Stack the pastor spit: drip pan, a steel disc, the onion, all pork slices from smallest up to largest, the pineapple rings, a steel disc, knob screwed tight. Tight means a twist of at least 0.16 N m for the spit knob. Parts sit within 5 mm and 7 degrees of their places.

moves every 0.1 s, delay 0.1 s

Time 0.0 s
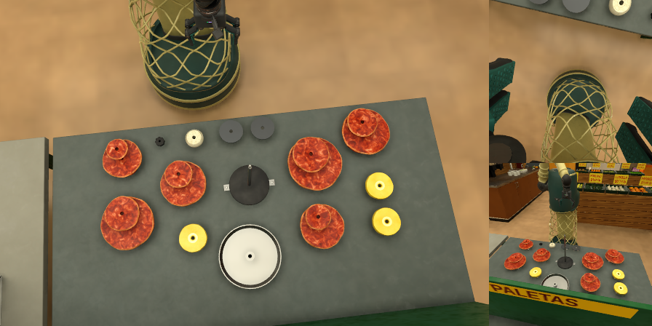C577 R478744397500600499400500496112e407610460

hold
Re494500494
Re486501485
Re481502479
Re480503477
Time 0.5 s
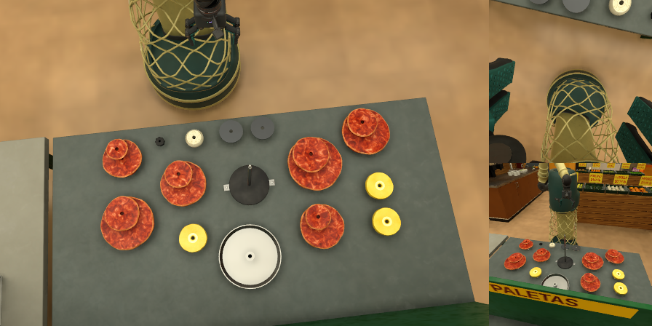C577 R478744397500600499400500496112e404610457

Re486502483
hold
hold
hold
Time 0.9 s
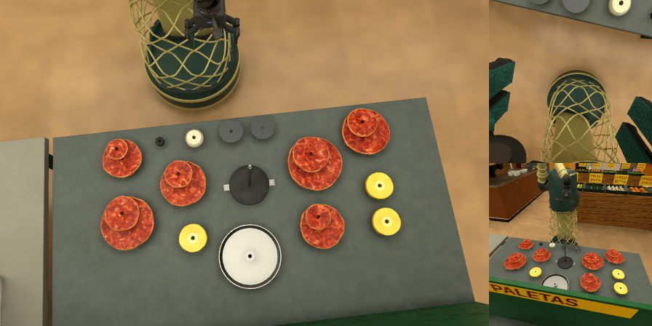C577 R478744397500600499400500496112e398611450

hold
hold
B502500506
B507500517
B512500531
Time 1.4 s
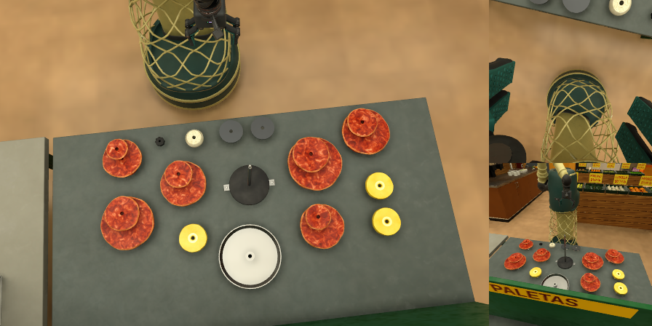C577 R478744397500600499400500495112e399611450

B517501543
R502501500 B521501554
B525501562
B527502569
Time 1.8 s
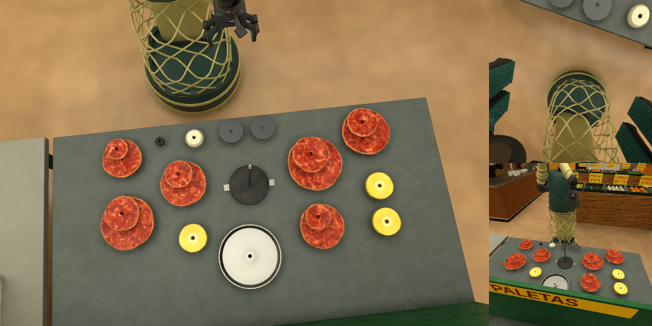C577 R494744398500600499401500483112e408611441

B529502575
B530502574
B529502573
B528502570
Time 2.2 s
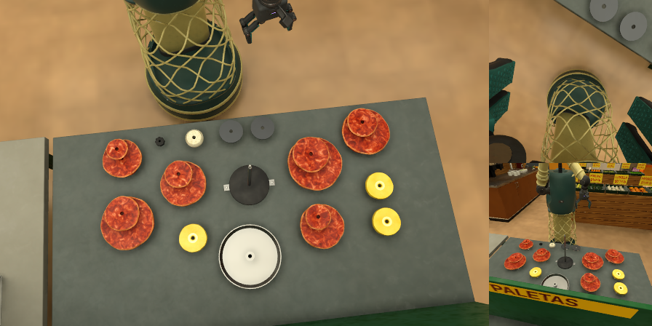C577 R520744405500600500407500462112e428611428

B526502564
B522501555
B518501544
B513501533
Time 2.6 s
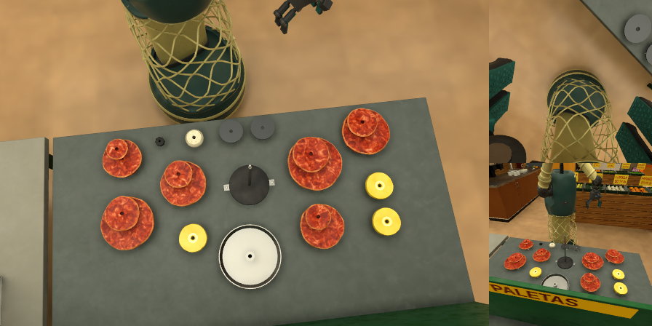C577 R542744416500600500417500445112e447611420

R499499500 B508500520
hold
R498499499
hold
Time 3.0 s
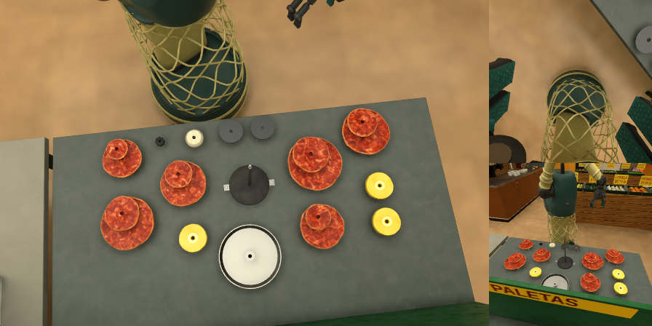C577 R549744420500600500420500439112e453611418

R500500500
hold
hold
hold
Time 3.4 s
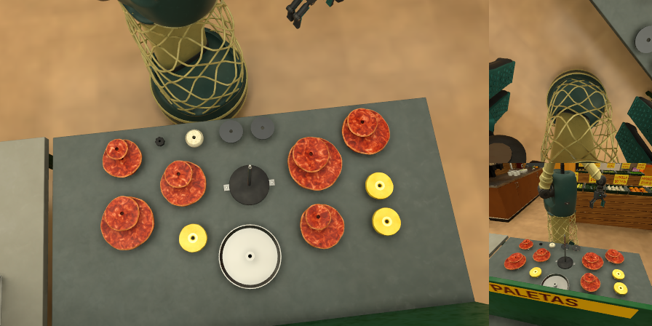C577 R549744420501600500420500439112e453611418

R498500494500500500460e497502486
R496499485500500500460e493503473
R492495471500499500460e487501471
R488490460499498499471
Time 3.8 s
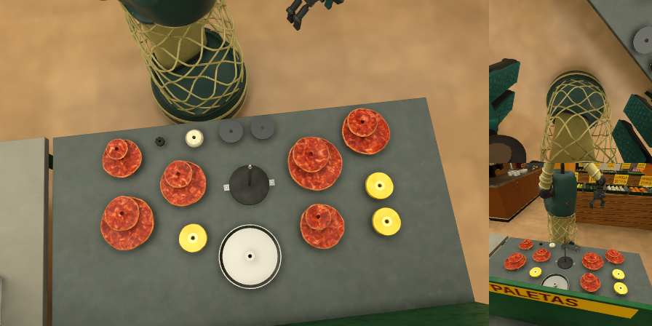C577 R548744417501600500420500439097e452612412

R486487455498497498500
R486486452497496498500
R486487449496495497500
R485488447495494496500e473497479
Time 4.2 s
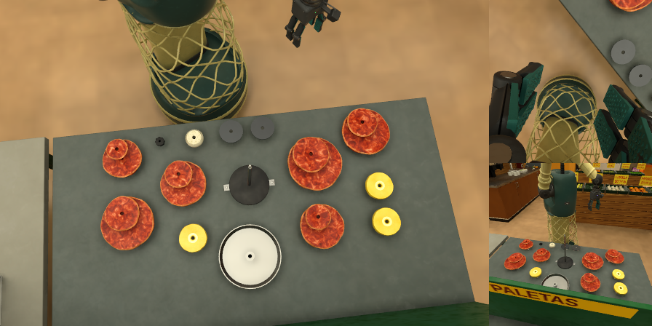C577 R542738398503600497423501436069e442611402

R485489448495493496500e473499478
R485491448495493496500e474500479
R486493447494493496500e474502479
R486495448494493495500
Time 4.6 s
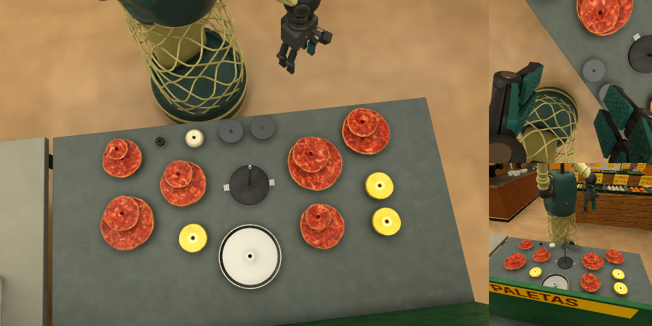C577 R536734375510599492430501429069e430610392

R485497448495493495500
R485499448495493495500
R486502448495493495500
R486504448495493495500
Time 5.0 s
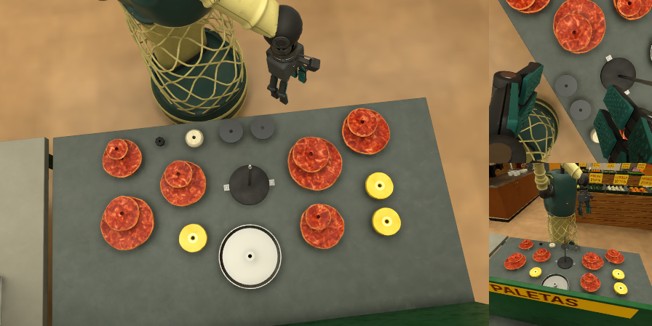C577 R530732352518597486438501421069e419613381

R486507448496493494500e474515469
R486510448496493494500e474518466
R486512448496493494500e475520467
R487515450496493494500e476522468
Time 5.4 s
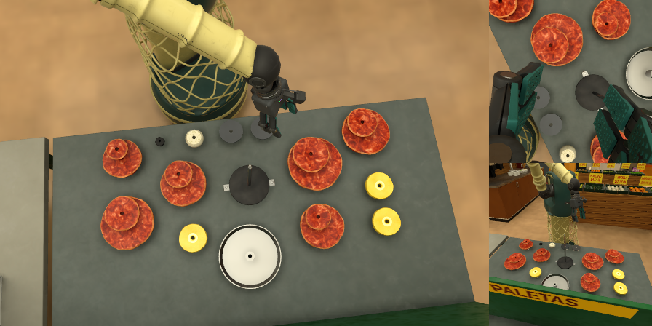C577 R524735329528595483447501415069e408619367

R487517451496493494500e476525467
R487519452496493494500e476528467
R487522452496493494500e479528469
R487525453497492494500e479531469
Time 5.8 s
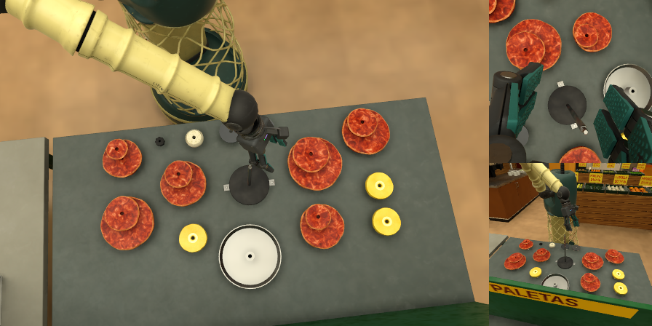C577 R518742307538591482457500410069e397631352

R489526455497493493500e477537467
R489529457497493493500
R489532458497493493500
R490533459498493493500
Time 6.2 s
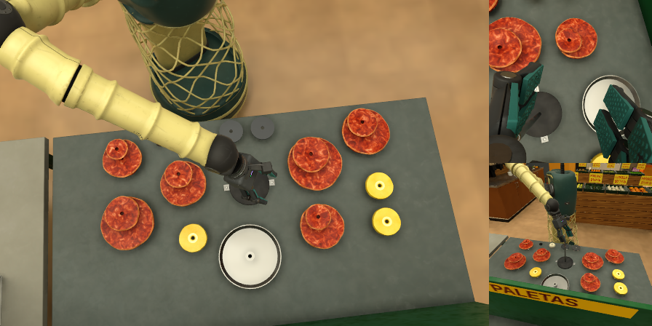C577 R513754287548586484468500405068e387647337

R491535461498493493500
R492537462498493493500
R492539464498493493500
R492540466498493492500
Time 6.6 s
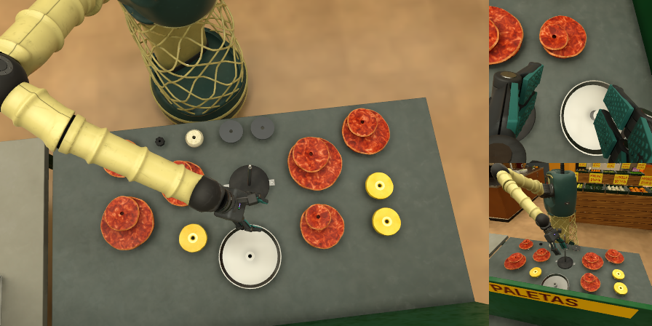C577 R508770269557581487478500402069e377671324

R493540468498493492500
R494541471499494493500e494552486
R495543473499495494500e501548488
R497544474499495495500e502551490
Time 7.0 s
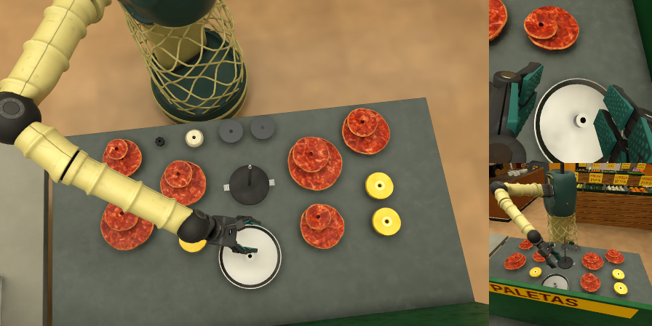C577 R505788255566575493489500401069e372696316

R497546476499496496500
R498546479500498497500
R501540485
R504532491
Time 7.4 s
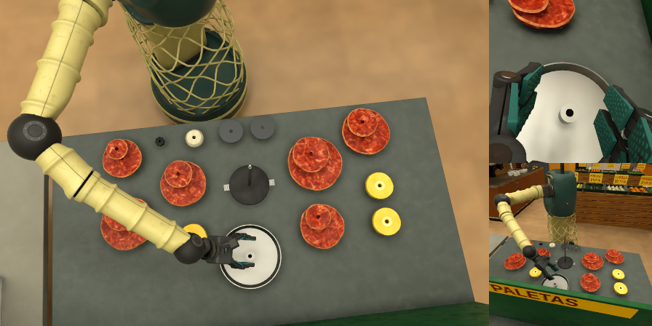C577 R503806245570572496495500400069e374717312

R504521496499500499500
R503513499
R502506500
hold
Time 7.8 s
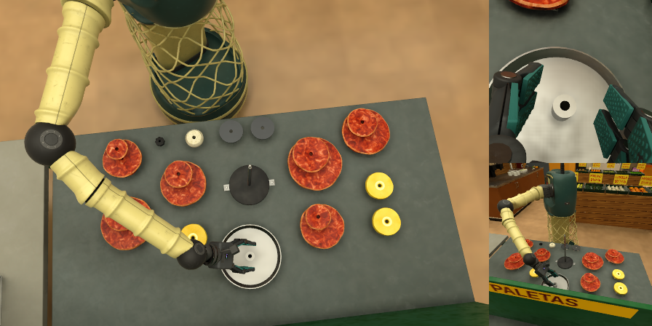C577 R503819241570571497495500400069e378725311

hold
hold
hold
hold
R501499501
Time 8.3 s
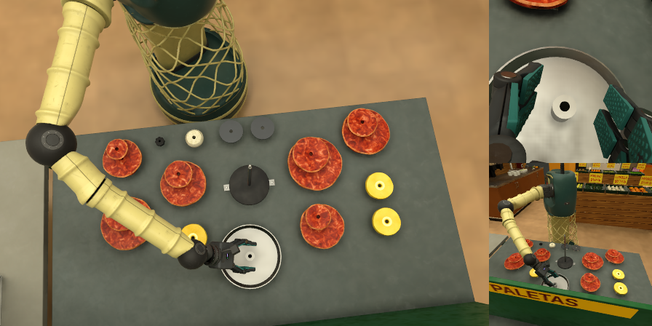C577 R504819241571571496495500400069e378726311

hold
R501499501
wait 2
R502504500
R504509499
R505515499500501499500
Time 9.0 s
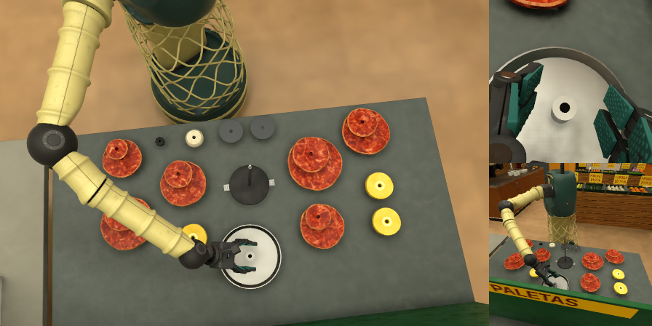C577 R504821241571571496495500400069e379726311

R505518500
R503518501499500500500
R503516500
R502512500
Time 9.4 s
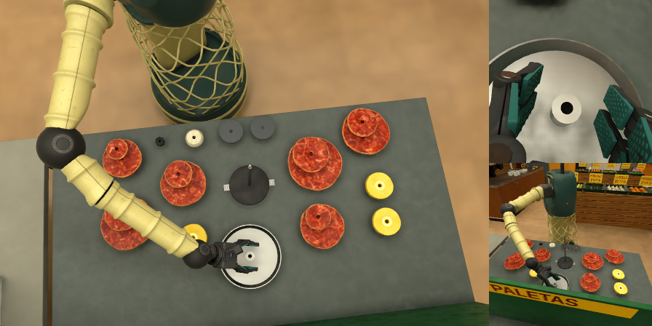C577 R506828241571570496495499400069e382731311

R501508501
R501503501
hold
hold
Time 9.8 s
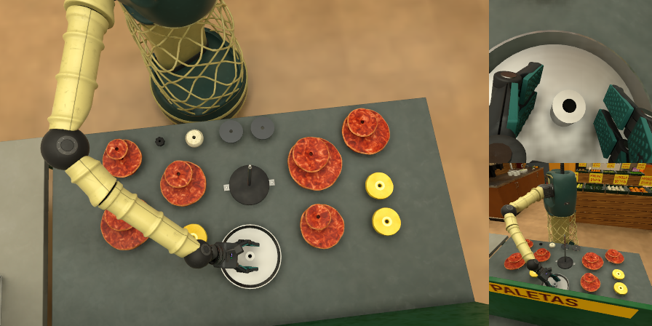C577 R507832241571570496495499400069e383734311

R500499500500500500460
R500499500500500500460
R500499500500500500460
R501499501500500500460
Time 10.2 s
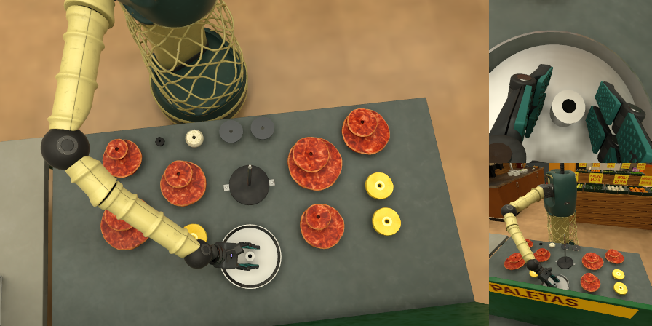C577 R507832241571570496495499400040e383734311

R501499501500500500468
hold
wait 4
R500493501
R500486501
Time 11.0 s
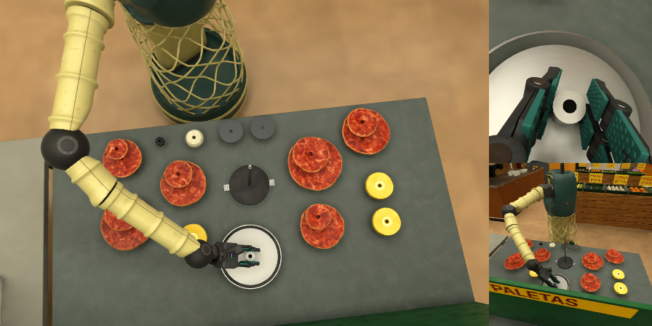C577 R507831241571570496495499400032e383734311

R500473502
R500461503
R500451504500498500500e489471502
R500445506500496500500e488473502
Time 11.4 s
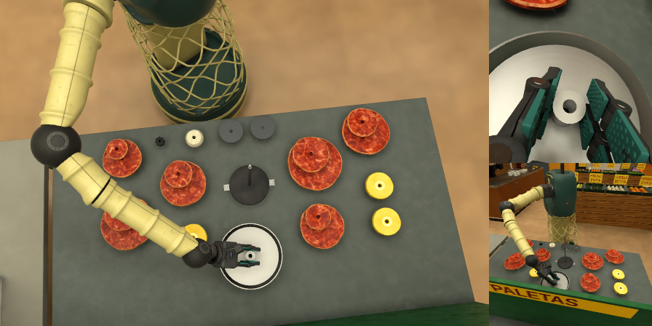C577 R507819241571570496495499400032e381727311

R500443509501495500500
R501442511501495500500
R500445514500494500500
R500444515500494500500
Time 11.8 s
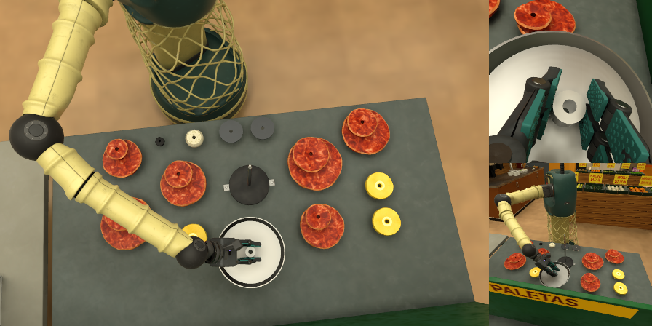C577 R507795245571570501501500400032e375714312

R500446517500494500500
R500446520500494500500e488478506
R500447523500494500500
R500448525500494500500
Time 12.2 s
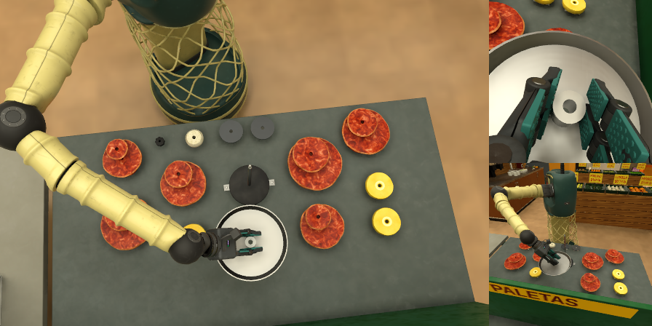C577 R506772253571570506510499400032e370703315

R501450530501494500500
R501453533501494500500
R500457538500494500500
R499462542500494500500
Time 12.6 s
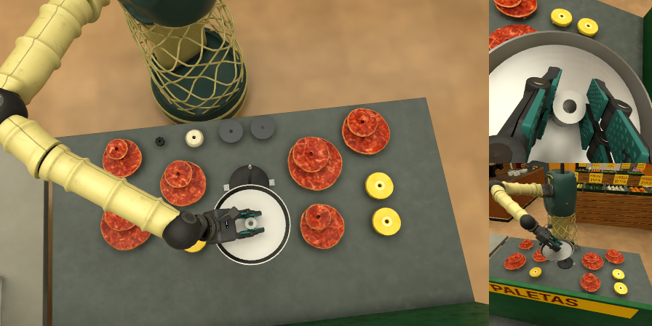C577 R506752266570570512518499402032e364693319

R499471547500494500500e483489509
R500480551501494500500e483493508
R500493553501495500500e485495507
R500504551500495500500e487497506
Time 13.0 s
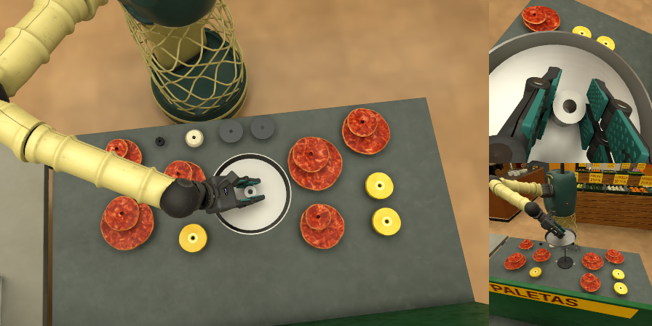C577 R506741286569570517525499403032e357687323

R499512543e490500504
R499514532e493502502
R500512521
R500508512
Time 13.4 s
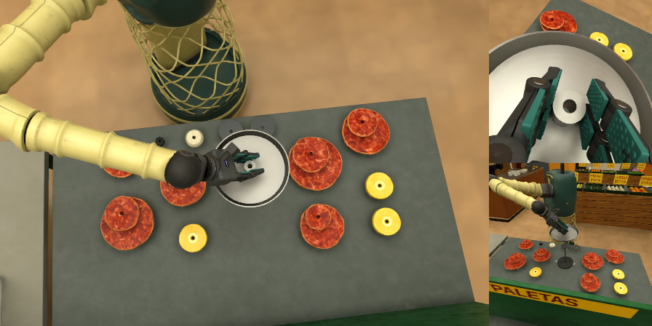C577 R505746303568570520529499404032e352686325

R500503506
hold
hold
hold
R501500501
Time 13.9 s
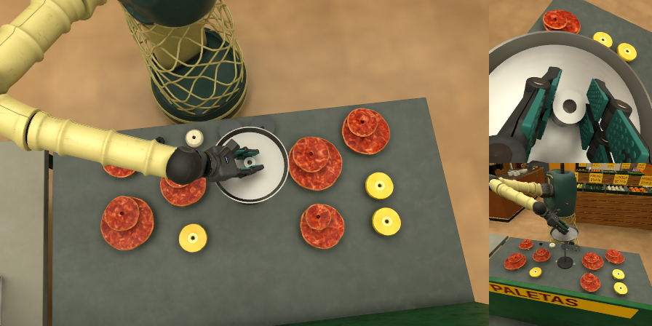C577 R505748305568570520529499404032e351686325

R501501501
R501503501
R500504501
R500505501
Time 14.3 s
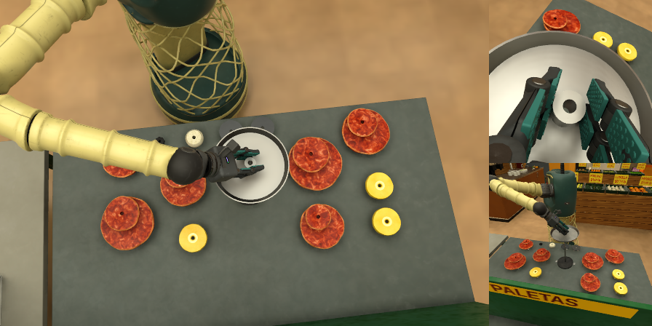C577 R506749305568570520529499404032e352686325

R500504501
R500504501
R500504501
R500505501
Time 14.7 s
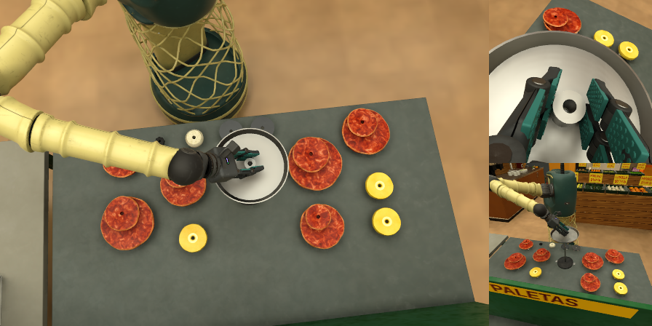C577 R505752305568570520529499404032e352687325

R500505501
R500504501
R500504501
R500503501
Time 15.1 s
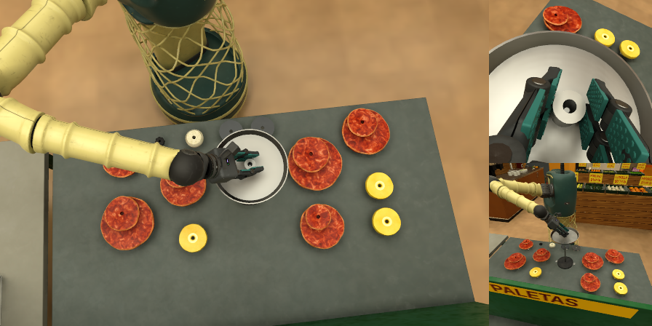C577 R505754305568570520529499404032e352688324

hold
hold
R500506500
R500515500
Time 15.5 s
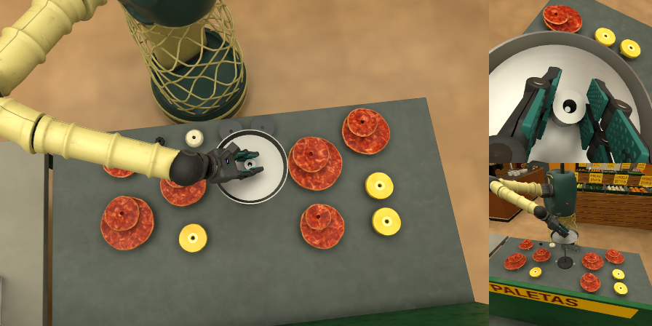C577 R505755305568570520529499404032e352688324

R501530501
R500542501
R500550500
R500553500e507524491
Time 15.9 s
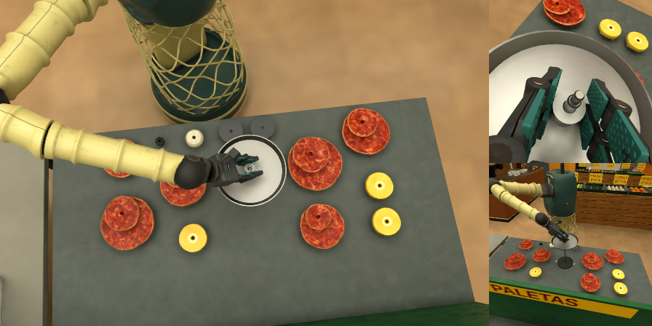C577 R506770305568570520529499404032e354692322

R500554501e508526491
R499554501
R499554500
R500554500
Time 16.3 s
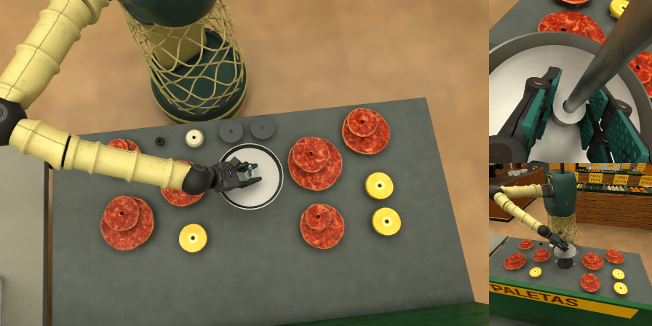C577 R505795305568570520529499404032e358703318

R500553500
R500550500
R499543501
R499534500
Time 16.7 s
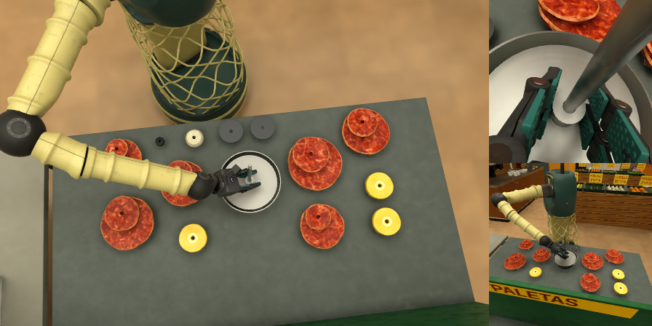C577 R506818305568570521529500404032e364715315

R500522500
R500513501500500500524
R500506501
hold
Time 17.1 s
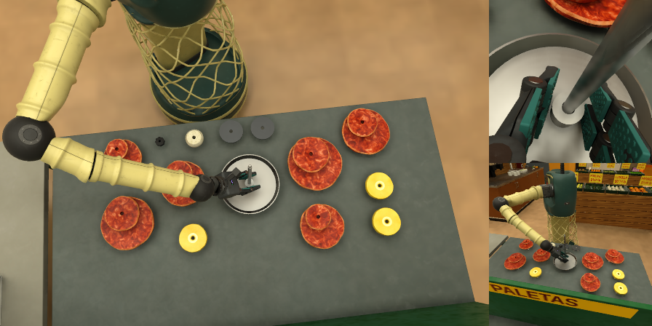C577 R506827305568570520529499404046e366722314

hold
hold
hold
R496495499
R490489497
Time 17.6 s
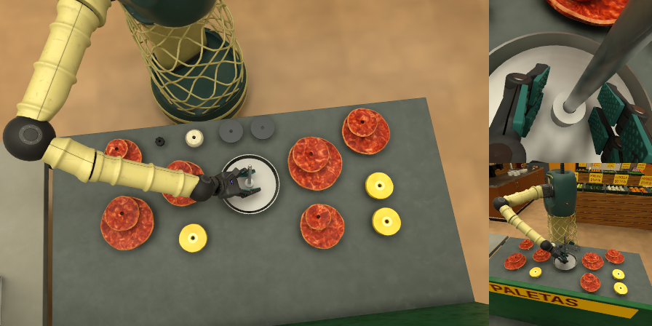C577 R505827305568570520529499404056e366722314

R479481495e474492508
R470475496500500500540e464491512
R462478506500498500540e458494515
R457484517500496500540e455497518
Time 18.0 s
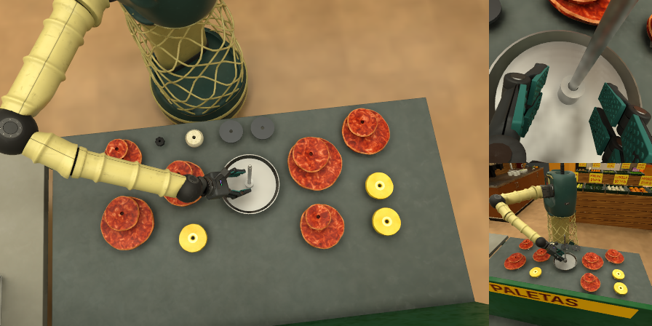C577 R495819303568570520529499404066e356719317

R461491531500493500537e459500518
R470496543501490501500e468502515
R483499551501488501500
R494502554500488500500
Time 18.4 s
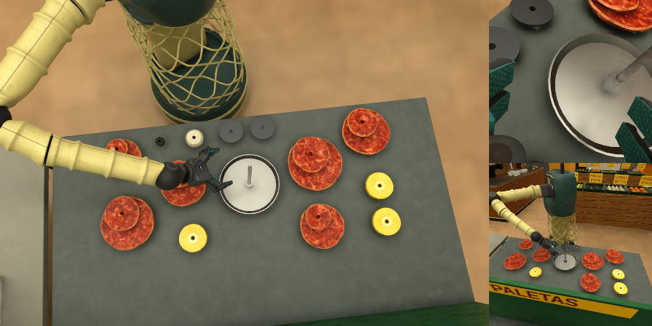C577 R480815317565571527539499408112e339718324

R503505555500488500500
R509508554501488500500
R514511551501490500500
R517514547500491501500e530503486
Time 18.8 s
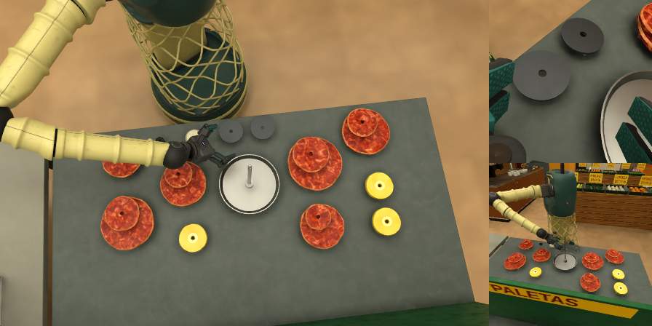C577 R481818341560570538554499416112e340718323

R515516536500494501500e530502487
R513517526e527502489
R508514515e519503493
R504510507
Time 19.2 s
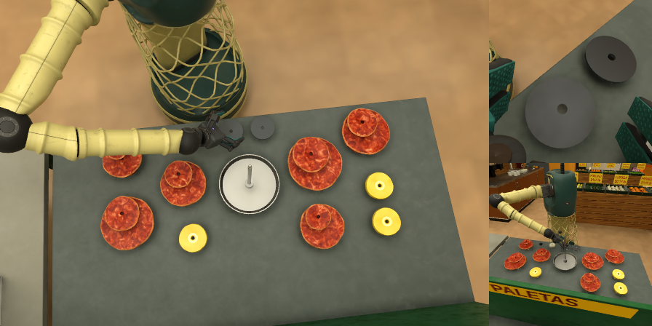C577 R487825355557571542560500420112e353718318

R502505502
R501502501
hold
hold
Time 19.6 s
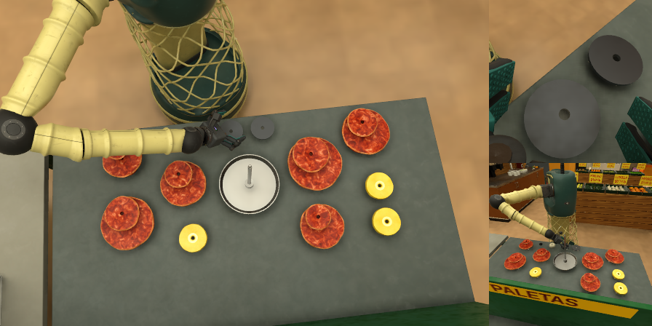C577 R488827356557571542560500420112e356719317

R501505501
R502510502500500499500
R503513502
R503513502
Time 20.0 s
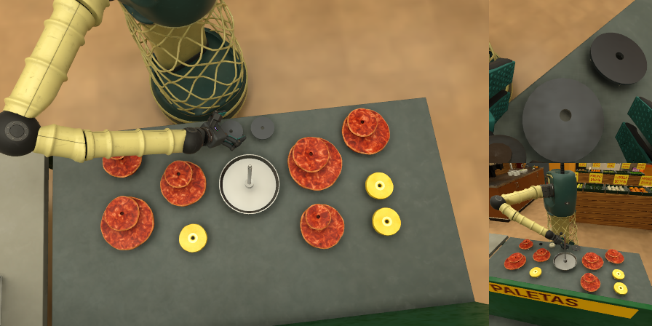C577 R489830357557570542560499420112e357721316

R503510502
R503506501
hold
hold
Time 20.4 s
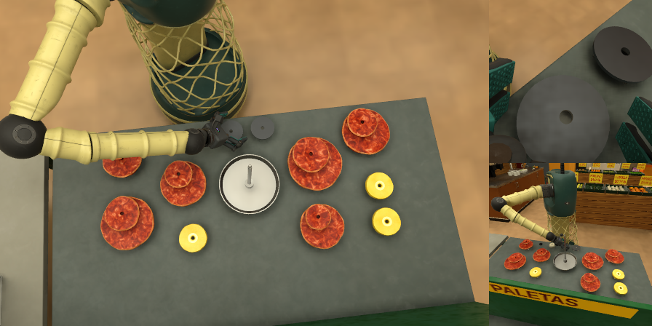C577 R490834357557570542560499420112e360723315

R500500501500500500460
R500500501500500500460
R500499500500500500460
R500499500500500500460
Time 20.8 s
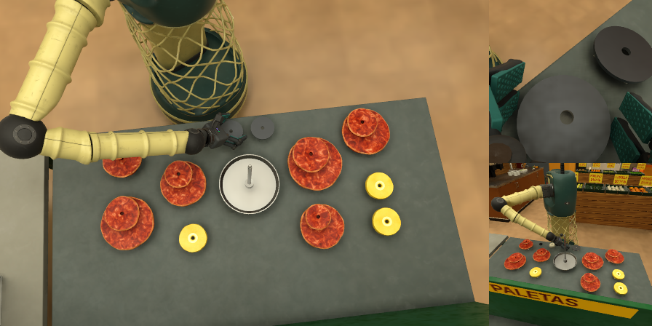C577 R490834357557570542560499420090e360723315

R500500500500500500490
R500500501500500500490
R500500501500500501490
hold
R500500500500500500500
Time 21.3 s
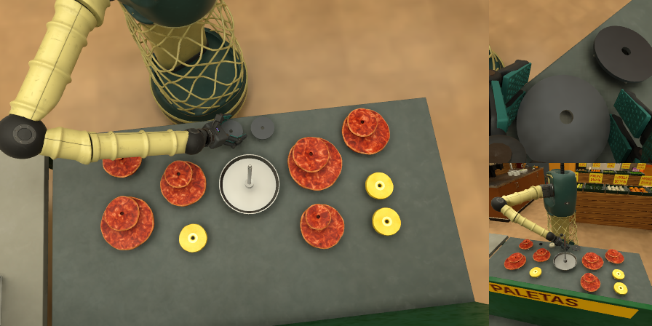C577 R490834357557570542560499420089e360723315

hold
hold
hold
hold
R501493500
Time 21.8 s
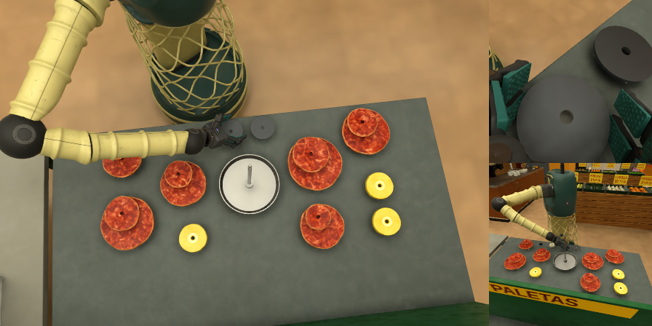C577 R489834357557570542560499420089e360723315

R501485500
R501474499
R501463497
R502454495500502500500
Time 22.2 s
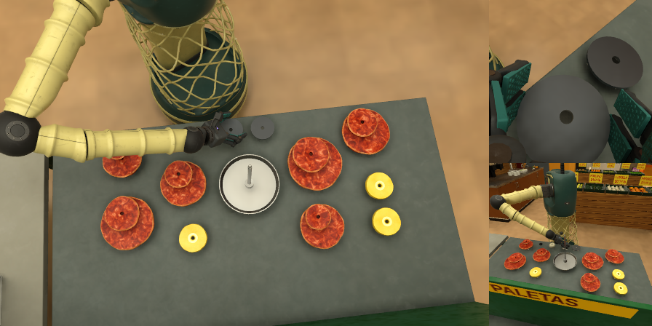C577 R490826357557570542560499420089e358719316

R503449493500504500500e485472509
R504446491500505500500e484474511
R505446489500505500500e484474511
R506446487500505500500e486475510
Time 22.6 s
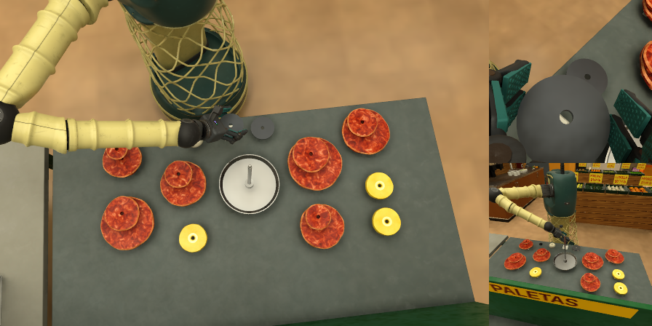C577 R491804353560570538555499416089e351707320

R506447485500506500500e487476511
R507449483500506500500e488481510
R507450481500506500500
R508450478500506500500
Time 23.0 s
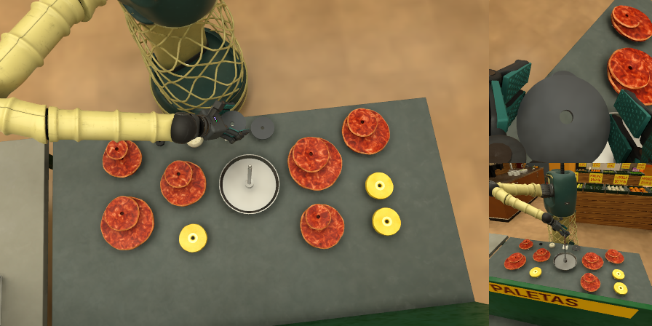C577 R493781346563570533547499412089e345697324

R509451477500506500500
R510453475500506500500
R511456471500506500500
R513461465500505500500
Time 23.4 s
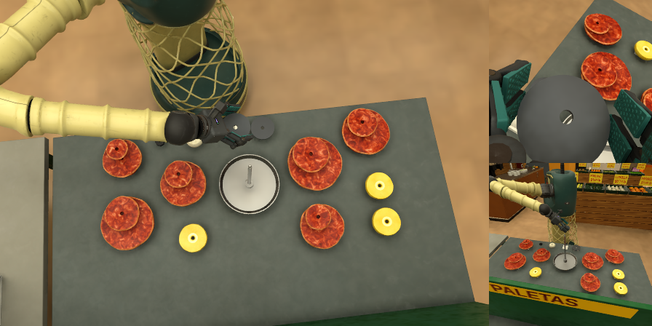C577 R497760335566570527538499408089e343689328

R514468461500505500500e509492499
R516480456500506500500e513497495
R516494455500505500500
R513506463499503499500
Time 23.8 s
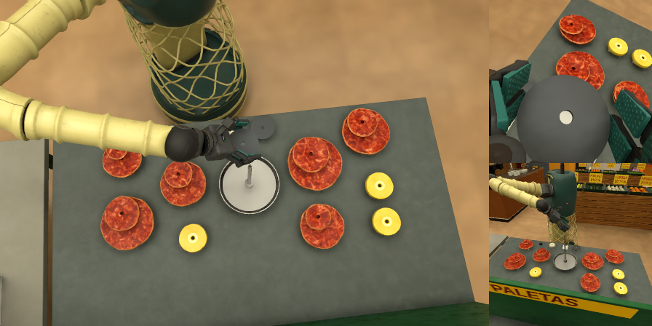C577 R503749317567570522531500405089e347685327

R510513472499502499500
R506511482
R503508491
R502504497
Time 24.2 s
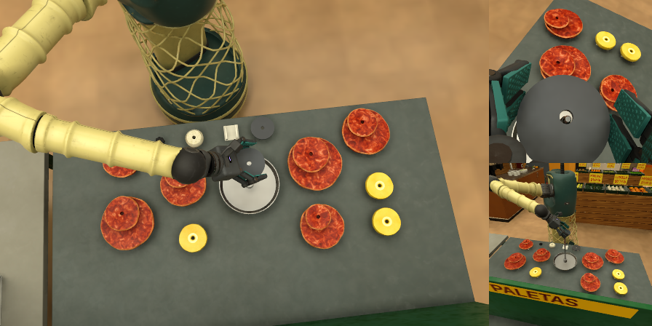C577 R507753306568570521529500404089e353687324

hold
hold
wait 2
R500501501500500501500
R501503501
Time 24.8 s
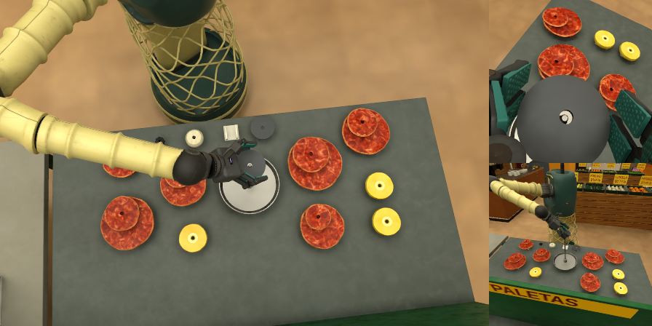C577 R508754305568570520529499404089e354688324

R501504501
R500504501
R500505501
R500505500
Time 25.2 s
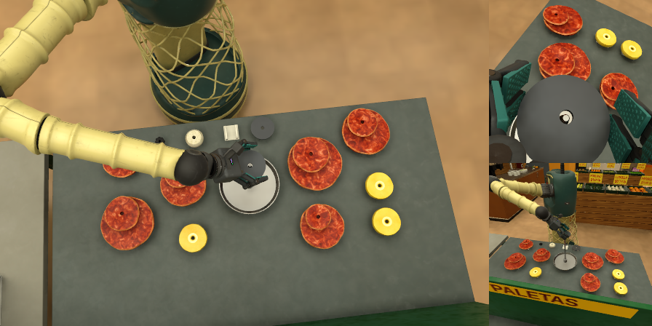C577 R508756305568571520529500404089e355688323

R500505500
R500504501
R500504501
R500505501
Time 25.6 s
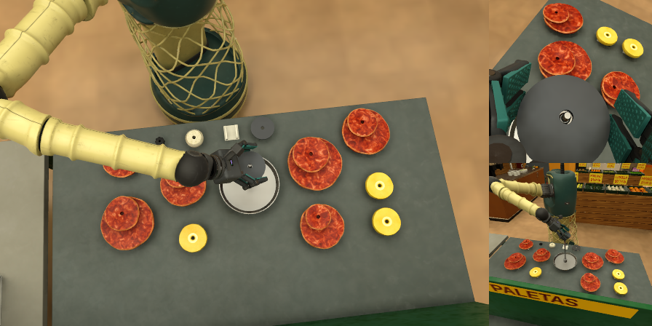C577 R508759305568571520529500404089e355689323

R500505501
R500503501
hold
hold
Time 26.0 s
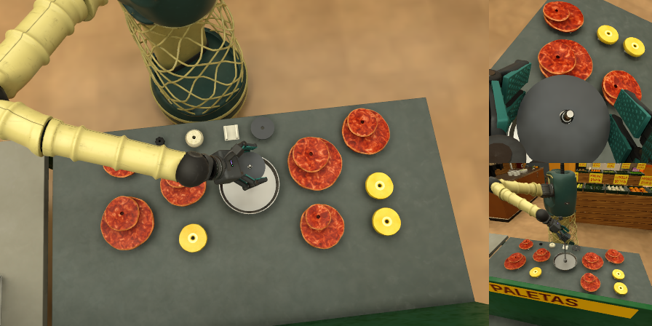C577 R508761305568571520529500404089e355689323

R500505500
R500513500
R501525500
R501535501e505515494
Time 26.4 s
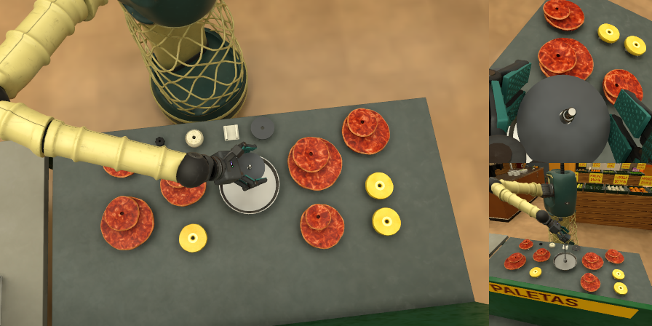C577 R508764305568571520529500404089e356690322

R500543501e505520493
R500548500e507522492
R500549500
R500549501
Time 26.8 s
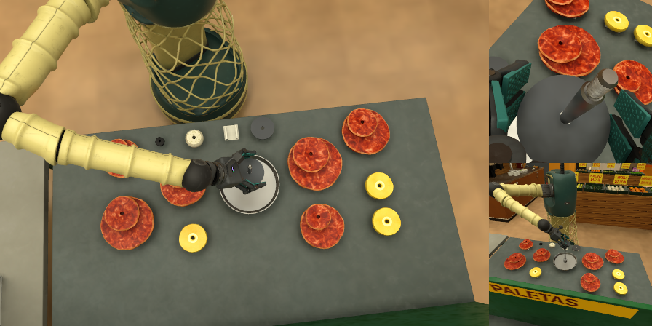C577 R508782305568571521529500404089e359699319

R500550501
R500549501
R500546500
R499544500
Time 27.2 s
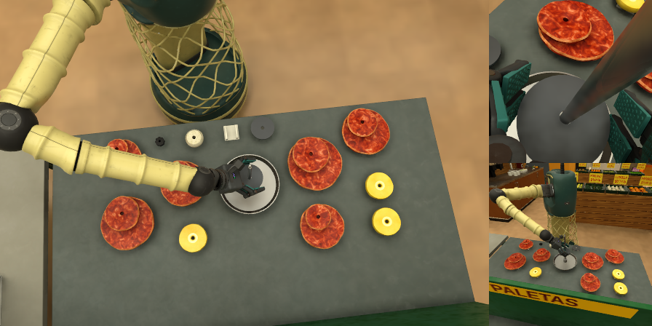C577 R508804305568571521529500404089e363708316

R499536501
R500529501e505519497
R500518501e504515498
R500511501500500500523
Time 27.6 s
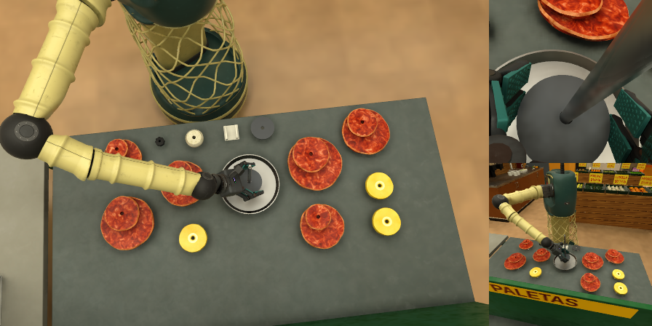C577 R508821305568571521529500404089e367718314

R500504500
hold
hold
hold
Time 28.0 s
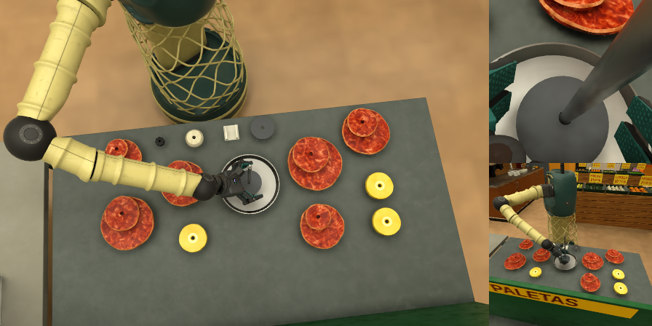C577 R508824305568570521529500404112e367721313

hold
R495495499
R489489498
R481481497
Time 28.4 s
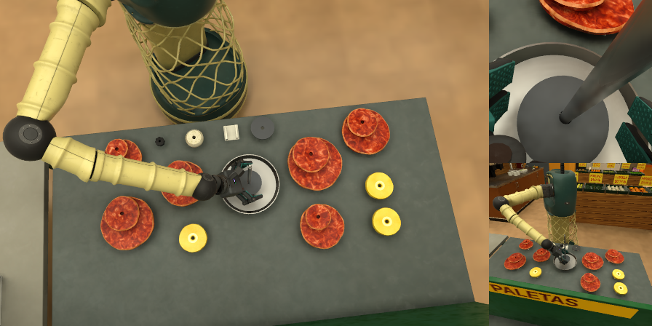C577 R507823305568571521529500404112e366720314

R474477500500500500480
R465479511500499500500
R459484524500496500500
R457489532500493500500
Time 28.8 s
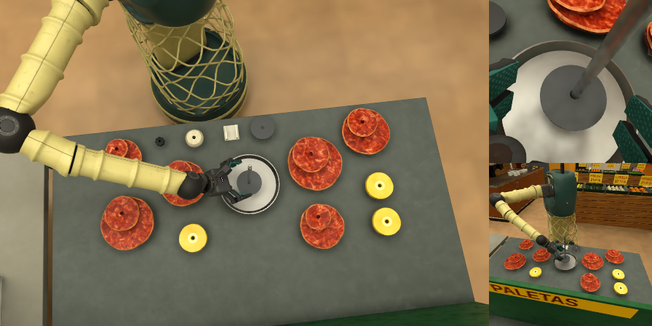C577 R496815306568570520530499404099e353715318

R458492536500490500500
R459496538501489500500e459509521
R459499539501488501500e460512522
R460502541501488501500e463513522
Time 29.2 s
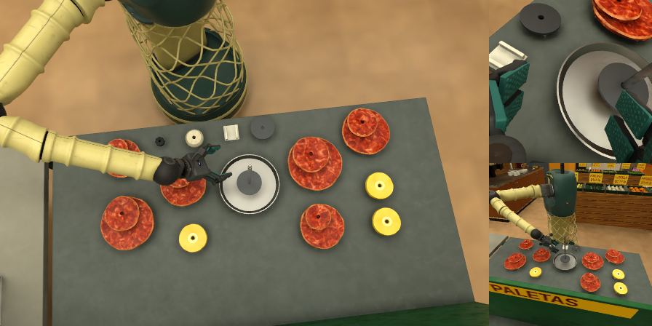C577 R477811320565570528541499409092e334716327

R461505541500488500500
R464510541500489500500
R468515539501491501500
R476519532501494501500
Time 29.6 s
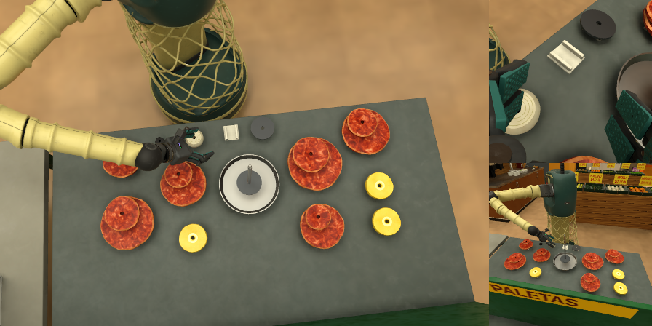C577 R460814338560571538555498417092e318722337

R485521523
R493518513
R499513507
R501506503500499500500
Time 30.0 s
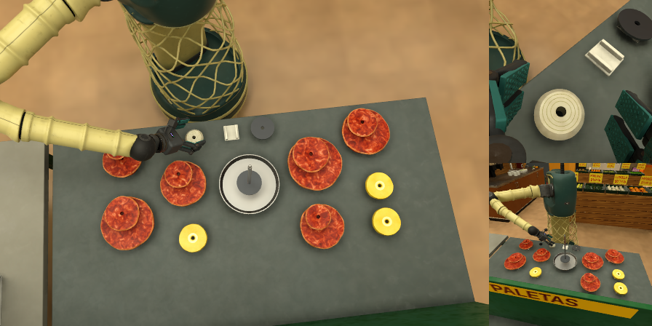C577 R452822348557571541559499420092e314725340

R501502501
R500500500
hold
hold
R501504500
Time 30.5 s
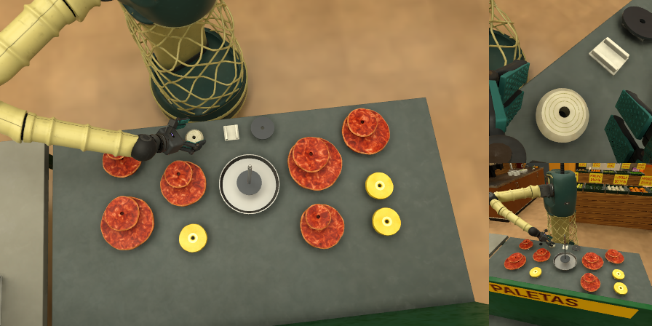C577 R452824348557571542560499420092e315725339

R501509500
R502513501
R503514502
R503514502
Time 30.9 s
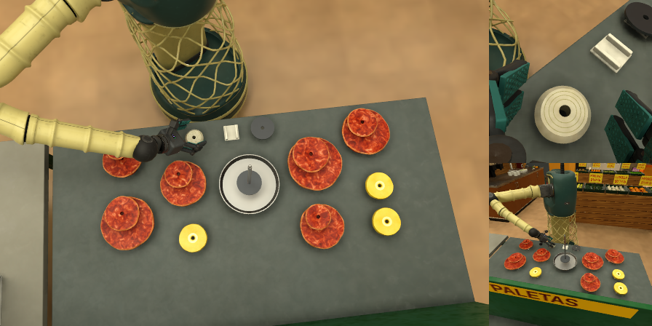C577 R453827348557571542560499420092e317725338

R502513502
R501510502
R501507502
hold
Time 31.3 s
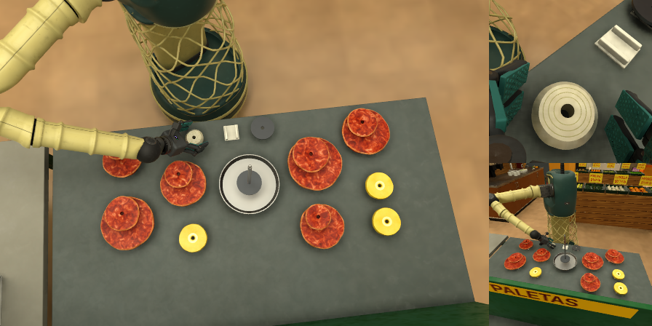C577 R454833349557571542560499420092e320726335

hold
R500499500500500500460
R500500500500500500460
R500500500500500500460
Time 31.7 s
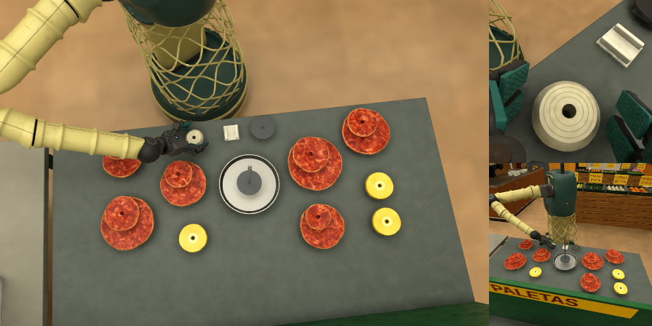C577 R454833349557571542560499420089e321726335

R501500500500500500460
R501500500500500501490
R501500501500500501490
R500500501500500500490
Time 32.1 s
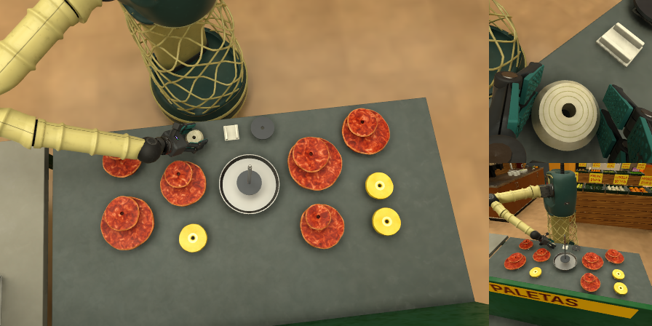C577 R454833349556571542560500420067e321726334

hold
hold
hold
R501493500e495502503
R501486500
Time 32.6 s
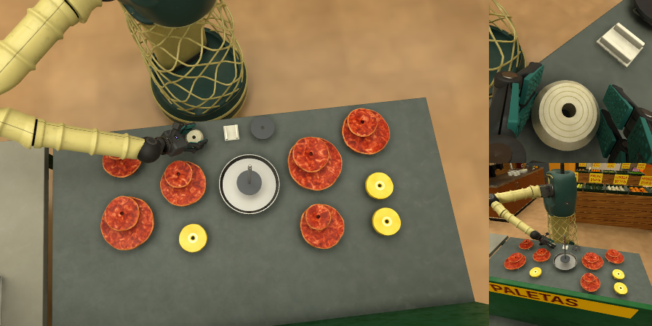C577 R454834349557571542560499420067e321726334

R502476499
R504466497
R506458496
R509452494
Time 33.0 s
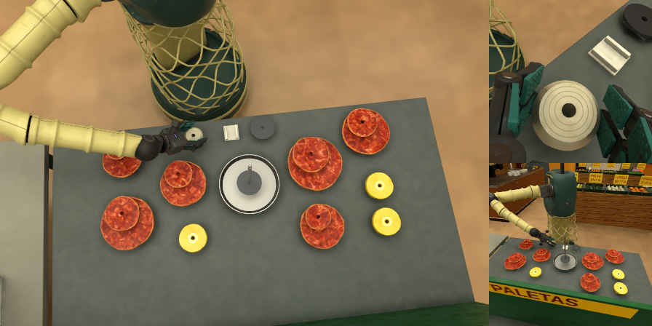C577 R455824348557571542560499420067e317725338

R511450492
R513451490
R515451488
R517452487
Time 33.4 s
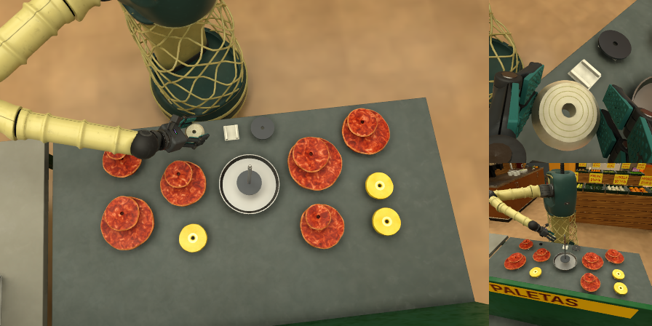C577 R459802345557571542560499420067e314721340

R519454486
R520455485e511485492
R521455483e513485491
R522456482e516482490
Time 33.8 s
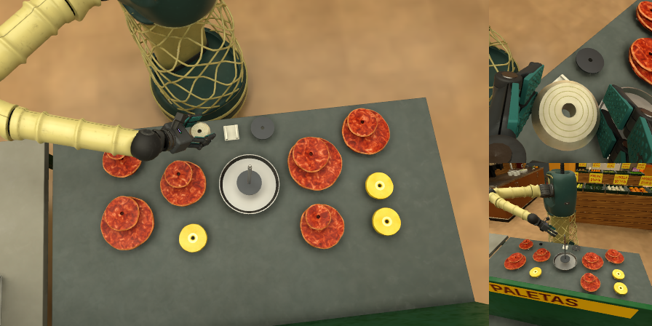C577 R467782339556571542560500420067e318714337

R524458481e521480488
R526460479
R528462477
R530465475
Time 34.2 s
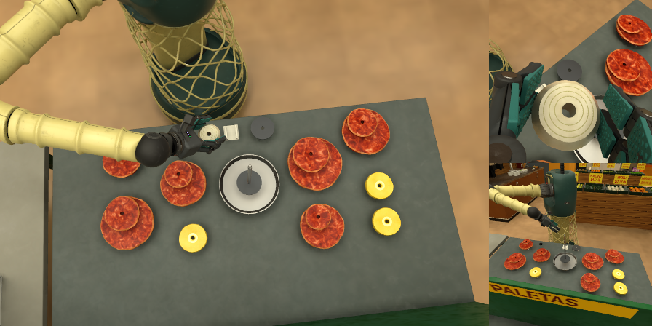C577 R477763330556571542560500420067e328705332

R533470473
R535475472
R535483471e536488486
R535491471e537493486
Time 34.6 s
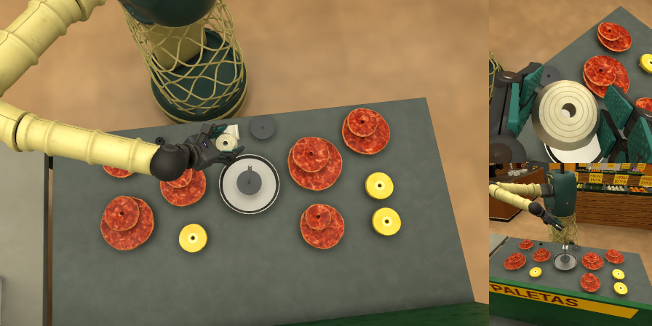C577 R491750318556571543560500420067e343696326

R530499475
R524504481
R515505488
R508504493
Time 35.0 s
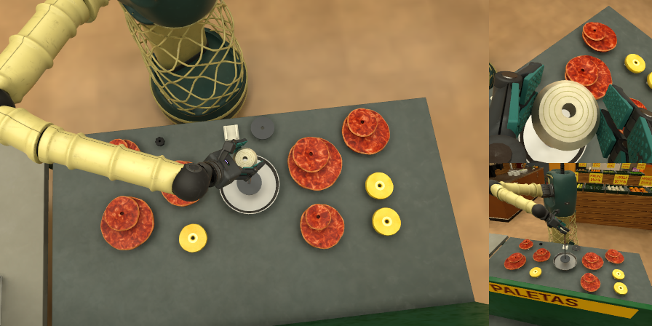C577 R504749307556571543560500420067e357694321

hold
R501500500
hold
hold
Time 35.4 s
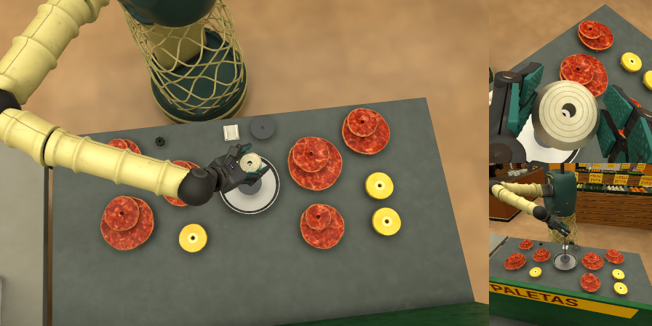C577 R506750305557571542560500420067e360694320

hold
R501501501499500500500
R501503501
R501504502
R500505501
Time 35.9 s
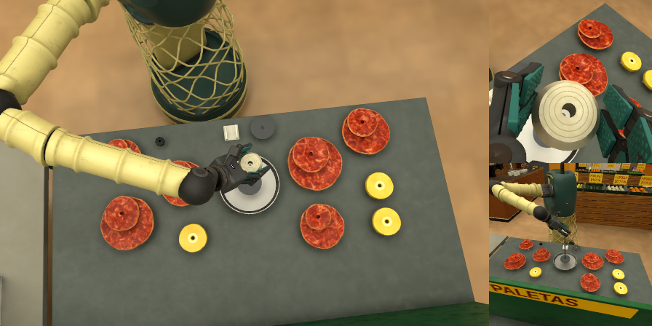C577 R506751306557571542560499420067e360694320

R500505501
R500505501
R500505501
R500505500
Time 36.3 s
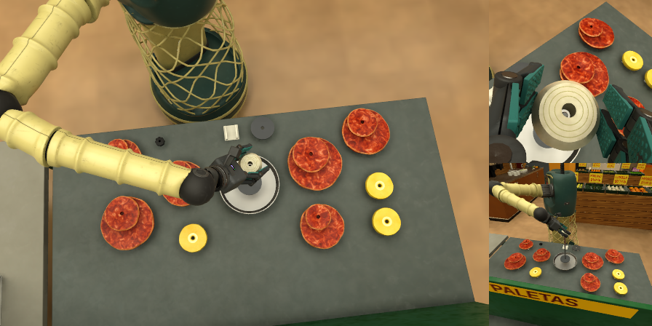C577 R506753306557571542560499420067e360694320

R500505500
R501505500
R501505501
R500505501
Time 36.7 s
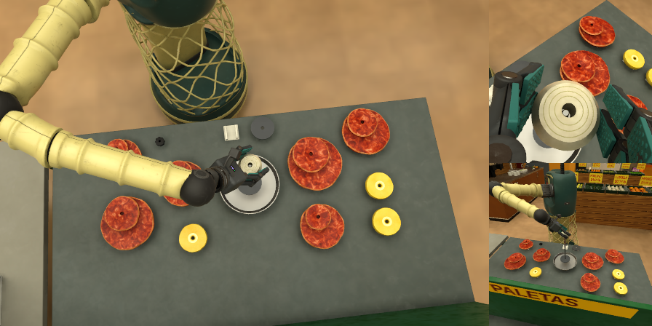C577 R506756305557571542560499420067e360695319

hold
hold
hold
R501500501
R501505501
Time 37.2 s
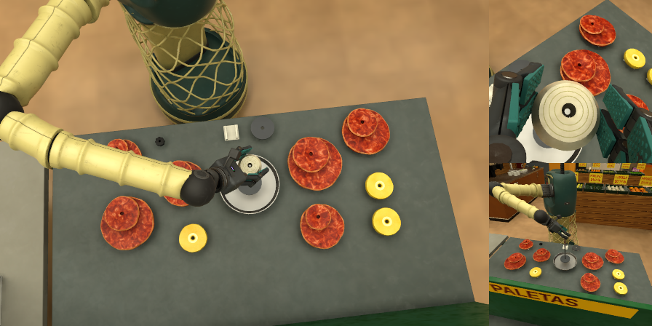C577 R506757306557571542560499420067e360696319

R500512500
R500524500
R500535500e503517495
R501544501
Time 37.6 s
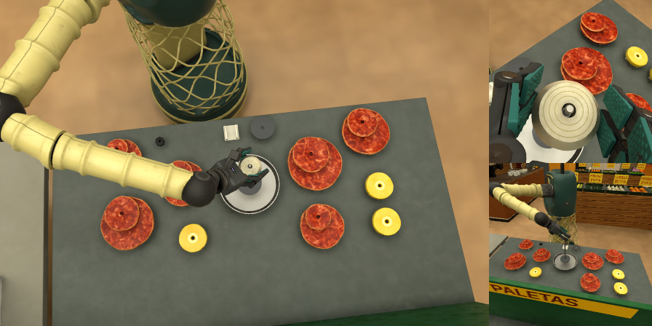C577 R506762306557571542560499420067e361698318

R500548500
R500549500
R500549501
R500549501
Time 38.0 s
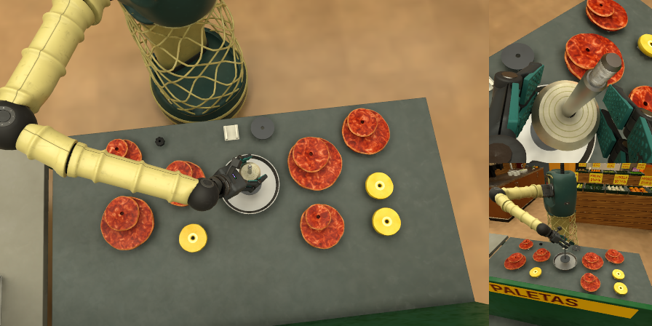C577 R506783306557571542560499420067e364706316

R500548500e507524495
R500546500
R500543500
R501535501
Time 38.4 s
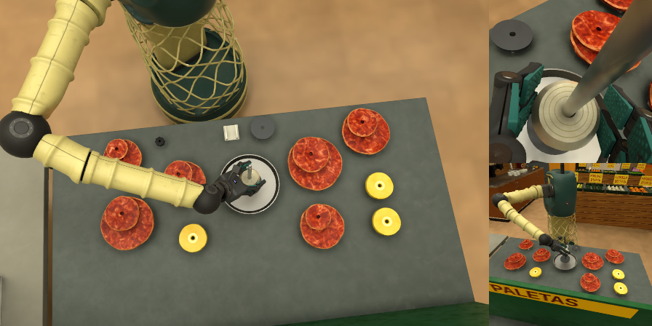C577 R506804305557571542560499420067e367716314

R500527501
R500518500
R500511501500500500523
R500505501
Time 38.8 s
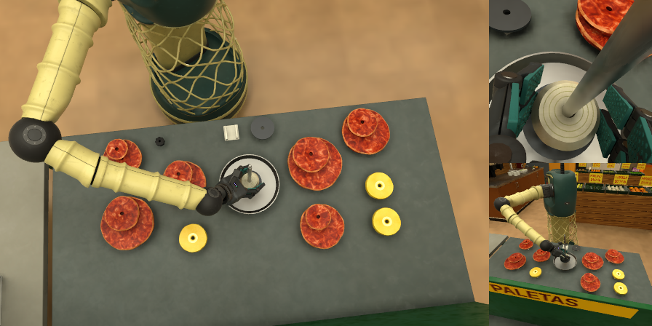C577 R506817306557571542560499420067e370722313

hold
hold
hold
hold
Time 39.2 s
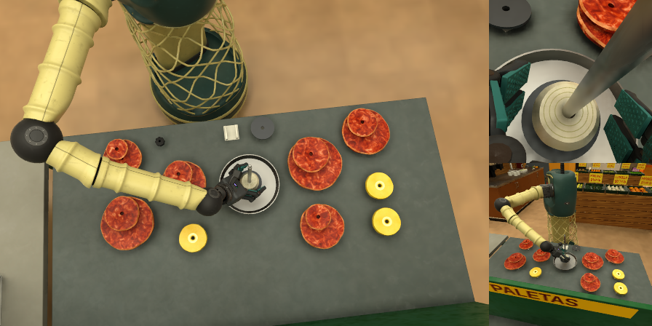C577 R506819306557571542560499420091e370723313

R497494497
R492488494
R485482491
R477479490500500500514
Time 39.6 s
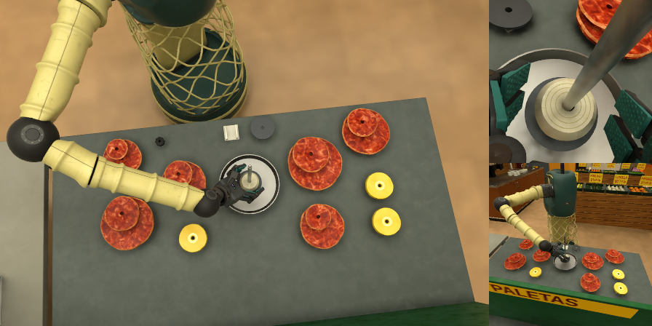C577 R504815304557571542560499420091e369722313

R466482496500500500500
R456486504500501500500e454498515
R449490509500502500500
R447492512500503500500
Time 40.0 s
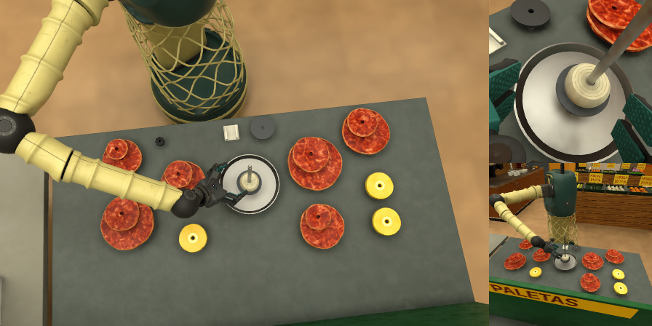C577 R488808303557571541559499419105e354719317

R447495514501504500500
R448496515501505500500
R447498515500505500500
R447499516500505501500
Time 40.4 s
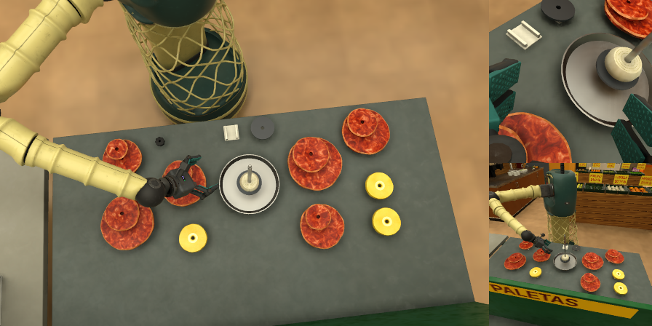C577 R464806308561571536553498415105e329719329

R448499516501505501500
R448500516501505500500
R447501517501505500500
R447502517500505501500
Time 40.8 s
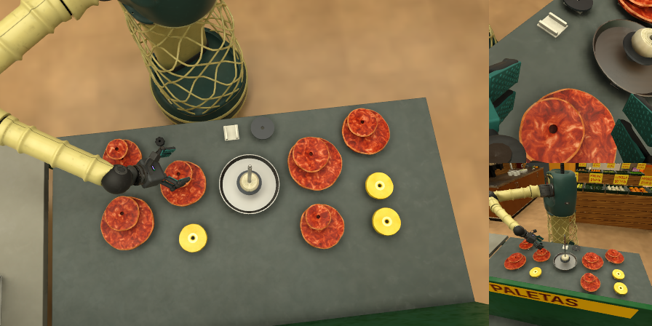C577 R441806314564571531546498411105e306726347

R448502517500505501500
R449503518501505500500
R449505518501505500500
R448506518500505501500e471518560
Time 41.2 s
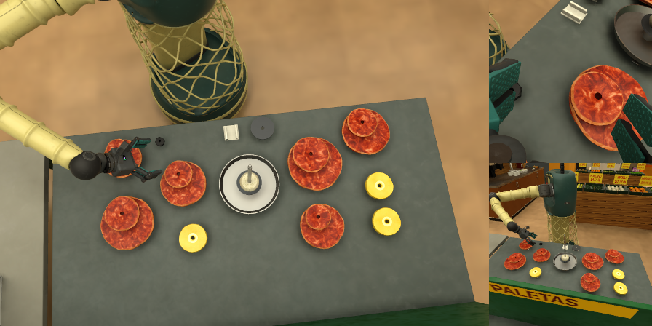C577 R418807322566571526538498407105e286738373

R448508518501505501500e475515560
R449510518501505501500
R452512518500504500500
R456516518
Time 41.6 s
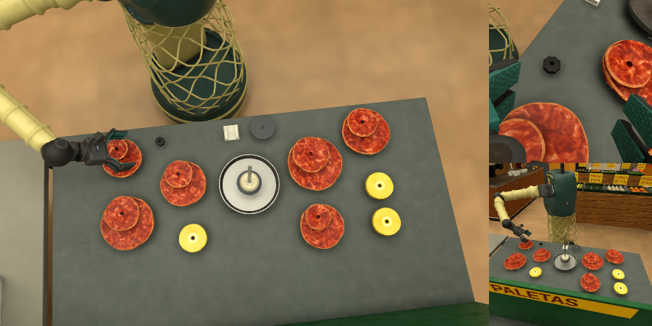C577 R395811329567571521530499405105e275746399

R465519514
R475520511501500501500
R487517507
R496512503
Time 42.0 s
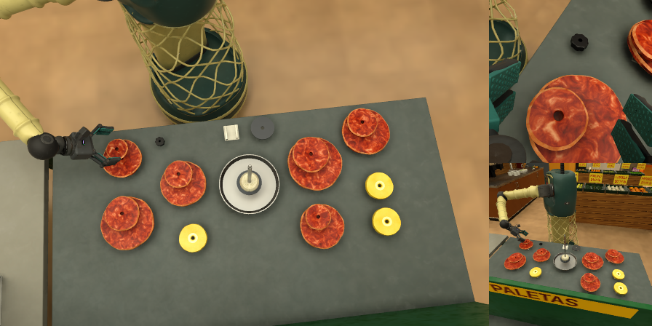C577 R382819335568571520529499404105e271748416

R500506501
hold
hold
hold
R502504500
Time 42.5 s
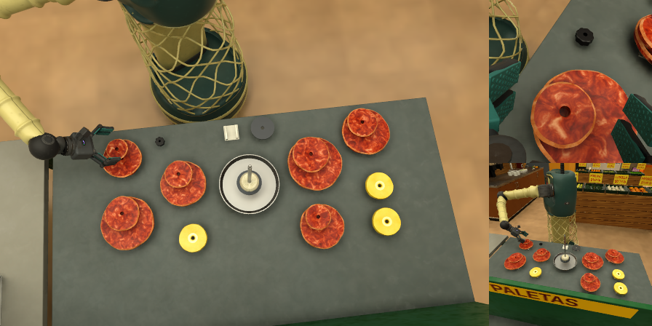C577 R381821335567571520529499404105e271748416

R504509500
R505511501
R504511502
R503508501
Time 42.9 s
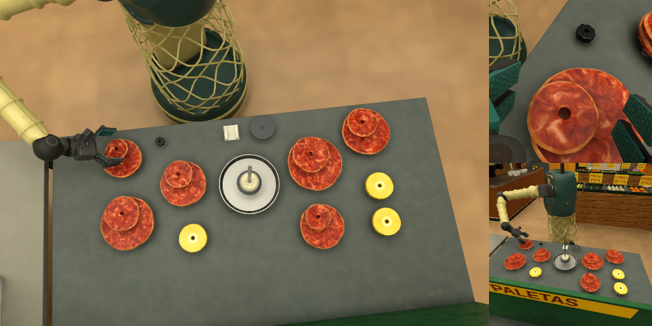C577 R383825336567571520529499404105e272748414

R502505501500501500500
hold
hold
R500500500500500500460
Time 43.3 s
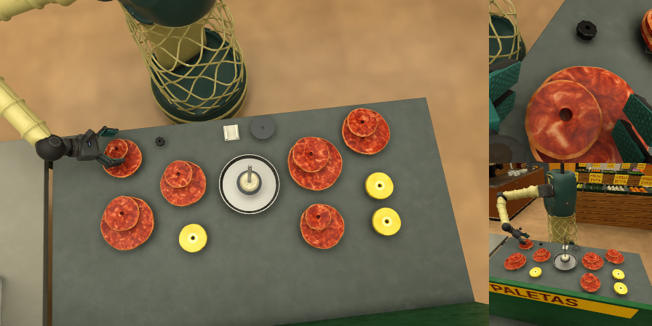C577 R383827336568571520529499404105e272748413

R501500500500500500460
R501500501500500500460
R500499501500500500460
R500501501500500500490
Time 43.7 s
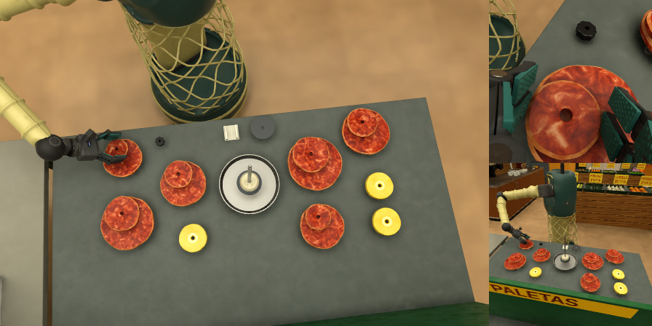C577 R383827336568571520529499404078e272748413

R500501500500500501490e500503501
R500501500500500501490e500503501
R500501500500500500500
hold
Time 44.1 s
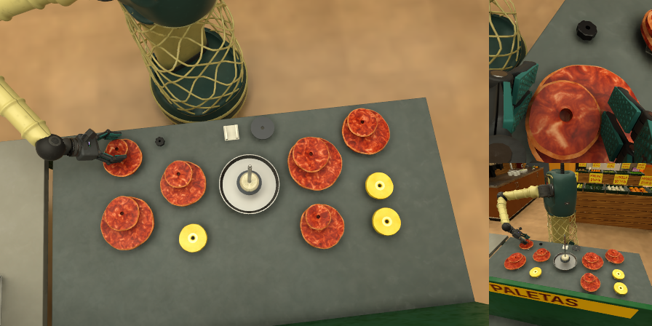C577 R383827336567571520529499404078e272749414

hold
R501494500
R502487500
R507476499
R512468498500499500500
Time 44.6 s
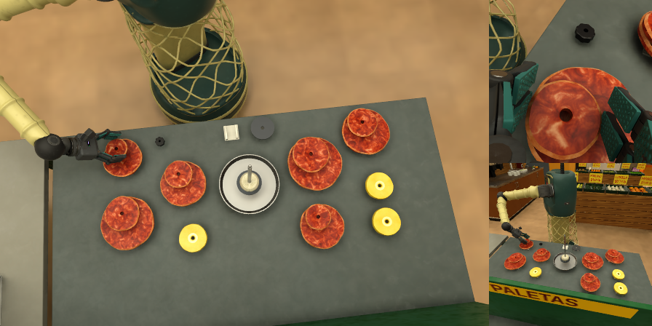C577 R383824336567571519529499404078e272749414

R520461496500498500500
R527457494500496500500
R531458492500494500500
R534460491500493499500
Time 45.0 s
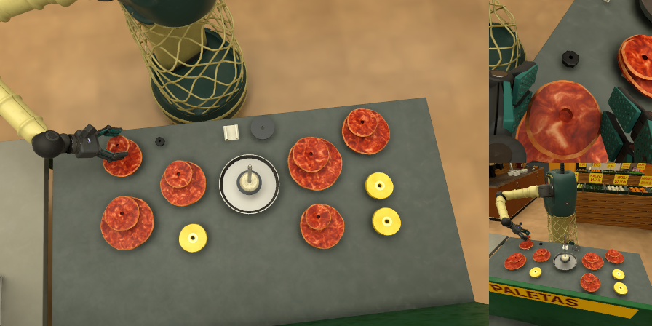C577 R391808334567572521531499405078e272746409

R536462492501492499500
R537463492501491500500
R539465491500491500500
R540467490500492499500
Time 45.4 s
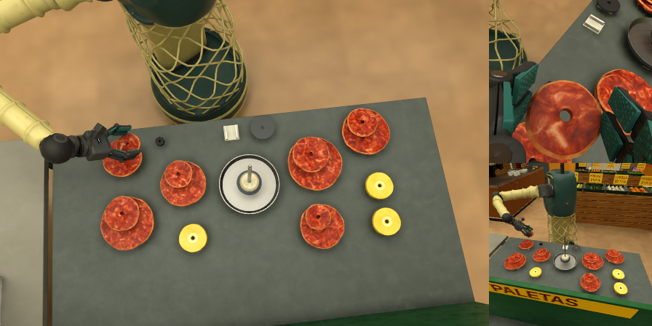C577 R407791330564571530543499410078e278742391

R541468490500492499500
R541468490500492499500
R543469490500492500500
R544471490500492500500
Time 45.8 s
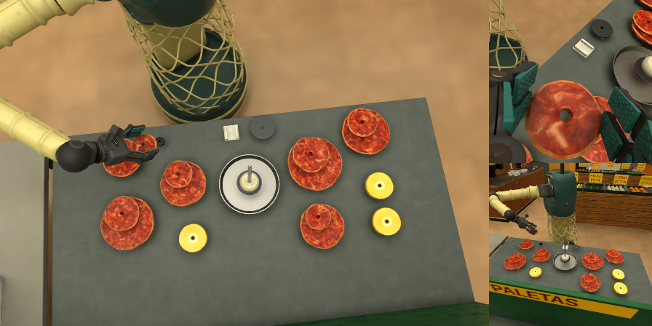C577 R425777326560571538554499416078e288735369

R544472490500492500500
R544473490500492499500
R545474489500492499500
R546476489499492500500
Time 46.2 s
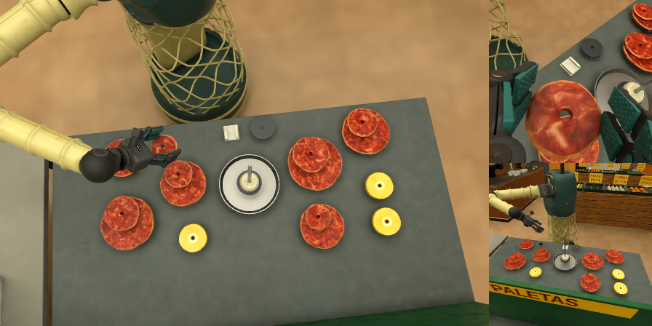C577 R444765321554571545564500423078e304724349

R547477489499492500500
R547479489500492500500
R548480489500492499500
R549483489500492499500
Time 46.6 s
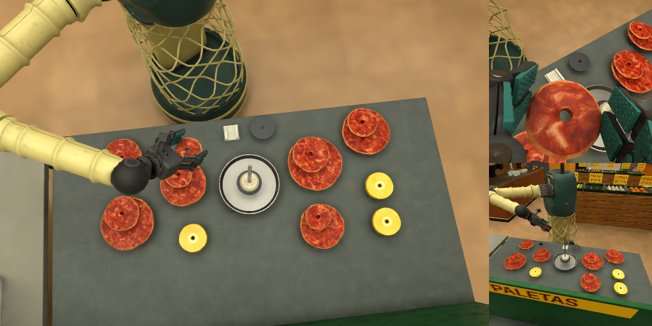C577 R464755317548571552574500432078e325712333

R550486489500492500500
R550489489499493500500e554486477
R549493488499495500500e552492480
R546497489500496499500
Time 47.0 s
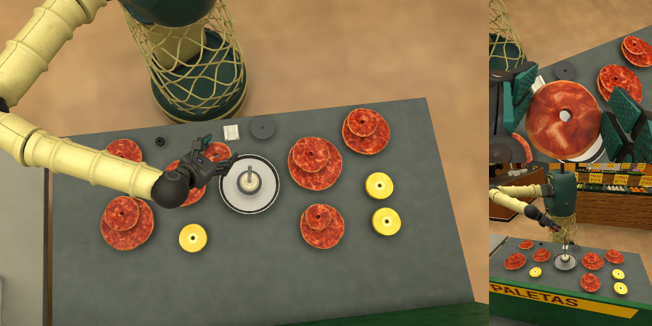C577 R486749312541571557581500442078e349704321

R539502491
R531504493
R520504495
R511503497499500500500
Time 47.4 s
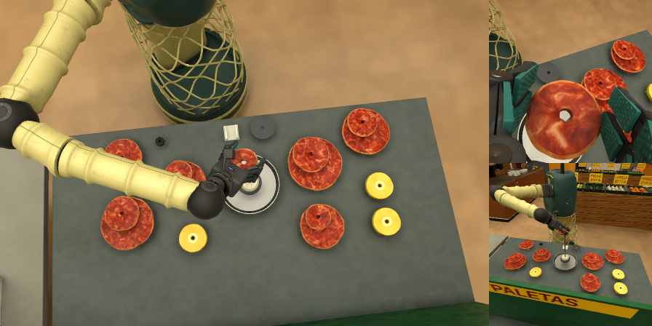C577 R503749307539571559584500445078e368702316

R504502499
hold
hold
hold
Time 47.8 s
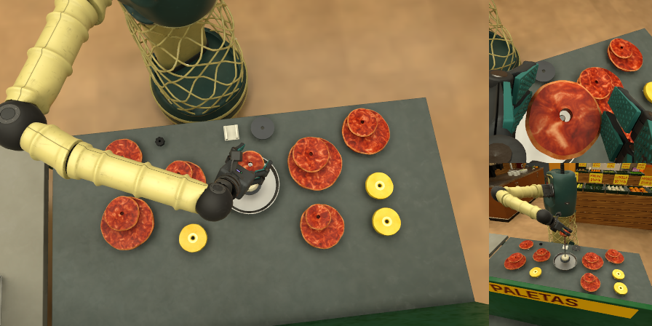C577 R506751307539571559584499446078e371702315

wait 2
R500501500
R500502500500501500500
R500504501
R500505501
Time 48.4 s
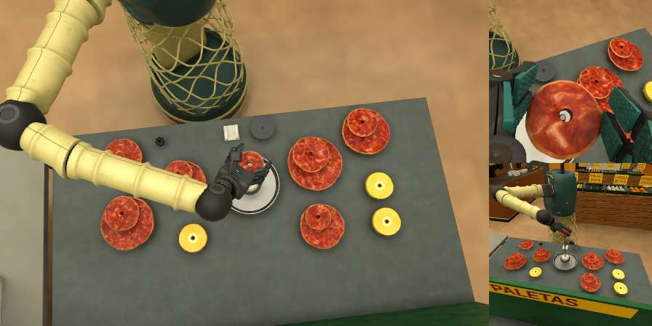C577 R506751306539571559584499445078e370702315

R501505500
R501505500
R501505501
R500505501
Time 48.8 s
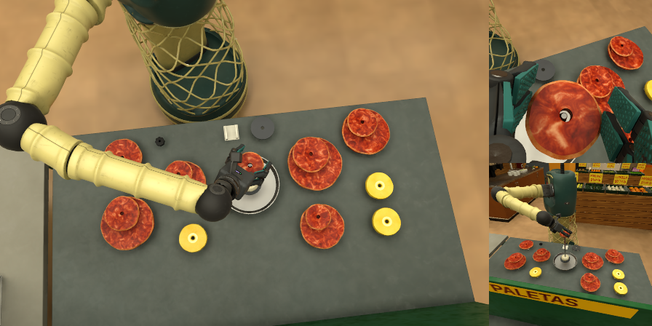C577 R506753306539571558583499445078e370703315

R500505501
R500505501
R500505500
R500505500
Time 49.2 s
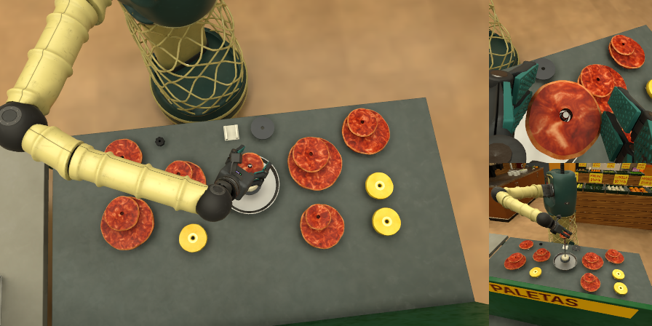C577 R506756307539571558583499445078e370703315

hold
hold
hold
R501505501
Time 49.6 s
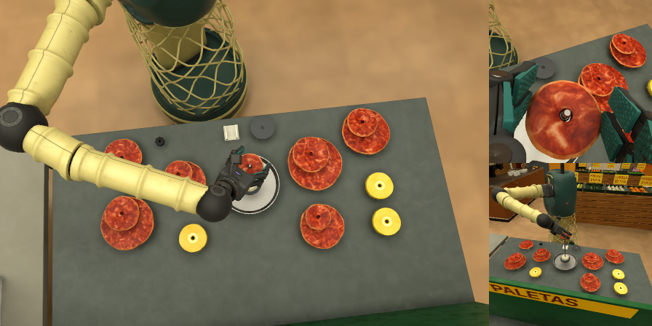C577 R506757306539571558583499445078e370704315

R501514501
R500527500e500513498
R500538500e502517497
R500546500e502520497
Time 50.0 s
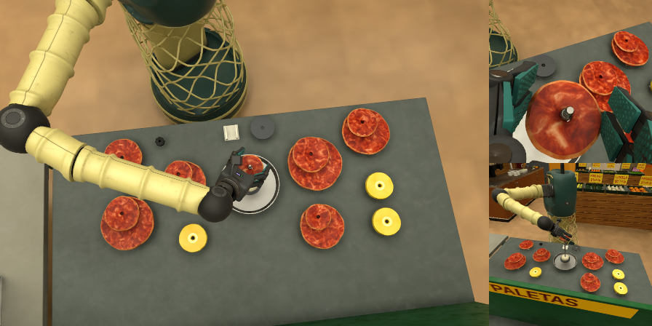C577 R506764306539571558583499445078e371707314

R500549501e505522496
R500551501
R501551500
R500549500
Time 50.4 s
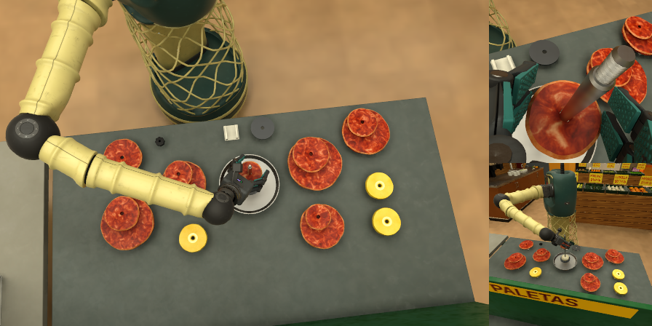C577 R506785307539571559584499445078e373716312

R500546501
R500539501
R500531500
R500520500e503512499
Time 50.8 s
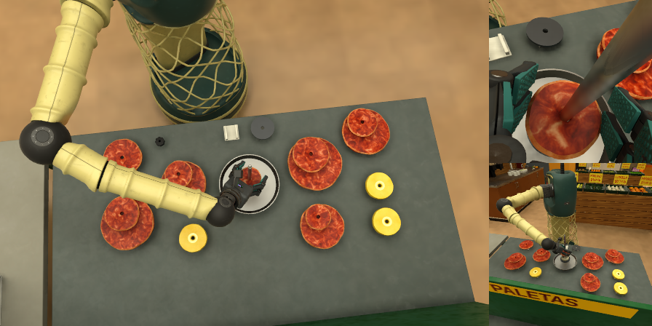C577 R506805307539571559584499445078e376723311

R500512501500500500524
R500505501
hold
hold
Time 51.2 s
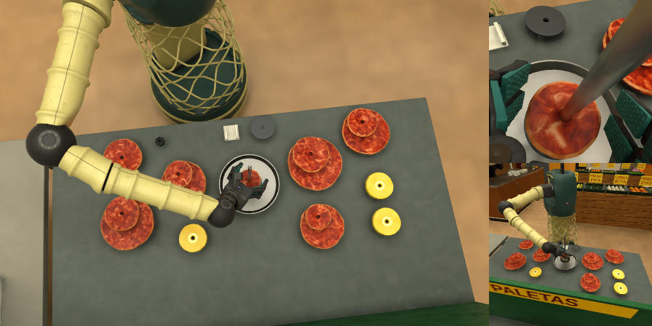C577 R506812306539571559584499445098e377727311

hold
hold
R498495496
R495489492
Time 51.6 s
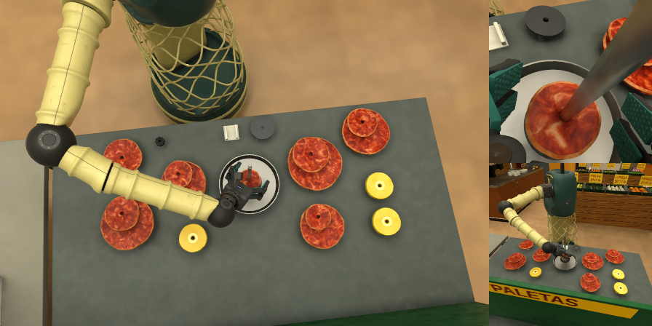C577 R506812306539571559584499445102e377727311

R490480484
R486473477500500500510
R487470468
R491473461
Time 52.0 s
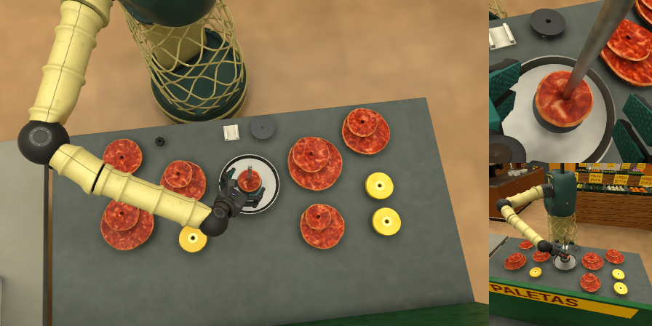C577 R501802298539571559583499445109e374724312

R502478457500502500500e513498498
R514484456500506500500e523501496
R527493461500510501500e530501496
R538500467499514501500e533503496
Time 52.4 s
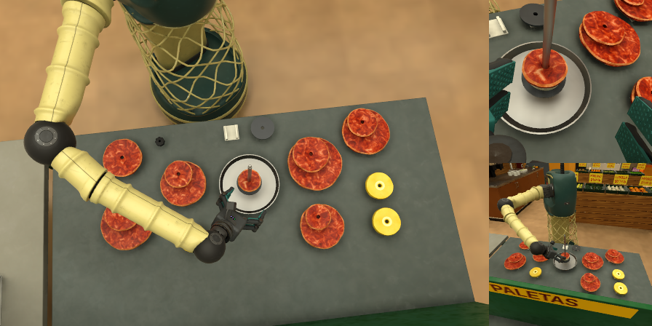C577 R503794279543570557580499440112e379722311

R546507477499516500500
R550511485499516500500
R551513492499516500500
R551516497499516500500
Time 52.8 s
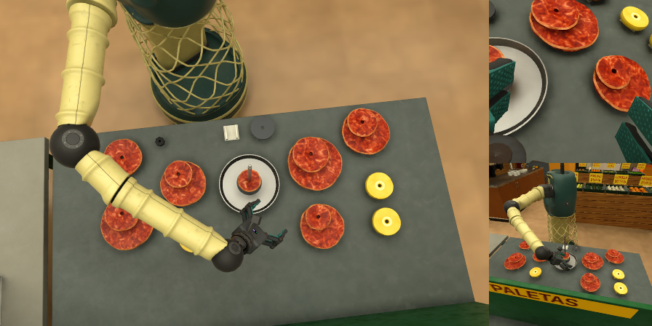C577 R523797270554571546565500424112e394724310

R551518501499516499500
R550519504499516499500
R549521507499516500500e527507501
R548522509499516500500
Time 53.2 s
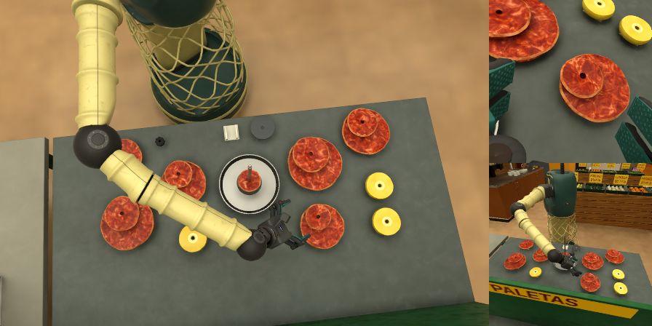C577 R544804270563571532546500411112e407726310

R544525510499514499500
R539526510499510499500
R531526509500506500500
R522523508
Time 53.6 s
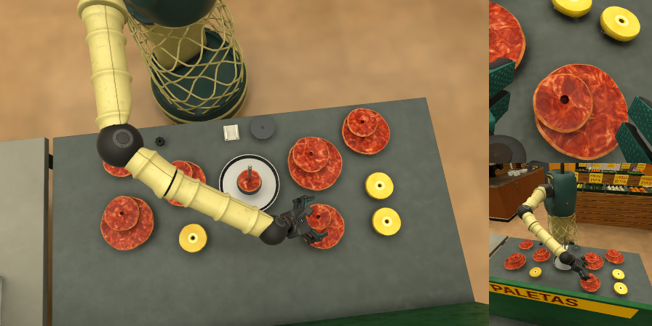C577 R562815274568570521530500405112e420730312

R513518505
R506511503
R502505501
hold
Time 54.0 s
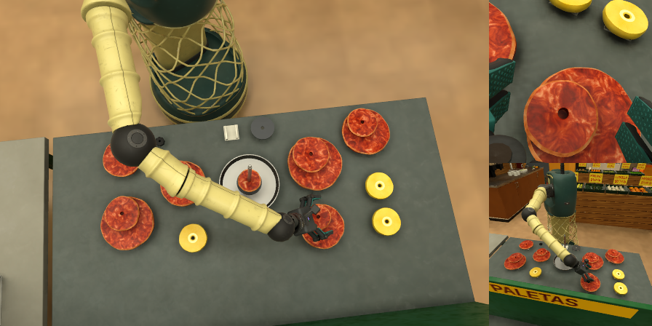C577 R567821276568571521529500404112e427735313

hold
hold
R501505501
R502509502499501500500
R504512502
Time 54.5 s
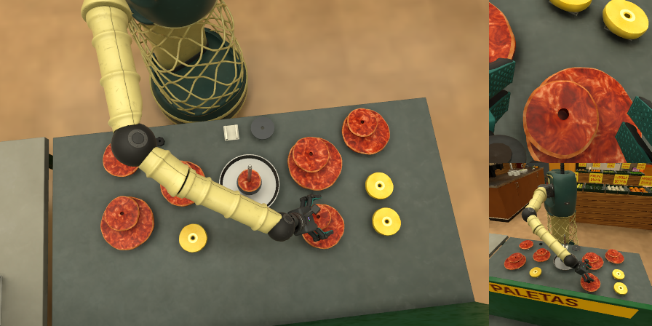C577 R567822276568571520529500404112e428735313

R504511502
R503509502
R502505501
R501502500
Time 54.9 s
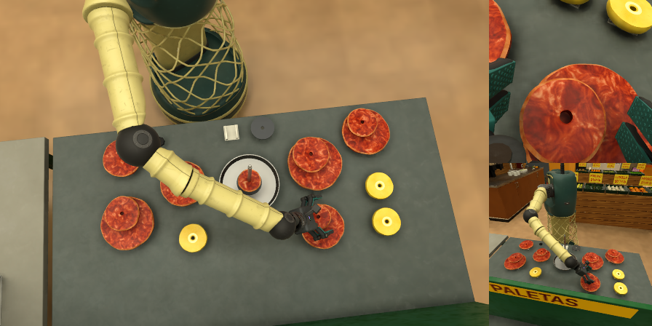C577 R568827276568571519528499404112e430738314

hold
hold
R500500500500500500460
R500500500500500500460
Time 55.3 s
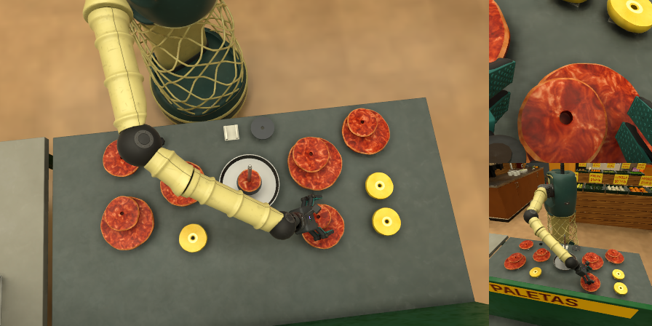C577 R569828276568571519528499404112e430739314

R500500501500500500460
R500499501500500500460
R500501501500499500490
R500500500500500500490
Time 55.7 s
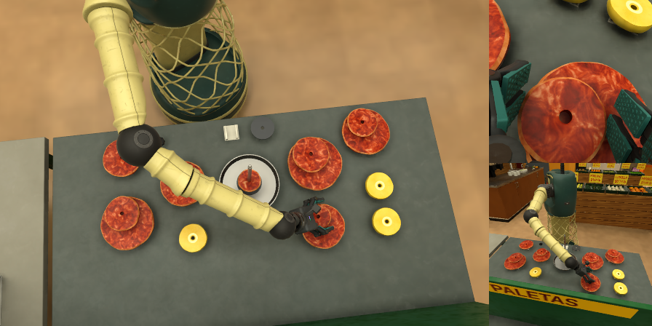C577 R569827276568571519528499404090e430738314

R500500500500500500490
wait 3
R500494501
R499486501
R498473501e491485497
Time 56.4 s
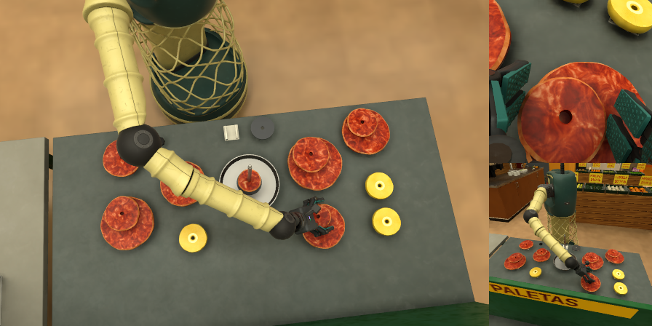C577 R569827277568571519529499404090e430738314

R495463503
R492454505
R488450507
R485448508
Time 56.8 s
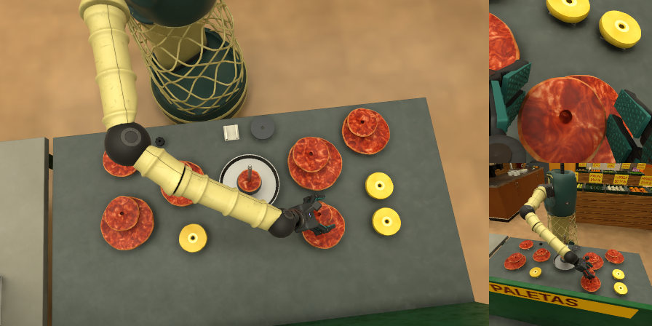C577 R566812277568570519528498404090e424728312

R483448509
R481449510
R478450511
R475452513e467470502
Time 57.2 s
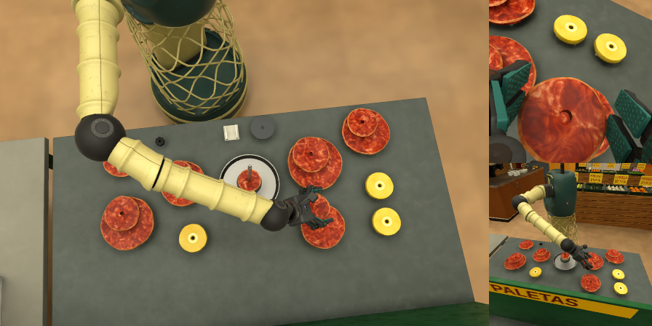C577 R559790281569570519528498404090e413711312

R474453514
R472455514
R470457515
R467460517
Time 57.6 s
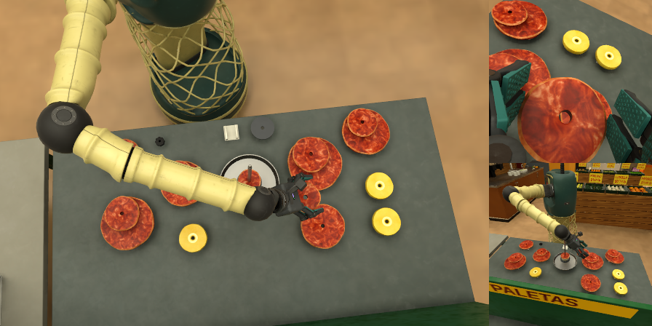C577 R548770286569570519528498404090e398697313

R464462519
R461467520
R459472521
R457482522501499501500e453495511
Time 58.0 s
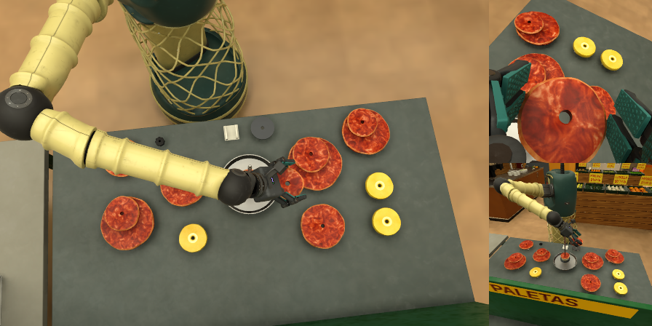C577 R532754294569570519528498404090e380686318

R457490522
R463498519
R470503515
R481505510
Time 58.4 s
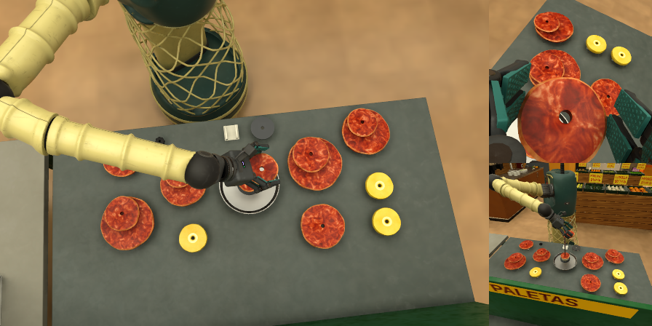C577 R514749303568570519528498404090e360684322

R489505506
R496502504
hold
hold
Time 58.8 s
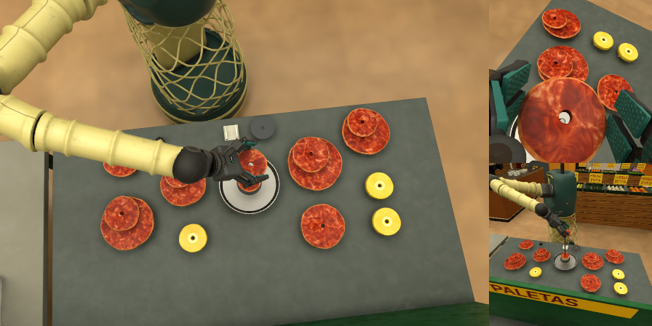C577 R508751306568571520529499404090e354686324

R500500500
hold
hold
hold
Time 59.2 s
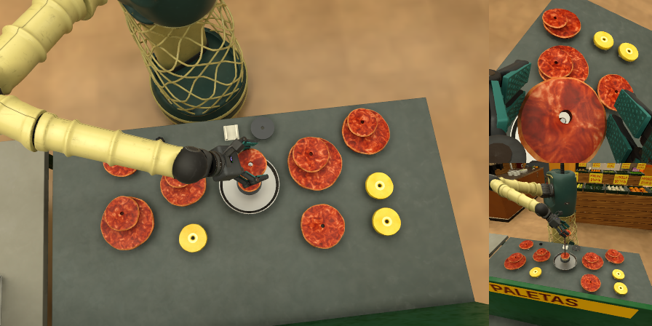C577 R508751306568571520529499404090e354686324

hold
R500500500
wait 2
R500499501
hold
R499500500
R499502500
R500504500
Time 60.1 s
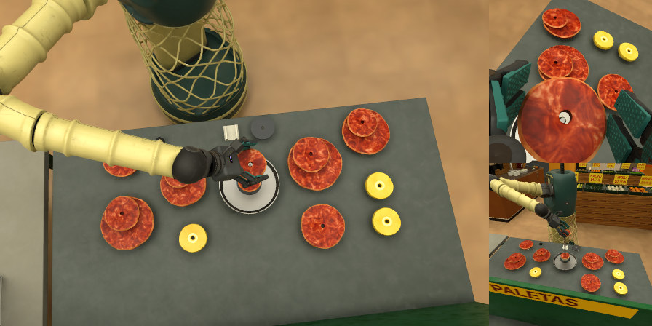C577 R508751305568571520529499404090e354686324

R500505501
R500505501
R500505501
R500505501
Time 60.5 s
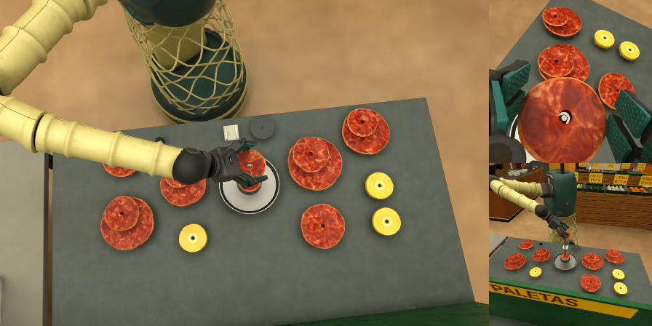C577 R507753305568571520529499404090e354687324

R500505500
R500505500
R501505501
R501505501
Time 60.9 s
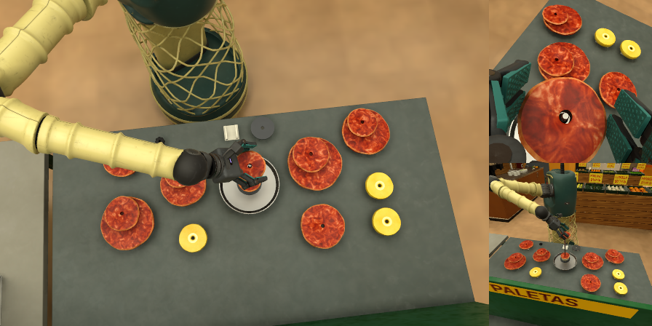C577 R507756305568571520529499404090e354687324

R500504501
hold
hold
hold
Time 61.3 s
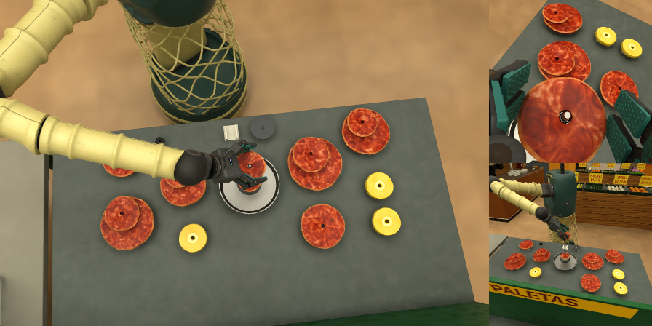C577 R507758305568571520529499404090e354688323

hold
hold
R501505500
R501513500
R500525500
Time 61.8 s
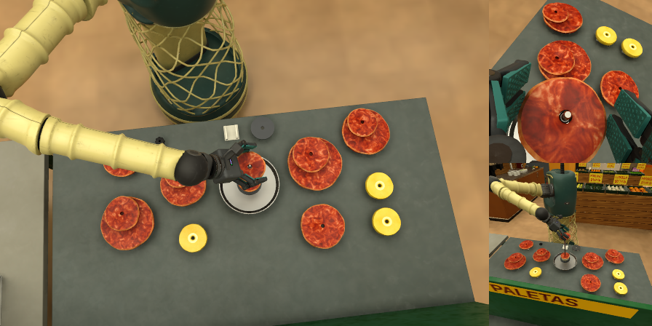C577 R507759305568571520529499404090e355688323

R500534501
R500542501500500499500e506522492
R500547500
R500550500
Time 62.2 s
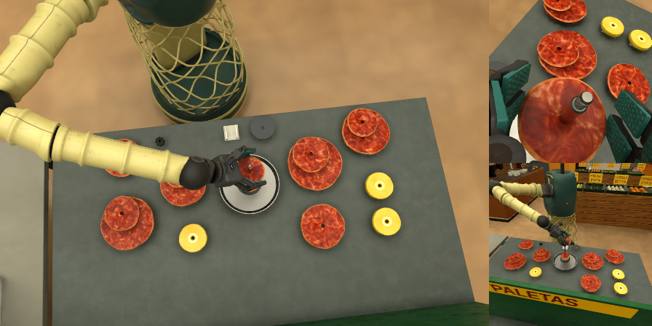C577 R507773305568571520529499404090e357694321

R500549500
R500546501
R500543501
R500535501
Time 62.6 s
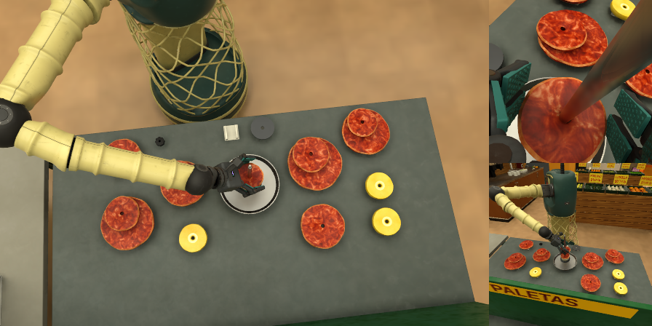C577 R507797305568570520529499404090e361704317

R500528500
R500518500
R500510501500500500523
R500505501
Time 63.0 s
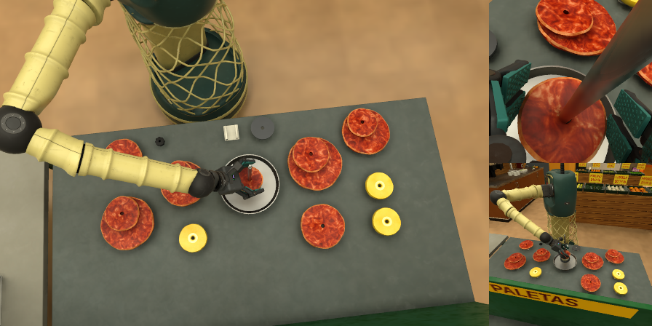C577 R508808305568570520529499404090e363710315

hold
hold
hold
hold
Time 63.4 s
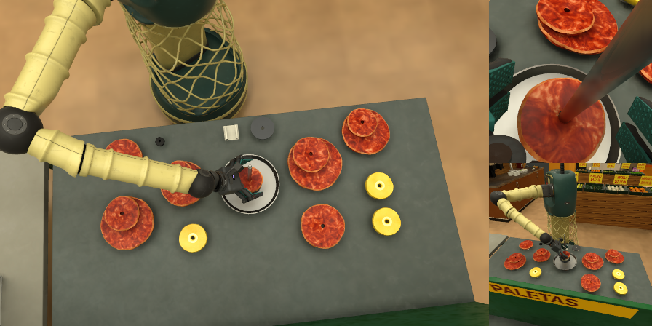C577 R507809305568570520529499404112e364711315

hold
R496495499e493500502
R490489498e487499504
R481482496e476494508
R472479496e470494511
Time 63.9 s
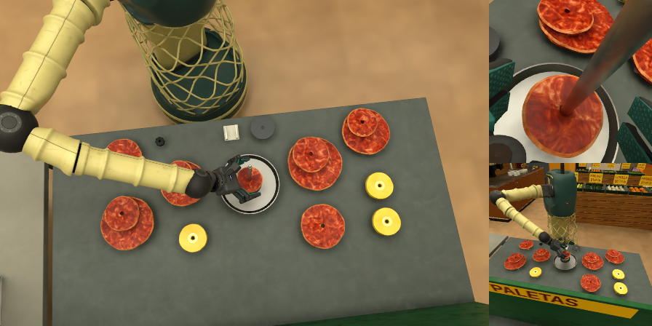C577 R504805304568570520529499404112e361711316

R461484499500501501500e458497516
R453492503500503501500e452500520
R449500506500507500500
R448505508500510500500
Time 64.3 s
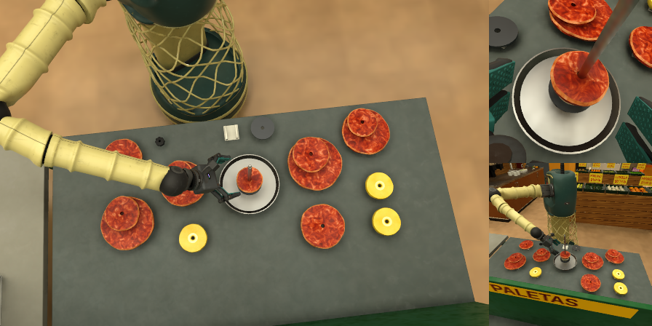C577 R486800304569571517525499403112e344709323

R448509509500511500500
R448511510500511500500
R449515510501511501500
R451518510501510501500e448533540
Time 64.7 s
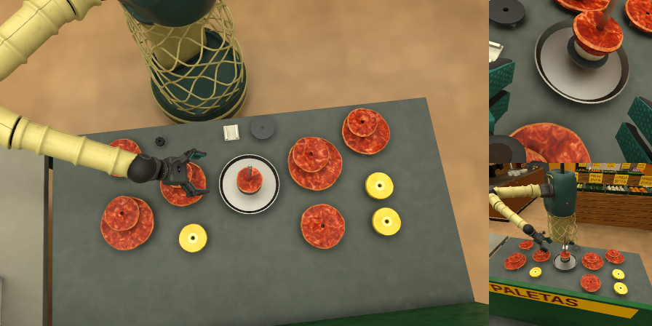C577 R463804307571570505509498400112e320712336

R455523510500509501500e453543542
R460527509500509500500e460543540
R471527507
R482526505500502501500
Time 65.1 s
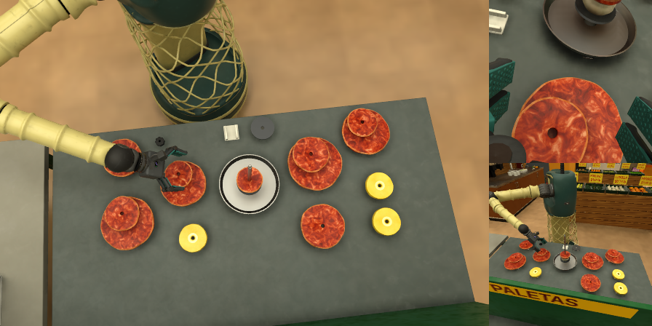C577 R444814311571570496495499400112e300729354

R493520502
R499513501
R501505501
hold
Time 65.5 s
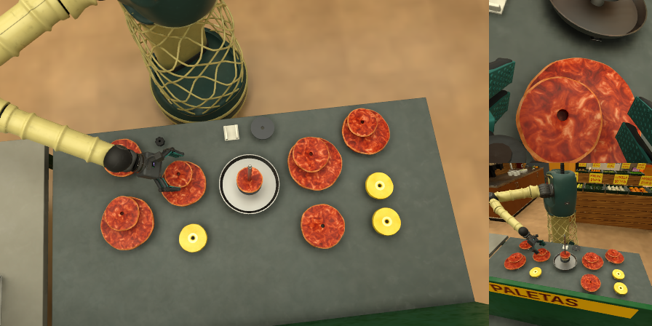C577 R441822312571571495495499400112e298731356

hold
hold
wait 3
R501499501
hold
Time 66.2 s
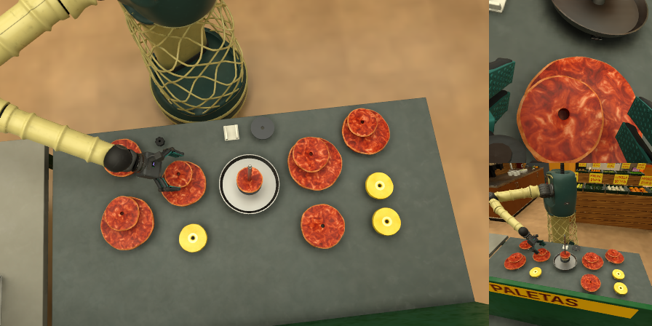C577 R441822312571571495495499400112e298731355

hold
hold
R502504500
R504509499
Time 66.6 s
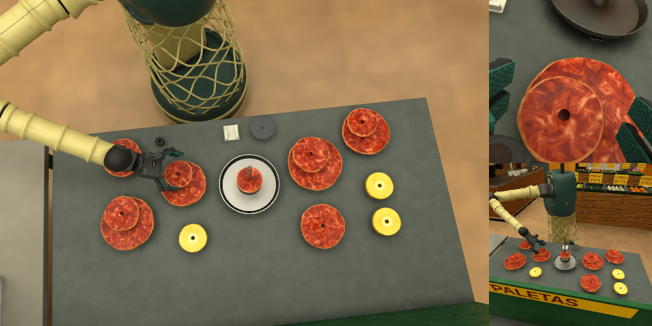C577 R441822312571571495495499400112e298731355

R505512500
R504512500
R503508500
R502505500501500500500
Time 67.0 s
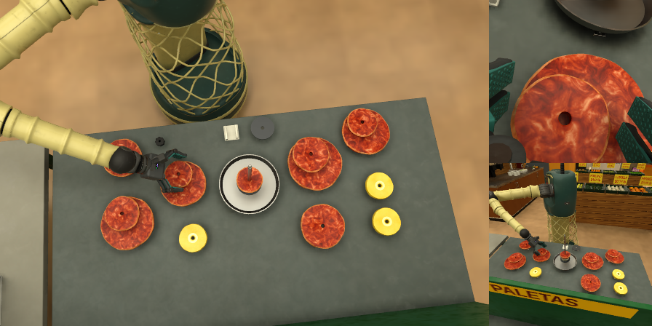C577 R443827312571571495495499400112e303727350

hold
hold
hold
R501500501499500500460
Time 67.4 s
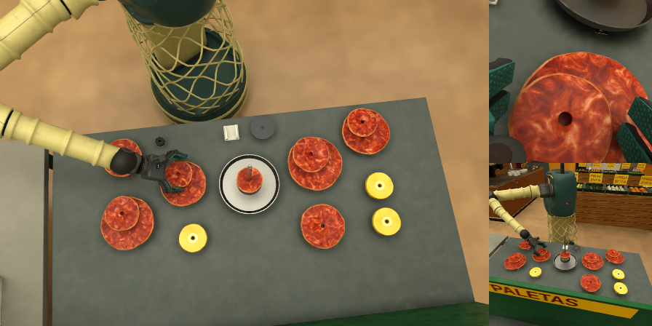C577 R443828312571571496495500400112e305725348

R501500501499500500460
R500499501500500500460
R500500501501500500460
R501501500501500500490
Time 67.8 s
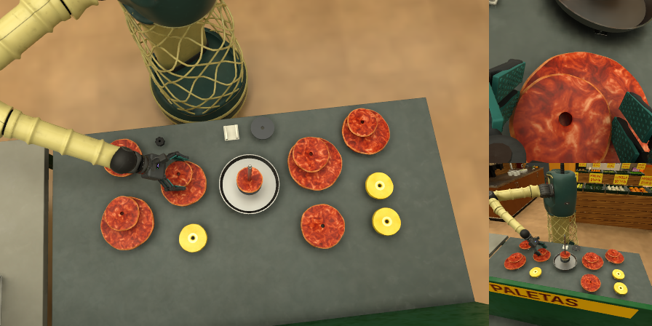C577 R443828312571570495495499400098e304726349

R501501500501500500490
R501501501501500500490
hold
hold
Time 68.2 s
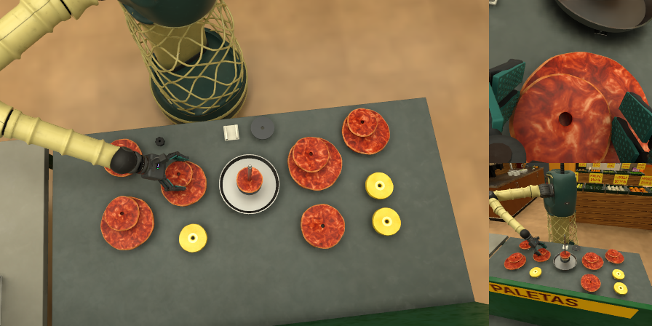C577 R443828312571571495494499400098e305725349

hold
R501495501
R501487501
R503474500500499500500
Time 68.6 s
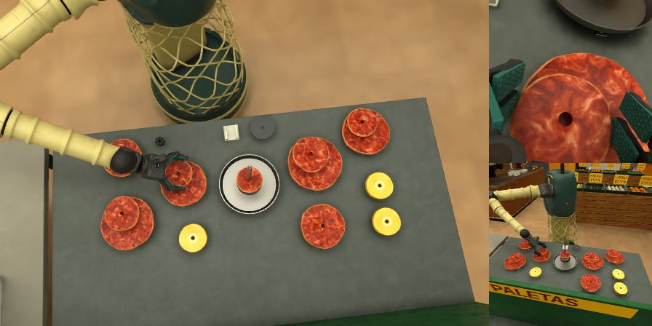C577 R443826312571571496495500400098e304726349

R505464500
R509455500500496500500
R512451500500492500500
R516448499500490500500
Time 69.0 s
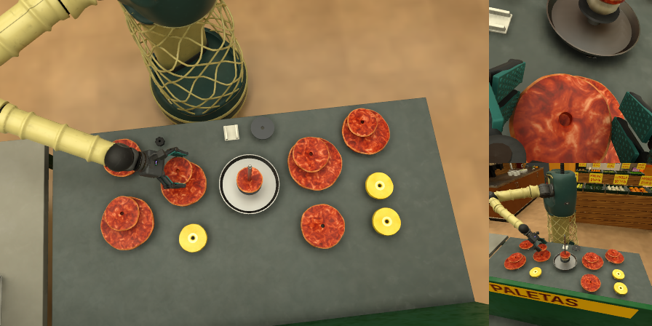C577 R446810312571571499499499400098e300729354

R519448498500488499500
R522449498500487499500
R524451498500487500500
R526451499500488500500
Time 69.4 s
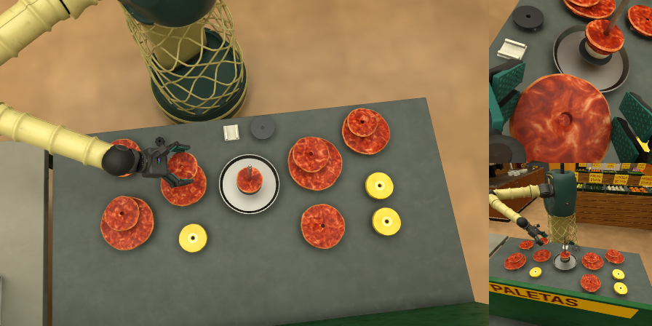C577 R454788311570571511516499401098e303722350

R528453498500488500500
R531455498500488500500
R533457497500488500500
R536460497500488499500e537470479
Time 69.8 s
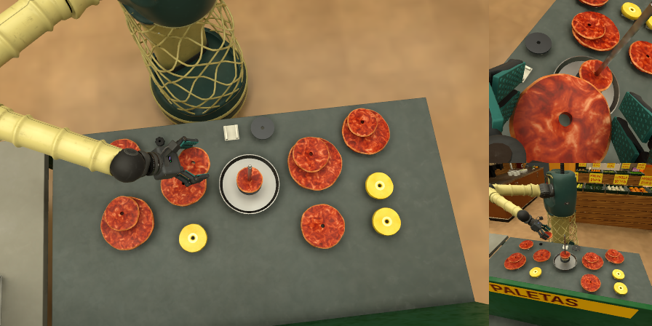C577 R467768310566571523534500406098e316706341

R538463497500488499500e542474478
R541468497500488499500e546475478
R545472496500488500500e551476478
R548481496500490500500
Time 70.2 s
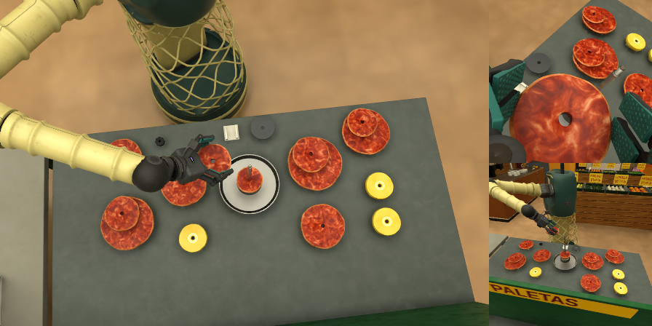C577 R484753309561571536551500414098e334693331

R547490496500492499500
R540498496499495499500
R531504496
R521505498
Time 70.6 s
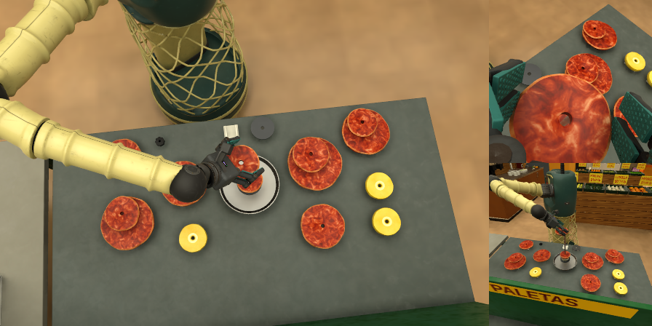C577 R503750307556571542560499420098e357686323

R512504499
hold
R500500500500500500500
hold
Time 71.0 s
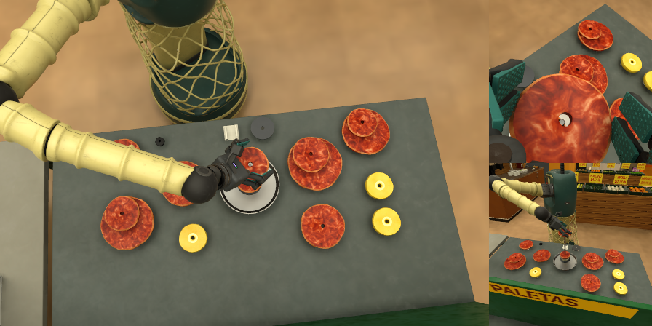C577 R508751307557571542560499420098e363686321

hold
R501500501
hold
R500500501
hold
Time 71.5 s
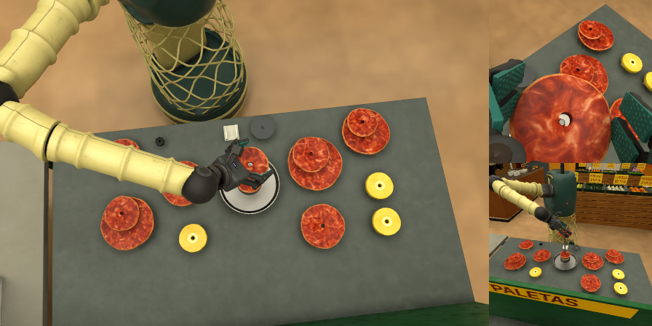C577 R508751307557571542560499420098e363686321

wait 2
R500500501
R500501501
R500503500
R500505500
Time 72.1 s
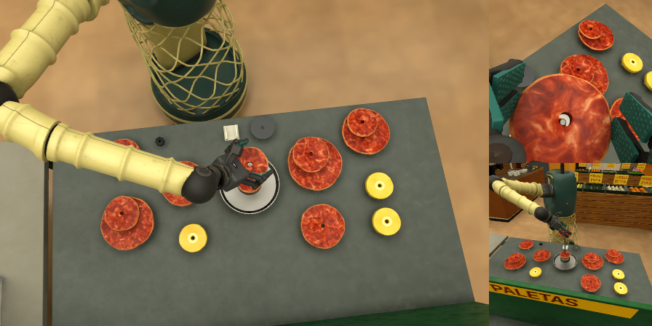C577 R508752307557571542560499420098e363686321

R500505501
R500505501
R500505501
R500505500
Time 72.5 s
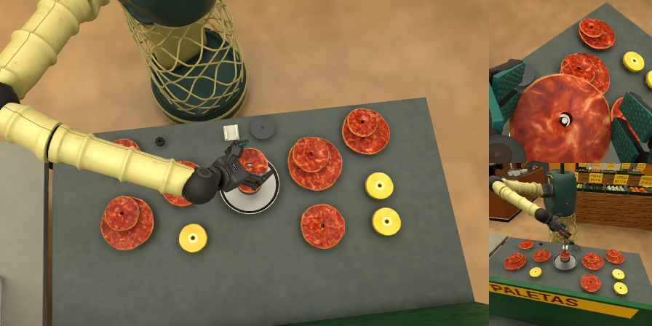C577 R507755307557571542560499420098e363687321

R500505500
R500505500
R501505501
R501505501
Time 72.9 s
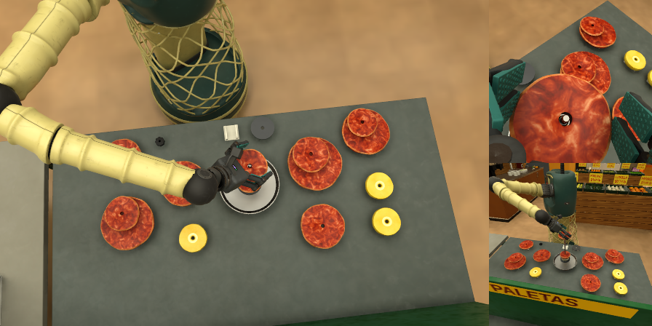C577 R507757307557571542560499420098e363688320

hold
hold
hold
R500500501
hold
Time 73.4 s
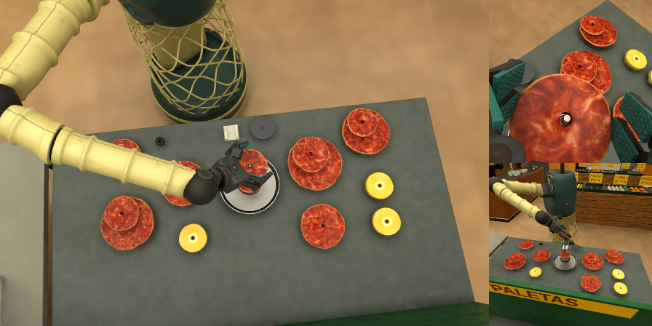C577 R508758307557571542560499420098e364688320

R500505500
R500511500
R501525500
R501538501
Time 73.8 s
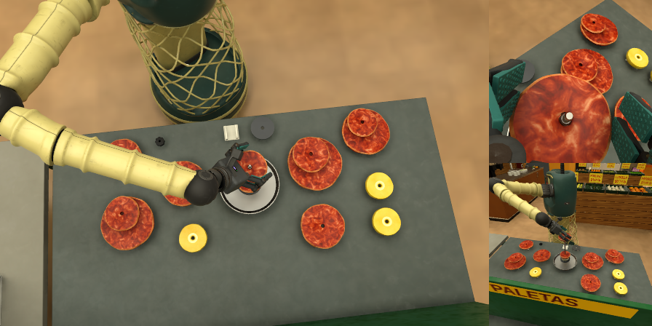C577 R508762307557571542560499420098e364689320

R500548501e506524492
R500553500
R500553500
R500552501500501500500
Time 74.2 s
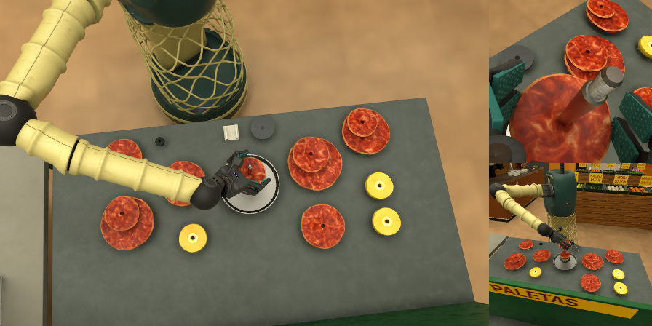C577 R508784306557571542560499420098e367698317

R500545501
R500537501
R500526500
R500516500499500500514
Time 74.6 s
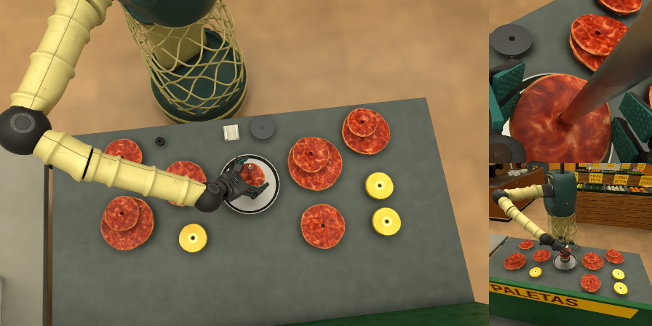C577 R508803307557571542560500420098e371707314

R500507501
hold
hold
hold
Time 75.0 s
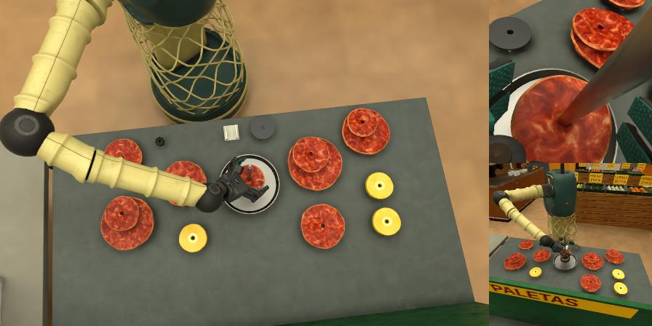C577 R508806307557571542560499420112e372710313

hold
R496495497
R491488494
R482477489
R475469486
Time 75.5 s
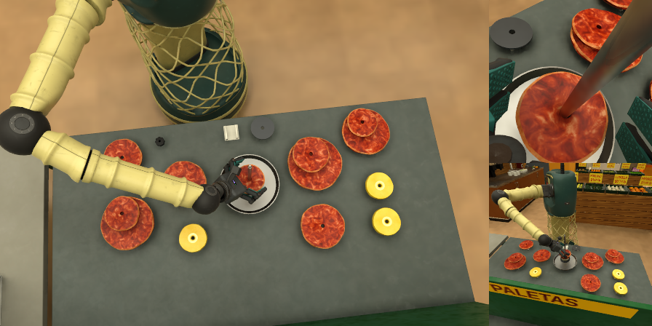C577 R505802305557571542560499420112e369708314

R469463492
R467461505501500500460e460489515
R472464522501500500460e461490516
R479470537500500501460e465490516
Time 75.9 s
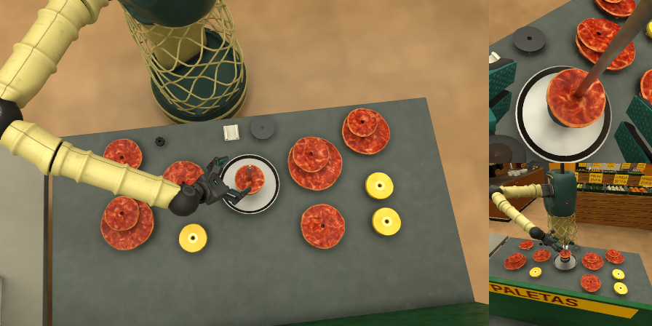C577 R491786303558571541559499419103e355703319

R493478548502503501460e476488513
R505486552504507502463e489488508
R515493549507510502500e500487503
R521498544509513501500e507486500
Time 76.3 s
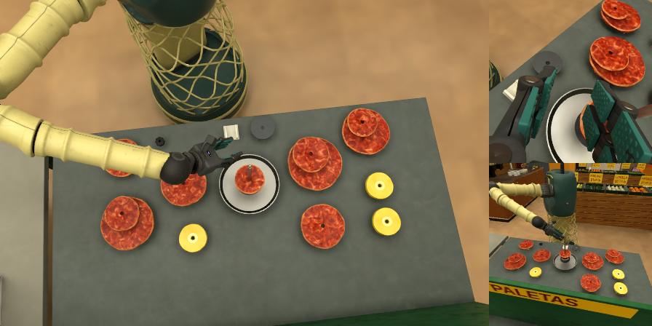C577 R490778324559570539553503415038e344698325

R524500536510515500500e510489498
R525501531511516498500
R526503527512516497500
R527504524512515496500
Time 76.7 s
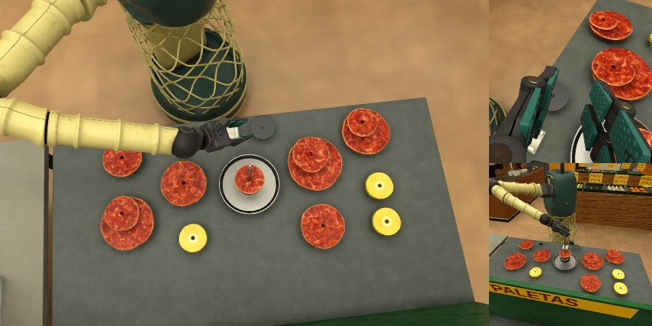C577 R500778339569563535533516407038e349693324

R529504521512514495500
R530505519512514495500
R531506518513514494500
R532506517513514493500
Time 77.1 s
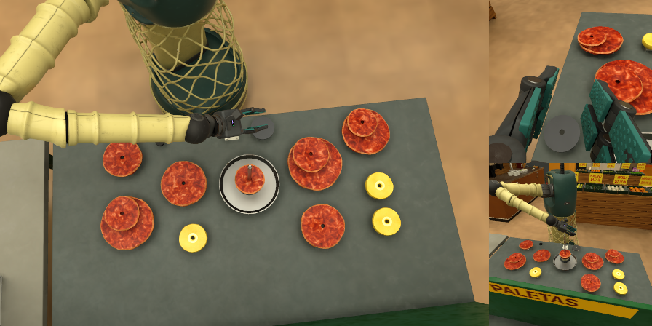C577 R512780348579553530514532406038e358694320

R533507515513514493500
R535507514512514494500
R537508513512514494500
R538509512513514494500
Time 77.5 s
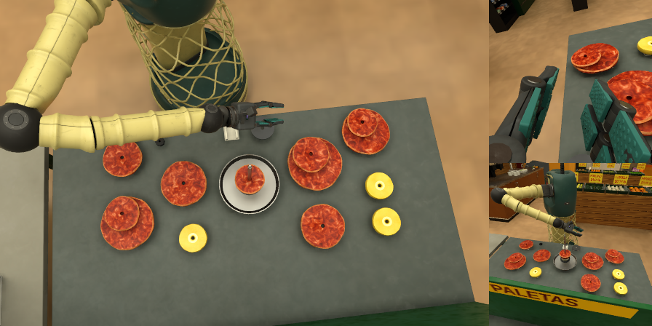C577 R525782354588542523501547412038e369705315

R538510510513515495500
R540510509513515496500
R542510508513514498500
R543511507513514500500
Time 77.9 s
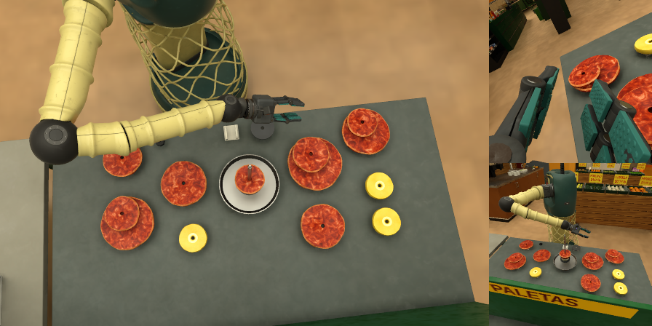C577 R544787359594532509485565426038e385718311

R542511506513515501500
R542512505513515502500
R542511504512515504500
R541512502512515505500e553501506
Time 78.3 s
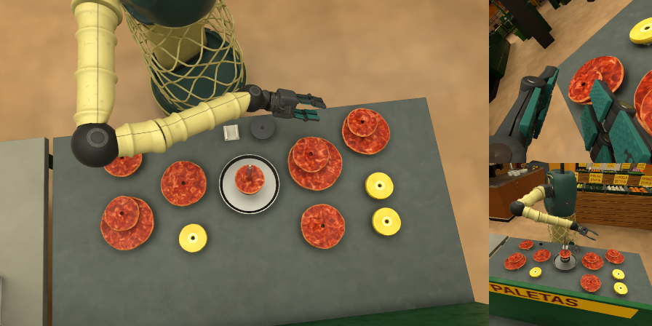C577 R562791361594533496470578445038e407723310

R540512502512514505500e552503509
R539512501512514506500e549500510
R538511499512515506500e548499512
R537512499512515506500
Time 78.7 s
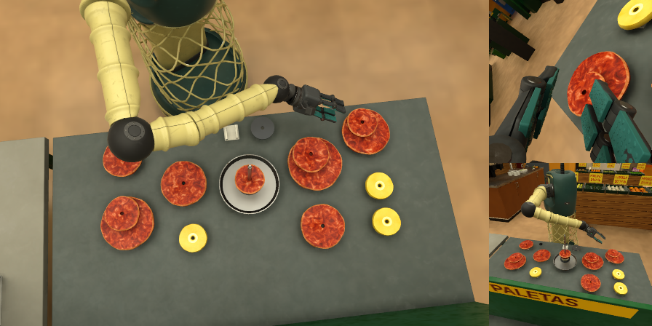C577 R579796362589543484454583467038e429724314

R537511499512515505500
R537512498512515504500
R537512497512515503500e539513516
R538513496512516502500e537520517
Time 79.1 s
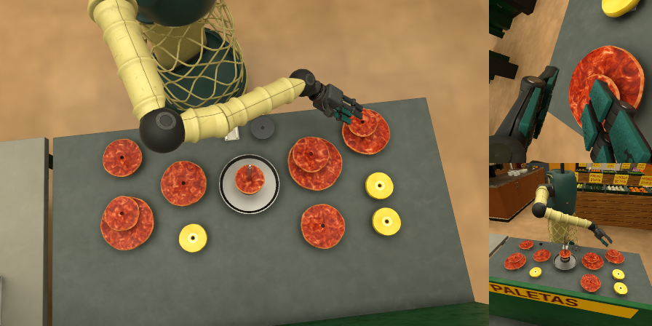C577 R594801361581552474445583494038e448725320

R541515495511516500500
R545516494509515499500
R547519493507512498500
R545521492505509497500
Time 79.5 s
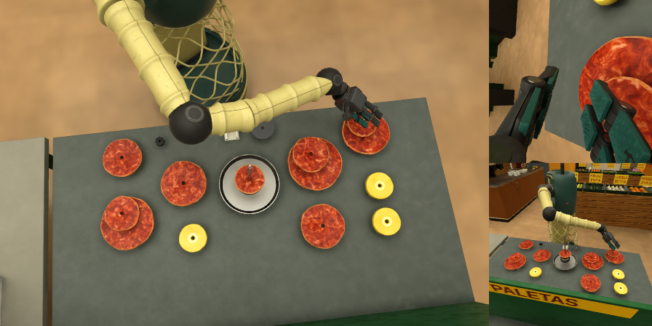C577 R613808359574557465446582519038e464734328

R538521492503506498500
R529519493
R518515495e511517512
R508511497e504513506
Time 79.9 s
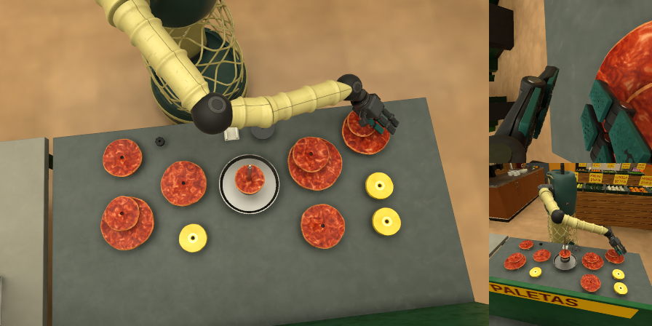C577 R628816355573557462449582526038e478742338

R503507499e502506503
hold
hold
hold
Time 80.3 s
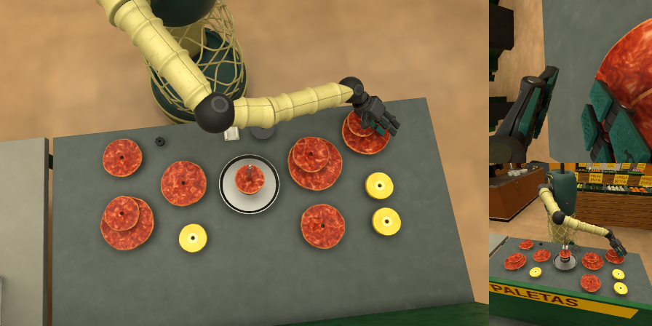C577 R629819355573557462449582526038e479745340

hold
hold
R500500500
R500500499
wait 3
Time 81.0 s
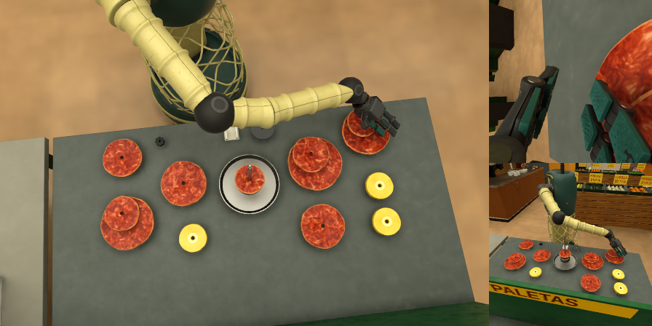C577 R629819355573557462449582526038e479746340

R499505501
R499510501
R500511501
R499508501
R495504503
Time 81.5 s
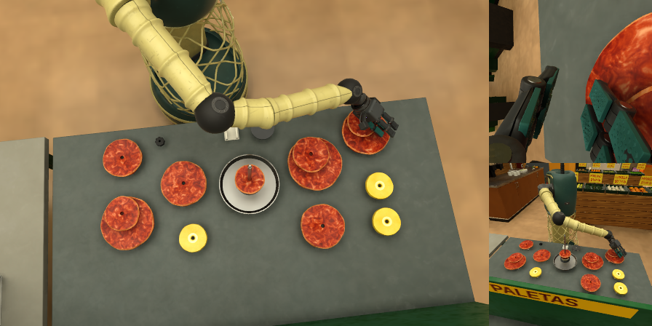C577 R629822355573557462449582526038e479748340

R490501504
R486500507
R483500509
R482501509
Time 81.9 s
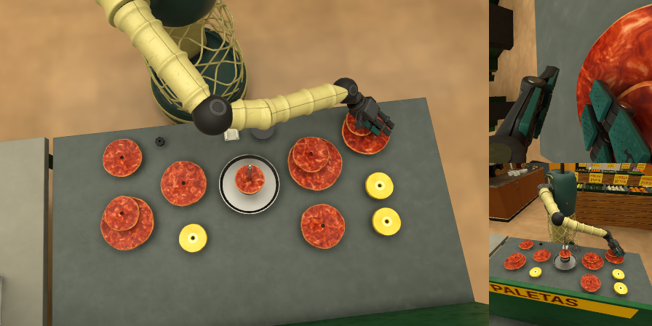C577 R625823357573557462449582526037e477748339

R483501508
R488496506
R491489503e493496494
R488485506
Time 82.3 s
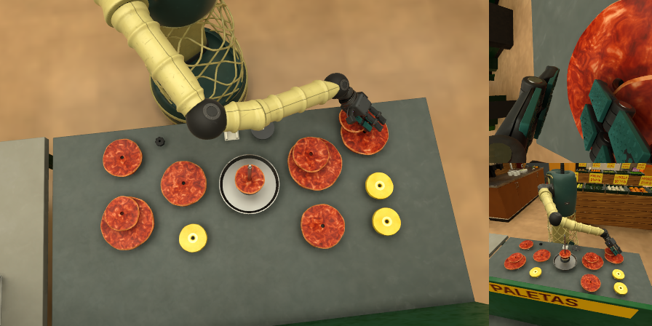C577 R618822360573557462449582526038e473747336

R480486511
R470488516
R463492519
R459497521e478500487
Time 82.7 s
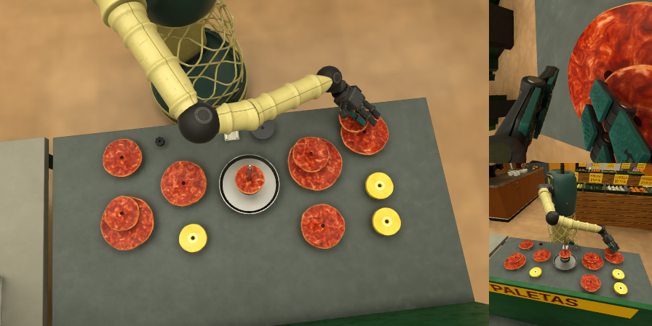C577 R609816365573557462449582526038e467744331

R459502522e479506489
R461509521
R467515518
R477520512
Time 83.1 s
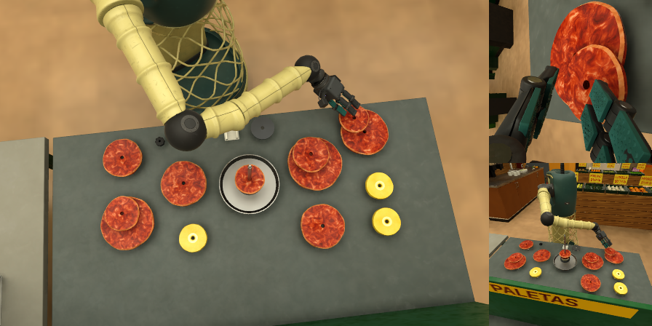C577 R592817374573557462450582526038e458745326

R488521507
R495517502
R499511500
R501505500
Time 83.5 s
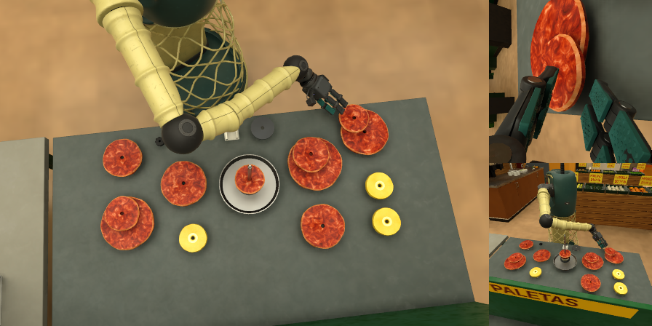C577 R585825377573557462450582526038e456750326

hold
R500500500
hold
R500500500
R503500500
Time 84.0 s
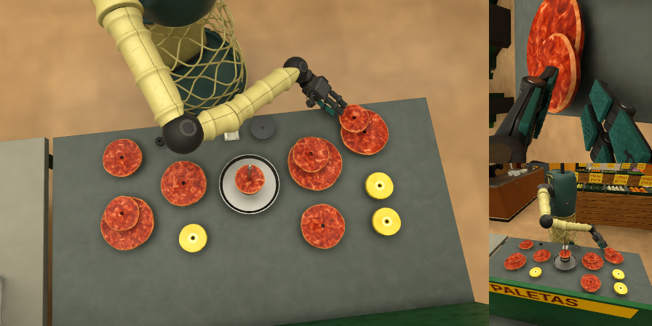C577 R585826377573557462449582526038e456751326

R506500500
R506503499
R505507498
R504508498e501507502
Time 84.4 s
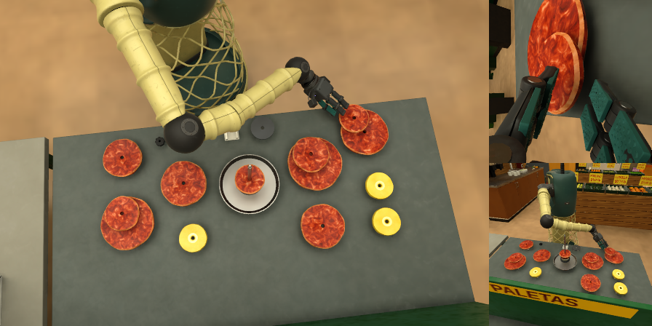C577 R587827376573557462449582526038e457751327

R506505497e501506502
R509502495
R511501495
R509501496
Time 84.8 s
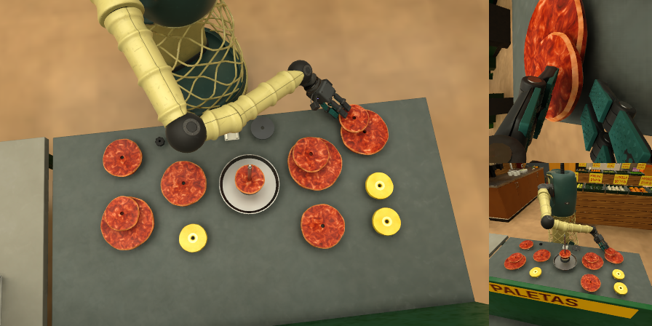C577 R590829375573557462449582526038e458753328

R506500497
R502499499
hold
R500500500500500500462
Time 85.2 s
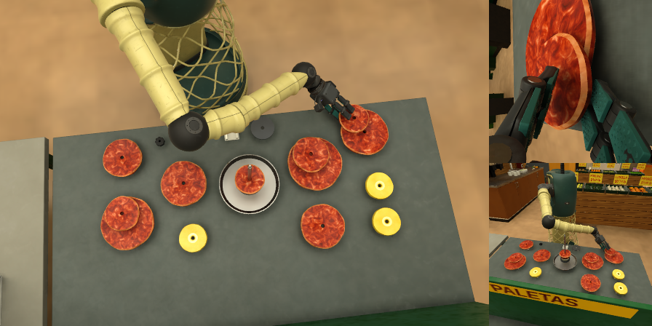C577 R593829374573557462449582526038e460753329

R500500500
hold
hold
hold
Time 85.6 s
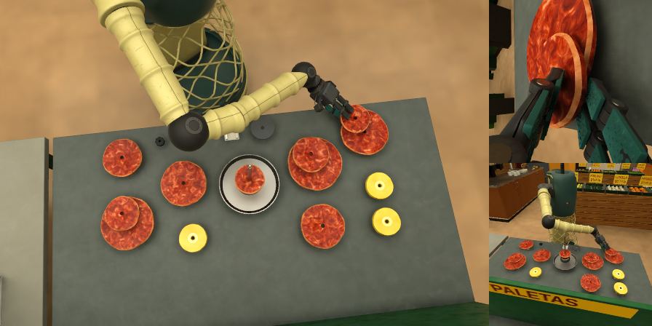C577 R593829374573556462450583526026e460753329

hold
hold
hold
R500499500500500500500
R500497500499500498500
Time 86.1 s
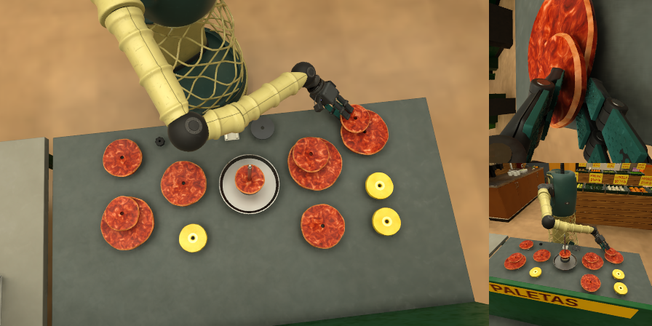C577 R593829374574556462450583526026e460753329

R500496500498500496500
R500494500497500494500
R500492500496500493500
R499490499495500492500
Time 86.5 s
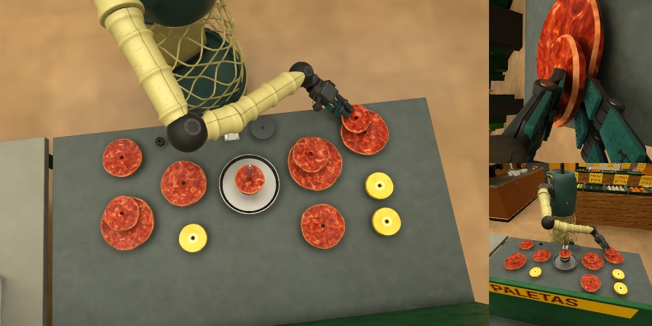C577 R593827374577549460456587523021e458755328

R499487499495500491500
R498485499495500489500
R497481499493500487500
R496476498492500486500e489510497
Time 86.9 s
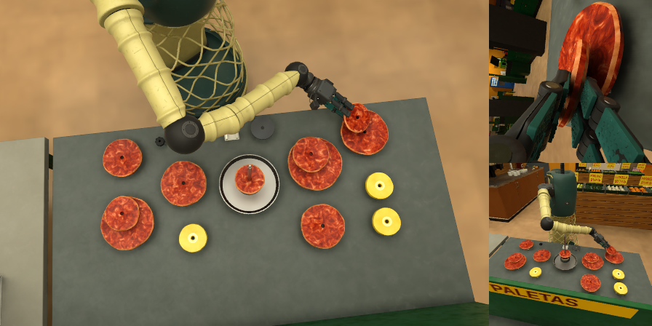C577 R593821373583534457470594516014e456758328

R492468495492500484500e486507495
R488461493492500484500e482502492
R482455490493501487500
R477453486495502491500
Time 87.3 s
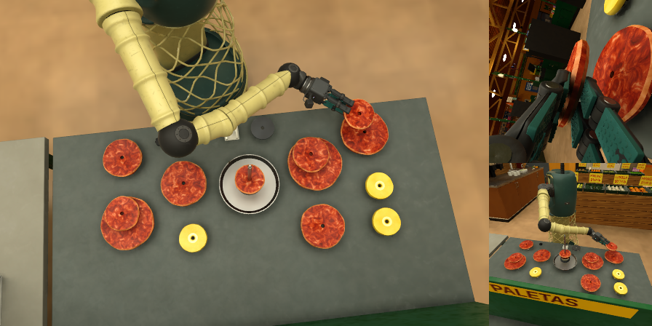C577 R589808371588510454491599505014e450760326

R473453484497503495500
R471456482499504498500
R468459481499504499500e468478485
R466461479499504499500
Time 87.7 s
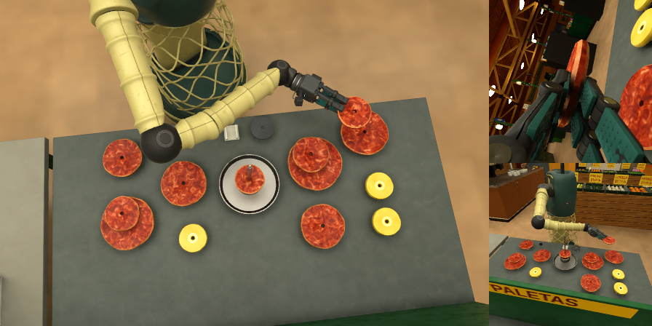C577 R578788364587501451499600501014e439751319

R463463478500504499500
R461465477500504500500
R460469477500504500500
R459471475500505499500e455482492
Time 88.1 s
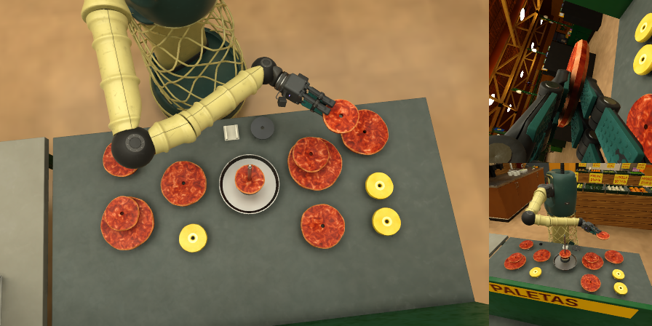C577 R562773355584501446499600501014e423740313

R458473475499505499500e453484494
R457475474499504500500e448485496
R456477474500504500500e445485498
R455480473500504500500e443487501
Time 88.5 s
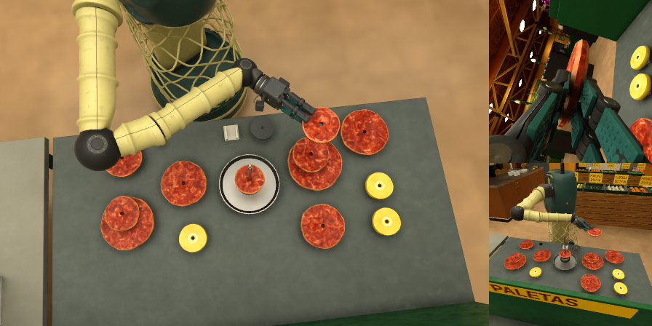C577 R544761344580501441499600501014e402733310

R454483473499504500500
R453486473499505499500
R453490473500505499500
R454493472500504500500e441497514
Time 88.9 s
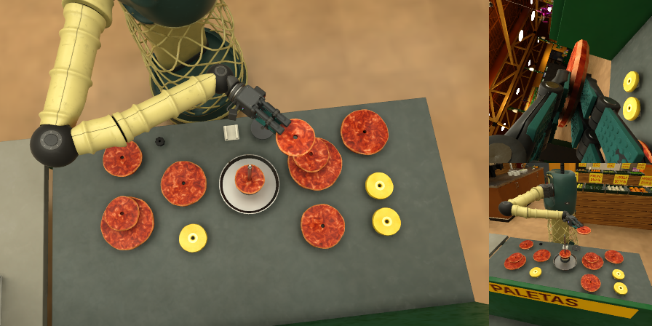C577 R524754332577501436499600500014e377727311

R455497473500503500500e439501517
R456500474500503500500
R462504478
R471507483
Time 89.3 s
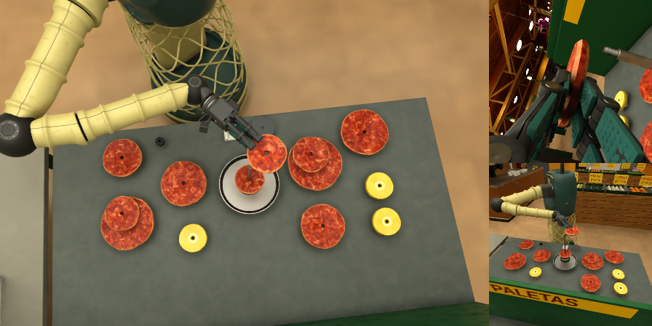C577 R504753320573501432499600501014e351726318

R481506489
R489504494
R496502498
hold
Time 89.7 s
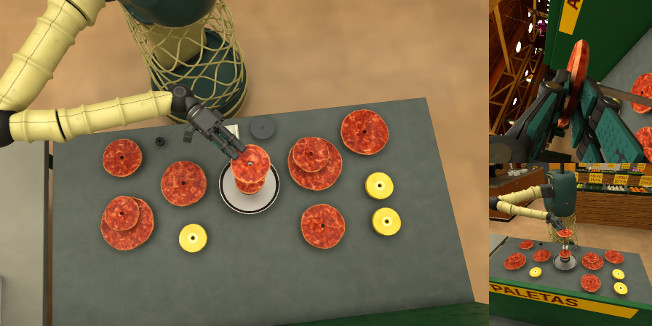C577 R494755314573501432499600501014e338727324

hold
hold
R500499500499500499500
hold
R501499500
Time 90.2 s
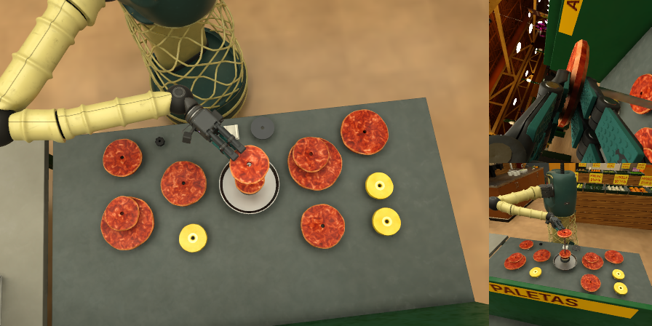C577 R494755314573501432499600500014e338727324

R502500500499500500500
R502502500
R501504500
R500505500
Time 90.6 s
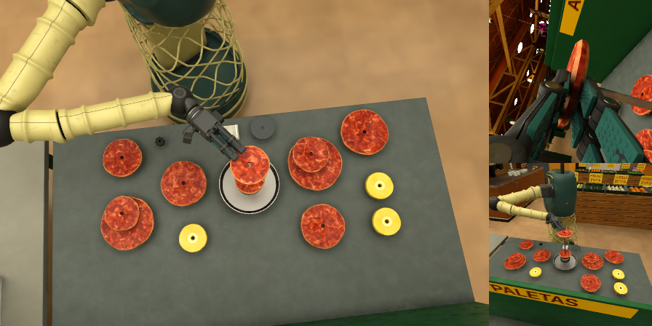C577 R494756314573500432499600500014e339728324

R500505501
R501505501
R501505500
R500505500
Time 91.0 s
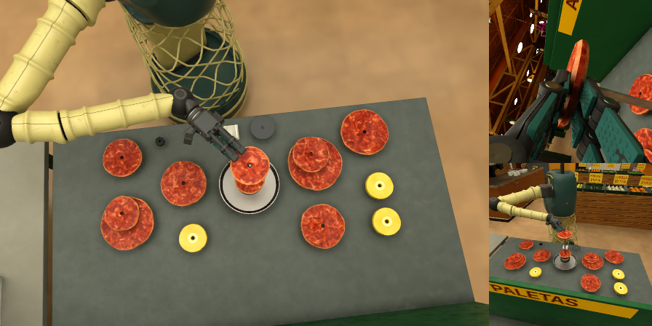C577 R495758314573500432500600500014e339729323

R500505501
R500505501
R501504500
R501502500
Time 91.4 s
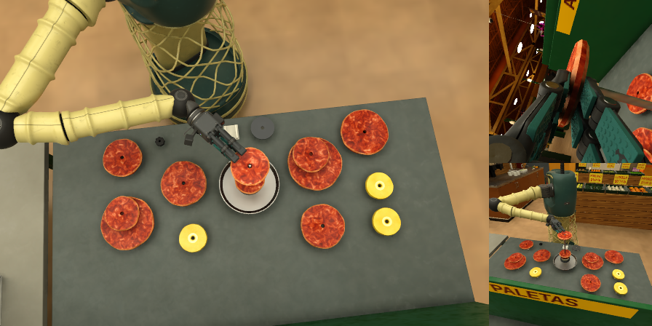C577 R494761314573500432500600500014e340730323

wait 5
R501499501
hold
hold
R500505501
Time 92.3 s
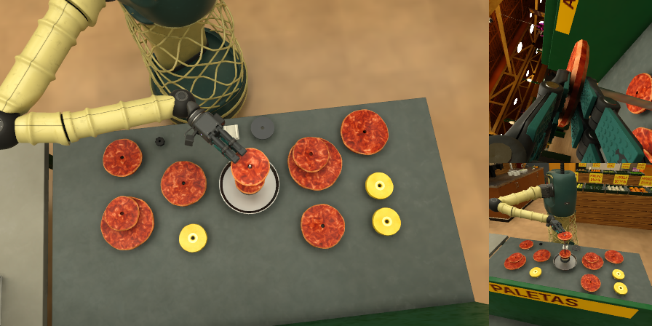C577 R495761314573500432500600500014e340730323

R500512501
R500524501e505514499
R501535500
R500544500
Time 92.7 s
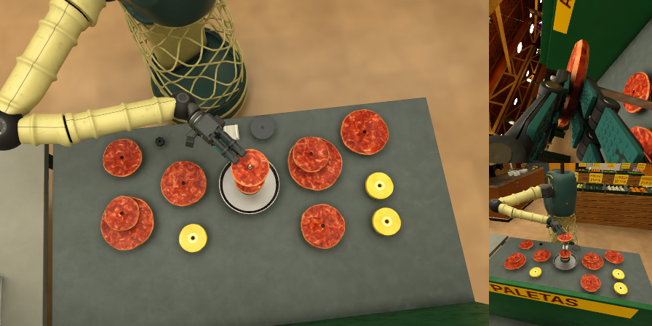C577 R495767314573500432500600500014e341732323

R500548500
R501546501
R501543501e511519497
R500536500e510519499
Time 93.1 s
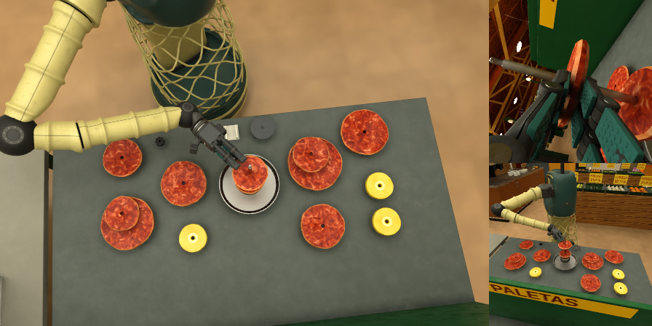C577 R495787314573500432500600499014e346741321

R500528501e507514499
R500518501e505508499
R500511500500500501515e503505500
R500505500500500501509
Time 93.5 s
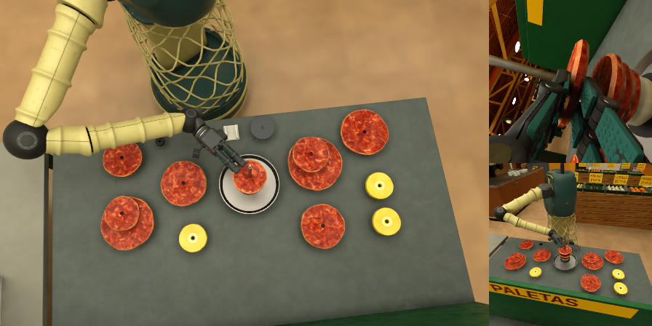C577 R495799314573500432500600499014e349747321

R500500501
hold
hold
hold
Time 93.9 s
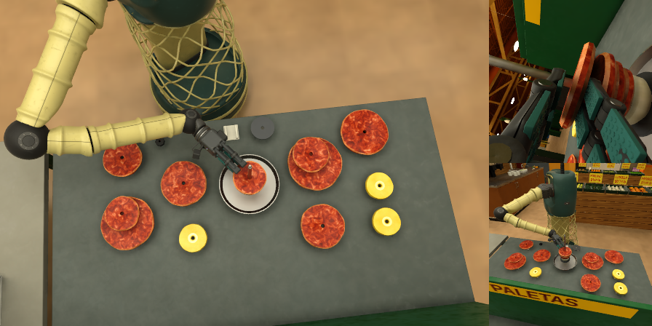C577 R495801314573500432499600500024e349747321

hold
R494500506
R489501511
R491505510
R496509505
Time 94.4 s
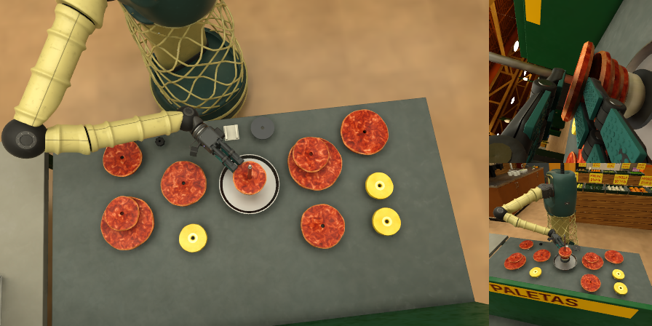C577 R492802317573500432499600500023e347747321

R497508504
R494504506
R490501509
R488500510
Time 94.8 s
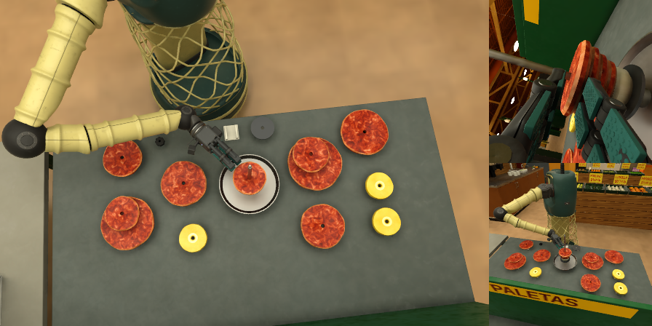C577 R489804319573500432499600499023e346749322

R482498508
R474496503500500500515
R464494493501500501500
R457495482503500502500
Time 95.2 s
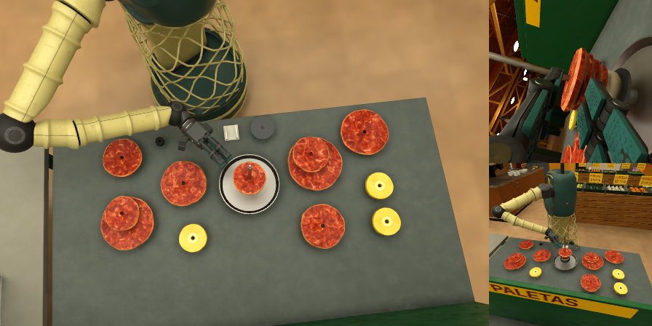C577 R480803321573501432499600500035e339747325

R455497476505499505500
R456499473507499507500
R457499470508500508500
R457500469508500509500
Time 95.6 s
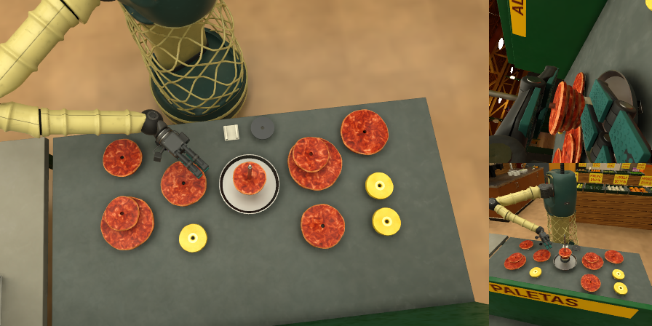C577 R460803310573512433490599508038e316737339

R458501469508499509500
R459502468508499508500
R459503467507499508500
R460504467507500509500
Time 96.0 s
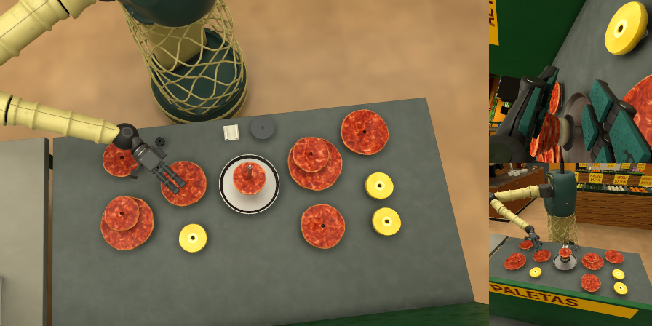C577 R442803295571530436478596519038e298732356

R463504469508500509500
R465505470507500508500
R469506472506500507500
R473507475506500506500
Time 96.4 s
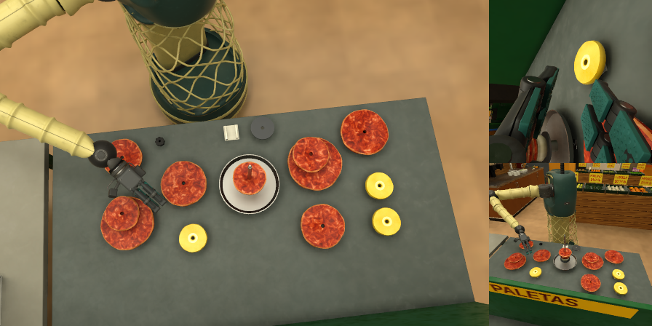C577 R426806282566545440466589529038e290730366

R476507477505500506500
R476509476504500505500
R475512474504500504500
R477515474503500504500
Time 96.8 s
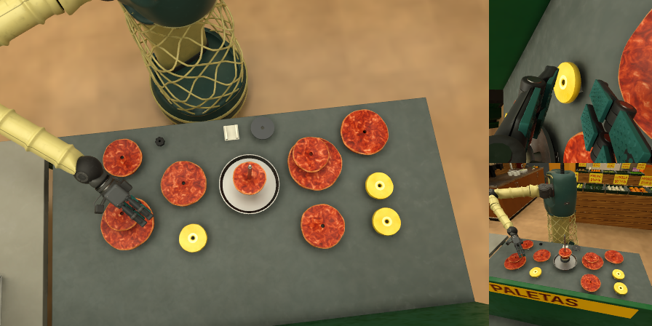C577 R415810271563554444459584535038e289727367

R483518478
R490518484501500501500
R496513491
R499508496
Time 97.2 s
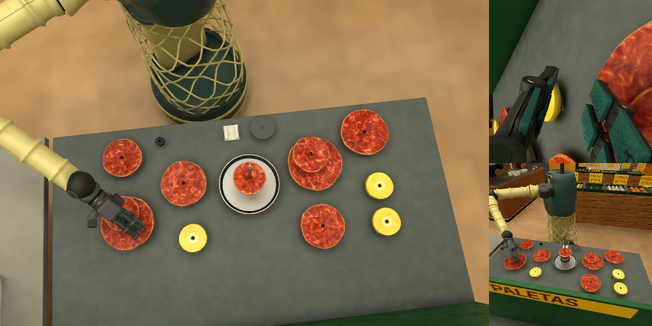C577 R408818262562557446457582538038e292727363

hold
hold
R502499502
hold
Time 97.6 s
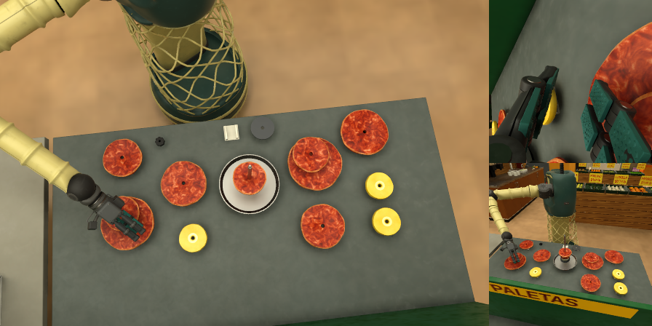C577 R408819261562557446457582537038e293727362

hold
hold
hold
R502500502
R502501502
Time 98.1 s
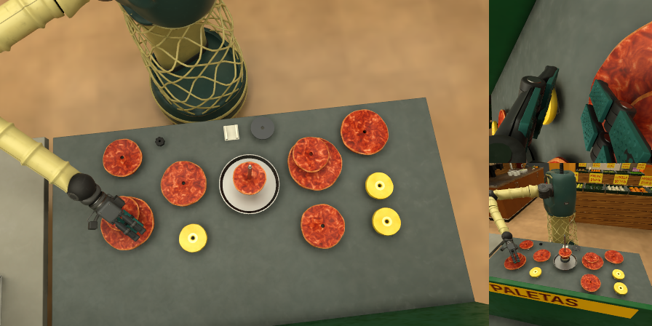C577 R408819262562557446457582538038e293727362

R501501502
hold
hold
R500506500
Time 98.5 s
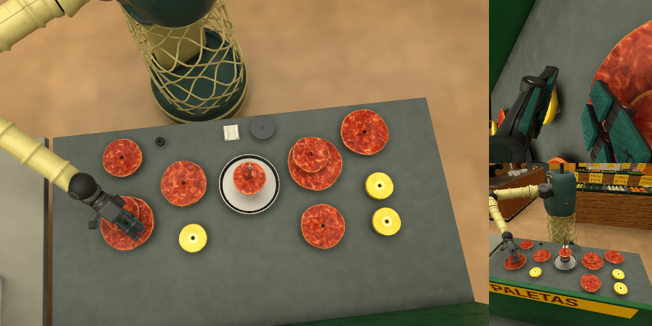C577 R408819262562557446456582537038e293727362

R500512500
R500512500
R499509500
R495505503
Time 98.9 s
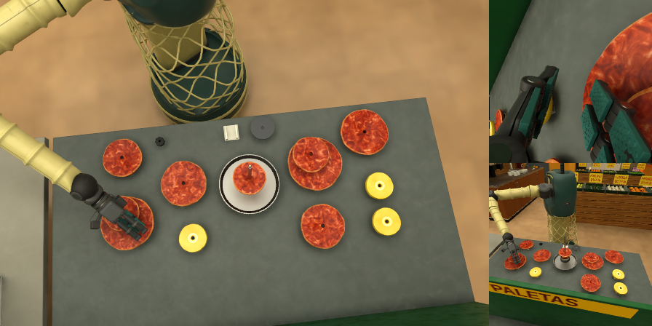C577 R409823262562557446456582537038e294729361

R493502507
R491500510
R490500512
R488500512e491494511
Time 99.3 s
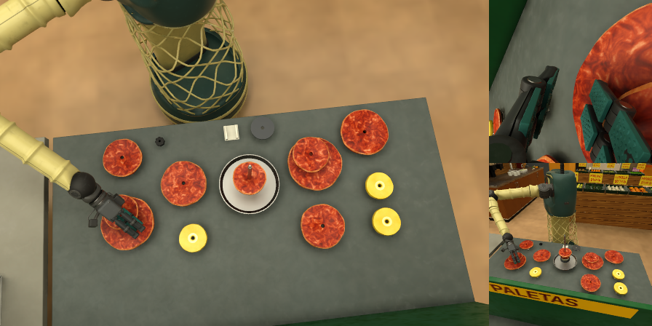C577 R406824264562557446457582537038e292728363

R489498512e493494511
R492493509
R494488506
R490486510
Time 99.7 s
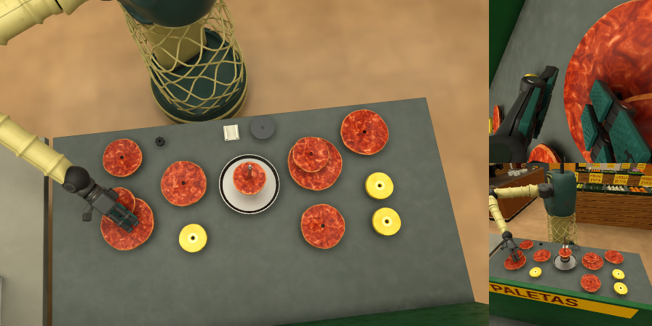C577 R400823268562557446457582537038e289725368

R483486517
R474487525
R468491531
R464496533
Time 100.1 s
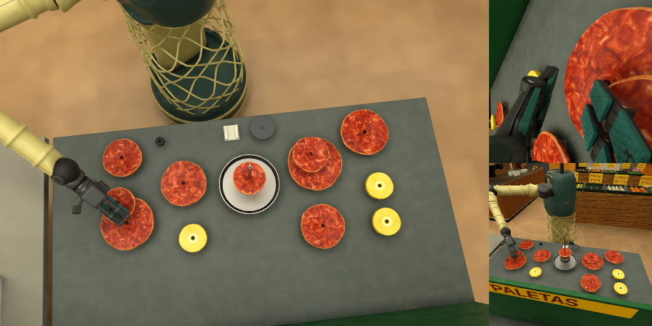C577 R393817275561558446456582538038e284718377

R464501533
R467507532
R471513528
R479519520
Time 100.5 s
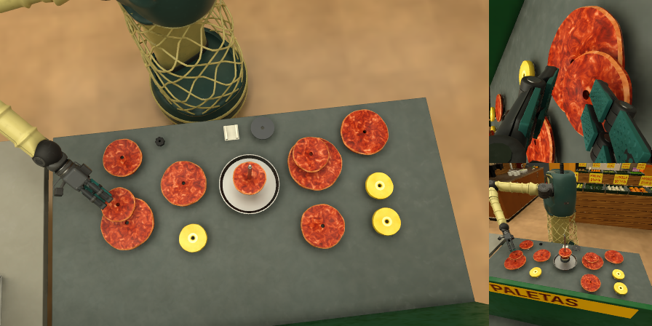C577 R377817289561557446456582537038e277713393

R488522511
R495518504
R498513500
hold
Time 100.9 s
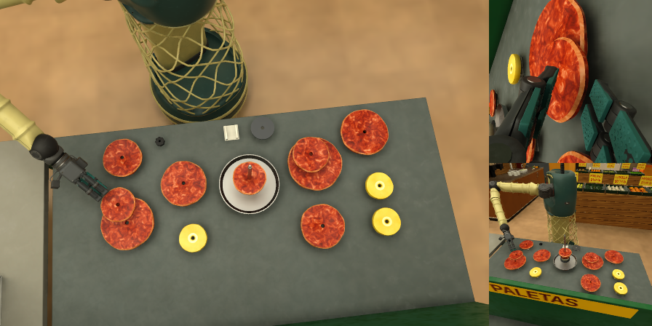C577 R371825295562557446456582537038e274717399

hold
hold
hold
hold
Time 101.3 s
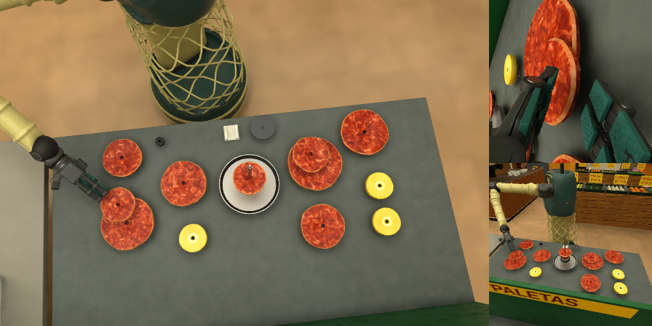C577 R370827294562557446456582537038e274718398

hold
hold
R502498500
hold
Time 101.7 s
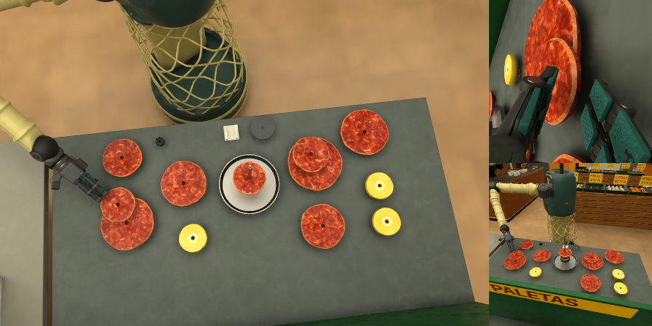C577 R370827294562558446456582537038e274718399

hold
hold
R502500504
R503501506
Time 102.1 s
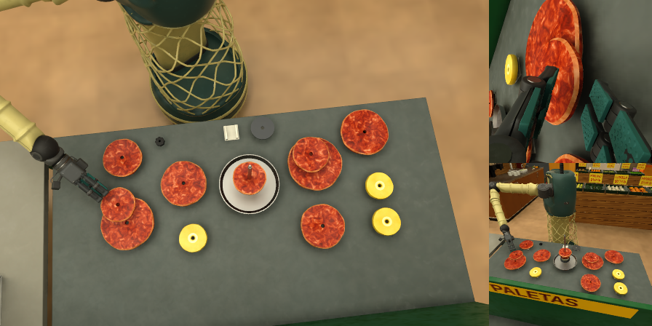C577 R371826294561558446456582537038e274718399

R504501507
R504501506
R504504502
R504508498
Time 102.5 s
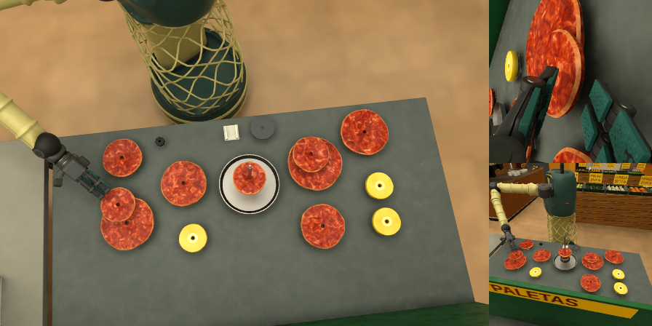C577 R372827297561557446456582537038e273720400

R504508496
R504507495
R507503493
R510500493
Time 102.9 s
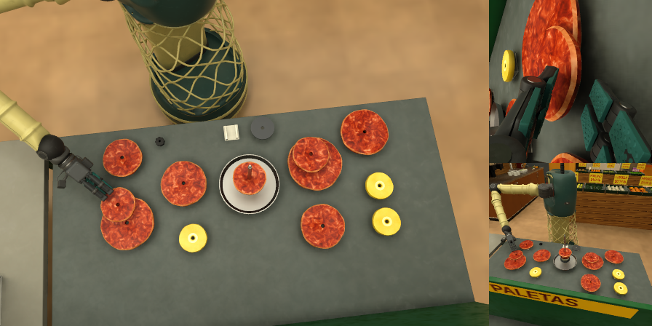C577 R374830296562557446456582537038e274724398

R510498494
R507498497
hold
hold
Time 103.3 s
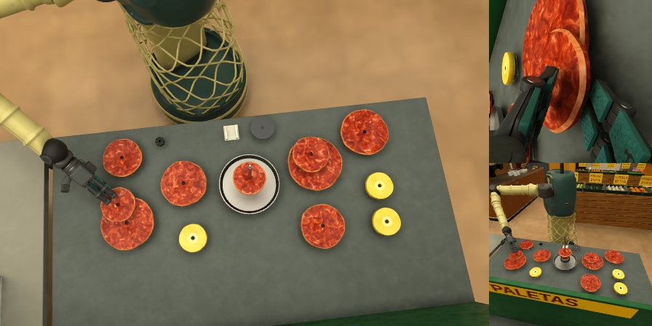C577 R377830293562558446456582537038e275725395

hold
R501499500500500501462
hold
R501500501
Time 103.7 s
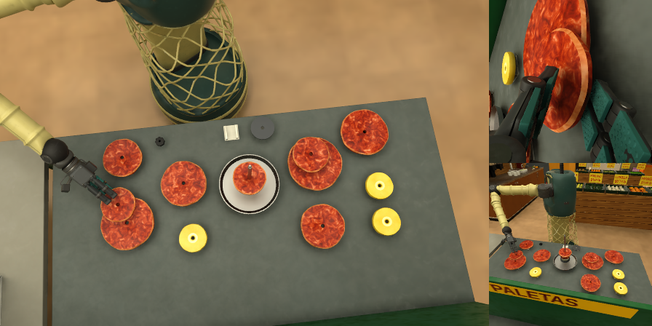C577 R377830293561558446456582537038e275725395

hold
R500501501500500500500
hold
hold
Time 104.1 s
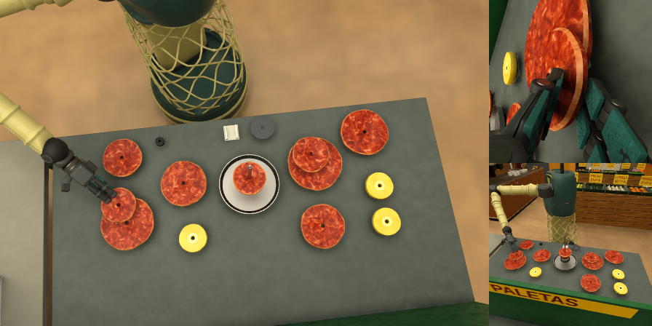C577 R377829293561557445456582537025e275726396

hold
R500500499500500500500
R500498500498500498500
R500494500497501497500
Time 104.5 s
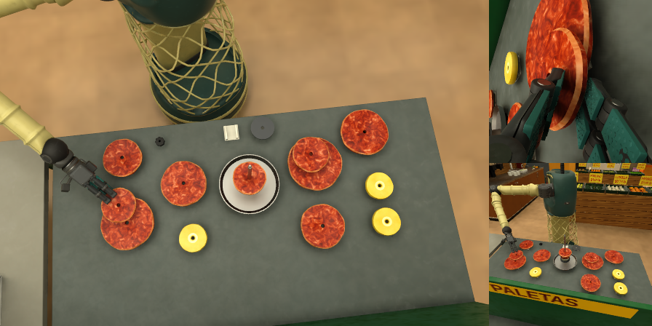C577 R377829293562556445457583536025e275727396

R501492501496501496500
R502491500495500495500
R502490500494500494500
R502488500494500492500
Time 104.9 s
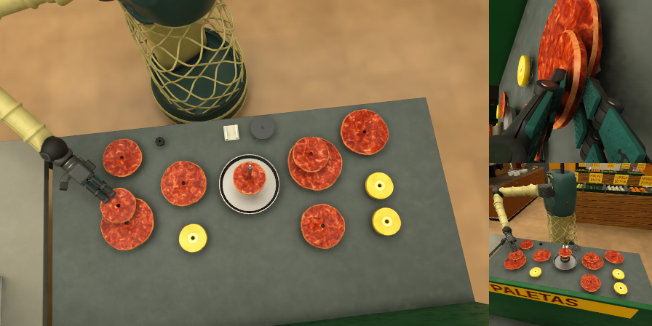C577 R377826293566548441463588531019e273735404

R502486501493500491500
R503483501491500491500
R505478500490500490500e501538527
R508471500489499488500
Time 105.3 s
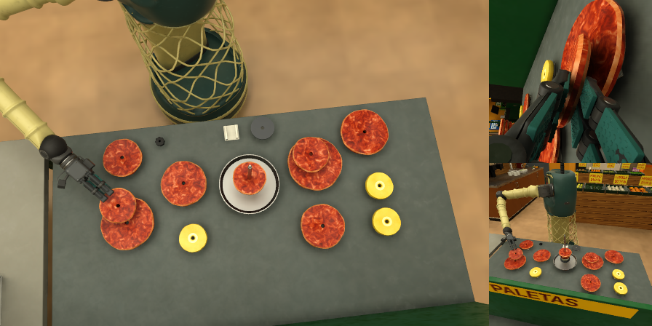C577 R378820292571532437475595520014e271748414

R512466501489499487500
R519459500490496488500
R524455500492492490500
R528456500495487494500
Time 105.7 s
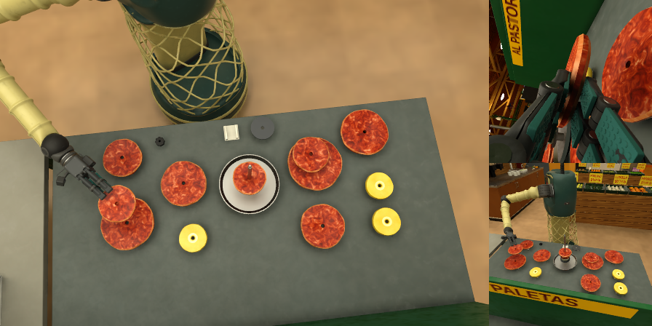C577 R384806292576509436492600505014e273761422

R529461500498483497500
R531465500499481499500
R532469500500481500500
R534471500500482500500
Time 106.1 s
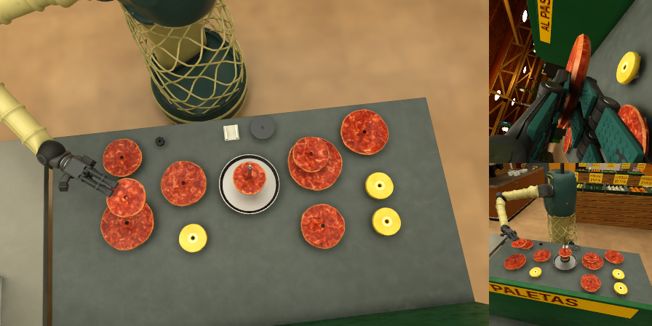C577 R396789292589502455498600500014e273746406

R535472500500482499500
R535473500500481499500
R536474501500481500500
R537475501499482500500
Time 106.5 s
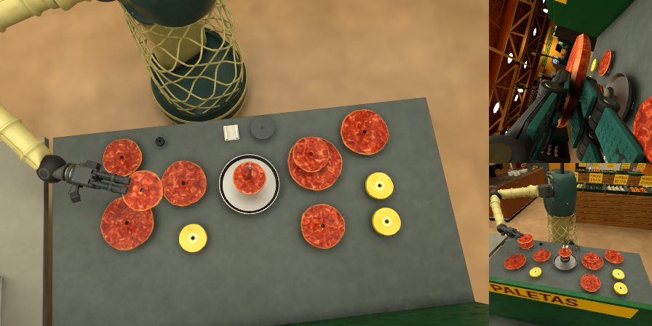C577 R411777292598502482498600500014e278735388

R538476501499482499500
R538478500500482499500
R539479500500482500500
R540480501500482500500
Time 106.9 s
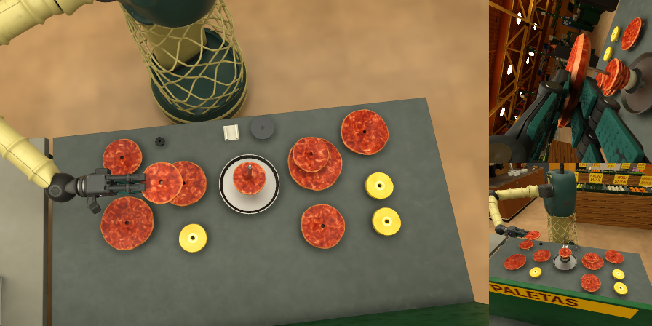C577 R427767292600502510498600499014e288732369

R540482501500482500500
R541483501500482500500
R542485501500482500500
R542487501500482499500
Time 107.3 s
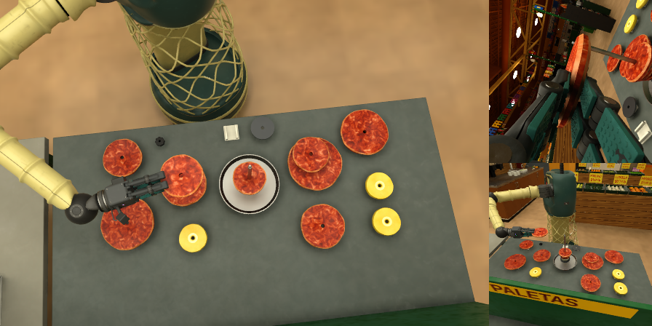C577 R444759292593502537498600499014e303728350

R543487501500482499500
R542490501500482500500
R542491501500482500500e555497463
R543494500500482500500
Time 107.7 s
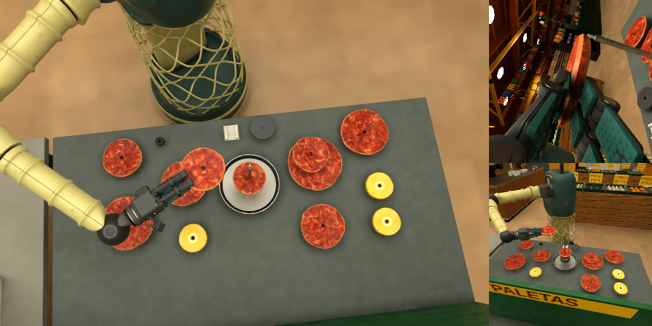C577 R462754293579502561498600499014e325724332

R544497500500482500500
R545500498501485499500
R544503498501488499500
R539505499500493500500
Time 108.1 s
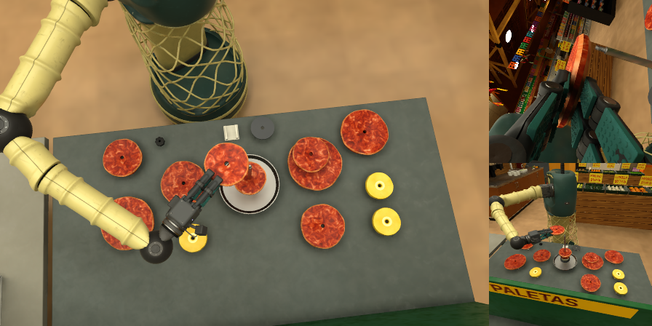C577 R481753293560502580499600498014e353723318

R533505500500497500500
R522505501
R512504501
R505502500
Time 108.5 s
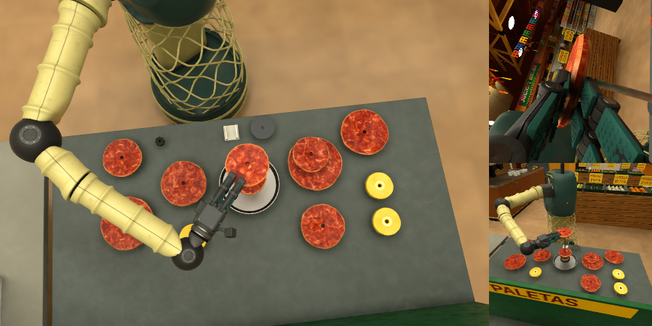C577 R495755292554502584499600498014e369724313

hold
hold
hold
hold
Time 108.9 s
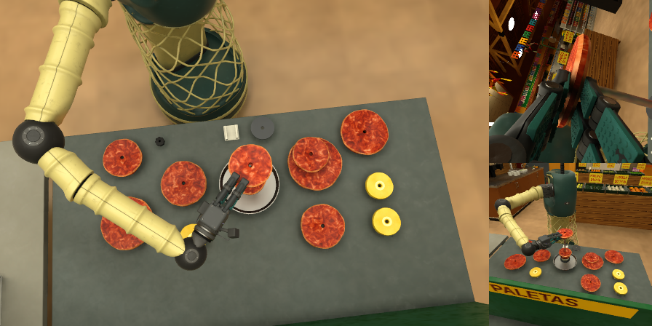C577 R497756292555502584499600498014e370724312

hold
R499500501
R498500501
hold
R500499500
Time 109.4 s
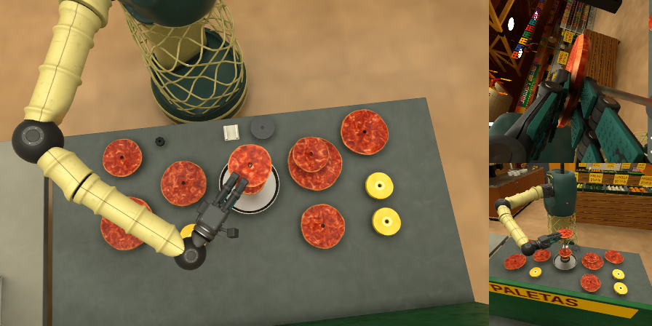C577 R496756292555502584499600498014e370724313

hold
hold
hold
R501500502
R501502503
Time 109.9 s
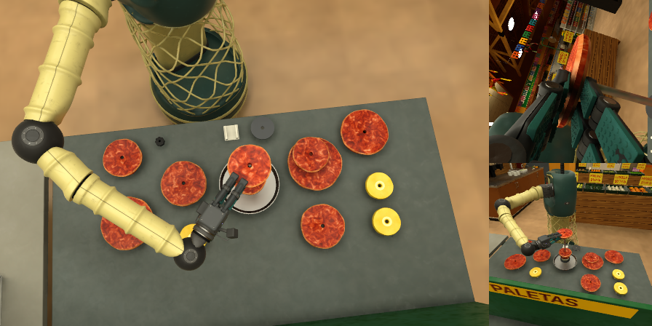C577 R496756292555502584499600498014e370724313

R501504502
R500505501
R500505501
R501505501
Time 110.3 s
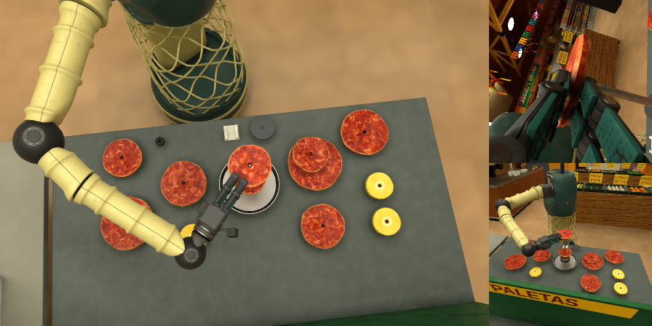C577 R496758292555502584499600498014e370725313

R501504501
R501504501
R500505501
R500505501e499505500
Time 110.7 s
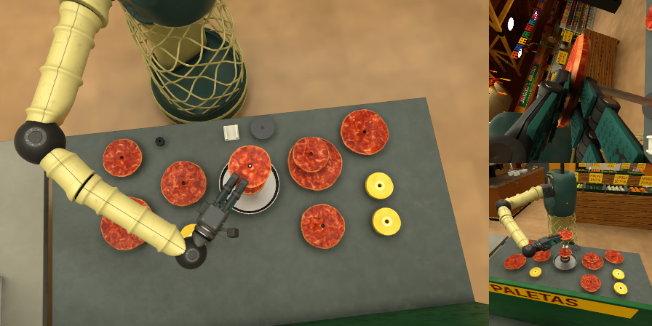C577 R496761292555502584499600498014e371726312

R500505501e501507500
R501504501
hold
hold
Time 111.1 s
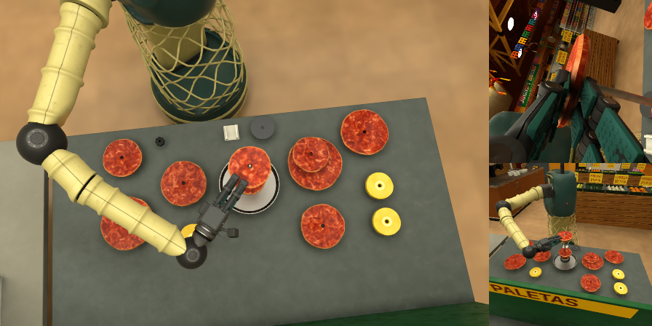C577 R496763293555502584499600498014e371728312

hold
hold
R500504500
R500511500
R500522501
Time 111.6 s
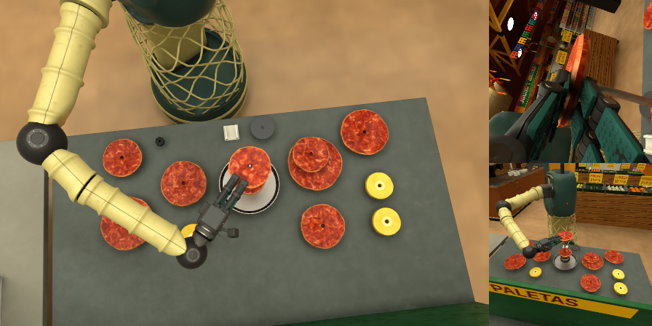C577 R496764292555502584499600498014e371728312

R501531501
R501540501
R500543501
R500543501
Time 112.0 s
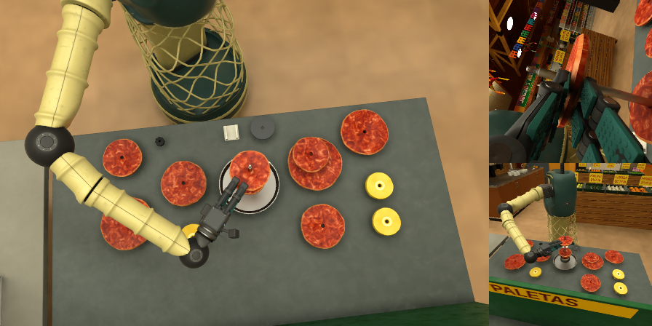C577 R496777292554502584499600498014e374733312

R500539501499500500500e510521500
R501532501
R500525501
R500517501
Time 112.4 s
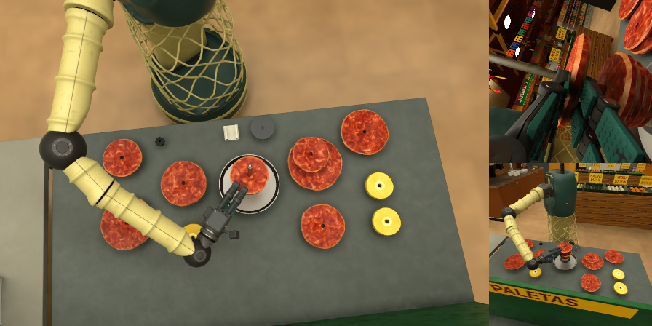C577 R496794292554502584499600498014e378742312

R501509500500500500515
R501503501500500500509
hold
hold
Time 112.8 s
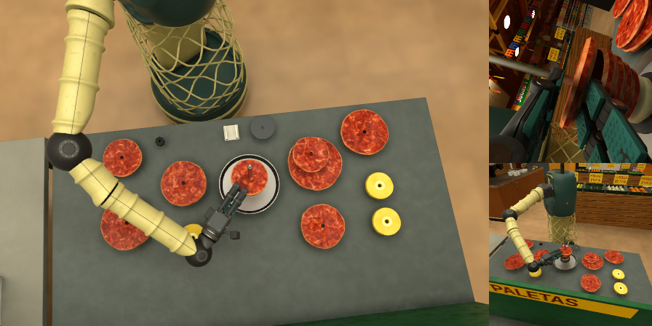C577 R496799292554502584499600498027e380744312

R500499501
hold
hold
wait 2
R496499494
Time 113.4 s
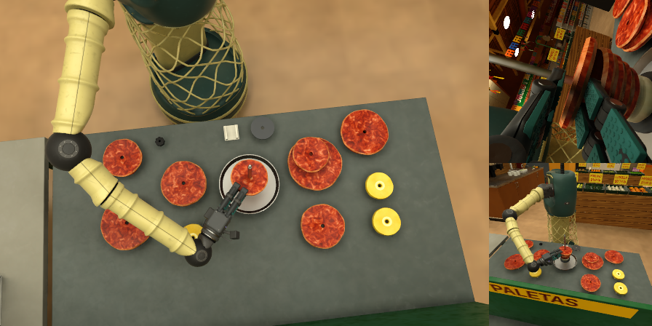C577 R496799292554502584499600498024e380744312

R492501489
R493505490
R497509495
R498507496
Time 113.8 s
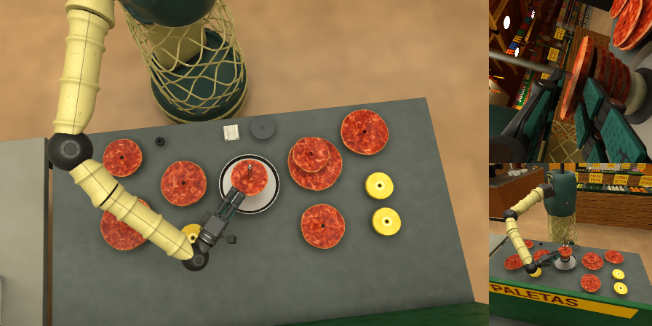C577 R494801289554502584499600498023e381745312

R496503494
R494501491
R493499488500500500515
R493489487
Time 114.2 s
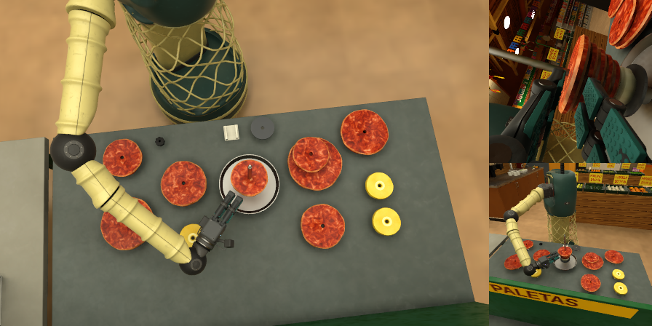C577 R491802285554502584499600498023e382746312

R495477489
R501462495499502500500
R509452501498504501500e479477501
R513447505498508502500e472472502
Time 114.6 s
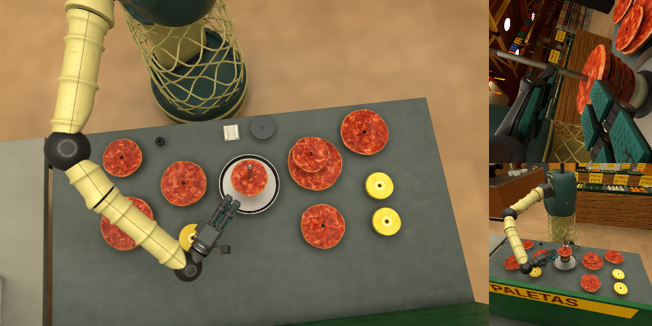C577 R491790281556503583499600497038e381742312

R516449508497512502500e467471504
R519450510496515503500
R521453511496517504500
R523456513496518505500
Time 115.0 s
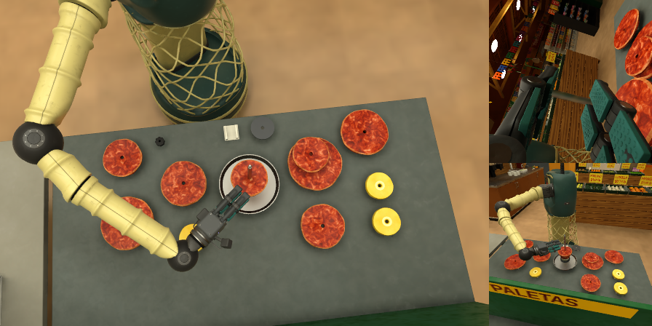C577 R498769285570509571494600493038e367729313

R525459515497519505500
R528462517497519505500
R531465519497519505500
R534470521497519505500
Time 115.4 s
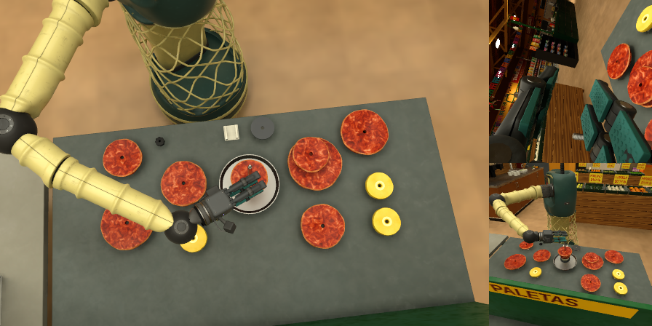C577 R510751291585518549485598491038e356718317

R537476523497519506500e500475503
R540484524498519506500e509472501
R543492524498519506500
R544502524499519506500
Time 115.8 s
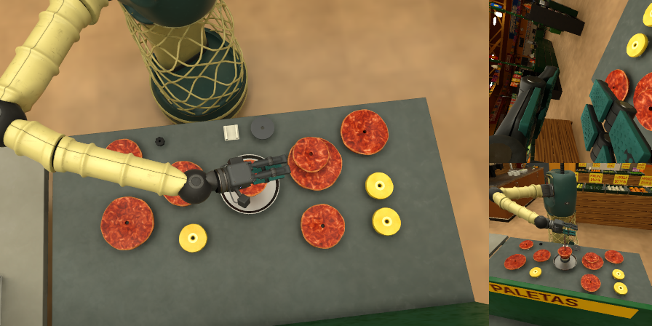C577 R526742301594526523475596493038e356706318

R543510524499519506500
R540520522500518506500
R538527519500519506500
R535534516500519507500
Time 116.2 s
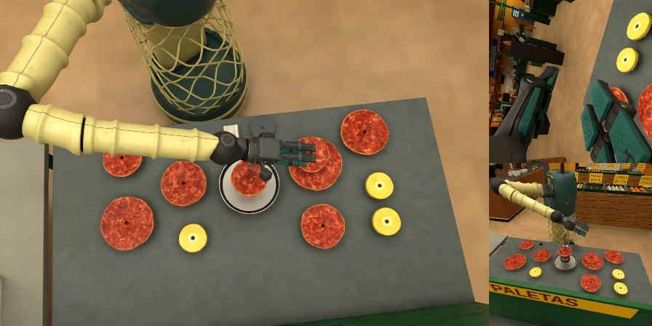C577 R542746309594533501467594499038e373689318

R533537515500519507500
R530540513501519507500
R527542510502519506500
R525544507502519506500
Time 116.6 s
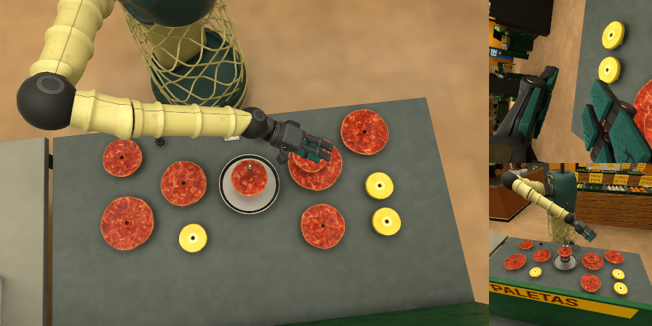C577 R557763316587542473460591512038e400678319

R523547506502519507500e569505508
R522548505502519506500e566511509
R521549504503519506500e564517510
R519550502503518505500e558523510
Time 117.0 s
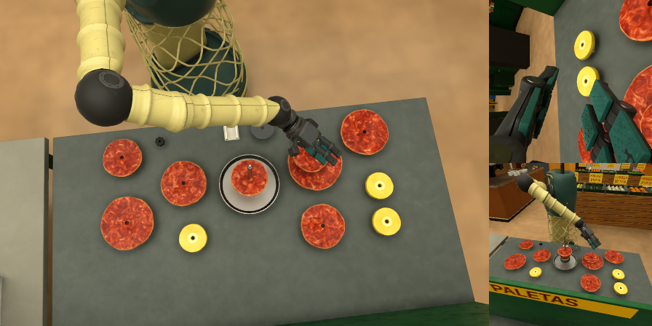C577 R567783319573550453458587527038e428680322

R517552500503516504500
R516552498502512503500
R514550496502509503500
R511543496
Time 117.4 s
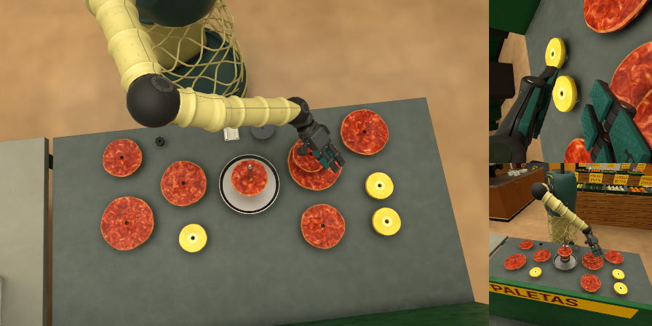C577 R575804318559556442461583539038e450692326

R508535496
R504524497500501500500
R502515498
R501506499
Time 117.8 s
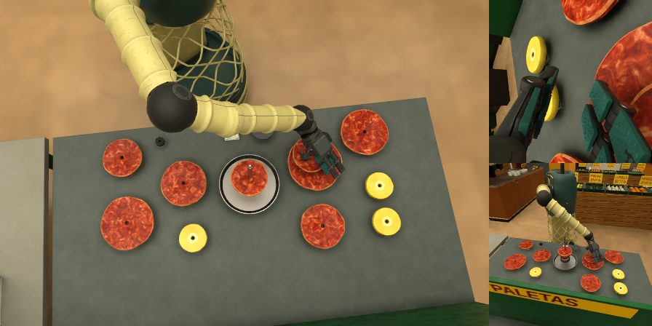C577 R578817316557557440461582541038e458703327

hold
R500500500
hold
R500501500
R500506500
R500510500499499500500
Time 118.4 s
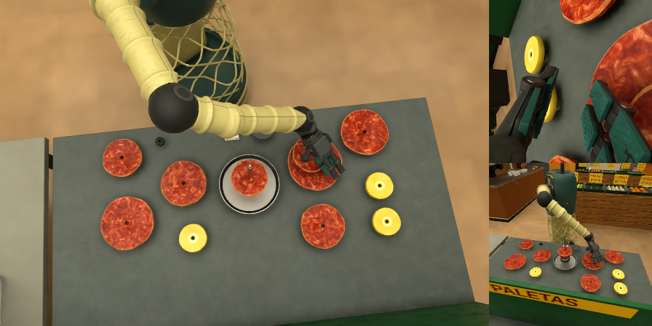C577 R578819316557557440461582541038e458705327

R500511500
R500508501500500500500
R497504504
R494502507
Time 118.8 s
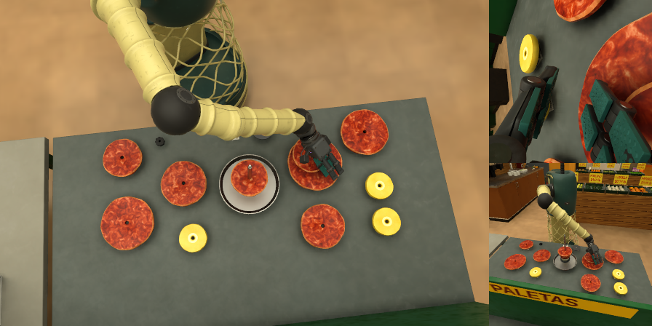C577 R578823316557557440461582541038e459708327

R491500510
R489500512
R488500513
R488499512
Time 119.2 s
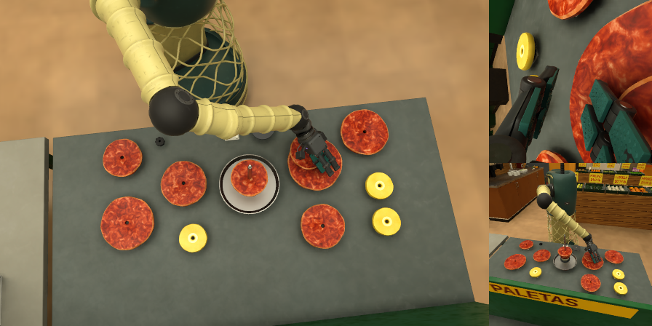C577 R574823320557557440461582541038e458708326

R492494509
R494488507
R490485511
R483486519
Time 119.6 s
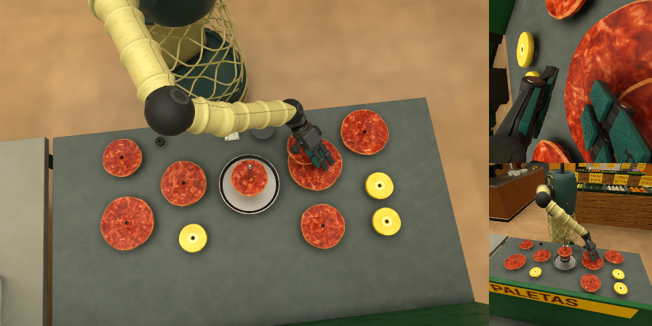C577 R570821324557556440461583541038e456705325

R475488527
R468492534
R465497537
R466501537e493502496
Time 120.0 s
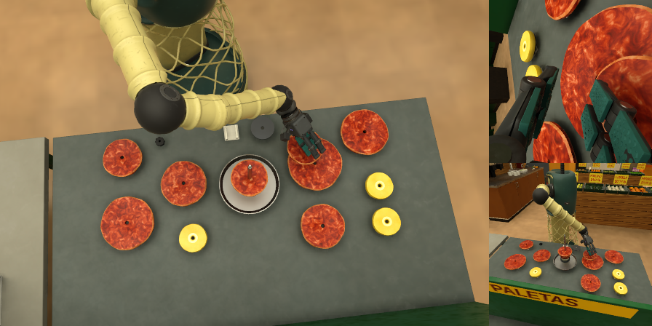C577 R560816335557556441461583541038e451700325

R468507535
R470514532
R477520524
R487522515
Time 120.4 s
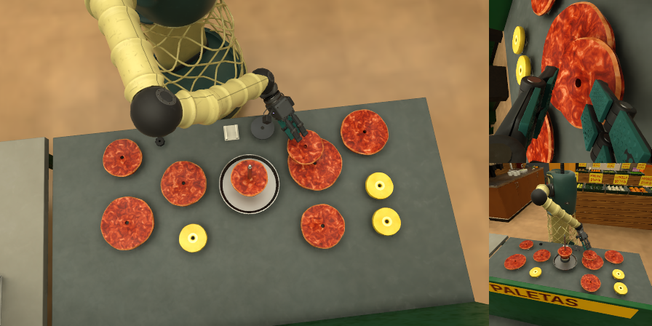C577 R545818350557556441461583541038e450702323

R494518507
R499512501
R500506500
hold
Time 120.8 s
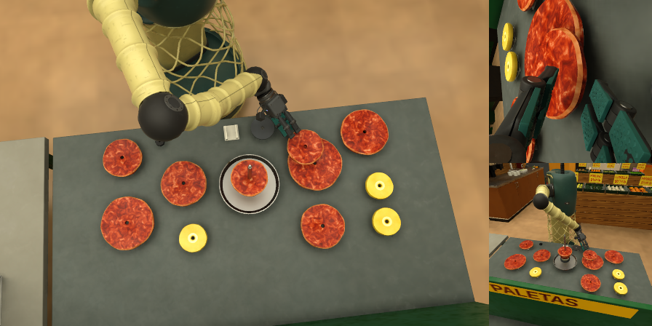C577 R542825354557556440461583541038e452709323

hold
hold
R502500502
R503500504
R503504502
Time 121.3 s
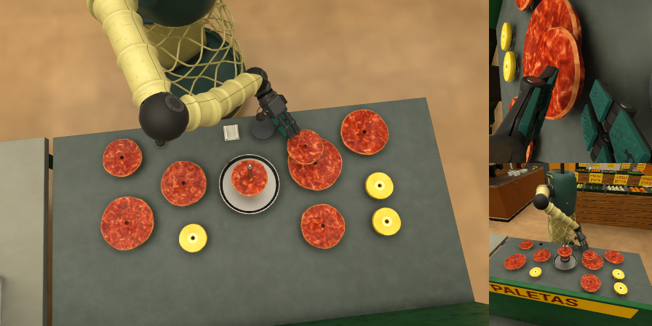C577 R542826354557556440461583541038e452709323

R503508499
R504508496
R505505494
R507502493
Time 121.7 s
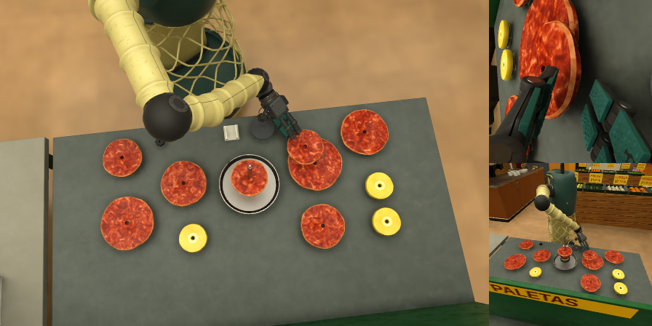C577 R543829354557557440461582541038e454711324

R508500492
R507499492
R504500495
R502500498
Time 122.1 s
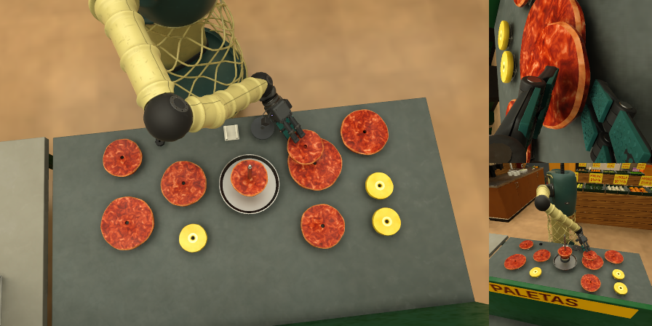C577 R546829351557557440461582541038e454711324

hold
hold
R500499501500500500462
hold
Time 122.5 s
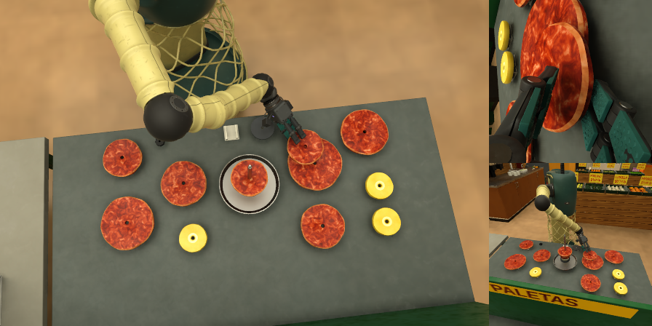C577 R547829350557557440461582541038e454711324

R500500500
hold
hold
hold
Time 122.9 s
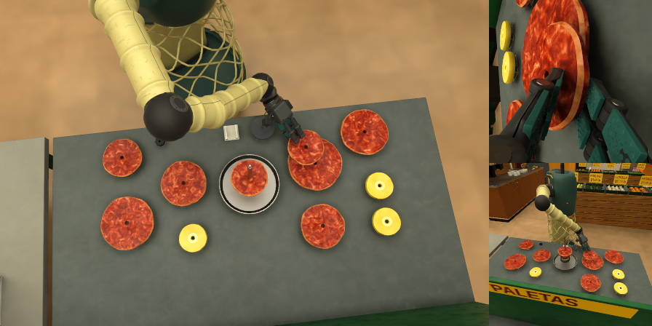C577 R547829351558556440461583540026e454711324

hold
hold
R500499500500501500500
R500497500498501498500
R500495500497500497500
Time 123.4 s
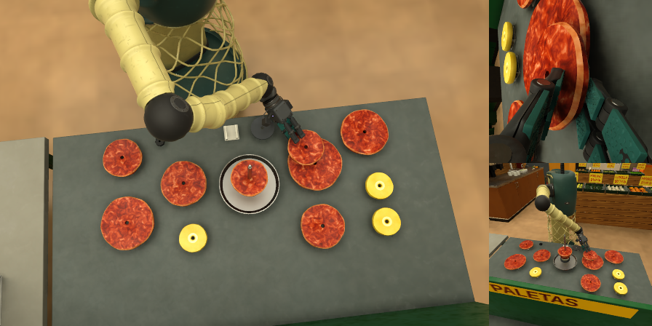C577 R547829351558555440462584540026e454712324

R500493499496500496500
R500492499495500495500
R501491499494500494500
R501489500493500493500
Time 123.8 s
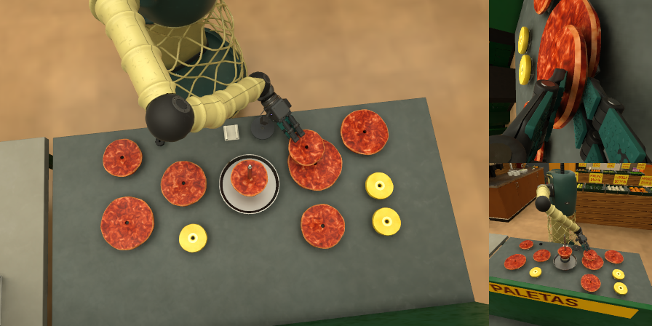C577 R547825350562545436469589532019e455713324

R500486500492501492500
R499483500491500491500
R499480499489500490500
R498473498487500489500
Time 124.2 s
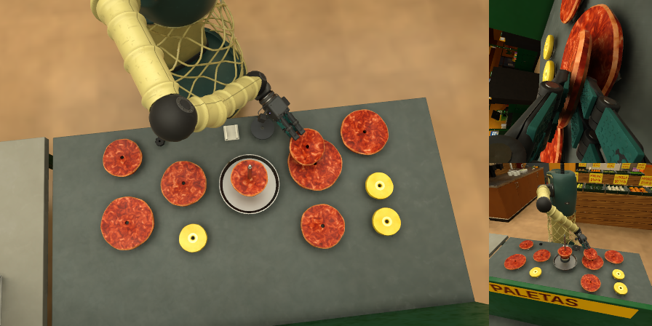C577 R546819350567528431481596521014e457715324

R497468498487500488500
R494459496488499489500
R491453494490498491500
R487449492494496494500
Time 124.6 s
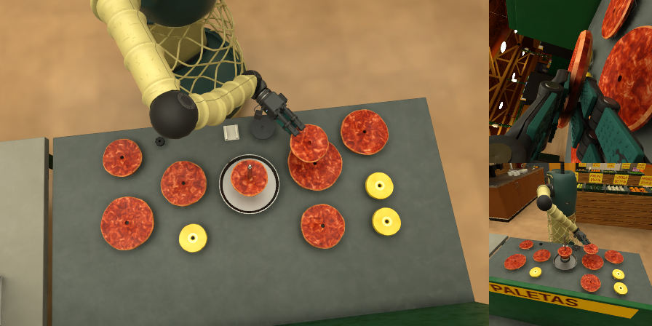C577 R544804349570505429496600504014e458711325

R485450490498493497500
R482451488499492499500
R480452487499493499500
R477454485499493499500
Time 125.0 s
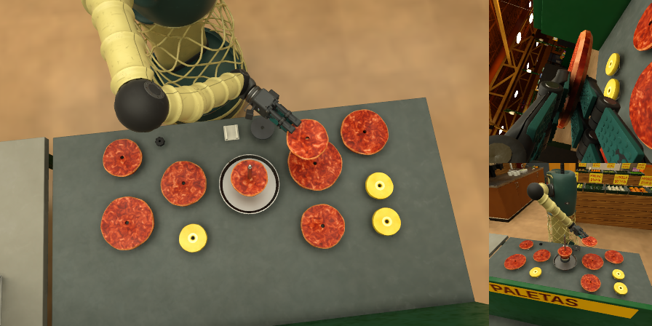C577 R537782344577500436500600500014e444692323

R475456483500493499500e444453503
R471460480500493500500
R468463479499493500500
R465468477499493499500
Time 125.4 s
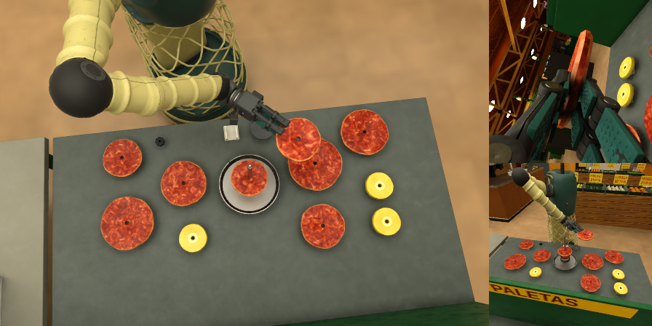C577 R526764336584500445500600500014e419671324

R463472475500493499500
R461479473500493500500e425485511
R459484472499493500500e426493512
R458492472499494500500e429503511
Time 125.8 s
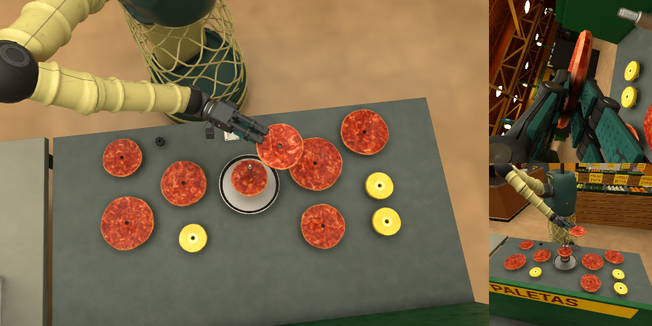C577 R509753325590500455500600500014e387661328

R460499473500495499500e436510510
R467505477500497499500
R475507482
R484505488
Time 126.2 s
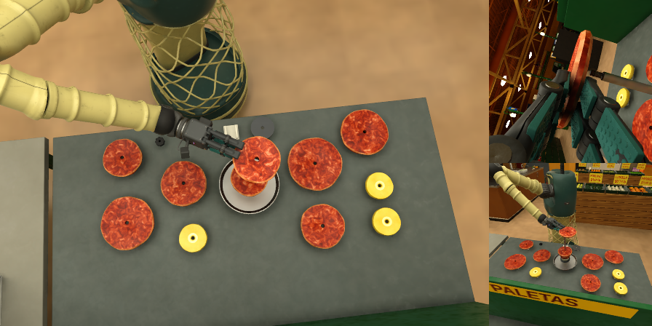C577 R493753314592500462500600499014e360665332

R491504494
R496502498
hold
hold
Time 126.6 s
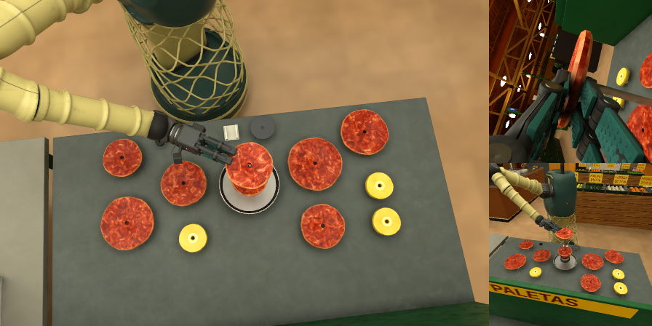C577 R489755311592500461500600499014e353667333

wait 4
R501498501
hold
hold
hold
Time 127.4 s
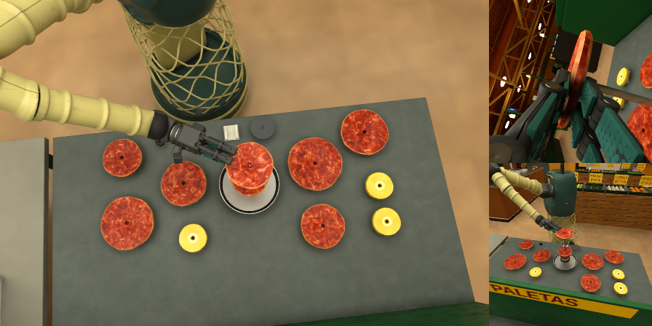C577 R489755311592500461500600499014e354667333

R500500500499500499500
R501502501499500497500
R501503502499500497500
R501505501
R501505501
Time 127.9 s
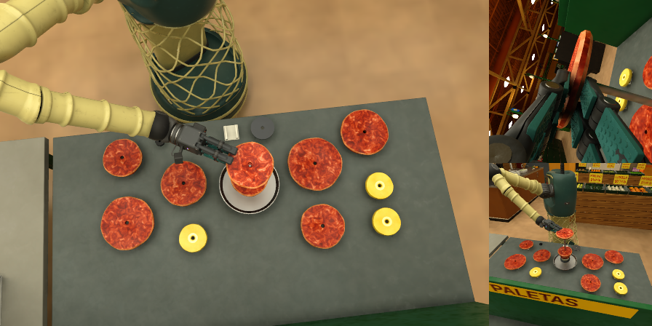C577 R490756312592497461502600498014e354669331

R500505501
R500505501
R500505500
R500505500
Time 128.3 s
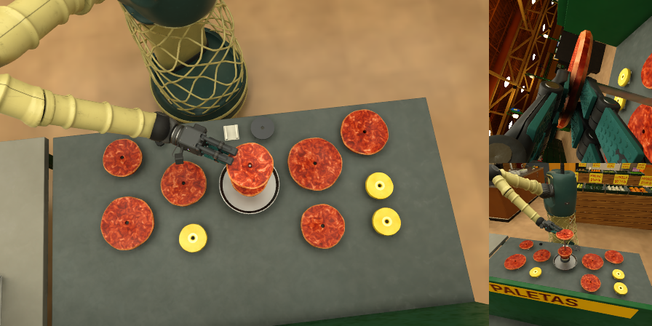C577 R490758312592497461502600498014e355671330

R501505501
R501505501
R500505500
hold
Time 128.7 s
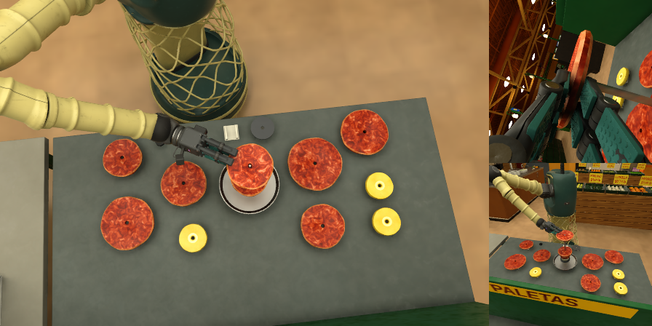C577 R490761312592497461502600498014e356673329

R500500501
hold
R501499501
hold
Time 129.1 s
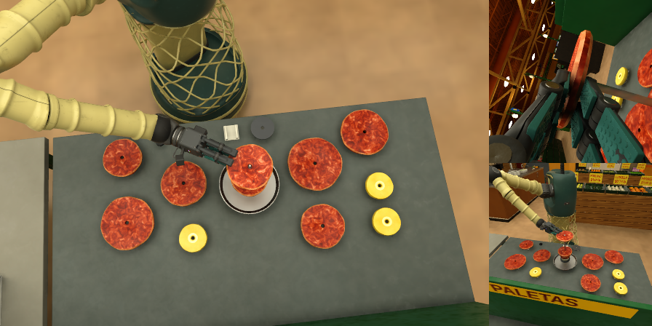C577 R490762312592497461502600498014e356674329

R500504500
R500511500
R501523500
R501536501
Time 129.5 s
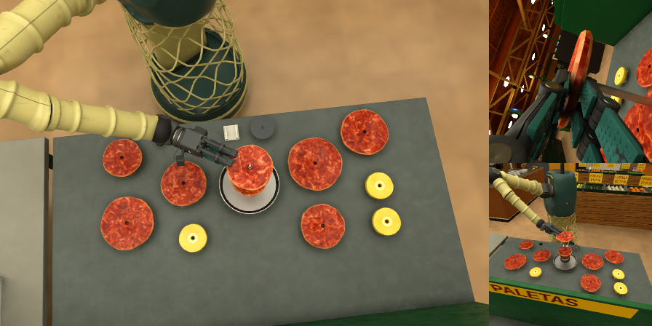C577 R490764312592497461502600498014e357675327

R500545500
R500548500
R500543500
R500535501
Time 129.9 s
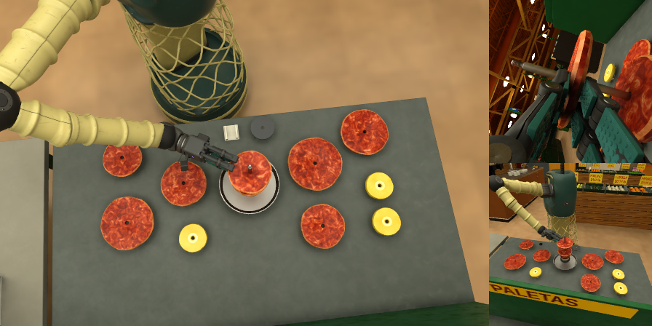C577 R490782312592497461503600498014e365688320

R501524501
R500516501500500500514
R500507501500500500509
hold
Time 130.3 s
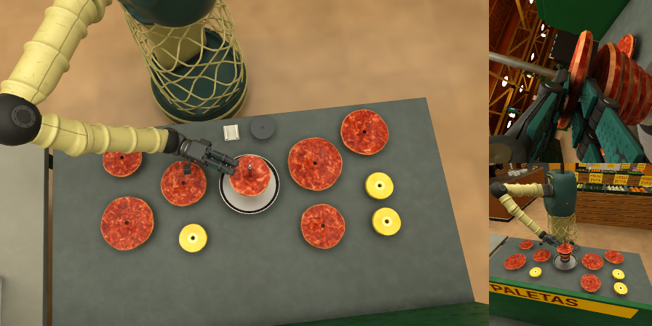C577 R490794312592497461503600498019e370697316

hold
hold
hold
R493499504
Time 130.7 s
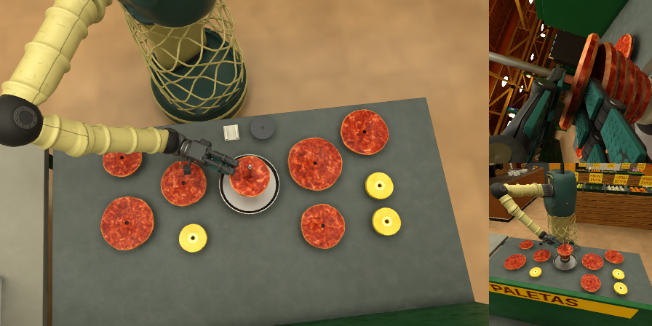C577 R490795312592497461503600498024e371697316

R487500507
R488505505
R494509502
R496508502
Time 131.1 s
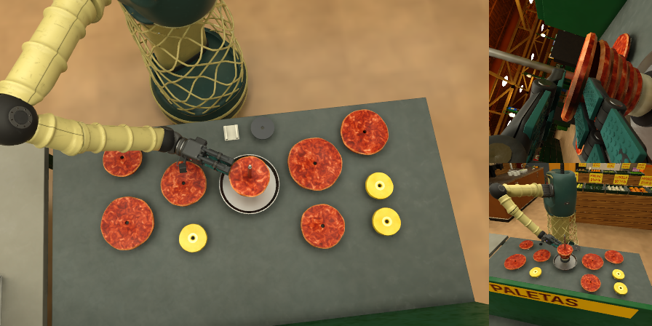C577 R486796313592497461503600498024e368698317

R493504504
R489501506
R486500507
R479499509e484495505
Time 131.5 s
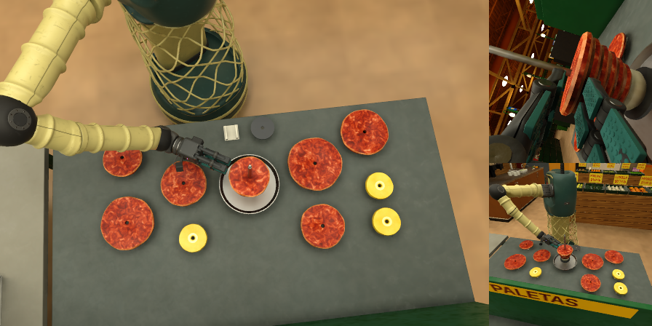C577 R482798315592497461503600498023e366699317

R471497510500500500513e474496509
R461496512e464495513
R453498513e457495517
R450500511500499501500
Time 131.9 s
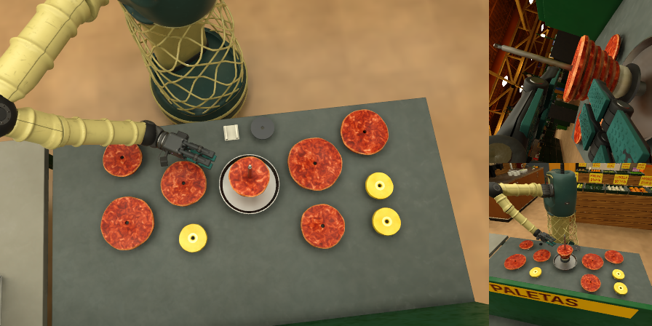C577 R467797320592497461503600498036e355698320

R450502510501497503500
R450504509501496504500
R450505509502496505500
R450506507502496505500
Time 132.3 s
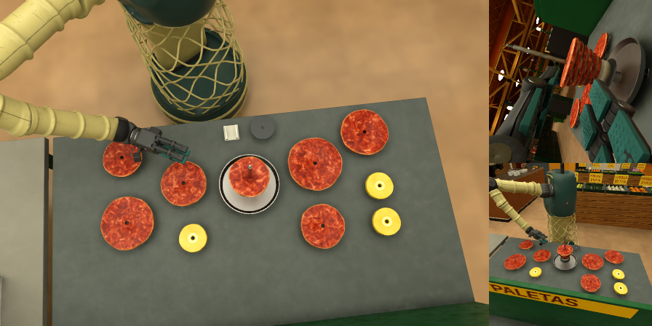C577 R445798324594502465498600500036e339691329

R449507506502495506500
R449509506502495506500
R450509506501495506500
R450510506501495506500
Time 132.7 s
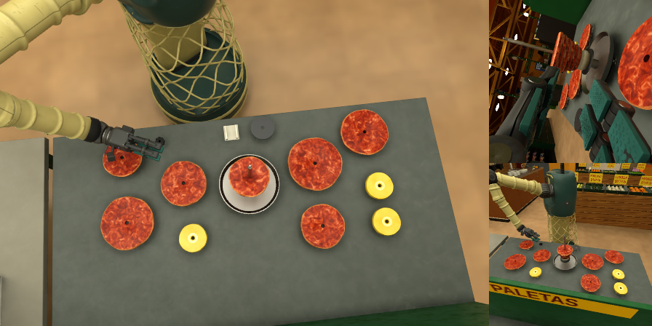C577 R422802327595512472488599503036e340679333

R450511505502496506500
R449512505502496506500
R450513505501495505500e501501499
R450515504501495506500e500505498
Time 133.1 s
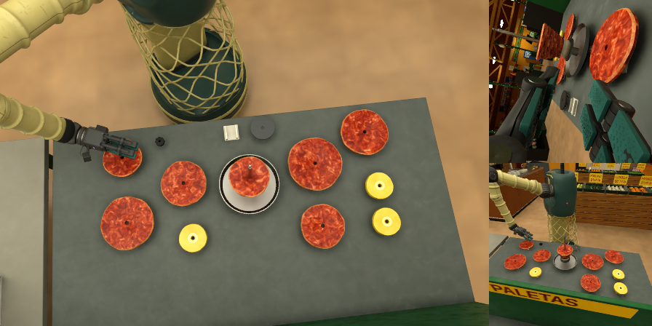C577 R400806329595521479479598504036e345674333

R450516504501495506500e499508497
R451518504501495506500e498511496
R452520504501495506500e495515496
R455523503500496505500
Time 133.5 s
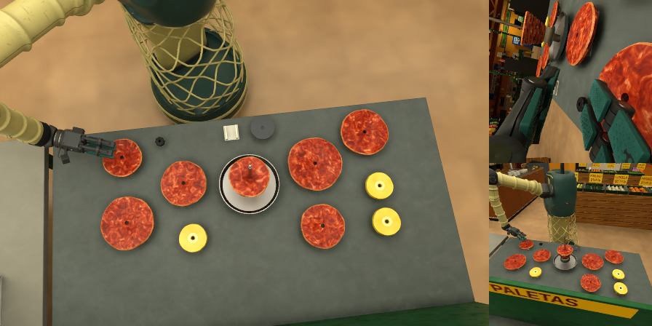C577 R378814331595530486471596504036e344678332

R460525502500498503500
R471526501500499502500
R482524501
R493518500
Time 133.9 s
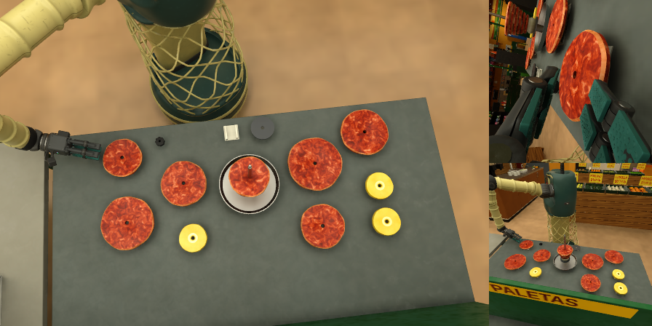C577 R363825331594533490467594503036e338688331

R499511500e491509502
R502504501
hold
hold
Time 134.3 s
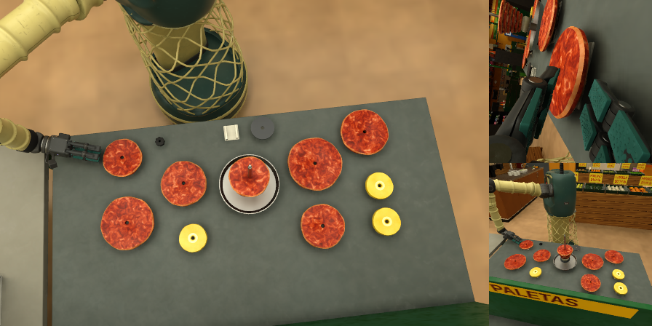C577 R361829331594533490467594503036e334692332

hold
hold
hold
R502500501
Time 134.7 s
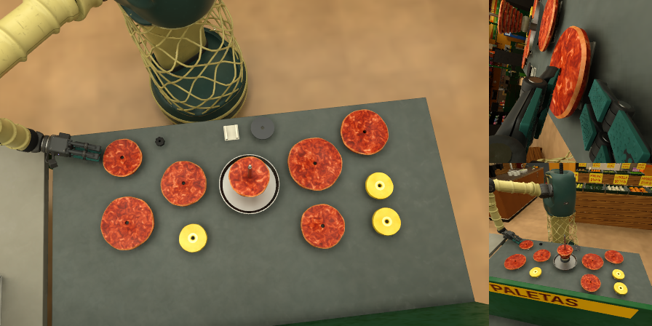C577 R362829331594533489467594503036e335691331

R502500501
hold
hold
hold
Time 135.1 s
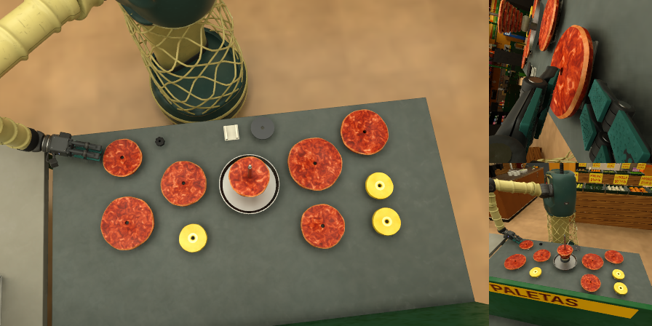C577 R363829332594534489467594503036e335691331

R500506499
R501510498
R503510498501500500500
R506507499
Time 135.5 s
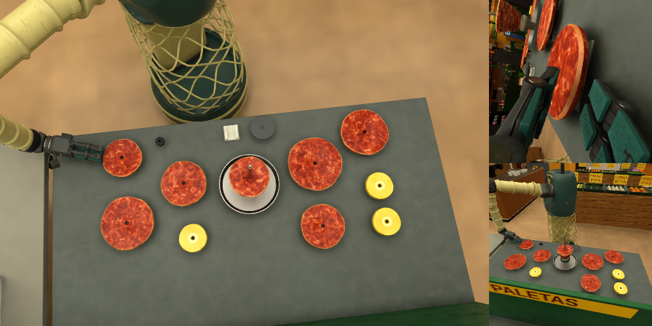C577 R363831331594533490467594503036e333694332

R512503499
R517501499
R514499500
R510499501
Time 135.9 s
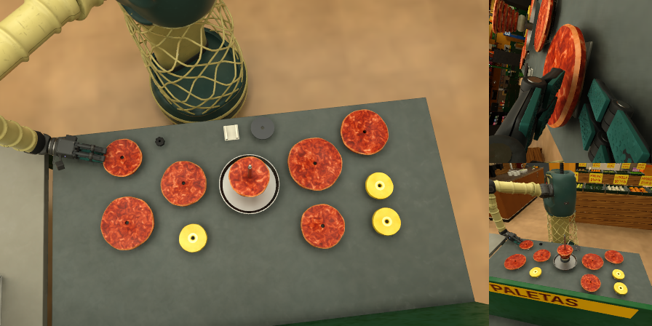C577 R367833330594534490467594504035e333694331

hold
hold
R502500501
R502500501500500500464
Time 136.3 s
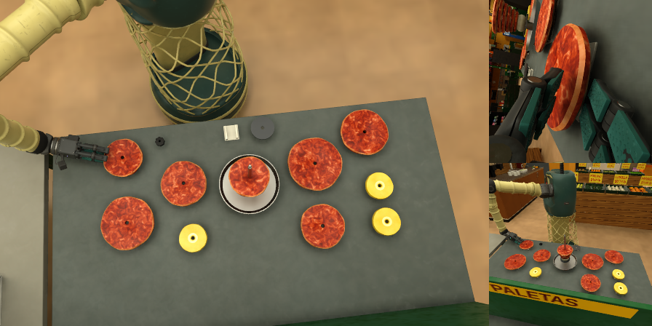C577 R369832331593534490466594504035e334694331

hold
hold
hold
hold
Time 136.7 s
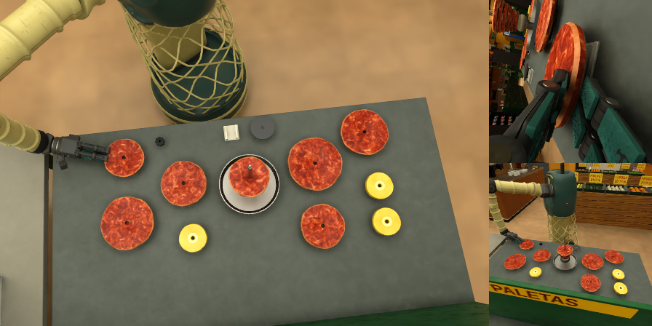C577 R369832331594534489467594503018e334694331

hold
hold
R500500500
hold
hold
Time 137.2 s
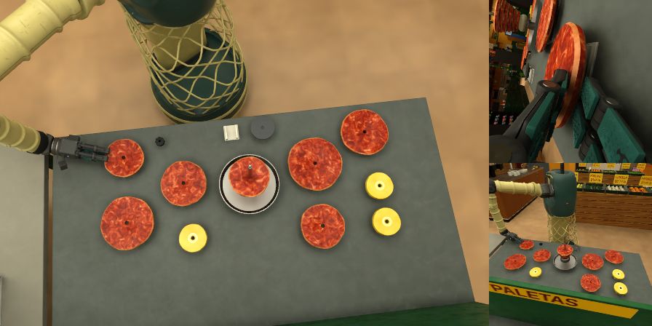C577 R369832331594533490467594503018e333695331

R500497501500501499500
R500493500500500497500
R501488500500500494500e494498504
R502484500499500492500e491499506
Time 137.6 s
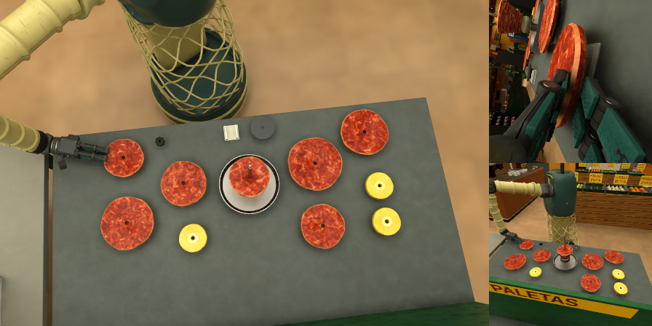C577 R369831331595531489470595503017e333695331

R504478500498501489500e491498506
R506471499498500486500e493497505
R511460497498500485500e497490505
R517452496498499485500e503483504
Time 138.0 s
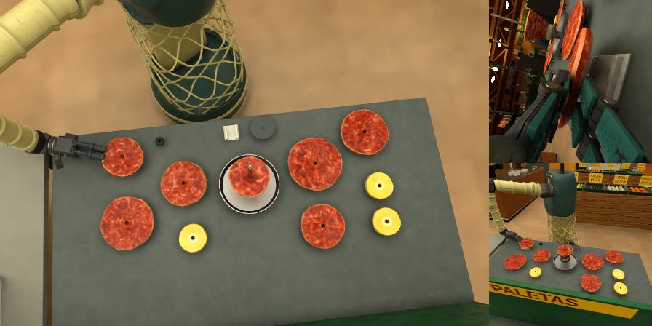C577 R370822330598515489485599501014e330694334

R524449494499497488500e511474502
R529450493499495492500e520469500
R533452493499493496500e526465500
R537455493500491498500e529466500
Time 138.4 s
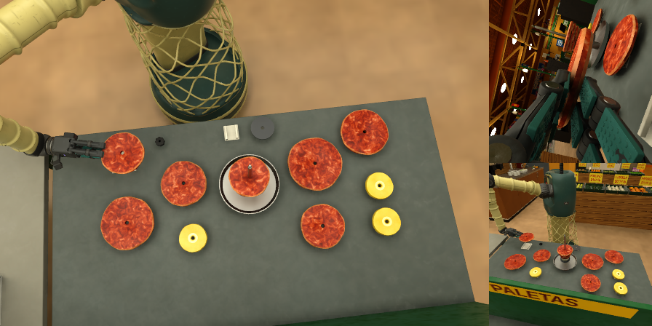C577 R377804327600500492500600500014e336682334

R539458491500490499500e529469501
R541462490500490500500e529473501
R542465489499490499500e525477502
R542467488499490499500e524482502
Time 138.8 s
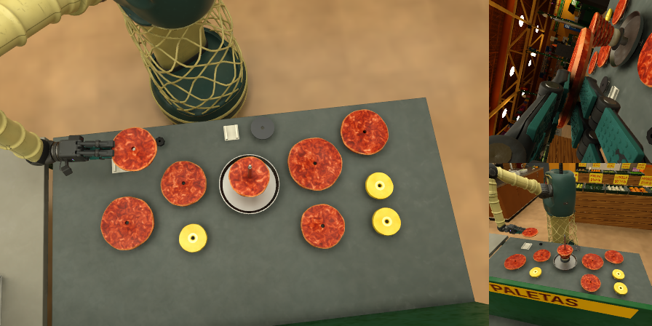C577 R395784323600499507501600500014e352664335

R542470486500490499500e524484501
R542472484501491499500e525486500
R542475482501491499500e525488500
R542477482500491498500
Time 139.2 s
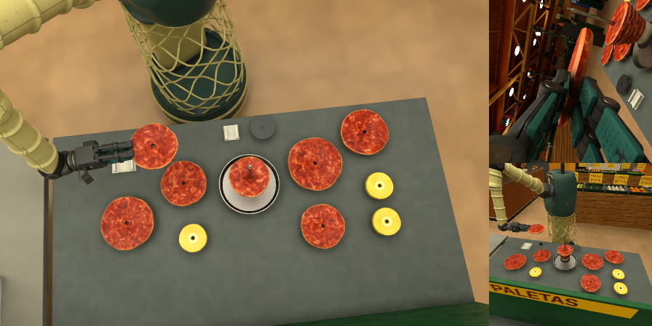C577 R415769318597499522501600500014e365654337

R545477484500490499500
R549478486500491499500
R551480487500491499500
R551482486500491499500e529500496
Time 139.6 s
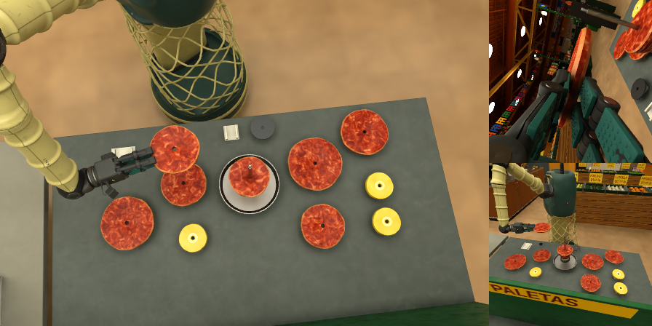C577 R434760310593498537502600500014e378650337

R549485484500491500500e529503495
R548488483500491500500e531506493
R551491483501491499500
R553493484501491499500
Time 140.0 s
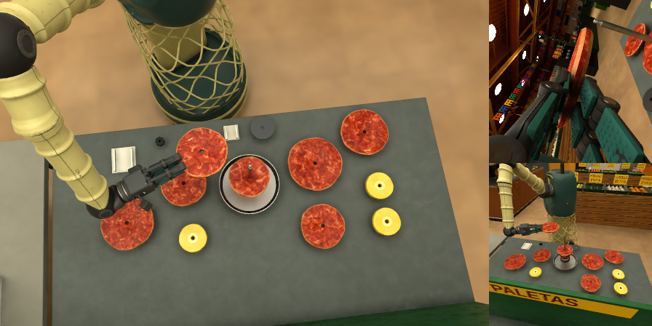C577 R456754304586499551501600500014e393650335

R551497485500493499500
R547501485500495499500
R540505486e524518491
R532507489500500500500e517515493
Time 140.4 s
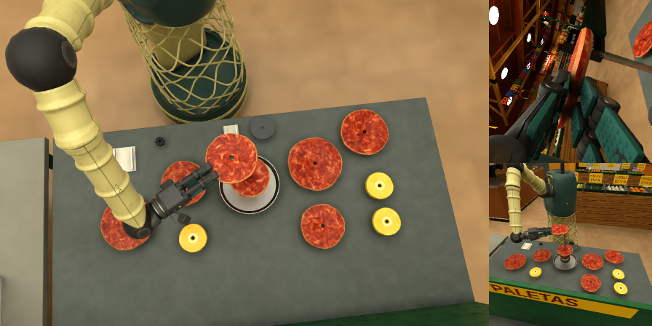C577 R478752297579498561501600501014e409657331

R521506493
R512504497
hold
R501500500
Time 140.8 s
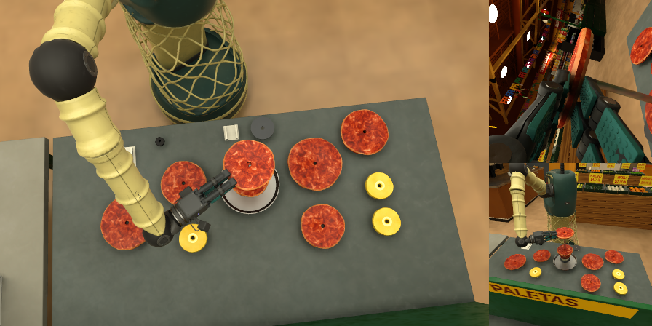C577 R489755294579499562501600501014e415662329

hold
R500499500501500499500
hold
hold
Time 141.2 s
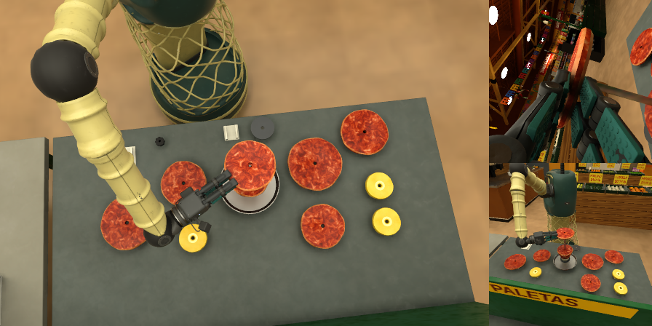C577 R489755294579498561501600501014e415662328

R500501502500500498500
R500503503501500497500
R500505502
R500505500
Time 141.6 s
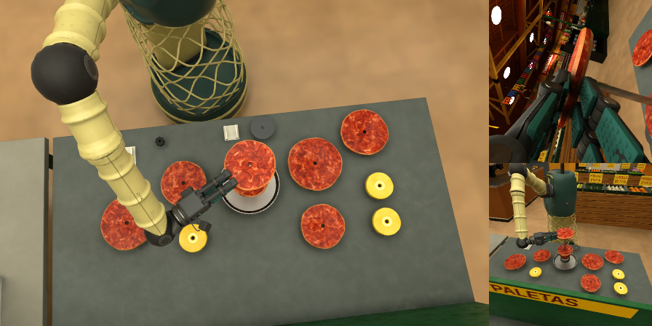C577 R489756294579496561504600502014e415663328

R500505500
R500505501
R500505501500500499500
R500505501
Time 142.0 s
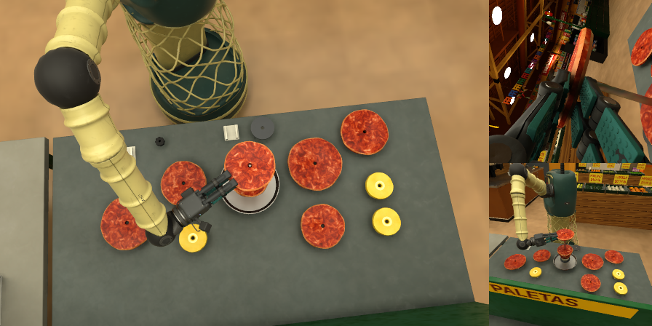C577 R489759294579496561504600502014e415665327

R500505501
R501504501
R501504501
R500504501
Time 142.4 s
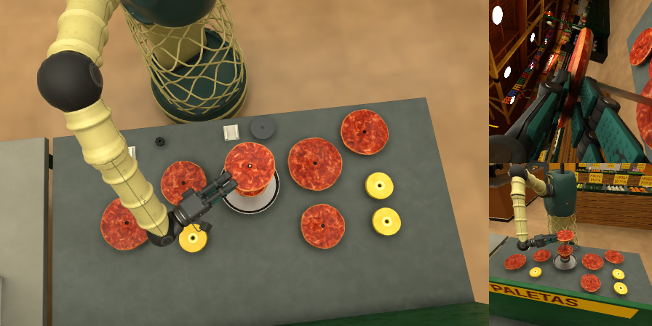C577 R489761294579496561504600502014e416667326

hold
R500500500
hold
hold
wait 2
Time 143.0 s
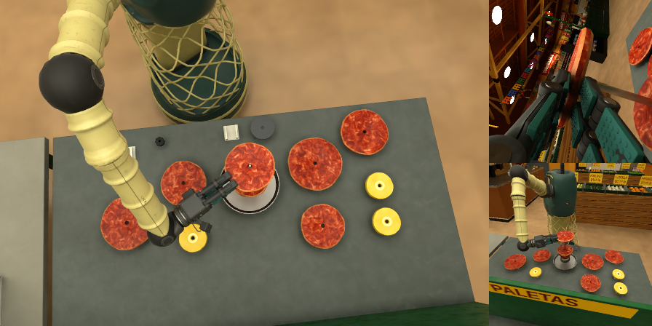C577 R489763294579496561504600502014e416668325

R499499500
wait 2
R500505501
R500513501
R500525500e502519491
R500535500e504528488
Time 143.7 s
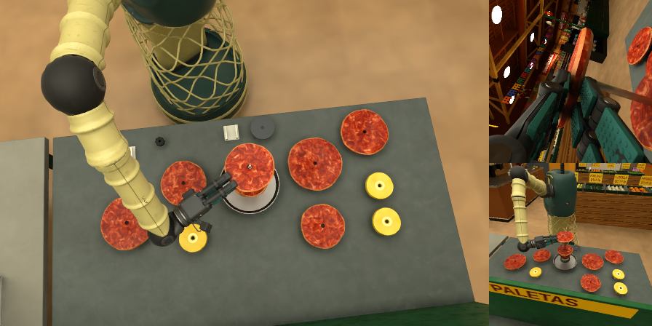C577 R489765294579496561504600502014e417670324

R500541500e506532488
R500542500e506534488
R500535501e506528491
R499528501e504523493
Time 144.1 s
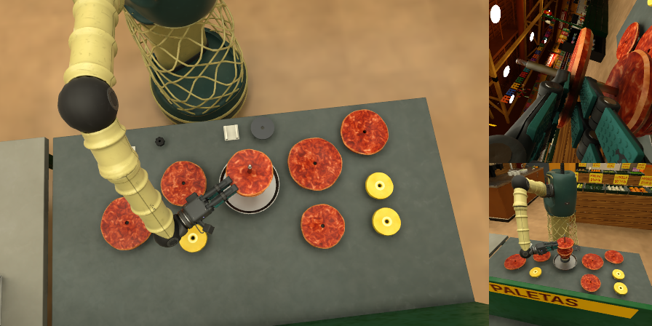C577 R489782294579495562505600502014e419683319

R500518501e502515496
R500511501500500501514e502510497
R500504500500500500509
hold
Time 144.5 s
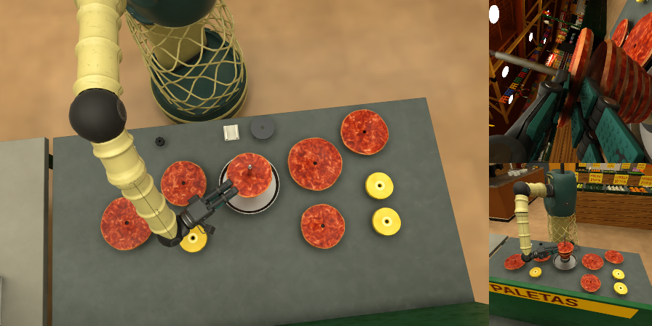C577 R489792294579496561504600502019e421691317

hold
hold
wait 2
R496500498
R492501495
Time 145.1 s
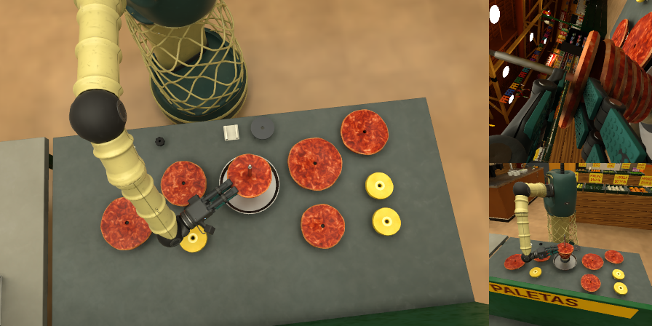C577 R489792294579495561504600502023e421691317

R493505495
R496509497
R496508497
R494503495
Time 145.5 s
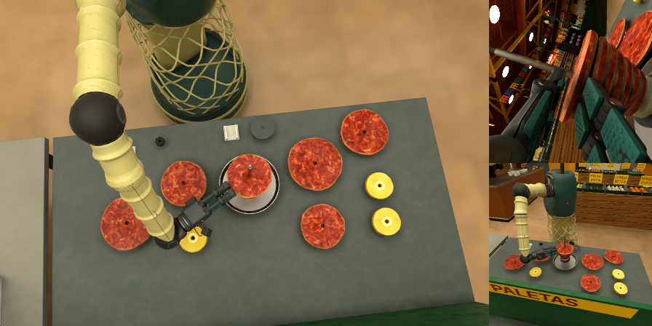C577 R486794292579495561504600502023e420694316

R490501493
R489501491
R492501486
R499501480499500501513
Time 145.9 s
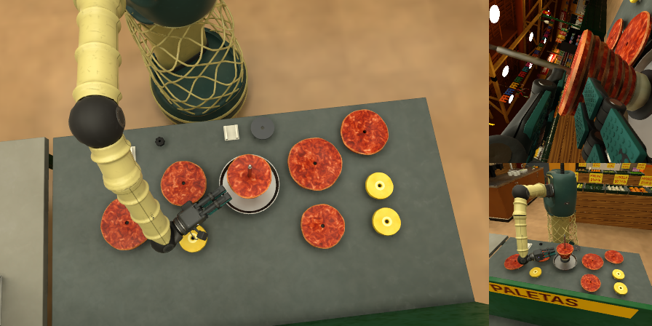C577 R482795289579495561504600502023e418696315

R515505476499501501500
R532509474499502502500e514524497
R543514476498505504500
R547516477497507505500
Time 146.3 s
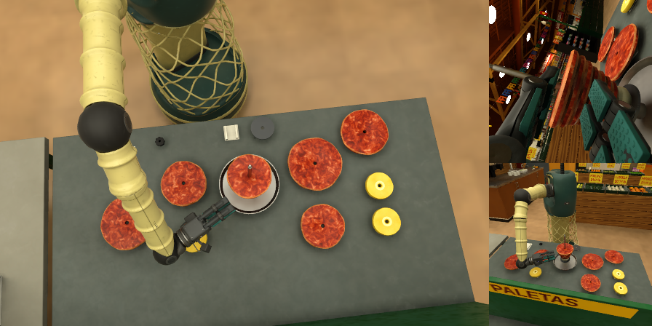C577 R488798279579497561503600501036e422703314

R549516479496508506500
R550518480496509507500
R549519482496509507500
R548521483496509507500e523517505
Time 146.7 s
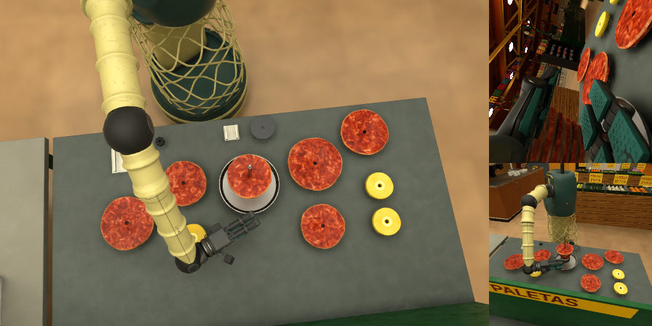C577 R509805269585507553494600496036e433712316

R548523484497509507500
R548524485497509507500
R546526487497508506500
R542528490498507505500
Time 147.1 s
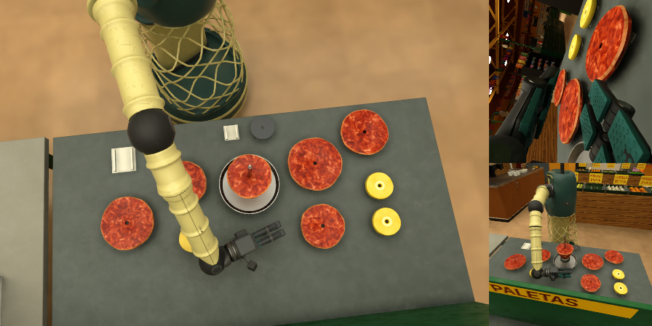C577 R529815262589518543484598492036e444721318

R533527494499505503500
R524524497
R514518499
R508512501
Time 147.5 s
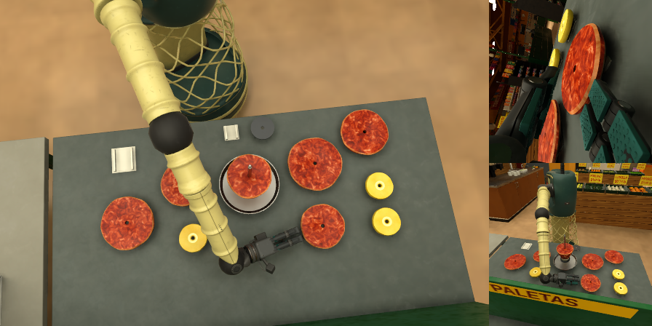C577 R543825259590523537479597492036e452736322

R504505501
hold
hold
hold
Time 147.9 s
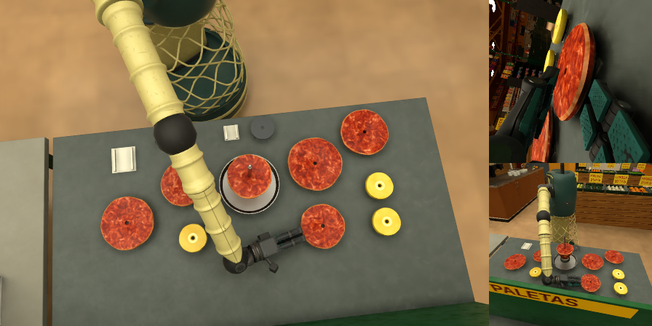C577 R546830260590523537479597492036e453741323

R502504500499501501500
R504508501
R506508503
R507505503
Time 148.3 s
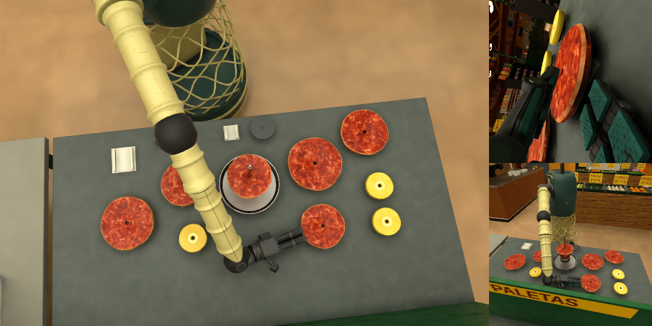C577 R547831260590524536478597491036e454742323

R511502504
R515502506
R513502506
R508502504
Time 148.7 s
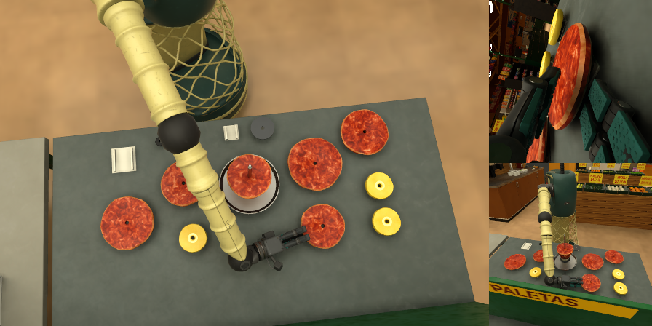C577 R551832261590524536478597491035e456744325

hold
hold
R501501501500500500465
hold
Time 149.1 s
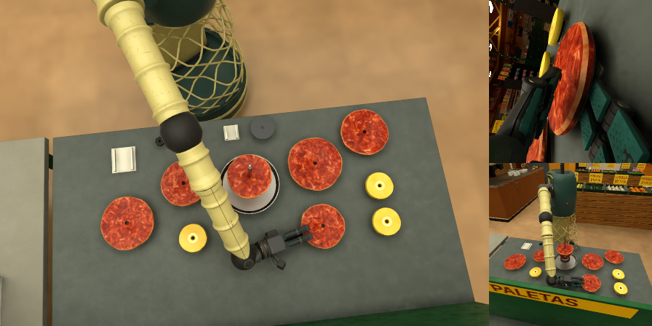C577 R553833262590524536478597491035e457744325

hold
hold
hold
hold
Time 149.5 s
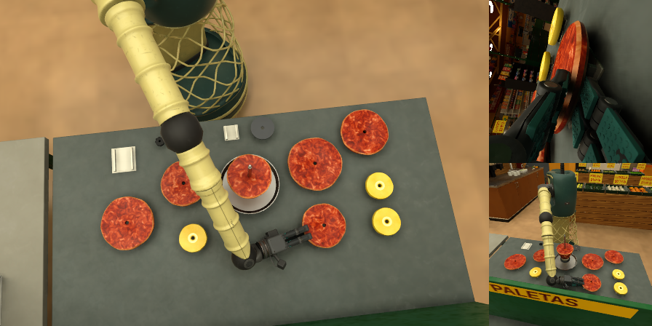C577 R553833262590524536478597491016e457744325

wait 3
R500500500
hold
hold
R499496500500500499500
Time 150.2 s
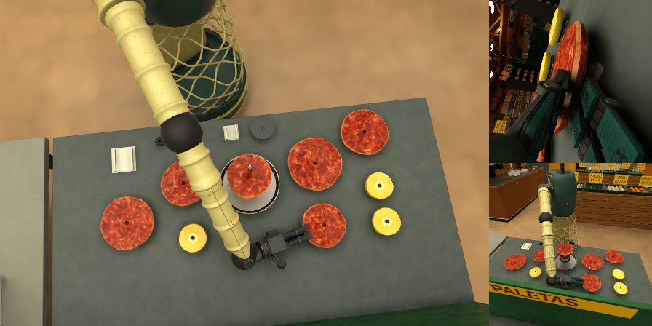C577 R553833262590523536478597492016e457745325

R499491500501500497500
R499483500502500494500
R499477501503500491500e491494495
R498466502504499489500e489487494
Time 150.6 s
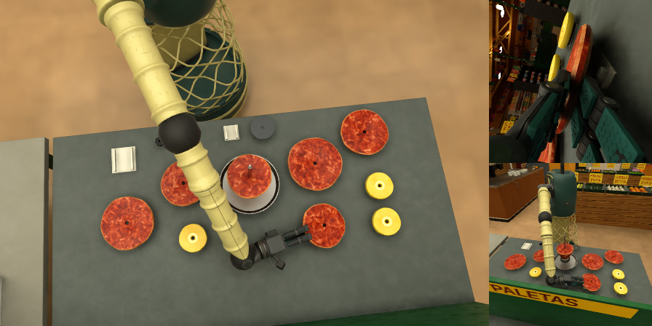C577 R553828262592517536484599494014e455743324

R496455503504499487500e487478492
R493449504503500488500
R490447507503500491500
R487447508502500495500
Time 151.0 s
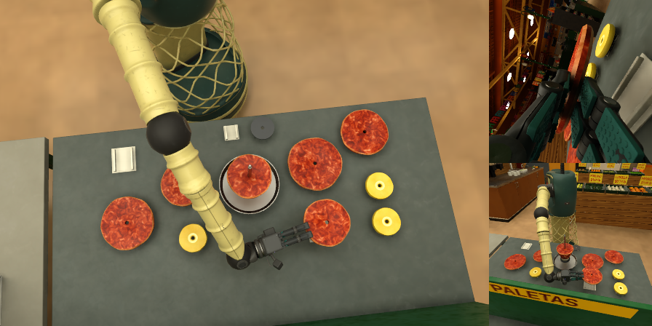C577 R550810263593500536500600499014e450733321

R484448510
R481450511501500499500
R479451512e478446500
R476453514500500499500
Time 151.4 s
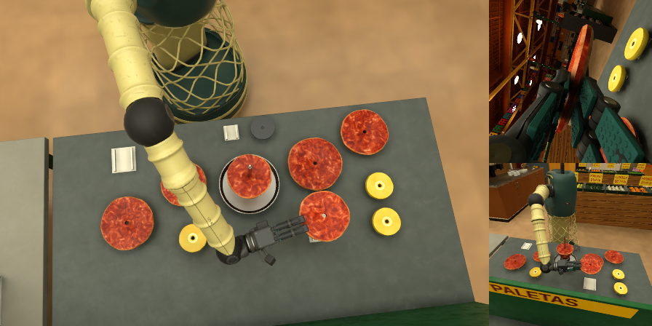C577 R543788267594497535503600501014e444708320

R473455516
R471458517500500499500
R469460518500500499500
R466463520500501499500
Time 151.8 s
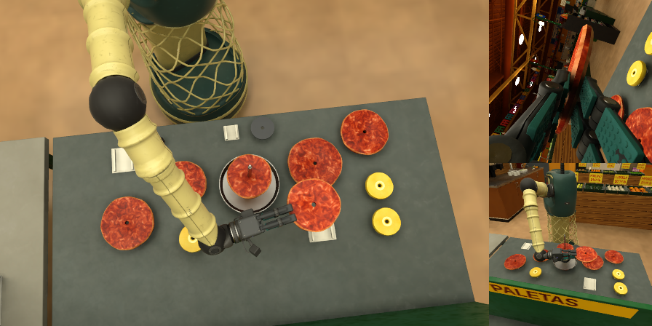C577 R531770274594497533503600501014e433685322

R463467521e466459510
R461471523e465464510
R460475523501500499500e466468511
R458481524e465471512
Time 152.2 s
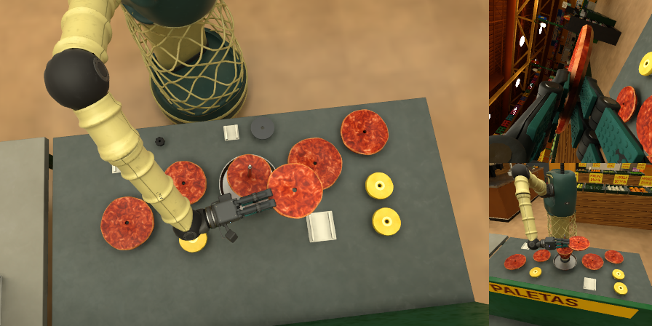C577 R515757283595497532503600500014e419667327

R456486526500500499500
R456493525
R459499524500500500500
R466504519
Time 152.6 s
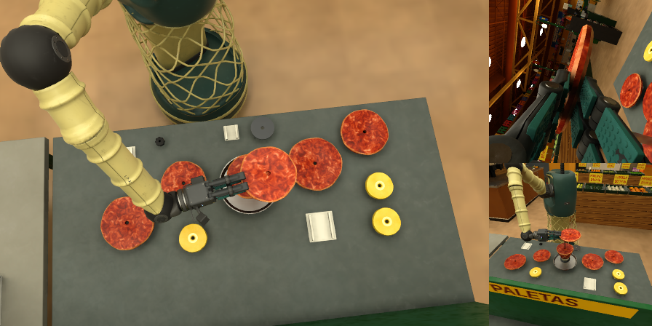C577 R496752293595497530503600500014e405655332

R474506516
R483506511
R489505506e490504497
R495502503
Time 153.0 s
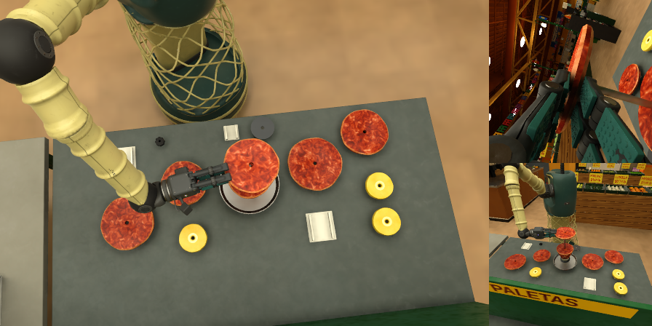C577 R486755299595497530503600500014e398652333

hold
R500499501500500499500
hold
hold
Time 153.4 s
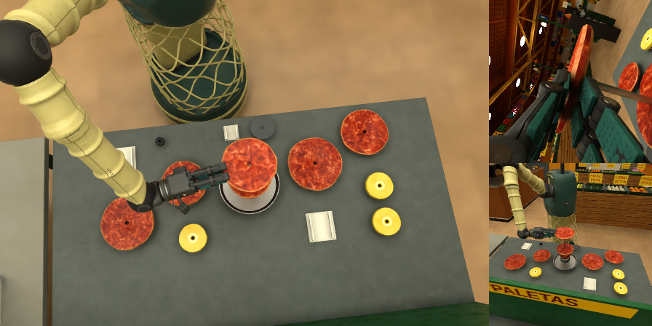C577 R485755299595497531503600500014e397653333

R501501500501500498500
R503503500
R502504500
R501504501
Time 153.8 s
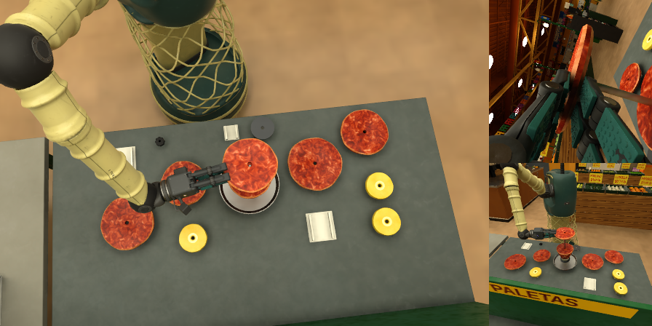C577 R485756299595496531504600501014e397654332

R500504501
R500505501
R500505501
R501505501
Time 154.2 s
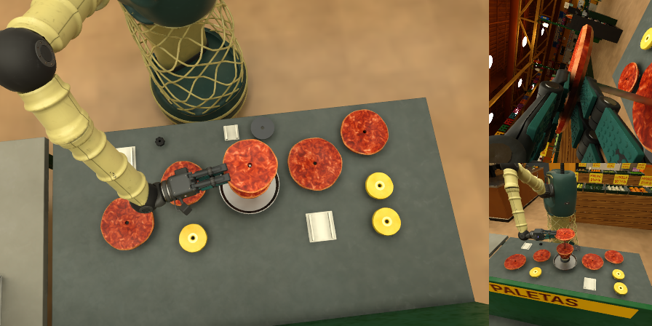C577 R485759299595496531504600501014e397656331

R501505500
R500505500
R500504501
R500504501
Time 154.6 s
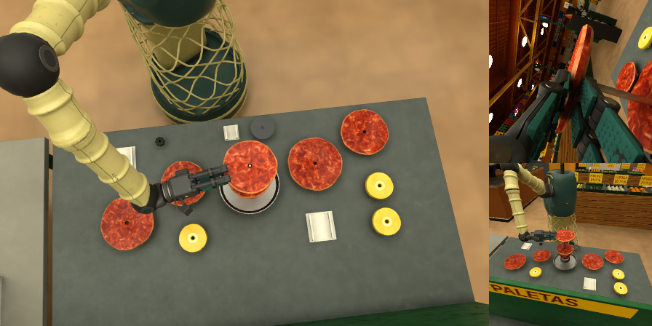C577 R485761299595496531504600501014e398658330

hold
hold
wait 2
R501499501
hold
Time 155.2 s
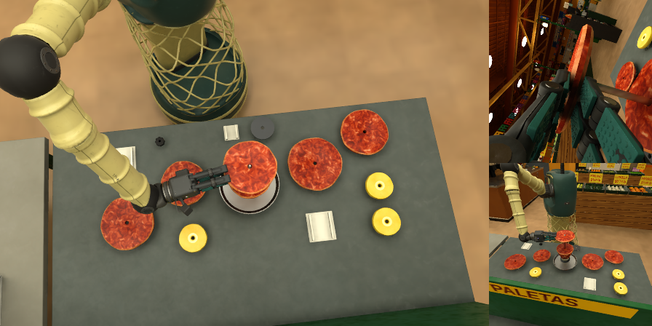C577 R485762299595496531504600501014e398659329

hold
hold
R501504501
R501510501
R500521501
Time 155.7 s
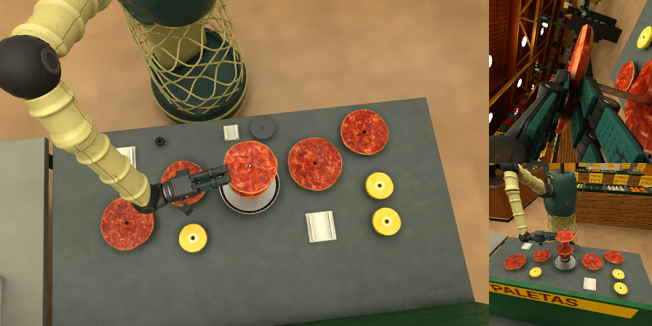C577 R486763299595496531504600501014e399659329

R500531501
R501537500
R500537500e505530485
R501531501e504525488
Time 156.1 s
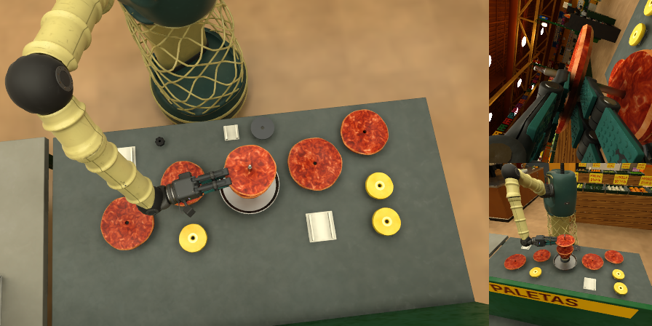C577 R486776299595495530505600501014e402669323

R500524501e503519492
R500516501e502513495
R501509501500500500515e501507497
R501503501500500500509
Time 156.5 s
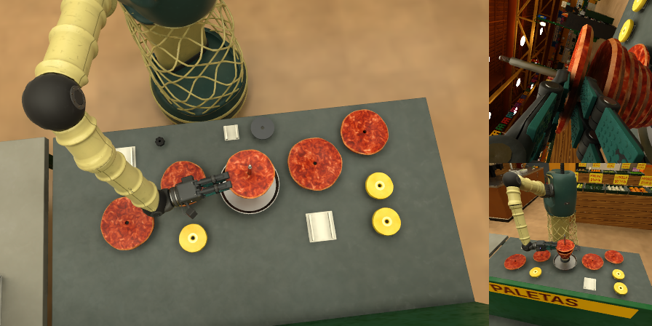C577 R485787299595495531504600501014e403678319

hold
R500498501
hold
hold
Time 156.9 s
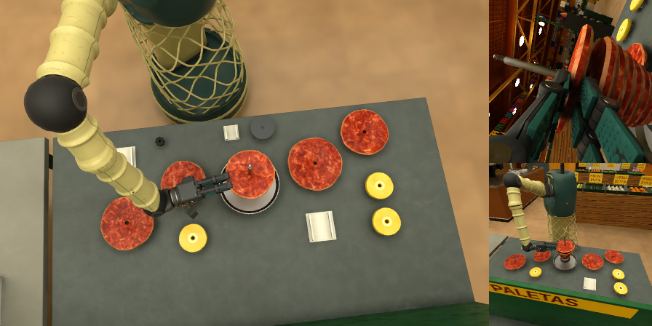C577 R486788299595496531504600501014e404679319

hold
hold
hold
hold
R495500499
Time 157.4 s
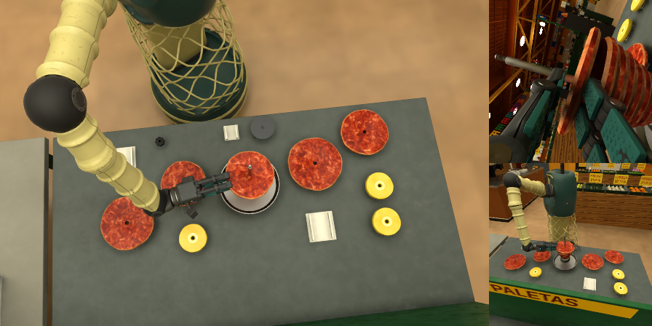C577 R486788299595496531504600501024e403679319

R490501498
R491505498
R495508498
R495508498
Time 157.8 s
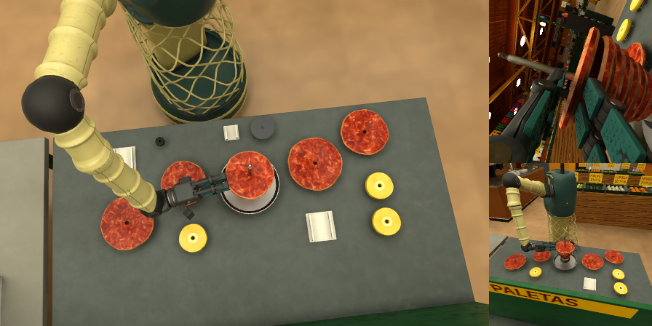C577 R483789298595495531505600501024e402680318

R492504498
R487502497
R484501497499500500513
R476501497
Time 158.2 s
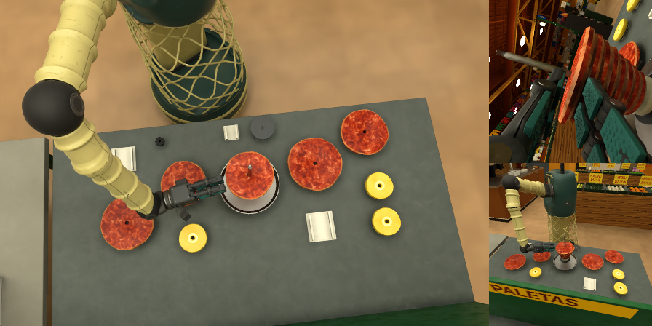C577 R479791297595495530505600501023e401682318

R467502499500501501500
R457507503500503502500e473498502
R452512507499506504500e469497503
R450517509499509506500e470495504
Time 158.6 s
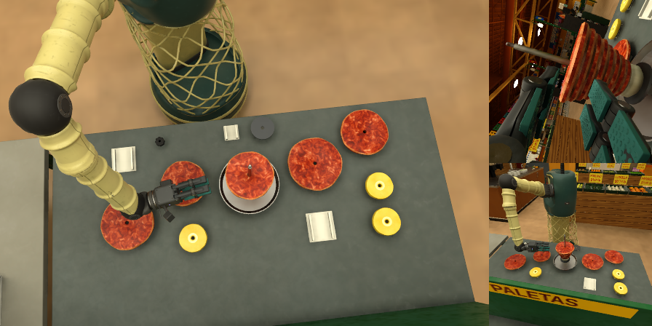C577 R465793296596497528503600500036e393681318

R451519511499511507500e471494505
R452522513499512508500
R453525514499512509500
R454528513499512509500
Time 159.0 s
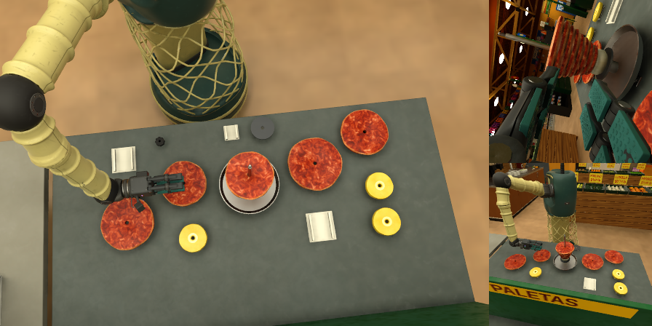C577 R443801301599507512493600499036e380680320

R457530513500512508500
R461534513501511508500e478515499
R466536512501509507500
R476535509500506504500
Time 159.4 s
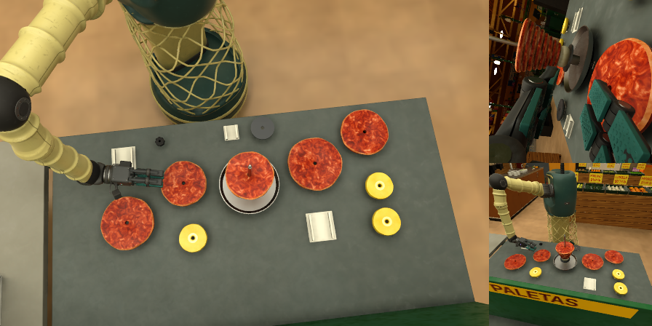C577 R424815306598520494481598501036e370684320

R488531506
R497522503
R501513501
R502505500500500501500
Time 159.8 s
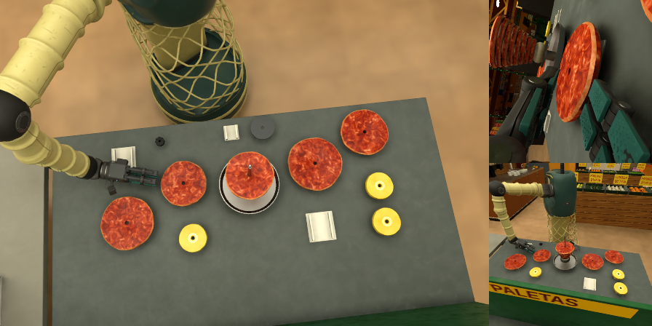C577 R417827308597522489478597502036e365695318

hold
R501499501
hold
R501500500
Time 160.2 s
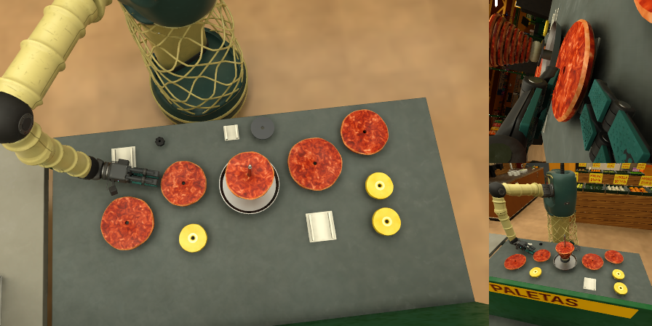C577 R417829308597523489477597502036e366696317

R503504500
R504507500500500501500
R505507500
R508504500
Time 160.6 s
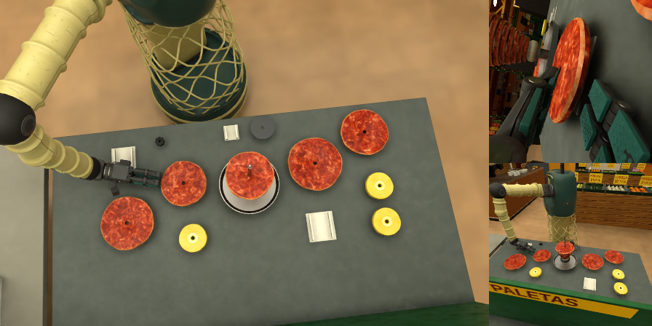C577 R419832308597524489476597502036e366697317

R512502500
R516502499
R514501499
R509501499
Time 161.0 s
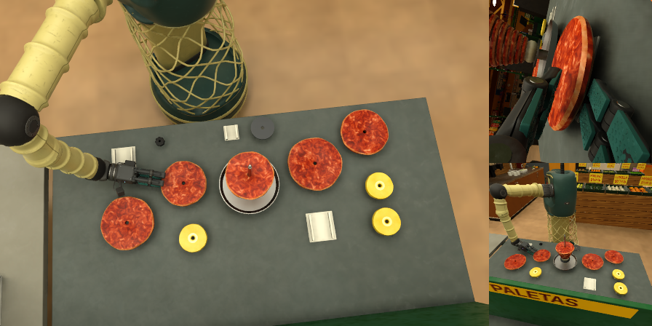C577 R423832308596524489476597502034e368698316

R505501499500500500465
hold
hold
R501499501
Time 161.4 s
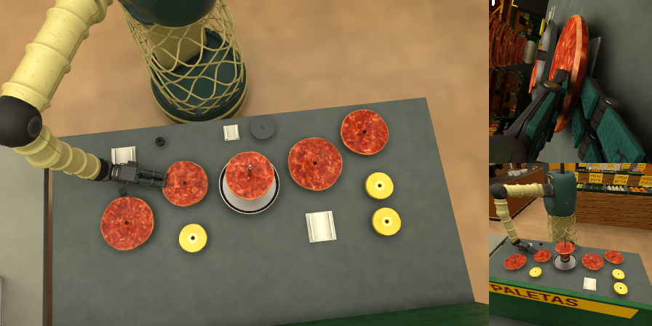C577 R425833307596524489476597502016e370698316

hold
hold
hold
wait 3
R500496501500500498500
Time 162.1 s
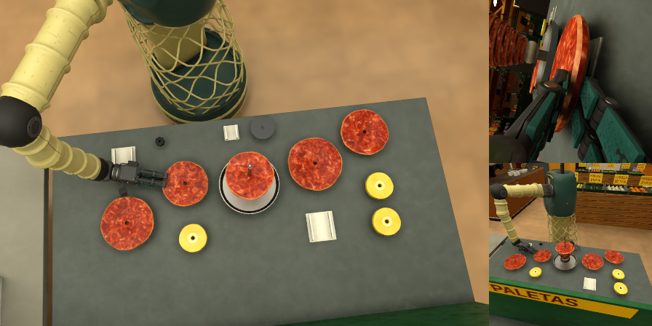C577 R425833308597523489477597502016e369699316

R500491501500500496500
R500485500500500494500e486498504
R501479500499500491500
R501469501498500488500
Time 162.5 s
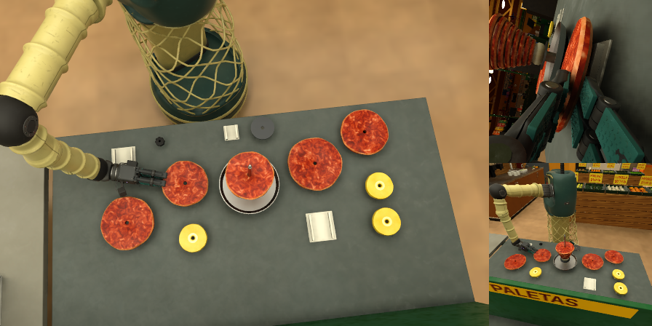C577 R425829308598518489482598502014e366698317

R503459500498500485500
R505452500498500486500
R508448501499500489500
R510447501499499493500e496464513
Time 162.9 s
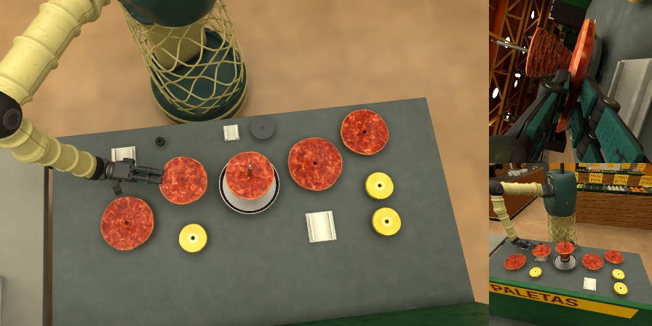C577 R426813307599500489500600499014e359693320

R513447501e501459515
R515448500499498498500e507457516
R517449500500498498500
R520451500
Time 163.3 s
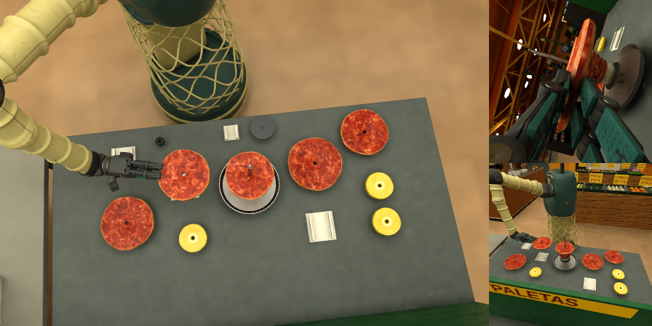C577 R431790308599495490504600499014e361674327

R523452500500499498500
R526454500500498498500
R530456500499498499500e513467519
R535460500499499499500
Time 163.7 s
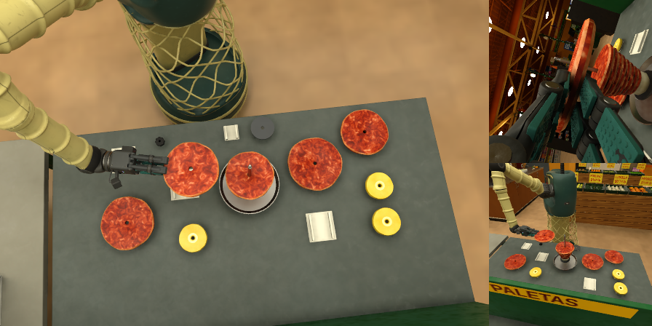C577 R440770307600495492505600500014e368655335

R539464500500499499500
R544471499500498499500
R547479499
R548489499500499498500
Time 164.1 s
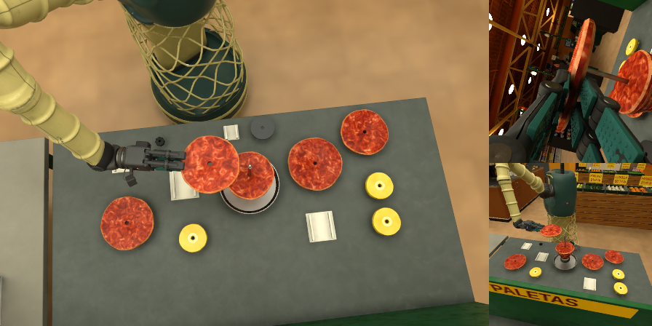C577 R457754307600496494504600499014e376643342

R546497499500499498500
R539503499
R531506499
R520506500
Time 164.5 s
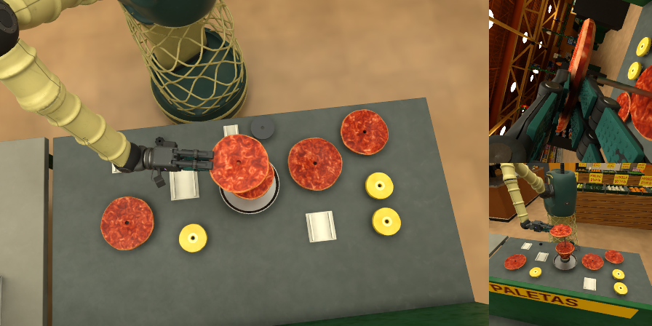C577 R477752307600495496505600499014e386644340

R511505500
R505503500
hold
hold
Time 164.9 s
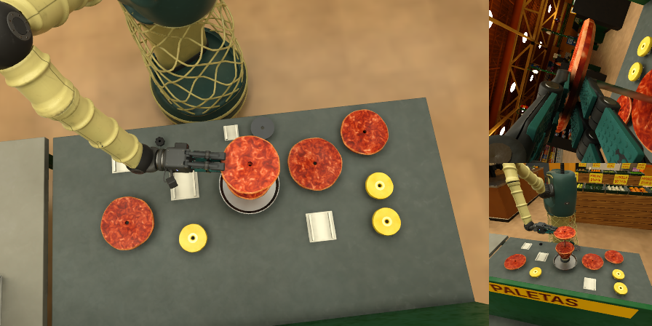C577 R483754306600494496506600499014e391646338

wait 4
R500499500
hold
hold
R500499501
hold
R500500502
R500501502500500500500
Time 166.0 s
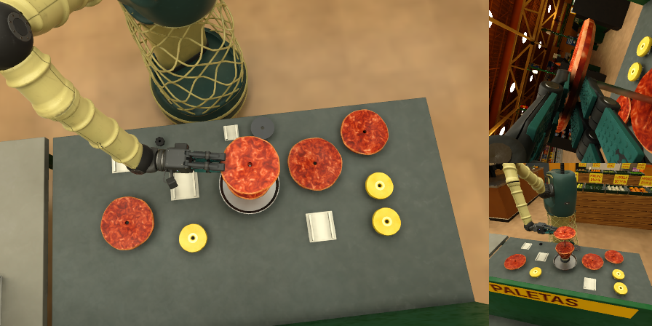C577 R483755306600495496505600499014e391646338

R500503501
R500504501
R500504501
R500504500
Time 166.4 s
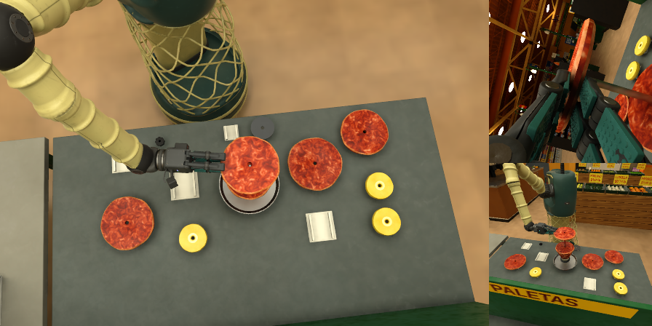C577 R483756307600495496505600499014e391647337

R500504501
R501505501
R501505501
R500505500
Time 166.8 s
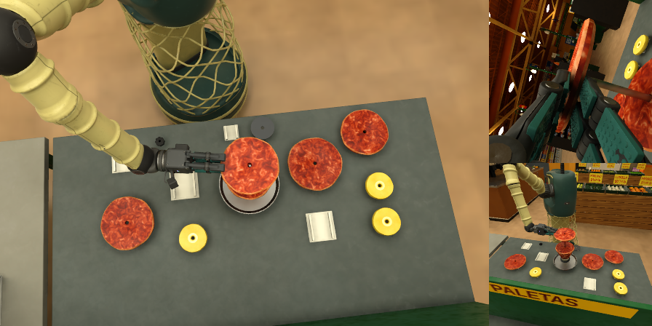C577 R483759307600495496505600499014e392649336

R500504500
R500504501
R501504501
R501503501
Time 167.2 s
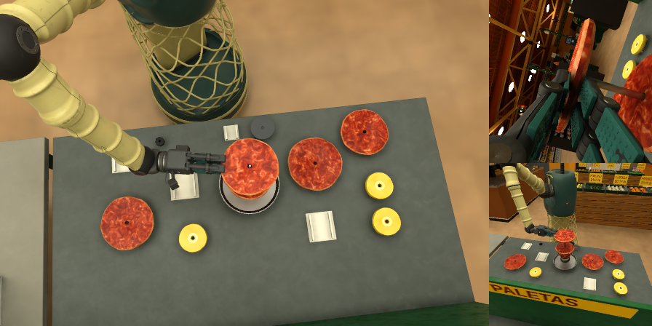C577 R483761307600495496505600499014e392651334

hold
hold
hold
hold
hold
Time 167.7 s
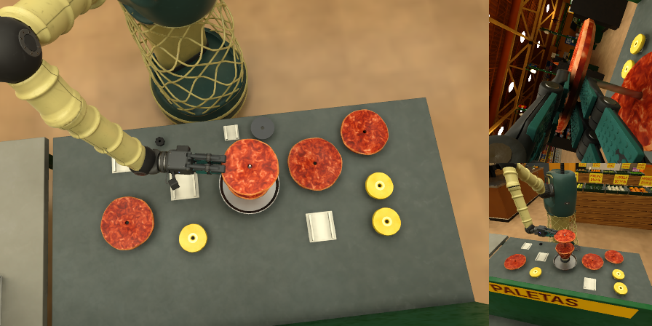C577 R483762307600495496505600499014e392652334

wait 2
R501505501
R501514501
R500527500
R500537500
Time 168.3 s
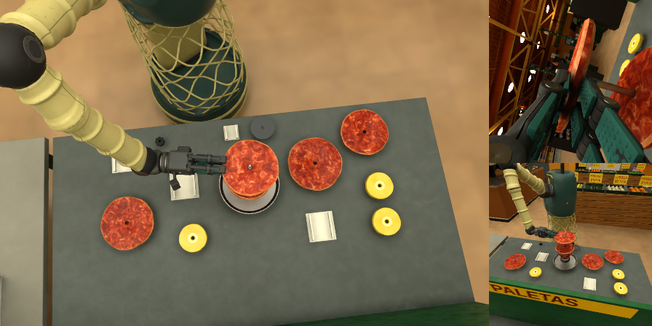C577 R483767307600495495505600499014e393654332

R500538501
R500532501
R500521501
R500513501500500501515
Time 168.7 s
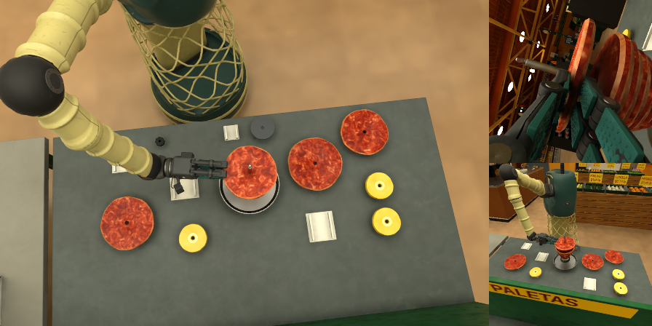C577 R483782307600495496505600500014e396668324

R501505501500500501509
hold
hold
hold
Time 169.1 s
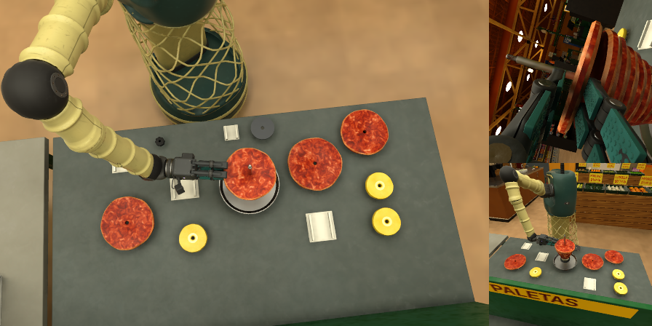C577 R483784307600496496504600499023e397670323

hold
R495499501
R490501501
R491505501
R495509501
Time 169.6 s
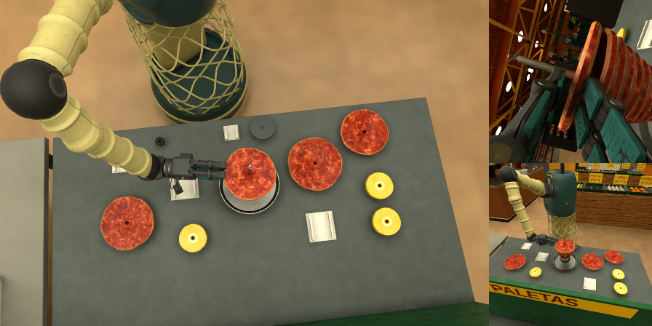C577 R481784307600496496504600499024e396670323

R494508501
R491504501
R487501501
R484500502
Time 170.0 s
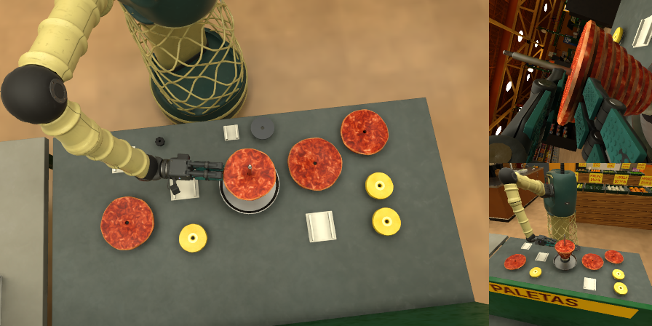C577 R478788307600496496504600500023e395673321

R479498505
R475496509500500500513
R482497520
R494500531
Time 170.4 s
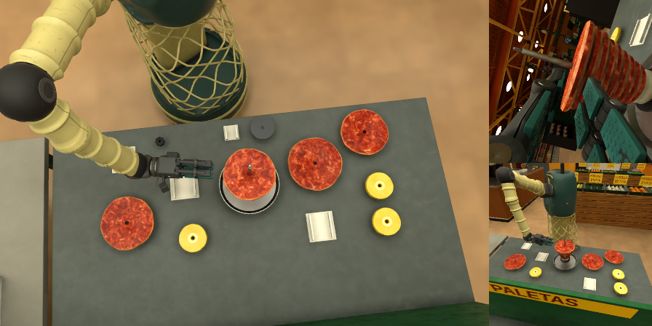C577 R469787309600496495504600500028e390671322

R513503537
R528507539
R537509538500500502500
R541511534500500504500
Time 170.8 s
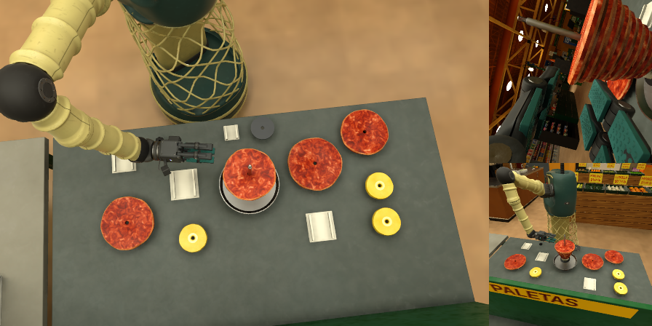C577 R473788324600496495504600499036e392673321

R544511531500500504500
R545512528500500504500
R547512525500501504500
R548512523500501504500
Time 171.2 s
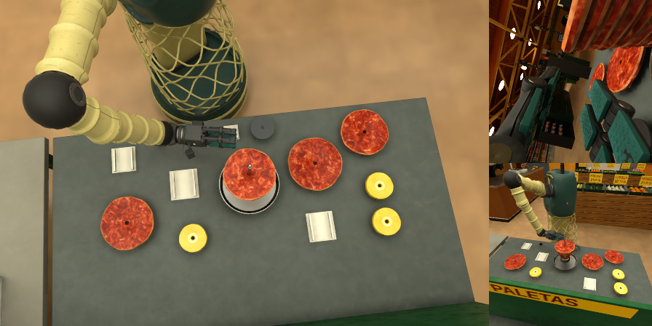C577 R491793337600500494499600499036e406677320

R549513521501501505500
R549513519501501505500e547508506
R550513518500501504500e548508508
R551513517500501504500e547509510
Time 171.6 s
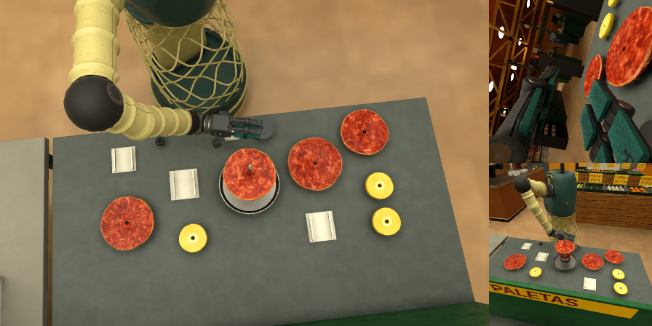C577 R512799347600507493493600500036e425682321

R551514515500501505500
R551514513500501505500
R550515512501501504500
R551516511501501504500
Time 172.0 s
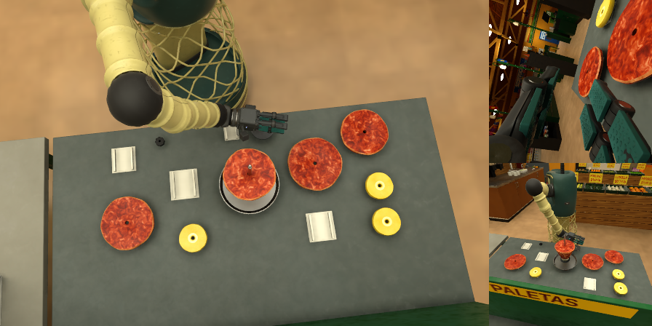C577 R534805354599513491487599500036e444687325

R551517509501501504500e542510517
R551517508500501504500e540510518
R551518507500501505500e536513517
R550520506501501504500e535516517
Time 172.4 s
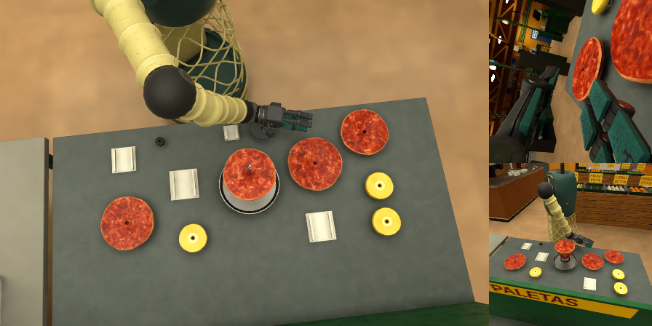C577 R556812358598518490482598501036e461692332

R548521504501501503500
R545524503500501503500
R536522501
R526520499
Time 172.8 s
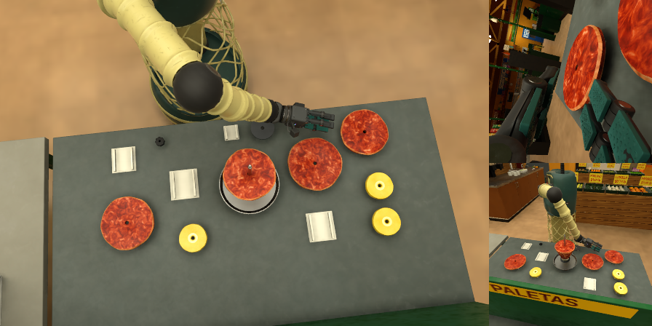C577 R577822361597523490478597502036e475701338

R516516498
R509510499
R503505499
hold
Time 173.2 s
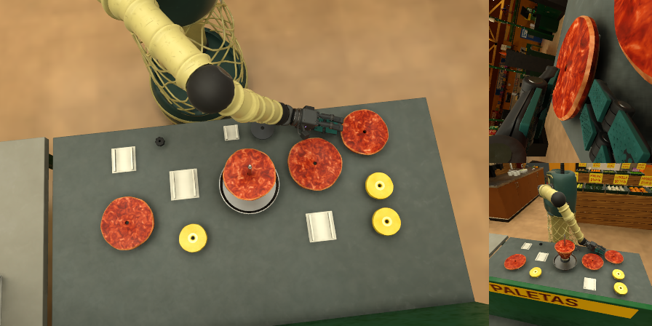C577 R585829361597523489477597502036e480708341

hold
hold
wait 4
R500500499
hold
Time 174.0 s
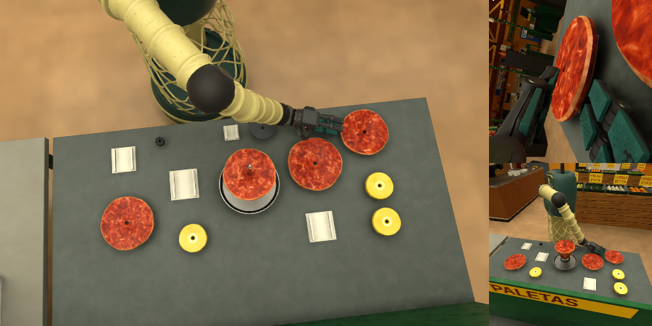C577 R585829360597523489477597502036e480709341

hold
hold
R502504501
R504508501
R505508500
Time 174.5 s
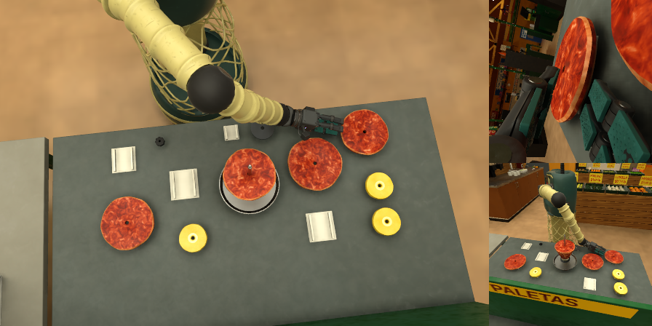C577 R585830360597523489477597502036e480709341

R507506499
R511503499
R515502499
R514502499
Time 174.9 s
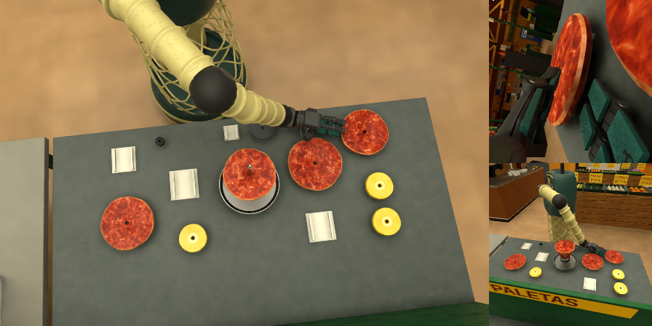C577 R588832360597523489477597502035e481712341

R509501499500500500465
R504501500
hold
hold
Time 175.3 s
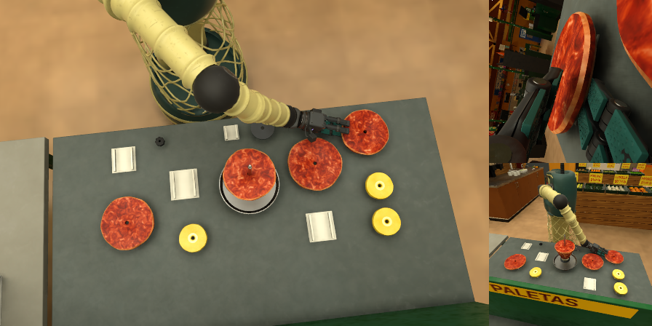C577 R592833359597523489477597502022e483713343

hold
R500500500
hold
R500500500
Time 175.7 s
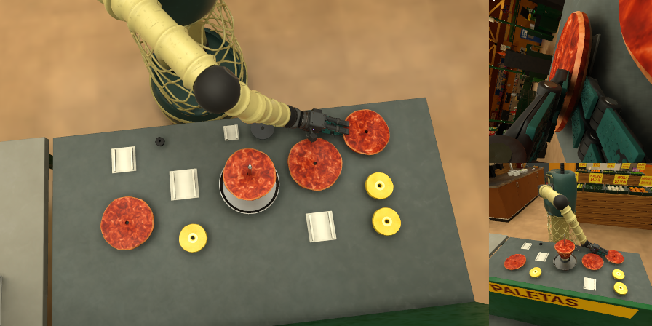C577 R592832359597523489477597502016e483713343

hold
hold
R500496500500501499500
R500492500500501496500
R499486500500500493500
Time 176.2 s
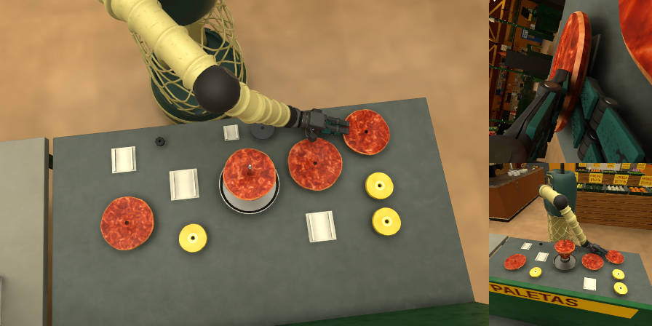C577 R592832359597522489478598502016e483713343

R498480500499500491500e495499496
R496471501499500488500e492497494
R495461502498500485500e488495491
R490453501498500485500e485487490
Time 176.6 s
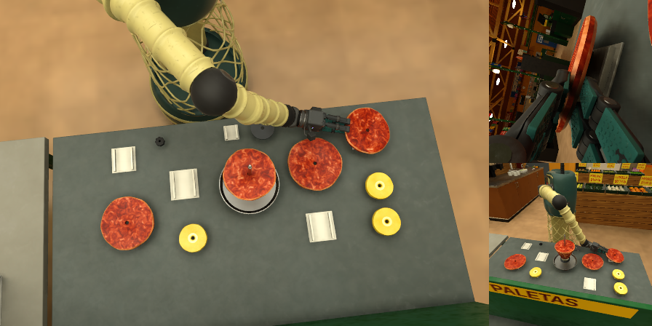C577 R591824360599510489490600501014e480713341

R485448501498499487500e484479491
R480448501499498492500e479468491
R476450500499497496500e475460492
R473452499499496497500e471458492
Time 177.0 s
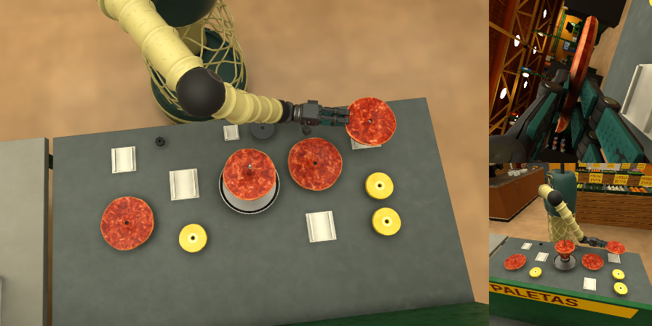C577 R585803360599494490506600499015e473702337

R470453497500495498500e468458493
R467455495500495498500e464458494
R465457494500495499500
R463460492500495499500
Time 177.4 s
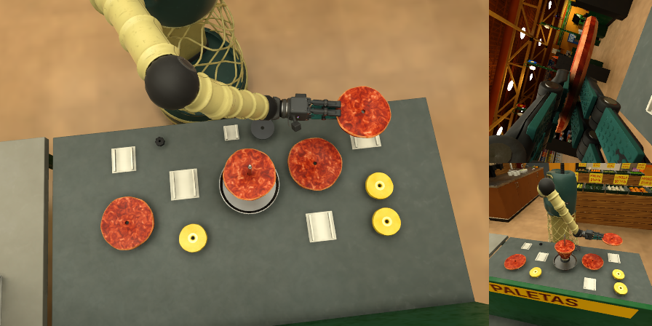C577 R572783359600492496508600500015e459683334

R462462489500495498500
R461465486500495498500
R460466484500495499500e453470499
R459468481499495499500e452471501
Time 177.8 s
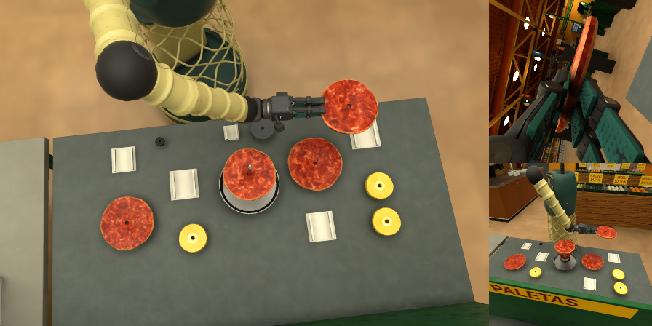C577 R555767354600492504508600500015e439667332

R459470479499496499500e450476501
R459473476500496499500e449481502
R459476473500495498500e450484502
R460478471500495498500
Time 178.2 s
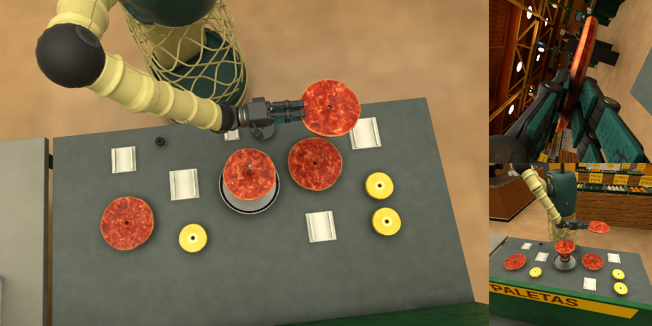C577 R537754345599493512507600500015e418655333

R460481469500496499500
R460484466500496499500
R460488464500496499500
R461492462500496499500
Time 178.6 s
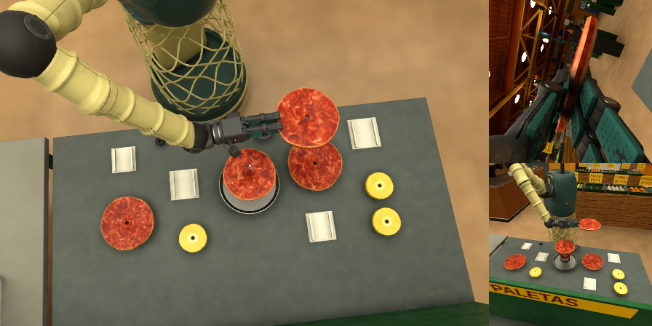C577 R519746332598493520507600500015e398649335

R462496462501496499500
R462501462501496499500
R462505462500497499500
R463511464500498499500
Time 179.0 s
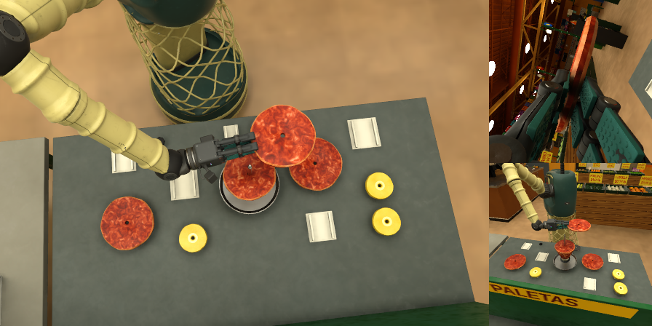C577 R502744316596493527507600502015e387649336

R465516468500498499500
R471518475
R477518481e489518490
R485513489
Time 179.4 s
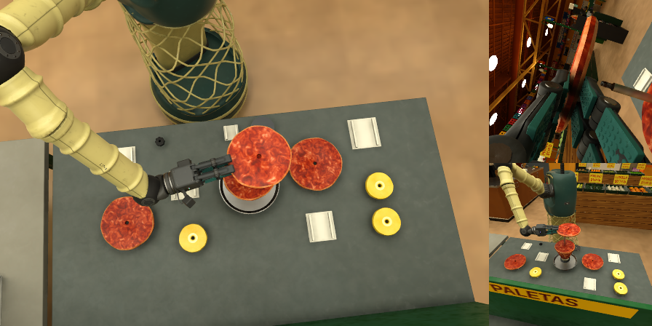C577 R487750302595493531507600502015e382655332

R490508494
R496503498
hold
hold
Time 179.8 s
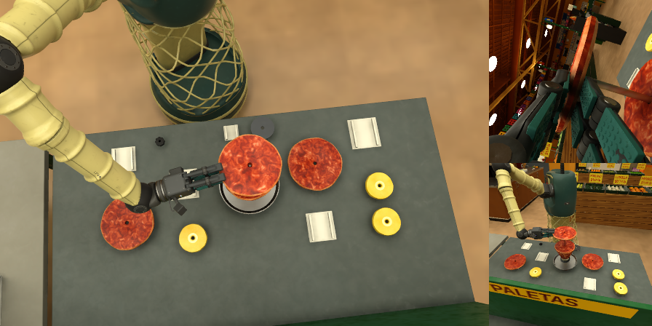C577 R482755298595493530507600501015e380659330

R500498501500500498500
hold
hold
R501501502501500499500
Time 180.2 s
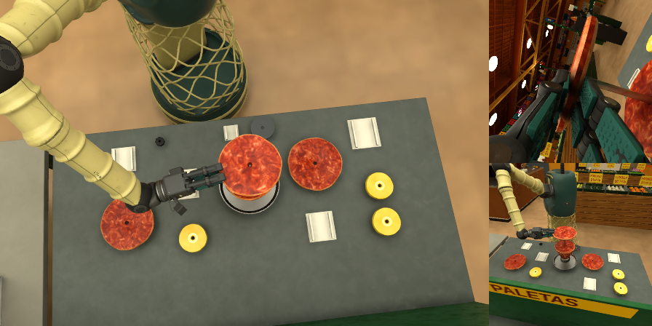C577 R482754298595493530507600501015e380659330

R501502503
R500503503
R500504501
R500505501
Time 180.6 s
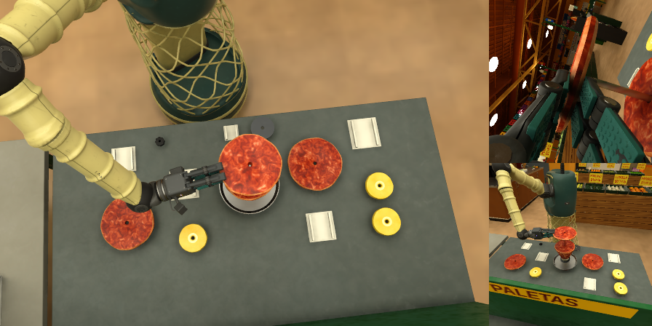C577 R482756299595493530507600502015e380660330

R501505501
R500505501
R500505501
R500504501
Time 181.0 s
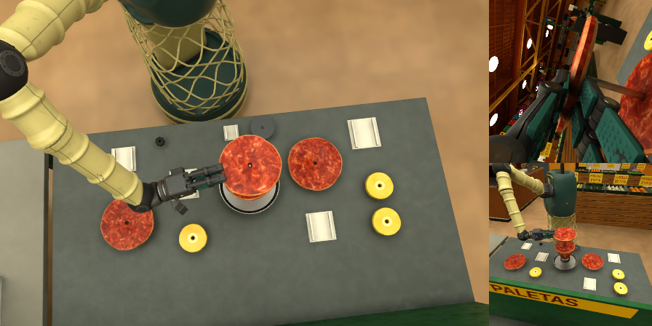C577 R482758299595492530507600502015e381661329

R501504500
R501504501
R500505501
R500504501
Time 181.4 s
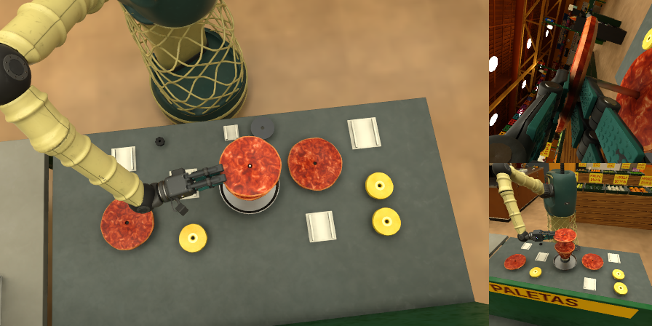C577 R482761299595492530507600502015e382663327

R500502501
hold
hold
hold
hold
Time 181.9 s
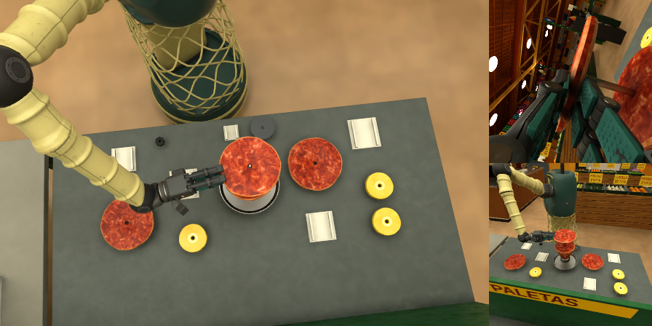C577 R482762299595493530507600502015e382664327

hold
hold
R501498501
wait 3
R500505501
R500512501e500512493
R501523501e502520489
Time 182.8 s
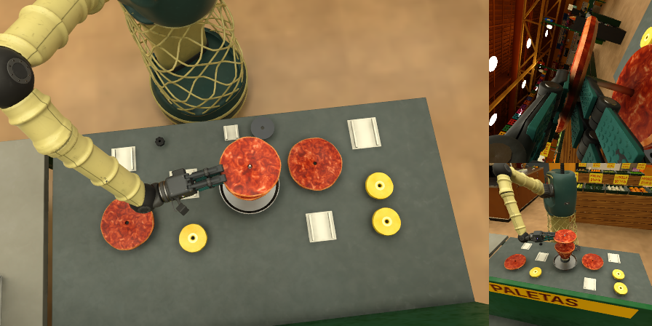C577 R482764299595493530507600502015e382665327

R501531501e506525487
R500531501e506526487
R500526501e506522489
R500518501e504516493
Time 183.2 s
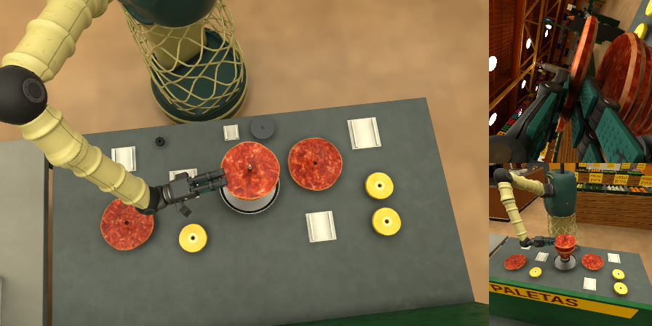C577 R482777299595492530508600502015e385674322

R501511501500500500514e502511496
R500504501500500500508
hold
R500500501
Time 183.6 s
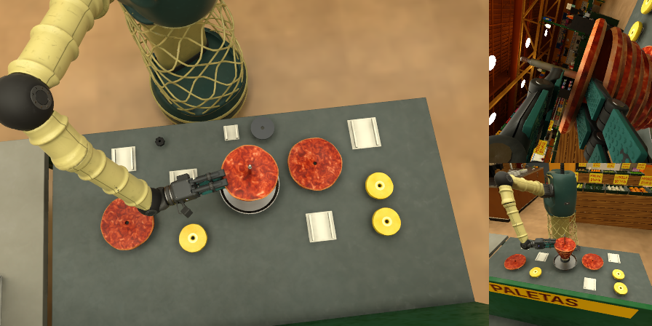C577 R482781299595492530507600502024e386678320

hold
hold
hold
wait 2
R495499499
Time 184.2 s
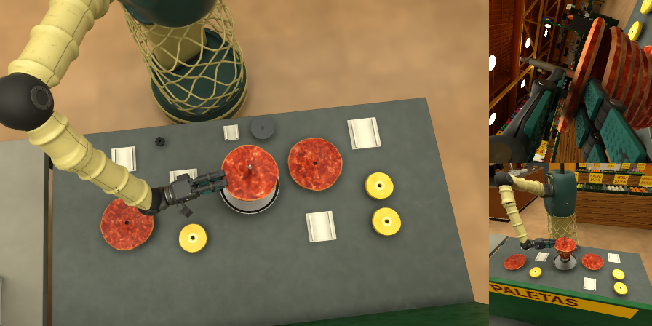C577 R482781299595492530507600502023e386678320

R490500498
R492505498
R496509499
R496508498
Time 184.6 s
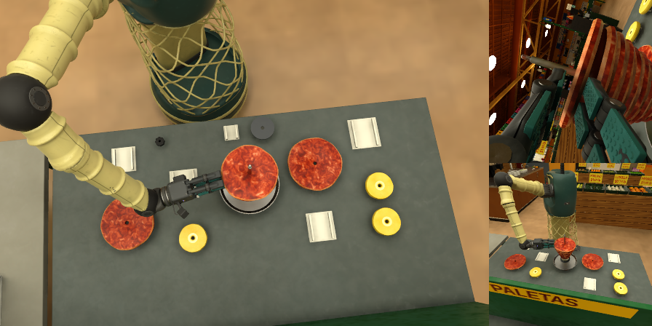C577 R479782298595492530508600502023e385679319

R492504498
R487500498
R483497496
R476487493e481491506
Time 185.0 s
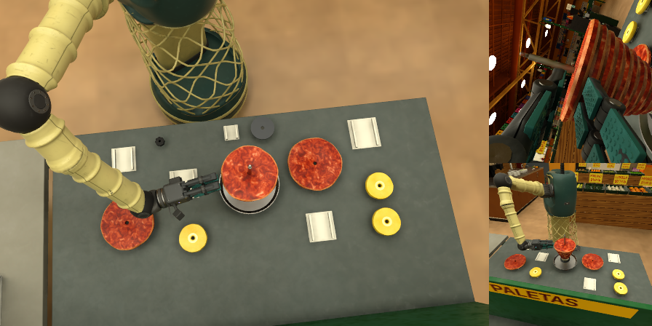C577 R475784297595492530508600502023e383681319

R469475491
R471461493
R480451495e480465521
R488445497e482463523
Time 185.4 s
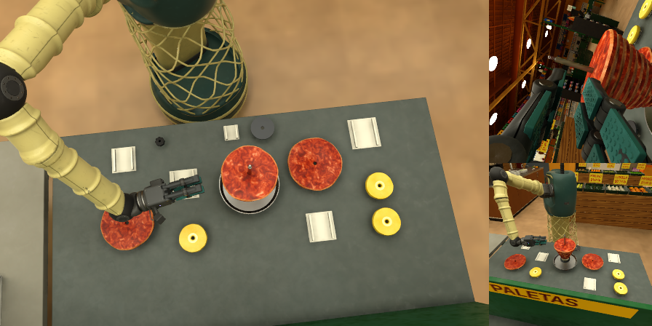C577 R463771293595492530507600502023e375673324

R492444498e486462525
R495444499e490464525
R497447500e492467525
R499454500e494472522
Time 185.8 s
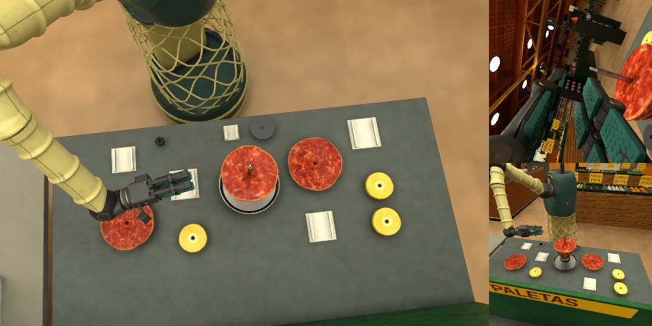C577 R459747292595493530507600502023e368656334

R500464500e496480517
R501475500e497487511
R501485500
R500493500
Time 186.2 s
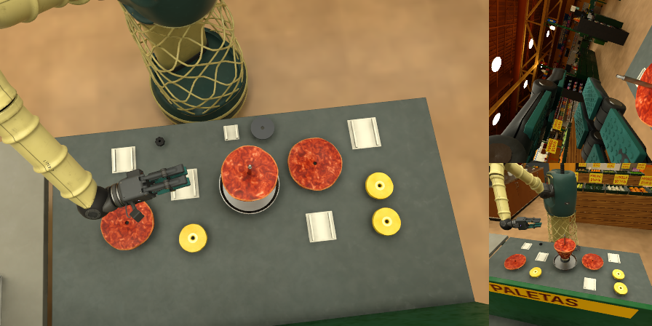C577 R459734292595493530507600502023e366646343

hold
hold
hold
R501500501
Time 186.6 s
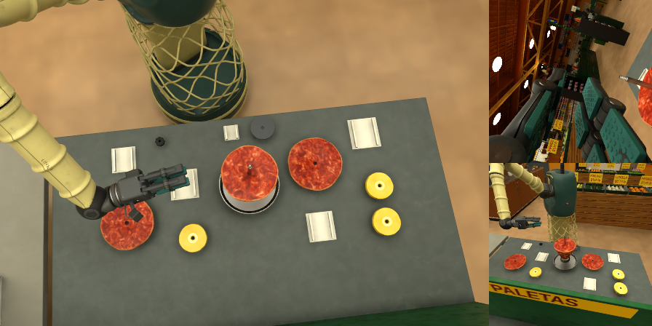C577 R459733292595493530507600502023e366645343

hold
R501500501
R501500501
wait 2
B496500495
B485500481
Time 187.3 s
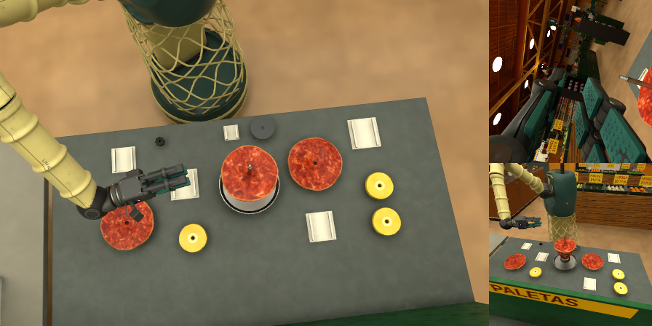C577 R459733292595493530507600502023e366645343

B472501463
R494496505 B462502449
B458502445
B463502452
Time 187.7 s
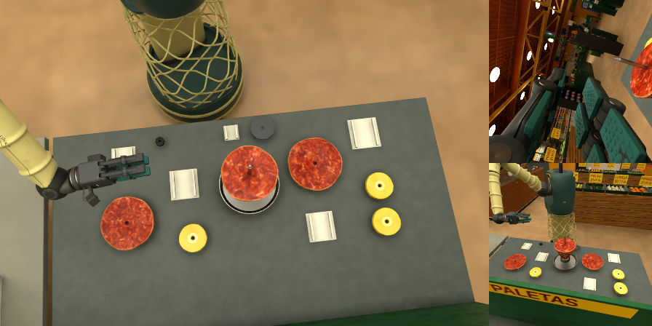C577 R427733301598492519508600501023e346646359

B473501466
B486500485
R507501498
hold
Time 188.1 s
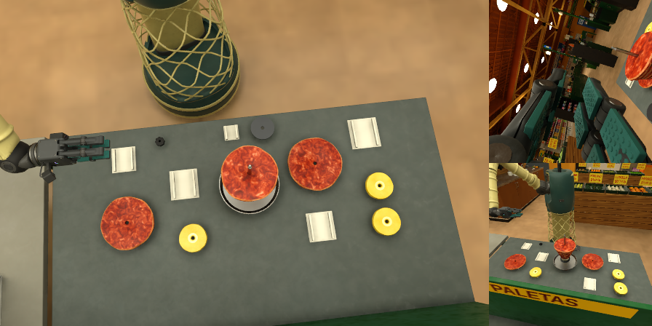C577 R407732310599492510508600500023e327645379

hold
hold
hold
hold
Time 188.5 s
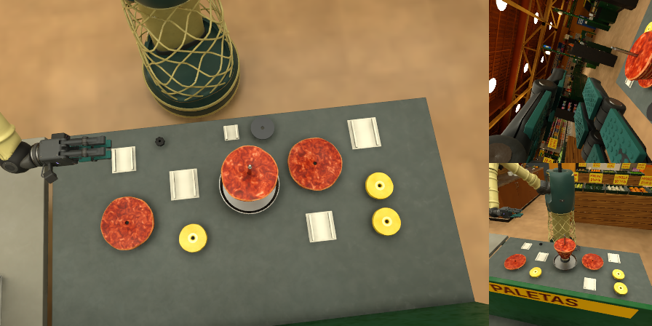C577 R407733310599492510508600500023e327645379

hold
hold
hold
R497505498500500500513
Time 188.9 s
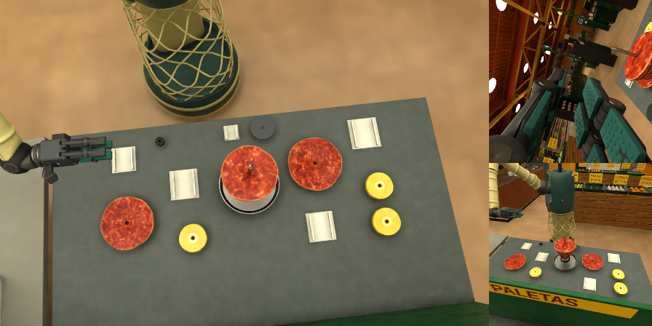C577 R408733310599493511507600500023e327645379

R495512495
R489522490500501501500
R482531486500502502500
R478539484500502504500e495524483
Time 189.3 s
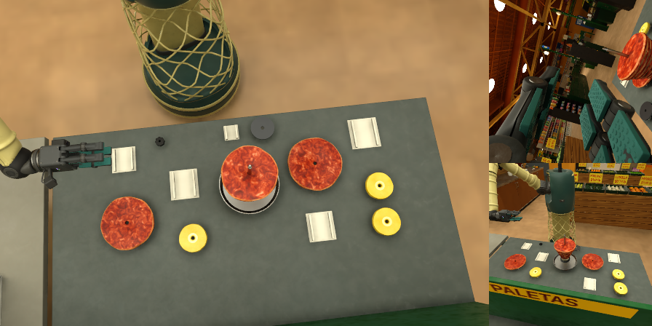C577 R404740307599494510506600500036e327649375

R476542482499503505500
R475542482499504505500
R476542482500504505500e499525484
R477542482500504506500e498526485
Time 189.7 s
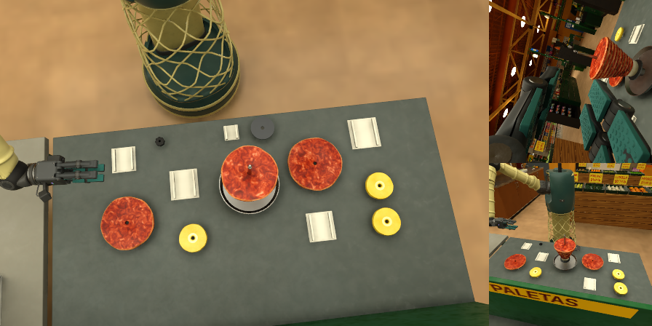C577 R393758299600500506500600499036e325660368

R477543482500504506500e499527485
R477543482500504506500e500528485
R477544482500504506500e500529485
R478543483500504506500e499530486
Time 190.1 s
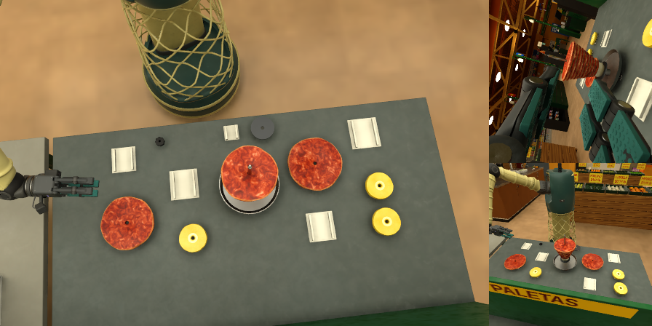C577 R383777290600508500492600500036e325672361

R479544483500504506500
R479545483500505506500
R480545483500505506500
R482545483500504506500e501534489
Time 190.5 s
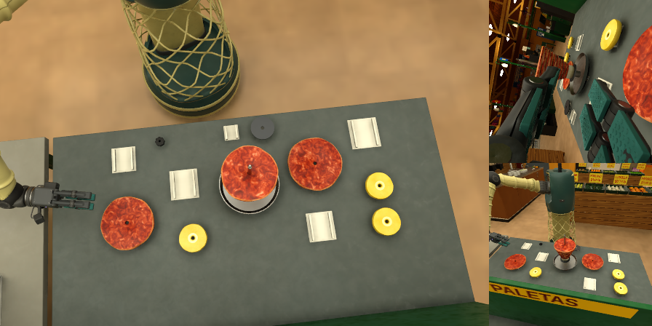C577 R373797282599516495484599501036e325686354

R484545484501504505500
R485545485501504504500
R489544486500503503500
R496538490
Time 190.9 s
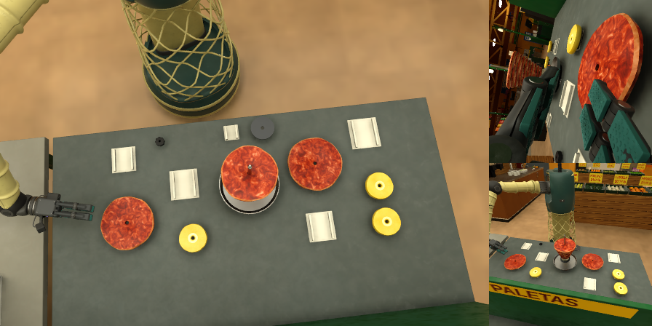C577 R366817275597523491478597503036e327703349

R500530494e503530495
R503520496500501501500
R503511499
R503504500
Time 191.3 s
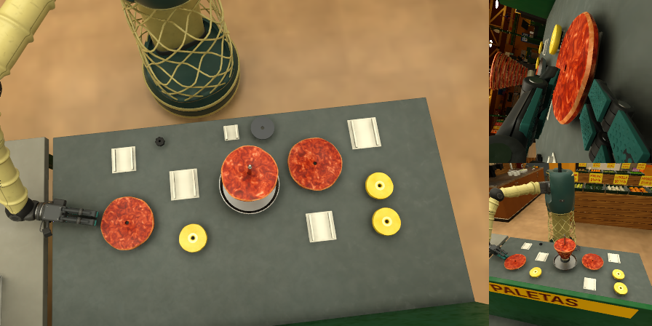C577 R366829273597524490477597503036e329717346

hold
hold
hold
hold
hold
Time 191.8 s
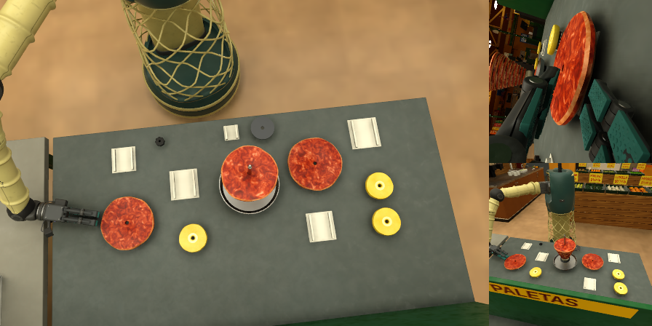C577 R366830273597524490476597503036e330718346

hold
R500498501
hold
R500499500
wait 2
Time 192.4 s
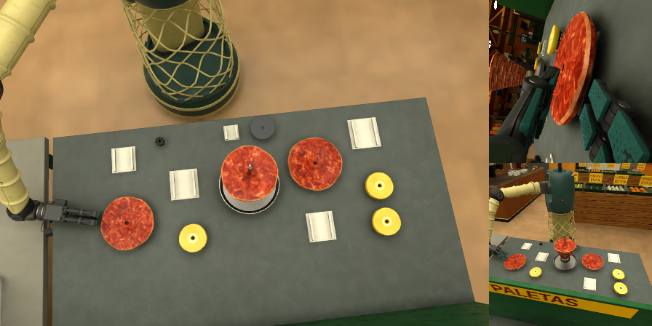C577 R366829273597524490476597503036e330717346

R503504501499500500500
R505508501
R507508500
R508505500
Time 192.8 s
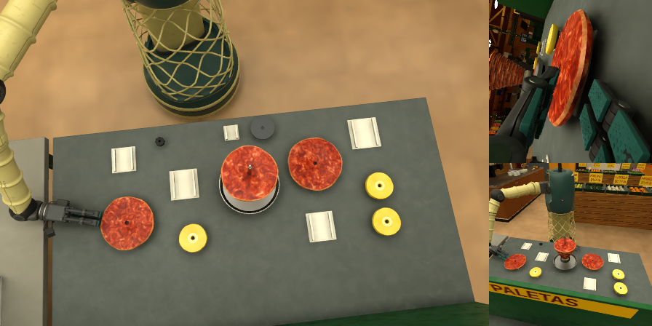C577 R367832273597524490476597502036e330719346

R512502499
R516501499
R514501499
R509501499500501500466
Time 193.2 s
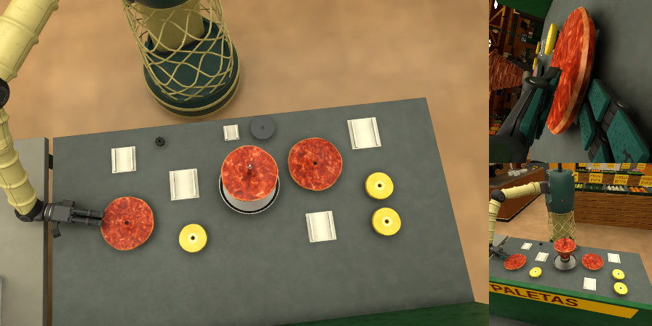C577 R372832272597524490476597502034e333720345

hold
R503500500500500500500
hold
hold
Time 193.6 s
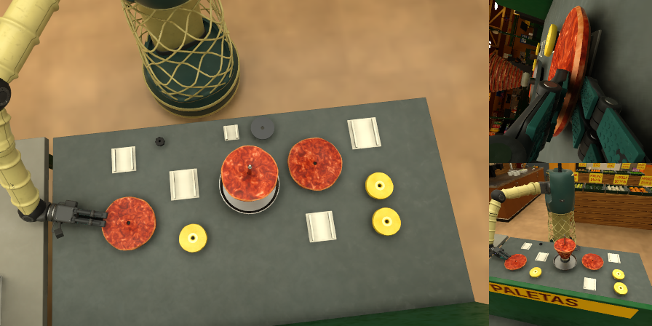C577 R374833272597523489477597502016e334719344

hold
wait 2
R501496500500500499500
R501492500500500496500
R501487501499500494500
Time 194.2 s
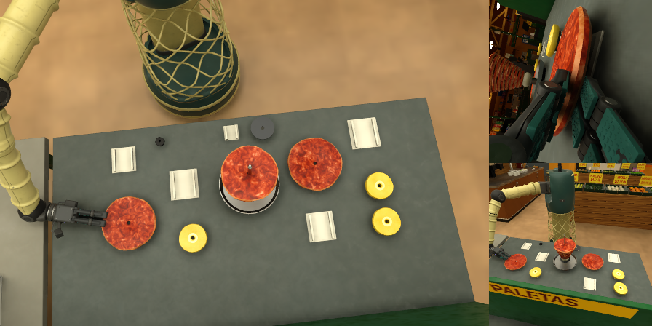C577 R374832272597522489479598501016e333720344

R501483501499500491500
R503476502499500489500e486499506
R505467503498500486500e482498507
R511457505498500484500
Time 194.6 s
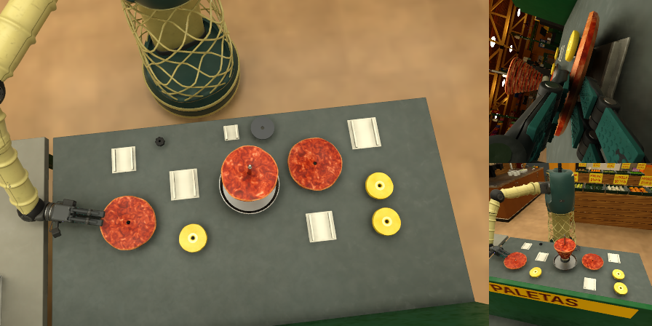C577 R374824272599509489491600500015e330719346

R516450508498500484500
R522448509498502488500
R526450511499504493500e485464512
R530452514499505496500
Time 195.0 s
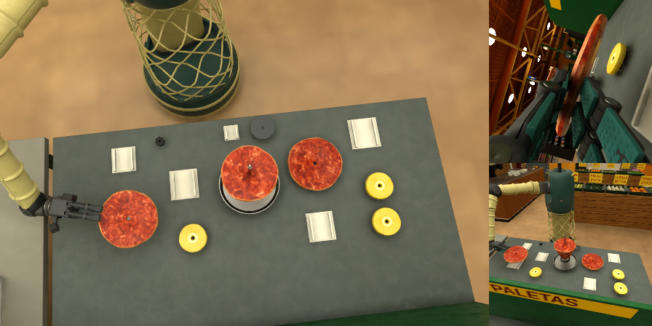C577 R382804275599491486509600498016e324710349

R532455515499506498500
R535458516500507498500
R537460517500507498500e492467515
R537463517499507499500e492472515
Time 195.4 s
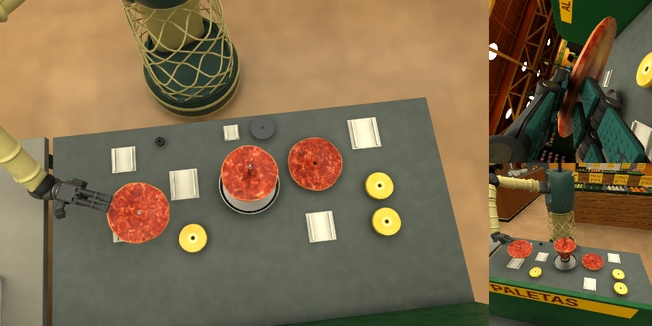C577 R396785282596490475510599497018e319691356

R538466517499507499500
R540469518500506499500
R544468520500506498500
R545470520499507498500
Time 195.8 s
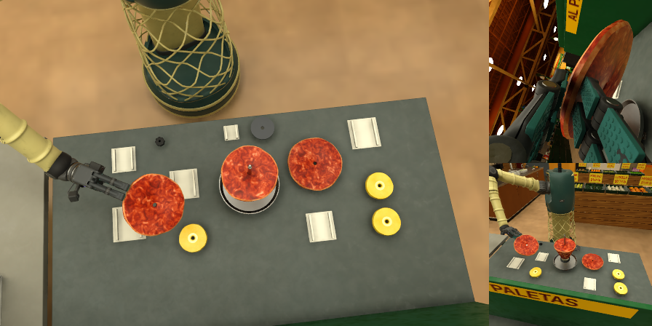C577 R413771289593490463509599495018e317678362

R545473521499507498500e503488504
R545476521500507499500
R546478520499507499500
R547480521499507498500
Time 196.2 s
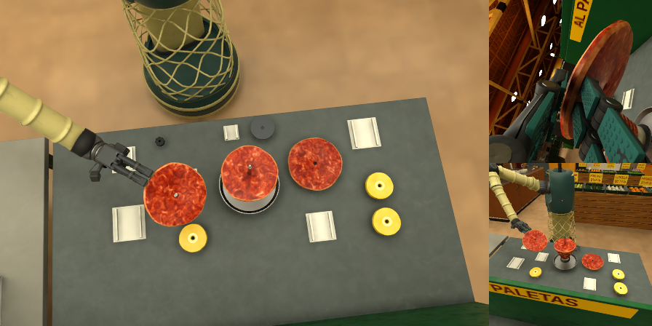C577 R432760298587490452509599494018e320670364

R548482522500507498500
R549484522500507499500
R549486522499507499500
R550489523499507499500e549493487
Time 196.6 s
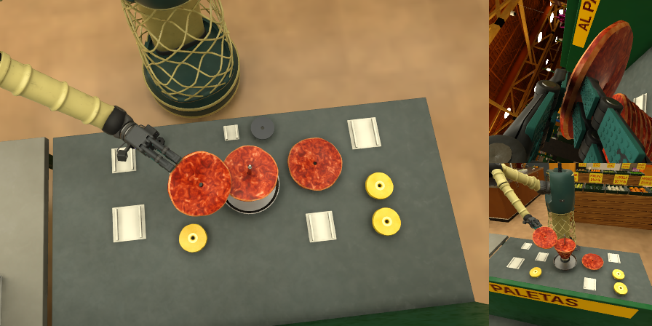C577 R453753307580489441508599493018e332665361

R551493523499506499500e553495486
R549497522499505498500e553500486
R548501521500503498500
R546504517499501497500
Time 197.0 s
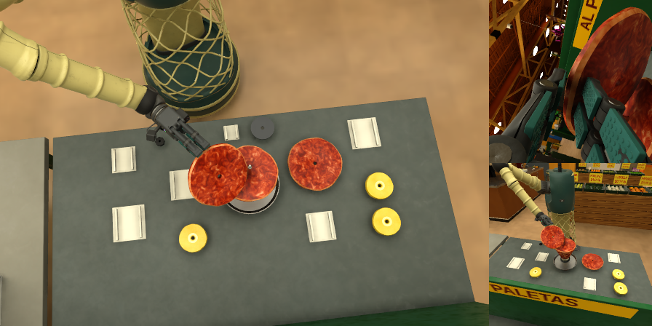C577 R472751317573490433506600492023e354661357

R542509511
R531510506
R519509501
hold
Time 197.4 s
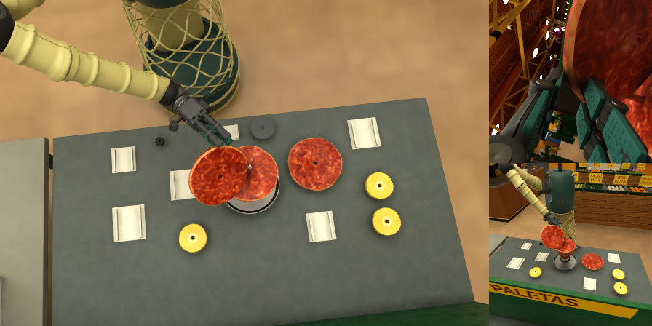C577 R485753322572489432507599491025e370663354

R502500499
hold
hold
R499501500500500500500
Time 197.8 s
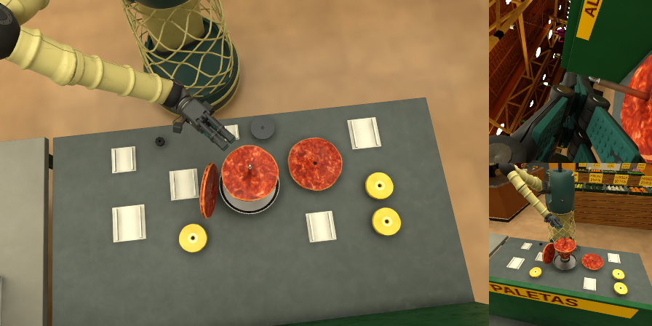C577 R487754322573487433509599491000e372665352

hold
hold
hold
hold
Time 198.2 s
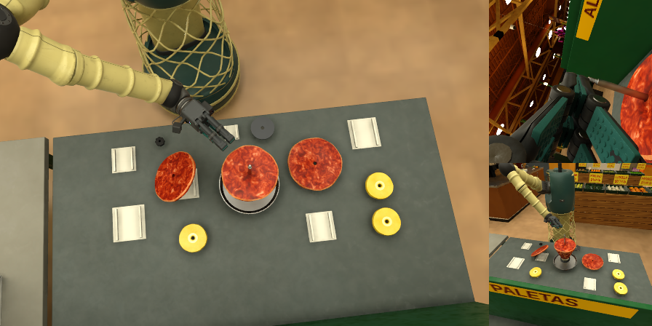C577 R487754322573487433509599491000e371665352

hold
hold
hold
hold
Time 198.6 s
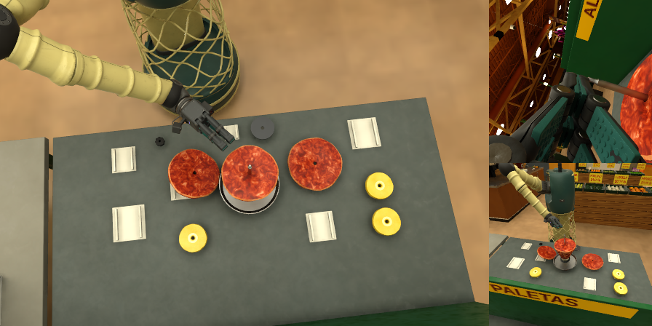C577 R487754322573487433509599491000e371665352

hold
hold
hold
hold
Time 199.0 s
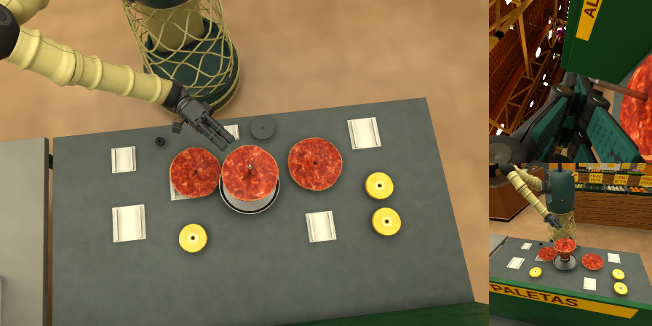C577 R487754322573487433509599491000e371665352

hold
hold
hold
hold
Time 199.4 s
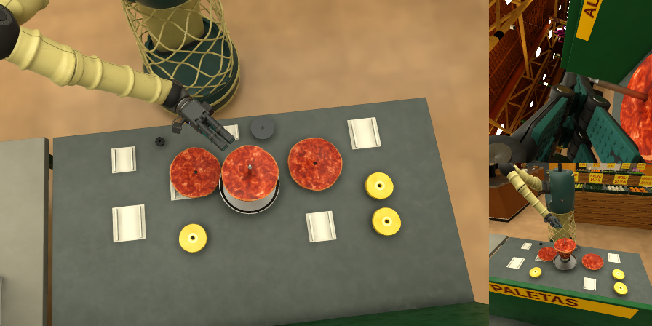C577 R487754322573487433509599491000e371665352

R496505501500500500537
R490512502501500501500
R479522504502499502500
R470530506503497504500
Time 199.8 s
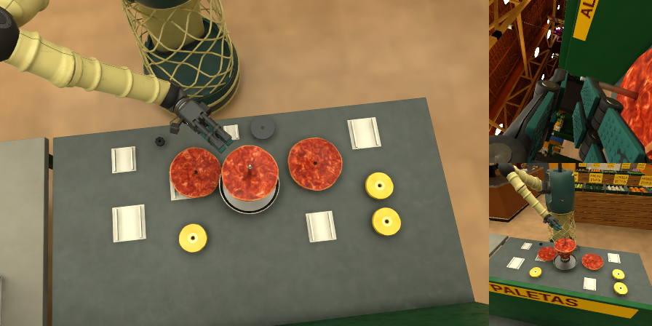C577 R483757323573489433508599492030e370667352

R464535506505496506500
R462537506507496508500
R461539507508495509500e476502503
R462539507507495509500
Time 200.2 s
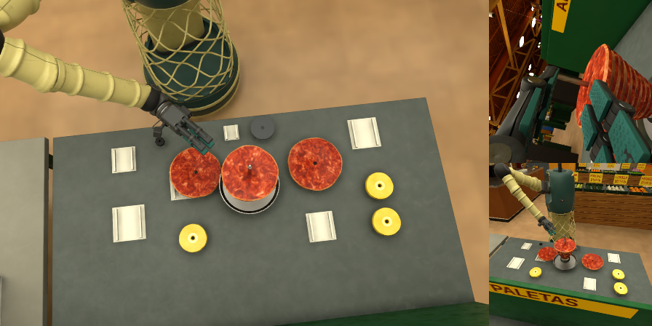C577 R468773325577502437498600500037e360670351

R462540507507495509500
R463540507507495509500
R463541506507495510500
R464541506507496510500e489505501
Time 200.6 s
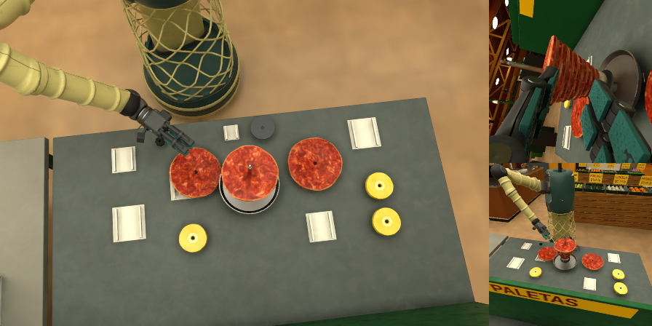C577 R451791328581518444485598510037e350673351

R466543506507496510500e494507498
R468544505506495510500e496511496
R471545503505496508500e499516493
R475545502504497507500
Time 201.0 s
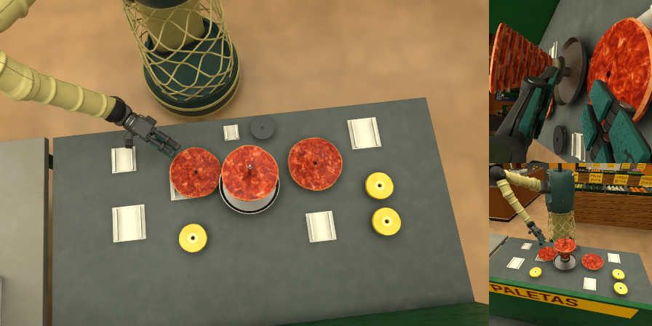C577 R436810330581534452470594517037e346677351

R483540501
R492532500501499502500
R497523499501500501500
R501514499
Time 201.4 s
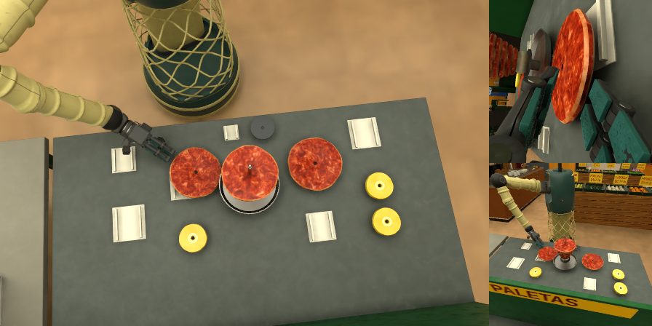C577 R430826330580539455465592519037e347688346

hold
hold
hold
R503502499
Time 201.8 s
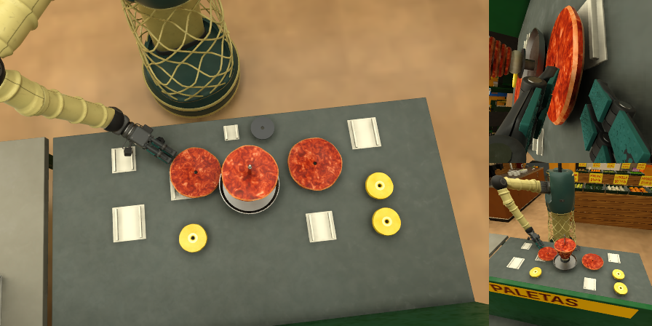C577 R430828330580540455465592519037e348691345

R507505497
R509505496
R509504495
R510504495
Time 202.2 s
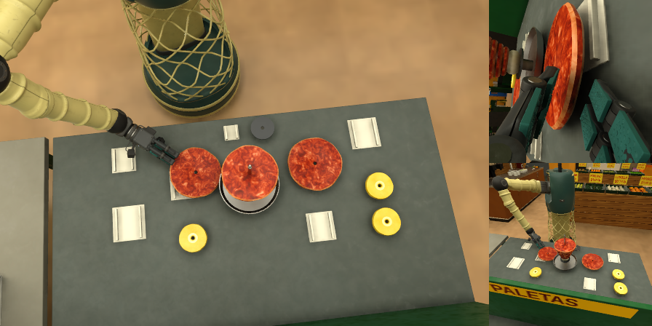C577 R433830328580540455465592519037e350692344

R511504494
R511503494
R510501494
R508501496
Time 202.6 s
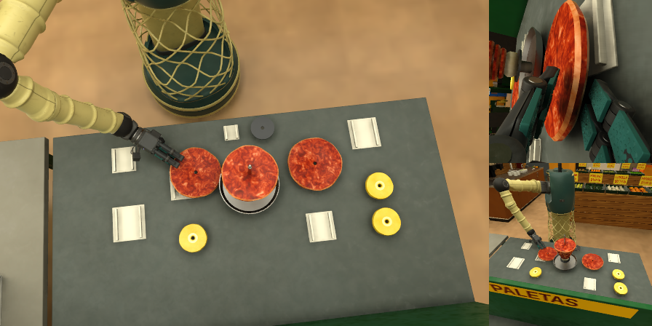C577 R437832326580540455465592519037e353694343

R506501497
hold
hold
R501501500500500500464
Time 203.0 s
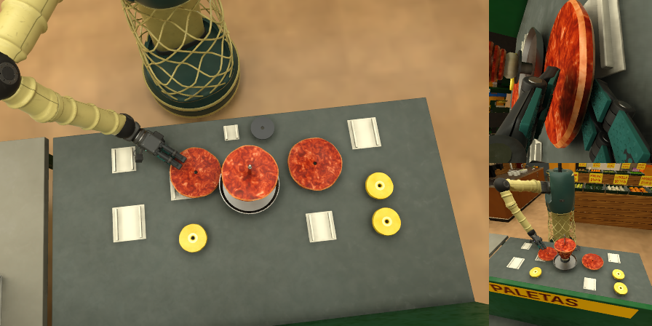C577 R439832325580540455465592519036e355694343

hold
hold
hold
hold
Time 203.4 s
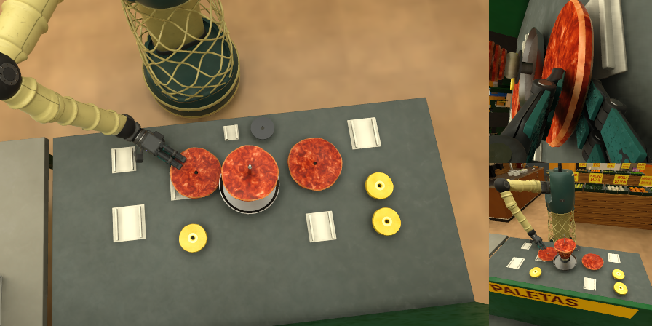C577 R439832325580539454465592518024e355695343

hold
hold
hold
R497495499
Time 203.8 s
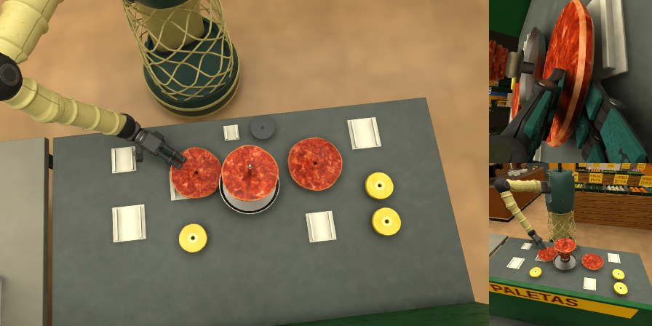C577 R439832325580538454465592517023e355695342

R493488499
R489478499
R487470498503501502500
R485463497505501506500e493448520
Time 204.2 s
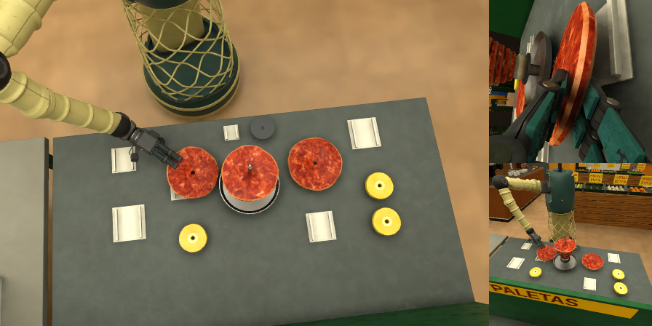C577 R436825324580539455465592518017e352690345

R484459498507501510500
R484455498508501511500e510429532
R483453497507501512500e516428538
R485452497504499513500e520432541
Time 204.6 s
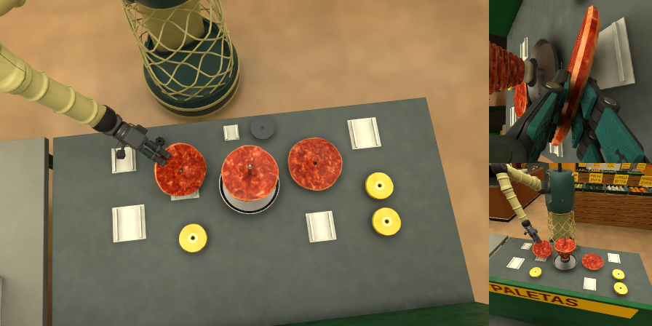C577 R428807323573554459452584526014e351665355

R488454498500495514500e517441541
R493460498496491514500
R497468498493489513500
R500476499491488512500
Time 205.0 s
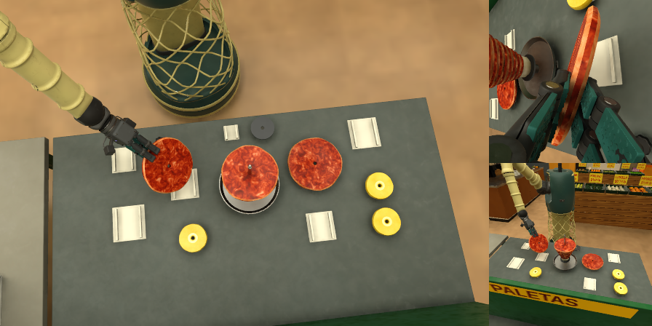C577 R424790322562570464433571521014e357639372

R501482500491487511500
R502487500491486510500
R502491499491486509500
R502494499491486508500e522492507
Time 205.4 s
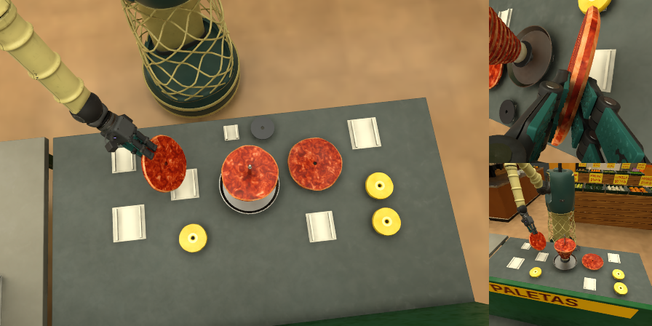C577 R424783322557575467420559497014e364630381

R503494499491487506500e521494506
R503494499492489504500e516496504
R502495500494492503500e510497503
R502496500495494502500e507498502
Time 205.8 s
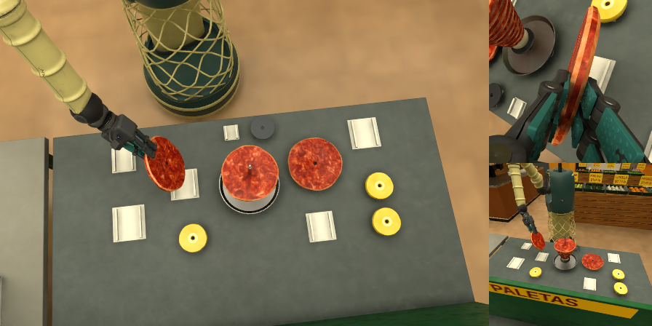C577 R425781321556577468417550476014e372627383

R502496499495495501500e506499502
R502496500495495501500e506499503
R502495500495494502500e507498503
R502495500495494502500e506497503
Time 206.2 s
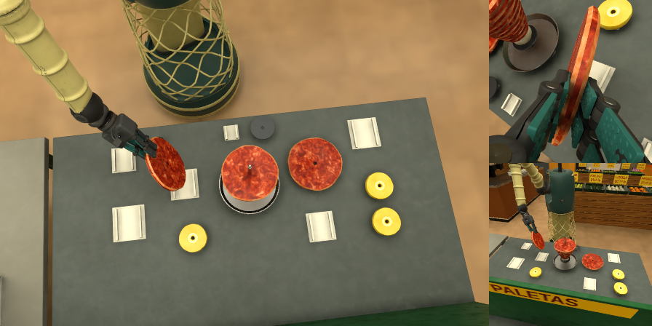C577 R426780321556576468418546466014e375626384

Re503499501
hold
hold
R502495499495494502500
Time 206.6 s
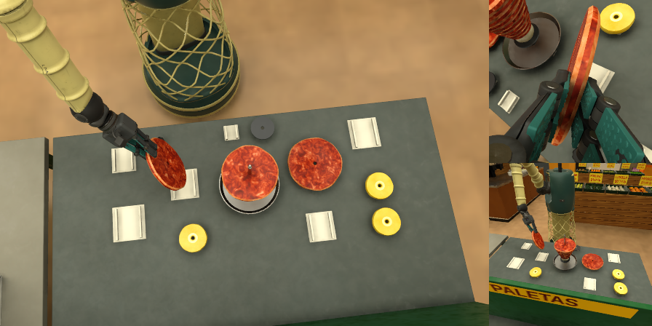C577 R426780321556576468419543461014e377625385

R504492498491488505500
R505491499489486506500
R505491499489486506500
R505490498489486506500
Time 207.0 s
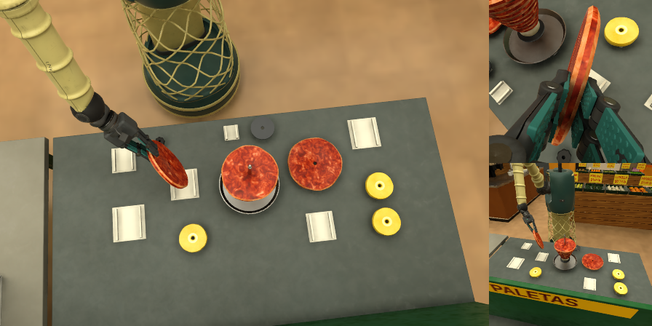C577 R428777320556576468424531443014e382624387

R505490498489485505500
R505491499489485505500
R505491499489486506500
R505491498489486506500
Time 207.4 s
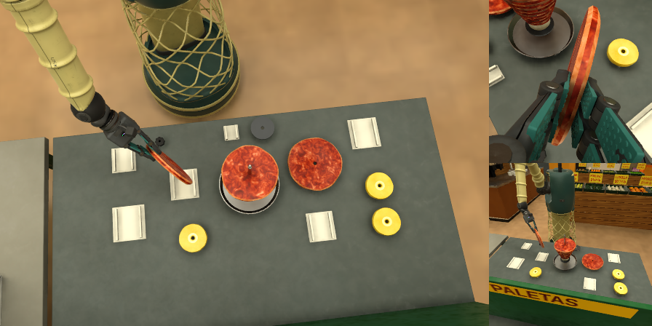C577 R430774319556576468437514423014e388622390

R506491498489486506500e509497507
R505491498489486505500
R504490498489485505500
R504490498489485506500
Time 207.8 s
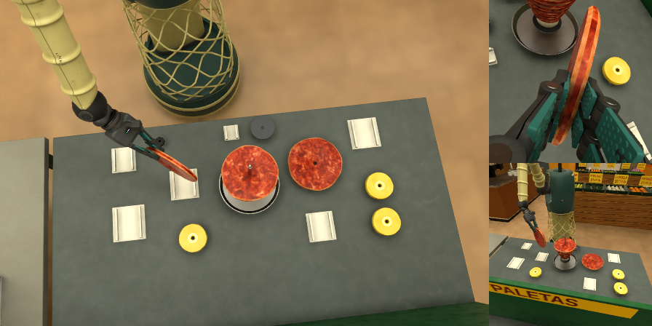C577 R432770319556576468455495411014e393620394

R505491498489486506500
R506491499489486505500
R505491499489486505500
R504491498489486506500
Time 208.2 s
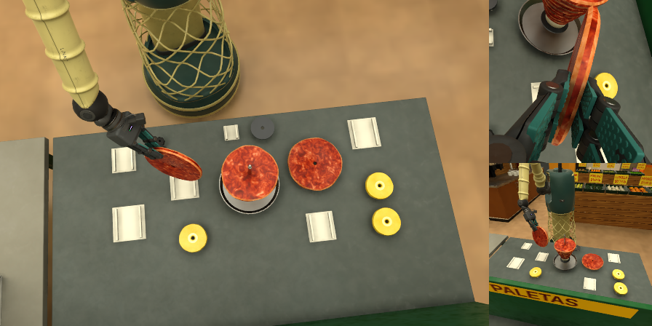C577 R434767318556576468477477405014e398619397

R505491498489486505500
R506491498488486504500e502498504
R505491498487486503500e499498503
R504491498487486502500e497498502
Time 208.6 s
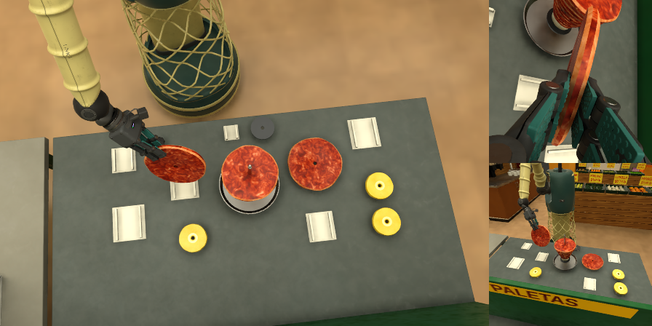C577 R436764317557575467500460408014e401618399

R505491499487487501500e496499501
R505491499486487500500e496499500
R505491498485488500500e497500499
R505491498485488500500e498500498
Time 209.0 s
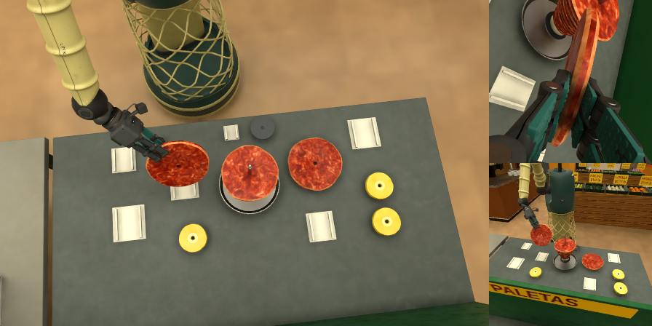C577 R439760316563569464518443420014e401618400

R505491499485488499500e499501498
R504491499485489499500e500502497
R504492498484489500500e501502497
R504492498484489500500e500502496
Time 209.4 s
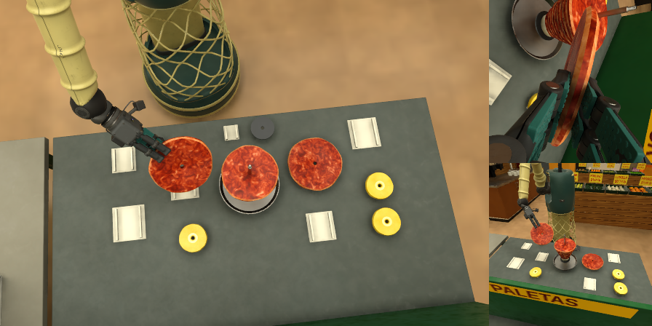C577 R441757315569561461531426440014e401618399

R505492499485489500500e499503495
R505491499485489499500e497503494
R505490498485488498500e495504492
R506489498485489495500e490506489
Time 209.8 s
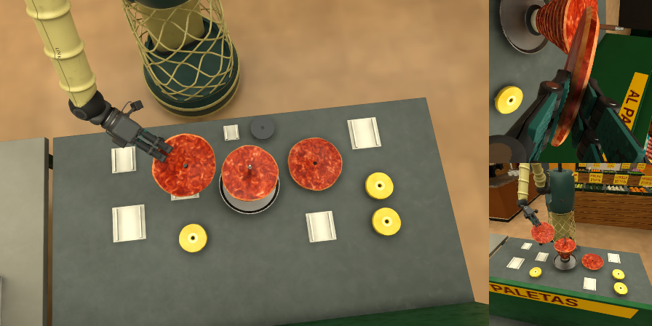C577 R443754314576552461539415464014e401619397

R506488498485490493500e484506487
R505486499488491489500e476508483
R504485499491492486500e469510480
R505488499493493486500e470512478
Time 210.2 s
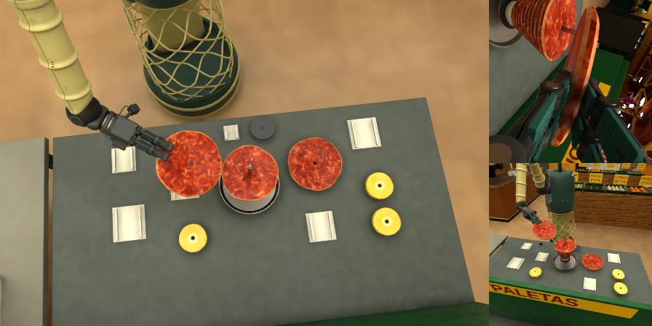C577 R445748313587534465531406487014e395622392

R508492499494494486500e474515477
R520495498495493485500e481521473
R533497497495492484500e489527469
R543498494496492485500e500528469
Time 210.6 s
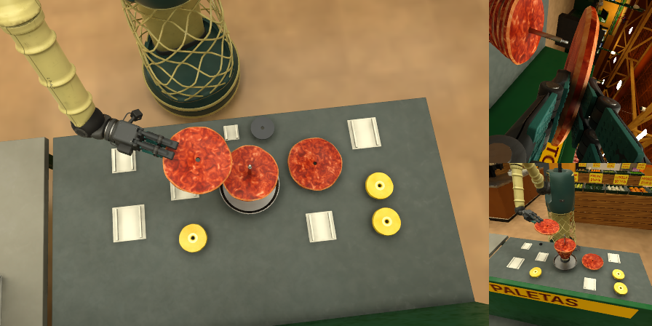C577 R452745313595512473512401498014e385629382

R548501494498492489500e510527473
R549508494499492494500
R548514495499493497500
R541515495
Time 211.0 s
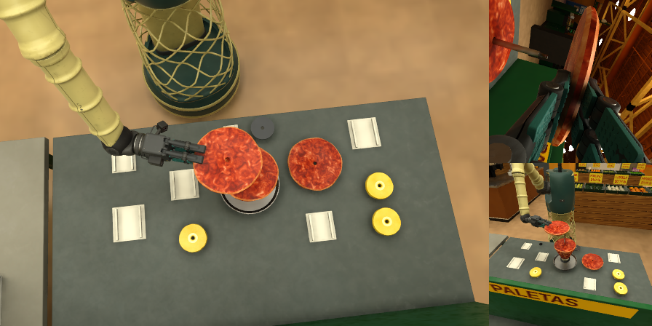C577 R472748310599499485499400501014e389640370

R533513496500499499500
R522509498
R513506500
R506502500
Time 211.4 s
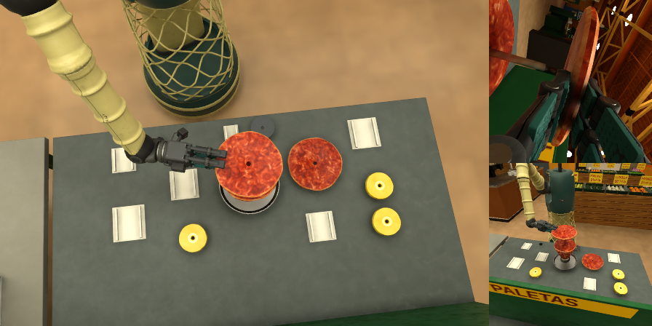C577 R484753308599498487498400501014e398648366

R502500501
hold
hold
R499499501
R499501501500500498500
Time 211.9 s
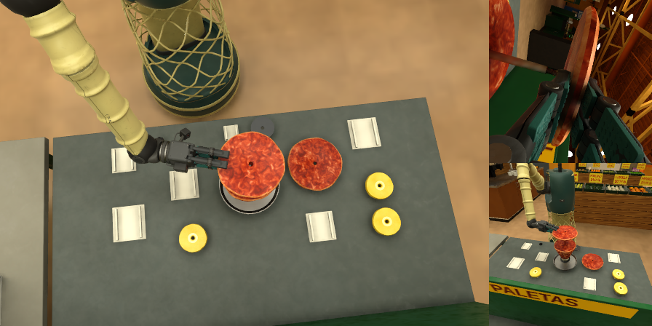C577 R485754308599499487499400501014e400648366

R498503501500500497500
R499504501
R499505501
R500504501
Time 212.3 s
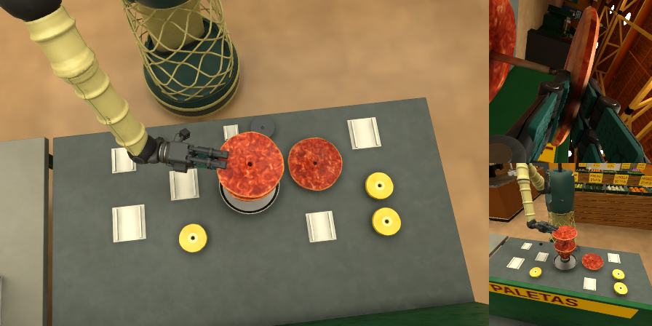C577 R485755308599497487497400501014e399650364

R501504501
R501504501
R500505501
R500505500
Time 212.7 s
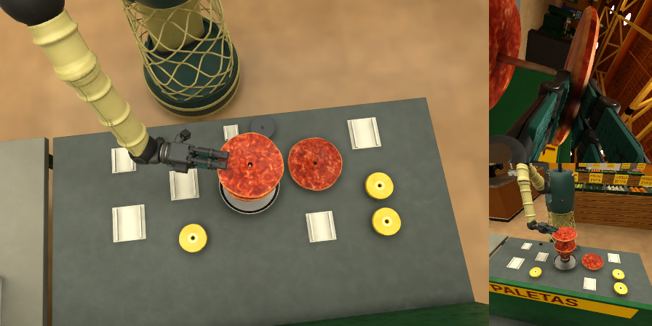C577 R485758309599497487497400501014e400651363

R500505500
R500504501
R500504501
R500504501
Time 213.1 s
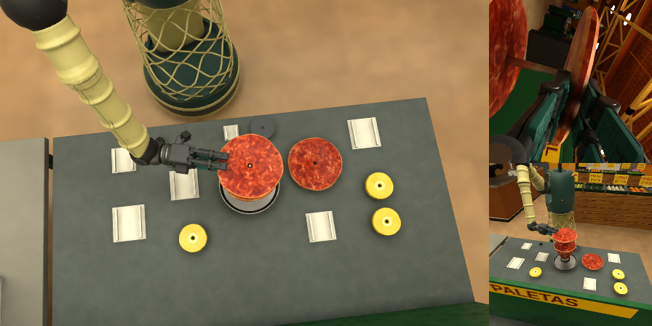C577 R485760309599497487497400500014e400653362

R500504500
R500504501
hold
hold
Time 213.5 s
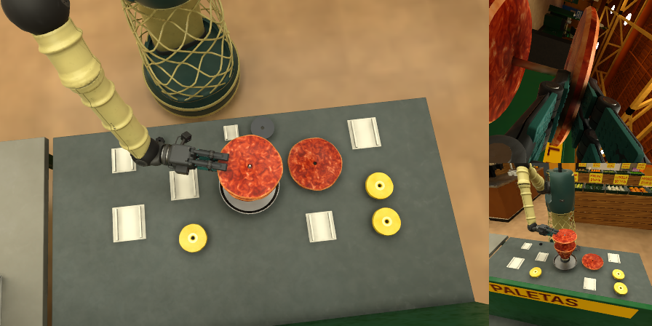C577 R485763309599497487497400501014e401655361

R500502500
R500508500
R500517500
R500523501
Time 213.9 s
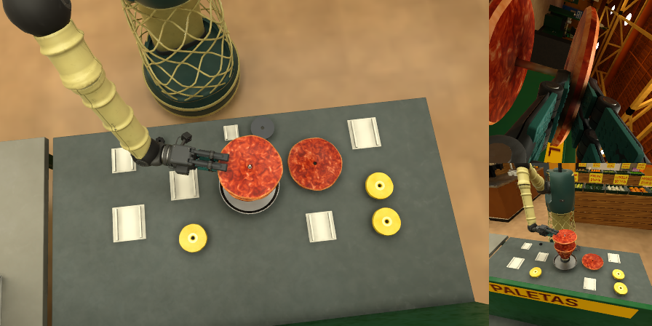C577 R485764309599497487497400501014e401657360

R500524501
R500520501
R500514501
R500508501500500500514
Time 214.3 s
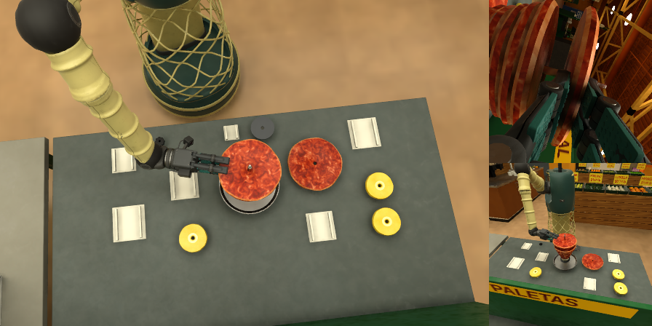C577 R485774309599497487497400501014e403665355

R500503501500500500509
R500499501
hold
R501500500
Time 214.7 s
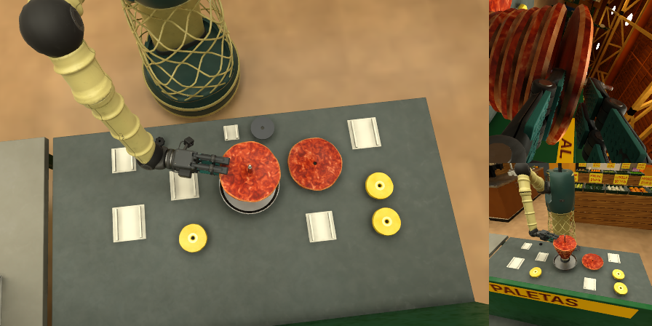C577 R485776309599497487497400501023e404666355

hold
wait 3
R494501501
R487502502
R483503503
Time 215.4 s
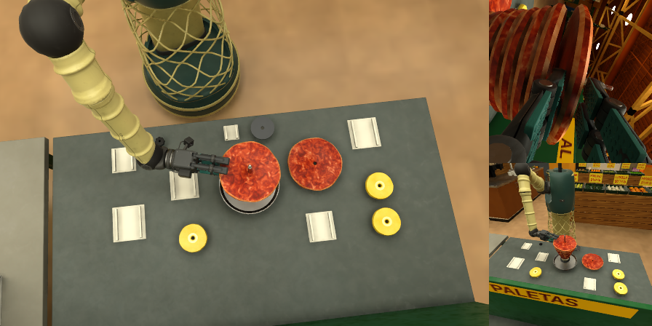C577 R484777309599497487497400501023e403666355

R483503502
R489505502
R495509501
R495508501
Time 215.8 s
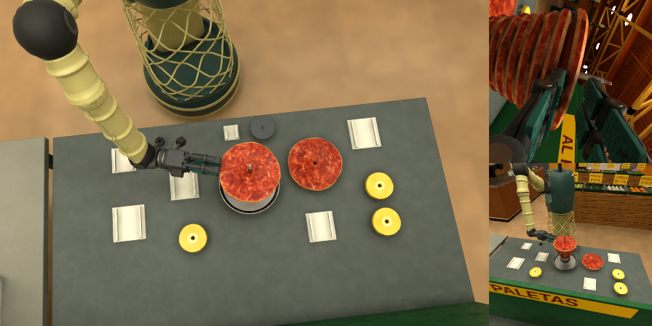C577 R478779310599497487497400500024e400667354

R491504502
R487500503e489500498
R485498503
R477490503
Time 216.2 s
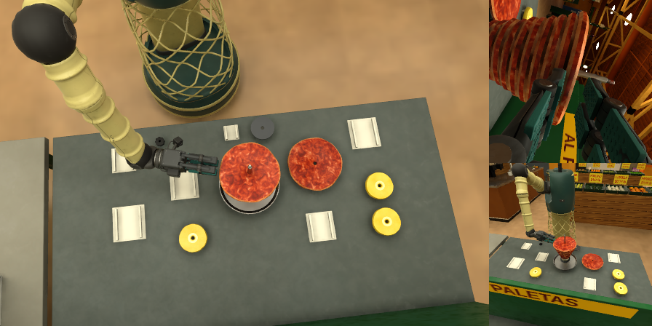C577 R474781310599497487497400500023e398668352

R469480504
R470466506
R477456504
R485450503
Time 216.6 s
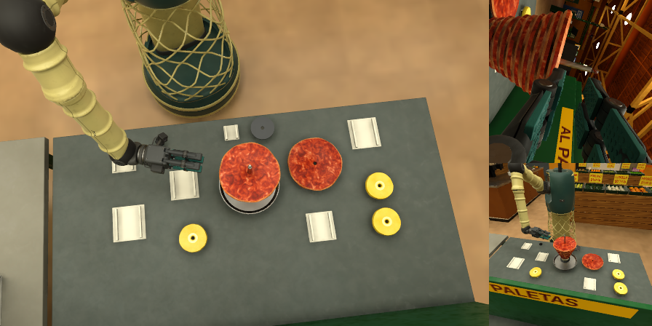C577 R462773312599497486497400500023e390660356

R491449502
R494449501
R497451501
R498459501
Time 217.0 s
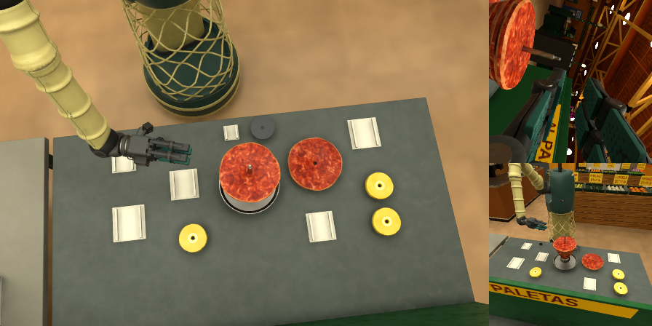C577 R457751313599497487497400501023e384643368

R500468501
R500479500
R500487500
R501494500
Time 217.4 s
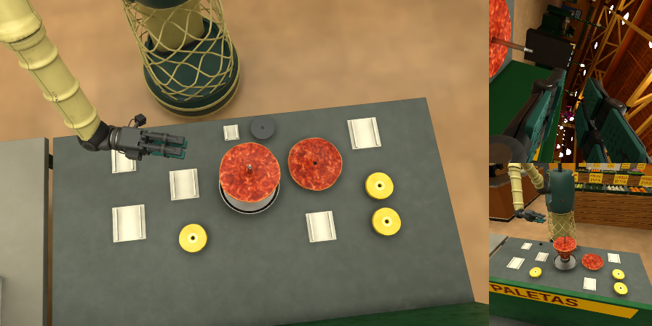C577 R456737313599497487498400501023e382633377

R501498500
hold
hold
hold
hold
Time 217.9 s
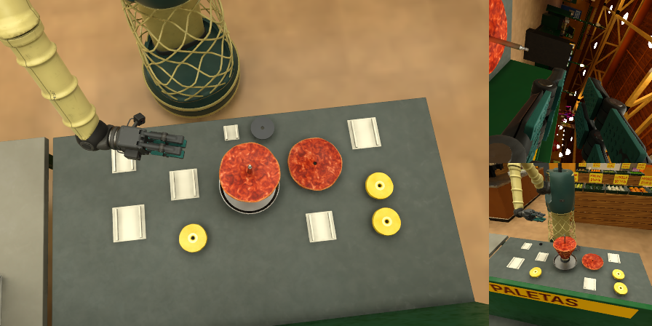C577 R457735313599497487497400501023e382632378

hold
R501501500
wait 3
B500500501
B501500507
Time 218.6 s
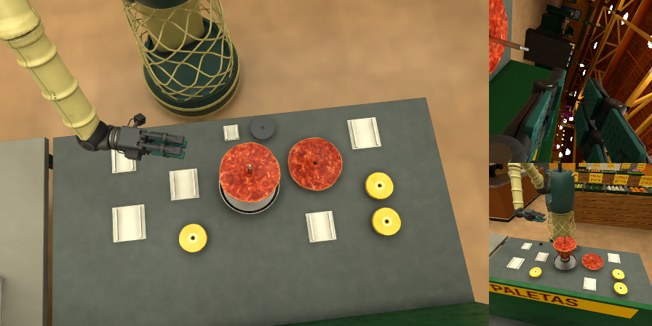C577 R457735312599497487497400501023e382632377

B504500519
R502500500 B507500533
R504501500 B509500546
B510501557
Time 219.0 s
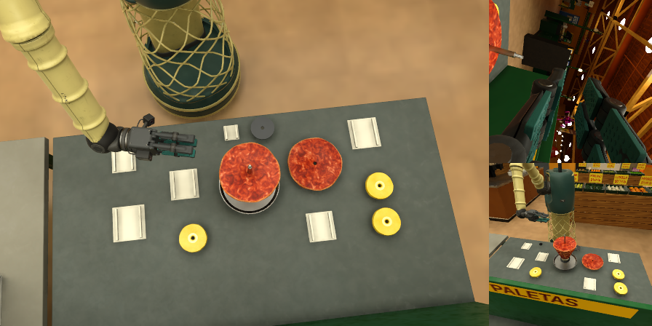C577 R467735313600497492497400500023e389632374

B512501565
R502499501 B514501570
B515501574
B515501576
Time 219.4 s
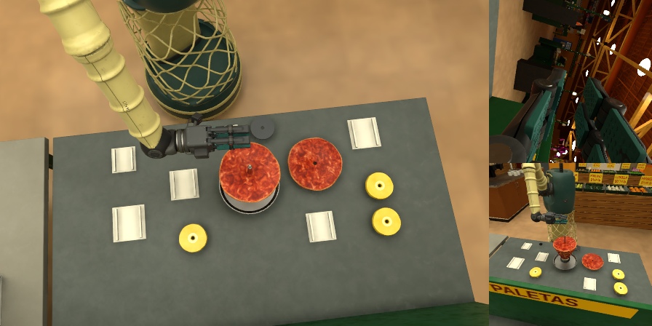C577 R505735321599497511497400500023e417632367

B515501575
B514501571
B512501564
B511501554
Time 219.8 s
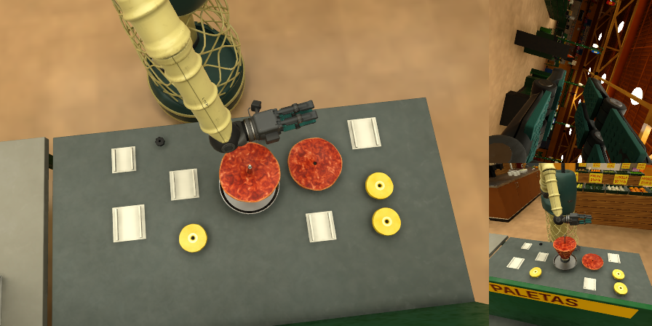C577 R547735339595497532497400499023e451632364

B509501542
R498499500 B506500530
B503500516
R496499499
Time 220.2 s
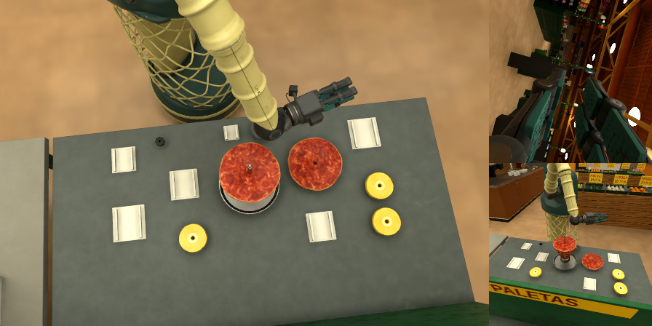C577 R570736355590497544498400499023e472632367

hold
hold
R501500500
hold
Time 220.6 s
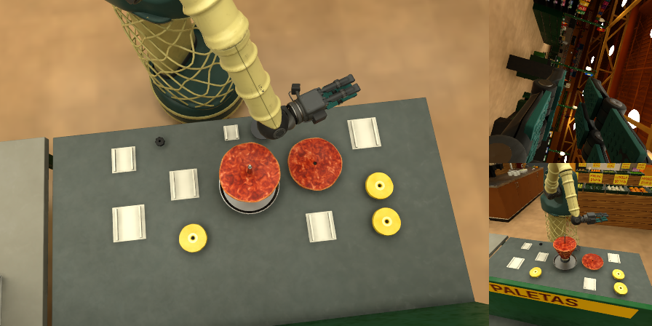C577 R571735356589497545497400499023e473632367

hold
hold
R499506501500501500514
R499514502500502500500
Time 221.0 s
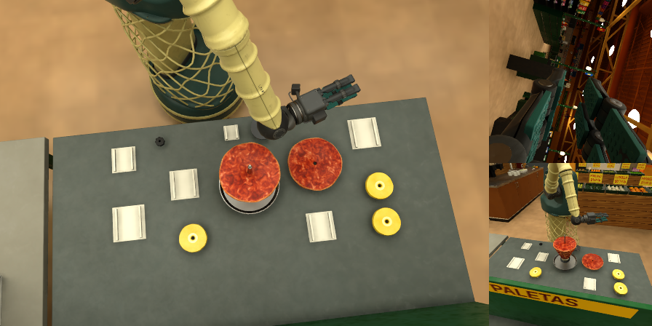C577 R571735355589497545497400499023e473632366

R498524502500507501500
R498531502499512502500
R497530504499516502500
R497527504499518502500
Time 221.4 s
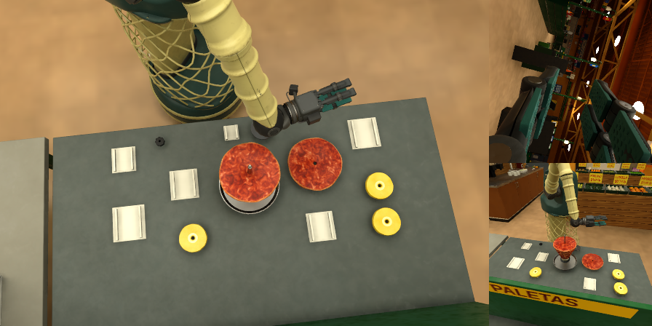C577 R570745356593498536499400500037e476636364

R497525503499518503500
R498524502500518503500
R498524502500519503500
R498524503500518503500
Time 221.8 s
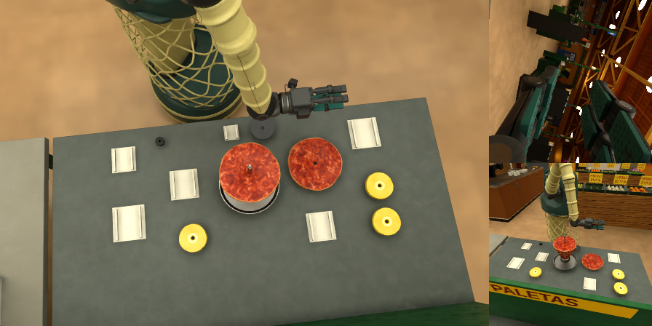C577 R569756357600502510502400500037e482639365

R497525503500518503500
R497524502500519503500e520515502
R498524502501519502500
R497524503501518502500
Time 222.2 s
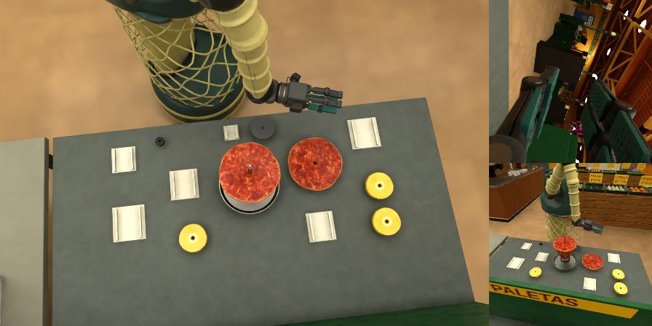C577 R568767358598506482506400499037e490645366

R497525503501518503500
R498524502501519503500
R498524502501519502500e521524501
R497524502501519502500e520526499
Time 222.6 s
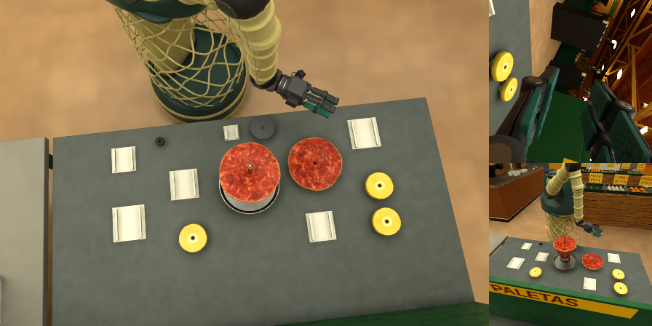C577 R567777358591510460509400496037e500653368

R497524501502519502500e519526499
R498524501502518501500e519527499
R497525502502518501500e518528499
R497525502502518502500e517528499
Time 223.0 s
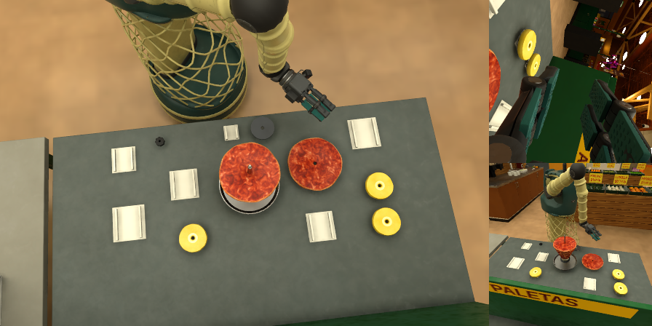C577 R566789359574513434510401490037e509665367

R497524502502519502500e516529498
R497524501502519501500e514530497
R497525501502518501500e513531497
R497524500502518501500e511530496
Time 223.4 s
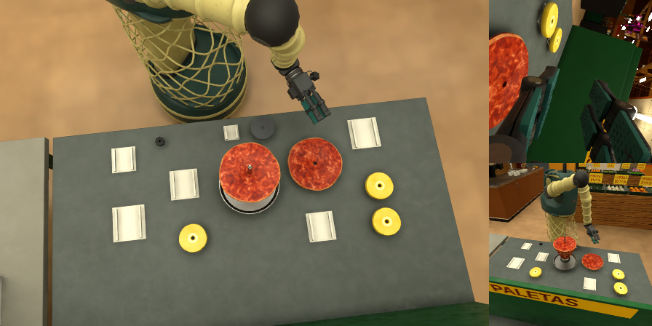C577 R564800359552517416508402485037e515677367

R497524500503518501500e509530495
R497527500503518501500e509532495
R497531499502517501500e513533502
R498536498502515501500e519529515
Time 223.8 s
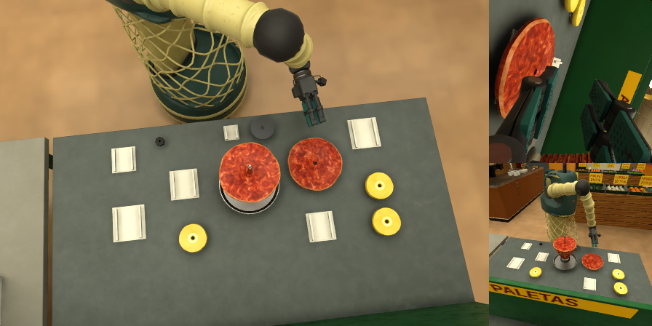C577 R562811359527521406505402479037e520691365

R498535497501509500500e517526515
R499529496501504500500e509524505
R499521495
R500513496
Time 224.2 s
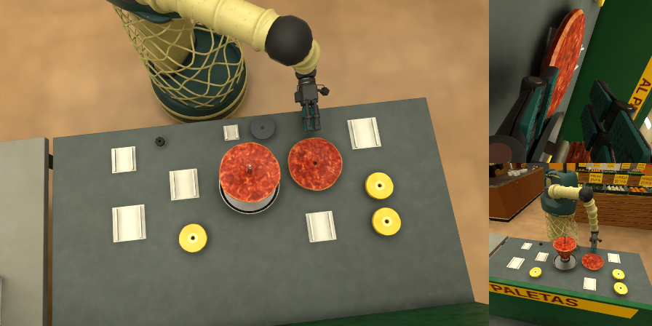C577 R562825358512523403502403477037e526703369

R501505499
hold
hold
hold
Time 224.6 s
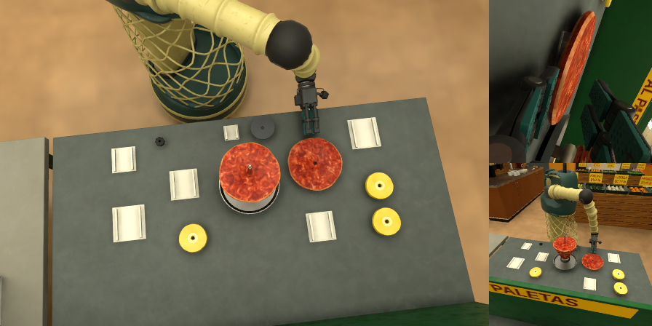C577 R562829357512524404502403477037e527706369

hold
R499500500
hold
R499500499
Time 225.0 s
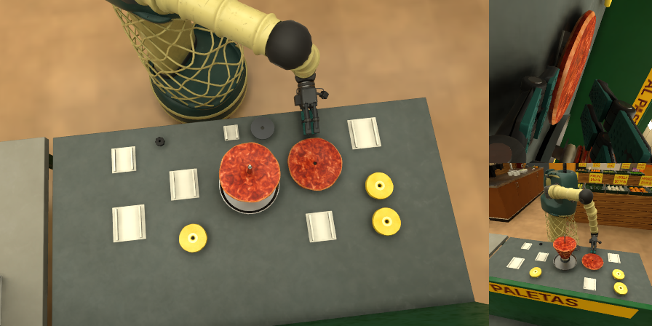C577 R562829357512524404502403476037e527706369

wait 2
R500500501
hold
R501502500
R502506498
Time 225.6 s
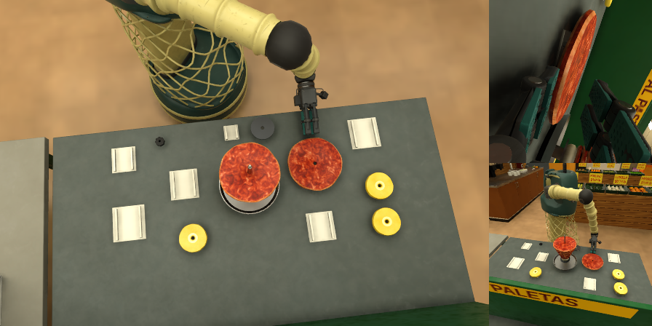C577 R562829357512524404502403476037e527706369

R502509496
R501508494
R501504491
R501502487500499500500
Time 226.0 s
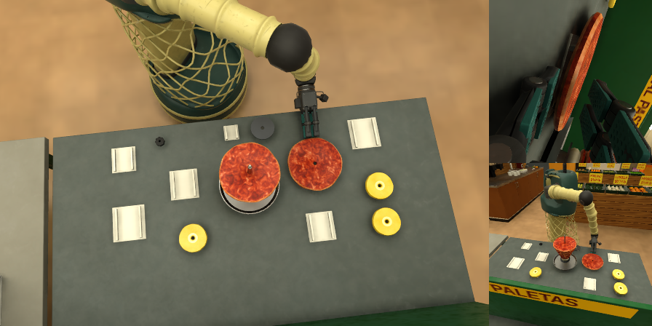C577 R562832355512524404502403476036e527708369

R502501484
R501499482
R501497483
R501496484
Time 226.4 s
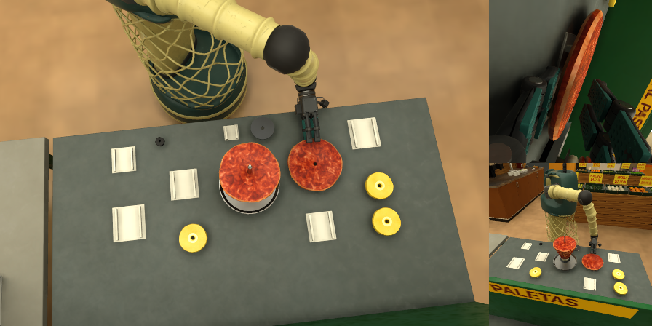C577 R563832348513524404503403476037e526707367

R502497487e494498492
R502498490
R501499494
R501499493
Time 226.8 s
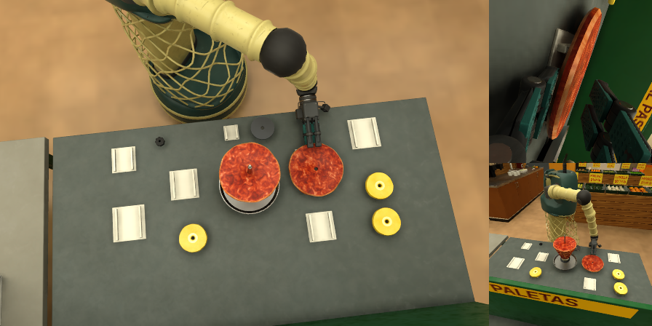C577 R563831344513525404503403476039e523706364

hold
hold
R500499498498500499500
R500498502
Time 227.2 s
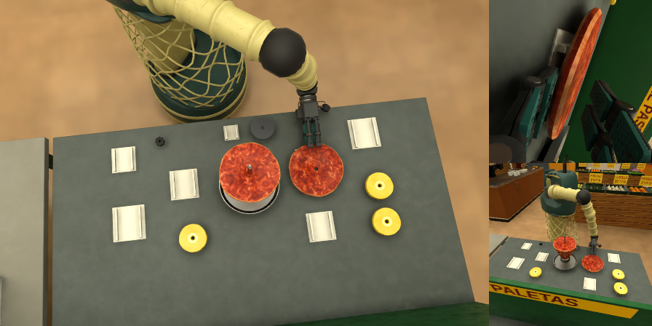C577 R563831344513525404503403475039e523706364

R500497502
R500496501
R501497497
R502499493
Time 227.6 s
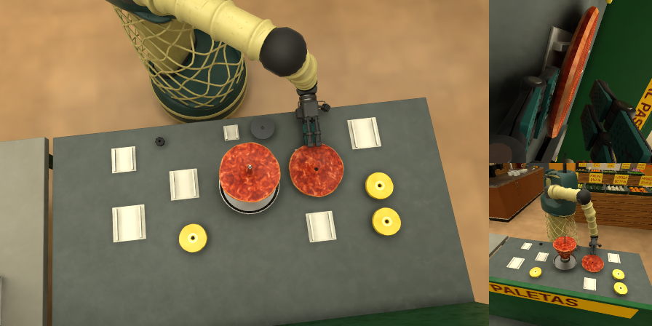C577 R563830344513524404502403476038e523706364

R502500489
R502500487
R501500487
R501500489
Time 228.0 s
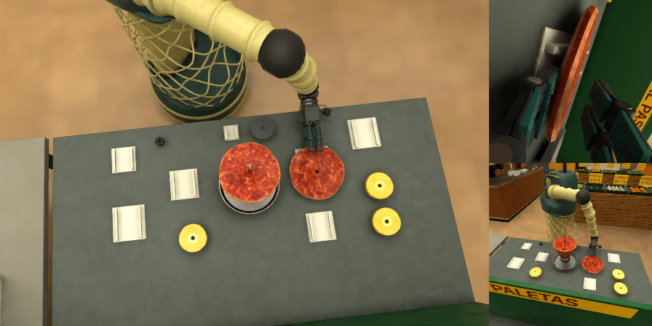C577 R564830340513523404502403477038e522705363

R500499493
R500499498
hold
R500500500
hold
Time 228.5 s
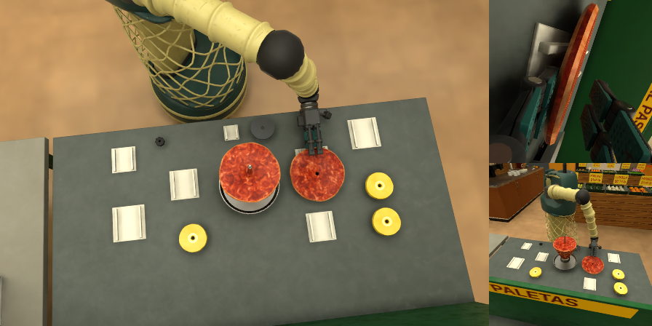C577 R564830337513523404502403477038e522705362

hold
hold
R501499501
hold
R501499501
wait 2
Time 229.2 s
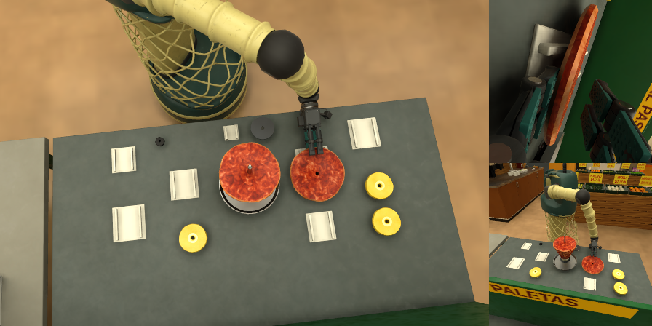C577 R565830337513523404502403477037e522705362

R500499498
R500499497500500500463
R500500497
hold
hold
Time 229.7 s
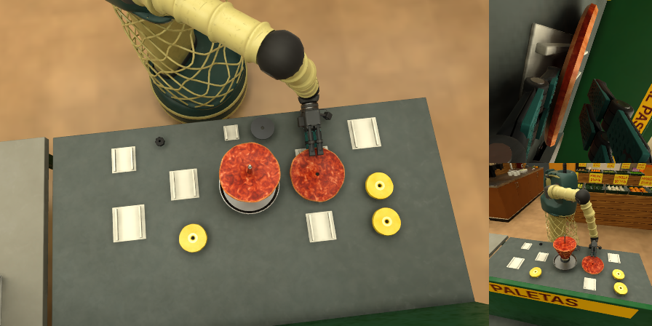C577 R565830336513523404502403477026e522705362

hold
hold
hold
hold
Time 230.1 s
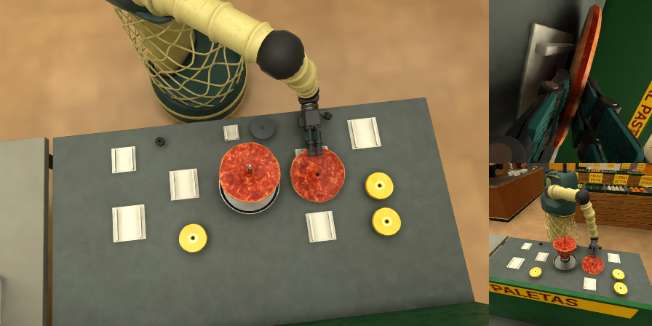C577 R565830336513522403502403478015e522705362

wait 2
R500495501499500500500
R500490501497500500500
R500483500494500500500e501494503
R498474499490500499500
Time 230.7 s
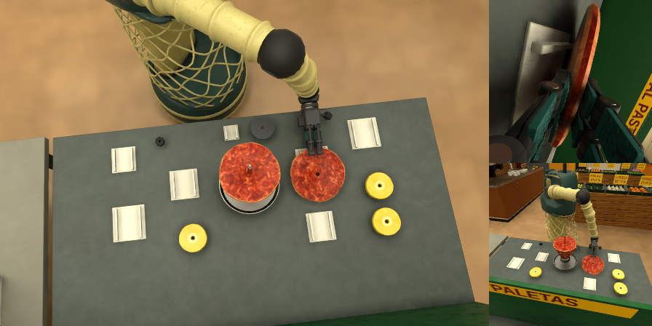C577 R565828336513521403502402479014e522704363

R495462498487500498500
R493454498486499498500e509472524
R490448497488497498500e508461530
R487447496490494499500e499458521
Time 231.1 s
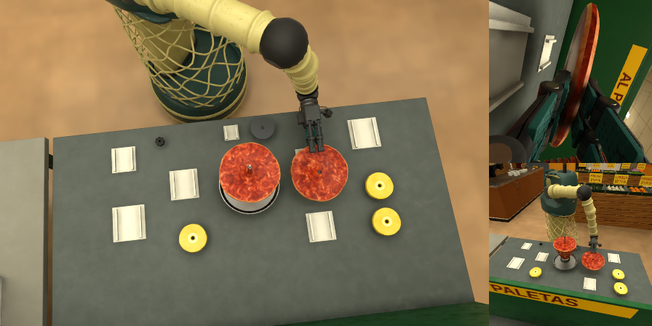C577 R563814335514506401500400494014e524696368

R484449494494489499500e487454508
R482453493497486499500
R481456493498484499500
R481458493498483499500
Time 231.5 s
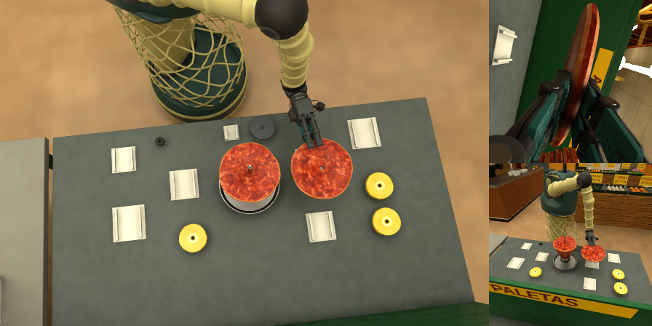C577 R557792333531498405499400501014e519675373

R478460492498484500500e475460501
R476462491498484500500e473463499
R474463490498484499500e472466500
R473464490498484498500e472469500
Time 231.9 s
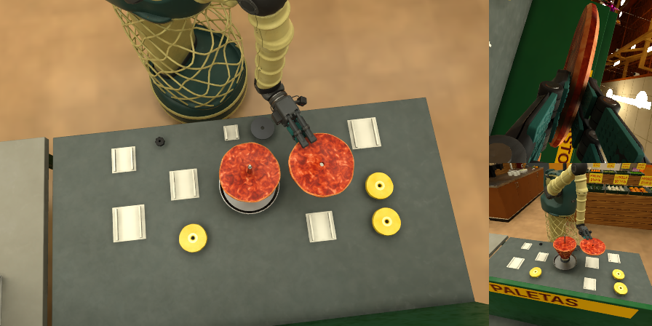C577 R548775329556498417499400501014e507656374

R471465490498484498500e472471499
R469467488499484499500e463473490
R467470487499484499500e460477485
R465472487499484498500e465481488
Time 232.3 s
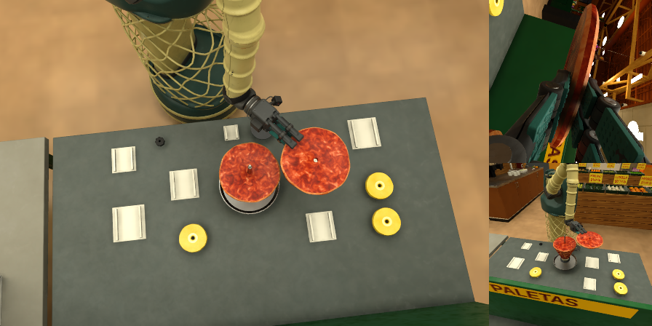C577 R535761325576498436498400501014e492642372

R465475487498484498500e472487491
R464478486498484499500e475491490
R462482485499484499500
R460485484499484498500
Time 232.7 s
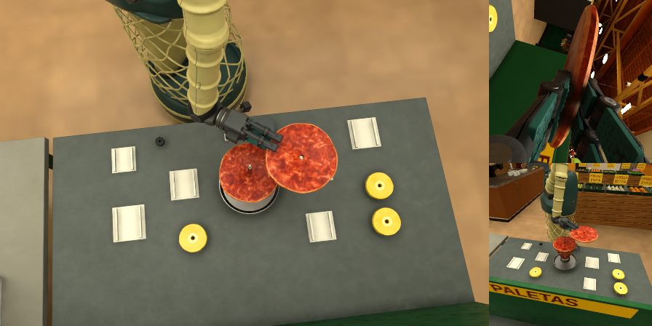C577 R519750320591498459498400501014e479634369

R459491484499484498500e465506470
R459497484499484498500e443504460
R457504483499486498500e432507456
R458509484499489497500e437512460
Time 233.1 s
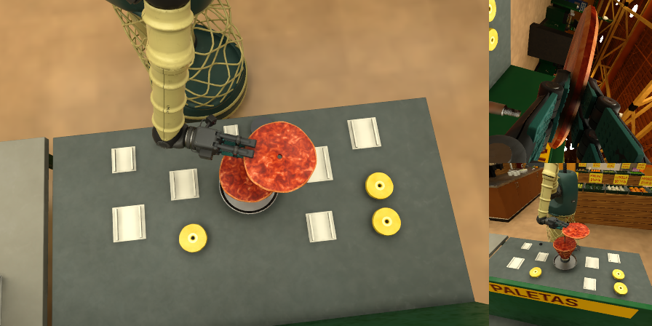C577 R501747314599499484499400500014e463634358

R467513486499493498500e440514466
R476514490e453513475
R484509493
R490505497
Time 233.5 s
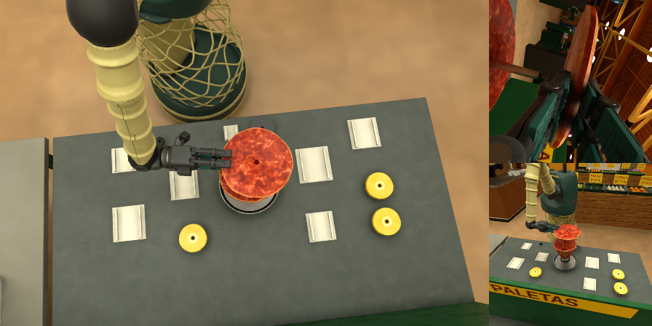C577 R486752307600498497498400500014e440638344

R497502499
R499500500500500498500
hold
hold
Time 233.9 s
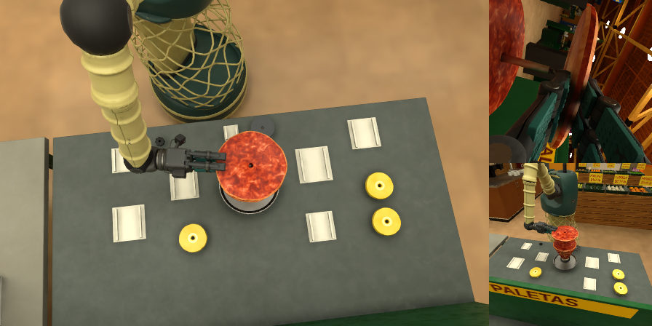C577 R483754306600498496498400500014e438640342

R502498501500500498500
hold
R500499502499500498500
R499501503
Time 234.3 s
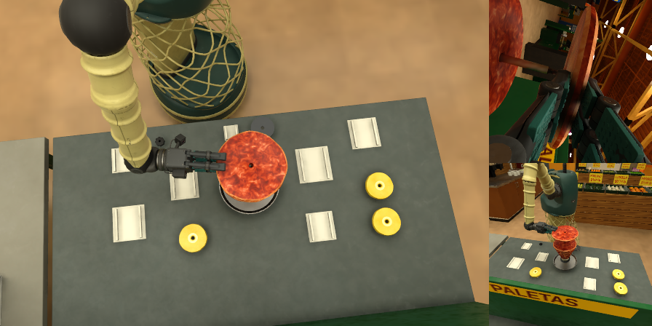C577 R483754306600497496497400500014e437641342

R499503504499500498500
R500504503
R500504501
R500504501
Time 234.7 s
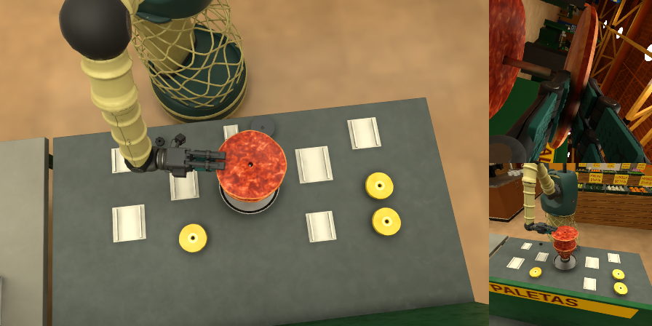C577 R483755307600496496496400501014e437642340

R500504501
R500504501
R500504501
R500504501
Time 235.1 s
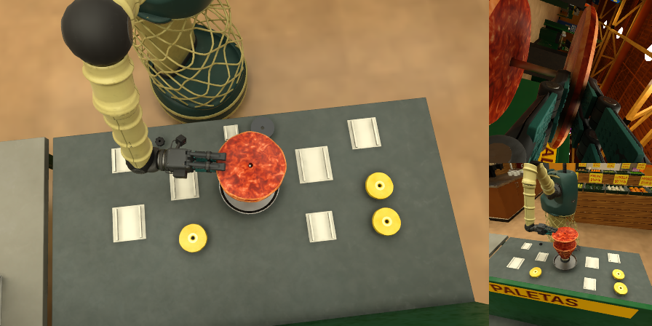C577 R483758307600496496496400501014e437644339

R500504501
R500504501
R500504501
R500503501
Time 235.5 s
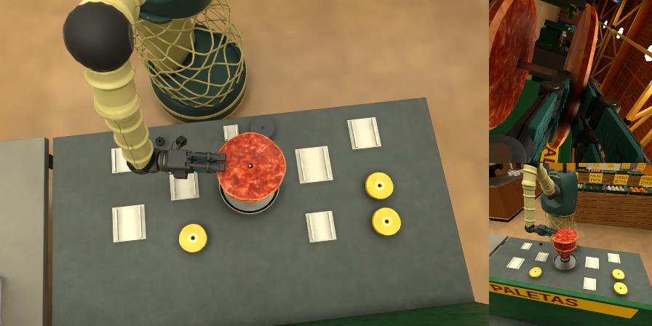C577 R483761307600496496496400501014e437646337

R500499501500500499500
hold
R501496501
hold
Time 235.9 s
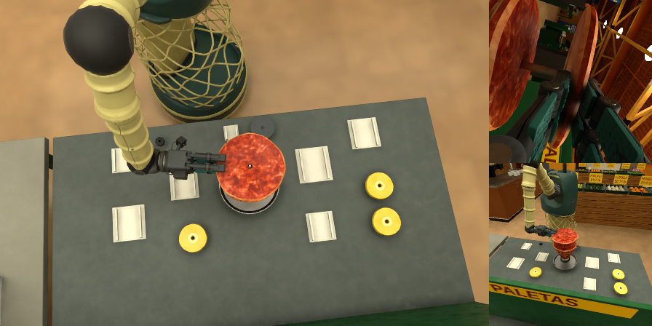C577 R483761307600496496496400501014e437647336

hold
hold
R501505501
R501513501
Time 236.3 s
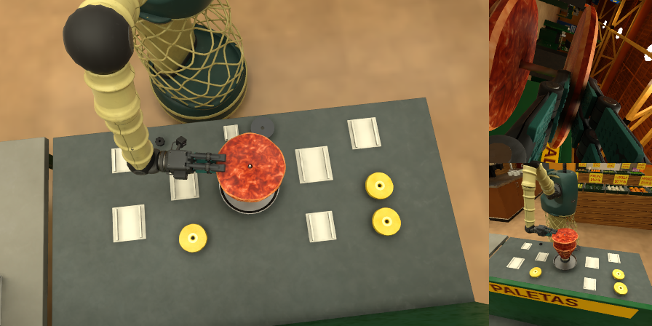C577 R483761307600496496496400501014e437647336

R501520501500500499500
R501523500
R501518501
R501511501500500501514
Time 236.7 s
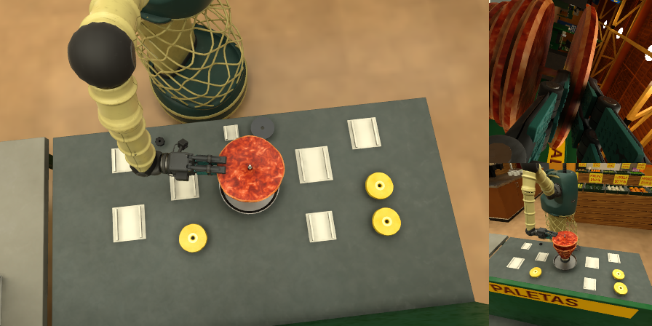C577 R483769307600496496496400501014e436654331

R501504501500500501509
hold
hold
R501501501500500499500
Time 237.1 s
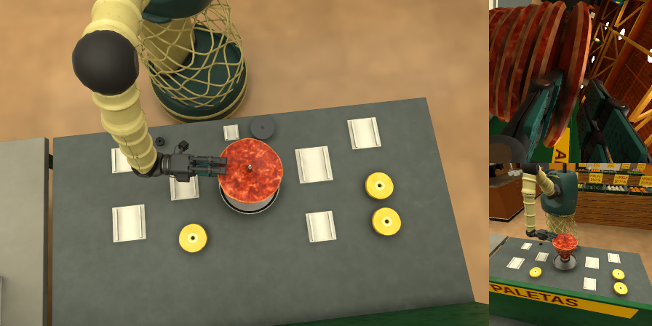C577 R483772307600497497497400501028e437656330

hold
hold
hold
hold
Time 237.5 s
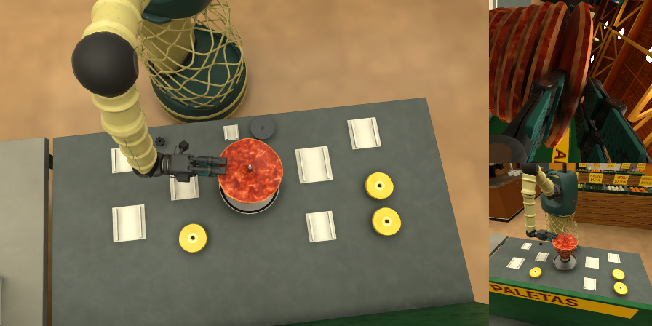C577 R483772307600497496497400501023e437656329

hold
R494500502
R488500502
R485501501e478501496
R485503501e466501495
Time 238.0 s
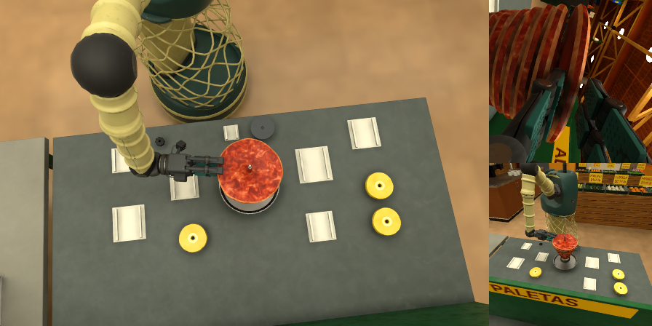C577 R480773307600497497497400501024e436657329

R489506502e475505494
R494508502
R495508501
R491506501
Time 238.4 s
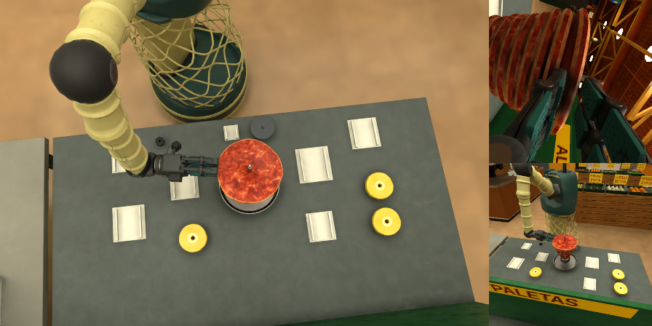C577 R476775308600496497496400501022e426659327

R486503501
R483500500500500500540
R480501495500500500540
R477504489501500501540
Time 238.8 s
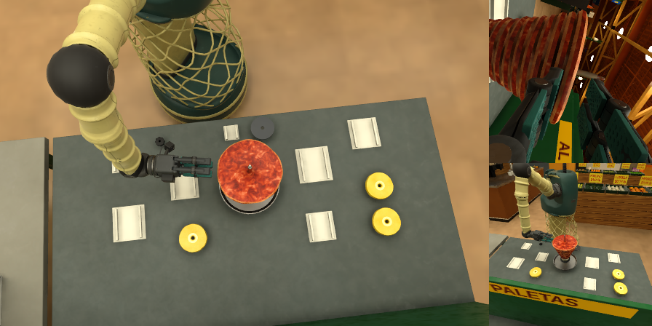C577 R469777307600496496496400501039e424660326

R479510481505502502540
R485514475509505504540
R491514478513506505530
R495511483515507506500
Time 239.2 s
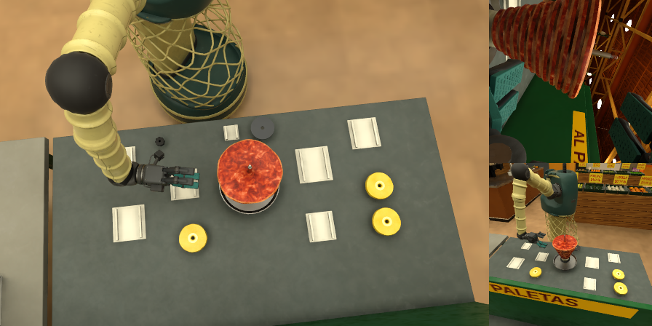C577 R462782298600501492501400491106e422664324

R496509486516508506500
R497508487516509506500
R497509487516509505500
R497510487515509505500e503496503
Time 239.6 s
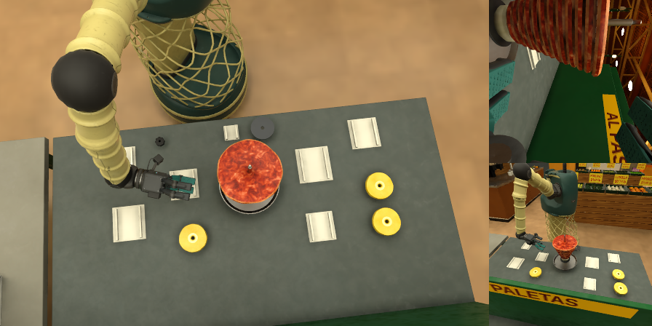C577 R460786291598513483506406467112e425663324

R497510486515510504500
R497509487516510504500
R498509488516510504500
R499509488515510504500
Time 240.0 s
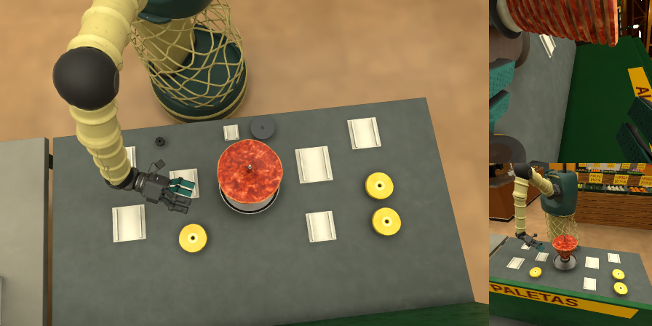C577 R459791285594524474505417445112e426662325

R498510488515511503500
R498510487515511502500
R498510488514511502500
R498509488514511502500
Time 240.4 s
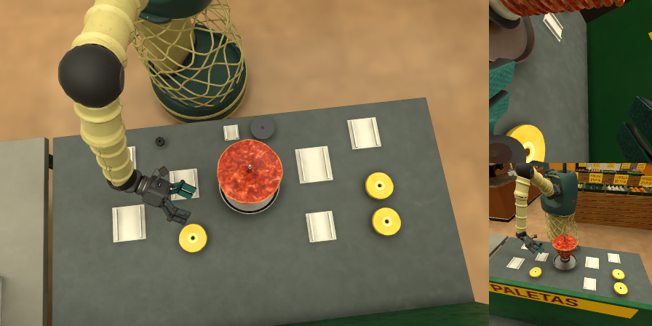C577 R458795279588534466498432427112e429661326

R499509489514512502500
R499509488514512502500
R499510489514512501500
R498510489514513501500
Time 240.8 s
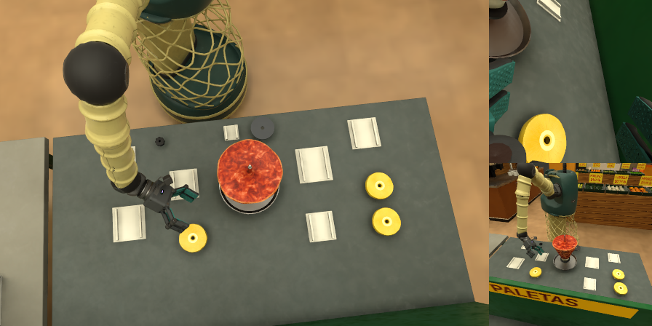C577 R457800274580544460486449415112e431660327

R498510489514513501500
R499509489513513501500
R500509490513513501500
R500510490513513500500
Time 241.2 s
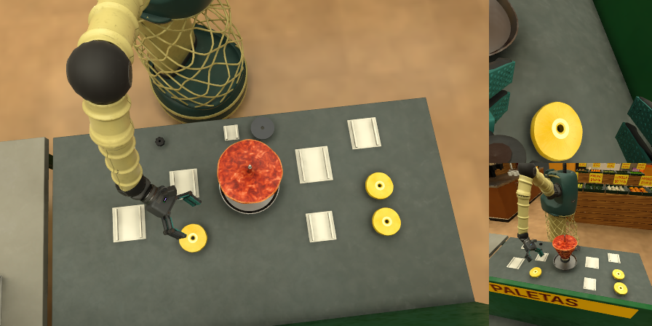C577 R457805269572554456469468411112e433660327

R499510489512514500500
R499510490512514500500
R500510491512514500500e497499500
R500511491512514499500e496502498
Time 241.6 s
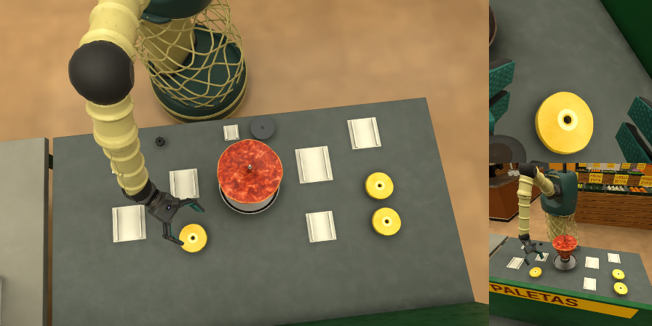C577 R457810264563562453451485414112e434660327

R500514489511514499500e498506496
R500518487510513500500e499510494
R501522486507508500500e499516491
R501523487503504500500e499521489
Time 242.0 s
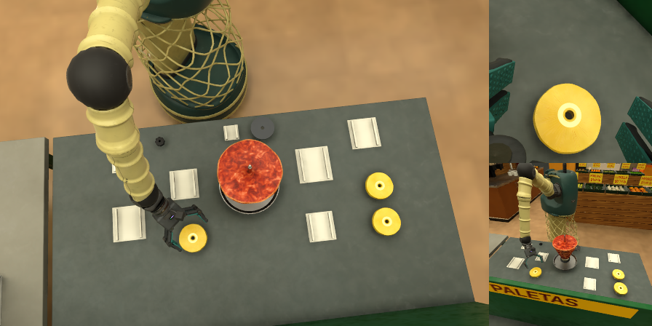C577 R457817258554569452435499424112e432662325

R502519491501502500500e500518491
R501512496
R502504500
hold
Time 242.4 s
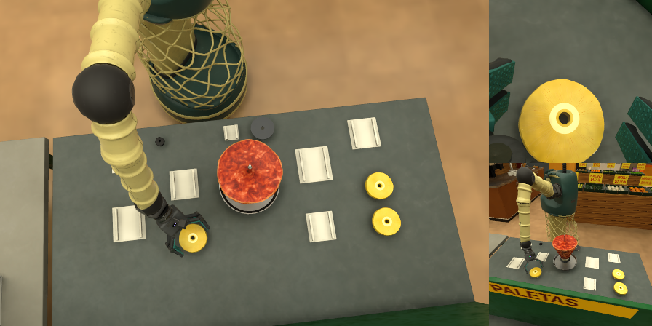C577 R457824254553570452433501426112e432670321

hold
hold
hold
hold
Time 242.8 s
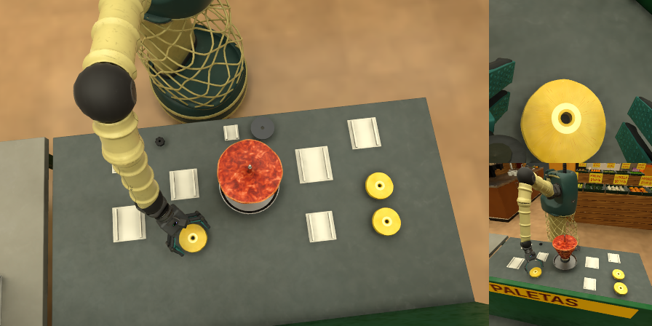C577 R458824255553570452433500426112e432670321

hold
R499500500
hold
hold
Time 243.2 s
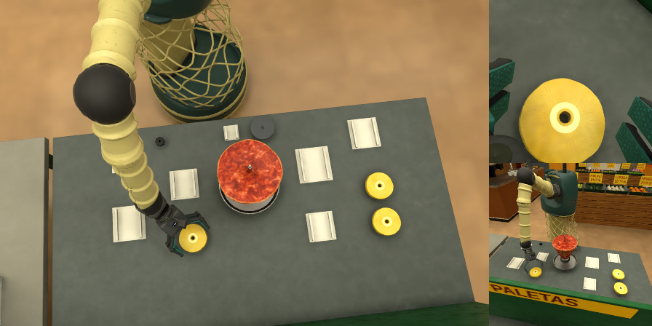C577 R457825255553570452433500426112e432670321

hold
hold
R500504499
R500508498500500501500
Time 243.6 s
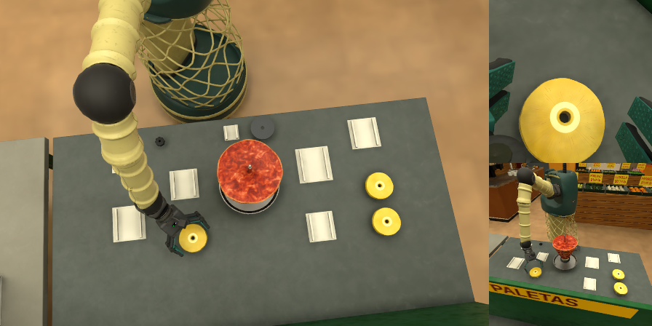C577 R457825255553570452433500426112e432670321

R502511498
R503512498
R502510499
R501505499
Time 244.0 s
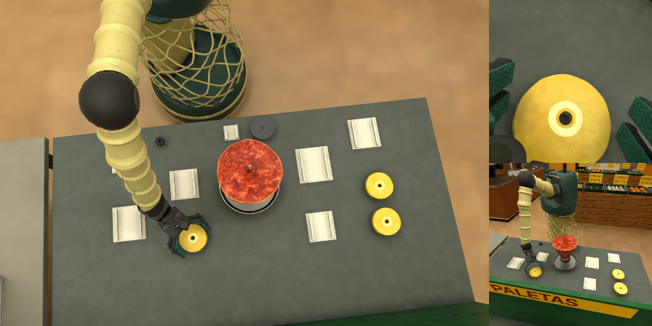C577 R458830254552570452433500426112e433674319

R501501500
hold
R501499501500500500460
R501499500500500500460
R500499500500500500460
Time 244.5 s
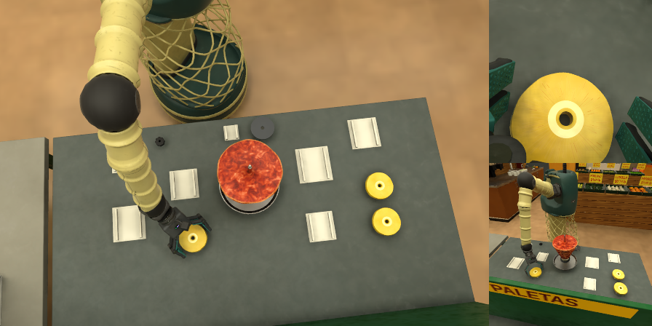C577 R458831253552570452433500426112e433676319

R500499501500500500460
R500499501500500500490
R500499501500500500490
R500499501500500500490
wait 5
R501498501
hold
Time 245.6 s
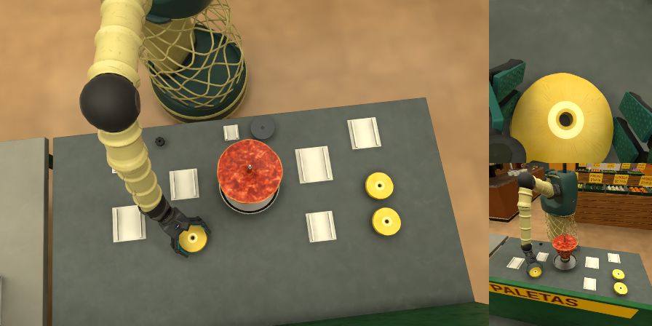C577 R458831253552570452433500426098e433676319

hold
hold
R500492501
R501483501
R503471503
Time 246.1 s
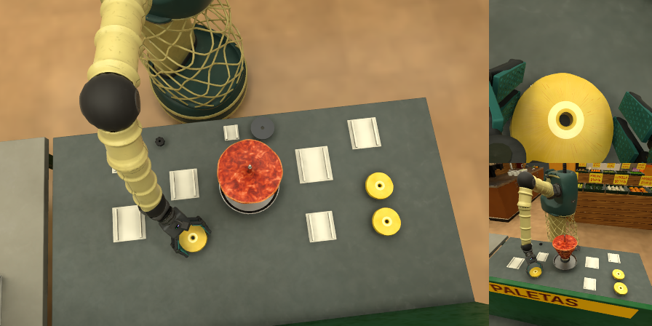C577 R458830253553570452433500426098e433675319

R504461506499498500500
R508452509499495500500
R511447513500492500500
R514446515500490500500
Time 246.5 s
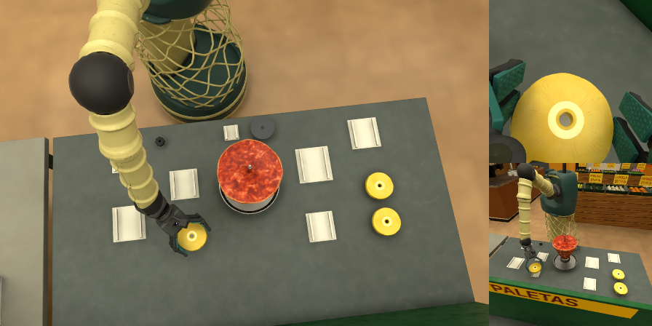C577 R460814255554570453435499424098e433661326

R516447516500489500500
R518448518500488500500
R519450518501487500500
R520452520501487500500
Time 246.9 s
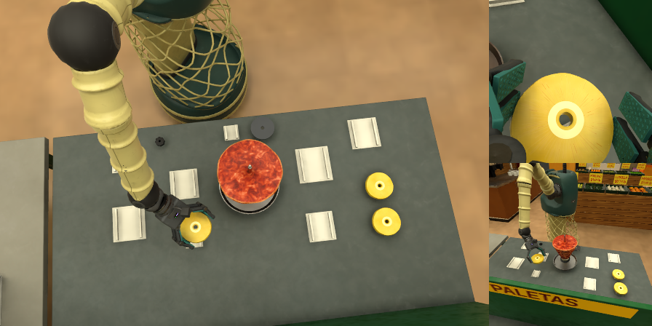C577 R467791262560570462448499415098e431643338

R522454522500487500500
R526454525500487500500
R527456527500488500500
R529458529500488500500e513475533
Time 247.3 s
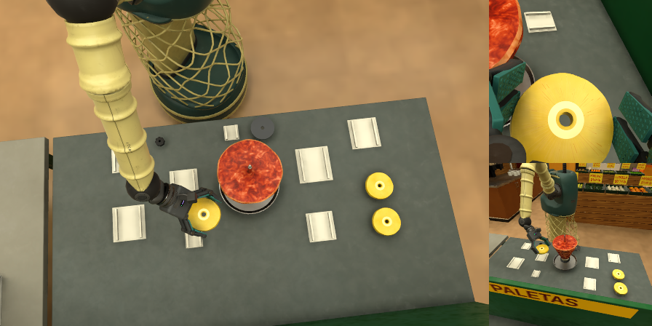C577 R476771272566571474465499406098e435630352

R530462530501487500500e512478532
R532466532501487500500
R535472535501487500500
R537479537500489500500
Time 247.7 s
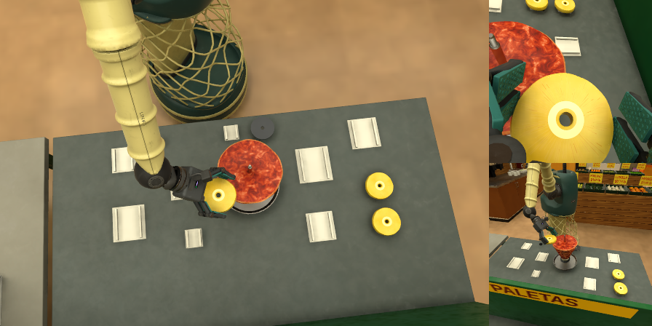C577 R488755285569571487482499402098e441620367

R537487536500491499500e512490521
R532496532500494499500e508494513
R525503525501496500500e507497508
R518506517e506500504
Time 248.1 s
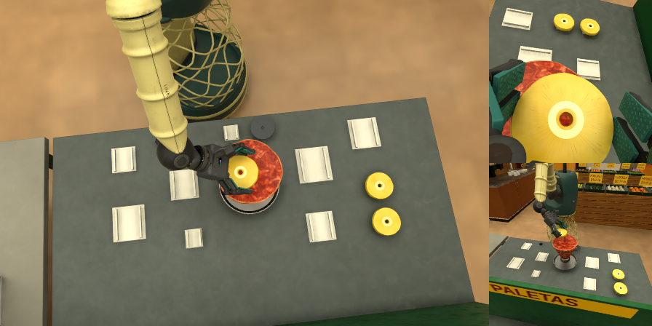C577 R503749300571571495494499400098e447615377

R511504510e504501501
R504501505e501500500
R500500502
hold
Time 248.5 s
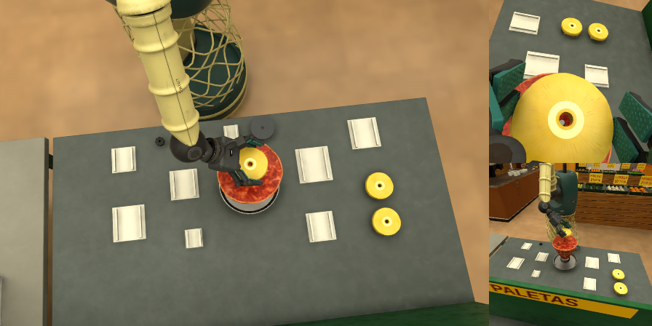C577 R508751305570571497496500400098e449615378

hold
hold
hold
hold
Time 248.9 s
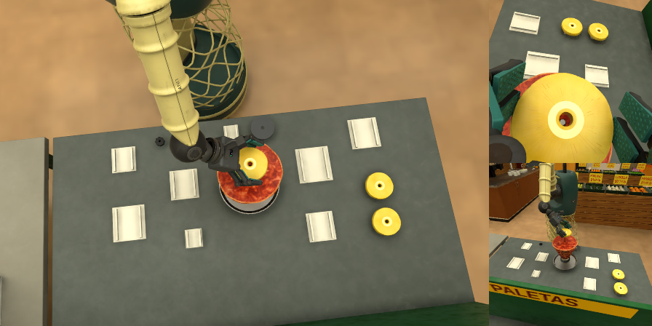C577 R508751305570571497496500400098e449615378

R500501500499500499500
R501503500
R500505501
R500505501
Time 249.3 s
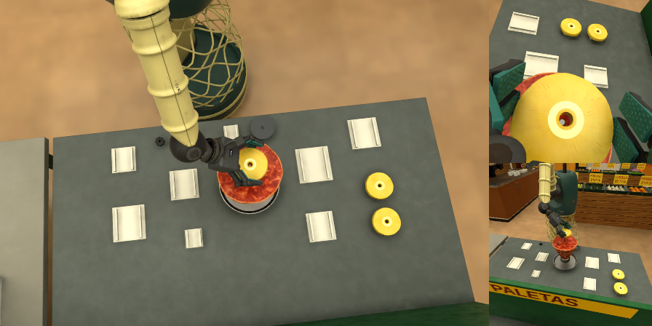C577 R508752305571570497496499400098e448615377

R501504501
R500504501
R500505501
R500505501
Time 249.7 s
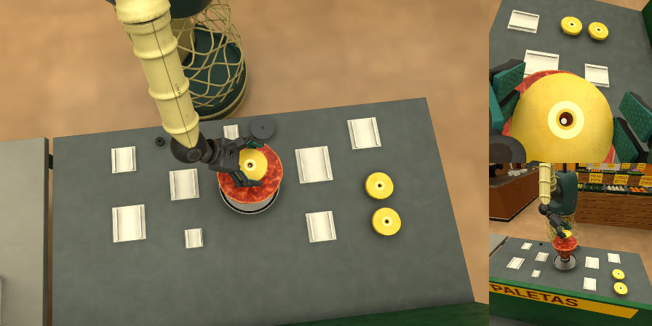C577 R508754305571570497496499400098e448616375

R500505501
R500505501
R500505500
R500505500
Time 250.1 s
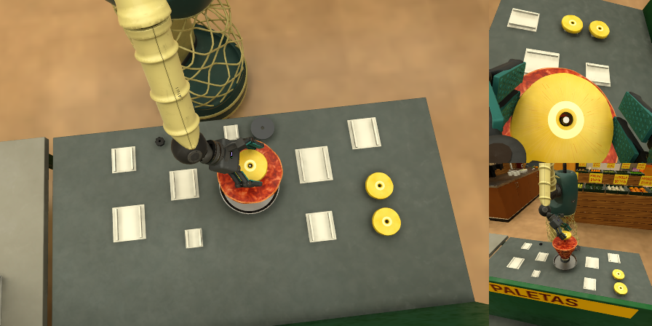C577 R508757305571570497496499400098e448617373

hold
hold
hold
R500506501
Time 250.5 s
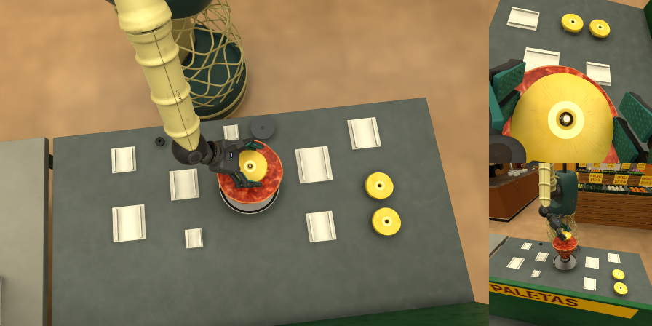C577 R508758305571570497496499400098e449618372

R500514501
R500522500
R500525500
R500521500
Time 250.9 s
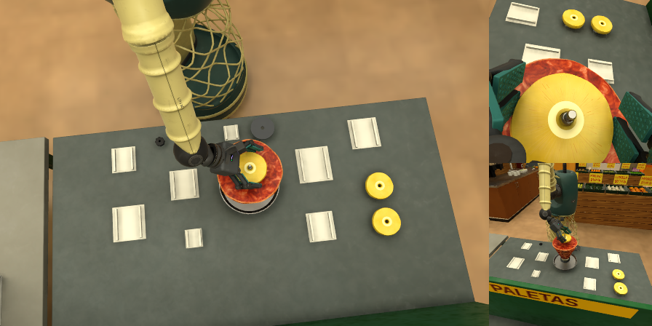C577 R508765305571570497496499400098e449621368

R500512501500500500514
R500505501
hold
hold
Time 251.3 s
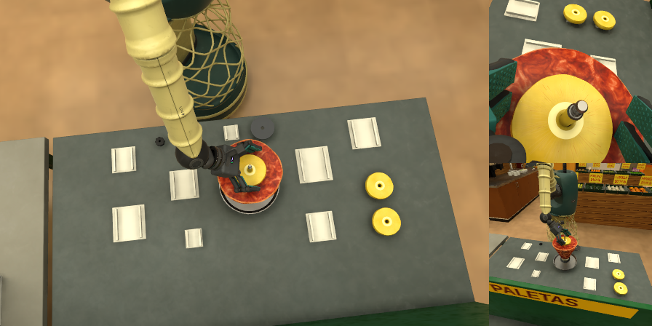C577 R508770305571570497496499400111e450625363

hold
hold
R496495501e495496503
R490489501e491492508
R483480502e489487514
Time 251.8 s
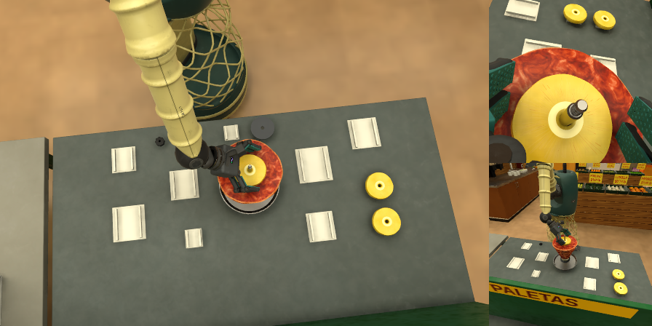C577 R508770305571570497496499400112e449624363

R481472502e489483521
R492466502e496482526
R509465501e505484529
R530472501500500501500e517490524
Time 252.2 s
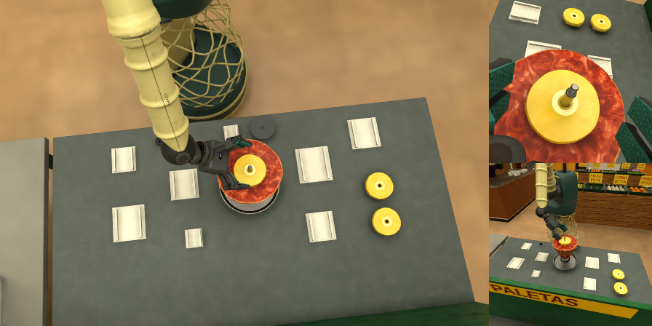C577 R501758305571570497496499400112e445618372

R545483500e525498516
R552495499
R553504499
R551510500
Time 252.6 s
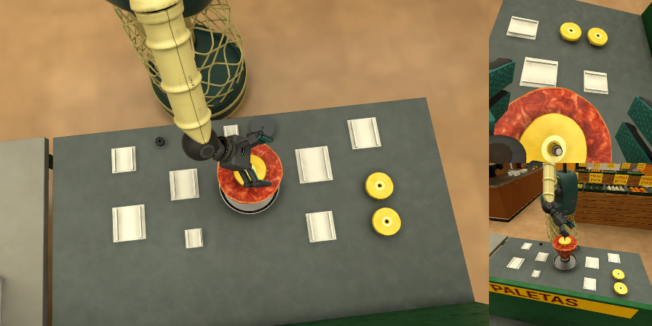C577 R519750306570571497496499400112e455616379

R551514500
R550518500e528518490
R550521500e527521488
R549523499
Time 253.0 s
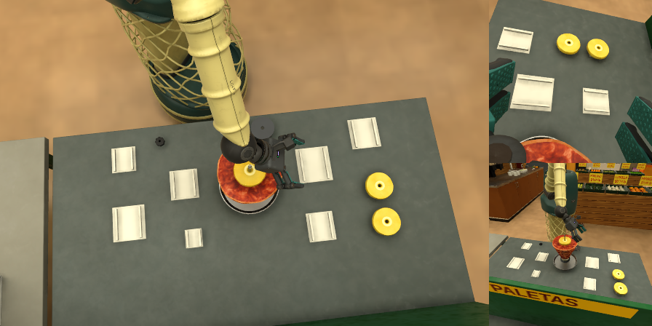C577 R541756306570571497496500400112e469623378

R547525499
R546526500
R546527500
R545529500
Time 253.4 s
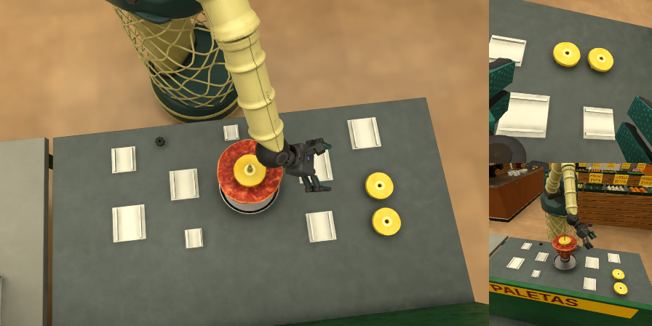C577 R562767306570571497497500400112e483633374

R544530500
R543531499
R543532499
R543533500
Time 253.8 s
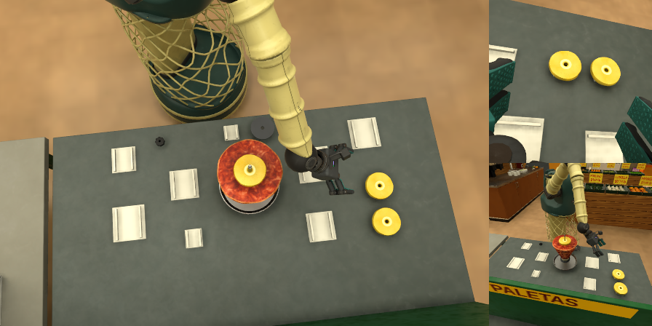C577 R579778306570571498497500400112e496647371

R542534499
R540535499
R539535499
R539536499
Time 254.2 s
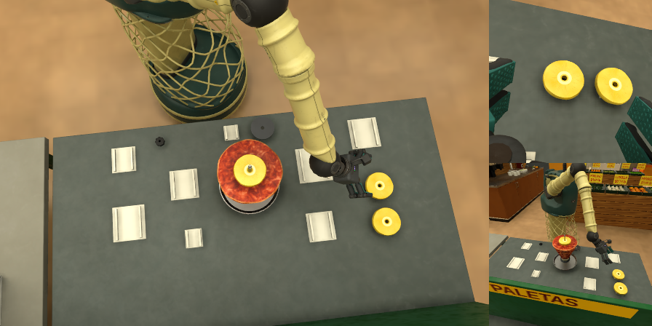C577 R600795306570571498497500400112e509663369

R537537499
R535538499
R531537499
R525533499
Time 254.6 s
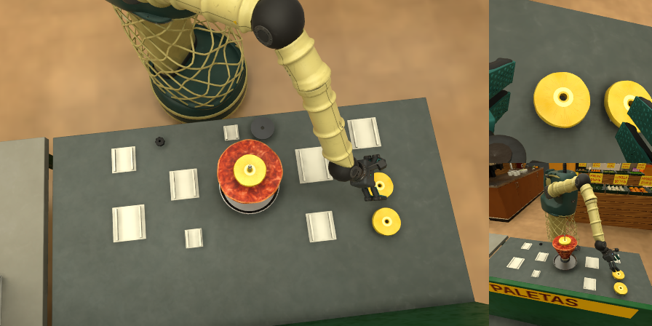C577 R616811306570571498497500400112e519683368

R518527499
R510518499
R505511499
R502505499
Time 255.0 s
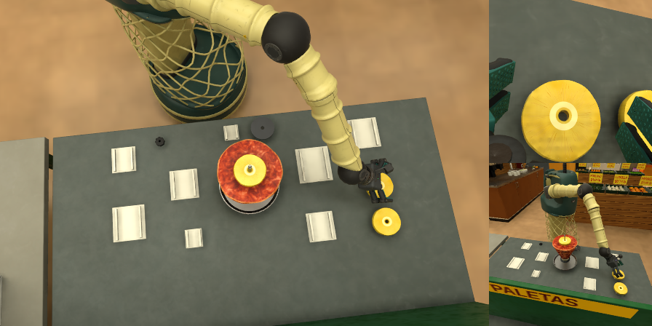C577 R625823306570571498497500400112e524697368

hold
hold
hold
hold
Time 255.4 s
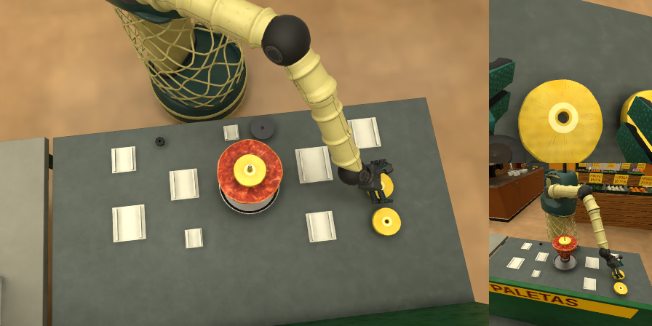C577 R625825306571571497496500400112e524699368

hold
R499500499
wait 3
R501505501501500500500
R502511501e499510495
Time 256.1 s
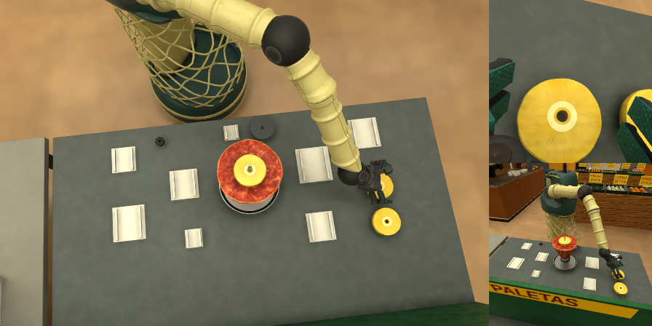C577 R625825306571571497496500400112e524699368

R503514500
R504512499
R503509501
R502505501
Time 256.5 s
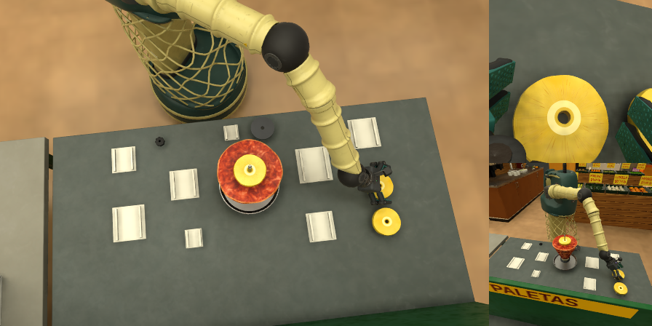C577 R626830306571571498496501400112e525704366

R501501500
R500501500
R500500500500500500460
R500500500500500500460
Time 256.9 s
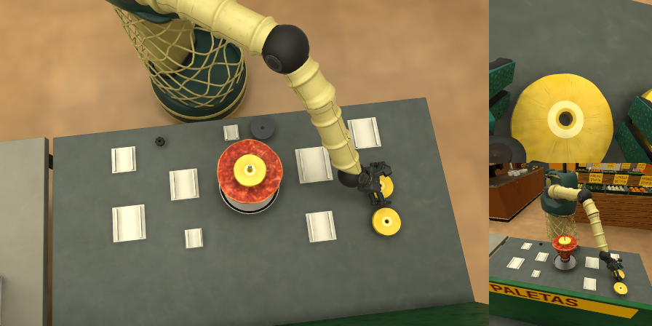C577 R627832306571571498496501400112e525706366

R500499500500500500460
R500500501500500500460
R500500501500500500490
R500500501500500500490
R500500500500500500490
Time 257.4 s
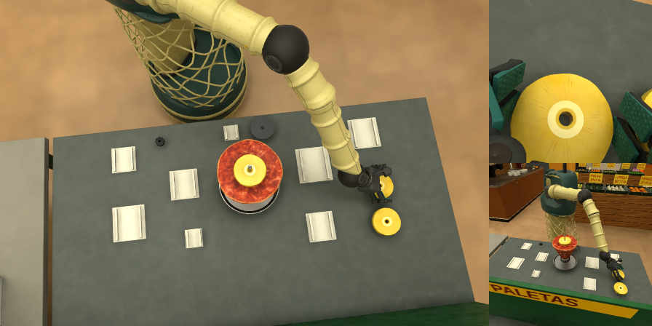C577 R627832306571571498496501400098e525706366

hold
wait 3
R499493500
R498485500
R494472501
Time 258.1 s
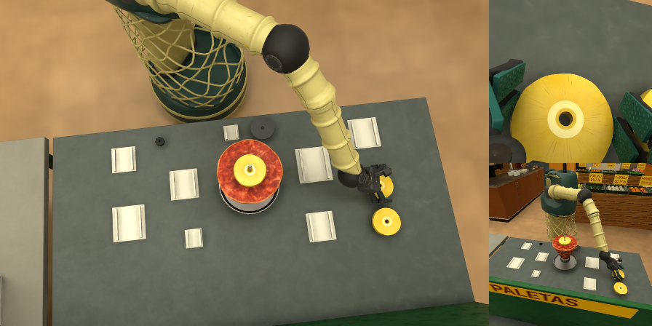C577 R627830305571571498496501400098e525705366

R489463501
R481456501500501500500
R474454500500502500500
R469454500500503501500
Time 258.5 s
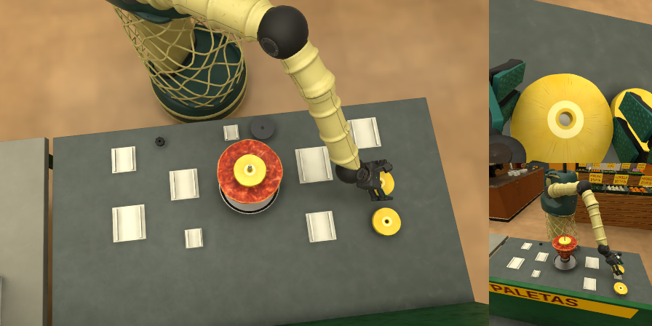C577 R620814306571570497495500400098e522690368

R465455500500504501500e478448505
R463457501500504500500
R461459501501504500500
R460462500501504501500
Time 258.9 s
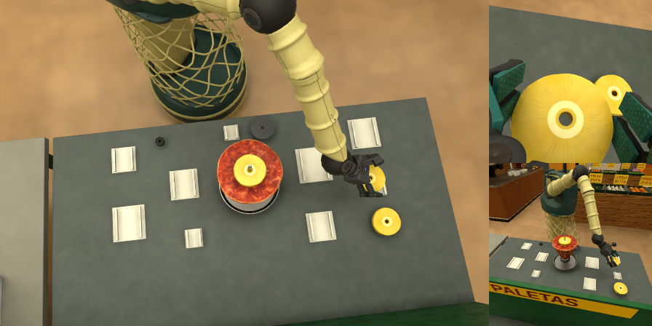C577 R605795305571570492489500401098e512668370

R459463500500504501500
R457464500500504501500
R456465500500504501500
R455466500500504501500
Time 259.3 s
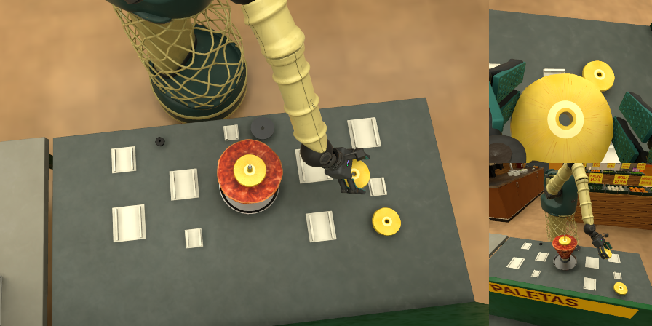C577 R587779305570570487482500402098e501649373

R454468500500504500500
R453469500500505500500
R452471500500505501500
R451473501501504501500
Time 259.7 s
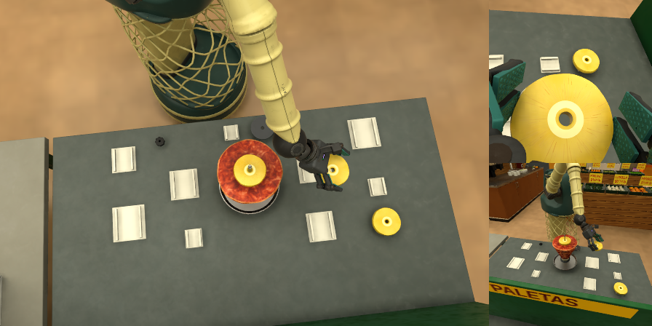C577 R567766304569570482475500403098e488634378

R451475501501504501500
R449477499500505500500
R448478500500505500500
R448481501500504501500
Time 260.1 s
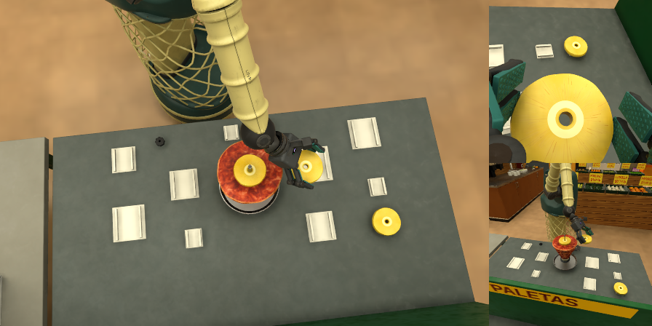C577 R545755304568570477468500405098e473622383

R447485500500504501500
R447490500500503500500
R449495500500503500500
R456501500
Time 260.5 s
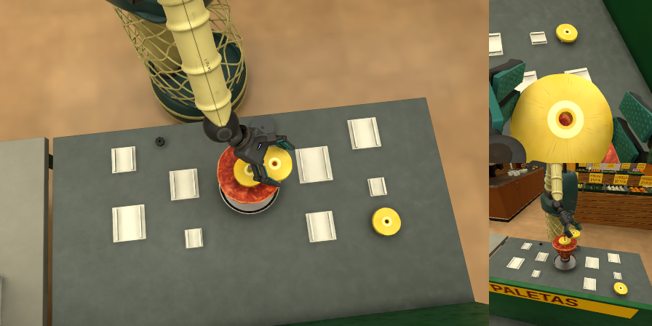C577 R522749304566570474463500407098e459614387

R465504500
R477505500
R486504500
hold
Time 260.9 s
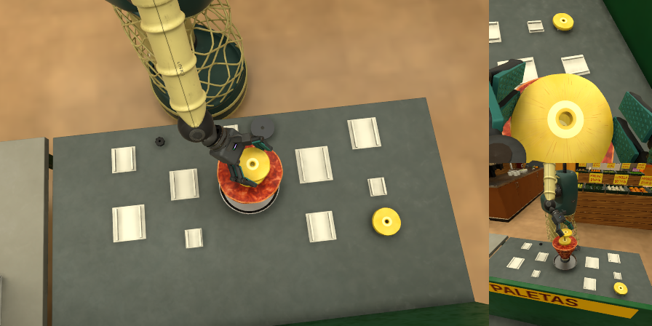C577 R509751304566570473462500407098e451612385

R498500501
hold
hold
hold
R500501501
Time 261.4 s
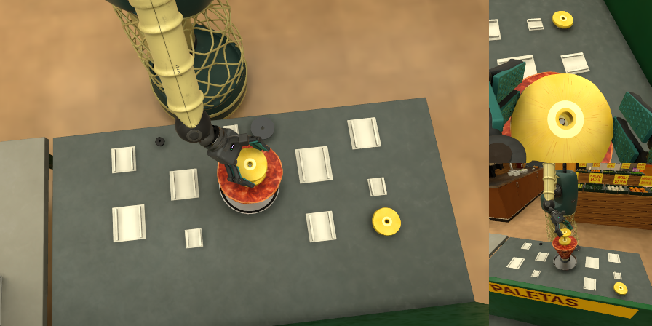C577 R508751304566570473462500407098e450612385

R500502501501500501500
R500503501
R500504501
R500505501
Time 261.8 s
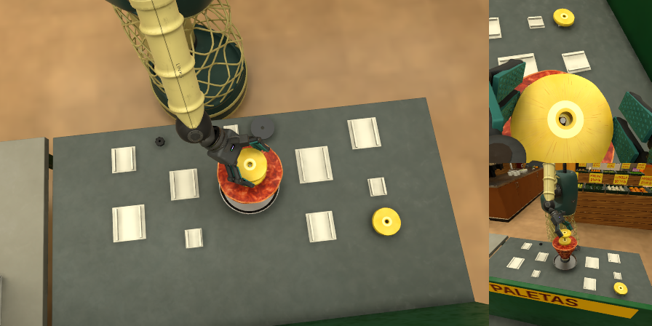C577 R508753304565571474462500407098e450612384

R500505500
R500505500
R500505501
R500506501
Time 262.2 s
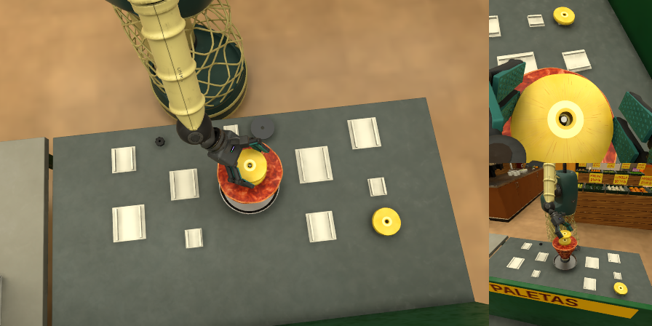C577 R508755304565571474462500407098e452613382

R500505501
R500505501
R500504501
R500502500
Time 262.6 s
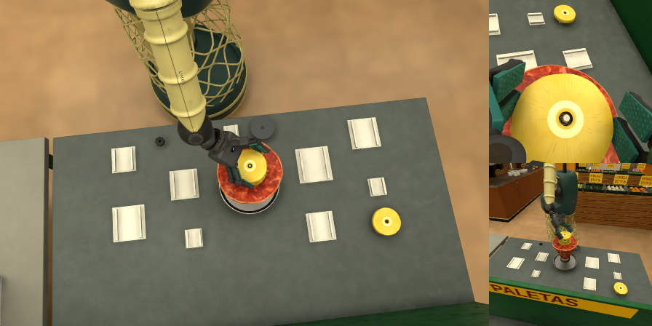C577 R508758304565571474462500407098e453615381

hold
hold
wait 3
R501499502
hold
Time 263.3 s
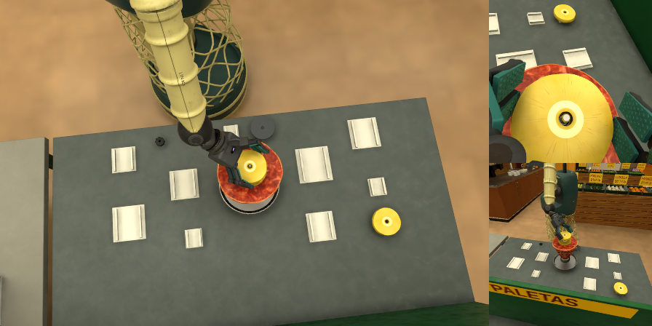C577 R508758304565571474462500407098e453615380

hold
R500504501
R500509501
R500515500
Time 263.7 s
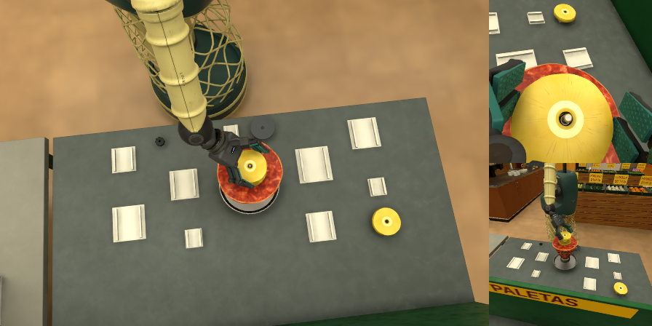C577 R508759304565571473462500407098e454615380

R500517500
R500513501
R500508501499500500514
R500503501
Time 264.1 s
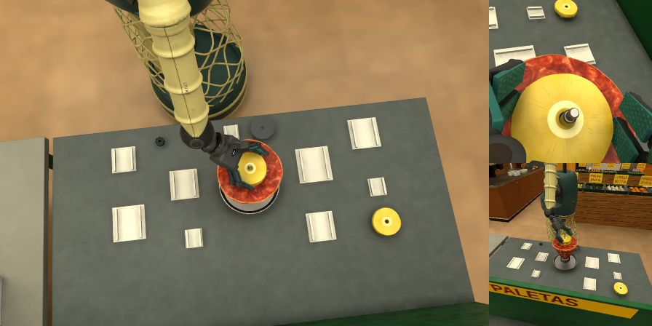C577 R508766304565571474462500407098e457619376

hold
hold
hold
hold
R495495502
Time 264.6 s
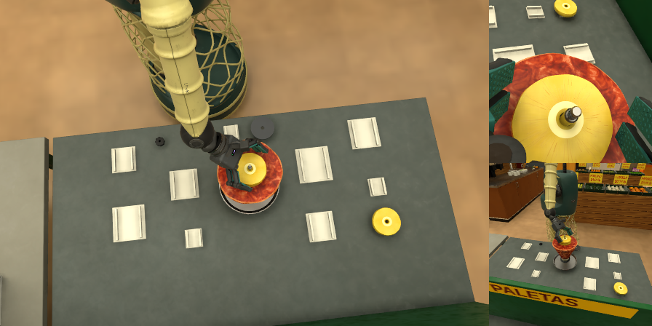C577 R508766304565571473462499407112e458620375

R490488505
R484478508
R483470509e480481524
R496465505500501500500e503484535
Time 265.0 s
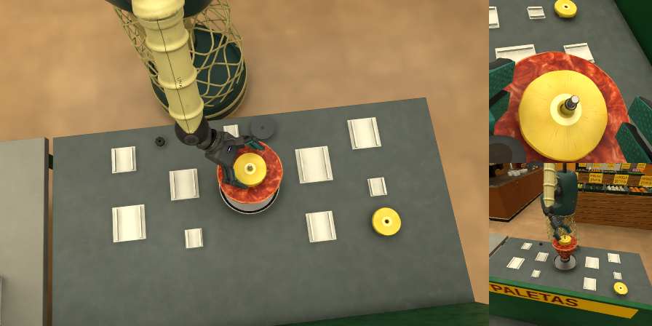C577 R504761305565571473462499407112e453616379

R516466499e519490536
R536476493e524498524
R548487488500502500500
R552498485500503500500
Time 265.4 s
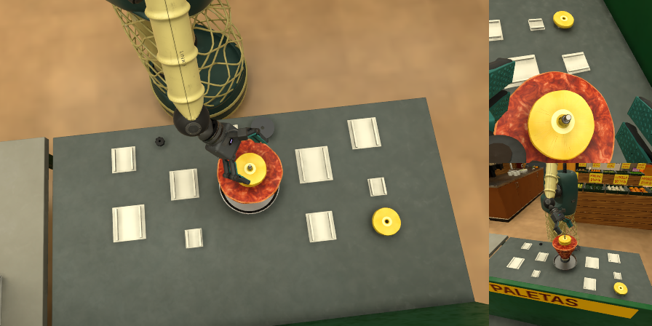C577 R510748306565571472462499408112e458611392

R553506485500504500500
R552512487500504499500
R552516487500504499500
R550520486499505499500
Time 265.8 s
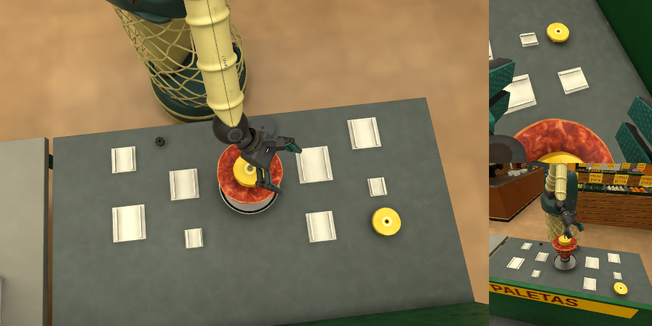C577 R532750300563571470457500410112e472617391

R549522487499505500500e533525489
R550524488500504500500e530527486
R548525487500504499500e533530488
R546528487499504499500
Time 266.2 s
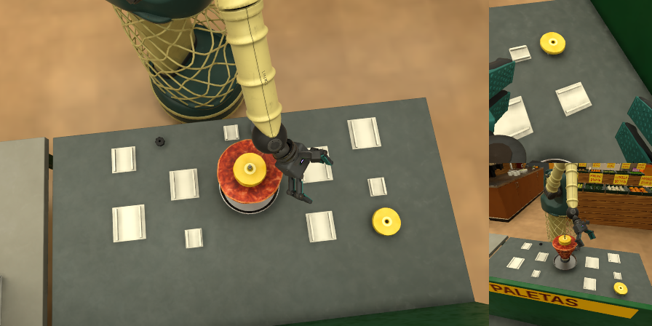C577 R554759294561571466451500413112e486628386

R546529487499505500500
R546530488499505500500
R544530488499504499500
R543532488500504499500e532540492
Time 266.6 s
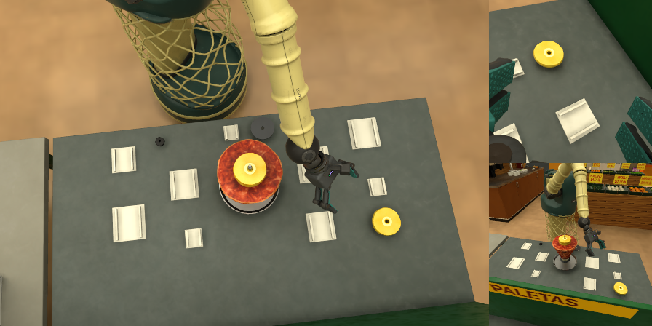C577 R575772289559571462445500416112e500642382

R543533487500504500500
R544534488499504500500
R542535488499505499500
R541536488500505499500
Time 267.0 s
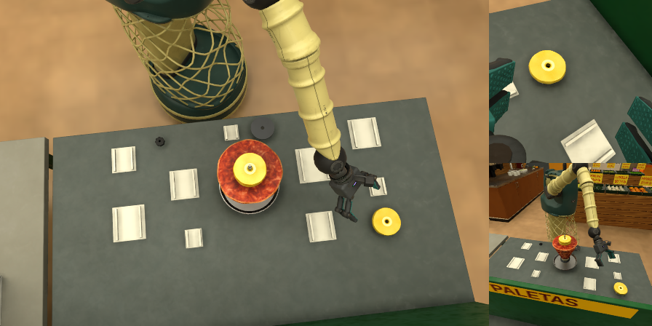C577 R594786283556571458441500420112e511659376

R540536488500504500500
R539538487499504500500
R538540488499504499500
R537540490
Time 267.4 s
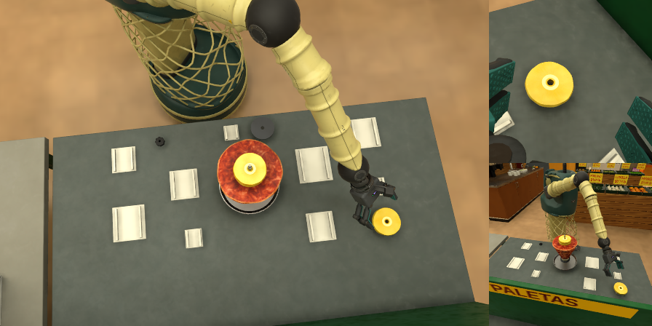C577 R611802278553571455435500424112e516680366

R533538490500501499500
R525535489500501499500e496556475
R518530491e497547484
R512520495
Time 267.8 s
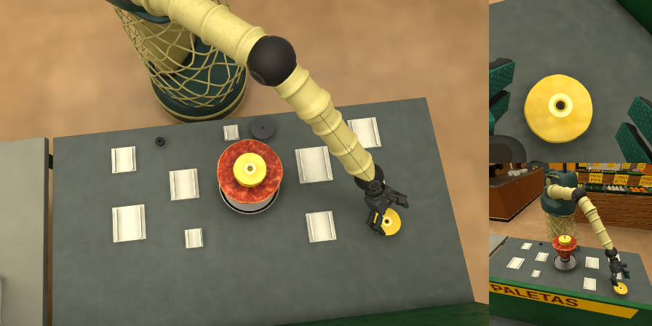C577 R626818274552571453433500426112e516704355

R506512498
R501505498
hold
hold
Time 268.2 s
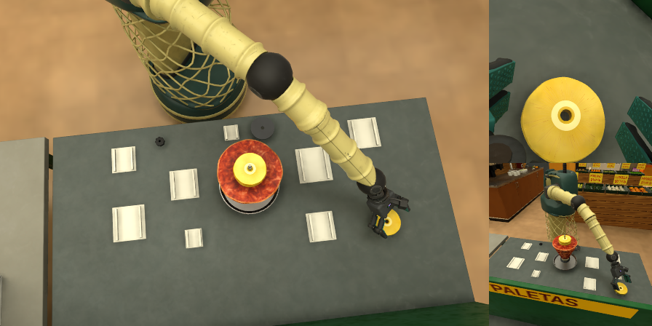C577 R629825273553571453433501426112e515714352

hold
R501504500
R502509498499500500500
R502513497
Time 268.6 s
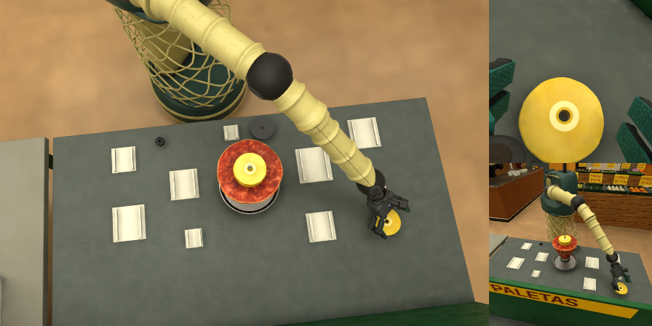C577 R629825272553570453433501426112e515715352

R503513498
R502509498
R501506499
hold
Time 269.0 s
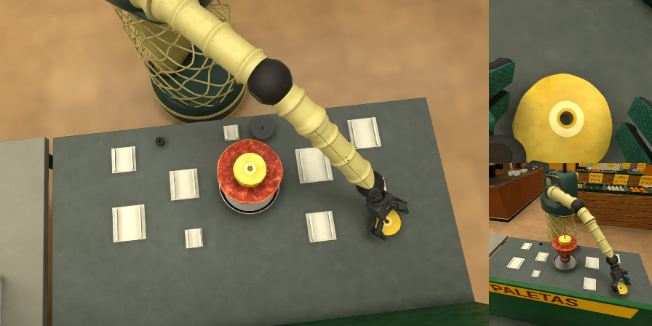C577 R630831271553570452433500426112e516721352

hold
R500500501500500500460
R500500500500500500460
R499500500500500500460
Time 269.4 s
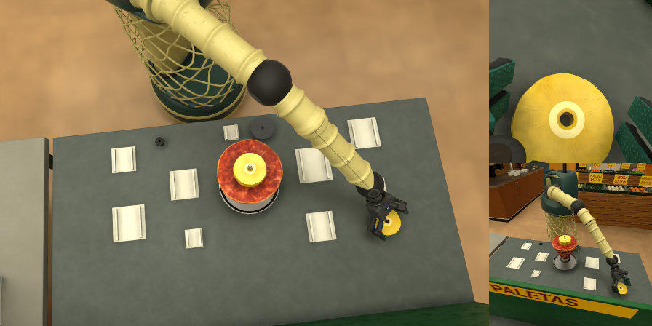C577 R630831271553570452433500426111e516722352

R499500500500500500460
R500500501500500500490
R500500501500500500490
R500500501500500500490
hold
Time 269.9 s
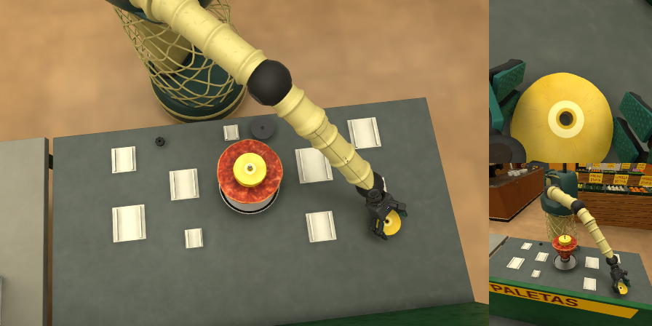C577 R630831271553570452433500426098e516722352

R500500500
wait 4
R500493500
R500484500
R499471501500501500500
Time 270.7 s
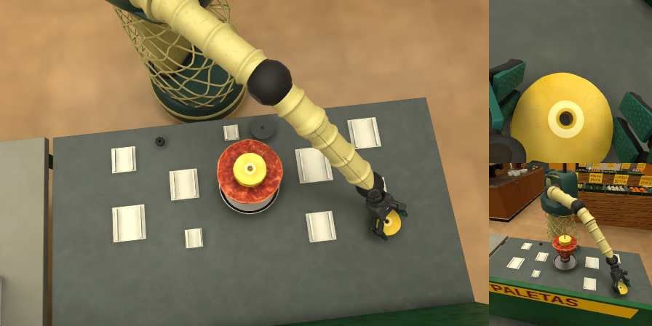C577 R630830271553570452433500426098e516722352

R496460502500502500500
R493452503500505501500e498454506
R490447504500508501500e500449512
R485446505500513500500e505447522
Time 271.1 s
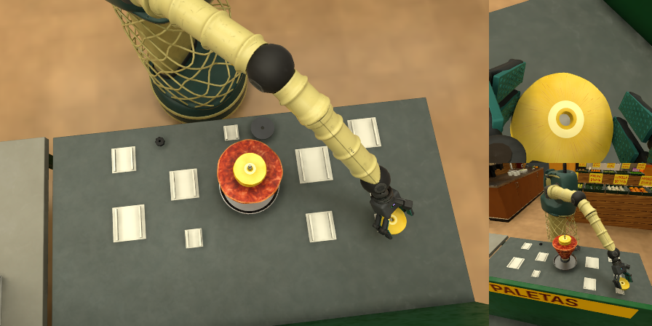C577 R628812271550570449429500430098e516706354

R480448506500517501500e506449529
R477450507500519501500e505453530
R473452508500520501500
R469455508500520501500
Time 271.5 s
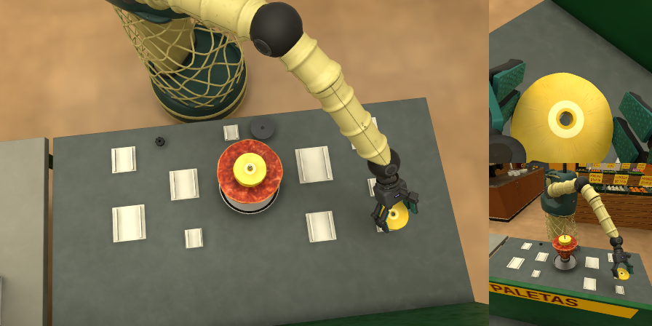C577 R619791273537570439414501449098e518684365

R466458509500520501500
R463462510500520501500
R460465511500520501500e492465522
R457468512500520501500
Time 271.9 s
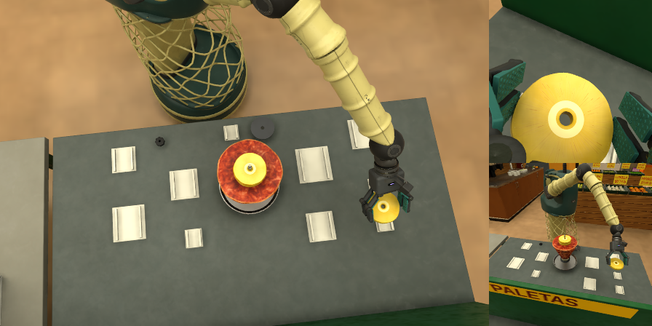C577 R604774277518570431403501475098e517666378

R455471513500520501500
R454474513501520501500
R453476514501520501500e489475516
R451479513500521501500e488477515
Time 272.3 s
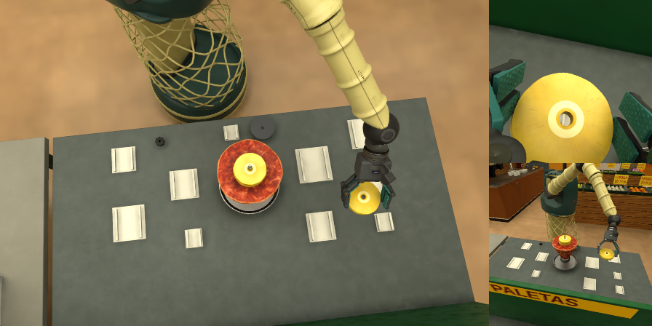C577 R587763281501570429400501500098e513653388

R450481513500520501500e489479514
R450483515500520501500e489480514
R450486516501520501500
R448489515501520501500
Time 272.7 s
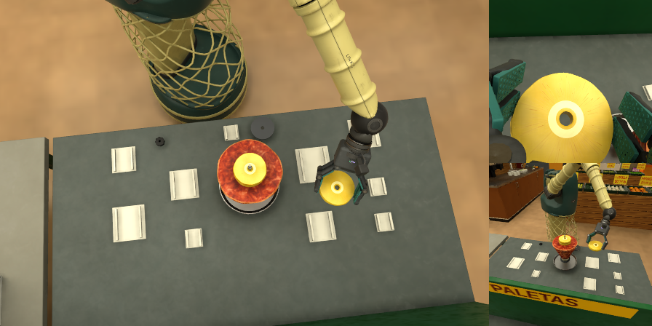C577 R563754287478570432405501532098e508643394

R448490514500520500500
R448492515500520500500e490487507
R448494516501520501500e489488503
R448496515501520501500e489489503
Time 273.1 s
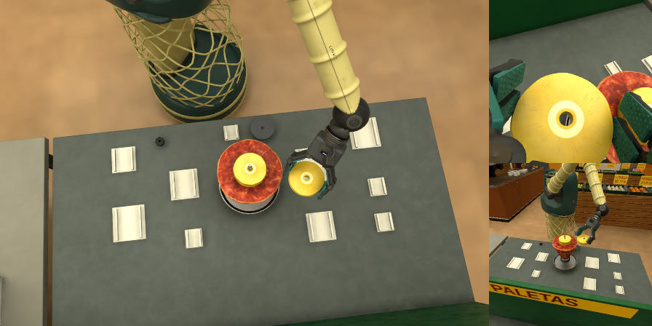C577 R540750293460570442419501558098e503636399

R447498515500518501500e490490503
R448500516500515501500e489489504
R450502515501512501500e489489504
R457503513501507500500e490490504
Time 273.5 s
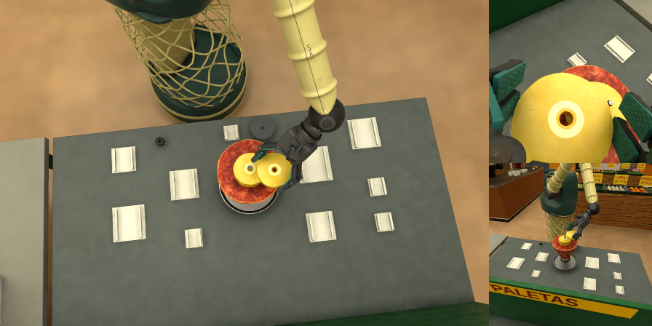C577 R517750299447570453435501576098e498630402

R466504510500503500500e491491505
R477503507
R487502505500501501500
R494501503
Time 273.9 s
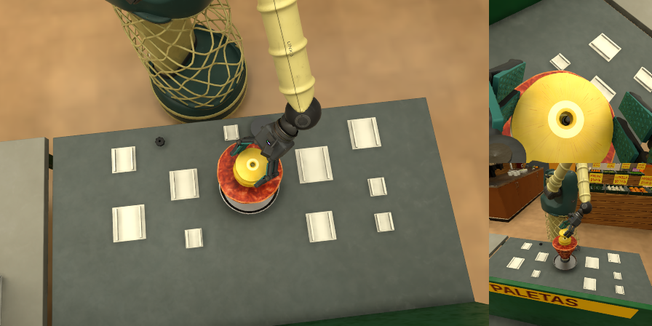C577 R504751302445570455438501579098e494627404

hold
hold
hold
R500500500
R499502500
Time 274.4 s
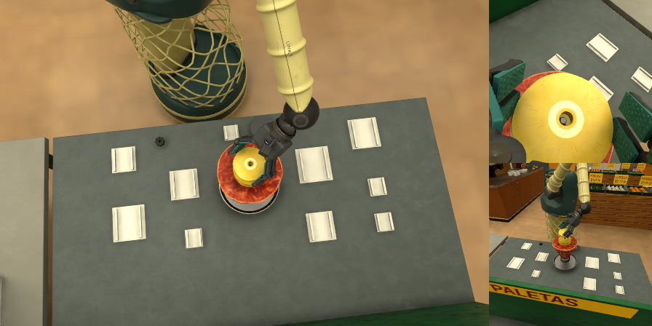C577 R503752303444570456439501579098e495627404

R499503500
R499504500
R500504500500500499500
R501505501
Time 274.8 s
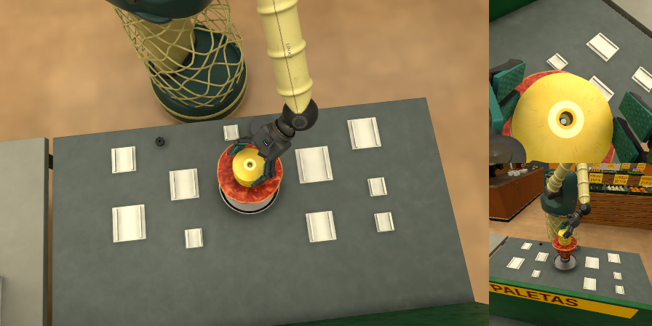C577 R502753302444570456439500579098e495628403

R500505501
R500505500
R500505500
R500505501
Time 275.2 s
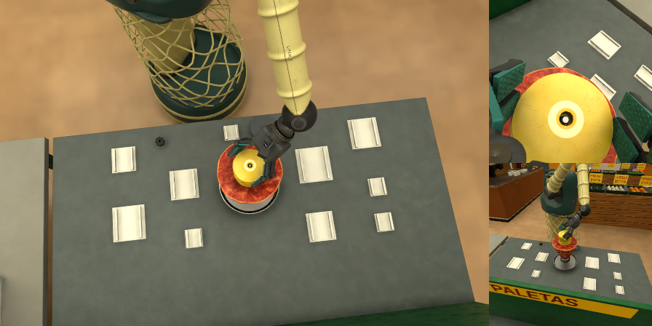C577 R503756302444571456439501579098e496629403

R500505501
R500505501
R500504500
Re498500496
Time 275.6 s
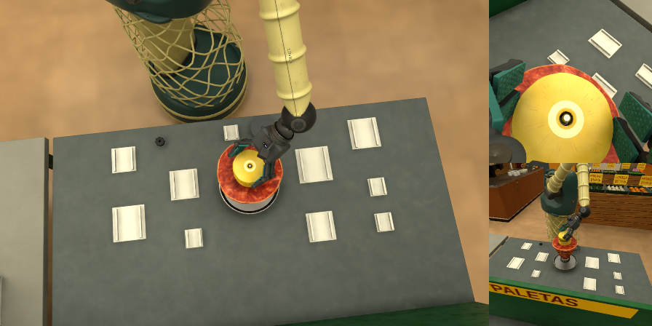C577 R502758303444571456439501579098e498630402

hold
hold
hold
R501504501
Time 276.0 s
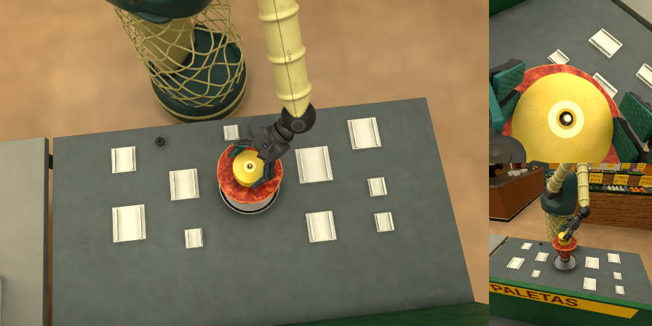C577 R502759302445571456439501579098e497630401

R500508501
R500509500
R500508500500500500514
hold
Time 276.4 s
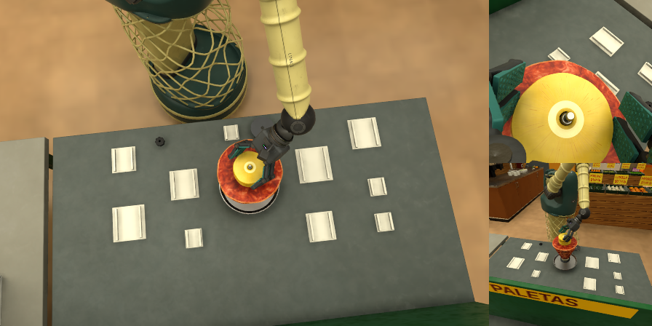C577 R503762302444571456439501579098e499632401

R500501501
hold
hold
hold
R504495503
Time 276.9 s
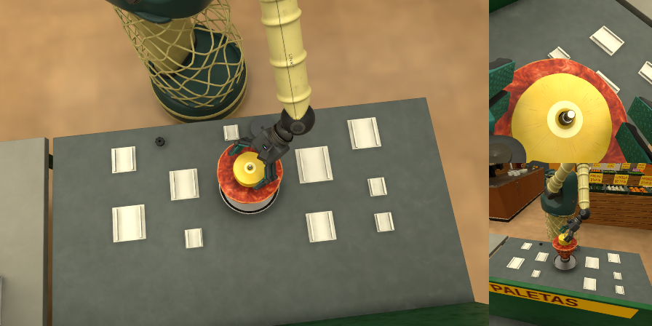C577 R503763303444571456439501579112e500632401

R509489507
R517481512
R525478517e494490514
R534487522501499499500
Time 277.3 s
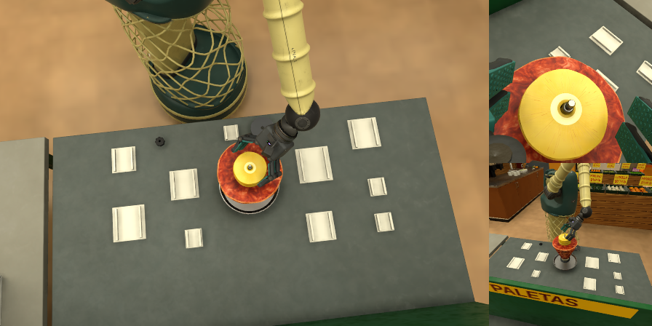C577 R506758305445571456439501579112e499630404

R538502526503497498500
R536518529505495495500e502500503
R528530531508492491500
R518538532510491488500
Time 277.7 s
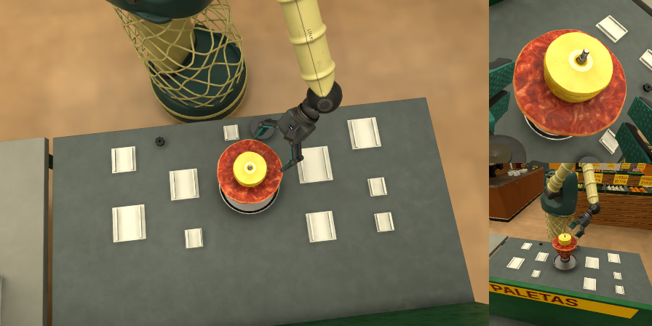C577 R522758316449574456435500576112e500629409

R511541533511490488500
R506544533512490489500e486497477
R501545532513490489500e484499470
R497545531513489489500e485502467
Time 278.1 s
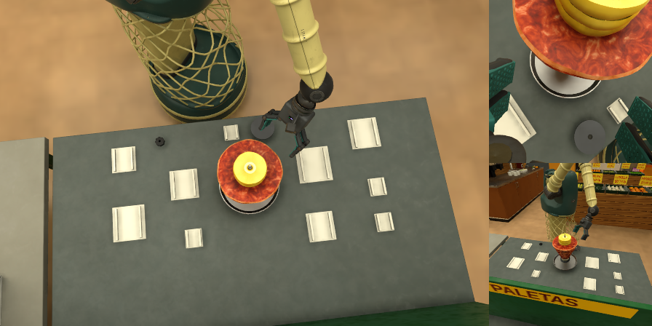C577 R527773329465586462426500567112e496628403

R494545530513489489500e487505463
R492545530514490490500e488510458
R490546529514490491500e488515454
R489546527514490491500e487521449
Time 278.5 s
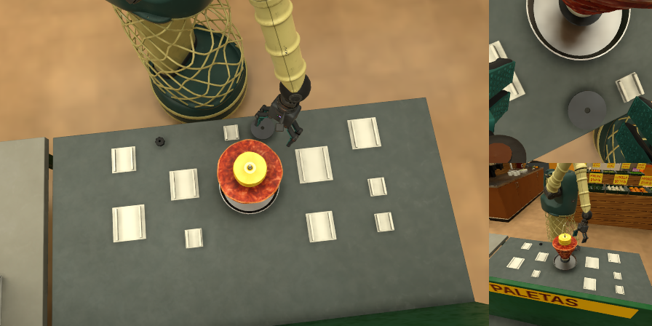C577 R526795344486596477415500553112e492631389

R487547526514490492500e487526446
R487546524512492494500
R488545521510494495500
R491538515506496497500
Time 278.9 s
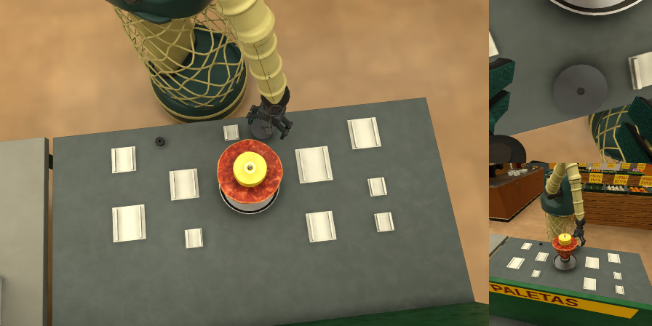C577 R521815355498600494409500541112e490642370

R493531510
R496521506
R499513504
hold
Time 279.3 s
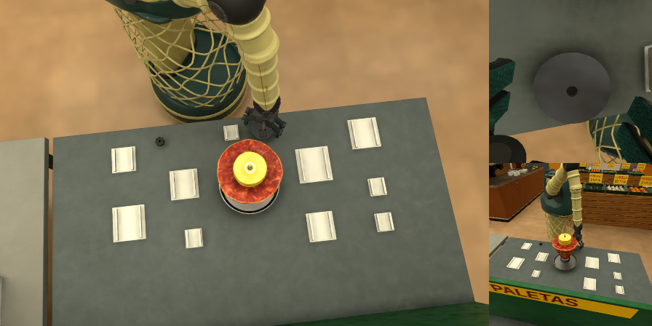C577 R518829359501600500407501538112e497653365

R499501500
hold
hold
R501503500
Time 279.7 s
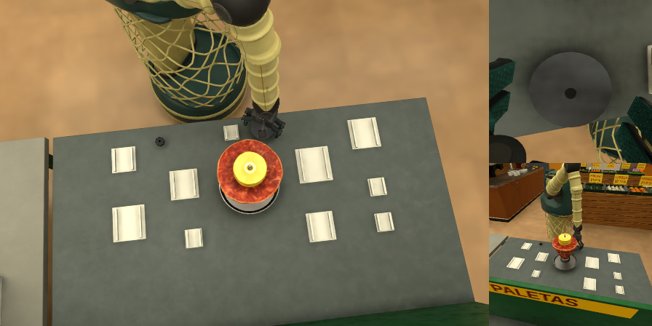C577 R517831360501600500407501538112e498654365

R501507500
R500510500
R500510500
R500507500
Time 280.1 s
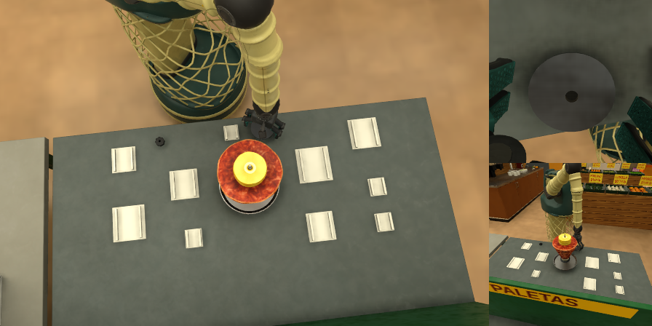C577 R518833360501600500407501538112e500656365

R500504501
hold
hold
hold
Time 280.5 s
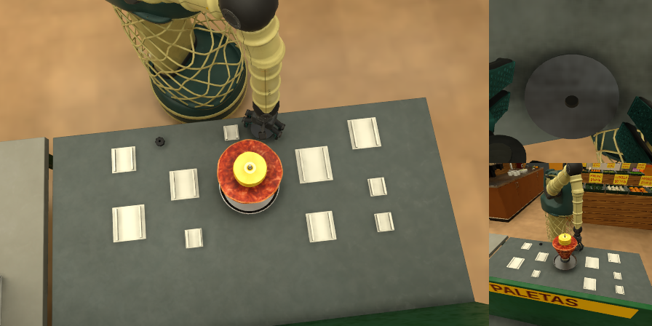C577 R518836360501600500407501538112e502658365

R500500500500500500460
R500500500500500500460
R500500500500500500460
R500500500500500500460
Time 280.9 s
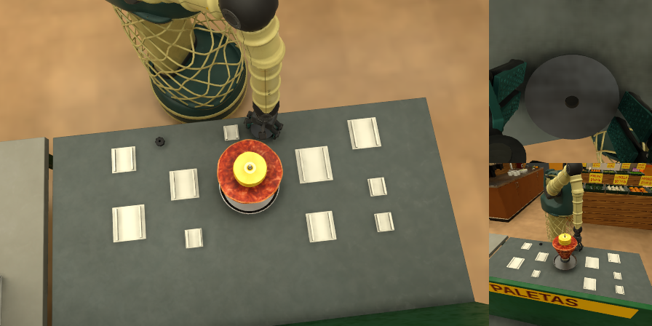C577 R518836360501600500407501538089e502659365

R500500500500500500490
R500500500500500500490
R500500500500500499490
hold
hold
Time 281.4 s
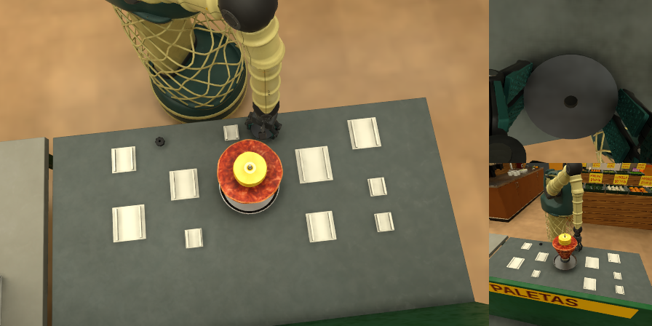C577 R518836360501600500407501538087e502659365

hold
R500493500
R500485500
R499473499
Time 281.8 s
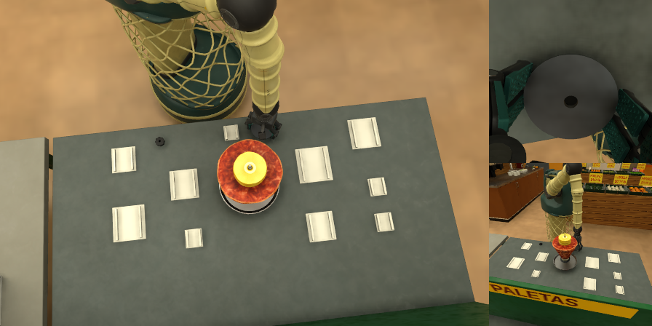C577 R518834359501600500407501538087e501658365

R499462497500499500500
R499452494500497501500e453463492
R498448492500495501500e444463490
R498446489500493500500
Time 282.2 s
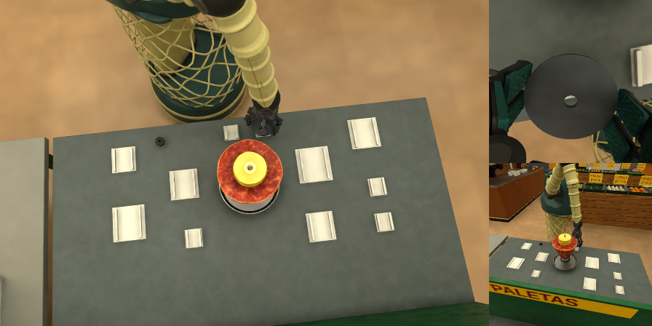C577 R517817357501600499406501535087e488645364

R497446487500491500500
R496447486500491500500e435475489
R496447484500491501500e435480489
R496448481500491501500
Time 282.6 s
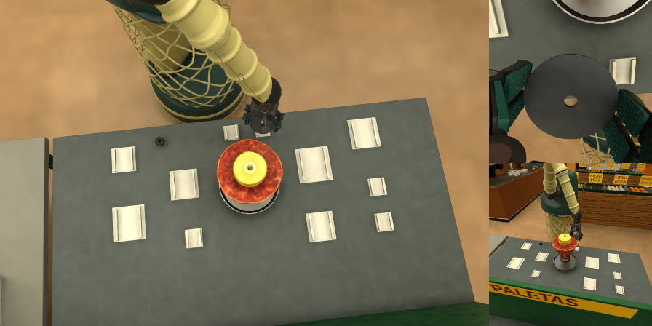C577 R516794351501600499403501523087e461631360

R496449480500491500500
R495450478500491500500e444493494
R495451475500491501500e447497493
R494453471500491501500e452500494
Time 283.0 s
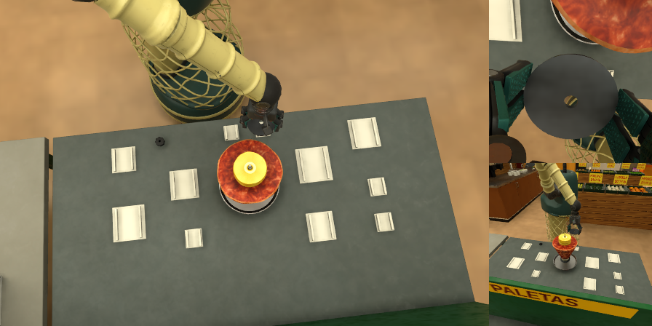C577 R513771342501600499400501509087e435625357

R493456468500491500500e458503494
R492461463500491500500e463506492
R491468458499491501500e469510489
R490482454499492501500
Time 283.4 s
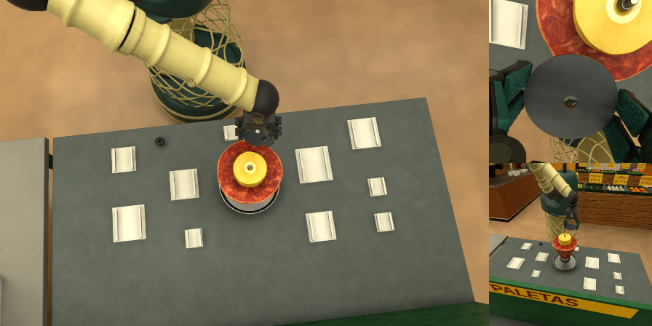C577 R510753327501600499400501495087e415627354

R490495452500494500500
R491506459500496500500e493517483
R493512470e498514486
R496511481e502509491
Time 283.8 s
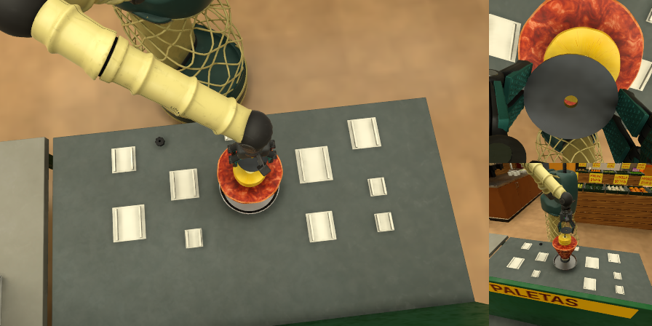C577 R506752308501600500401501487087e407634347

R498507490e502505495
Re502502498
R500500500
hold
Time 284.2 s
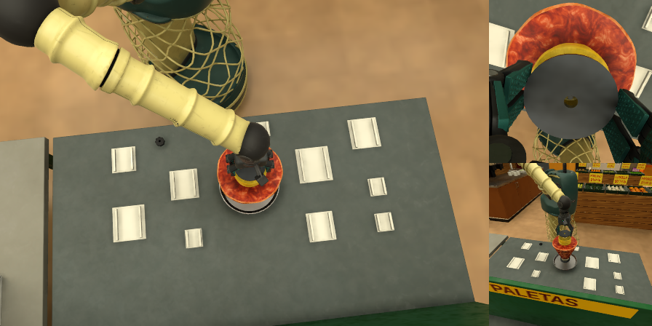C577 R505755304501600499401500487087e408637344

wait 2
R500501501
R500503501499500500500
R500504501
R500504501
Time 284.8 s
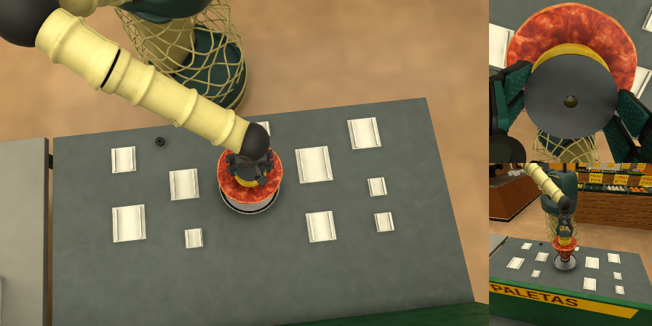C577 R505756304501600499401500487087e408637344

R500504500
R500504500
R500504501
R500504501
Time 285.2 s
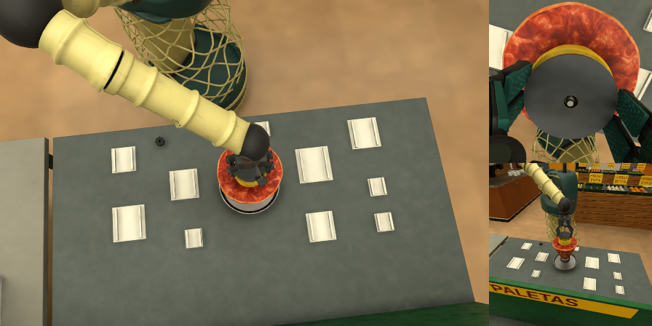C577 R505759304501600498401500487087e409637343

R500504501
R500504501
R500504501
R500502501
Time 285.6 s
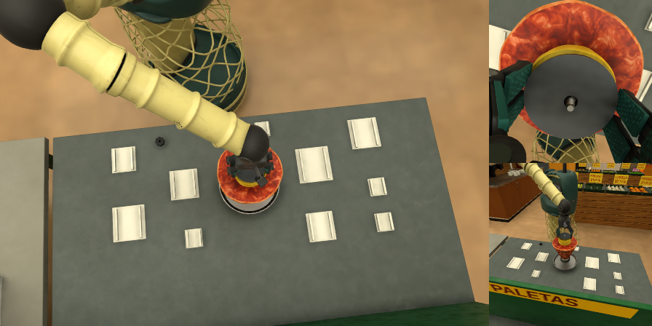C577 R505761304501600498401500487087e410638343

hold
hold
R500501500500500500525
hold
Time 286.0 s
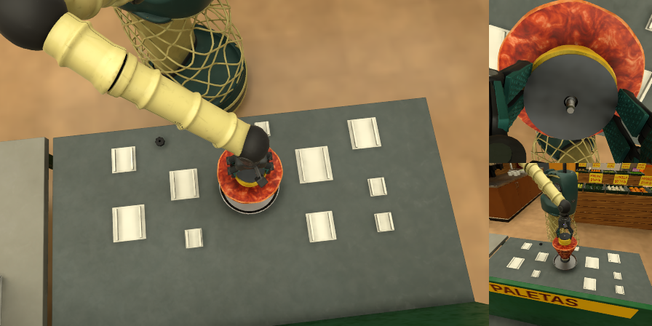C577 R505762304501600498401500487087e411638342

R500500501
hold
hold
hold
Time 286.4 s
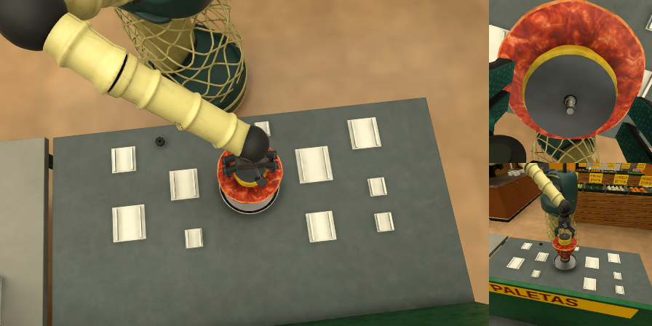C577 R505762304501600498401500487112e411638342

R501499500
R501494500e496501500
R500487501e494499502
R500476501e491494506
R500467501e490491509
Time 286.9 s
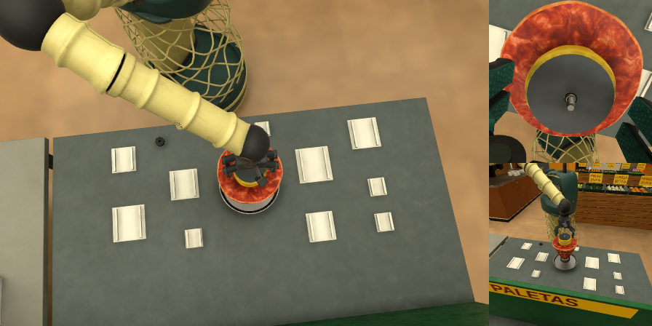C577 R505759304500600498401500487112e409638343

R500466501e490491510
R500472501e493493508
R501481500e496496505
R501489500
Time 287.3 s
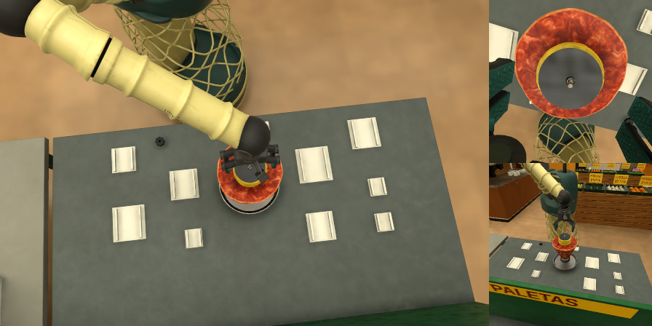C577 R505746304501600498401500487112e405634347

R500495501
R500498501
hold
hold
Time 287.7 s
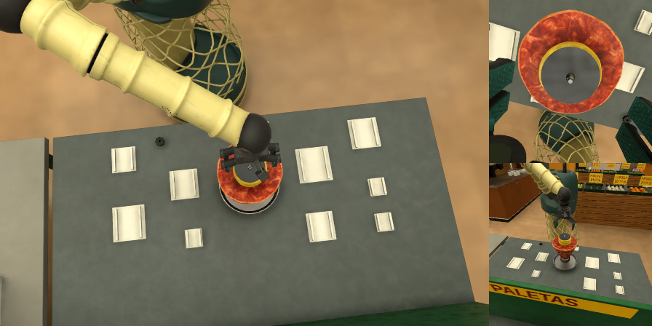C577 R505743304501600498401500487112e404633348

B497500496
B488500485
B477501469
R494497502 B466501454
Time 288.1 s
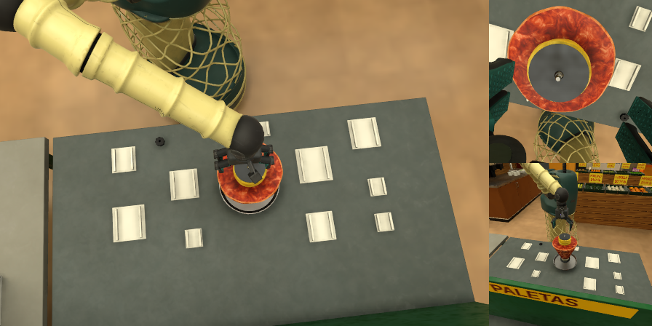C577 R497744304500600499400500490112e400633349

B457502443
B450503434
R499498502 B447503431
R499498502 B448503433
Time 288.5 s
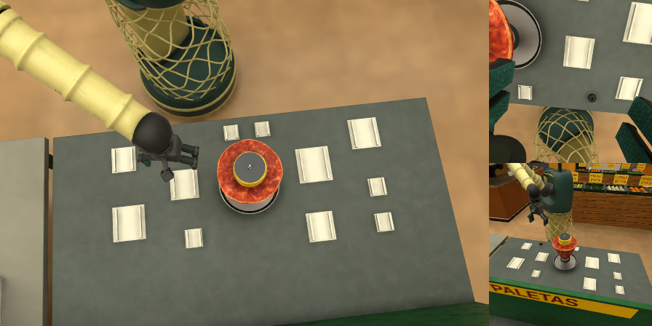C577 R444743306500600499400500508112e361633367

B452503438
B458502447
B468501461
R504500499 B480501475
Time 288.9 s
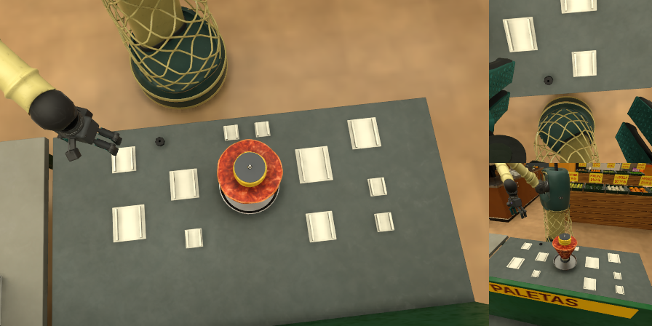C577 R395743318500600498403501526112e321633394

R505501498
R505502498
hold
hold
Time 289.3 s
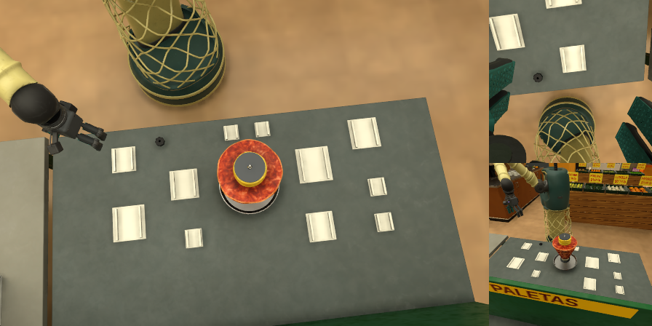C577 R388743321500600498404500528112e313633401

hold
hold
hold
R503505502500500500460 B500500500
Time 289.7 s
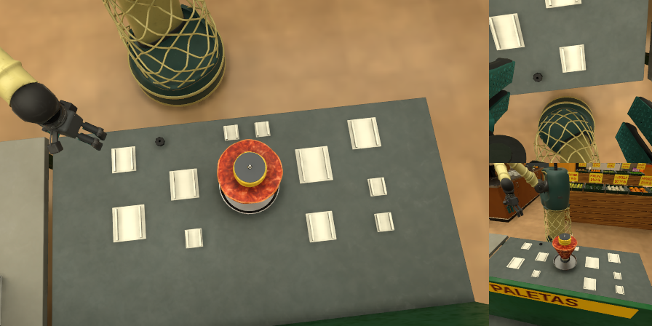C577 R388743321500600498404500528112e314633401

R505511505500499500460
R510522508500496500461
R515532510500492500500e508509485
R518540513500488500500e508513481
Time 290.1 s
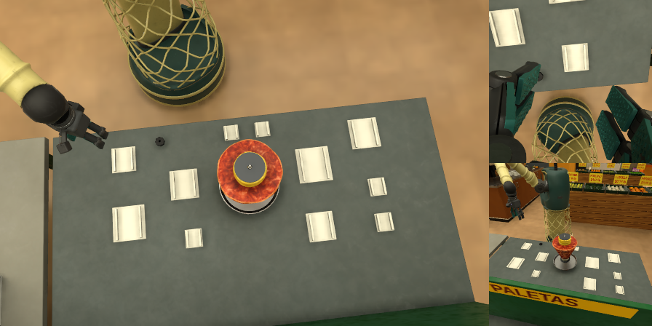C577 R391750323500600498403500524070e316634399

R519541515500484500500e510514479
R519541515500482500500e512515479
R520541515500482499500e514516478
R520542514500483499500e515516478
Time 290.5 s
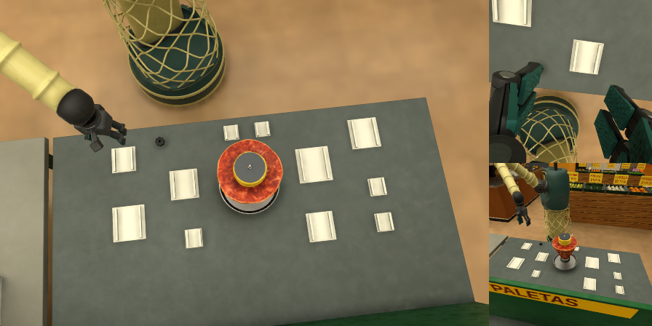C577 R400769329499600499400499500070e321640390

R519542514500483499500e518517477
R519542514500483500500e519518478
R519542514499482500500e521519478
R518543514500482499500
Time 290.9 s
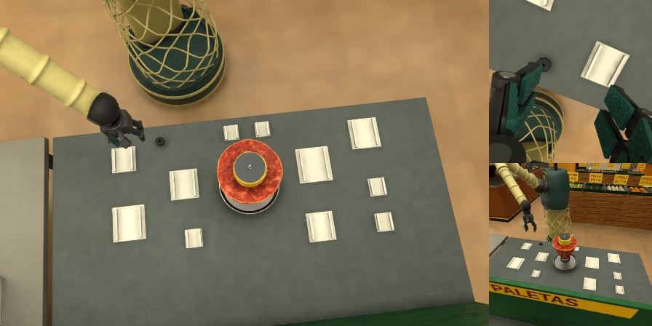C577 R408788335499600499403499474070e330647380

R517543514500483499500
R516544513500483499500e528521479
R516544512500483499500e528523479
R514544510500486499500e528524480
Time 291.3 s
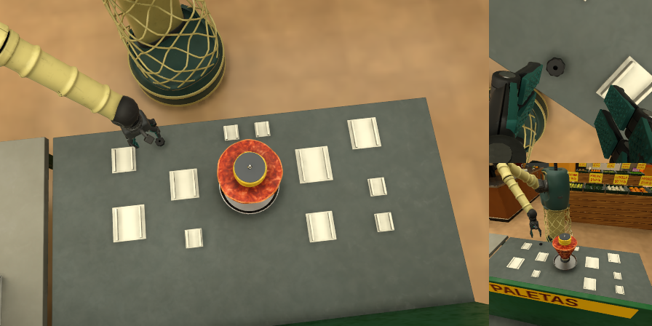C577 R415807341500600500414500450070e341656371

R512542508499490500500e529523483
R509536506499495500500e526519487
R506529505
R503519503
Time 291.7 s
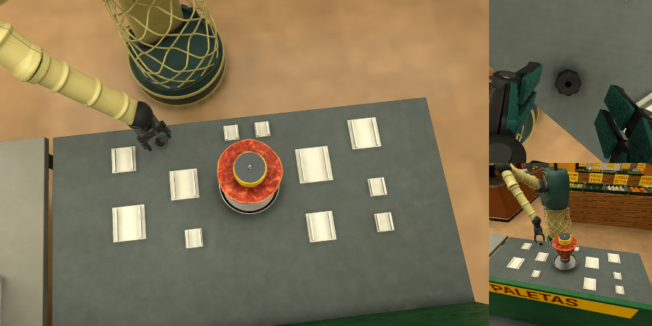C577 R420825345500600499421500439070e354666363

R500511501500500499500
R500504500
hold
hold
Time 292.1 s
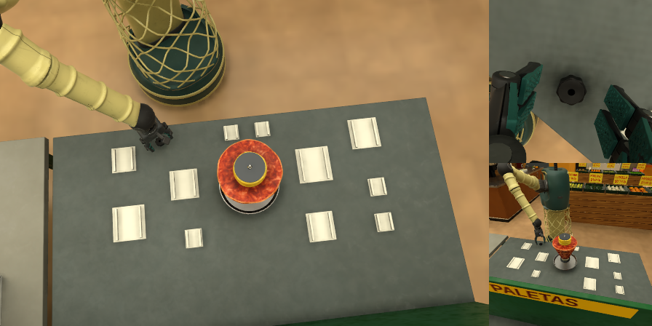C577 R421829345501600500421500439070e358669361

R500504500
R499509500
R499512501
R499512501
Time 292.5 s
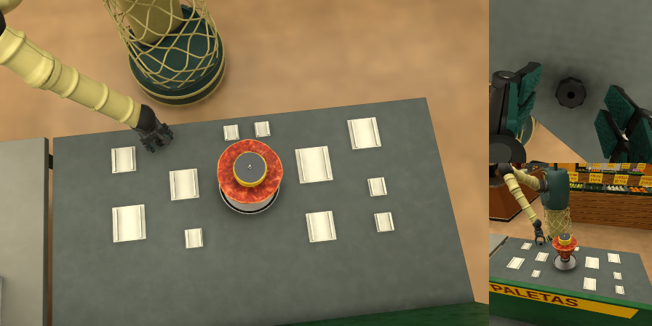C577 R420832345501600500421500439070e359670361

R500509501e507506497
R500506500499500500500e504504498
hold
hold
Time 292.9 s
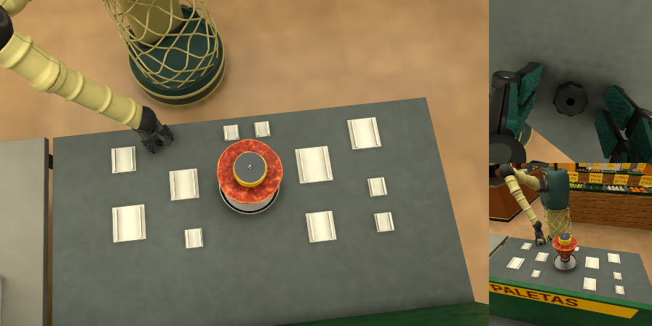C577 R420835345501600499421500439070e362672359

hold
R501499501500500500460
R501500501500500500460
R500500501500500500460
R500500500500500500460
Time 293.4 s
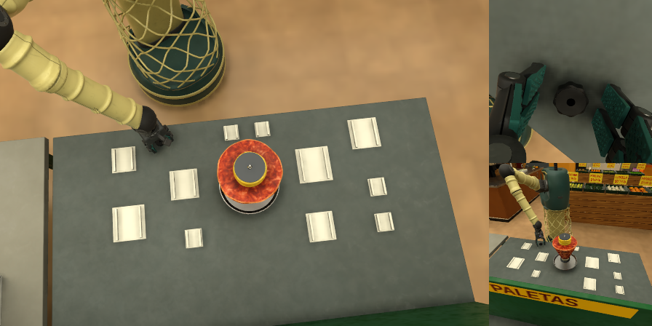C577 R420835345501600499421500439054e362672359

R500499500500500500467
hold
hold
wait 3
R501493500
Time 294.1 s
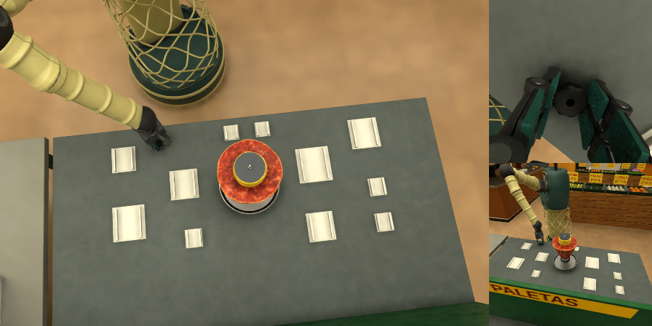C577 R420835345501600499421500439033e362672359

R502484500
R504473499500499500500
R507463497500498501500e481483509
R512455494500495501500e477482511
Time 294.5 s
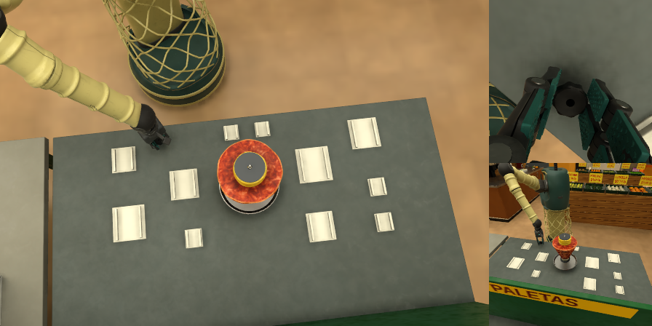C577 R421829345501600499421500439033e359668361

R517451492500492500500e479483511
R521450491501489500500e482485510
R524450490501487500500e487488508
R525451488500486501500e491491507
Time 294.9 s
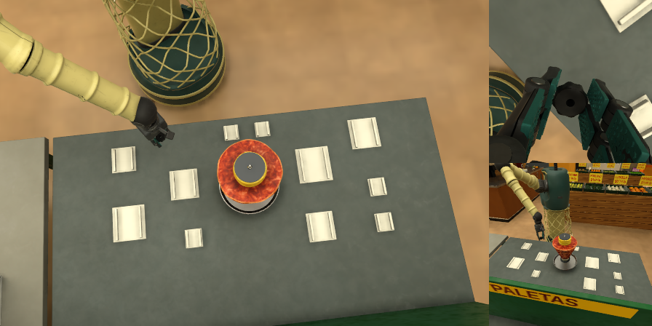C577 R428808342501600499428500430033e350661366

R527453487500485500500
R529454486500485500500
R531456486500486500500e506495502
R533457485500485500500e509497500
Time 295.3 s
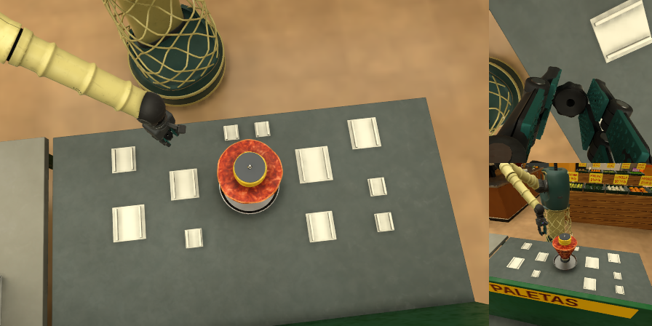C577 R439787336500600499445499416033e348657369

R533459485500485500500e513498500
R534461484500486500500e517499499
R537462483500486500500e522500499
R539463482500485500500e526501498
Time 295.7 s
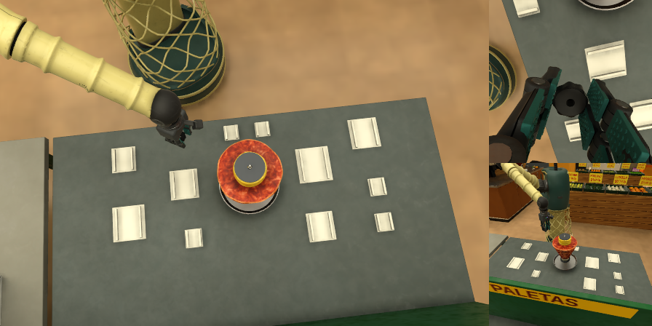C577 R453769330500600499465499406033e353656369

R540466481499485500500e529503497
R541470480499485500500
R543473479500486500500
R546478479500486500500
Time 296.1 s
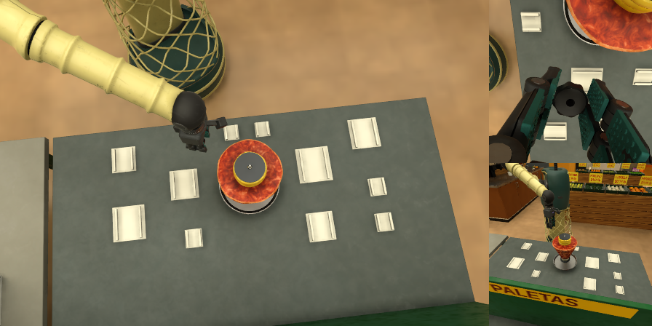C577 R471754321500600499487499401033e366657368

R548484478499486499500e544515496
R548493478499488499500e546521496
R545502478499491499500e548523497
R539510481499494500500e543524498
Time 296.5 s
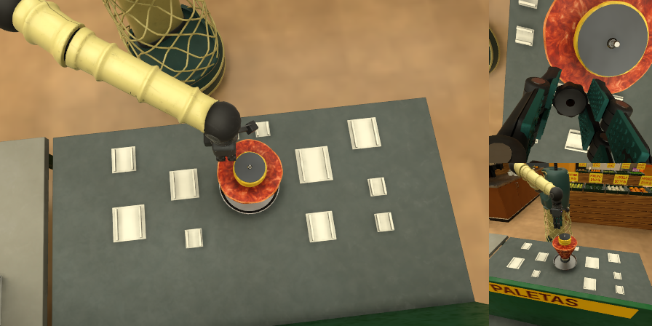C577 R491747312500600500507500400033e386663366

R530513486
R519512491
R510508495499500499500
R504504498
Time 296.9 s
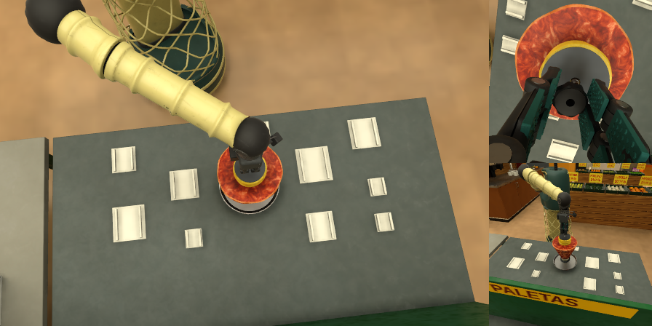C577 R505751306499600500513500401033e402673366

hold
hold
hold
hold
R500502500
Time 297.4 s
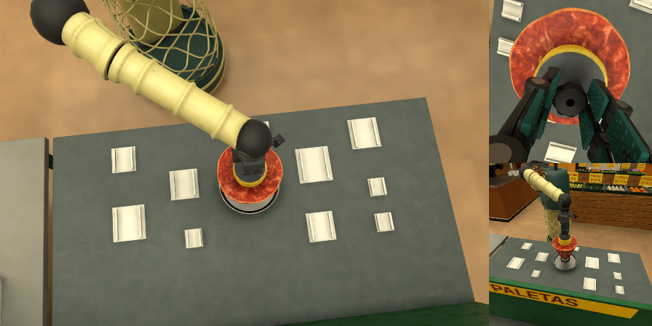C577 R506752305500600499513499401033e403673366

R500504500
R500505501
R500505501
R499505500
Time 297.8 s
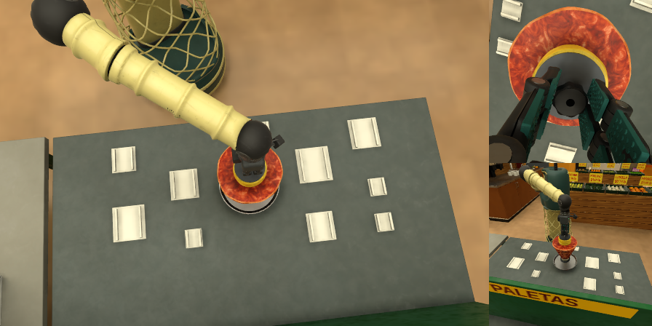C577 R506753305500600499513499401033e403674366

R500499500
hold
R500500500
hold
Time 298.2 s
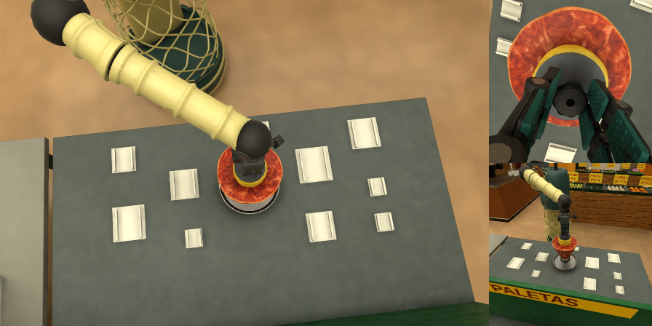C577 R506754305500600499513499401033e403674366

hold
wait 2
R499499500
hold
R500499500
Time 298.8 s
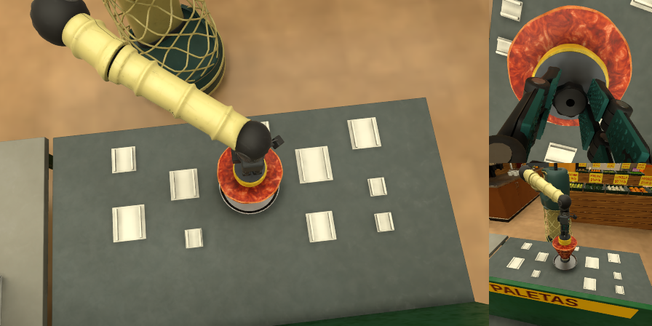C577 R505754305500600499513499401033e403674366

R501500501
R501501502
R500501502
R499501501
hold
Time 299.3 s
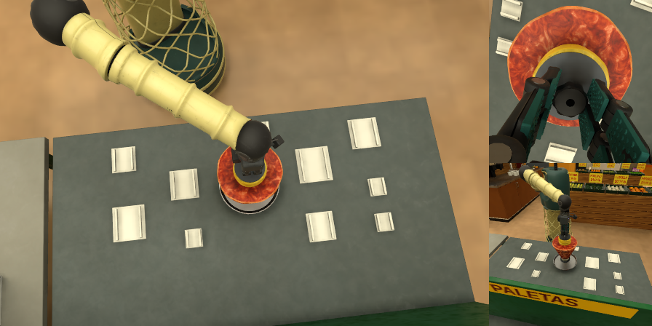C577 R506754305500600499513499401033e403674366

R500500501
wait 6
R500499501
hold
R500501501
R500503501
R500506501
R500500500
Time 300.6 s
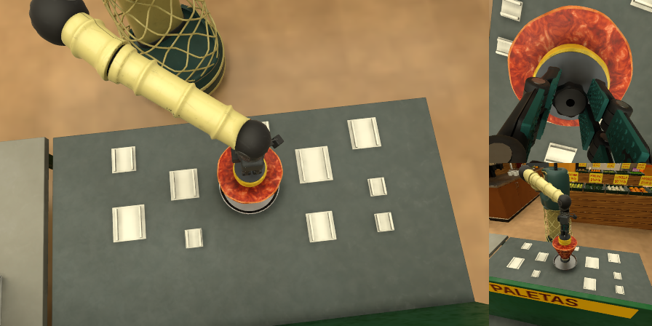C577 R505754305500600499513499401033e403673366

hold
hold
R500499501
hold
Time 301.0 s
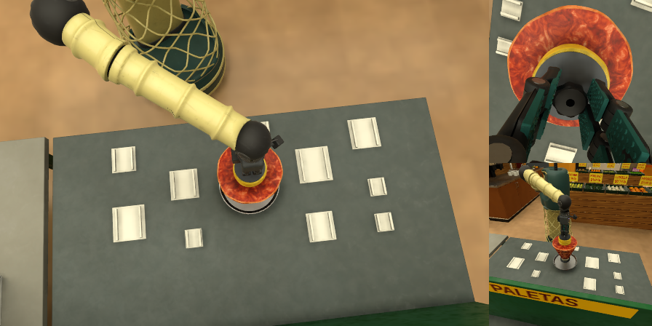C577 R505754305500600499513499401033e403674366

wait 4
R500500500
R500502500
R500504500
R500506500
R500506501
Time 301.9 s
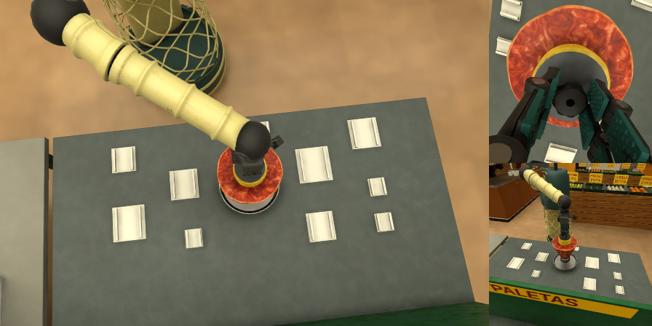C577 R505755305500600499513499401033e403674366

R500505501
hold
R500502501
hold
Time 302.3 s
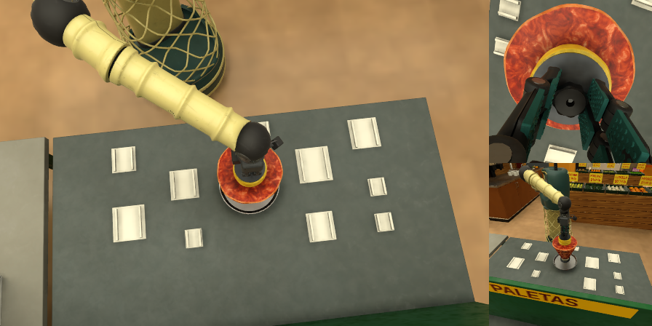C577 R505757305500600499513499401032e403674365

hold
R500502501500522500500
R500502501500545500500e506492506
R500502501500554500500
R500502501500555500500
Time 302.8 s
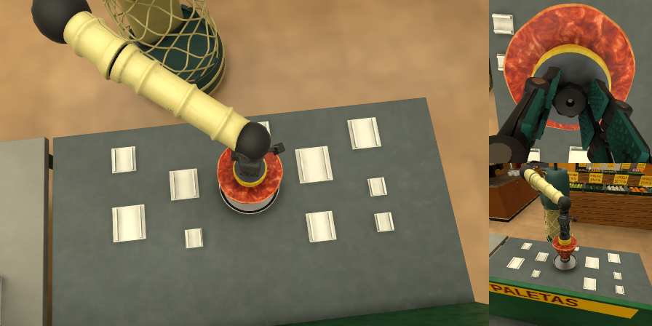C577 R505757305501600499480499402032e404673367

R500502501500555500500e510490509
R500502502500556500500
R500502502500556500500
R501502502500556500500e512491510
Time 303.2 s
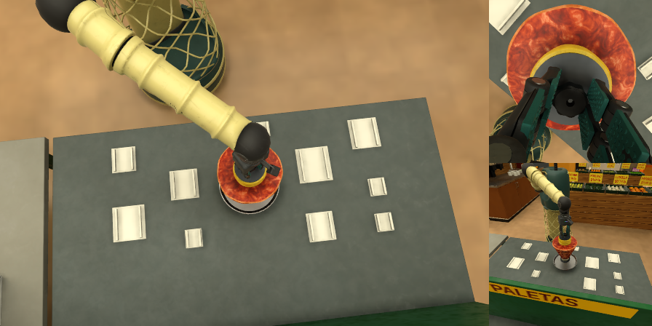C577 R505757305501600499415500448032e408668371

R501502502500556500500
R501502502501556500500
R501502502500555500500
R501502502500556500500e513491512
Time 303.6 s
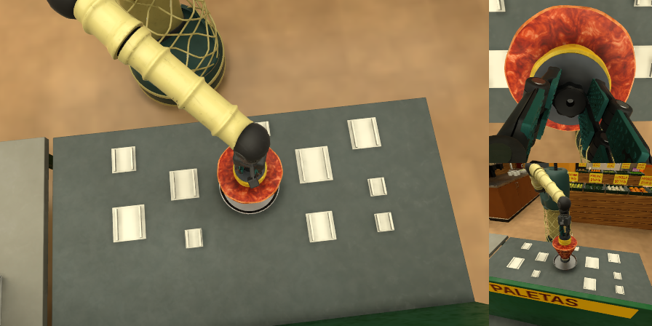C577 R505757305500600499404501528032e414663376

R502502502500556500500
R502502502500556500500
R502502502500556500500e517494515
R503502502500555500500
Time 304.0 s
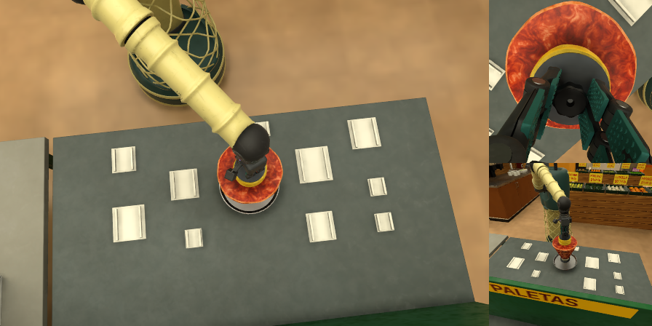C577 R505757305500600499456501590032e421660382

R502502501500555500500
R503502501500553500500e516497515
R503502501500535500500
R503502500500514499500
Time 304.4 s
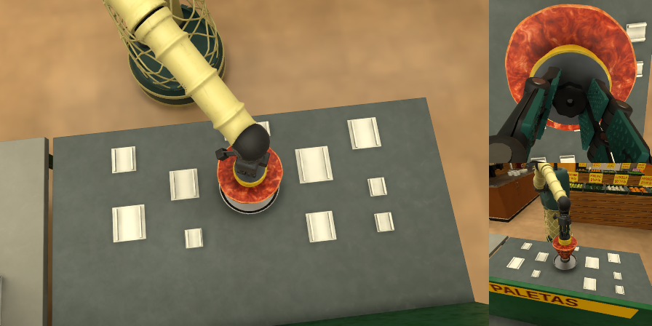C577 R505757305500600499535501594032e428658388

hold
hold
R501500500500500500500
hold
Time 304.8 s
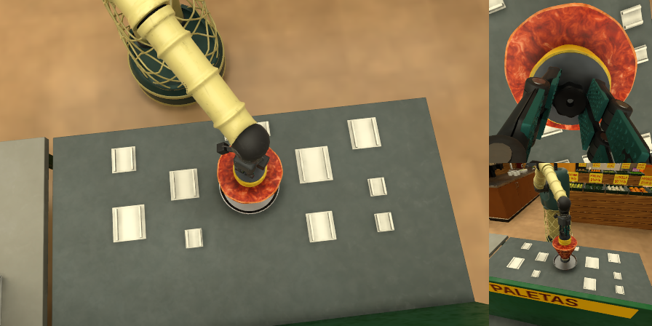C577 R505757305500600499547501588032e429658389

hold
hold
R500500500
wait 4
R502501500500477500515
R503502500500453500500
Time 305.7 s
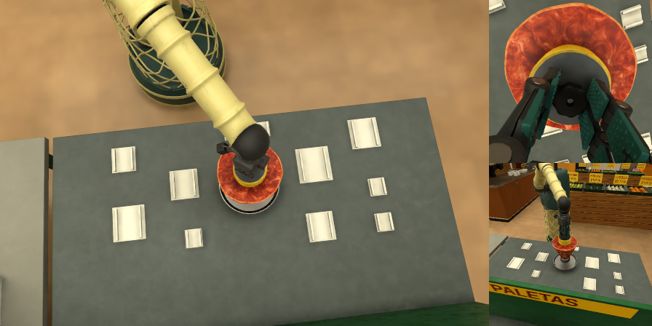C577 R505757305500600499547501588032e428657389

R502502500500445500500e483506484
R501501500500445500500
R500500501500445500500
R500500501500445500500e482507485
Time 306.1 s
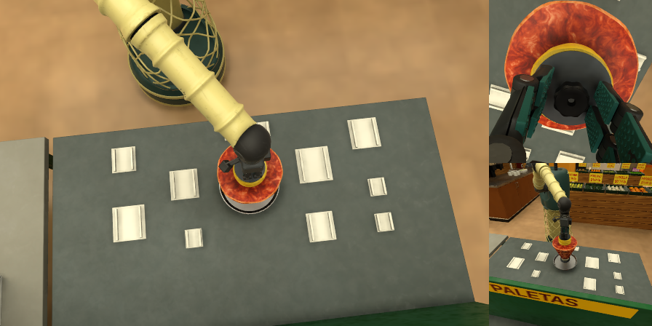C577 R505758305500600499483501599048e422660383

R500500500500445500500
R500501500500445500500
R500500501500444500500
R500499501500445500500e485511486
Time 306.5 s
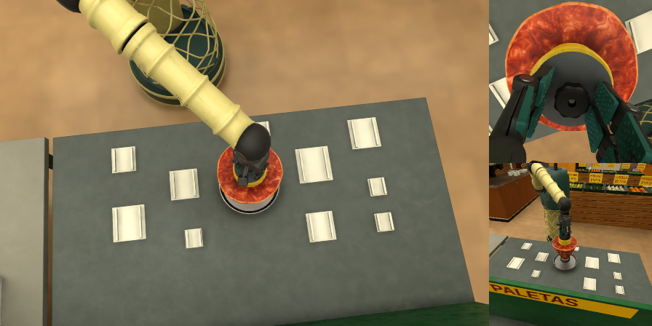C577 R505758305500600499410501544048e416663377

R500500500501446500500
R500501499501445500500
R501501500500445500500e488511488
R501500502500445500500
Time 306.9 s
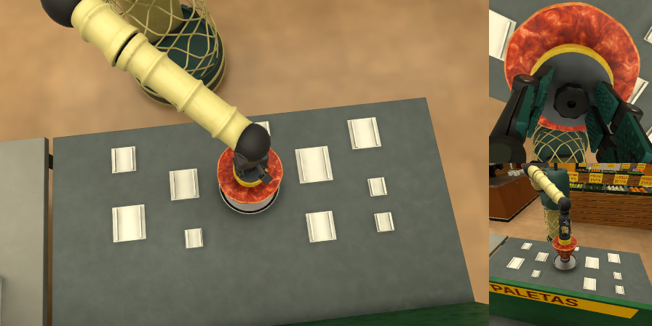C577 R505758305500600499407500464048e410667372

R500500501500445500500
R500500500500446500500e490512490
R500501500500447500500
R500501500500447500500
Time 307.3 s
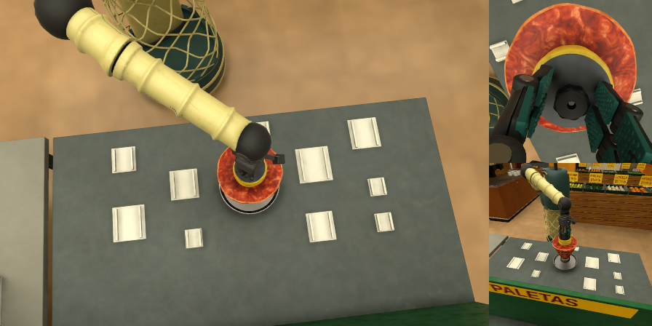C577 R506758305500600499464499407048e405672367

R501500500500448500500e493512493
R500500501500448500500
R500500501500448500500
R500500500500447500500e494511493
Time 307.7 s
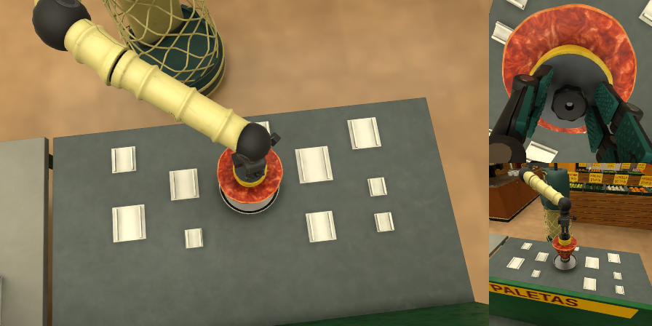C577 R506758305500600499542499409048e402677364

R500500500500447500500
R501501500500449500460
R501500501500476500460
R500500501500517500460e501498501
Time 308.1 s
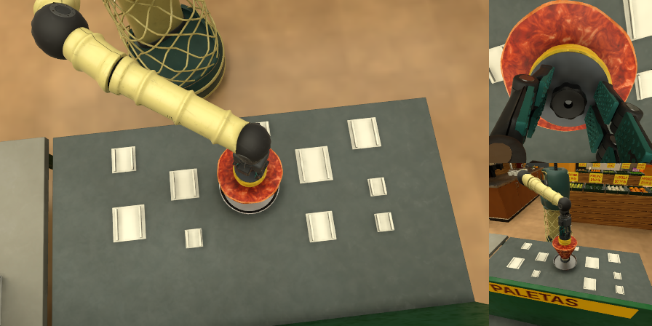C577 R506758305501600499594499465047e400681362

R501499501500544500465
R502499501500552500500e505492505
R503499501499553500500
R502499501499554500500
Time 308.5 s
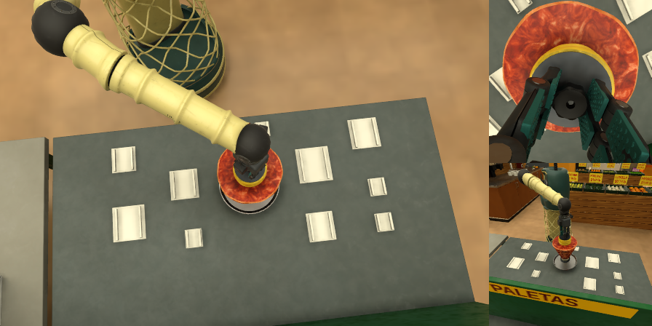C577 R505759305500600499568499427032e401679363

R503499501500554499500e506489507
R503499501500554499500
R503499501499554500500e508490508
R503499501499554500500
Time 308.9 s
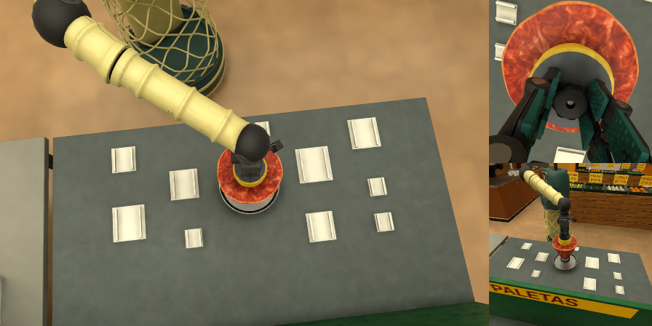C577 R505759305500600499495499400032e404674366

R503499501499555500500
R503499500499556500500
R503499500499556499500e510489509
R503499500499556500500
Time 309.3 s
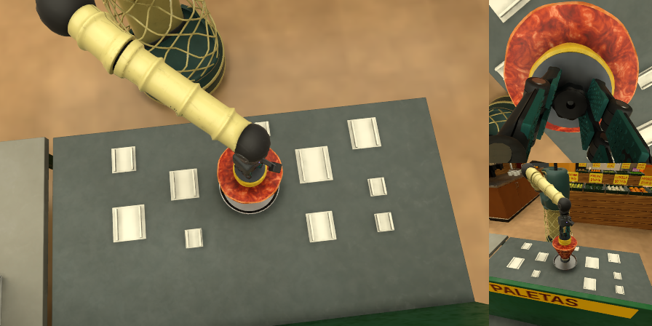C577 R505759305500600499424500436032e408670370

R502499500500556500500
R503499500499557500500e513490512
R503499500499556500500
R502499500500556500500
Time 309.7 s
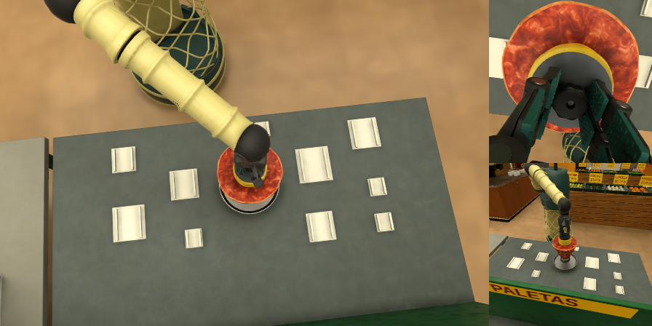C577 R505759305500600499401500514032e413665374

R502499500499556500500
R502499500499556500500e515491514
R502499500500556500500
R502499500500557500500
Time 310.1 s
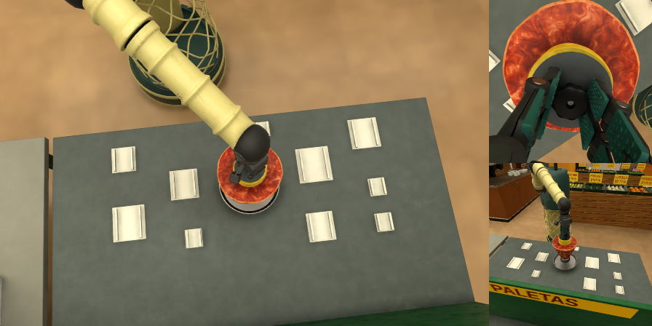C577 R505759305500600499443501582032e419661380

R502499500499557500500e518494516
R502499501499556500500
R502499500500549500500
R502499500500528500500
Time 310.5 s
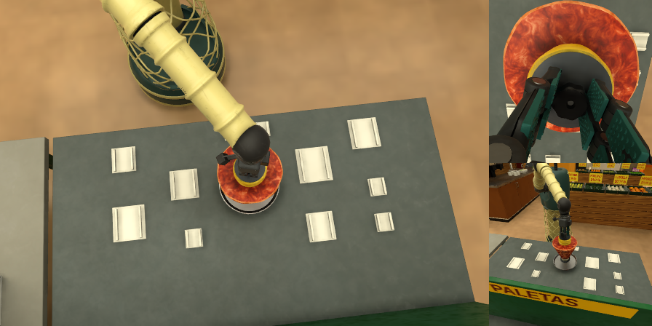C577 R505759305500600499523501597032e426659386

R502499501499509500500
hold
R502499500500501500500
hold
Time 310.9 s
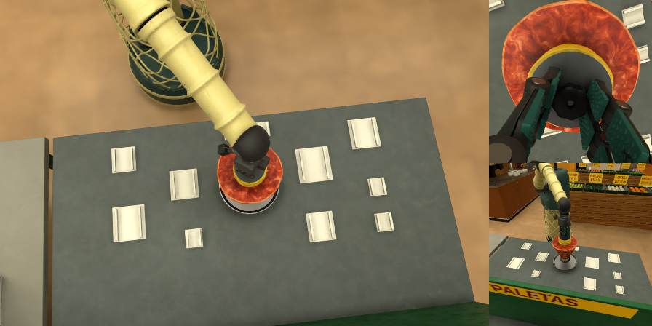C577 R505759305500600499546501589032e429658389

hold
R501500500500500500500
hold
hold
hold
R500500500
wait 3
R502499501500477500515
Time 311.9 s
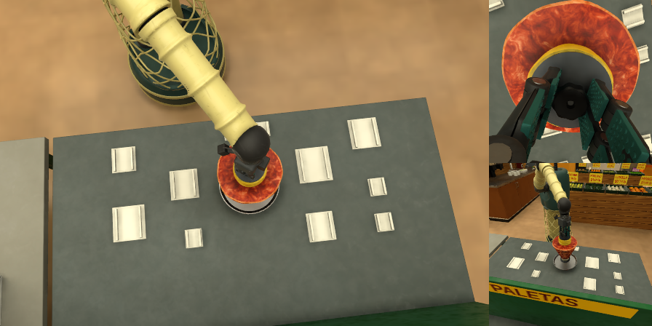C577 R505759305500600499546501589032e429659389

R502499501500454500500
R502498501500446500500e482504485
R501499500500445500500
R500499500500445500500
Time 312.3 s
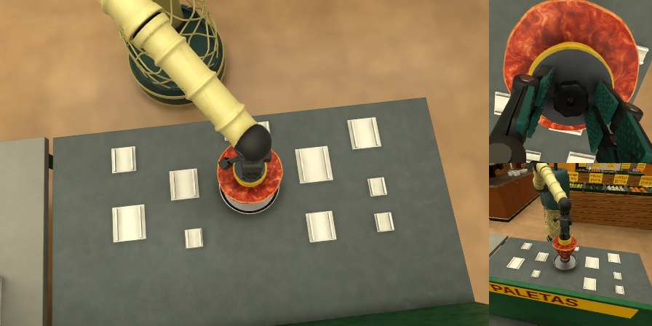C577 R506759305500600499494501600047e424660385

R500500501500445500500
R500500501500445500500e482508485
R500499500500445500500
R500499499501445500500
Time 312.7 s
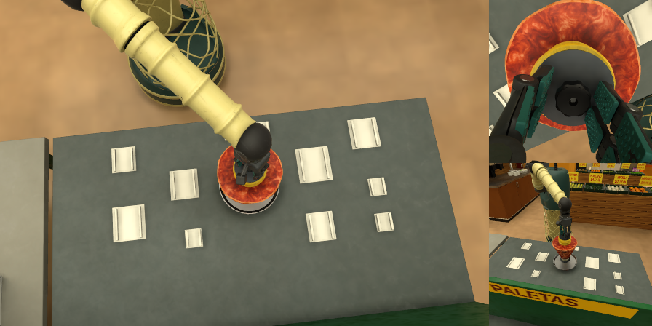C577 R506758305500600498416501554047e417662379

R500499500501445500500
R500500501500445500500e485510487
R500499501500445500500
R500499500500445500500
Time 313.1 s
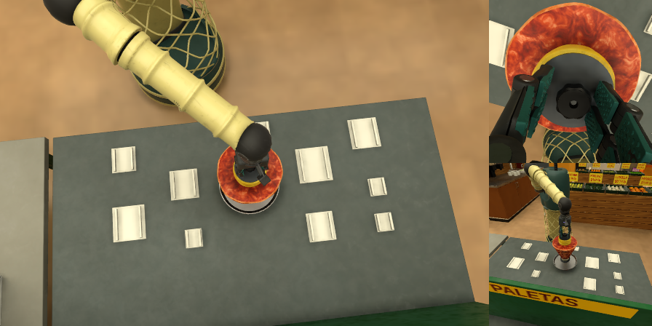C577 R506758305500600499404500473047e411666373

R501500501500445500500e488511489
R500500501500445500500
R500499500500445500500
R500500500500446500500e491512491
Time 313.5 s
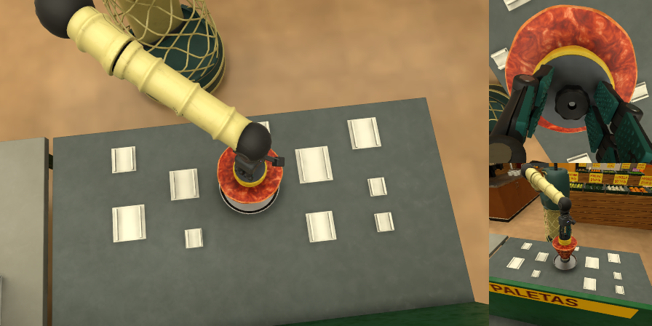C577 R506758305500600499455499411047e406671368

R500500501500448500500
R500499501500448500500
R500499501500447500500e493512492
R500500501500448501500
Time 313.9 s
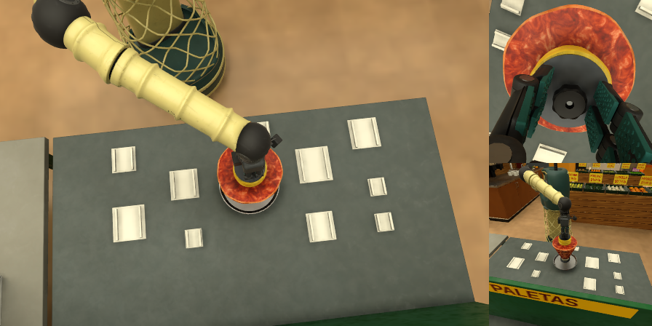C577 R506758305501600499532499405047e403675365

R500500500500448500500
R500499500500448500500e494511493
R500499500500448500460
R501500500500475500460
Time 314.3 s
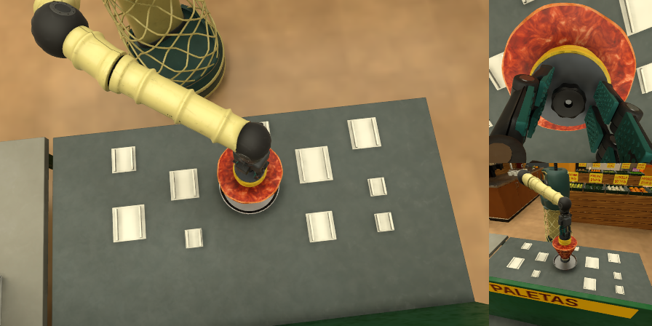C577 R506757305500600499590499457047e400680362

R501500501500518500460
R502500501500545500467e504493504
R502500501500553500500
R502500501499553499500
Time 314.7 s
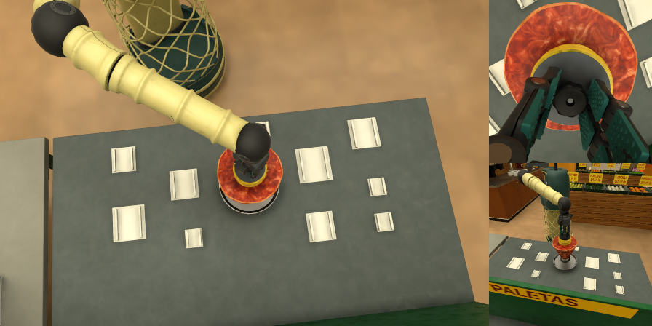C577 R505757305500600499575500433033e400680362

R502500501499553500500e506490507
R502500501500553500500
R502500501500553500500
R502500501499554500500e508489508
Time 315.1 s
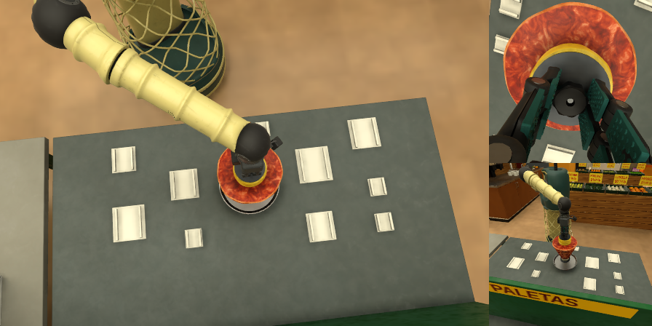C577 R505757305500600499505499400033e403676365

R503500501499555500500
R502500501500556500500
R503500501499556499500
R503500501499556500500e510489510
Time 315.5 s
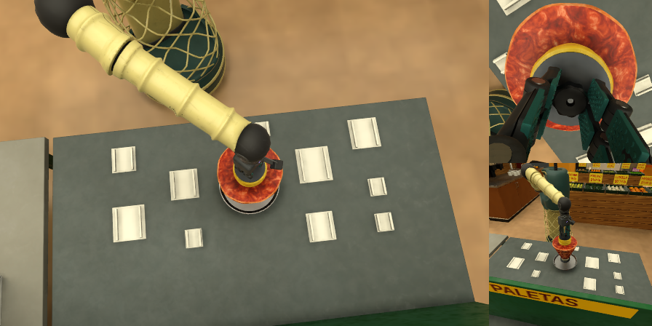C577 R505758305500600499430500428033e407671369

R503500501500556500500
R502500501500557500500
R502500501500556500500e513489513
R503500501500556500500
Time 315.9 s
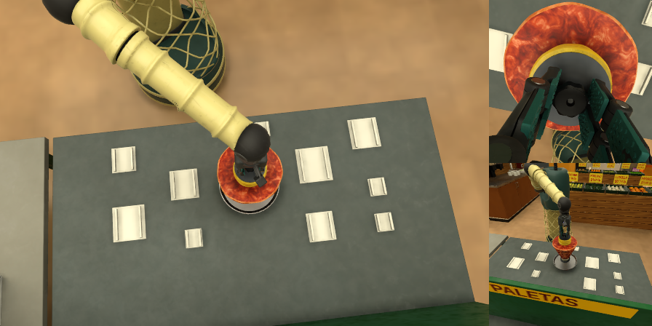C577 R505758305500600499400500503033e411666373

R503500501500556500500e514491513
R503500501499556500500
R503500501499556500500
R503500501500556500500e515494514
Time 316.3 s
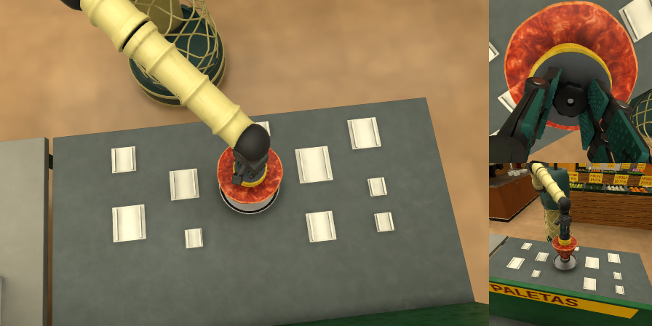C577 R505758305500600499435501576033e417662379

R503500501500557500500
R503500501500556500500
R503500501500556500500
R503500501500549500500e515497513
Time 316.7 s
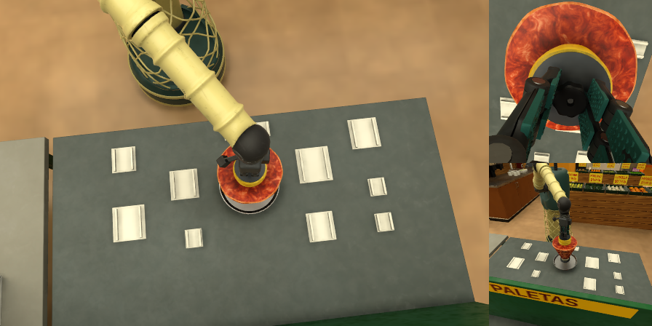C577 R505758305500600499512501599033e424659385

R503500501499529500500
hold
hold
R501500500500500500500
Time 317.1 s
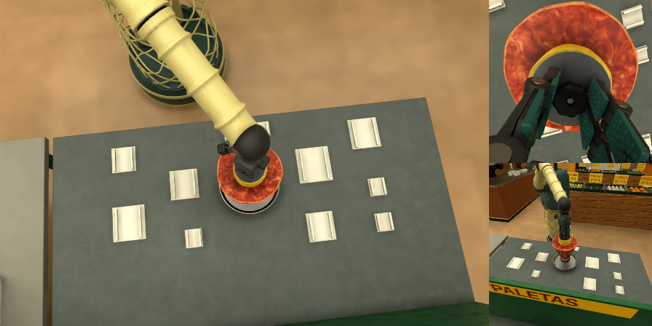C577 R505758305500600499546501589032e429658389

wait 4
R500500500
hold
hold
hold
R502500501500477500515
R503500501500454500500
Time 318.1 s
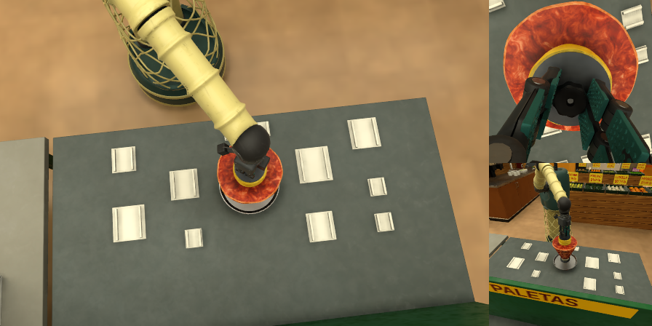C577 R505758305500600499546501589032e428658389

R503500501500446499500e482504485
R501500500500445500500
R499499500500445500500
R500500501500445500500e482507485
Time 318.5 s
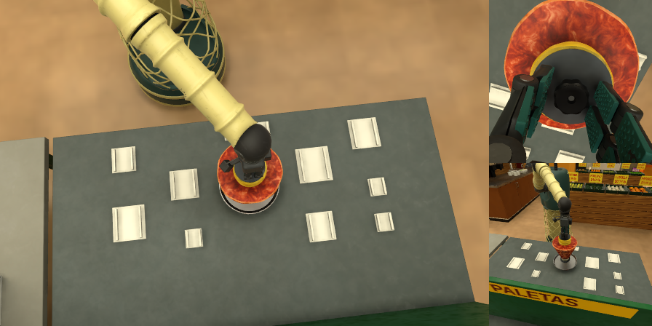C577 R506758305500600499473501596048e422660383

R500500501500445500500
R500500500500445500500
R500499500500445500500e485510486
R500500501500445500500
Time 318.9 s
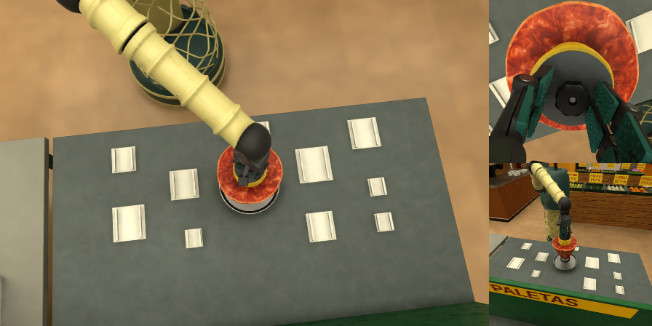C577 R506758305500600499410501544048e415663377

R500500500500445500500
R500500500501446500500
R500500501501445500500e488513487
R501500501500445500500
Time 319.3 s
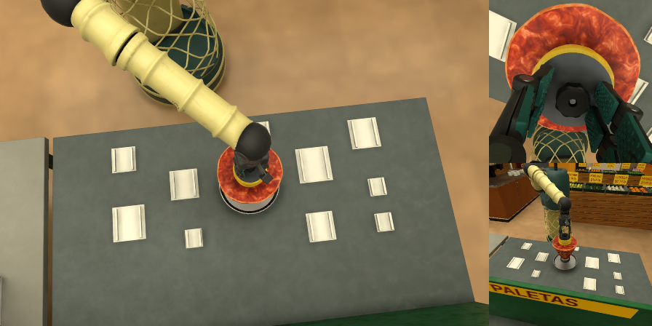C577 R506758305500600499407500464048e410667372

R500500500500446500500
R501499500500446500500e490512490
R500500501500446500500
R500501500500447500500
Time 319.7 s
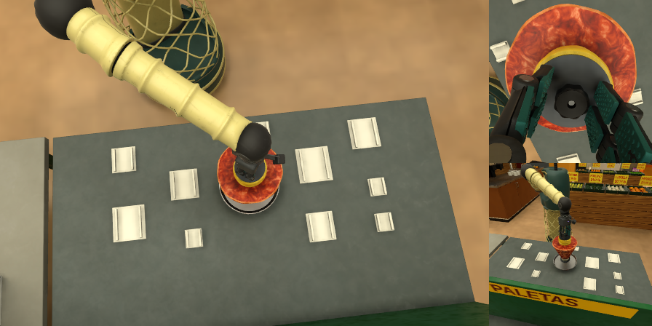C577 R506757305500600499464499407048e405672367

R500500500500447500500e492512492
R500500501500448500500
R500500501500448500500
R500499500500448500500e494511494
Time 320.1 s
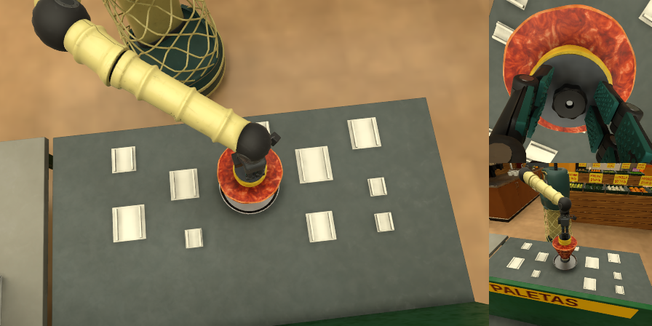C577 R506758305500600499542499409048e402677364

R500500500500448500500
R500500500500448500460
R500499501500475500460
R501500501500517500460e500499501
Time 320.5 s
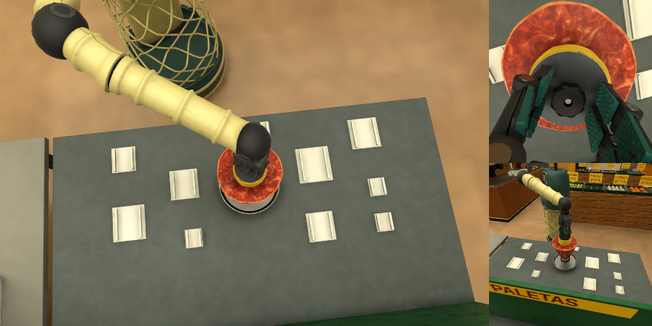C577 R506758305500600499594499465047e400681362

R502500501499544500467
R502500501500553500500
R502500501500554499500e505491505
R502500501499554499500
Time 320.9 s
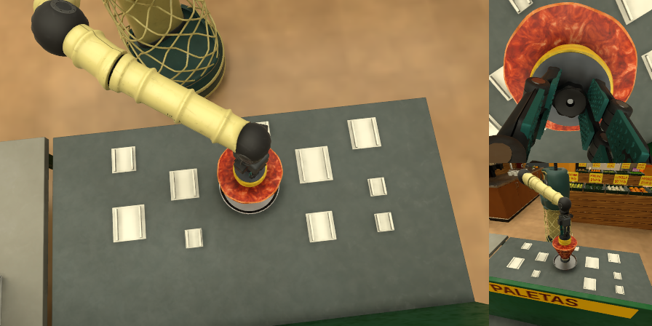C577 R505758305500600499568500427033e401679363

R502500501500553500500
R502500501500553500500e507490507
R502500501499554500500
R502500501500555500500e508490508
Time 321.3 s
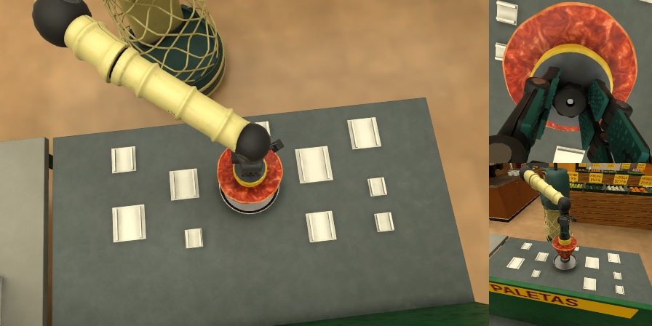C577 R505758305500600499495499400033e404674366

R502500501500556500500
R502500501499556500500
R502500501499556500500e510488510
R502500501500556500500
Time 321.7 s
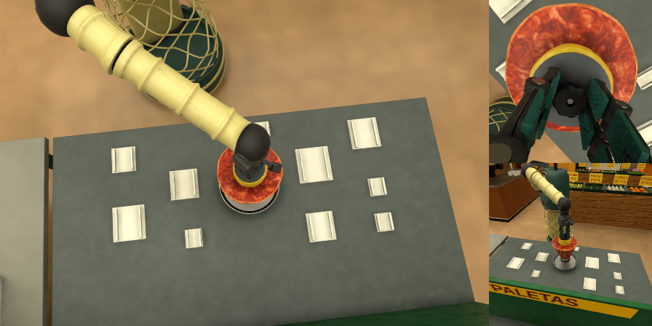C577 R505758305500600499423500436032e408669370

R502500501500556500500
R502500502499556500500e514489513
R503500502500556500500
R502500501500556500500
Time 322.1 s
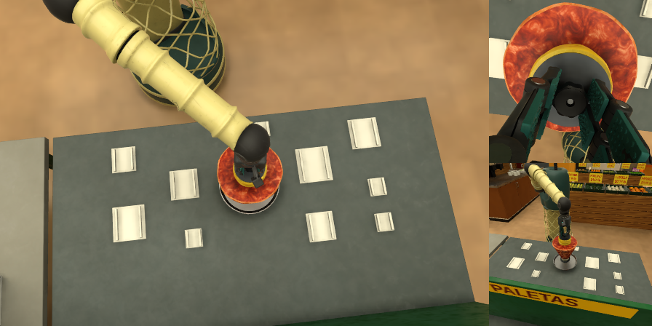C577 R505758305500600499401500513033e412665374

R503500501500556500500e516491513
R503500501500556500500
R503500501500557500500
R503500501500557500500e517494515
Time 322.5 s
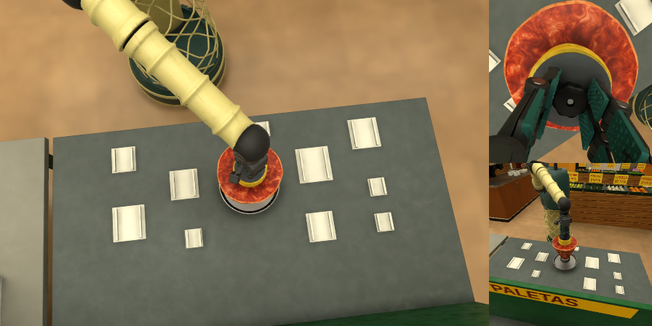C577 R505758305500600499443501582033e419661380

R503500501500556500500
R503500501500556500500
R503500501500549500500e516497514
R503500501500529500500
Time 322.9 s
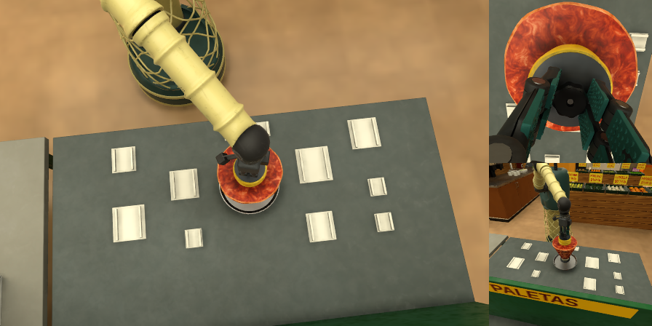C577 R505758305500600499512501599033e426659387

hold
hold
R501500500
hold
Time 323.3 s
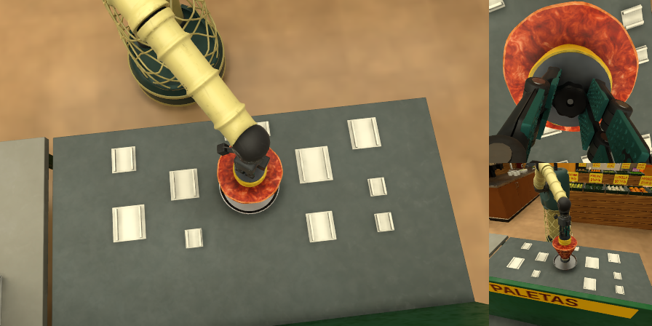C577 R505758305500600499546501589032e428658388

hold
hold
hold
R500500500
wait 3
R502500501500477500515
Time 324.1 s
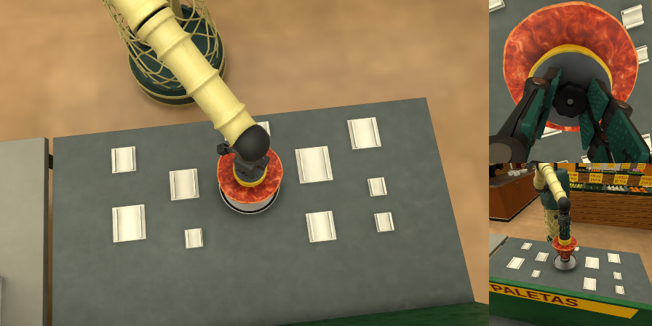C577 R505758305500600499546501589032e428658388

R503500501500454500500
R503500501500445500500e483505485
R501499500500445500500
R500499500500445500500
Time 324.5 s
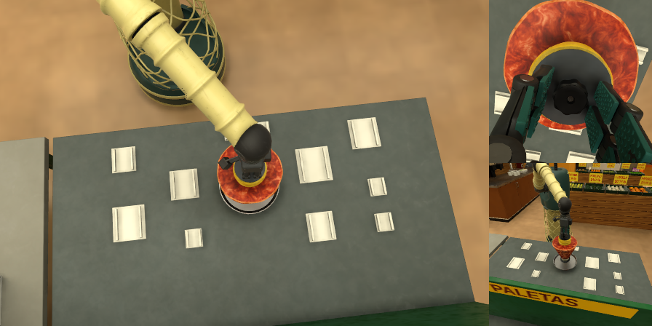C577 R506758305500600499483501598048e424659385

R500500501500446500500e483508485
R500500501500445500500
R500500500500445500500
R500499500501445500500
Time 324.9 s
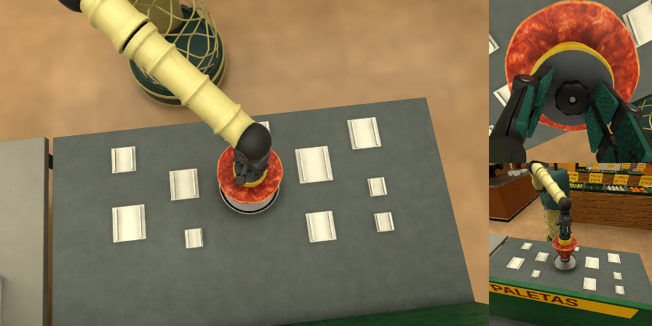C577 R506758305500600498416501554048e417662378

R501500501501445500500e485511486
R501500500500445500500
R500500500500445500500
R500500501500445500500e487512488
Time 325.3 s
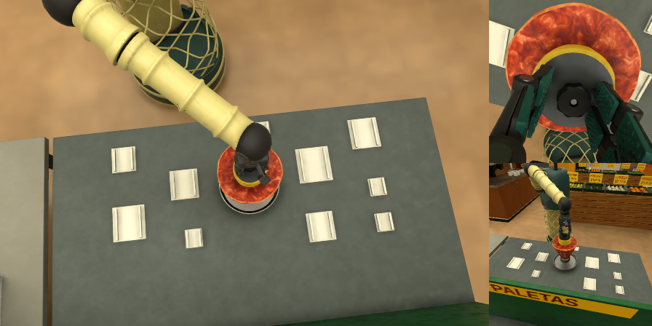C577 R506758305500600499404500474048e411666373

R500500501500445500500
R500500500500445500500
R501499500500446500500e491512491
R500500501500447500500
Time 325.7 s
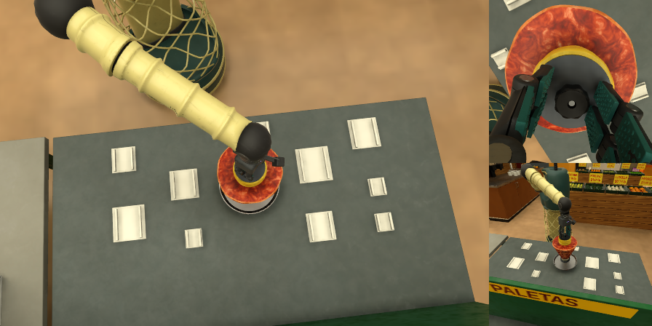C577 R506758305501600499455499411048e406671368

R500500501500447500500
R500499500500447500500e493511492
R500500500500448501500
R500500500500448500500
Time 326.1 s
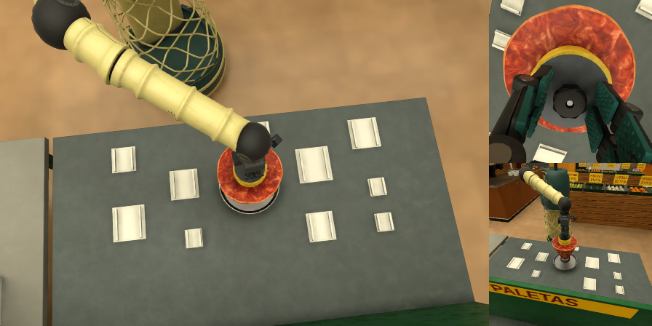C577 R506758305500600499532499405048e403676365

R501500501500447500500e494511493
R500500501500447500500
R500500500500449500460
R500499500500475500460e498506497
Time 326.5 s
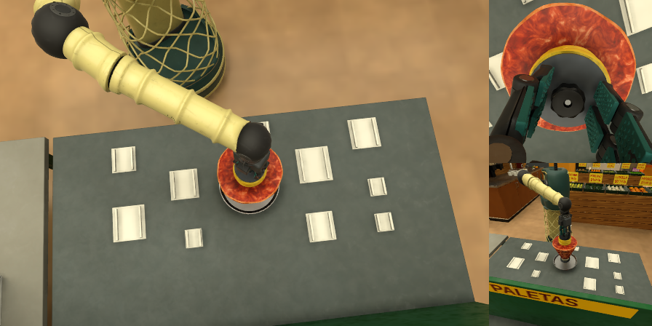C577 R506758305501600499590499457048e400681362

R501500501500517500460
R503500500500545500467
R502500500500552500500e505491505
R502500501499553499500
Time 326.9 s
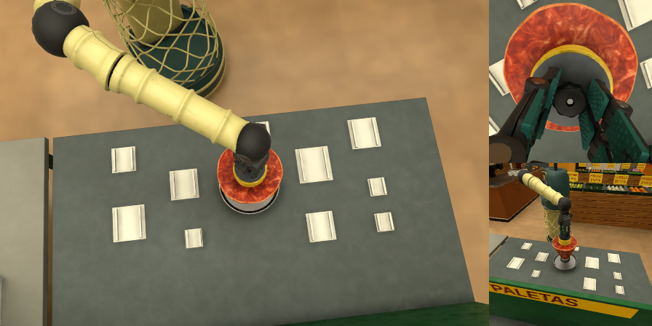C577 R505758305500600499575500433033e401680362

R502500501499554499500e505490505
R502500501500554500500
R502500501500553500500
R502500501499554500500e508488508
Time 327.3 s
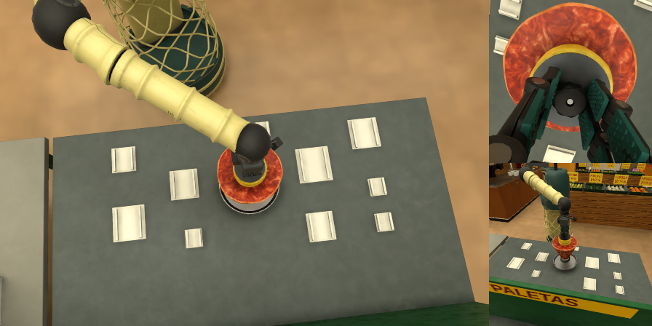C577 R505758305500600499505499400033e403676365

R502500501499555500500
R502500502500555500500
R502500502500556500500e510489510
R502500502500557500500
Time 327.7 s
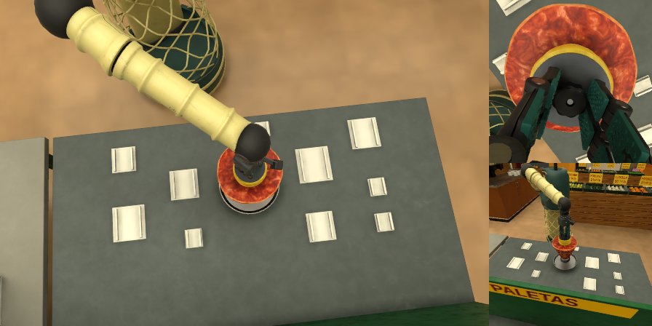C577 R505758305500600499431500428033e406671368

R502500502500556500500
R503500502500556500500e512490511
R503500502500556500500
R503500502500556500500
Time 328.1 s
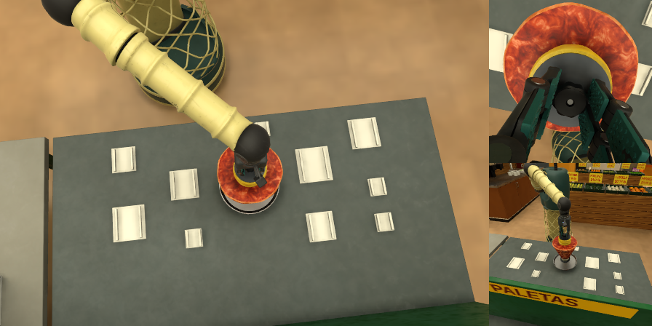C577 R505758305500600499400500503033e411667373

R503500502500556500500e514490513
R503500502500557500500
R503500502500557500500
R504500502500556500500e517493515
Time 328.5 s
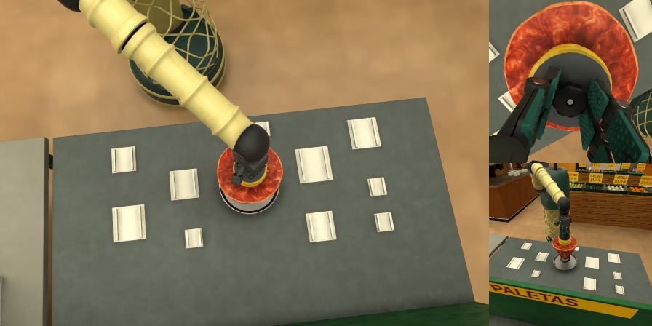C577 R505758305500600499435501576033e417662378

R504500502500556500500e516494514
R504500502500556500500e518495515
R504500501500556500500e518495517
R504500501500550500500e517497514
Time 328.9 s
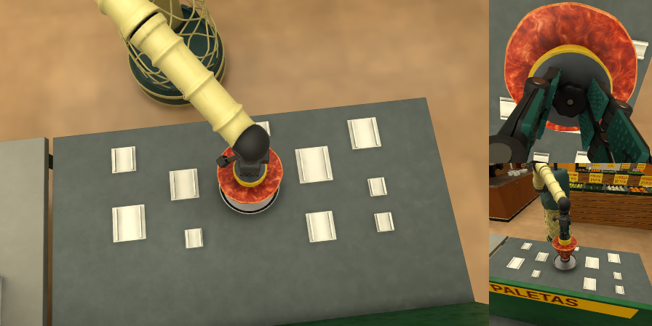C577 R505758305500600499512501599033e423659384

R504500501500529500500
hold
hold
R501500500500500500500
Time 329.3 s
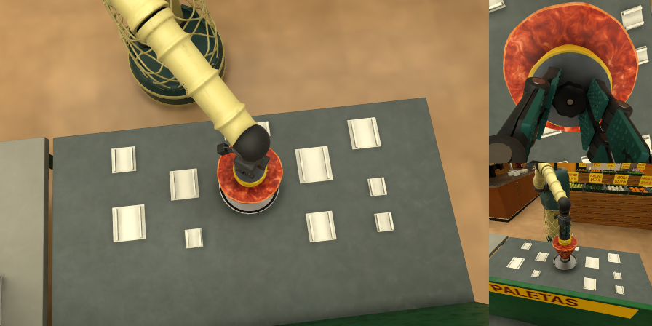C577 R505758305500600499546501589033e428658388

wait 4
R500500500
hold
hold
hold
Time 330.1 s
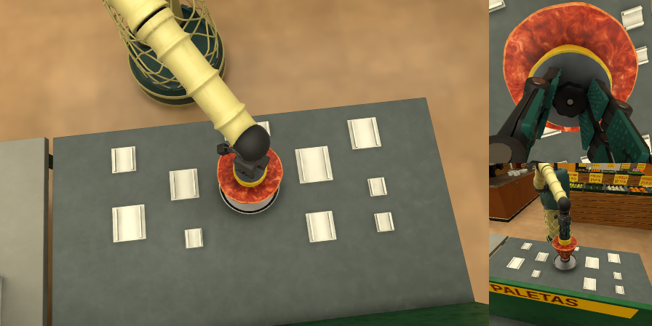C577 R505758305500600499545501589033e428658388

R502500501500478499515
R504500501500455499500
R504500501500446500500e484506485
R502499500500445500500e482507484
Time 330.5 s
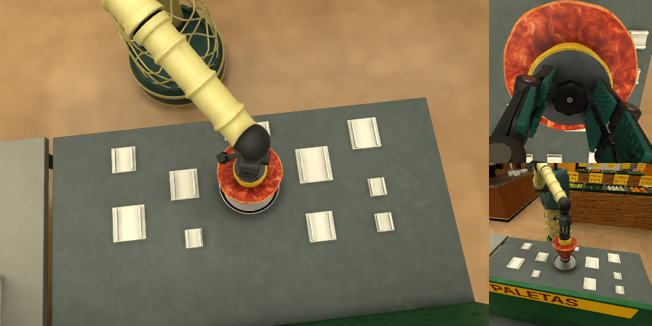C577 R506758305500600499504501600047e425659386

R500499500500445500500
R499500500500445500500
R500500501500446500500e484508486
R501500501500445500500
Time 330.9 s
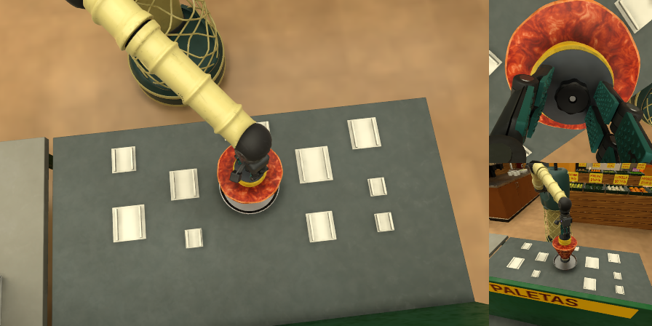C577 R506758305500600499429501570048e419662380

R500499500500445500500
R500499500500445500500e486510486
R500500500500445500500
R500500500500446500500
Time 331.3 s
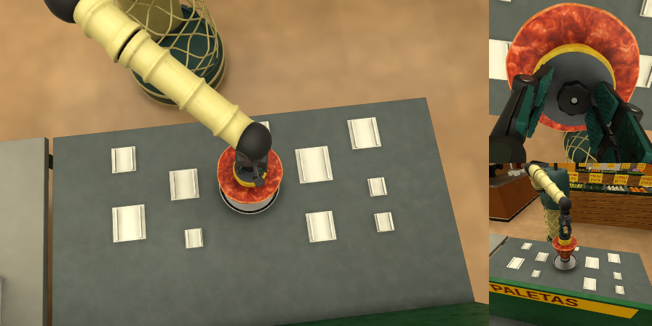C577 R506758305500600499400500494048e412665374

R500500501500445500500e489511489
R501500501500445500500
R500500500500445500500e490513489
R501499500500446500500
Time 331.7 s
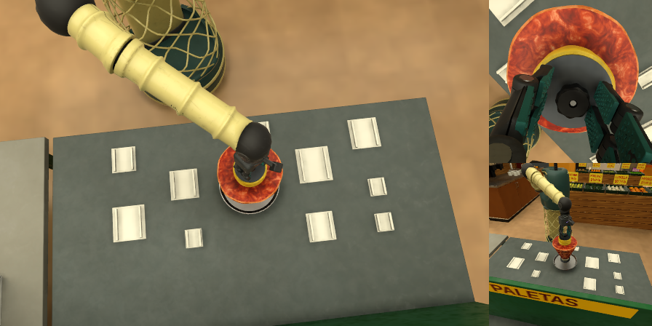C577 R506758305501600499437499423048e407670369

R500500501500446501500
R501499501500452501460e493511493
R501499501500487500460
R499501500500528500460
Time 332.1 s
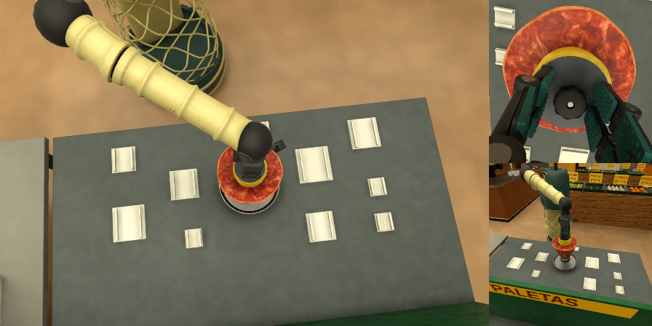C577 R506757305500600499502499400038e404675366

R500500501500549500490
R502500502500553500490e508491508
R502500501500553499490
R503500502500553499490
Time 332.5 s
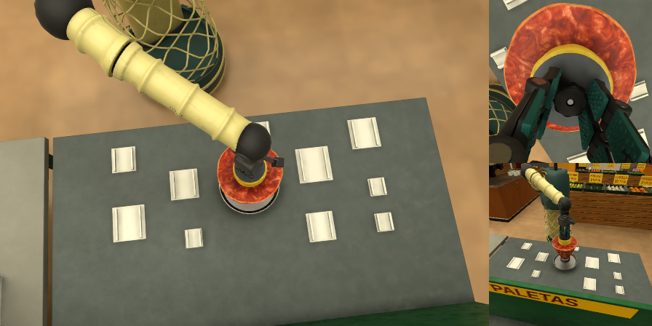C577 R505758305500600499437499422032e406672368

R504500502500552500490e512490510
R504500503500550500500e511491509
R504499502500536499500e507493507
R504499502500521499500e505496505
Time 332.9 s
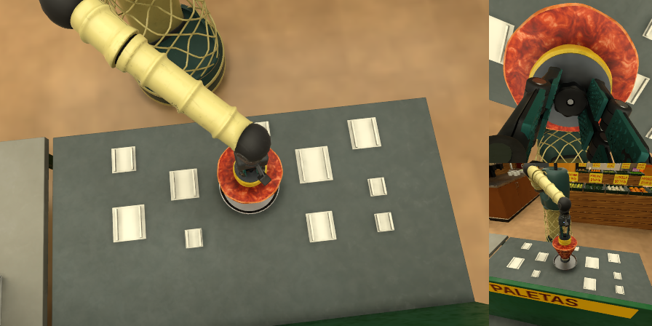C577 R505758305500600499401500485031e410667372

R504499502500513499500e504498503
R504499502500511499500e503498502
R505499502500510499500e502498502
R505499502500510499500
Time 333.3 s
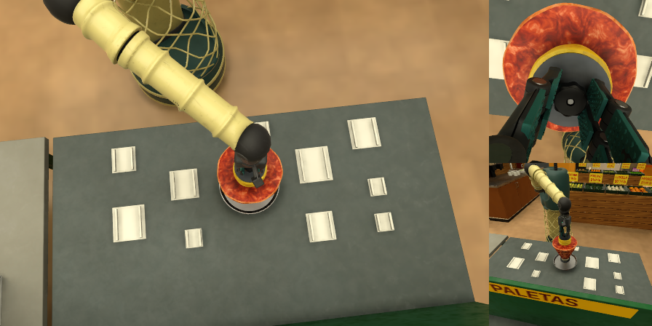C577 R505758305500600499400500506031e412666374

R505499502500510499500
R504499502500511499500
R504499502500511499500
R504499502500510499500
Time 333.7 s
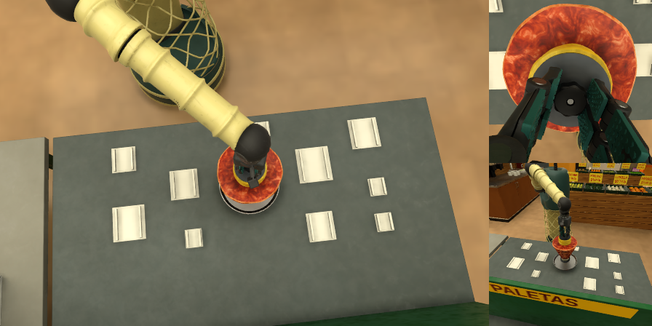C577 R505758305500600499402500522031e413665375

R504499502500510499500
R504499502500510499500
R504499502500510499500
R504499502500510499500
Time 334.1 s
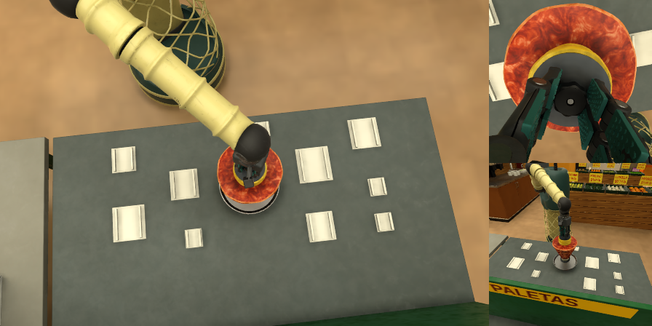C577 R505758305500600499407500537031e414664376

R504499502500511499500
R504499502500511499500
R504499502500510499500e501500500
R504499502500510499500
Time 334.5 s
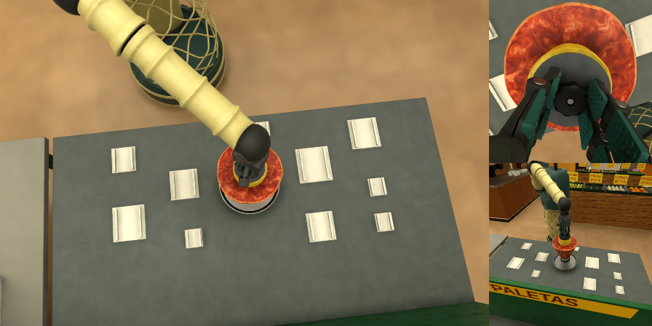C577 R505758305500600499414500551031e415663377

R504499502500510499500
R504499502500510499500
R504499502500511499500
R504499502500510499500
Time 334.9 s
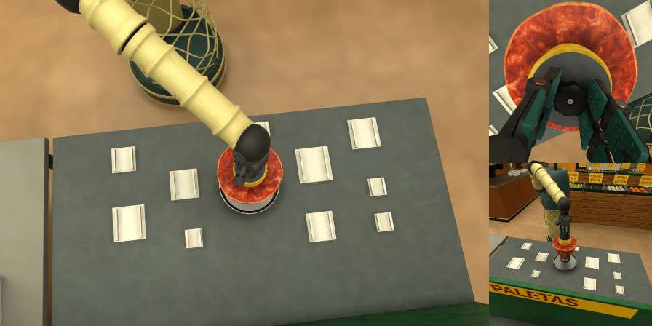C577 R505758305500600499423500564031e416663378

R504499502500506499500
hold
hold
R504499502500505500500
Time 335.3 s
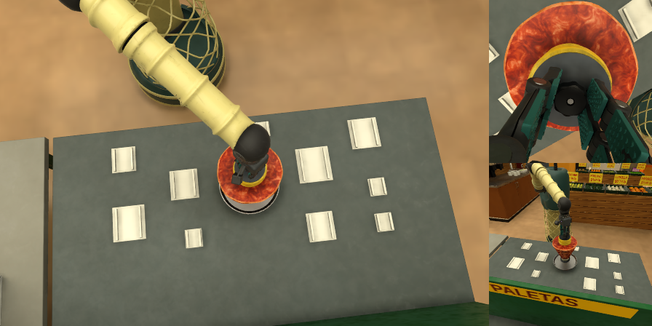C577 R505758305500600499428501570031e417662379

R504499502500509500500
R504499502500511499500
R504499502500511499500
R504499501500511499500
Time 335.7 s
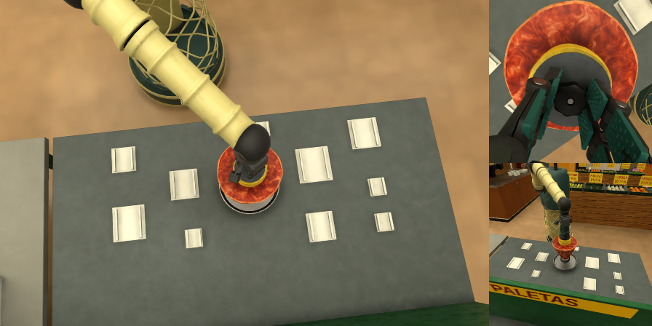C577 R505758305500600499438501578031e418661379

R504499501500511499500e502500501
R504499501500511499500e501500501
R504499501500511499500e503499502
R504499501500511500500e504499503
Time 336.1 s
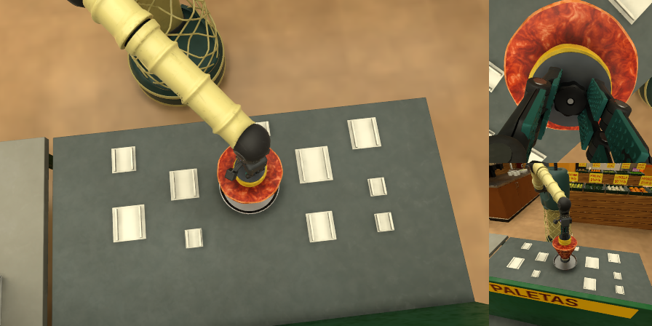C577 R505758305500600499451501587031e419661380

R504499501500510500500
R504499501500508499500
R504499501500506499500
R504499501500505499500
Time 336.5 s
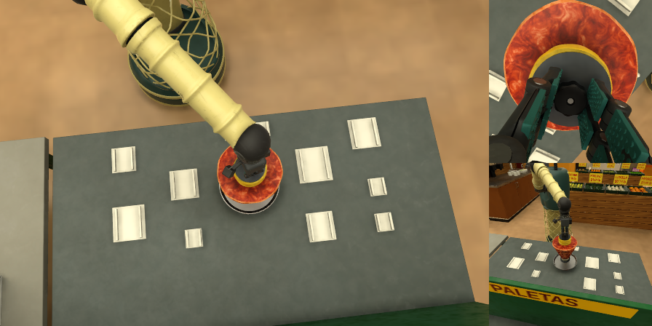C577 R505758305500600499461501592031e420661381

R501500500500499500500
hold
hold
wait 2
R501500501500499500529
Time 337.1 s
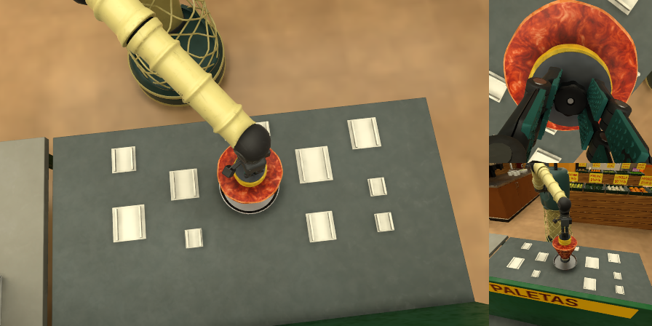C577 R505758305500600499462501592031e420661381

hold
hold
hold
R500498500
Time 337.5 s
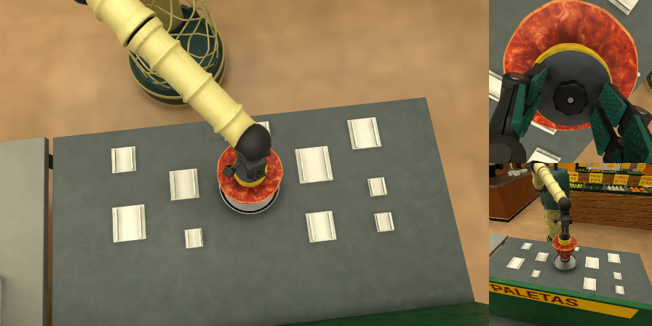C577 R505758305500600499461501592060e420660381

R500494500
R500487501
R498476506
R495466512
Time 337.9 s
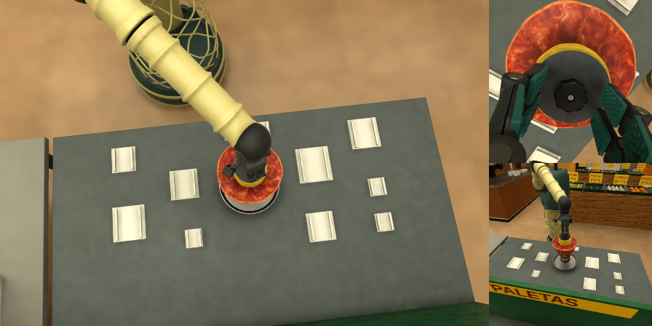C577 R505755305500600499461501592060e420659382

R490462521e482469514
R486466529
R483474534
R483482536
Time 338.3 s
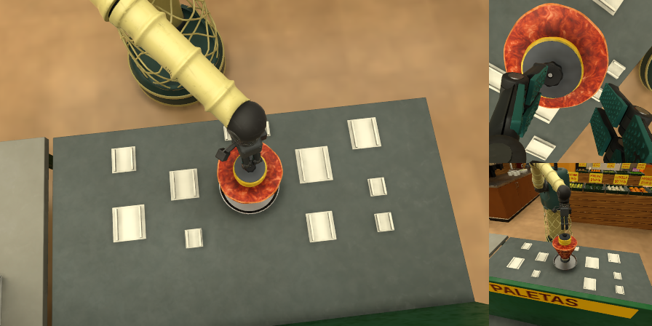C577 R501741313500600498461501592060e413647388

R485490532
R487495526
R491498517e488488507
R495499510
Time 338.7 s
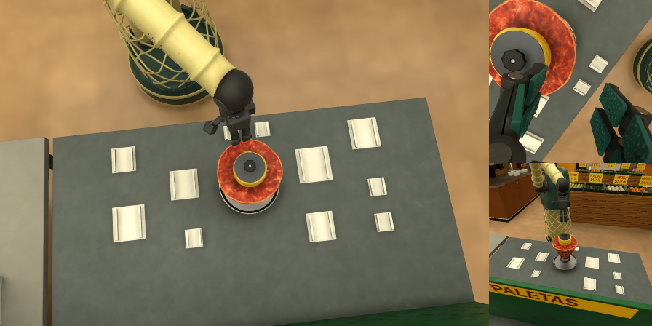C577 R495736327500600498461502592060e406634397

R498500505
hold
hold
hold
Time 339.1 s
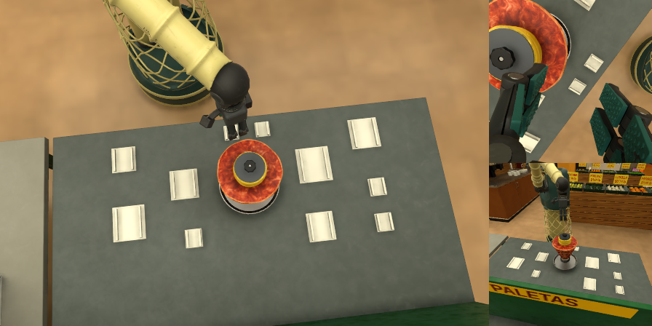C577 R493735330500600499461501592060e404632398

hold
hold
hold
hold
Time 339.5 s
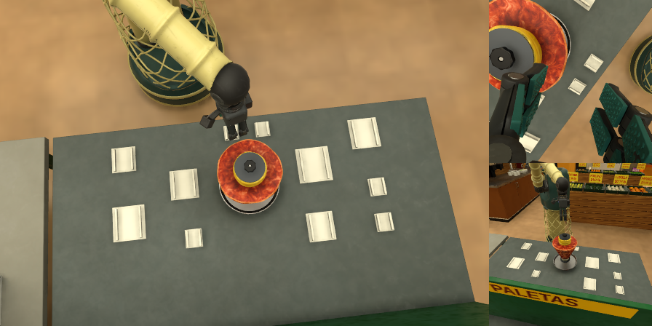C577 R493735330500600499461501592060e404632397

hold
hold
hold
hold
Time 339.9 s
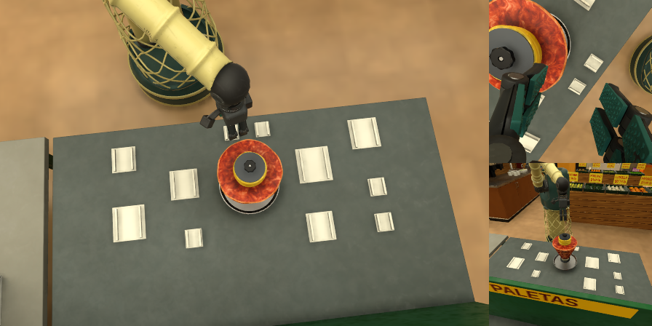C577 R493735330500600499461501592060e404632397

done
